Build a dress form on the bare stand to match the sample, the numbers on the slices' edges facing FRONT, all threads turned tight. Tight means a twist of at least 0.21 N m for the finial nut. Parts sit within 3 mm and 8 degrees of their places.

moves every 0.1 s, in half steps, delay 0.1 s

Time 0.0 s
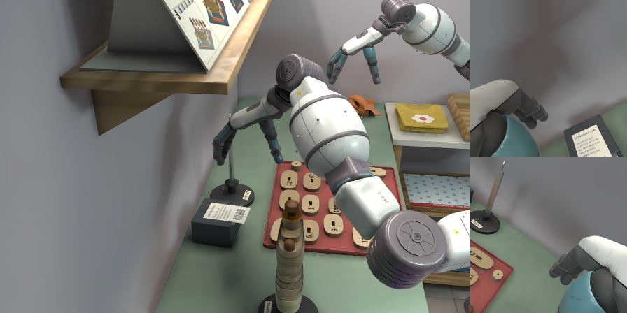C529 R594651659500600500401500511119t521486652i530630654m506630655e709655699 L507656538500600500599500489119t522514652i530370654m506370654e575653440

hold
L509494484
L522484461
L537472434
L547464417
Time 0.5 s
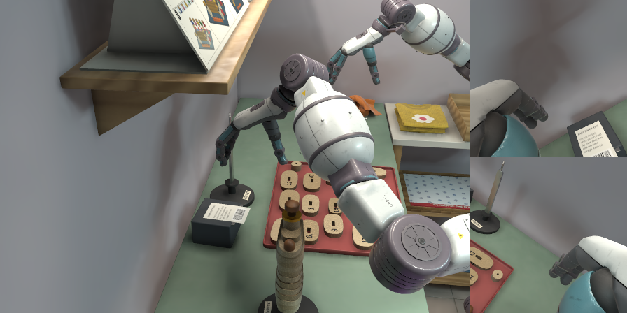C529 R594651659500600500401500511119t521486652i530630654m506630655e709655699 L510654533500600500599500489119t522514652i530370654m506370654e576653437

L550462406e532490419
L552460405e537484416
L553460403e540482419
L555458405e551464409
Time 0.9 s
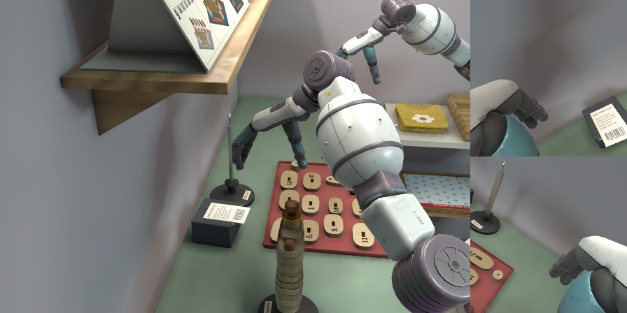C529 R594651659500600500401500511119t521486652i530630654m506630655e709655699 L520646514499600501599501489119t522514652i530370654m506370654e583651421

L550464414e549462421
L541466427e540474440
L526480454
L510492479
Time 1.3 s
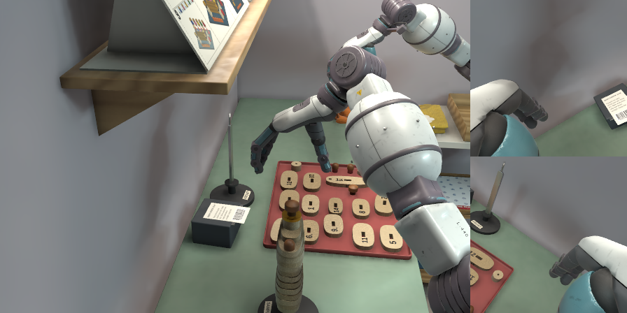C529 R595651658500600500401500511119t521486652i530630654m506630655e709655699 L530639497499600501599501489119t522514652i530370654m506370654e593646405

hold
hold
hold
R501492498 L503492500e492506512
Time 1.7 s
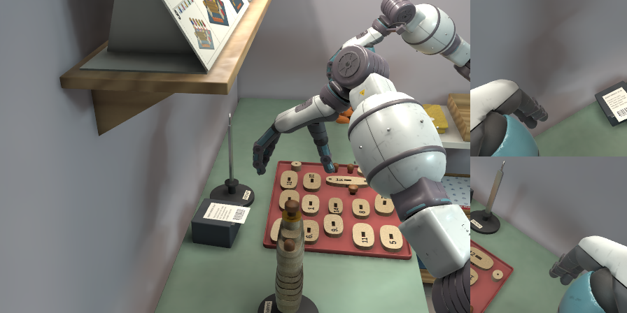C529 R594651659500600500401500511119t521486652i530630654m506630655e709655699 L531638496500600500599500489119t522514652i530370654m506370654e594645403

R501478498e500482500 L503476500e485516524
R502462501e503466500 L502460501e482514534
R502450501e506450500 L500450500e483502538
R500444500e507438498 L500444500e483494538
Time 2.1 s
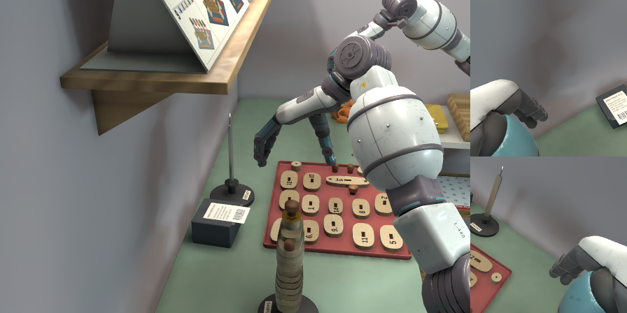C529 R595645659500600500401500511119t521486652i530630654m506630655e710651699 L531632496500600501599500489119t522514652i530370654m506370654e592648407

R500448500e506440500 L500450500e486490535
R498456499e508446499 L499458502e488492532
R498466499e507456498 L497466500e493494530
R497478500e504472498 L499480502e494502526
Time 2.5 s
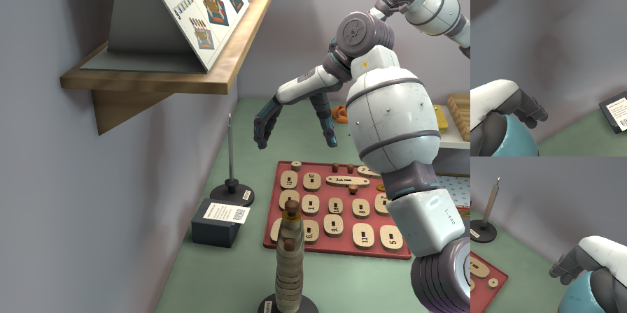C529 R595635658500600500401500511119t521486652i530630654m506630655e711638699 L531622496500600501599500488119t522514652i530370654m506370654e589646414

R499494502e500492500 L499496502e496508517
hold
hold
hold
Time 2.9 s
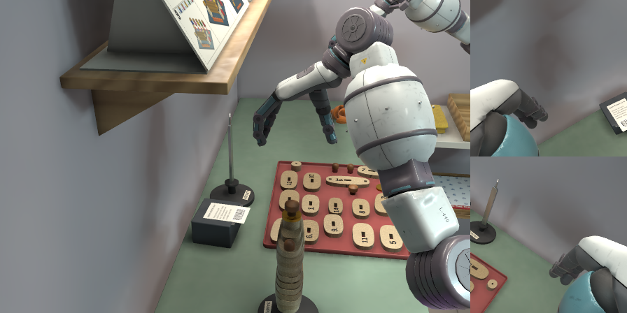C529 R594633659500600500401500511119t521486652i530630654m506630655e711634699 L531621496500600500599500489119t522514652i530370654m506370654e588647418

hold
B499501499
B496507497
B491514495
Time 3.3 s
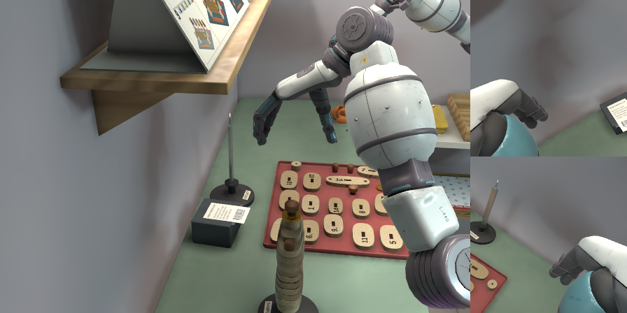C529 R595633659500600500401500512119t521486652i530630654m506630655e711634698 L531621496500600500599500488119t522514652i530370654m506370654e588647418

B485522492
B481528490
B479533488
B478534487
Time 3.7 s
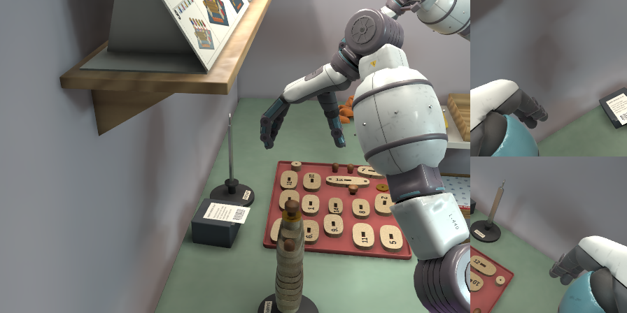C529 R603633651500600500401500514119t521486652i530630654m506630655e719634690 L535620491500600500599500486119t522514652i530370654m506370654e590647412

B478533487
B480530488
B484525490
B488518493
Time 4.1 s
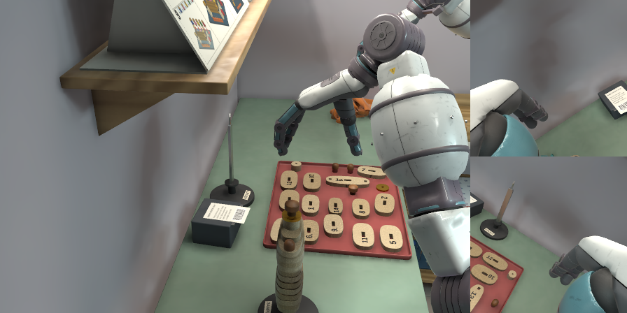C529 R615633641500600500402500518119t521486652i530630654m506630655e733634675 L542620483500600500598500482119t522514652i530370654m506370654e593647402

B493510496
hold
hold
hold
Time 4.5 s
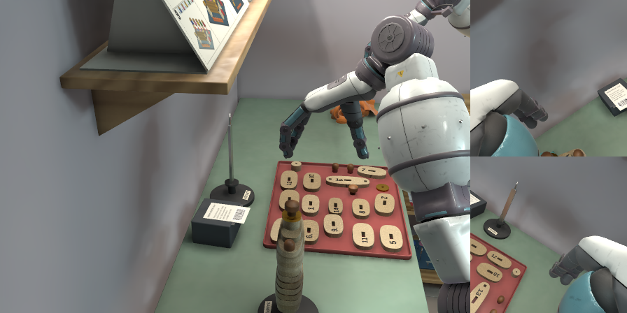C529 R618633638500600500402500519119t521486652i530630654m506630655e738634669 L543620480500600501598500481119t522514652i530370654m506370654e594647399

hold
hold
hold
Ri499500500m500494500
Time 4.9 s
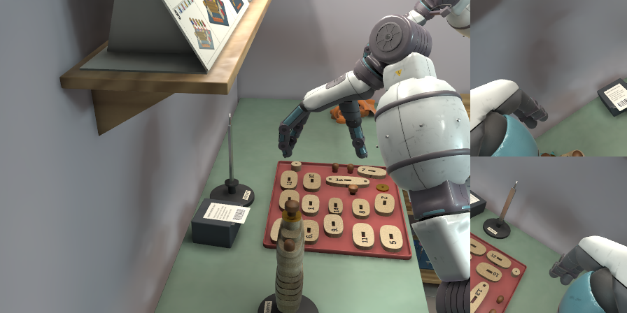C529 R618633638500600500402500519119t521486652i530630654m506630655e738634670 L543620481500600500598500481119t522514652i530370654m506370654e594647399

Ri496500500m500465495
Ri494500499m501435470
Ri493500499m502438449
Rm503464448
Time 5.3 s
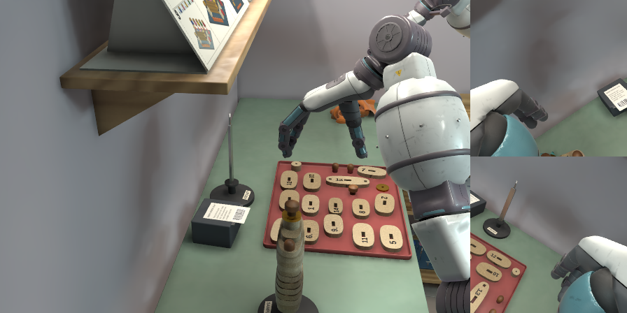C529 R618633638500600500402500519096t521486652i525629653m506576637e738634670 L543621481500600500598500481119t522514652i530370654m506370654e594647399

Rm502488468
hold
hold
hold
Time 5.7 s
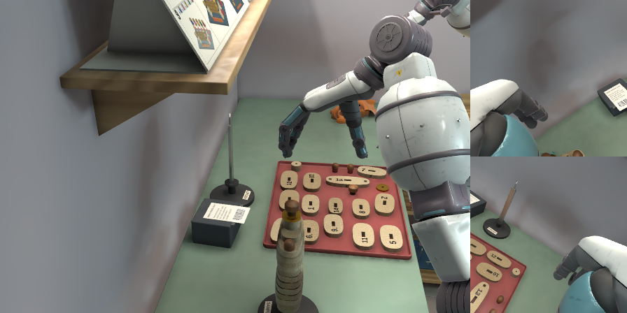C529 R618633638500600500402500519085t521486652i522630653m509554593e738634670 L543620481500600500598500481119t522514652i530370654m506370654e594647399

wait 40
R488514490497500500500t500503501i500490502
R474530478t500506501i500486502
R453548463494500500500t500510501i500485501
R439562451492498504500t500511500i500488500
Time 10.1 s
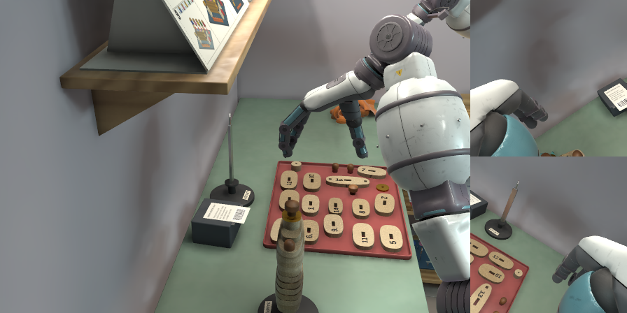C529 R616636636500600499402500519078t522489653i522620654m509554593e738631670 L543620481500600500598500481119t522514652i530370654m506370654e594647399

R433570446489498504500t500510500i500490500
R432572445489498504500t500510500i500490500
R432572445489500504500t500510500i500489500
R432574445488500505500t500511500i500494500
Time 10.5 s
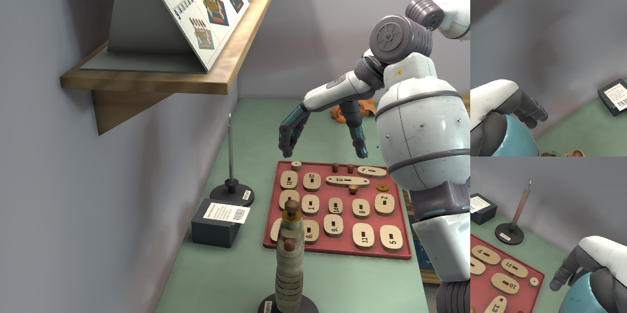C529 R603650625500600493402501518057t522502653i522606654m509554593e735608667 L543620481500600500598500481119t522514652i530370654m506370654e594647399

R432574445488500505500t500511500i500495500
R432572445489498507500t500502500i500497500
R432572445489498507500t500509500i501487499m500500497
R432572445488500505500t500501500i500499500m500500499
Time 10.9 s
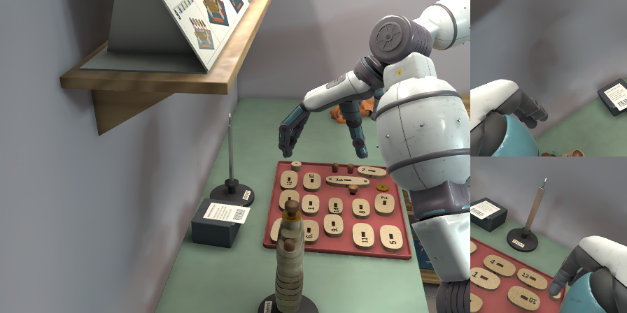C529 R589665613499599485401501517042t522514653i522598654m509554593e720593663 L543620481500600500598500481119t522514652i530370654m506370654e594647399

R430572443488500505500t500504500
R430572443488500505500
R433574443489498504500m500500501
R432574445489498504500
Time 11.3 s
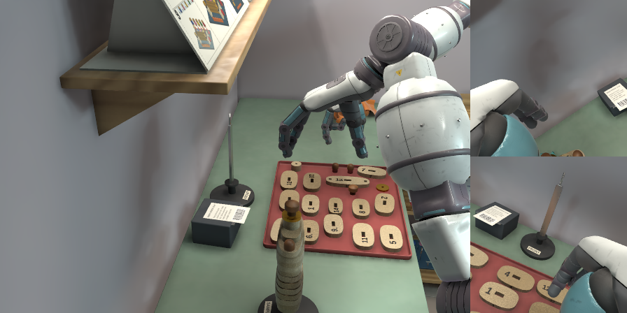C529 R575679601497597478401501517037t522518653i522596654m509554592e699587658 L543620481500600500598500481119t522514652i530370654m506370654e594647399

R432574445489500504500
R433572446488500505500
R439576451490500505500
R447576458492500504500
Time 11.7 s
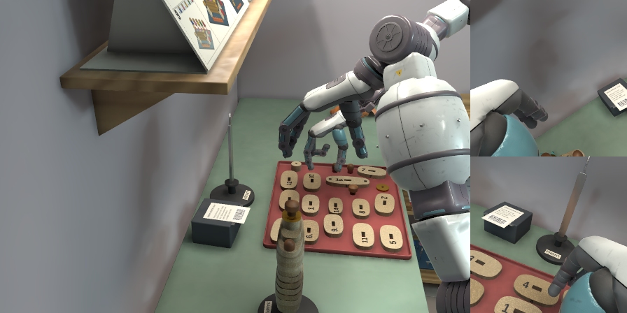C529 R561695589497595470401501516037t522518653i522597654m509554593e678590652 L543620481500600500598500481119t522514652i530370654m506370654e594647399

R465564473495500503500
R483546486496500505500
R495524496
R500508500
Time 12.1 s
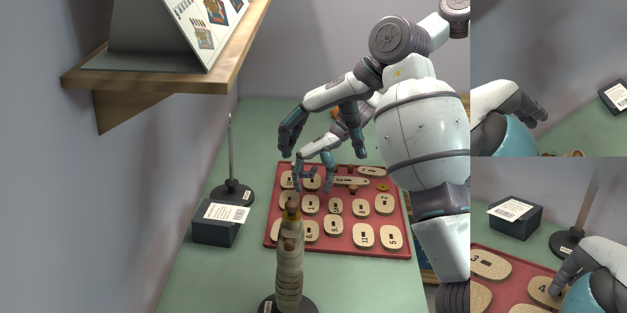C529 R553708583496594467401501515037t522518653i522597654m509554593e666598649 L543621481500600500598500481119t522514652i530370654m506370654e594647399

hold
hold
hold
hold
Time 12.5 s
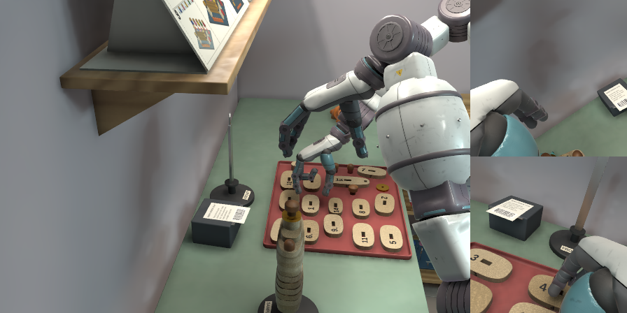C529 R553709583494594466401500516037t522518653i522597654m509554593e666600650 L543620481500600500598500481119t522514652i530370654m506370654e594647399

R499500502
hold
hold
hold
R494516500499500492500
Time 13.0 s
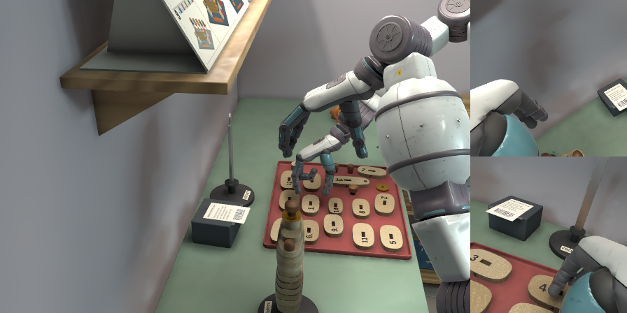C529 R553709583494594466401500515037t522518653i522597654m509554593e666600650 L543620481500600500598500481119t522514652i530370654m506370654e594647399

R490530499497500485500
R488530498
R493520499e485506493
R492510504e495518503
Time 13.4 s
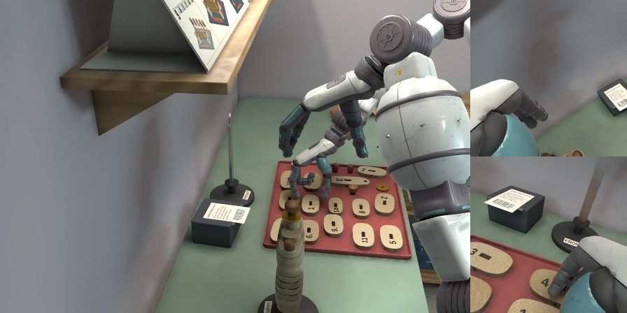C529 R551713583501594465401507515037t522518653i522597654m509554593e660597645 L543621481500600500598500481119t522514652i530370654m506370654e594647399

R488502505e493518502
R482502506e493518502
R481502504i500502500e492518501
R487502502i499502500e494512500
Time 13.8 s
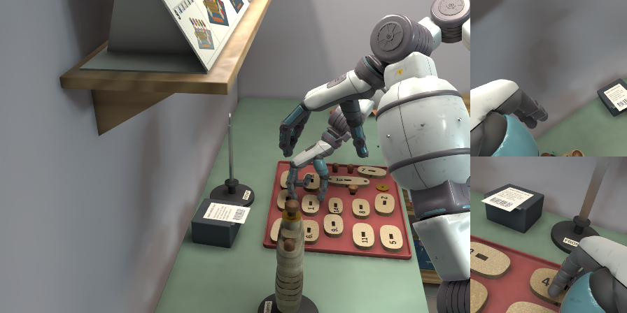C529 R549714584501594465401506515037t522518653i522596654m509554593e659600645 L543620481500600500598500481119t522514652i530370654m506370654e594647399

Re497506500
Ri499503501
hold
hold
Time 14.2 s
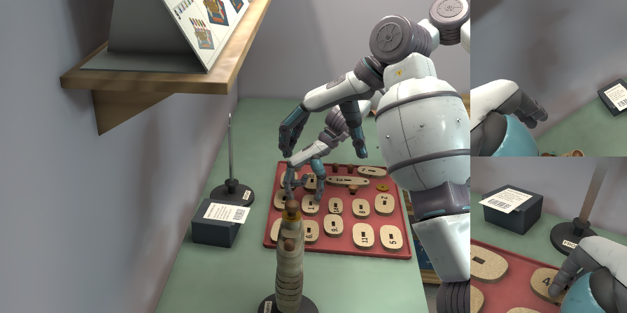C529 R547714584501594465401506515037t522518653i521597654m509554593e658601646 L543620481500600500598500481119t522514652i530370654m506370654e594647399

hold
hold
R500494500500500497500
R503486500500500500500
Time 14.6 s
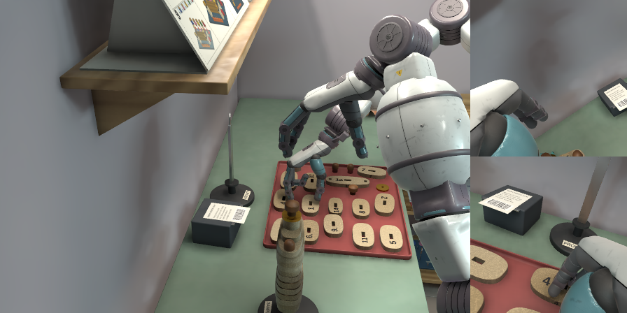C529 R547714584501594465401506515037t522518653i521597655m509554593e659601646 L543620481500600500598500481119t522514652i530370654m506370654e594647399

R522488495502500507500i500500499
R543498492502500513500
R535508493501500511500i501499500
R514516499i500499500
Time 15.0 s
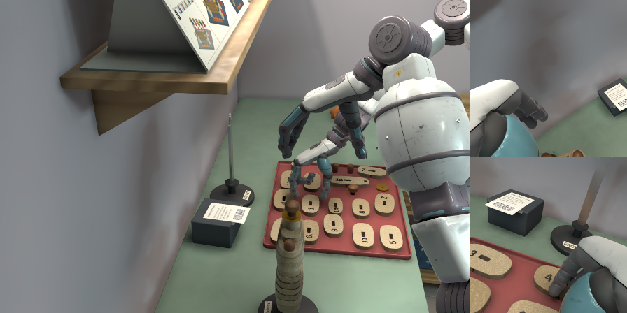C529 R553713583496594467401501516038t522518653i521598654m509554593e664603649 L543621481500600500598500481119t522514652i530370654m506370654e594647399

R500522500
R498524499
R498520499 L498502499
R500512500
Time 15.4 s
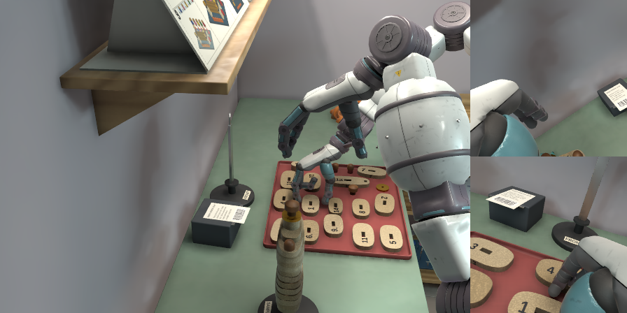C529 R553717583495594466401500515037t522518653i521597654m509554593e665608652 L543621481500600500598500481119t522514652i530370654m506370654e594647399

R502506501
R502504501
hold
hold
Rt499503500i500497500
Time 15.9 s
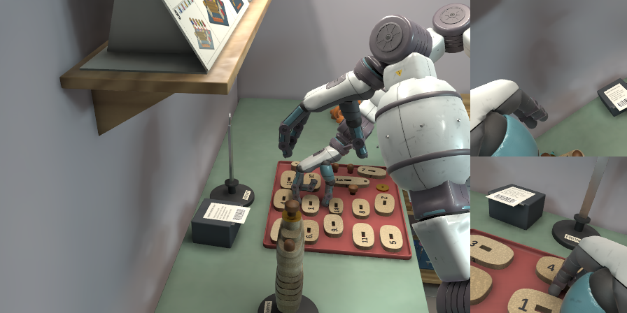C529 R553718583495594466401500515037t522518653i521597654m509554593e665609652 L543621481500600500598500481119t522514652i530370654m506370654e594647399

Rt500507500i501495500
Rt500510500
Rt500504500i501495500
hold
Rt500511498i501486498m500500497
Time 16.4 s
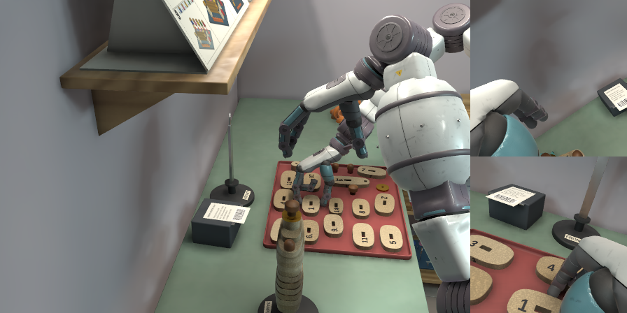C529 R553718583495594466401500515030t522524653i522593655m509554593e665609652 L543621481500600500598500481119t522514652i530370654m506370654e594647399

Rt502522495i503477495m500499496
Rt502526494i503475494
R500496500t502528493i504473493m500500496
R500492500t502527494m500500496
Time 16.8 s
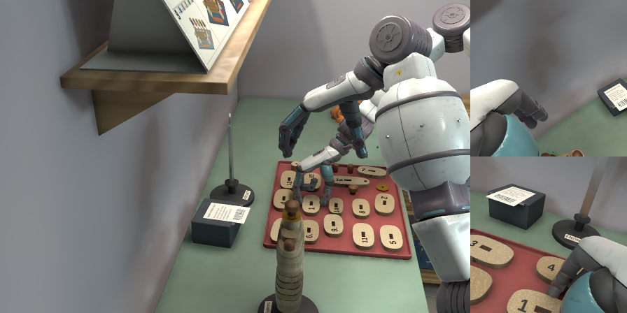C529 R553718583495594466401500515027t522525653i522591654m509553589e665609652 L543621481500600500598500481119t522514652i530370654m506370654e594647399

R500474500t502526494m500500496
R500448500t502525494i504474494m500500496
R494422500i504475494m500500496
R487408502500502500500t502524495i504476495m500500496
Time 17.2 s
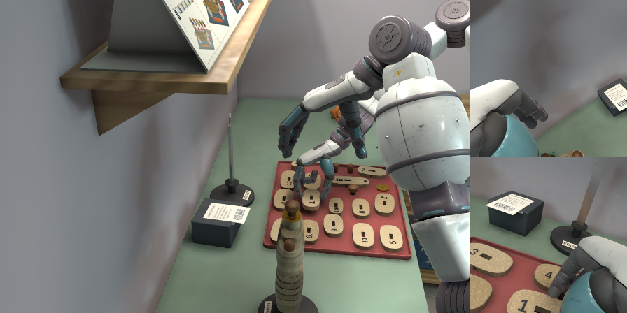C529 R553711583494594466401500516027t522525653i522591654m509554584e666605652 L543621481500600500598500481119t522514652i530370654m506370654e594647399

R478402508i503477495m500501497
R466400513501502498500t502523495m500501498
R456400515501504498500m500501498
R452400517
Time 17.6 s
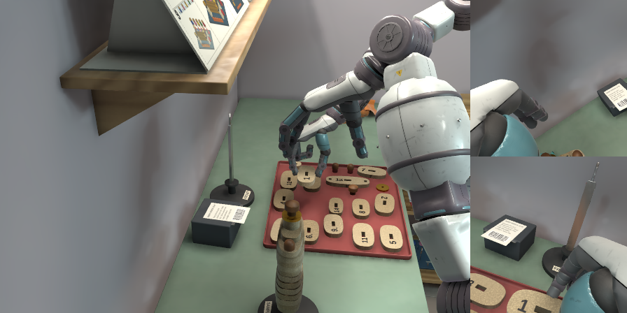C529 R548690585494594466402500517027t522525653i522591654m509555580e668591648 L543620481500600500598500481119t522514652i530370654m506370654e594647399

R453400518500504500500t501522495i503478495m500501499
R455400519500504500500
R455400519500504500500
R453400518500504500500
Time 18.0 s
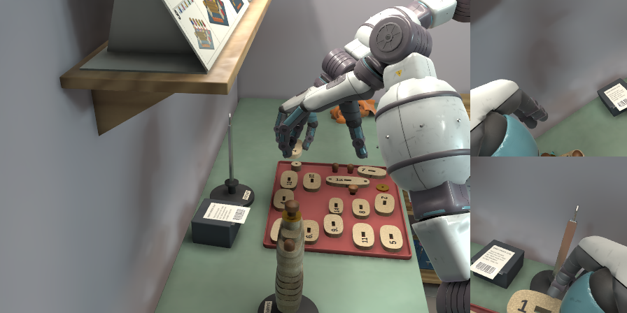C529 R538670589493594466402500520028t521525653i522591654m509556579e669584644 L543621481500600500598500481119t522514652i530370654m506370654e594647399

R453400518500504500500
R455400517502504501500
R459412515502504501500
R470432511500504500500
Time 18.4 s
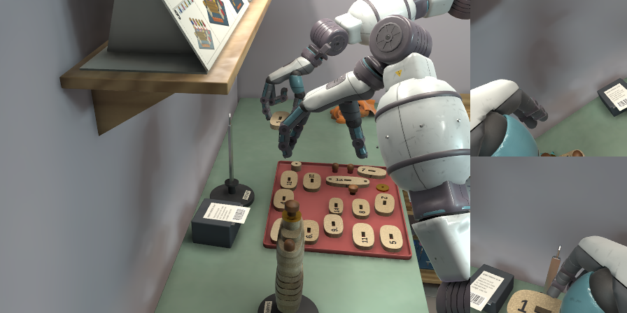C529 R529649592492594467403500523028t521525653i522591654m509556579e667581641 L543621481500600500598500481119t522514652i530370654m506370654e594647399

R482462509
R492484504
hold
hold
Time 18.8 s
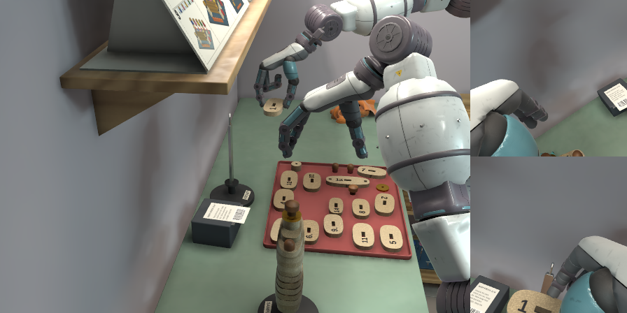C529 R525642593492594467403500524028t521525653i522591654m509556579e665579639 L543621481500600500598500481119t522514652i530370654m506370654e594647399

hold
R487500502
R469500505
R447502510
R432504513
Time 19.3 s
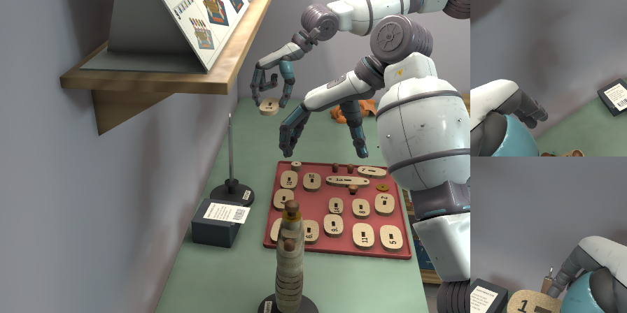C529 R521641594492594467403500524028t521525653i522591654m509556579e662580638 L543620481500600500598500481119t522514652i530370654m506370654e594647399

R425504515500502500500
R423500513e436540470
R423500513e435552471
R427502515e438550468
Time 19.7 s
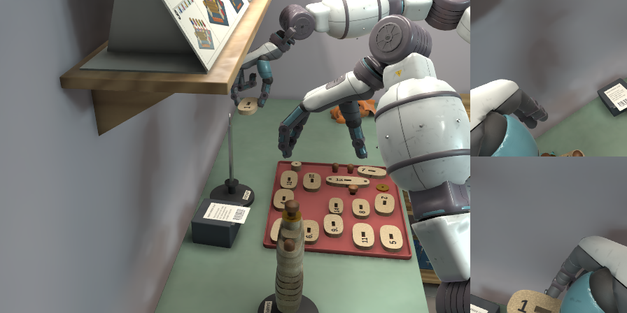C529 R506642596493594466403501524028t521525653i522591654m509556579e650586632 L543621481500600500598500481119t522514652i530370654m506370654e594647399

R440500512e450550476
R458502506e462558489
R479506506e482542500
R495510503502502501500e496520505
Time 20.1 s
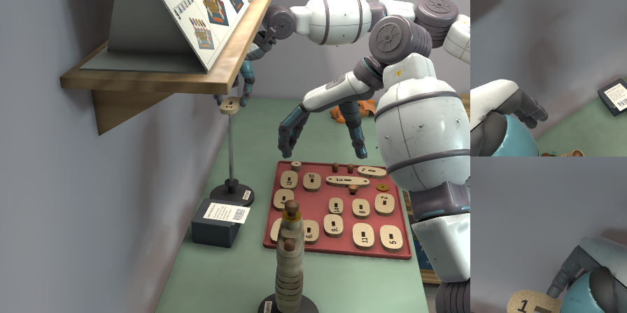C529 R494642598492594466403501524028t521525653i522591654m509556579e639598626 L543621481500600500598500481119t522514652i530370654m506370654e594647399

R502510501
R501518498
R498522499
R498524499
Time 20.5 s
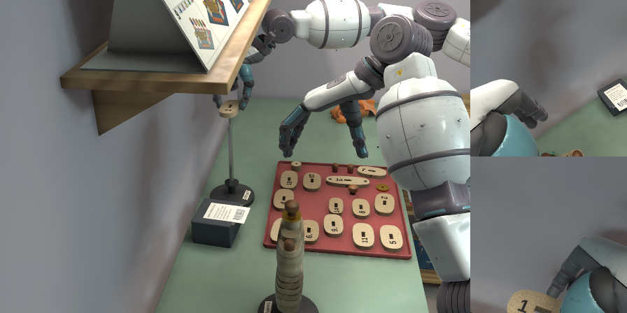C529 R494645598492594467403500525028t521525653i522591654m509556579e638601627 L543620481500600500598500481119t522514652i530370654m506370654e594647399

R500528500t503522495
R502530501
R502532501
R502530501
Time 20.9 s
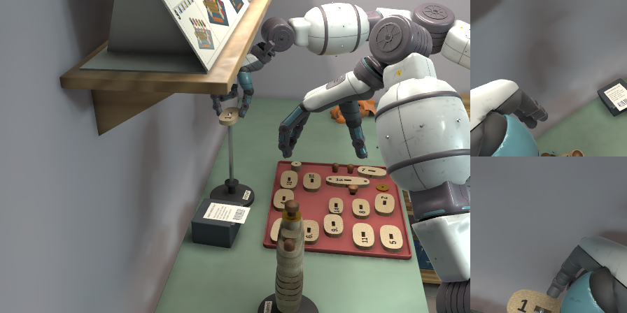C529 R494651598492594467403500525028t522525653i522591654m509556579e638603628 L543621481500600500598500481119t522514652i530370654m506370654e594647399

R500526500
R500522500
R500520500
R500520500
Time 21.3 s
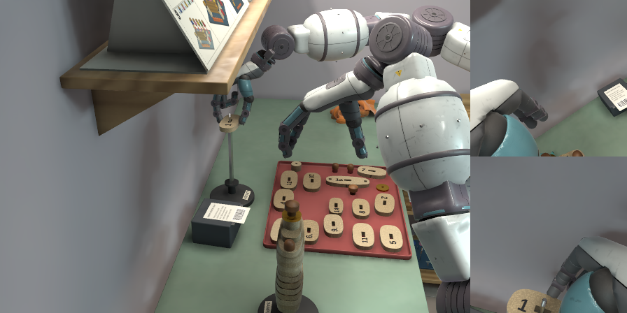C529 R494657598492594467403500525028t522525653i522591654m509556579e638605629 L543621481500600500598500481119t522514652i530370654m506370654e594647399

R502514501
hold
hold
hold
R502520501
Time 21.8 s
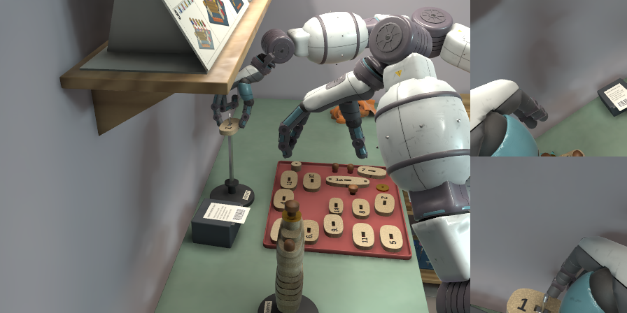C529 R494659598492594467403500525028t523525653i522591654m509556579e638606629 L543621481500600500598500481119t522514652i530370654m506370654e594647399

R502544501t500521495
R502576501
R502598501
R502610501
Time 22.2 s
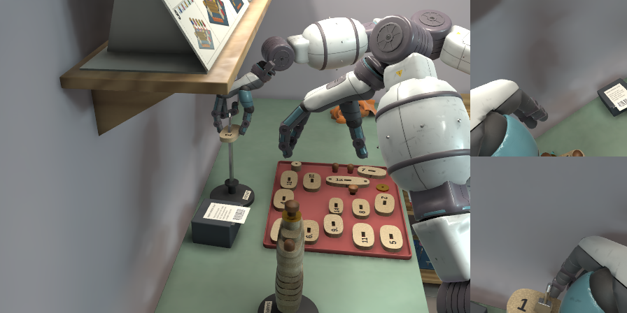C529 R494666598492594467403500525028t523525653i522591654m509556579e637609630 L543621481500600500598500481119t522514652i530370654m506370654e594647399

R500610503
R502610501
R502606501
R502586501
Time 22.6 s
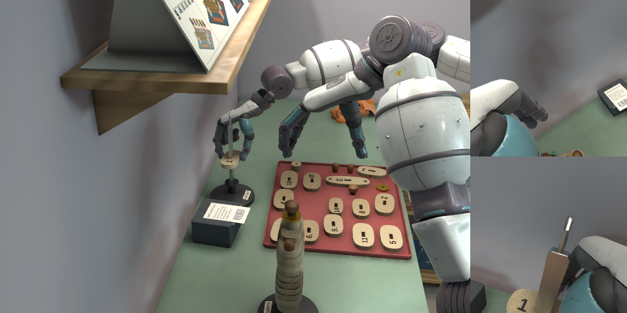C529 R494689598492594467403500525028t522525653i522591654m509556579e636618630 L543621481500600500598500481119t522514652i530370654m506370654e594647399

R502562501
R502538501
R502524501
R502512501
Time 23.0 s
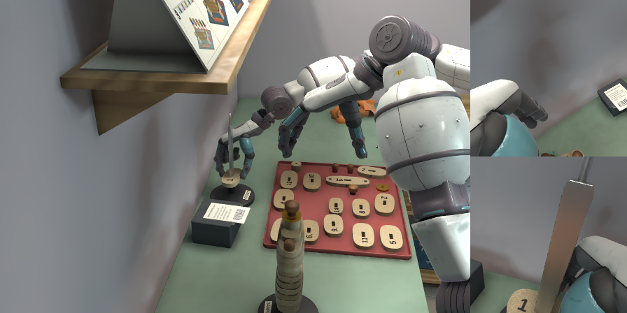C529 R494703598492594467403500525028t522525653i522591654m509556579e634624630 L543621481500600500598500481119t522514652i530370654m506370654e594647399

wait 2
Rt500517497i502482497
Rt500506499i501494499
Rt500499500i500501500
hold
Rt500499500
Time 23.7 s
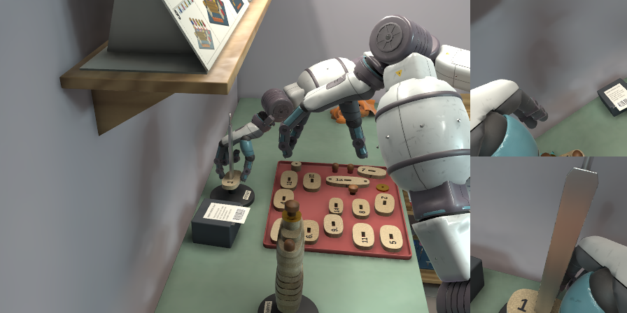C529 R494704598491594467403500525029t522524653i522593655m509556579e634625630 L543621481500600500598500481119t522514652i530370654m506370654e594647399

Rt500499500i499500500
Rt500497500i500502500
Rt500496500i500504500
hold
Ri500501500m500499505
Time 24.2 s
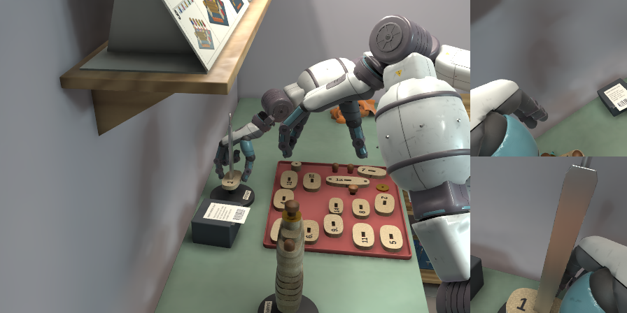C529 R494704599492594467403500525034t522521653i521596655m509556579e634625630 L543621481500600500598500481119t522514652i530370654m506370654e594647399

R499496502t499499500m500498509
R502482507m500498509
R506466518m500500508
R512458547m500501505
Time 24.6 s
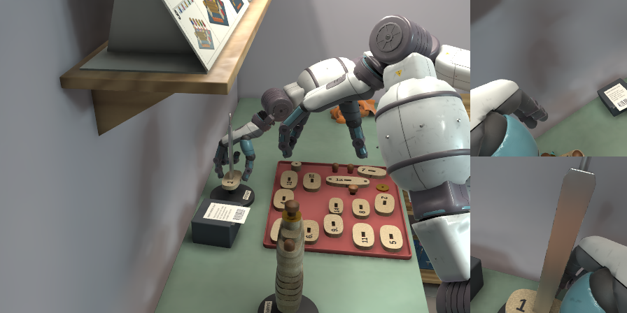C529 R494703599492594467403500525036t522519653i522597655m509553587e634625630 L543621481500600500598500481119t522514652i530370654m506370654e594647399

R523460572500496500500m500501504
R541474560500484500500
R553486524500472500500
R556498487500464500500
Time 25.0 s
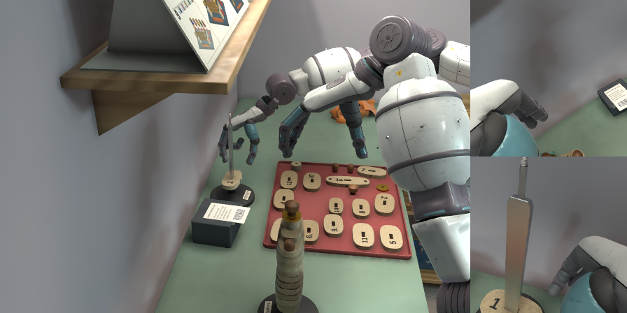C529 R499695610493594467402500521036t521519653i522597655m509554592e641623637 L543621481500600500598500481119t522514652i530370654m506370654e594647399

R552498463501460498500
R549502458501460498500e516530519
R546504461501458498500
R547506472498458499500
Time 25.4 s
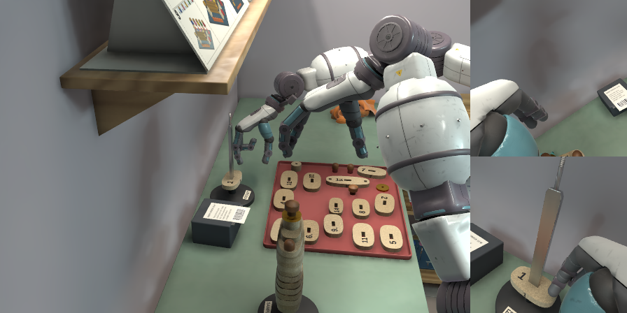C529 R510695605501595468400500494036t521519653i522597655m509554593e647628643 L543620481500600500598500481119t522514652i530370654m506370654e594647399

R546504473498458499500
R546504476500460500500
R545504475501460498500e502506501
R546504476501458498500e498498499
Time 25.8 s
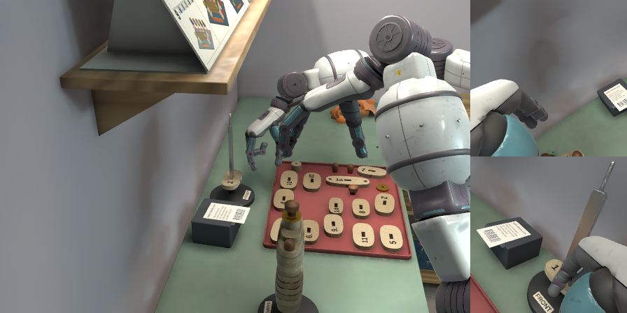C529 R521696600510595471406499466036t521519653i522597655m509554593e650633645 L543620481500600500598500481119t522514652i530370654m506370654e594647399

R545502475498458499500e497502497
R547504479498460499500
R545504481501460498500
R545504481501458498500
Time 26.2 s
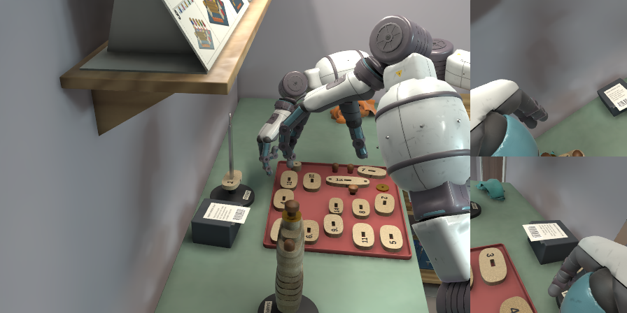C529 R531696596517595475420499440036t521519653i522597655m509554593e651633646 L543621481500600500598500481119t522514652i530370654m506370654e594647399

R547504479501458498500
R545506481500458500500
R545504481500458500500
R545504481501460498500
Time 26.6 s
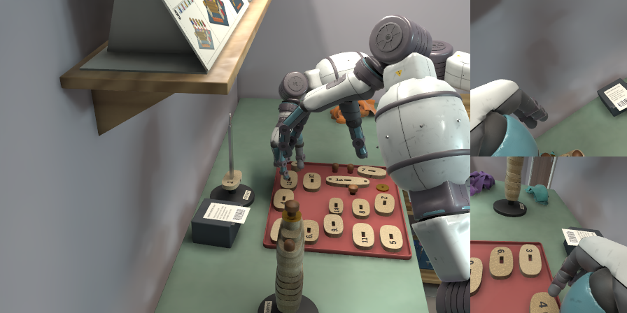C529 R541697593522596483440500420036t521519653i522597655m509554593e650634646 L543621481500600500598500481119t522514652i530370654m506370654e594647399

R547504479501460498500
R548504480501458498500e491486492
R547504482500458500500e486484491
R545502481500460500500
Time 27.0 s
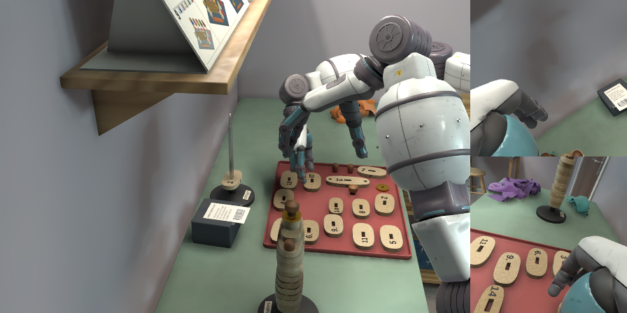C529 R551698590526596491466500406036t521519653i522597655m509554593e650634645 L543621481500600500598500481119t522514652i530370654m506370654e594647399

R548504480501460498500
R547504482501458498500
R547504482500458500500
R547504482500460500500
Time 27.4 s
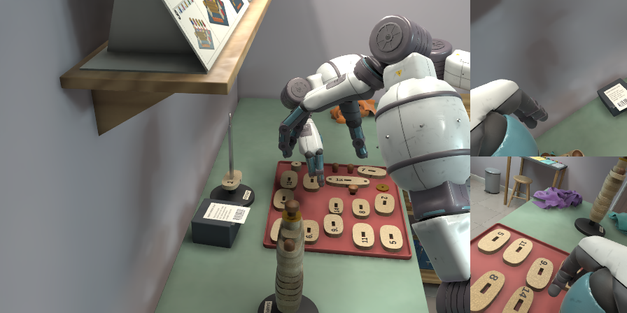C529 R561699587526596499495500400036t521519653i522597655m509554593e649633645 L543621481500600500598500481119t522514652i530370654m506370654e594647399

R550504482500460500500
R548502483500460500500
R547502482500460500500
R547504482501458498500e489478491
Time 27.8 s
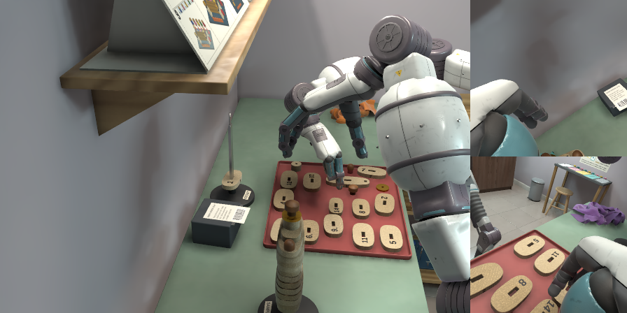C529 R570699584524597506523500403036t521519653i522597655m509554593e649632645 L543621481500600500598500481119t522514652i530370654m506370654e594647399

R550504482501458498500e491478492
R550502482500460500500e494484495
R548504483500460500500e497496497
R548504483500460500500e494490495
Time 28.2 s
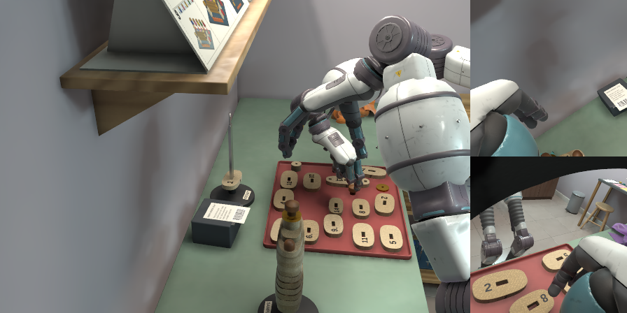C529 R580700581521597512551500414036t521519653i522597655m509554593e648629644 L543621481500600500598500481119t522514652i530370654m506370654e594647399

R548506483500460500500e495470493
R548502483500460500500e494470492
R550502482500460500500e497480495
R551506483498460499500e495496496
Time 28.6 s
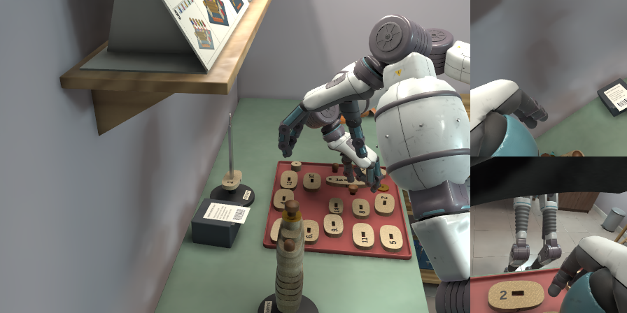C529 R590701578515597517573501432036t521519653i522597655m509554593e648624643 L543620481500600500598500481119t522514652i530370654m506370654e594647399

R547506485498460499500
R549512486498460499500
R544514485500462500500
R540526487500468500500e494496495
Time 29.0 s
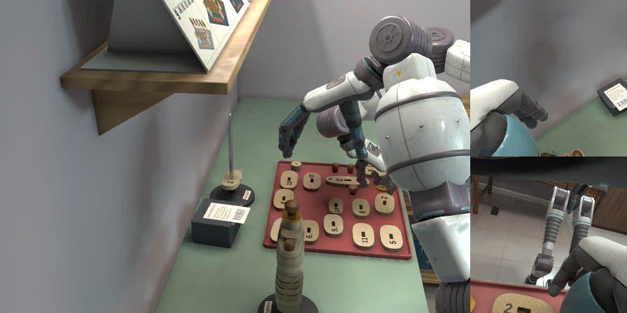C529 R600702575509598520590500456036t521519653i522597655m509554593e648623643 L543621481500600500598500481119t522514652i530370654m506370654e594647399

R526534491500478500500e488484490
R513524498498490499500e494488492
R504510498e495492496
Re500496497
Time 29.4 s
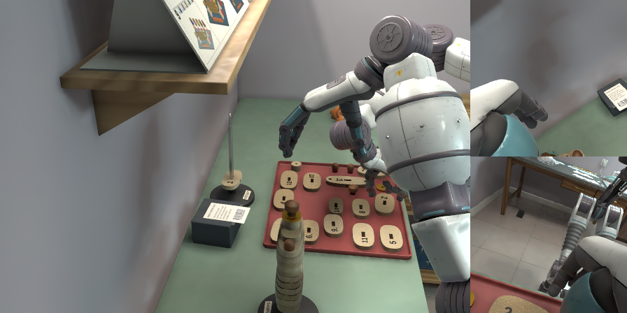C529 R606708573506598521596501472036t521519653i522597655m509554593e647622642 L543621481500600500598500481119t522514652i530370654m506370654e594647399

R500500500500500500500
hold
R500502500
R493510505
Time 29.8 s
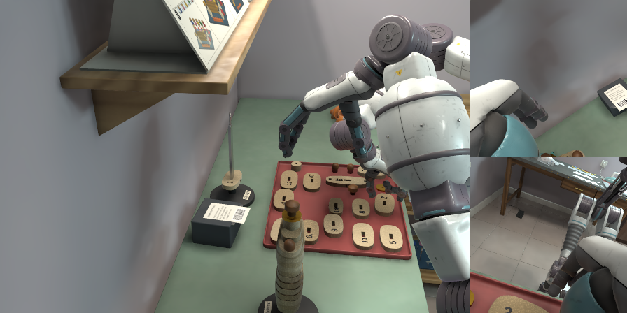C529 R606708573506598521596500472036t521519653i522597655m509554593e646621641 L543621481500600500598500481119t522514652i530370654m506370654e594647399

R484520510500500497500
R478530513
R477534515500500497500
R487526510
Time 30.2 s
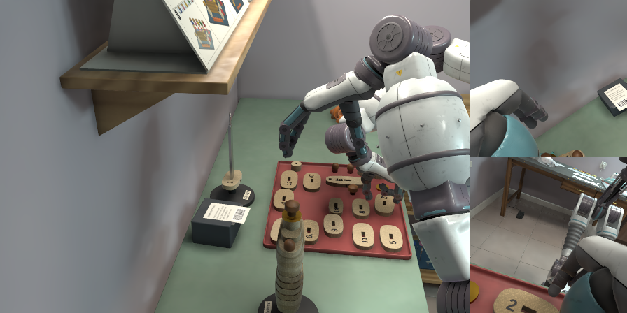C529 R604712575507598520596499472036t521519653i522597655m509554593e645623640 L543620481500600500598500481119t522514652i530370654m506370654e594647399

R493514505
R492508504
R486508504
R488506505
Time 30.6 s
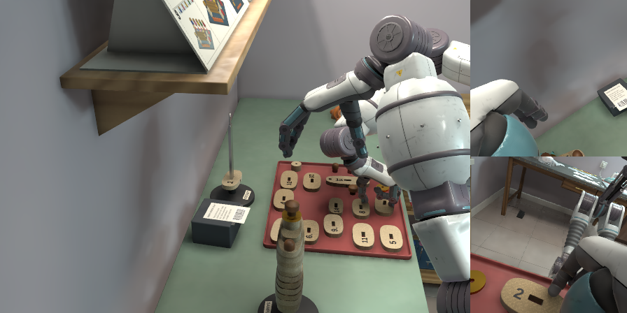C529 R601715576507598520596499472034t522521653i522597655m509554593e643624639 L543620481500600500598500481119t522514652i530370654m506370654e594647399

Rt499497501
Rt499496501
hold
Rt499496500
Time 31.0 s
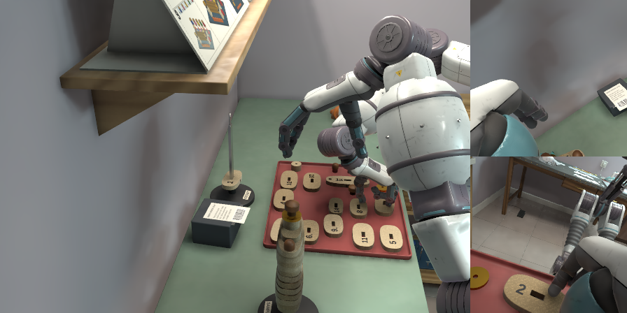C529 R600715577507598520596499472034t522521653i522597655m509554593e643624639 L543621481500600500598500481119t522514652i530370654m506370654e594647399

hold
Rt499497500
hold
hold
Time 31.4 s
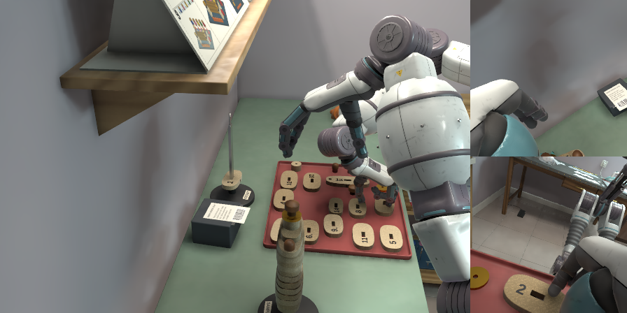C529 R600715577507598520596499472036t522519653i522597655m509554593e643624639 L543620481500600500598500481119t522514652i530370654m506370654e594647399

hold
R500506500
hold
Rt498498500i500501500
R500500500
R500490500
R513486498500500500500e506500505
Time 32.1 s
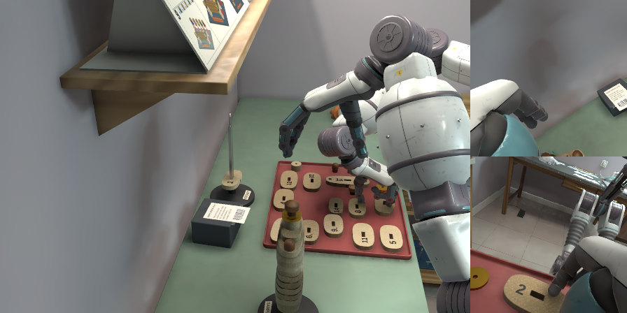C529 R600714577507598520596499472038t521517653i521597655m509554593e643624639 L543621481500600500598500481119t522514652i530370654m506370654e594647399

R531488492500500503500t501501500e517498514
R525500492e509500508
R498508499500500497500e494504495
R485516503e486512491
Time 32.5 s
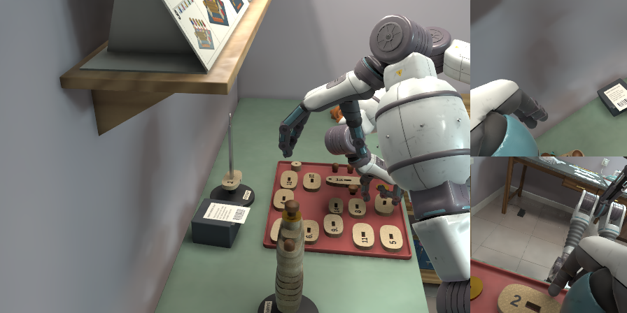C529 R603713576506598521596500472038t521518653i521597655m509554593e645623641 L543620481500600500598500481119t522514652i530370654m506370654e594647399

R486518504
R492514504
R486510507
R488510508
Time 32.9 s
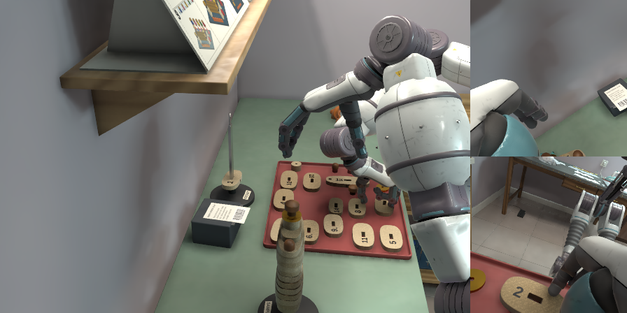C529 R601715576507598521596499472035t522521653i521597655m509554593e643625639 L543620481500600500598500481119t522514652i530370654m506370654e594647399

Rt499496501
Rt499495501
Rt499494501
R499510502t499494500
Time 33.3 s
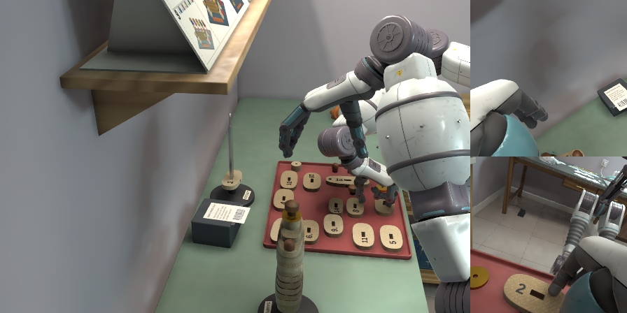C529 R599715576506598521596500472035t522521653i521597655m509554593e643625639 L543620481500600500598500481119t522514652i530370654m506370654e594647399

hold
Rt498495500
hold
hold
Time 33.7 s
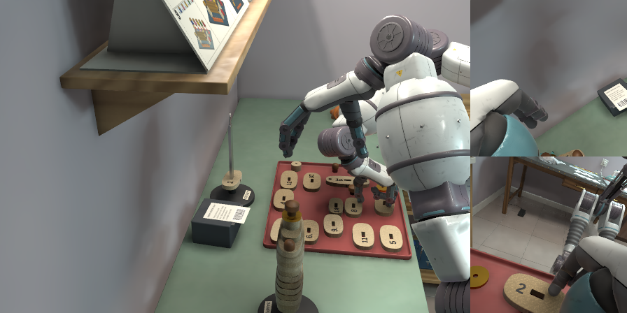C529 R599715576506598521596500472038t522517653i521598655m509554593e643625639 L543620481500600500598500481119t522514652i530370654m506370654e594647399

hold
hold
Rt498499500
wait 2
R500498500t498500500
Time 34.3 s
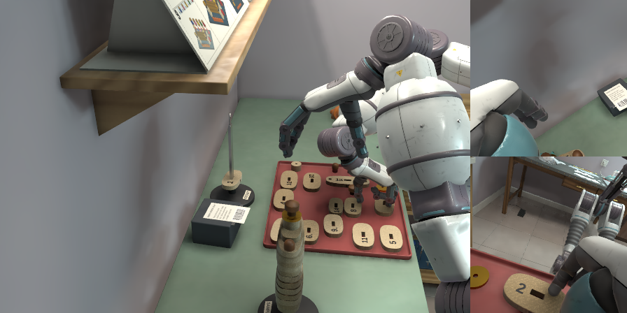C529 R599715576506598521596500472040t522516653i521598655m509554593e643625639 L543620481500600500598500481119t522514652i530370654m506370654e594647399

R503490500
R519486496500500500500t499501500
R535488490502500504500t501502500
R522498495502500510500
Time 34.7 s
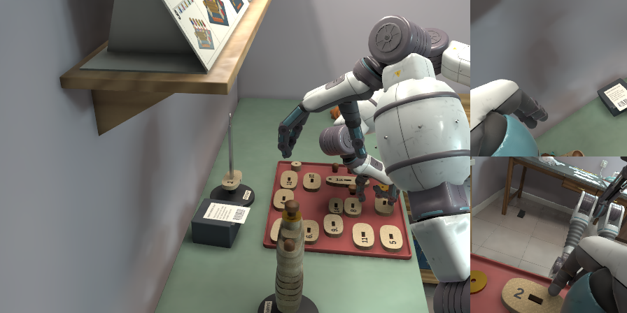C529 R602713576506598521596500472039t520516653i521598655m509554593e644624640 L543621481500600500598500481119t522514652i530370654m506370654e594647399

R497506503502500513500
R487512502502500510500
R490512502
R490508502
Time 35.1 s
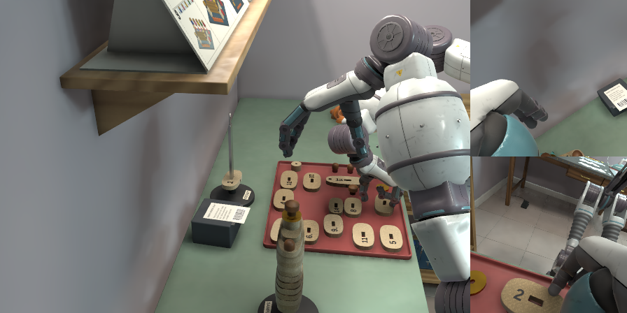C529 R602714576499597523596507472038t521518653i522598655m509554593e646622641 L543620481500600500598500481119t522514652i530370654m506370654e594647399

R485506506
R486506504
Ri500498500
Ri500497500
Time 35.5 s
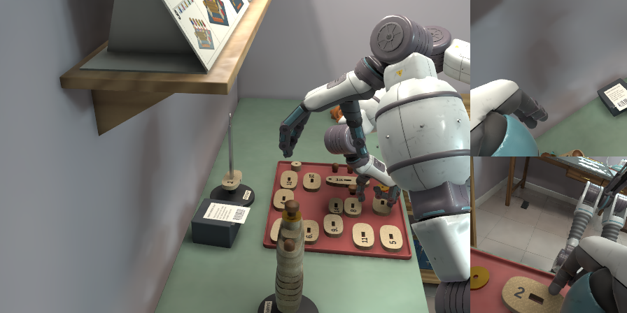C529 R600714576500597523596506472039t521518653i522599655m509554593e645623640 L543620481500600500598500481119t522514652i530370654m506370654e594647399

R499506502
R499504502
R499496502i499496500
R502488501
R517488496498502493500i500499500
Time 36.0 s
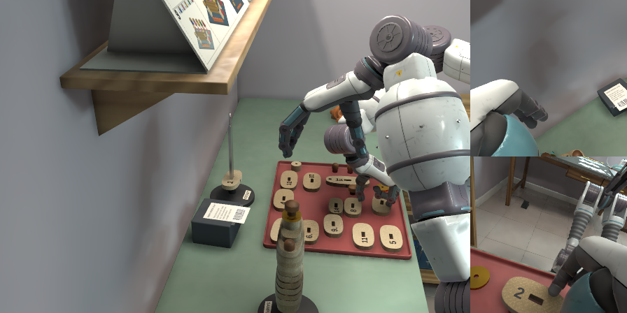C529 R600714577500597523596507472037t521518653i521596655m509554593e645622640 L543621481500600500598500481119t522514652i530370654m506370654e594647399

R532496490496504486500i500501500
R525508492i500502500
R511516496e502518504
R501522498e497518500 Le502494494
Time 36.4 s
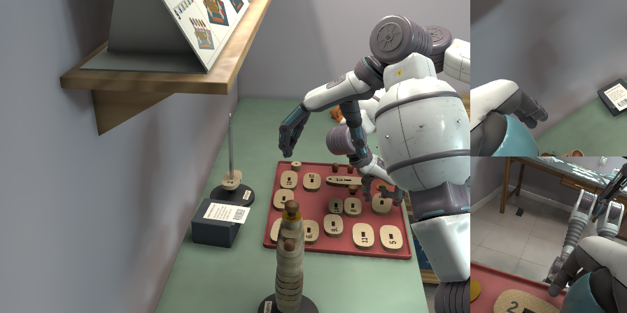C529 R604713575506598521595501470038t521518653i521597655m509554593e646623641 L543620481500600500598500481119t522514652i530370654m506370654e594647399

R500524500
R497518500
R500514500
hold
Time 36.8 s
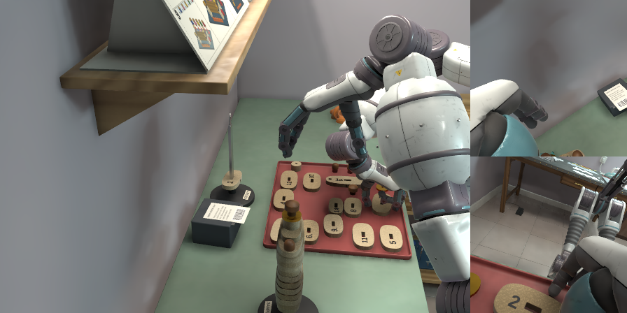C529 R604718575506598521595501470038t521518653i521598655m509554593e645626641 L543621481500600500598500481119t522514652i530370654m506370654e594646399

hold
hold
Rt500502500i500498500
Rt500505500i500495500
hold
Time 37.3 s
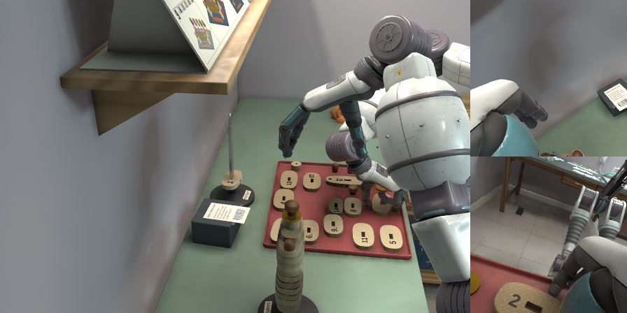C529 R604718575506598521595501470037t521519653i521597655m509554593e645626641 L543621481500600500598500481119t522514652i530370654m506370654e594646399

Rt500504500i500495500
Rt501504500i501495500
Rt501514498i502485498m500500497
Rt502524495i503476495m500499496
Rt502527494i504474494
Rt502527494i504473494m500500496
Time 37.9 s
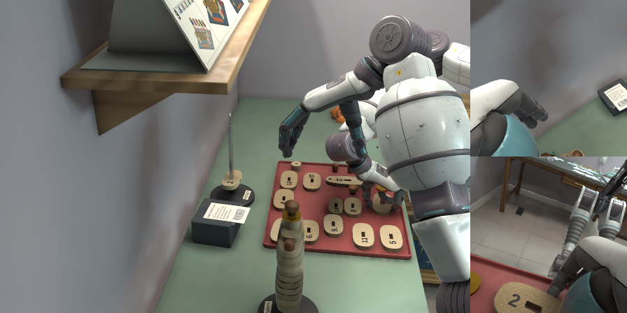C529 R604718575506598521595501470031t521522653i522593655m509554590e645626641 L543621481500600500598500481119t522514652i530370654m506370654e594646399

R500494500t502525495i504474494m500500496
R500484500i503475494m500500496
R500460500t501523495i503476495m500500496
R500436500500502500500t501522496i503477496m500500496
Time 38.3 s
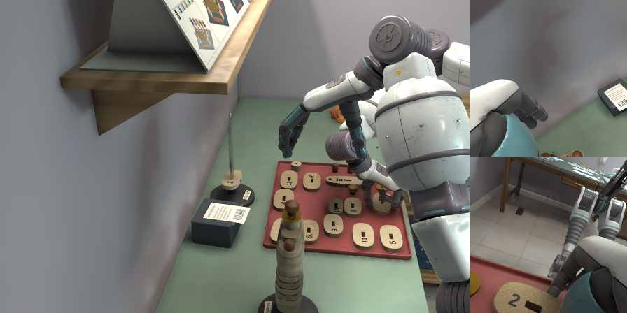C529 R604717575506598521595501470030t522523653i522593655m509554585e645625641 L543621481500600500598500481119t522514652i530370654m506370654e594646399

R487424502500514500500i503478496m500500496
R475428505500526500500t501521496i503479496m500501497
R465444510500534497500t502520496i503480496m500501498
R463460510500538497500t502519497i503481496m500501498e514494509
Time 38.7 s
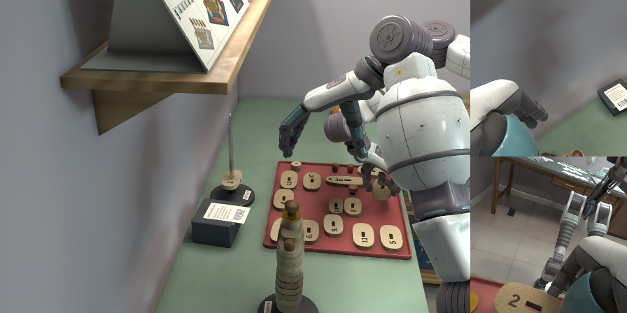C529 R602703575507598520592501462030t521523653i522593655m509554581e648618642 L543620481500600500598500481119t522514652i530370654m506370654e594646399

R463470510500540500500m500501499e511502509 Le500500500
R463472510500540500500t501518497m500501499
R461470509499540502500
R467478508500540500500
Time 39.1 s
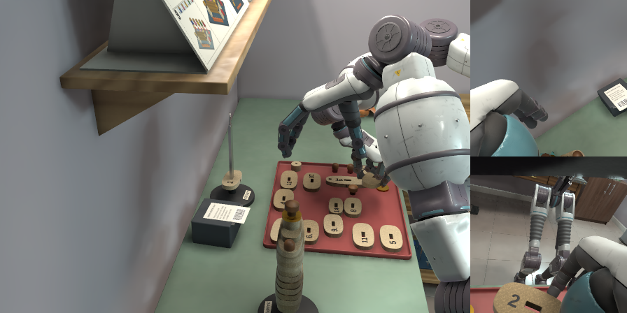C529 R594695577513598517578500437031t521522653i522592655m509556579e650617644 L543620481500600500598500481119t522514652i530370654m506370654e594646399

R463474510500540500500t501520496
R463474510499540502500
R463474510499540502500
R463472510499540502500
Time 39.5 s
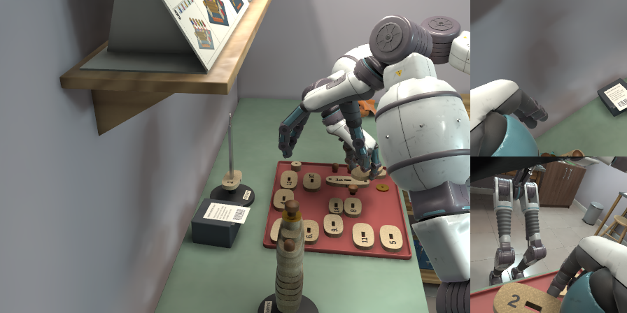C529 R587690579518598513557500418031t521523653i522593655m509556579e652616645 L543621481500600500598500481119t522514652i530370654m506370654e594646399

R463472510502540501500
R464472509502540501500
R465472510499540502500
R465472510499540502500
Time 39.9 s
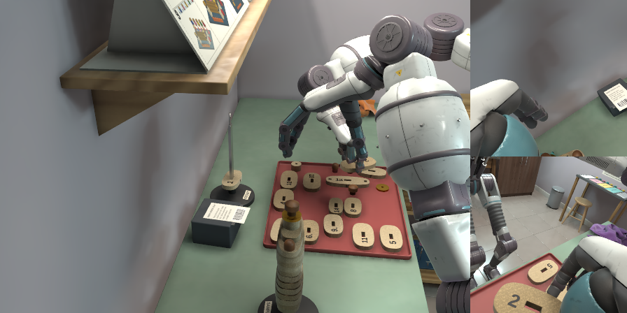C529 R579684581521598508531501405031t521523653i522593655m509556579e654614646 L543621481500600500598500481119t522514652i530370654m506370654e594646399

R464474512499540502500
R463474510499540502500
R464474512499540502500
R465472510500538500500
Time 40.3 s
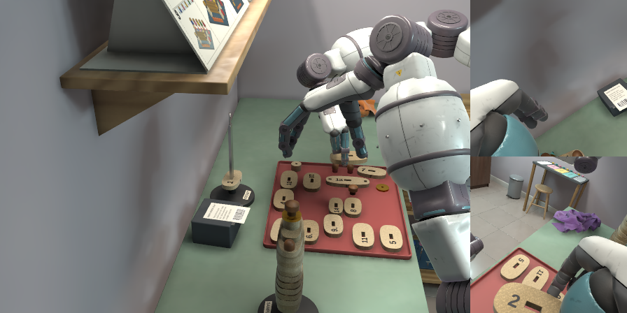C529 R572678582522598501502500400031t521523653i522593655m509556579e657612648 L543621481500600500598500481119t522514652i530370654m506370654e594646399

R465472510502538501500
R464472509500540503500
R465472510500540503500t502520496i502480496
R465474510499540502500
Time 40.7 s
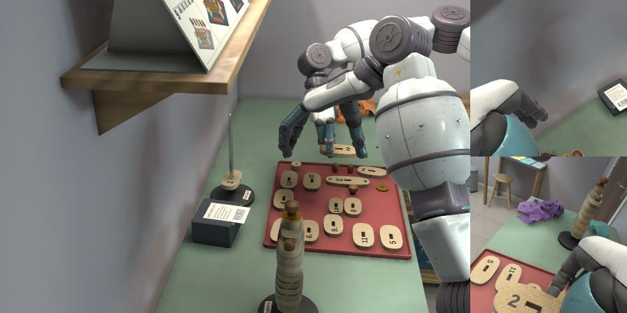C529 R564672584521598495474501403031t521523653i522593655m509556579e660609649 L543621481500600500598500481119t522514652i530370654m506370654e594646399

R465472510499540502500
R465472510499540502500
R467472508502540501500
R467472508502540501500
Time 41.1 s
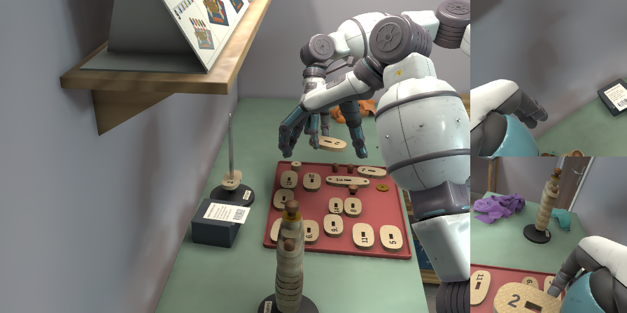C529 R557667586519597488447500415031t521523653i522593655m509556579e663605650 L543621481500600500598500481119t522514652i530370654m506370654e594646399

R465472507500540503500
R464472509500540503500
R464472509502540501500
R467474508502540501500
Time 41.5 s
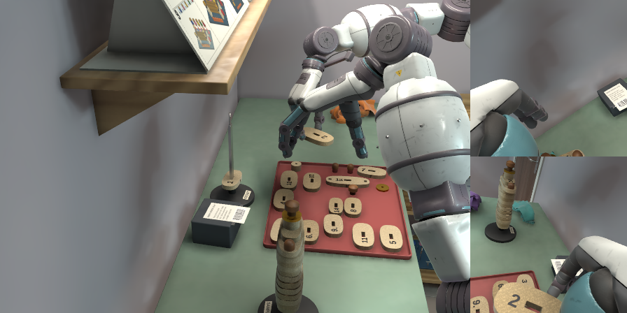C529 R549661587515598483425500434031t521523653i522593655m509556579e666599649 L543621481500600500598500481119t522514652i530370654m506370654e594646399

R468472507502538501500
R467472508500538503500
R465472507500540503500
R465474507502540501500
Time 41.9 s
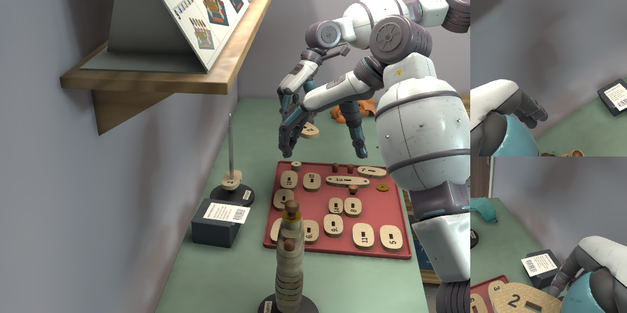C529 R542655589509598480410500457031t521523653i522593655m509556579e667592646 L543621481500600500598500481119t522514652i530370654m506370654e594646399

R465472507502540501500
R465472507502540501500
R466472506502540501500e493448462
R466472506503540500500e490462468
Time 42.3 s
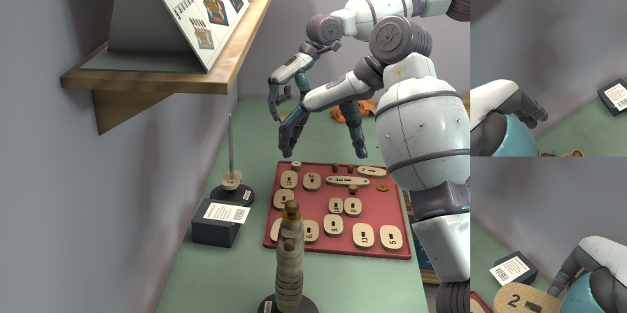C529 R534649591503597478401500485031t521523653i522593655m509556579e666581640 L543621481500600500598500481119t522514652i530370654m506370654e594646399

R467472508503540500500e486476473
R467474508502538501500e485482477
R473480504502532501500e484488481
R480484502502522501500e489490485
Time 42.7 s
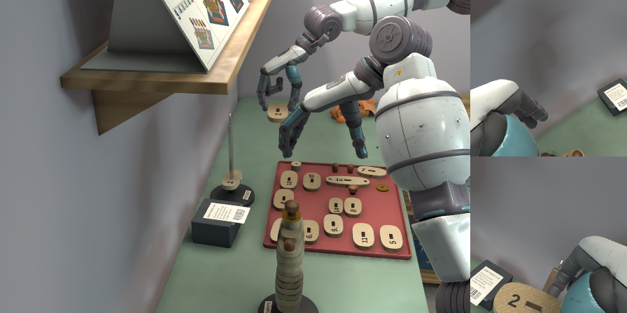C529 R527644592497597478401500514031t521523653i522593655m509556579e663576635 L543621481500600500598500481119t522514652i530370654m506370654e594647399

R490494502503512500500e492496491
Re497498495
hold
hold
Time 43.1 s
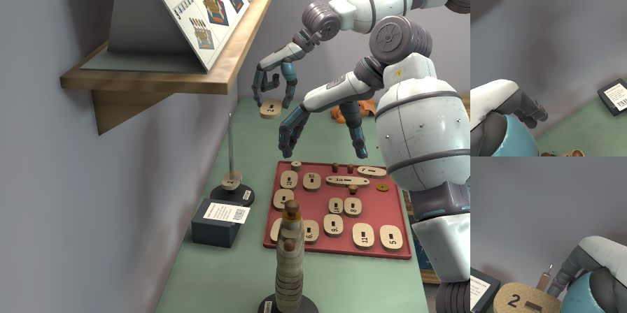C529 R524642593495598479403500524031t521523653i522593655m509556579e662575633 L543621481500600500598500481119t522514652i530370654m506370654e594647399

R487500502e488506505 Le504494495
R472500508e477526509
R450500515e461548506
R438508521e450554494
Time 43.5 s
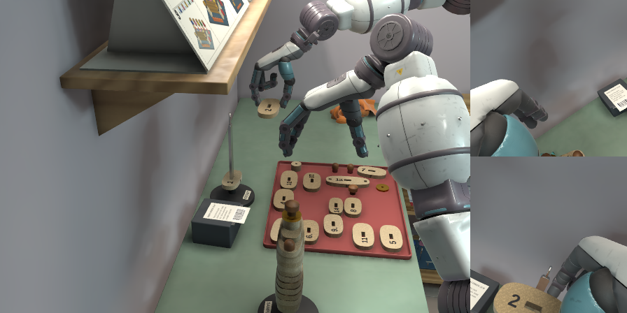C529 R521641593494598479403499524031t521523653i522593655m509556579e659576633 L543620481499600500598501481119t522514652i530370654m506370654e595645398

R428502523e446542480
R428498523e445540475
R431498520e444548473
R434498520500502503500e444556476
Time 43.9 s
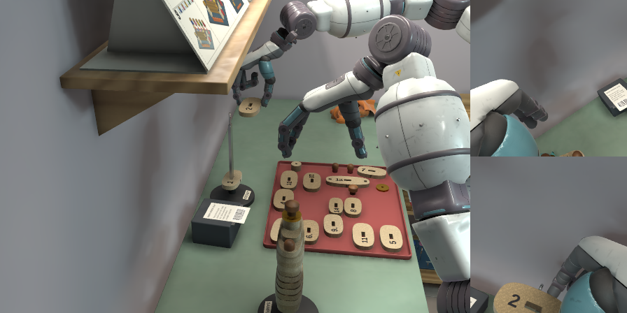C529 R507642598495598479403501524031t521523653i522593655m509556579e648586630 L543621481500600500598500481119t522514652i530370654m506370654e594646398

R445502516e451572487
R461504515e459584499
R481508510e478562505
R493510505
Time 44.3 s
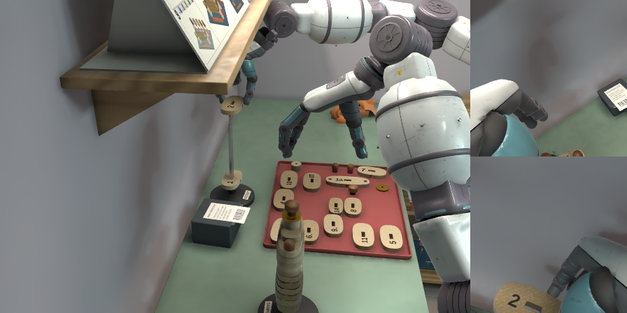C529 R496642601495598479403500524031t521523653i522593655m509556579e637601627 L543621481500600500598500481119t522514652i530370654m506370654e595646398

R501512498
R503516497
R501520498
R499524502
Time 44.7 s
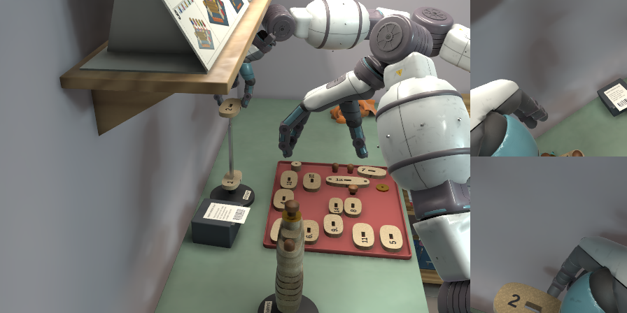C529 R495644601494598479403499524031t521523653i522593655m509556579e637605628 L543620481500600500598500481119t522514652i530370654m506370654e594646398

R499528502
R500532500
R500530500
R500528500
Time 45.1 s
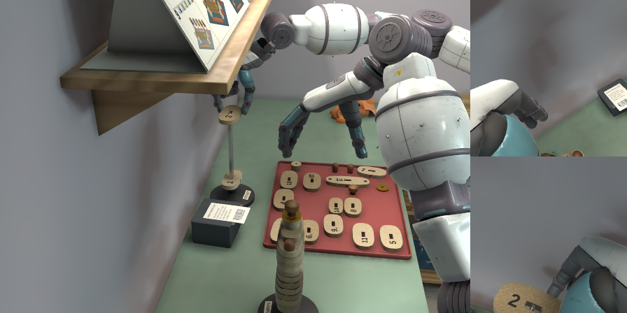C529 R495650601494598479403499524031t521523653i522593655m509556579e637607628 L543621481500600500598500481119t522514652i530370654m506370654e594646398

R500526500
R500524500
R500522500
R500522500
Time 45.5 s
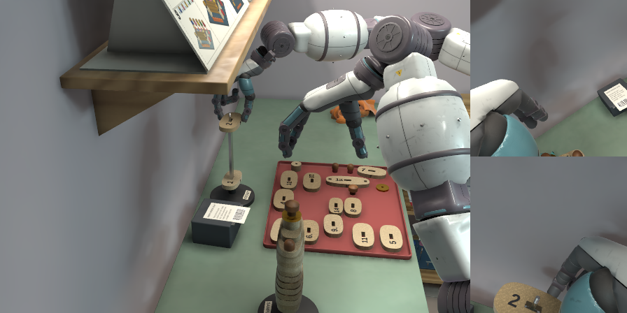C529 R495656601494598479403499524031t521523653i522593655m509556579e637609629 L543621481500600500598500481119t522514652i530370654m506370654e594646398

R501530498
R501542498
R501566498
R501588498e498540509
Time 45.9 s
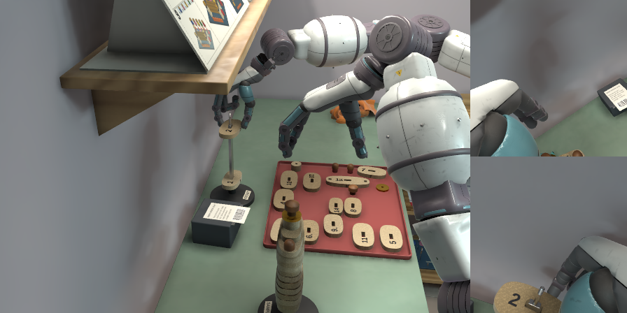C529 R495662601494598479403499525031t522523653i522593655m509556579e637611630 L543621481500600500598500481119t522514652i530370654m506370654e594646398

R500600500e497550510
R502602501t502520497i503478496e498540506
R503598500e496530502
R501594498
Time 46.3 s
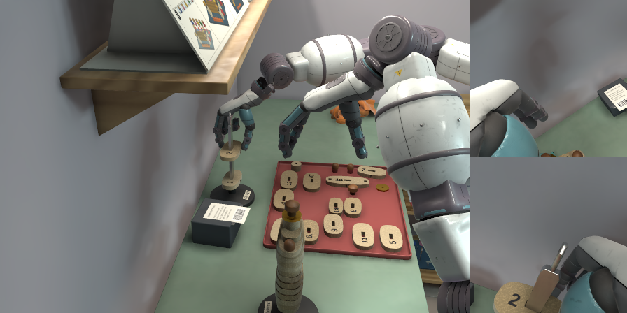C529 R495681601494598479403500524031t522523653i522593655m509556579e636620631 L543621481500600500598500481119t522514652i530370654m506370654e594646398

R501578498
R501558498
R501534498
R501522498t501519496i503480496
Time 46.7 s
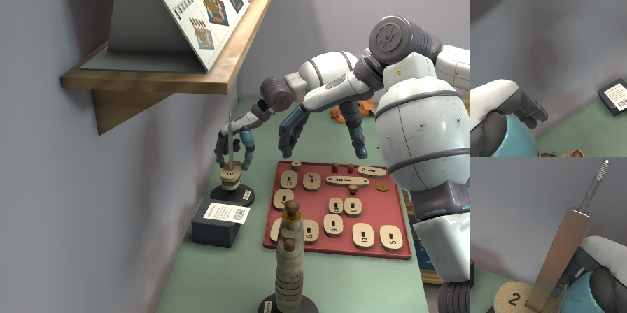C529 R495697601494598479403500525031t522523653i521593655m509556579e635625631 L543621481500600500598500481119t522514652i530370654m506370654e595646398

hold
hold
R500500500
hold
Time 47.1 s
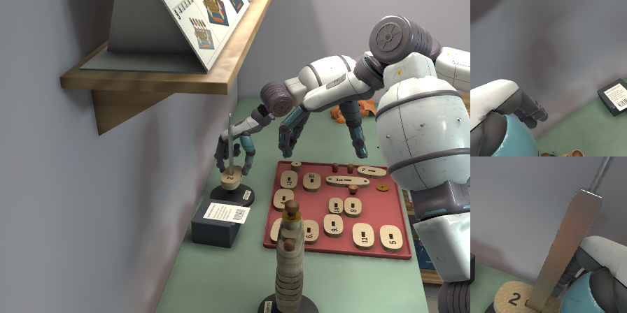C529 R495700601494598479403499525031t522524653i522594655m509556579e635627631 L543621481500600500598500481119t522514652i530370654m506370654e595646398

Rt501515498i502484498
Rt500505499i500495499
Rt500499500i500501500
hold
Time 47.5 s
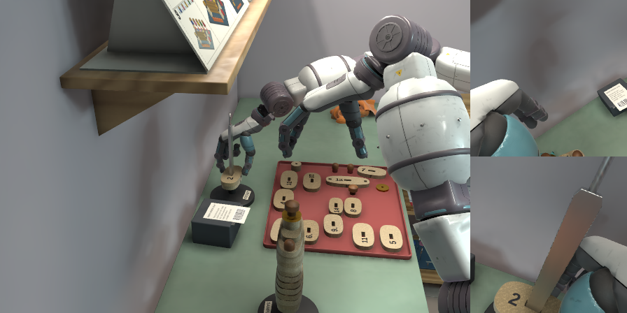C529 R495700601494598479403499524032t522523653i521594655m509556579e635627631 L543621481500600500598500481119t522514652i530370654m506370654e595646398

Ri500501500
Rt500499500
Rt500497500i500502500
Rt500495500i500504500m500499504
Rm500498508
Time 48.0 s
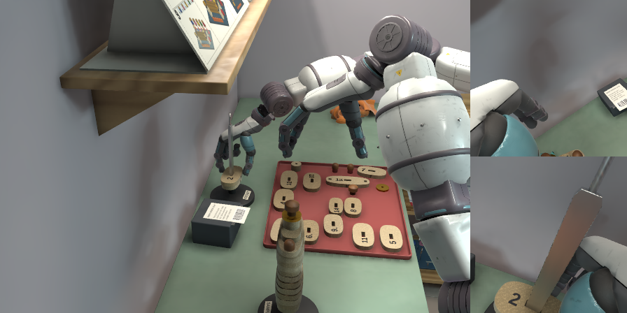C529 R495700601494598479403499524036t522520653i521597655m509556579e635627631 L543621481500600500598500481119t522514652i530370654m506370654e595646398

Rt500498500i500501500m500498509
R502498501m500500509
R502488504
R502476513t499500500m500501504
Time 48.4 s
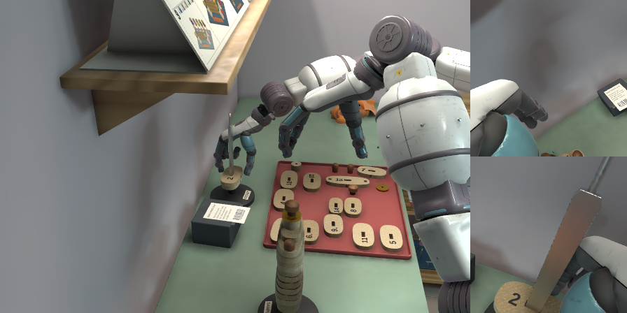C529 R495700601494598479403499524039t522517653i521599655m509554590e635627631 L543621481500600500598500481119t522514652i530370654m506370654e595646398

R510464535
R519458558
R535454564498500499500
R551456548497500500500
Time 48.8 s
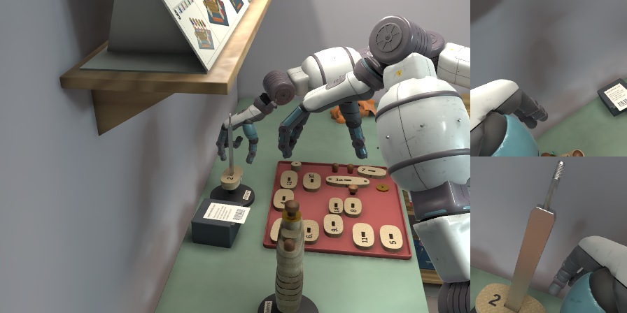C529 R498692610494598479403499525040t521517653i521599655m509555592e638624634 L543621481500600500598500481119t522514652i530370654m506370654e595646398

R563454503494500500500e561478552
R570454457494500500500
R568458426494498500500
R565466417494498500500
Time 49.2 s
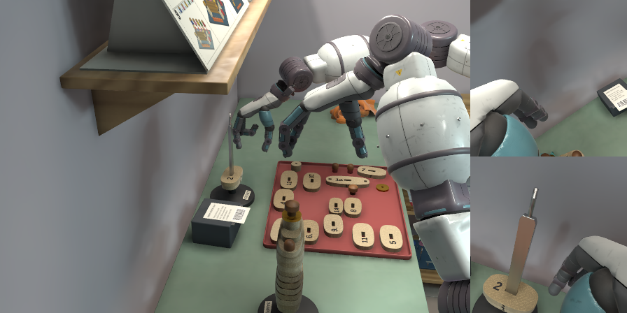C529 R511683608493597476403499525040t521517653i521599655m509555592e650619644 L543620481500600500598500481119t522514652i530370654m506370654e595646398

R558486410493500499500
R549502405493500499500e512494508
R540522403493498499500
R530536402493498499500
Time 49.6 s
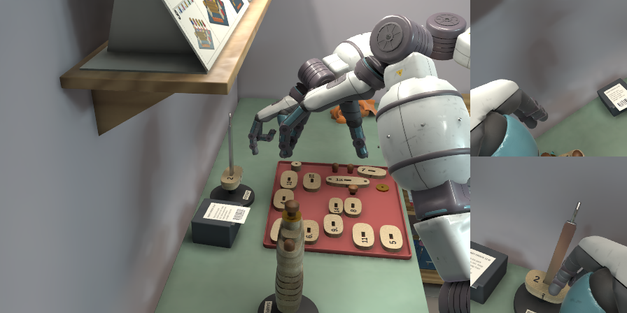C529 R523681589492596472403499525040t521517653i521599655m509555592e656614648 L543620481500600500598500481119t522514652i530370654m506370654e595646398

R522546403
R516552404496500499500
R515558408496500502500e467524480
R512562411496500502500e466532479 Le499500502
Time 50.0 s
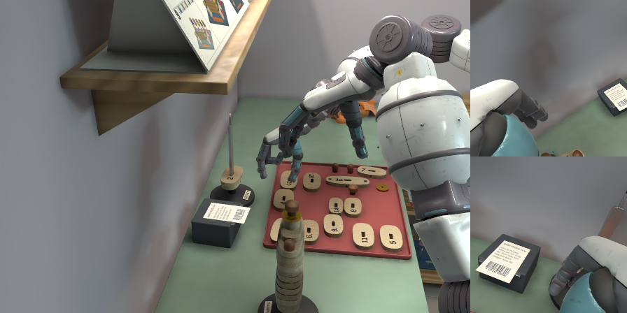C529 R527690569492595469403500524040t521517653i521599655m509555592e652615645 L543621481500600500598500481119t522514652i530370654m506370654e595646398

R510566420496500502500e464534477
R508564428e467534477
R508558454
R504540477497500500500
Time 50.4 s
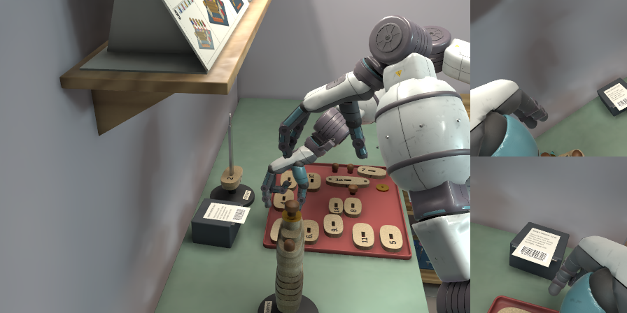C529 R530704554491594467403500524040t521517653i521599655m509555592e645622640 L543621481500600500598500481119t522514652i530370654m506370654e594646399

R501524496
hold
R500500500
hold
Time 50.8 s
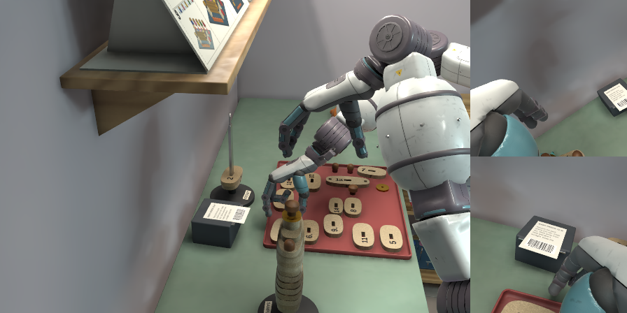C529 R530708552491594466403500525040t521517653i521599655m509555592e643625639 L543620481500600500598500481119t522514652i530370654m506370654e594646398

hold
hold
R505510497
R514520493502500501500
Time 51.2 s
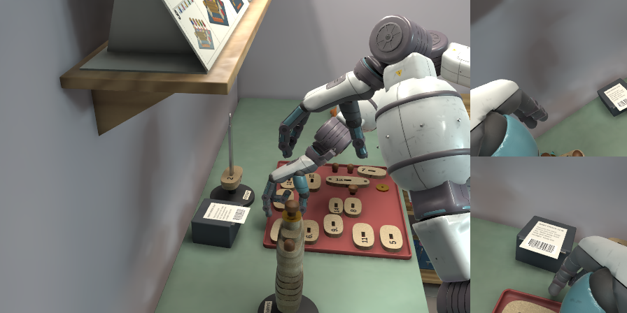C529 R530708552491594466403500525040t521517653i521599655m509555592e643625639 L543621481500600500598500481119t522514652i530370654m506370654e594646398

R520532488
R519536487503502503500
R512530492
R505516497
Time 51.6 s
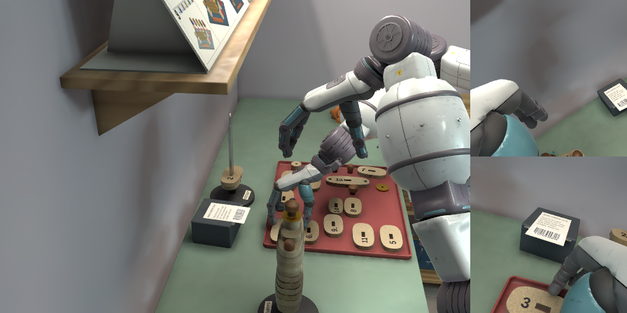C529 R534715550490594468403498525039t521517653i521599655m509555592e643628639 L543621481500600500598500481119t522514652i530370654m506370654e594646398

R507512498
R514512496
R518510494
R518510494
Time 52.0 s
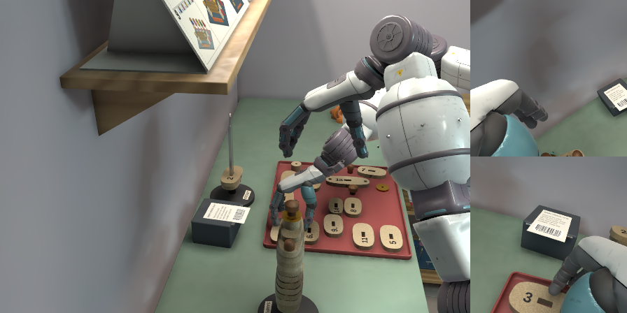C529 R535715549490594468403498525035t522521653i521599655m509555592e643629639 L543620481500600500598500481119t522514652i530370654m506370654e594646398

R511510496t498494501
R506510500
Rt498493501
Rt497493500
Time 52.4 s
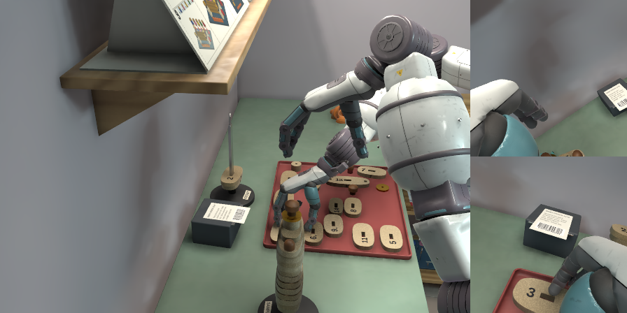C529 R537715549490594468403498525037t523520653i521599655m509555592e644629640 L543620481500600500598500481119t522514652i530370654m506370654e594646398

hold
hold
Rt496496500
Rt496497500
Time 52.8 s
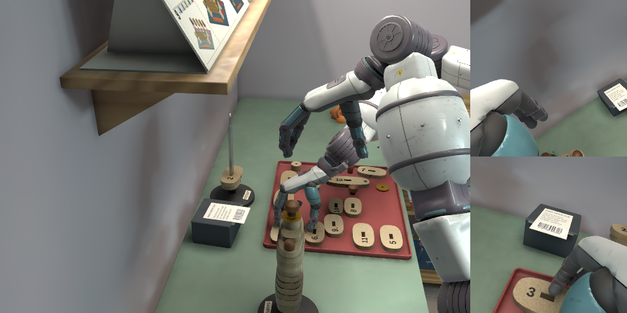C529 R537715549490594468403499525041t523516653i521599655m509555592e644629640 L543620481500600500598500481119t522514652i530370654m506370654e594646398

R500506500t496498500
R502498501
R492492504t496499500
R472490508498500499500e495500496
R465494510497500495500t501502500e486494486
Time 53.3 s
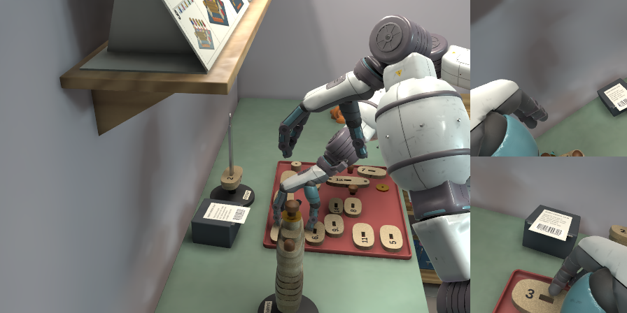C529 R536714549490594468403499525042t519514653i521599655m509555592e644628640 L543621481500600500598500481119t522514652i530370654m506370654e594646398

R478502508496500489500t502503500e488488487
R496508502498500487500t503503500e489488488
R506516500e492502494
R506510500500500497500e498502499
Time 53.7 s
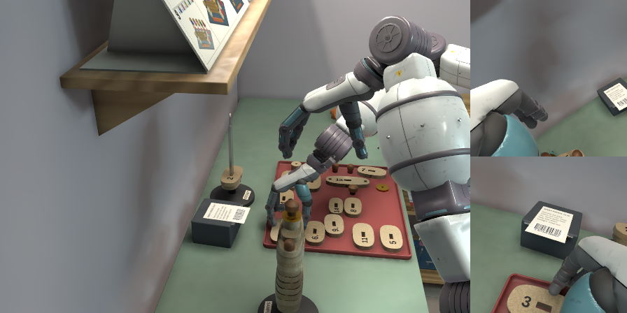C529 R533714550497594466403506525040t521517653i521599655m509555592e641627637 L543621481500600500598500481119t522514652i530370654m506370654e595646398

R513510498e505508507
R517510496e506504505
R519510496i500497500
R515510494
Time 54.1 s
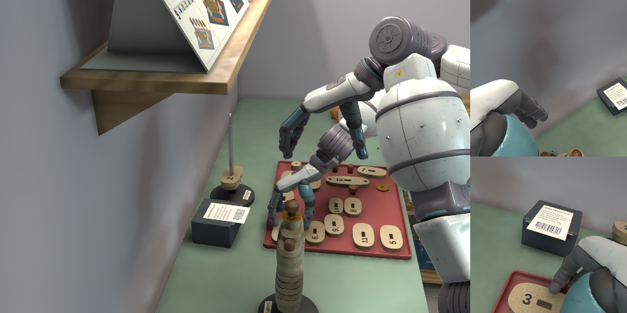C529 R535714550496594466403505525040t521517653i522601655m509555592e642627638 L543620481500600500598500481119t522514652i530370654m506370654e594646398

R511510496i500497500
hold
hold
Ri499498500
hold
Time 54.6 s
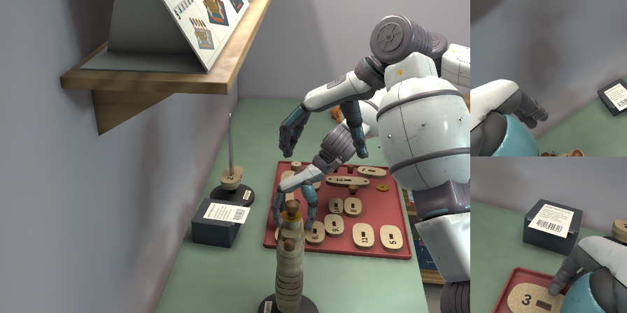C529 R537714549496594466403505525039t522517653i522598655m509555592e643627639 L543620481500600500598500481119t522514652i530370654m506370654e595645398

hold
R501508498
R501500498
R500492500
R483490504500502506500i500499500
R469494508502504513500i500501500
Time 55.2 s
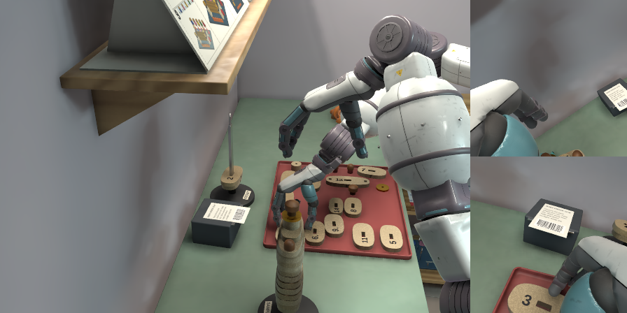C529 R537714549497594466403506525038t522518653i521597655m509555592e643626639 L543621481500600500598500481119t522514652i530370654m506370654e595645398

R476508506502504510500
R492518501
R498522499
R500520500
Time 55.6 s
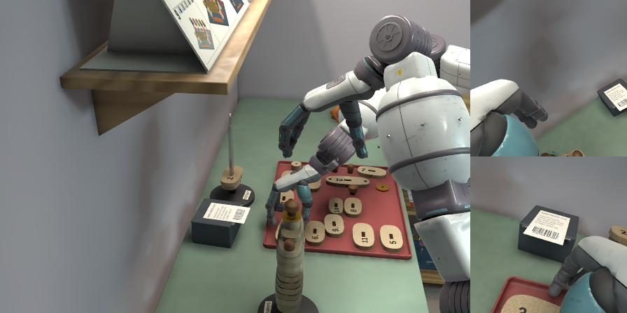C529 R532715550491594467404500527038t522518653i521598655m509555592e642628638 L543621481500600500598500481119t522514652i530370654m506370654e595645398

R499516502
R499512502
R500506500
hold
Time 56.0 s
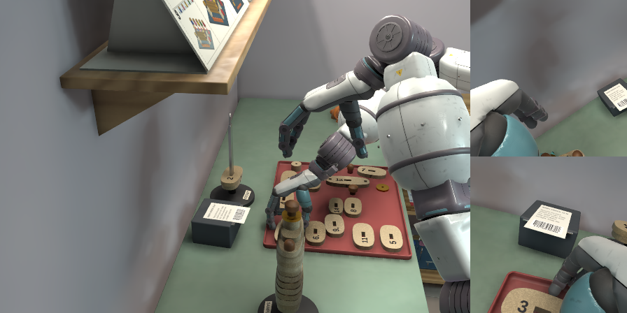C529 R532718550491594467404500527039t522518653i521598655m509555592e641630638 L543620481500600500598500481119t522514652i530370654m506370654e595645398

Rt499499500
hold
Rt499501500i500498500
Rt500505500i501495500
hold
Ri500499500
Rt500509499i501491499m500500499
Rt501519497i502481497m500499496
Rt502528494i504473494
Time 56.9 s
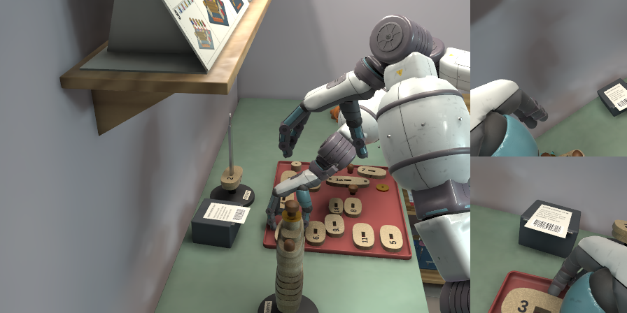C529 R532718550491594467404501527035t522519653i521595655m509555592e641630637 L543620481500600500598500481119t522514652i530370654m506370654e595645398

R499496502m500500496
R499482502i504473494m500500496
R499450502t501526495i503474495m500500496e509480508
R500422503t501525495i503475495m500500496
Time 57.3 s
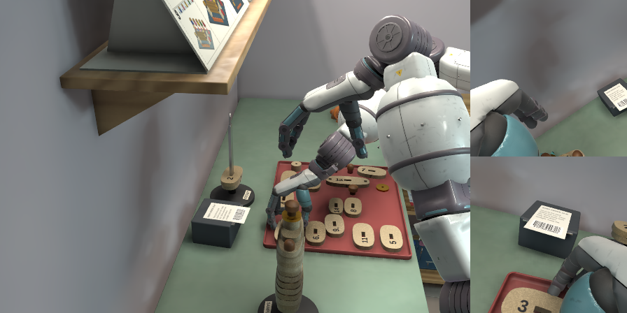C529 R532717550491594467404500527033t522521653i522594654m509554587e641629638 L543621481500600500598500481119t522514652i530370654m506370654e595645398

R500404518t501524495i503476495m500500496
R497400534500498500500t502523496i503477496m500500496
R494404553t502522496i503478496m500500496
R494406563t502521496m500501497e539462525
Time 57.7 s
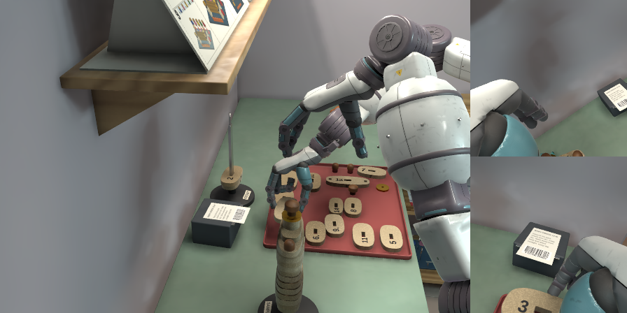C529 R532699554490594467404500527033t521521653i521594655m509554582e646620641 L543620481500600500598500481119t522514652i530370654m506370654e595646398

R493406567500498500500i503479496
R494406569m500501499
R494410569
R493406567501498498500e534472516
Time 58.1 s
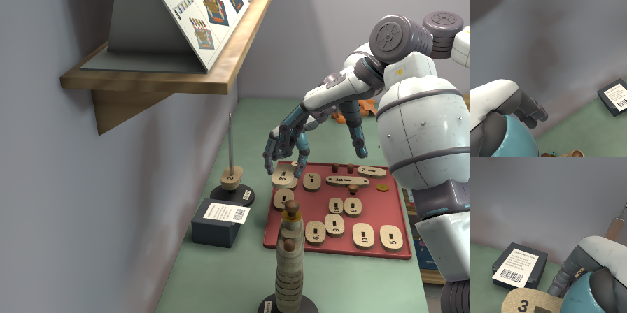C529 R531680567491594467403500526033t522521653i521594655m509555579e654612646 L543621481500600500598500481119t522514652i530370654m506370654e595645397

R493406567e534478516
R493408567e528484513
R492404569500498500500t501520497e523480509
R494410566
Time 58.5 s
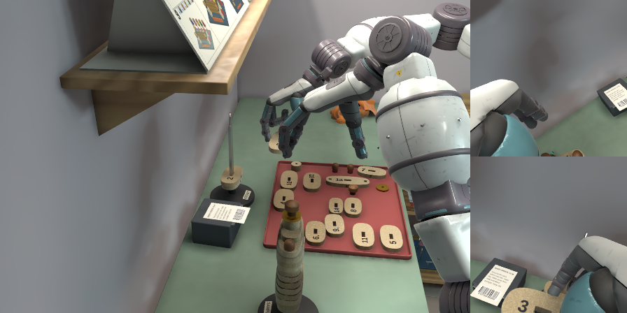C529 R529660581491594467403500525033t522521653i521594655m509556578e661607649 L543621481500600500598500481119t522514652i530370654m506370654e595645398

R495420556
R497438544
R496466526
R498488512
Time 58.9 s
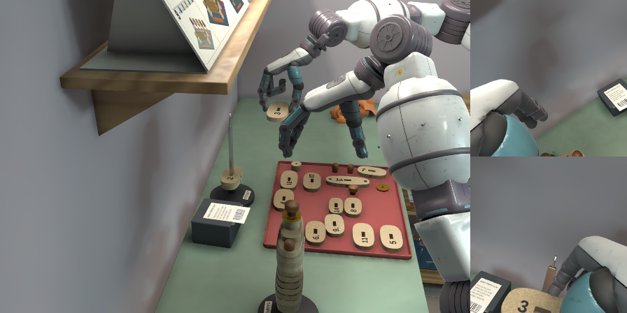C529 R528644593492594467403500524034t521521653i521594655m509556578e664602650 L543620481500600500598500481119t522514652i530370654m506370654e595645398

hold
hold
R484500500
R466498503
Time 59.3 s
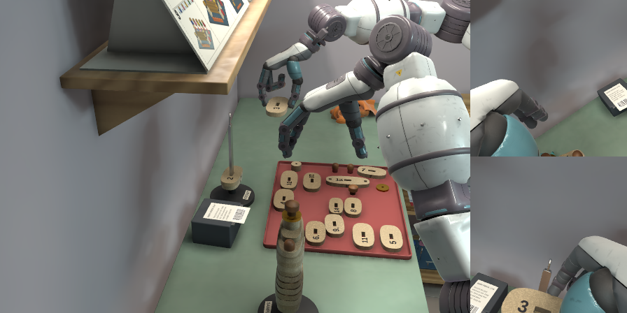C529 R528642594492594467403500524034t521521653i521594655m509556578e665602650 L543621481500600500598500481119t522514652i530370654m506370654e595645398

R442500506
R425502508e442510464
R417502508
R418500510
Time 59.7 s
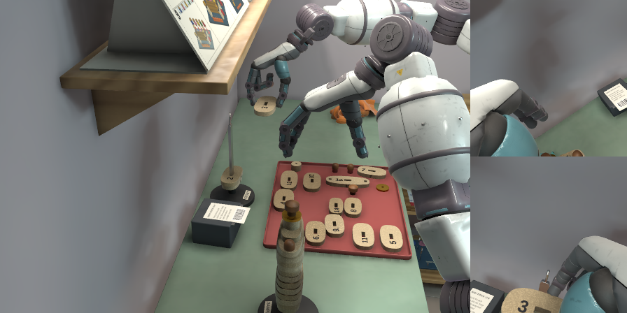C529 R517642595492594467403500524034t521521653i521594655m509556578e656602644 L543620481500600500598500481119t522514652i530370654m506370654e595645398

R418498510
R424498509
R437500507
R454502505
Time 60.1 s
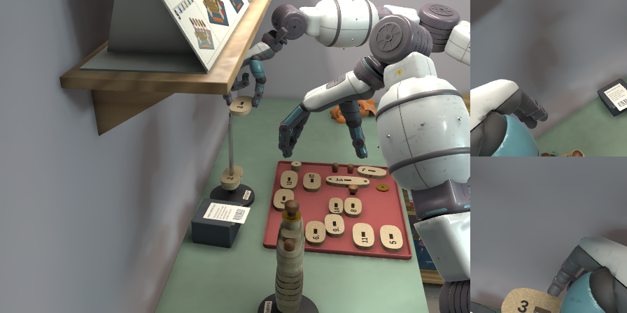C529 R500642597493594467403501524034t521521653i521594655m509556578e642604633 L543620481500600500598500481119t522514652i530370654m506370654e595645398

R473506504
R490506502
R502512501
R502516501
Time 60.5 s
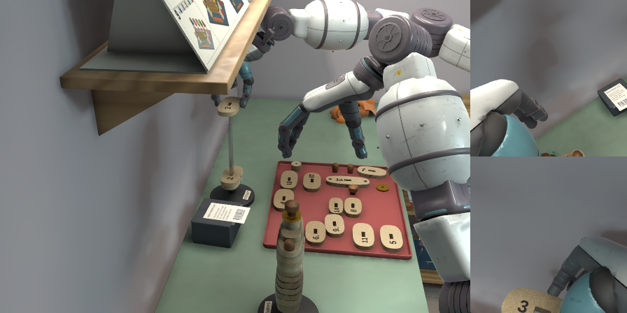C529 R494643598492594467403501524034t521521653i521594655m509556578e637605628 L543621481500600500598500481119t522514652i530370654m506370654e595645398

R500522500
R500526500
R500530500
R500530500
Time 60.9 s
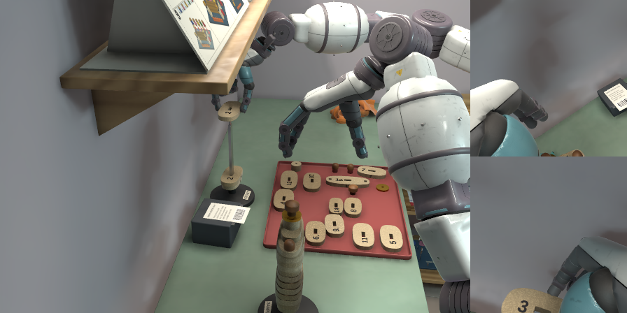C529 R494647598492594467403500524034t521521653i521594655m509556578e637607629 L543621481500600500598500481119t522514652i530370654m506370654e595645398

R500530500
R500528500
R501526498
R501524498
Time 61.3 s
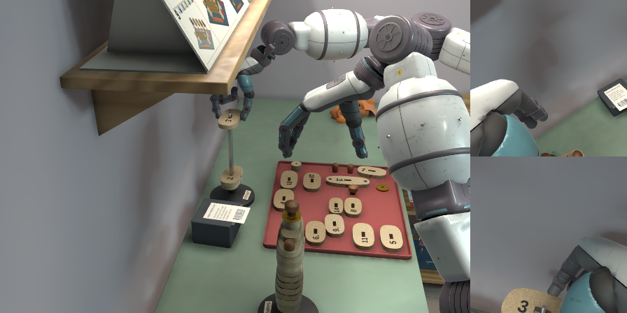C529 R494653598492594467403500524034t521521653i521594655m509556578e637609630 L543621481500600500598500481119t522514652i530370654m506370654e595645398

R500522500
R502524501e500518506
R502540501
R500558500
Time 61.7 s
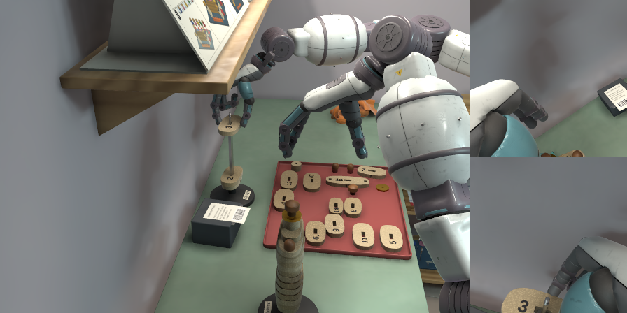C529 R494658598492594467403500524034t522521653i521594655m509556578e637612631 L543621481500600500598500481119t522514652i530370654m506370654e595645398

R500586500
R500600500
R503612500
R503608500
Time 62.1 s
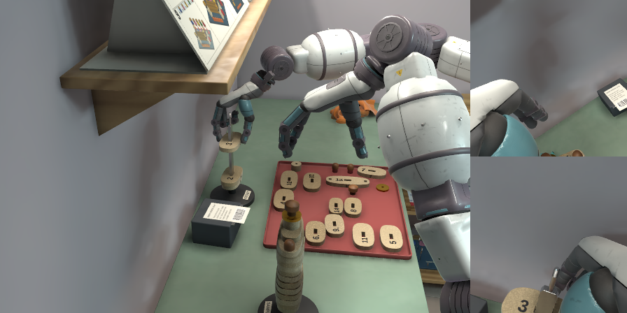C529 R494674598492594467403500524034t521521653i521594655m509556578e637619632 L543621481500600500598500481119t522514652i530370654m506370654e595645398

R503594500
R501572498
R501546498e497530500
R502526501e497520500
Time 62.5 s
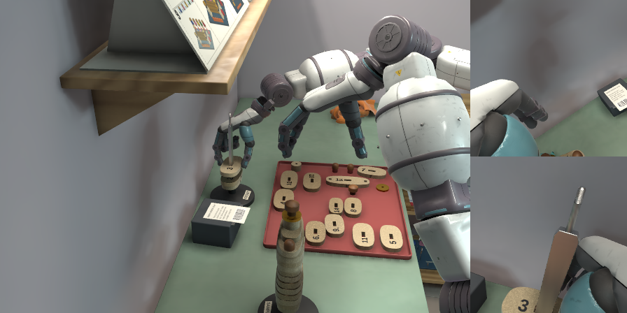C529 R494693598492594467403500524033t522521653i521594655m509556578e636626632 L543621481500600500598500481119t522514652i530370654m506370654e595645398

R502510501
R501502498
hold
hold
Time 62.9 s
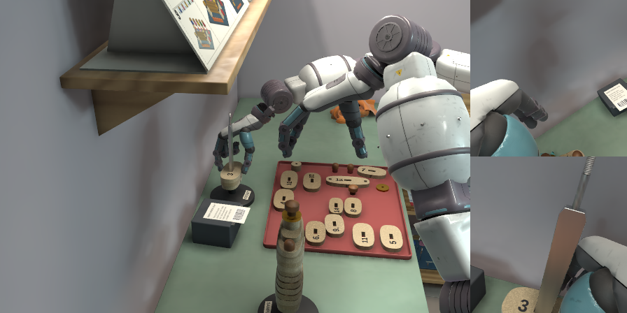C529 R494697598492594467403500524033t522521653i521594655m509556578e636629632 L543621481500600500598500481119t522514652i530370654m506370654e595645398

Rt501510499i501489499
Rt500501500i500499500
Rt500499500i500501500
hold
Rt500499500i501500500
Rt500499500
Rt500494500i500504500m500500501
Rt500494500i500506500m500499507
Rm500498509
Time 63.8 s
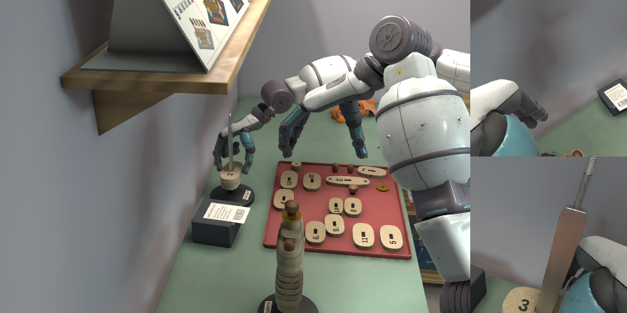C529 R494697598492594467403500524040t521517653i522599655m509555579e636629632 L543621481500600500598500481119t522514652i530370654m506370654e595645398

Ri500501500m500498509
R500490506m500500507
R502474510m500501505
R508450525t500501500
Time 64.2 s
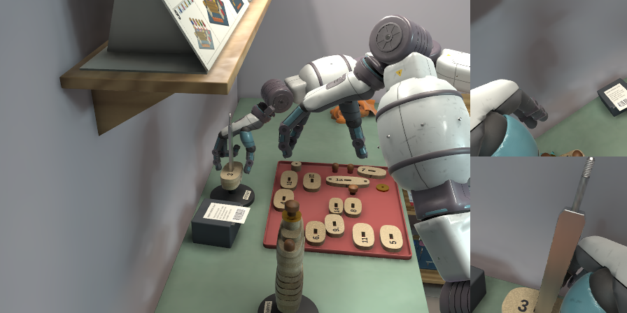C529 R494696598492594467403500524044t522514653i522602655m509554590e636629632 L543621481500600500598500481119t522514652i530370654m506370654e595645398

R513428543
R533436541m500500501
R567474517500498500500
R591516488500496500500
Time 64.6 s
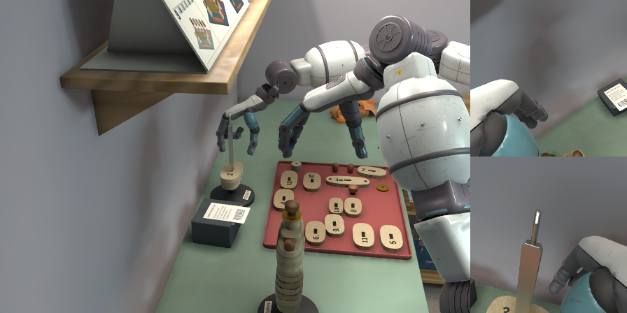C529 R499684605491594467403500524044t522514653i522602655m509554593e641623636 L543621481500600500598500481119t522514652i530370654m506370654e595645398

R595540471498494499500e568502555
R593550461498494499500e562510547
R593558458498494499500e559512542
R590558458498494499500e556510537
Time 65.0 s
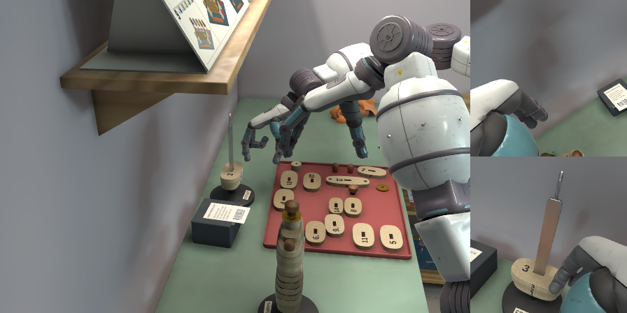C529 R519692600492594467402499521044t522514653i522602655m509554593e655622648 L543621481500600500598500481119t522514652i530370654m506370654e595646398

R588560461e549518531
R571562469498496499500
R547560479
R523548488
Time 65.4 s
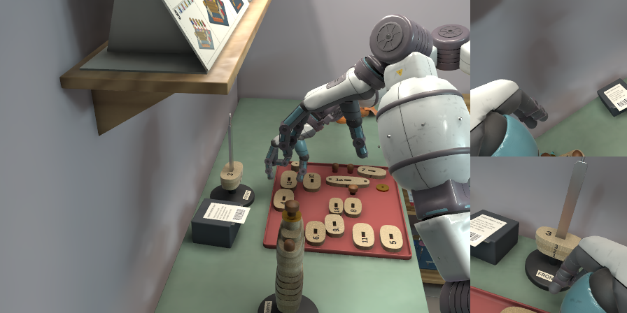C529 R535704593493594467402499519044t522514653i522602655m509554593e665625655 L543620481500600500598500481119t522514652i530370654m506370654e595645398

R507524495500498497500
hold
hold
hold
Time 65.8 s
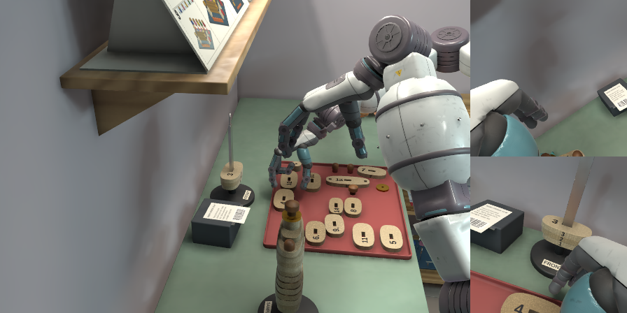C529 R537709592494594467402500518044t522514653i522602655m509554593e666627655 L543621481500600500598500481119t522514652i530370654m506370654e595645398

hold
R502510494498500496500
R503520490498500493500e488490492
R503528487498502490500e478484486
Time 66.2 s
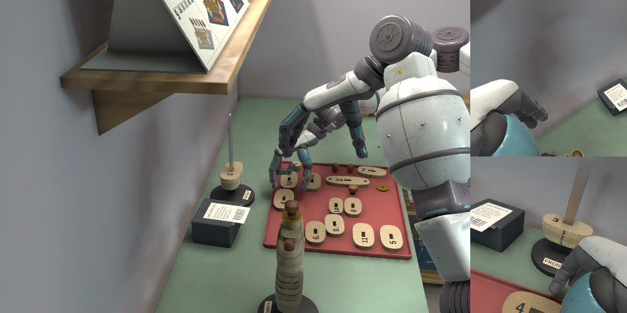C529 R537710591496594466402502518044t522514653i522602655m509554593e665627655 L543620481500600500598500481119t522514652i530370654m506370654e595645398

R503528487498502490500e478486486
R504524493e490500494
R504514498
R514510499
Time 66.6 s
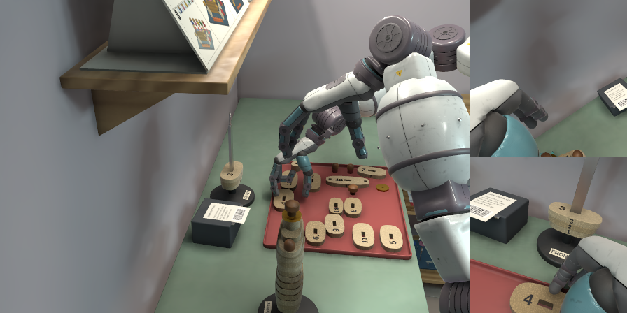C529 R538714589500594465402506519043t522514653i522601655m509554593e662625653 L543621481500600500598500481119t522514652i530370654m506370654e595645398

R527508496
R534508494
R534508494
R522508495i500497500
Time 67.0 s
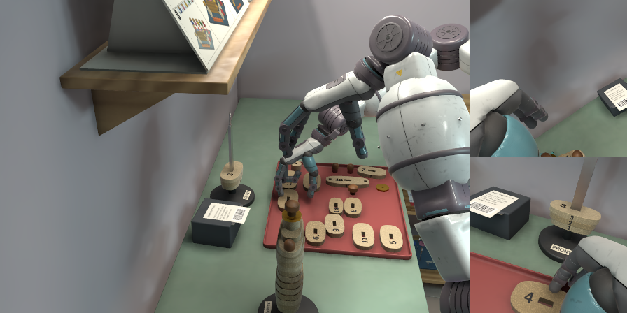C529 R543714588499594465402506519045t522514653i522604655m509554593e665625655 L543621481500600500598500481119t522514652i530370654m506370654e595645398

Ri499496500
hold
Ri499496500
Ri500497500
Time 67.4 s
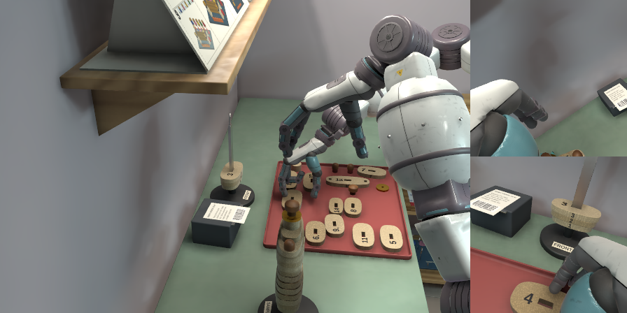C529 R544714588499594465402506519043t522514653i521602655m509554593e666625656 L543620481500600500598500481119t522514652i530370654m506370654e595645398

hold
hold
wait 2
R503506500i499500500
R503498500
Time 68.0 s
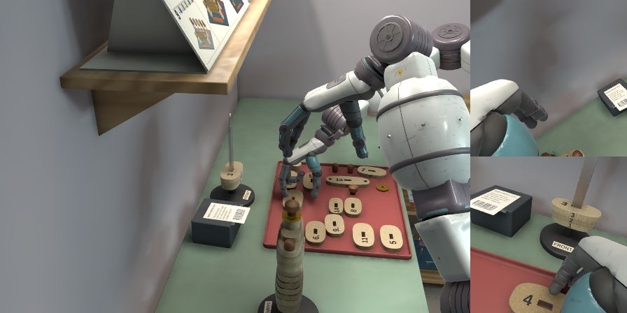C529 R544714588499594465402506519043t522514653i521600655m509554593e666625656 L543620481500600500598500481119t522514652i530370654m506370654e595645398

R499490502i500501500
R483490504500502506500
R469496505502504513500
R476510503504504511500
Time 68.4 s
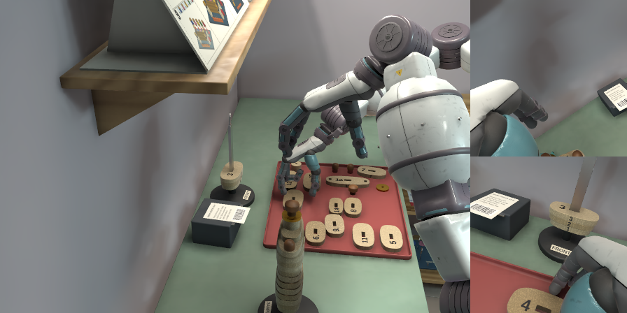C529 R542713589497594465402504519043t522514653i521601655m509554593e666624655 L543620481500600500598500481119t522514652i530370654m506370654e595645398

R490518502
R500524500
R500524500
R500518500
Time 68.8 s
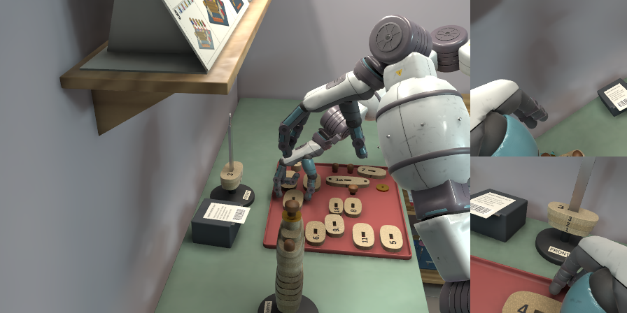C529 R540717589493594467402500521043t522514653i521601655m509554593e665626655 L543621481500600500598500481119t522514652i530370654m506370654e595645398

R500512500
hold
hold
R500504500
R500502500t499499500
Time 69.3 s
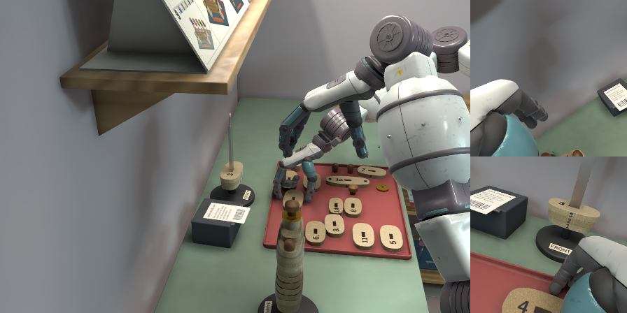C529 R540718589493594467402500521043t522515653i521601655m509554593e664627654 L543620481500600500598500481119t522514652i530370654m506370654e595645398

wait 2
Rt499503500i500496500
Rt500507500i500495500
Rt500510500i500495500
Rt500504500i501495500
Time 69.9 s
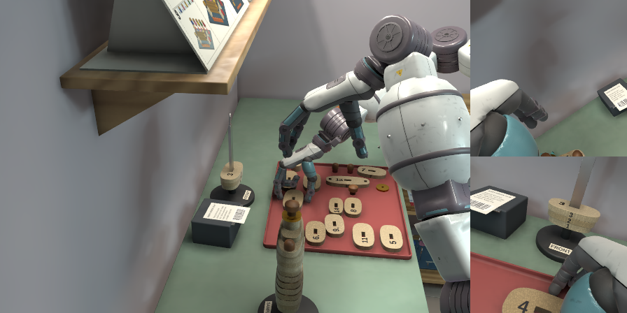C529 R540718589493594467402500521040t522516653i521598655m509554593e664627655 L543620481500600500598500481119t522514652i530370654m506370654e595645398

Rt499499500i500499500
Rt500508499i501489499m500500498
Rt500519497i502480497m500499496
Rt501528495i504474495
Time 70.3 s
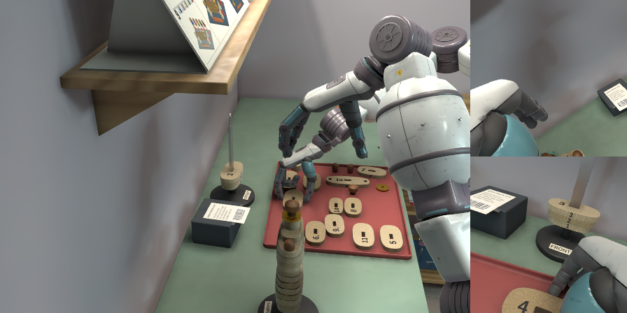C529 R540718589493594467402500521035t522519653i521595655m509554592e664627655 L543621481500600500598500481119t522514652i530370654m506370654e595645398

R500498500m500500496
R500490500t501528494i504474494m500500496
R497468500t501526495i503475495m500500496e507492504
R497438500t502525495i503476495m500500496e513480506
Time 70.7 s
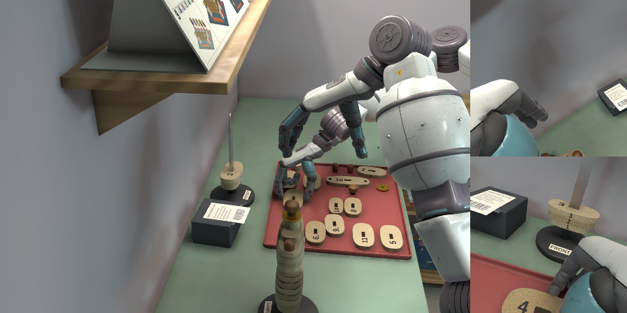C529 R540717589493594467402500521033t521521653i522594655m509554586e665627655 L543621481500600500598500481119t522514652i530370654m506370654e595645398

R496412502t502524496m500500496e518468507
R495398503t502523496i503478496m500500496
R489390507t502522496i503479496m500500497
R484390507498502499500t502521496m500501497
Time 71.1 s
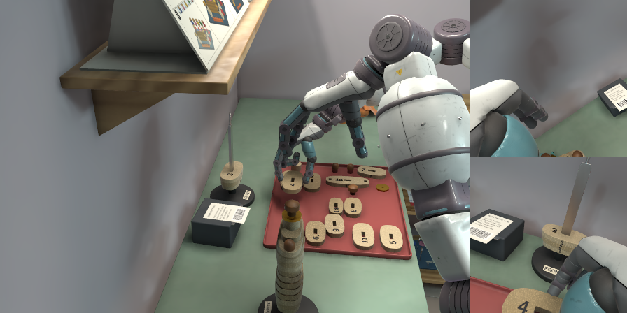C529 R539699590492594467402500521033t522520653i522594655m509554581e668621656 L543620481500600500598500481119t522514652i530370654m506370654e595645398

R479388509i503480497e504462495
R478388510m500502499
R480388512500502500500t501520497i502480497m500501499
R478386510
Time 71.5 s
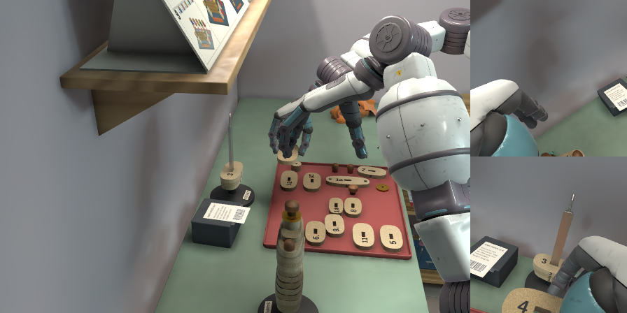C529 R535676591492594466402500522034t522521653i522595655m509555579e669612655 L543621481500600500598500481119t522514652i530370654m506370654e595646398

R478386510e495462488
R478386510501502498500e493466486
R481398510t502519497i503481497
R485418508t502518497
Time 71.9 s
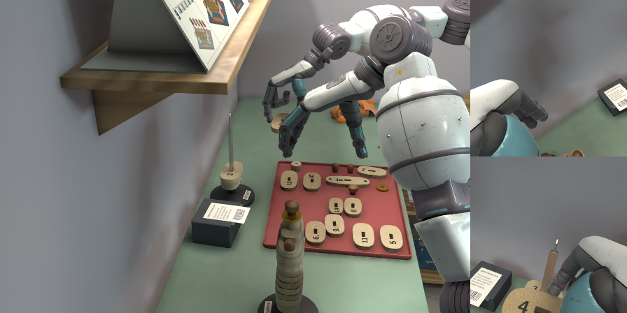C529 R531652594492594466403500524034t522520653i521595655m509556578e668604652 L543621481500600500598500481119t522514652i530370654m506370654e595645398

R490444505i502482497
hold
R499494502
hold
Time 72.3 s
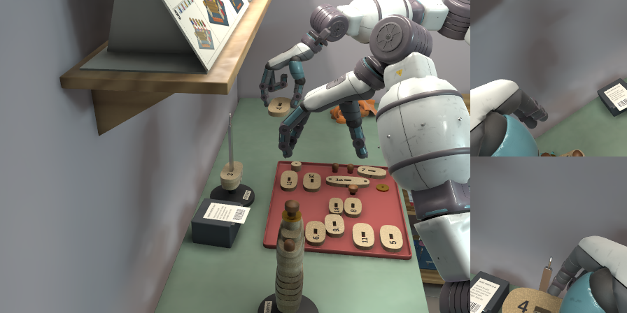C529 R529642594492594467403500524035t522520653i521595655m509556578e666599650 L543620481500600500598500481119t522514652i530370654m506370654e595645398

hold
R480500502
R459500505
R438500505
R425500508e443508465
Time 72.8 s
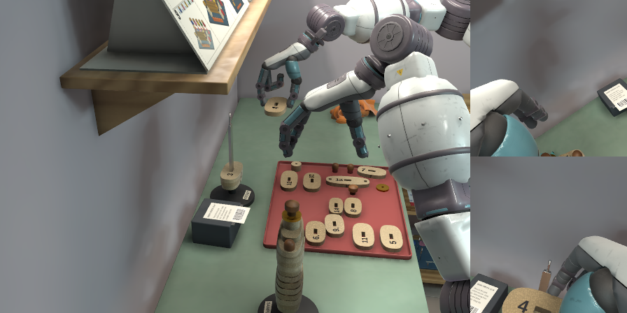C529 R526642595492594466403500524034t522520653i521595655m509556578e663599648 L543620481500600500598500481119t522514652i530370654m506370654e595645398

R418500510e436512459
R419500512e438512455
R418500510500502503500
R421500509
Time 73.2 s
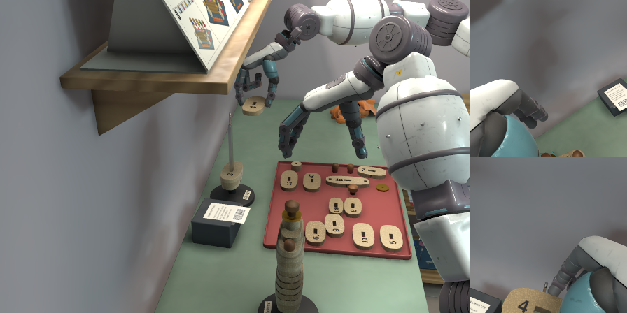C529 R509642597493594466403501523034t522520653i521595655m509556578e650601639 L543621481500600500598500481119t522514652i530370654m506370654e595645398

R434500507
R448500506
R472504505
R490510502
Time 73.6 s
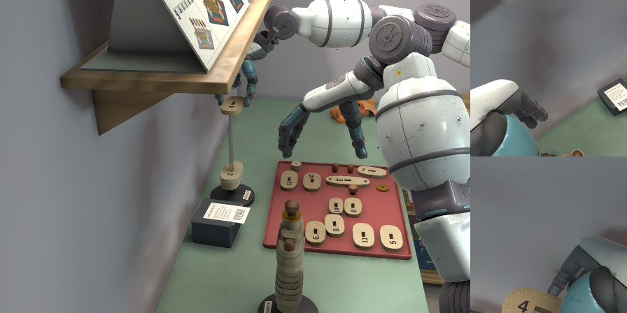C529 R495642598492594466403501524034t522520653i521595655m509556578e638603629 L543621481500600500598500481119t522514652i530370654m506370654e595645398

R500514503
R502516501
R500520500
R500524500
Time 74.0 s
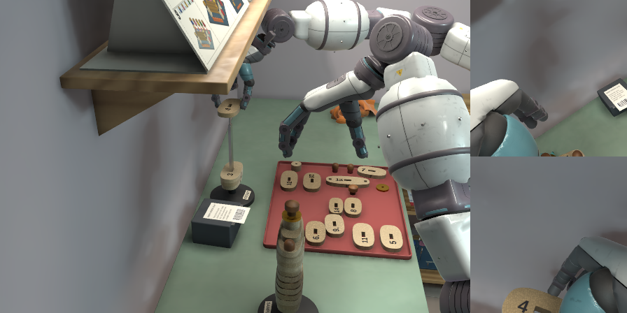C529 R494644598492594466403500524034t522520653i521595655m509556578e637605629 L543620481500600500598500481119t522514652i530370654m506370654e595645398

R500528500
R500530500
R500530500
R501530498
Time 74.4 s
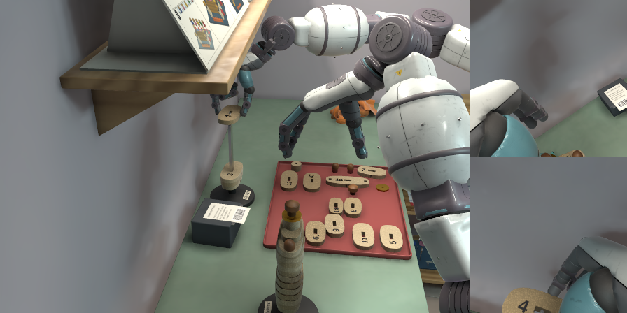C529 R494650598491594466403500524034t522520653i521595655m509556578e638607630 L543621481500600500598500481119t522514652i530370654m506370654e595645398

R501528498
R500524500
R500520500
R500522500
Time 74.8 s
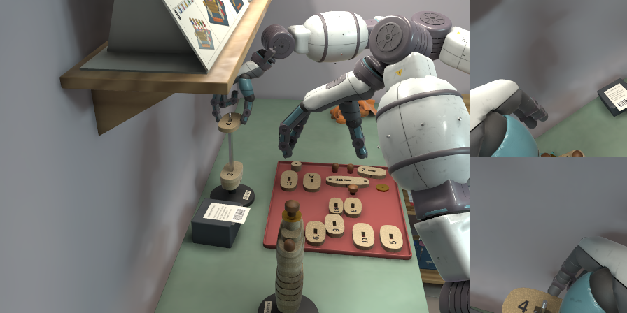C529 R494656598491594467403500524034t522520653i521595655m509556578e638609630 L543621481500600500598500481119t522514652i530370654m506370654e595645398

R500532500
R500548500
R500574500t500518497i503481496e496536507
R500596500e494548508
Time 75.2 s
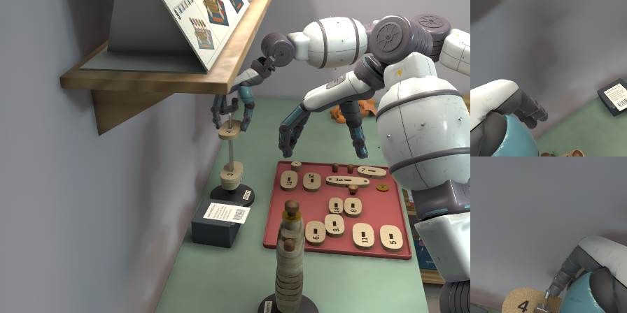C529 R494663598491594467403500524034t522520653i521595655m509556578e638611631 L543620481500600500598500481119t522514652i530370654m506370654e595645398

R500610500
R502610501t501521497i503480497
R500584500t501522496i503478496
R500558500t501523496i503477496
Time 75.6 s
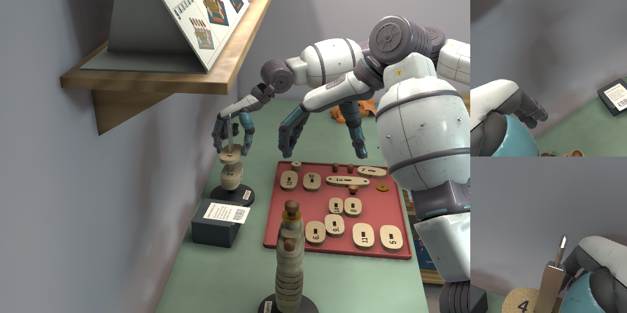C529 R494684598492594466403500524035t522520653i522594654m509556578e637621632 L543621481500600500598500481119t522514652i530370654m506370654e595645398

R501534498
R503522500
R500510500t501522496
hold
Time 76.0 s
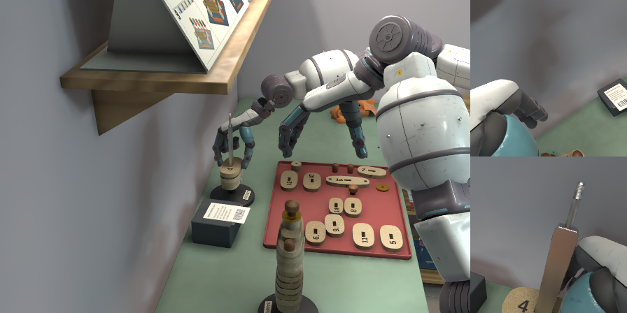C529 R494693598491594466403500524034t522521653i522595655m509556578e636625632 L543621481500600500598500481119t522514652i530370654m506370654e595645398

hold
Rt501516498i502483498
Rt500505500i500494500
Rt500499500i500501500
hold
Rt500499500
Ri501500500
Rt500497500i500502500
Rt500496500i500505500m500499504
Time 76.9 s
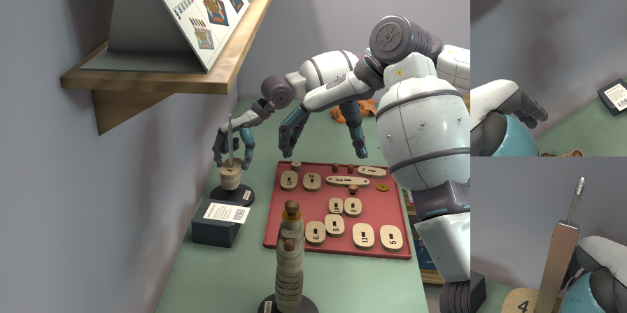C529 R494693598491594466403500524038t522518653i522597655m509556578e636625632 L543621481500600500598500481119t522514652i530370654m506370654e595645398

Rt500497500m500499507
Rt500499500i500502500m500500507
R502498501m500500508
R502488504m500500507
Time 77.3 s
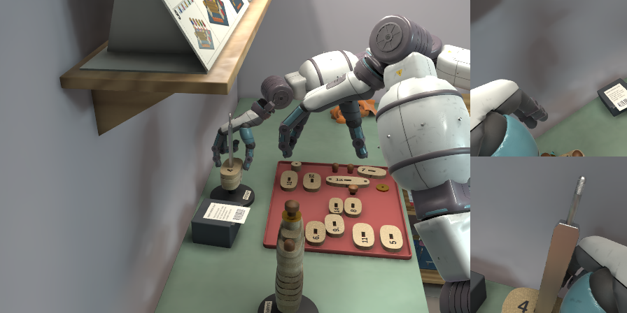C529 R494693598491594466403500524043t522515653i522601655m509555585e636625632 L543621481500600500598500481119t522514652i530370654m506370654e595645398

R502472513m500500506
R506448526
R516430540
R541438529
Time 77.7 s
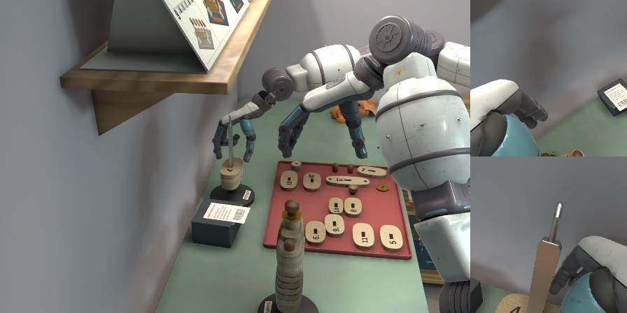C529 R495686602491594466403500524043t522515653i522601655m509555592e637623633 L543621481500600500598500481119t522514652i530370654m506370654e595645398

R567460507500498500500e560472550
R586494476e567478554
R591516454e562482547
R594528441500496497500e559490542
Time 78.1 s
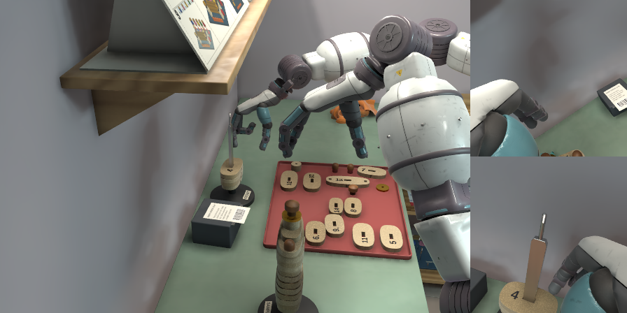C529 R509680602491594467403499524043t522515653i522601655m509555593e649617642 L543620481500600500598500481119t522514652i530370654m506370654e595646398

R593530440
R593526440498496499500
R594528438498496499500
R594526438
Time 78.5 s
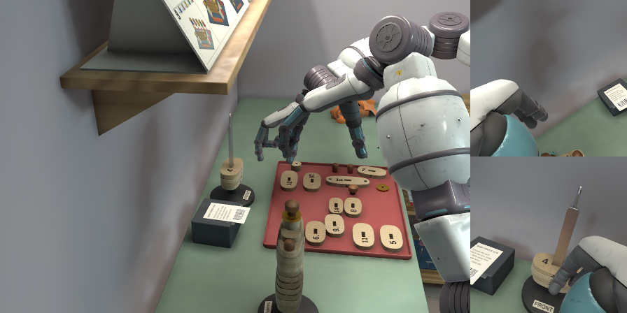C529 R529686590491594467402499522043t522515653i522601655m509555593e660614651 L543621481500600500598500481119t522514652i530370654m506370654e595645398

R593524437498496499500e540508524
R593522437e539512522
R593522437500496497500e537510521
R594522435e530508515
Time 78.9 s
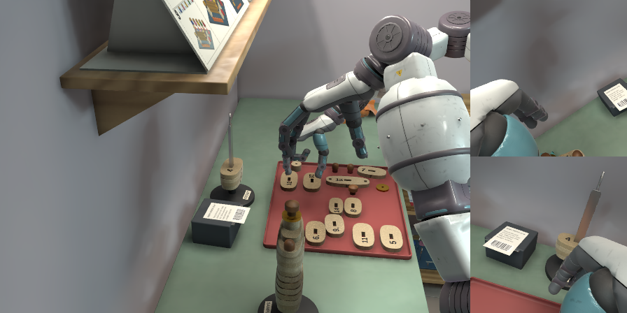C529 R548691577492594467402499520043t522515653i522601655m509555593e670615656 L543621481500600500598500481119t522514652i530370654m506370654e595646398

R593520437e528512516
R593520437498496499500e524514512
R593518437e521512512
R595526437e516518509 Le501502498
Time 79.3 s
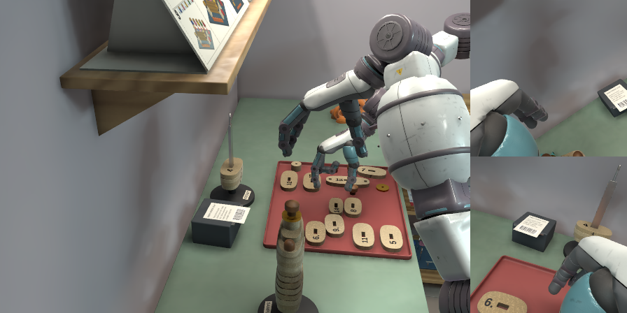C529 R568695565493594466402499519043t522515653i522601655m509555593e676617659 L543620481500600500598500481119t522514652i530370654m506370654e595645398

R593518437498496499500e510514503
R594528438500496497500e505520504
R589520439e497516500
R587526440e490518497 Le503496497
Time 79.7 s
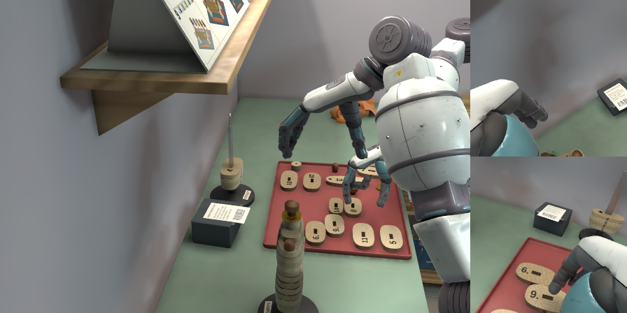C529 R587699552493594466401499517043t522515653i522601655m509555593e679622661 L543620481500600500598500481119t522514652i530370654m506370654e595646398

R582538446500496497500e485526496
R552540463
R524540484
R507524495
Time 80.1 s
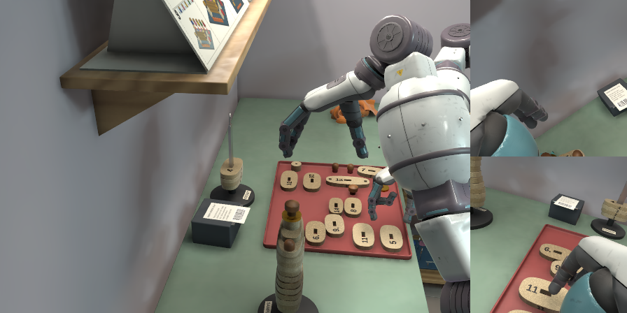C529 R601706543494594466401499516043t522515653i522601655m509555593e676626660 L543620481500600500598500481119t522514652i530370654m506370654e595645398

hold
R500500500
hold
Rt500502500i500499500
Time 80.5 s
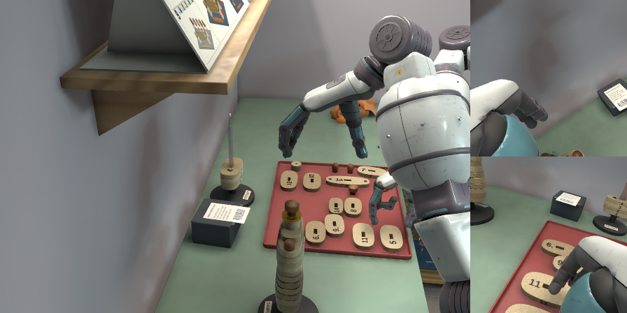C529 R602709542495594466401500515043t522515653i522601655m509555593e675628660 L543620481500600500598500481119t522514652i530370654m506370654e595645398

R493510499500500503500i500498500
R488522498t500508499i500492499m500500498e482498490
R484532497t500502500i500498500m500500501e475492489
R484534497500500503500t500505500i500495500m500499500e475500486
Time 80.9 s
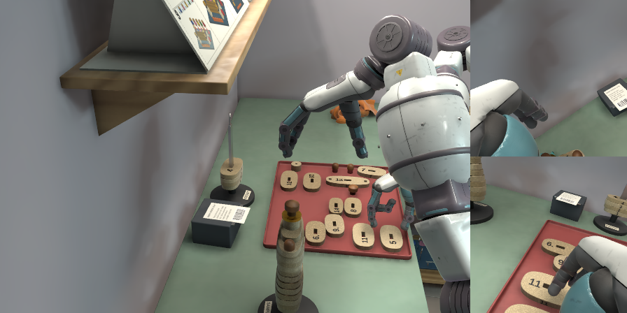C529 R600711542494594466401499515035t522520653i522596654m509555592e674628659 L543620481500600500598500481119t522514652i530370654m506370654e595645398

R490528499t500498500i500502500m500500501e485510493
R494514500e494506498
R493512502t499498500e494506498
R485510503e493504496
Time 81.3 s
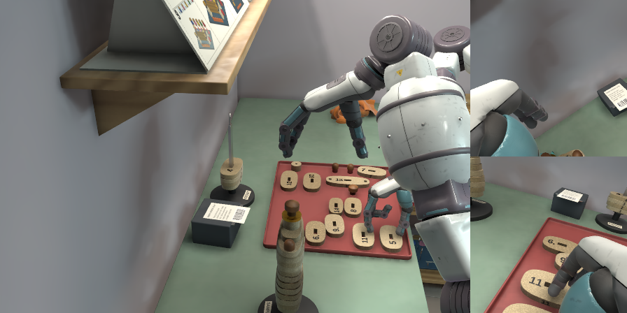C529 R598715542493594466401498516036t523519653i522597654m509555593e670628658 L543620481500600500598500481119t522514652i530370654m506370654e595645398

R479510503t497499500e491506495
R479510503t497501500e491506495
R486510504t497504500e494510495
Rt496506500
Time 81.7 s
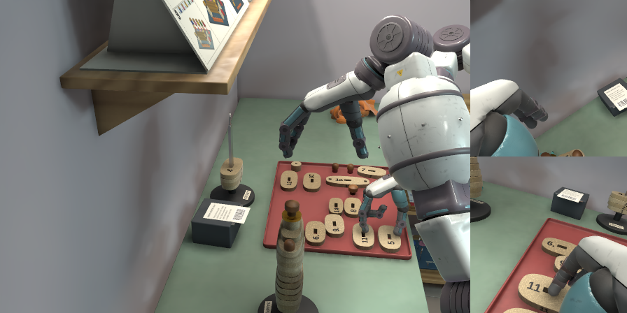C529 R595715542494594466401499515042t523514653i522597654m509555593e669627657 L543620481500600500598500481119t522514652i530370654m506370654e595645398

hold
Rt496506500
Rt495506500
hold
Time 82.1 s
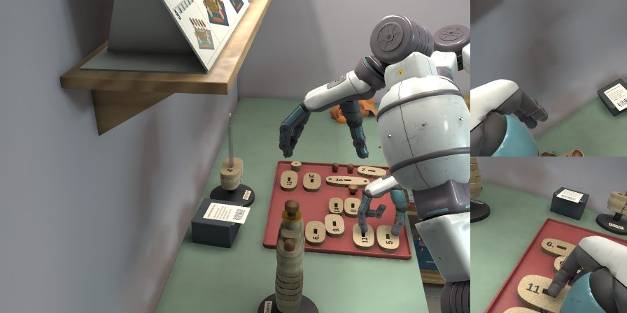C529 R595715542494594466401499516039t523517653i522597654m509555593e669627657 L543620481500600500598500481119t522514652i530370654m506370654e595645398

R499506502t495506500
R499498502t495506500
R506492500502502501500t495505500
R525490495t497502500
R533494492500502494500t502497500
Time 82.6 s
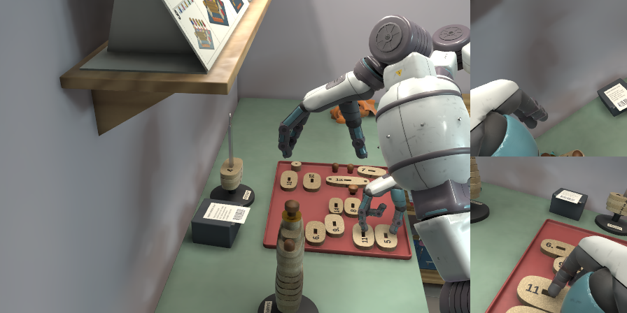C529 R595714542493594466401499516033t518523653i522597654m509555593e669626657 L543621481500600500598500481119t522514652i530370654m506370654e595645398

R519502496498500487500t504496500
R501508498498500487500
R494512500499500492500
R493512502
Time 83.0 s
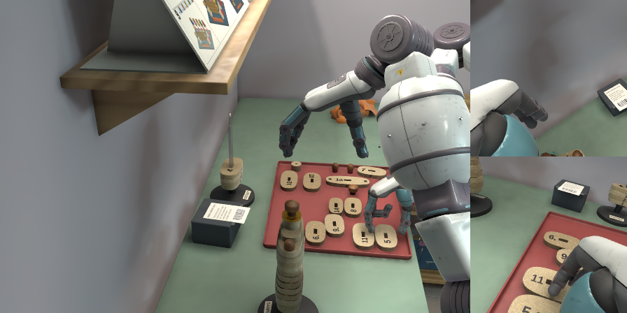C529 R599715541499594465402506517037t521519653i522597654m509555593e669625657 L543620481500600500598500481119t522514652i530370654m506370654e595645398

R487508502
R481508504i499503501
R475508505
R478506505i498506501
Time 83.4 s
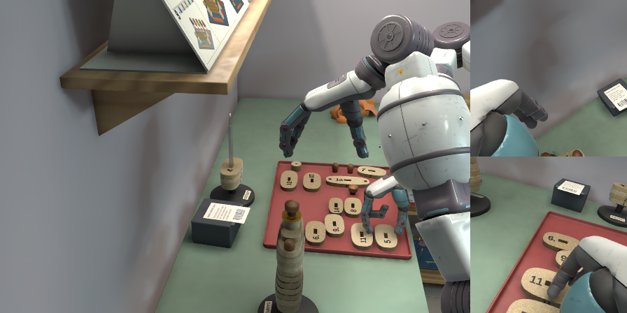C529 R596715542500594466402506517035t521519653i522593654m509555593e668624656 L543620481500600500598500481119t522514652i530370654m506370654e595645398

R486508504i498508501
Ri498508501
R499508502i498509501
hold
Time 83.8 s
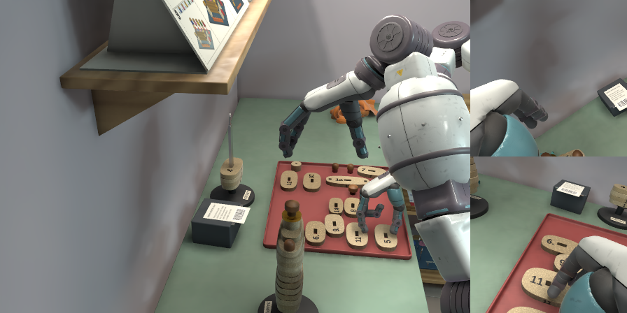C529 R594715542499594466402505517035t521519653i522595655m509555593e667623656 L543620481500600500598500481119t522514652i530370654m506370654e595645398

Ri499508500
hold
hold
hold
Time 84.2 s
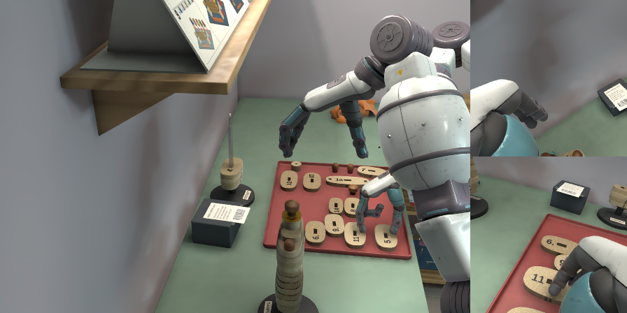C529 R594714542499594466402505517038t521519653i521599655m509555593e667624656 L543620481500600500598500481119t522514652i530370654m506370654e595645398

hold
hold
Ri499502500
Ri499501500
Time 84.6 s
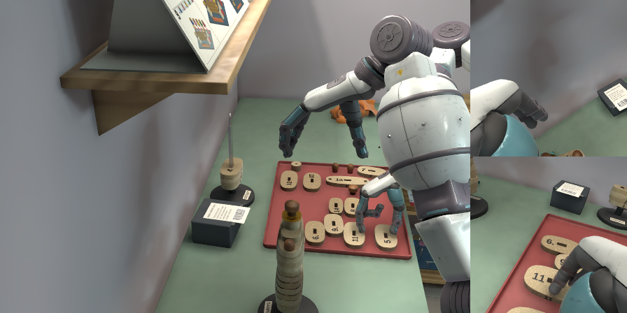C529 R594715542499594466402505517039t522519653i521601655m509555593e667624656 L543620481500600500598500481119t522514652i530370654m506370654e595645398

Ri500500499
R500506500t500497500i500502499
R500498500
R507490501498500499500
R526490501500498506500i500500501
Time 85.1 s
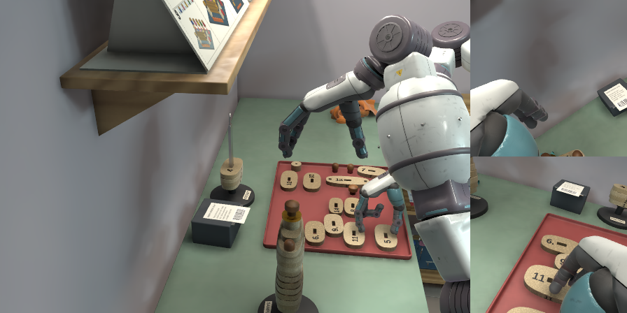C529 R594714542500594466402506517042t521517653i521602654m509555593e667623656 L543621481500600500598500481119t522514652i530370654m506370654e595645398

R540496500502496513500i500498501
R530508499e519528511
R510516501i500498500e508522506
R498522499
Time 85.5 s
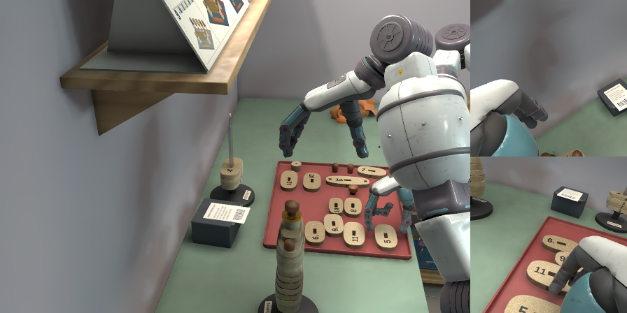C529 R599714543495594466401500515041t522516653i521601655m509555593e671626658 L543620481500600500598500481119t522514652i530370654m506370654e595645398

R497524497
R501520498e493506496
R502512501e494492498
hold
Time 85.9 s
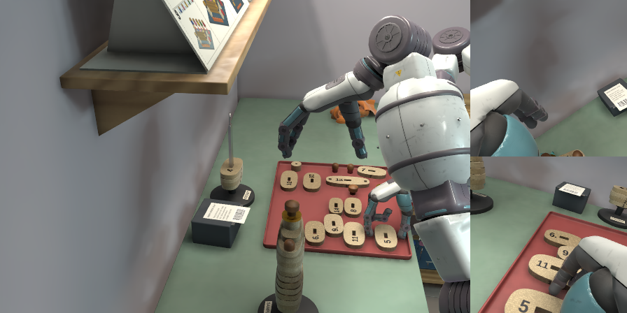C529 R599718542495594466401500515041t522516653i521600655m509555593e670629658 L543621481500600500598500481119t522514652i530370654m506370654e595645398

hold
Rt499500500
hold
Rt499502500i500497500
Rt499505500i500495500
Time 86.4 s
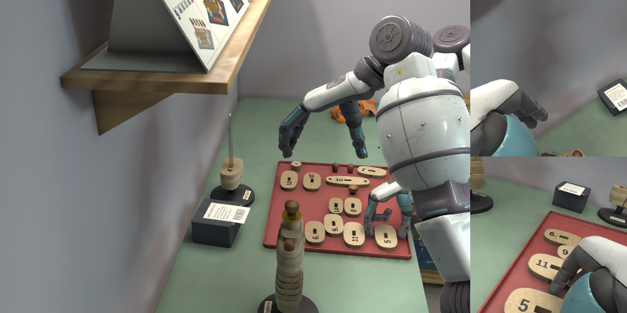C529 R599718542495594466401500515041t522516653i521600655m509555593e669627657 L543621481500600500598500481119t522514652i530370654m506370654e595645398

hold
Ri500495500
Rt499504500i501495500
Rt499504500i500499500
Rt500507499i501493499m500500499
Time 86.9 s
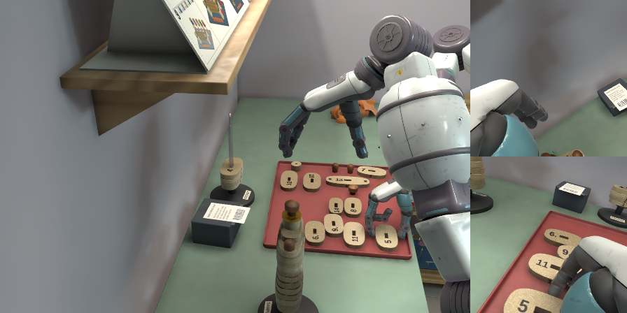C529 R599718542495594466401501515036t522519654i521594655m509555593e669627657 L543620481500600500598500481119t522514652i530370654m506370654e595645398

Rt500518497i502484497m500500496
Rt501527494i503474494
Rt501527494m500500496
R497500500t501527494i504473494m500500496
R497494500t501526495i504474495m500500496
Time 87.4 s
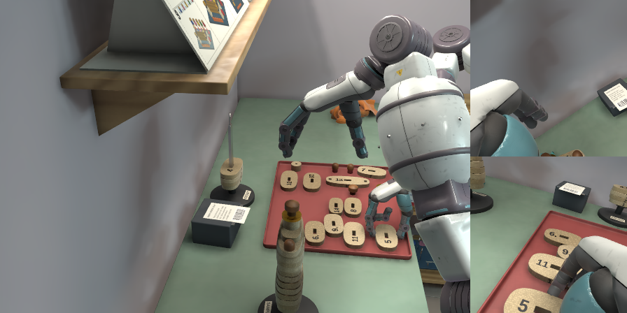C529 R599719542495594466401501515032t522521653i522593654m509555589e669627657 L543620481500600500598500481119t522514652i530370654m506370654e595645398

R497482500m500500496
R500454500t501524496i503475495m500500496
R496430505t502523496i503477495m500500496
R483414514t502522496i503478495m500500496
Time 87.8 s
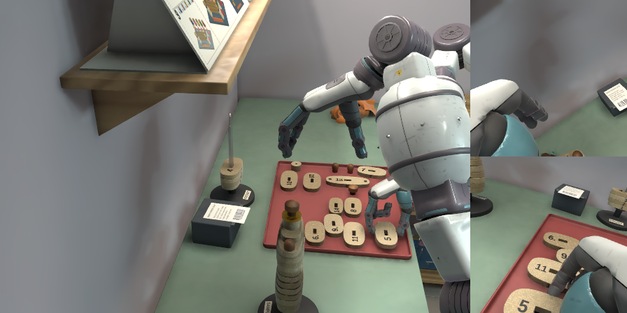C529 R599714542495594466401500515032t522521653i522593655m509555583e670625658 L543621481500600500598500481119t522514652i530370654m506370654e595645398

R464414527500500500500t502521496i503479496m500501497
R442422540500502500500i503480496m500501498e530454507
R429430553t501520497e527464505
R422434558500502500500
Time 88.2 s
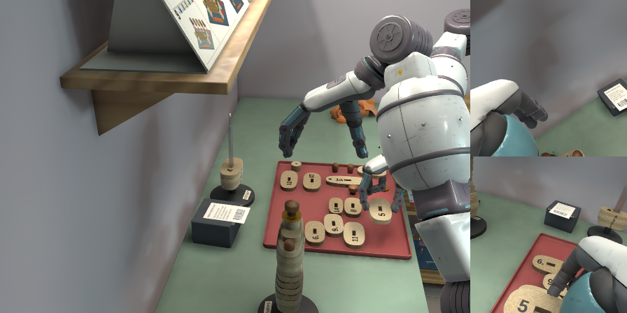C529 R592697548494594466401500516033t522521653i522593654m509556579e676614659 L543620481500600500598500481119t522514652i530370654m506370654e595645398

R422434558500504500500
R425436554
R424434556502504501500
R424434556e500478494
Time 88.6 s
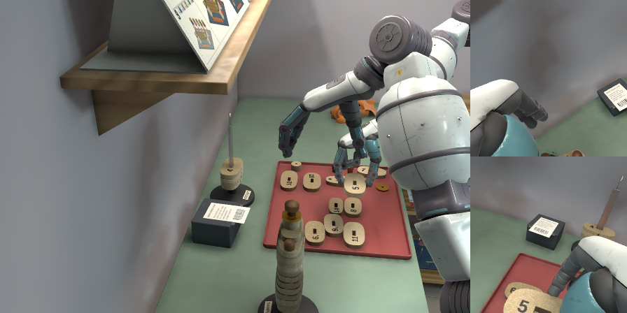C529 R576684559494594466402500518033t522521653i522593654m509556579e679606659 L543621481500600500598500481119t522514652i530370654m506370654e595645398

R425434557502504501500
R425436557499504502500
R424436559499504502500
R425436557502504501500
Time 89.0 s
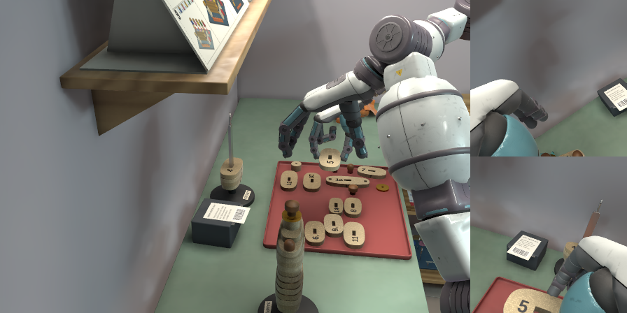C529 R560670571493594466402500520033t522521653i522593654m509556579e679601657 L543621481500600500598500481119t522514652i530370654m506370654e595645398

R424434556502504501500e477482483
R424436556e475488484
R424436556502504501500e469490481
R425436557
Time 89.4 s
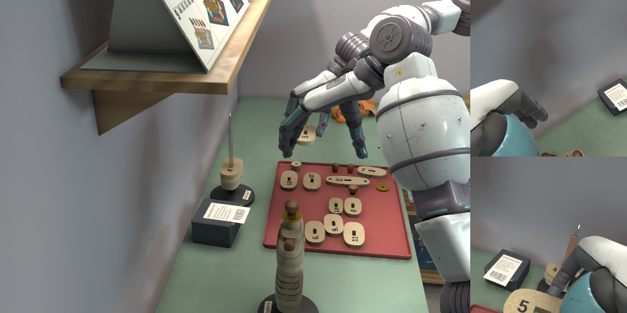C529 R544656582493594466402500522033t522521653i522593654m509556579e674597653 L543621481500600500598500481119t522514652i530370654m506370654e595645398

R430440551500504500500
R445452543
R464468527
R483486514
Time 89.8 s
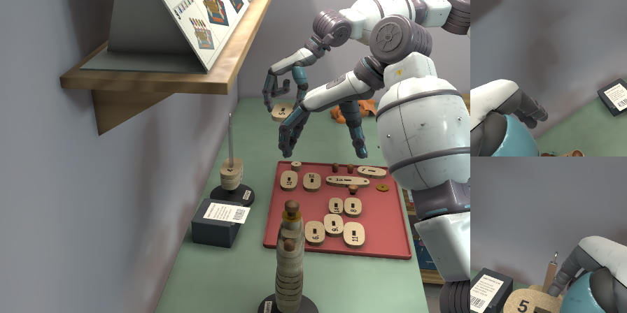C529 R530644593493594466403501524033t522521653i522593654m509556579e667595649 L543621481500600500598500481119t522514652i530370654m506370654e595645398

hold
hold
R500498500
R494498500
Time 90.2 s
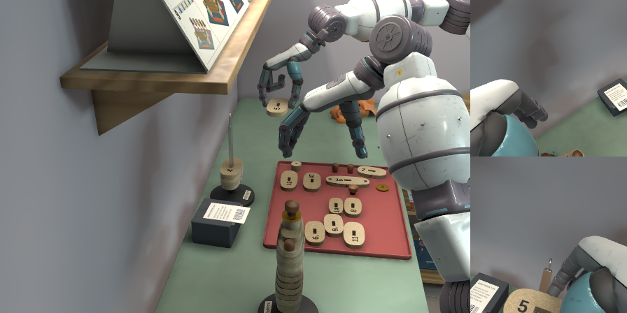C529 R528642594492594467403500524033t522521653i522593654m509556579e666594648 L543621481500600500598500481119t522514652i530370654m506370654e595645398

R479500503
R461500506t502521497
R438500508
R425500508
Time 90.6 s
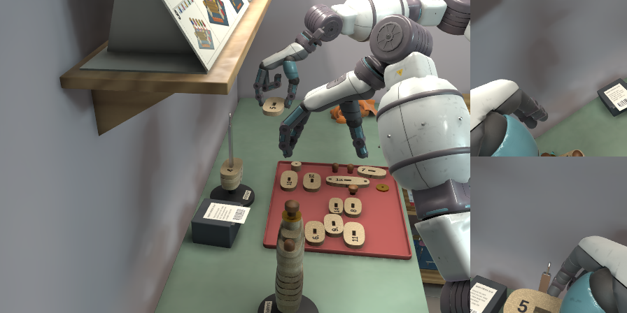C529 R524642595492594467403500524033t522521653i522593654m509556579e663594646 L543620481500600500598500481119t522514652i530370654m506370654e595645398

R418502510
R420500511
R420500511e434522452
R426498510
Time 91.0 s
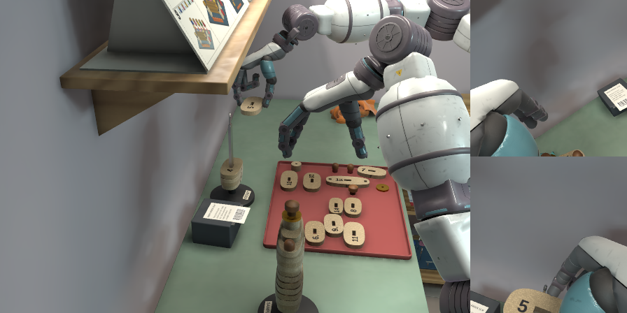C529 R508642597493594466403501523033t522521653i522593654m509556579e649596637 L543621481500600500598500481119t522514652i530370654m506370654e595645398

R438502508502502501500t502520497i502481497
R455500507
R479506503
R495508503
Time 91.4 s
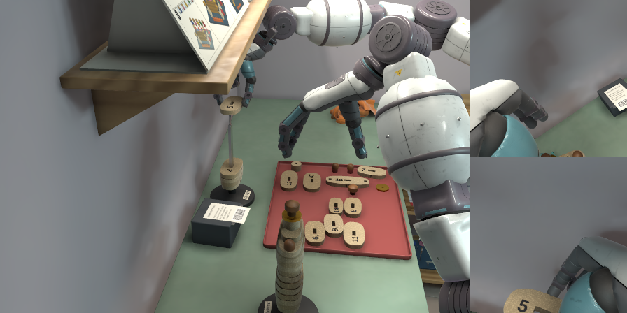C529 R495642598492594467403501524033t523521653i522593655m509556579e638600628 L543621481500600500598500481119t522514652i530370654m506370654e595645398

R502514501
R500518500t501518497i502482497
R498524499
R498526499
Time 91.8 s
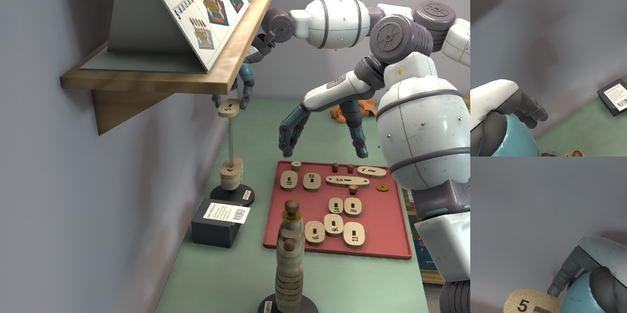C529 R494645599492594467403500524033t523521653i521593655m509556579e638601627 L543620481500600500598500481119t522514652i530370654m506370654e595645398

R500528500
R502530501
R502530501
R502528501
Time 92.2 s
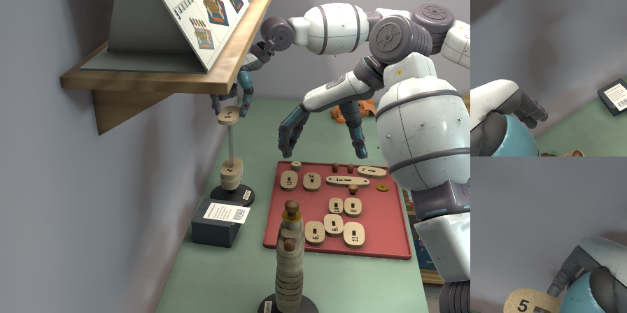C529 R494651598492594467403500524033t523521653i521593655m509556579e638603628 L543621481500600500598500481119t522514652i530370654m506370654e595645398

R500526500
R500524500
R498522499
R500522500
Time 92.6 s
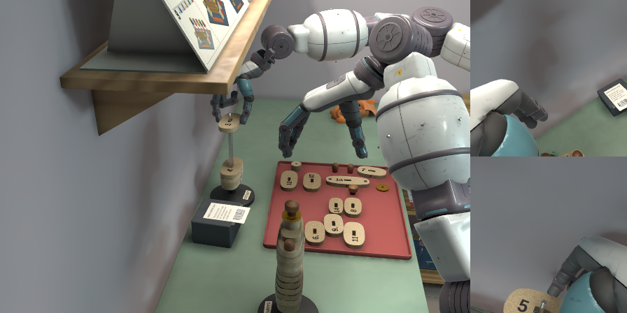C529 R494656599492594467403500524033t523521653i521593655m509556579e638606629 L543621481500600500598500481119t522514652i530370654m506370654e595645398

R500532500
R502546501
R499572502
R499590502
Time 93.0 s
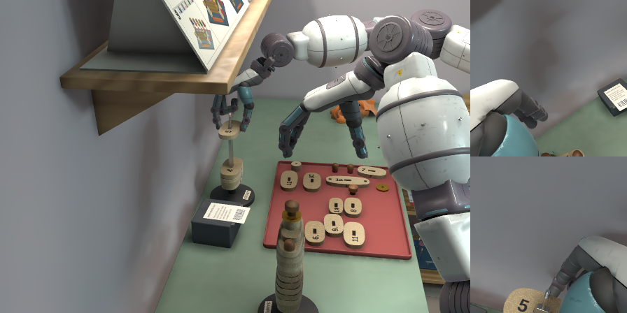C529 R494663598492594467403500524033t523521653i521593655m509556579e637608630 L543620481500600500598500481119t522514652i530370654m506370654e595645398

R500600500
R500592500
R500572500
R502550501
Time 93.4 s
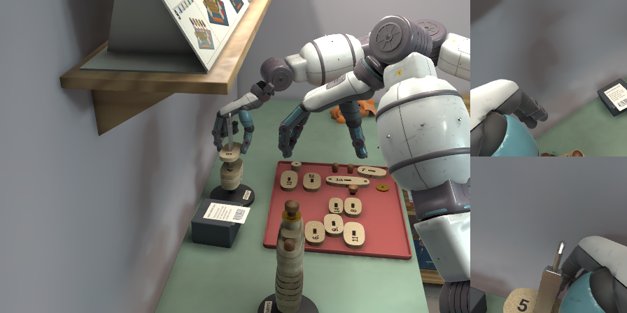C529 R494682599492594467403500524033t523521653i521593655m509556579e636616630 L543621481500600500598500481119t522514652i530370654m506370654e595645398

R502530501
R500520500
hold
hold
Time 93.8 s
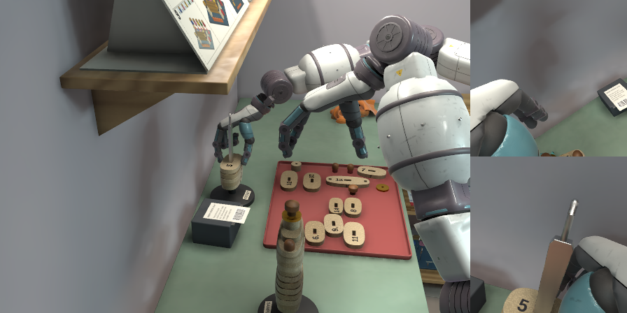C529 R494690599492594467403500524033t523521653i521593655m509556579e635619630 L543620481500600500598500481119t522514652i530370654m506370654e595645398

hold
Rt500512498i502488498
Rt500503500i500497500
Rt500499500i500501500
hold
Rt500499500i500501500
hold
Rt500497500i500503500
Rt499495500i500506500m500499505
Rt499497500i500505500m500500507
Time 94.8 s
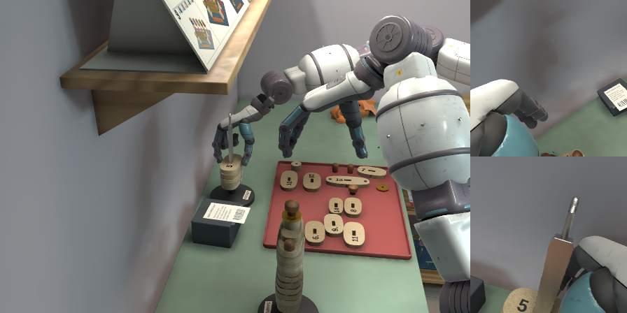C529 R494690599492594467403500524038t523518654i521596655m509556579e635619630 L543621481500600500598500481119t522514652i530370654m506370654e595645398

Rt499500500i500502500m500500507
R502498501m500500507
R502486507t499501500m500499506
R504472517m500499505
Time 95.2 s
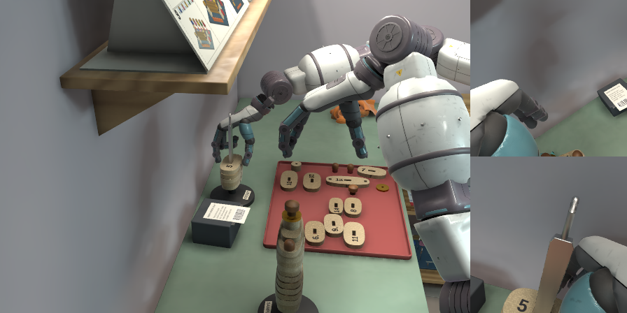C529 R494690599492594467403500524042t522516653i521600655m509555587e635619630 L543621481500600500598500481119t522514652i530370654m506370654e595645398

R510460540e517496520
R523460559
R544468556500498500500m500500501
R562478523500494500500
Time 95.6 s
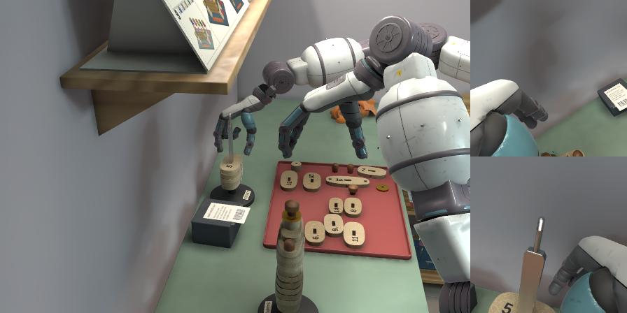C529 R496683606491594467403500524041t521516653i521600655m509554592e639618634 L543621481500600500598500481119t522514652i530370654m506370654e595646398

R569494474500492500500
R568506432498492499500
R566518412498492499500
R565526411e529486519
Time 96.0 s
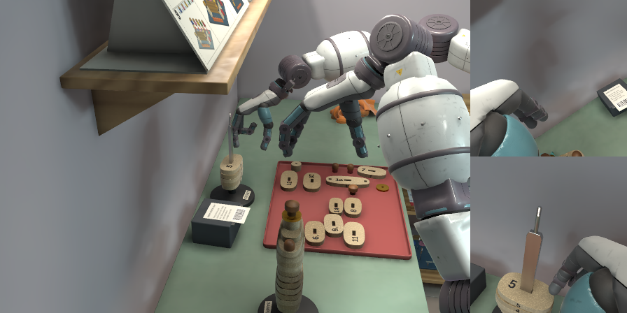C529 R509681603492594467402499520041t521516653i521600655m509554593e650613643 L543620481500600500598500481119t522514652i530370654m506370654e595646398

R565530414498496499500e522486514
R565532417498496499500e516486509
R565534417498494499500e513488506
R565538414e507494504
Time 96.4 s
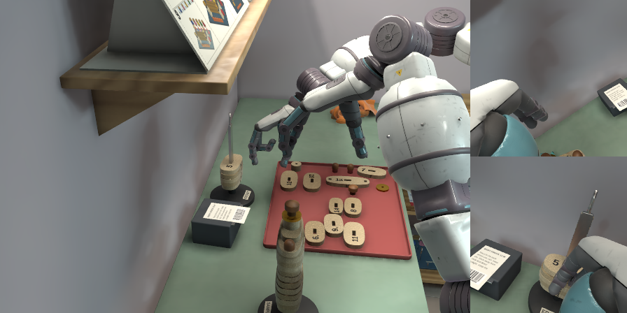C529 R523687586493594466402499517041t521516653i521600655m509554593e655610646 L543621481500600500598500481119t522514652i530370654m506370654e595645398

R564534415501496498500e502500501
R564536415501496498500
R564538418498496499500
R563540420498496499500
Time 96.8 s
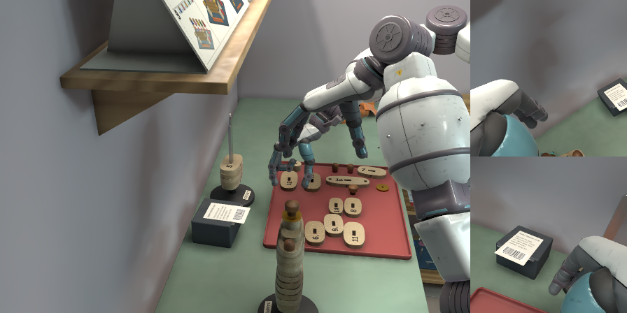C529 R537694568494594467401499515041t521516653i521600655m509554593e656609647 L543621481500600500598500481119t522514652i530370654m506370654e595645398

R558546426
R549550436498498499500
R531546458498498499500
R514538480e492530501
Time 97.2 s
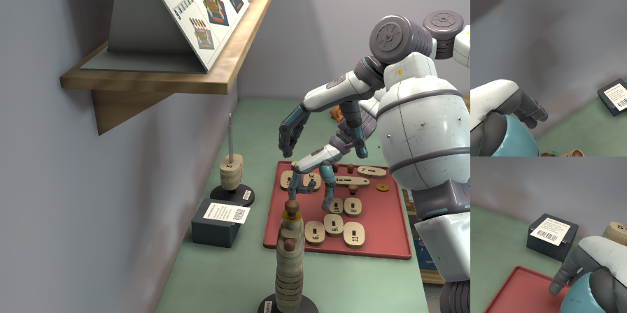C529 R549703553495594466401499513041t521516653i521600655m509554593e654613646 L543621481500600500598500481119t522514652i530370654m506370654e595645398

R504520495e497520500 Le500500500
R500508500e498504499
Re498502499
hold
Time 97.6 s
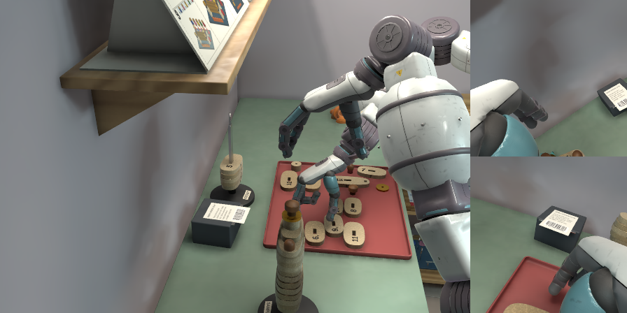C529 R551709551496594466401500513041t521516653i521600655m509554593e653617646 L543621481500600500598500481119t522514652i530370654m506370654e595646398

hold
R505512497500500506500
R505518494502500513500
R506526492503500515500
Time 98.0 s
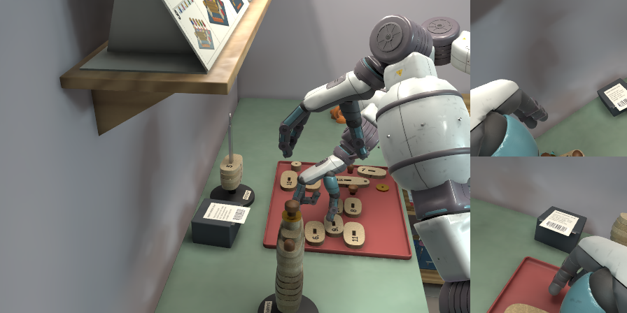C529 R551709550494594466401498512041t521516653i521600655m509554593e653618646 L543620481500600500598500481119t522514652i530370654m506370654e595646398

R504528493501500514500
R504526495499500510500
R504514498
R513512498
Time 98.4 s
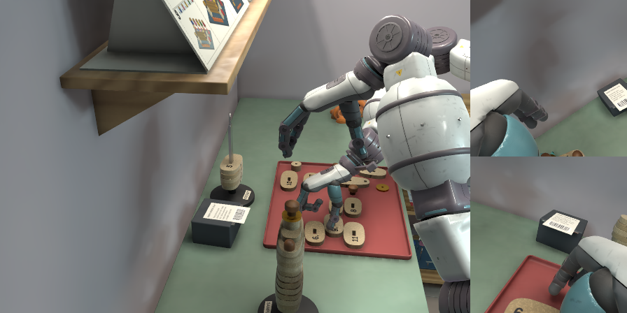C529 R552714549486593467401489512041t521516653i521600655m509554593e654626648 L543620481500600500598500481119t522514652i530370654m506370654e595646398

R521512497
R528512495
R529510496t499494500
R521510497t498492500
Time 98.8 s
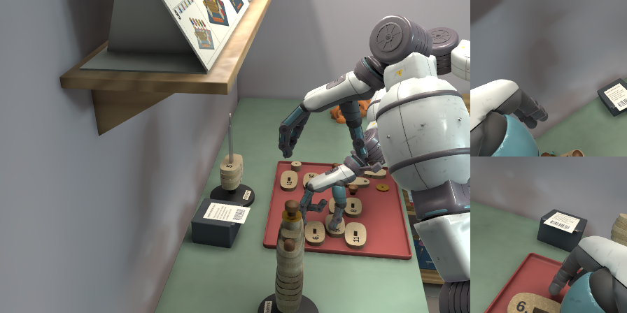C529 R555714548485593467401489512035t523522653i521600655m509554593e656626649 L543621481500600500598500481119t522514652i530370654m506370654e595646398

Rt497491500
hold
Rt496492500
hold
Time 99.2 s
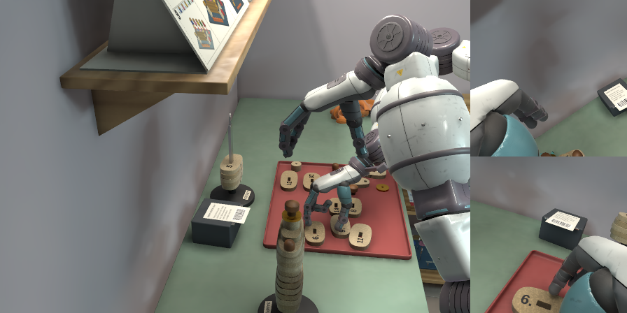C529 R558714548485593467401489512039t523518653i521600655m509554593e657627650 L543620481500600500598500481119t522514652i530370654m506370654e595646398

R502508501t497498501i500499500
R502500501t498502501i500498500
R497492500501500498500t499506500i501494500m500500498
R473482504499500489500t499510499i501491499m500499496
R451476503498500480500t500499500i500500499m500500501
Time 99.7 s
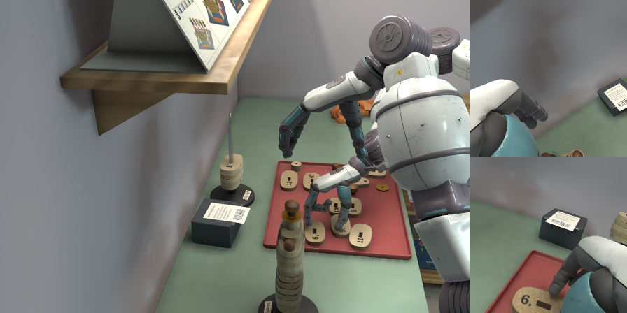C529 R558713548486593467401490512036t522519654i522598655m509554592e657626650 L543621481500600500598500481119t522514652i530370654m506370654e595646398

R459490502499500483500i499504500
R482512500
R500530503
R502530504
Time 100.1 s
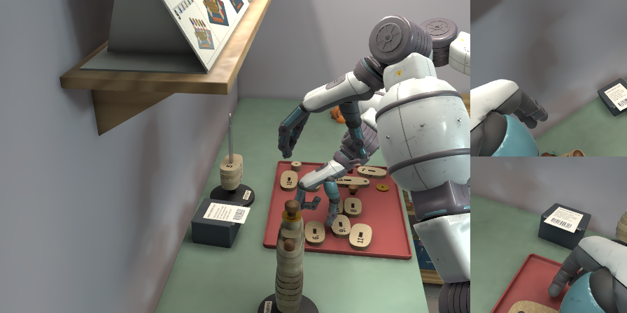C529 R551712548496594466401500512036t522519654i521598655m509554593e651618644 L543621481500600500598500481119t522514652i530370654m506370654e595646398

R502526501
R498520499
R498514499
R500510500
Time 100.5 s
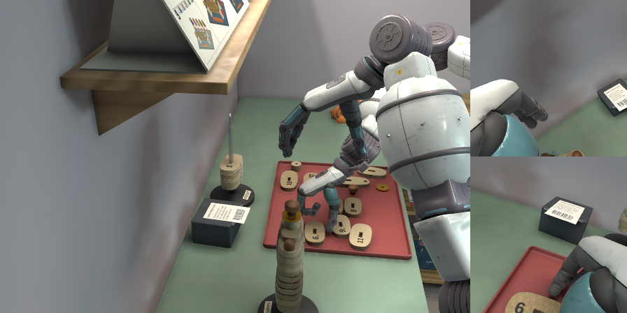C529 R551717548496594466401500512037t522519654i521598655m509554593e650622644 L543620481500600500598500481119t522514652i530370654m506370654e595646398

hold
hold
Rt499505500i500496500
Rt499506500i500495500
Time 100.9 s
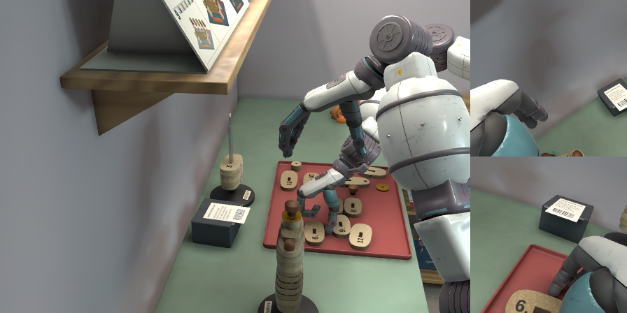C529 R551718548496594466401500512037t522519654i521598655m509554593e649622644 L543620481500600500598500481119t522514652i530370654m506370654e595646398

Ri500495500
Rt499501500i500499500
Rt500510499i501490499m500500498
Rt501520496i503480496m500499496
Rt502529493i504473494
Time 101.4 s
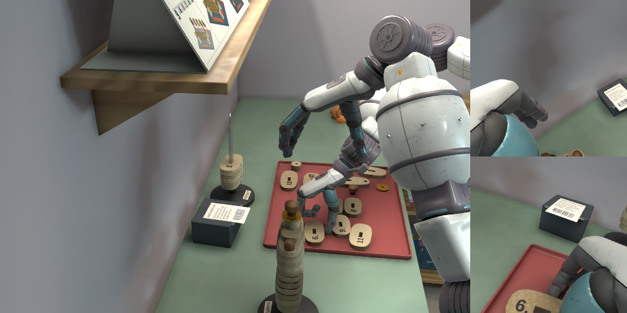C529 R551718548496594466401500512032t522521654i521593655m509554592e649622644 L543620481500600500598500481119t522514652i530370654m506370654e595646398

Rt502527494i504475495m500500496
R500500500m500500496
R500494500i503476495m500500496
R500474500t501524495i503477495m500500496e506490502
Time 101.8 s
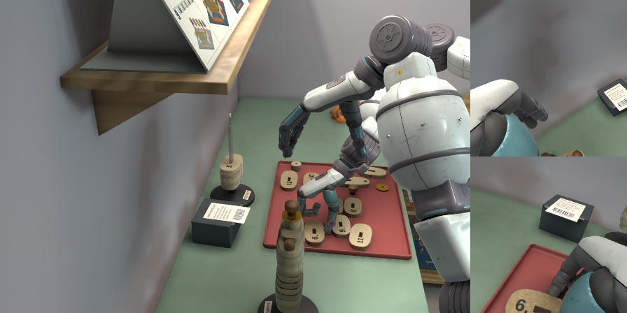C529 R551718548496594466401500512030t522523653i522593655m509554587e649622644 L543621481500600500598500481119t522514652i530370654m506370654e595646398

R500448500t501523495m500500496e512474505 Le503498497
R496424505t501522496i503478496m500500496e518458507
R491414516i503479496m500500496
R482406534500502500500m500501497
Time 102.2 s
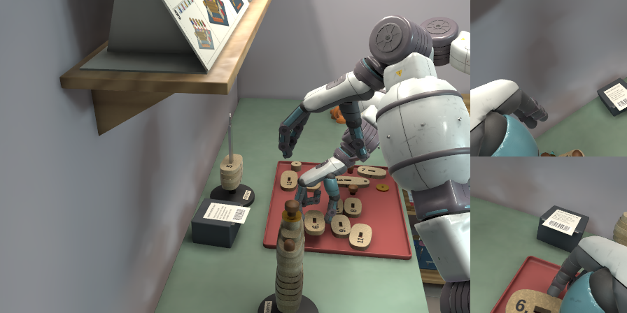C529 R551707549495594466401499513030t522523653i522593655m509554582e652617645 L543621481500600500598500481119t522514652i530370654m506370654e595645398

R475410552500504500500t502521496
R470414561500504500500
R469414565500504500500i502480496m500501499e531464510
R469414565500504500500t501520496e531470510
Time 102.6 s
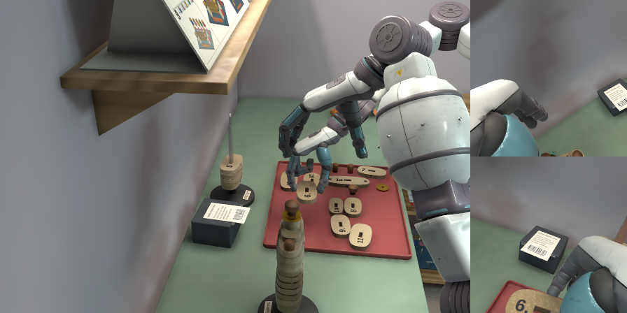C529 R545688560494594466401499515031t522523653i522593655m509555579e658606647 L543621481500600500598500481119t522514652i530370654m506370654e595645398

R469416565500504500500e528470508
R469416565501506498500e522476505
R466414565501506498500
R469416565500506500500
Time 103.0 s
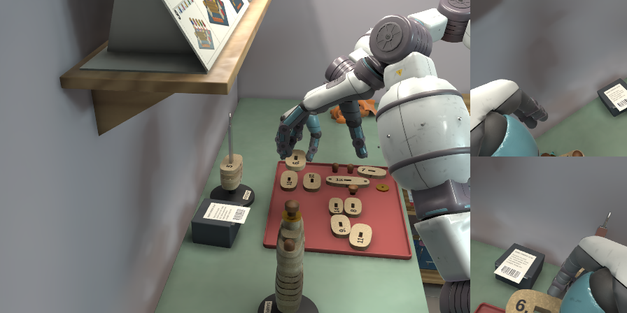C529 R539670573493594467402500519031t522523653i522593655m509555579e664600649 L543620481500600500598500481119t522514652i530370654m506370654e595645398

R467414564
R469416565500504500500
R467416564500506500500
R471426556
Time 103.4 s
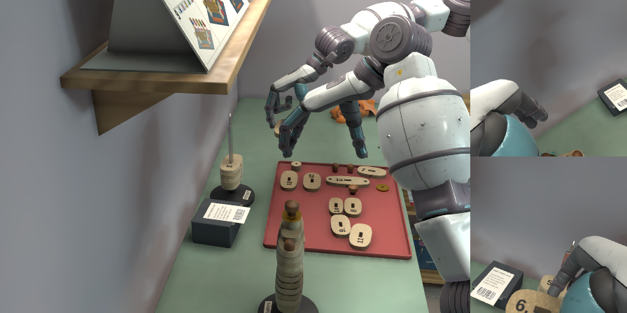C529 R532653587492594466402500521031t522523653i522593655m509555579e666596649 L543621481500600500598500481119t522514652i530370654m506370654e595645398

R479444543502504501500e498492496
R488466527e498498499
R495486512
R497496503
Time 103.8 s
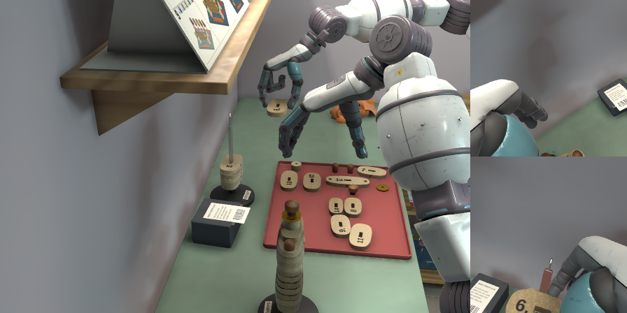C529 R528642594491594467403499524031t522523653i522593655m509556579e666594648 L543620481500600500598500481119t522514652i530370654m506370654e595645398

hold
hold
R486500501
R469500503
R445502506
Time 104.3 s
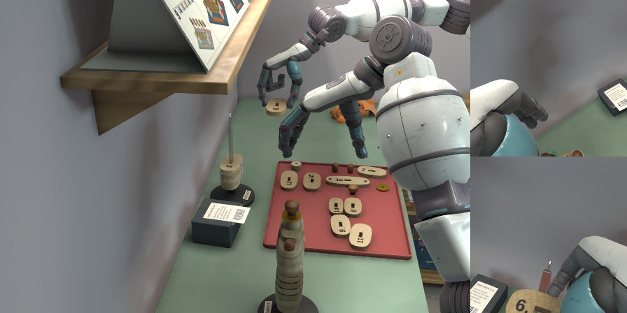C529 R527642595491594467403499524031t522523653i522593655m509555579e665594648 L543620481500600500598500481119t522514652i530370654m506370654e595645398

R428502507500502500500
R420502508
R420498508500504500500
R421500509
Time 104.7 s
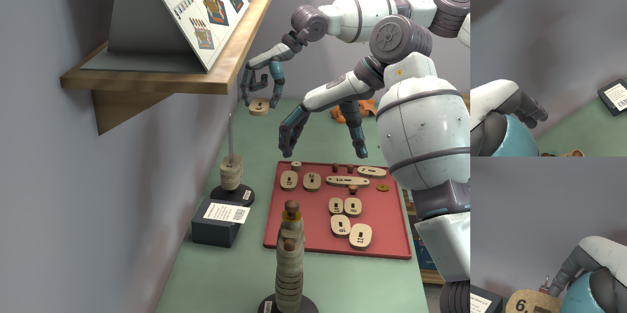C529 R513642596492594467403500524031t522523653i522593655m509555579e654595641 L543621481500600500598500481119t522514652i530370654m506370654e595645398

R424500509
R438500508
R455500507502502501500
R478504505
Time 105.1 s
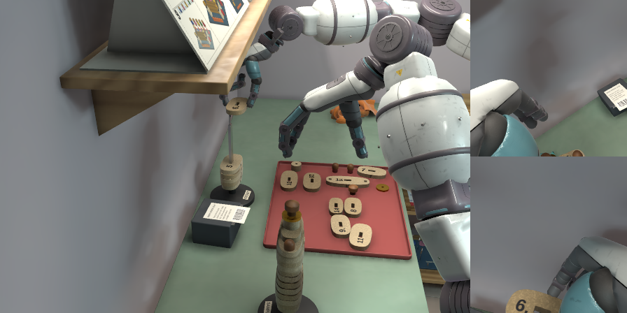C529 R498642597492594466403501525031t522523653i522593655m509555579e641598630 L543621481500600500598500481119t522514652i530370654m506370654e595645398

R494510500
R502514501
R502516501
R499520502
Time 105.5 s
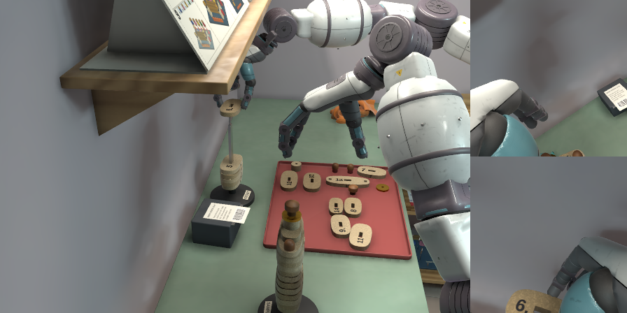C529 R495644598491594467403500526031t522523653i522593655m509555579e639599628 L543620481500600500598500481119t522514652i530370654m506370654e595645398

R497524500
R500528500
R500540500t502522496e499520507
R498548499t503523496i503479496e499522507
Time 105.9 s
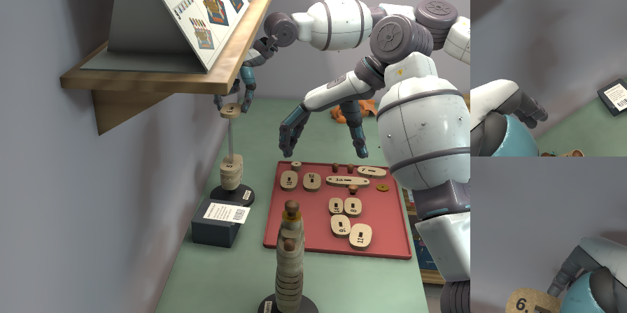C529 R495647598490594467403499526031t522523653i522593654m509555579e639600629 L543620481500600500598500481119t522514652i530370654m506370654e595645398

R497542497t503524496e496520505
R498530496
R501522496t502523496
R501522493
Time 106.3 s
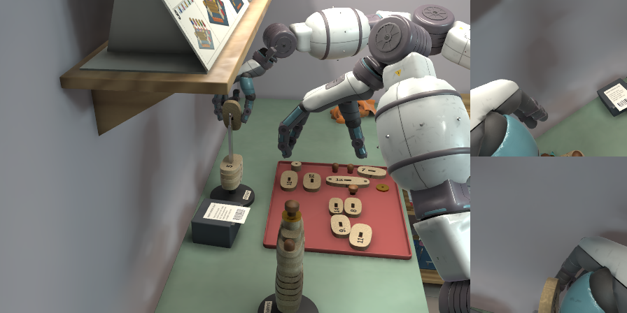C529 R495655599491594467403500526031t522523653i522593654m509555579e639604630 L543621481500600500598500481119t522514652i530370654m506370654e595645398

R500524494
R498520493t504521496i503480496
hold
hold
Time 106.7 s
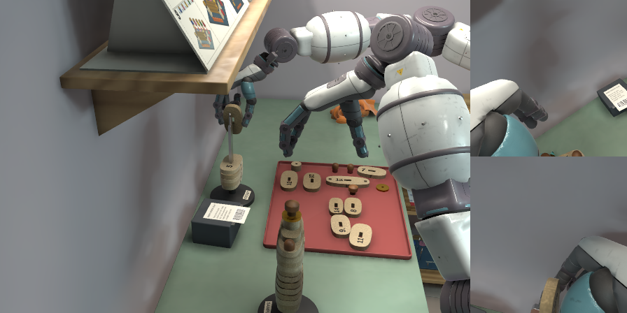C529 R496658599491594467404499526031t521523653i522593654m509555579e639606631 L543620481500600500598500481119t522514652i530370654m506370654e595645398

hold
R498530493
R498560493
R498594493
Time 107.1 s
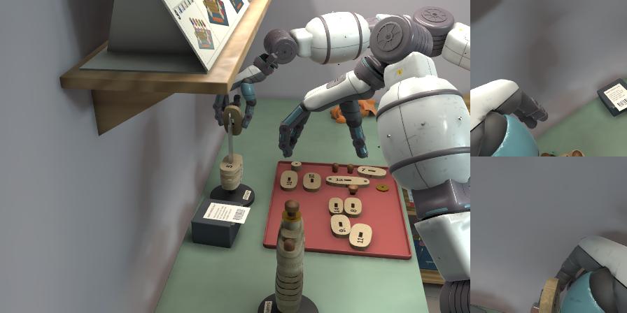C529 R495660599490594467404499526031t521523653i522593654m509555579e639606631 L543620481500600500598500481119t522514652i530370654m506370654e595645398

R496606492
R498600493
R501580493
R501550493
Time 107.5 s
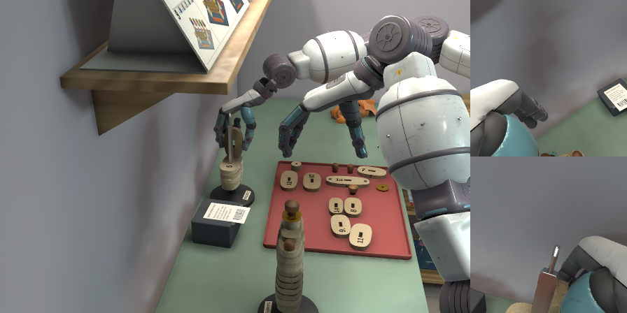C529 R495679599491594467403500526031t521523653i522593654m509555579e638614632 L543621481500600500598500481119t522514652i530370654m506370654e595645398

R500536497t499518496i502485497
R500524497t496507499i500495500m500500501
Rt495502501i499499501
Rt495499501i499502501
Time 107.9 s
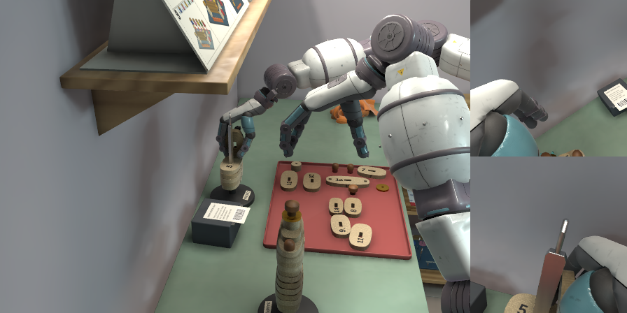C529 R495684598490594467403499526011t526537651i524579652m509556577e637616632 L544620481500600500598500481119t522514652i530370654m506370654e595645398

Rt496497501i499502501
Rt496498500i499503500m500499504
Rt497498500i499503500m500498506
Rt498498500m500498507
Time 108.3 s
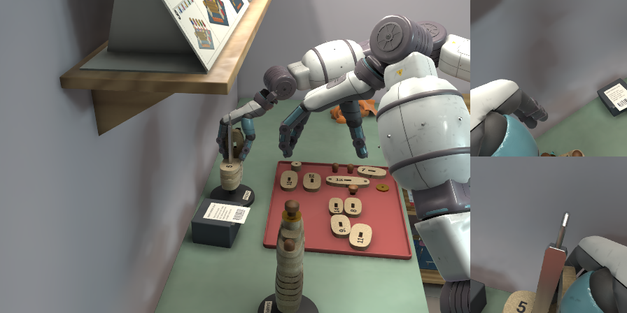C529 R495686598490594467404500526018t523532653i523583654m509556577e637617632 L543620481500600500598500481119t522514652i530370654m506370654e595645398

R498502496t499500500m500500503
R497496497t501501500i500498500m500500498
R496490499500498500500i500498500m500500498
R494490500500496500500t501501500i500499500m500500498
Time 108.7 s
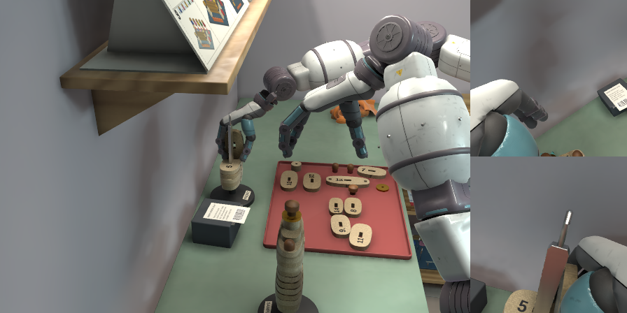C529 R495686598491594467403500526021t522530653i523586654m508555581e637617632 L543621481500600500598500481119t522514652i530370654m506370654e595645398

R496494502500494500500t500501500m500501498
Rt500500499i500501500
Rt500496500i499505500m500501498
Rt499491500i499510500m500499506
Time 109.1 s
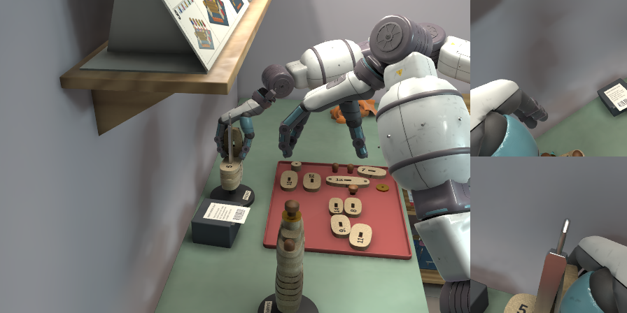C529 R494685598492594466403500523021t523529653i523585654m509556578e637618631 L543620481500600500598500481119t522514652i530370654m506370654e595645398

Rt499488500i499514500m500499508
Rt499489500i499511500m500497508
Ri500506500m500499509
Rm500500509
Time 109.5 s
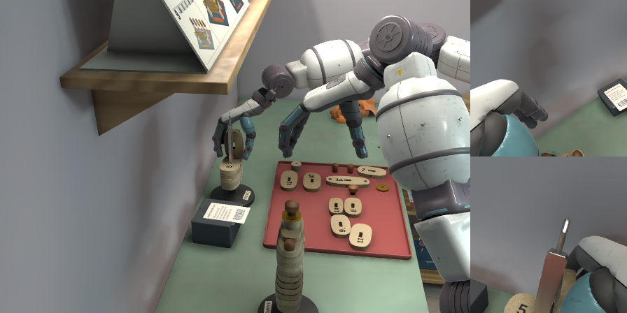C529 R495685598492594466403500523039t522518653i521599654m509554585e637618631 L543620481500600500598500481119t522514652i530370654m506370654e595645398

Rm500502507
R500500500m500501505
hold
Rm500500501
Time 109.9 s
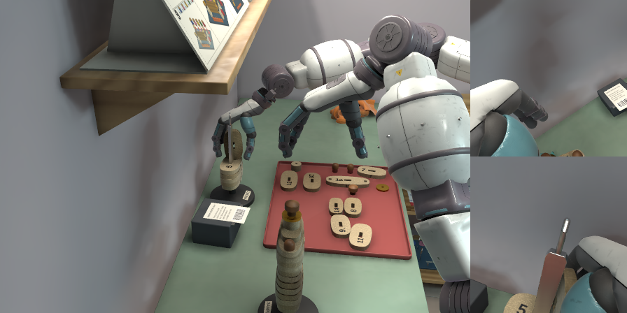C529 R494685598492594466403500523043t522514653i522601654m509555595e637618632 L543621481500600500598500481119t522514652i530370654m506370654e595645398

Rt500499500i500502500
R500498503497498500500t500498500m500500499
R499496504494494500500m500500499
R499494507489490504500m500500498
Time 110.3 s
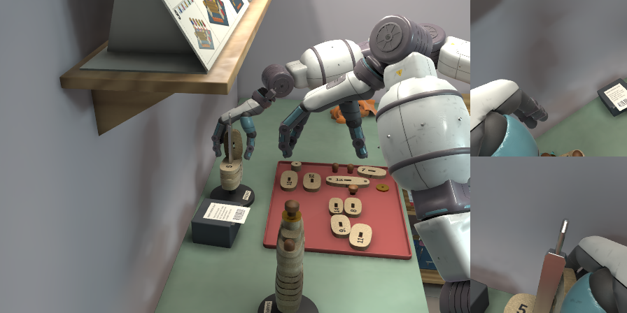C529 R495685598492593465402500522045t522513653i521603654m509555595e637618632 L543621481500600500598500481119t522514652i530370654m506370654e595645398

R499492510485488503500
R501492511482488503500
R499490510482486503500
R501492508482486503500m500500499
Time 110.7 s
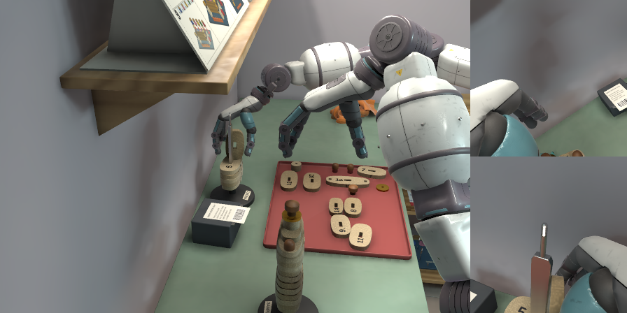C529 R494683600494589455401500514046t522513653i521603654m509555594e637625633 L543621481500600500598500481119t522514652i530370654m506370654e595645398

R501492508480486502500
R501492508482486500500
R498492509482486500500
R498492509482488500500
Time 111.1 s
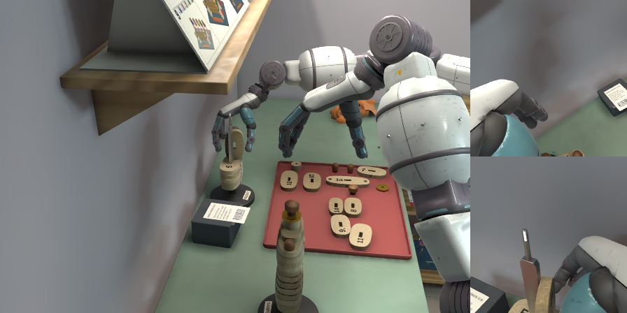C529 R495680601498583444400500503046t522513653i521603654m509555593e636632633 L543620481500600500598500481119t522514652i530370654m506370654e595645398

R498492509482488500500
R499494504487492500500
hold
hold
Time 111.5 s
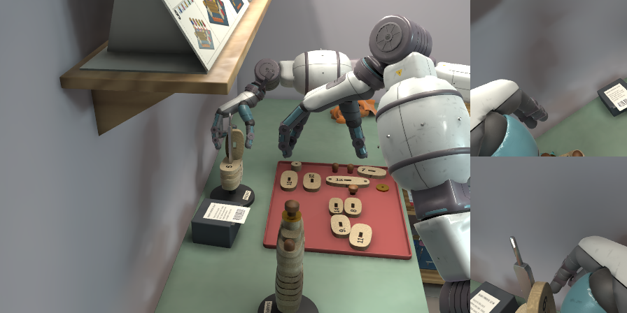C529 R495679602502576435400500496046t522513653i521603654m509555593e632638628 L543621481500600500598500481119t522514652i530370654m506370654e595645398

hold
R500498500
Rt500503500i500498500
R504498501t500506500i500494500
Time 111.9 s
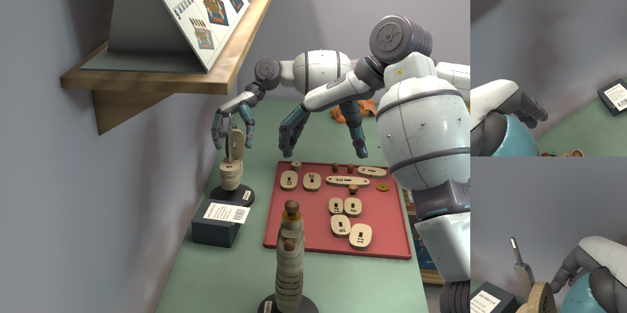C529 R495678602502576435400500496046t522513653i521603654m509555593e632638628 L543620481500600500598500481119t522514652i530370654m506370654e595645398

R507498501t500509500i500491500
R507498501t500511500i501489500
Rt500502500i500498500
Rt500510499i501491499m500500497
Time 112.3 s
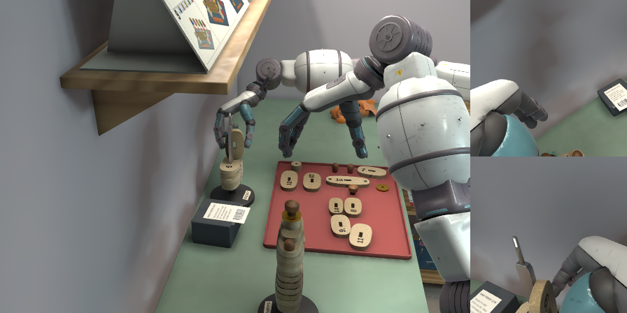C529 R496678602502576435400500496033t522521653i522594654m509555593e633637629 L543620481500600500598500481119t522514652i530370654m506370654e595645398

Rt501519497i502481497m500499496
R499496504t502526495i503475495m500500496
R502492510m500500496
R513488516503500500500t503528494i504473494m500500496
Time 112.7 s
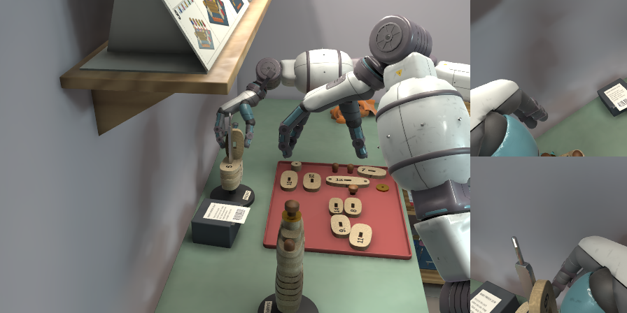C529 R496678603502576435400500496031t521523653i522593654m509555589e633637629 L543621481500600500598500481119t522514652i530370654m506370654e595645398

R527486518507502501500m500500496
R551488511513504500500t502527494i504474494m500500496
R572496501521506500500t502526495m500500496
R580504489528506500500t502525495i504475495m500500496
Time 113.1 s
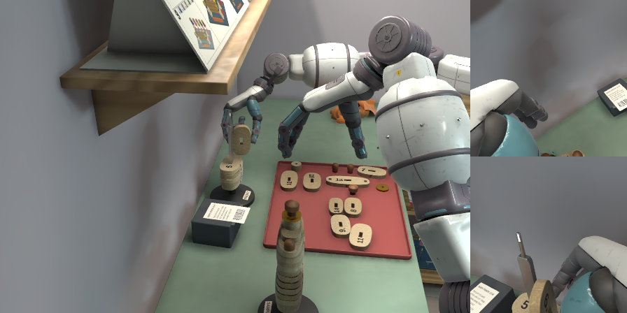C529 R503676605501580441400500498031t522523653i522593654m509555583e640634636 L543621481500600500598500481119t522514652i530370654m506370654e595645398

R579512481531504500500
R566520475534502500500t502524495i503477495m500501497
R550526472537500497500t502523495
R538528467537498497500t502523496i502478496
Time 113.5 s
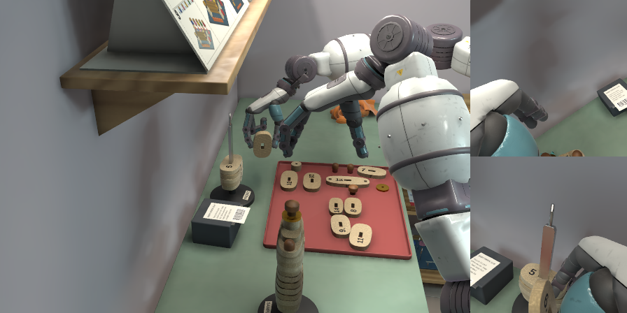C529 R518680603498592461400499502031t522523653i522593654m509555579e656622649 L543620481500600500598500481119t522514652i530370654m506370654e595645398

R533530467538496498500t502522496
R530532468538496498500
R528532466538496498500t502521496i503479496
R527534465538496498500
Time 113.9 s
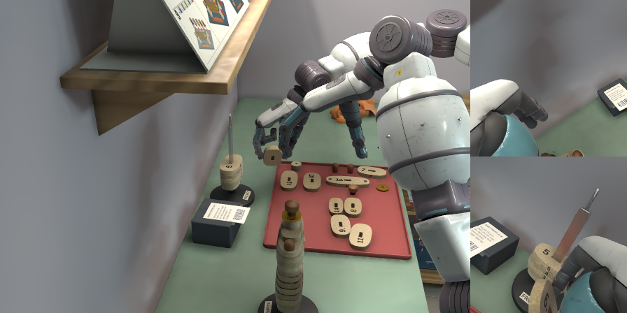C529 R525687597500599487400500500031t522523653i522593655m509556578e657612648 L543621481500600500598500481119t522514652i530370654m506370654e595645398

R526534467538496498500t502520496i503480496
R524534465537496500500
R526536467537498500500
R527536465537498500500e465488467
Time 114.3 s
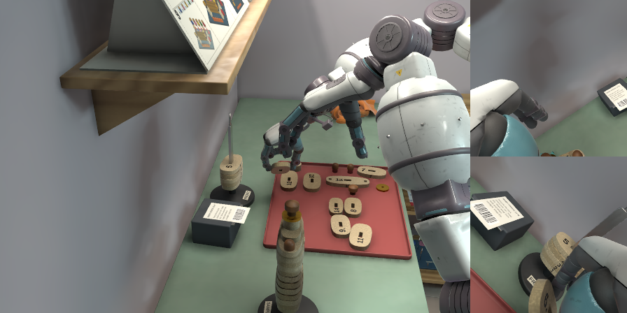C529 R531694592499599513400500498031t522523653i522593655m509556578e652605642 L543621481500600500598500481119t522514652i530370654m506370654e595645398

R527538465538496498500e464506472
R528538466538496501500e464524477
R526540467538498501500e461530475
R526544469538498501500e456540471
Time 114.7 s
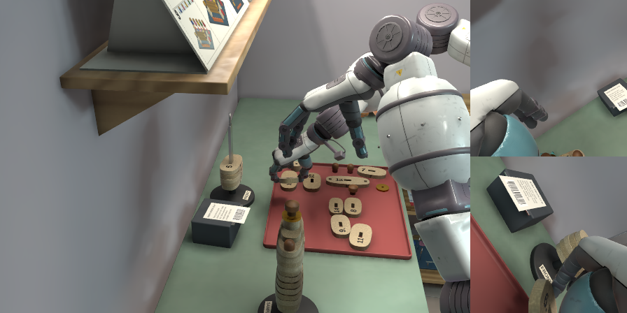C529 R536701586498592539400499496031t522523653i522593655m509556578e645605637 L543620481500600500598500481119t522514652i530370654m506370654e595645398

R523548470537498500500e456548471
R518550476531498500500e459552474 Le500498500
R511554483526498501500e462546473
R505550494518500500500e473540477 Le500500500
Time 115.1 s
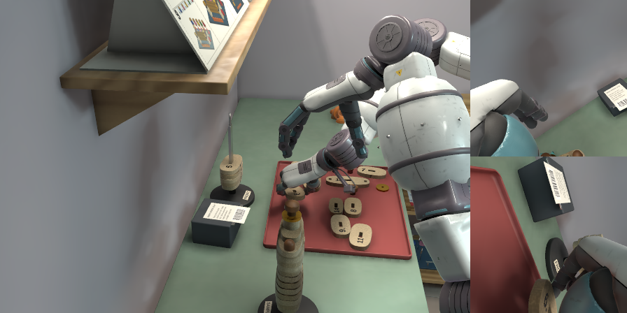C529 R541711582496580560400500494031t522523653i522593655m509556578e637615631 L543620481500600500598500481119t522514652i530370654m506370654e595645398

R503540497513500500500e483538489
R500526500e493528496
R500512500e495516496
R501506498
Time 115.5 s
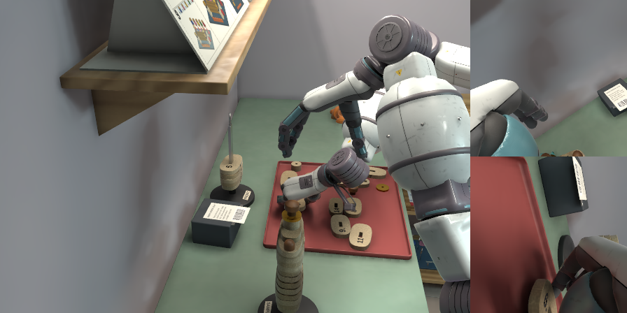C529 R541718582496575566400500494031t522523653i522593655m509556578e633622628 L543621481500600500598500481119t522514652i530370654m506370654e595645398

hold
hold
hold
Rt500515498i502485498
Rt500505499i501495499
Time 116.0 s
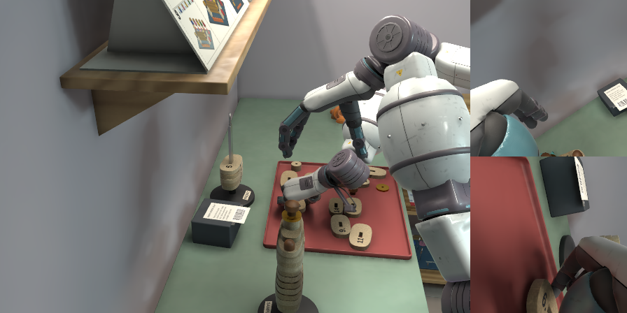C529 R541718581496575566400500494031t522523653i522593655m509556578e633623628 L543621481500600500598500481119t522514652i530370654m506370654e595645397

Rt500499500i500501500
hold
hold
Rt500499500i500501500
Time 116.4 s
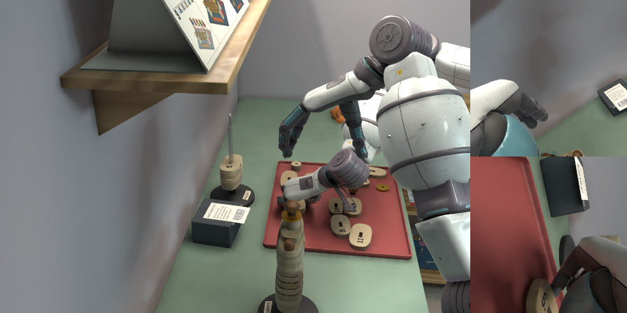C529 R541718581496575566400500494034t522521653i522595655m509556578e633623628 L543621481500600500598500481119t522514652i530370654m506370654e595645397

Rt500497500i500503500
Rt500493500i500507500m500499504
Rm500500507
Rt500497500i500503500m500500507
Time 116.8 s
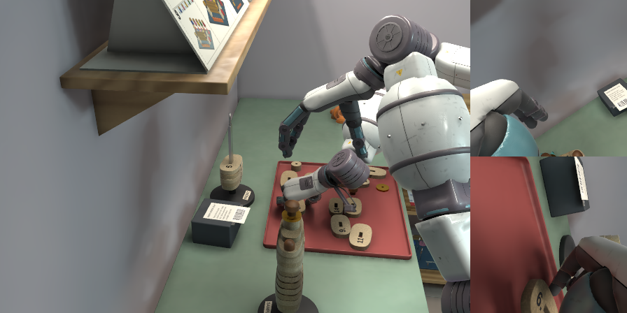C529 R541718581496575566400500494041t522516653i522600655m509555581e633623628 L543621481500600500598500481119t522514652i530370654m506370654e595645397

R499500502m500500508
R500498503493500499500t499500500m500500507
R499496504486500498500m500499506
R499494507474500499500
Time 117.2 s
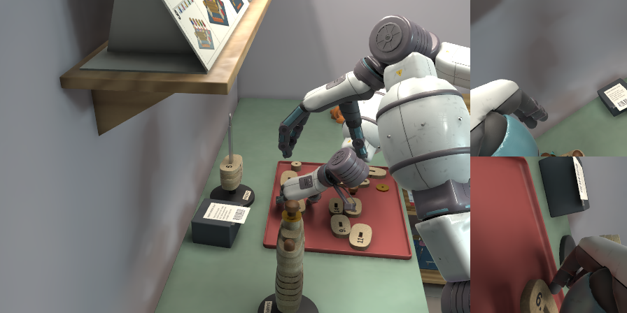C529 R541718581496577563400500494044t522514653i522601655m509555591e634623629 L543621481500600500598500481119t522514652i530370654m506370654e595645397

R499492510464500499500
R501492511460500498500
R501494511459500499500
R499494510459500499500
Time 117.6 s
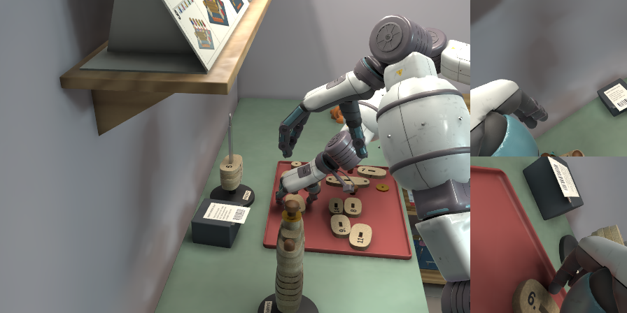C529 R541717582498590543400500494043t521514653i522601655m509554593e641623637 L543620481500600500598500481119t522514652i530370654m506370654e595645397

R498496512459500499500e552516544
R498496512459500499500e550520540
R500500513457502498500
R502502513459500496500e541498529
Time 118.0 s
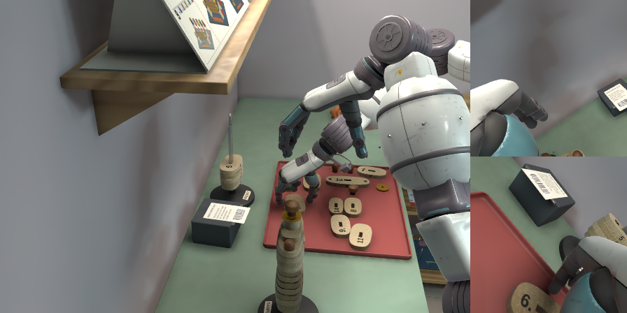C529 R541717583499599516400500494043t521514653i522601655m509554593e651626646 L543620481500600500598500481119t522514652i530370654m506370654e596644397

R501502511460500498500e535492524
R498500512459500499500e530496520
R498502512459502499500e525496516
R500502513459502499500e525506516
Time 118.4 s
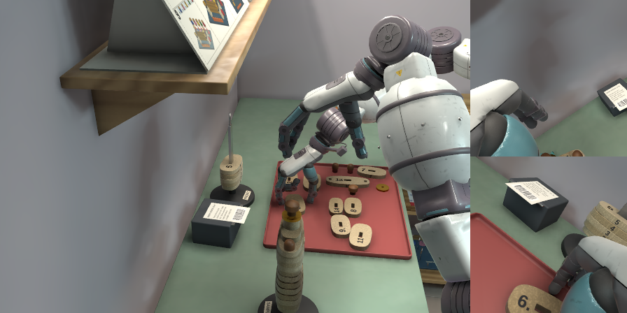C529 R541718584501599488400500494043t521514653i522601655m509554593e658626651 L543621481500600500598500481119t522514652i530370654m506370654e595645397

R501504511462500499500e524510515
R499506510474500499500e512504508
R497504503e498492499
Re497490497
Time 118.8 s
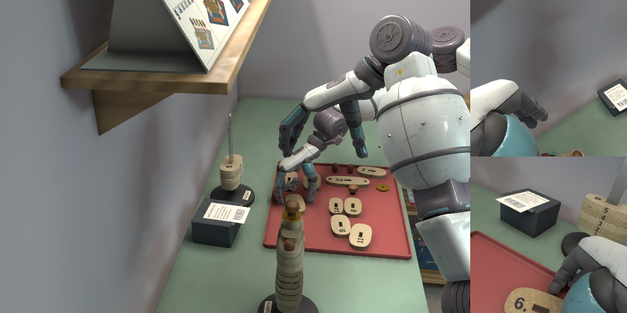C529 R541718585502594467400500494044t521514653i522601655m509554593e662626653 L543621481500600500598500481119t522514652i530370654m506370654e595645397

Rt500501500
hold
hold
Rt500502500i499498500
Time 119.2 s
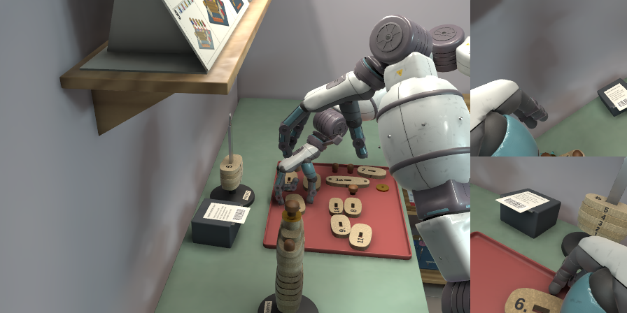C529 R541718585502594467400500494043t521514653i522601655m509554593e661625653 L543621481500600500598500481119t522514652i530370654m506370654e595645397

Rt500505500i500495500
Rt500509500i500492500
Rt500511500i501490500
Rt500505500i501495500
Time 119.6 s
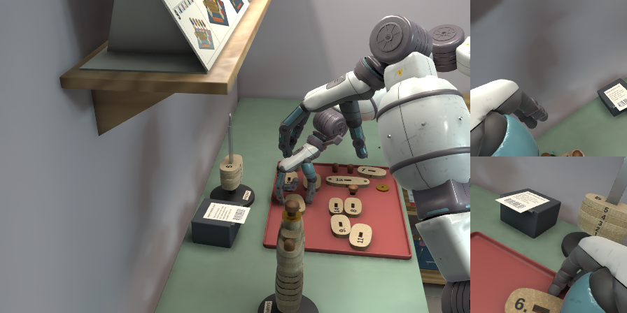C529 R541718585502594467400500494035t522519653i522595655m509554593e661625653 L543621481500600500598500481119t522514652i530370654m506370654e595645397

Rt501514498i502486498m500500497
Rt501524495i503476495m500499496
Rt501526494i503475494
Rt501528494i504472493m500500496
R500494500t501526495i504473494m500500496
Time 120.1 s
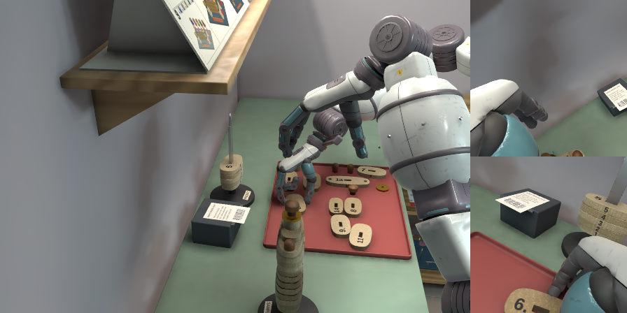C529 R541718585502594467400500494030t522523653i522593655m509553589e661625653 L543621481500600500598500481119t522514652i530370654m506370654e595645397

R500480500t501525495i503474494m500500496
R500450500t501524495i503476495m500500496
R499422502t502523495i504477495m500500496
R493402505500504500500t502522496i503478496m500500496
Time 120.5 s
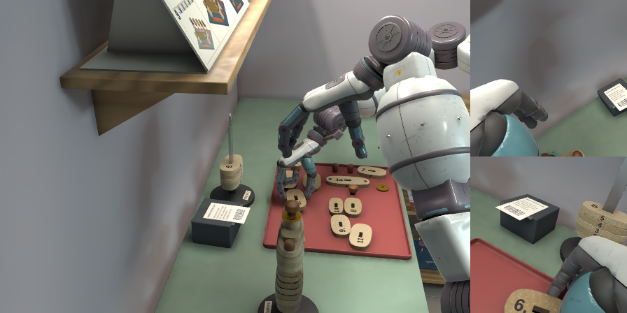C529 R541712585502594466400500495030t521523653i522592655m509554583e662623653 L543621481500600500598500481119t522514652i530370654m506370654e595645397

R487394510498508499500t502521496i503479496m500501497e517460504
R480392514498512499500e514462502
R475392518500514500500t502520496i503480496m500502498e508456496
R473390516500516500500e504454493
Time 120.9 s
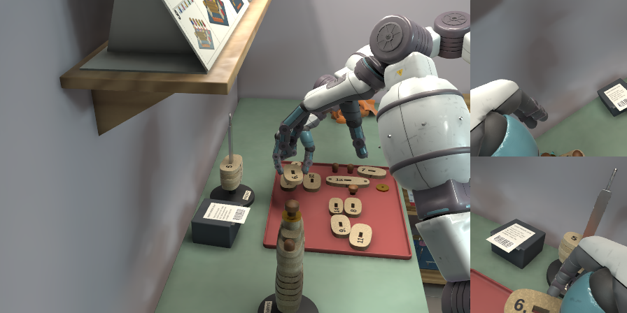C529 R538690587500594466400500501031t522523653i522593655m509555580e666615654 L543621481500600500598500481119t522514652i530370654m506370654e595645397

R473386516500516500500e501452490
R476390519500516500500t501519497e499456489
R473388519500516500500e500454487
R475390518501516498500e496454483
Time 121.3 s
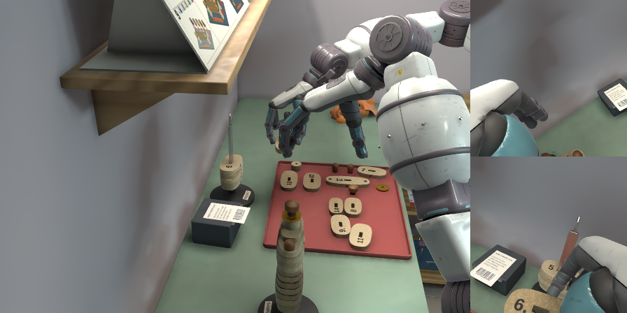C529 R532667591496594466401500513031t522523653i522593655m509556579e666605652 L543621481500600500598500481119t522514652i530370654m506370654e595645397

R473392516503516500500
R477406515502514501500
R482426511500510500500
R491458508
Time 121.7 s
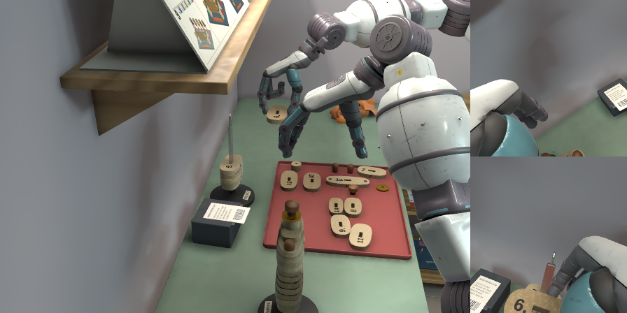C529 R527646594492594467403500523032t522522653i522592655m509556579e665596649 L543621481500600500598500481119t522514652i530370654m506370654e595645397

hold
hold
hold
R486500501502502501500e490510494 Le495506506
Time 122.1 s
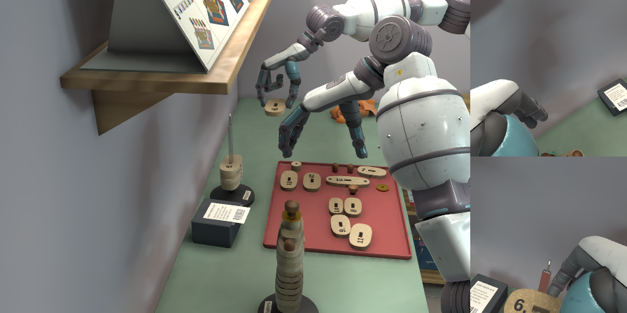C529 R527642595492594467403500524032t522522653i522592655m509556579e665594647 L543621481500600500598500481119t522514652i530370654m506370654e595645397

R469498503
R445500506
R427496509
R423504511500502500500t502520496i502480496
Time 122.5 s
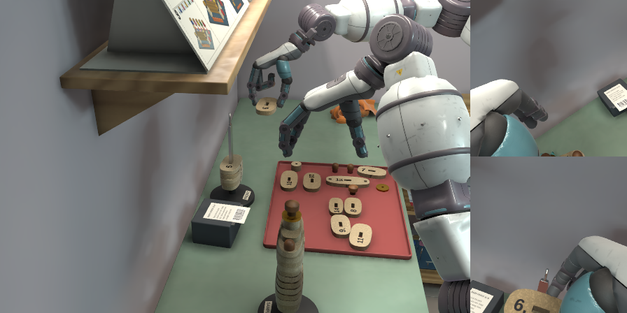C529 R518642596491594467403500525032t522522653i522592655m509556579e660595644 L543620481500600500598500481119t522514652i530370654m506370654e595646398

R420502511
R422500512500504500500
R424500512
R438500508
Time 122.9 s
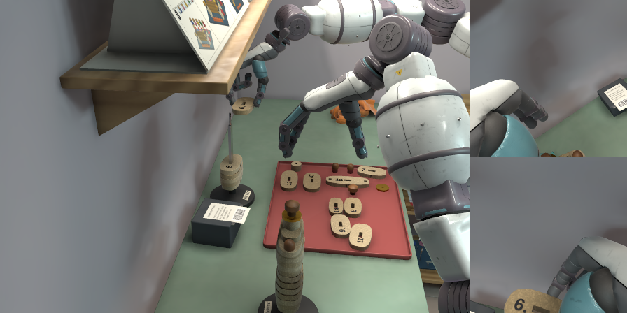C529 R502642598492594467404501526031t522523653i522593655m509556579e646597634 L543621481500600500598500481119t522514652i530370654m506370654e595646398

R456502505
R479504503
R493508502
R500512500
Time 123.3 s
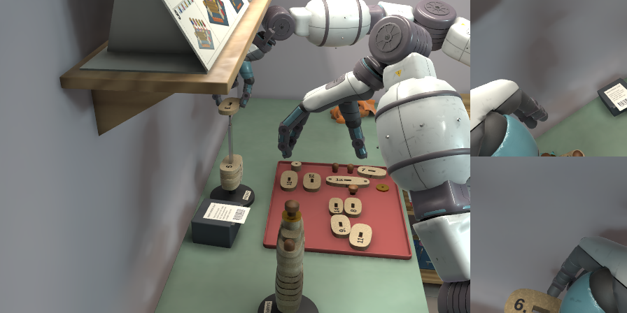C529 R494643599492594467404501527031t522523653i522593655m509556579e638600627 L543621481500600500598500481119t522514652i530370654m506370654e595646398

R500516500
R500522500
R500524500
R500528500
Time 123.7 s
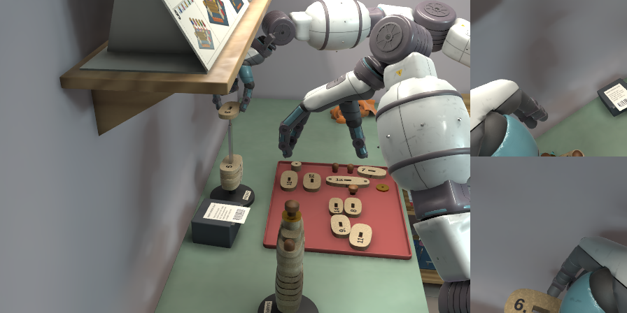C529 R494646598491594467404500527031t522523653i522593655m509556579e638601628 L543621481500600500598500481119t522514652i530370654m506370654e595646398

R502532501
R502532501
R500530500
R500526500
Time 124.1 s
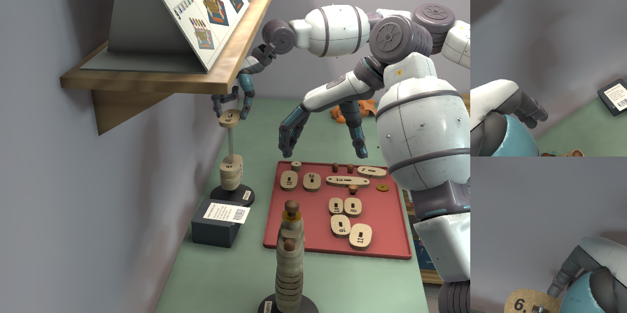C529 R494653599491594467404500527031t522523653i522593655m509556579e638603629 L543621481500600500598500481119t522514652i530370654m506370654e595646398

R500524500
R500520500
R500526500
R500542500
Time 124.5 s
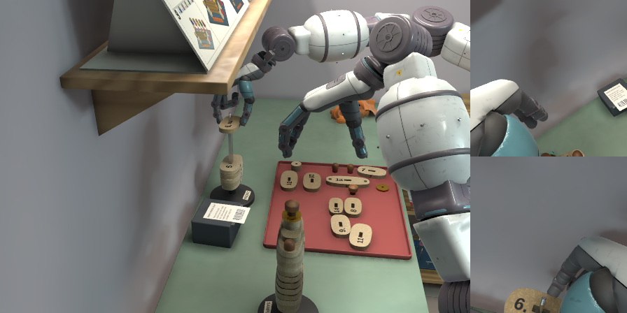C529 R494657599491594467404500527031t522523653i522593655m509556579e638605629 L543621481500600500598500481119t522514652i530370654m506370654e595646398

R500562500e496532507
R500586500
R502600501
R502594501
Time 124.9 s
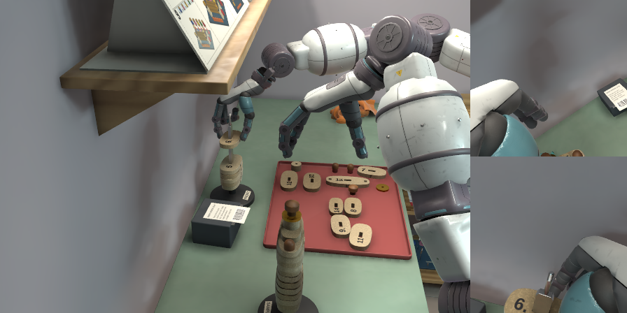C529 R494672599491594467404500527031t522523653i522593655m509556579e637611631 L543621481500600500598500481119t522514652i530370654m506370654e595646398

R502576501
R502550501
R503528500
R500510500
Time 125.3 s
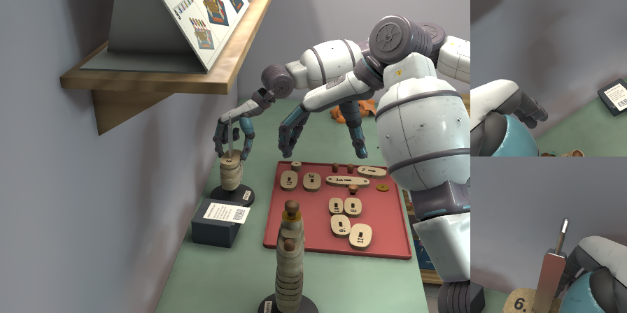C529 R494686599491594467404500527031t523523653i522593655m509556579e636617631 L543621481500600500598500481119t522514652i530370654m506370654e595646398

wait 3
Rt500515498i502484498
Rt500505499i501495499
Rt500499500i500501500
hold
Rt500499500
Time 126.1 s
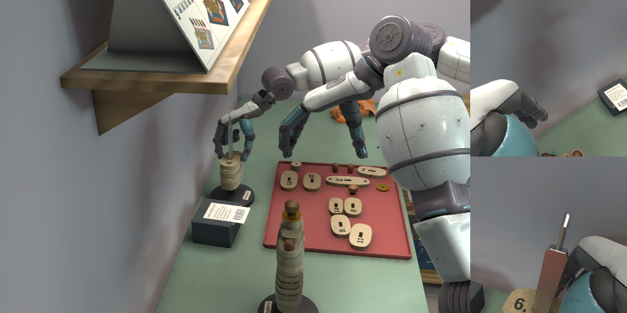C529 R494687599491594467404500527034t523521653i522594655m509556579e636618631 L543621481500600500598500481119t522514652i530370654m506370654e595646398

Ri500501500
Rt500497500i500503500
Rt500496500i500504500
Rt500496500
Rt500498500m500499506
R502498501t499500500m500500507
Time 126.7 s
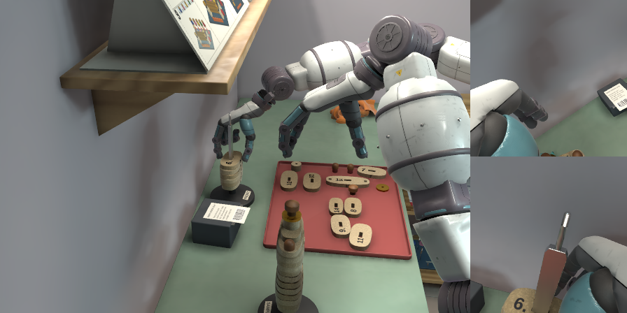C529 R494687599491594467404500527040t523517653i522598655m509556579e636618631 L543621481500600500598500481119t522514652i530370654m506370654e595646398

R503484505m500500507
R506468518m500500507
R514458546m500499506
R526460572500504500500m500499505
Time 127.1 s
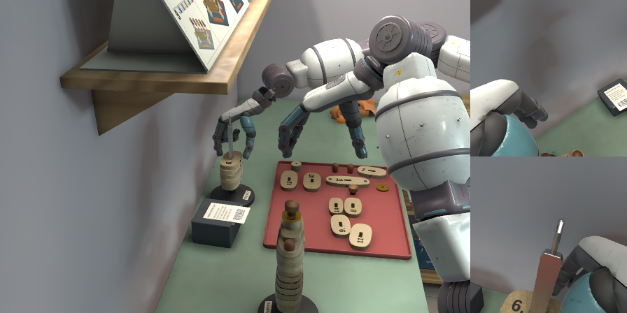C529 R495684600491594467404500527040t522517653i522599655m509555587e637617632 L543621481500600500598500481119t522514652i530370654m506370654e595646398

R548476577500514500500m500500503
R565492560500526500500
R573506528500534500500e568456544
R572512501500538500500
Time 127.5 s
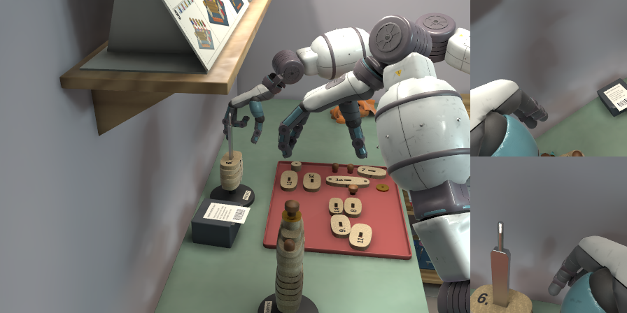C529 R503678614488594468407500536039t522517653i522599655m509554592e648611640 L543621481500600500598500481119t522514652i530370654m506370654e595646398

R570516489500540500500
R567518486501540498500
R568520487500540497500
R570520486500540497500
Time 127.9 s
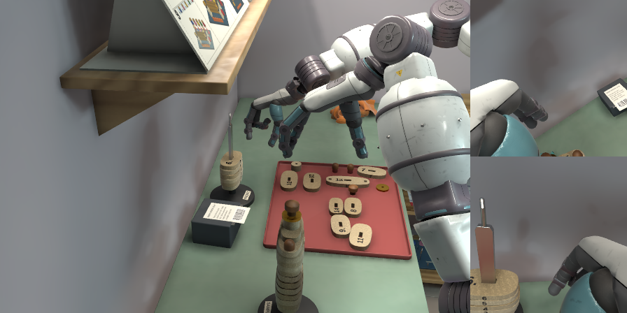C529 R518681614478594473421499561039t522517653i522599655m509555593e658603646 L543621481500600500598500481119t522514652i530370654m506370654e595646398

R574520490501540498500e524492512
R576518491501540498500e519498511
R582522493501540498500
R585522496500540497500
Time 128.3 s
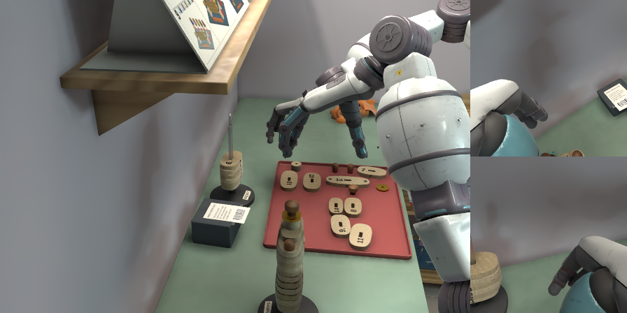C529 R533685613471594480441499581039t522517653i522599655m509555593e664601649 L543621481500600500598500481119t522514652i530370654m506370654e595646398

R591522498500540497500
R594522501501540496500
R601524507501540496500
R606524511500540497500
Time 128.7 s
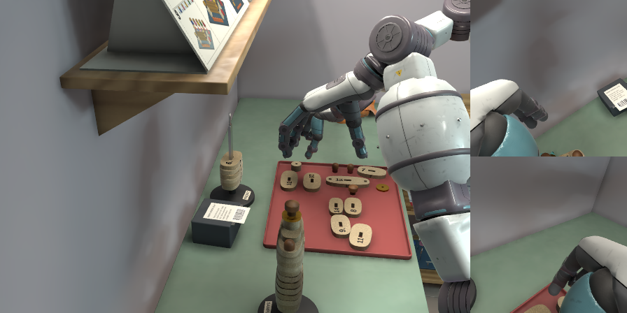C529 R551689613466593488467500594039t522517653i522599655m509555593e670600652 L543621481500600500598500481119t522514652i530370654m506370654e595646398

R611524515500538497500
R611524518501538496500e534518521
R609524519501536496500
R609524519501534496500
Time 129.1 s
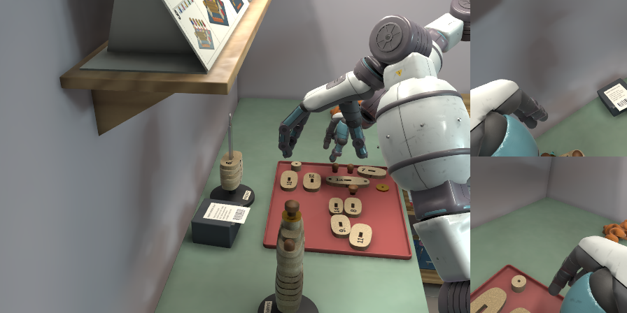C529 R574694616464593498494500600039t522517653i522599655m509555593e678602657 L543620481500600500598500481119t522514652i530370654m506370654e595646398

R610524522501534496500
R610524522500534497500
R607530522500534497500
R598534520501530496500
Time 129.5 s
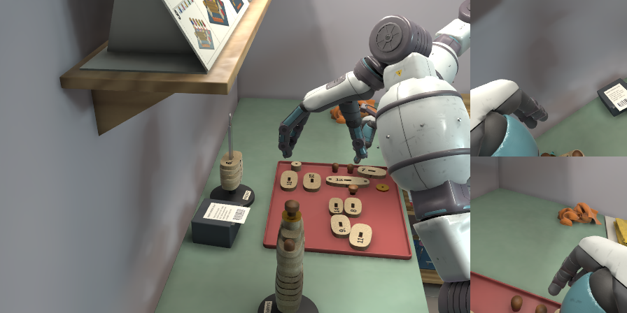C529 R597699621465593506518500598039t522517653i522599655m509555593e688607662 L543621481500600500598500481119t522514652i530370654m506370654e595646398

R571542515501522496500e522534514
R540546508501514498500e511546512
R517532504e502534507
R506514502e500514503
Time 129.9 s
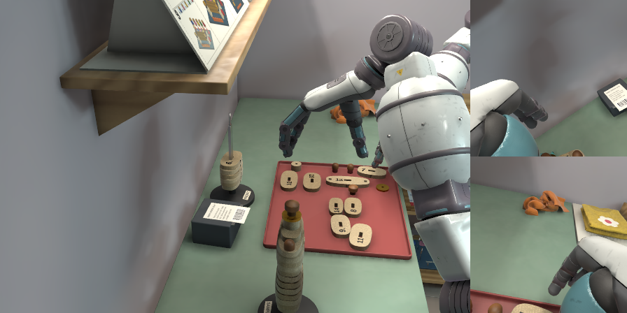C529 R612706625466593512533500594039t522517653i522599655m509555593e694614665 L543620481500600500598500481119t522514652i530370654m506370654e595646398

Re498500499
hold
hold
hold
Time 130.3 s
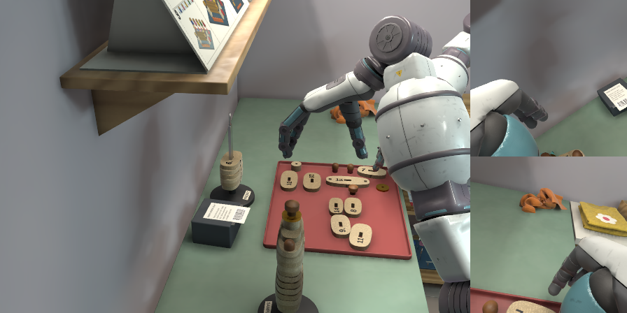C529 R613708625467594512534500594039t522517653i522599655m509555593e694616665 L543621481500600500598500481119t522514652i530370654m506370654e595646398

R500502500
hold
R501502498
hold
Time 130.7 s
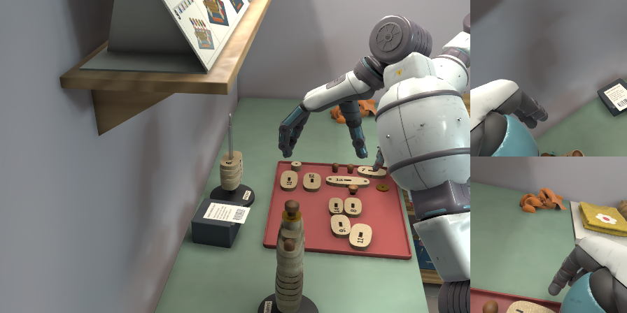C529 R613708625467594512534500594039t522517653i522599655m509555593e694616665 L543621481500600500598500481119t522514652i530370654m506370654e595646398

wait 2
R494508498496500499500t500503500i500497500
R490518494492500501500t500505500i500495500m500500499e497514500
R485528493490500502500t500501500i500499500m500500501e502526504
R486532491492500504500t500502500i500498500m500499500e499530504
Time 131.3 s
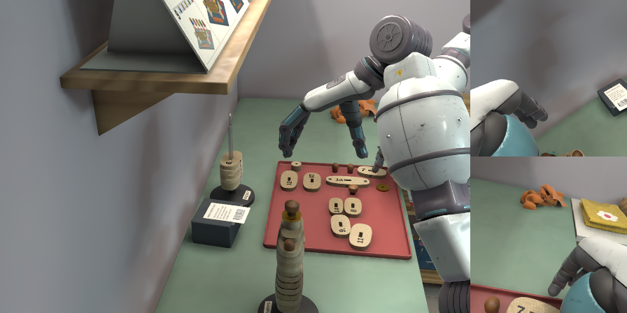C529 R612710624467594510534502594036t522519653i522596655m509555593e694617665 L543620481500600500598500481119t522514652i530370654m506370654e595646398

R491524495t499500500i499500500m500500501e497524503
R495512496i500499500e502516504
R498508490e497520503
R496508481497500500500e493532502
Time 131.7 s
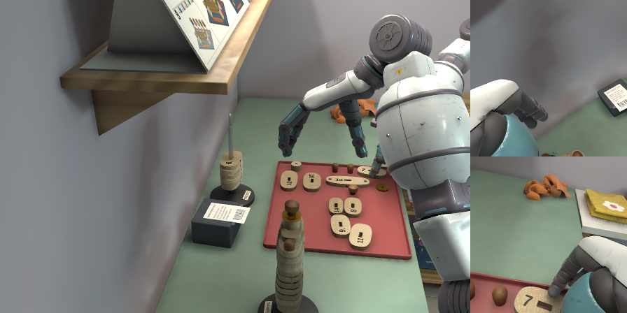C529 R609714623466594507534506594034t521520653i521595655m509554593e693622666 L543620481500600500598500481119t522514652i530370654m506370654e595646398

R489508475i499500500e489534501 Le501498498
R491508477e490538499
R494508485i499499500e493524499
Ri500498500e502510501
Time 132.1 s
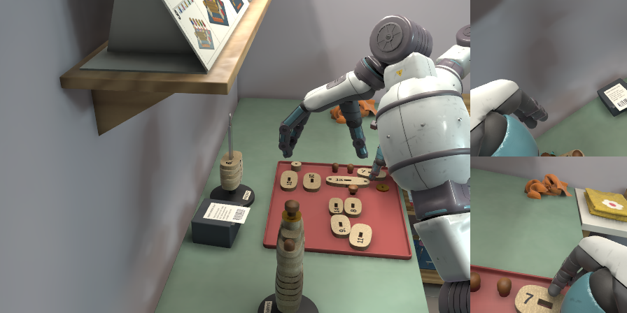C529 R608714619466594507534506594036t521520653i521598655m509555593e691628666 L543621481500600500598500481119t522514652i530370654m506370654e595646398

Ri500497500
hold
hold
hold
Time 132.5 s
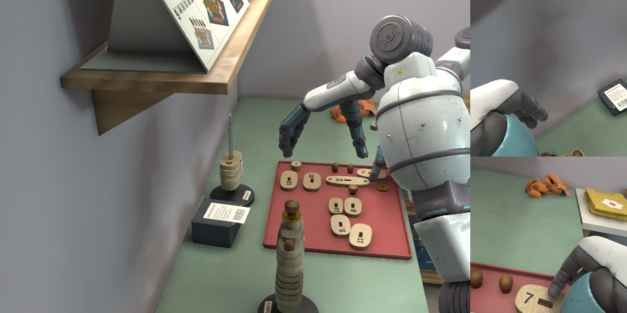C529 R608714618466594507534506594034t521520653i522595655m509555593e690629666 L543620481500600500598500481119t522514652i530370654m506370654e595646398

Ri499499500
hold
hold
R500506500
R500498500i499500500
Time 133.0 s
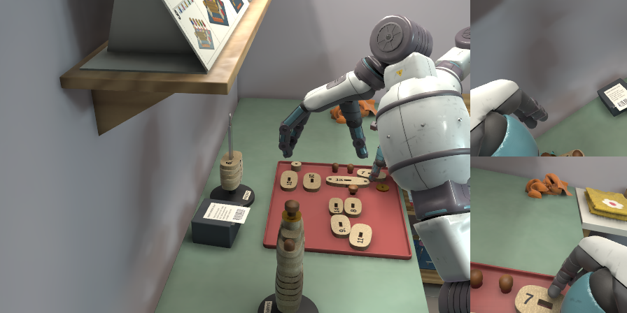C529 R608714618466594506534506594034t521520653i521595654m509555593e690629666 L543620481500600500598500481119t522514652i530370654m506370654e595646398

R500490503498500499500
R507488516505500497500t501500500i500501500
R512494529511498496500
R512508523510498498500
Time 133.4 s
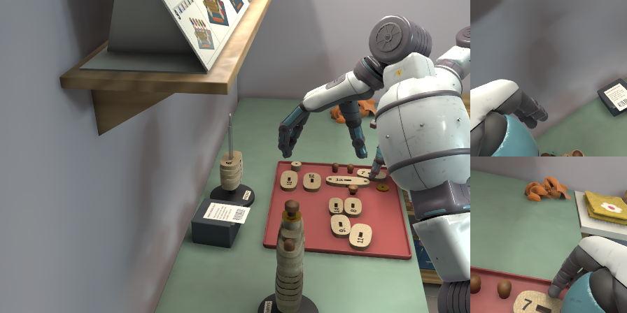C529 R609713620467594509534503594034t521520653i521595655m509555593e691629666 L543621481500600500598500481119t522514652i530370654m506370654e595646398

R505516510
R502522501
R498524499
R500520500
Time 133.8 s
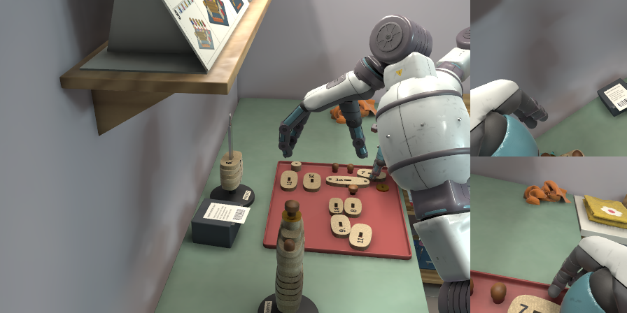C529 R610716622468594511533500594034t522520653i521596655m509555593e692629666 L543621481500600500598500481119t522514652i530370654m506370654e595646398

R500512500
R500506500
hold
hold
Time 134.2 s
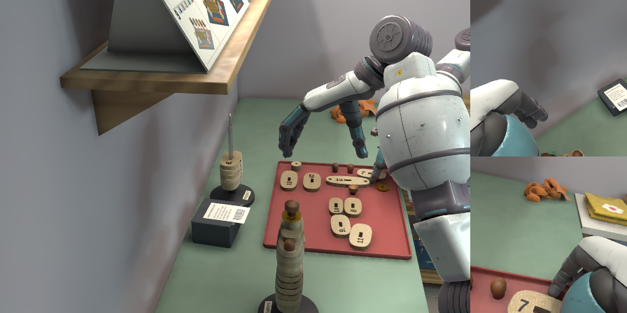C529 R610718622468594511533500594034t522521653i521596655m509555593e691630666 L543620481500600500598500481119t522514652i530370654m506370654e595646398

Rt499499500
Rt499501500i500498500
Rt499505500i500495500
hold
Ri501495500
Rt500504499i501495499m500500499
Rt501515498i502485498m500500496
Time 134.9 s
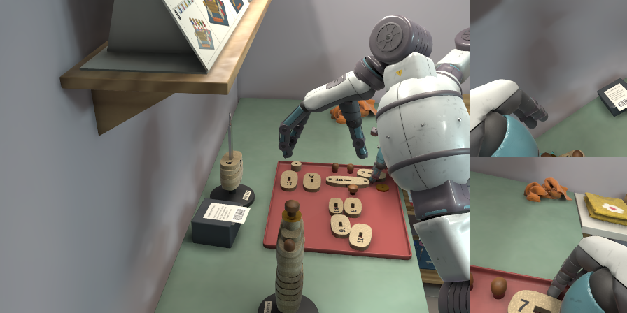C529 R610718622468594511533500594031t522522653i522593655m509555593e691630666 L543621481500600500598500481119t522514652i530370654m506370654e595646398

Rt502525495i503477495
Rt502528494i504475494m500500496
Rt502529494i504474494m500500496
R502494501t502527494i504475494m500500496
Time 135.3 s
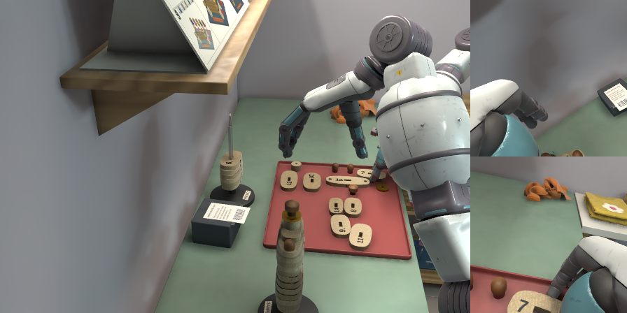C529 R610718622468594511533501594029t522523653i522590654m509555589e691630666 L543621481500600500598500481119t522514652i530370654m506370654e595646398

R502482501m500500496
R497452500t502525495i503476495m500500496e513492503
R493426499501498498500t501524495i502477495m500500496
R477416496501488498500t502523495i502478495m500500496
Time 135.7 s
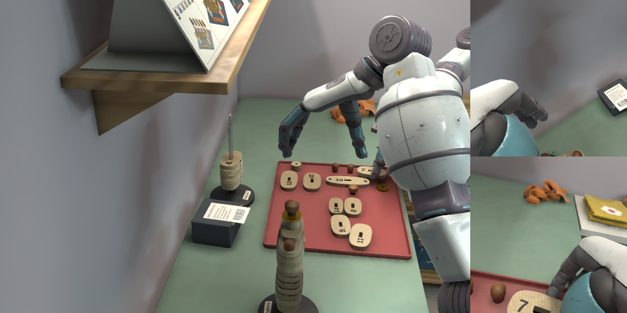C529 R610714622468594511533500594029t522524653i523591655m509555584e692629666 L543621481500600500598500481119t522514652i530370654m506370654e595646398

R457420492500476500500t502522495i503479495m500500497
R438430490500466500500t502521496i503480496m500501497
R430442490500462500500
R427450490500460500500t502520496
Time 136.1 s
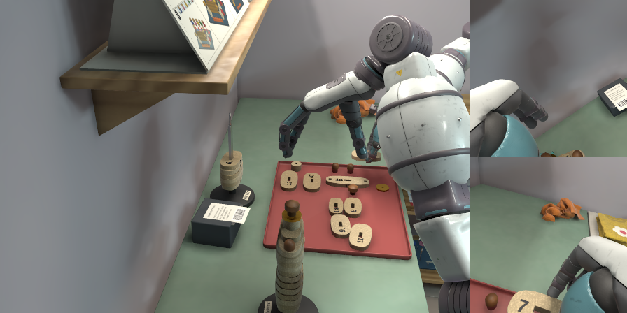C529 R602698621467594506519500598029t522524653i522591655m509555579e694623666 L543620481500600500598500481119t522514652i530370654m506370654e595646398

R427450490499458502500e504488498
R427448488500458503500i502481496e501490498 Le500498500
R428448489500460503500e497490497
R427448488499460502500
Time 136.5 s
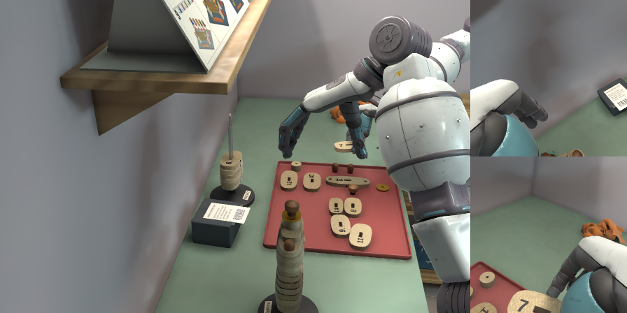C529 R587687618467594497490500599029t522524653i522591655m509556578e693620666 L543621481500600500598500481119t522514652i530370654m506370654e594646398

R427452488499458502500
R425450489499458502500
R424450491497460503500
R425448489497460503500
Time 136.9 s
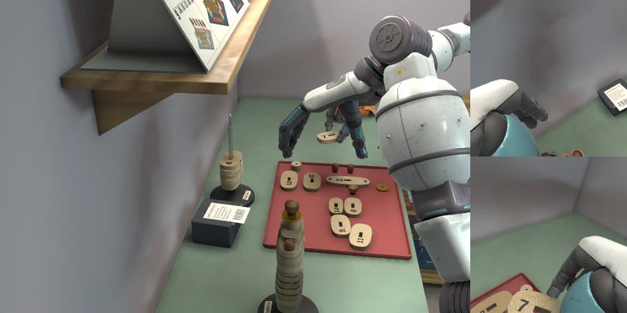C529 R572677615470595487461500592029t522524653i522591655m509556578e691615664 L543621481500600500598500481119t522514652i530370654m506370654e595646398

R425448489500460503500e482490493
R425448489500460503500
R424450488497458503500
R424448488497458503500
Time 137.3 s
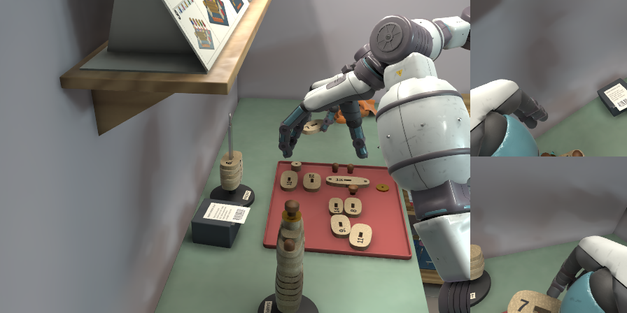C529 R556666612475595479437501578029t522524653i522591655m509556578e687612662 L543621481500600500598500481119t522514652i530370654m506370654e595646398

R425450489499460502500
R425450489499460502500e456490481
R424450488497460503500e450496479
R424454488497460503500
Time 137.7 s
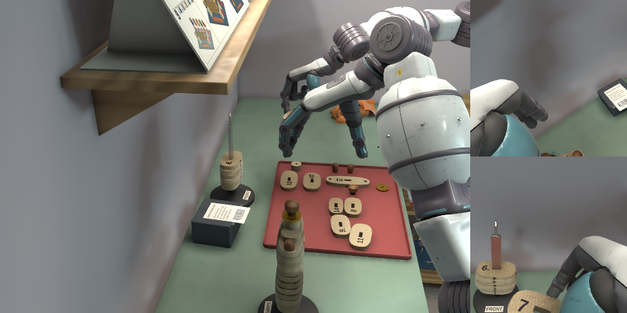C529 R541655609483594472417501556029t522524653i522591655m509556578e678608658 L543620481500600500598500481119t522514652i530370654m506370654e595646398

R425454489499462502500
R435460490499468502500
R448468490499474502500
R473482495500486503500
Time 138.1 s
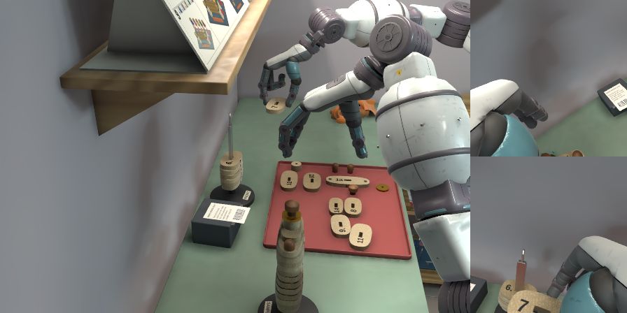C529 R527645606491594468405501531029t522524653i522591655m509556578e666606652 L543621481500600500598500481119t522514652i530370654m506370654e595646398

R491494498
R502500501499500502500
hold
hold
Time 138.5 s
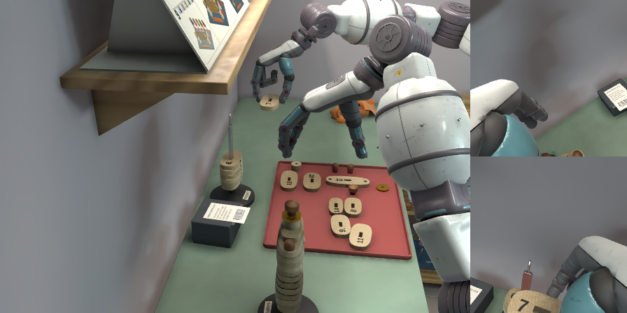C529 R523643605492594467403500525029t522524653i522591655m509556578e663606650 L543621481500600500598500481119t522514652i530370654m506370654e595646398

R484500497
R471500494
R451500487
R435500484e441504461
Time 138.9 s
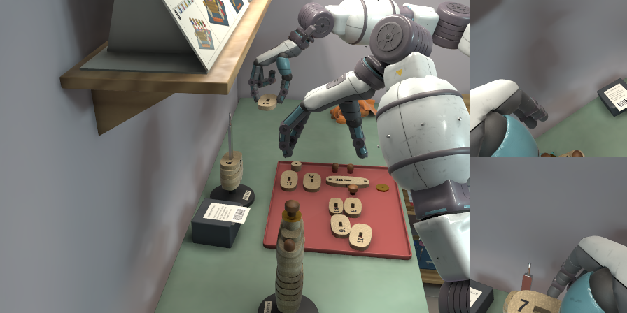C529 R520643605492594466403501525029t522524653i522591655m509556578e661606649 L543620481500600500598500481119t522514652i530370654m506370654e595646398

R428498483e434508454
R426500485
R428498483
R430498483
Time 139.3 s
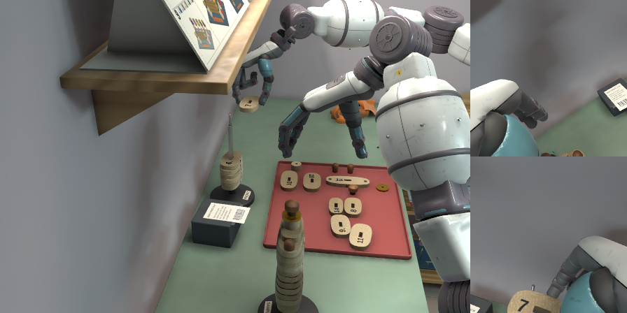C529 R506643601493594466403501525029t522524653i522591655m509556578e648607639 L543621481500600500598500481119t522514652i530370654m506370654e595646398

R444498486
R460500492
R480504496
R493508499
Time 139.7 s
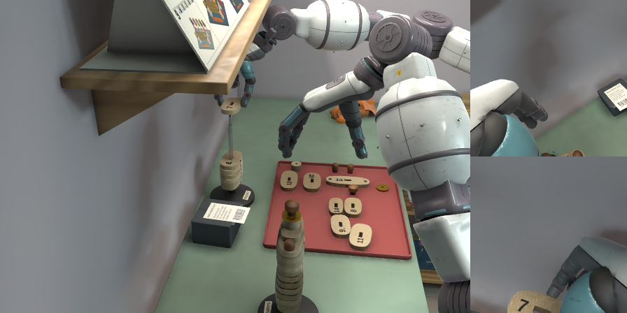C529 R495643599493594466403501525029t522524653i522591655m509556578e637608629 L543621481500600500598500481119t522514652i530370654m506370654e595646398

R500514503
R502518501
R500520500
R500522500
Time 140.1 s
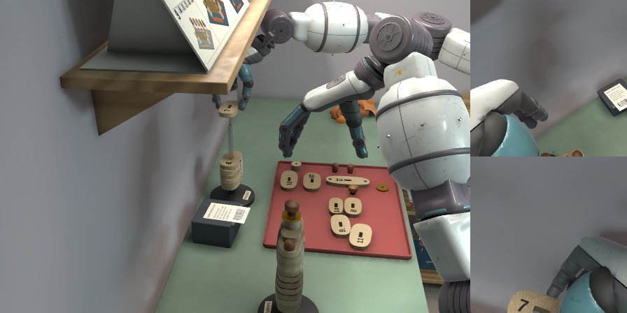C529 R494645599492594467403501525029t522524653i522591655m509556578e637609629 L543620481500600500598500481119t522514652i530370654m506370654e595646398

R500528500
R501532498
R500532500
R500530500
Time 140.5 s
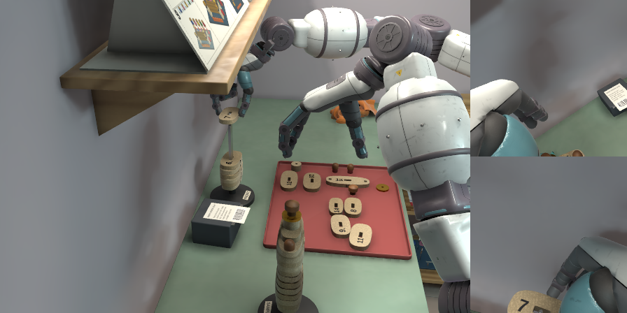C529 R494651598492594467403500525029t522524653i522591655m509556578e637611630 L543621481500600500598500481119t522514652i530370654m506370654e595646398

R500526500
R501522498
R500520500
R500526500
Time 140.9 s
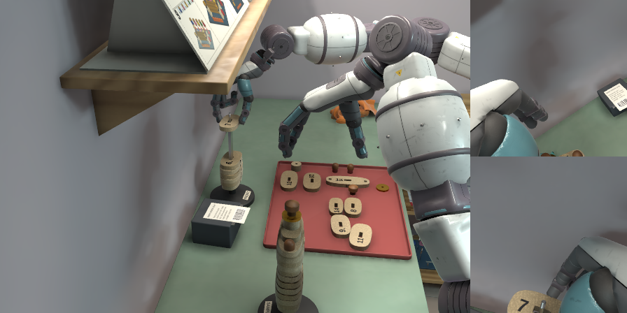C529 R494656598492594467403500525029t522524653i522591655m509556578e637613631 L543621481500600500598500481119t522514652i530370654m506370654e595646398

R500536500
R502550501
R500576503e499538510
R499594502e499546507
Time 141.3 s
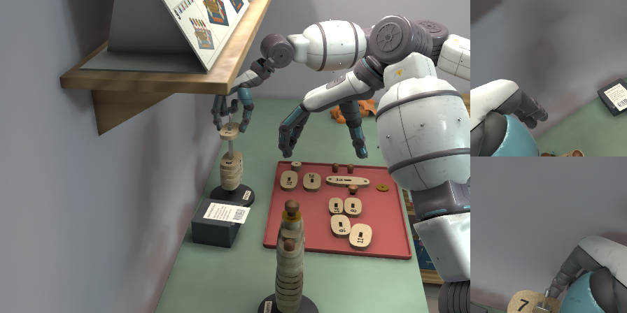C529 R494664598492594467403501525029t522524653i522591655m509556578e637616631 L543621481500600500598500481119t522514652i530370654m506370654e595646398

R502590501e499546507
R500562500e497526503
R502538501e499516502
R500522500
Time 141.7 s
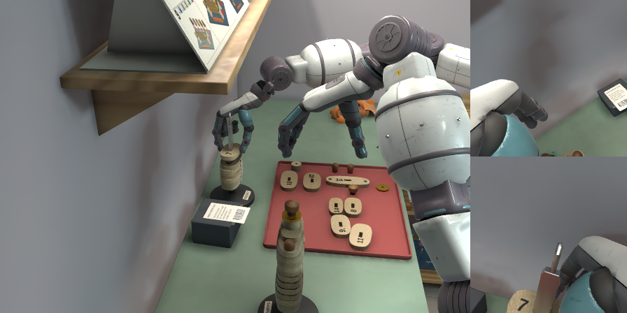C529 R494681598492594467403501525029t523524653i522591655m509556578e637624633 L543621481500600500598500481119t522514652i530370654m506370654e595646398

R500510500
hold
hold
hold
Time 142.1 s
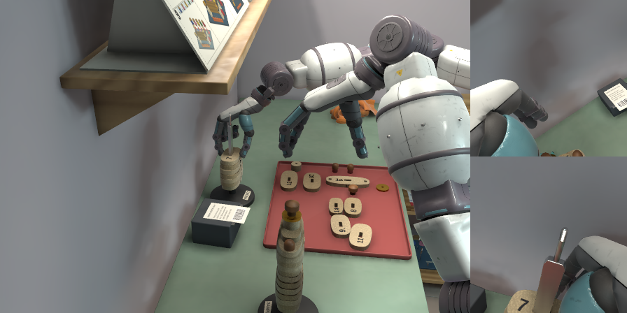C529 R494683598492594467403500525029t523524653i522591655m509556578e637625633 L543620481500600500598500481119t522514652i530370654m506370654e595646398

Rt500510499i501490499
Rt500501500i500500501
Rt500499500i500501500
hold
Rt500499500i500500499
R500500500t500499500i500501500
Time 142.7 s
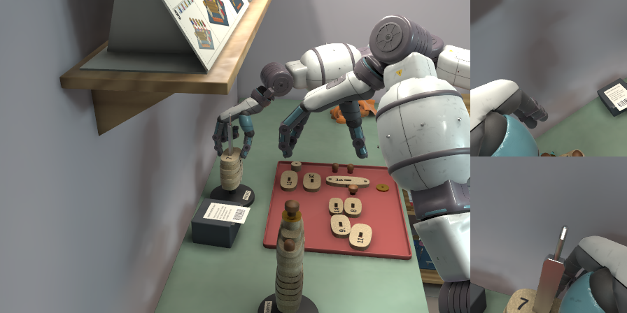C529 R494684598492594467403500525032t523522653i522593655m509556578e637625633 L543621481500600500598500481119t522514652i530370654m506370654e595646398

Rt500496500i500505500m500500501
Rt499496500m500499506
Rt499498500i500503500m500498509
Rm500498509
R500494503m500500507
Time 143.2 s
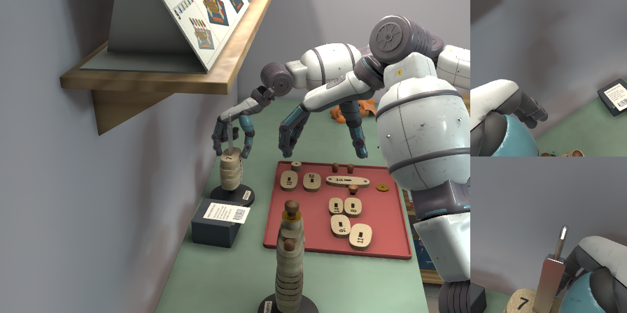C529 R494684598492594467403500525038t522518653i522598655m509554584e637625633 L543621481500600500598500481119t522514652i530370654m506370654e595646398

R502482507m500501505
R503462518
R508440533m500500502
R527434539500498500500
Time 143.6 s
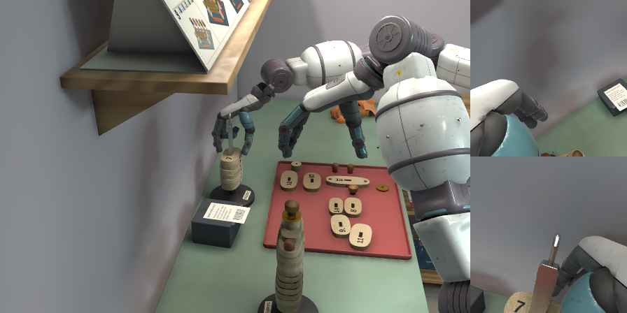C529 R494680600492594467403500525037t522518653i522598655m509554592e637624633 L543621481500600500598500481119t522514652i530370654m506370654e595646398

R554448532
R578478513
R590510490e573492559
R596534474500498500500e577502557
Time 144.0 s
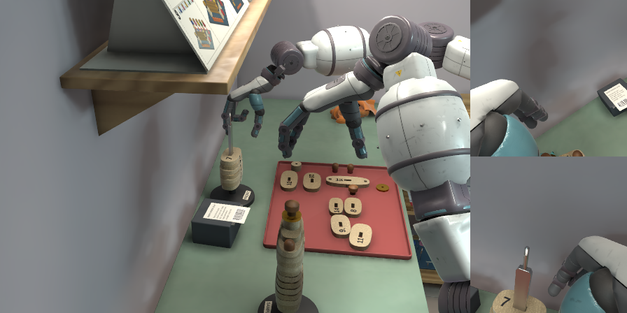C529 R504670606492594467403500524037t522519653i522598655m509554593e647618641 L543621481500600500598500481119t522514652i530370654m506370654e595646398

R597542466e574508552
R598542465500496497500e568508544
R598542465e566512540
R598540465
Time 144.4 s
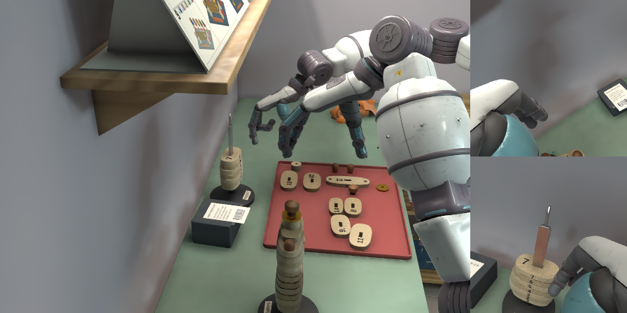C529 R524677600491594467403499523037t522519653i522598655m509554593e662619653 L543621481500600500598500481119t522514652i530370654m506370654e595646398

R598542465498498499500
R598542465
R597542466e562522529
R597540466498496499500
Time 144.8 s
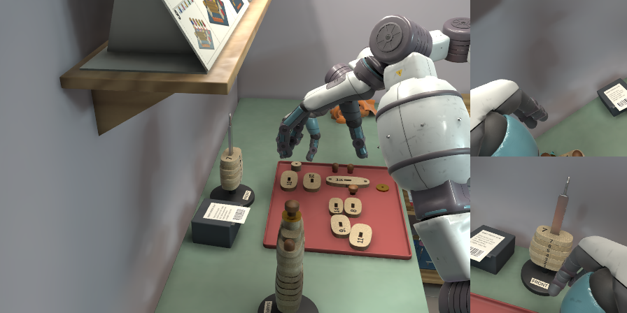C529 R544686594492594467403499523037t522519653i522598655m509554593e676621660 L543621481500600500598500481119t522514652i530370654m506370654e595646398

R597542466
R597540466
R598542465
R592546468500498497500e554528514
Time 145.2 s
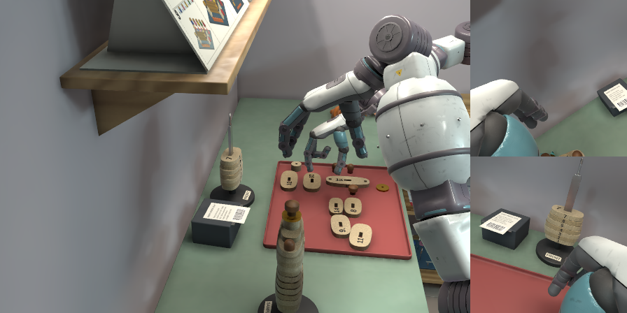C529 R565694587492594467402499521037t522519653i522598655m509554593e689625665 L543620481500600500598500481119t522514652i530370654m506370654e595646398

R586552470
R565554479498498499500
R536546486e513502503 Le500502500
R514534493e496490499
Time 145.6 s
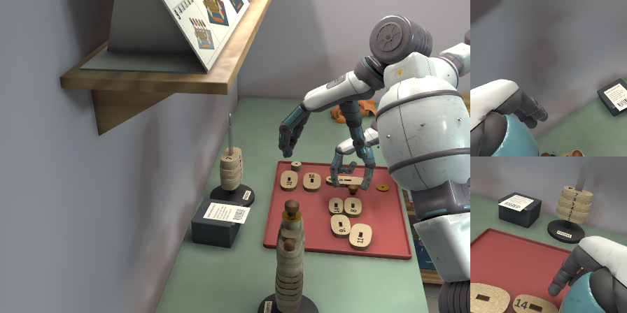C529 R582704581492594467402499521037t522518653i522598655m509554593e699630668 L543620481500600500598500481119t522514652i530370654m506370654e595646398

Re496494499
R500504500
hold
hold
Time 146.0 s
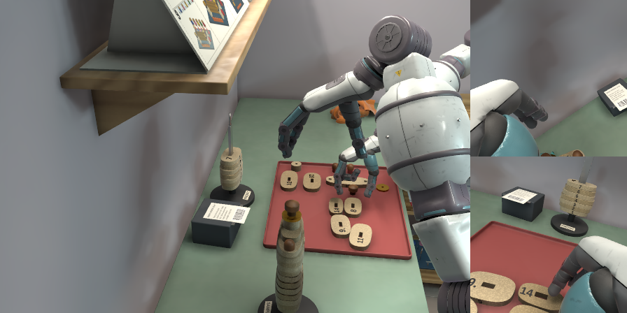C529 R584708580493594466402500520037t522519653i522598655m509554593e698630668 L543621481500600500598500481119t522514652i530370654m506370654e595646398

hold
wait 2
R500498500
hold
hold
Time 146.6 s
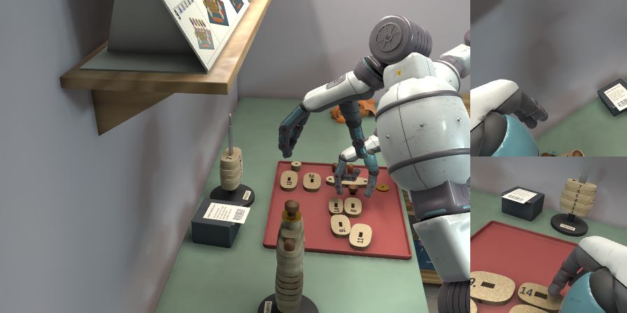C529 R584708580493594466402500520037t522519653i522598655m509554593e698630668 L543621481500600500598500481119t522514652i530370654m506370654e595646398

hold
R500510497500500494500
R500520494499500492500
R498530493498500490500
R500532494499502492500
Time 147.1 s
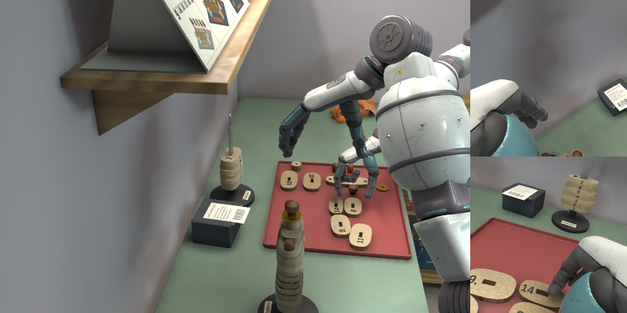C529 R584710580496594466402503520037t522519653i522598655m509554593e696629667 L543620481500600500598500481119t522514652i530370654m506370654e595646398

R500524497
R498512499
R490508502498500499500
R478506505
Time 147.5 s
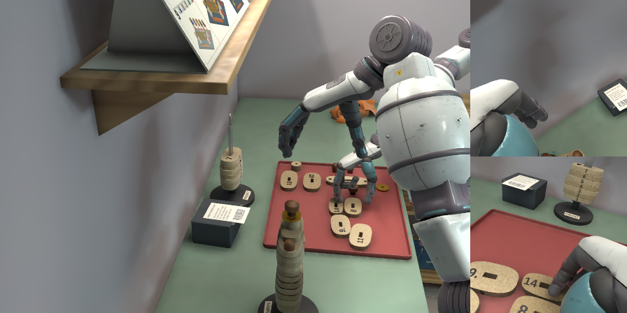C529 R584714579499594466402506521037t522519653i522597655m509554593e693630667 L543620481500600500598500481119t522514652i530370654m506370654e595646398

R471506507
R471506507i499503500
R482506506i499504500
Ri499505500
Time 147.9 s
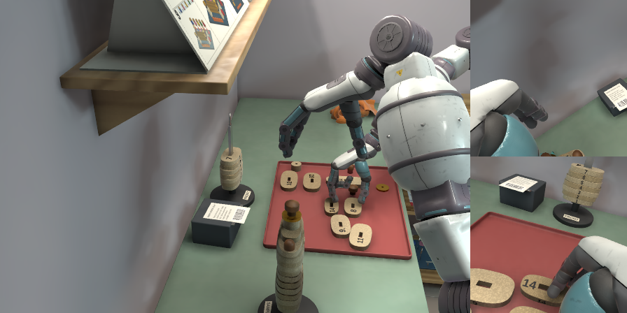C529 R579714580499594465402507521035t522519653i522594654m509554593e690629666 L543621481500600500598500481119t522514652i530370654m506370654e595646398

R499506502i499506501
Ri499506501
hold
Ri499505500
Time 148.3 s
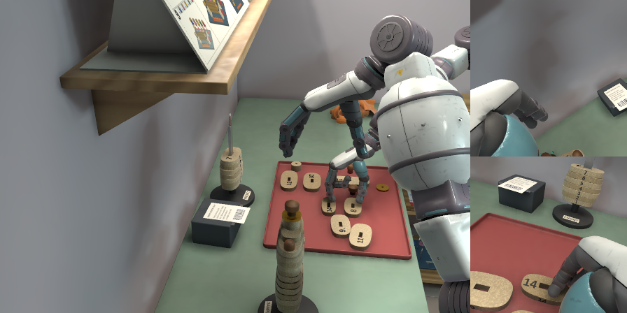C529 R578714580499594465402506521037t522519653i522596655m509554593e689629665 L543620481500600500598500481119t522514652i530370654m506370654e595646398

hold
hold
Ri499502500
Ri499501500
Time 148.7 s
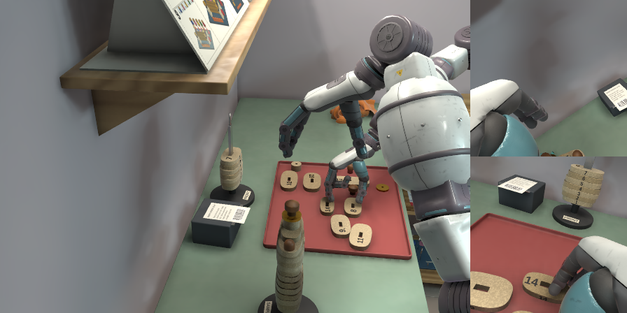C529 R578714580499594465402506521038t522519653i521599655m509554593e689629665 L543620481500600500598500481119t522514652i530370654m506370654e595646398

hold
R500504500i499500500
R502494501
R508488499502500501500i500499500
R531490495502498510500i500498500
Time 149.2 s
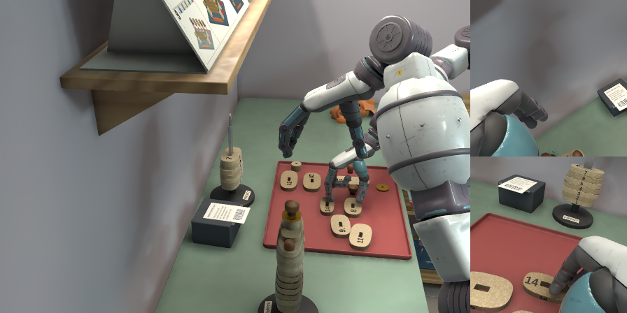C529 R578714580499594465402507521038t522518653i521600655m509554593e689628665 L543621481500600500598500481119t522514652i530370654m506370654e595646398

R543500492502498513500
R531510495
R510516498
R498524499500498500500
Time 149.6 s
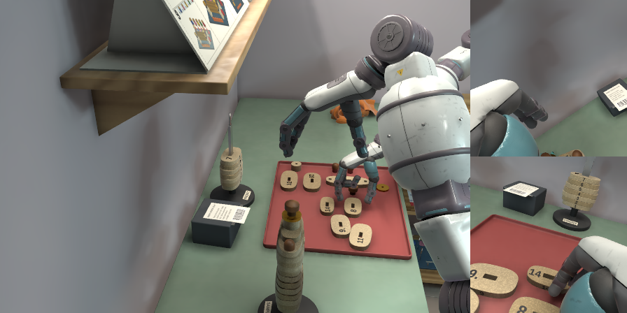C529 R584714579493594467402500520037t522518653i521598655m509554593e696630667 L544620481500600500598500481119t522514652i530370654m506370654e595646398

R496524499
R498518499e493498499
R503510500e490490497
R502504501e496492499 Le499504504
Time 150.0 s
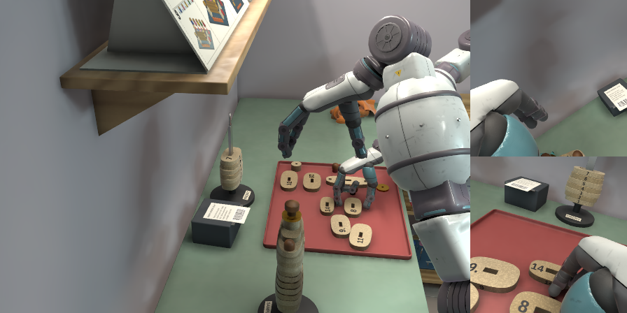C529 R584718579494594467402500519037t522518653i521598655m509554593e694631667 L543621481500600500598500481119t522514652i530370654m506370654e595646398

Ri500499500
Rt499499500
hold
hold
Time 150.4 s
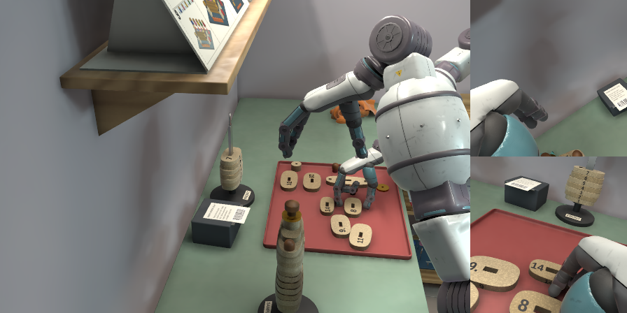C529 R584718579494594467402500519036t522519653i521597655m509554593e694630667 L543621481500600500598500481119t522514652i530370654m506370654e594646399

Rt499500500i500498500
Rt500504500i501495500
Rt500507500i501495500
Rt500510500i501494500
Rt499504500i500494500
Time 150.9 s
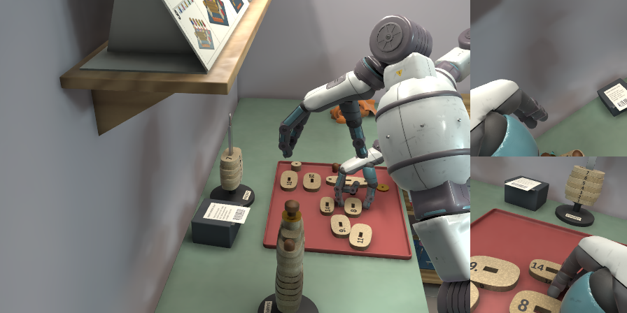C529 R584718579494594467402500519031t522522653i522593655m509554593e694630667 L543620481500600500598500481119t522514652i530370654m506370654e594646399

Rt499501500i500497500
Rt500511498i502487498m500500498
Rt501521495i503478495m500499496
Rt501524494i503477494
R500496500t501525494i503476494m500500496
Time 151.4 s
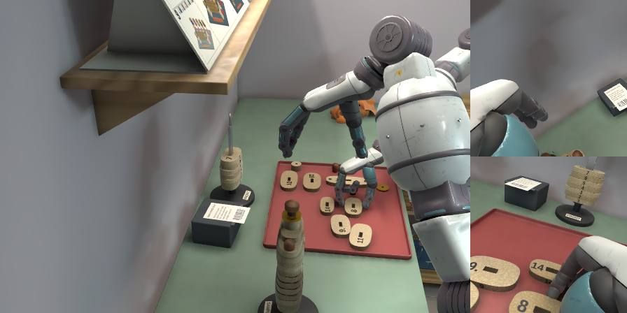C529 R584718579494594467402500519027t522524653i522590655m509554591e694630667 L543621481500600500598500481119t522514652i530370654m506370654e594646399

R500488500t501523495i504477495m500500496
R500462500m500500496
R497434500m500500496
R485412503m500500496
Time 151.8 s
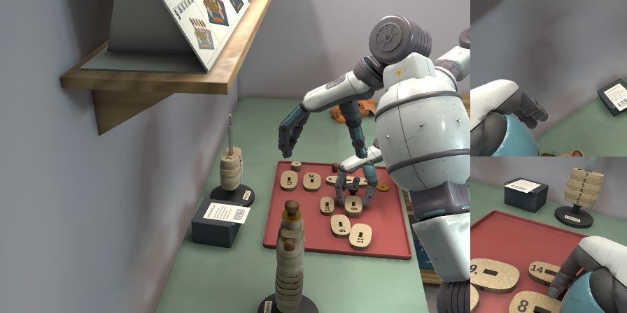C529 R584715579493594467402500519027t522525653i523590655m509554585e695629667 L543621481500600500598500481119t522514652i530370654m506370654e594646399

R468408507500502500500e495466496
R446410514t502522496i502478495m500501497e484466491
R429416519e468462488 Le501496493
R424420522e463462485
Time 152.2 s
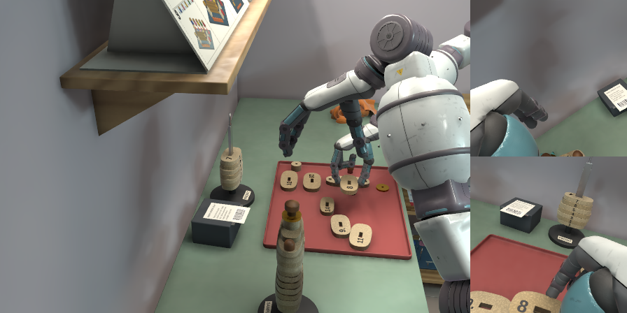C529 R578697580493594467402500520027t522525653i523590655m509554581e695621666 L543620481499600501598501481119t522514652i530370654m506370654e595646398

R419412521500502500500t502521496i503480495m500501498e456460481
R424420522t502520496i503480496
R421416522502504501500i503481496m500501499
R421418522
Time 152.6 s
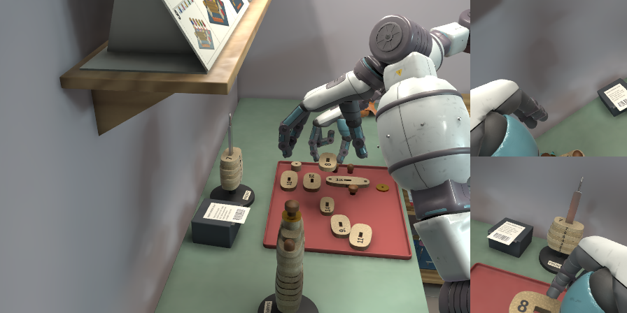C529 R562680585493594466402501521028t522525653i522590655m509555579e686614663 L543620481500600500598500481119t522514652i530370654m506370654e595645398

R422418521
R422420521500502500500e452470473
R421418522e451474471
R421418522502504501500
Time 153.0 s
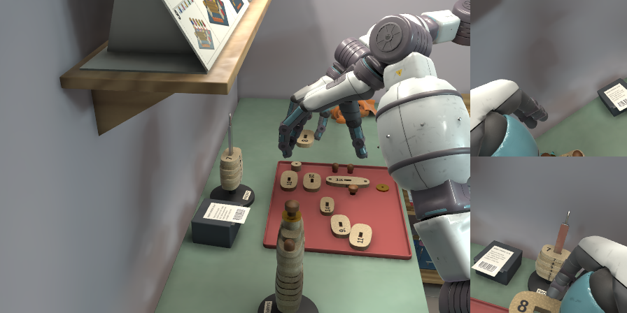C529 R545663589493594467403501522028t522525653i522590655m509556579e677606657 L543621481500600500598500481119t522514652i530370654m506370654e595645398

R424418522t502519497
R436432517
R451450514499502502500
R472472508
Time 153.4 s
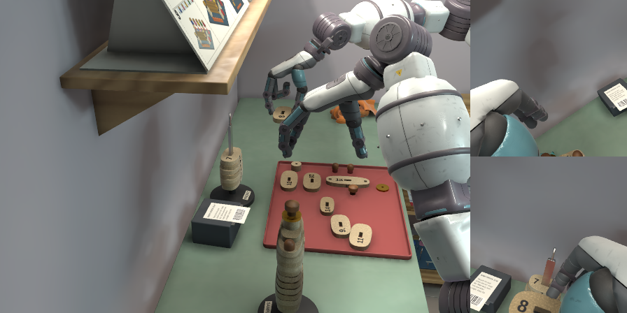C529 R530646593493594467403501524028t522525653i522590655m509556579e666600650 L543621481500600500598500481119t522514652i530370654m506370654e595645398

R489488504i502482496
R499498502t502518496
hold
hold
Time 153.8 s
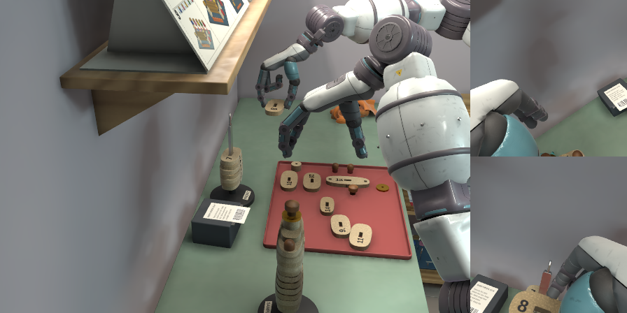C529 R526643594492594467403500524028t522525653i522590655m509556579e664599648 L543621481500600500598500481119t522514652i530370654m506370654e595645398

hold
R486500501t502520496i503481496
R468500504
R445500506e457506474
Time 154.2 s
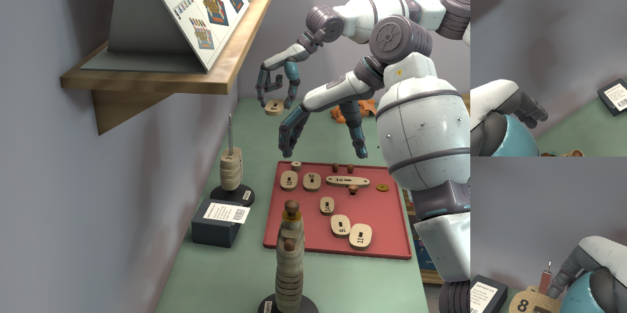C529 R525642594492594467403500525028t523525653i522590655m509556579e663599648 L543620481500600500598500481119t522514652i530370654m506370654e595645398

R430500509e443510465
R421500509e437508457
R420500508e435510453
R421500509e432516450
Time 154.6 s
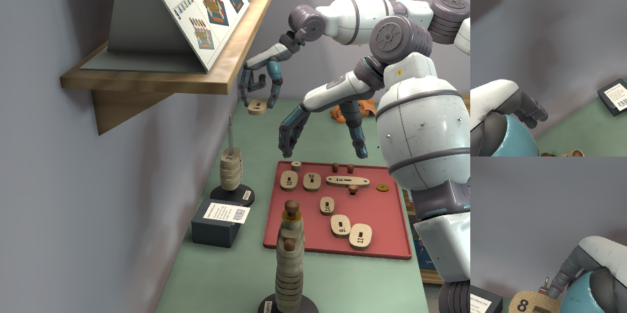C529 R512642596492594466403501524028t523525653i522590655m509556579e652600641 L543621481500600500598500481119t522514652i530370654m506370654e595646398

R426500510
R438498508
R456500505
R478504505
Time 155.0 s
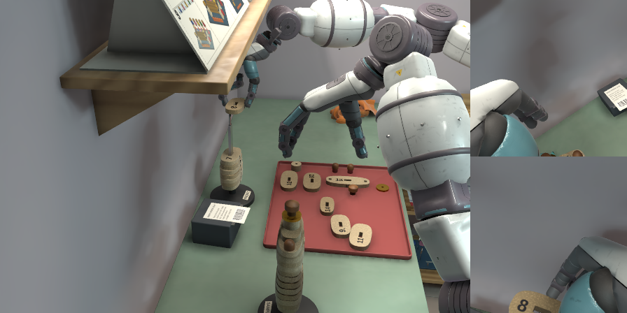C529 R497642597493594466403501524028t523525653i522590655m509556579e640603630 L543621481500600500598500481119t522514652i530370654m506370654e595645398

R493508502
R500514503502500501500
R502518501
R500522500
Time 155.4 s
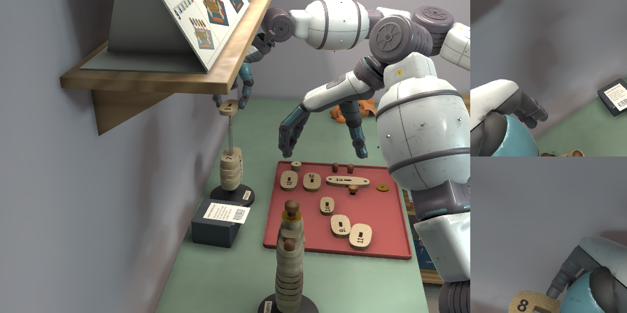C529 R494644598492594467403500524028t523525653i522590655m509556579e637604628 L543620481500600500598500481119t522514652i530370654m506370654e595646398

R498524499
R500528500
R502530501
R502530501
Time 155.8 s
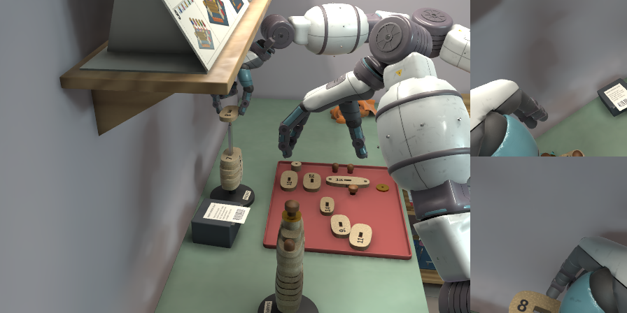C529 R494649598492594467403500524028t523525653i522590655m509556579e637606629 L543621481500600500598500481119t522514652i530370654m506370654e595646398

R500528500
R500526500
R500524500
R500522500
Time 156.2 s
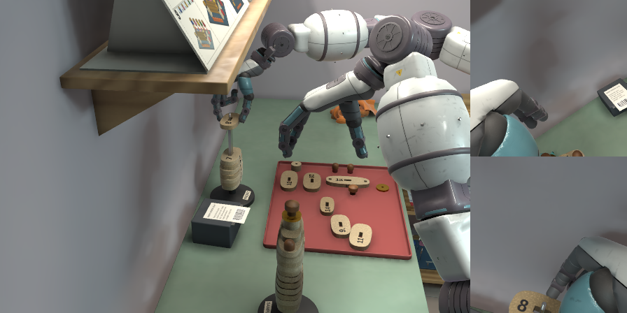C529 R494655598492594467403500524028t523525653i522590655m509556579e638608630 L543621481500600500598500481119t522514652i530370654m506370654e595646398

R501524498
R500530500
R500542500
R500564500
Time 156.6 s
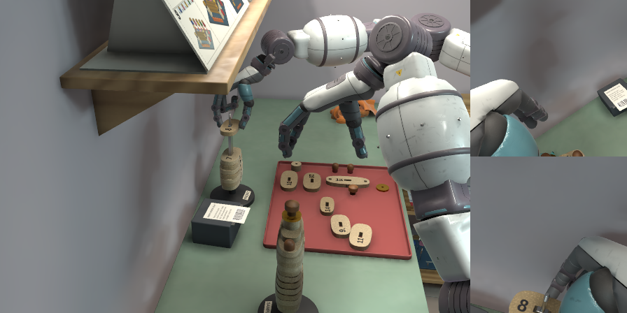C529 R494660598492594467403500524028t523525653i522590655m509556579e637610630 L543621481500600500598500481119t522514652i530370654m506370654e595646398

R500582500
R502576501
R502556501
R500532500
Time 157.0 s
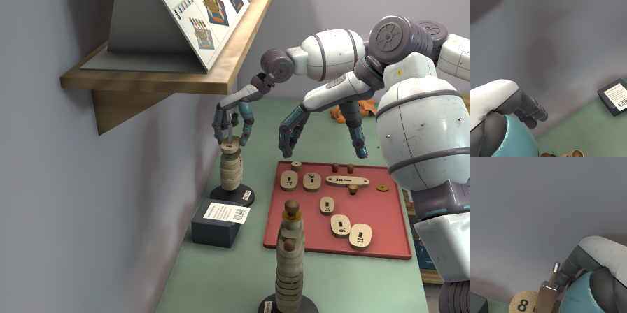C529 R494675598492594467403500524028t523525653i522590655m509556579e637616631 L543621481500600500598500481119t522514652i530370654m506370654e595646398

R501518498
R501508498
hold
hold
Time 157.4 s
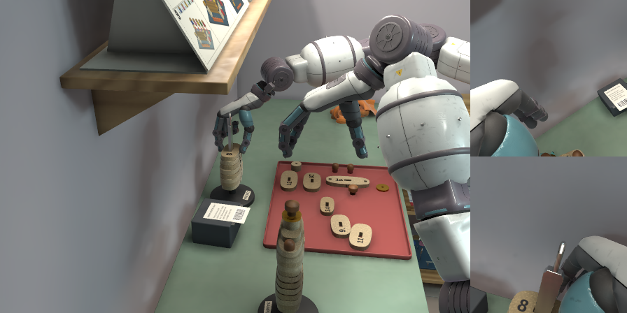C529 R494679598492594467403500524028t523525653i522590655m509556579e637618632 L543620481500600500598500481119t522514652i530370654m506370654e595645398

R502502501
Rt501515497i502485497
Rt500505499i500495499
Rt500499500i500501500
hold
Rt500499500
Rt500499500i499500500
Rt500497500i500502500
Rt499493500i499507500m500499504
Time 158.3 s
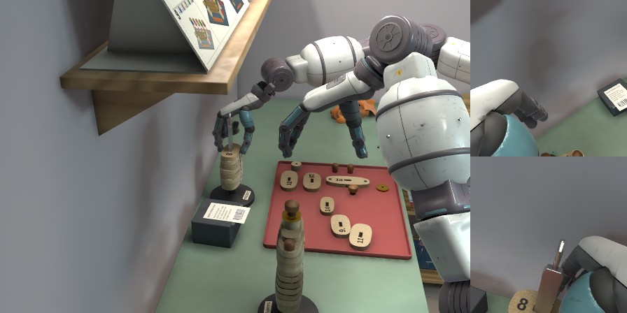C529 R494680598492594467403500524031t523523653i522593655m509556579e637618632 L543621481500600500598500481119t522514652i530370654m506370654e595646398

Rt499495500m500500507
Ri500503500m500500507
R500498500t499500500m500500508
R500488503m500499506
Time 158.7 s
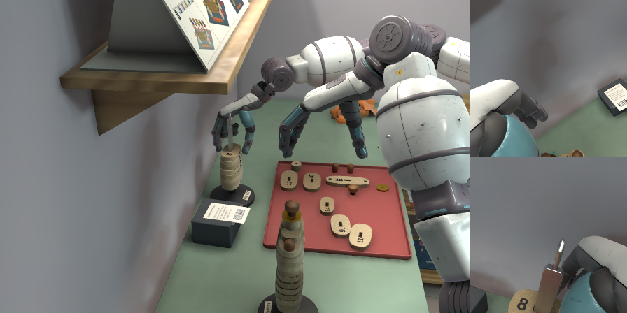C529 R494680598492594467403500524039t522518653i521599655m509555585e637618632 L543621481500600500598500481119t522514652i530370654m506370654e595646398

R502476513m500499506
R509462536
R519458558e522496524
R541462563503498500500e540494539
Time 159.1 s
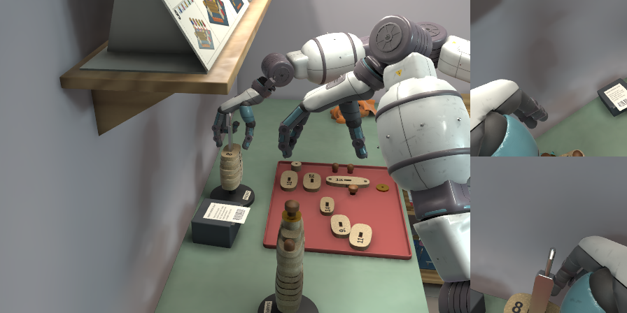C529 R495676601492594467403500524038t521518653i522598655m509554592e638617633 L543621481500600500598500481119t522514652i530370654m506370654e595646398

R562476547504494498500
R577488502506492500500
R584502456507492498500
R587516432507492498500
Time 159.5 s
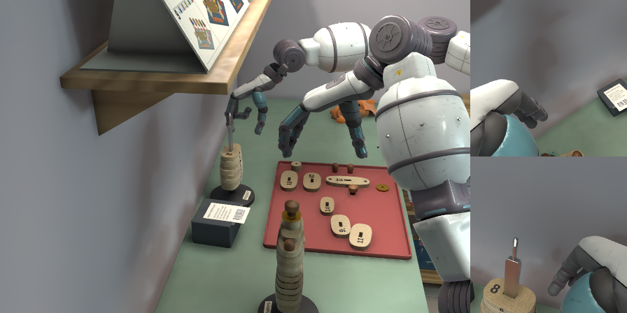C529 R506670610493595469402499521038t521518653i522598655m509554593e649614642 L543621481500600500598500481119t522514652i530370654m506370654e595646398

R584526429505492497500
R581536432504494495500e541498526
R581540435503494497500
R581544435503494497500
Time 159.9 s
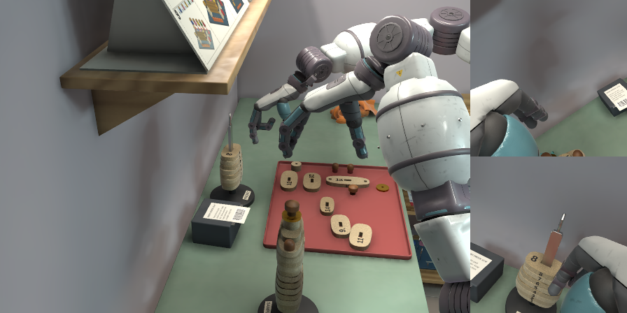C529 R524675597495596474401499517038t521518653i522598655m509554593e660610649 L543620481500600501598500481119t522514652i530370654m506370654e595646398

R580544434
R580546434501496498500
R580548437501496498500e524510515
R579548438503496497500e520514514
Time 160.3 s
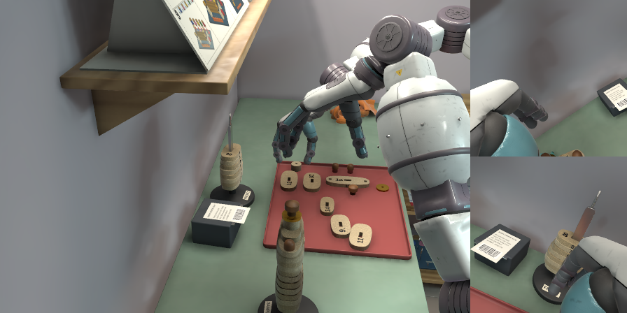C529 R541684584496597476401499514038t521518653i522598655m509554593e666610653 L543621481500600500598500481119t522514652i530370654m506370654e595646398

R579548438503496497500e512518510
R577546437501496498500
R576550438501496498500
R572554443501496498500
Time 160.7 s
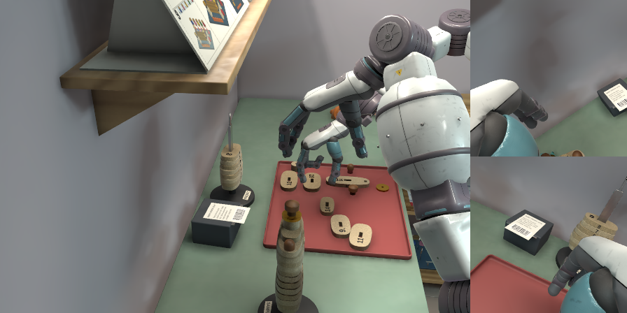C529 R557694571497597477401499512038t521518653i522598655m509554593e670614656 L543620481500600500598500481119t522514652i530370654m506370654e595645398

R563558451501496498500
R541554467501498498500
R520542483e492526501
R507526495e496518499
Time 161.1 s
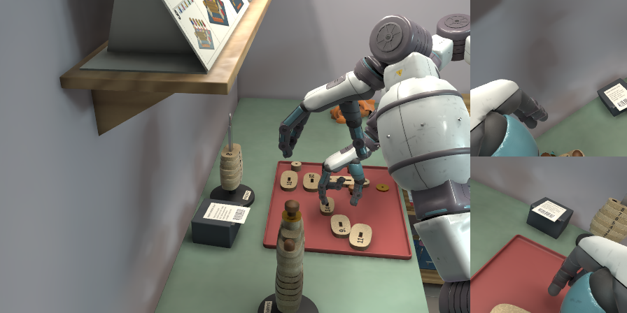C529 R570705561497598479400499510038t521518653i522598655m509554593e669618656 L543621481500600500598500481119t522514652i530370654m506370654e595646398

hold
hold
hold
hold
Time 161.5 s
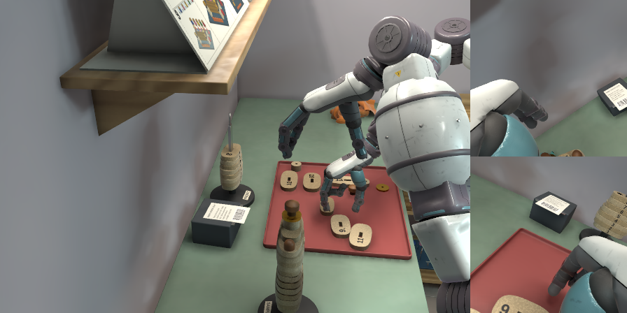C529 R571708561498598479400500510038t521518653i522598655m509554593e668620656 L543621481500600500598500481119t522514652i530370654m506370654e594646398

hold
R500516494500498500500
R501532490
R501542490
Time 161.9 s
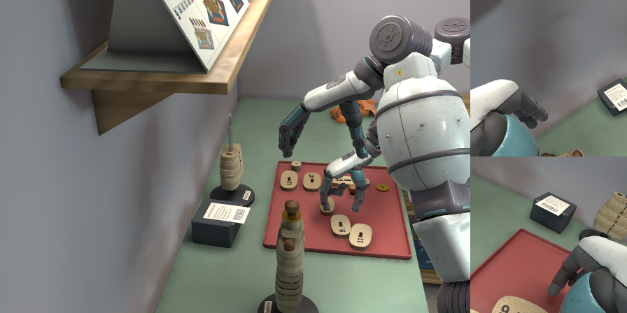C529 R571709560498598479400500509038t521518653i522598655m509554593e668621656 L543620481500600500598500481119t522514652i530370654m506370654e594646398

R500538494
R500528497
R500520500
hold
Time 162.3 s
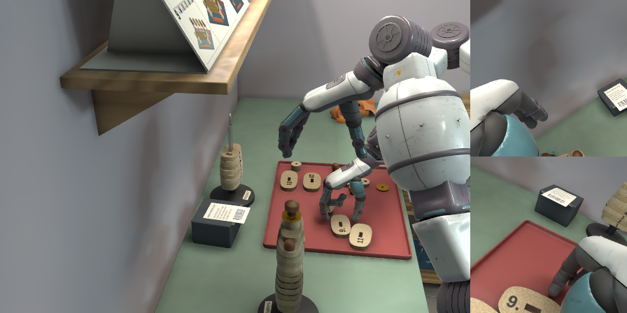C529 R571717559498598479400500509038t521518653i522598655m509554593e665624655 L543621481500600500598500481119t522514652i530370654m506370654e594646398

R500504500
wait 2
Rt500502500i500498500
Rt500505500i500494500
Rt500509500i500491500
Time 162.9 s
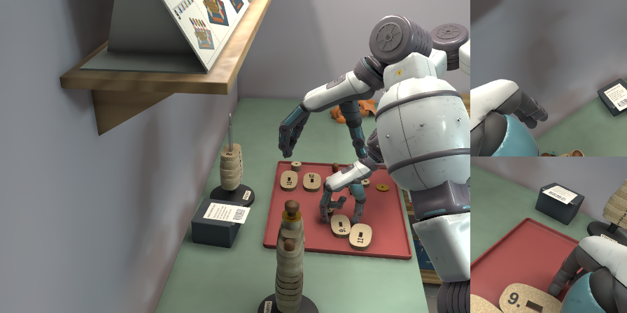C529 R571718559498598479400500509038t521518653i522598655m509554593e665625655 L543621481500600500598500481119t522514652i530370654m506370654e594646398

Rt500509500i500494500
Rt500499500i500499500
Rt501507499i502489498m500500498
Rt501517497i503479496m500499496
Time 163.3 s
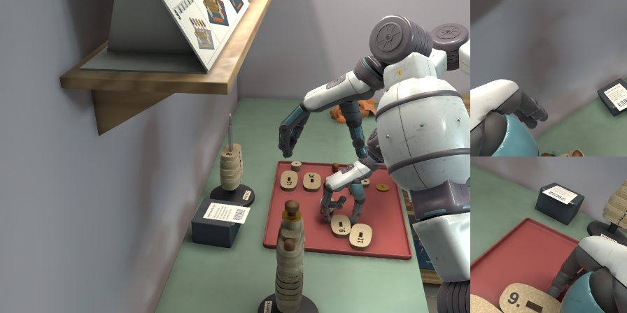C529 R571718559498598479400500509031t521522653i522593655m509554593e665625655 L543621481500600500598500481119t522514652i530370654m506370654e594646398

Rt502527494i504472493
R500500500i504474493m500500496
R500494500t502528494m500500496
R500482500t502526495i504475494m500500496
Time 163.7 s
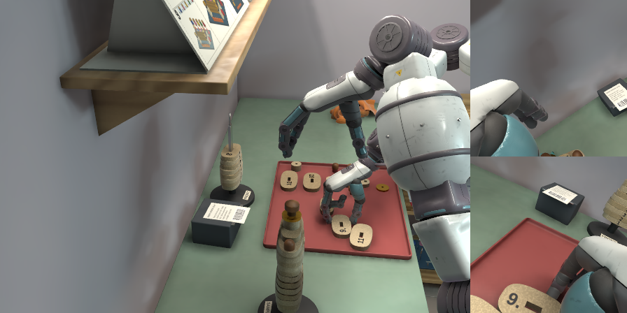C529 R571718559498598479400500509028t521523653i522590655m509554588e665625655 L543621481500600500598500481119t522514652i530370654m506370654e594646398

R500456500t502524495i503476494m500500496
R499430502i503477495m500500496e514468502
R484412510t502522495i503478495m500500496e517462504
R469408521500502500500t502522496i503479496m500500497
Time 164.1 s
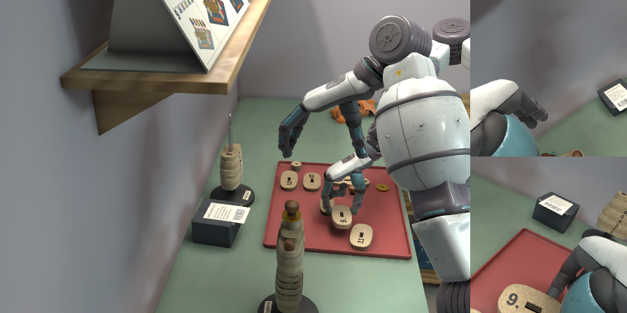C529 R571708559498598479400500509028t521523653i522590655m509554583e667621655 L543621481500600500598500481119t522514652i530370654m506370654e594646398

R450408534500504500500t502520496i503480495m500501497
R444420542500506497500i503480496
R433418545501506498500t502519497i503481496m500502499e499466492
R432418547500508500500i502481496m500501499
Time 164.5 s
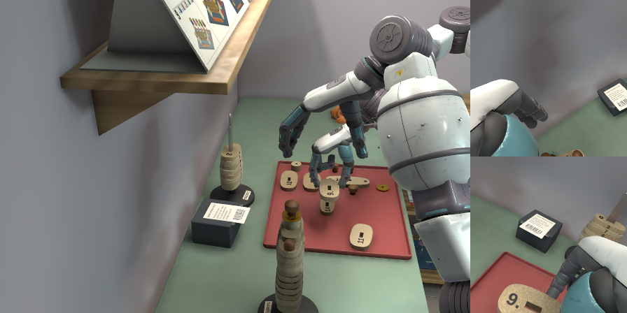C529 R560690566498598479401500512029t521523653i522590655m509555579e669611655 L543621481500600500598500481119t522514652i530370654m506370654e595646398

R434418547500508500500t501518497
R434412547502506501500
R434416547502506501500
R434418547500506500500e483478483
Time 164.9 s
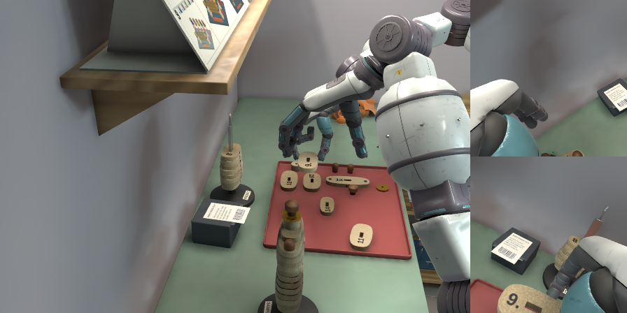C529 R546672576497598479401500516029t521523653i522590655m509556578e667605652 L543620481500600500598500481119t522514652i530370654m506370654e594646398

R433420545500506500500e480478480
R434422547502508501500e478478479
R434418547502508501500t502518497i503482497e474476475
R437420544502506501500e471478473
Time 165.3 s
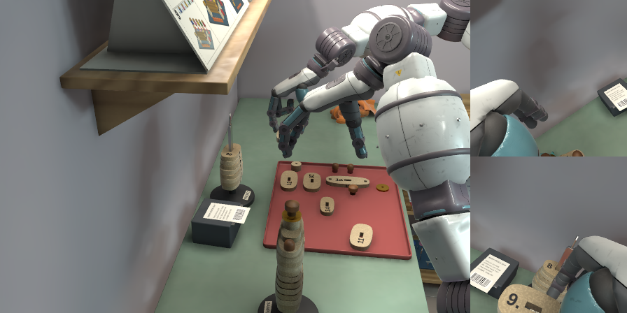C529 R532655585496598479402500521029t521523653i522590655m509556578e663600648 L543621481500600500598500481119t522514652i530370654m506370654e594646398

R446434536502506501500e474482475
R461452527i502483496
R480476514t502516497i502484496
R495490506
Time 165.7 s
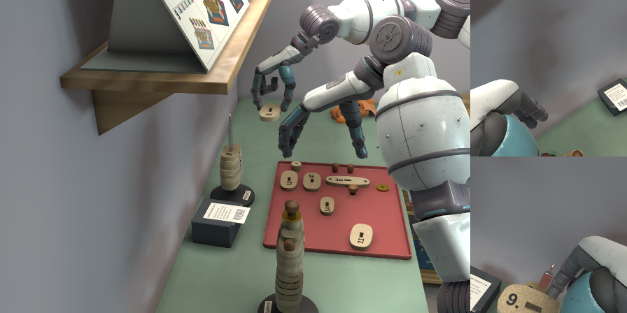C529 R522643592495598479403501524029t522523653i522590655m509556578e657596643 L543621481500600500598500481119t522514652i530370654m506370654e594646398

Rt501516497i502484497
Rt501520496i502482496
R497502500t502522496i503479496
R486502504
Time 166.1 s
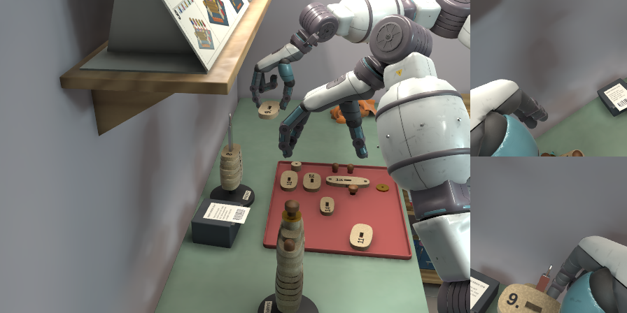C529 R522642592495598480403500524029t522523653i522590655m509556578e657596642 L543620481500600500598500481119t522514652i530370654m506370654e594646398

R472502508
R454500514t502521496i503480495
R439500519t501519497i502481496
R431502523
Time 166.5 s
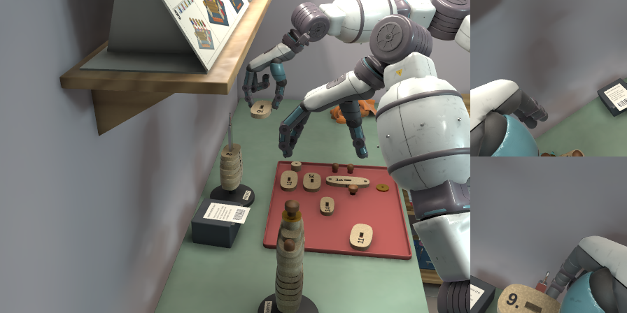C529 R515642595495598480403500524029t522523653i522590655m509556578e653596640 L543620481500600500598500481119t522514652i530370654m506370654e594646398

R430502524499500502500t501518497i502483496
R432502524
R437500522502498501500e448524459
R453500515e458530469
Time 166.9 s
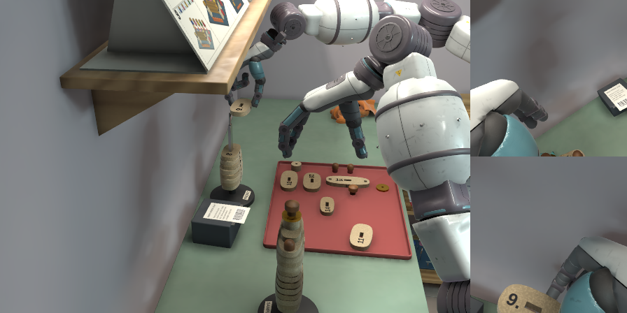C529 R501643599496598479403501524030t522523653i522589655m509556578e643599631 L543621481500600500598500481119t522514652i530370654m506370654e594646398

R469500505t502520496i503482496e472538484
R481500504e474566496
R489504507e480564502
R497512510e495542506
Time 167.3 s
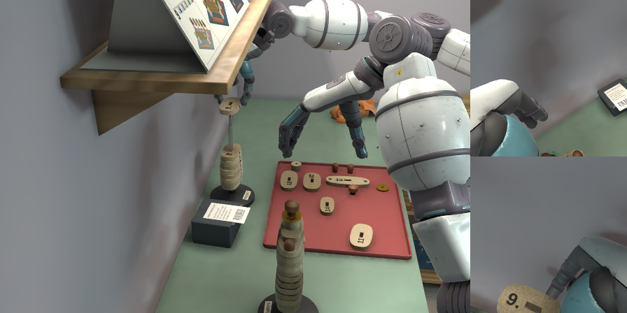C529 R495642600496598479403500523029t522523653i522590655m509556578e635608627 L543620481500600500598500481119t522514652i530370654m506370654e594646398

R500514503
R501516498
R501518498t502521496i502481496
R500522500
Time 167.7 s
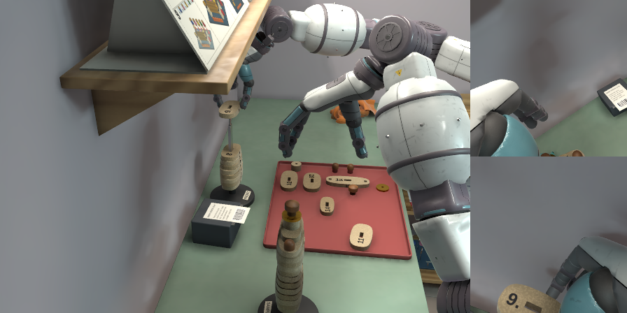C529 R494645601495598480403500523029t522523653i522590655m509556578e634614627 L543620481500600500598500481119t522514652i530370654m506370654e594646398

R500528500t502520496
R500532500
R500532500
R502530501
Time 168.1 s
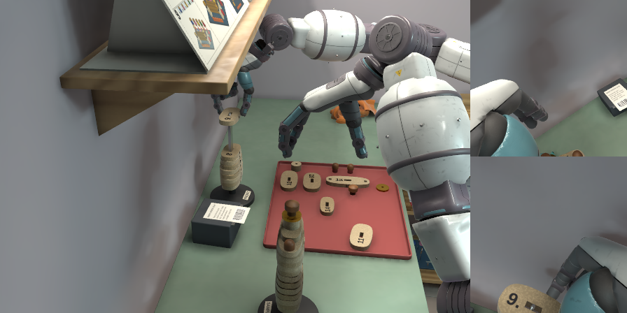C529 R494651601495598480403500523029t522523653i522590655m509556578e634616629 L543621481500600500598500481119t522514652i530370654m506370654e594646398

R502526501
R500524500
R498522499
R500522500
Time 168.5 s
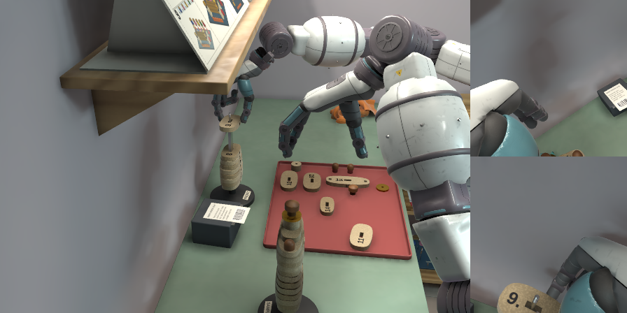C529 R494657601495598480403500523029t522523653i522590655m509556578e635618630 L543621481500600500598500481119t522514652i530370654m506370654e594646398

R500534500
R500556500
R502572501e502540510
R500578503e505540510
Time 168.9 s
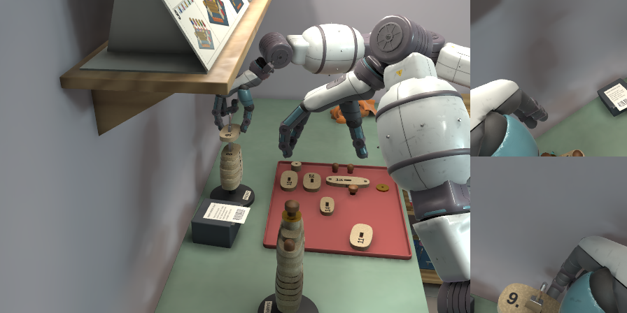C529 R494666601495598480403500523029t522523653i522590655m509556578e635621630 L543620481500600500598500481119t522514652i530370654m506370654e594646398

R499562502
R500536500
R502516501
R502506501
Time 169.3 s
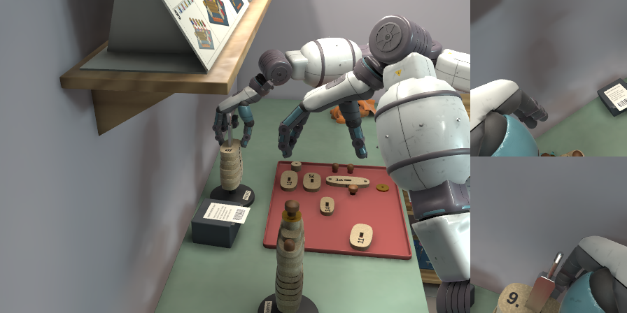C529 R494676601495598479403500523029t522523653i522590655m509556578e635627632 L543621481500600500598500481119t522514652i530370654m506370654e594646398

hold
hold
R503504500500508500500
R503502500500514500500
R503502500500512500500t500520496i503480495
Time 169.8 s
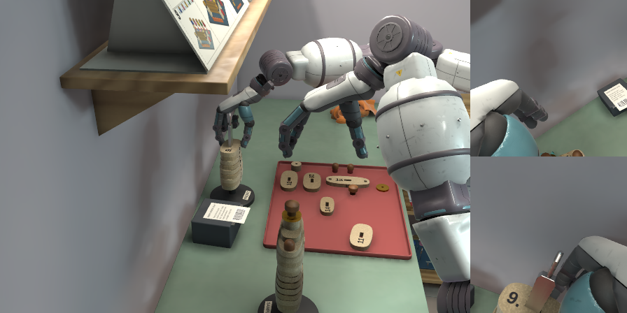C529 R494676601494598479403500525029t522523653i522590655m509556578e636627632 L543621481500600500598500481119t522514652i530370654m506370654e594646398

R501504498
hold
Rt502521496i503478495
Rt502523496i503476495
Rt502523495
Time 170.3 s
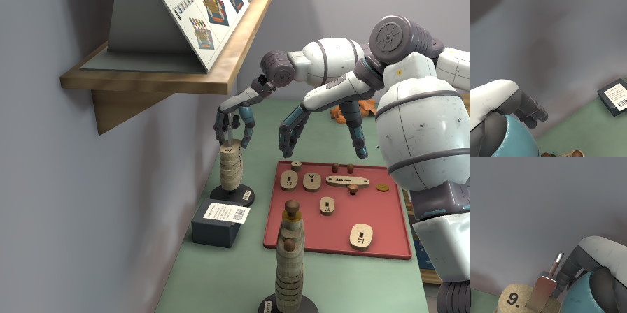C529 R495676601493598480405500530029t521524653i522591655m509556578e636626632 L543620481500600500598500481119t522514652i530370654m506370654e594646398

Rt502518497i503482496
Rt501506499i501494499
Rt500499500i500500499
Ri499500500
Rt500499500i499500500
Rt500499500i500501500
Rt500497500i500502500
Rt500493500i500507500m500499504
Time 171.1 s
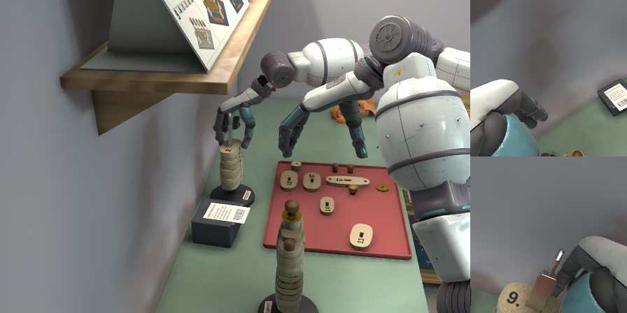C529 R495677601493598480405500530033t521522653i522593655m509556578e636626632 L543621481500600500598500481119t522514652i530370654m506370654e594646398

Rt501491500i500510500m500500507
Rt501490500i500511500m500500507
Rt500489500i500511500m500500508
Rt500489500i500510500m500500507
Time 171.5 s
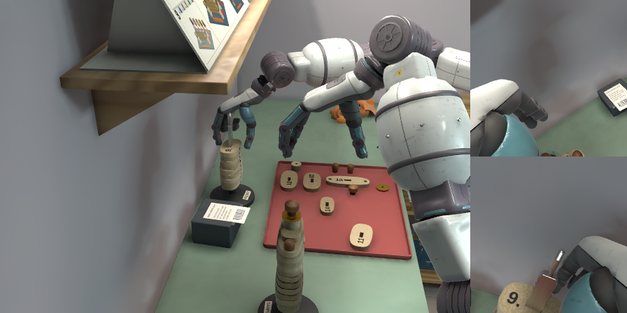C529 R495677601493598480405500530048t522511653i521605655m509555586e636626632 L543621481500600500598500481119t522514652i530370654m506370654e594646398

Rt500489500i500511500m500499506
Rt500489500i500511500
Rt500491500i500509500
hold
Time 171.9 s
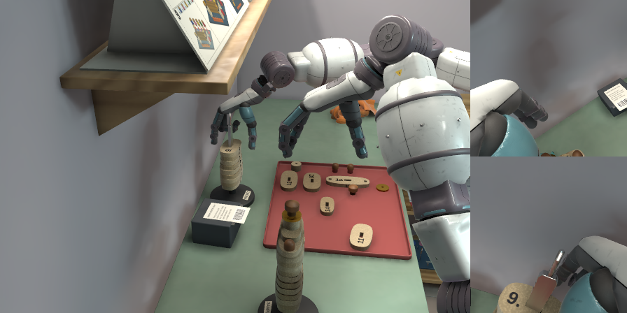C529 R495677601493598480405500530069t521497653i521619655m509554592e636626632 L543621481500600500598500481119t522514652i530370654m506370654e594646398

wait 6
R500498503
R500488506
R504476514
R513462537
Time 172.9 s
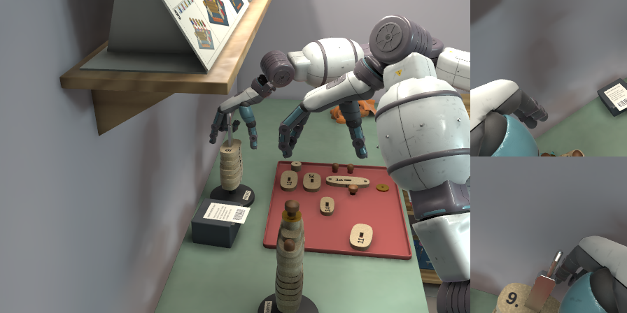C529 R495676601493598480405500530074t521494653i521622655m509554593e636626632 L543621481500600500598500481119t522514652i530370654m506370654e594646398

R525460563500502500500
R542474575501510498500e543490539
R557496569503520497500e552494547
R562516542504530498500e552494544
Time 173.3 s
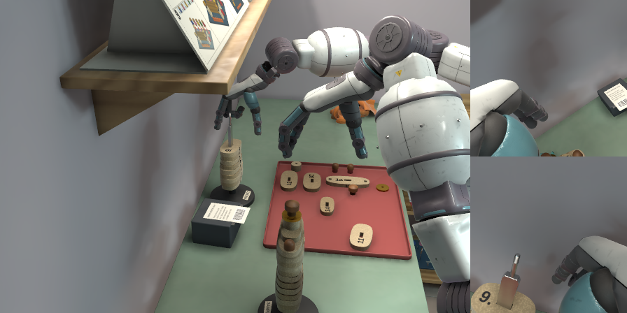C529 R500669612493598480405500533074t521494653i521622655m509554593e642623638 L543621481500600500598500481119t522514652i530370654m506370654e594646398

R561528515505538497500
R558532494505540497500
R559534489504540495500
R557534491505540494500
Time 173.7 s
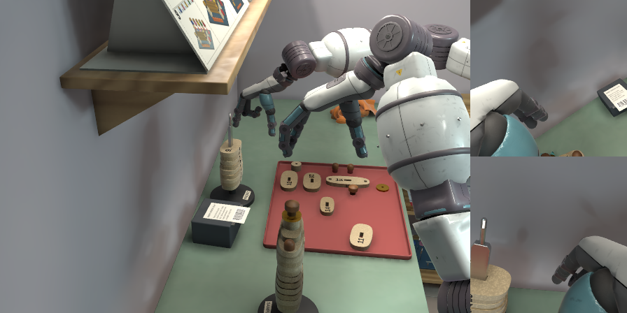C529 R512674618490598485417499555074t521494653i521622655m509554593e651621645 L543620481500600500598500481119t522514652i530370654m506370654e594646398

R556534492505540494500e506502505
R557536491505540494500
R557536491504538493500
R556534490504538493500
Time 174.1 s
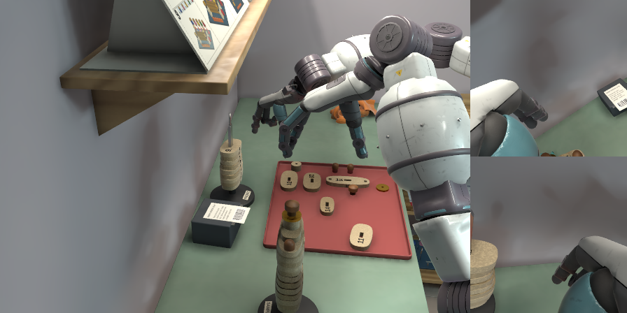C529 R524681617489599491436499577074t521494653i521622655m509554593e655621648 L543621481500600500598500481119t522514652i530370654m506370654e594646398

R556534490504540493500
R556534490504540493500
R556536490502540491500
R556536490502540491500e485510493
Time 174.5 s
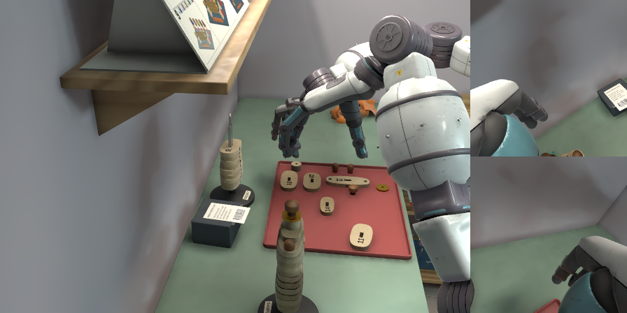C529 R536688616490599496460500592074t521494653i521622655m509554593e654621648 L543621481500600500598500481119t522514652i530370654m506370654e594646398

R556536490502540491500
R556536492501540490500e485494487 Le500498500
R556538492501540490500e483484486 Le500498500
R556544492501540490500e482480484 Le500498500
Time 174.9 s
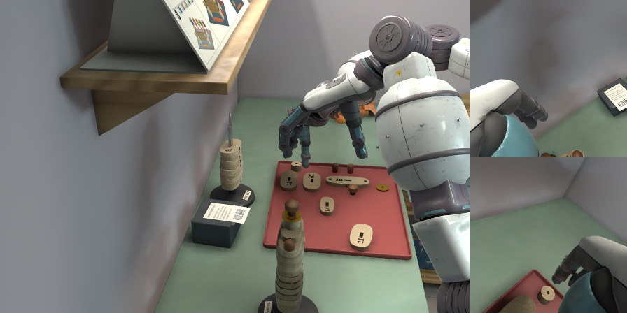C529 R548695615494600499487500599074t521494653i521622655m509554593e653622646 L543621481500600500598500481119t522514652i530370654m506370654e594646398

R552552491501538490500e482492484
R536550494499526492500
R521546497500514494500
R507528498500506497500
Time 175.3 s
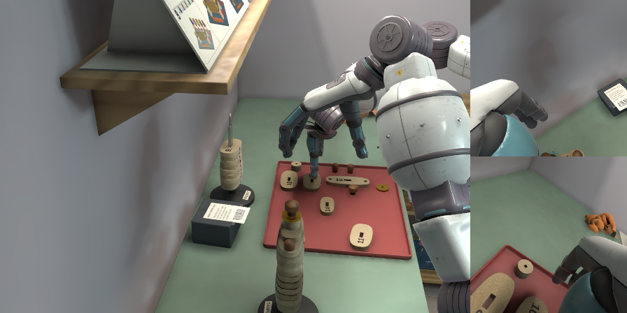C529 R559705614498600500512500599074t521494653i521622655m509554593e650621644 L543621481500600500598500481119t522514652i530370654m506370654e594646398

hold
hold
hold
R500500500
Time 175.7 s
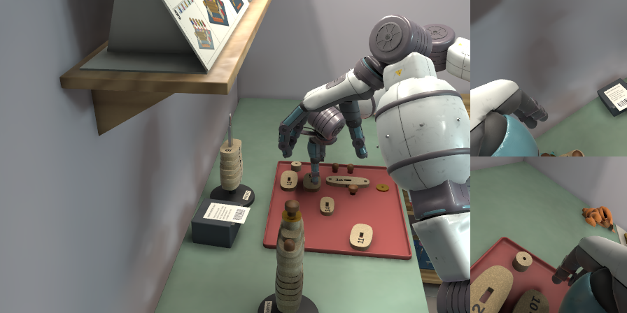C529 R560708613499600500515500599074t521494653i521622655m509554593e649622644 L543621481500600500598500481119t522514652i530370654m506370654e594646398

hold
R497510500
R490524499
R488536498498502499500
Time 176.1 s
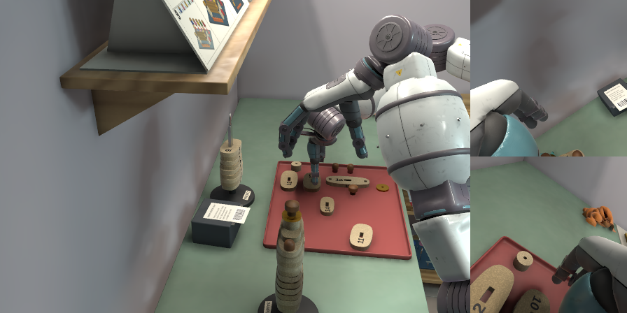C529 R560710613500600500515500599074t521494653i521622655m509554593e649622644 L543620481500600500598500481119t522514652i530370654m506370654e594646398

R491540498
R494534500
R499526502
R502516501
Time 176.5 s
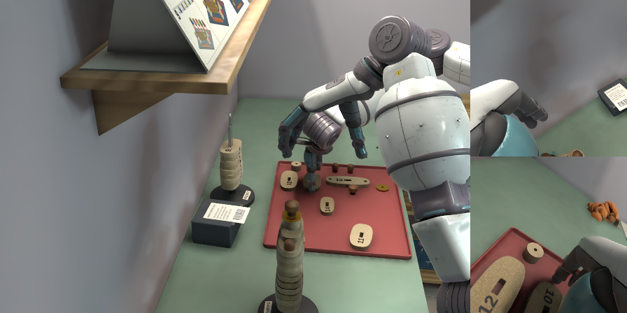C529 R558717613500600499516501599074t521494653i521622655m509554593e646625642 L543621481500600500598500481119t522514652i530370654m506370654e594646398

hold
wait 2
Rt500505500i500497500
Rt500506500i500493500
Rt500506500i500491500
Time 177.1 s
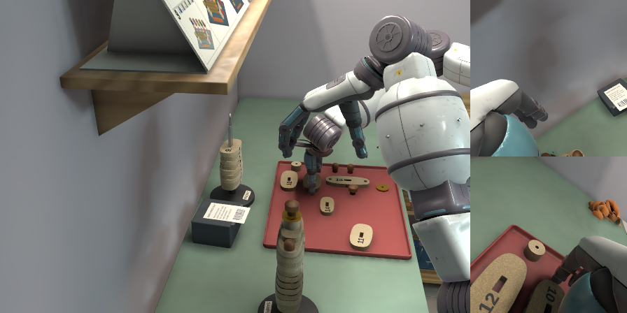C529 R558718613500600499516501599070t522496653i521620655m509554593e646626642 L543621481500600500598500481119t522514652i530370654m506370654e594646398

Rt500506500i500496500
Rt500511501i500493501m500500499
Rt500522501i501483502m500500496
Rt501527501i502474502
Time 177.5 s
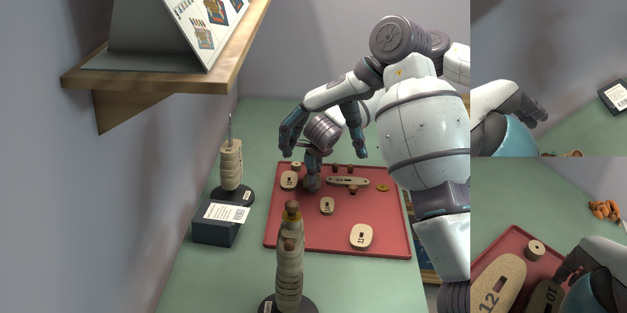C529 R558718613500600499516501599065t521500653i521617655m509554592e646626642 L543621481500600500598500481119t522514652i530370654m506370654e594646398

Rt501525501i502475502m500500496
R500494500t501527500i502472501m500500496
R500482500t502529499i502471500m500500496
R500464500i502470500m500500496
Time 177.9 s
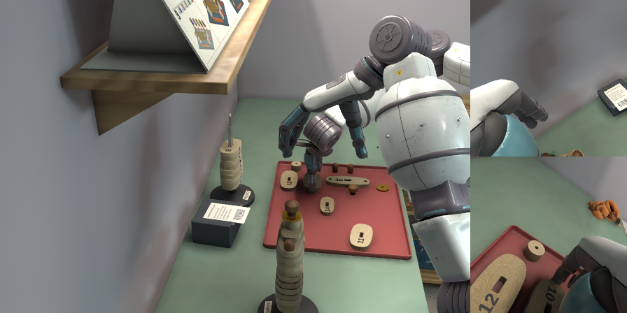C529 R558718613500600499516501599063t521501653i522616655m509554586e646626642 L543621481500600500598500481119t522514652i530370654m506370654e594646398

R500444500e509482505
R500446500500476500500t501530499m500500496
R500472500500432500500
R502494501500398500500t501529500i501472500m500501497
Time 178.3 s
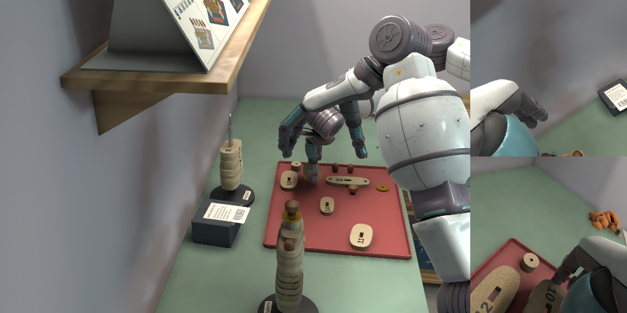C529 R558708613500600499504501600064t522501653i522615655m509554582e649622643 L543621481500600500598500481119t522514652i530370654m506370654e594646398

R502500501500386500500e595498562
R502498501499386502500t501528500i502474500m500501498
R502500501497388503500
R502500501497394503500
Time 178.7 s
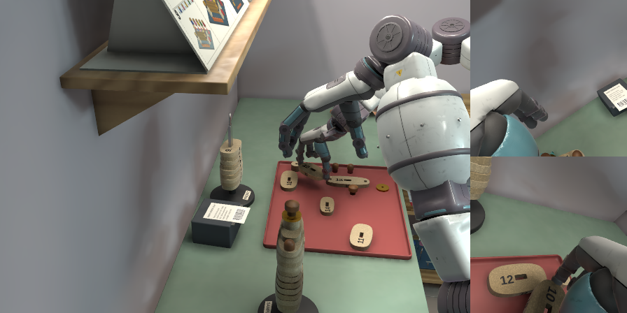C529 R558708613502600501431501573064t522501653i521615655m509555579e665620654 L543621481500600500598500481119t522514652i530370654m506370654e594646398

R502500501497404503500
R501500498496412502500t501526500i501475501e550474516
R500500500496424502500i501476501e527450502
R497498500496438502500e512446495
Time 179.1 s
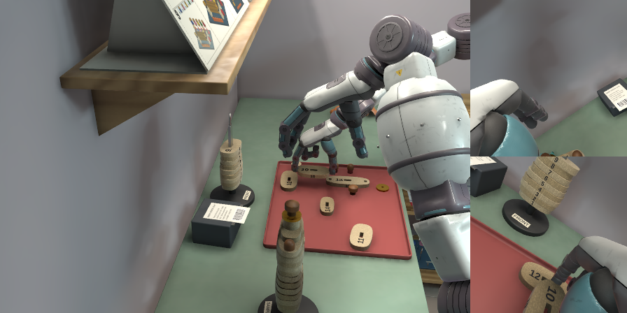C529 R558708613501600501401501513064t522501653i521616655m509555579e680618661 L543620481500600500598500481119t522514652i530370654m506370654e594646398

R499500502496448502500t501525500e505462494
R500500503497452500500e500478494
R500500503497452500500
R497498503497452500500
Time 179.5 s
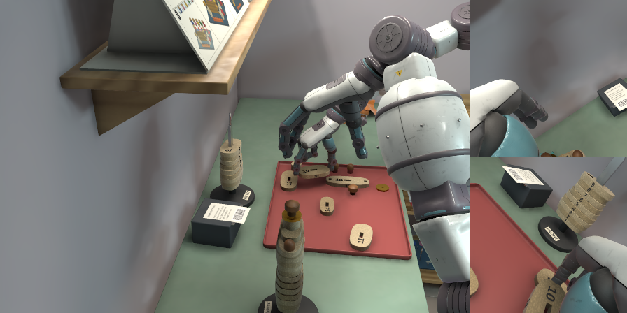C529 R558708613501600501403501476064t522501653i521616655m509555579e681610660 L543621481500600500598500481119t522514652i530370654m506370654e594646398

R497502503497452500500
R499502502500452500500
R502502501500450500500
R500500500498446499500
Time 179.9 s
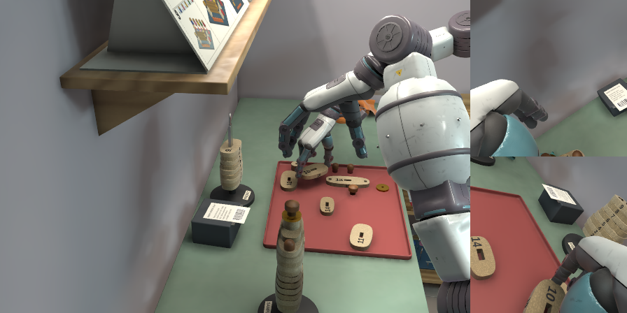C529 R558708613500600501417501444064t522501653i521616655m509555579e680616661 L543621481500600500598500481119t522514652i530370654m506370654e594646398

R500500500497438500500
R498502499498430499500
R499512502498438499500
R495532503498464499500
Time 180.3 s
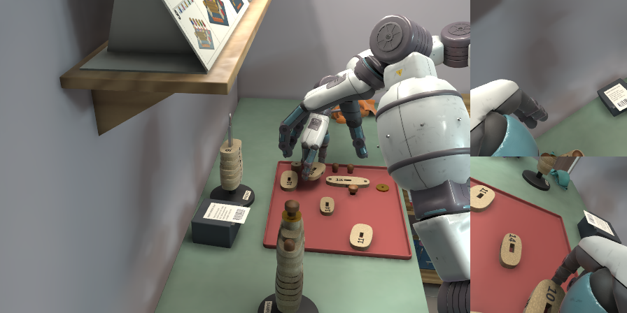C529 R558708613499600500451500413064t522501653i521616655m509555579e675625660 L543620481500600500598500481119t522514652i530370654m506370654e594646398

R496548505
R497546503
R500532500
R500518500
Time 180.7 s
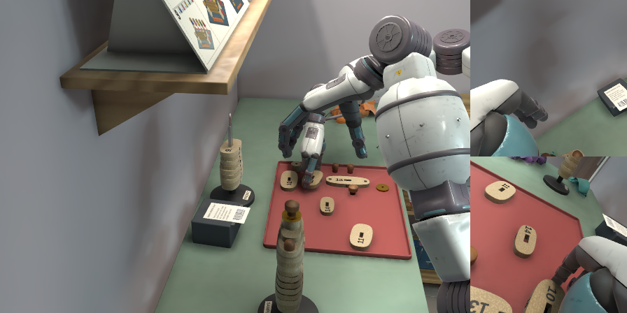C529 R557716614500600499459499409064t522501653i521616655m509555579e670630658 L543621481500600500598500481119t522514652i530370654m506370654e594646398

R500508500
R500504500
hold
hold
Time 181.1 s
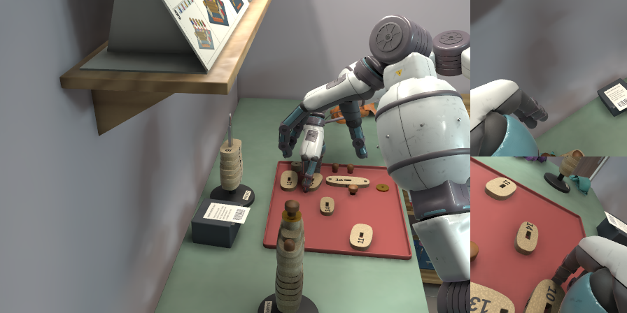C529 R557718614500600500459500409064t522501653i521616655m509555579e669631658 L543621481500600500598500481119t522514652i530370654m506370654e594646398

hold
Rt500515501i501486501
Rt500502500i500498500
Rt500499500i500501500
hold
Rt500499500i500500501
Ri500500501
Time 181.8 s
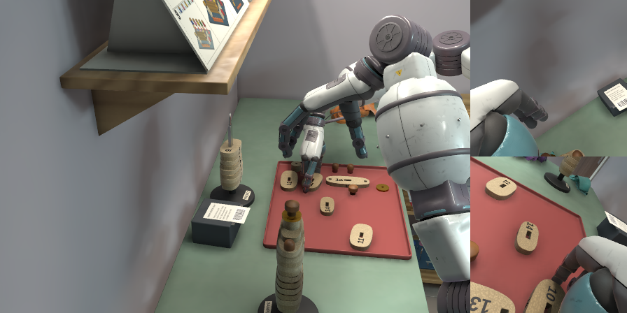C529 R557718614500600500459500409068t521499653i521618654m509555579e669631658 L543621481500600500598500481119t522514652i530370654m506370654e594646398

Rt500496500i500503500
Ri500504500
Ri500503500m500500501
Rt500499500i501500500m500499507
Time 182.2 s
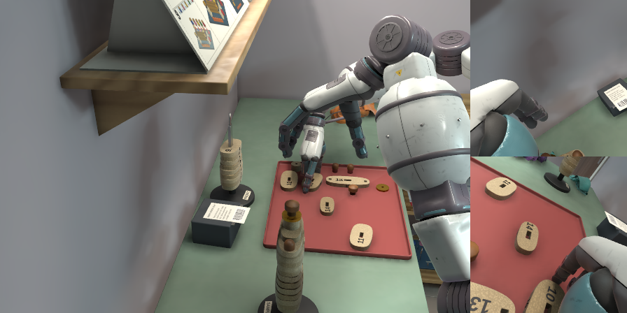C529 R557718614500600500459500409074t521495653i521623655m509555579e669631658 L543621481500600500598500481119t522514652i530370654m506370654e594646398

R500496500i500498500
R500484500m500500507
R500470500m500500507
R500456500m499500507
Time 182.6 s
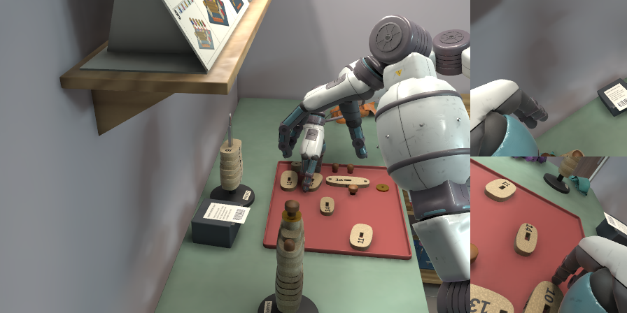C529 R557716614500600500459500409073t521494653i521621655m509554587e669630658 L543621481500600500598500481119t522514652i530370654m506370654e594646398

R500456500
R500474500m500500502
R500492500
hold
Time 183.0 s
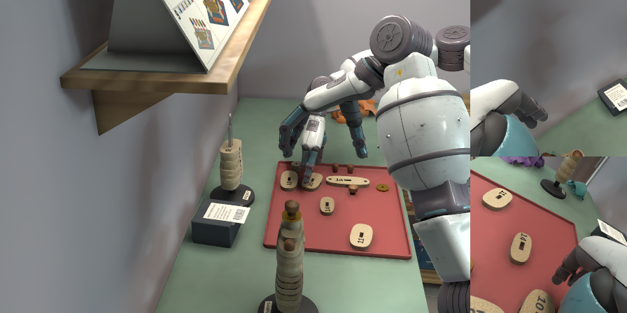C529 R557709614500600500459500409073t521494653i521621655m508554593e671627658 L543620481500600500598500481119t522514652i530370654m506370654e594646398

hold
R500500500500530500500t500504500i500498500
R500500500500562500500t500508500i500495500
R503498500500574500500t500510500i500492500
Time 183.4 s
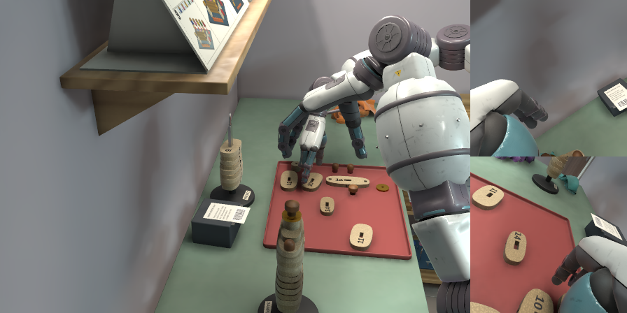C529 R557710614500600500447500415070t521497653i521619655m509554593e672626659 L543621481500600500598500481119t522514652i530370654m506370654e594646398

R501496498499566502500t500511500i500490500
R500498497499556502500t500511500i500490500
R498502499502552501500t500511500i500490500e513456498
R498502499502550501500t500510500i500490500
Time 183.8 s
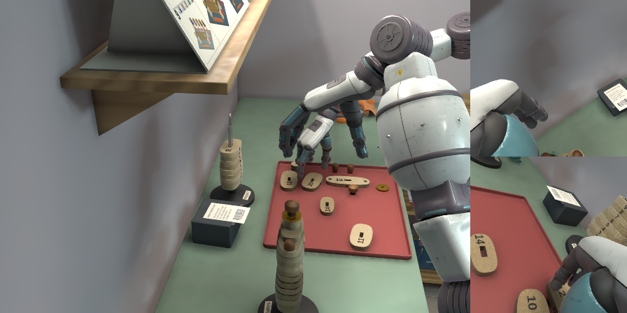C529 R557709614501600499415500447050t522510653i521607655m509554593e679618661 L543620481500600500598500481119t522514652i530370654m506370654e594646398

R501500498502548501500t500504500i500496500e493428481
R501498498500544500500t500503500i500496500
R501498498500544500500t500501500e495462488
R501502498500544500500t500507500i501491499m500500498e502504501
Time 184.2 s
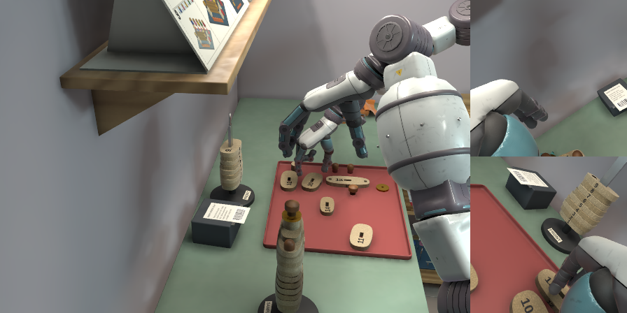C529 R557709614501600499402500479040t522517653i521600655m509554593e678605657 L543620481500600500598500481119t522514652i530370654m506370654e594646398

R502500501503546500500t500501500i500498500m500500501e507530511
R500500503503558500500m500500501e504546514
R499500502502570501500
R500498503497568503500
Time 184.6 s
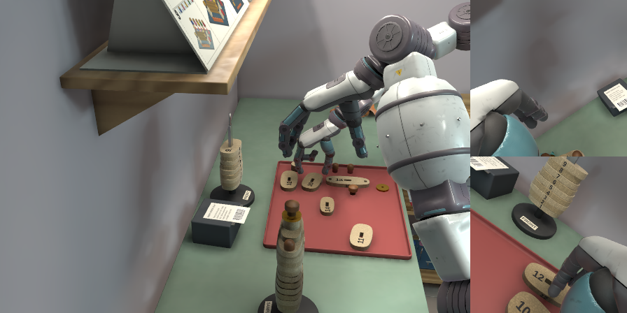C529 R558710614501600499401501517036t522519653i521597655m509554593e679610659 L543620481500600500598500481119t522514652i530370654m506370654e594646398

R504494508484542507500
R509498518473516511500e550534527
R513500524466502516500
R515498523466498516500
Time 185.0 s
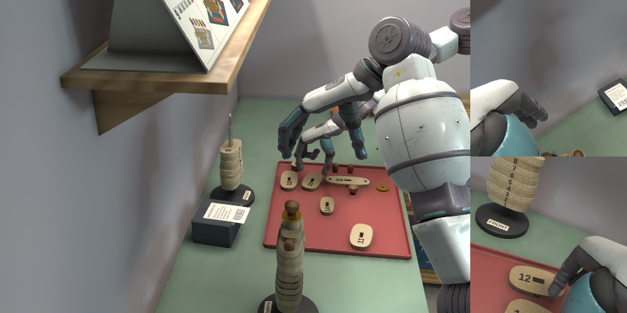C529 R558709615494599486409500541037t522518653i521597655m509554593e681614661 L543621481500600501598500481119t522514652i530370654m506370654e594646398

R510498516473498514500
R505500510482500509500
hold
R502500501496500502500
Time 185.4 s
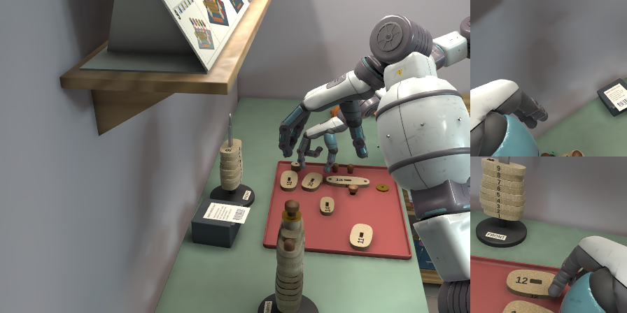C529 R559708618486594469409500541037t522518653i521597655m509554593e692620665 L543621481500600500598500481119t522514652i530370654m506370654e594646398

hold
hold
hold
R497516495
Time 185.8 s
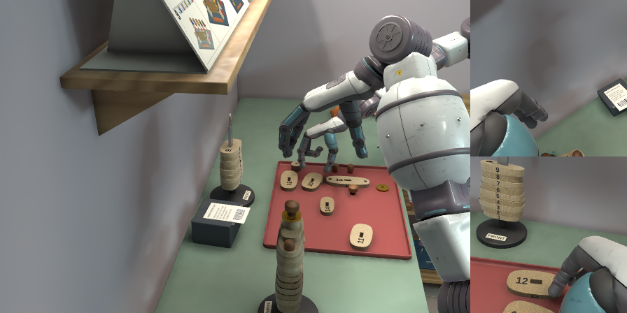C529 R560708618486594468409500541037t522518653i521597655m509554593e693620666 L543620481500600500598500481119t522514652i530370654m506370654e594646398

R495534488
R496542489500502500500
R498540493
R500530497
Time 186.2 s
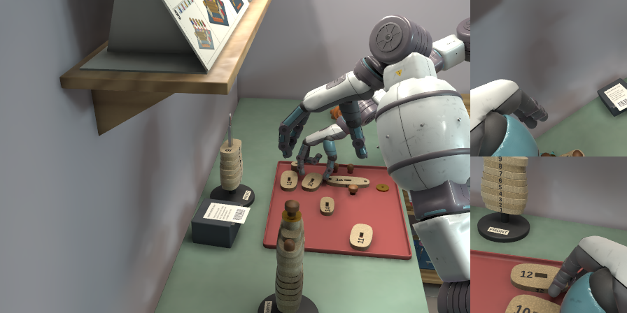C529 R559715616486594469409500541037t522518653i521597655m509554593e690622665 L543621481500600500598500481119t522514652i530370654m506370654e594646398

R500522500
R500510500
hold
hold
Rt499502500i500498499
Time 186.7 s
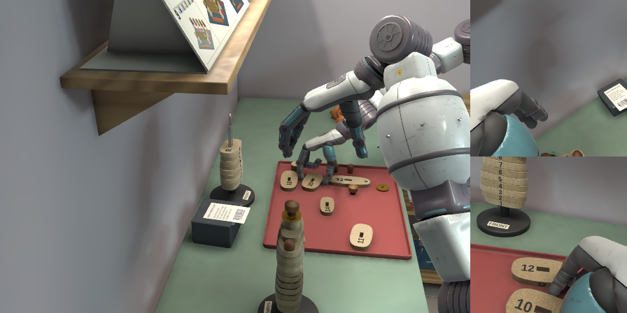C529 R559718616486594469409500541037t522518653i521597655m509554593e689623665 L543620481500600500598500481119t522514652i530370654m506370654e594646398

Rt500505500i501494500
hold
Rt499500500i500501500
Rt500509499i501492499m500500498
Rt501519497i502481496m500499496
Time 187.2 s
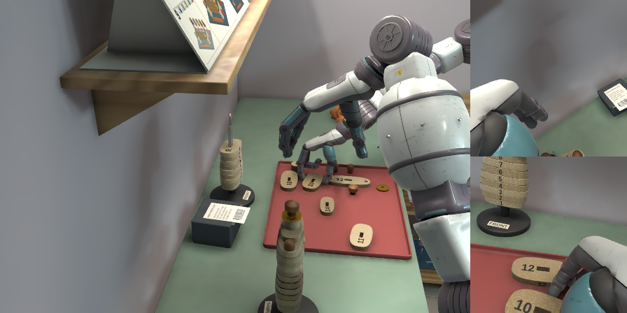C529 R559718616486594468409500541035t522520653i522595655m509554593e689623665 L543620481500600500598500481119t522514652i530370654m506370654e594646398

Rt502528495i504473494
R499496502m500500496
R499486502t502529494i504474494m500500496
R499460502t502528494m500500496
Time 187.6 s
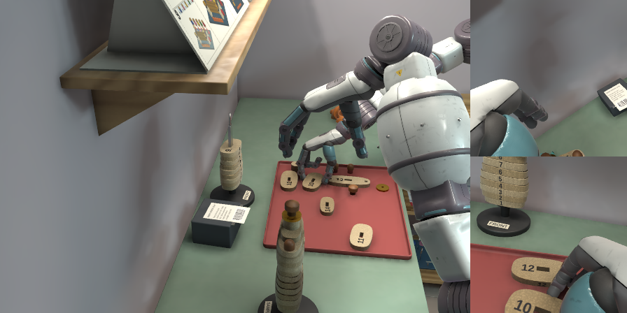C529 R559718616486594468409500541031t522521653i522592654m509554588e689623665 L543621481500600500598500481119t522514652i530370654m506370654e594646398

R498432499t502527495i503475495m500500496e519480503
R490410497500498500500t502526495i503476495m500500496e511474499
R478402492501496498500t502525495i503477495m500500496e501468496
R459400489501494498500t502523495i503478495m500500496
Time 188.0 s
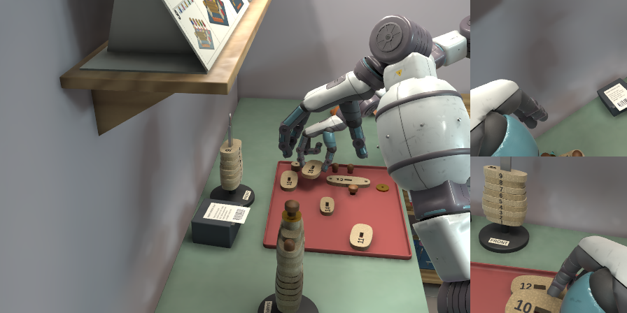C529 R558703616486594468409500541031t522522653i522593654m509554583e691620665 L543620481500600500598500481119t522514652i530370654m506370654e594646398

R448402484500492500500t502522496i503479496m500501497
R443402483500492500500
R443402483500492500500t502521496m500502499
R443400483500492500500i503480496
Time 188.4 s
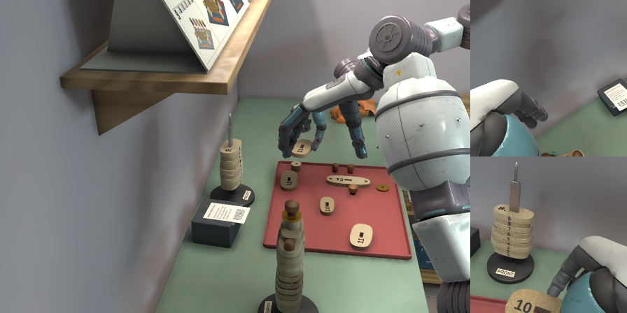C529 R547683612488594468407500536032t522522653i522593655m509555579e686611662 L543621481500600500598500481119t522514652i530370654m506370654e594646398

R443400483500492500500e457464474
R443402483500492500500e455468473
R442404485500492500500e454472471
R442402485502492501500e452470467
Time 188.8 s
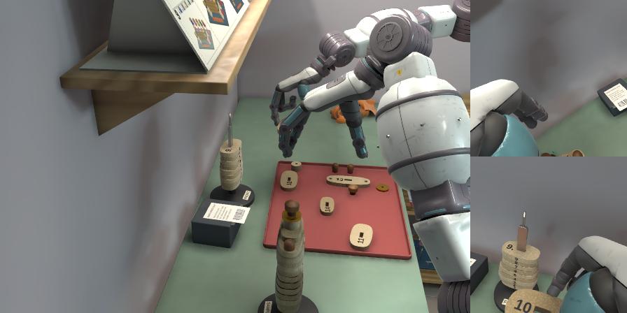C529 R536662609490594467405501530032t522522653i522593655m509556579e677603656 L543620481500600500598500481119t522514652i530370654m506370654e594646398

R445406485502492501500e453470466
R456424487e462476471
R469446490499496502500
R485472496
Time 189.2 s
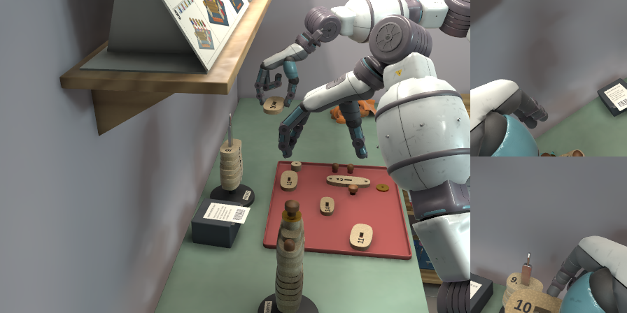C529 R526645606492594467403500525032t522522653i522593655m509556579e667597649 L543621481500600500598500481119t522514652i530370654m506370654e594646398

hold
hold
hold
R486500498
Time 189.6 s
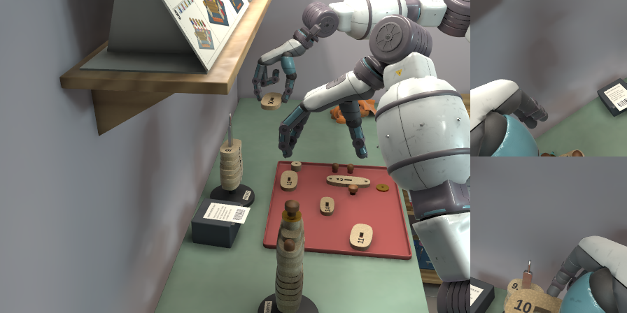C529 R524642605491594467403500525032t522522653i522593655m509556579e666596648 L543621481500600500598500481119t522514652i530370654m506370654e594646398

R468500494
R448502487
R433502483
R426500482
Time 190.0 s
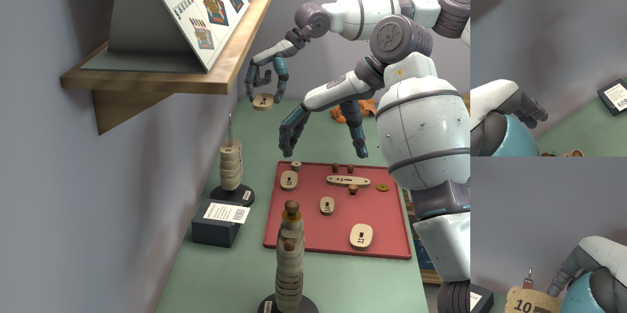C529 R517643604492594466403500524032t522522653i522593655m509556579e661596645 L543620481500600500598500481119t522514652i530370654m506370654e594646398

R425500484
R425500484
R429500485
R442500488
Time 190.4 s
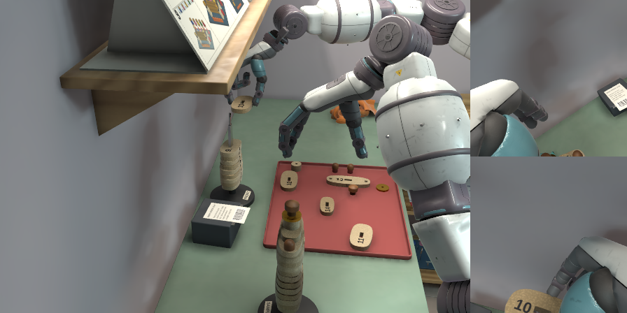C529 R501642600492594466403500524032t522522653i522593655m509556579e646598634 L543621481500600500598500481119t522514652i530370654m506370654e594646398

R460500492e459520471
R480504496t503520496i502480496e481518489
R494508500e492514501
R502514501e499506504
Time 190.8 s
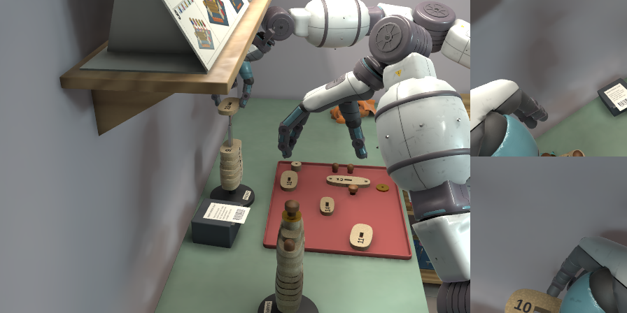C529 R494643598492594466403500524032t523522653i522593655m509556579e638601627 L543621481500600500598500481119t522514652i530370654m506370654e594646398

R502518501e499504504
R498520499t501521496i503479496e500504503
R498524499e499510504
R500528500
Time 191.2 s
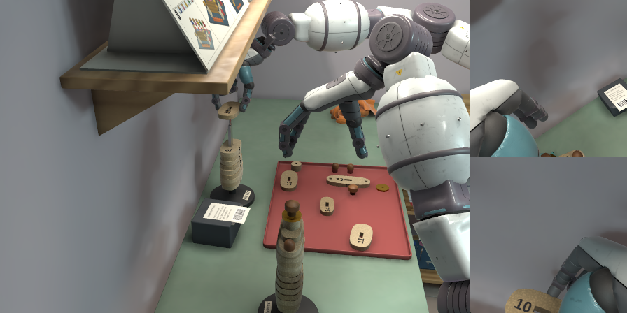C529 R494647598491594467403500525032t523522653i522593654m509556579e638602628 L543621481500600500598500481119t522514652i530370654m506370654e594646398

R502530501
R502532501
R500530500
R500526500
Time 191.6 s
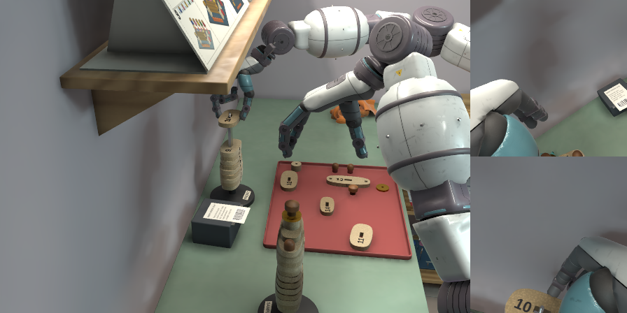C529 R494653598491594467403500525032t523522653i522593654m509556579e638605629 L543621481500600500598500481119t522514652i530370654m506370654e594646398

R500522500
R500520500
R500524500
R502538501501500498500
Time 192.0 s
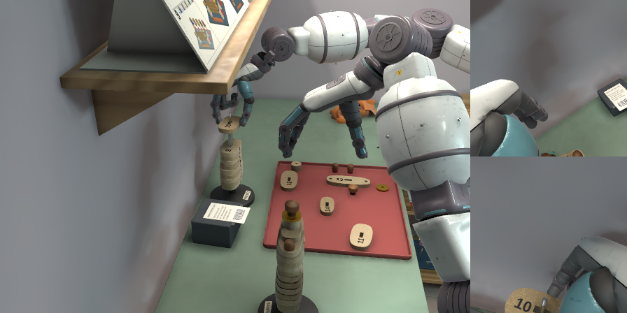C529 R494658598491594467403500525032t523522653i522593654m509556579e638607629 L543621481500600500598500481119t522514652i530370654m506370654e594646398

R502552501t500521496
R500560500
R500558500
R502542501
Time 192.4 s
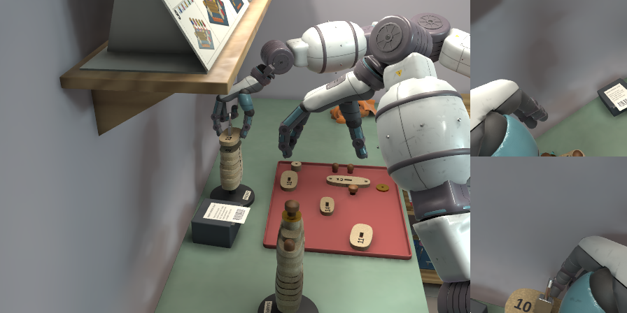C529 R494668598492594467403500525032t523522653i522593655m509556579e637610630 L543621481500600500598500481119t522514652i530370654m506370654e594646398

R502524501
R500508503
R500504503
hold
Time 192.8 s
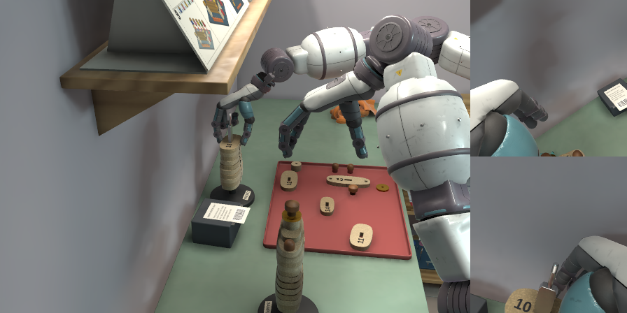C529 R494673598492594467403500525032t523522653i522593655m509556579e637613630 L543620481500600500598500481119t522514652i530370654m506370654e594646398

hold
Rt499511499i501489499
Rt499500500i500500501
Rt500499500i500501500
hold
Rt500499500i500500499
Ri500501500
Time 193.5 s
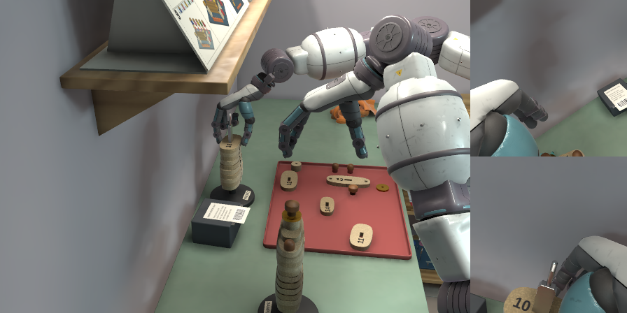C529 R494673599492594467403500525036t523519653i522595655m509556579e637613631 L543621481500600500598500481119t522514652i530370654m506370654e594646398

Rt500496500i500505500m500500501
Rt499494500i500507500m500499506
Rt499496500i500505500m500498509
Rt499499500i500502500m500498509
R500492503m500500507
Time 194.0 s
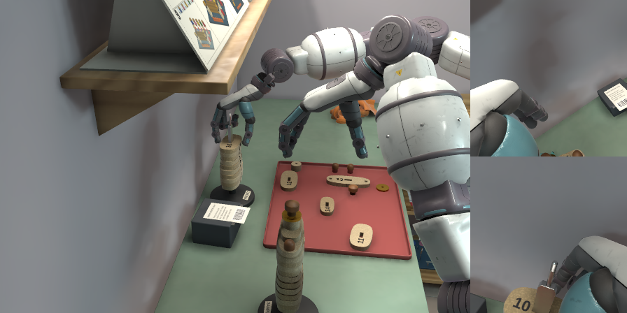C529 R494673599492594467403500525043t522515653i522601655m509555584e637613631 L543621481500600500598500481119t522514652i530370654m506370654e594646398

R502478507m500501505
R506454521
R512432539
R531434537
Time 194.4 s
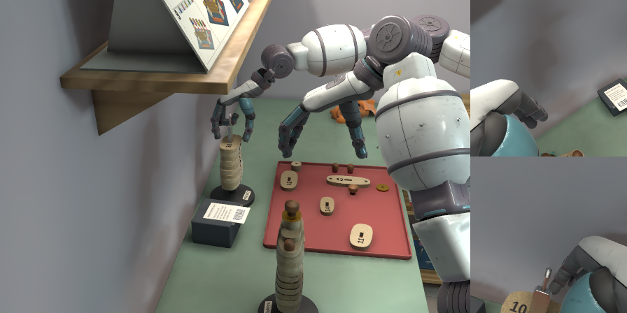C529 R494669600492594467403500525043t522515653i522601655m509555592e638611631 L543621481500600500598500481119t522514652i530370654m506370654e594646398

R562460513
R584494485500502500500e571474555
R592520460e571482552
R590538443498502499500
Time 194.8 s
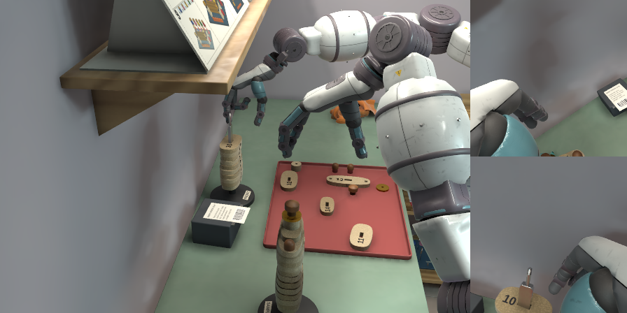C529 R505660604491594467403499525043t522515653i522601655m509555592e649605639 L543621481500600500598500481119t522514652i530370654m506370654e594646398

R586544436
R584544435498502499500
R585546433
R587546435e534500521
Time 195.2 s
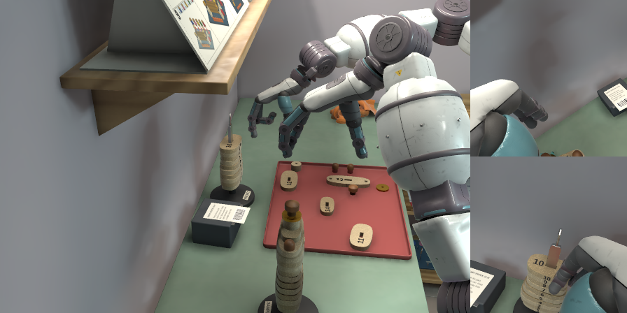C529 R524668592490594467404499527043t522515653i522601655m509555592e660602647 L543621481500600500598500481119t522514652i530370654m506370654e594646398

R584546435500500497500e529506519
R581546435500502497500e521508515
R581546432
R582546431498502499500
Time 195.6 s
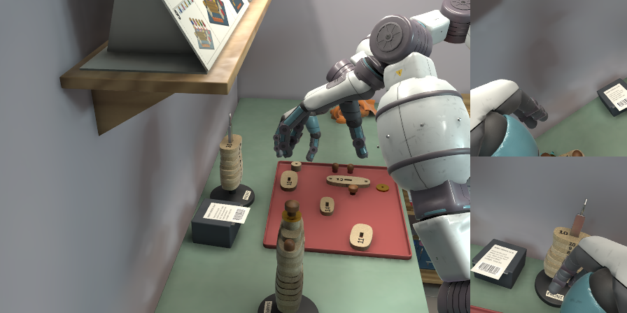C529 R541678579490594468404499529043t522515653i522601655m509555592e667602651 L543621481500600500598500481119t522514652i530370654m506370654e594646398

R582548431
R582548434
R581546435500502497500e499524507
R581546435e493528505
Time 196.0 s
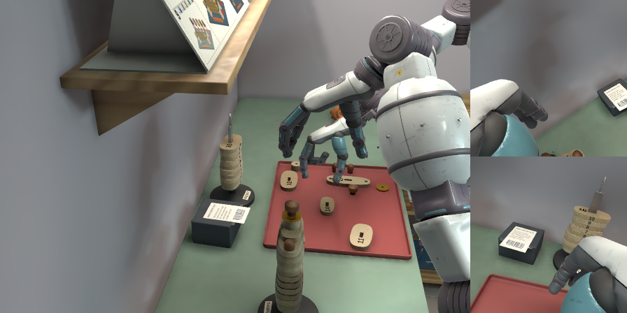C529 R559687565489594467405499530043t522515653i522601655m509555592e669604653 L543621481500600500598500481119t522514652i530370654m506370654e594646398

R581548432e484520497
R577550434500500500500e478522495
R574554437500502500500
R558556453
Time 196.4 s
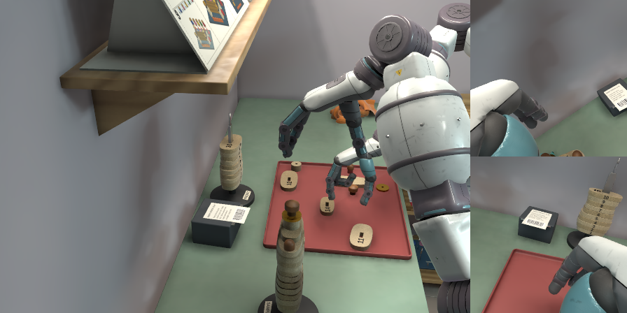C529 R576697551489594468405499531043t522515653i522601655m509555592e666610653 L543621481500600500598500481119t522514652i530370654m506370654e594646398

R536552470
R516540487
hold
hold
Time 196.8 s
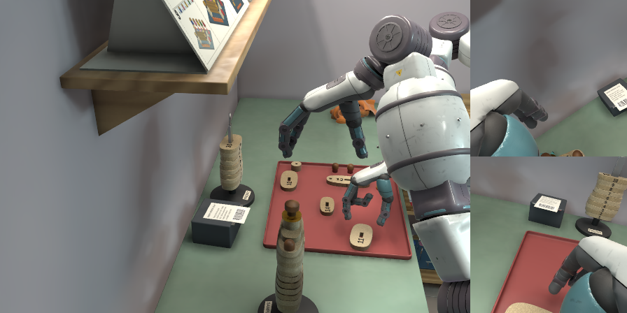C529 R584708544489594468405500532043t522515653i522601655m509555592e661616651 L543621481500600500598500481119t522514652i530370654m506370654e594646398

hold
R500500500
R498510499
R495528496500502500500
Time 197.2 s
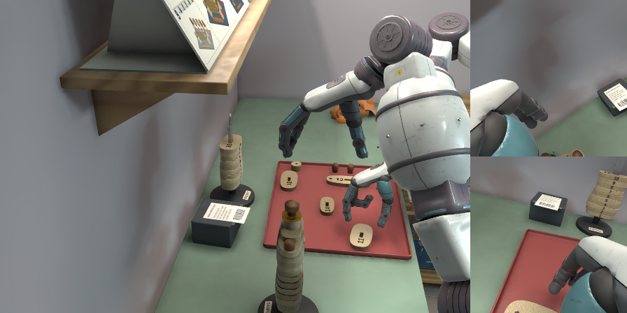C529 R584708544489594468405500532043t522515653i522601655m509555592e661616651 L543620481500600500598500481119t522514652i530370654m506370654e594646398

R495540496
R495542496
R498534499
R500526500
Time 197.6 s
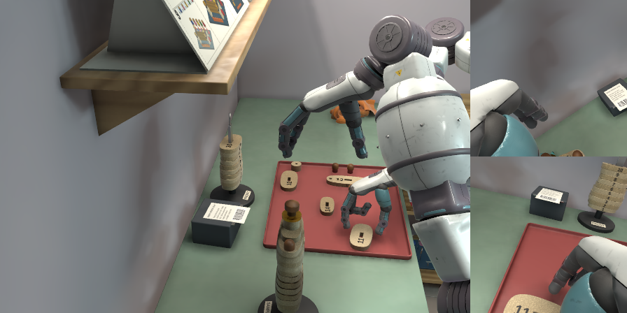C529 R583715544489594468406500533043t522515653i522601655m509555592e658620650 L543621481500600500598500481119t522514652i530370654m506370654e594646398

R500516500
hold
R500502500
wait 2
Rt500503500i500497500
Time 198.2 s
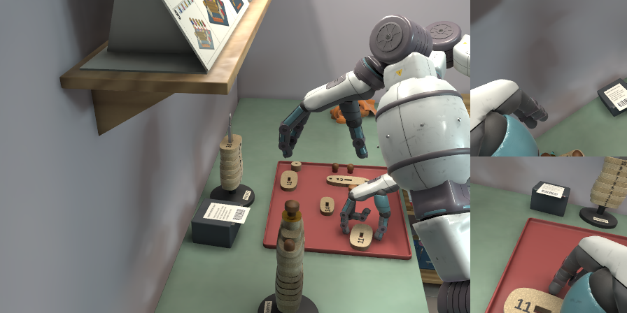C529 R583718544489594468406500533043t522515653i522601655m509555592e657622649 L543621481500600500598500481119t522514652i530370654m506370654e594646398

Rt500507500i500493500
Rt500510500i500490500
R500502500500500500500t500504500i500497500
Rt500511499i501490499m500499498
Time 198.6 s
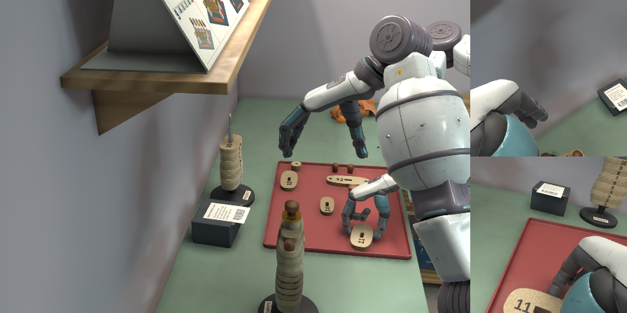C529 R584718543489594468406500533035t522520653i522595655m509555592e657622649 L543620481500600500598500481119t522514652i530370654m506370654e594646398

Rt501521496i503480496m500499496
Rt501527495i503474495
Rm500500496
R499498502t501528494i503473494m500500496
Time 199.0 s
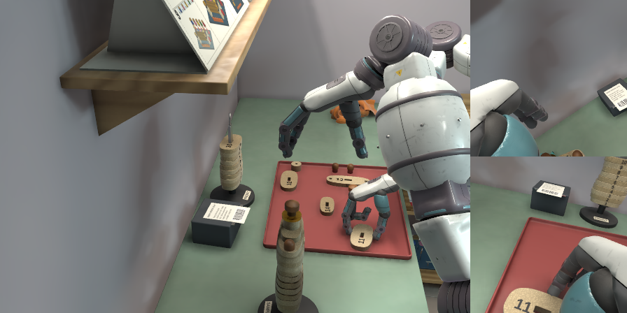C529 R584718543489594468406500533032t522521653i521593654m509554589e657622649 L543621481500600500598500481119t522514652i530370654m506370654e594646398

R499492502t501527495i504475495m500500496
R500472500t501525495i503476495m500500496
R498442499t502524495i503477495m500500496
R491420508t502523496i503478496m500500496e526454509
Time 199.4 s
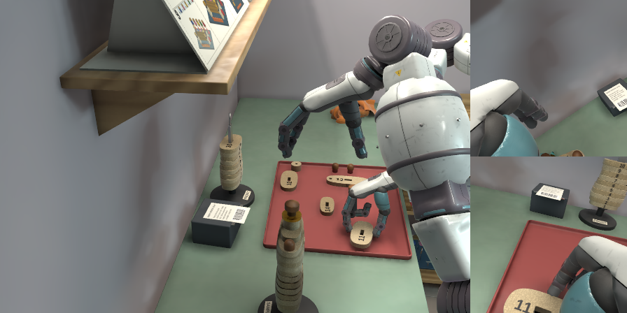C529 R583715544489594468406500533032t521521653i521593655m509554583e658620650 L543621481500600500598500481119t522514652i530370654m506370654e594646398

R478410520t502522496i503479496e535450511
R461414537t502521496i503480496m500501498
R445422550500498500500
R434426559500496500500m500502498
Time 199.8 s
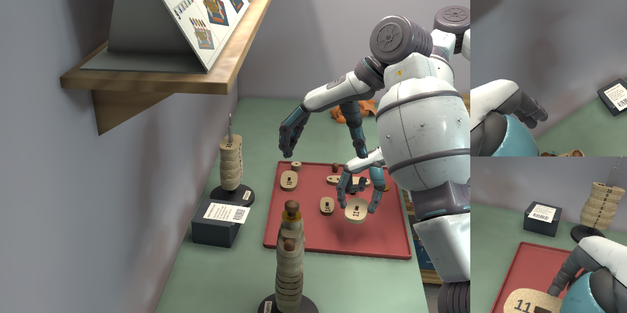C529 R578697549489594468406500533032t522522653i522594655m509555580e664611652 L543621481500600500598500481119t522514652i530370654m506370654e594646398

R434428562
R434426562500498500500e527470505
R434426562500496500500e521476502
R433428561e514476499
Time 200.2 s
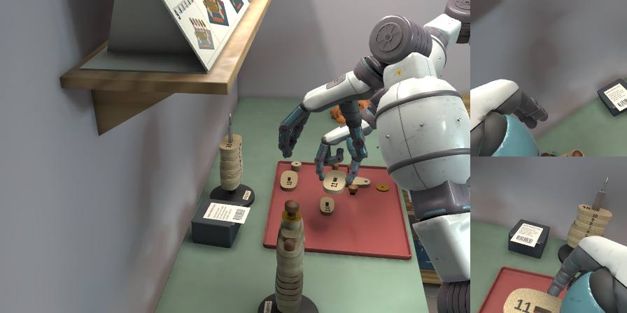C529 R564682561490594467405500530033t522522653i522594655m509556578e671603653 L543620481500600500598500481119t522514652i530370654m506370654e594646398

R434428562500498500500e508478496
R433428561e502480494
R434428562502498501500e498484493
R434430562502498501500
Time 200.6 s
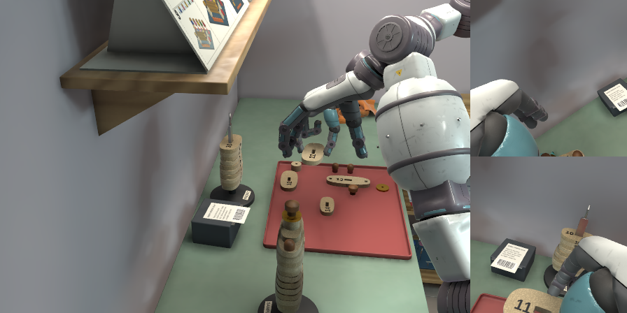C529 R550667574491594467404501529033t522522653i522594655m509556578e673598653 L543621481500600500598500481119t522514652i530370654m506370654e594646398

R434428562502498501500
R434428562500498503500
R434430562499498502500
R441438555500498500500
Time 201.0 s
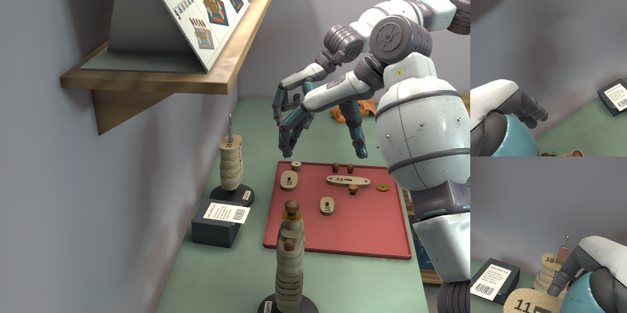C529 R536652587491594467404500526033t522522653i522594655m509556578e670595650 L543621481500600500598500481119t522514652i530370654m506370654e594646398

R454450542
R471470525
R487486512
hold
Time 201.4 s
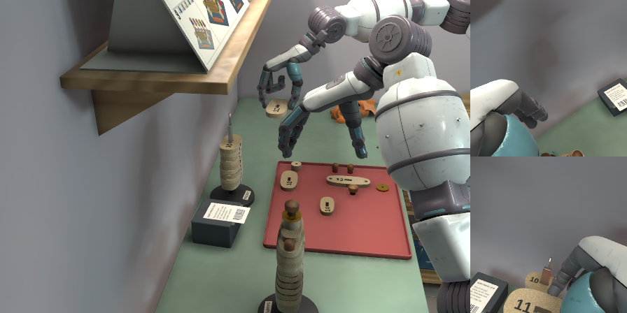C529 R527643594492594467403501525033t522522653i522594655m509556578e666594647 L543621481500600500598500481119t522514652i530370654m506370654e594646398

hold
hold
R485500503
R466500503500498500500e472510487
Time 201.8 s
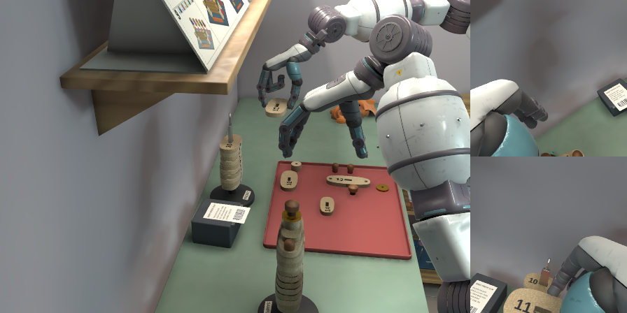C529 R527643595492594467403500526033t522522653i522594655m509556578e666594647 L543621481500600500598500481119t522514652i530370654m506370654e594646398

R444500505e454514477
R427502509
R418500510
R420500508
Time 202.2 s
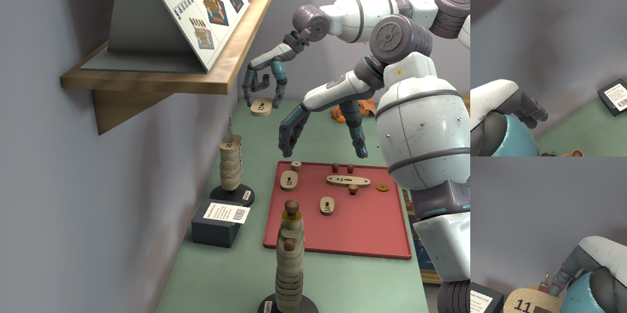C529 R515643596492594467403501524033t522522653i522594655m509556578e657596642 L543620481500600500598500481119t522514652i530370654m506370654e594646398

R420498508
R421500509502500501500
R435500508
R454500505
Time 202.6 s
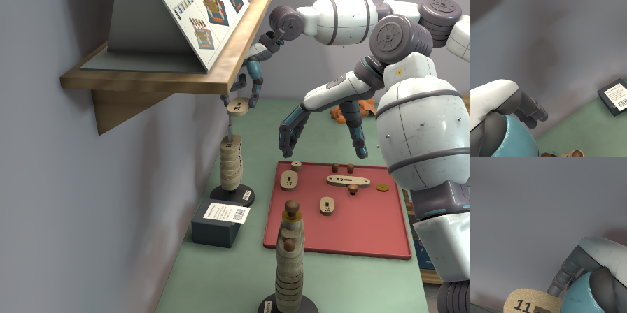C529 R499642597493594467403501524033t522522653i522594655m509556578e643599631 L543621481500600500598500481119t522514652i530370654m506370654e594646398

R476504503
R493508502
R502512501
R502516501
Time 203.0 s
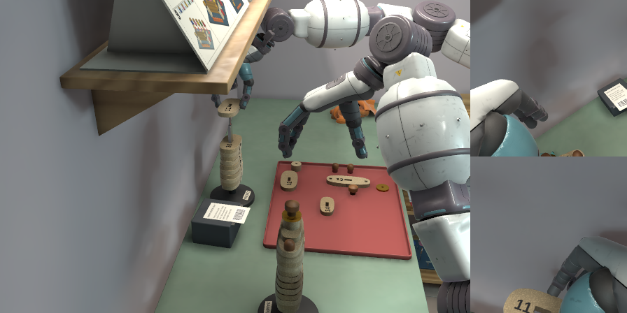C529 R494644598493594467403501524033t522522653i522594655m509556578e637601626 L543621481500600500598500481119t522514652i530370654m506370654e594646398

R500522500
R498524499
R500528500
R500530500
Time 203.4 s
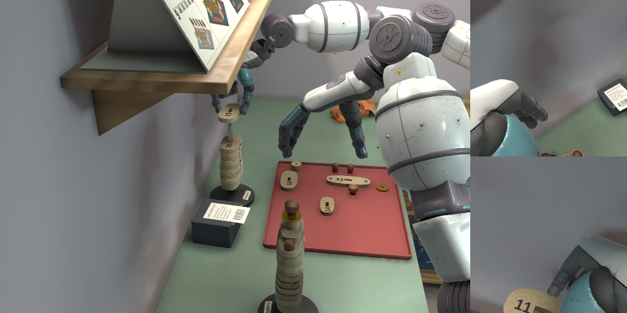C529 R494648598492594467403500524033t522522653i522594655m509556578e638602627 L543621481500600500598500481119t522514652i530370654m506370654e594646398

R502532501
R500530500e499520507
R500526500
R500524500
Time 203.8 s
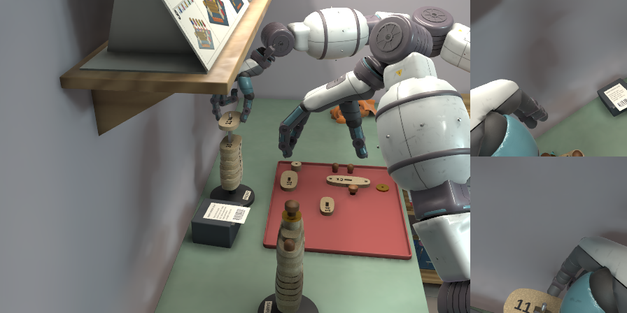C529 R494655598492594467403500524033t522522653i522594655m509556578e638605629 L543621481500600500598500481119t522514652i530370654m506370654e594646398

R500520500
R503526500
R501546498
R500566500
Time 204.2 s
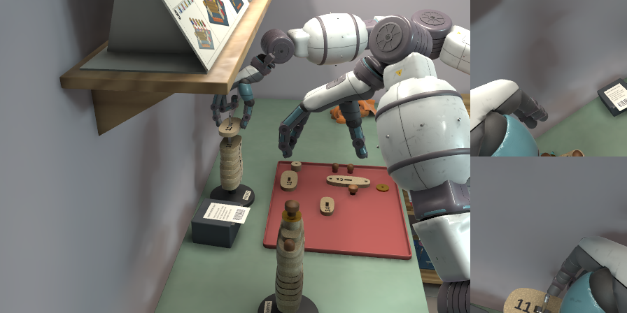C529 R494660598492594467403500524033t522522653i522594655m509556578e637607629 L543621481500600500598500481119t522514652i530370654m506370654e594646398

R500558500
R500532500
R501510498
hold
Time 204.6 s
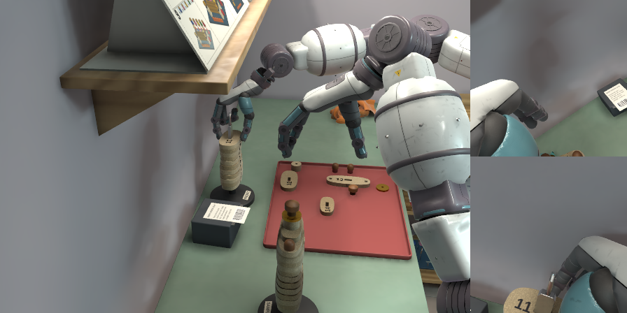C529 R494669598492594467403500524033t522522653i522594654m509556578e637611630 L543621481500600500598500481119t522514652i530370654m506370654e594646398

hold
Rt503521496i503477496
Rt502517497i502482497
Rt500506499i500494499
Rt499500500i500501500
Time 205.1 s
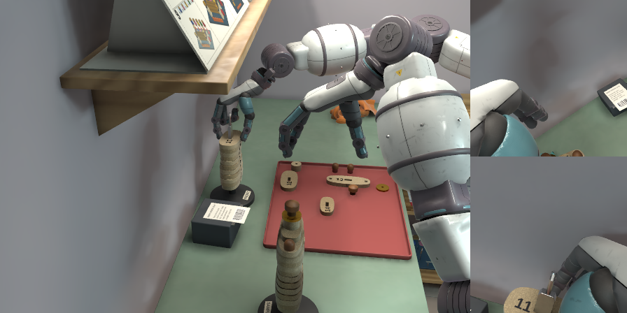C529 R494669598492594467403500524033t523522653i522594654m509556578e637612630 L543621481500600500598500481119t522514652i530370654m506370654e594646398

Rt499499500
Rt500499500
Rt500499500i501500500
Rt500497500i500502500
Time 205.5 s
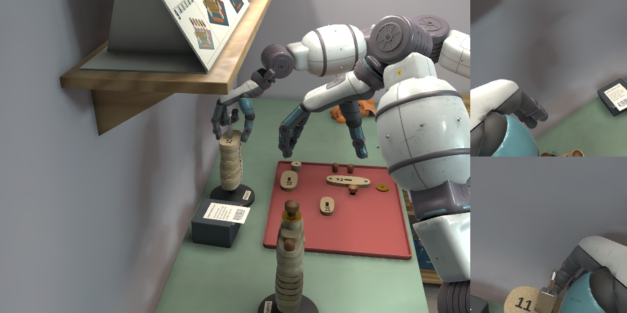C529 R494670598492594467403500524036t522520653i522597654m509556578e637612630 L543621481500600500598500481119t522514652i530370654m506370654e594646398

Rt500496500i500504500
hold
Ri500501500m500499505
R499498502m500498509
R500488506m500498509
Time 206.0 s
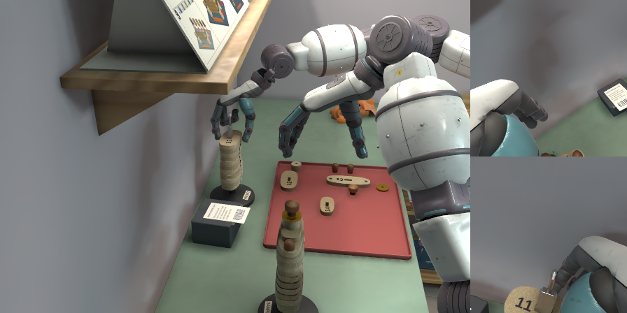C529 R494670598492594467403500524041t522516653i522600654m509556579e637612630 L543621481500600500598500481119t522514652i530370654m506370654e594646398

R504476514m500499508
R510462537m500500506
R519460561
R533478578500498500500
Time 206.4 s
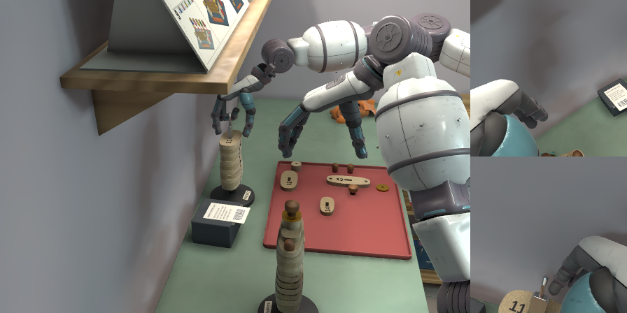C529 R495665601492594467403500524040t522516653i522600654m509554591e638610631 L543621481500600500598500481119t522514652i530370654m506370654e594646398

R549506581
R563540561498498499500m500500501
R574562534498496499500
R578576513
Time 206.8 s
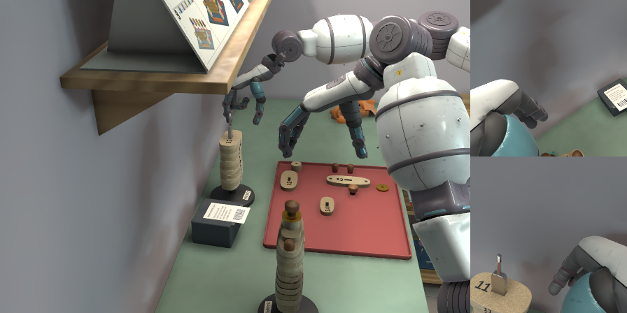C529 R504666616492594467403500523041t522516653i522600654m509554592e648611641 L543621481500600500598500481119t522514652i530370654m506370654e594646398

R580576508500496500500
R580578508500496500500e571530549
R579578509498496499500
R578580511498496499500
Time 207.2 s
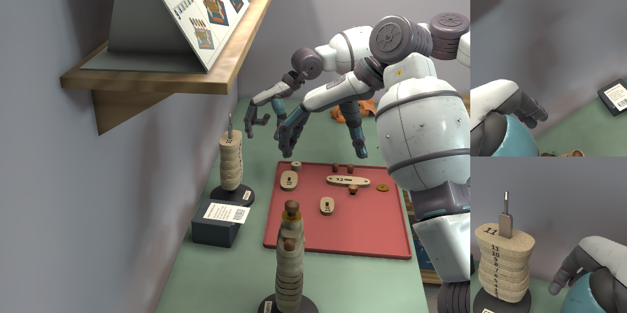C529 R521681619493594467402499521041t522516653i522600654m509554593e663616652 L543621481500600501598500481119t522514652i530370654m506370654e594646398

R576578509498494499500
R570580507
R560578506498496499500
R539566504
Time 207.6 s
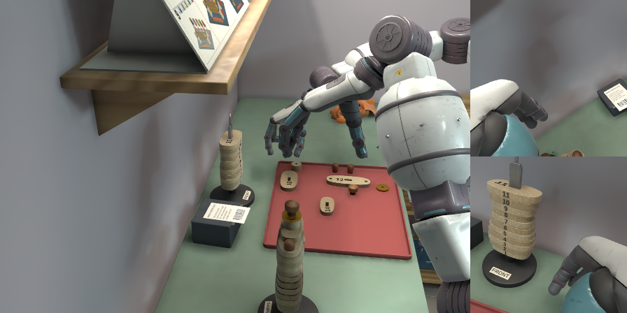C529 R536698621494594467402500518041t522516653i522600654m509554593e675622659 L543620481500600500598500481119t522514652i530370654m506370654e594646398

R519550503
R504526498500500500500
hold
hold
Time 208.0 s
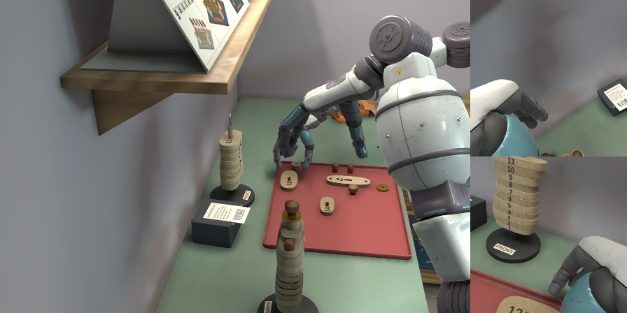C529 R542709621494594466401500517041t522516653i522600654m509554593e678625661 L543621481500600500598500481119t522514652i530370654m506370654e594646398

hold
R505508494498500496500
R510518488499498492500
R511526483498498490500
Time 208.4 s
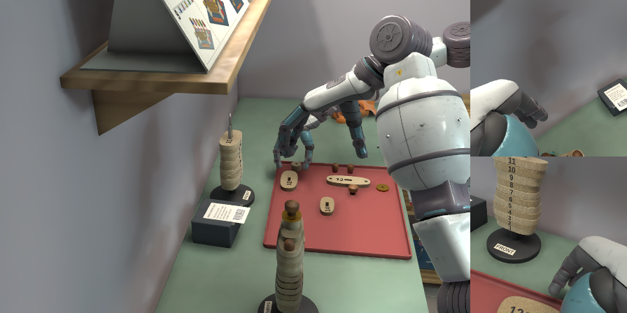C529 R542709621495594466401501517041t522516653i522600654m509554593e678625661 L543620481500600500598500481119t522514652i530370654m506370654e594646398

R510528482498498490500
R508524491
R505514497
R511508499e507510504
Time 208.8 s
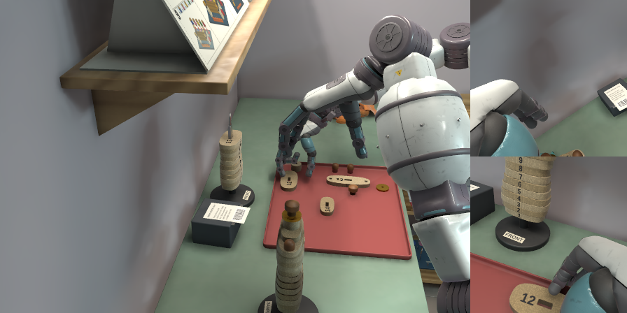C529 R544714618501594465401507515040t522516653i522599654m509554593e675626660 L543621481500600500598500481119t522514652i530370654m506370654e594646398

R517508499i499500500
R521508497
R521506497
Ri500497500
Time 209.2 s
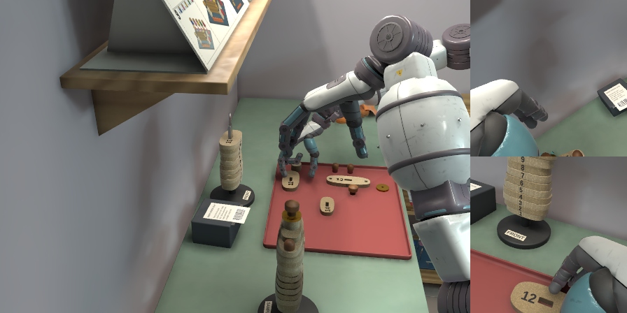C529 R547714617500594465401506516042t522516653i521602654m509554593e678627661 L543620481500600500598500481119t522514652i530370654m506370654e594646398

hold
R503506500
Ri500497500
hold
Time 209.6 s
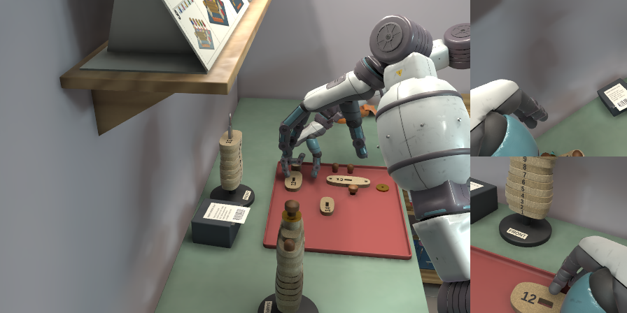C529 R548714617500594465401506516041t522516653i521600654m509554593e679626662 L543621481500600500598500481119t522514652i530370654m506370654e594646398

hold
hold
hold
hold
R502498501
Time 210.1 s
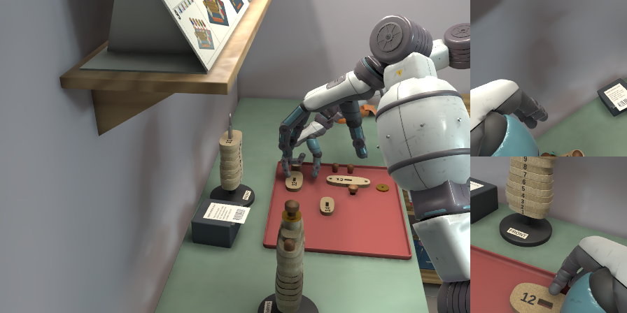C529 R548714617500594465401506515040t522516653i521599654m509554593e679626662 L543620481500600500598500481119t522514652i530370654m506370654e594646398

R499490502i500498501
R482488506502502507500i500499500
R468494507502504513500i500501500
R475508505502502510500
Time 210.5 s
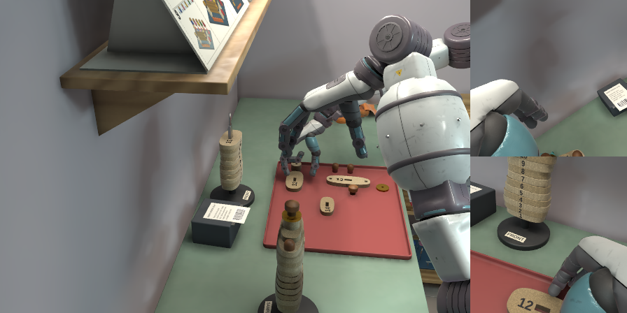C529 R546713618497594466401503516040t522516653i521598655m509554593e679626662 L543620481500600500598500481119t522514652i530370654m506370654e594646398

R489518501i500502500
R497522500
R500522500
R502518501
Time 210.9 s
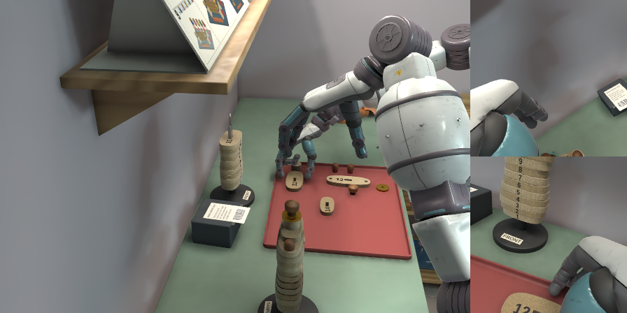C529 R543716618495594466401501517040t522516653i521599655m509554593e677627661 L543621481500600500598500481119t522514652i530370654m506370654e594646398

R500512500
R500506500
hold
hold
Rt499503500i500496500
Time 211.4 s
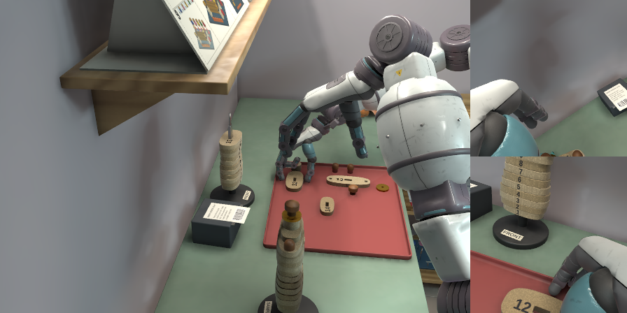C529 R544718618495594466401500517041t522516653i521600655m509554593e676628661 L543620481500600500598500481119t522514652i530370654m506370654e594646398

Rt499507500i500493500
Rt500510500i501490500
Rt500505500i501495500m500500499
Rt501515498i502486498m500500497
Rt501524495i503477495m500499496
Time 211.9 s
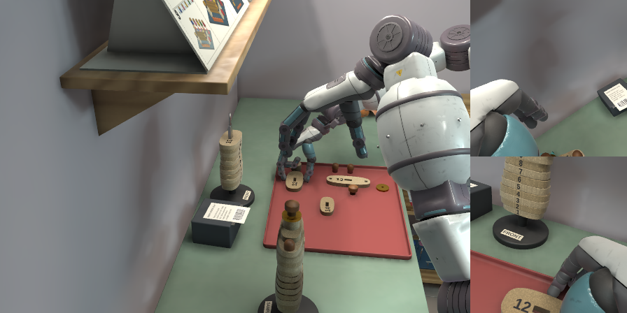C529 R544718618495594466401501517032t522521653i522593655m509554592e676628661 L543620481500600500598500481119t522514652i530370654m506370654e594646398

R497500500t501527494i503475494m500500496
R497494500t502528494i504473494m500500496
R500476500m500500496
R500450500t502526494i504474494m500500496
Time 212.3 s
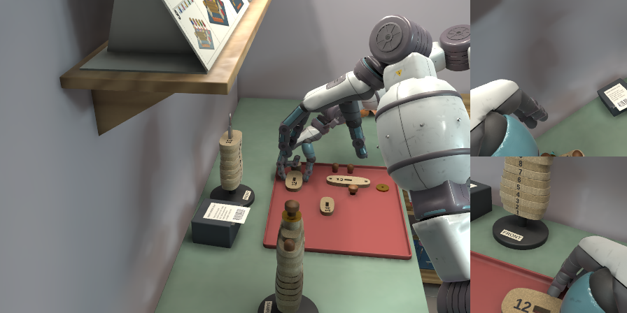C529 R543718618495594466401501517029t521523653i522592655m509554587e676628661 L543621481500600500598500481119t522514652i530370654m506370654e594646398

R497426500t502525495i503475495m500500496e516484506
R493414496500502500500t502524495i503477495m500500496
R487406494t502523495m500500496
R477402491500502500500t502522496i503478496m500501497
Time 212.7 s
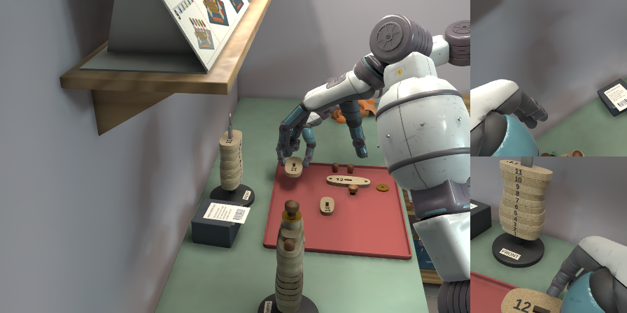C529 R543702618494594466402500518030t521523653i522592655m509554582e679624661 L543620481500600500598500481119t522514652i530370654m506370654e594646398

R469400490500502500500i502479496m500501498
R466398487500504500500t502521496m500502498
R466398487i502480496
R468398488500504500500t502520496e477466483
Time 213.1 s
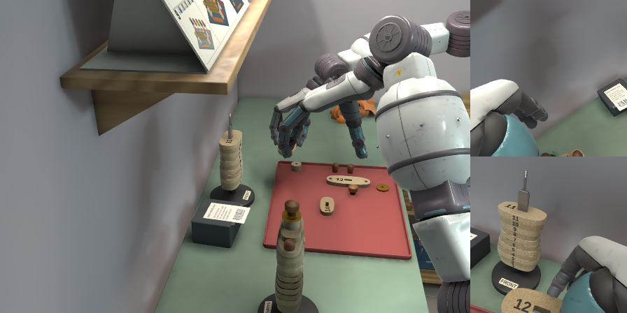C529 R536681615493594466402500520030t522523653i522592655m509556579e677616659 L543621481500600500598500481119t522514652i530370654m506370654e594646398

R468400488e474466481
R467400490500504500500e476464479
R466398487500504500500e471460475
R466398487e468460473
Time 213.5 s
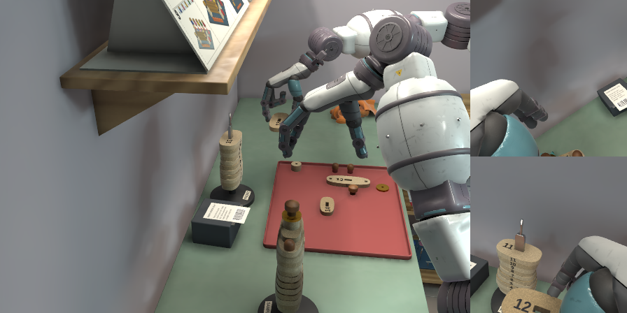C529 R530660613492594466403500522031t522523653i522592655m509556578e672608655 L543621481500600500598500481119t522514652i530370654m506370654e594646398

R471410488500502500500e471468475
R478432492500502500500
R487462497
R493482499502502501500
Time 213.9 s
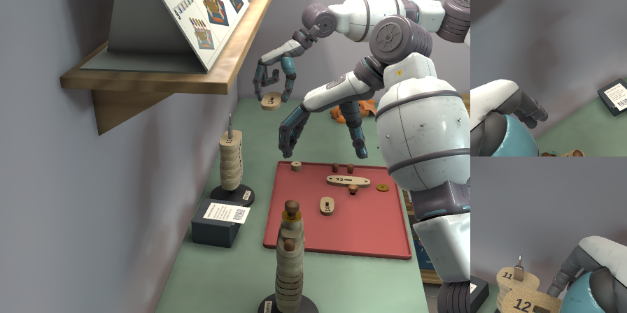C529 R524643611492594466403500524031t522523653i522592655m509556578e667602651 L543621481500600500598500481119t522514652i530370654m506370654e594646398

hold
R502500501
hold
hold
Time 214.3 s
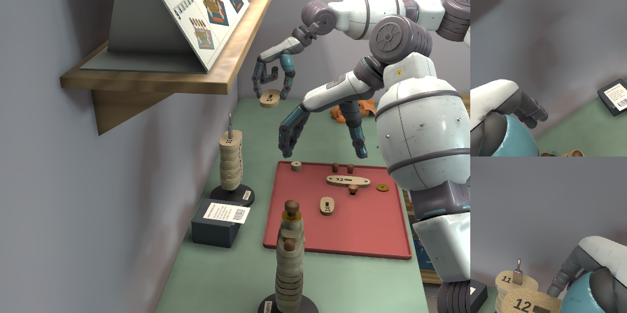C529 R524642611491594467403500525031t522523653i522592655m509556578e666600650 L543621481500600500598500481119t522514652i530370654m506370654e594646398

R487500494
R471500488
R448500477
R432502472500498500500
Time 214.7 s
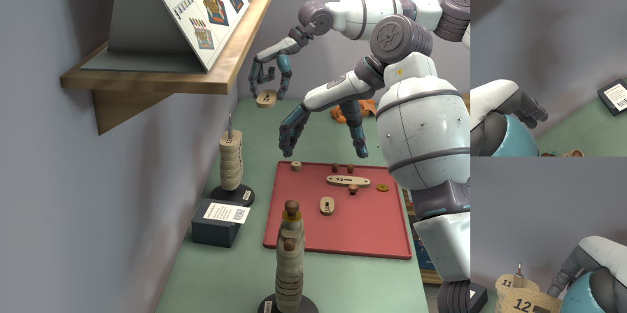C529 R520642610491594467403500525031t522523653i522592655m509556578e664600648 L543620481500600500598500481119t522514652i530370654m506370654e594646398

R425502468
R426502469
R429500469
R431498470
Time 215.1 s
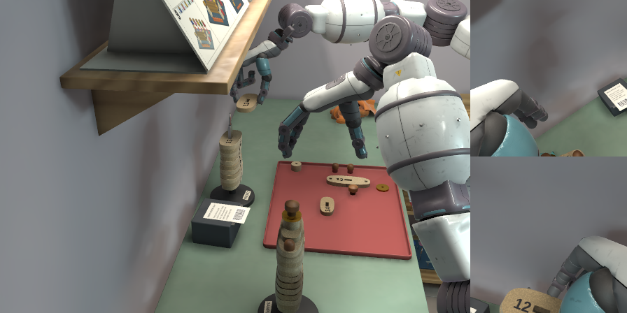C529 R505643603492594467403501523031t522523653i522592655m509556578e650600638 L543621481500600500598500481119t522514652i530370654m506370654e594646398

R443500475502500501500
R459502484
R480506493
R494508500
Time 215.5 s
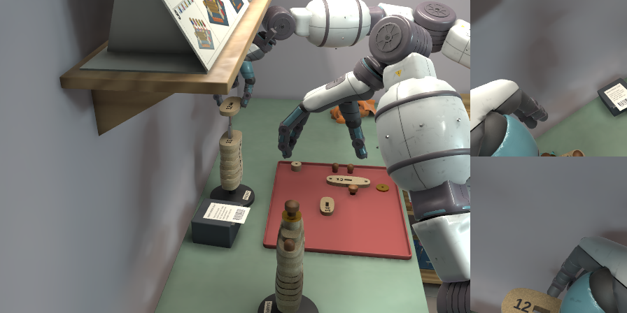C529 R494643598493594467403501523031t522523653i522592655m509556578e638601628 L543621481500600500598500481119t522514652i530370654m506370654e594646398

R502512501
R502516501
R500522500
R498524499
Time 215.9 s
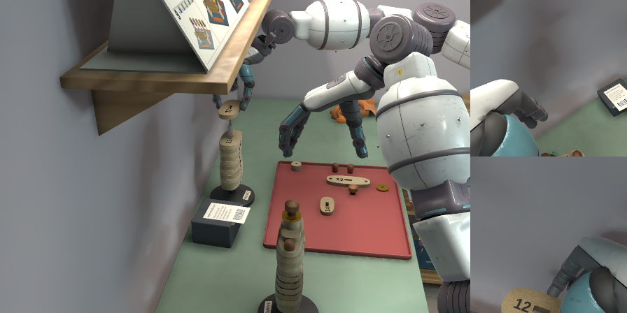C529 R494645598492594467403500523031t522523653i522592655m509556578e638602628 L543620481500600500598500481119t522514652i530370654m506370654e594646398

R500528500
R502530501
R502532501
R500530500
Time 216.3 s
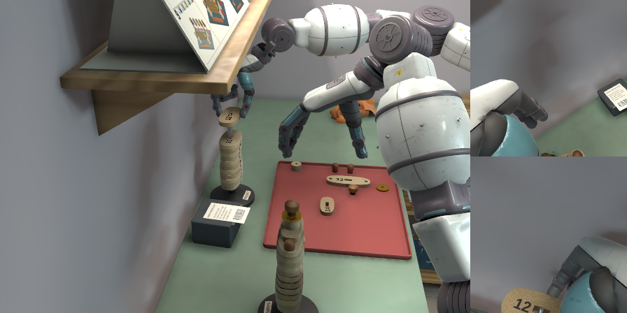C529 R494651598492594467403500523031t522523653i522592655m509556578e638604629 L543621481500600500598500481119t522514652i530370654m506370654e594646398

R500526500
R500522500
R500520500
R500524500
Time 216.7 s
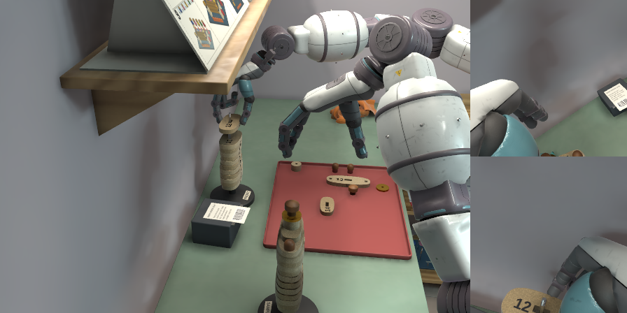C529 R494657598492594467403500523031t522523653i522592655m509556578e638607629 L543621481500600500598500481119t522514652i530370654m506370654e594646398

R500534500
R500544500
R500538500
R500522500
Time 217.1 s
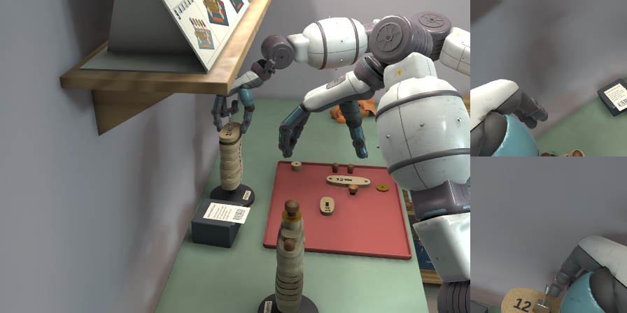C529 R494664598492594467403500523031t522523653i522592655m509556578e638609630 L543621481500600500598500481119t522514652i530370654m506370654e594646398

R501508498
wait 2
R500504500
Rt500515498i502485498
Rt500505499i501495499
Rt500499500i500501500
hold
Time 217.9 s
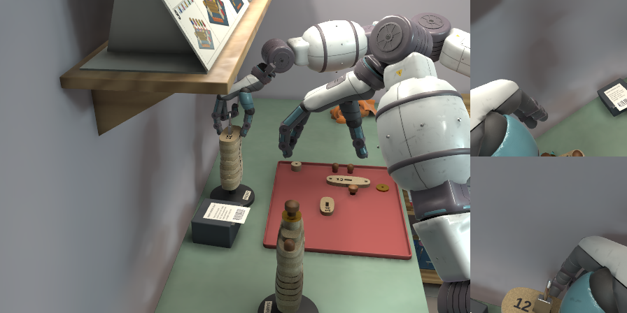C529 R494666598492594467403500523032t522523653i522594655m509556578e638610630 L543621481500600500598500481119t522514652i530370654m506370654e594646398

Rt500499500
Rt500499500i499500500
Rt500497500i500502500
Rt500495500i500504500m500499504
Rt499497500i500504500m500498509
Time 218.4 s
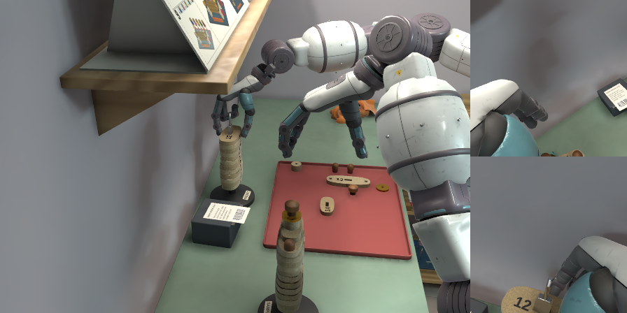C529 R494666598492594467403500523035t522521653i521595655m509556578e638610630 L543621481500600500598500481119t522514652i530370654m506370654e594646398

Ri500502500m500498509
R500498500m500499509
R500488506i500499500m500500506
R504474514e505502507
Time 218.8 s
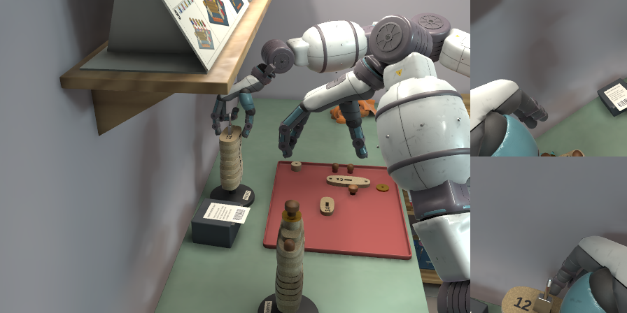C529 R494666598492594467403500523039t521518653i521599655m509554588e638610630 L543621481500600500598500481119t522514652i530370654m506370654e594646398

R510462537e514500514
R518462562
R538474579498508499500m500500501
R559494576498518499500
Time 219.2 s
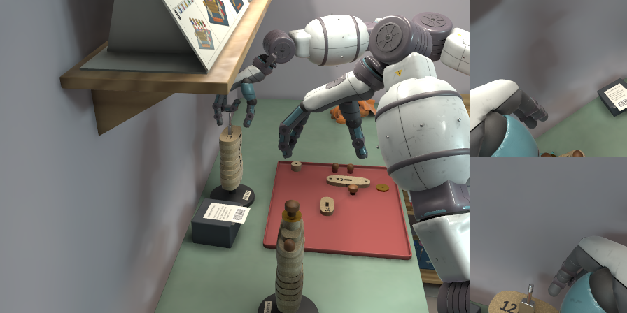C529 R496660605492594467403500523038t521518653i521598655m509554592e640610633 L543621481500600500598500481119t522514652i530370654m506370654e594646398

R575516551500528500500
R584530519500534500500
R588538496500538500500
R586540491501540498500e567470533
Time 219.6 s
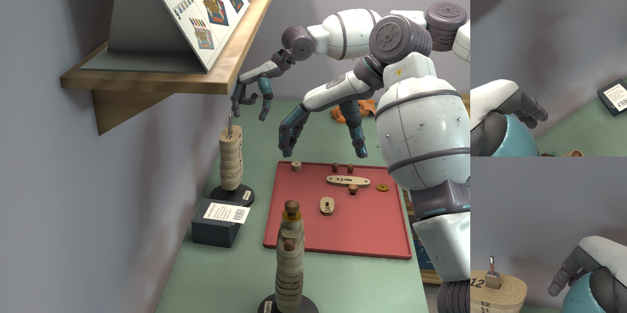C529 R510662617486594468409500541038t521518653i521598655m509554593e655604644 L543620481500600500598500481119t522514652i530370654m506370654e594646398

R585542493501538498500
R585542496500538497500
R585542496500540497500
R585542493500540497500
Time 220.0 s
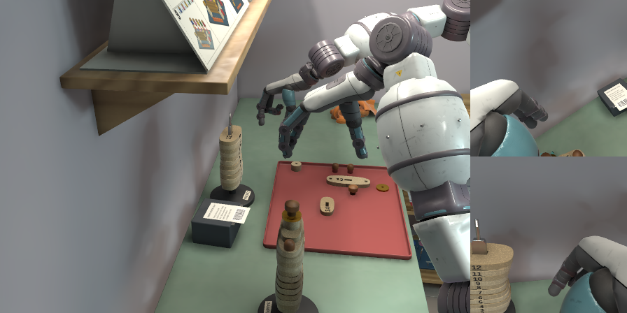C529 R528670616477594474424500565038t521518653i521598655m509554593e668600651 L543621481500600500598500481119t522514652i530370654m506370654e594646398

R586542491501538498500e528508516
R585542493501538498500
R583542494501540496500
R583542494501540496500
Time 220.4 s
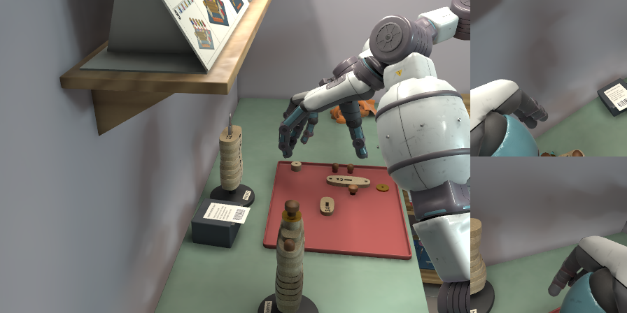C529 R545679615470593481445499584038t521518653i521598655m509554593e676601655 L543621481500600500598500481119t522514652i530370654m506370654e594646398

R585542493501540496500
R585542493500540497500
R583542494500540497500
R583544494501540496500
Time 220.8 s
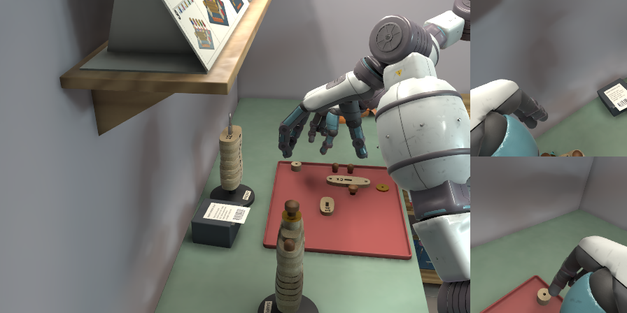C529 R563687614466593489471500596038t521518653i521598655m509554593e679602657 L543621481500600500598500481119t522514652i530370654m506370654e594646398

R582544493501540496500e489516501
R582546493501540496500
R580554495501538496500
R573558494501536496500
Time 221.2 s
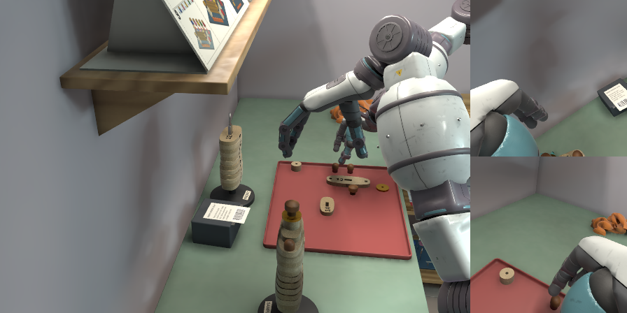C529 R580696614464593499499501600038t521518653i521598655m509554593e678605657 L543620481500600500598500481119t522514652i530370654m506370654e594646398

R551554496501524496500
R525546498501512496500
R507528501
hold
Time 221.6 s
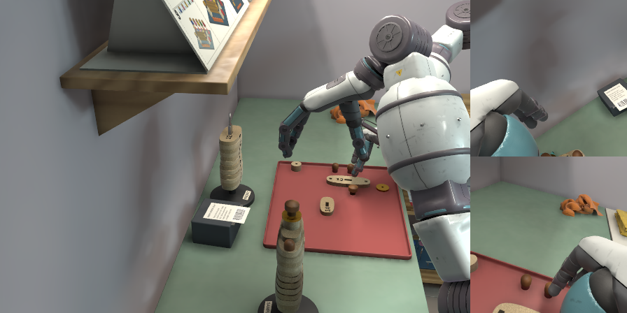C529 R591707613466594506517500599038t521518653i521598655m509554593e675609657 L543621481500600500598500481119t522514652i530370654m506370654e594646398

hold
hold
hold
R495510506506502500500t500502500i500498500
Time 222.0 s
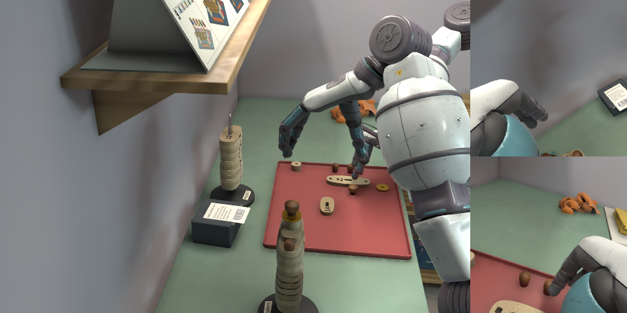C529 R592708613467594506517500598038t521518653i521598655m509554593e674609657 L543620481500600500598500481119t522514652i530370654m506370654e594646398

R492520512511502499500t500505500i500495500
R490530515515502497500
R491534514514502496500t500501500i500498500
R495528509510502498500t501505500i501494499m500500499
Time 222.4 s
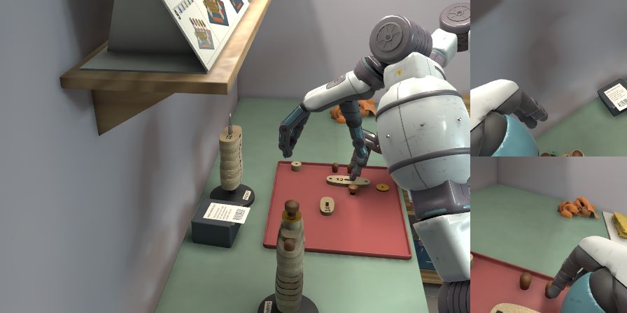C529 R590711616468594512519493598033t521521653i521594655m509554593e669610654 L543621481500600500598500481119t522514652i530370654m506370654e594646398

R500516506t500500501i500499500m500501500
R502512513t500500501i500498500
R504512519t499500500i500502500m500500501
R501512517t498501500i500501500
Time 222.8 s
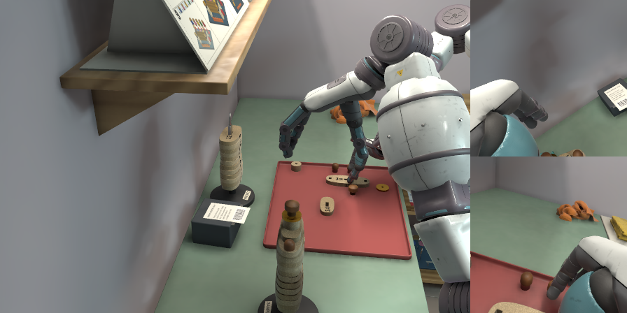C529 R590714617468593516519490598031t523522654i522592655m509555593e667611653 L543620481500600500598500481119t522514652i530370654m506370654e594646398

Rt497502499
R500510506t496502499
hold
Rt496501500i500503500
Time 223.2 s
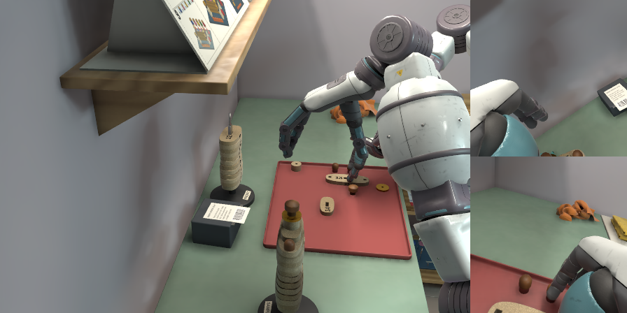C529 R590714619468593516519490598029t523523653i522591654m509554593e668611654 L543620481500600500598500481119t522514652i530370654m506370654e594646398

Rt496501500i499504500
R500506503
R500498503t495500501
R500492500497500500500i499504501
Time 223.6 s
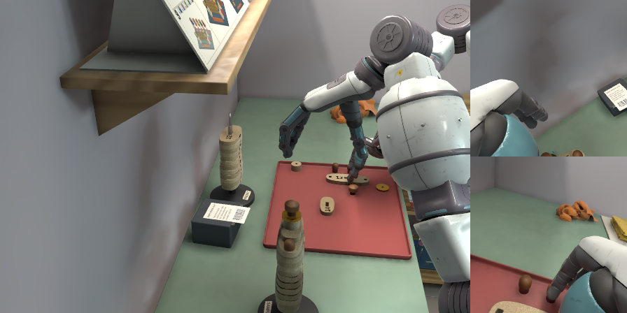C529 R590714619468593516519490598028t522524653i522591654m509554593e668611654 L543620481500600500598500481119t522514652i530370654m506370654e594646398

R494492485487500502500
R492496472478500505500t501500500
R493502468476498503500t503499500i500499500
R497510476482498503500
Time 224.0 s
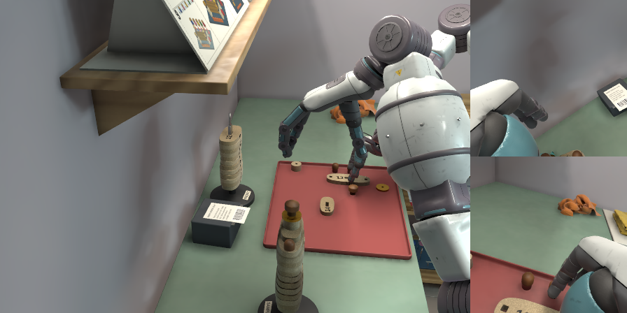C529 R589713616467594509520498598031t518524654i521595655m509554593e670611655 L543620481500600500598500481119t522514652i530370654m506370654e594646398

R498514487489500504500
R498512493i500499500
R498510490
R498510487i500499499
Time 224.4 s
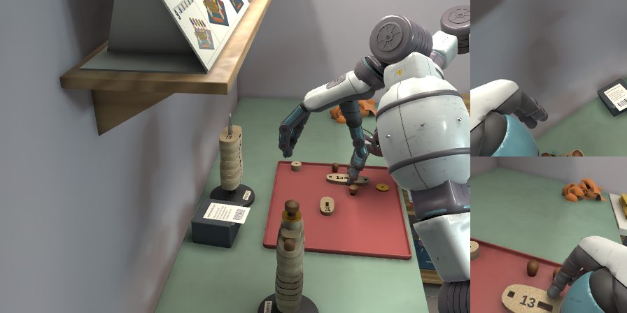C529 R588714612465594501519506598031t521523654i522594655m509554593e672612656 L543620481500600500598500481119t522514652i530370654m506370654e594646398

R498510490i500498499
hold
hold
hold
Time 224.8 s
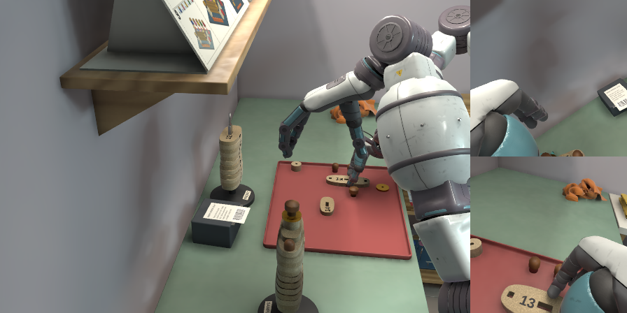C529 R588715610465594501519506598030t521523654i522593654m509554593e670612655 L543621481500600500598500481119t522514652i530370654m506370654e594646398

hold
Ri499500501
R500502500
R500492500
R502488510501500498500
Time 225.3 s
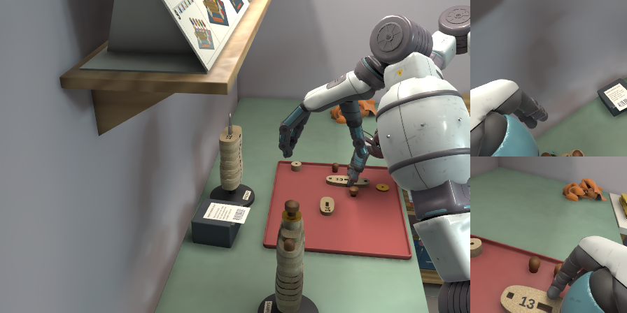C529 R588714610465594501519506598030t521523654i522592655m509554593e670612655 L543620481500600500598500481119t522514652i530370654m506370654e594646398

R506490526510500498500e510498503
R508498533519500496500e494502498
R506506526525498495500
R500510516522500495500
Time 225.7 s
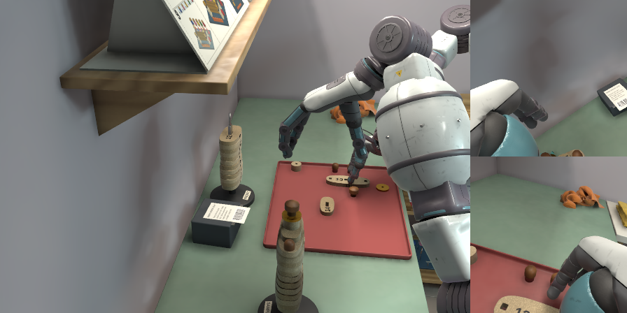C529 R589713615467594507519500598030t521523654i522592655m509554593e671612656 L543621481500600500598500481119t522514652i530370654m506370654e594646398

R500518506513500498500
R500514506
R503514515
R503514518t499499500
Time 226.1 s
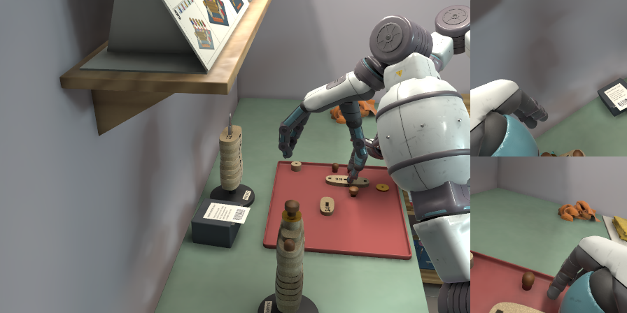C529 R589714617468593515518490598029t522524653i522592655m509554593e667611654 L543620480500600500598500481119t522514652i530370654m506370654e594646398

hold
Rt497501499
R499512504i500502500
Rt496500500
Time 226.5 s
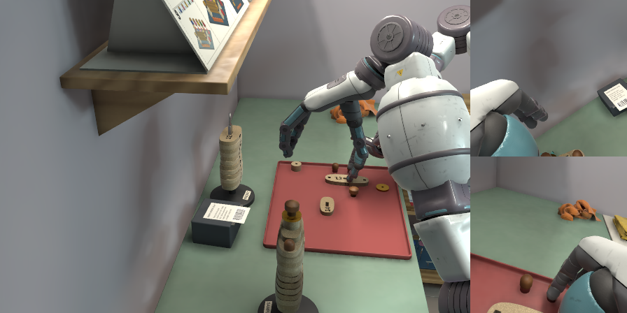C529 R590714619467593515518491598029t524523653i522591655m509554593e669611655 L543620481500600500598500481119t522514652i530370654m506370654e594646398

Rt496500500
Rt495500500i500503499
Ri499504500
Rt494500500i499504500
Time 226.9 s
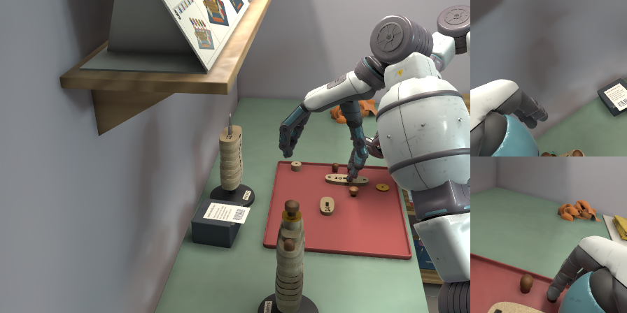C529 R590714619467593515518491598029t523523653i522591654m509554593e669611655 L543620481500600500598500481119t522514652i530370654m506370654e594646398

hold
hold
R502504504503500497500t494499500
R502494501i499504500
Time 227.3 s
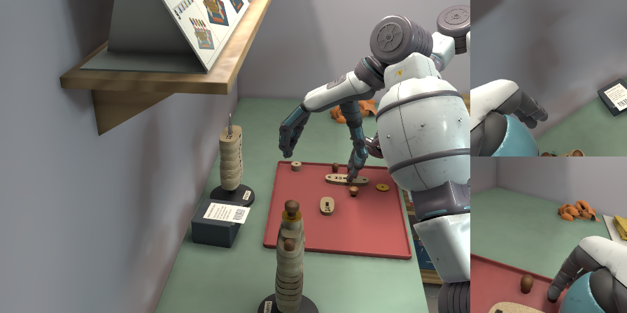C529 R590714619467593515519490598029t523524653i522592654m509554593e669611655 L543620481500600500598500481119t522514652i530370654m506370654e594646398

R496492489492500501500
R491494474481500504500t499500501
R492504478483500504500t503500500i500499500
R498514490t504500500i500498500
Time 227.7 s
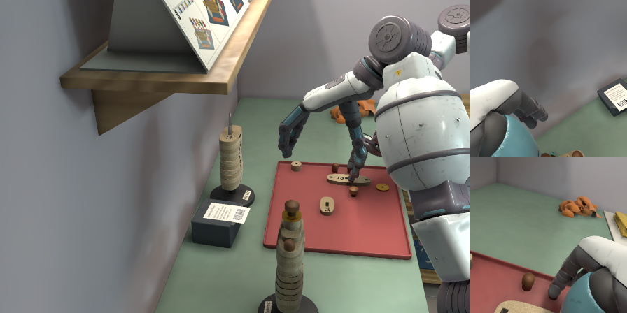C529 R589713616467594510519497598032t517523653i521596654m509554593e670611655 L543621481500600500598500481119t522514652i530370654m506370654e594646398

R498522499i500497500
R498524499
R500518500
R500512500
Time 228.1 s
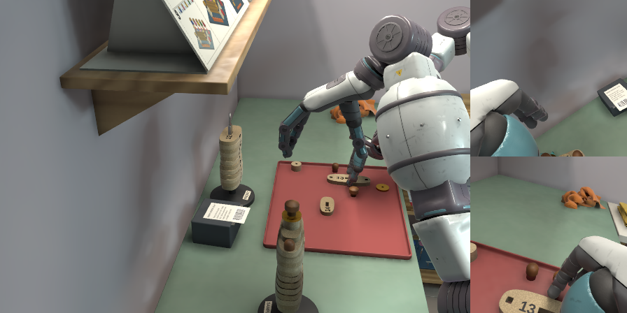C529 R588717615466594507519499598031t521523653i522593654m509554593e669613655 L543621481500600500598500481119t522514652i530370654m506370654e594646398

hold
Rt501504500i501497500m500500498
Rt501506500i501495500m500499496
R500502500498500499500
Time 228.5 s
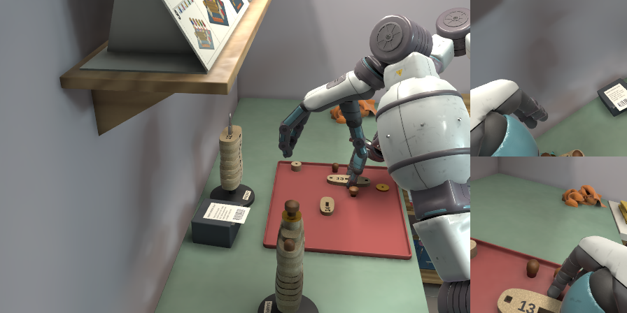C529 R588718615466594507519500598030t521523653i522592654m509554593e669613655 L543620481500600500598500481119t522514652i530370654m506370654e594646398

Rm500500496
Rt500503500i500497500m500500496
Rt500504499i500496499
Rt500512498i501488498m500501498
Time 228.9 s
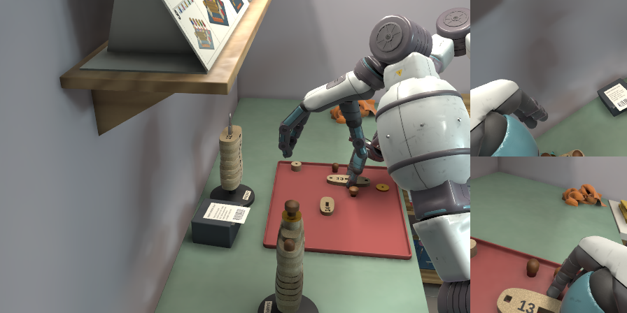C529 R588718615467594506519500598028t522525653i522591655m509554588e669613655 L543620481500600500598500481119t522514652i530370654m506370654e594646398

Rt501522495i503479495m500501498
Rt502527494i504474494m500500497
Rm500500496
R500494500t502528493i504474493m500500496
R500484500i504475494
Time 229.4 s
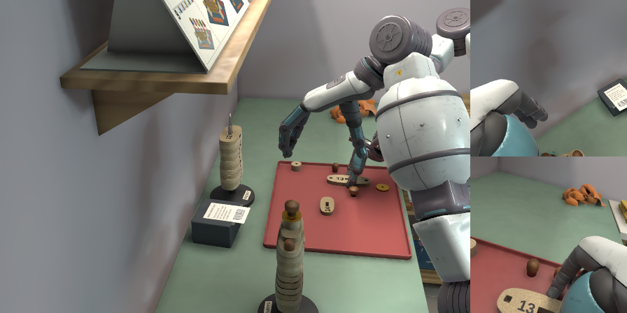C529 R588718615467594506519500598026t522526653i522590654m509554583e669613655 L543621481500600500598500481119t522514652i530370654m506370654e594646398

R499458502t502527494m500501498
R497432500502498501500
R483414499500488500500t502525494i503476494m500501498
R464412496500478500500t502524494i502477494
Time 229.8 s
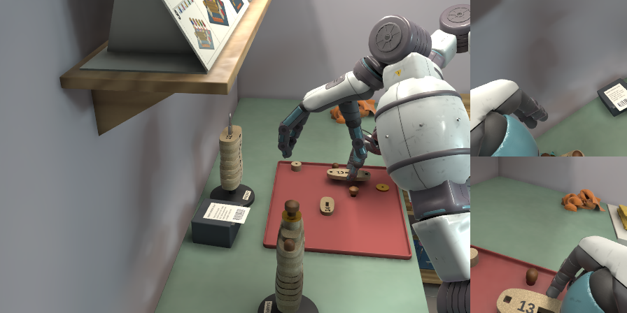C529 R588710615466594506518500598026t521526653i523590654m509555580e672610656 L543621481500600500598500481119t522514652i530370654m506370654e594646398

R447422494500468500500t502523495i502478495
R440436494500462500500e523482504
R437444494500460500500t502522495e520488504
R436444495500460500500e517490504
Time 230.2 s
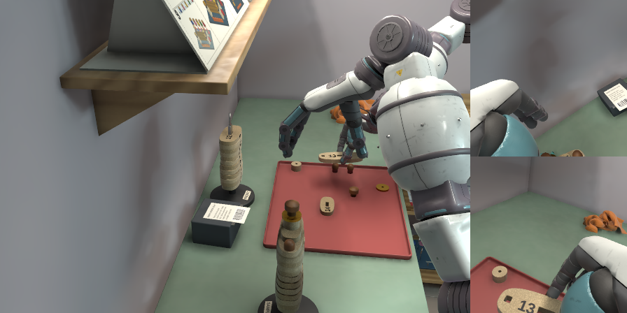C529 R579694613466594499497500600027t521526653i522590654m509556579e677603656 L543621481500600500598500481119t522514652i530370654m506370654e594646398

R434442494500460503500e514488502
R434442494500458503500i503479495
R436444493499458502500
R436442493499460502500t502521495
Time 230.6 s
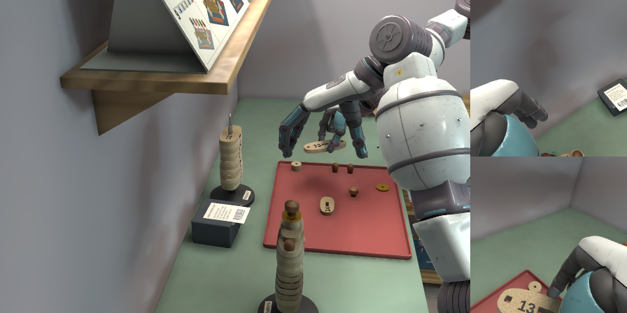C529 R565683611468594490469500595027t521526653i522590654m509556579e680600657 L543621481500600500598500481119t522514652i530370654m506370654e594646398

R434442494499460502500
R434444494500460503500
R434444494497458503500
R434444494497458503500t502523495i503478495
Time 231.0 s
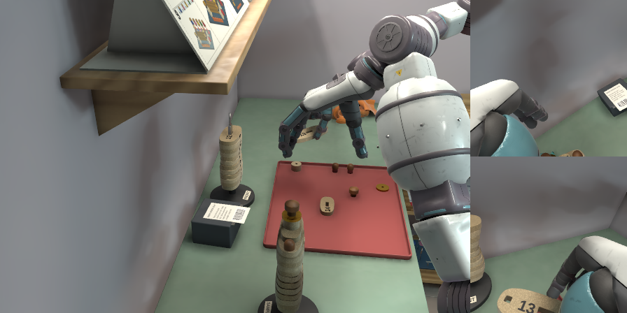C529 R552671609473594481443500582027t521526653i522590654m509556579e680597655 L543621481500600500598500481119t522514652i530370654m506370654e594646398

R434442494499460502500
R433444493500460503500e473498488
R431444492499460502500
R433446493499460502500
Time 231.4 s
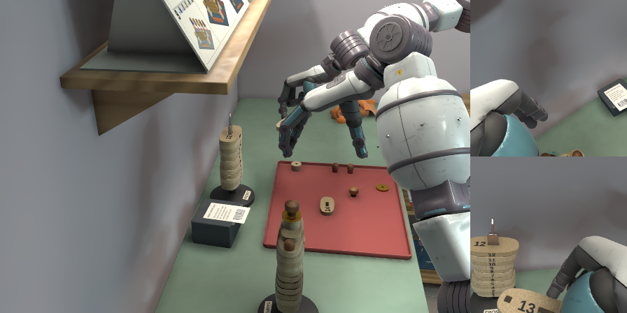C529 R539659607480594474421500562027t521526653i522590654m509556579e676595653 L543620481500600500598500481119t522514652i530370654m506370654e594646398

R433444493499460502500
R434446494497460503500
R443454493497466503500
R457466495499476502500
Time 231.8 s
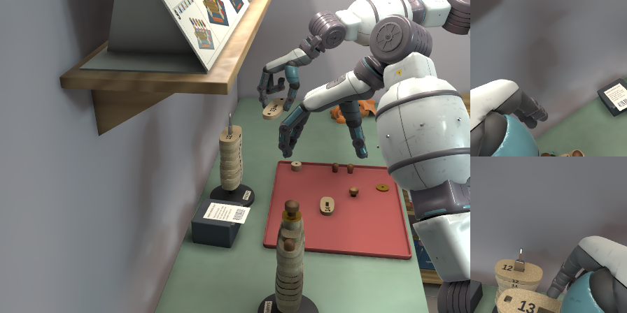C529 R526647605488594468407501536027t521526653i522590654m509556578e667595648 L543621481500600500598500481119t522514652i530370654m506370654e594646398

R476482498499486502500
R491494498
hold
hold
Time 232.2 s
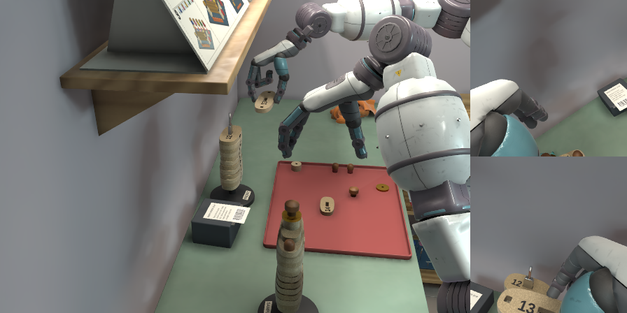C529 R520643604492594467403500525027t521526653i522590654m509556579e661596645 L543621481500600500598500481119t522514652i530370654m506370654e594646398

hold
hold
R480500496
R461500490
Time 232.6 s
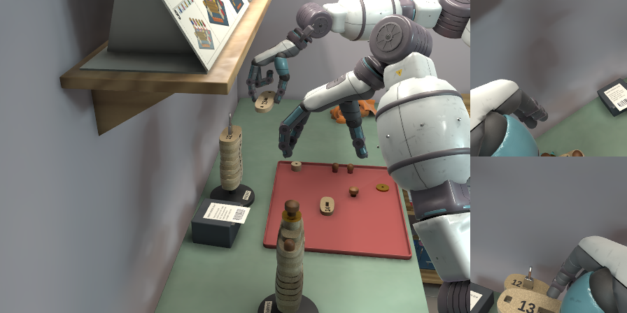C529 R520643604491594466403500525027t521526653i522590654m509556579e662597646 L543621481500600500598500481119t522514652i530370654m506370654e594646398

R440500484
R427500478
R420500477502502501500e430510446
R424500478e432512445
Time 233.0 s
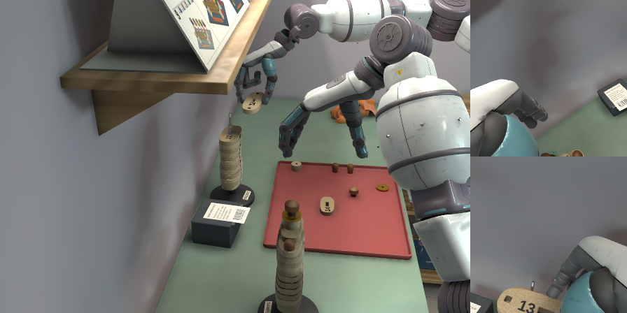C529 R509642601492594466403500525027t521526653i522590654m509556578e651597638 L543621481500600500598500481119t522514652i530370654m506370654e594646398

R436500483e440512450
R451498487e454516461
R474504494
R491510498
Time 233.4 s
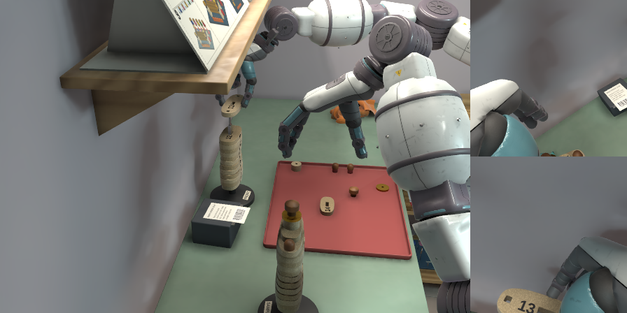C529 R495642597492594467403500525027t521526653i522590654m509556578e639600628 L543621481500600500598500481119t522514652i530370654m506370654e594646398

R500514500
R502516501
R500520500
R500524500
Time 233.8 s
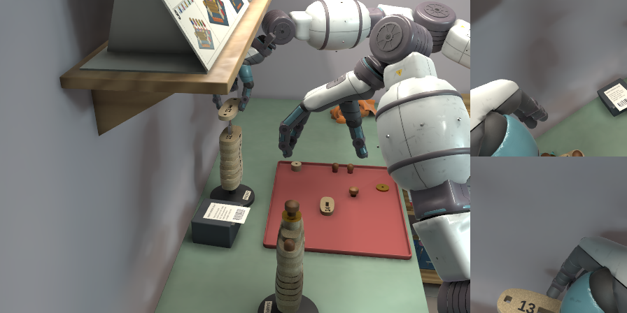C529 R494645597491594467403500526027t521526653i522590654m509556578e638602627 L543620481500600500598500481119t522514652i530370654m506370654e594646398

R500528500
R500530500
R500530500
R502530501
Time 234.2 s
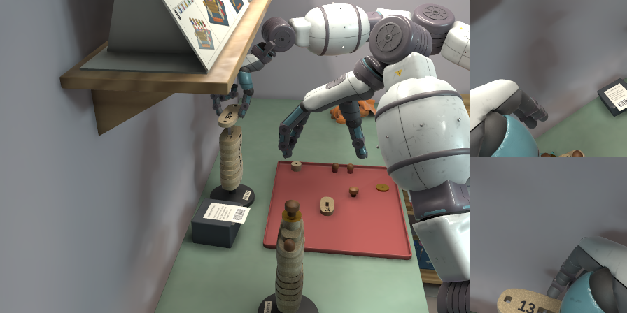C529 R494651597491594467403500526027t521526653i522590654m509556578e638604628 L543621481500600500598500481119t522514652i530370654m506370654e594646398

R500526503
R500524500
R500522500
R500522500
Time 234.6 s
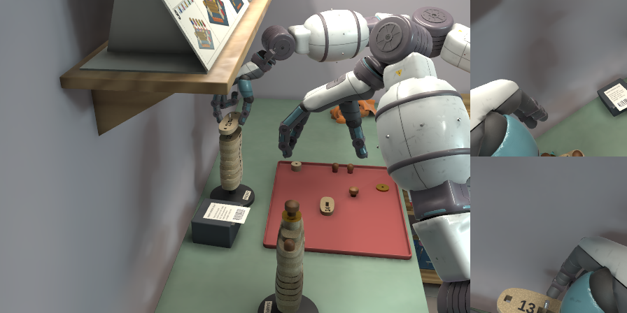C529 R494656597491594467403500526027t521526653i522590654m509556578e638606629 L543621481500600500598500481119t522514652i530370654m506370654e594646398

R500520500
R500516500
R502516501
R502516501
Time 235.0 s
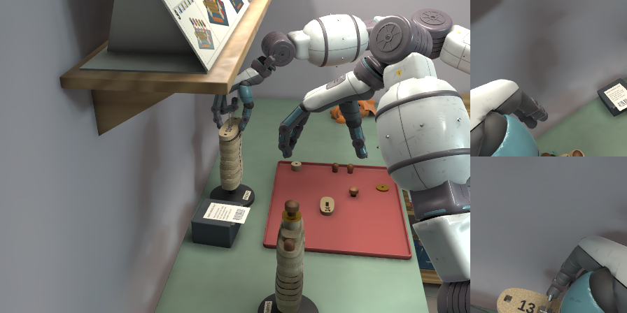C529 R494660597491594467403500526027t522526653i522590654m509556578e638607629 L543621481500600500598500481119t522514652i530370654m506370654e594646398

R500512503
hold
hold
hold
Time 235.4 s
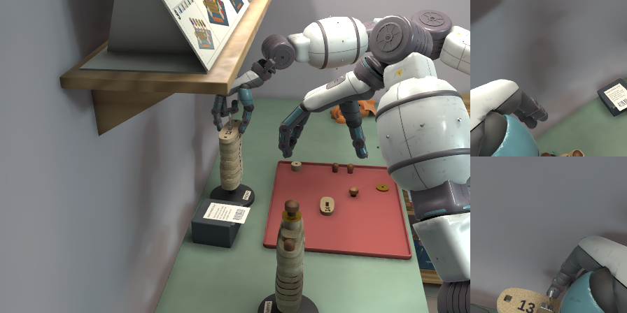C529 R494662597491594467403499526027t522526653i522591654m509556578e638608630 L543621481500600500598500481119t522514652i530370654m506370654e594646398

Rt500511498i501489498
Rt500501500i500500501
Rt500499500i500501500
hold
Rt500499500i500500499
Rt500499500
Rt500496500i500504500
Rt500496500
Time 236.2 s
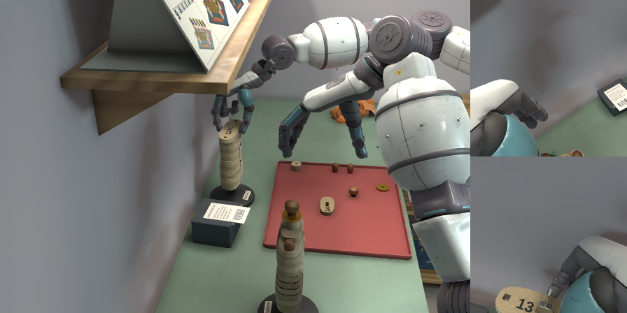C529 R494663597491594467403500526030t522523653i522593654m509556578e638608630 L543621481500600500598500481119t522514652i530370654m506370654e594646398

Rm500500502
Ri499500500m500499507
R502492501
R502478507t499500500m500500507
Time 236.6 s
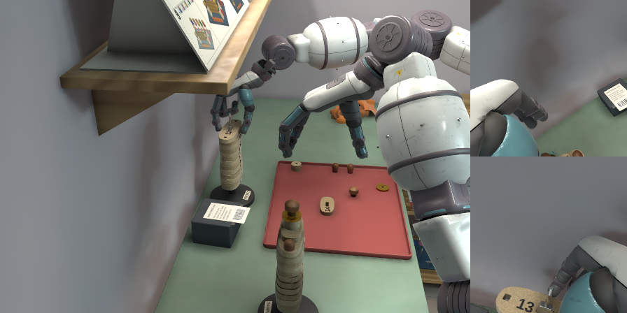C529 R494663597491594467403500526035t522520653i522596654m509555581e638608630 L543621481500600500598500481119t522514652i530370654m506370654e594646398

R508464528m500500507
R516458558m500500507
R537462571
R563472561498496499500
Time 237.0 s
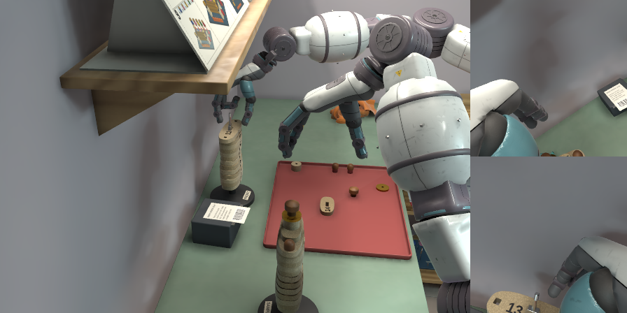C529 R495656603491594467403499526035t521520653i521595654m509554591e640606632 L543621481500600500598500481119t522514652i530370654m506370654e594646398

R585490527500494500500
R594514488501494498500e579498562
R595536460501494498500e573502554
R588552452498494499500
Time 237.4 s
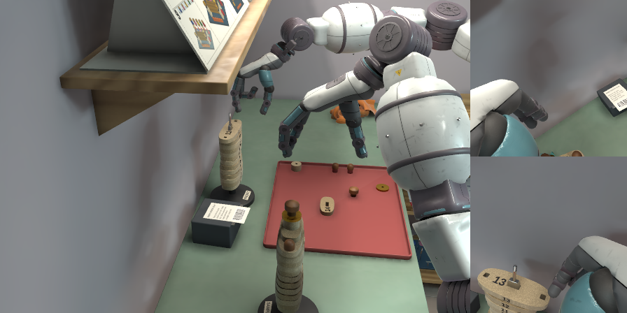C529 R511654610491594467403499523035t521520653i521595654m509555593e655605644 L543620481500600500598500481119t522514652i530370654m506370654e594646398

R583564455498494499500
R582572459
R580574461500496497500
R579576459
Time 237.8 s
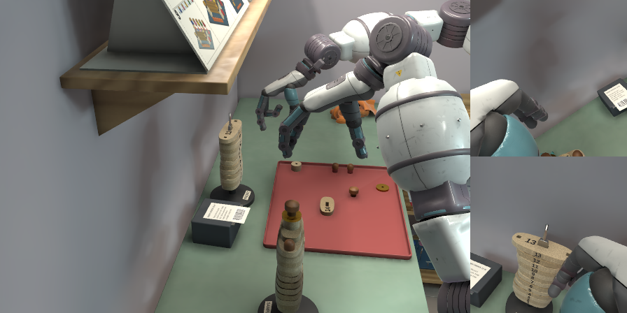C529 R529667601492594467402499520035t521520653i521595654m509555593e668606652 L543621481500600500598500481119t522514652i530370654m506370654e594646398

R577576458498496499500e541528526
R576578460498496499500
R576580462
R576578462498496499500
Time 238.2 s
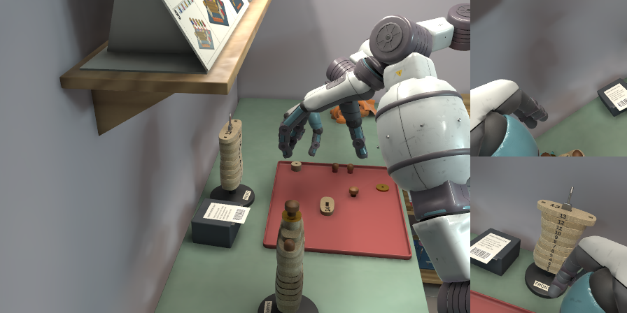C529 R545683593493594467402499518035t521520653i521595654m509555593e676611658 L543621481500600500598500481119t522514652i530370654m506370654e594646398

R574578463
R568580466e525536516
R553574474e512540510
R533564486500498497500
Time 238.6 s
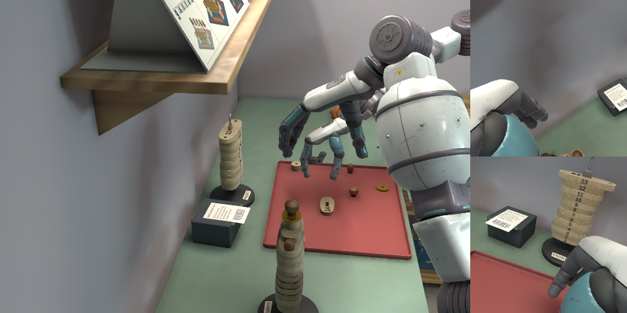C529 R561699585494594467401499516035t521520653i521595654m509555593e682617662 L543620481500600500598500481119t522514652i530370654m506370654e594646398

R511542493
R504524495
hold
hold
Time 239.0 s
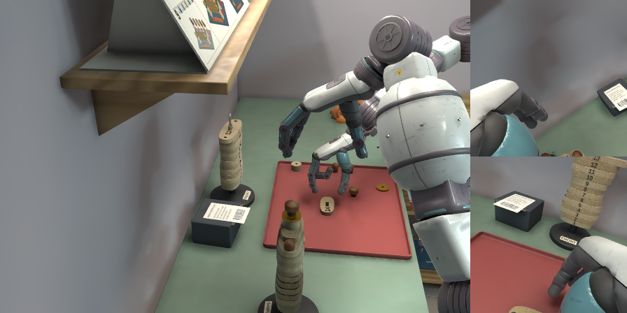C529 R565709583495594467401500516035t521520653i521595654m509555593e682621662 L543621481500600500598500481119t522514652i530370654m506370654e594646398

R502498501
hold
hold
hold
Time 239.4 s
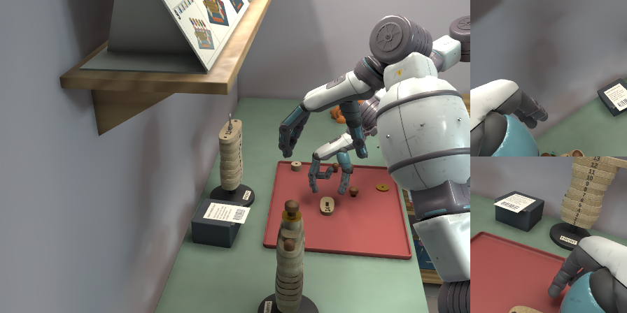C529 R565708583495594467401500516035t521520653i521595654m509555593e683621662 L543621481500600500598500481119t522514652i530370654m506370654e594646398

hold
R501516496499502502500t500504500i500497500
R501534490499504502500t501505500i501496500m500500499
R501544490t500501500i500499500m499500500
R498538493t500502500i500498500
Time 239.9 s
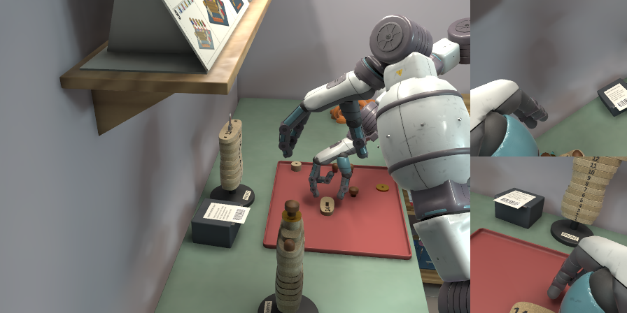C529 R565713582494594466401500517030t522523653i522593654m509555592e682622662 L543620481500600500598500481119t522514652i530370654m506370654e594646398

R500530497t499500500i499500500m500500501
R500520500i500500501
Ri500501500
R500504500
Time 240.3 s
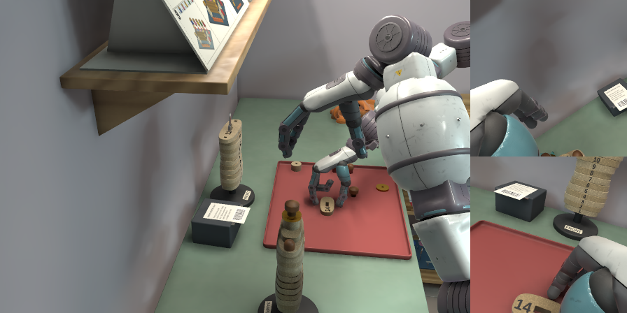C529 R565718581494594466401500517030t521523653i522593655m509554593e679625662 L543621481500600500598500481119t522514652i530370654m506370654e594646398

Ri500499500
Rt501500500
Rt501502500i500498500
Rt500505500i500495500
Rt500509500i500494500
Rt500505500i501494500
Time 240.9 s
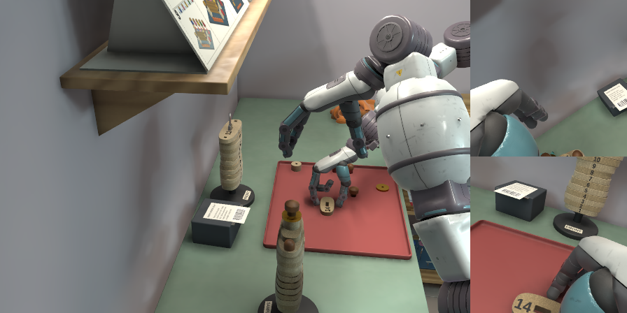C529 R565718581494594466401500517027t521525653i522590655m509555593e679625662 L543620481500600500598500481119t522514652i530370654m506370654e594646398

Rt500505500i501494500
Rt500505499i501493499m500500499
Rt501515496i502484496m500500496
Rt502525493i504476493
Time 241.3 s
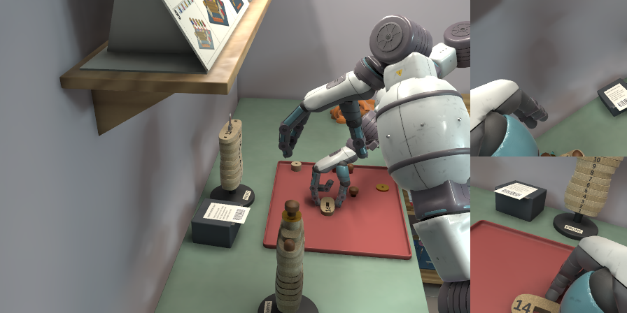C529 R565718581494594466401500517022t522528654i523586655m509555592e679625662 L543620481500600500598500481119t522514652i530370654m506370654e594646398

R499500502i503478494m500500496
R499494502t501525494i503477494m500500496
R499480502t502522495i503479494m500500496
R500450500t501514497i502486497m500500496
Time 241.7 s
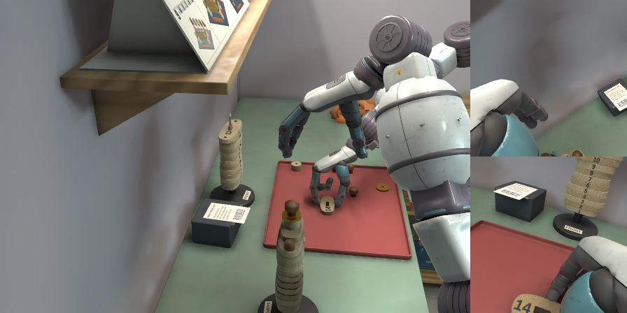C529 R565718582494594466401500517020t521529653i522585655m509555587e679625662 L543621481500600500598500481119t522514652i530370654m506370654e594646398

R497422500500502500500t501510498i501490498m500500496e516474503
R482406506t501511498i501489498m500500496 Le499502502
R466404513500502500500t501510498i501490498m500500496e496460492
R449408517t501511498i501489498m500500497e488450487
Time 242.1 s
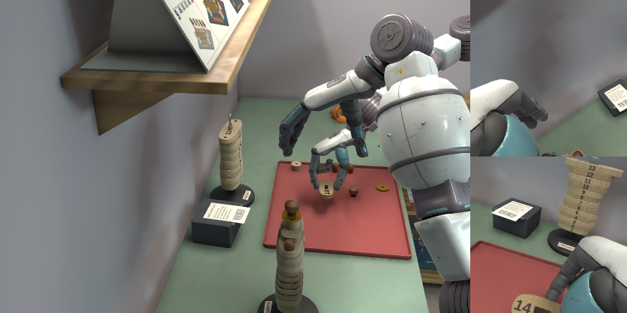C529 R563702582493594466402500518021t521529653i522586655m509555582e682620662 L543620481500600500598500481119t522514652i530370654m506370654e595645398

R435400518500502500500m500501497e479446482
R436410519501504498500t501510499i501490498e474458481
R434404520e470464480
R435408521500504500500e467466477
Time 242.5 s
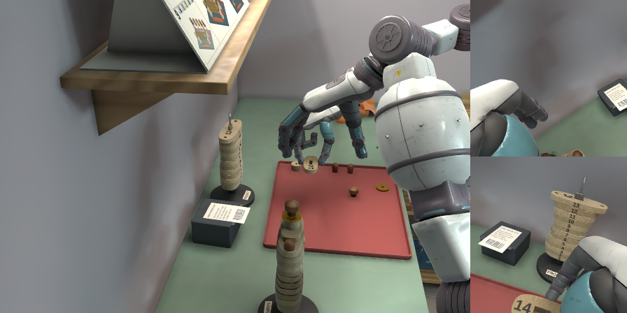C529 R550682586493594467402500520022t521529653i522586655m509556578e678611659 L543621481500600500598500481119t522514652i530370654m506370654e594646398

R434408523i501491498
R434408523502504501500t501509498
R434408523502504501500
R435408521t502508498i501492498
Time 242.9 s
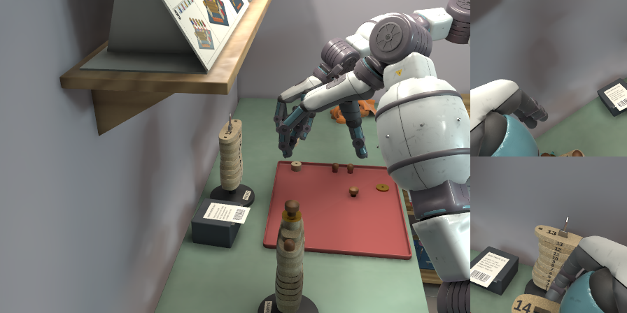C529 R536663591493594467403500523022t521529653i522586655m509556578e671603654 L543621481500600500598500481119t522514652i530370654m506370654e594646398

R436410519502504501500t502509498i501491498e461476469
R445422519
R456440515t501512498i502488498
R474466509t501516497i502485497
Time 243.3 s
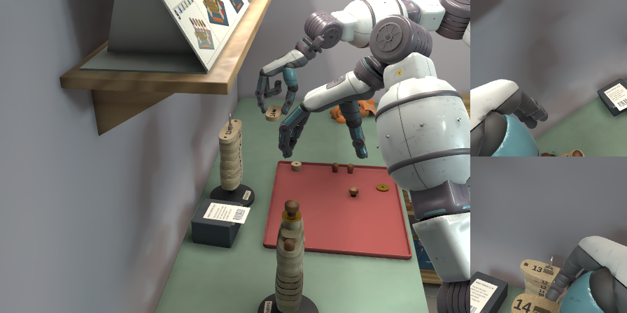C529 R524645595492594467403500524022t522529653i522586655m509556578e663598647 L543621481500600500598500481119t522514652i530370654m506370654e594646398

R490486502500502500500t501512498i502489498
hold
R502500501t500511498i501489498
Rt500510498
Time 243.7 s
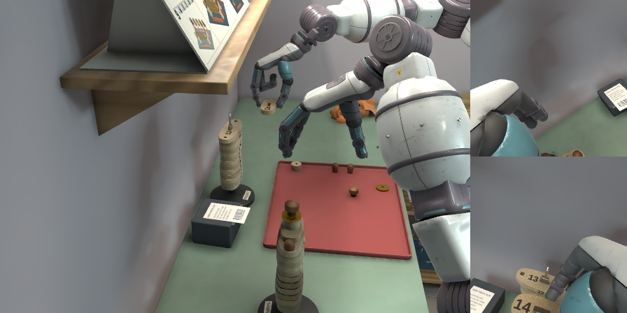C529 R522642595492594467403500525022t522529653i523586655m509556578e661596645 L543621481500600500598500481119t522514652i530370654m506370654e594646398

hold
R500502500t501510498i501490498
hold
hold
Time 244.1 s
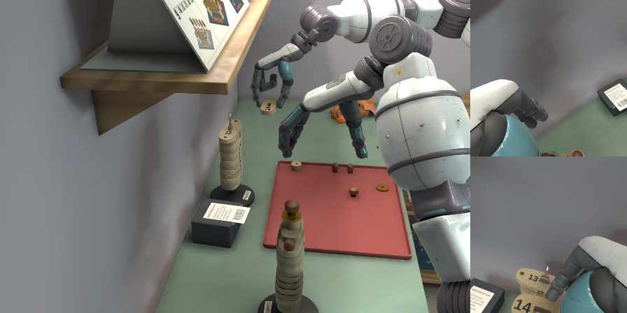C529 R522643595492594467403500525022t522529653i522586655m509556578e661596645 L543621481500600500598500481119t522514652i530370654m506370654e594646398

R500500500
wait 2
R479500500
R456500505
R435500505
R423500508
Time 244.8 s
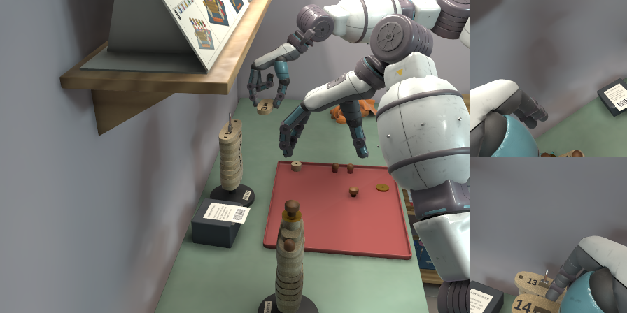C529 R518642596492594467403500525022t522529653i522586655m509556578e658597643 L543620481500600500598500481119t522514652i530370654m506370654e594646398

R418500507i502489497
R421500507t501512498i502487497
R431498507500502503500t501515497i502485497
R445498506t502519496i503481496
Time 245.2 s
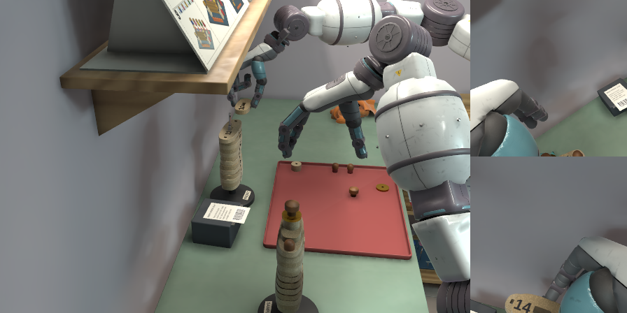C529 R502642597493594467403501525022t522529653i523586655m509556578e644599633 L543621481500600500598500481119t522514652i530370654m506370654e594646398

R469504505t502522495i503479495
R489508501t502523494i503477493
R500514503t502520496i503481495
R503516500t501512497i502488497
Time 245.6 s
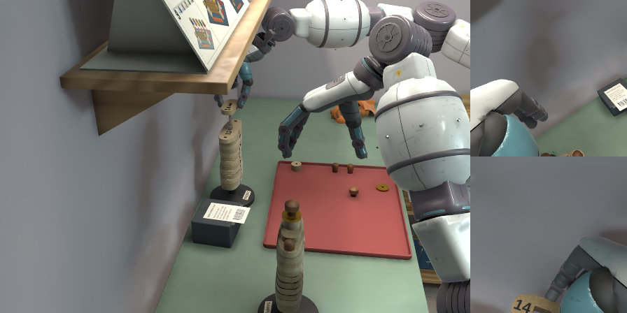C529 R494643598492594467403500525021t522529653i522585655m509556578e638601627 L543621481500600500598500481119t522514652i530370654m506370654e594646398

R500522500t501509498i501491498
R498524499i501491498
R500528500
R500530500t501511498i501490498
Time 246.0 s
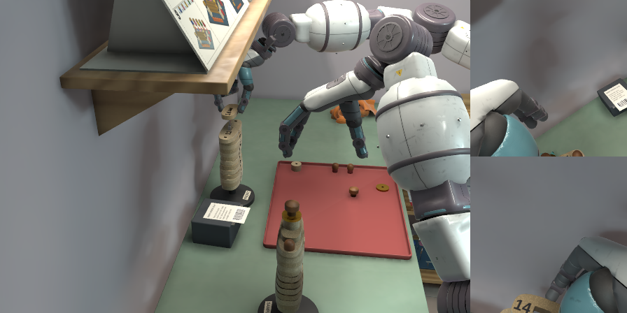C529 R494647598491594467403500525022t522529653i522586655m509556578e638603628 L543621481500600500598500481119t522514652i530370654m506370654e594646398

R502530501
R502530501i501489498
R500526500
R500524500
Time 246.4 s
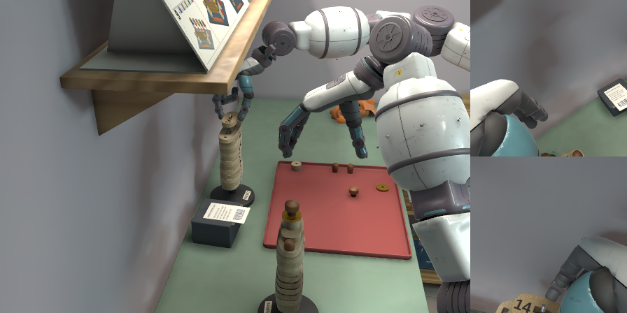C529 R494653598491594467403500525022t522529653i522586655m509556578e638605629 L543621481500600500598500481119t522514652i530370654m506370654e594646398

R500522500e500516506
R501524498t501513498i502487497
R501516498t501515497i502485496
Rt501517497i502483496
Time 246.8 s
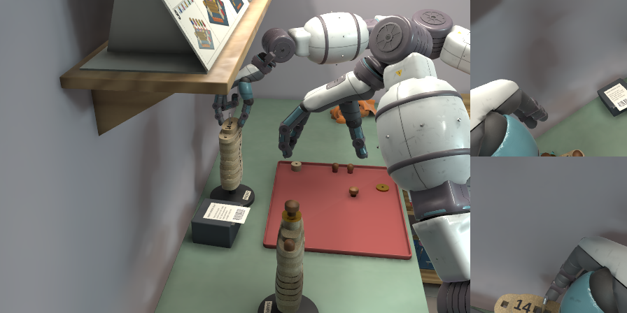C529 R494658598491594467403500525022t522529653i522586655m509556578e638608630 L543621481500600500598500481119t522514652i530370654m506370654e594646398

R501502498t501514497i502485497
Rt501516497i502482496
Rt502518496i503480495
Rt502520495i503478494
Rt501515497i502483496
Rt501505499i501494499
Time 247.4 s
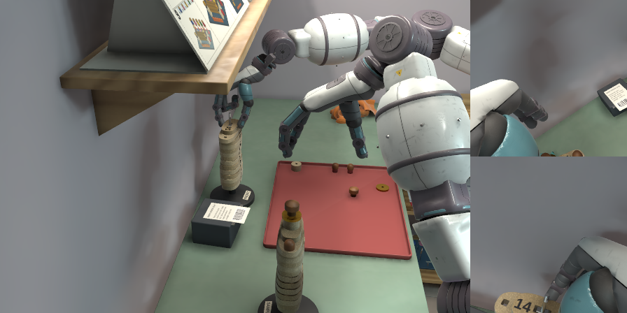C529 R494659598491594467403499525022t522529653i522587655m509556578e638608630 L543621481500600500598500481119t522514652i530370654m506370654e594646398

Rt500499500i500501500
hold
Rt500499500i500501500
Rt500499500
Rt500497500i500502500
Rt500495500i499504500m500499504
Rt499496500m500498508
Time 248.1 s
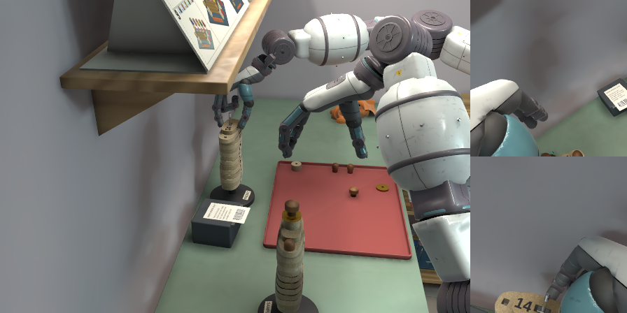C529 R494659598491594467403500525025t522527653i522589655m509556578e638608630 L543621481500600500598500481119t522514652i530370654m506370654e594646398

Rt500498500i500501500m500499510
R500496500m500499509
R500480500m500500506
R500466500m500500504
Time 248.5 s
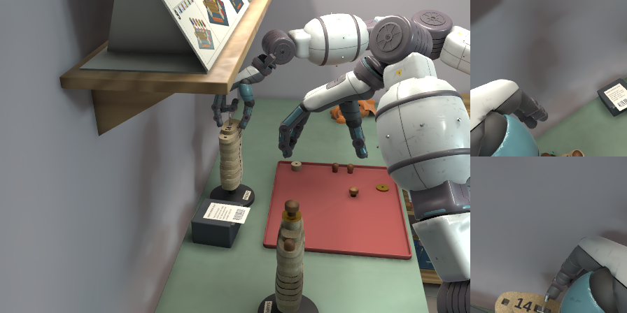C529 R494659598491594467403500525029t522524653i522592655m509554589e638608630 L543621481500600500598500481119t522514652i530370654m506370654e594646398

R500472500
R500488500
hold
hold
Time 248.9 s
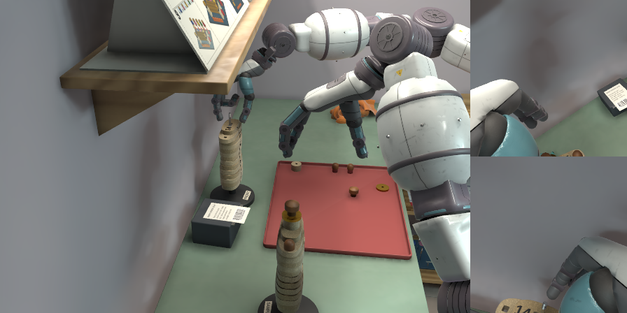C529 R494654598491594467403500525029t522524653i522592655m509554592e638606630 L543620481500600500598500481119t522514652i530370654m506370654e594646398

R513474506500496500500t499502500i500497500
R534450513500492500500t500505500i501494500
R563464527502486501500i501493500
R588506538501480498500t500504500i501494500
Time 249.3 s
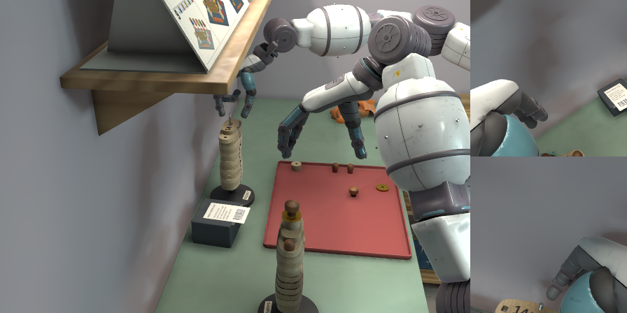C529 R497649599492594467403499523026t521526653i522589655m509554593e641604632 L543621481500600500598500481119t522514652i530370654m506370654e594646398

R599530544501476498500t500504500
R597534543501476498500
R597536540501476498500t499500500i500498500
R598536539500476497500t500503499i500495499m500500499
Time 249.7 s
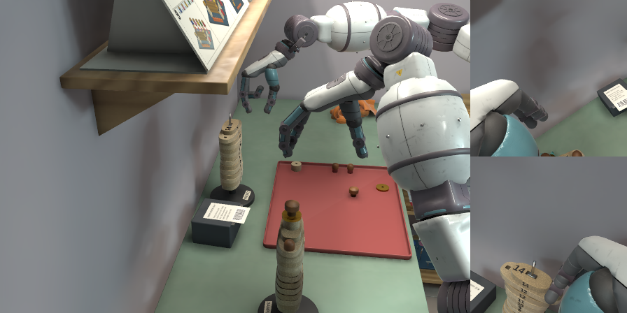C529 R516652607496595468400499508018t522531653i523584655m509554593e657607646 L543621481500600500598500481119t522514652i530370654m506370654e594646398

R597540540500476497500t500501500i499500500m500501500e575546553
R596544542500476497500t500502500
R593552542501476498500i500502500
R591554538501476498500
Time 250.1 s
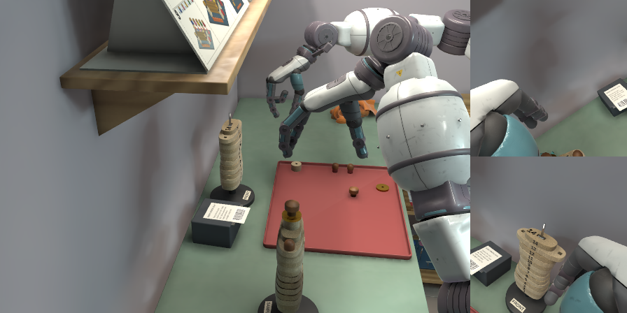C529 R536660615501595469400499492016t522532653i523582655m509554592e673615657 L543620481500600500598500481119t522514652i530370654m506370654e594646398

R591556535501478498500
R588560535500478497500
R587564537500480497500
R585566535501480498500
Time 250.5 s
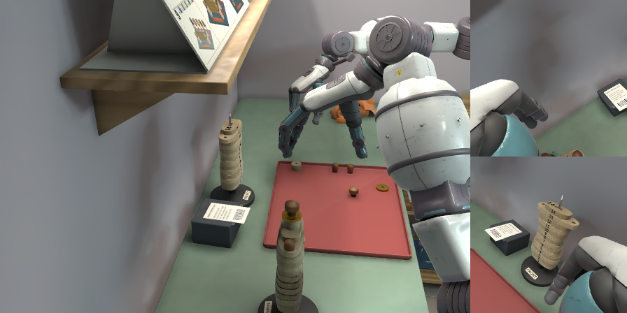C529 R555672623506596471403499476016t522533653i523582655m509555593e688622664 L543621481500600500598500481119t522514652i530370654m506370654e594646398

R584570534501480498500
R582570533501480498500
R582570533501480498500
R579570533501480498500
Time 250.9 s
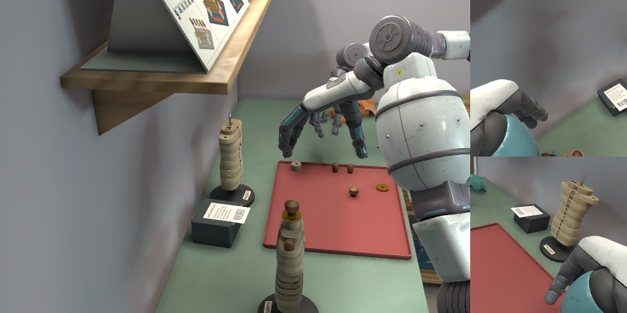C529 R572685630510596474407499463016t522533653i523582655m509555593e702628668 L543621481500600500598500481119t522514652i530370654m506370654e594646398

R574572531498482499500
R562572526498484499500
R541562516501490498500
R519546508
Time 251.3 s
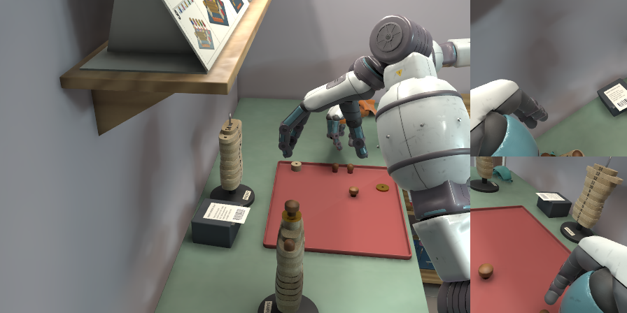C529 R588700637513596475413499451016t522533653i523582655m509555593e713633670 L543620481500600500598500481119t522514652i530370654m506370654e594646398

R504524501500498500500
R500510500
R500502500
hold
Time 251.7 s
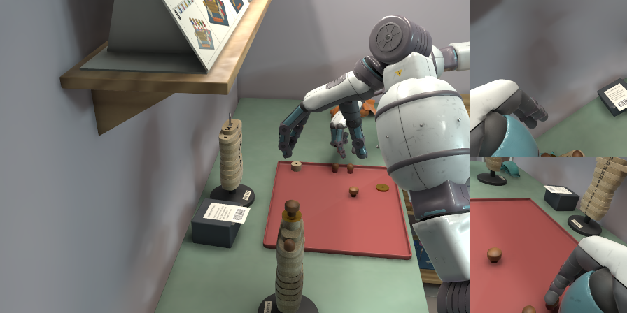C529 R590706638513596476414499449016t522533653i523582655m509555593e714634670 L543621481500600500598500481119t522514652i530370654m506370654e594646398

hold
hold
R500504487501500498500
R502510476
R502520467
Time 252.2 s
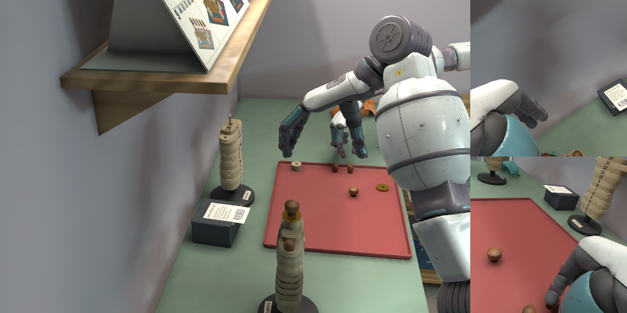C529 R590707637514596476414500449016t522533653i523582655m509555593e714634670 L543621481500600500598500481119t522514652i530370654m506370654e594646398

R503528469
R502532479
R502530491e492492501
R498524499
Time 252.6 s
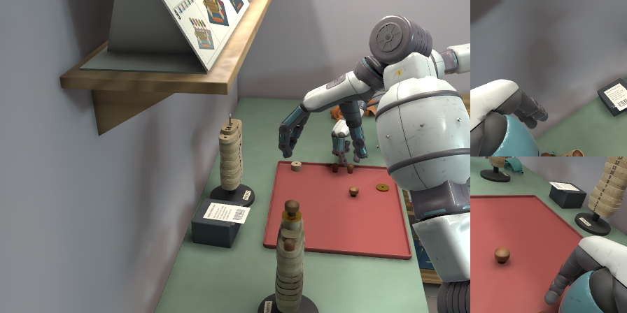C529 R591712631514596477414500449016t522533653i523582655m509555593e713635670 L543621481500600500598500481119t522514652i530370654m506370654e594646398

R500514500500500500500
R500508500
hold
hold
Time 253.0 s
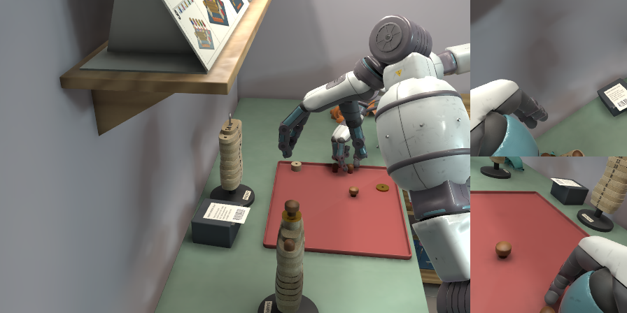C529 R591716631514596477414500449016t522533653i523582655m509555593e712634670 L543621481500600500598500481119t522514652i530370654m506370654e594646398

hold
R502500501t500503500i500497500
R503500503t500507500i501494500
Rt500510500i501491500
Rt499504500i500496500
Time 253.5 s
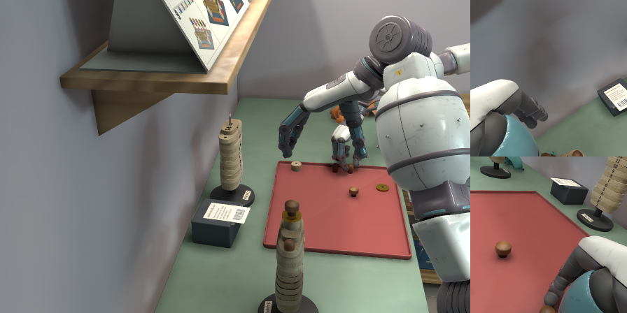C529 R591716631514596477414500449009t522537653i524578655m509555593e712634670 L543621481500600500598500481119t522514652i530370654m506370654e594646398

Rt500500499i500499500
Rt500503498i500496498m500500499
R500496500t501507498i501492498m500499496
R500486500t501509498i501492497
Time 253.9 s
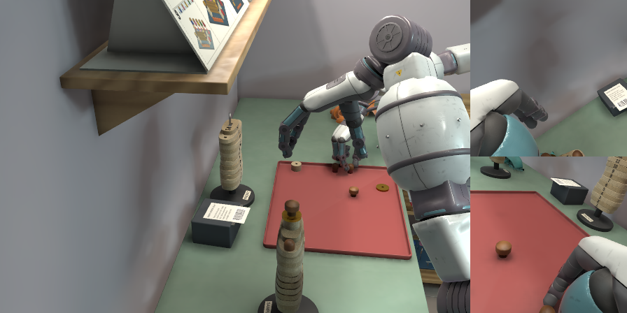C529 R591716631514596477414500449007t521538653i524577655m509555592e712634670 L543621481500600500598500481119t522514652i530370654m506370654e594646398

R500462500i501492498m500500496
R496438499m500500496
R483422496500504500500m500500496
R462418492500510500500m500500496
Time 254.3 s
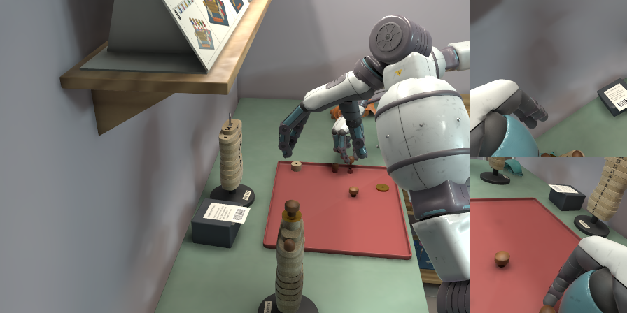C529 R590706631514596477414500449006t521539653i524576655m509554586e713632670 L543620481500600500598500481119t522514652i530370654m506370654e594646398

R437426488500516500500
R416438484500520500500i501492498m500500496
R408446482500524500500e431474489
R406446481500526500500m500500496e431474486
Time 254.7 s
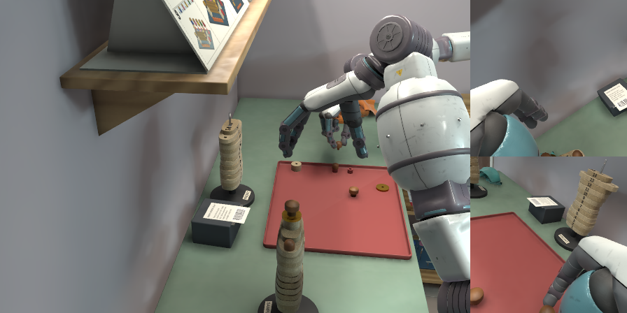C529 R577692629511596475408500460006t521539653i524576655m509554582e706627669 L543621481500600500598500481119t522514652i530370654m506370654e594646398

R408448482500526500500
R408444482502524501500m500501498
R408446482502524501500
R405446482502524501500
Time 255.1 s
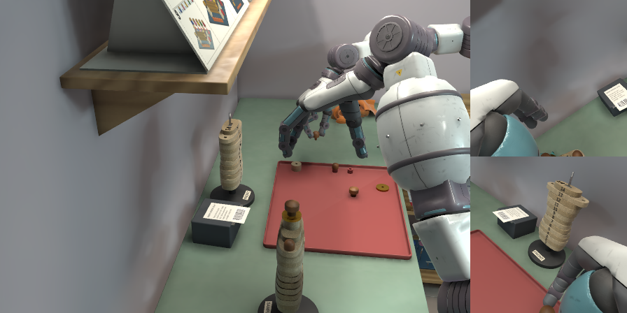C529 R557680625508596473403501477007t521539653i524576655m509555579e692620665 L543620481500600500598500481119t522514652i530370654m506370654e594646398

R405448482500526503500
R406448484502526501500
R408446482502524501500e429464461
R406446481503524503500
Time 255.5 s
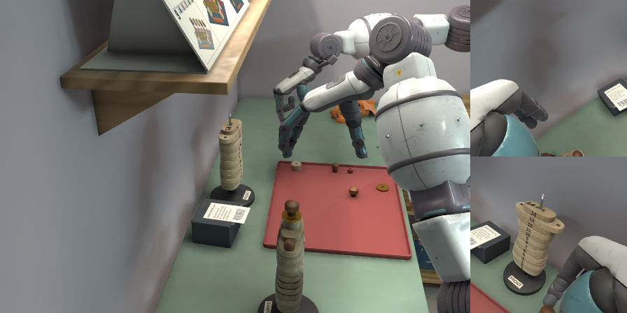C529 R538669621503596472400502494007t521539653i524576655m509555578e677611658 L543621481500600500598500481119t522514652i530370654m506370654e594646398

R406448481503526503500
R405446482502526501500
R408446482502526501500
R411450482502524501500
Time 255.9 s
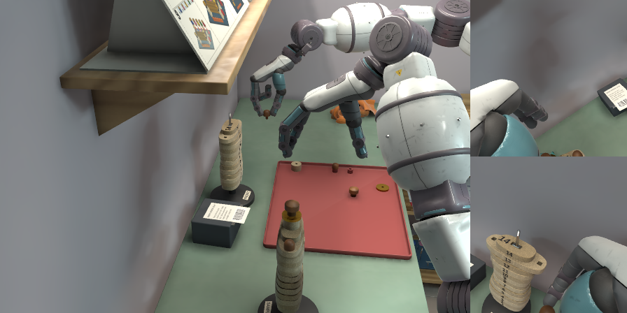C529 R518658617498596472401502512007t521539653i524576655m509555578e661604648 L543621481500600500598500481119t522514652i530370654m506370654e594646398

R428458486503520503500
R448472490503514503500
R473486498
hold
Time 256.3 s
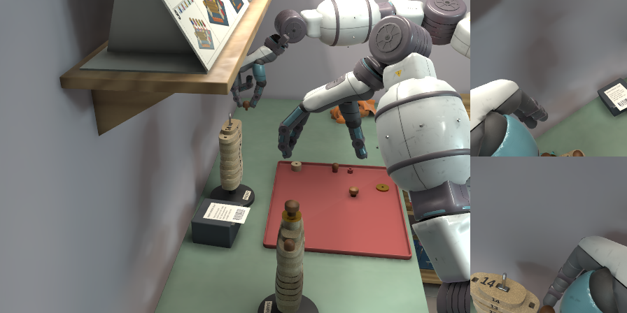C529 R505650614494596473403501524007t521539653i524576655m509555578e648598636 L543621481500600500598500481119t522514652i530370654m506370654e594646398

R500502503
hold
R498502499
R490502494
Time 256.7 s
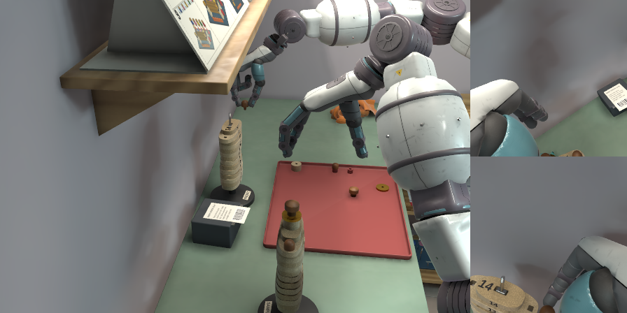C529 R504650614494596474403500524007t521539653i524576655m509555578e648598635 L543620481500600500598500481119t522514652i530370654m506370654e594646398

R481504489
R469510481
R461516478500502500500
R470524483
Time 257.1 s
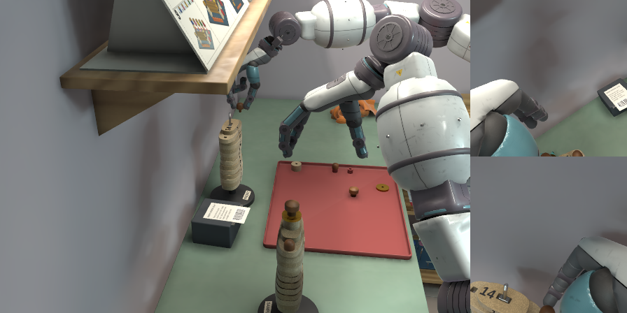C529 R500651611494596474403500524007t521539653i524576655m509555578e644599632 L543620481500600500598500481119t522514652i530370654m506370654e594646398

R488530492
R500524500
R502512501
R500508500
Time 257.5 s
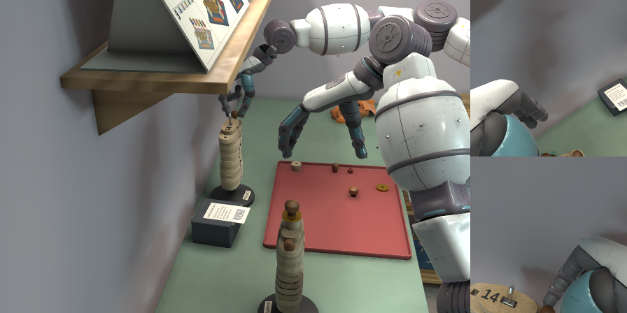C529 R497656610494596474403500525007t521539653i524576655m509555578e640601630 L543621481500600500598500481119t522514652i530370654m506370654e594646398

R498510499
R498512499
R500510500
R502508501
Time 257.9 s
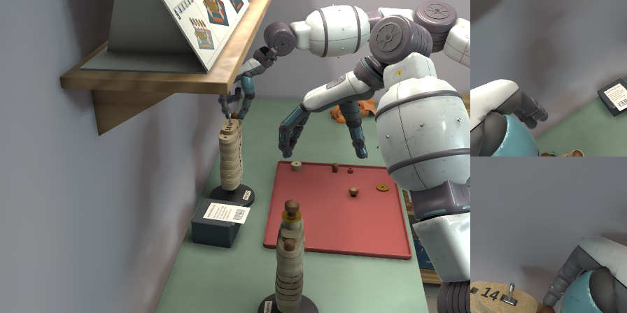C529 R497658610493596474403500525007t521539653i524576655m509555578e640602630 L543621481500600500598500481119t522514652i530370654m506370654e594646398

hold
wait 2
R500504500
R500508500
R500508500
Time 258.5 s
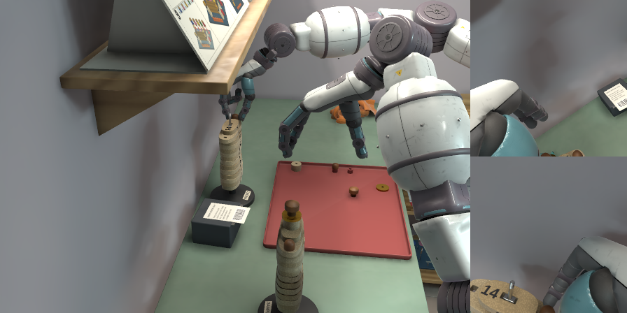C529 R497659610493596474403500525007t521539653i524576655m509555578e640602630 L543621481500600500598500481119t522514652i530370654m506370654e594646398

hold
hold
hold
hold
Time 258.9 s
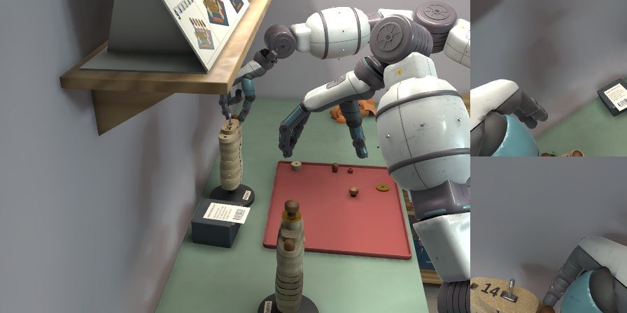C529 R497659610493596474403500525007t521539653i524576655m509555578e640603630 L543620481500600500598500481119t522514652i530370654m506370654e594646398

hold
hold
hold
hold
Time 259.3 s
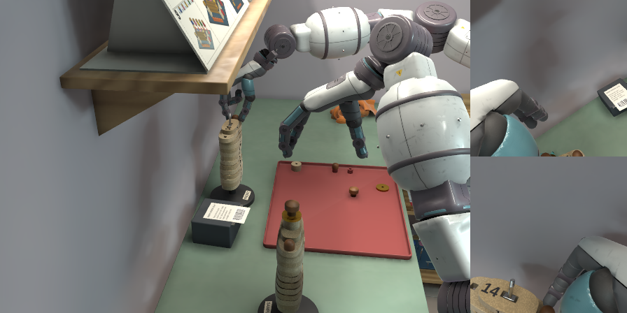C529 R497659610493596474403500525007t521539653i524576655m509555578e640603630 L543620481500600500598500481119t522514652i530370654m506370654e594646398

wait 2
Rt501504499i501496499
Rt500499500i500501500
hold
Rt500499500
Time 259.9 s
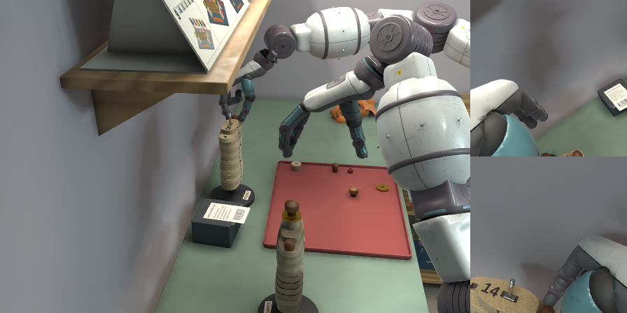C529 R497659610493596474403500525008t521538653i524577655m509555578e640603630 L543620481500600500598500481119t522514652i530370654m506370654e594646398

Rt500499500i500501500
Rt500498500i499502500
Rt500496500i499504500
Rt500497500i499505500
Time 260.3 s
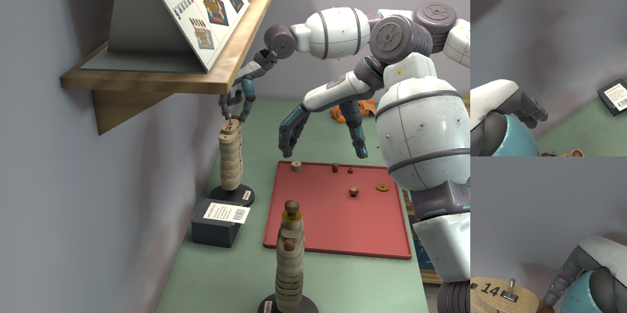C529 R497659610493596474403500525010t521536653i524578655m509555578e640603630 L543621481500600500598500481119t522514652i530370654m506370654e594646398

Rt500499500
hold
R500488500i500499500
R500470500i500499500m500499506
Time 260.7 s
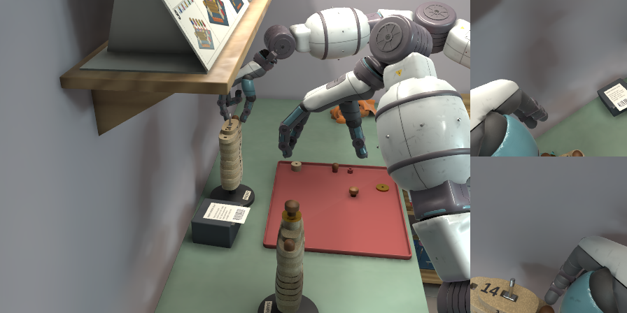C529 R497660610493596474403500525015t521534653i523583655m509555578e640603630 L543621481500600500598500481119t522514652i530370654m506370654e594646398

R509450502i500499500m500498509
R522438505t500499500i500501500m499499511
R545460515500502500500m500498505
R573508525500504500500m500500503
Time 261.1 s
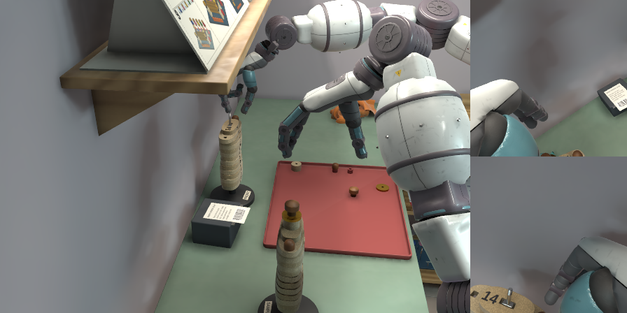C529 R499651610493596474403500525014t521534653i523582655m509553587e642599631 L543621481500600500598500481119t522514652i530370654m506370654e594646398

R589546534498506499500m500501503
R592554533m500501502
R592554531498504499500m500501502e586512562
R593554529498506499500m500501502e584516558
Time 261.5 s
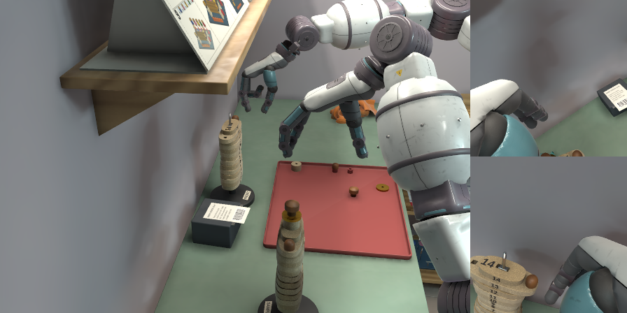C529 R515656616492596474404500528015t521533653i523583655m509554591e658596643 L543620481500600500598500481119t522514652i530370654m506370654e594646398

R593552529498506499500
R593552529500504500500
R593554529500504500500
R592556531498506499500
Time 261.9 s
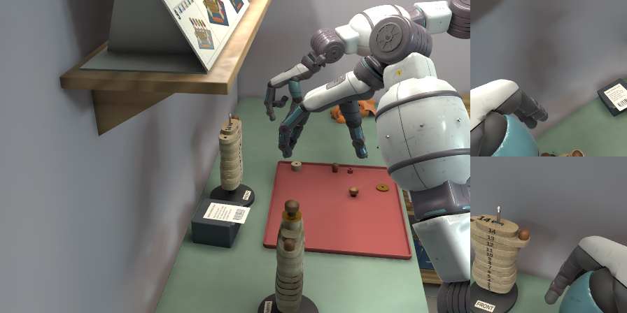C529 R534667622491596474405499532015t521533653i523583655m509555593e676600655 L543621481500600500598500481119t522514652i530370654m506370654e594646398

R592556531500508497500
R592556528500508497500
R591558525498508499500e582550533
R591558525498508499500e585556530
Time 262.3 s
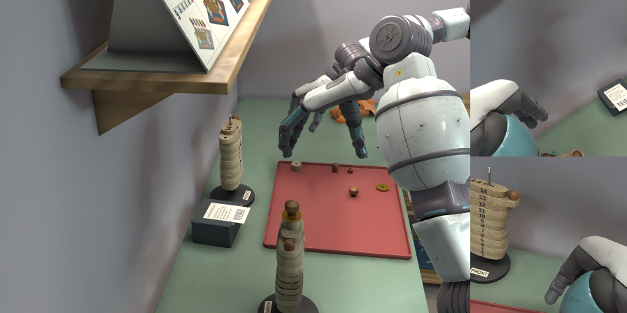C529 R554679629489596475407499537015t521533653i523583655m509555593e694606663 L543621481500600500598500481119t522514652i530370654m506370654e594646398

R590562524500510497500e587560527
R587562521498512499500e583558520
R583566520500512500500e579556515
R575572516500512500500e570554510
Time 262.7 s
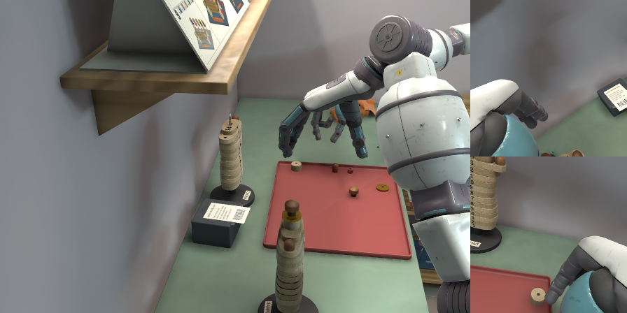C529 R572692634487596475410500544015t521533653i523583655m509555593e712618669 L543620481500600500598500481119t522514652i530370654m506370654e594646398

R553564511e547544506
R529554506500504497500
R510534503
R503516500
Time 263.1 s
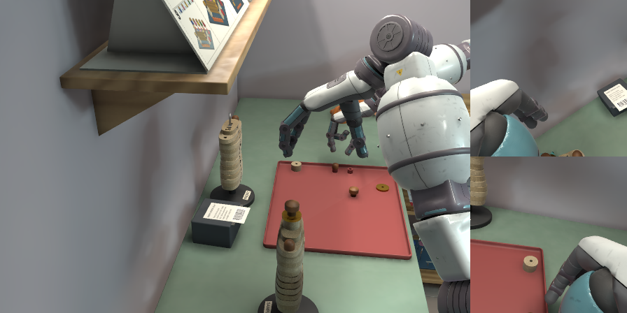C529 R584704637486596476413500550015t521533653i523583655m509555593e723627670 L543620481500600500598500481119t522514652i530370654m506370654e594646398

hold
hold
hold
hold
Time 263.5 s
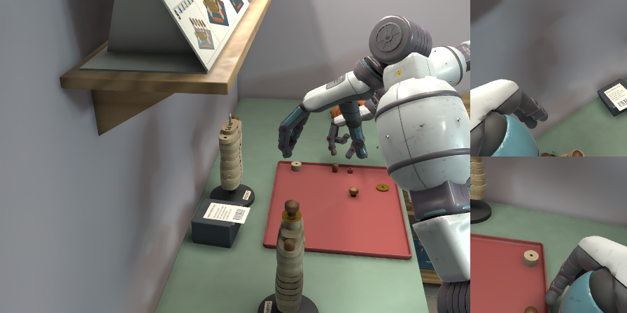C529 R584706637486596476413500550015t521533653i523583655m509555593e722627670 L543621481500600500598500481119t522514652i530370654m506370654e594646398

R490506494
R480512486
R476522482
R477528483
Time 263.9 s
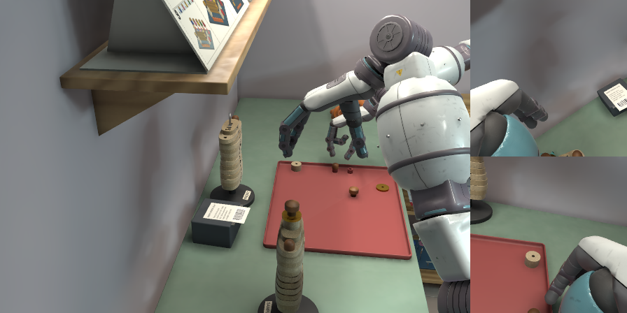C529 R582708635486596476413500550015t521533653i523583655m509555593e719626670 L543620481500600500598500481119t522514652i530370654m506370654e594646398

R486532491
R495530496
R501522498
R501514498
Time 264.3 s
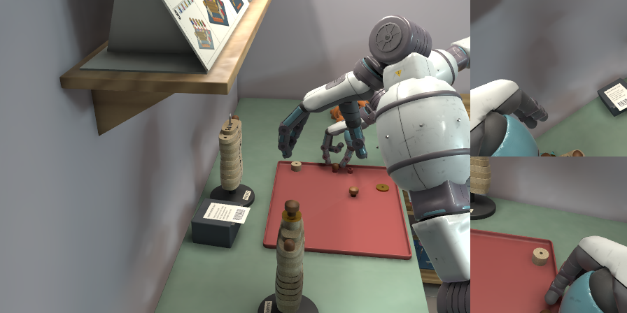C529 R579714633487596476413500550015t521533653i523583655m509555593e713624669 L543621481500600500598500481119t522514652i530370654m506370654e594646398

R502508501
hold
hold
hold
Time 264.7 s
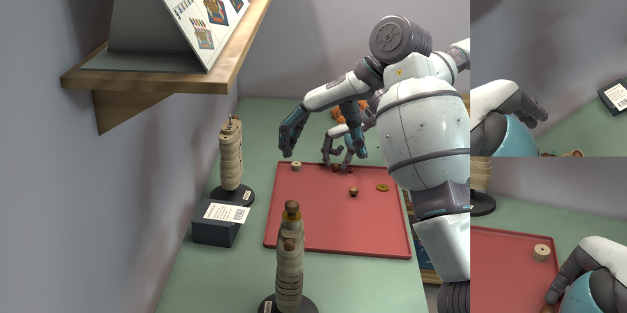C529 R579716633486596476413500550015t521533653i523583655m509555593e712624669 L543621481500600500598500481119t522514652i530370654m506370654e594646398

Rt500502500i500497500
Rt501506500i501493500
Rt500509500i501490500
Rt500508500i501495500
Rt500499500i500499500
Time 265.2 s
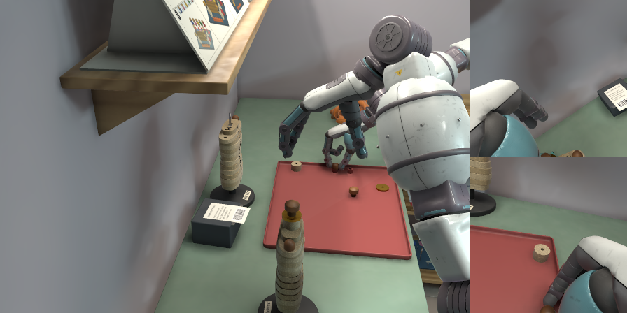C529 R579716633486596476413500550007t521538653i524577655m509555593e712624669 L543621481500600500598500481119t522514652i530370654m506370654e594646398

Rt501502499i501496498m500500498
Rt501505498i501491497m500499496
Rt501508497i501491497
R498496499t501508498m500500496
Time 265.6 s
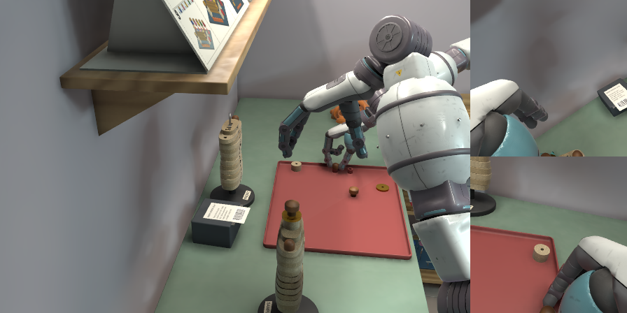C529 R579716633486596476413500550007t522538653i524576654m509554590e713624669 L543621481500600500598500481119t522514652i530370654m506370654e594646398

R500490500t501508498m500500496
R500474500i501492498m500500496
R500450500m500500496
R498426499
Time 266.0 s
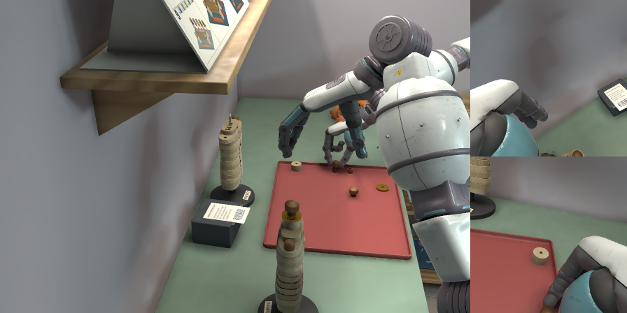C529 R579712633486596476413500550006t522538653i524576654m509554586e713624669 L543621481500600500598500481119t522514652i530370654m506370654e594646398

R500410500m500500496
R500400500
R500394500m500500496e523496501
R500390500
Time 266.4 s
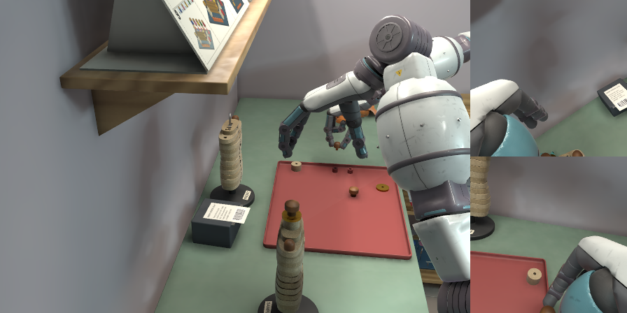C529 R579693633486596476413500550007t522538653i524576655m509554581e718622670 L543621481500600500598500481119t522514652i530370654m506370654e594646398

R500392500
R498402499m500501499
R498426499
R500456500
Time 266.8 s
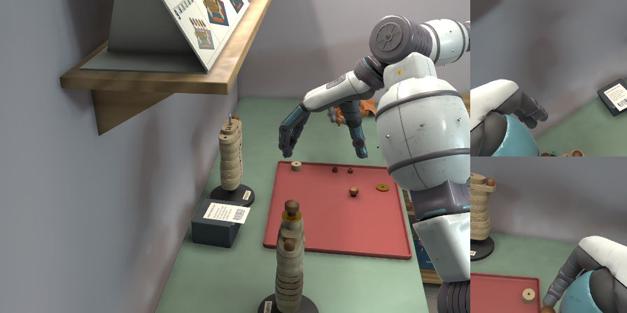C529 R580672633486596476413500550007t522538653i524576655m509555579e721619669 L543621481500600500598500481119t522514652i530370654m506370654e594646398

R499482502500500500500
hold
hold
hold
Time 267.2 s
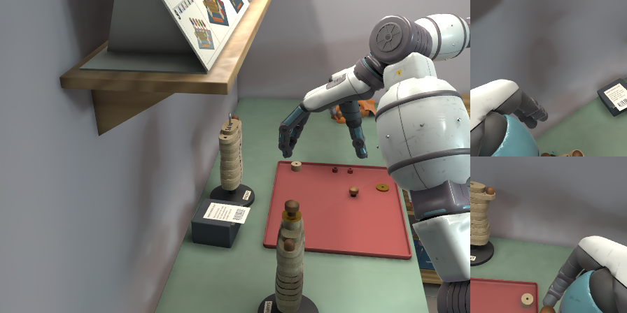C529 R579668633486596476413500550007t522538653i524576655m509555579e721618669 L543621481500600500598500481119t522514652i530370654m506370654e594646398

B501500504
B505501517
B509503536
B513506552
B515507562
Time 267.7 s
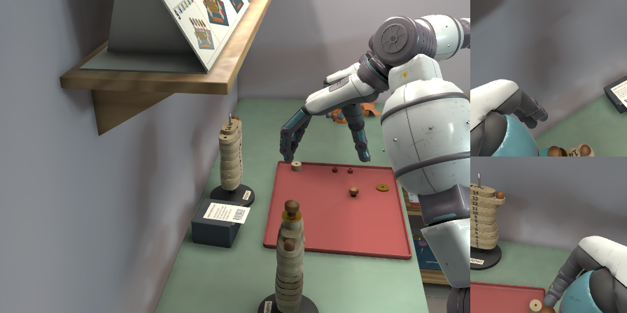C529 R572668626487596475411500546007t522538653i524576655m509555579e711618668 L543620473499600500599500486119t522514652i530370654m506370654e597646392

B516508565
B515507562
B512506551
B508504535
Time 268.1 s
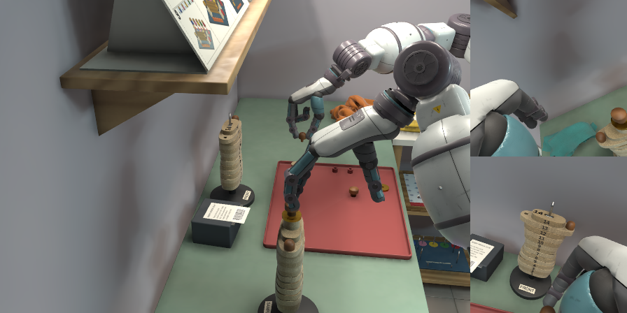C529 R543668591492596474404500529007t522538653i524576655m509555579e673618659 L542621435500600500600500504119t522514652i530370654m506370654e611646366

B504502516
hold
hold
hold
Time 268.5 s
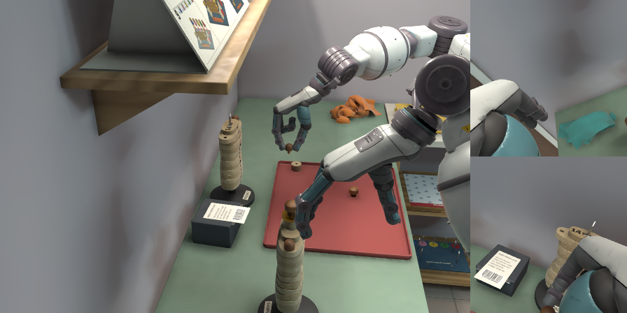C529 R535668578494596474403500522007t522538653i524576655m509555579e660618654 L544621422500600501599500511119t522514652i530370654m506370654e618646358

hold
hold
hold
hold
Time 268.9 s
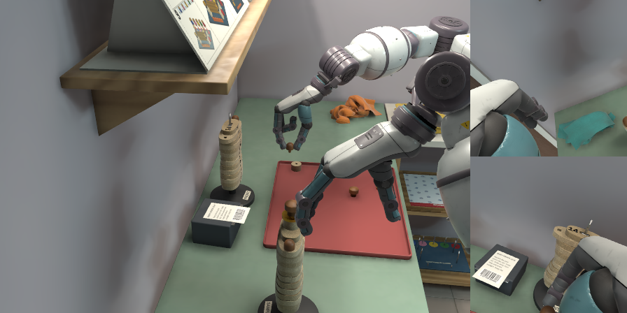C529 R535668579494596473403500523007t522538653i524576655m509555579e660618654 L544621423500600500599500511119t522514652i530370654m506370654e617646358

hold
hold
hold
R479486503
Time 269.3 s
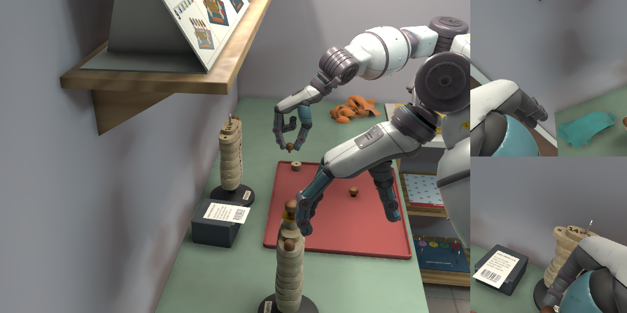C529 R535668579494596473403500523007t522538653i524576655m509555579e660618654 L545620423500600500599500511119t522514652i530370654m506370654e617646358

R455470509
R429452516500502500500
R415444520
R408436522
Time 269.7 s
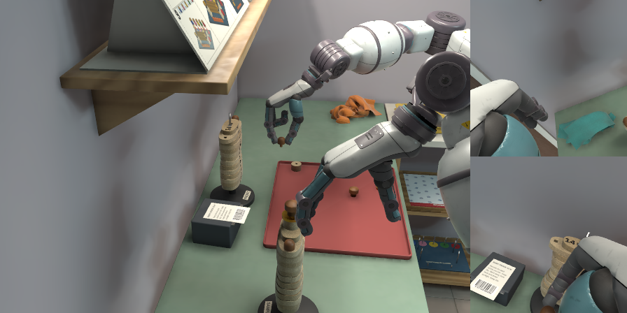C529 R527663581494596473403500523007t522538653i524576655m509555579e655612651 L545620423500600500599500511119t522514652i530370654m506370654e617646358

R405436522502502501500
R405436522502504501500e437456454
R411438522
R424448519
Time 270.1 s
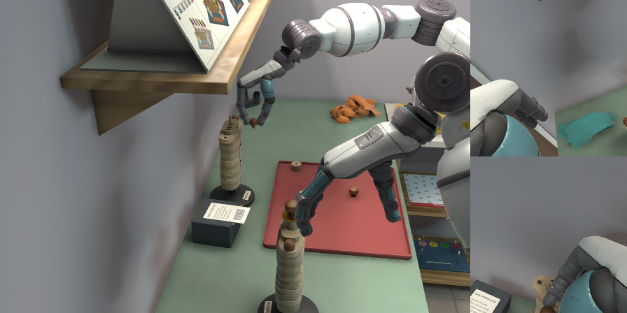C529 R508649585494596473403500524007t522538653i524576655m509555579e642600642 L544621423500600500599500511119t522514652i530370654m506370654e617646358

R442460513502502501500
R469480508
R489492504500502503500
R500500503
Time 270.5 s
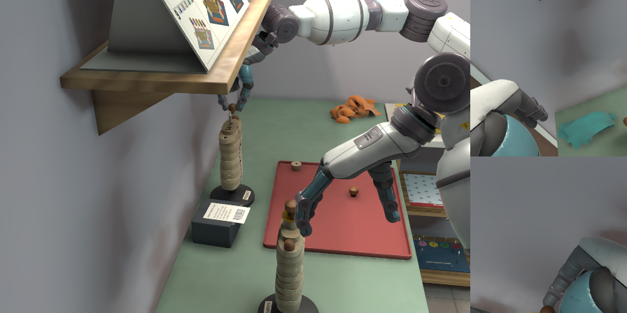C529 R495641587494596473403501525007t522538653i524576655m509555579e633595634 L544621423500600500599500511119t522514652i530370654m506370654e617646358

hold
hold
R500500500
hold
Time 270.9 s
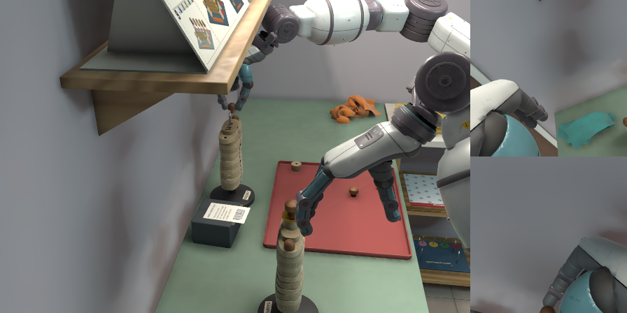C529 R495641588493596473403500526007t522538653i524576655m509555579e633596635 L544621423500600500599500511119t522514652i530370654m506370654e617646358

hold
R501500498
hold
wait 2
R492502494
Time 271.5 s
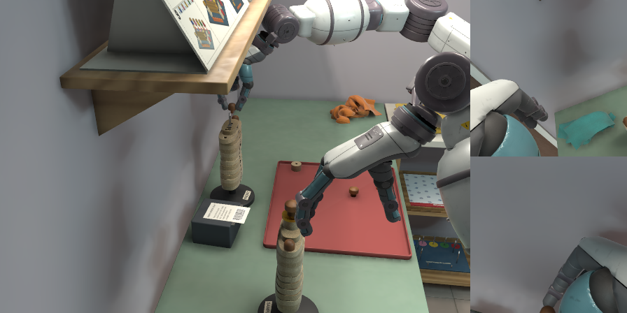C529 R495641588493596473403500526007t522538653i524576655m509555579e634596635 L544621423500600500599500511119t522514652i530370654m506370654e617646358

R483506483
R475516474
R472528471
R480544480
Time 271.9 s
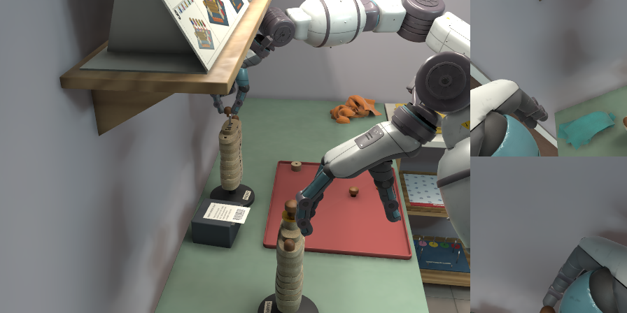C529 R492643584493596473403500526007t522538653i524576655m509555579e630595632 L545620423500600500599500511119t522514652i530370654m506370654e617646358

R492554494
R499554502
R502544501
R500530500
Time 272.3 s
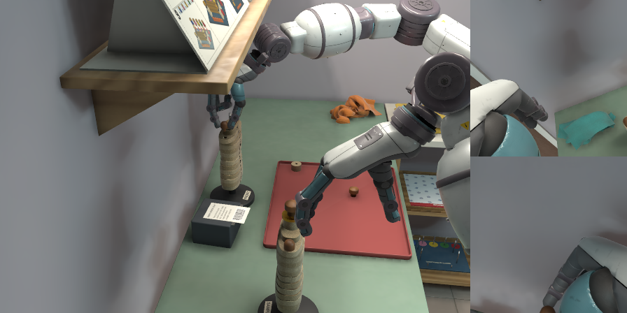C529 R490653582493596473403500526007t522538653i524576655m509555579e628597631 L544621423500600500599500511119t522514652i530370654m506370654e617646358

R500516500
R500508500
R500510500
R500510500
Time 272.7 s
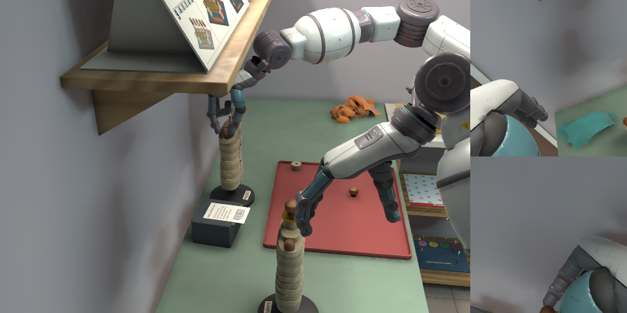C529 R490657582493596473403500526007t522538653i524576655m509555579e627598631 L544621423500600500599500511119t522514652i530370654m506370654e617646358

R500508500
R500504500
hold
hold
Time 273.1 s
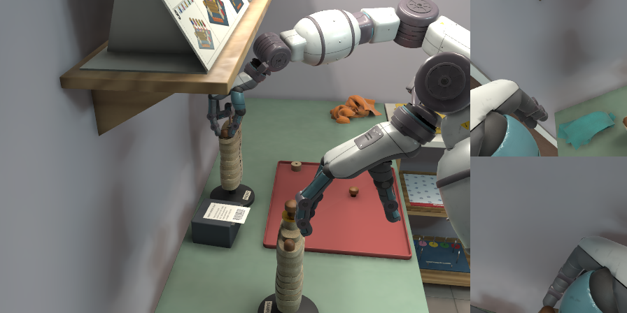C529 R490658582493596473403500526007t522538653i524576655m509555579e627599631 L544621423500600500599500511119t522514652i530370654m506370654e617646358

R500504500
R500508500
hold
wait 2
Rt501504499i501496499
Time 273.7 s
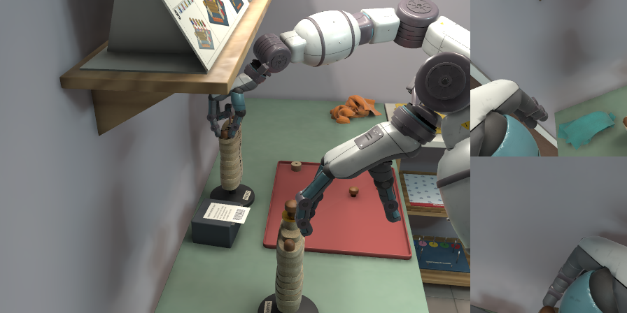C529 R490659582493596473403500526007t522538653i524575654m509555579e627599631 L545621423500600500599500511119t522514652i530370654m506370654e617646358

Rt500501500i500499500
Rt500499500i500501500
hold
Rt500499500i500501500
Rt500499500i499502500
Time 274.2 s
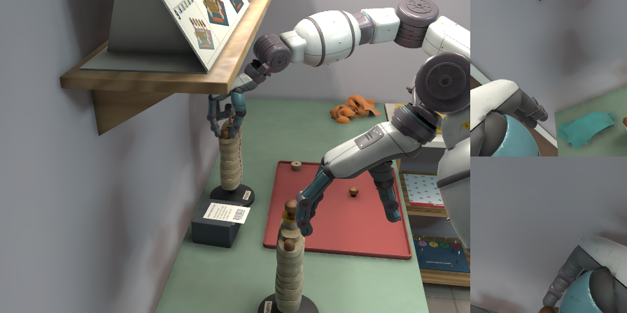C529 R490659582493596473403500526009t521536653i524576655m509555579e627599631 L545621423500600500599500511119t522514652i530370654m506370654e617646358

Rt500495500i499507500m500500501
Rt500490500i498513500m500500502
Ri498512500m500499509
Rt500496500i499506500m500499511
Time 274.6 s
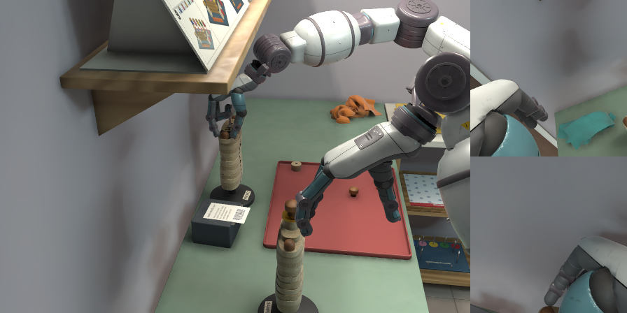C529 R490659582493596473403500526018t521531653i523583654m509555580e627599631 L544621423500600500599500511119t522514652i530370654m506370654e617646358

hold
Rm499500505
hold
Rm500500502
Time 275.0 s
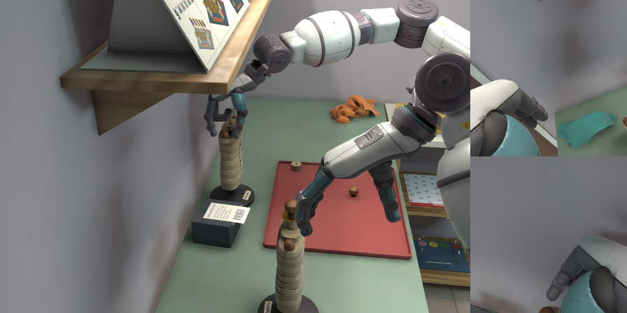C529 R490659582493596473403500526024t521527653i522589655m508554591e627599631 L544621423500600500599500511119t522514652i530370654m506370654e617646358

hold
R500498500
R500488500
R500470500
R505450504e509490502
R517432511500502500500e519486508
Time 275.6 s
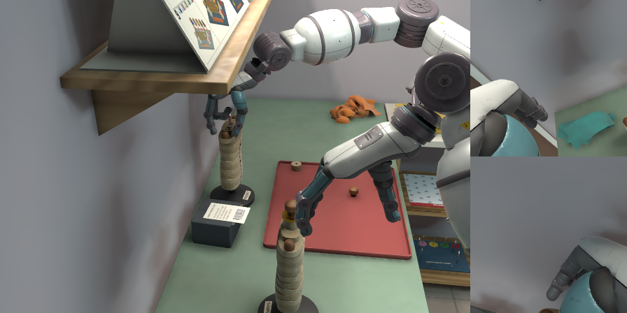C529 R490657582493596473403500526024t521527653i522589655m509554592e627598631 L544621423500600500599500511119t522514652i530370654m506370654e617646358

R542442531500508500500e541492526
R572474548500512500500e568510550
R592504562501514498500
R595516567500514497500
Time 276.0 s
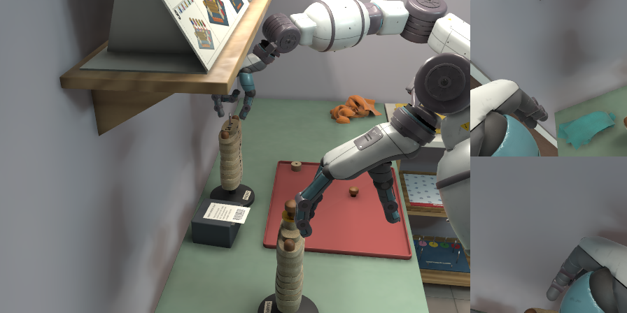C529 R498646588491596474405499530024t521527653i522589655m509554592e636597637 L544621422500600501599500511119t522514652i530370654m506370654e617646358

R591520566498514499500
R589528565500512497500
R586538565501510498500
R579548567501510498500
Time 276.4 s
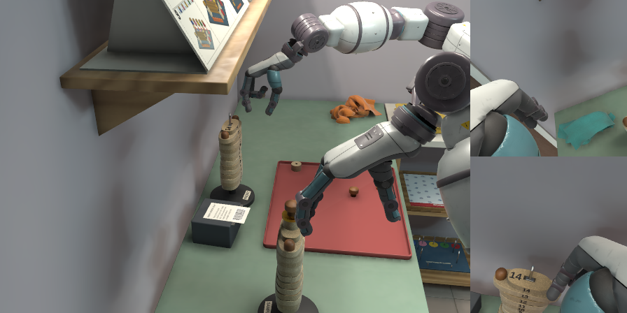C529 R517650602488596475408499540024t521527653i522589655m509554592e654608650 L544621423500600500599500511119t522514652i530370654m506370654e617646358

R574560568500508497500
R568568568500506497500
R562576566500506497500
R554580564
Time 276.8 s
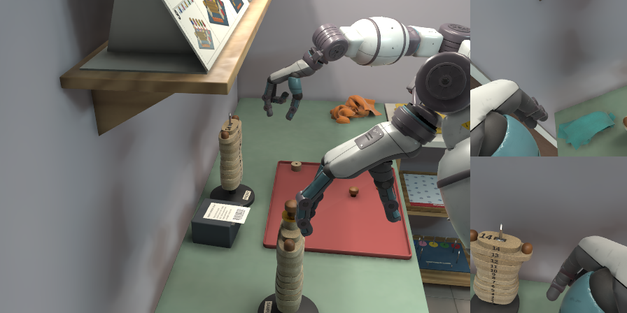C529 R532662616487596475411499545024t521527653i522589655m509554592e671627658 L545621423500600500599500511119t522514652i530370654m506370654e617646358

R549584563501504498500
R548586561e560580504
R546588560e561574499
R545588559
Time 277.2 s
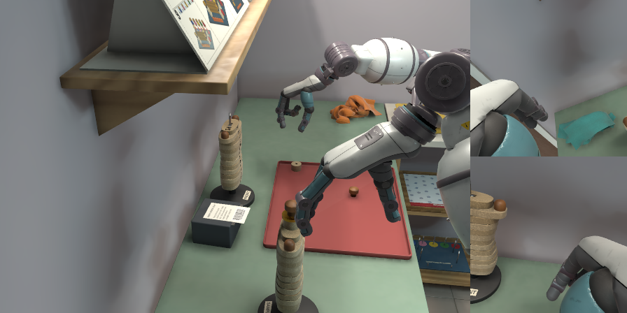C529 R543679629486596476412500548024t521527653i522589655m509554592e684646660 L544621423500600500599500511119t522514652i530370654m506370654e617646358

R540586555500502500500
R538588551
R527580539
R516562521
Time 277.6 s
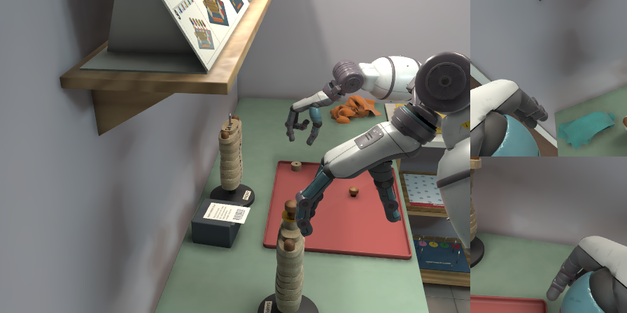C529 R551697641486596476413500549024t521527653i522589655m509554592e695660659 L545621423500600500599500511119t522514652i530370654m506370654e617646358

R506536508
R502516501
R500504500500502500500
hold
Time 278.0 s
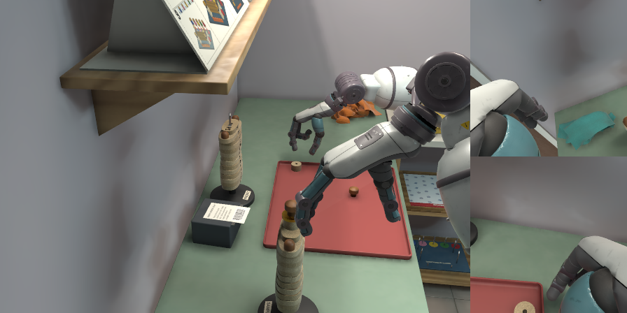C529 R553706643487596476413500549024t521527653i522589655m509554592e699664658 L544621423500600500599500511119t522514652i530370654m506370654e617646358

hold
R488508490
R476520479
R469532474
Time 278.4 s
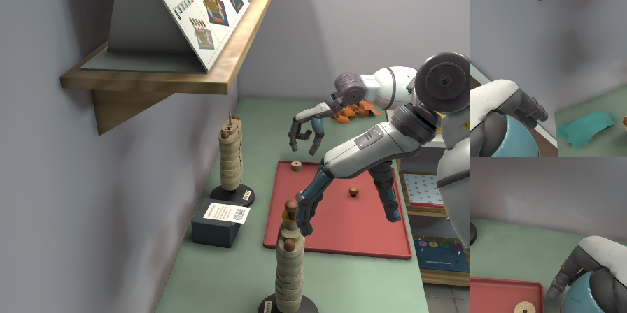C529 R553706643486596476413500549024t521527653i522589655m509554592e698663658 L545620423500600500599500511119t522514652i530370654m506370654e617646358

R473538477
R482536484e478472505
R494532492500500500500
R501526498
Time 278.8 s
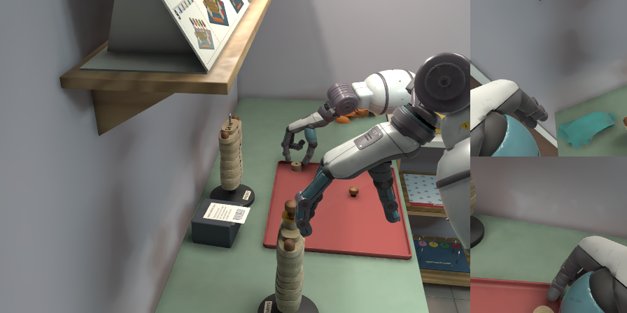C529 R547713638487596476413500549024t521527653i522589655m509554592e692657659 L544621423500600500599500511119t522514652i530370654m506370654e617646358

R500520500
R500510500
R500504500
hold
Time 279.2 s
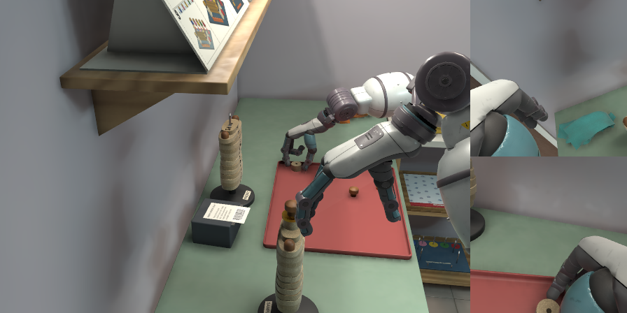C529 R547718638487596476413500549024t521527653i522589655m509554592e691656659 L544621423500600500599500511119t522514652i530370654m506370654e617646358

R500500500
Rt500501500i500499500
Rt500505500i500495500
Rt500508500i501492500
Rt500509500i501490500
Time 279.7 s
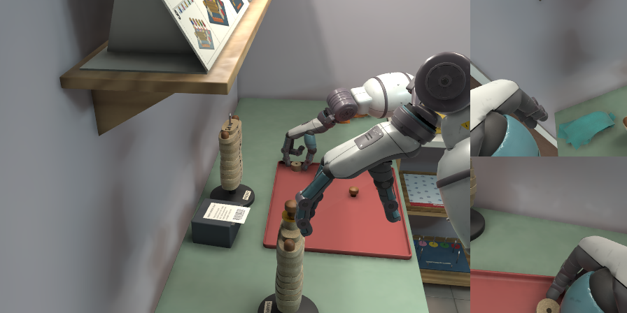C529 R547718638487596476413500549020t521530653i522587655m509554592e691656659 L544621423500600500599500511119t522514652i530370654m506370654e617646358

Rt500502500i500497500
Rt501505499i501494499m500500497
Rt501510497i501490497m500499496
hold
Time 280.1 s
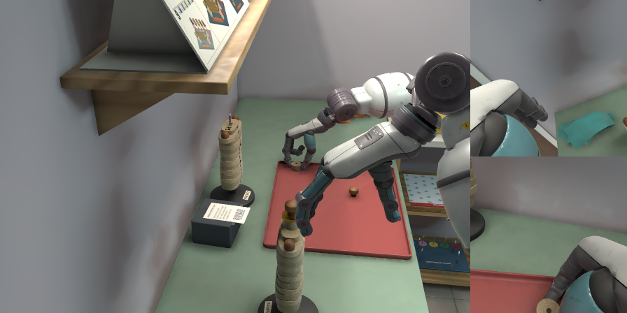C529 R547718638487596476413500549014t521534653i523582655m509554591e691656659 L544621423500600500599500511119t522514652i530370654m506370654e617646358

R500498500t501512497i502489497m500500496
R500492500m500500496
R500482500m500500496
R500456500m500500496
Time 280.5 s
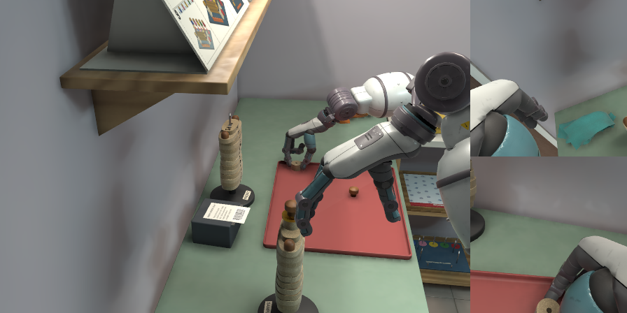C529 R547717638487596476413500549013t521535653i523581654m509554586e691656659 L544621423500600500599500511119t522514652i530370654m506370654e617646358

R497430497
R486412491500498500500t501511498m500500496
R476404482500496500500
R461402472500494500500
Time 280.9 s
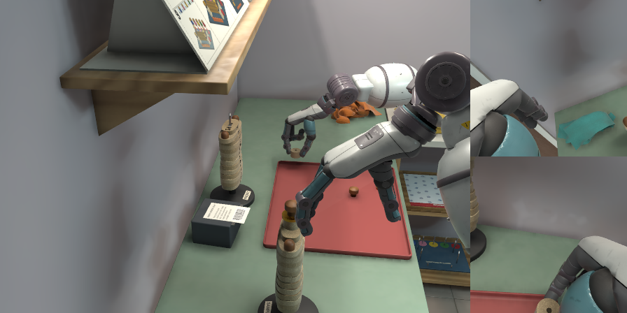C529 R545702637486596476413500549013t521535653i523581654m509554581e691656659 L545620423500600500599500511119t522514652i530370654m506370654e617646358

R452404464501492498500m500502498
R446404462501492498500
R446404459500492500500
R444408458500490500500
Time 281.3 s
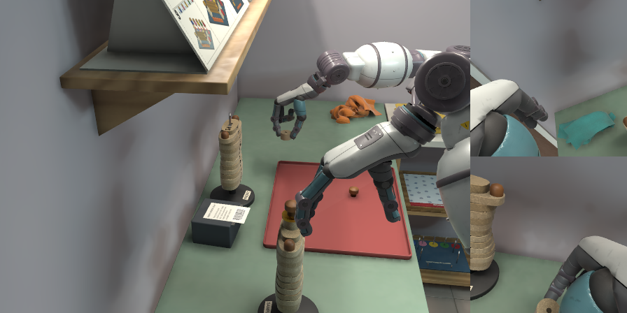C529 R536682630488596476410500544013t521535653i523581654m509555579e680642660 L544621423500600500599500511119t522514652i530370654m506370654e617646358

R442410457500490500500
R438414455499490502500e437410478
R434418452499490502500e432416472
R430424449500490500500
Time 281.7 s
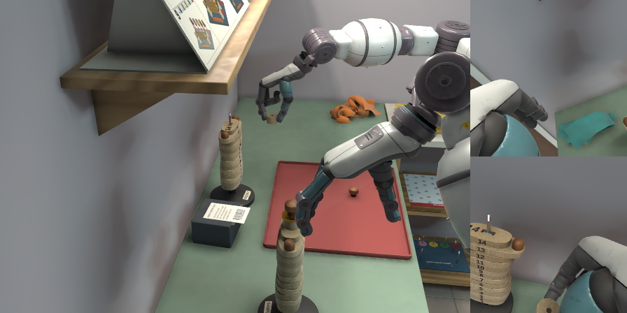C529 R524664620490596475407500537014t521535653i523581654m509556579e667622656 L545621423500600500599500511119t522514652i530370654m506370654e617646358

R427426446500488500500
R426432445499488502500
R426436445499488502500
R437448454499490502500
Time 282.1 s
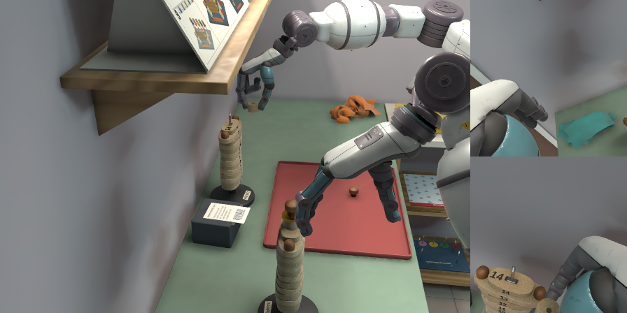C529 R509649609493596473404501529014t521535653i523581654m509556579e651604648 L544621423500600500599500511119t522514652i530370654m506370654e617646358

R455464467502494501500
R477484483t502511497
R493494496
R500500503499500502500
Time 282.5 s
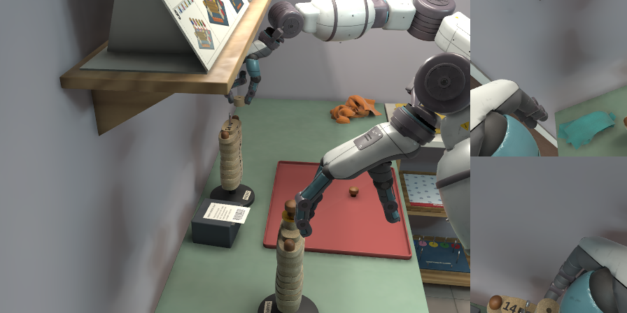C529 R501642602494596474403501525013t521535653i523581654m509556579e641596640 L544621422500600500599500511119t522514652i530370654m506370654e617646358

hold
hold
R489502491
R479504482
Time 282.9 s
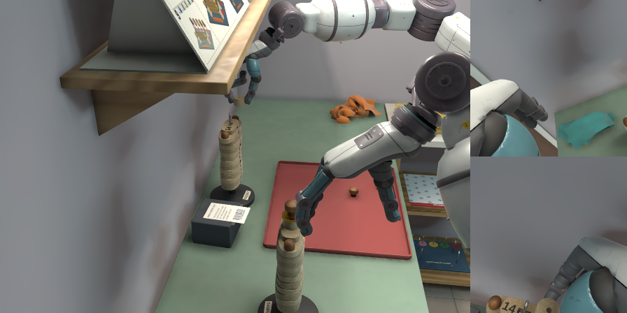C529 R501642603493596473403500525013t522535653i523581654m509556579e641597640 L544621423500600500599500511119t522514652i530370654m506370654e617646358

R468508470
R463512466
R472512474
R488512490
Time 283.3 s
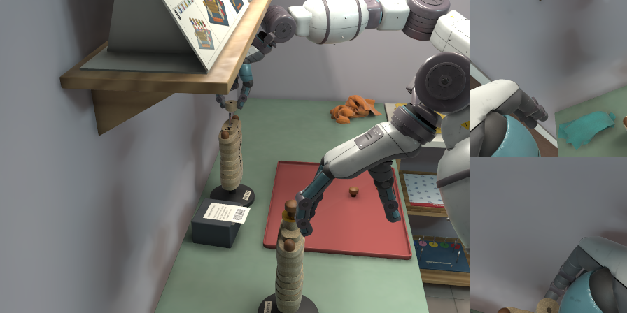C529 R494644597494596473403501525013t522535653i523581654m509556579e635595636 L544621423500600500599500511119t522514652i530370654m506370654e617646358

R500510500
R503512503
R503512500
R498512499
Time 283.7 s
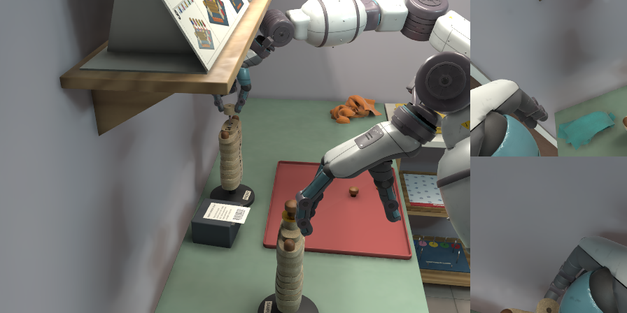C529 R494646596493596473403500525013t522535653i523581654m509556579e634595635 L545620423500600500599500511119t522514652i530370654m506370654e617646358

R498506499
hold
hold
hold
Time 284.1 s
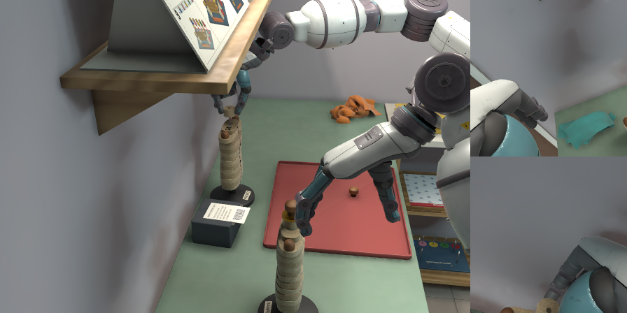C529 R493648596493596473403500525013t522535653i523581654m509556579e634595635 L544621423500600500599500511119t522514652i530370654m506370654e617646358

R500514500
R500528500
R500534500
R500530500
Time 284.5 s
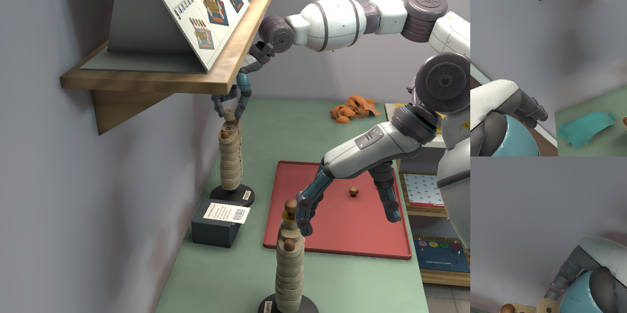C529 R494651596493596473403500525013t522535653i523581654m509556579e634596635 L545621423500600500599500511119t522514652i530370654m506370654e617646358

R500522500
R500516500
hold
hold
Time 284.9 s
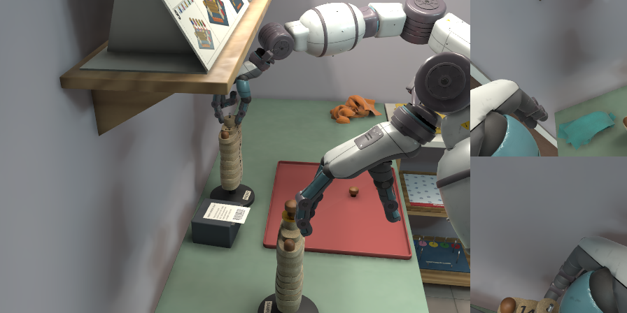C529 R493655596493596473403500525013t522535653i523581654m509556579e634597636 L544621423500600500599500511119t522514652i530370654m506370654e617646358

hold
R500502500t503511498i501490498
Rt502505500i500498501m500500501
Rt501491503i499512503m500499504
Rt500472503i498534501m500500507
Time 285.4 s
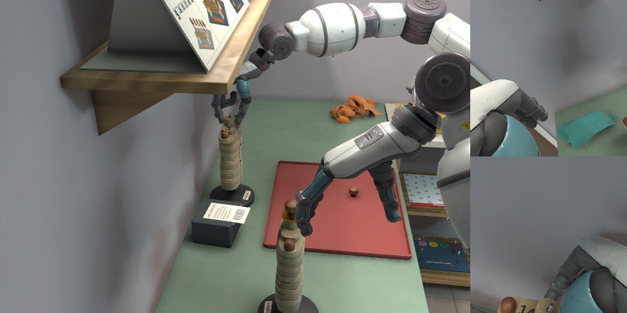C529 R494655596493596473403500525014t523535653i523582655m509556579e634597636 L545621423500600500599500511119t522514652i530370654m506370654e617646358

Rt498457499i499540498m500500507
Rt499464497i500533495m500500508
Ri500517496m499500507
Rt500490497m499499506
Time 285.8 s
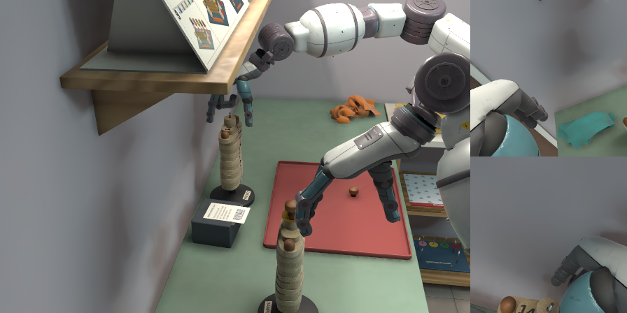C529 R493656596493596473403500525072t521496654i522622655m509555587e634597636 L544621423500600500599500511119t522514652i530370654m506370654e617646358

hold
Rt500497499m500500501
hold
hold
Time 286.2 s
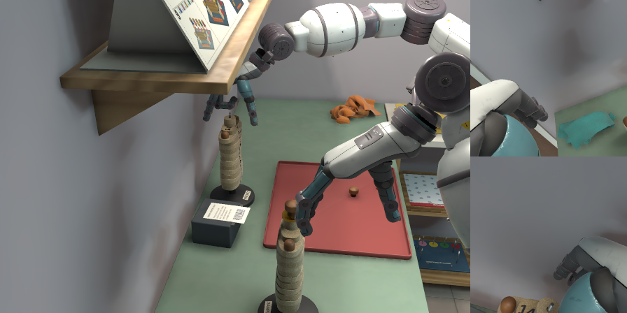C529 R493656596493596473403500525086t521486652i521630653m508554593e634597636 L544621423500600500599500511119t522514652i530370654m506370654e617646358

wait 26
R500480500t500506502i500494502
R506458500500498500500t500510502i500489502
R531446497503488500500t500512501i500487501
R562452495506478500500t500511500i500488500
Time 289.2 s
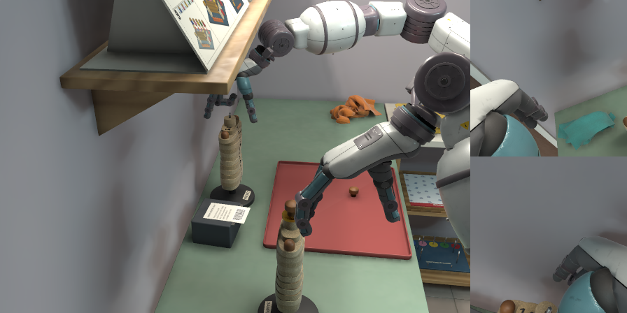C529 R494652596493596473403500525078t522491653i521624654m508555593e634596636 L544621423500600500599500511119t522514652i530370654m506370654e617646358

R590468493506468500500t500509500i500490500e559526545
R606482493507464498500t500510500i500490500e571542552
R612496495507460498500t500510500i500490496
R610500494507460498500t500510496i501490490
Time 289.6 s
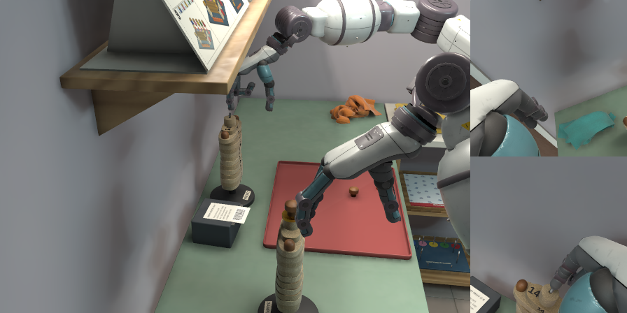C529 R511644595498597477400499505057t522505654i522608655m508555593e646601644 L545621423500600500599500511119t522514652i530370654m506370654e617646358

R612512495507460498500t501510490i502490485
R612522498507460498500t502510485i503491485
R610536504507462498500t502508484i501497492
R606546508506464500500i501498496
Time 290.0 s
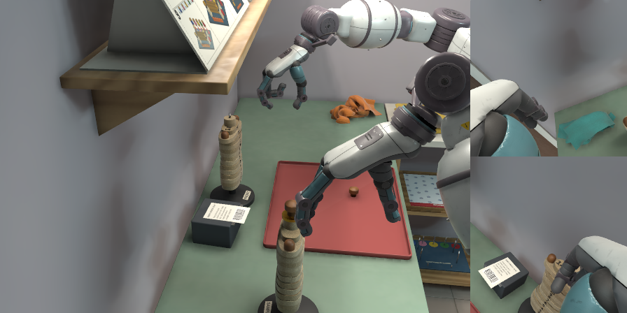C529 R534646594503599484403499477035t523519644i524593639m508555593e661613654 L544621422500600500599500511119t522514652i530370654m506370654e617646358

R602556510506466500500t500504494i498504507
R597564512506468500500t500505497i499501507m500500498
R593570514504470498500t500501499i500498497m501500500
R589574515504472498500t500499503i501496495m500500499
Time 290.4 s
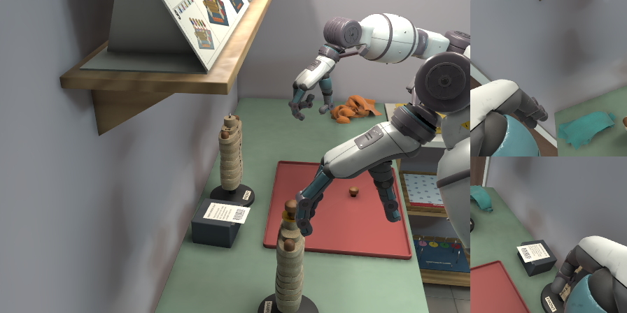C529 R555657597504599490411499455029t524525633i523595642m508555593e676633659 L544621423500600500599500511119t522514652i530370654m506370654e617646358

R585576517504474501500t500502501i501494494m500500497e565594500
R585578517504474501500t500499500i500501498m500500501
R587580518504474501500t500499500i500501500m500500501
R587578518504472501500t500498499i500502500m500500502
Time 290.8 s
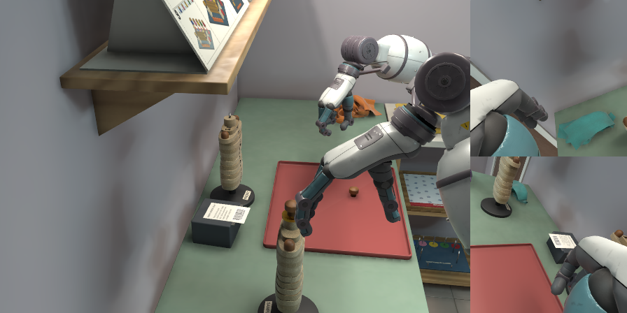C529 R573673600504600494421499438025t524526634i525589635m508555591e690654660 L544621423500600500599500511119t522514652i530370654m506370654e617646358

R587578518504472501500m500500501
R587578518504474501500i500500499
R585578517504474501500
R585578517504474501500e578562467
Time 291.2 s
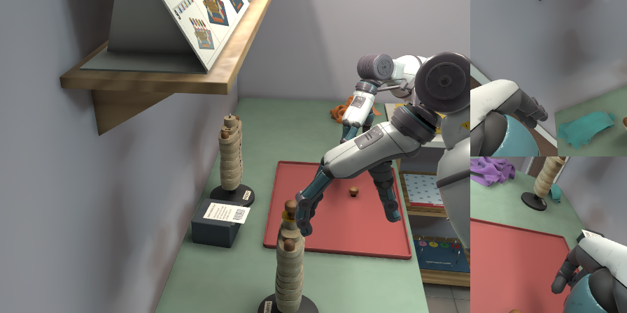C529 R590688604502600497434499425028t524525633i525591635m509554593e705673655 L544621423500600500599500511119t522514652i530370654m506370654e617646358

R578580516503476500500e575552467
R569582514503480500500e570542467
R545570509503486500500
R523552504501492498500
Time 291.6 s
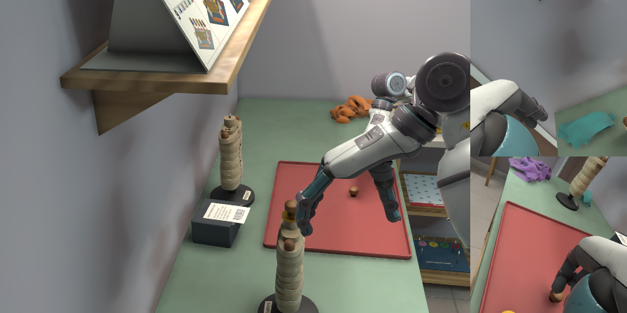C529 R606705608500600500448499415028t524525633i525591635m509554593e721686648 L545621423500600500599500511119t522514652i530370654m506370654e617646358

R507528501
R502512501
hold
hold
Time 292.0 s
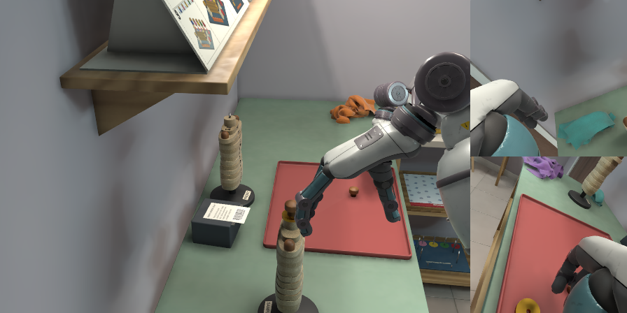C529 R609712608500600500451500413028t524525633i525591635m509554593e725688646 L544621423500600500599500511119t522514652i530370654m506370654e617646358

R507512495
R512528489499500502500
R514540483
R516544482499500502500
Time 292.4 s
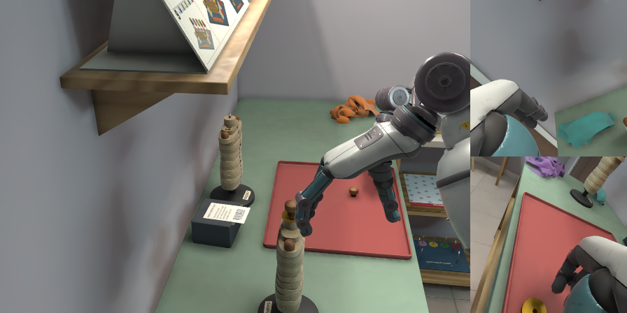C529 R611716607500600500451499413028t524525633i525591635m509554593e727689645 L544621423500600500599500511119t522514652i530370654m506370654e617646358

R510540488
R505532494
R500520500
R500514500
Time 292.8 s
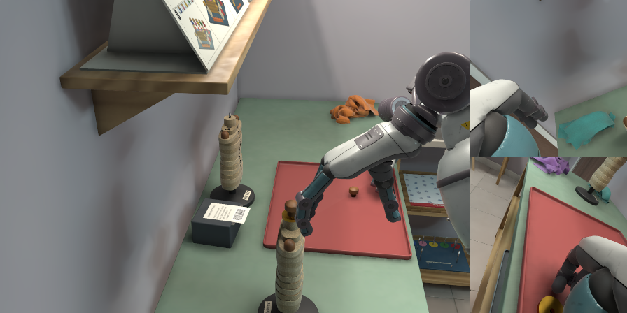C529 R612723605499600499451499413028t524525633i525591635m509554593e730692642 L544621423500600500599500511119t522514652i530370654m506370654e617646358

R500508500
Ri500501501
hold
R502506501500500500500
Rt500501501i500500502
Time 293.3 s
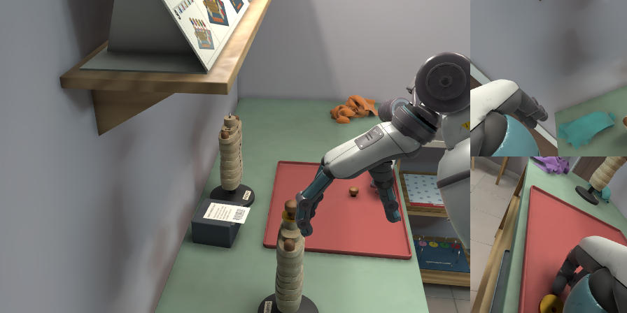C529 R612724605499600499451498413028t524525633i525591634m509554593e731693641 L545621423500600500599500511119t522514652i530370654m506370654e617646358

Rt500505500i500496501
Rt500508500i501492501
Rt500511500i501489501
Rt500501500i500499500
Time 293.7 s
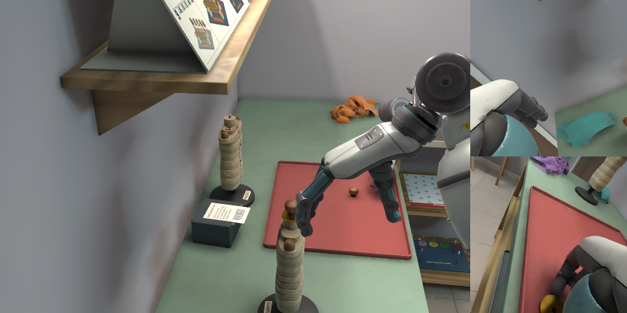C529 R612724605499600499451498413019t524530633i525586634m509554593e731693641 L545621422500600500599500511119t522514652i530370654m506370654e617646358

Rt501502499i500499499m500500497
Rt501501499m500499496
R500504500i500498500m500500496
Rt500502500
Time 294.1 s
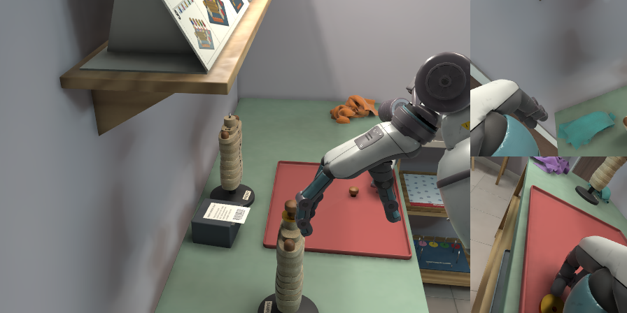C529 R612724605499600499451498413017t524532632i526585633m509554590e731693641 L545621423500600500599500511119t522514652i530370654m506370654e617646358

hold
hold
R500496500
R500488500
R500482500i500497500
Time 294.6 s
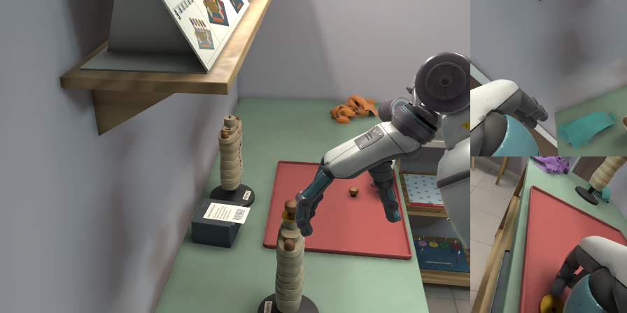C529 R612723605499600499451499413017t524532633i526584634m509555589e731693641 L544621423500600500599500511119t522514652i530370654m506370654e617646358

R500478500t500503500i500497500
R500472500t501504499i501496499m500500499
R500468500t501505499i501495499m500500498
R500478500t501506498
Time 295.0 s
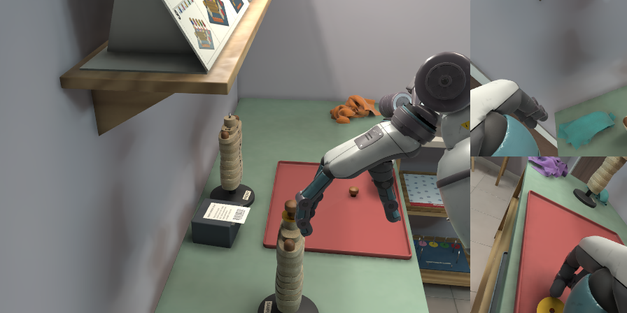C529 R612718605499600499451499413017t524532633i526584635m509555588e730692642 L544621423500600500599500511119t522514652i530370654m506370654e617646358

Ri500494498
Rt500507498i501493498m500500499
Rt500508497i501492497m500500498
R500498500
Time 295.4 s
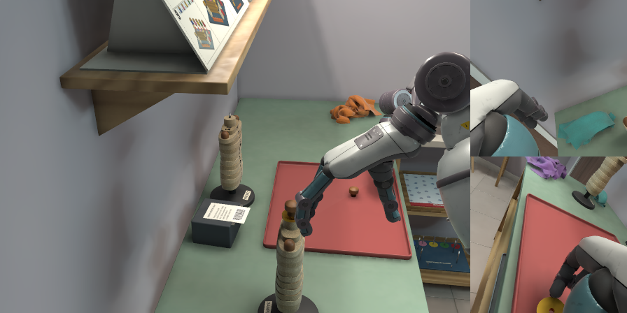C529 R612717605499600499451499413016t524533634i526584635m509555586e729691643 L544621423500600500599500511119t522514652i530370654m506370654e617646358

R500492500t501509497i502491497
R500480500
R497454500t501510497i502490496m500500499
R493430499500502500500t501511496i501489495m500500498
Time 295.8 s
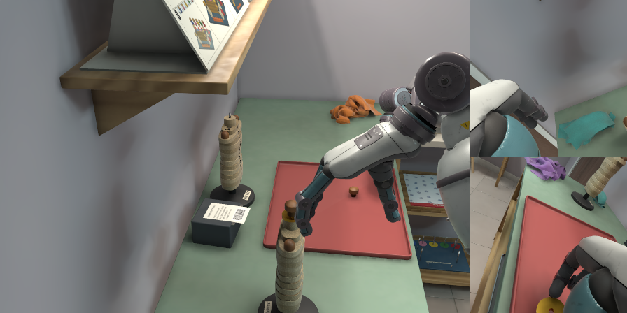C529 R612714605499600499451499413016t524532634i526583636m509555585e729691643 L544621423500600500599500511119t522514652i530370654m506370654e617646358

R472418500498506499500
R445422500498512499500t501513495i501488495
R416434500500516500500
R401446500500520500500t501514495m500501498e420432542
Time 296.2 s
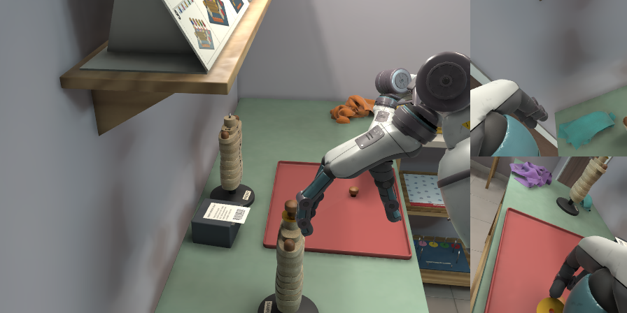C529 R605697605499600499446498416016t524532634i525583636m509555583e720685648 L545620423500600500599500511119t522514652i530370654m506370654e617646358

R396450499500520500500i502487494e420426539
R396452499500522500500e419420534
R395450500500522503500t501516494i502486494m500500499e421418528
R395450500500522503500i503485493m500500499e424414522
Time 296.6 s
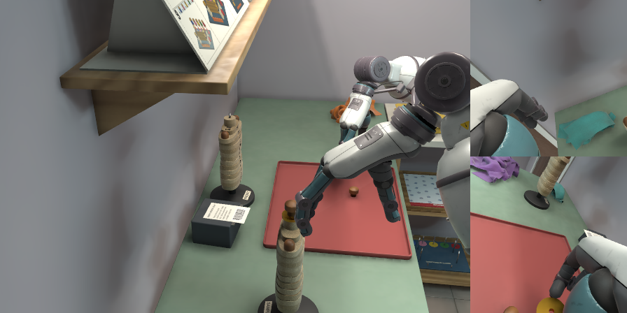C529 R583687604501600499434500425017t524532634i525583636m509556581e702669656 L544621423500600500599500511119t522514652i530370654m506370654e617646358

R395452500500522503500e428406517
R395452500500522503500
R396452499500520503500m500500498
R396450499500520503500
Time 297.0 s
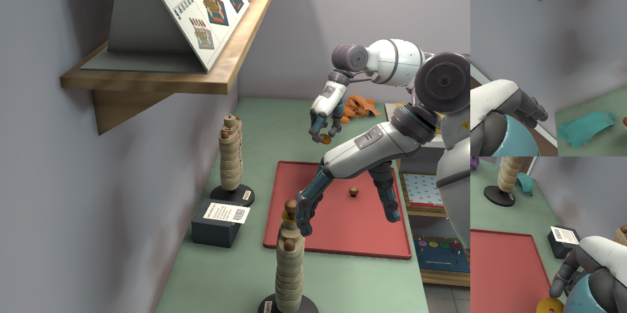C529 R562677604501600499423500436017t524533634i526583636m509556580e685649660 L544621423500600500599500511119t522514652i530370654m506370654e617646358

R395450500500522503500
R395450500502522504500
R395452500502522504500
R395452500500522503500
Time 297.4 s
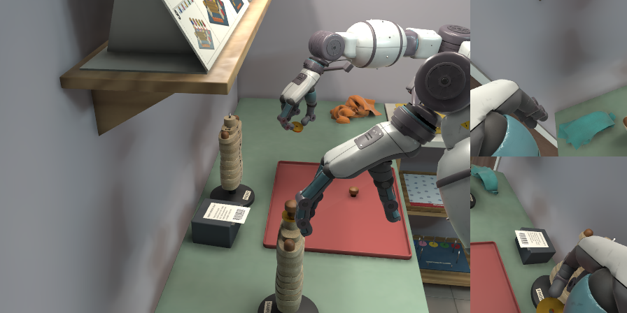C529 R540666604500600499414500448017t524533634i526583636m509555578e669625657 L544621423500600500599500511119t522514652i530370654m506370654e617646358

R395452500500522503500e423422461
R395452500500522503500e422430455
R395454500500522503500
R398454500500520503500
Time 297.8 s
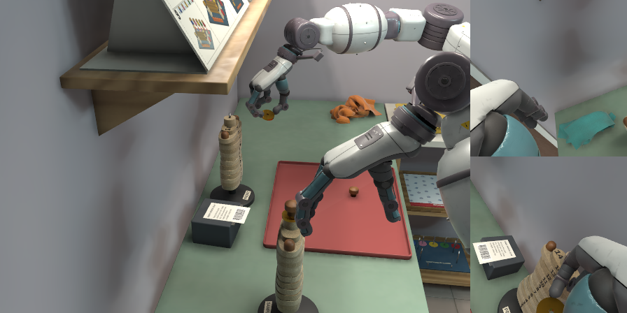C529 R518656603500600498407499462017t524533634i526583636m509555578e653607649 L544621423500600500599500511119t522514652i530370654m506370654e617646358

R415462501503518503500
R436470501503514503500
R465484502
R487494502
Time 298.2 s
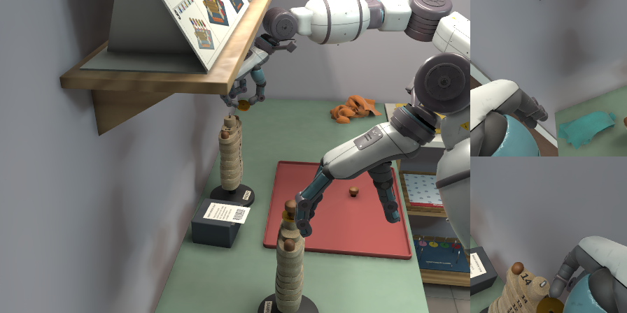C529 R502648603500600499404499473017t524533634i526583636m509555578e638596638 L544621422500600500599500511119t522514652i530370654m506370654e617646358

hold
hold
hold
hold
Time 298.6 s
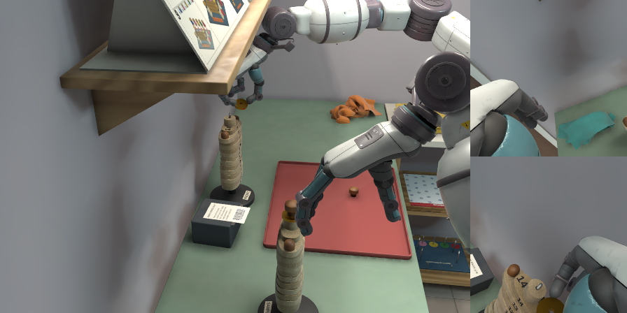C529 R502648603499600499404499473017t524533634i526583636m509555578e637596637 L545620423500600500599500511119t522514652i530370654m506370654e617646358

R493500496493502499500
R486500491481502497500
R476502485471500494500
R470504480465500494500
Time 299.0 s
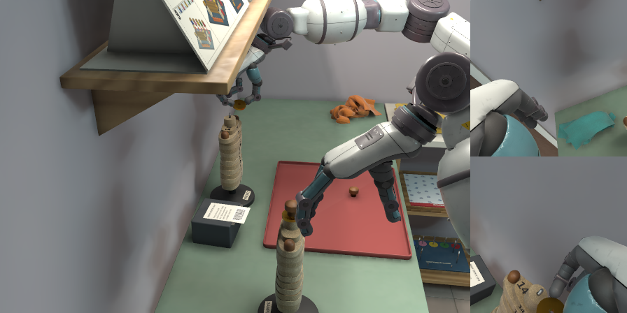C529 R500648601500600491403498474017t524533634i526583636m509555578e636597637 L545620423500600500599500511119t522514652i530370654m506370654e617646358

R467506477461500493500
R468508479461500493500
R479510485474500496500
R490510494488500498500
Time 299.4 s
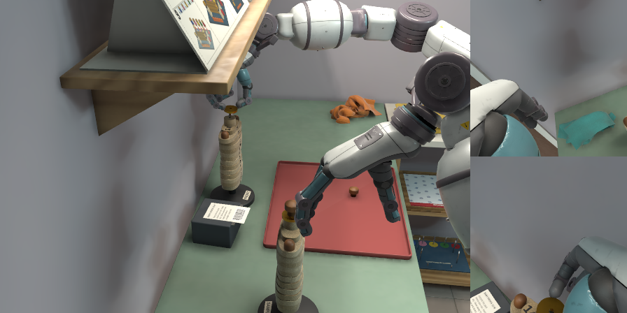C529 R493649596506594466403496474017t524533634i526583636m509555578e628603634 L544621423500600500599500511119t522514652i530370654m506370654e617646358

R498504499
hold
hold
hold
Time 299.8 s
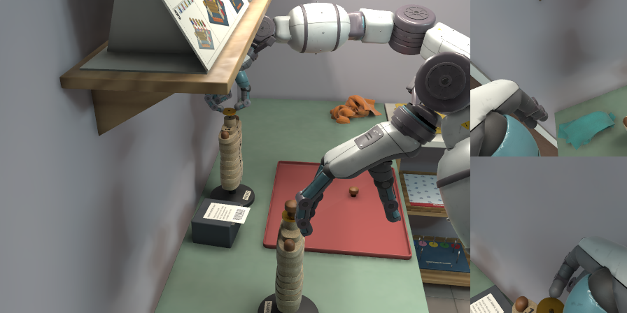C529 R493650595506593464403496474017t524533634i526583636m509555578e627605633 L545620423500600500599500511119t522514652i530370654m506370654e617646358

R498500499
R500500497
R500504497
R500508500t503516493
R500510500
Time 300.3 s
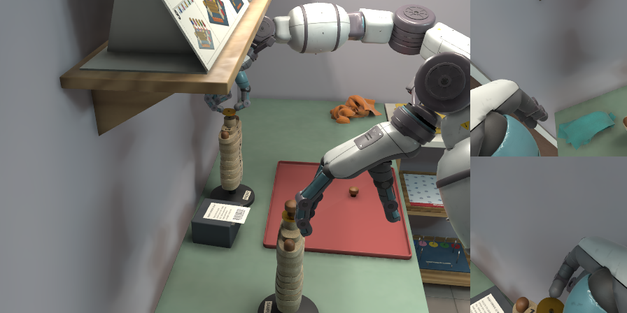C529 R493650595506593464403496474017t524533634i526583636m509555578e627605633 L544621423500600500599500511119t522514652i530370654m506370654e617646358

R500514500
R500514500498500499500
hold
hold
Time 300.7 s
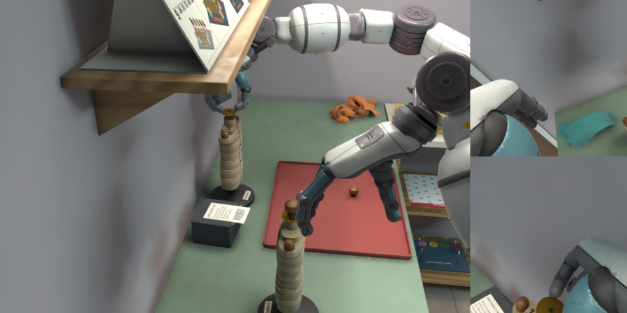C529 R493650595506593463403496474017t525533633i526584636m509555578e627605633 L545620423500600500599500511119t522514652i530370654m506370654e617646358

R497508500
R497504500t500517494i502483493
R497504497
hold
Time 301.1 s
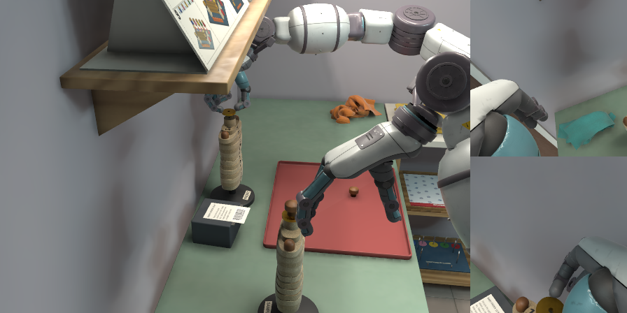C529 R493650595506593463403496474017t526533634i526584636m509555578e626605633 L545620423500600500599500511119t522514652i530370654m506370654e617646358

R501504498
hold
R503506500
hold
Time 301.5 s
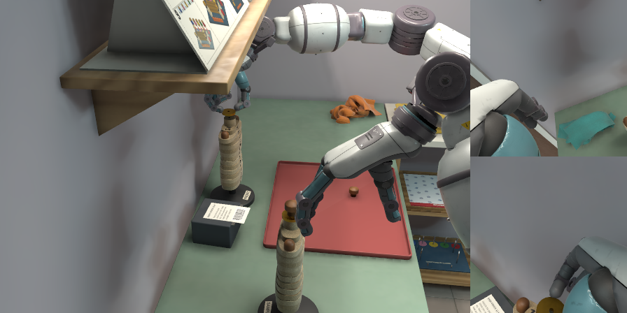C529 R493650595506593463403496474017t525533634i525584636m509555578e626605633 L545620423500600500599500511119t522514652i530370654m506370654e617646358

R503506503
R502506504
R499506504
R497506503
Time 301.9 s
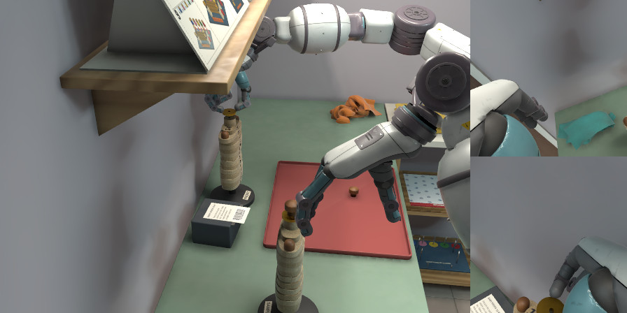C529 R493650595506593463403496474017t525533634i525584636m509555578e627605633 L545620422500600500599500511119t522514652i530370654m506370654e617646358

R496506502
R496506499
R498510499
R500512500
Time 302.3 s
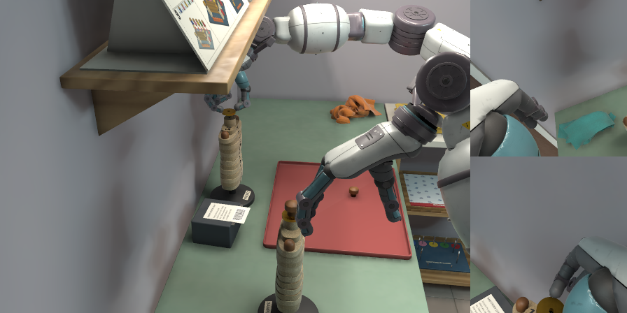C529 R493650595506593463403496474017t525533634i525583636m509555578e626605633 L545620423500600500599500511119t522514652i530370654m506370654e617646358

R500514500
R500514500
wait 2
R497508500
R494504500
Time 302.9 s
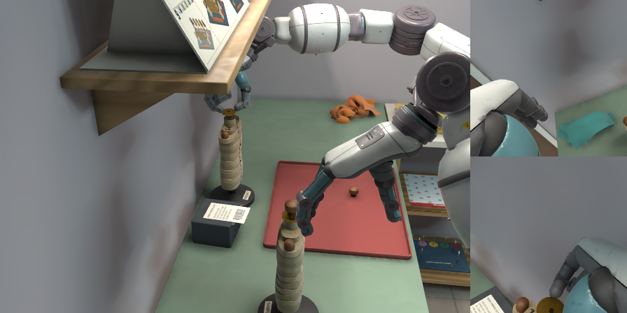C529 R493650595506593463403496475017t525533634i525584636m509555578e626605633 L545620423500600500599500511119t522514652i530370654m506370654e617646358

R495504496
R500504494
R504504495
R507504498
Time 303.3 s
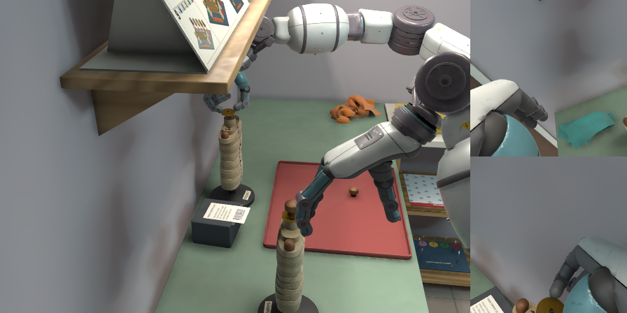C529 R492650594506593463403496474017t525533634i525584636m509555578e626605633 L544621423500600500599500511119t522514652i530370654m506370654e617646358

R507504501
R505504504t500516494i503484492
R501504508
R498504509
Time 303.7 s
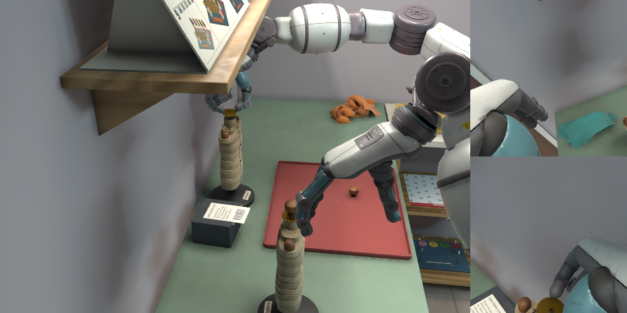C529 R493650594506593463403496474017t525533634i525584636m509555578e627605634 L545620423500600500599500511119t522514652i530370654m506370654e617646358

R496504507
R493502502
R493500499
R494500498
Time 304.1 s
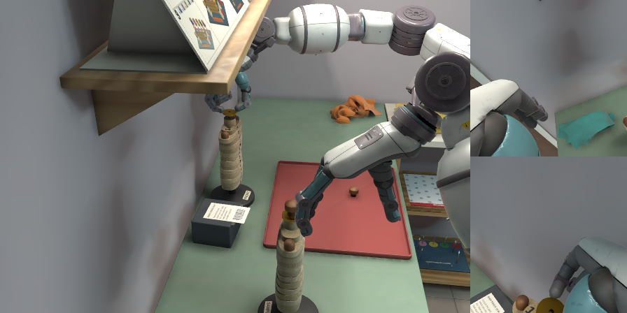C529 R493651595506593463403496474017t524532635i526582635m509555578e627605633 L545620423500600500599500511119t522514652i530370654m506370654e617646358

R497504497
R500508497i502487494
hold
hold
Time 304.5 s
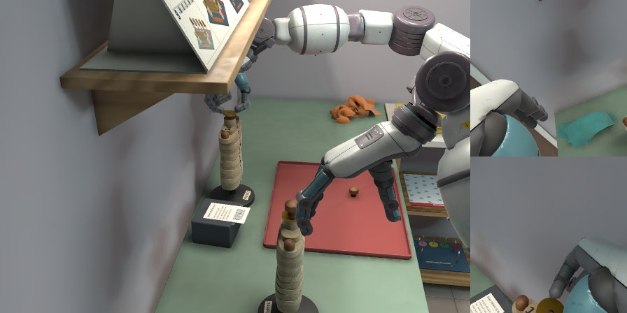C529 R493651595506593463403496475017t523531635i526582635m509555578e627605633 L545620423500600500599500511119t522514652i530370654m506370654e617646358

R500500500
hold
hold
R498506499
R498512499
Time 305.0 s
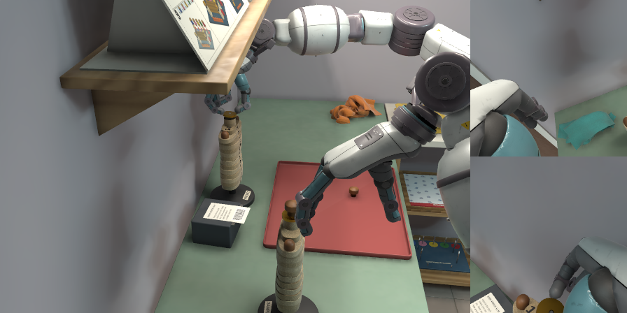C529 R493652595506593463403496474017t523531635i526582635m509555578e627605634 L544620423500600500599500511119t522514652i530370654m506370654e617646358

R500514500
R500512500
R500512500
Rt502518492i502487495
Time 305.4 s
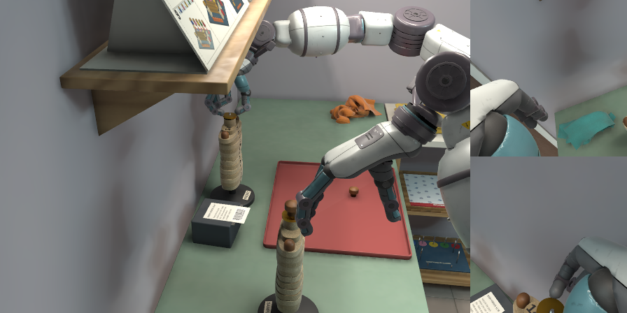C529 R493653595506593463403496474017t523531635i526582635m509555578e627606634 L545620423500600500599500511119t522514652i530370654m506370654e617646358

hold
hold
Rt502516494i502490496
Rt502511500i501495503m500499505
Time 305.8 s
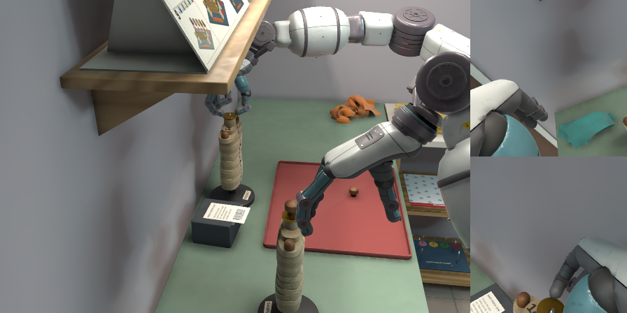C529 R493653595506593463403496474017t524532634i526583635m509555578e627606634 L545620423500600500599500511119t522514652i530370654m506370654e617646358

R497510500t502499512i498514516m499499529
Rt495475520i503534520m498527564
Rt491457514i508544512m500557566
Rt497461505i508530502m501566542
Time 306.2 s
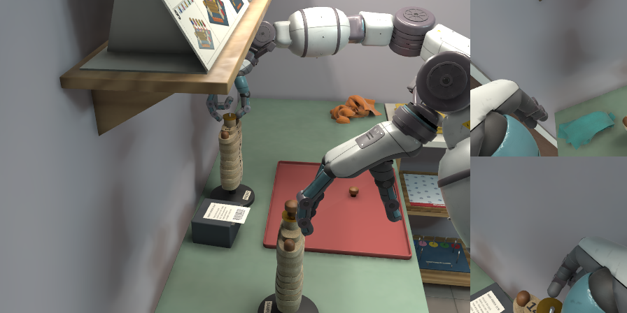C529 R493654595506593463403496474030t525527647i525599652m508554612e627606634 L545620423500600500599500511119t522514652i530370654m506370654e617646358

Rt501477498i505512498
Ri502504499m501525502
Rt501496499m501515500
hold
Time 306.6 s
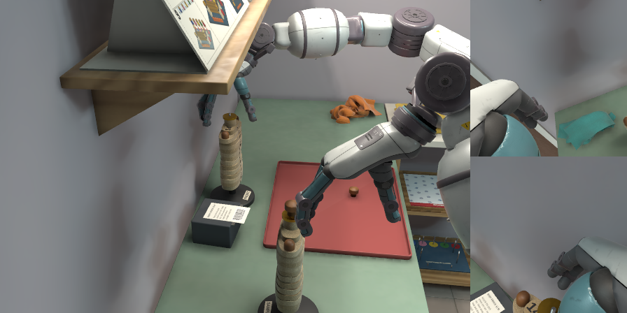C529 R493655595506593463403496474117t521488652i533629654m509621654e626606634 L544621423500600500599500511119t522514652i530370654m506370654e617646358

Rm500505500
hold
hold
hold
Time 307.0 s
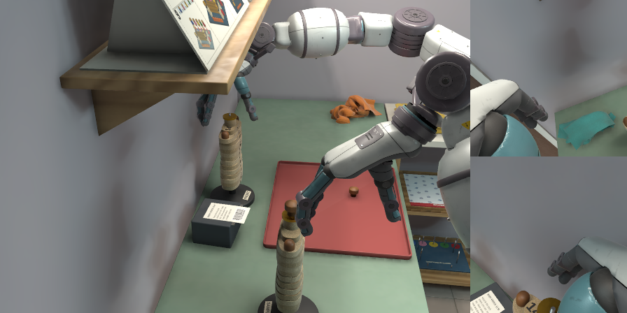C529 R493654595506593463403496474119t521486652i534630654m509630654e627606634 L545620423500600500599500511119t522514652i530370654m506370654e617646358

hold
hold
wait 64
R500482500t500506502i500497501m500499500
R507466498t500510502i500493501m500495500
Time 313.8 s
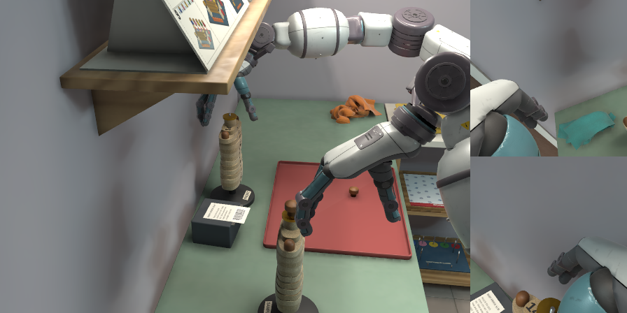C529 R493655595506593463403496474119t521486652i534630654m509630654e627606634 L544621423500600500599500511119t522514652i530370654m506370654e617646358

R532466490503494503500t500512501i500490501m500492500
R564484483505490504500t500512500i500490500m500490500
R588506480506486505500t500510499i500491499m500490500
R599526476506486508500t500510500i500490500m500489500
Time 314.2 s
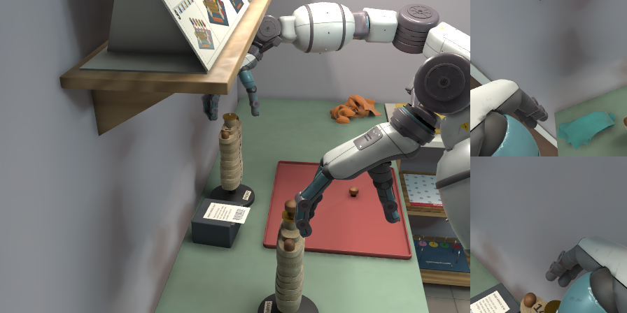C529 R499649593506593465404495471101t522499653i534619655m509622654e632605637 L544621422500600500599500511119t522514652i530370654m506370654e617646358

R600536475506484508500t500510500i500490500m500489500
R602540476506482505500t500510500i500490500m500502500
R601542480507480504500t500511500i500489500
R599546485507480504500t500510500i500489500
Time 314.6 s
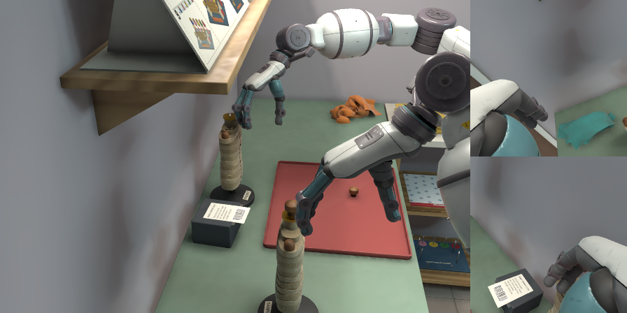C529 R520656589504595470408491461077t521512653i534606655m509611654e649611648 L545620423500600500599500511119t522514652i530370654m506370654e617646358

R599550492509480505500t500509500i500489500
R599554500509478505500t500508500i500489500
R596558508509476505500t500508500i500495500
R592560515509474505500t500506500i500495500
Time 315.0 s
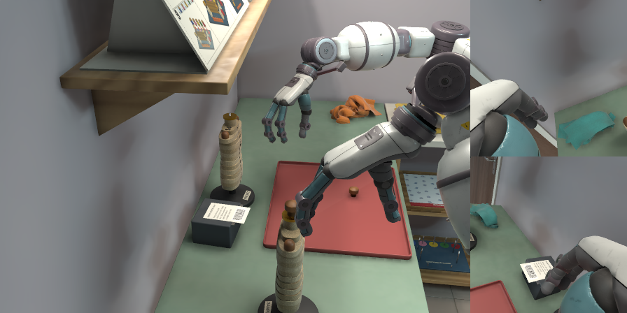C529 R540666587503597478415490447062t521523653i534592655m509618654e665623656 L544621423500600500599500511119t522514652i530370654m506370654e617646358

R588564520510474503500t500501500i500497500
R584564524512474502500t500501500
R582564527513472503500t500499500m500498501
R579564530513472503500t501509498i500496499m500493500e564558505
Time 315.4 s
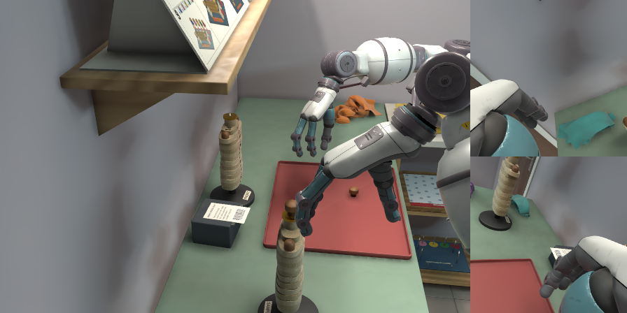C529 R559679591502599485427491433055t521528653i534587655m509618654e679639660 L544621423500600500599500511119t522514652i530370654m506370654e617646358

R578566532512474502500t499500500i500499500m500497500
R577568533513474500500t499500500m500496499
R571572531511476499500t499497501m500494500
R562572526510478501500i500501500m500491500
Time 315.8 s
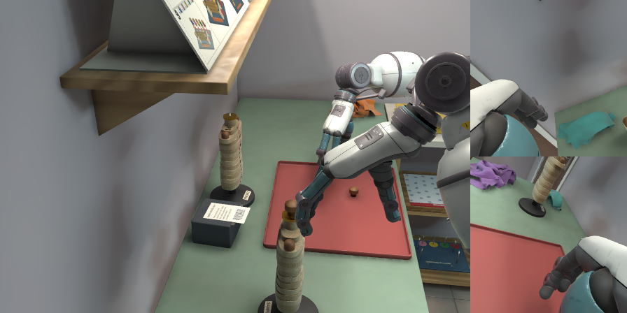C529 R574692598500600494441495419049t521530653i534586654m509613654e693652660 L545621423500600500599500511119t522514652i530370654m506370654e617646358

R543564518507486498500m500489500
R521546510504492498500m500489500
R505524504m500489500
R500510500m500489500
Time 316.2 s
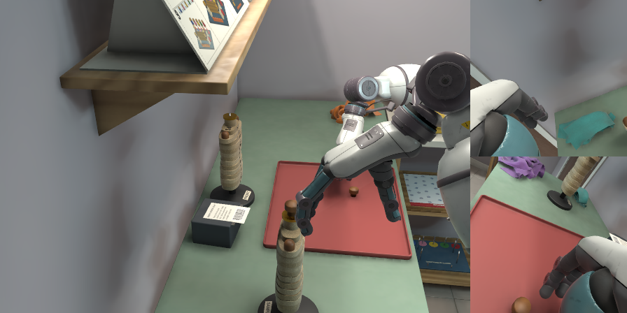C529 R584705602500600499450499413044t521529653i534586654m509601654e700659659 L545620423500600500599500511119t522514652i530370654m506370654e617646358

Rm500490500
Rt501509498i500496499m500498499
R501500498t501500500i500500501m501500500
R509506486t500499500i500501500m500498500
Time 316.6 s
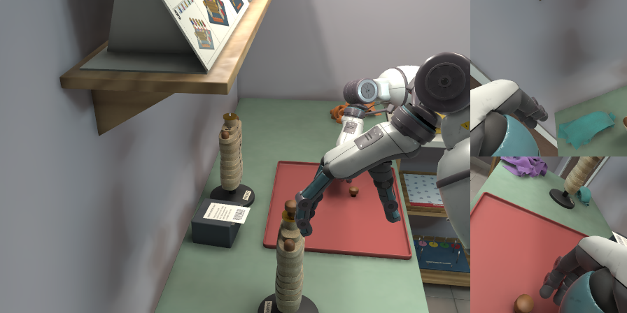C529 R584706602500600500451500413036t521531653i534586654m509589654e700659659 L544621423500600500599500511119t522514652i530370654m506370654e617646358

R516514472t500496501
R520522467
R517528470e513500500
R510532482
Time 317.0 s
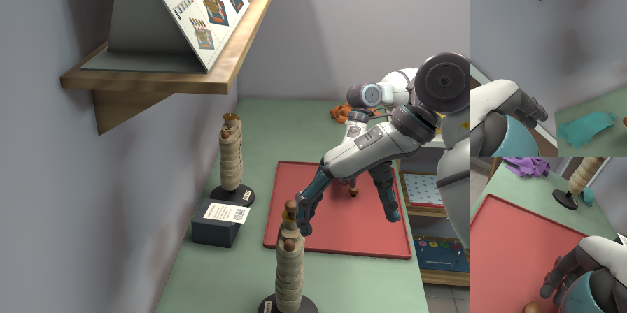C529 R586709597500600500451500413037t521530653i534587654m509587654e702660659 L544621423500600500599500511119t522514652i530370654m506370654e617646358

R502532494
R500526500
R500520500
R500510500
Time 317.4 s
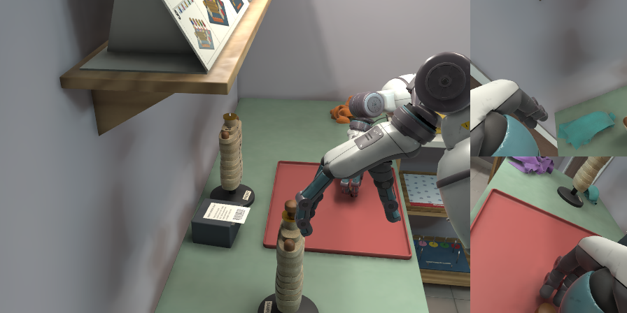C529 R588715595500600500451500413037t521529653i534587654m509587654e702659659 L544621423500600500599500511119t522514652i530370654m506370654e617646358

R500504500
hold
hold
Rt500504500i500498501m500497501
R498500499t500506500i500494501m500494501
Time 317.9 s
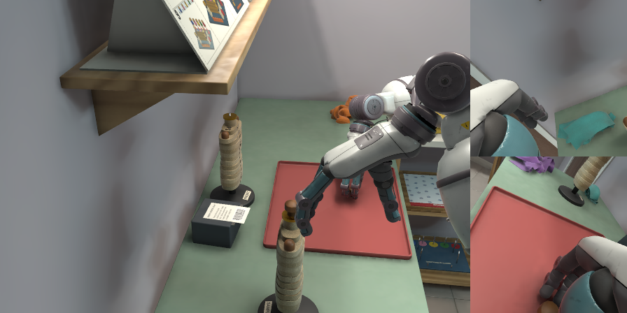C529 R588716595500600500451500413037t521530653i534587654m509587654e702660659 L544621423500600500599500511119t522514652i530370654m506370654e617646358

Ri500491500m500491500
Rt500505500m500494500
Rt500504500i500495500m500495500
Rt500502499i500499499m500499499
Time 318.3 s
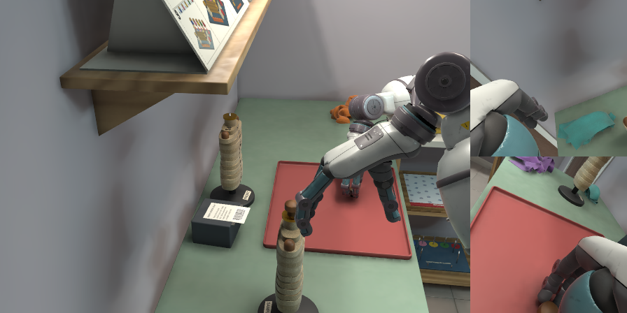C529 R587716595500600500451500413024t522535654i534579655m509579655e702659659 L544621423500600500599500511119t522514652i530370654m506370654e617646358

Rt500506498i499497499m500497498
Rt501511497i499495498m500495497
Rt501511497
Rt501511497i499494498m500494498
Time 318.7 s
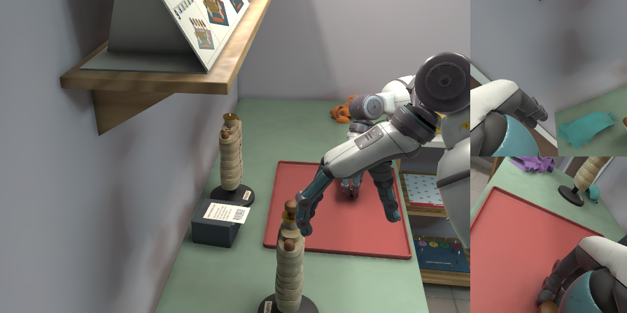C529 R588716595500600500451500413022t522536653i533578654m509579654e702659659 L544621423500600500599500511119t522514652i530370654m506370654e617646358

hold
hold
R500496500
R500490500
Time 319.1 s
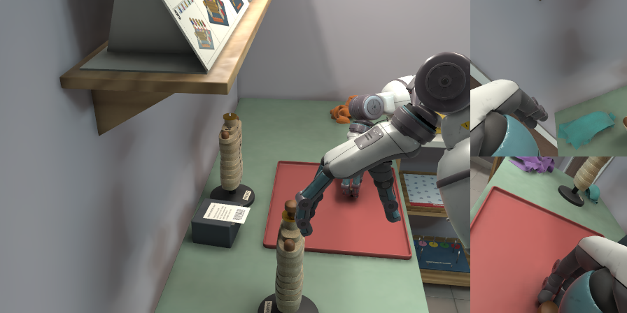C529 R588716595500600500451500413021t522536653i533577654m509578654e702659659 L544621423500600500599500511119t522514652i530370654m506370654e617646358

R500472500
R500448500
R489426501
R472416502
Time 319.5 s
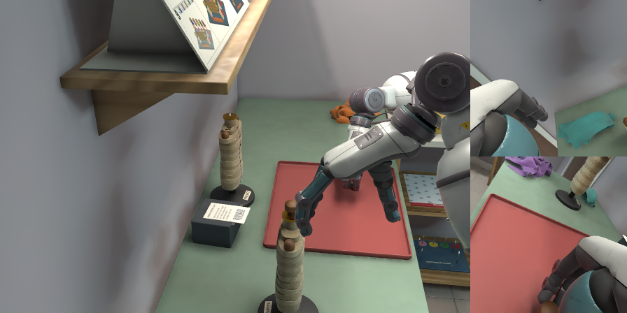C529 R587709595500600500451500413021t522536653i533577654m509578654e702660659 L544621423500600500599500511119t522514652i530370654m506370654e617646358

R448416503
R426426503
R412432504
R408434506
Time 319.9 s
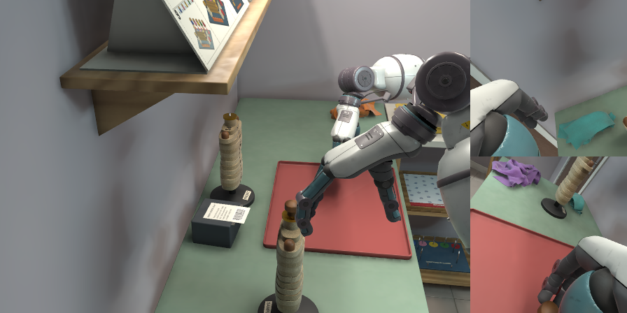C529 R576692596500600500451500413021t522536653i533577654m509578654e692652660 L545620423500600500599500511119t522514652i530370654m506370654e617646358

R408434506
R408432506
R410434505
R410434505e423422477
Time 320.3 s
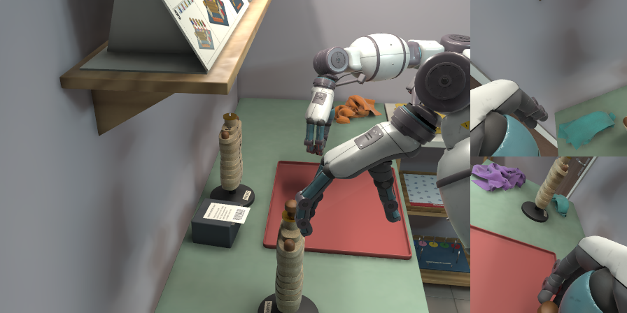C529 R557678597501600499451500413021t522536653i533577654m509578654e673633659 L544621423500600500599500511119t522514652i530370654m506370654e617646358

R408434506e422430471
R408436506
R408436506
R410436505
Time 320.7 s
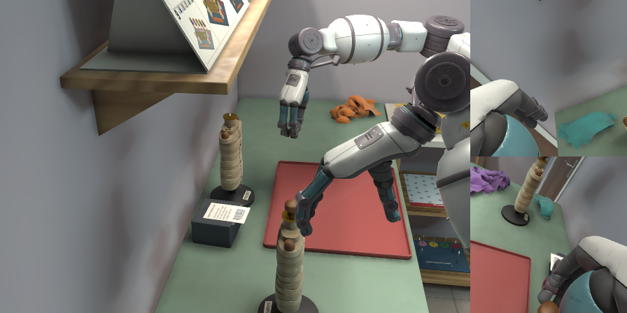C529 R538664598501600499451500413021t522536653i533577654m509578654e656617653 L544621423500600500599500511119t522514652i530370654m506370654e617646358

R408438506
R404440505
R402444504
R400450504
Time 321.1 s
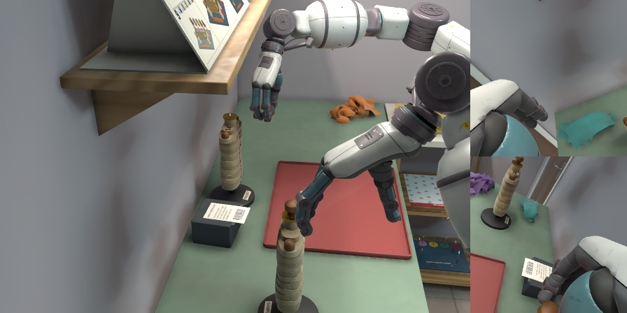C529 R518651599501600499451500413021t522536653i533577654m509578654e639605642 L545620423500600500599500511119t522514652i530370654m506370654e617646358

R397456504
R394466505t500511497i500495499
R405478504
R426490500
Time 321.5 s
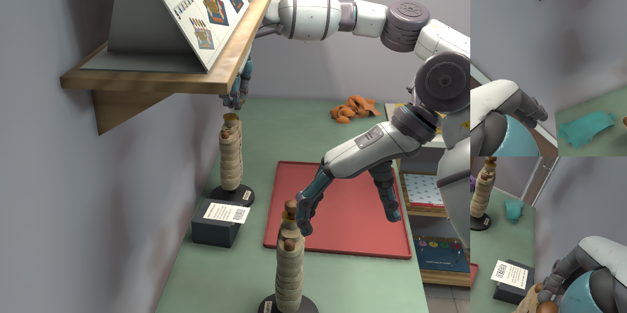C529 R497642599501600499451499413021t522537653i534577654m509578654e618600624 L545620423500600500599500511119t522514652i530370654m506370654e617646358

R455496501e450516450
R482498503
hold
hold
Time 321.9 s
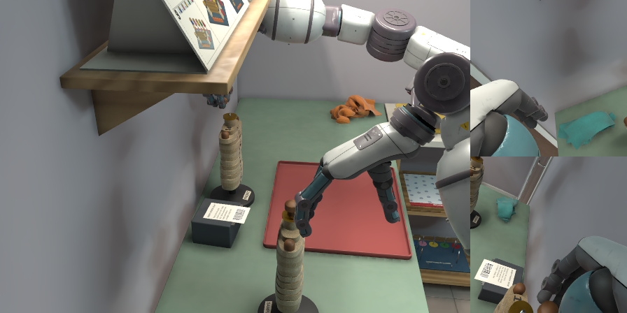C529 R488641599500600499451500413021t521537653i534577654m509579654e606602612 L544621423500600500599500511119t522514652i530370654m506370654e617646358

hold
R515502489
R528504479
R530506481
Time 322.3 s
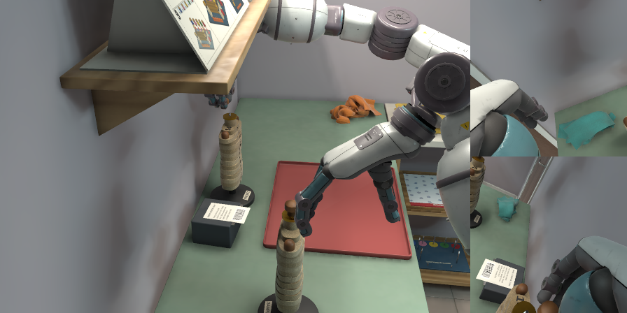C529 R490642598500600500451500413021t521537653i534577654m509579654e608602614 L544621422500600500599500511119t522514652i530370654m506370654e618646358

R522508487
R511510493
R500510497
R497512500
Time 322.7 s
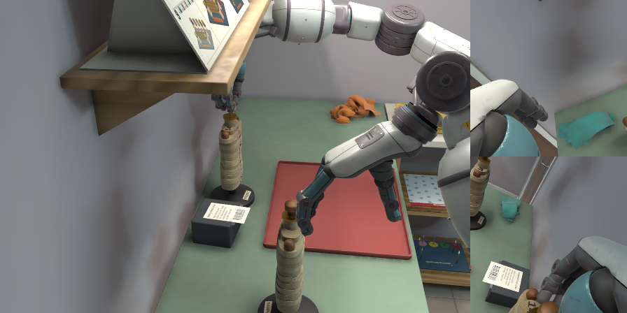C529 R494643595500600500450500413021t521537653i534577654m509579654e614601620 L545620423500600500599500511119t522514652i530370654m506370654e618646358

R500512500
hold
hold
hold
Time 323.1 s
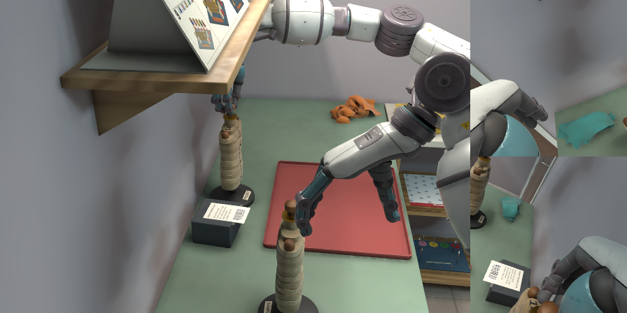C529 R494645595500600500451500413021t521537653i534577654m509579654e614601620 L544621423500600500599500511119t522514652i530370654m506370654e617646358

R500500500
hold
R500504500t502510498
R500506500
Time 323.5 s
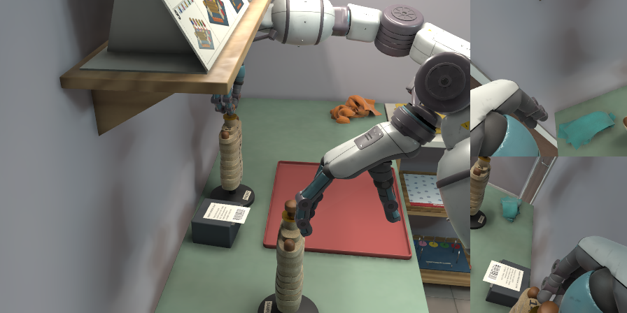C529 R494645595500600500450500413021t521537653i534577654m509579654e614602620 L544621423500600500599500511119t522514652i530370654m506370654e618646358

hold
hold
R500504500500536500500
R500504500500570500500
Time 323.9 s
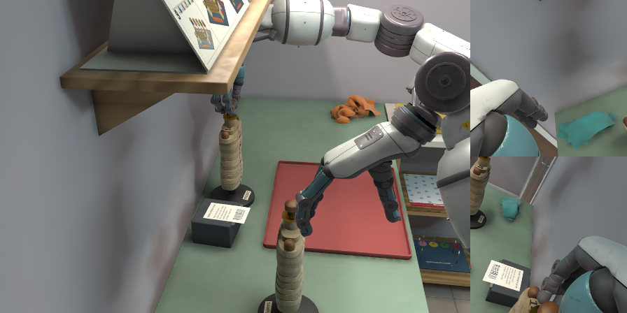C529 R494646595500600500449500414021t521536653i534577654m509578654e614602620 L544621423500600500599500511119t522514652i530370654m506370654e618646358

R503502500500584503500
R501502498500580503500
R500502497499576502500
R500502497499574502500
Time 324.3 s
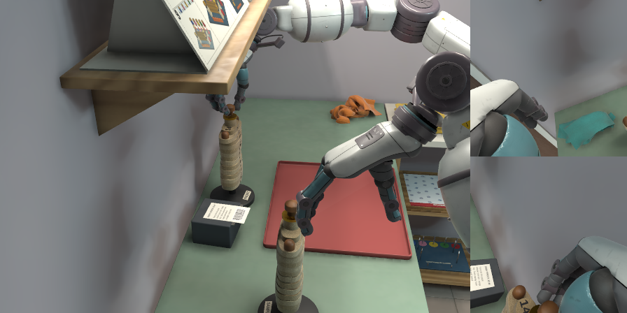C529 R494646595500600500410500456021t521537653i534577654m509579654e626594628 L545620423500600500599500511119t522514652i530370654m506370654e618646358

R500502497500574503500
R500502494502574501500e510412451
R500502494502576501500
R498502496502578501500
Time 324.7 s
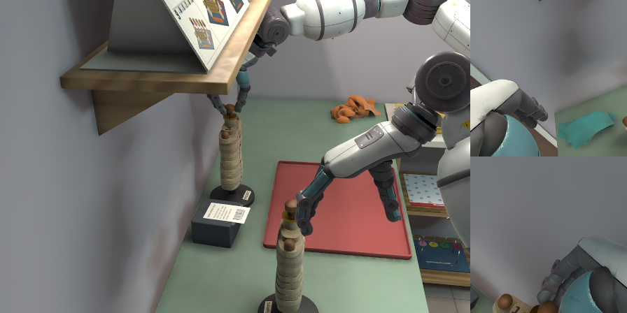C529 R494646595500600499400500507021t521537653i534577654m509579654e630580624 L545620423500600500599500511119t522514652i530370654m506370654e617646358

R498502496503582500500
R498502496503590500500t504511498e459458418
R497502497503598500500e444504445
R496502499503604500500e430542462
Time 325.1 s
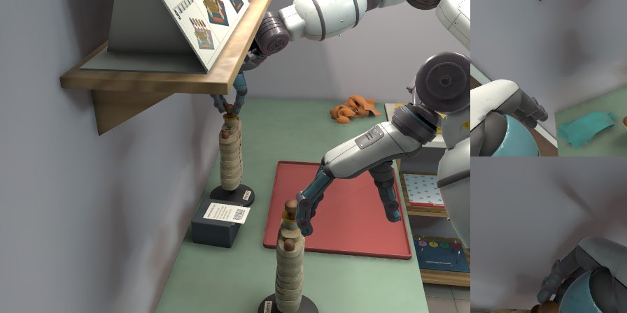C529 R494646595499600499423500563021t521537653i534577654m509579654e626566607 L545621422500600500599500511119t522514652i530370654m506370654e617646358

R496502499503596500500e425558468
R497502497503560500500
hold
R500502497501504498500
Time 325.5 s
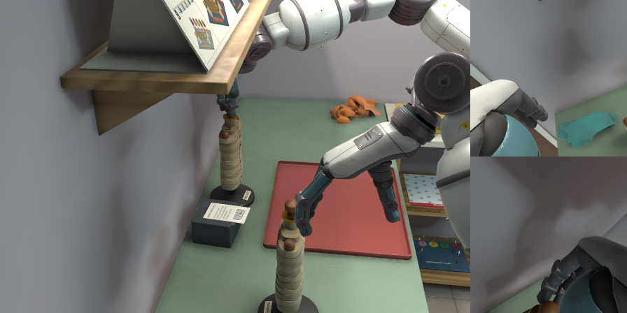C529 R493646595499600500466499594021t522537653i534577654m509579654e614574602 L544621423500600500599500511119t522514652i530370654m506370654e618646358

hold
R498502499e497508503
R498498499e498512509
R498496499e499512510
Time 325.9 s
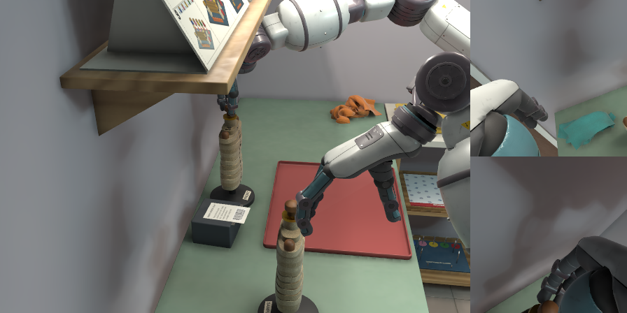C529 R493646595499600501467499594021t522537653i534577654m509579654e613575601 L545621423500600500599500511119t522514652i530370654m506370654e617646358

hold
hold
hold
Rt501507498i499496499m500496499
R498496499500498500500t500502500i500499500m500499500e499510510
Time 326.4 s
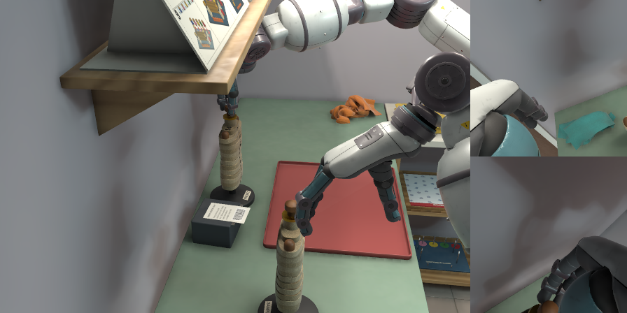C529 R493646595499600501467499594021t522537653i534577654m509579654e613576603 L544620423500600500599500511119t522514652i530370654m506370654e617646358

Rt500499500i500501500m500501500e500518516
R500498500500490500500
R500500500500456500500t500499500i500501500
R502500501500418500500t500499500i500501500m500501500
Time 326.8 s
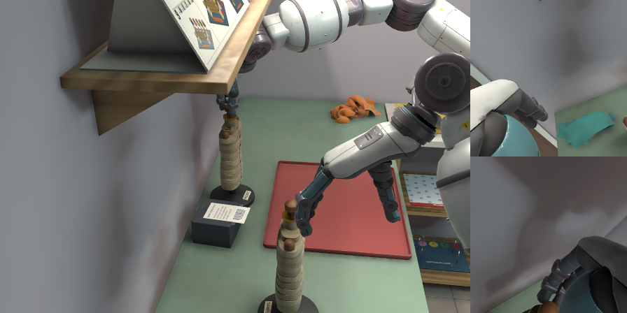C529 R493646595500600501461499592024t522535653i534579655m509581655e613579605 L544621423500600500599500511119t522514652i530370654m506370654e617646358

R505500504500400500500t500497500i500504500m500503500
R505500504497398500500t500496500m500504499e562550594
R502502504497406500500t500497500i500504500m500502500
R499502504497414500500t500499500
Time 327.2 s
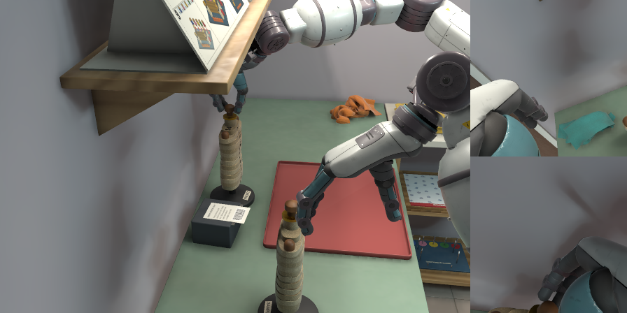C529 R494645595500600501411500546031t522532654i534582655m509584654e624584621 L545620423500600500599500511119t522514652i530370654m506370654e617646358

R500502503499418502500m500499500
R500500503496422502500i499500500
R500500503497424500500e496566526
R499502504497424500500t499501500e481572516
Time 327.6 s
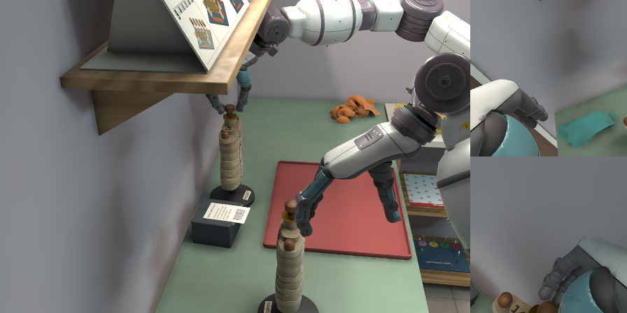C529 R494645595500600501401500490032t522532654i534584655m509584655e629594631 L544621422500600500599500511119t522514652i530370654m506370654e618646358

R499506507498422499500
R499504504497422497500
R500502500497422497500
R498502499498418499500
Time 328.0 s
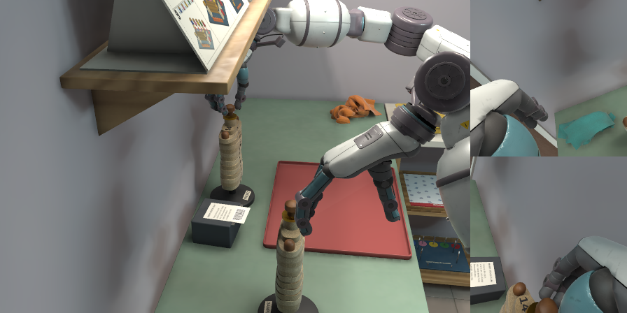C529 R494646596500600501421500439031t521533653i533584655m509584655e624605631 L544621423500600500599500511119t522514652i530370654m506370654e617646358

R497502500498414499500
R498502499498436499500
R498504499500470497500
hold
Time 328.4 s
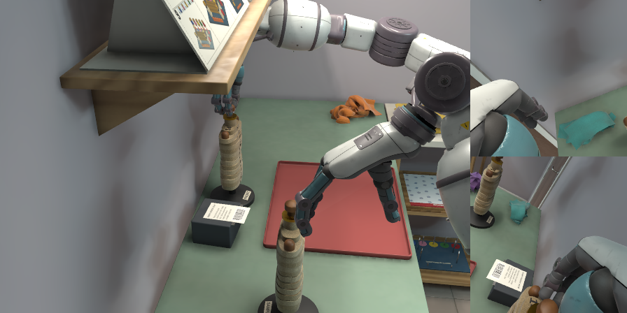C529 R493646596498600500460499408031t521533653i533584655m509584655e611609620 L544621423500600500599500511119t522514652i530370654m506370654e618646358

R503498500
R503498500
hold
Rt500503500i500497500m500497500
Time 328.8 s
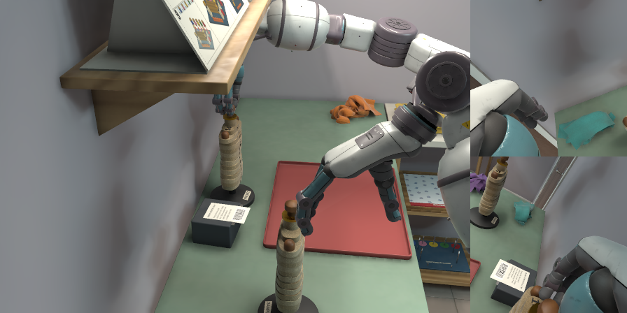C529 R494646596499600500461500408031t521533653i533584655m509584655e609609619 L545620423500600500599500511119t522514652i530370654m506370654e617646358

Rt500506500i500495500m500495500
Ri500495500m500495500
Rt500503499i500498499m500499499
Rt501507497i499497498m500498498
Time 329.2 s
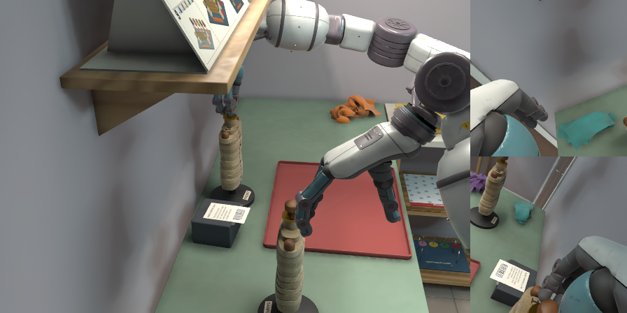C529 R493646596500600500461500408024t521537654i534581655m509580655e609609618 L544621423500600500599500511119t522514652i530370654m506370654e617646358

Rt501511497i499495498m500496498
R500500500500510500500t501512497i499493499m499494498
R500498500500544500500t502518495i499490498m499491497
R502498501500576500500i499490497
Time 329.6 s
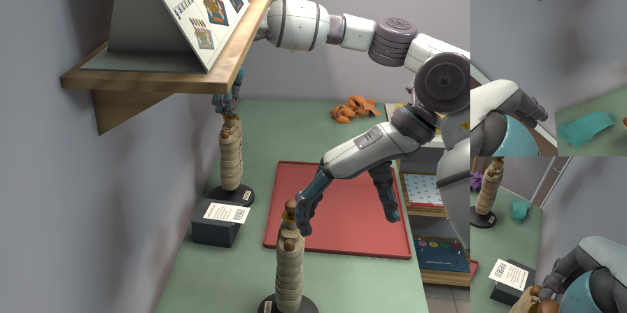C529 R493646596500600501455501410021t521538653i534580655m509579654e610609619 L544621423500600500599500511119t522514652i530370654m506370654e617646358

R503498500499586502500i498490497
R501498498499582504500t502516495i498490497m500493498e564480549
R500498497500580503500t502515496m500494498
R500498497500578503500t502514496i499491498
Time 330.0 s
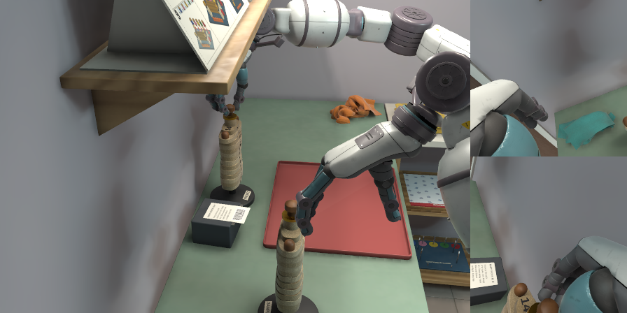C529 R494646596501600500413501451020t521539653i534580654m508578654e623605631 L545620423500600500599500511119t522514652i530370654m506370654e617646358

R500498497500576503500m500495498
R498498496500576503500t501513496i499492498
R498498496502578501500t501512497i498493498m500496499e498456480
R498498496502580501500t502512497
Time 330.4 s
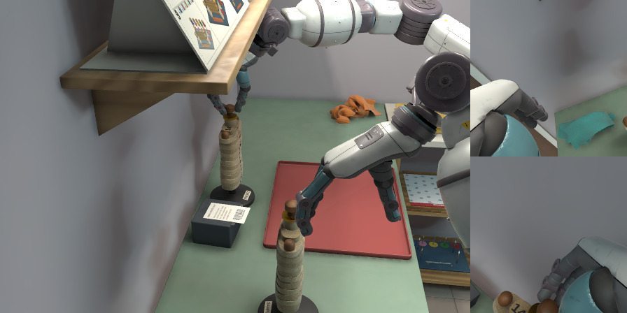C529 R494646596500600500400500504020t521538653i534579655m508578654e629597632 L545620423500600500599500511119t522514652i530370654m506370654e617646358

R497498495502586501500t502511497i498494498m500497499
R495498496501594498500
R495498496501600498500t503511497
R495498496504606498500
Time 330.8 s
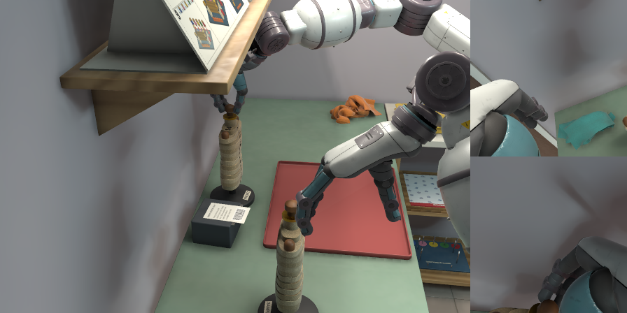C529 R494646596500600499422501563021t520537653i533579654m508578654e624587623 L545620423500600500599500511119t522514652i530370654m506370654e618646358

R497498495504596498500t503512497
R497498495504558498500e452494439
hold
Rt504512497m500495498
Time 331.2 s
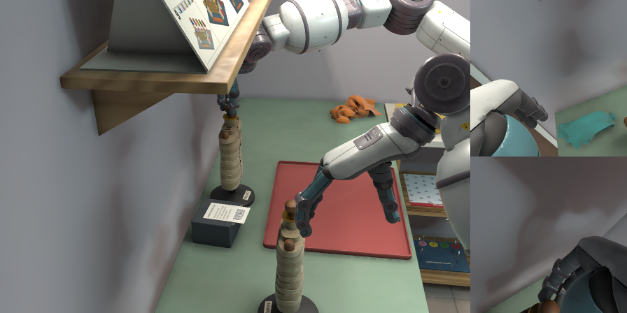C529 R493646595499600500466500594021t519538653i533579654m508579654e613582608 L544621422500600500599500511119t522514652i530370654m506370654e617646358

Rt504513497
Rt503508498i500496499m500497499
Rt500502500i500499500m500499500
Rt500499500i500501500m500501500
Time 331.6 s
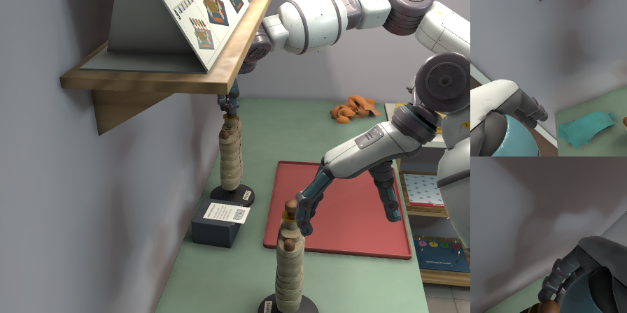C529 R494646595500600501466499594021t520538653i534579654m508579654e612582607 L545620423500600500599500511119t522514652i530370654m506370654e617646358

R498500499498496499500
R498500499498484499500t500499500i500501500m500501500
R498500499500448500500i500501500m500501500
R500500500500414500500t500497500i500503500m500503500
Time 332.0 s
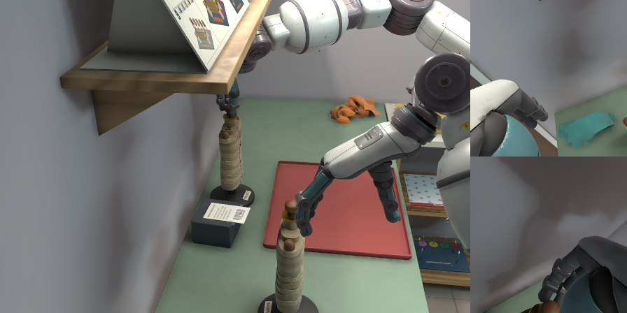C529 R493646595500600500458500591025t519536653i534580654m508581654e613582608 L544621423500600500599500511119t522514652i530370654m506370654e617646358

R505500504498400499500i500502500
R505500504497400500500
R502502504497406500500t501499500
R500502503497412500500t502499500i500501500m501500500
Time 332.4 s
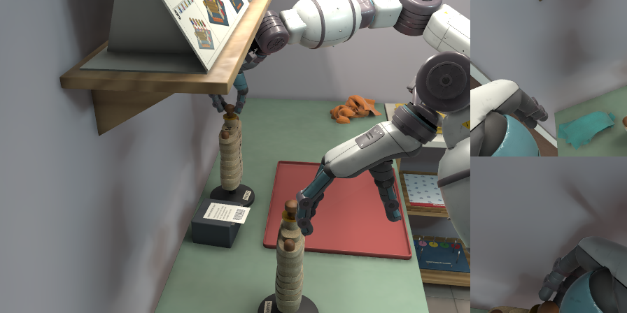C529 R494646595501600501410500543030t519533653i534583654m508584654e624587623 L545620423500600500599500511119t522514652i530370654m506370654e617646358

R499502502496418502500
R500502503496420502500
R500500506497422500500e496550517
R499500504497424500500
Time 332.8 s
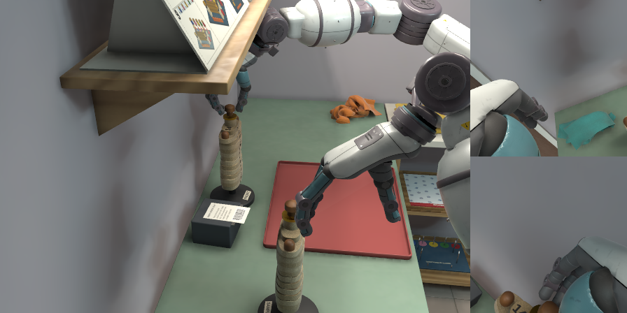C529 R494646595500600501401500485031t521532653i534583654m509584654e628597631 L544621423500600500599500511119t522514652i530370654m506370654e617646358

R499502502497422500500
R499504502497420497500
R499502502497418497500
R497502500498412499500
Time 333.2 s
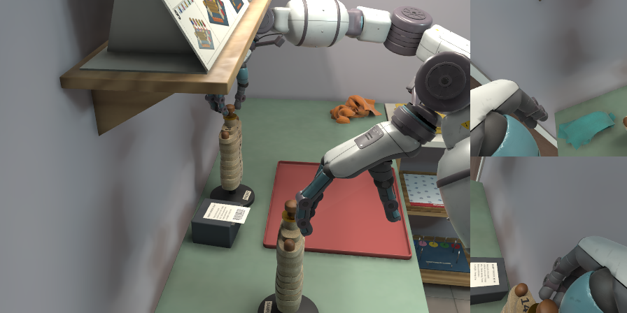C529 R494646596500600501424500435031t521532653i534584654m509584654e623605630 L545620423500600500599500511119t522514652i530370654m506370654e617646358

R497502497498420499500
R498504496498450499500
R500502497500482497500
hold
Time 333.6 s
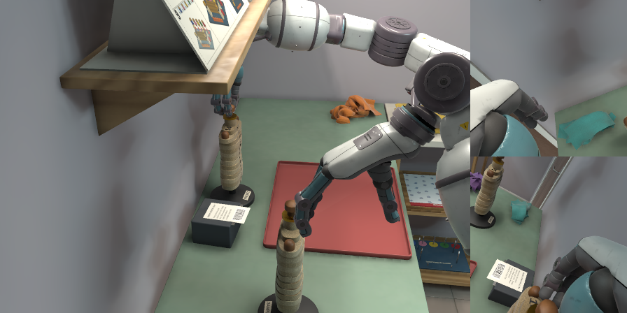C529 R493646596499600500460499408031t521532653i534584654m509584654e610609619 L544621422500600500599500511119t522514652i530370654m506370654e617646358

hold
hold
hold
hold
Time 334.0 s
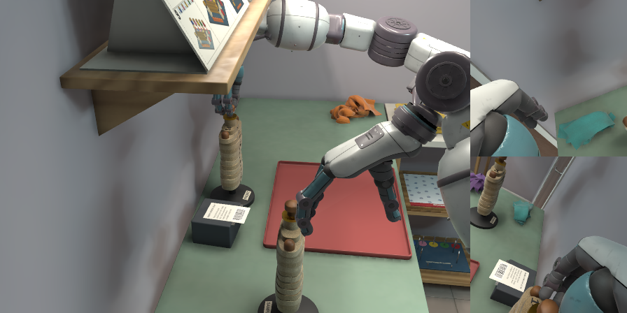C529 R493646596500600500460500408031t521532653i534584654m509584654e609609618 L545620423500600500599500511119t522514652i530370654m506370654e617646358

hold
R500500500
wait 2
Rm500499500
Rt500504500i500496500m500496500
Rt500505500m500495500
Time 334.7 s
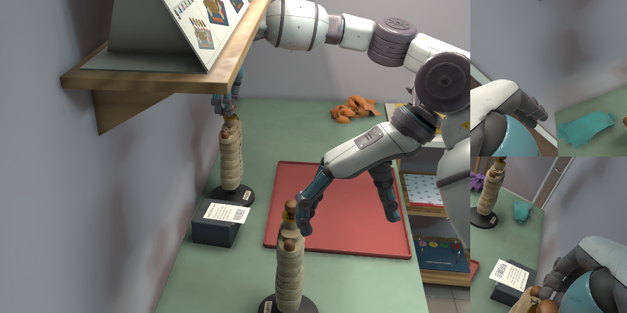C529 R493646596500600500460500408031t521532653i534584654m509583654e609609618 L544621423500600500599500511119t522514652i530370654m506370654e617646358

Ri500496500m500495500
Rt501500500i500499500m500499500
Rt501508498i499496499m500497499
Rt502517495i499492498m499493497
R500500500500526500500t502519494i499491497m499492496
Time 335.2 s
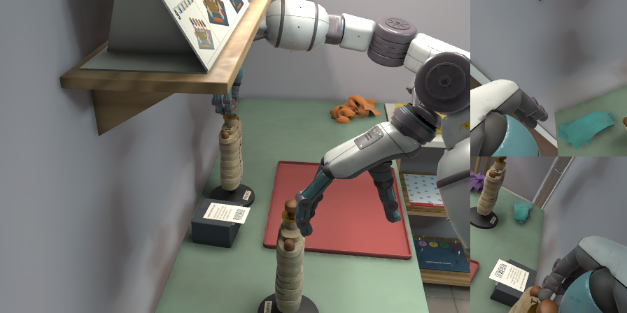C529 R493646596500600500460500408023t521536653i533580655m509578654e609609618 L544621423500600500599500511119t522514652i530370654m506370654e617646358

R500498500500562500500t502518495i499490497m499492497
R503498500500584500500m500495498e575486569
R504498498500584503500t501517496
R501498496499578504500t502515496i498491498
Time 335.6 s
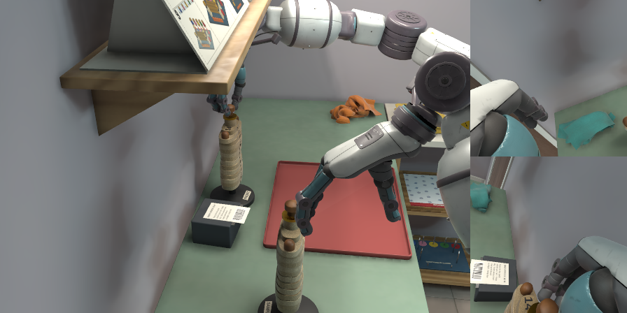C529 R493646596502600501425502434020t521538653i534579654m508576653e618606627 L545620423500600500599500511119t522514652i530370654m506370654e617646358

R501498496500576503500t502514496i498492498m500496499
R501498496500576503500t503513496
R500498494500576503500t503512497i499493498m500497499
R500496494500576503500t503511497i499494498
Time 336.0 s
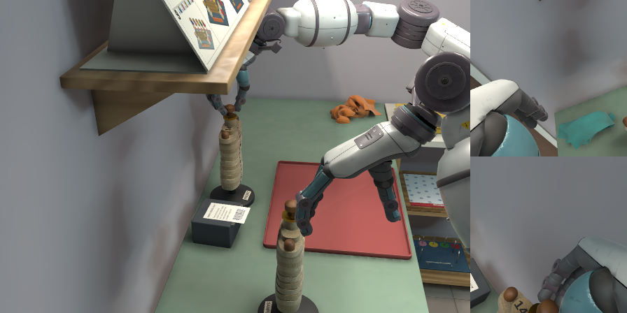C529 R494646596501600500401501483020t520538653i534579654m508577654e628600632 L544621423500600500599500511119t522514652i530370654m506370654e617646358

R500496494502580501500
R498496493503582500500
R498496493503588500500e466450445
R497496495503596500500
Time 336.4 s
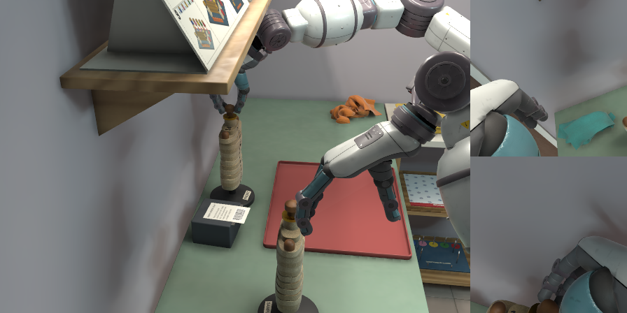C529 R494646596500600499408501540020t519537653i534579654m508577654e627590627 L545620423500600500599500511119t522514652i530370654m506370654e617646358

R495496493503602500500
R495496493503606500500e425470400
R495496493503582500500t505512497e435492422
R497498495504542498500e462504458
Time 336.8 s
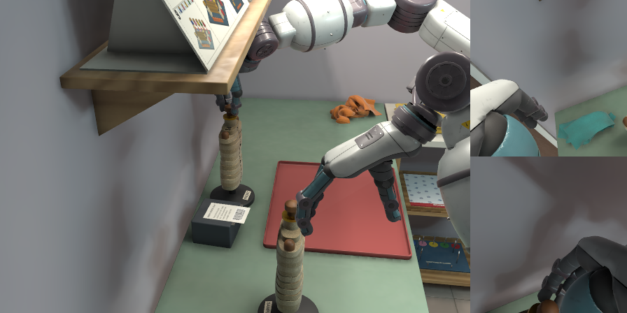C529 R494646595499600499457501590020t519538652i534579654m508577654e617582612 L545620423500600500599500511119t522514652i530370654m506370654e617646358

R497498497503512497500
hold
Rt506512497i498493498m500495498
hold
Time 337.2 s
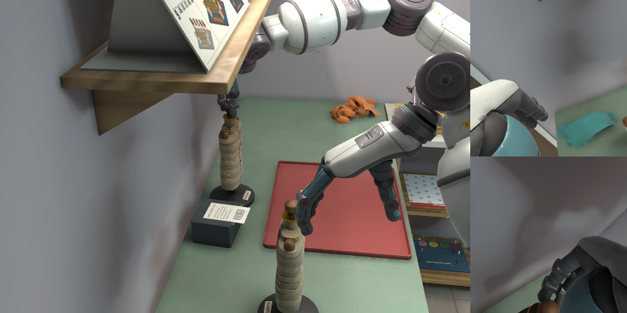C529 R494646595500600500467500594020t519538652i534579654m508578654e612583607 L545620423500600500599500511119t522514652i530370654m506370654e617646358

Rt505511498i499494499m500496499
Rt502504499i500497499m500498499
R497498497500498500500t499500500i501500500m500501500
R497498497500496500500t500499500
R497498497500494500500t500499500i500501500m500501500
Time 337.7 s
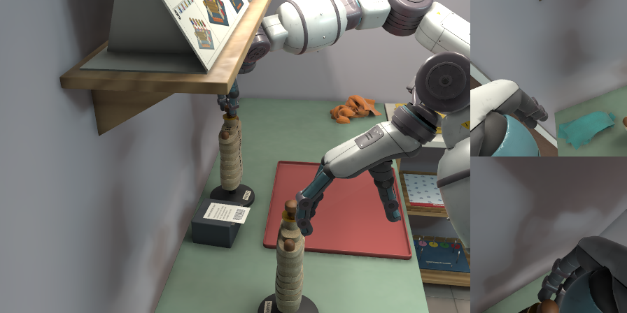C529 R494646595500600500467500594022t519537653i534580654m508578654e612583607 L545620423500600500599500511119t522514652i530370654m506370654e617646358

R498500499500464500500i500502500
R500500500498424499500t500498500i500503500m500501500
R503498503498402499500i500502500m500500499
R505500504497398500500m500500499
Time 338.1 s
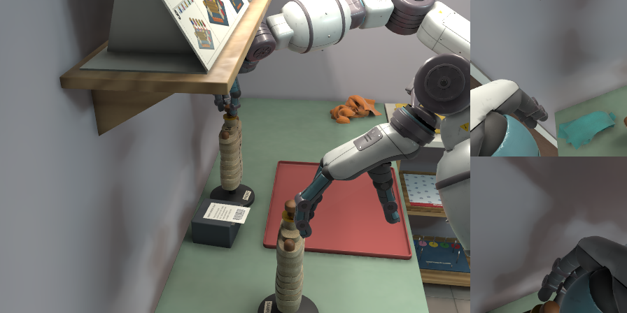C529 R493646595501600500443500582026t519535653i534582654m508582655e617583613 L544621422500600500599500511119t522514652i530370654m506370654e617646358

R503500503497402503500
R500502503497410503500m500501500
R500502503497416500500t501499500
R499502504497418500500m501501500
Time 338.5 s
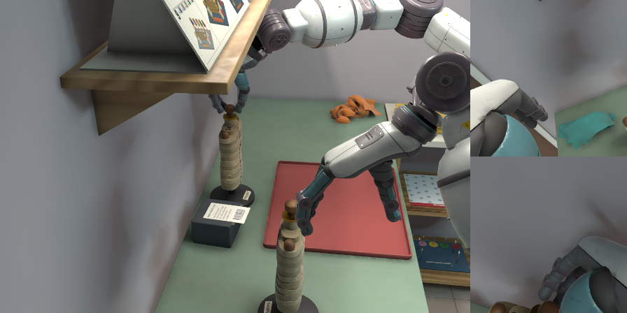C529 R494646595500600501404500526028t519534653i534583654m508582654e627591628 L545620423500600500599500511119t522514652i530370654m506370654e617646358

R499500504497420500500t502499500i499501500m501501500
R500502506497424500500t501499500e484550510
R499502504497424500500t501499500
R499504504497424497500
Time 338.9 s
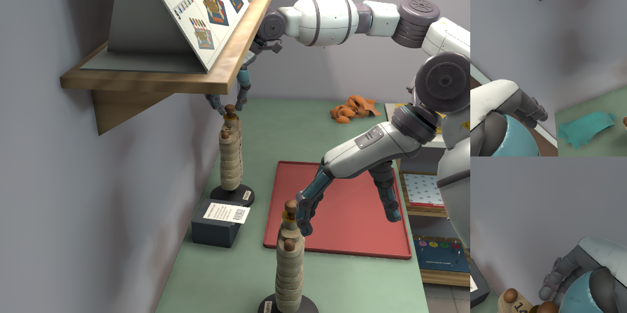C529 R494646595500600501405500470030t521533653i534583654m509583654e627601632 L545620423500600500599500511119t522514652i530370654m506370654e617646358

R497502500497422497500
R498502499498416499500
R498502499498412499500
R498504499498432499500
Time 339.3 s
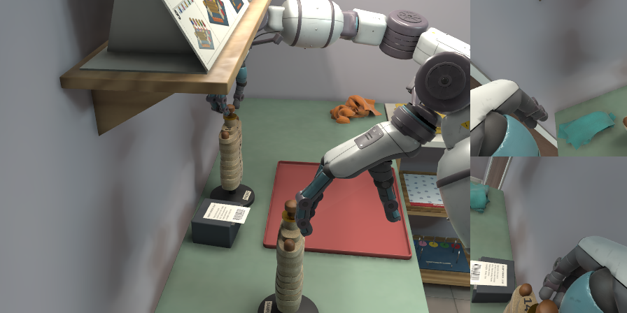C529 R493646596499600501435500424031t521532653i533584654m509583654e618607627 L544621423500600500599500511119t522514652i530370654m506370654e617646358

hold
R501502498500492497500
hold
R502498501m500501500
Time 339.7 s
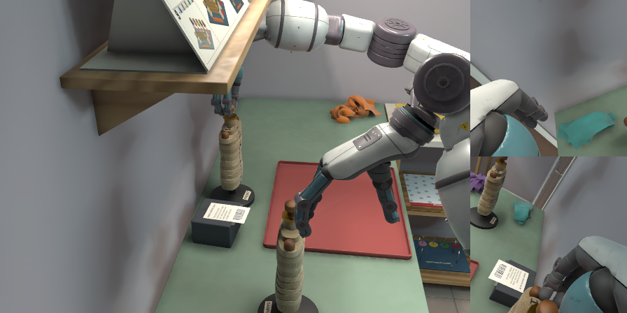C529 R493646596499600500461499408031t521532653i533584654m509583654e609609618 L544621423500600500599500511119t522514652i530370654m506370654e617646358

Rt501503500i500497500m500497500
Rt501504500i500496500
Ri500496500m500496500
Rt500503500i500496500m500496500
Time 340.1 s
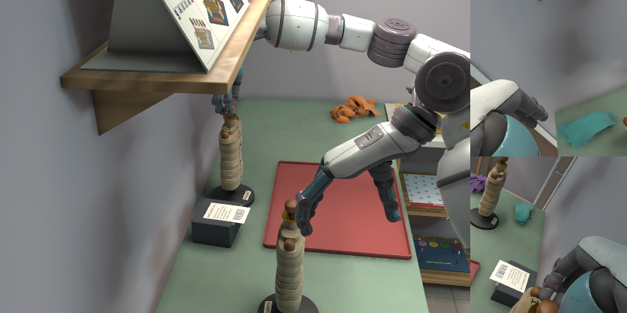C529 R493646596500600500461500408026t521535653i533581654m509581654e609609618 L544621423500600500599500511119t522514652i530370654m506370654e617646358

Rt500503500i500498500m500499500
Rt501510497i499495498m500497498
Rt502515495i499493497m500495497
Rt501513496i499494498m500496498
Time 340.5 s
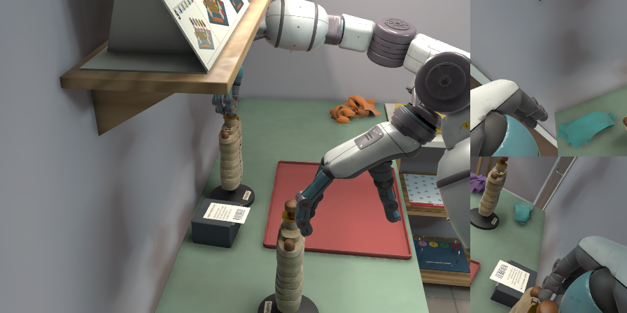C529 R493646596500600500461500408022t521537653i533580654m509579653e609609618 L544621423500600500599500511119t522514652i530370654m506370654e617646358

R500498500500522500500t501513497i499492498m499495499
R501498498501558498500t501514497m499494499
R503498500500582500500t501515496i499492498
R503498500500584503500t502516496i499491498m500495498
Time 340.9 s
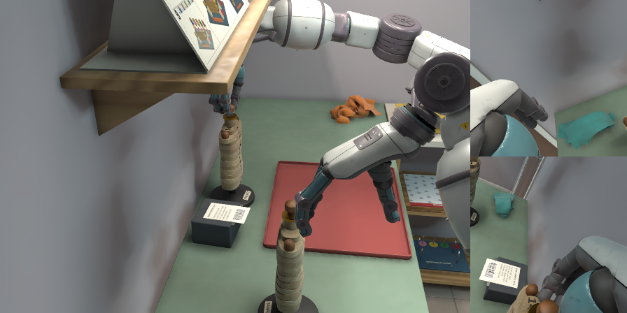C529 R493646596501600501439501421021t521537653i534579654m508577653e614608623 L544621423500600500599500511119t522514652i530370654m506370654e617646358

R501498498500580503500m500494498e560478543
R501498498500578503500t502517495i498490497m500493497
R500498497500578503500t502515496m500494498
R501498496500576503500t502514496i498492498m500495498
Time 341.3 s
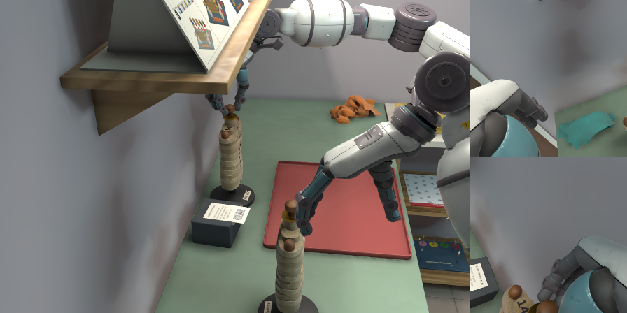C529 R494646596501600500405501468020t521538653i534579654m509577653e626602632 L544621423500600500599500511119t522514652i530370654m506370654e618646358

R501498496502578501500i499493498
R500498497502580501500t503513497
R500498497503582500500t503512497m500496499
R500498494503588500500t503511497e469452447
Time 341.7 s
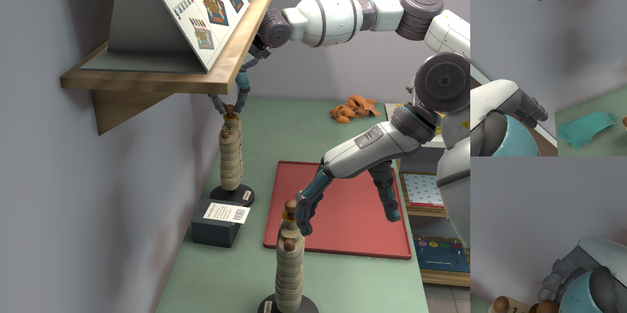C529 R494646596500600499403501523020t520538653i534579654m509578654e628593630 L544621423500600500599500511119t522514652i530370654m506370654e617646358

R498498496503596500500
R498498496503602500500i498493498
R498498496504608498500
R497496495504586498500
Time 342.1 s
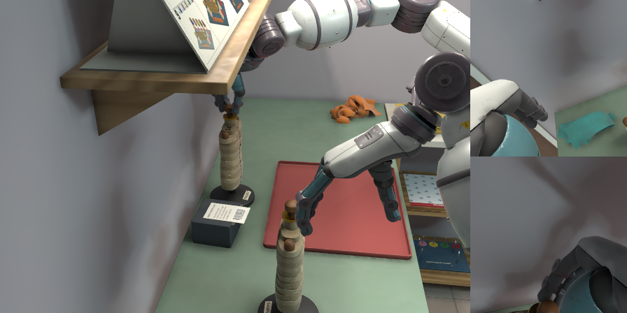C529 R494646595500600499440501580021t521537653i534579654m509578654e621583617 L545620423500600500599500511119t522514652i530370654m506370654e617646358

R498496496504546498500
hold
hold
hold
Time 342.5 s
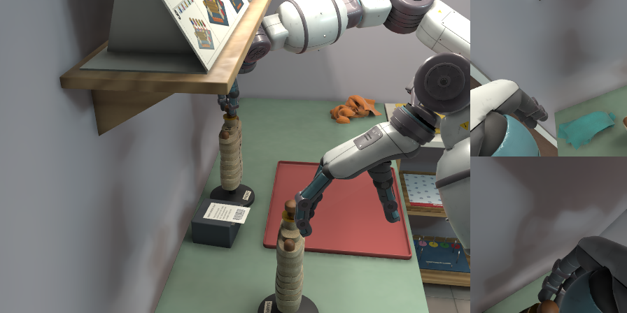C529 R494646595500600500467500594021t521538653i533579654m509578654e613581606 L544621423500600500599500511119t522514652i530370654m506370654e617646358

Rt501506499i500496499m500498499
R498498499501498498500t499500500i500499500m500501500
Rt500499500i500501500
R500498497498490499500m500501500
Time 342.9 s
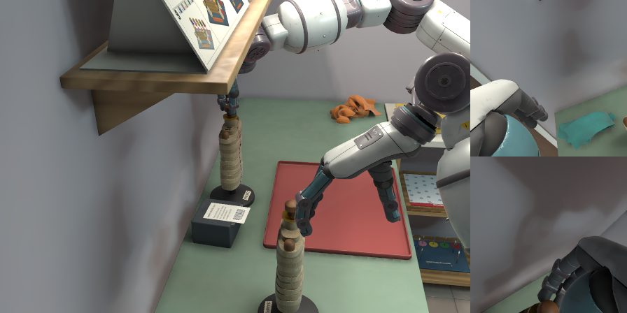C529 R494646595501600501466500594023t520536653i534580655m508579654e612581606 L544621423500600500599500511119t522514652i530370654m506370654e617646358

R501500498498456499500t500499500i500501500
R502500501497418500500i500501500m500501500
R503500503497398500500t500497500i500503500m500501500
R505500504497396500500m500502499
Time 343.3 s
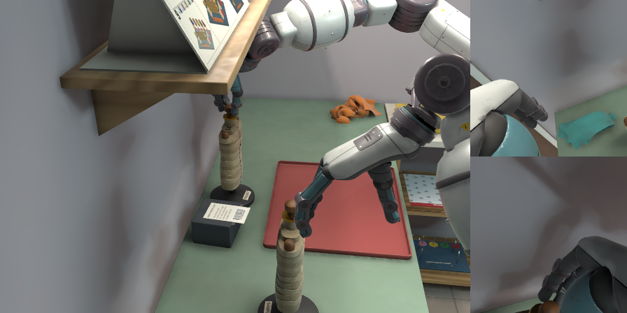C529 R494646595502600500433501574026t520535653i534581655m508582655e618582613 L544621422500600500599500511119t522514652i530370654m506370654e617646358

R502500504497404503500i500501500
R500500503496414502500
R499500504496420502500
R499500504497422500500m500500501e508556533
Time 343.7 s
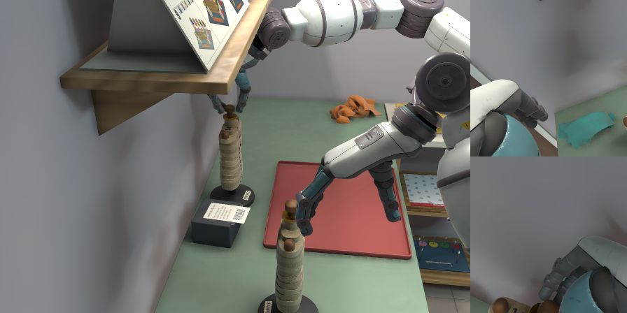C529 R494646595502600501401501516030t520533653i534583655m508583654e628590628 L545621423500600500599500511119t522514652i530370654m506370654e617646358

R500502506497422500500t501499501i500501500
R500502506496422499500t501499500m501500500
R499502504496422499500
R499502502496422499500
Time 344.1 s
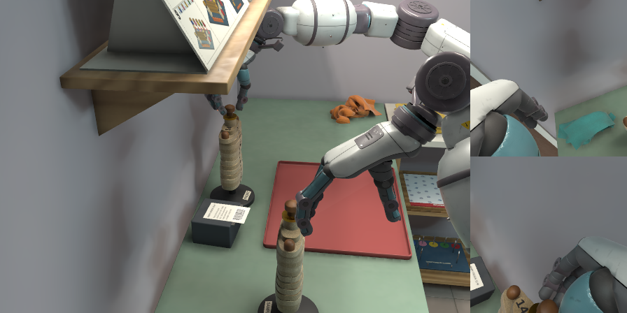C529 R494646596501600501408501461031t521533653i534584655m509583654e627600632 L545620423500600500599500511119t522514652i530370654m506370654e618646358

R499502502497422500500
R499502502498416499500
R497502500497412497500
R497502497497436497500
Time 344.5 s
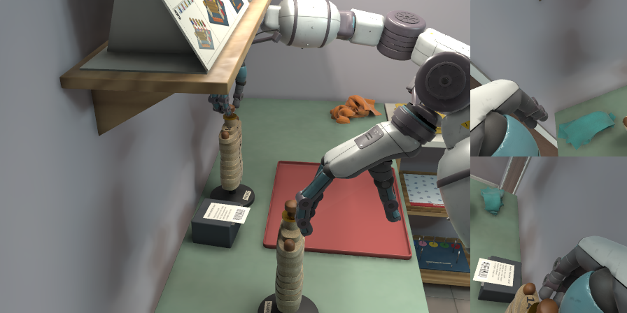C529 R494646596500600501445500417031t521532653i534584655m509583654e617606626 L545620423500600500599500511119t522514652i530370654m506370654e617646358

hold
R503500500501494498500
R504498501
hold
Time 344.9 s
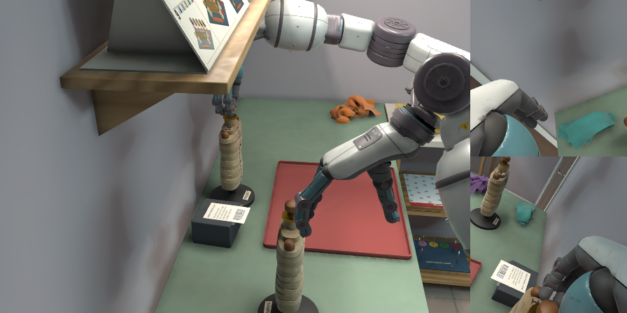C529 R494646596500600500463500407031t521532653i534584655m509583654e609609618 L544621423500600500599500511119t522514652i530370654m506370654e617646358

Ri500498500
Rt500504500i500495500m500496500
Ri500495500
Ri500495500m500496501
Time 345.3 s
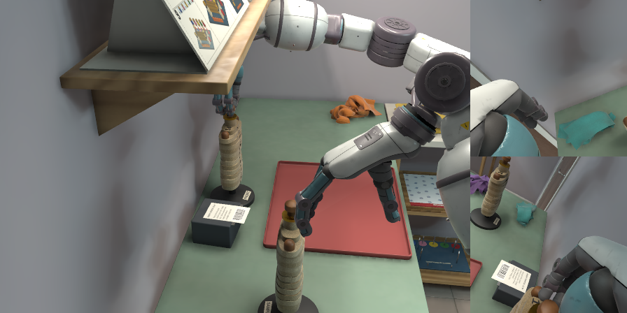C529 R493646596500600500463500407027t521534653i534581655m509581654e608608617 L544621423500600500599500511119t522514652i530370654m506370654e618646358

Rt500503500i500499499m500497500
Rt501505499i499496499m499497499
Rt502513497i499492498m499494497
Rt502518494i498489497m499491496
R502500501500502500500t502516495i499491497
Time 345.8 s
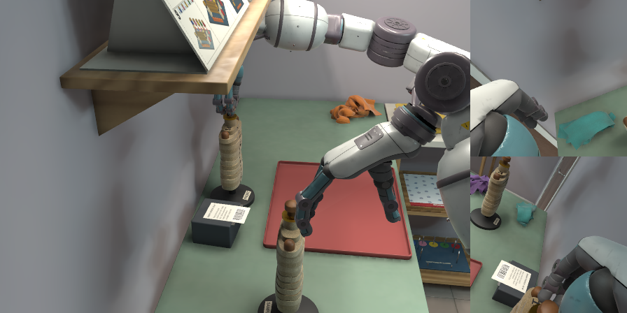C529 R494646596500600500463500407021t521537653i534579655m509579654e608608617 L544621423500600500599500511119t522514652i530370654m506370654e618646358

R502500501501530498500i498490497
R500498500501566498500t502515496
R502498501502584501500m500493498
R502498501500584503500t501515496e570482557
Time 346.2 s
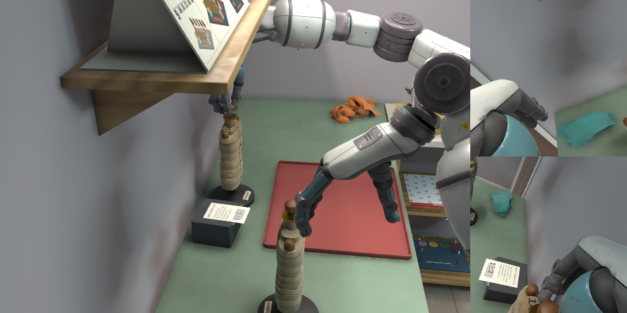C529 R494646596502600501437502422021t521537652i534578654m508578654e614607623 L544621423500600500599500511119t522514652i530370654m506370654e617646358

R502498501500580503500i499491498
R500498500500578503500t501513497
R501498498500578503500i499492498m500494498
R501498498500578503500t501512497
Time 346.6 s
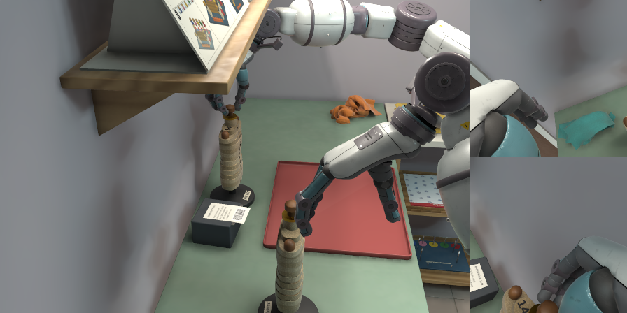C529 R494646596502600500405502469021t521537653i534578655m509578654e626601631 L544621423500600500599500511119t522514652i530370654m506370654e617646358

R501500498502578501500t501511497i498494498m500495498
R500500497503578500500t502510497m500495498
R500500497503580500500t501509498i499495498m500496498
R500500497504588501500e467450446
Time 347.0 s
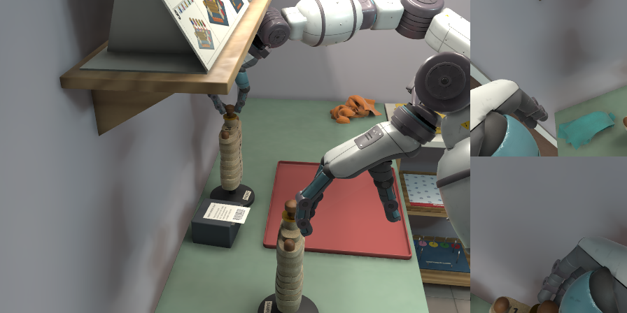C529 R494646595501600499403501525021t520537653i534578655m509579654e628591629 L544621423500600500599500511119t522514652i530370654m506370654e617646358

R498500496504596501500i499494498m500495498
R497500497504602498500t502511497m500494498
R497500497504608498500e422480403
R498500496504584498500i499493499e433506428
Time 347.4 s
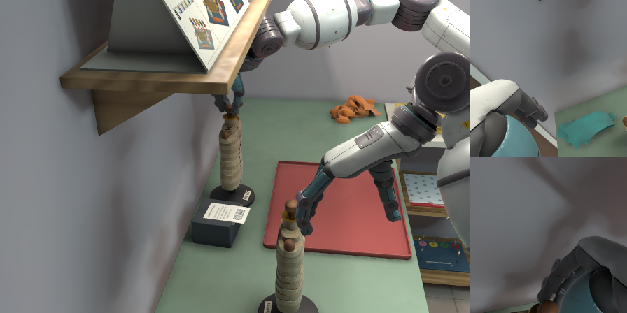C529 R494646595500600499441501581021t520537653i534578654m509579654e620582616 L545620423500600500599500511119t522514652i530370654m506370654e617646358

R498500496504542498500
hold
hold
Rt504510498i498495498
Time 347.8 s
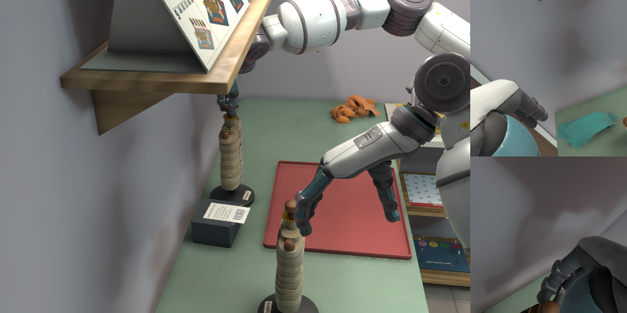C529 R493646595500600500467500594021t520537653i534577655m509579654e612583607 L544620423500600500599500511119t522514652i530370654m506370654e617646358

hold
Rt502507499i499496499m500496499
Rt500502500i500499500m500499500
Rt500499500i501500500m500501500
R498500499500498500500
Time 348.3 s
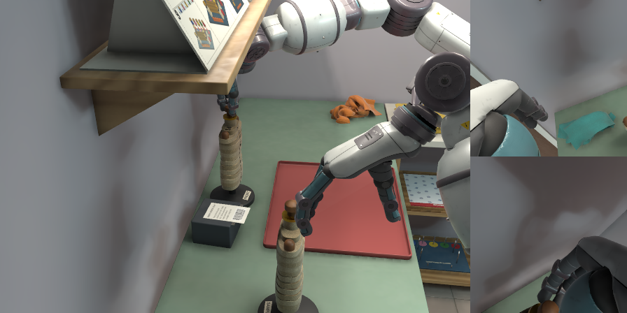C529 R493646595501600500467500594022t520537653i534578655m509580655e612583606 L545620423500600500599500511119t522514652i530370654m506370654e617646358

R500500500500488500500t500499500i500501500
R500500500498450499500t500499500m500501500
R502500501498414499500t500496500i500503500m500503500
R505500504497398500500t500497500i500503500m500503499
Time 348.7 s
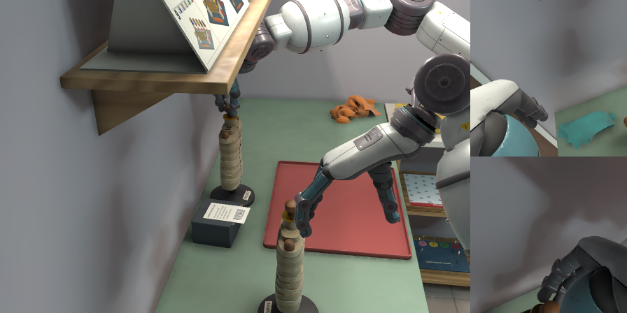C529 R493646595502600501446500584026t520535653i534580655m509583655e614583610 L544621422500600500599500511119t522514652i530370654m506370654e617646358

R506500505497398500500t500499500i500502500m500502499
R502500504496404502500t501500500i500503500m500500499
R500502503496412502500i499502500m500499500
R499502504496418502500t501499500e518558544
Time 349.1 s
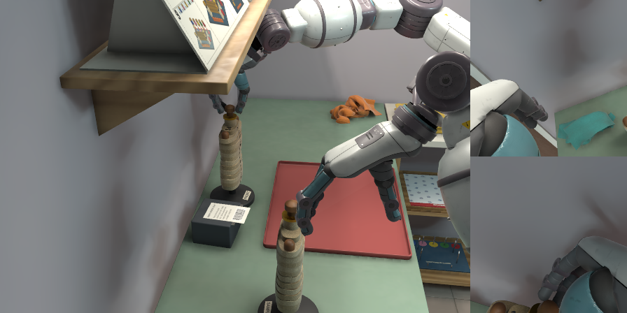C529 R494646595502600501404501528030t520533653i534583655m509584654e626590626 L545620423500600500599500511119t522514652i530370654m506370654e617646358

R499500504497420500500
R500502506496422499500
R499500504496422499500
R499502504496422499500
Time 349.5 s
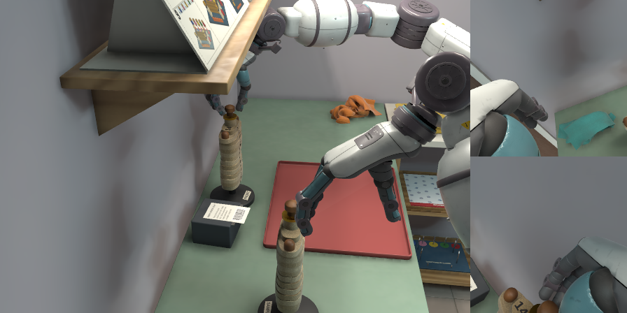C529 R494646596501600501404502472031t521532653i533584655m509584654e627600632 L545620423500600500599500511119t522514652i530370654m506370654e617646358

R499502502497422500500
R499502502497422500500
R499502502497416497500
R497502500497416497500
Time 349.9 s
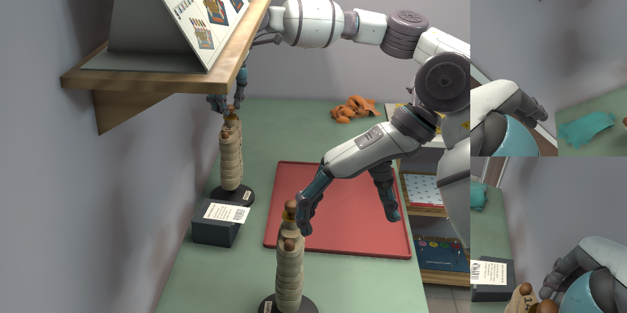C529 R494646596500600501434501425031t521532653i533584655m509584654e620606628 L544620423500600500599500511119t522514652i530370654m506370654e617646358

R497504497498442499500
R498502499500476497500
hold
R503498500
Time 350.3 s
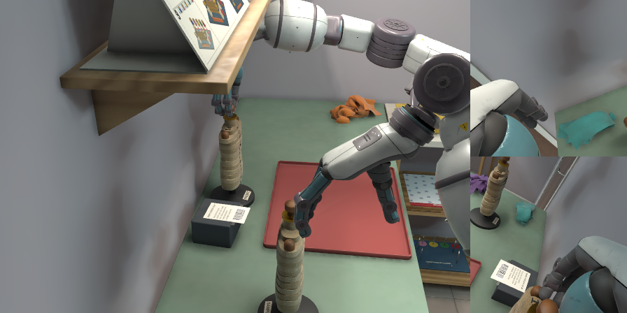C529 R493646596500600500462500407031t521532653i533584655m509584654e608609618 L544621422500600500599500511119t522514652i530370654m506370654e617646358

hold
hold
Rt500503500i500495499m500498500
Rt500504500i500494499m500496500
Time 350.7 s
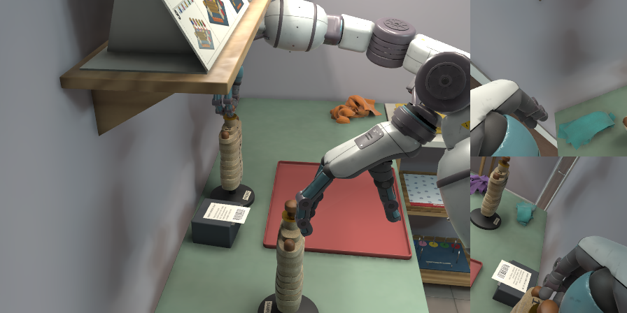C529 R493646596501600500462500407031t521532653i533584655m509584654e608609617 L544621423500600500599500511119t522514652i530370654m506370654e617646358

Rt500504500i500494500m500496500
Rt500504500i500501500m500496500
Rt501502500i500499500m500499500
Rt501509497i499495498m500497498
Rt502514496i499492498m499494498
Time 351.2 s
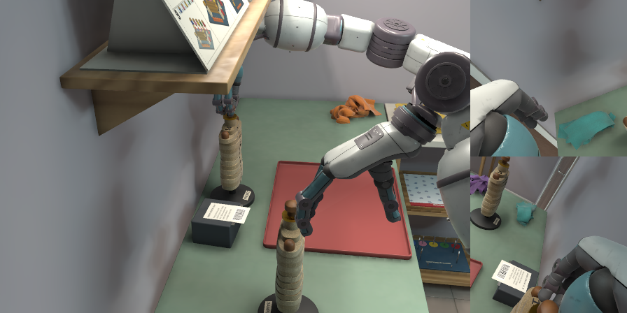C529 R493646596501600500462501407023t521537653i534580655m509580654e608609617 L544621423500600500599500511119t522514652i530370654m506370654e617646358

Rt501512497m499495498
R500500500500516500500t501512497i499492498m500495498
R500500500502552501500
R502498501502580501500t501511497i499493498m500496499
R502498501500584503500t501513497e576484565
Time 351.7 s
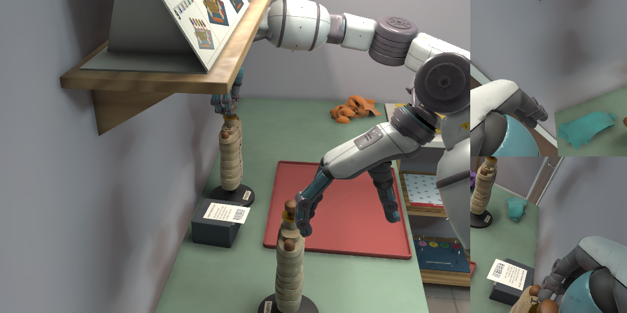C529 R493646596502600501448502415021t521537653i534579654m509578653e612608622 L544621422500600500599500511119t522514652i530370654m506370654e617646358

R500498500500580503500t502514496i498492497m500494498
R500498497500578503500t502515496i498491498
R500498497500578503500t502514496
R500498497500576503500
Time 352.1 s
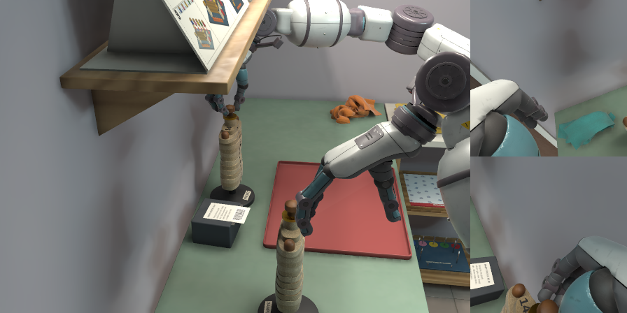C529 R494646596502600501409502458021t521538653i534579654m509578654e625603631 L544621423500600500599500511119t522514652i530370654m506370654e617646358

R500498497500576503500
R498498496502578501500t502513497i499493498m499496499e498458480
R498500496503580500500t502512497
R497500495503584500500
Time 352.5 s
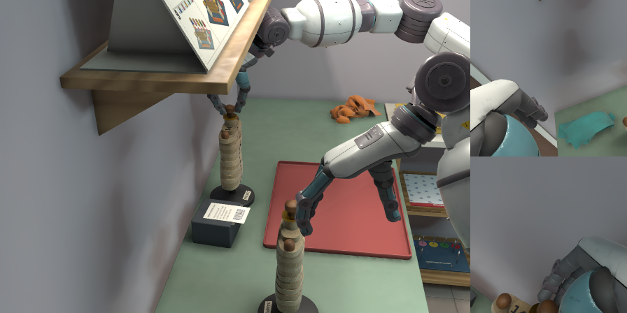C529 R494646596501600499401501512021t521537653i534579655m509578654e628594630 L545620423500600500599500511119t522514652i530370654m506370654e617646358

R498500496503592500500t503511497i499494498
R495500496503600500500
R495500496504606498500
R497500495504598498500m500497499
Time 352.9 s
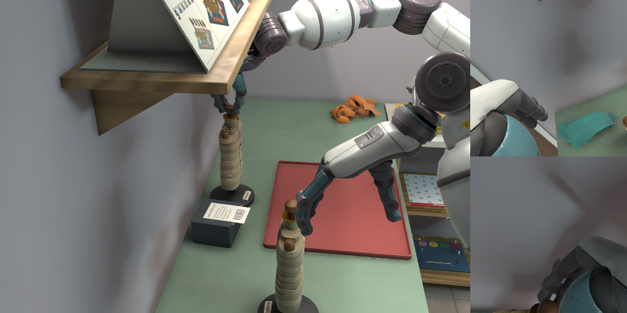C529 R494646596500600498429501570021t520537653i534578654m508578654e621585619 L545620423500600500599500511119t522514652i530370654m506370654e617646358

R497500495504560498500
hold
hold
hold
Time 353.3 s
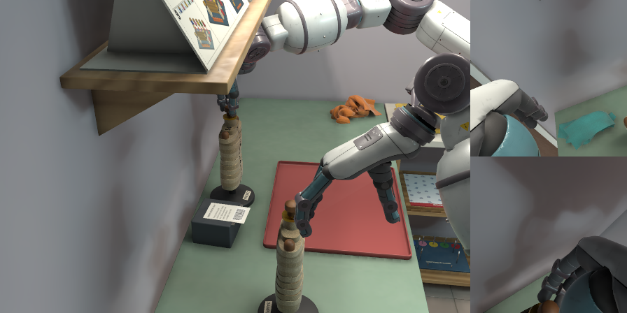C529 R493646595500600500467500594021t520537653i534578654m508579654e612581606 L544621422500600500599500511119t522514652i530370654m506370654e617646358

Rt502508498i499496499m500497499
Rt500502500i500499500m500499500
R497500497500496497500t500499500i500501500m500501500
R497500497498488499500
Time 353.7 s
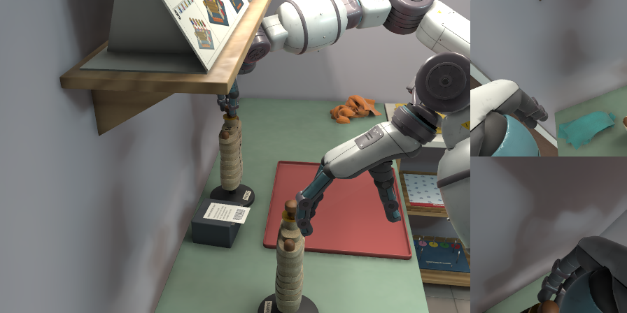C529 R493646595500600500467500594022t520537653i534578654m508579654e612581606 L545621423500600500599500511119t522514652i530370654m506370654e617646358

R500502497498454499500t500499500i500501500m500501500
R501500498500418500500i500502500m500501500
R503500503500400500500t500498500i500503500m500501499
R505498504497396500500m500502499e560550590
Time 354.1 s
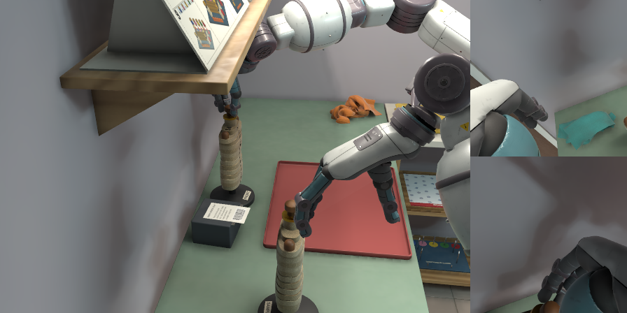C529 R493647595501600501440500580025t519535653i534580654m508581655e618582613 L544621422500600500599500511119t522514652i530370654m506370654e617646358

R502500504497404500500
R499502504496412502500t501499500i500501500
R499502502497418500500i500501500
R500502506497422500500t501499500i500501500
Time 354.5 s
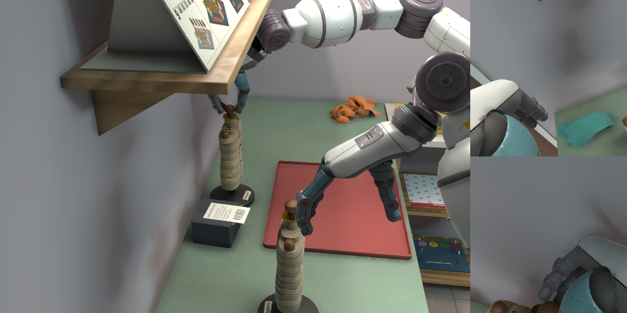C529 R493646595501600501403501523029t520533653i534582654m508583654e627592628 L545620423500600500599500511119t522514652i530370654m506370654e617646358

R500500503497424500500t501499500
R499502504496424499500m501500500
R499502504496424499500i500501500
R499502504496422499500
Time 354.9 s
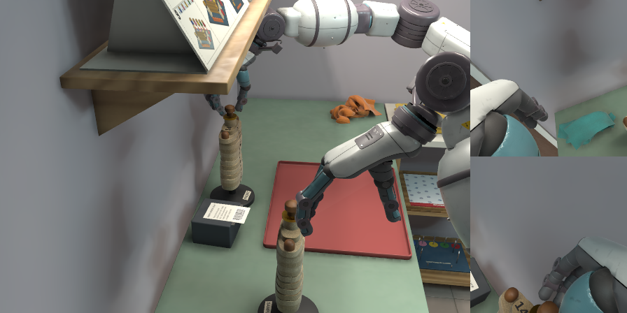C529 R494646595500600501405501468030t521532653i534583654m508583654e627600632 L545620423500600500599500511119t522514652i530370654m506370654e617646358

R499502502498420499500
R498502499498416499500
R498502499498412499500
R498502499497432497500
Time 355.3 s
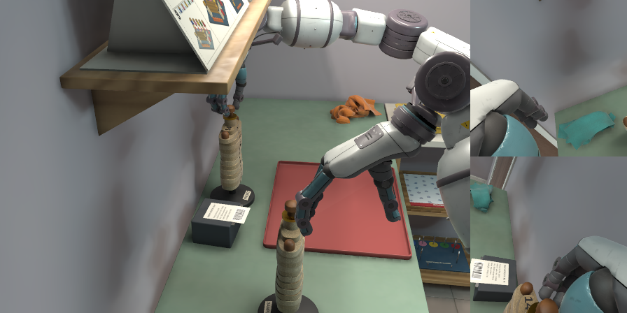C529 R493646596499600501437500422031t521532653i534584654m509583654e617607626 L545620423500600500599500511119t522514652i530370654m506370654e617646358

R498502496498466496500
hold
hold
hold
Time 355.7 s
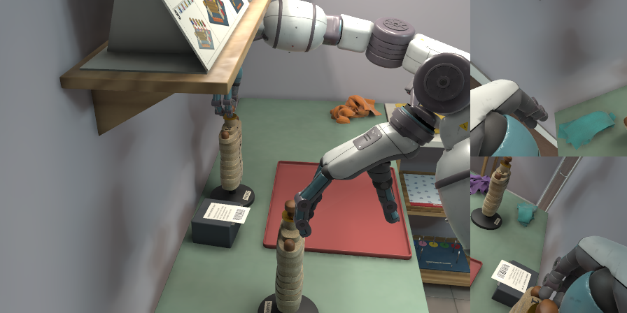C529 R493647596500600500464500407031t521532653i534584654m509583654e608609617 L544621423500600500599500511119t522514652i530370654m506370654e617646358

hold
Rt501501500i500499500
Rt501504500i500496500m500496500
Rm500496500
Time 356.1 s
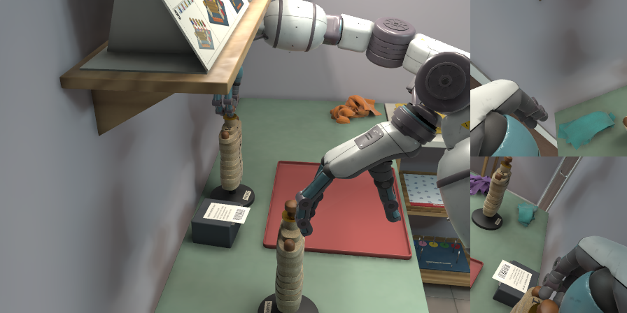C529 R493646596501600500464500407031t521532653i534584654m509583654e607609616 L544621423500600500599500511119t522514652i530370654m506370654e617646358

Rt500504500i500496500m500496500
Rt500499500i499500500m500501500
Rt501509498i499496499m500497499
Rt502519494i498491497m499493497
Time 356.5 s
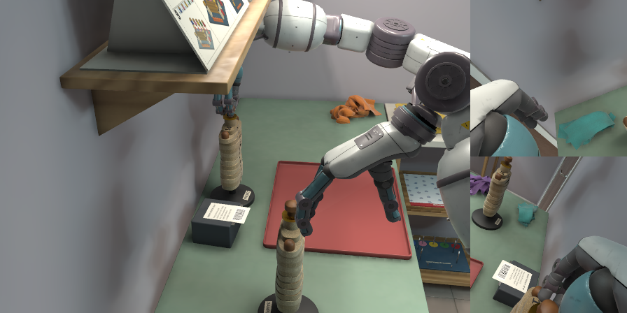C529 R493646596501600500464500407025t521535653i534580655m509580654e607609616 L544621423500600500599500511119t522514652i530370654m506370654e617646358

Rt502523493i499489497m499490497
R500500500500508500500
R500498500502540501500i499488497
R500498500502572501500i498489497e574492573
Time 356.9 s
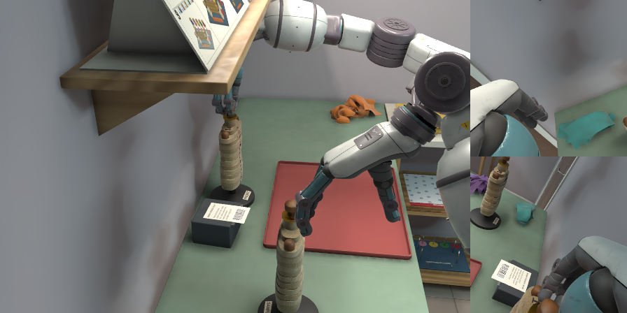C529 R493647596501600500459501409020t521538652i534579654m508577653e608609617 L544621423500600500599500511119t522514652i530370654m506370654e617646358

R503498500500584503500t502519494i498490497m500494498
R501498498500582503500t502518495i498491497m500495498
R500498497500578503500t502515496i498492498
R500498497500576503500m500496498
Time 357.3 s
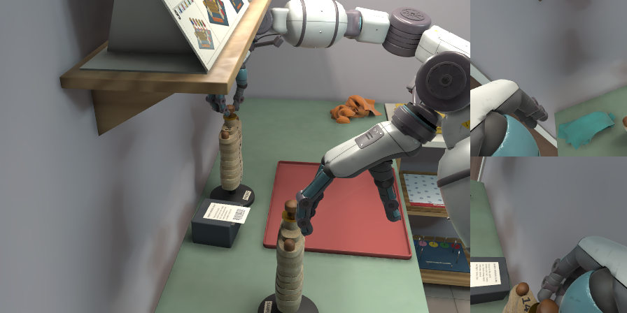C529 R494647596501600501416502446020t521538652i534579654m508577653e622605630 L545620423500600500599500511119t522514652i530370654m506370654e617646358

R500498497500576503500t502514496i498493498
R500498497500576503500m500497499
R498498496502576501500t502513497
R498498496502578501500t503513497
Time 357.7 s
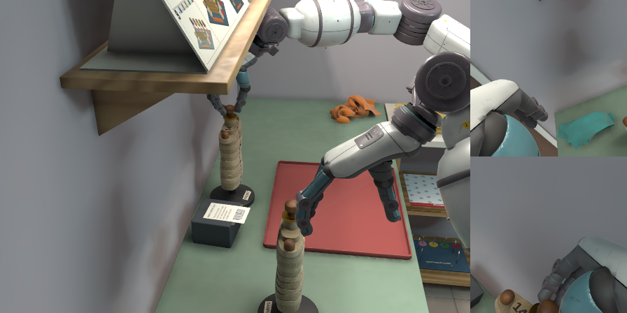C529 R494647596501600499400501498020t520537652i534579654m508577653e629597632 L545620423500600500599500511119t522514652i530370654m506370654e617646358

R497498495503580500500i499493498
R497498495503588500500e466452445
R495498496503598500500
R495500496503606500500
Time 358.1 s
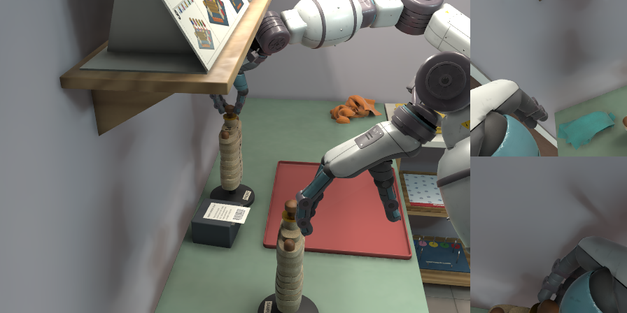C529 R494647596500600499417501555020t520538653i534579654m508578654e625587624 L545620423500600500599500511119t522514652i530370654m506370654e617646358

R495498496504608498500t504512497i499494498e423472399
R495498496504580498500t504511497
R495500496504538498500
Rt504511497e486504486
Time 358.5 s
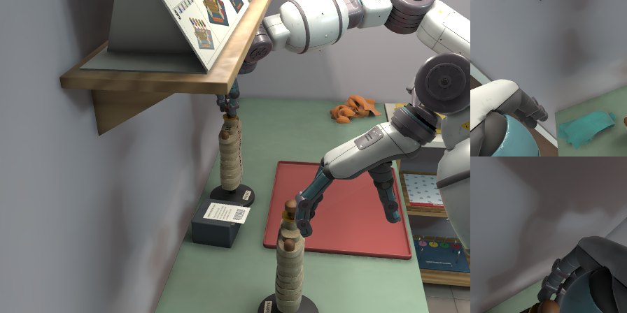C529 R493647595499600499466501594020t520538653i534578654m508578654e613581608 L544621422500600500599500511119t522514652i530370654m506370654e617646358

hold
Rt504513497m500495498
Rt503512497
Rt501505499i499497499m500498499
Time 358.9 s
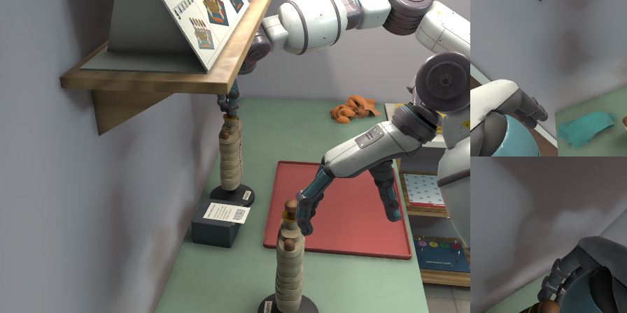C529 R494647595500600500467500594020t520538653i534578654m508578654e612582606 L545620423500600500599500511119t522514652i530370654m506370654e617646358

Rt500499500i500501500m500501500
R497498497500498500500
R497500497500494500500t501499500i500501500m500501500
R498500499501466498500i500501500
R502500501501426498500t500498500i500502500m500501500
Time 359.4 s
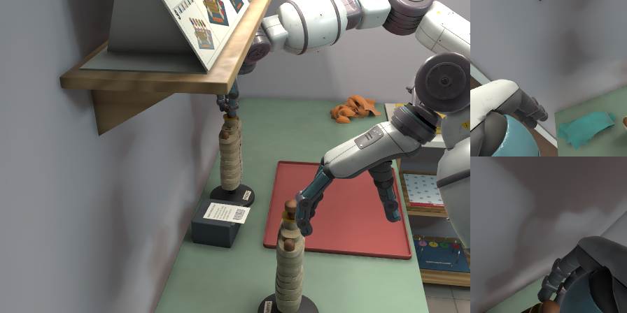C529 R493647595500600500465500594024t520536653i534580654m508581654e612582607 L544621423500600500599500511119t522514652i530370654m506370654e617646358

R503500503498402499500t500498500
R505500504497396500500m500501499
R502498504497400500500
R500500503497410500500
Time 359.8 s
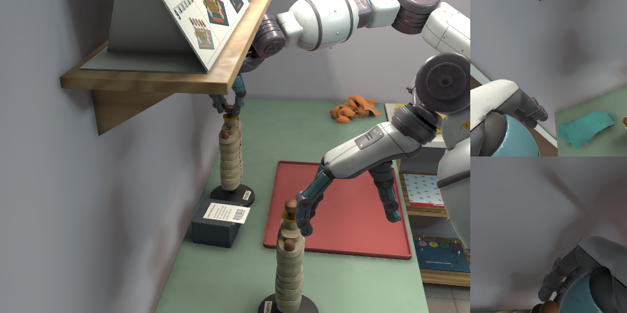C529 R493647595501600501418500557027t521534653i534582654m508582654e623586621 L545620423500600500599500511119t522514652i530370654m506370654e617646358

R497500503496416502500t500499500i500501500m501501501
R499502504496420502500t501499500i500502500e513558537
R500502506497422500500
R500502506497424500500t501499500
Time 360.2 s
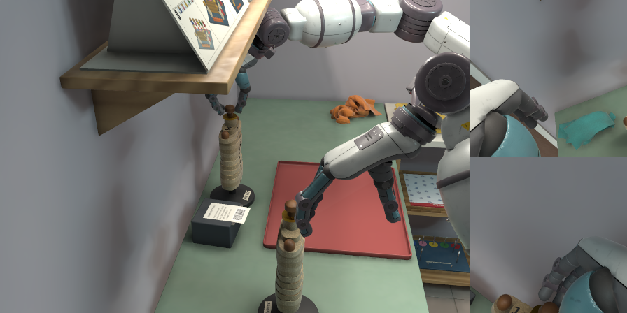C529 R493646595500600501400500498029t521533653i534582654m509583654e628596631 L544621422500600500599500511119t522514652i530370654m506370654e617646358

R499500504497424500500
R499502502498424499500
R497502500497422497500
R497502500497418497500
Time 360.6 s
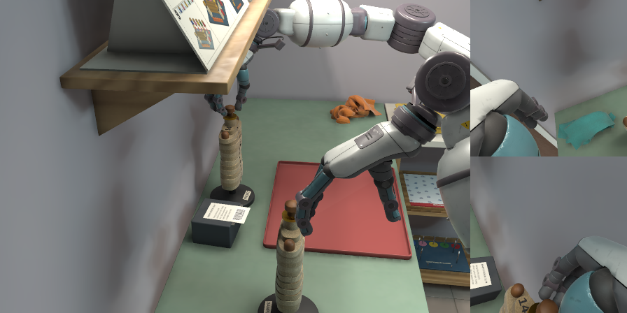C529 R494647596500600502415501447031t521532653i534584654m509583654e624604631 L545620423500600500599500511119t522514652i530370654m506370654e617646358

R499502502498412499500
R498502499498422499500
R500502497500454497500
R500502497
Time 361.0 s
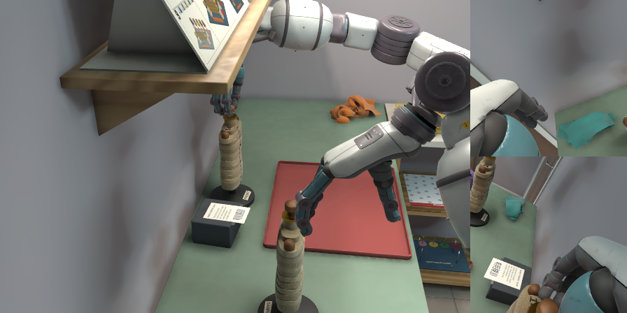C529 R493646596499600500459500409031t522532653i534584654m509583654e610609620 L544621423500600500599500511119t522514652i530370654m506370654e617646358

R502498501500498497500
R502498501
hold
Rt500502500i499499500m500497500
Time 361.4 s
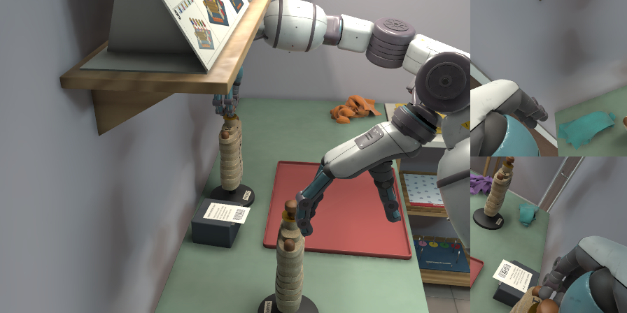C529 R493646596500600500465500406031t522532653i534584654m509583654e607609616 L545620423500600500599500511119t522514652i530370654m506370654e617646358

Rt500504500i499496500m500495500
Rm500495500
Rt500503500i500496500
Rt500501500i501500500
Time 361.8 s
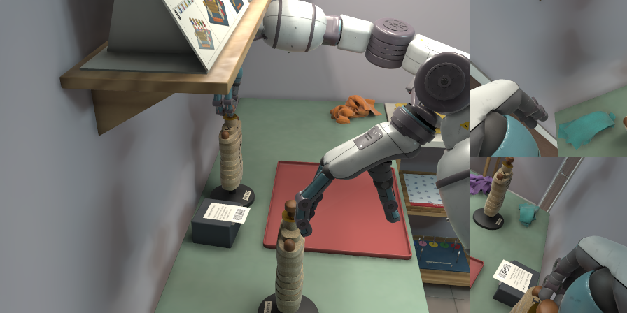C529 R493647596500600500465500406025t522535653i533581654m509579655e607609616 L544621423500600500599500511119t522514652i530370654m506370654e617646358

Rt501510498i500496499m500495498
Rt502519494i499491497m499490496
Rt502521494i498490497
R500500500500514500500i498490497m499490496
R500498500500548500500t502518495
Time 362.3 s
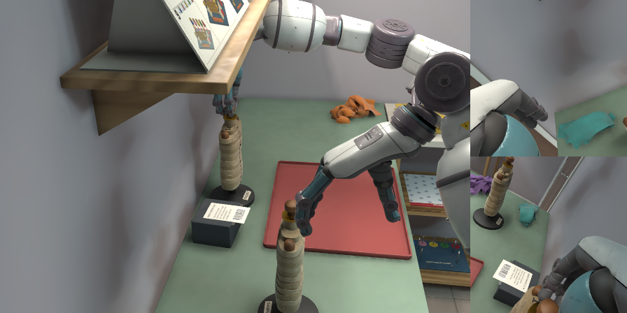C529 R493647596500600500464500407020t522538652i534579654m508577654e607609616 L544621423500600500599500511119t522514652i530370654m506370654e617646358

R503498500502576501500t501517495i499491498m500493497
R503498500500584503500t501516496e580482570
R501498498500582503500t501515496i499492498m501494498
R500498497500578503500t502514496
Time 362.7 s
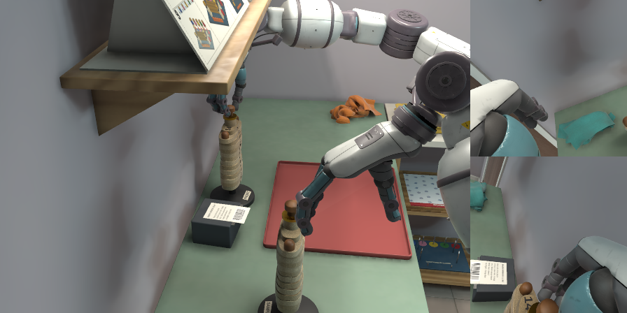C529 R493647596501600501423501436020t521538653i534579654m508576654e619606628 L545620423500600500599500511119t522514652i530370654m506370654e617646358

R501498496500576503500t502513496i498494498m500495498
R501498496500576503500t502512497
R501498496500576503500t502511497m500496498
R498498496502578501500i499495499e504456483
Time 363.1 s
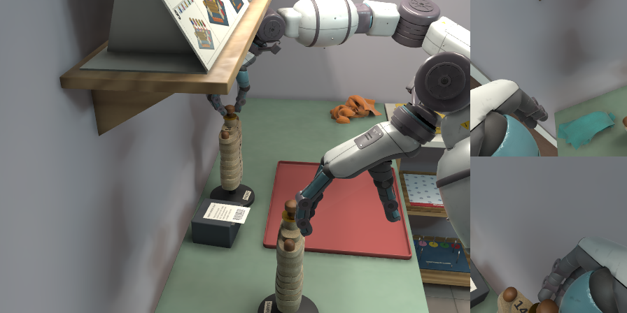C529 R494647596501600500401501487020t521537653i534579654m508577654e628599632 L544620423500600500599500511119t522514652i530370654m506370654e617646358

R498498496502580501500
R497498495503582500500t503512497m500495498
R498498493503590500500
R497498495503598500500
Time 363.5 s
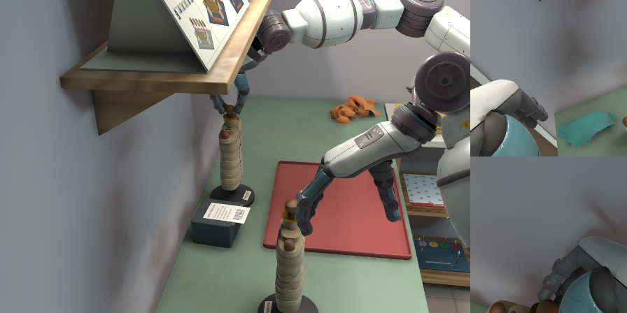C529 R494647596501600499410501543021t520537653i534579654m509577654e627589627 L545620423500600500599500511119t522514652i530370654m506370654e617646358

R495498493503606500500
R494498495504606498500e421482402
R494498495504574498500e439500430
R495498496504532498500e469504466
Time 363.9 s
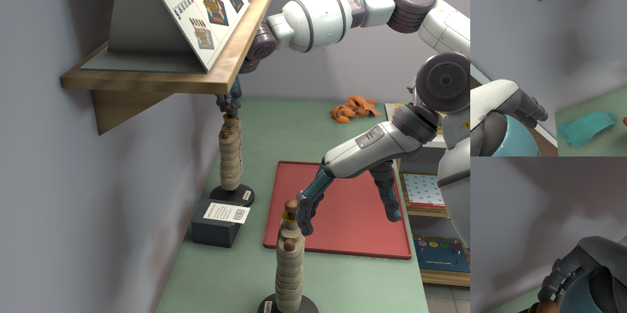C529 R494647595499600499461501592021t520537653i534579654m509577654e615582610 L545620423500600500599500511119t522514652i530370654m506370654e617646358

hold
Rt505511497i499494498
hold
hold
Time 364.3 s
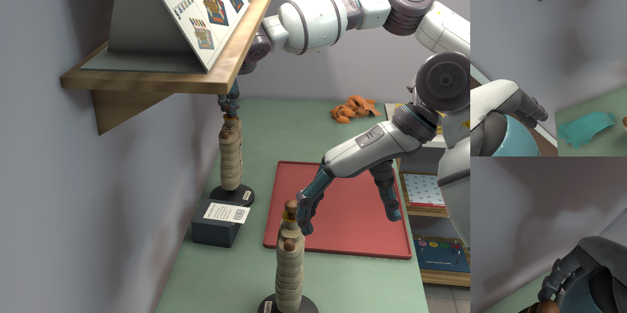C529 R494647595500600500467500595021t520537653i534579654m509577654e612582607 L545620423500600500599500511119t522514652i530370654m506370654e617646358

Rt503508498i499496499m500496499
R497498497501498498500t501502500i500499500m500499500
R497498497500496500500t500499500i500501500m500501500
R497498497500490500500
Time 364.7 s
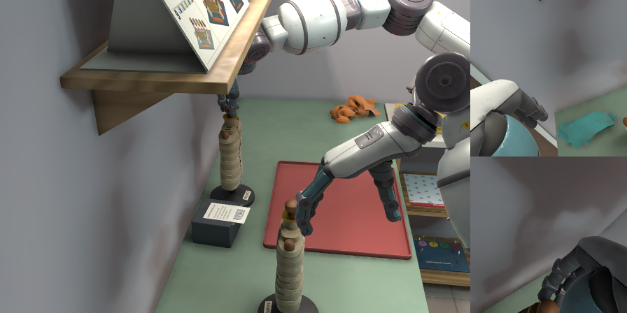C529 R494647595500600500467500594022t520536653i534580654m509578654e612582606 L545620423500600500599500511119t522514652i530370654m506370654e617646358

R496500499500454500500t500499500i500501500m500501500
R498500499500416500500i500501500m500500499
R503498503498398499500t500497500i500502500m500501499
R505498504497396500500
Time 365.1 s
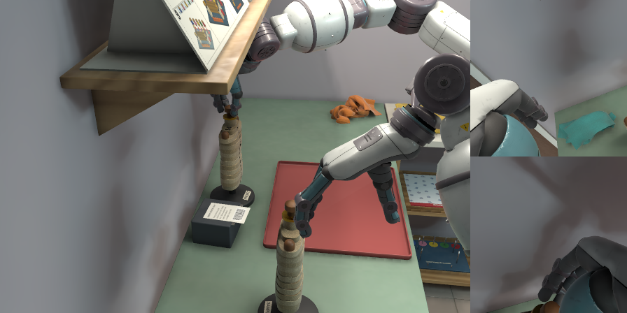C529 R493647595501600501433500574026t520535653i534581654m509581655e618583614 L544621422500600500599500511119t522514652i530370654m506370654e617646358

R502500504497402500500
R500502503499410502500i500501500m500502500
R497500503497418500500t501500500
R499500504497422500500e508554531
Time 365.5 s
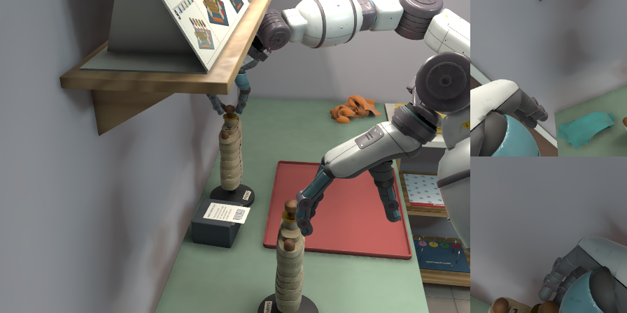C529 R494647595501600502401500515030t520533653i534583654m509583654e627592628 L545621423500600500599500511119t522514652i530370654m506370654e618646358

R499500504497422500500
R500502506497422500500
R499502504496422499500t501499500
R499502502497422497500
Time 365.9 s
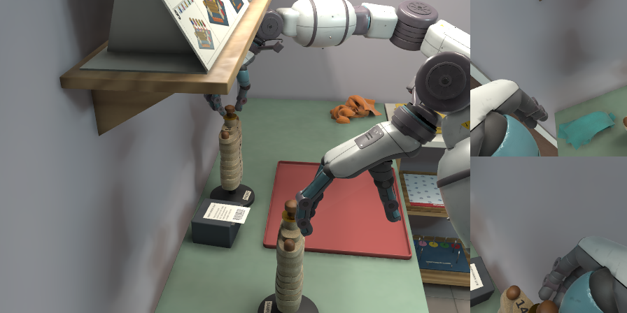C529 R494646596500600501408501460030t521533653i534583654m509583654e627601632 L545620423500600500599500511119t522514652i530370654m506370654e617646358

R497502500498420499500
R497502500498416499500
R498502499498412499500
R500502497497432497500
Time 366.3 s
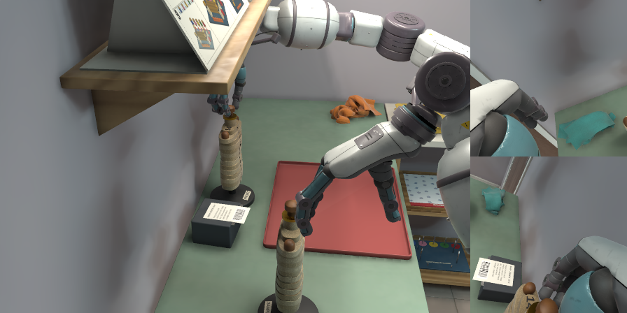C529 R493646596499600501445500416031t522532653i534583654m509583654e617607626 L545620423500600500599500511119t522514652i530370654m506370654e617646358

R500502497498466496500
hold
R503500500501498498500
hold
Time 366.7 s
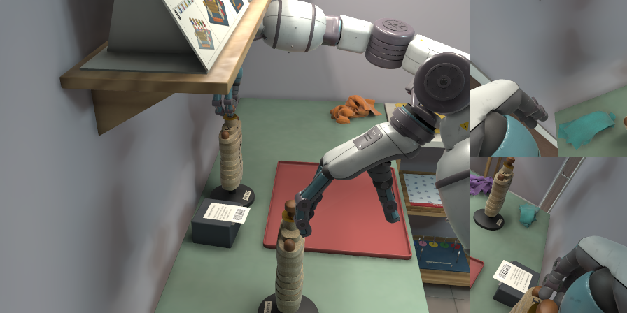C529 R493647596500600500466500406031t522532653i534583654m509583654e607609616 L544621423500600500599500511119t522514652i530370654m506370654e617646358

Rt500499500m500501500
Rt500503500i500497500m500497500
Ri500496500m500496500
Rt500504500i500496500
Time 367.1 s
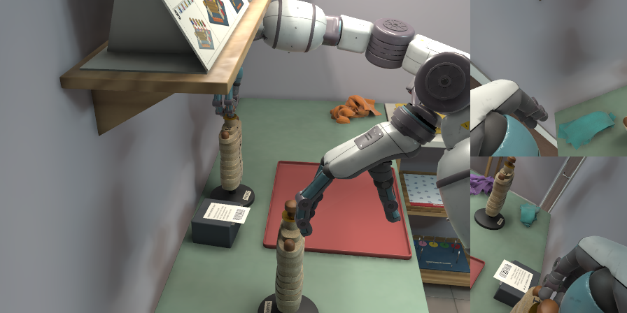C529 R493647596500600500466500406029t522533653i534582654m509582654e607609616 L544621423500600500599500511119t522514652i530370654m506370654e617646358

Rt500503500i500496500m500496500
Rt500503500i500501500
Rt500499500i499499500m500501500
Rt501509498i499495499m500497499
Rt501515496i499491497m500494497
R499500502500522500500t501514496
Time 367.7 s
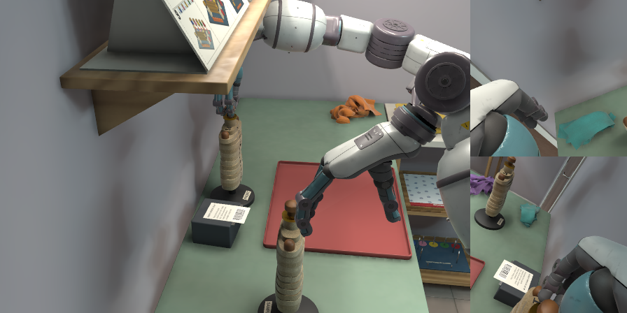C529 R493647596500600500466500406022t522537653i534579655m509579654e607609616 L544621423500600500599500511119t522514652i530370654m506370654e617646358

R500498500500558500500t501513497i499491498m500493498
R502496501502582501500t501514496
R503498500500584503500t501516496i498491498m500494498e578482566
R501498498500582503500i498490497m500493497
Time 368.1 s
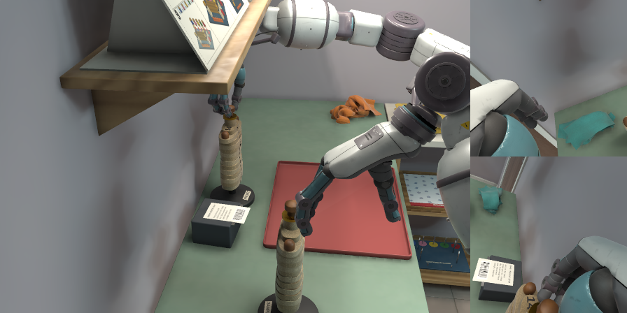C529 R493647596501600501431502428020t522537653i535579655m509577654e616607625 L545620423500600500599500511119t522514652i530370654m506370654e617646358

R501498498500580503500t502514496i498491497m500494497
R500498497500576503500t502512497i498492498m500495498
R500496497500576503500t502511497i498494498m500496499
R500496497500576503500
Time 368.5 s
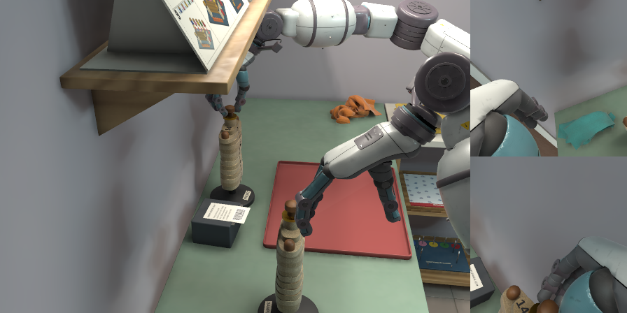C529 R494647596501600500403501476020t521537653i534578655m509577654e627601632 L544621423500600500599500511119t522514652i530370654m506370654e617646358

R500498497502578501500t502510497e503456481
R498498496502580501500
R498498496503584500500
R498496496503592500500t503511497
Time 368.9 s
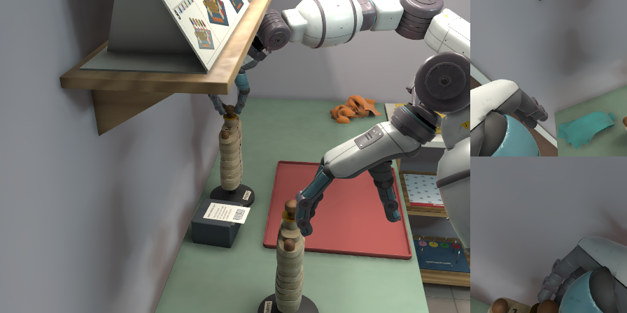C529 R494647596501600499405501532021t521537653i534578654m509577654e628592629 L544621423500600500599500511119t522514652i530370654m506370654e617646358

R497496495503598500500t503512497i499493498
R497498495504606501500
R497496495506600500500t503513497m500495498e426486408
R497496495504564498500
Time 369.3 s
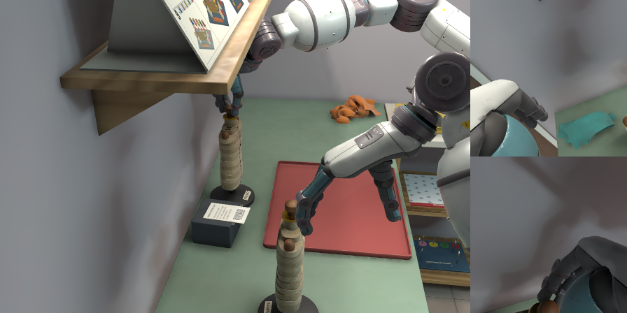C529 R494647595499600499449501586021t521537652i534578654m509578654e618582614 L545620423500600500599500511119t522514652i530370654m506370654e617646358

hold
R498498499501504498500
Rt504511497
Rt503508498i499495499m500496498
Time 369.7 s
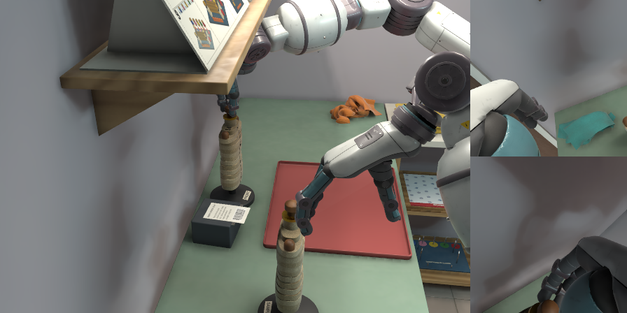C529 R494647595500600500467500594021t521537652i534578654m509578654e612582607 L545620423500600500599500511119t522514652i530370654m506370654e617646358

Rt500502500i500499500m500499500
Rt499500500i500501500m500501500
R497498497500498500500t500499500
R500498497500486500500i500501500m500501500
R501500498501450498500t501499500i500501500
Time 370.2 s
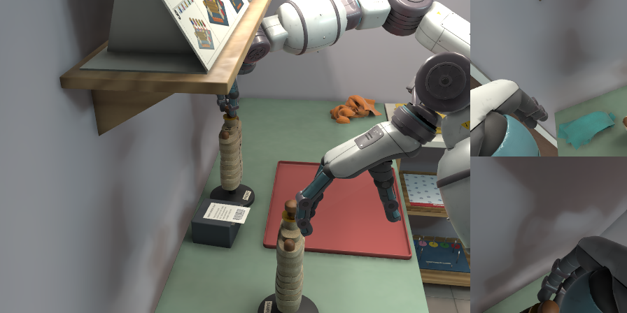C529 R493647595500600500466500594024t520536653i534579655m509580655e612582606 L545620423500600500599500511119t522514652i530370654m506370654e617646358

R502500501500414500500t500497500i500503500m500502500
R503500503497398500500t500498500m500501499
R503498503497398500500
R502500504499406502500
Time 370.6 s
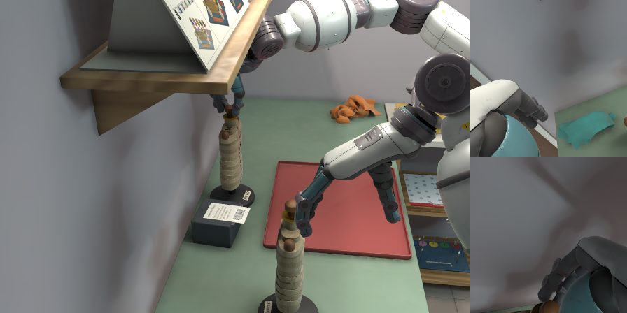C529 R493647595501600501425500566028t520534653i534582655m509583655e621585619 L544621423500600500599500511119t522514652i530370654m506370654e617646358

R500500503497414500500t501499500i500501500m500501500
R499502504497420500500e521556544
R499502504497422500500
R500502506497422500500
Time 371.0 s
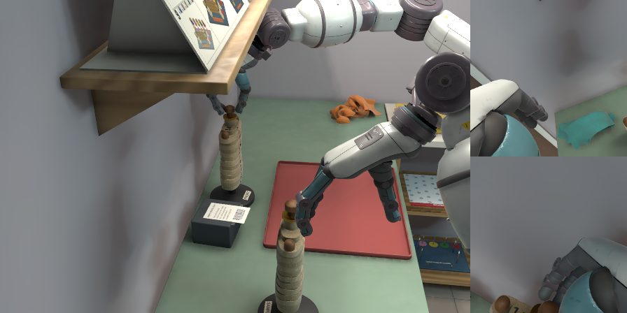C529 R494646595501600502400501508030t521533653i534583655m509583654e628594630 L544621423500600500599500511119t522514652i530370654m506370654e617646358

R499500504496424499500i499500500
R497502503496424499500
R499502502496422499500
R499502502498418499500
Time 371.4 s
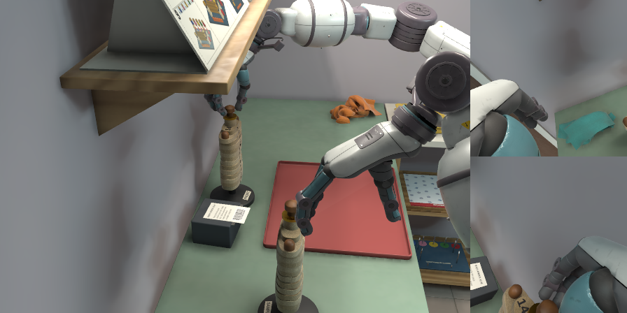C529 R494646596500600501411501455030t521533653i534583655m509583654e625603632 L545620423500600500599500511119t522514652i530370654m506370654e617646358

R499502502498414499500
R498502499500410497500
R498502499498428496500
R498502496498462496500
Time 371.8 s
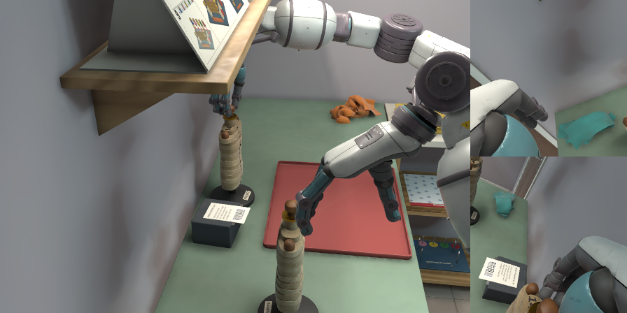C529 R494646596499600501453500412030t521533653i533584655m509584654e612608622 L545620423500600500599500511119t522514652i530370654m506370654e617646358

hold
hold
hold
R500500500500500500500
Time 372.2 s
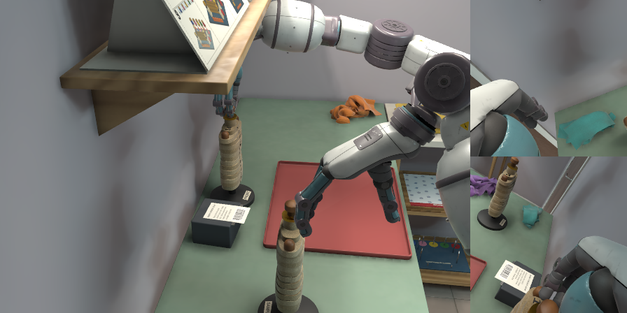C529 R493647596500600500468500405030t521533653i533583655m509584654e606609615 L544621423500600500599500511119t522514652i530370654m506370654e617646358

Ri500498500m500499500
Rt500503500i500495500m500496500
Ri500495500
Rt500503501i500496500m500496501
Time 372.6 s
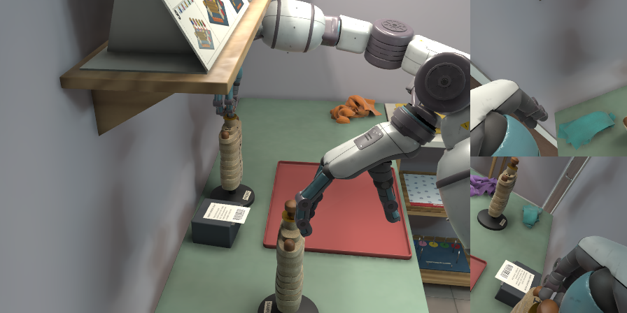C529 R493647596500600500468500405028t521533653i533582655m509582654e606609615 L544621423500600500599500511119t522514652i530370654m506370654e617646358

Rt500503500i500500499m500497500
Rt500504500m500499500
R500502500t501507498i499494498m500496498
Rt502512496i499490498m500494497
R500500500500506500500t501511497
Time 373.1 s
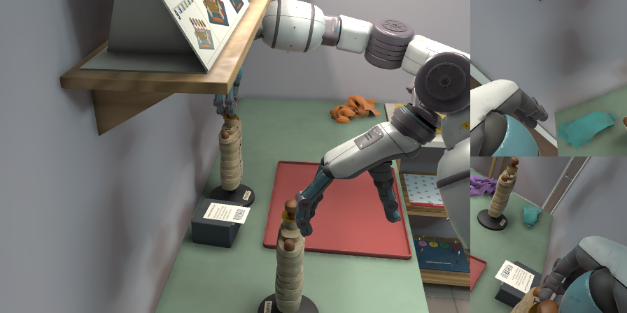C529 R493647596500600500468500405023t521537653i534580654m509579655e606609615 L544621423500600500599500511119t522514652i530370654m506370654e617646358

R500500500500538500500i499492499
R502500501502570501500i499494499
R503498503500586503500t502512497m500496499e583482578
R502500501500584503500t502512497i499493498
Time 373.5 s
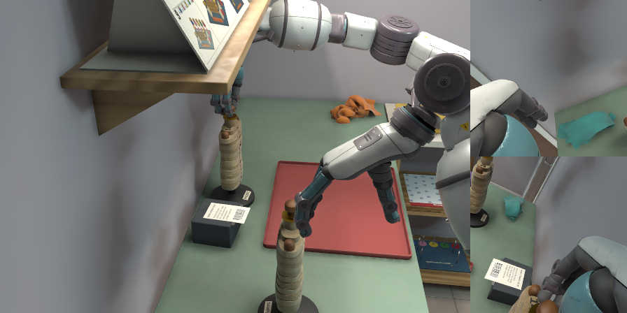C529 R493647596501600501445501416021t521537653i534578655m509578654e614607623 L544621423500600500599500511119t522514652i530370654m506370654e617646358

R500500500500580503500t502513497
R501500498500578503500t502512497
R501498498500578503500t502511497e537466515
R500498497500576503500i499494498
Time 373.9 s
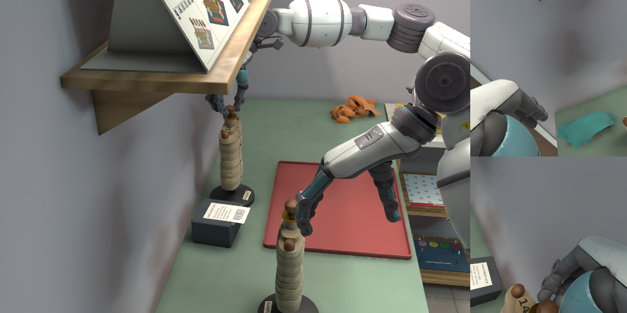C529 R494647596501600501408501461021t520537653i534578655m509578654e626602631 L544621423500600500599500511119t522514652i530370654m506370654e617646358

R500500497500576503500t503510497
R498498496502578501500t503510498m499496499
R498498496503580500500
R500498494503586500500e469452450
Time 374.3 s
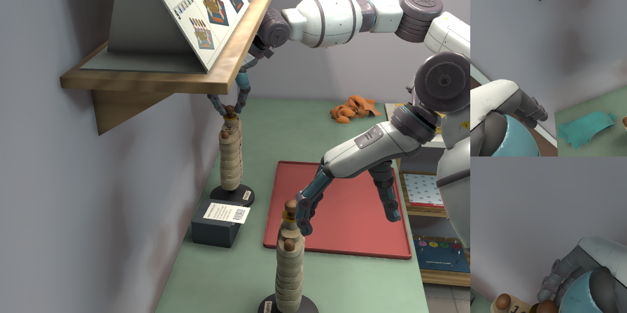C529 R494647596500600499401501515021t521537653i534578654m509578654e628593630 L545620423500600500599500511119t522514652i530370654m506370654e617646358

R498500493503594500500
R497500495503602500500
R497500495503608500500
R495500493504592498500e430488412
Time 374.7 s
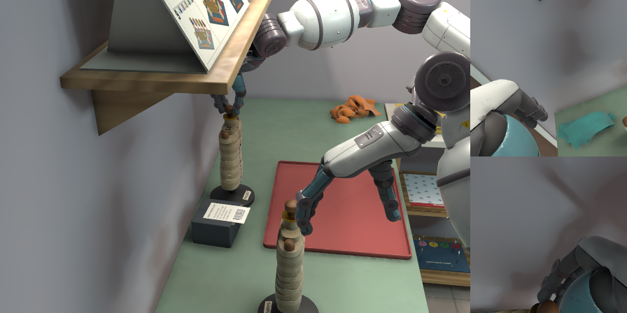C529 R494647596500600498431501572021t520537653i534578654m508578654e621584618 L545620423500600500599500511119t522514652i530370654m506370654e617646358

R497500495504552498500t503509498e455502448
R497500497
Rt504508498i498495499
hold
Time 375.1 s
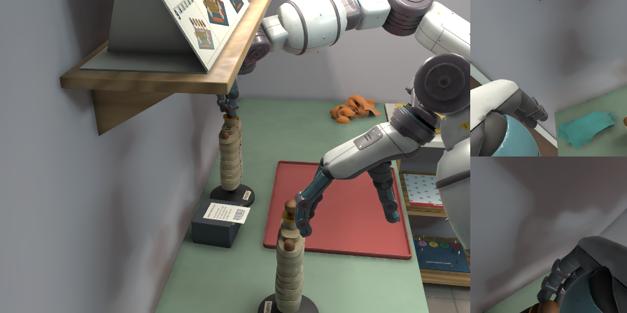C529 R493647595500600500467500595021t520537653i534578654m508579655e612582607 L544621423500600500599500511119t522514652i530370654m506370654e617646358

Rt502505499i499497499m500498499
R497500497501498498500t499501500i501499500m500499500
Rt499499500i501500500m500501500
R497500497500496500500
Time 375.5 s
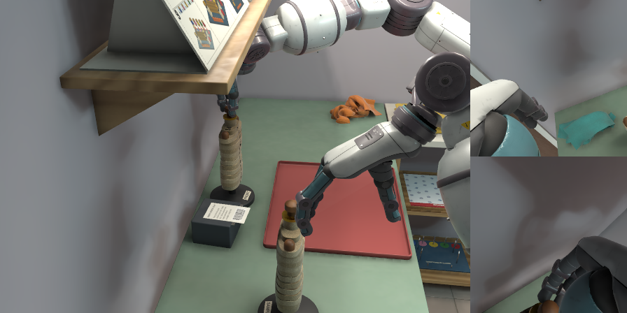C529 R493647595500600500467500594022t521536653i534579655m508579655e612582606 L545620423500600500599500511119t522514652i530370654m506370654e617646358

R500500497500480500500t500499500i500501500m500501500
R501500498500444500500t500499500i500502500m500501500
R502498501498414499500t500497500i500504500m500502500
R505498504497402500500m500502499
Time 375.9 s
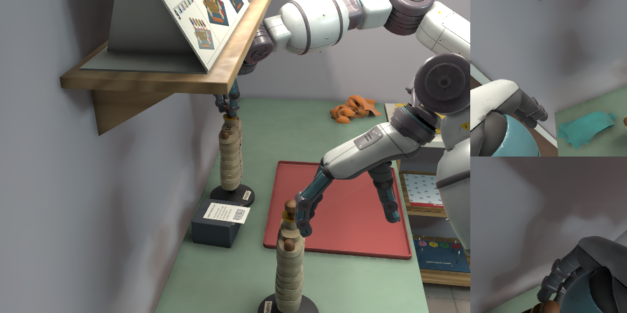C529 R493647595501600501450500587025t520535653i535580655m508582655e615583611 L544621422500600500599500511119t522514652i530370654m506370654e617646358

R503500505497402500500
R502502504499408502500
R500502503496414502500t501500500m501500500e533556557
R500500503496418502500i499501500
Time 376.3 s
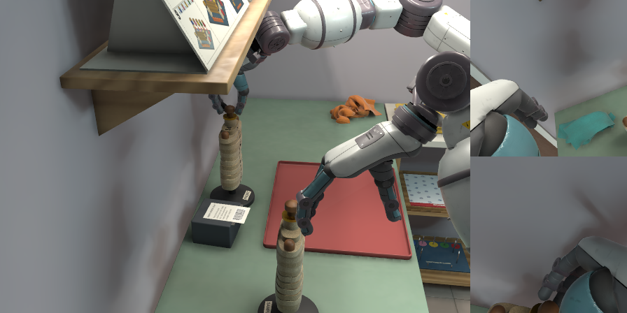C529 R494647595501600502407500536031t520533653i535583655m508584654e626590626 L545620423500600500599500511119t522514652i530370654m506370654e618646358

R499500507497422500500
R499500504497424500500
R499502504497424500500
R499502504497424500500
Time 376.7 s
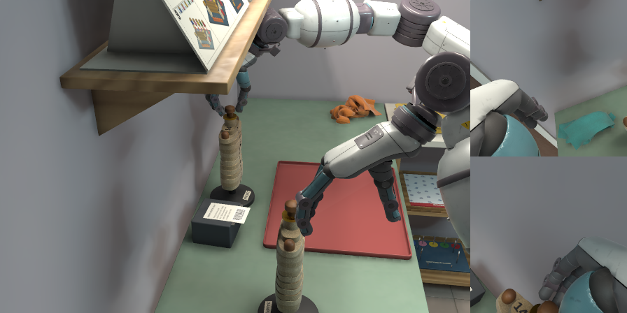C529 R494647595500600501402501479031t521533653i534584655m509584654e628599632 L545620423500600500599500511119t522514652i530370654m506370654e618646358

R497502503498422499500
R499502502497418497500
R497502500497416497500
R497502500500416497500
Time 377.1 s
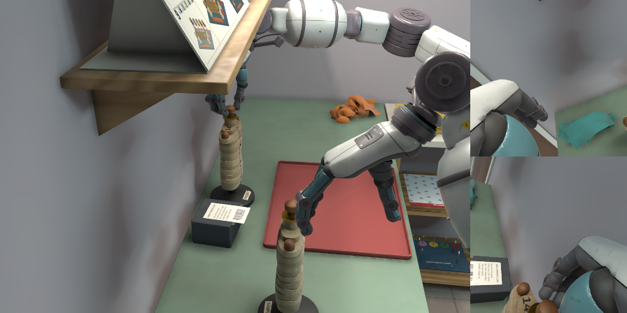C529 R494647596500600501428500430031t521533653i534584655m509584654e620606628 L545620423500600500599500511119t522514652i530370654m506370654e617646358

R498502499500418497500
R500502497500442497500
R500502497500474497500
R503500500
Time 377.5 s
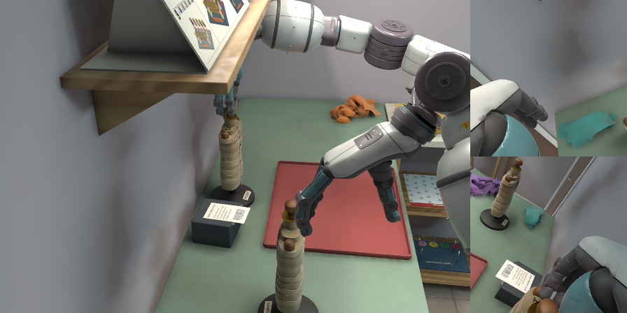C529 R493647596499600500474500403031t521533653i534584655m509584654e605610613 L544621423500600500599500511119t522514652i530370654m506370654e618646358

hold
Rt501501500i500498500m500499500
Rt501504500i500495500m500496500
Rt501505500i500494500m500495500
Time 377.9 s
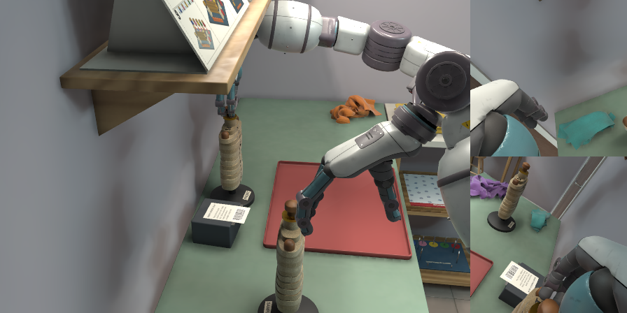C529 R493647596500600500476500403030t521533653i534583655m509584654e604610612 L545620423500600500599500511119t522514652i530370654m506370654e617646358

Rt500504500m500495500
Rt500501500m500499500
Rt501509497i499495498m500497498
R500500500500502500500t501515495i499492497m500494497
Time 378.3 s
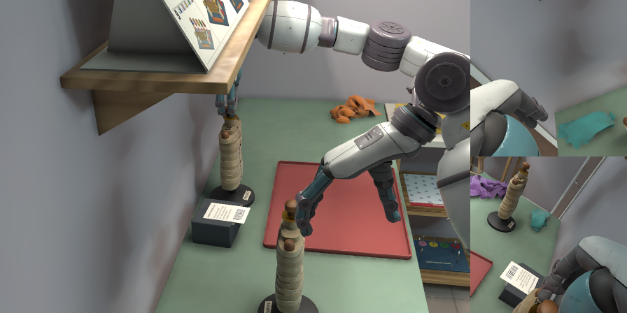C529 R493647596500600500476500403024t521536653i534580655m509580655e603610611 L545621423500600500599500511119t522514652i530370654m506370654e617646358

R499500502500526500500t501514496
R502498501500560500500t501515496i499491498m499494498
R503498503499580502500t502517496i498491498m499494498e588488591
R502498501500584503500
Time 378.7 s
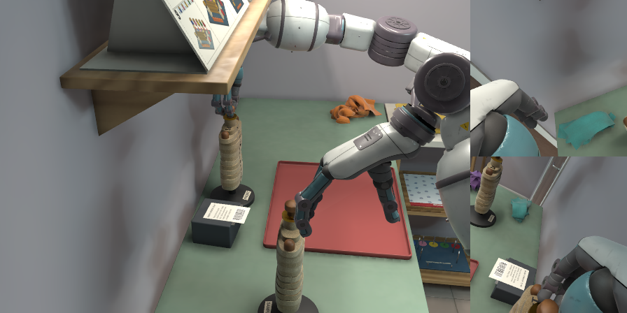C529 R493647596501600501451502413021t521538652i534579655m509578654e610608619 L544621423500600500599500511119t522514652i530370654m506370654e617646358

R501498498500584503500t502515496
R500498497500582503500t502513496m500495498e560478543
R500498497499578504500t502512497i499492498m500496499
R500498497500576503500t502510497i499493498m500497499
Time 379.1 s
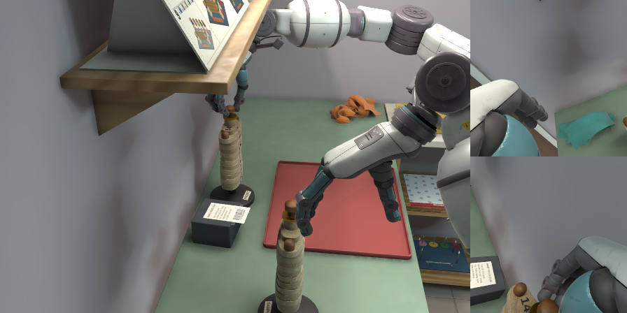C529 R494647596502600501411502455021t521537653i534578655m508578654e624604631 L545621423500600500599500511119t522514652i530370654m506370654e617646358

R500498497500574503500
R500498497502574501500t502510498
R500498497502578501500i498494498
R498498496502582501500
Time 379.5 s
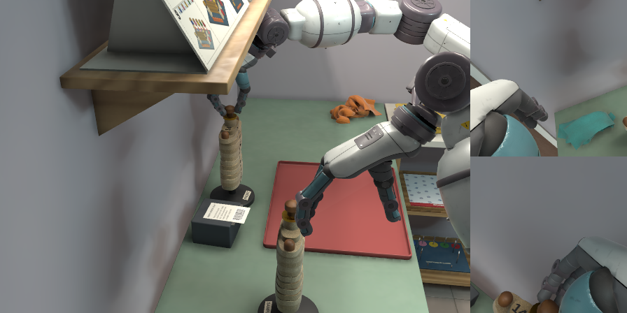C529 R494647596501600500400501507021t520537653i534578655m508578654e628596631 L544621423500600500599500511119t522514652i530370654m506370654e617646358

R500498494503586500500
R498498496503594500500t503510497
R497498495503600500500e441458418
R497498495504602498500
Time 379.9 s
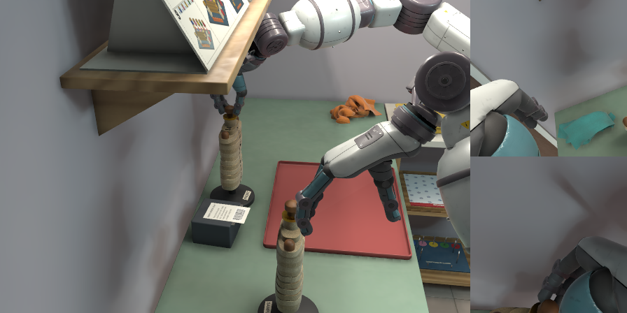C529 R494647595500600499425501566021t520537653i534579655m508578654e624586622 L545620423500600500599500511119t522514652i530370654m506370654e617646358

R498498496504590498500t504510498
R498496496504554498500t504512497i499492498m500496498
R500496497504520498500t504512497m500494498
hold
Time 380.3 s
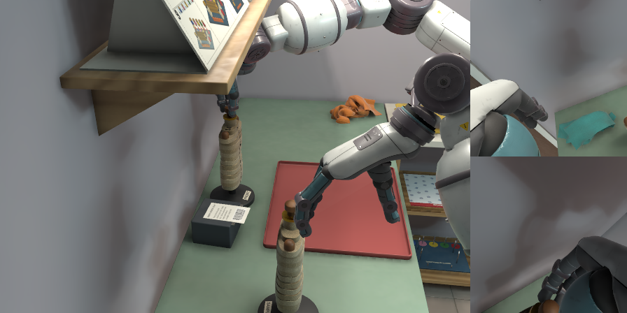C529 R493647595500600499466501594021t521538652i534578655m508580654e613581607 L544621422500600500599500511119t522514652i530370654m506370654e617646358

hold
hold
hold
Rt502511498
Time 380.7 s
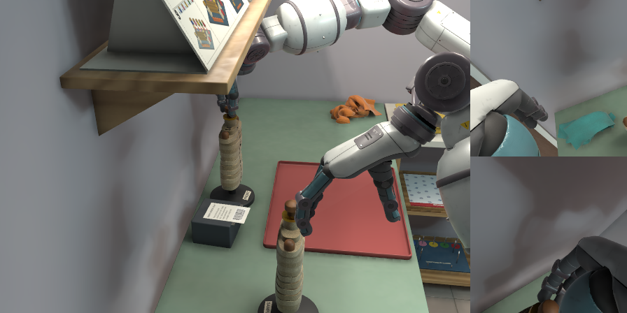C529 R493647595501600500467500594021t521538653i534578655m508579654e612581606 L544621423500600500599500511119t522514652i530370654m506370654e617646358

R501494498
hold
Rt502509497i499493498m500495498
Rt502508497i499494498
Rt502507498i499495498m501496498
Rt501503499i499497499m500498499
Rt500500501i500500501m499500500
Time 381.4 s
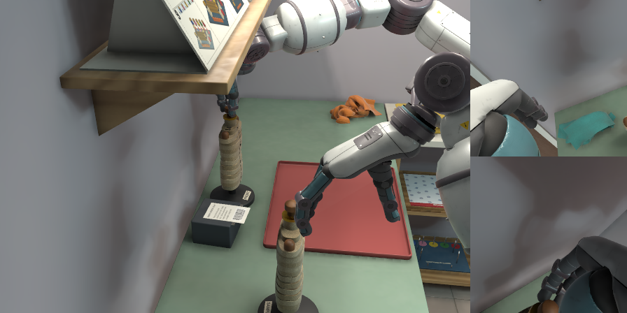C529 R494647595501600500467500594021t522538653i534579655m509580654e612581605 L544621423500600500599500511119t522514652i530370654m506370654e617646358

R500496497500498500500i500501500m499500500
R501498498500496500500t500499500m500501500
R501500498500492500500i500501500
R500500500500484500500t500498500i500501500m500501500
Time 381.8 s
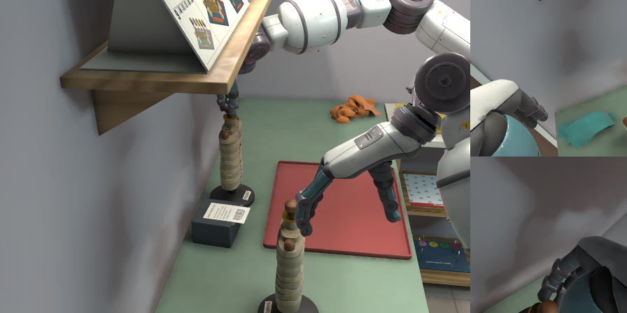C529 R494646595501600500465500594024t521537653i534581655m508581655e612581606 L544621423500600500599500511119t522514652i530370654m506370654e617646358

R500500500500458500500t500496500i500504500m500504500
R502500501498428499500m500504499
R505500504497408500500m500504499
R503500505497400500500m500501500
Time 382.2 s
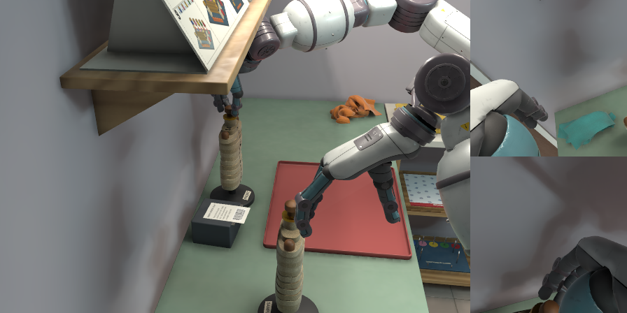C529 R494646594502600501433500574032t521533653i534584655m508585654e618582613 L544621422500600500599500511119t522514652i530370654m506370654e617646358

R503500505496404502500t500499500m501499501
R499500504496412502500m501498500
R499502504496418502500i499499500
R499502504497422500500m500499500
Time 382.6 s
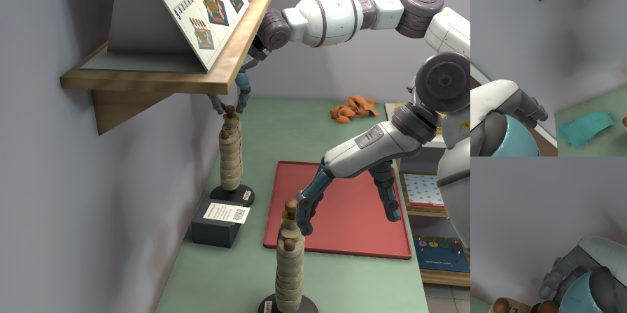C529 R494646595501600501401501517032t521532653i534585655m509585654e627590628 L545620423500600500599500511119t522514652i530370654m506370654e617646358

R502502504497422500500e495554522
R499500504497440500500
R499502504497470500500
R500500500497492500500
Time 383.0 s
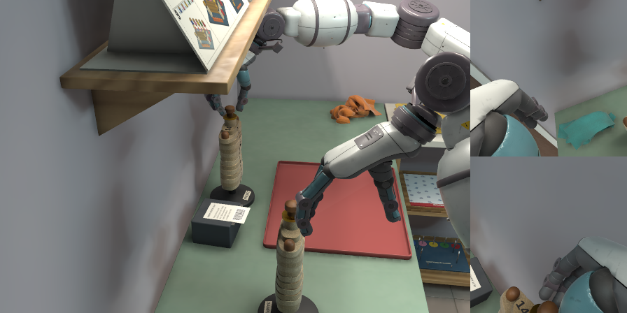C529 R494646595501600501405501470032t521532653i533584655m509584655e627600632 L544621423500600500599500511119t522514652i530370654m506370654e617646358

hold
hold
hold
R499502502
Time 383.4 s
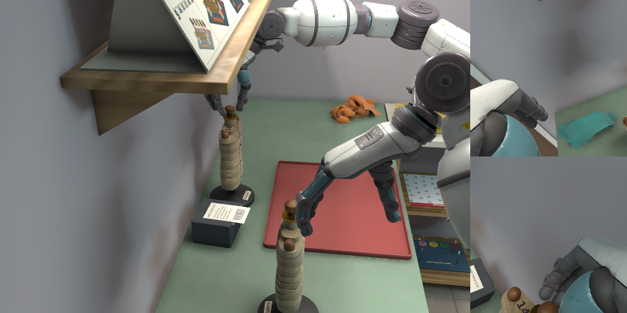C529 R494646595500600500405501469032t521532653i533584655m509584655e627601632 L545620423500600500599500511119t522514652i530370654m506370654e617646358

R500504503
R500504503
hold
hold
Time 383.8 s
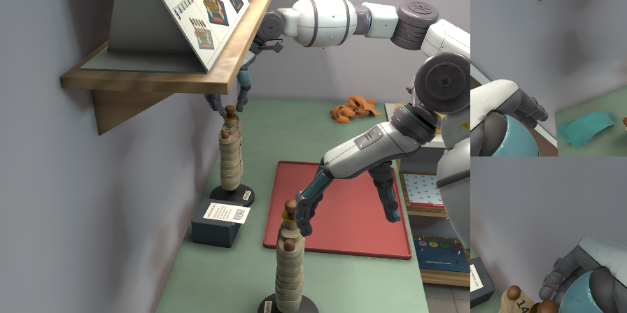C529 R494647596501600500405501469032t521532653i533584655m509584655e628601633 L544621423500600500599500511119t522514652i530370654m506370654e617646358

Ri500498500m500499500
Rt500504500i500494500m500496500
Ri500494500m500495500
Rt500504500i500493500m500495500
Rt500504500i500499499m500495500
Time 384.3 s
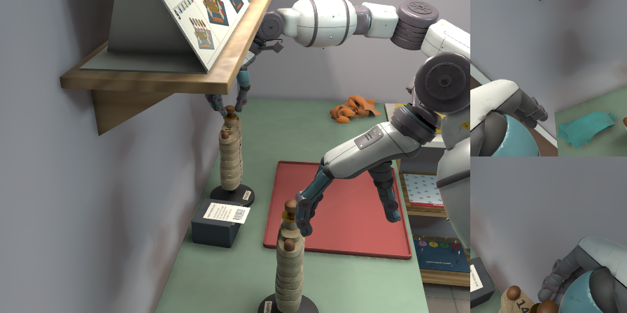C529 R494647596501600500405501469025t521535653i534580655m509581655e627601632 L544621423500600500599500511119t522514652i530370654m506370654e617646358

Rt500501500i500496499m500499500
Rt501510497i499492497m500495497
Rt502519494i498487496m500491495
Rt503525491i497484495m499487494
Rt502524492m499489495
Rt502516495i498489497m500492497
hold
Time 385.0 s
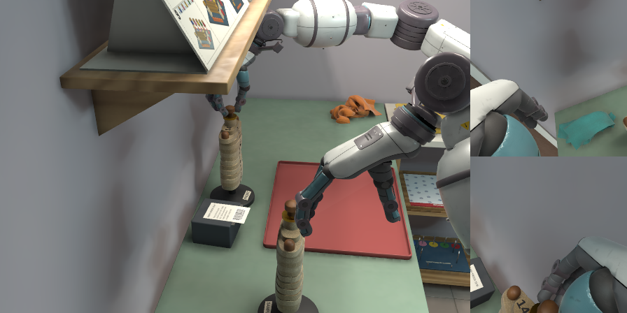C529 R494647596501600500405501469020t522538653i534578655m509578654e627601632 L544621423500600500599500511119t522514652i530370654m506370654e617646358

Rt502518495i498488497m500491497
Rt502521494i498486496
Rt502517495i498488496m499492497
Rt502518494
Rt502517495
Rt502518494
Rt502517495
R500500500500516500500t502520494i498487496m500491496
R500500500500542500500t502522493i497486496m500490496
R501500498500558500500t502519494i498488496m500492497
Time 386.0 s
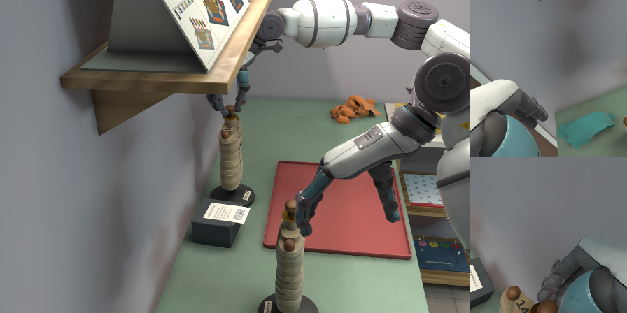C529 R494647596501600500404501473020t521538653i534577655m508578654e628600632 L544621423500600500599500511119t522514652i530370654m506370654e617646358

R501500498502562501500t502517495i498489497
R501500498503562500500t503519494i498488496m500491496
R501500498503562500500t504522493i497487496m500489496
R500500497503562500500t505524492i497486495m499488495e480468468
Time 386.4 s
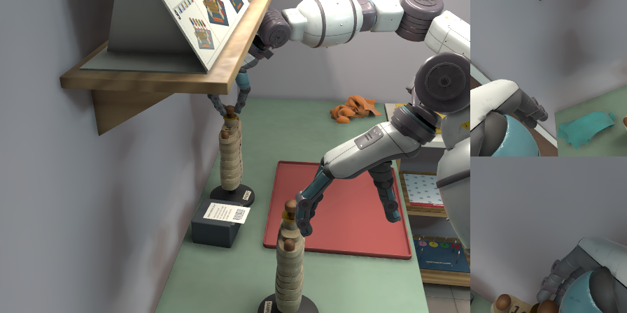C529 R494647595500600500401500516020t520538652i535577655m509578654e629593630 L544621423500600500599500511119t522514652i530370654m506370654e617646358

R500498497503562500500
R500498500500556500500
R500498500500546500500
R501498498501538498500
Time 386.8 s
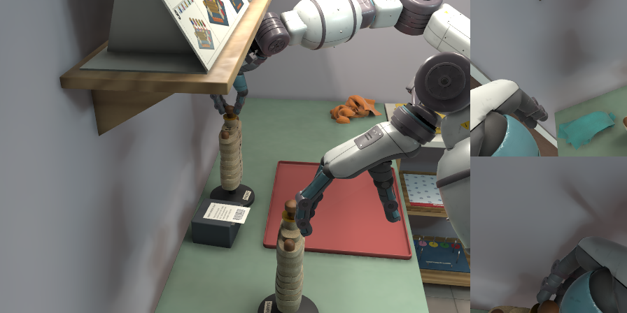C529 R494647595500600500417500555019t519538652i535577655m508578654e624586623 L544621423500600500599500511119t522514652i530370654m506370654e617646358

R501498498503536500500
R500498500503536500500
R500498500501536498500t508524492
R500498500501536498500
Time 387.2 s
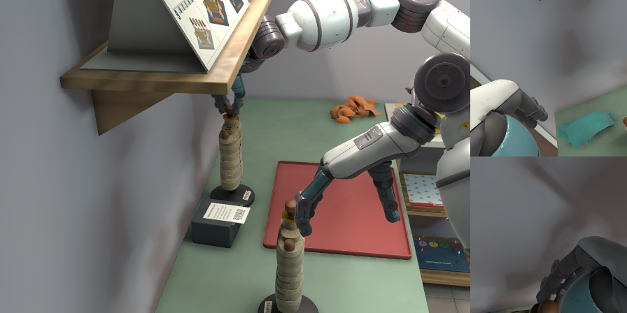C529 R494647595500600500434500575019t518538652i535576655m508578654e620583617 L544621423500600500599500511119t522514652i530370654m506370654e617646358

R501498498501538498500
R501498498500538500500
R500498500500536500500t510524492i496486495
R501498498501526498500
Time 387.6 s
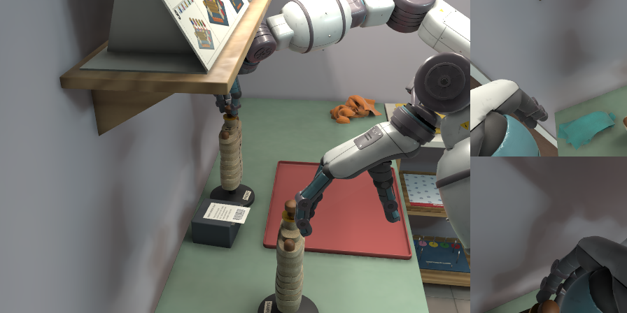C529 R494647595500600500456500590018t517539652i535576654m508579654e615581609 L544621423500600500599500511119t522514652i530370654m506370654e617646358

hold
R503500500
hold
Rt510521493i497487496m500489496
Rt504510497i498494498m500495498
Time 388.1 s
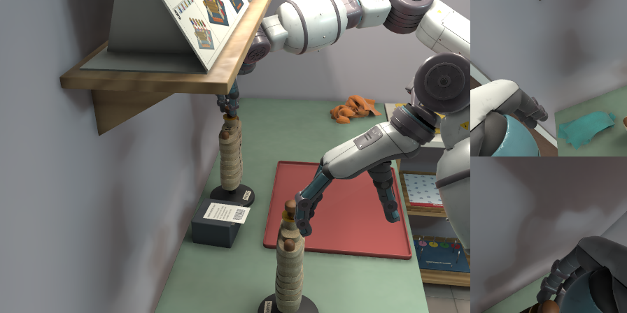C529 R493647595500600500466500594019t519539652i535577655m508579654e612581606 L544621423500600500599500511119t522514652i530370654m506370654e617646358

R503500500500502500500t499500500i500501500m499500500
Rt500499500m500501500
hold
Rt500499500i500500499m500501500
Rt500499500i500501500m500502500
Rt500496500i499504500m500504500
hold
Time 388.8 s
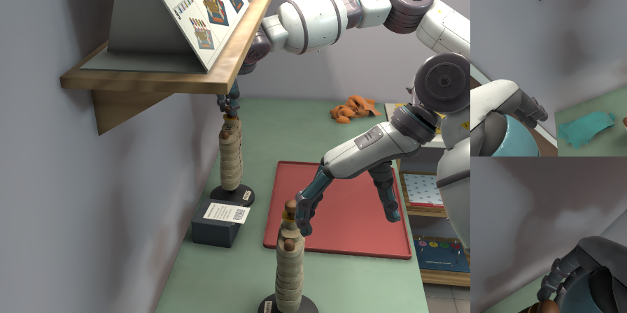C529 R494647595500600500467500594024t518536652i535580654m508581654e612581606 L544621423500600500599500511119t522514652i530370654m506370654e617646358

Rm500501500
Rt501499500i500502500
Rt502499501
Ri500501500m501500500
Rt502499501i499500500
hold
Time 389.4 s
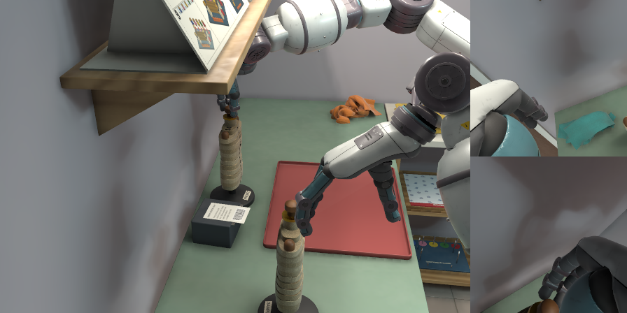C529 R494647595500600500467500594032t520532653i534584655m509584654e612581606 L544621423500600500599500511119t522514652i530370654m506370654e617646358

Rt501500500
R500500500500492500500
R500500500500478500500
R500498503500456500500
R502498504499432502500
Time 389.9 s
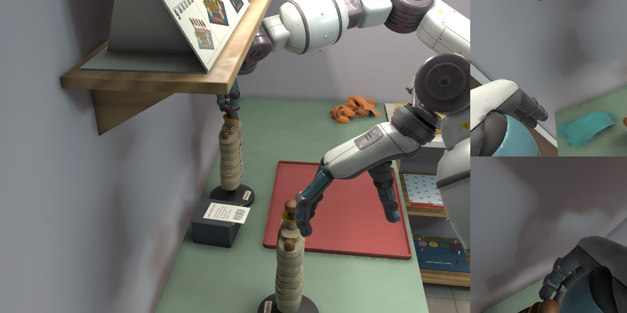C529 R494647595500600500460500592032t521532653i533584655m509584654e614581607 L544621423500600500599500511119t522514652i530370654m506370654e617646358

R502498504499416502500
R505500504497412500500
R503500503497412500500
R500500503497414500500
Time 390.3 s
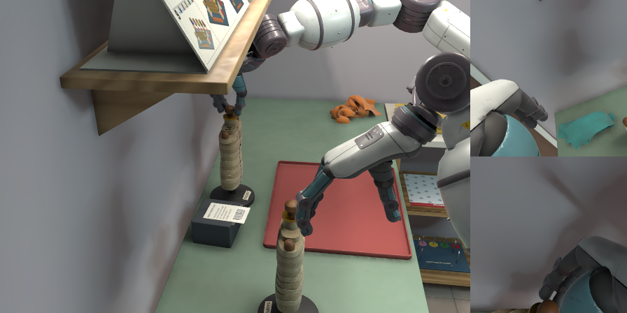C529 R494647595501600501418500558032t521532653i533584655m509584654e623585621 L545620423500600500599500511119t522514652i530370654m506370654e617646358

R499500502497438503500
R499498502497470503500
hold
hold
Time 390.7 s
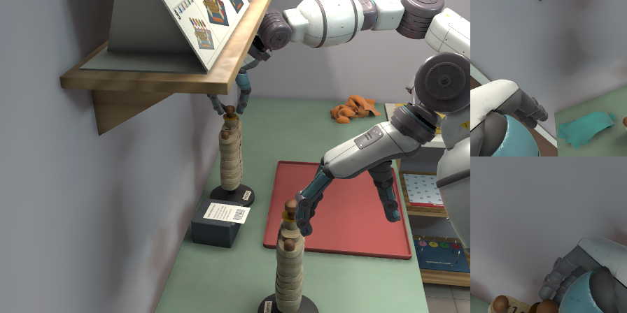C529 R494647596500600501402500518032t521532653i533584655m509584654e629592629 L544621423500600500599500511119t522514652i530370654m506370654e617646358

hold
hold
Rt500503500i500497500m500498500
Rt500506500i500495500m500495500
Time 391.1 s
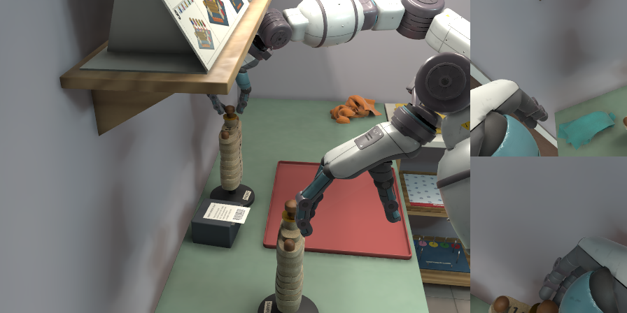C529 R494647596500600500401500517032t521532653i533584655m509584654e629592630 L544621423500600500599500511119t522514652i530370654m506370654e617646358

Ri500495500
Rt500505500i500499500m500495500
Rt500502499i500498499m500499499
Rt501512497i499493498m500495498
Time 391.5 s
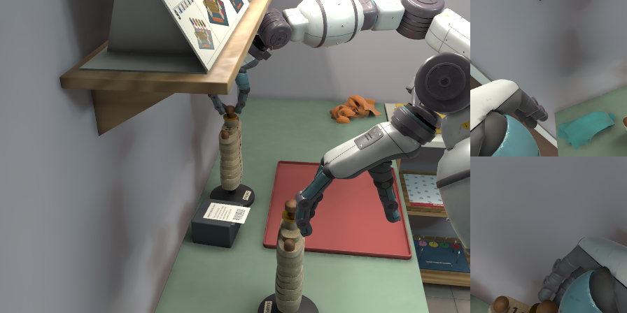C529 R494647596500600500402500517023t521537653i534581655m509580655e629592630 L544621423500600500599500511119t522514652i530370654m506370654e617646358

Rt502519494i499489497m499491496
hold
Rt502519494
Ri498490497m500491497
Rt502519494
Ri498489497
Rt502520494
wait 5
R500500500500504500500
R500500500500518500500
R500500500498530499500e490488487
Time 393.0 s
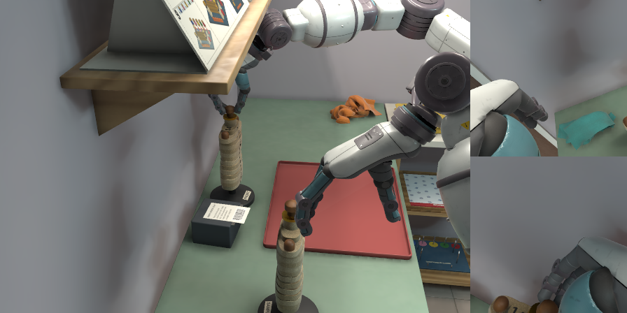C529 R494647596500600500402500518020t521538653i534579654m509578654e629592630 L544621423500600500599500511119t522514652i530370654m506370654e617646358

R500500500500536500500t503522493i498489497m499490496
R500500500500538500500t505525492i498488496m499488495
R500500500501538498500t507526491
R500500500501536498500i497488496
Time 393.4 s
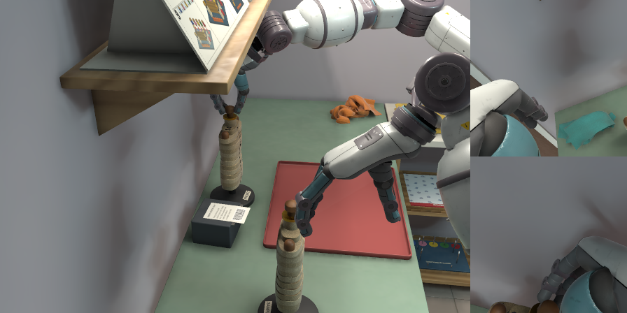C529 R494647595500600499409500541019t517539653i535578654m509578654e627589626 L544621422500600500599500511119t522514652i530370654m506370654e617646358

R500500500501536498500t509525491
R500500500500534500500t511525492
hold
R500500500501508498500
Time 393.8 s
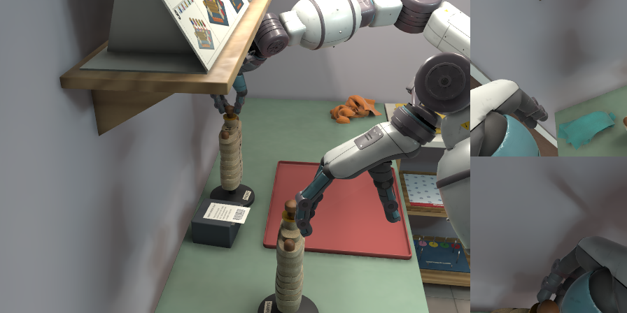C529 R494647595500600499422500562018t515540652i535578654m509578654e624585621 L544621423500600500599500511119t522514652i530370654m506370654e617646358

Rt513525491
hold
Rt509517496i498492498m500492497
Rt502504499i499498499m500498499
Rt500499500i500501500m500501500
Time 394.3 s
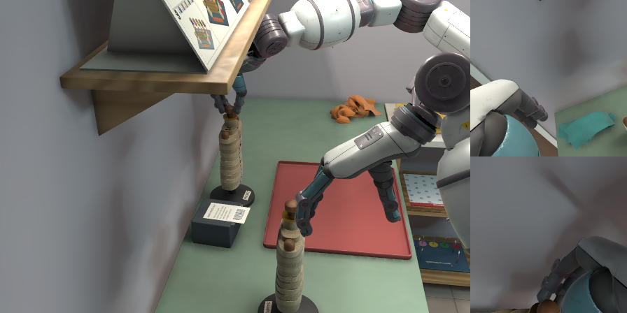C529 R494647595500600500423500564018t515539652i535578654m509578654e623584620 L544621423500600500599500511119t522514652i530370654m506370654e617646358

hold
Rt501500500m500501500
Rt501499500i500501500m500501500
Rt501497500i500503500m500504500
Rt503493500i499505500m500506500
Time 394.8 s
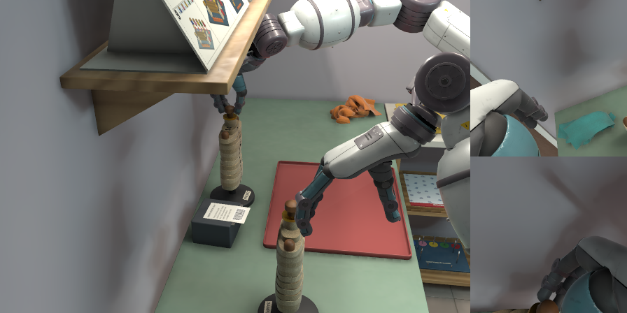C529 R494647595500600500424500565023t515537652i535580655m509580654e623584620 L544621423500600500599500511119t522514652i530370654m506370654e617646358

Rt504495501i499505500
Rt504497501i499502500m500501500
Rt503500500
hold
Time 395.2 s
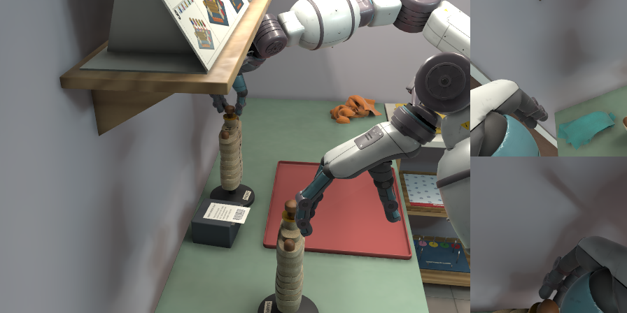C529 R494647595500600500424500565034t519531653i534585655m509586654e623584620 L544621423500600500599500511119t522514652i530370654m506370654e617646358

Ri500499500
Rt501500500
hold
R500496500t501496500i500503500m500503500
R503484500t500493500i500507500m500507500
R510470498500498500500t500491500i500509500m500508500
R535460490500490500500i500506500
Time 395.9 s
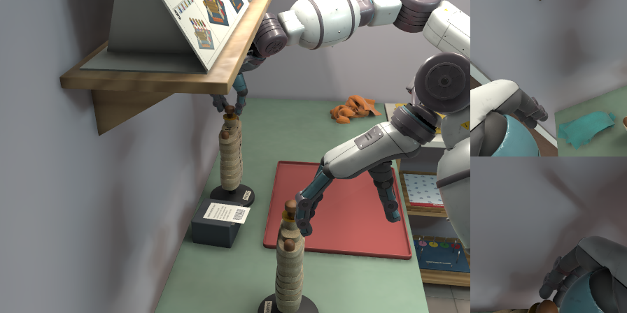C529 R494646595500600500424500565039t521529653i534587654m509588654e623584620 L544621423500600500599500511119t522514652i530370654m506370654e617646358

R561458484500484500500
R581466479500480500500
R590478477500478500500e569514558
R592486475498476499500e567526560
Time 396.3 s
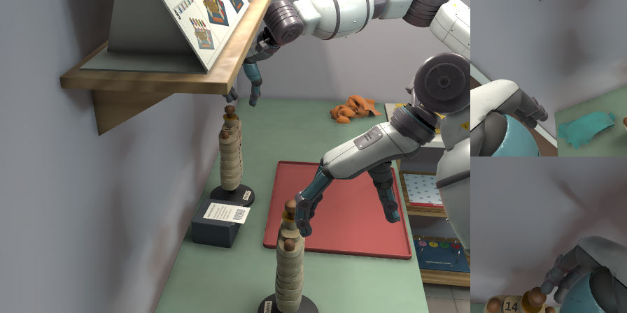C529 R505638593500600500418500557050t521523653i534593655m509593654e632582627 L544621423500600500599500511119t522514652i530370654m506370654e617646358

R583488476498478499500
R566490480498482499500
R546494486500488497500
R522498492
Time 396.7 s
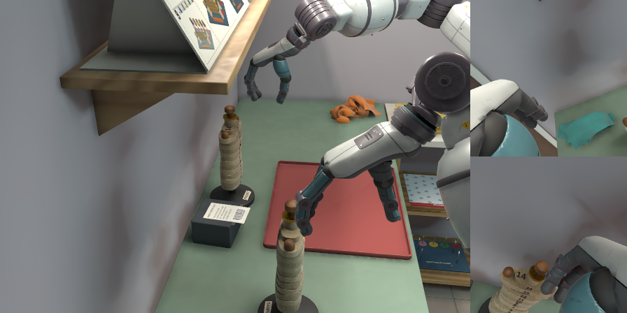C529 R522635588499600500410499544050t521522653i534593655m509593654e645587638 L545620423500600500599500511119t522514652i530370654m506370654e617646358

R505500497
hold
hold
hold
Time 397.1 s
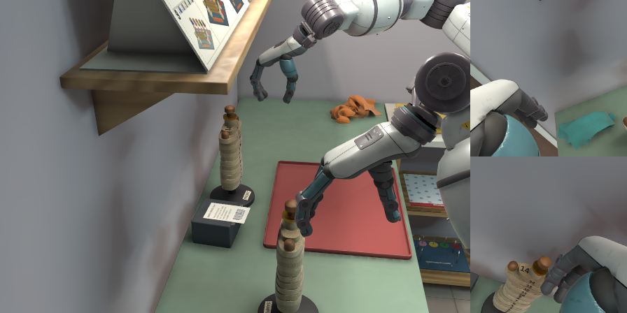C529 R525635587500600500409500542050t521522653i534593655m509593654e647587639 L544621423500600500599500511119t522514652i530370654m506370654e617646358

hold
hold
hold
hold
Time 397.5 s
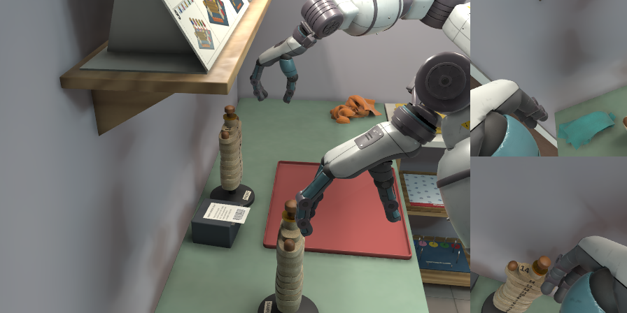C529 R525635587500600500409500542050t521522653i534593655m509593654e647587639 L545620423500600500599500511119t522514652i530370654m506370654e617646358

hold
hold
hold
hold
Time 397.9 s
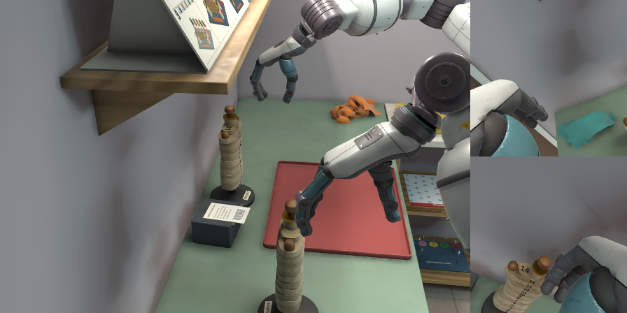C529 R525635587500600500409500542050t521522653i534593655m509593654e647587639 L544621423500600500599500511119t522514652i530370654m506370654e617646358

hold
hold
hold
hold
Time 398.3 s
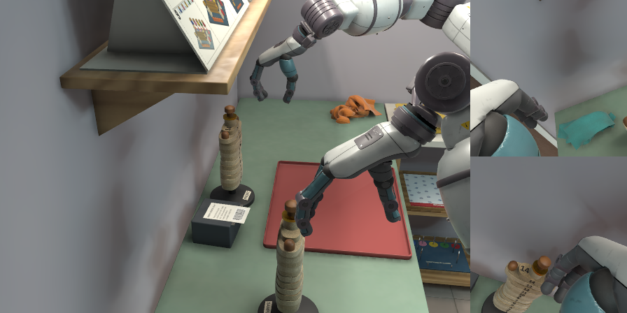C529 R525635587500600500409500542050t521522653i534593655m509593654e647587639 L544621423500600500599500511119t522514652i530370654m506370654e617646358

done
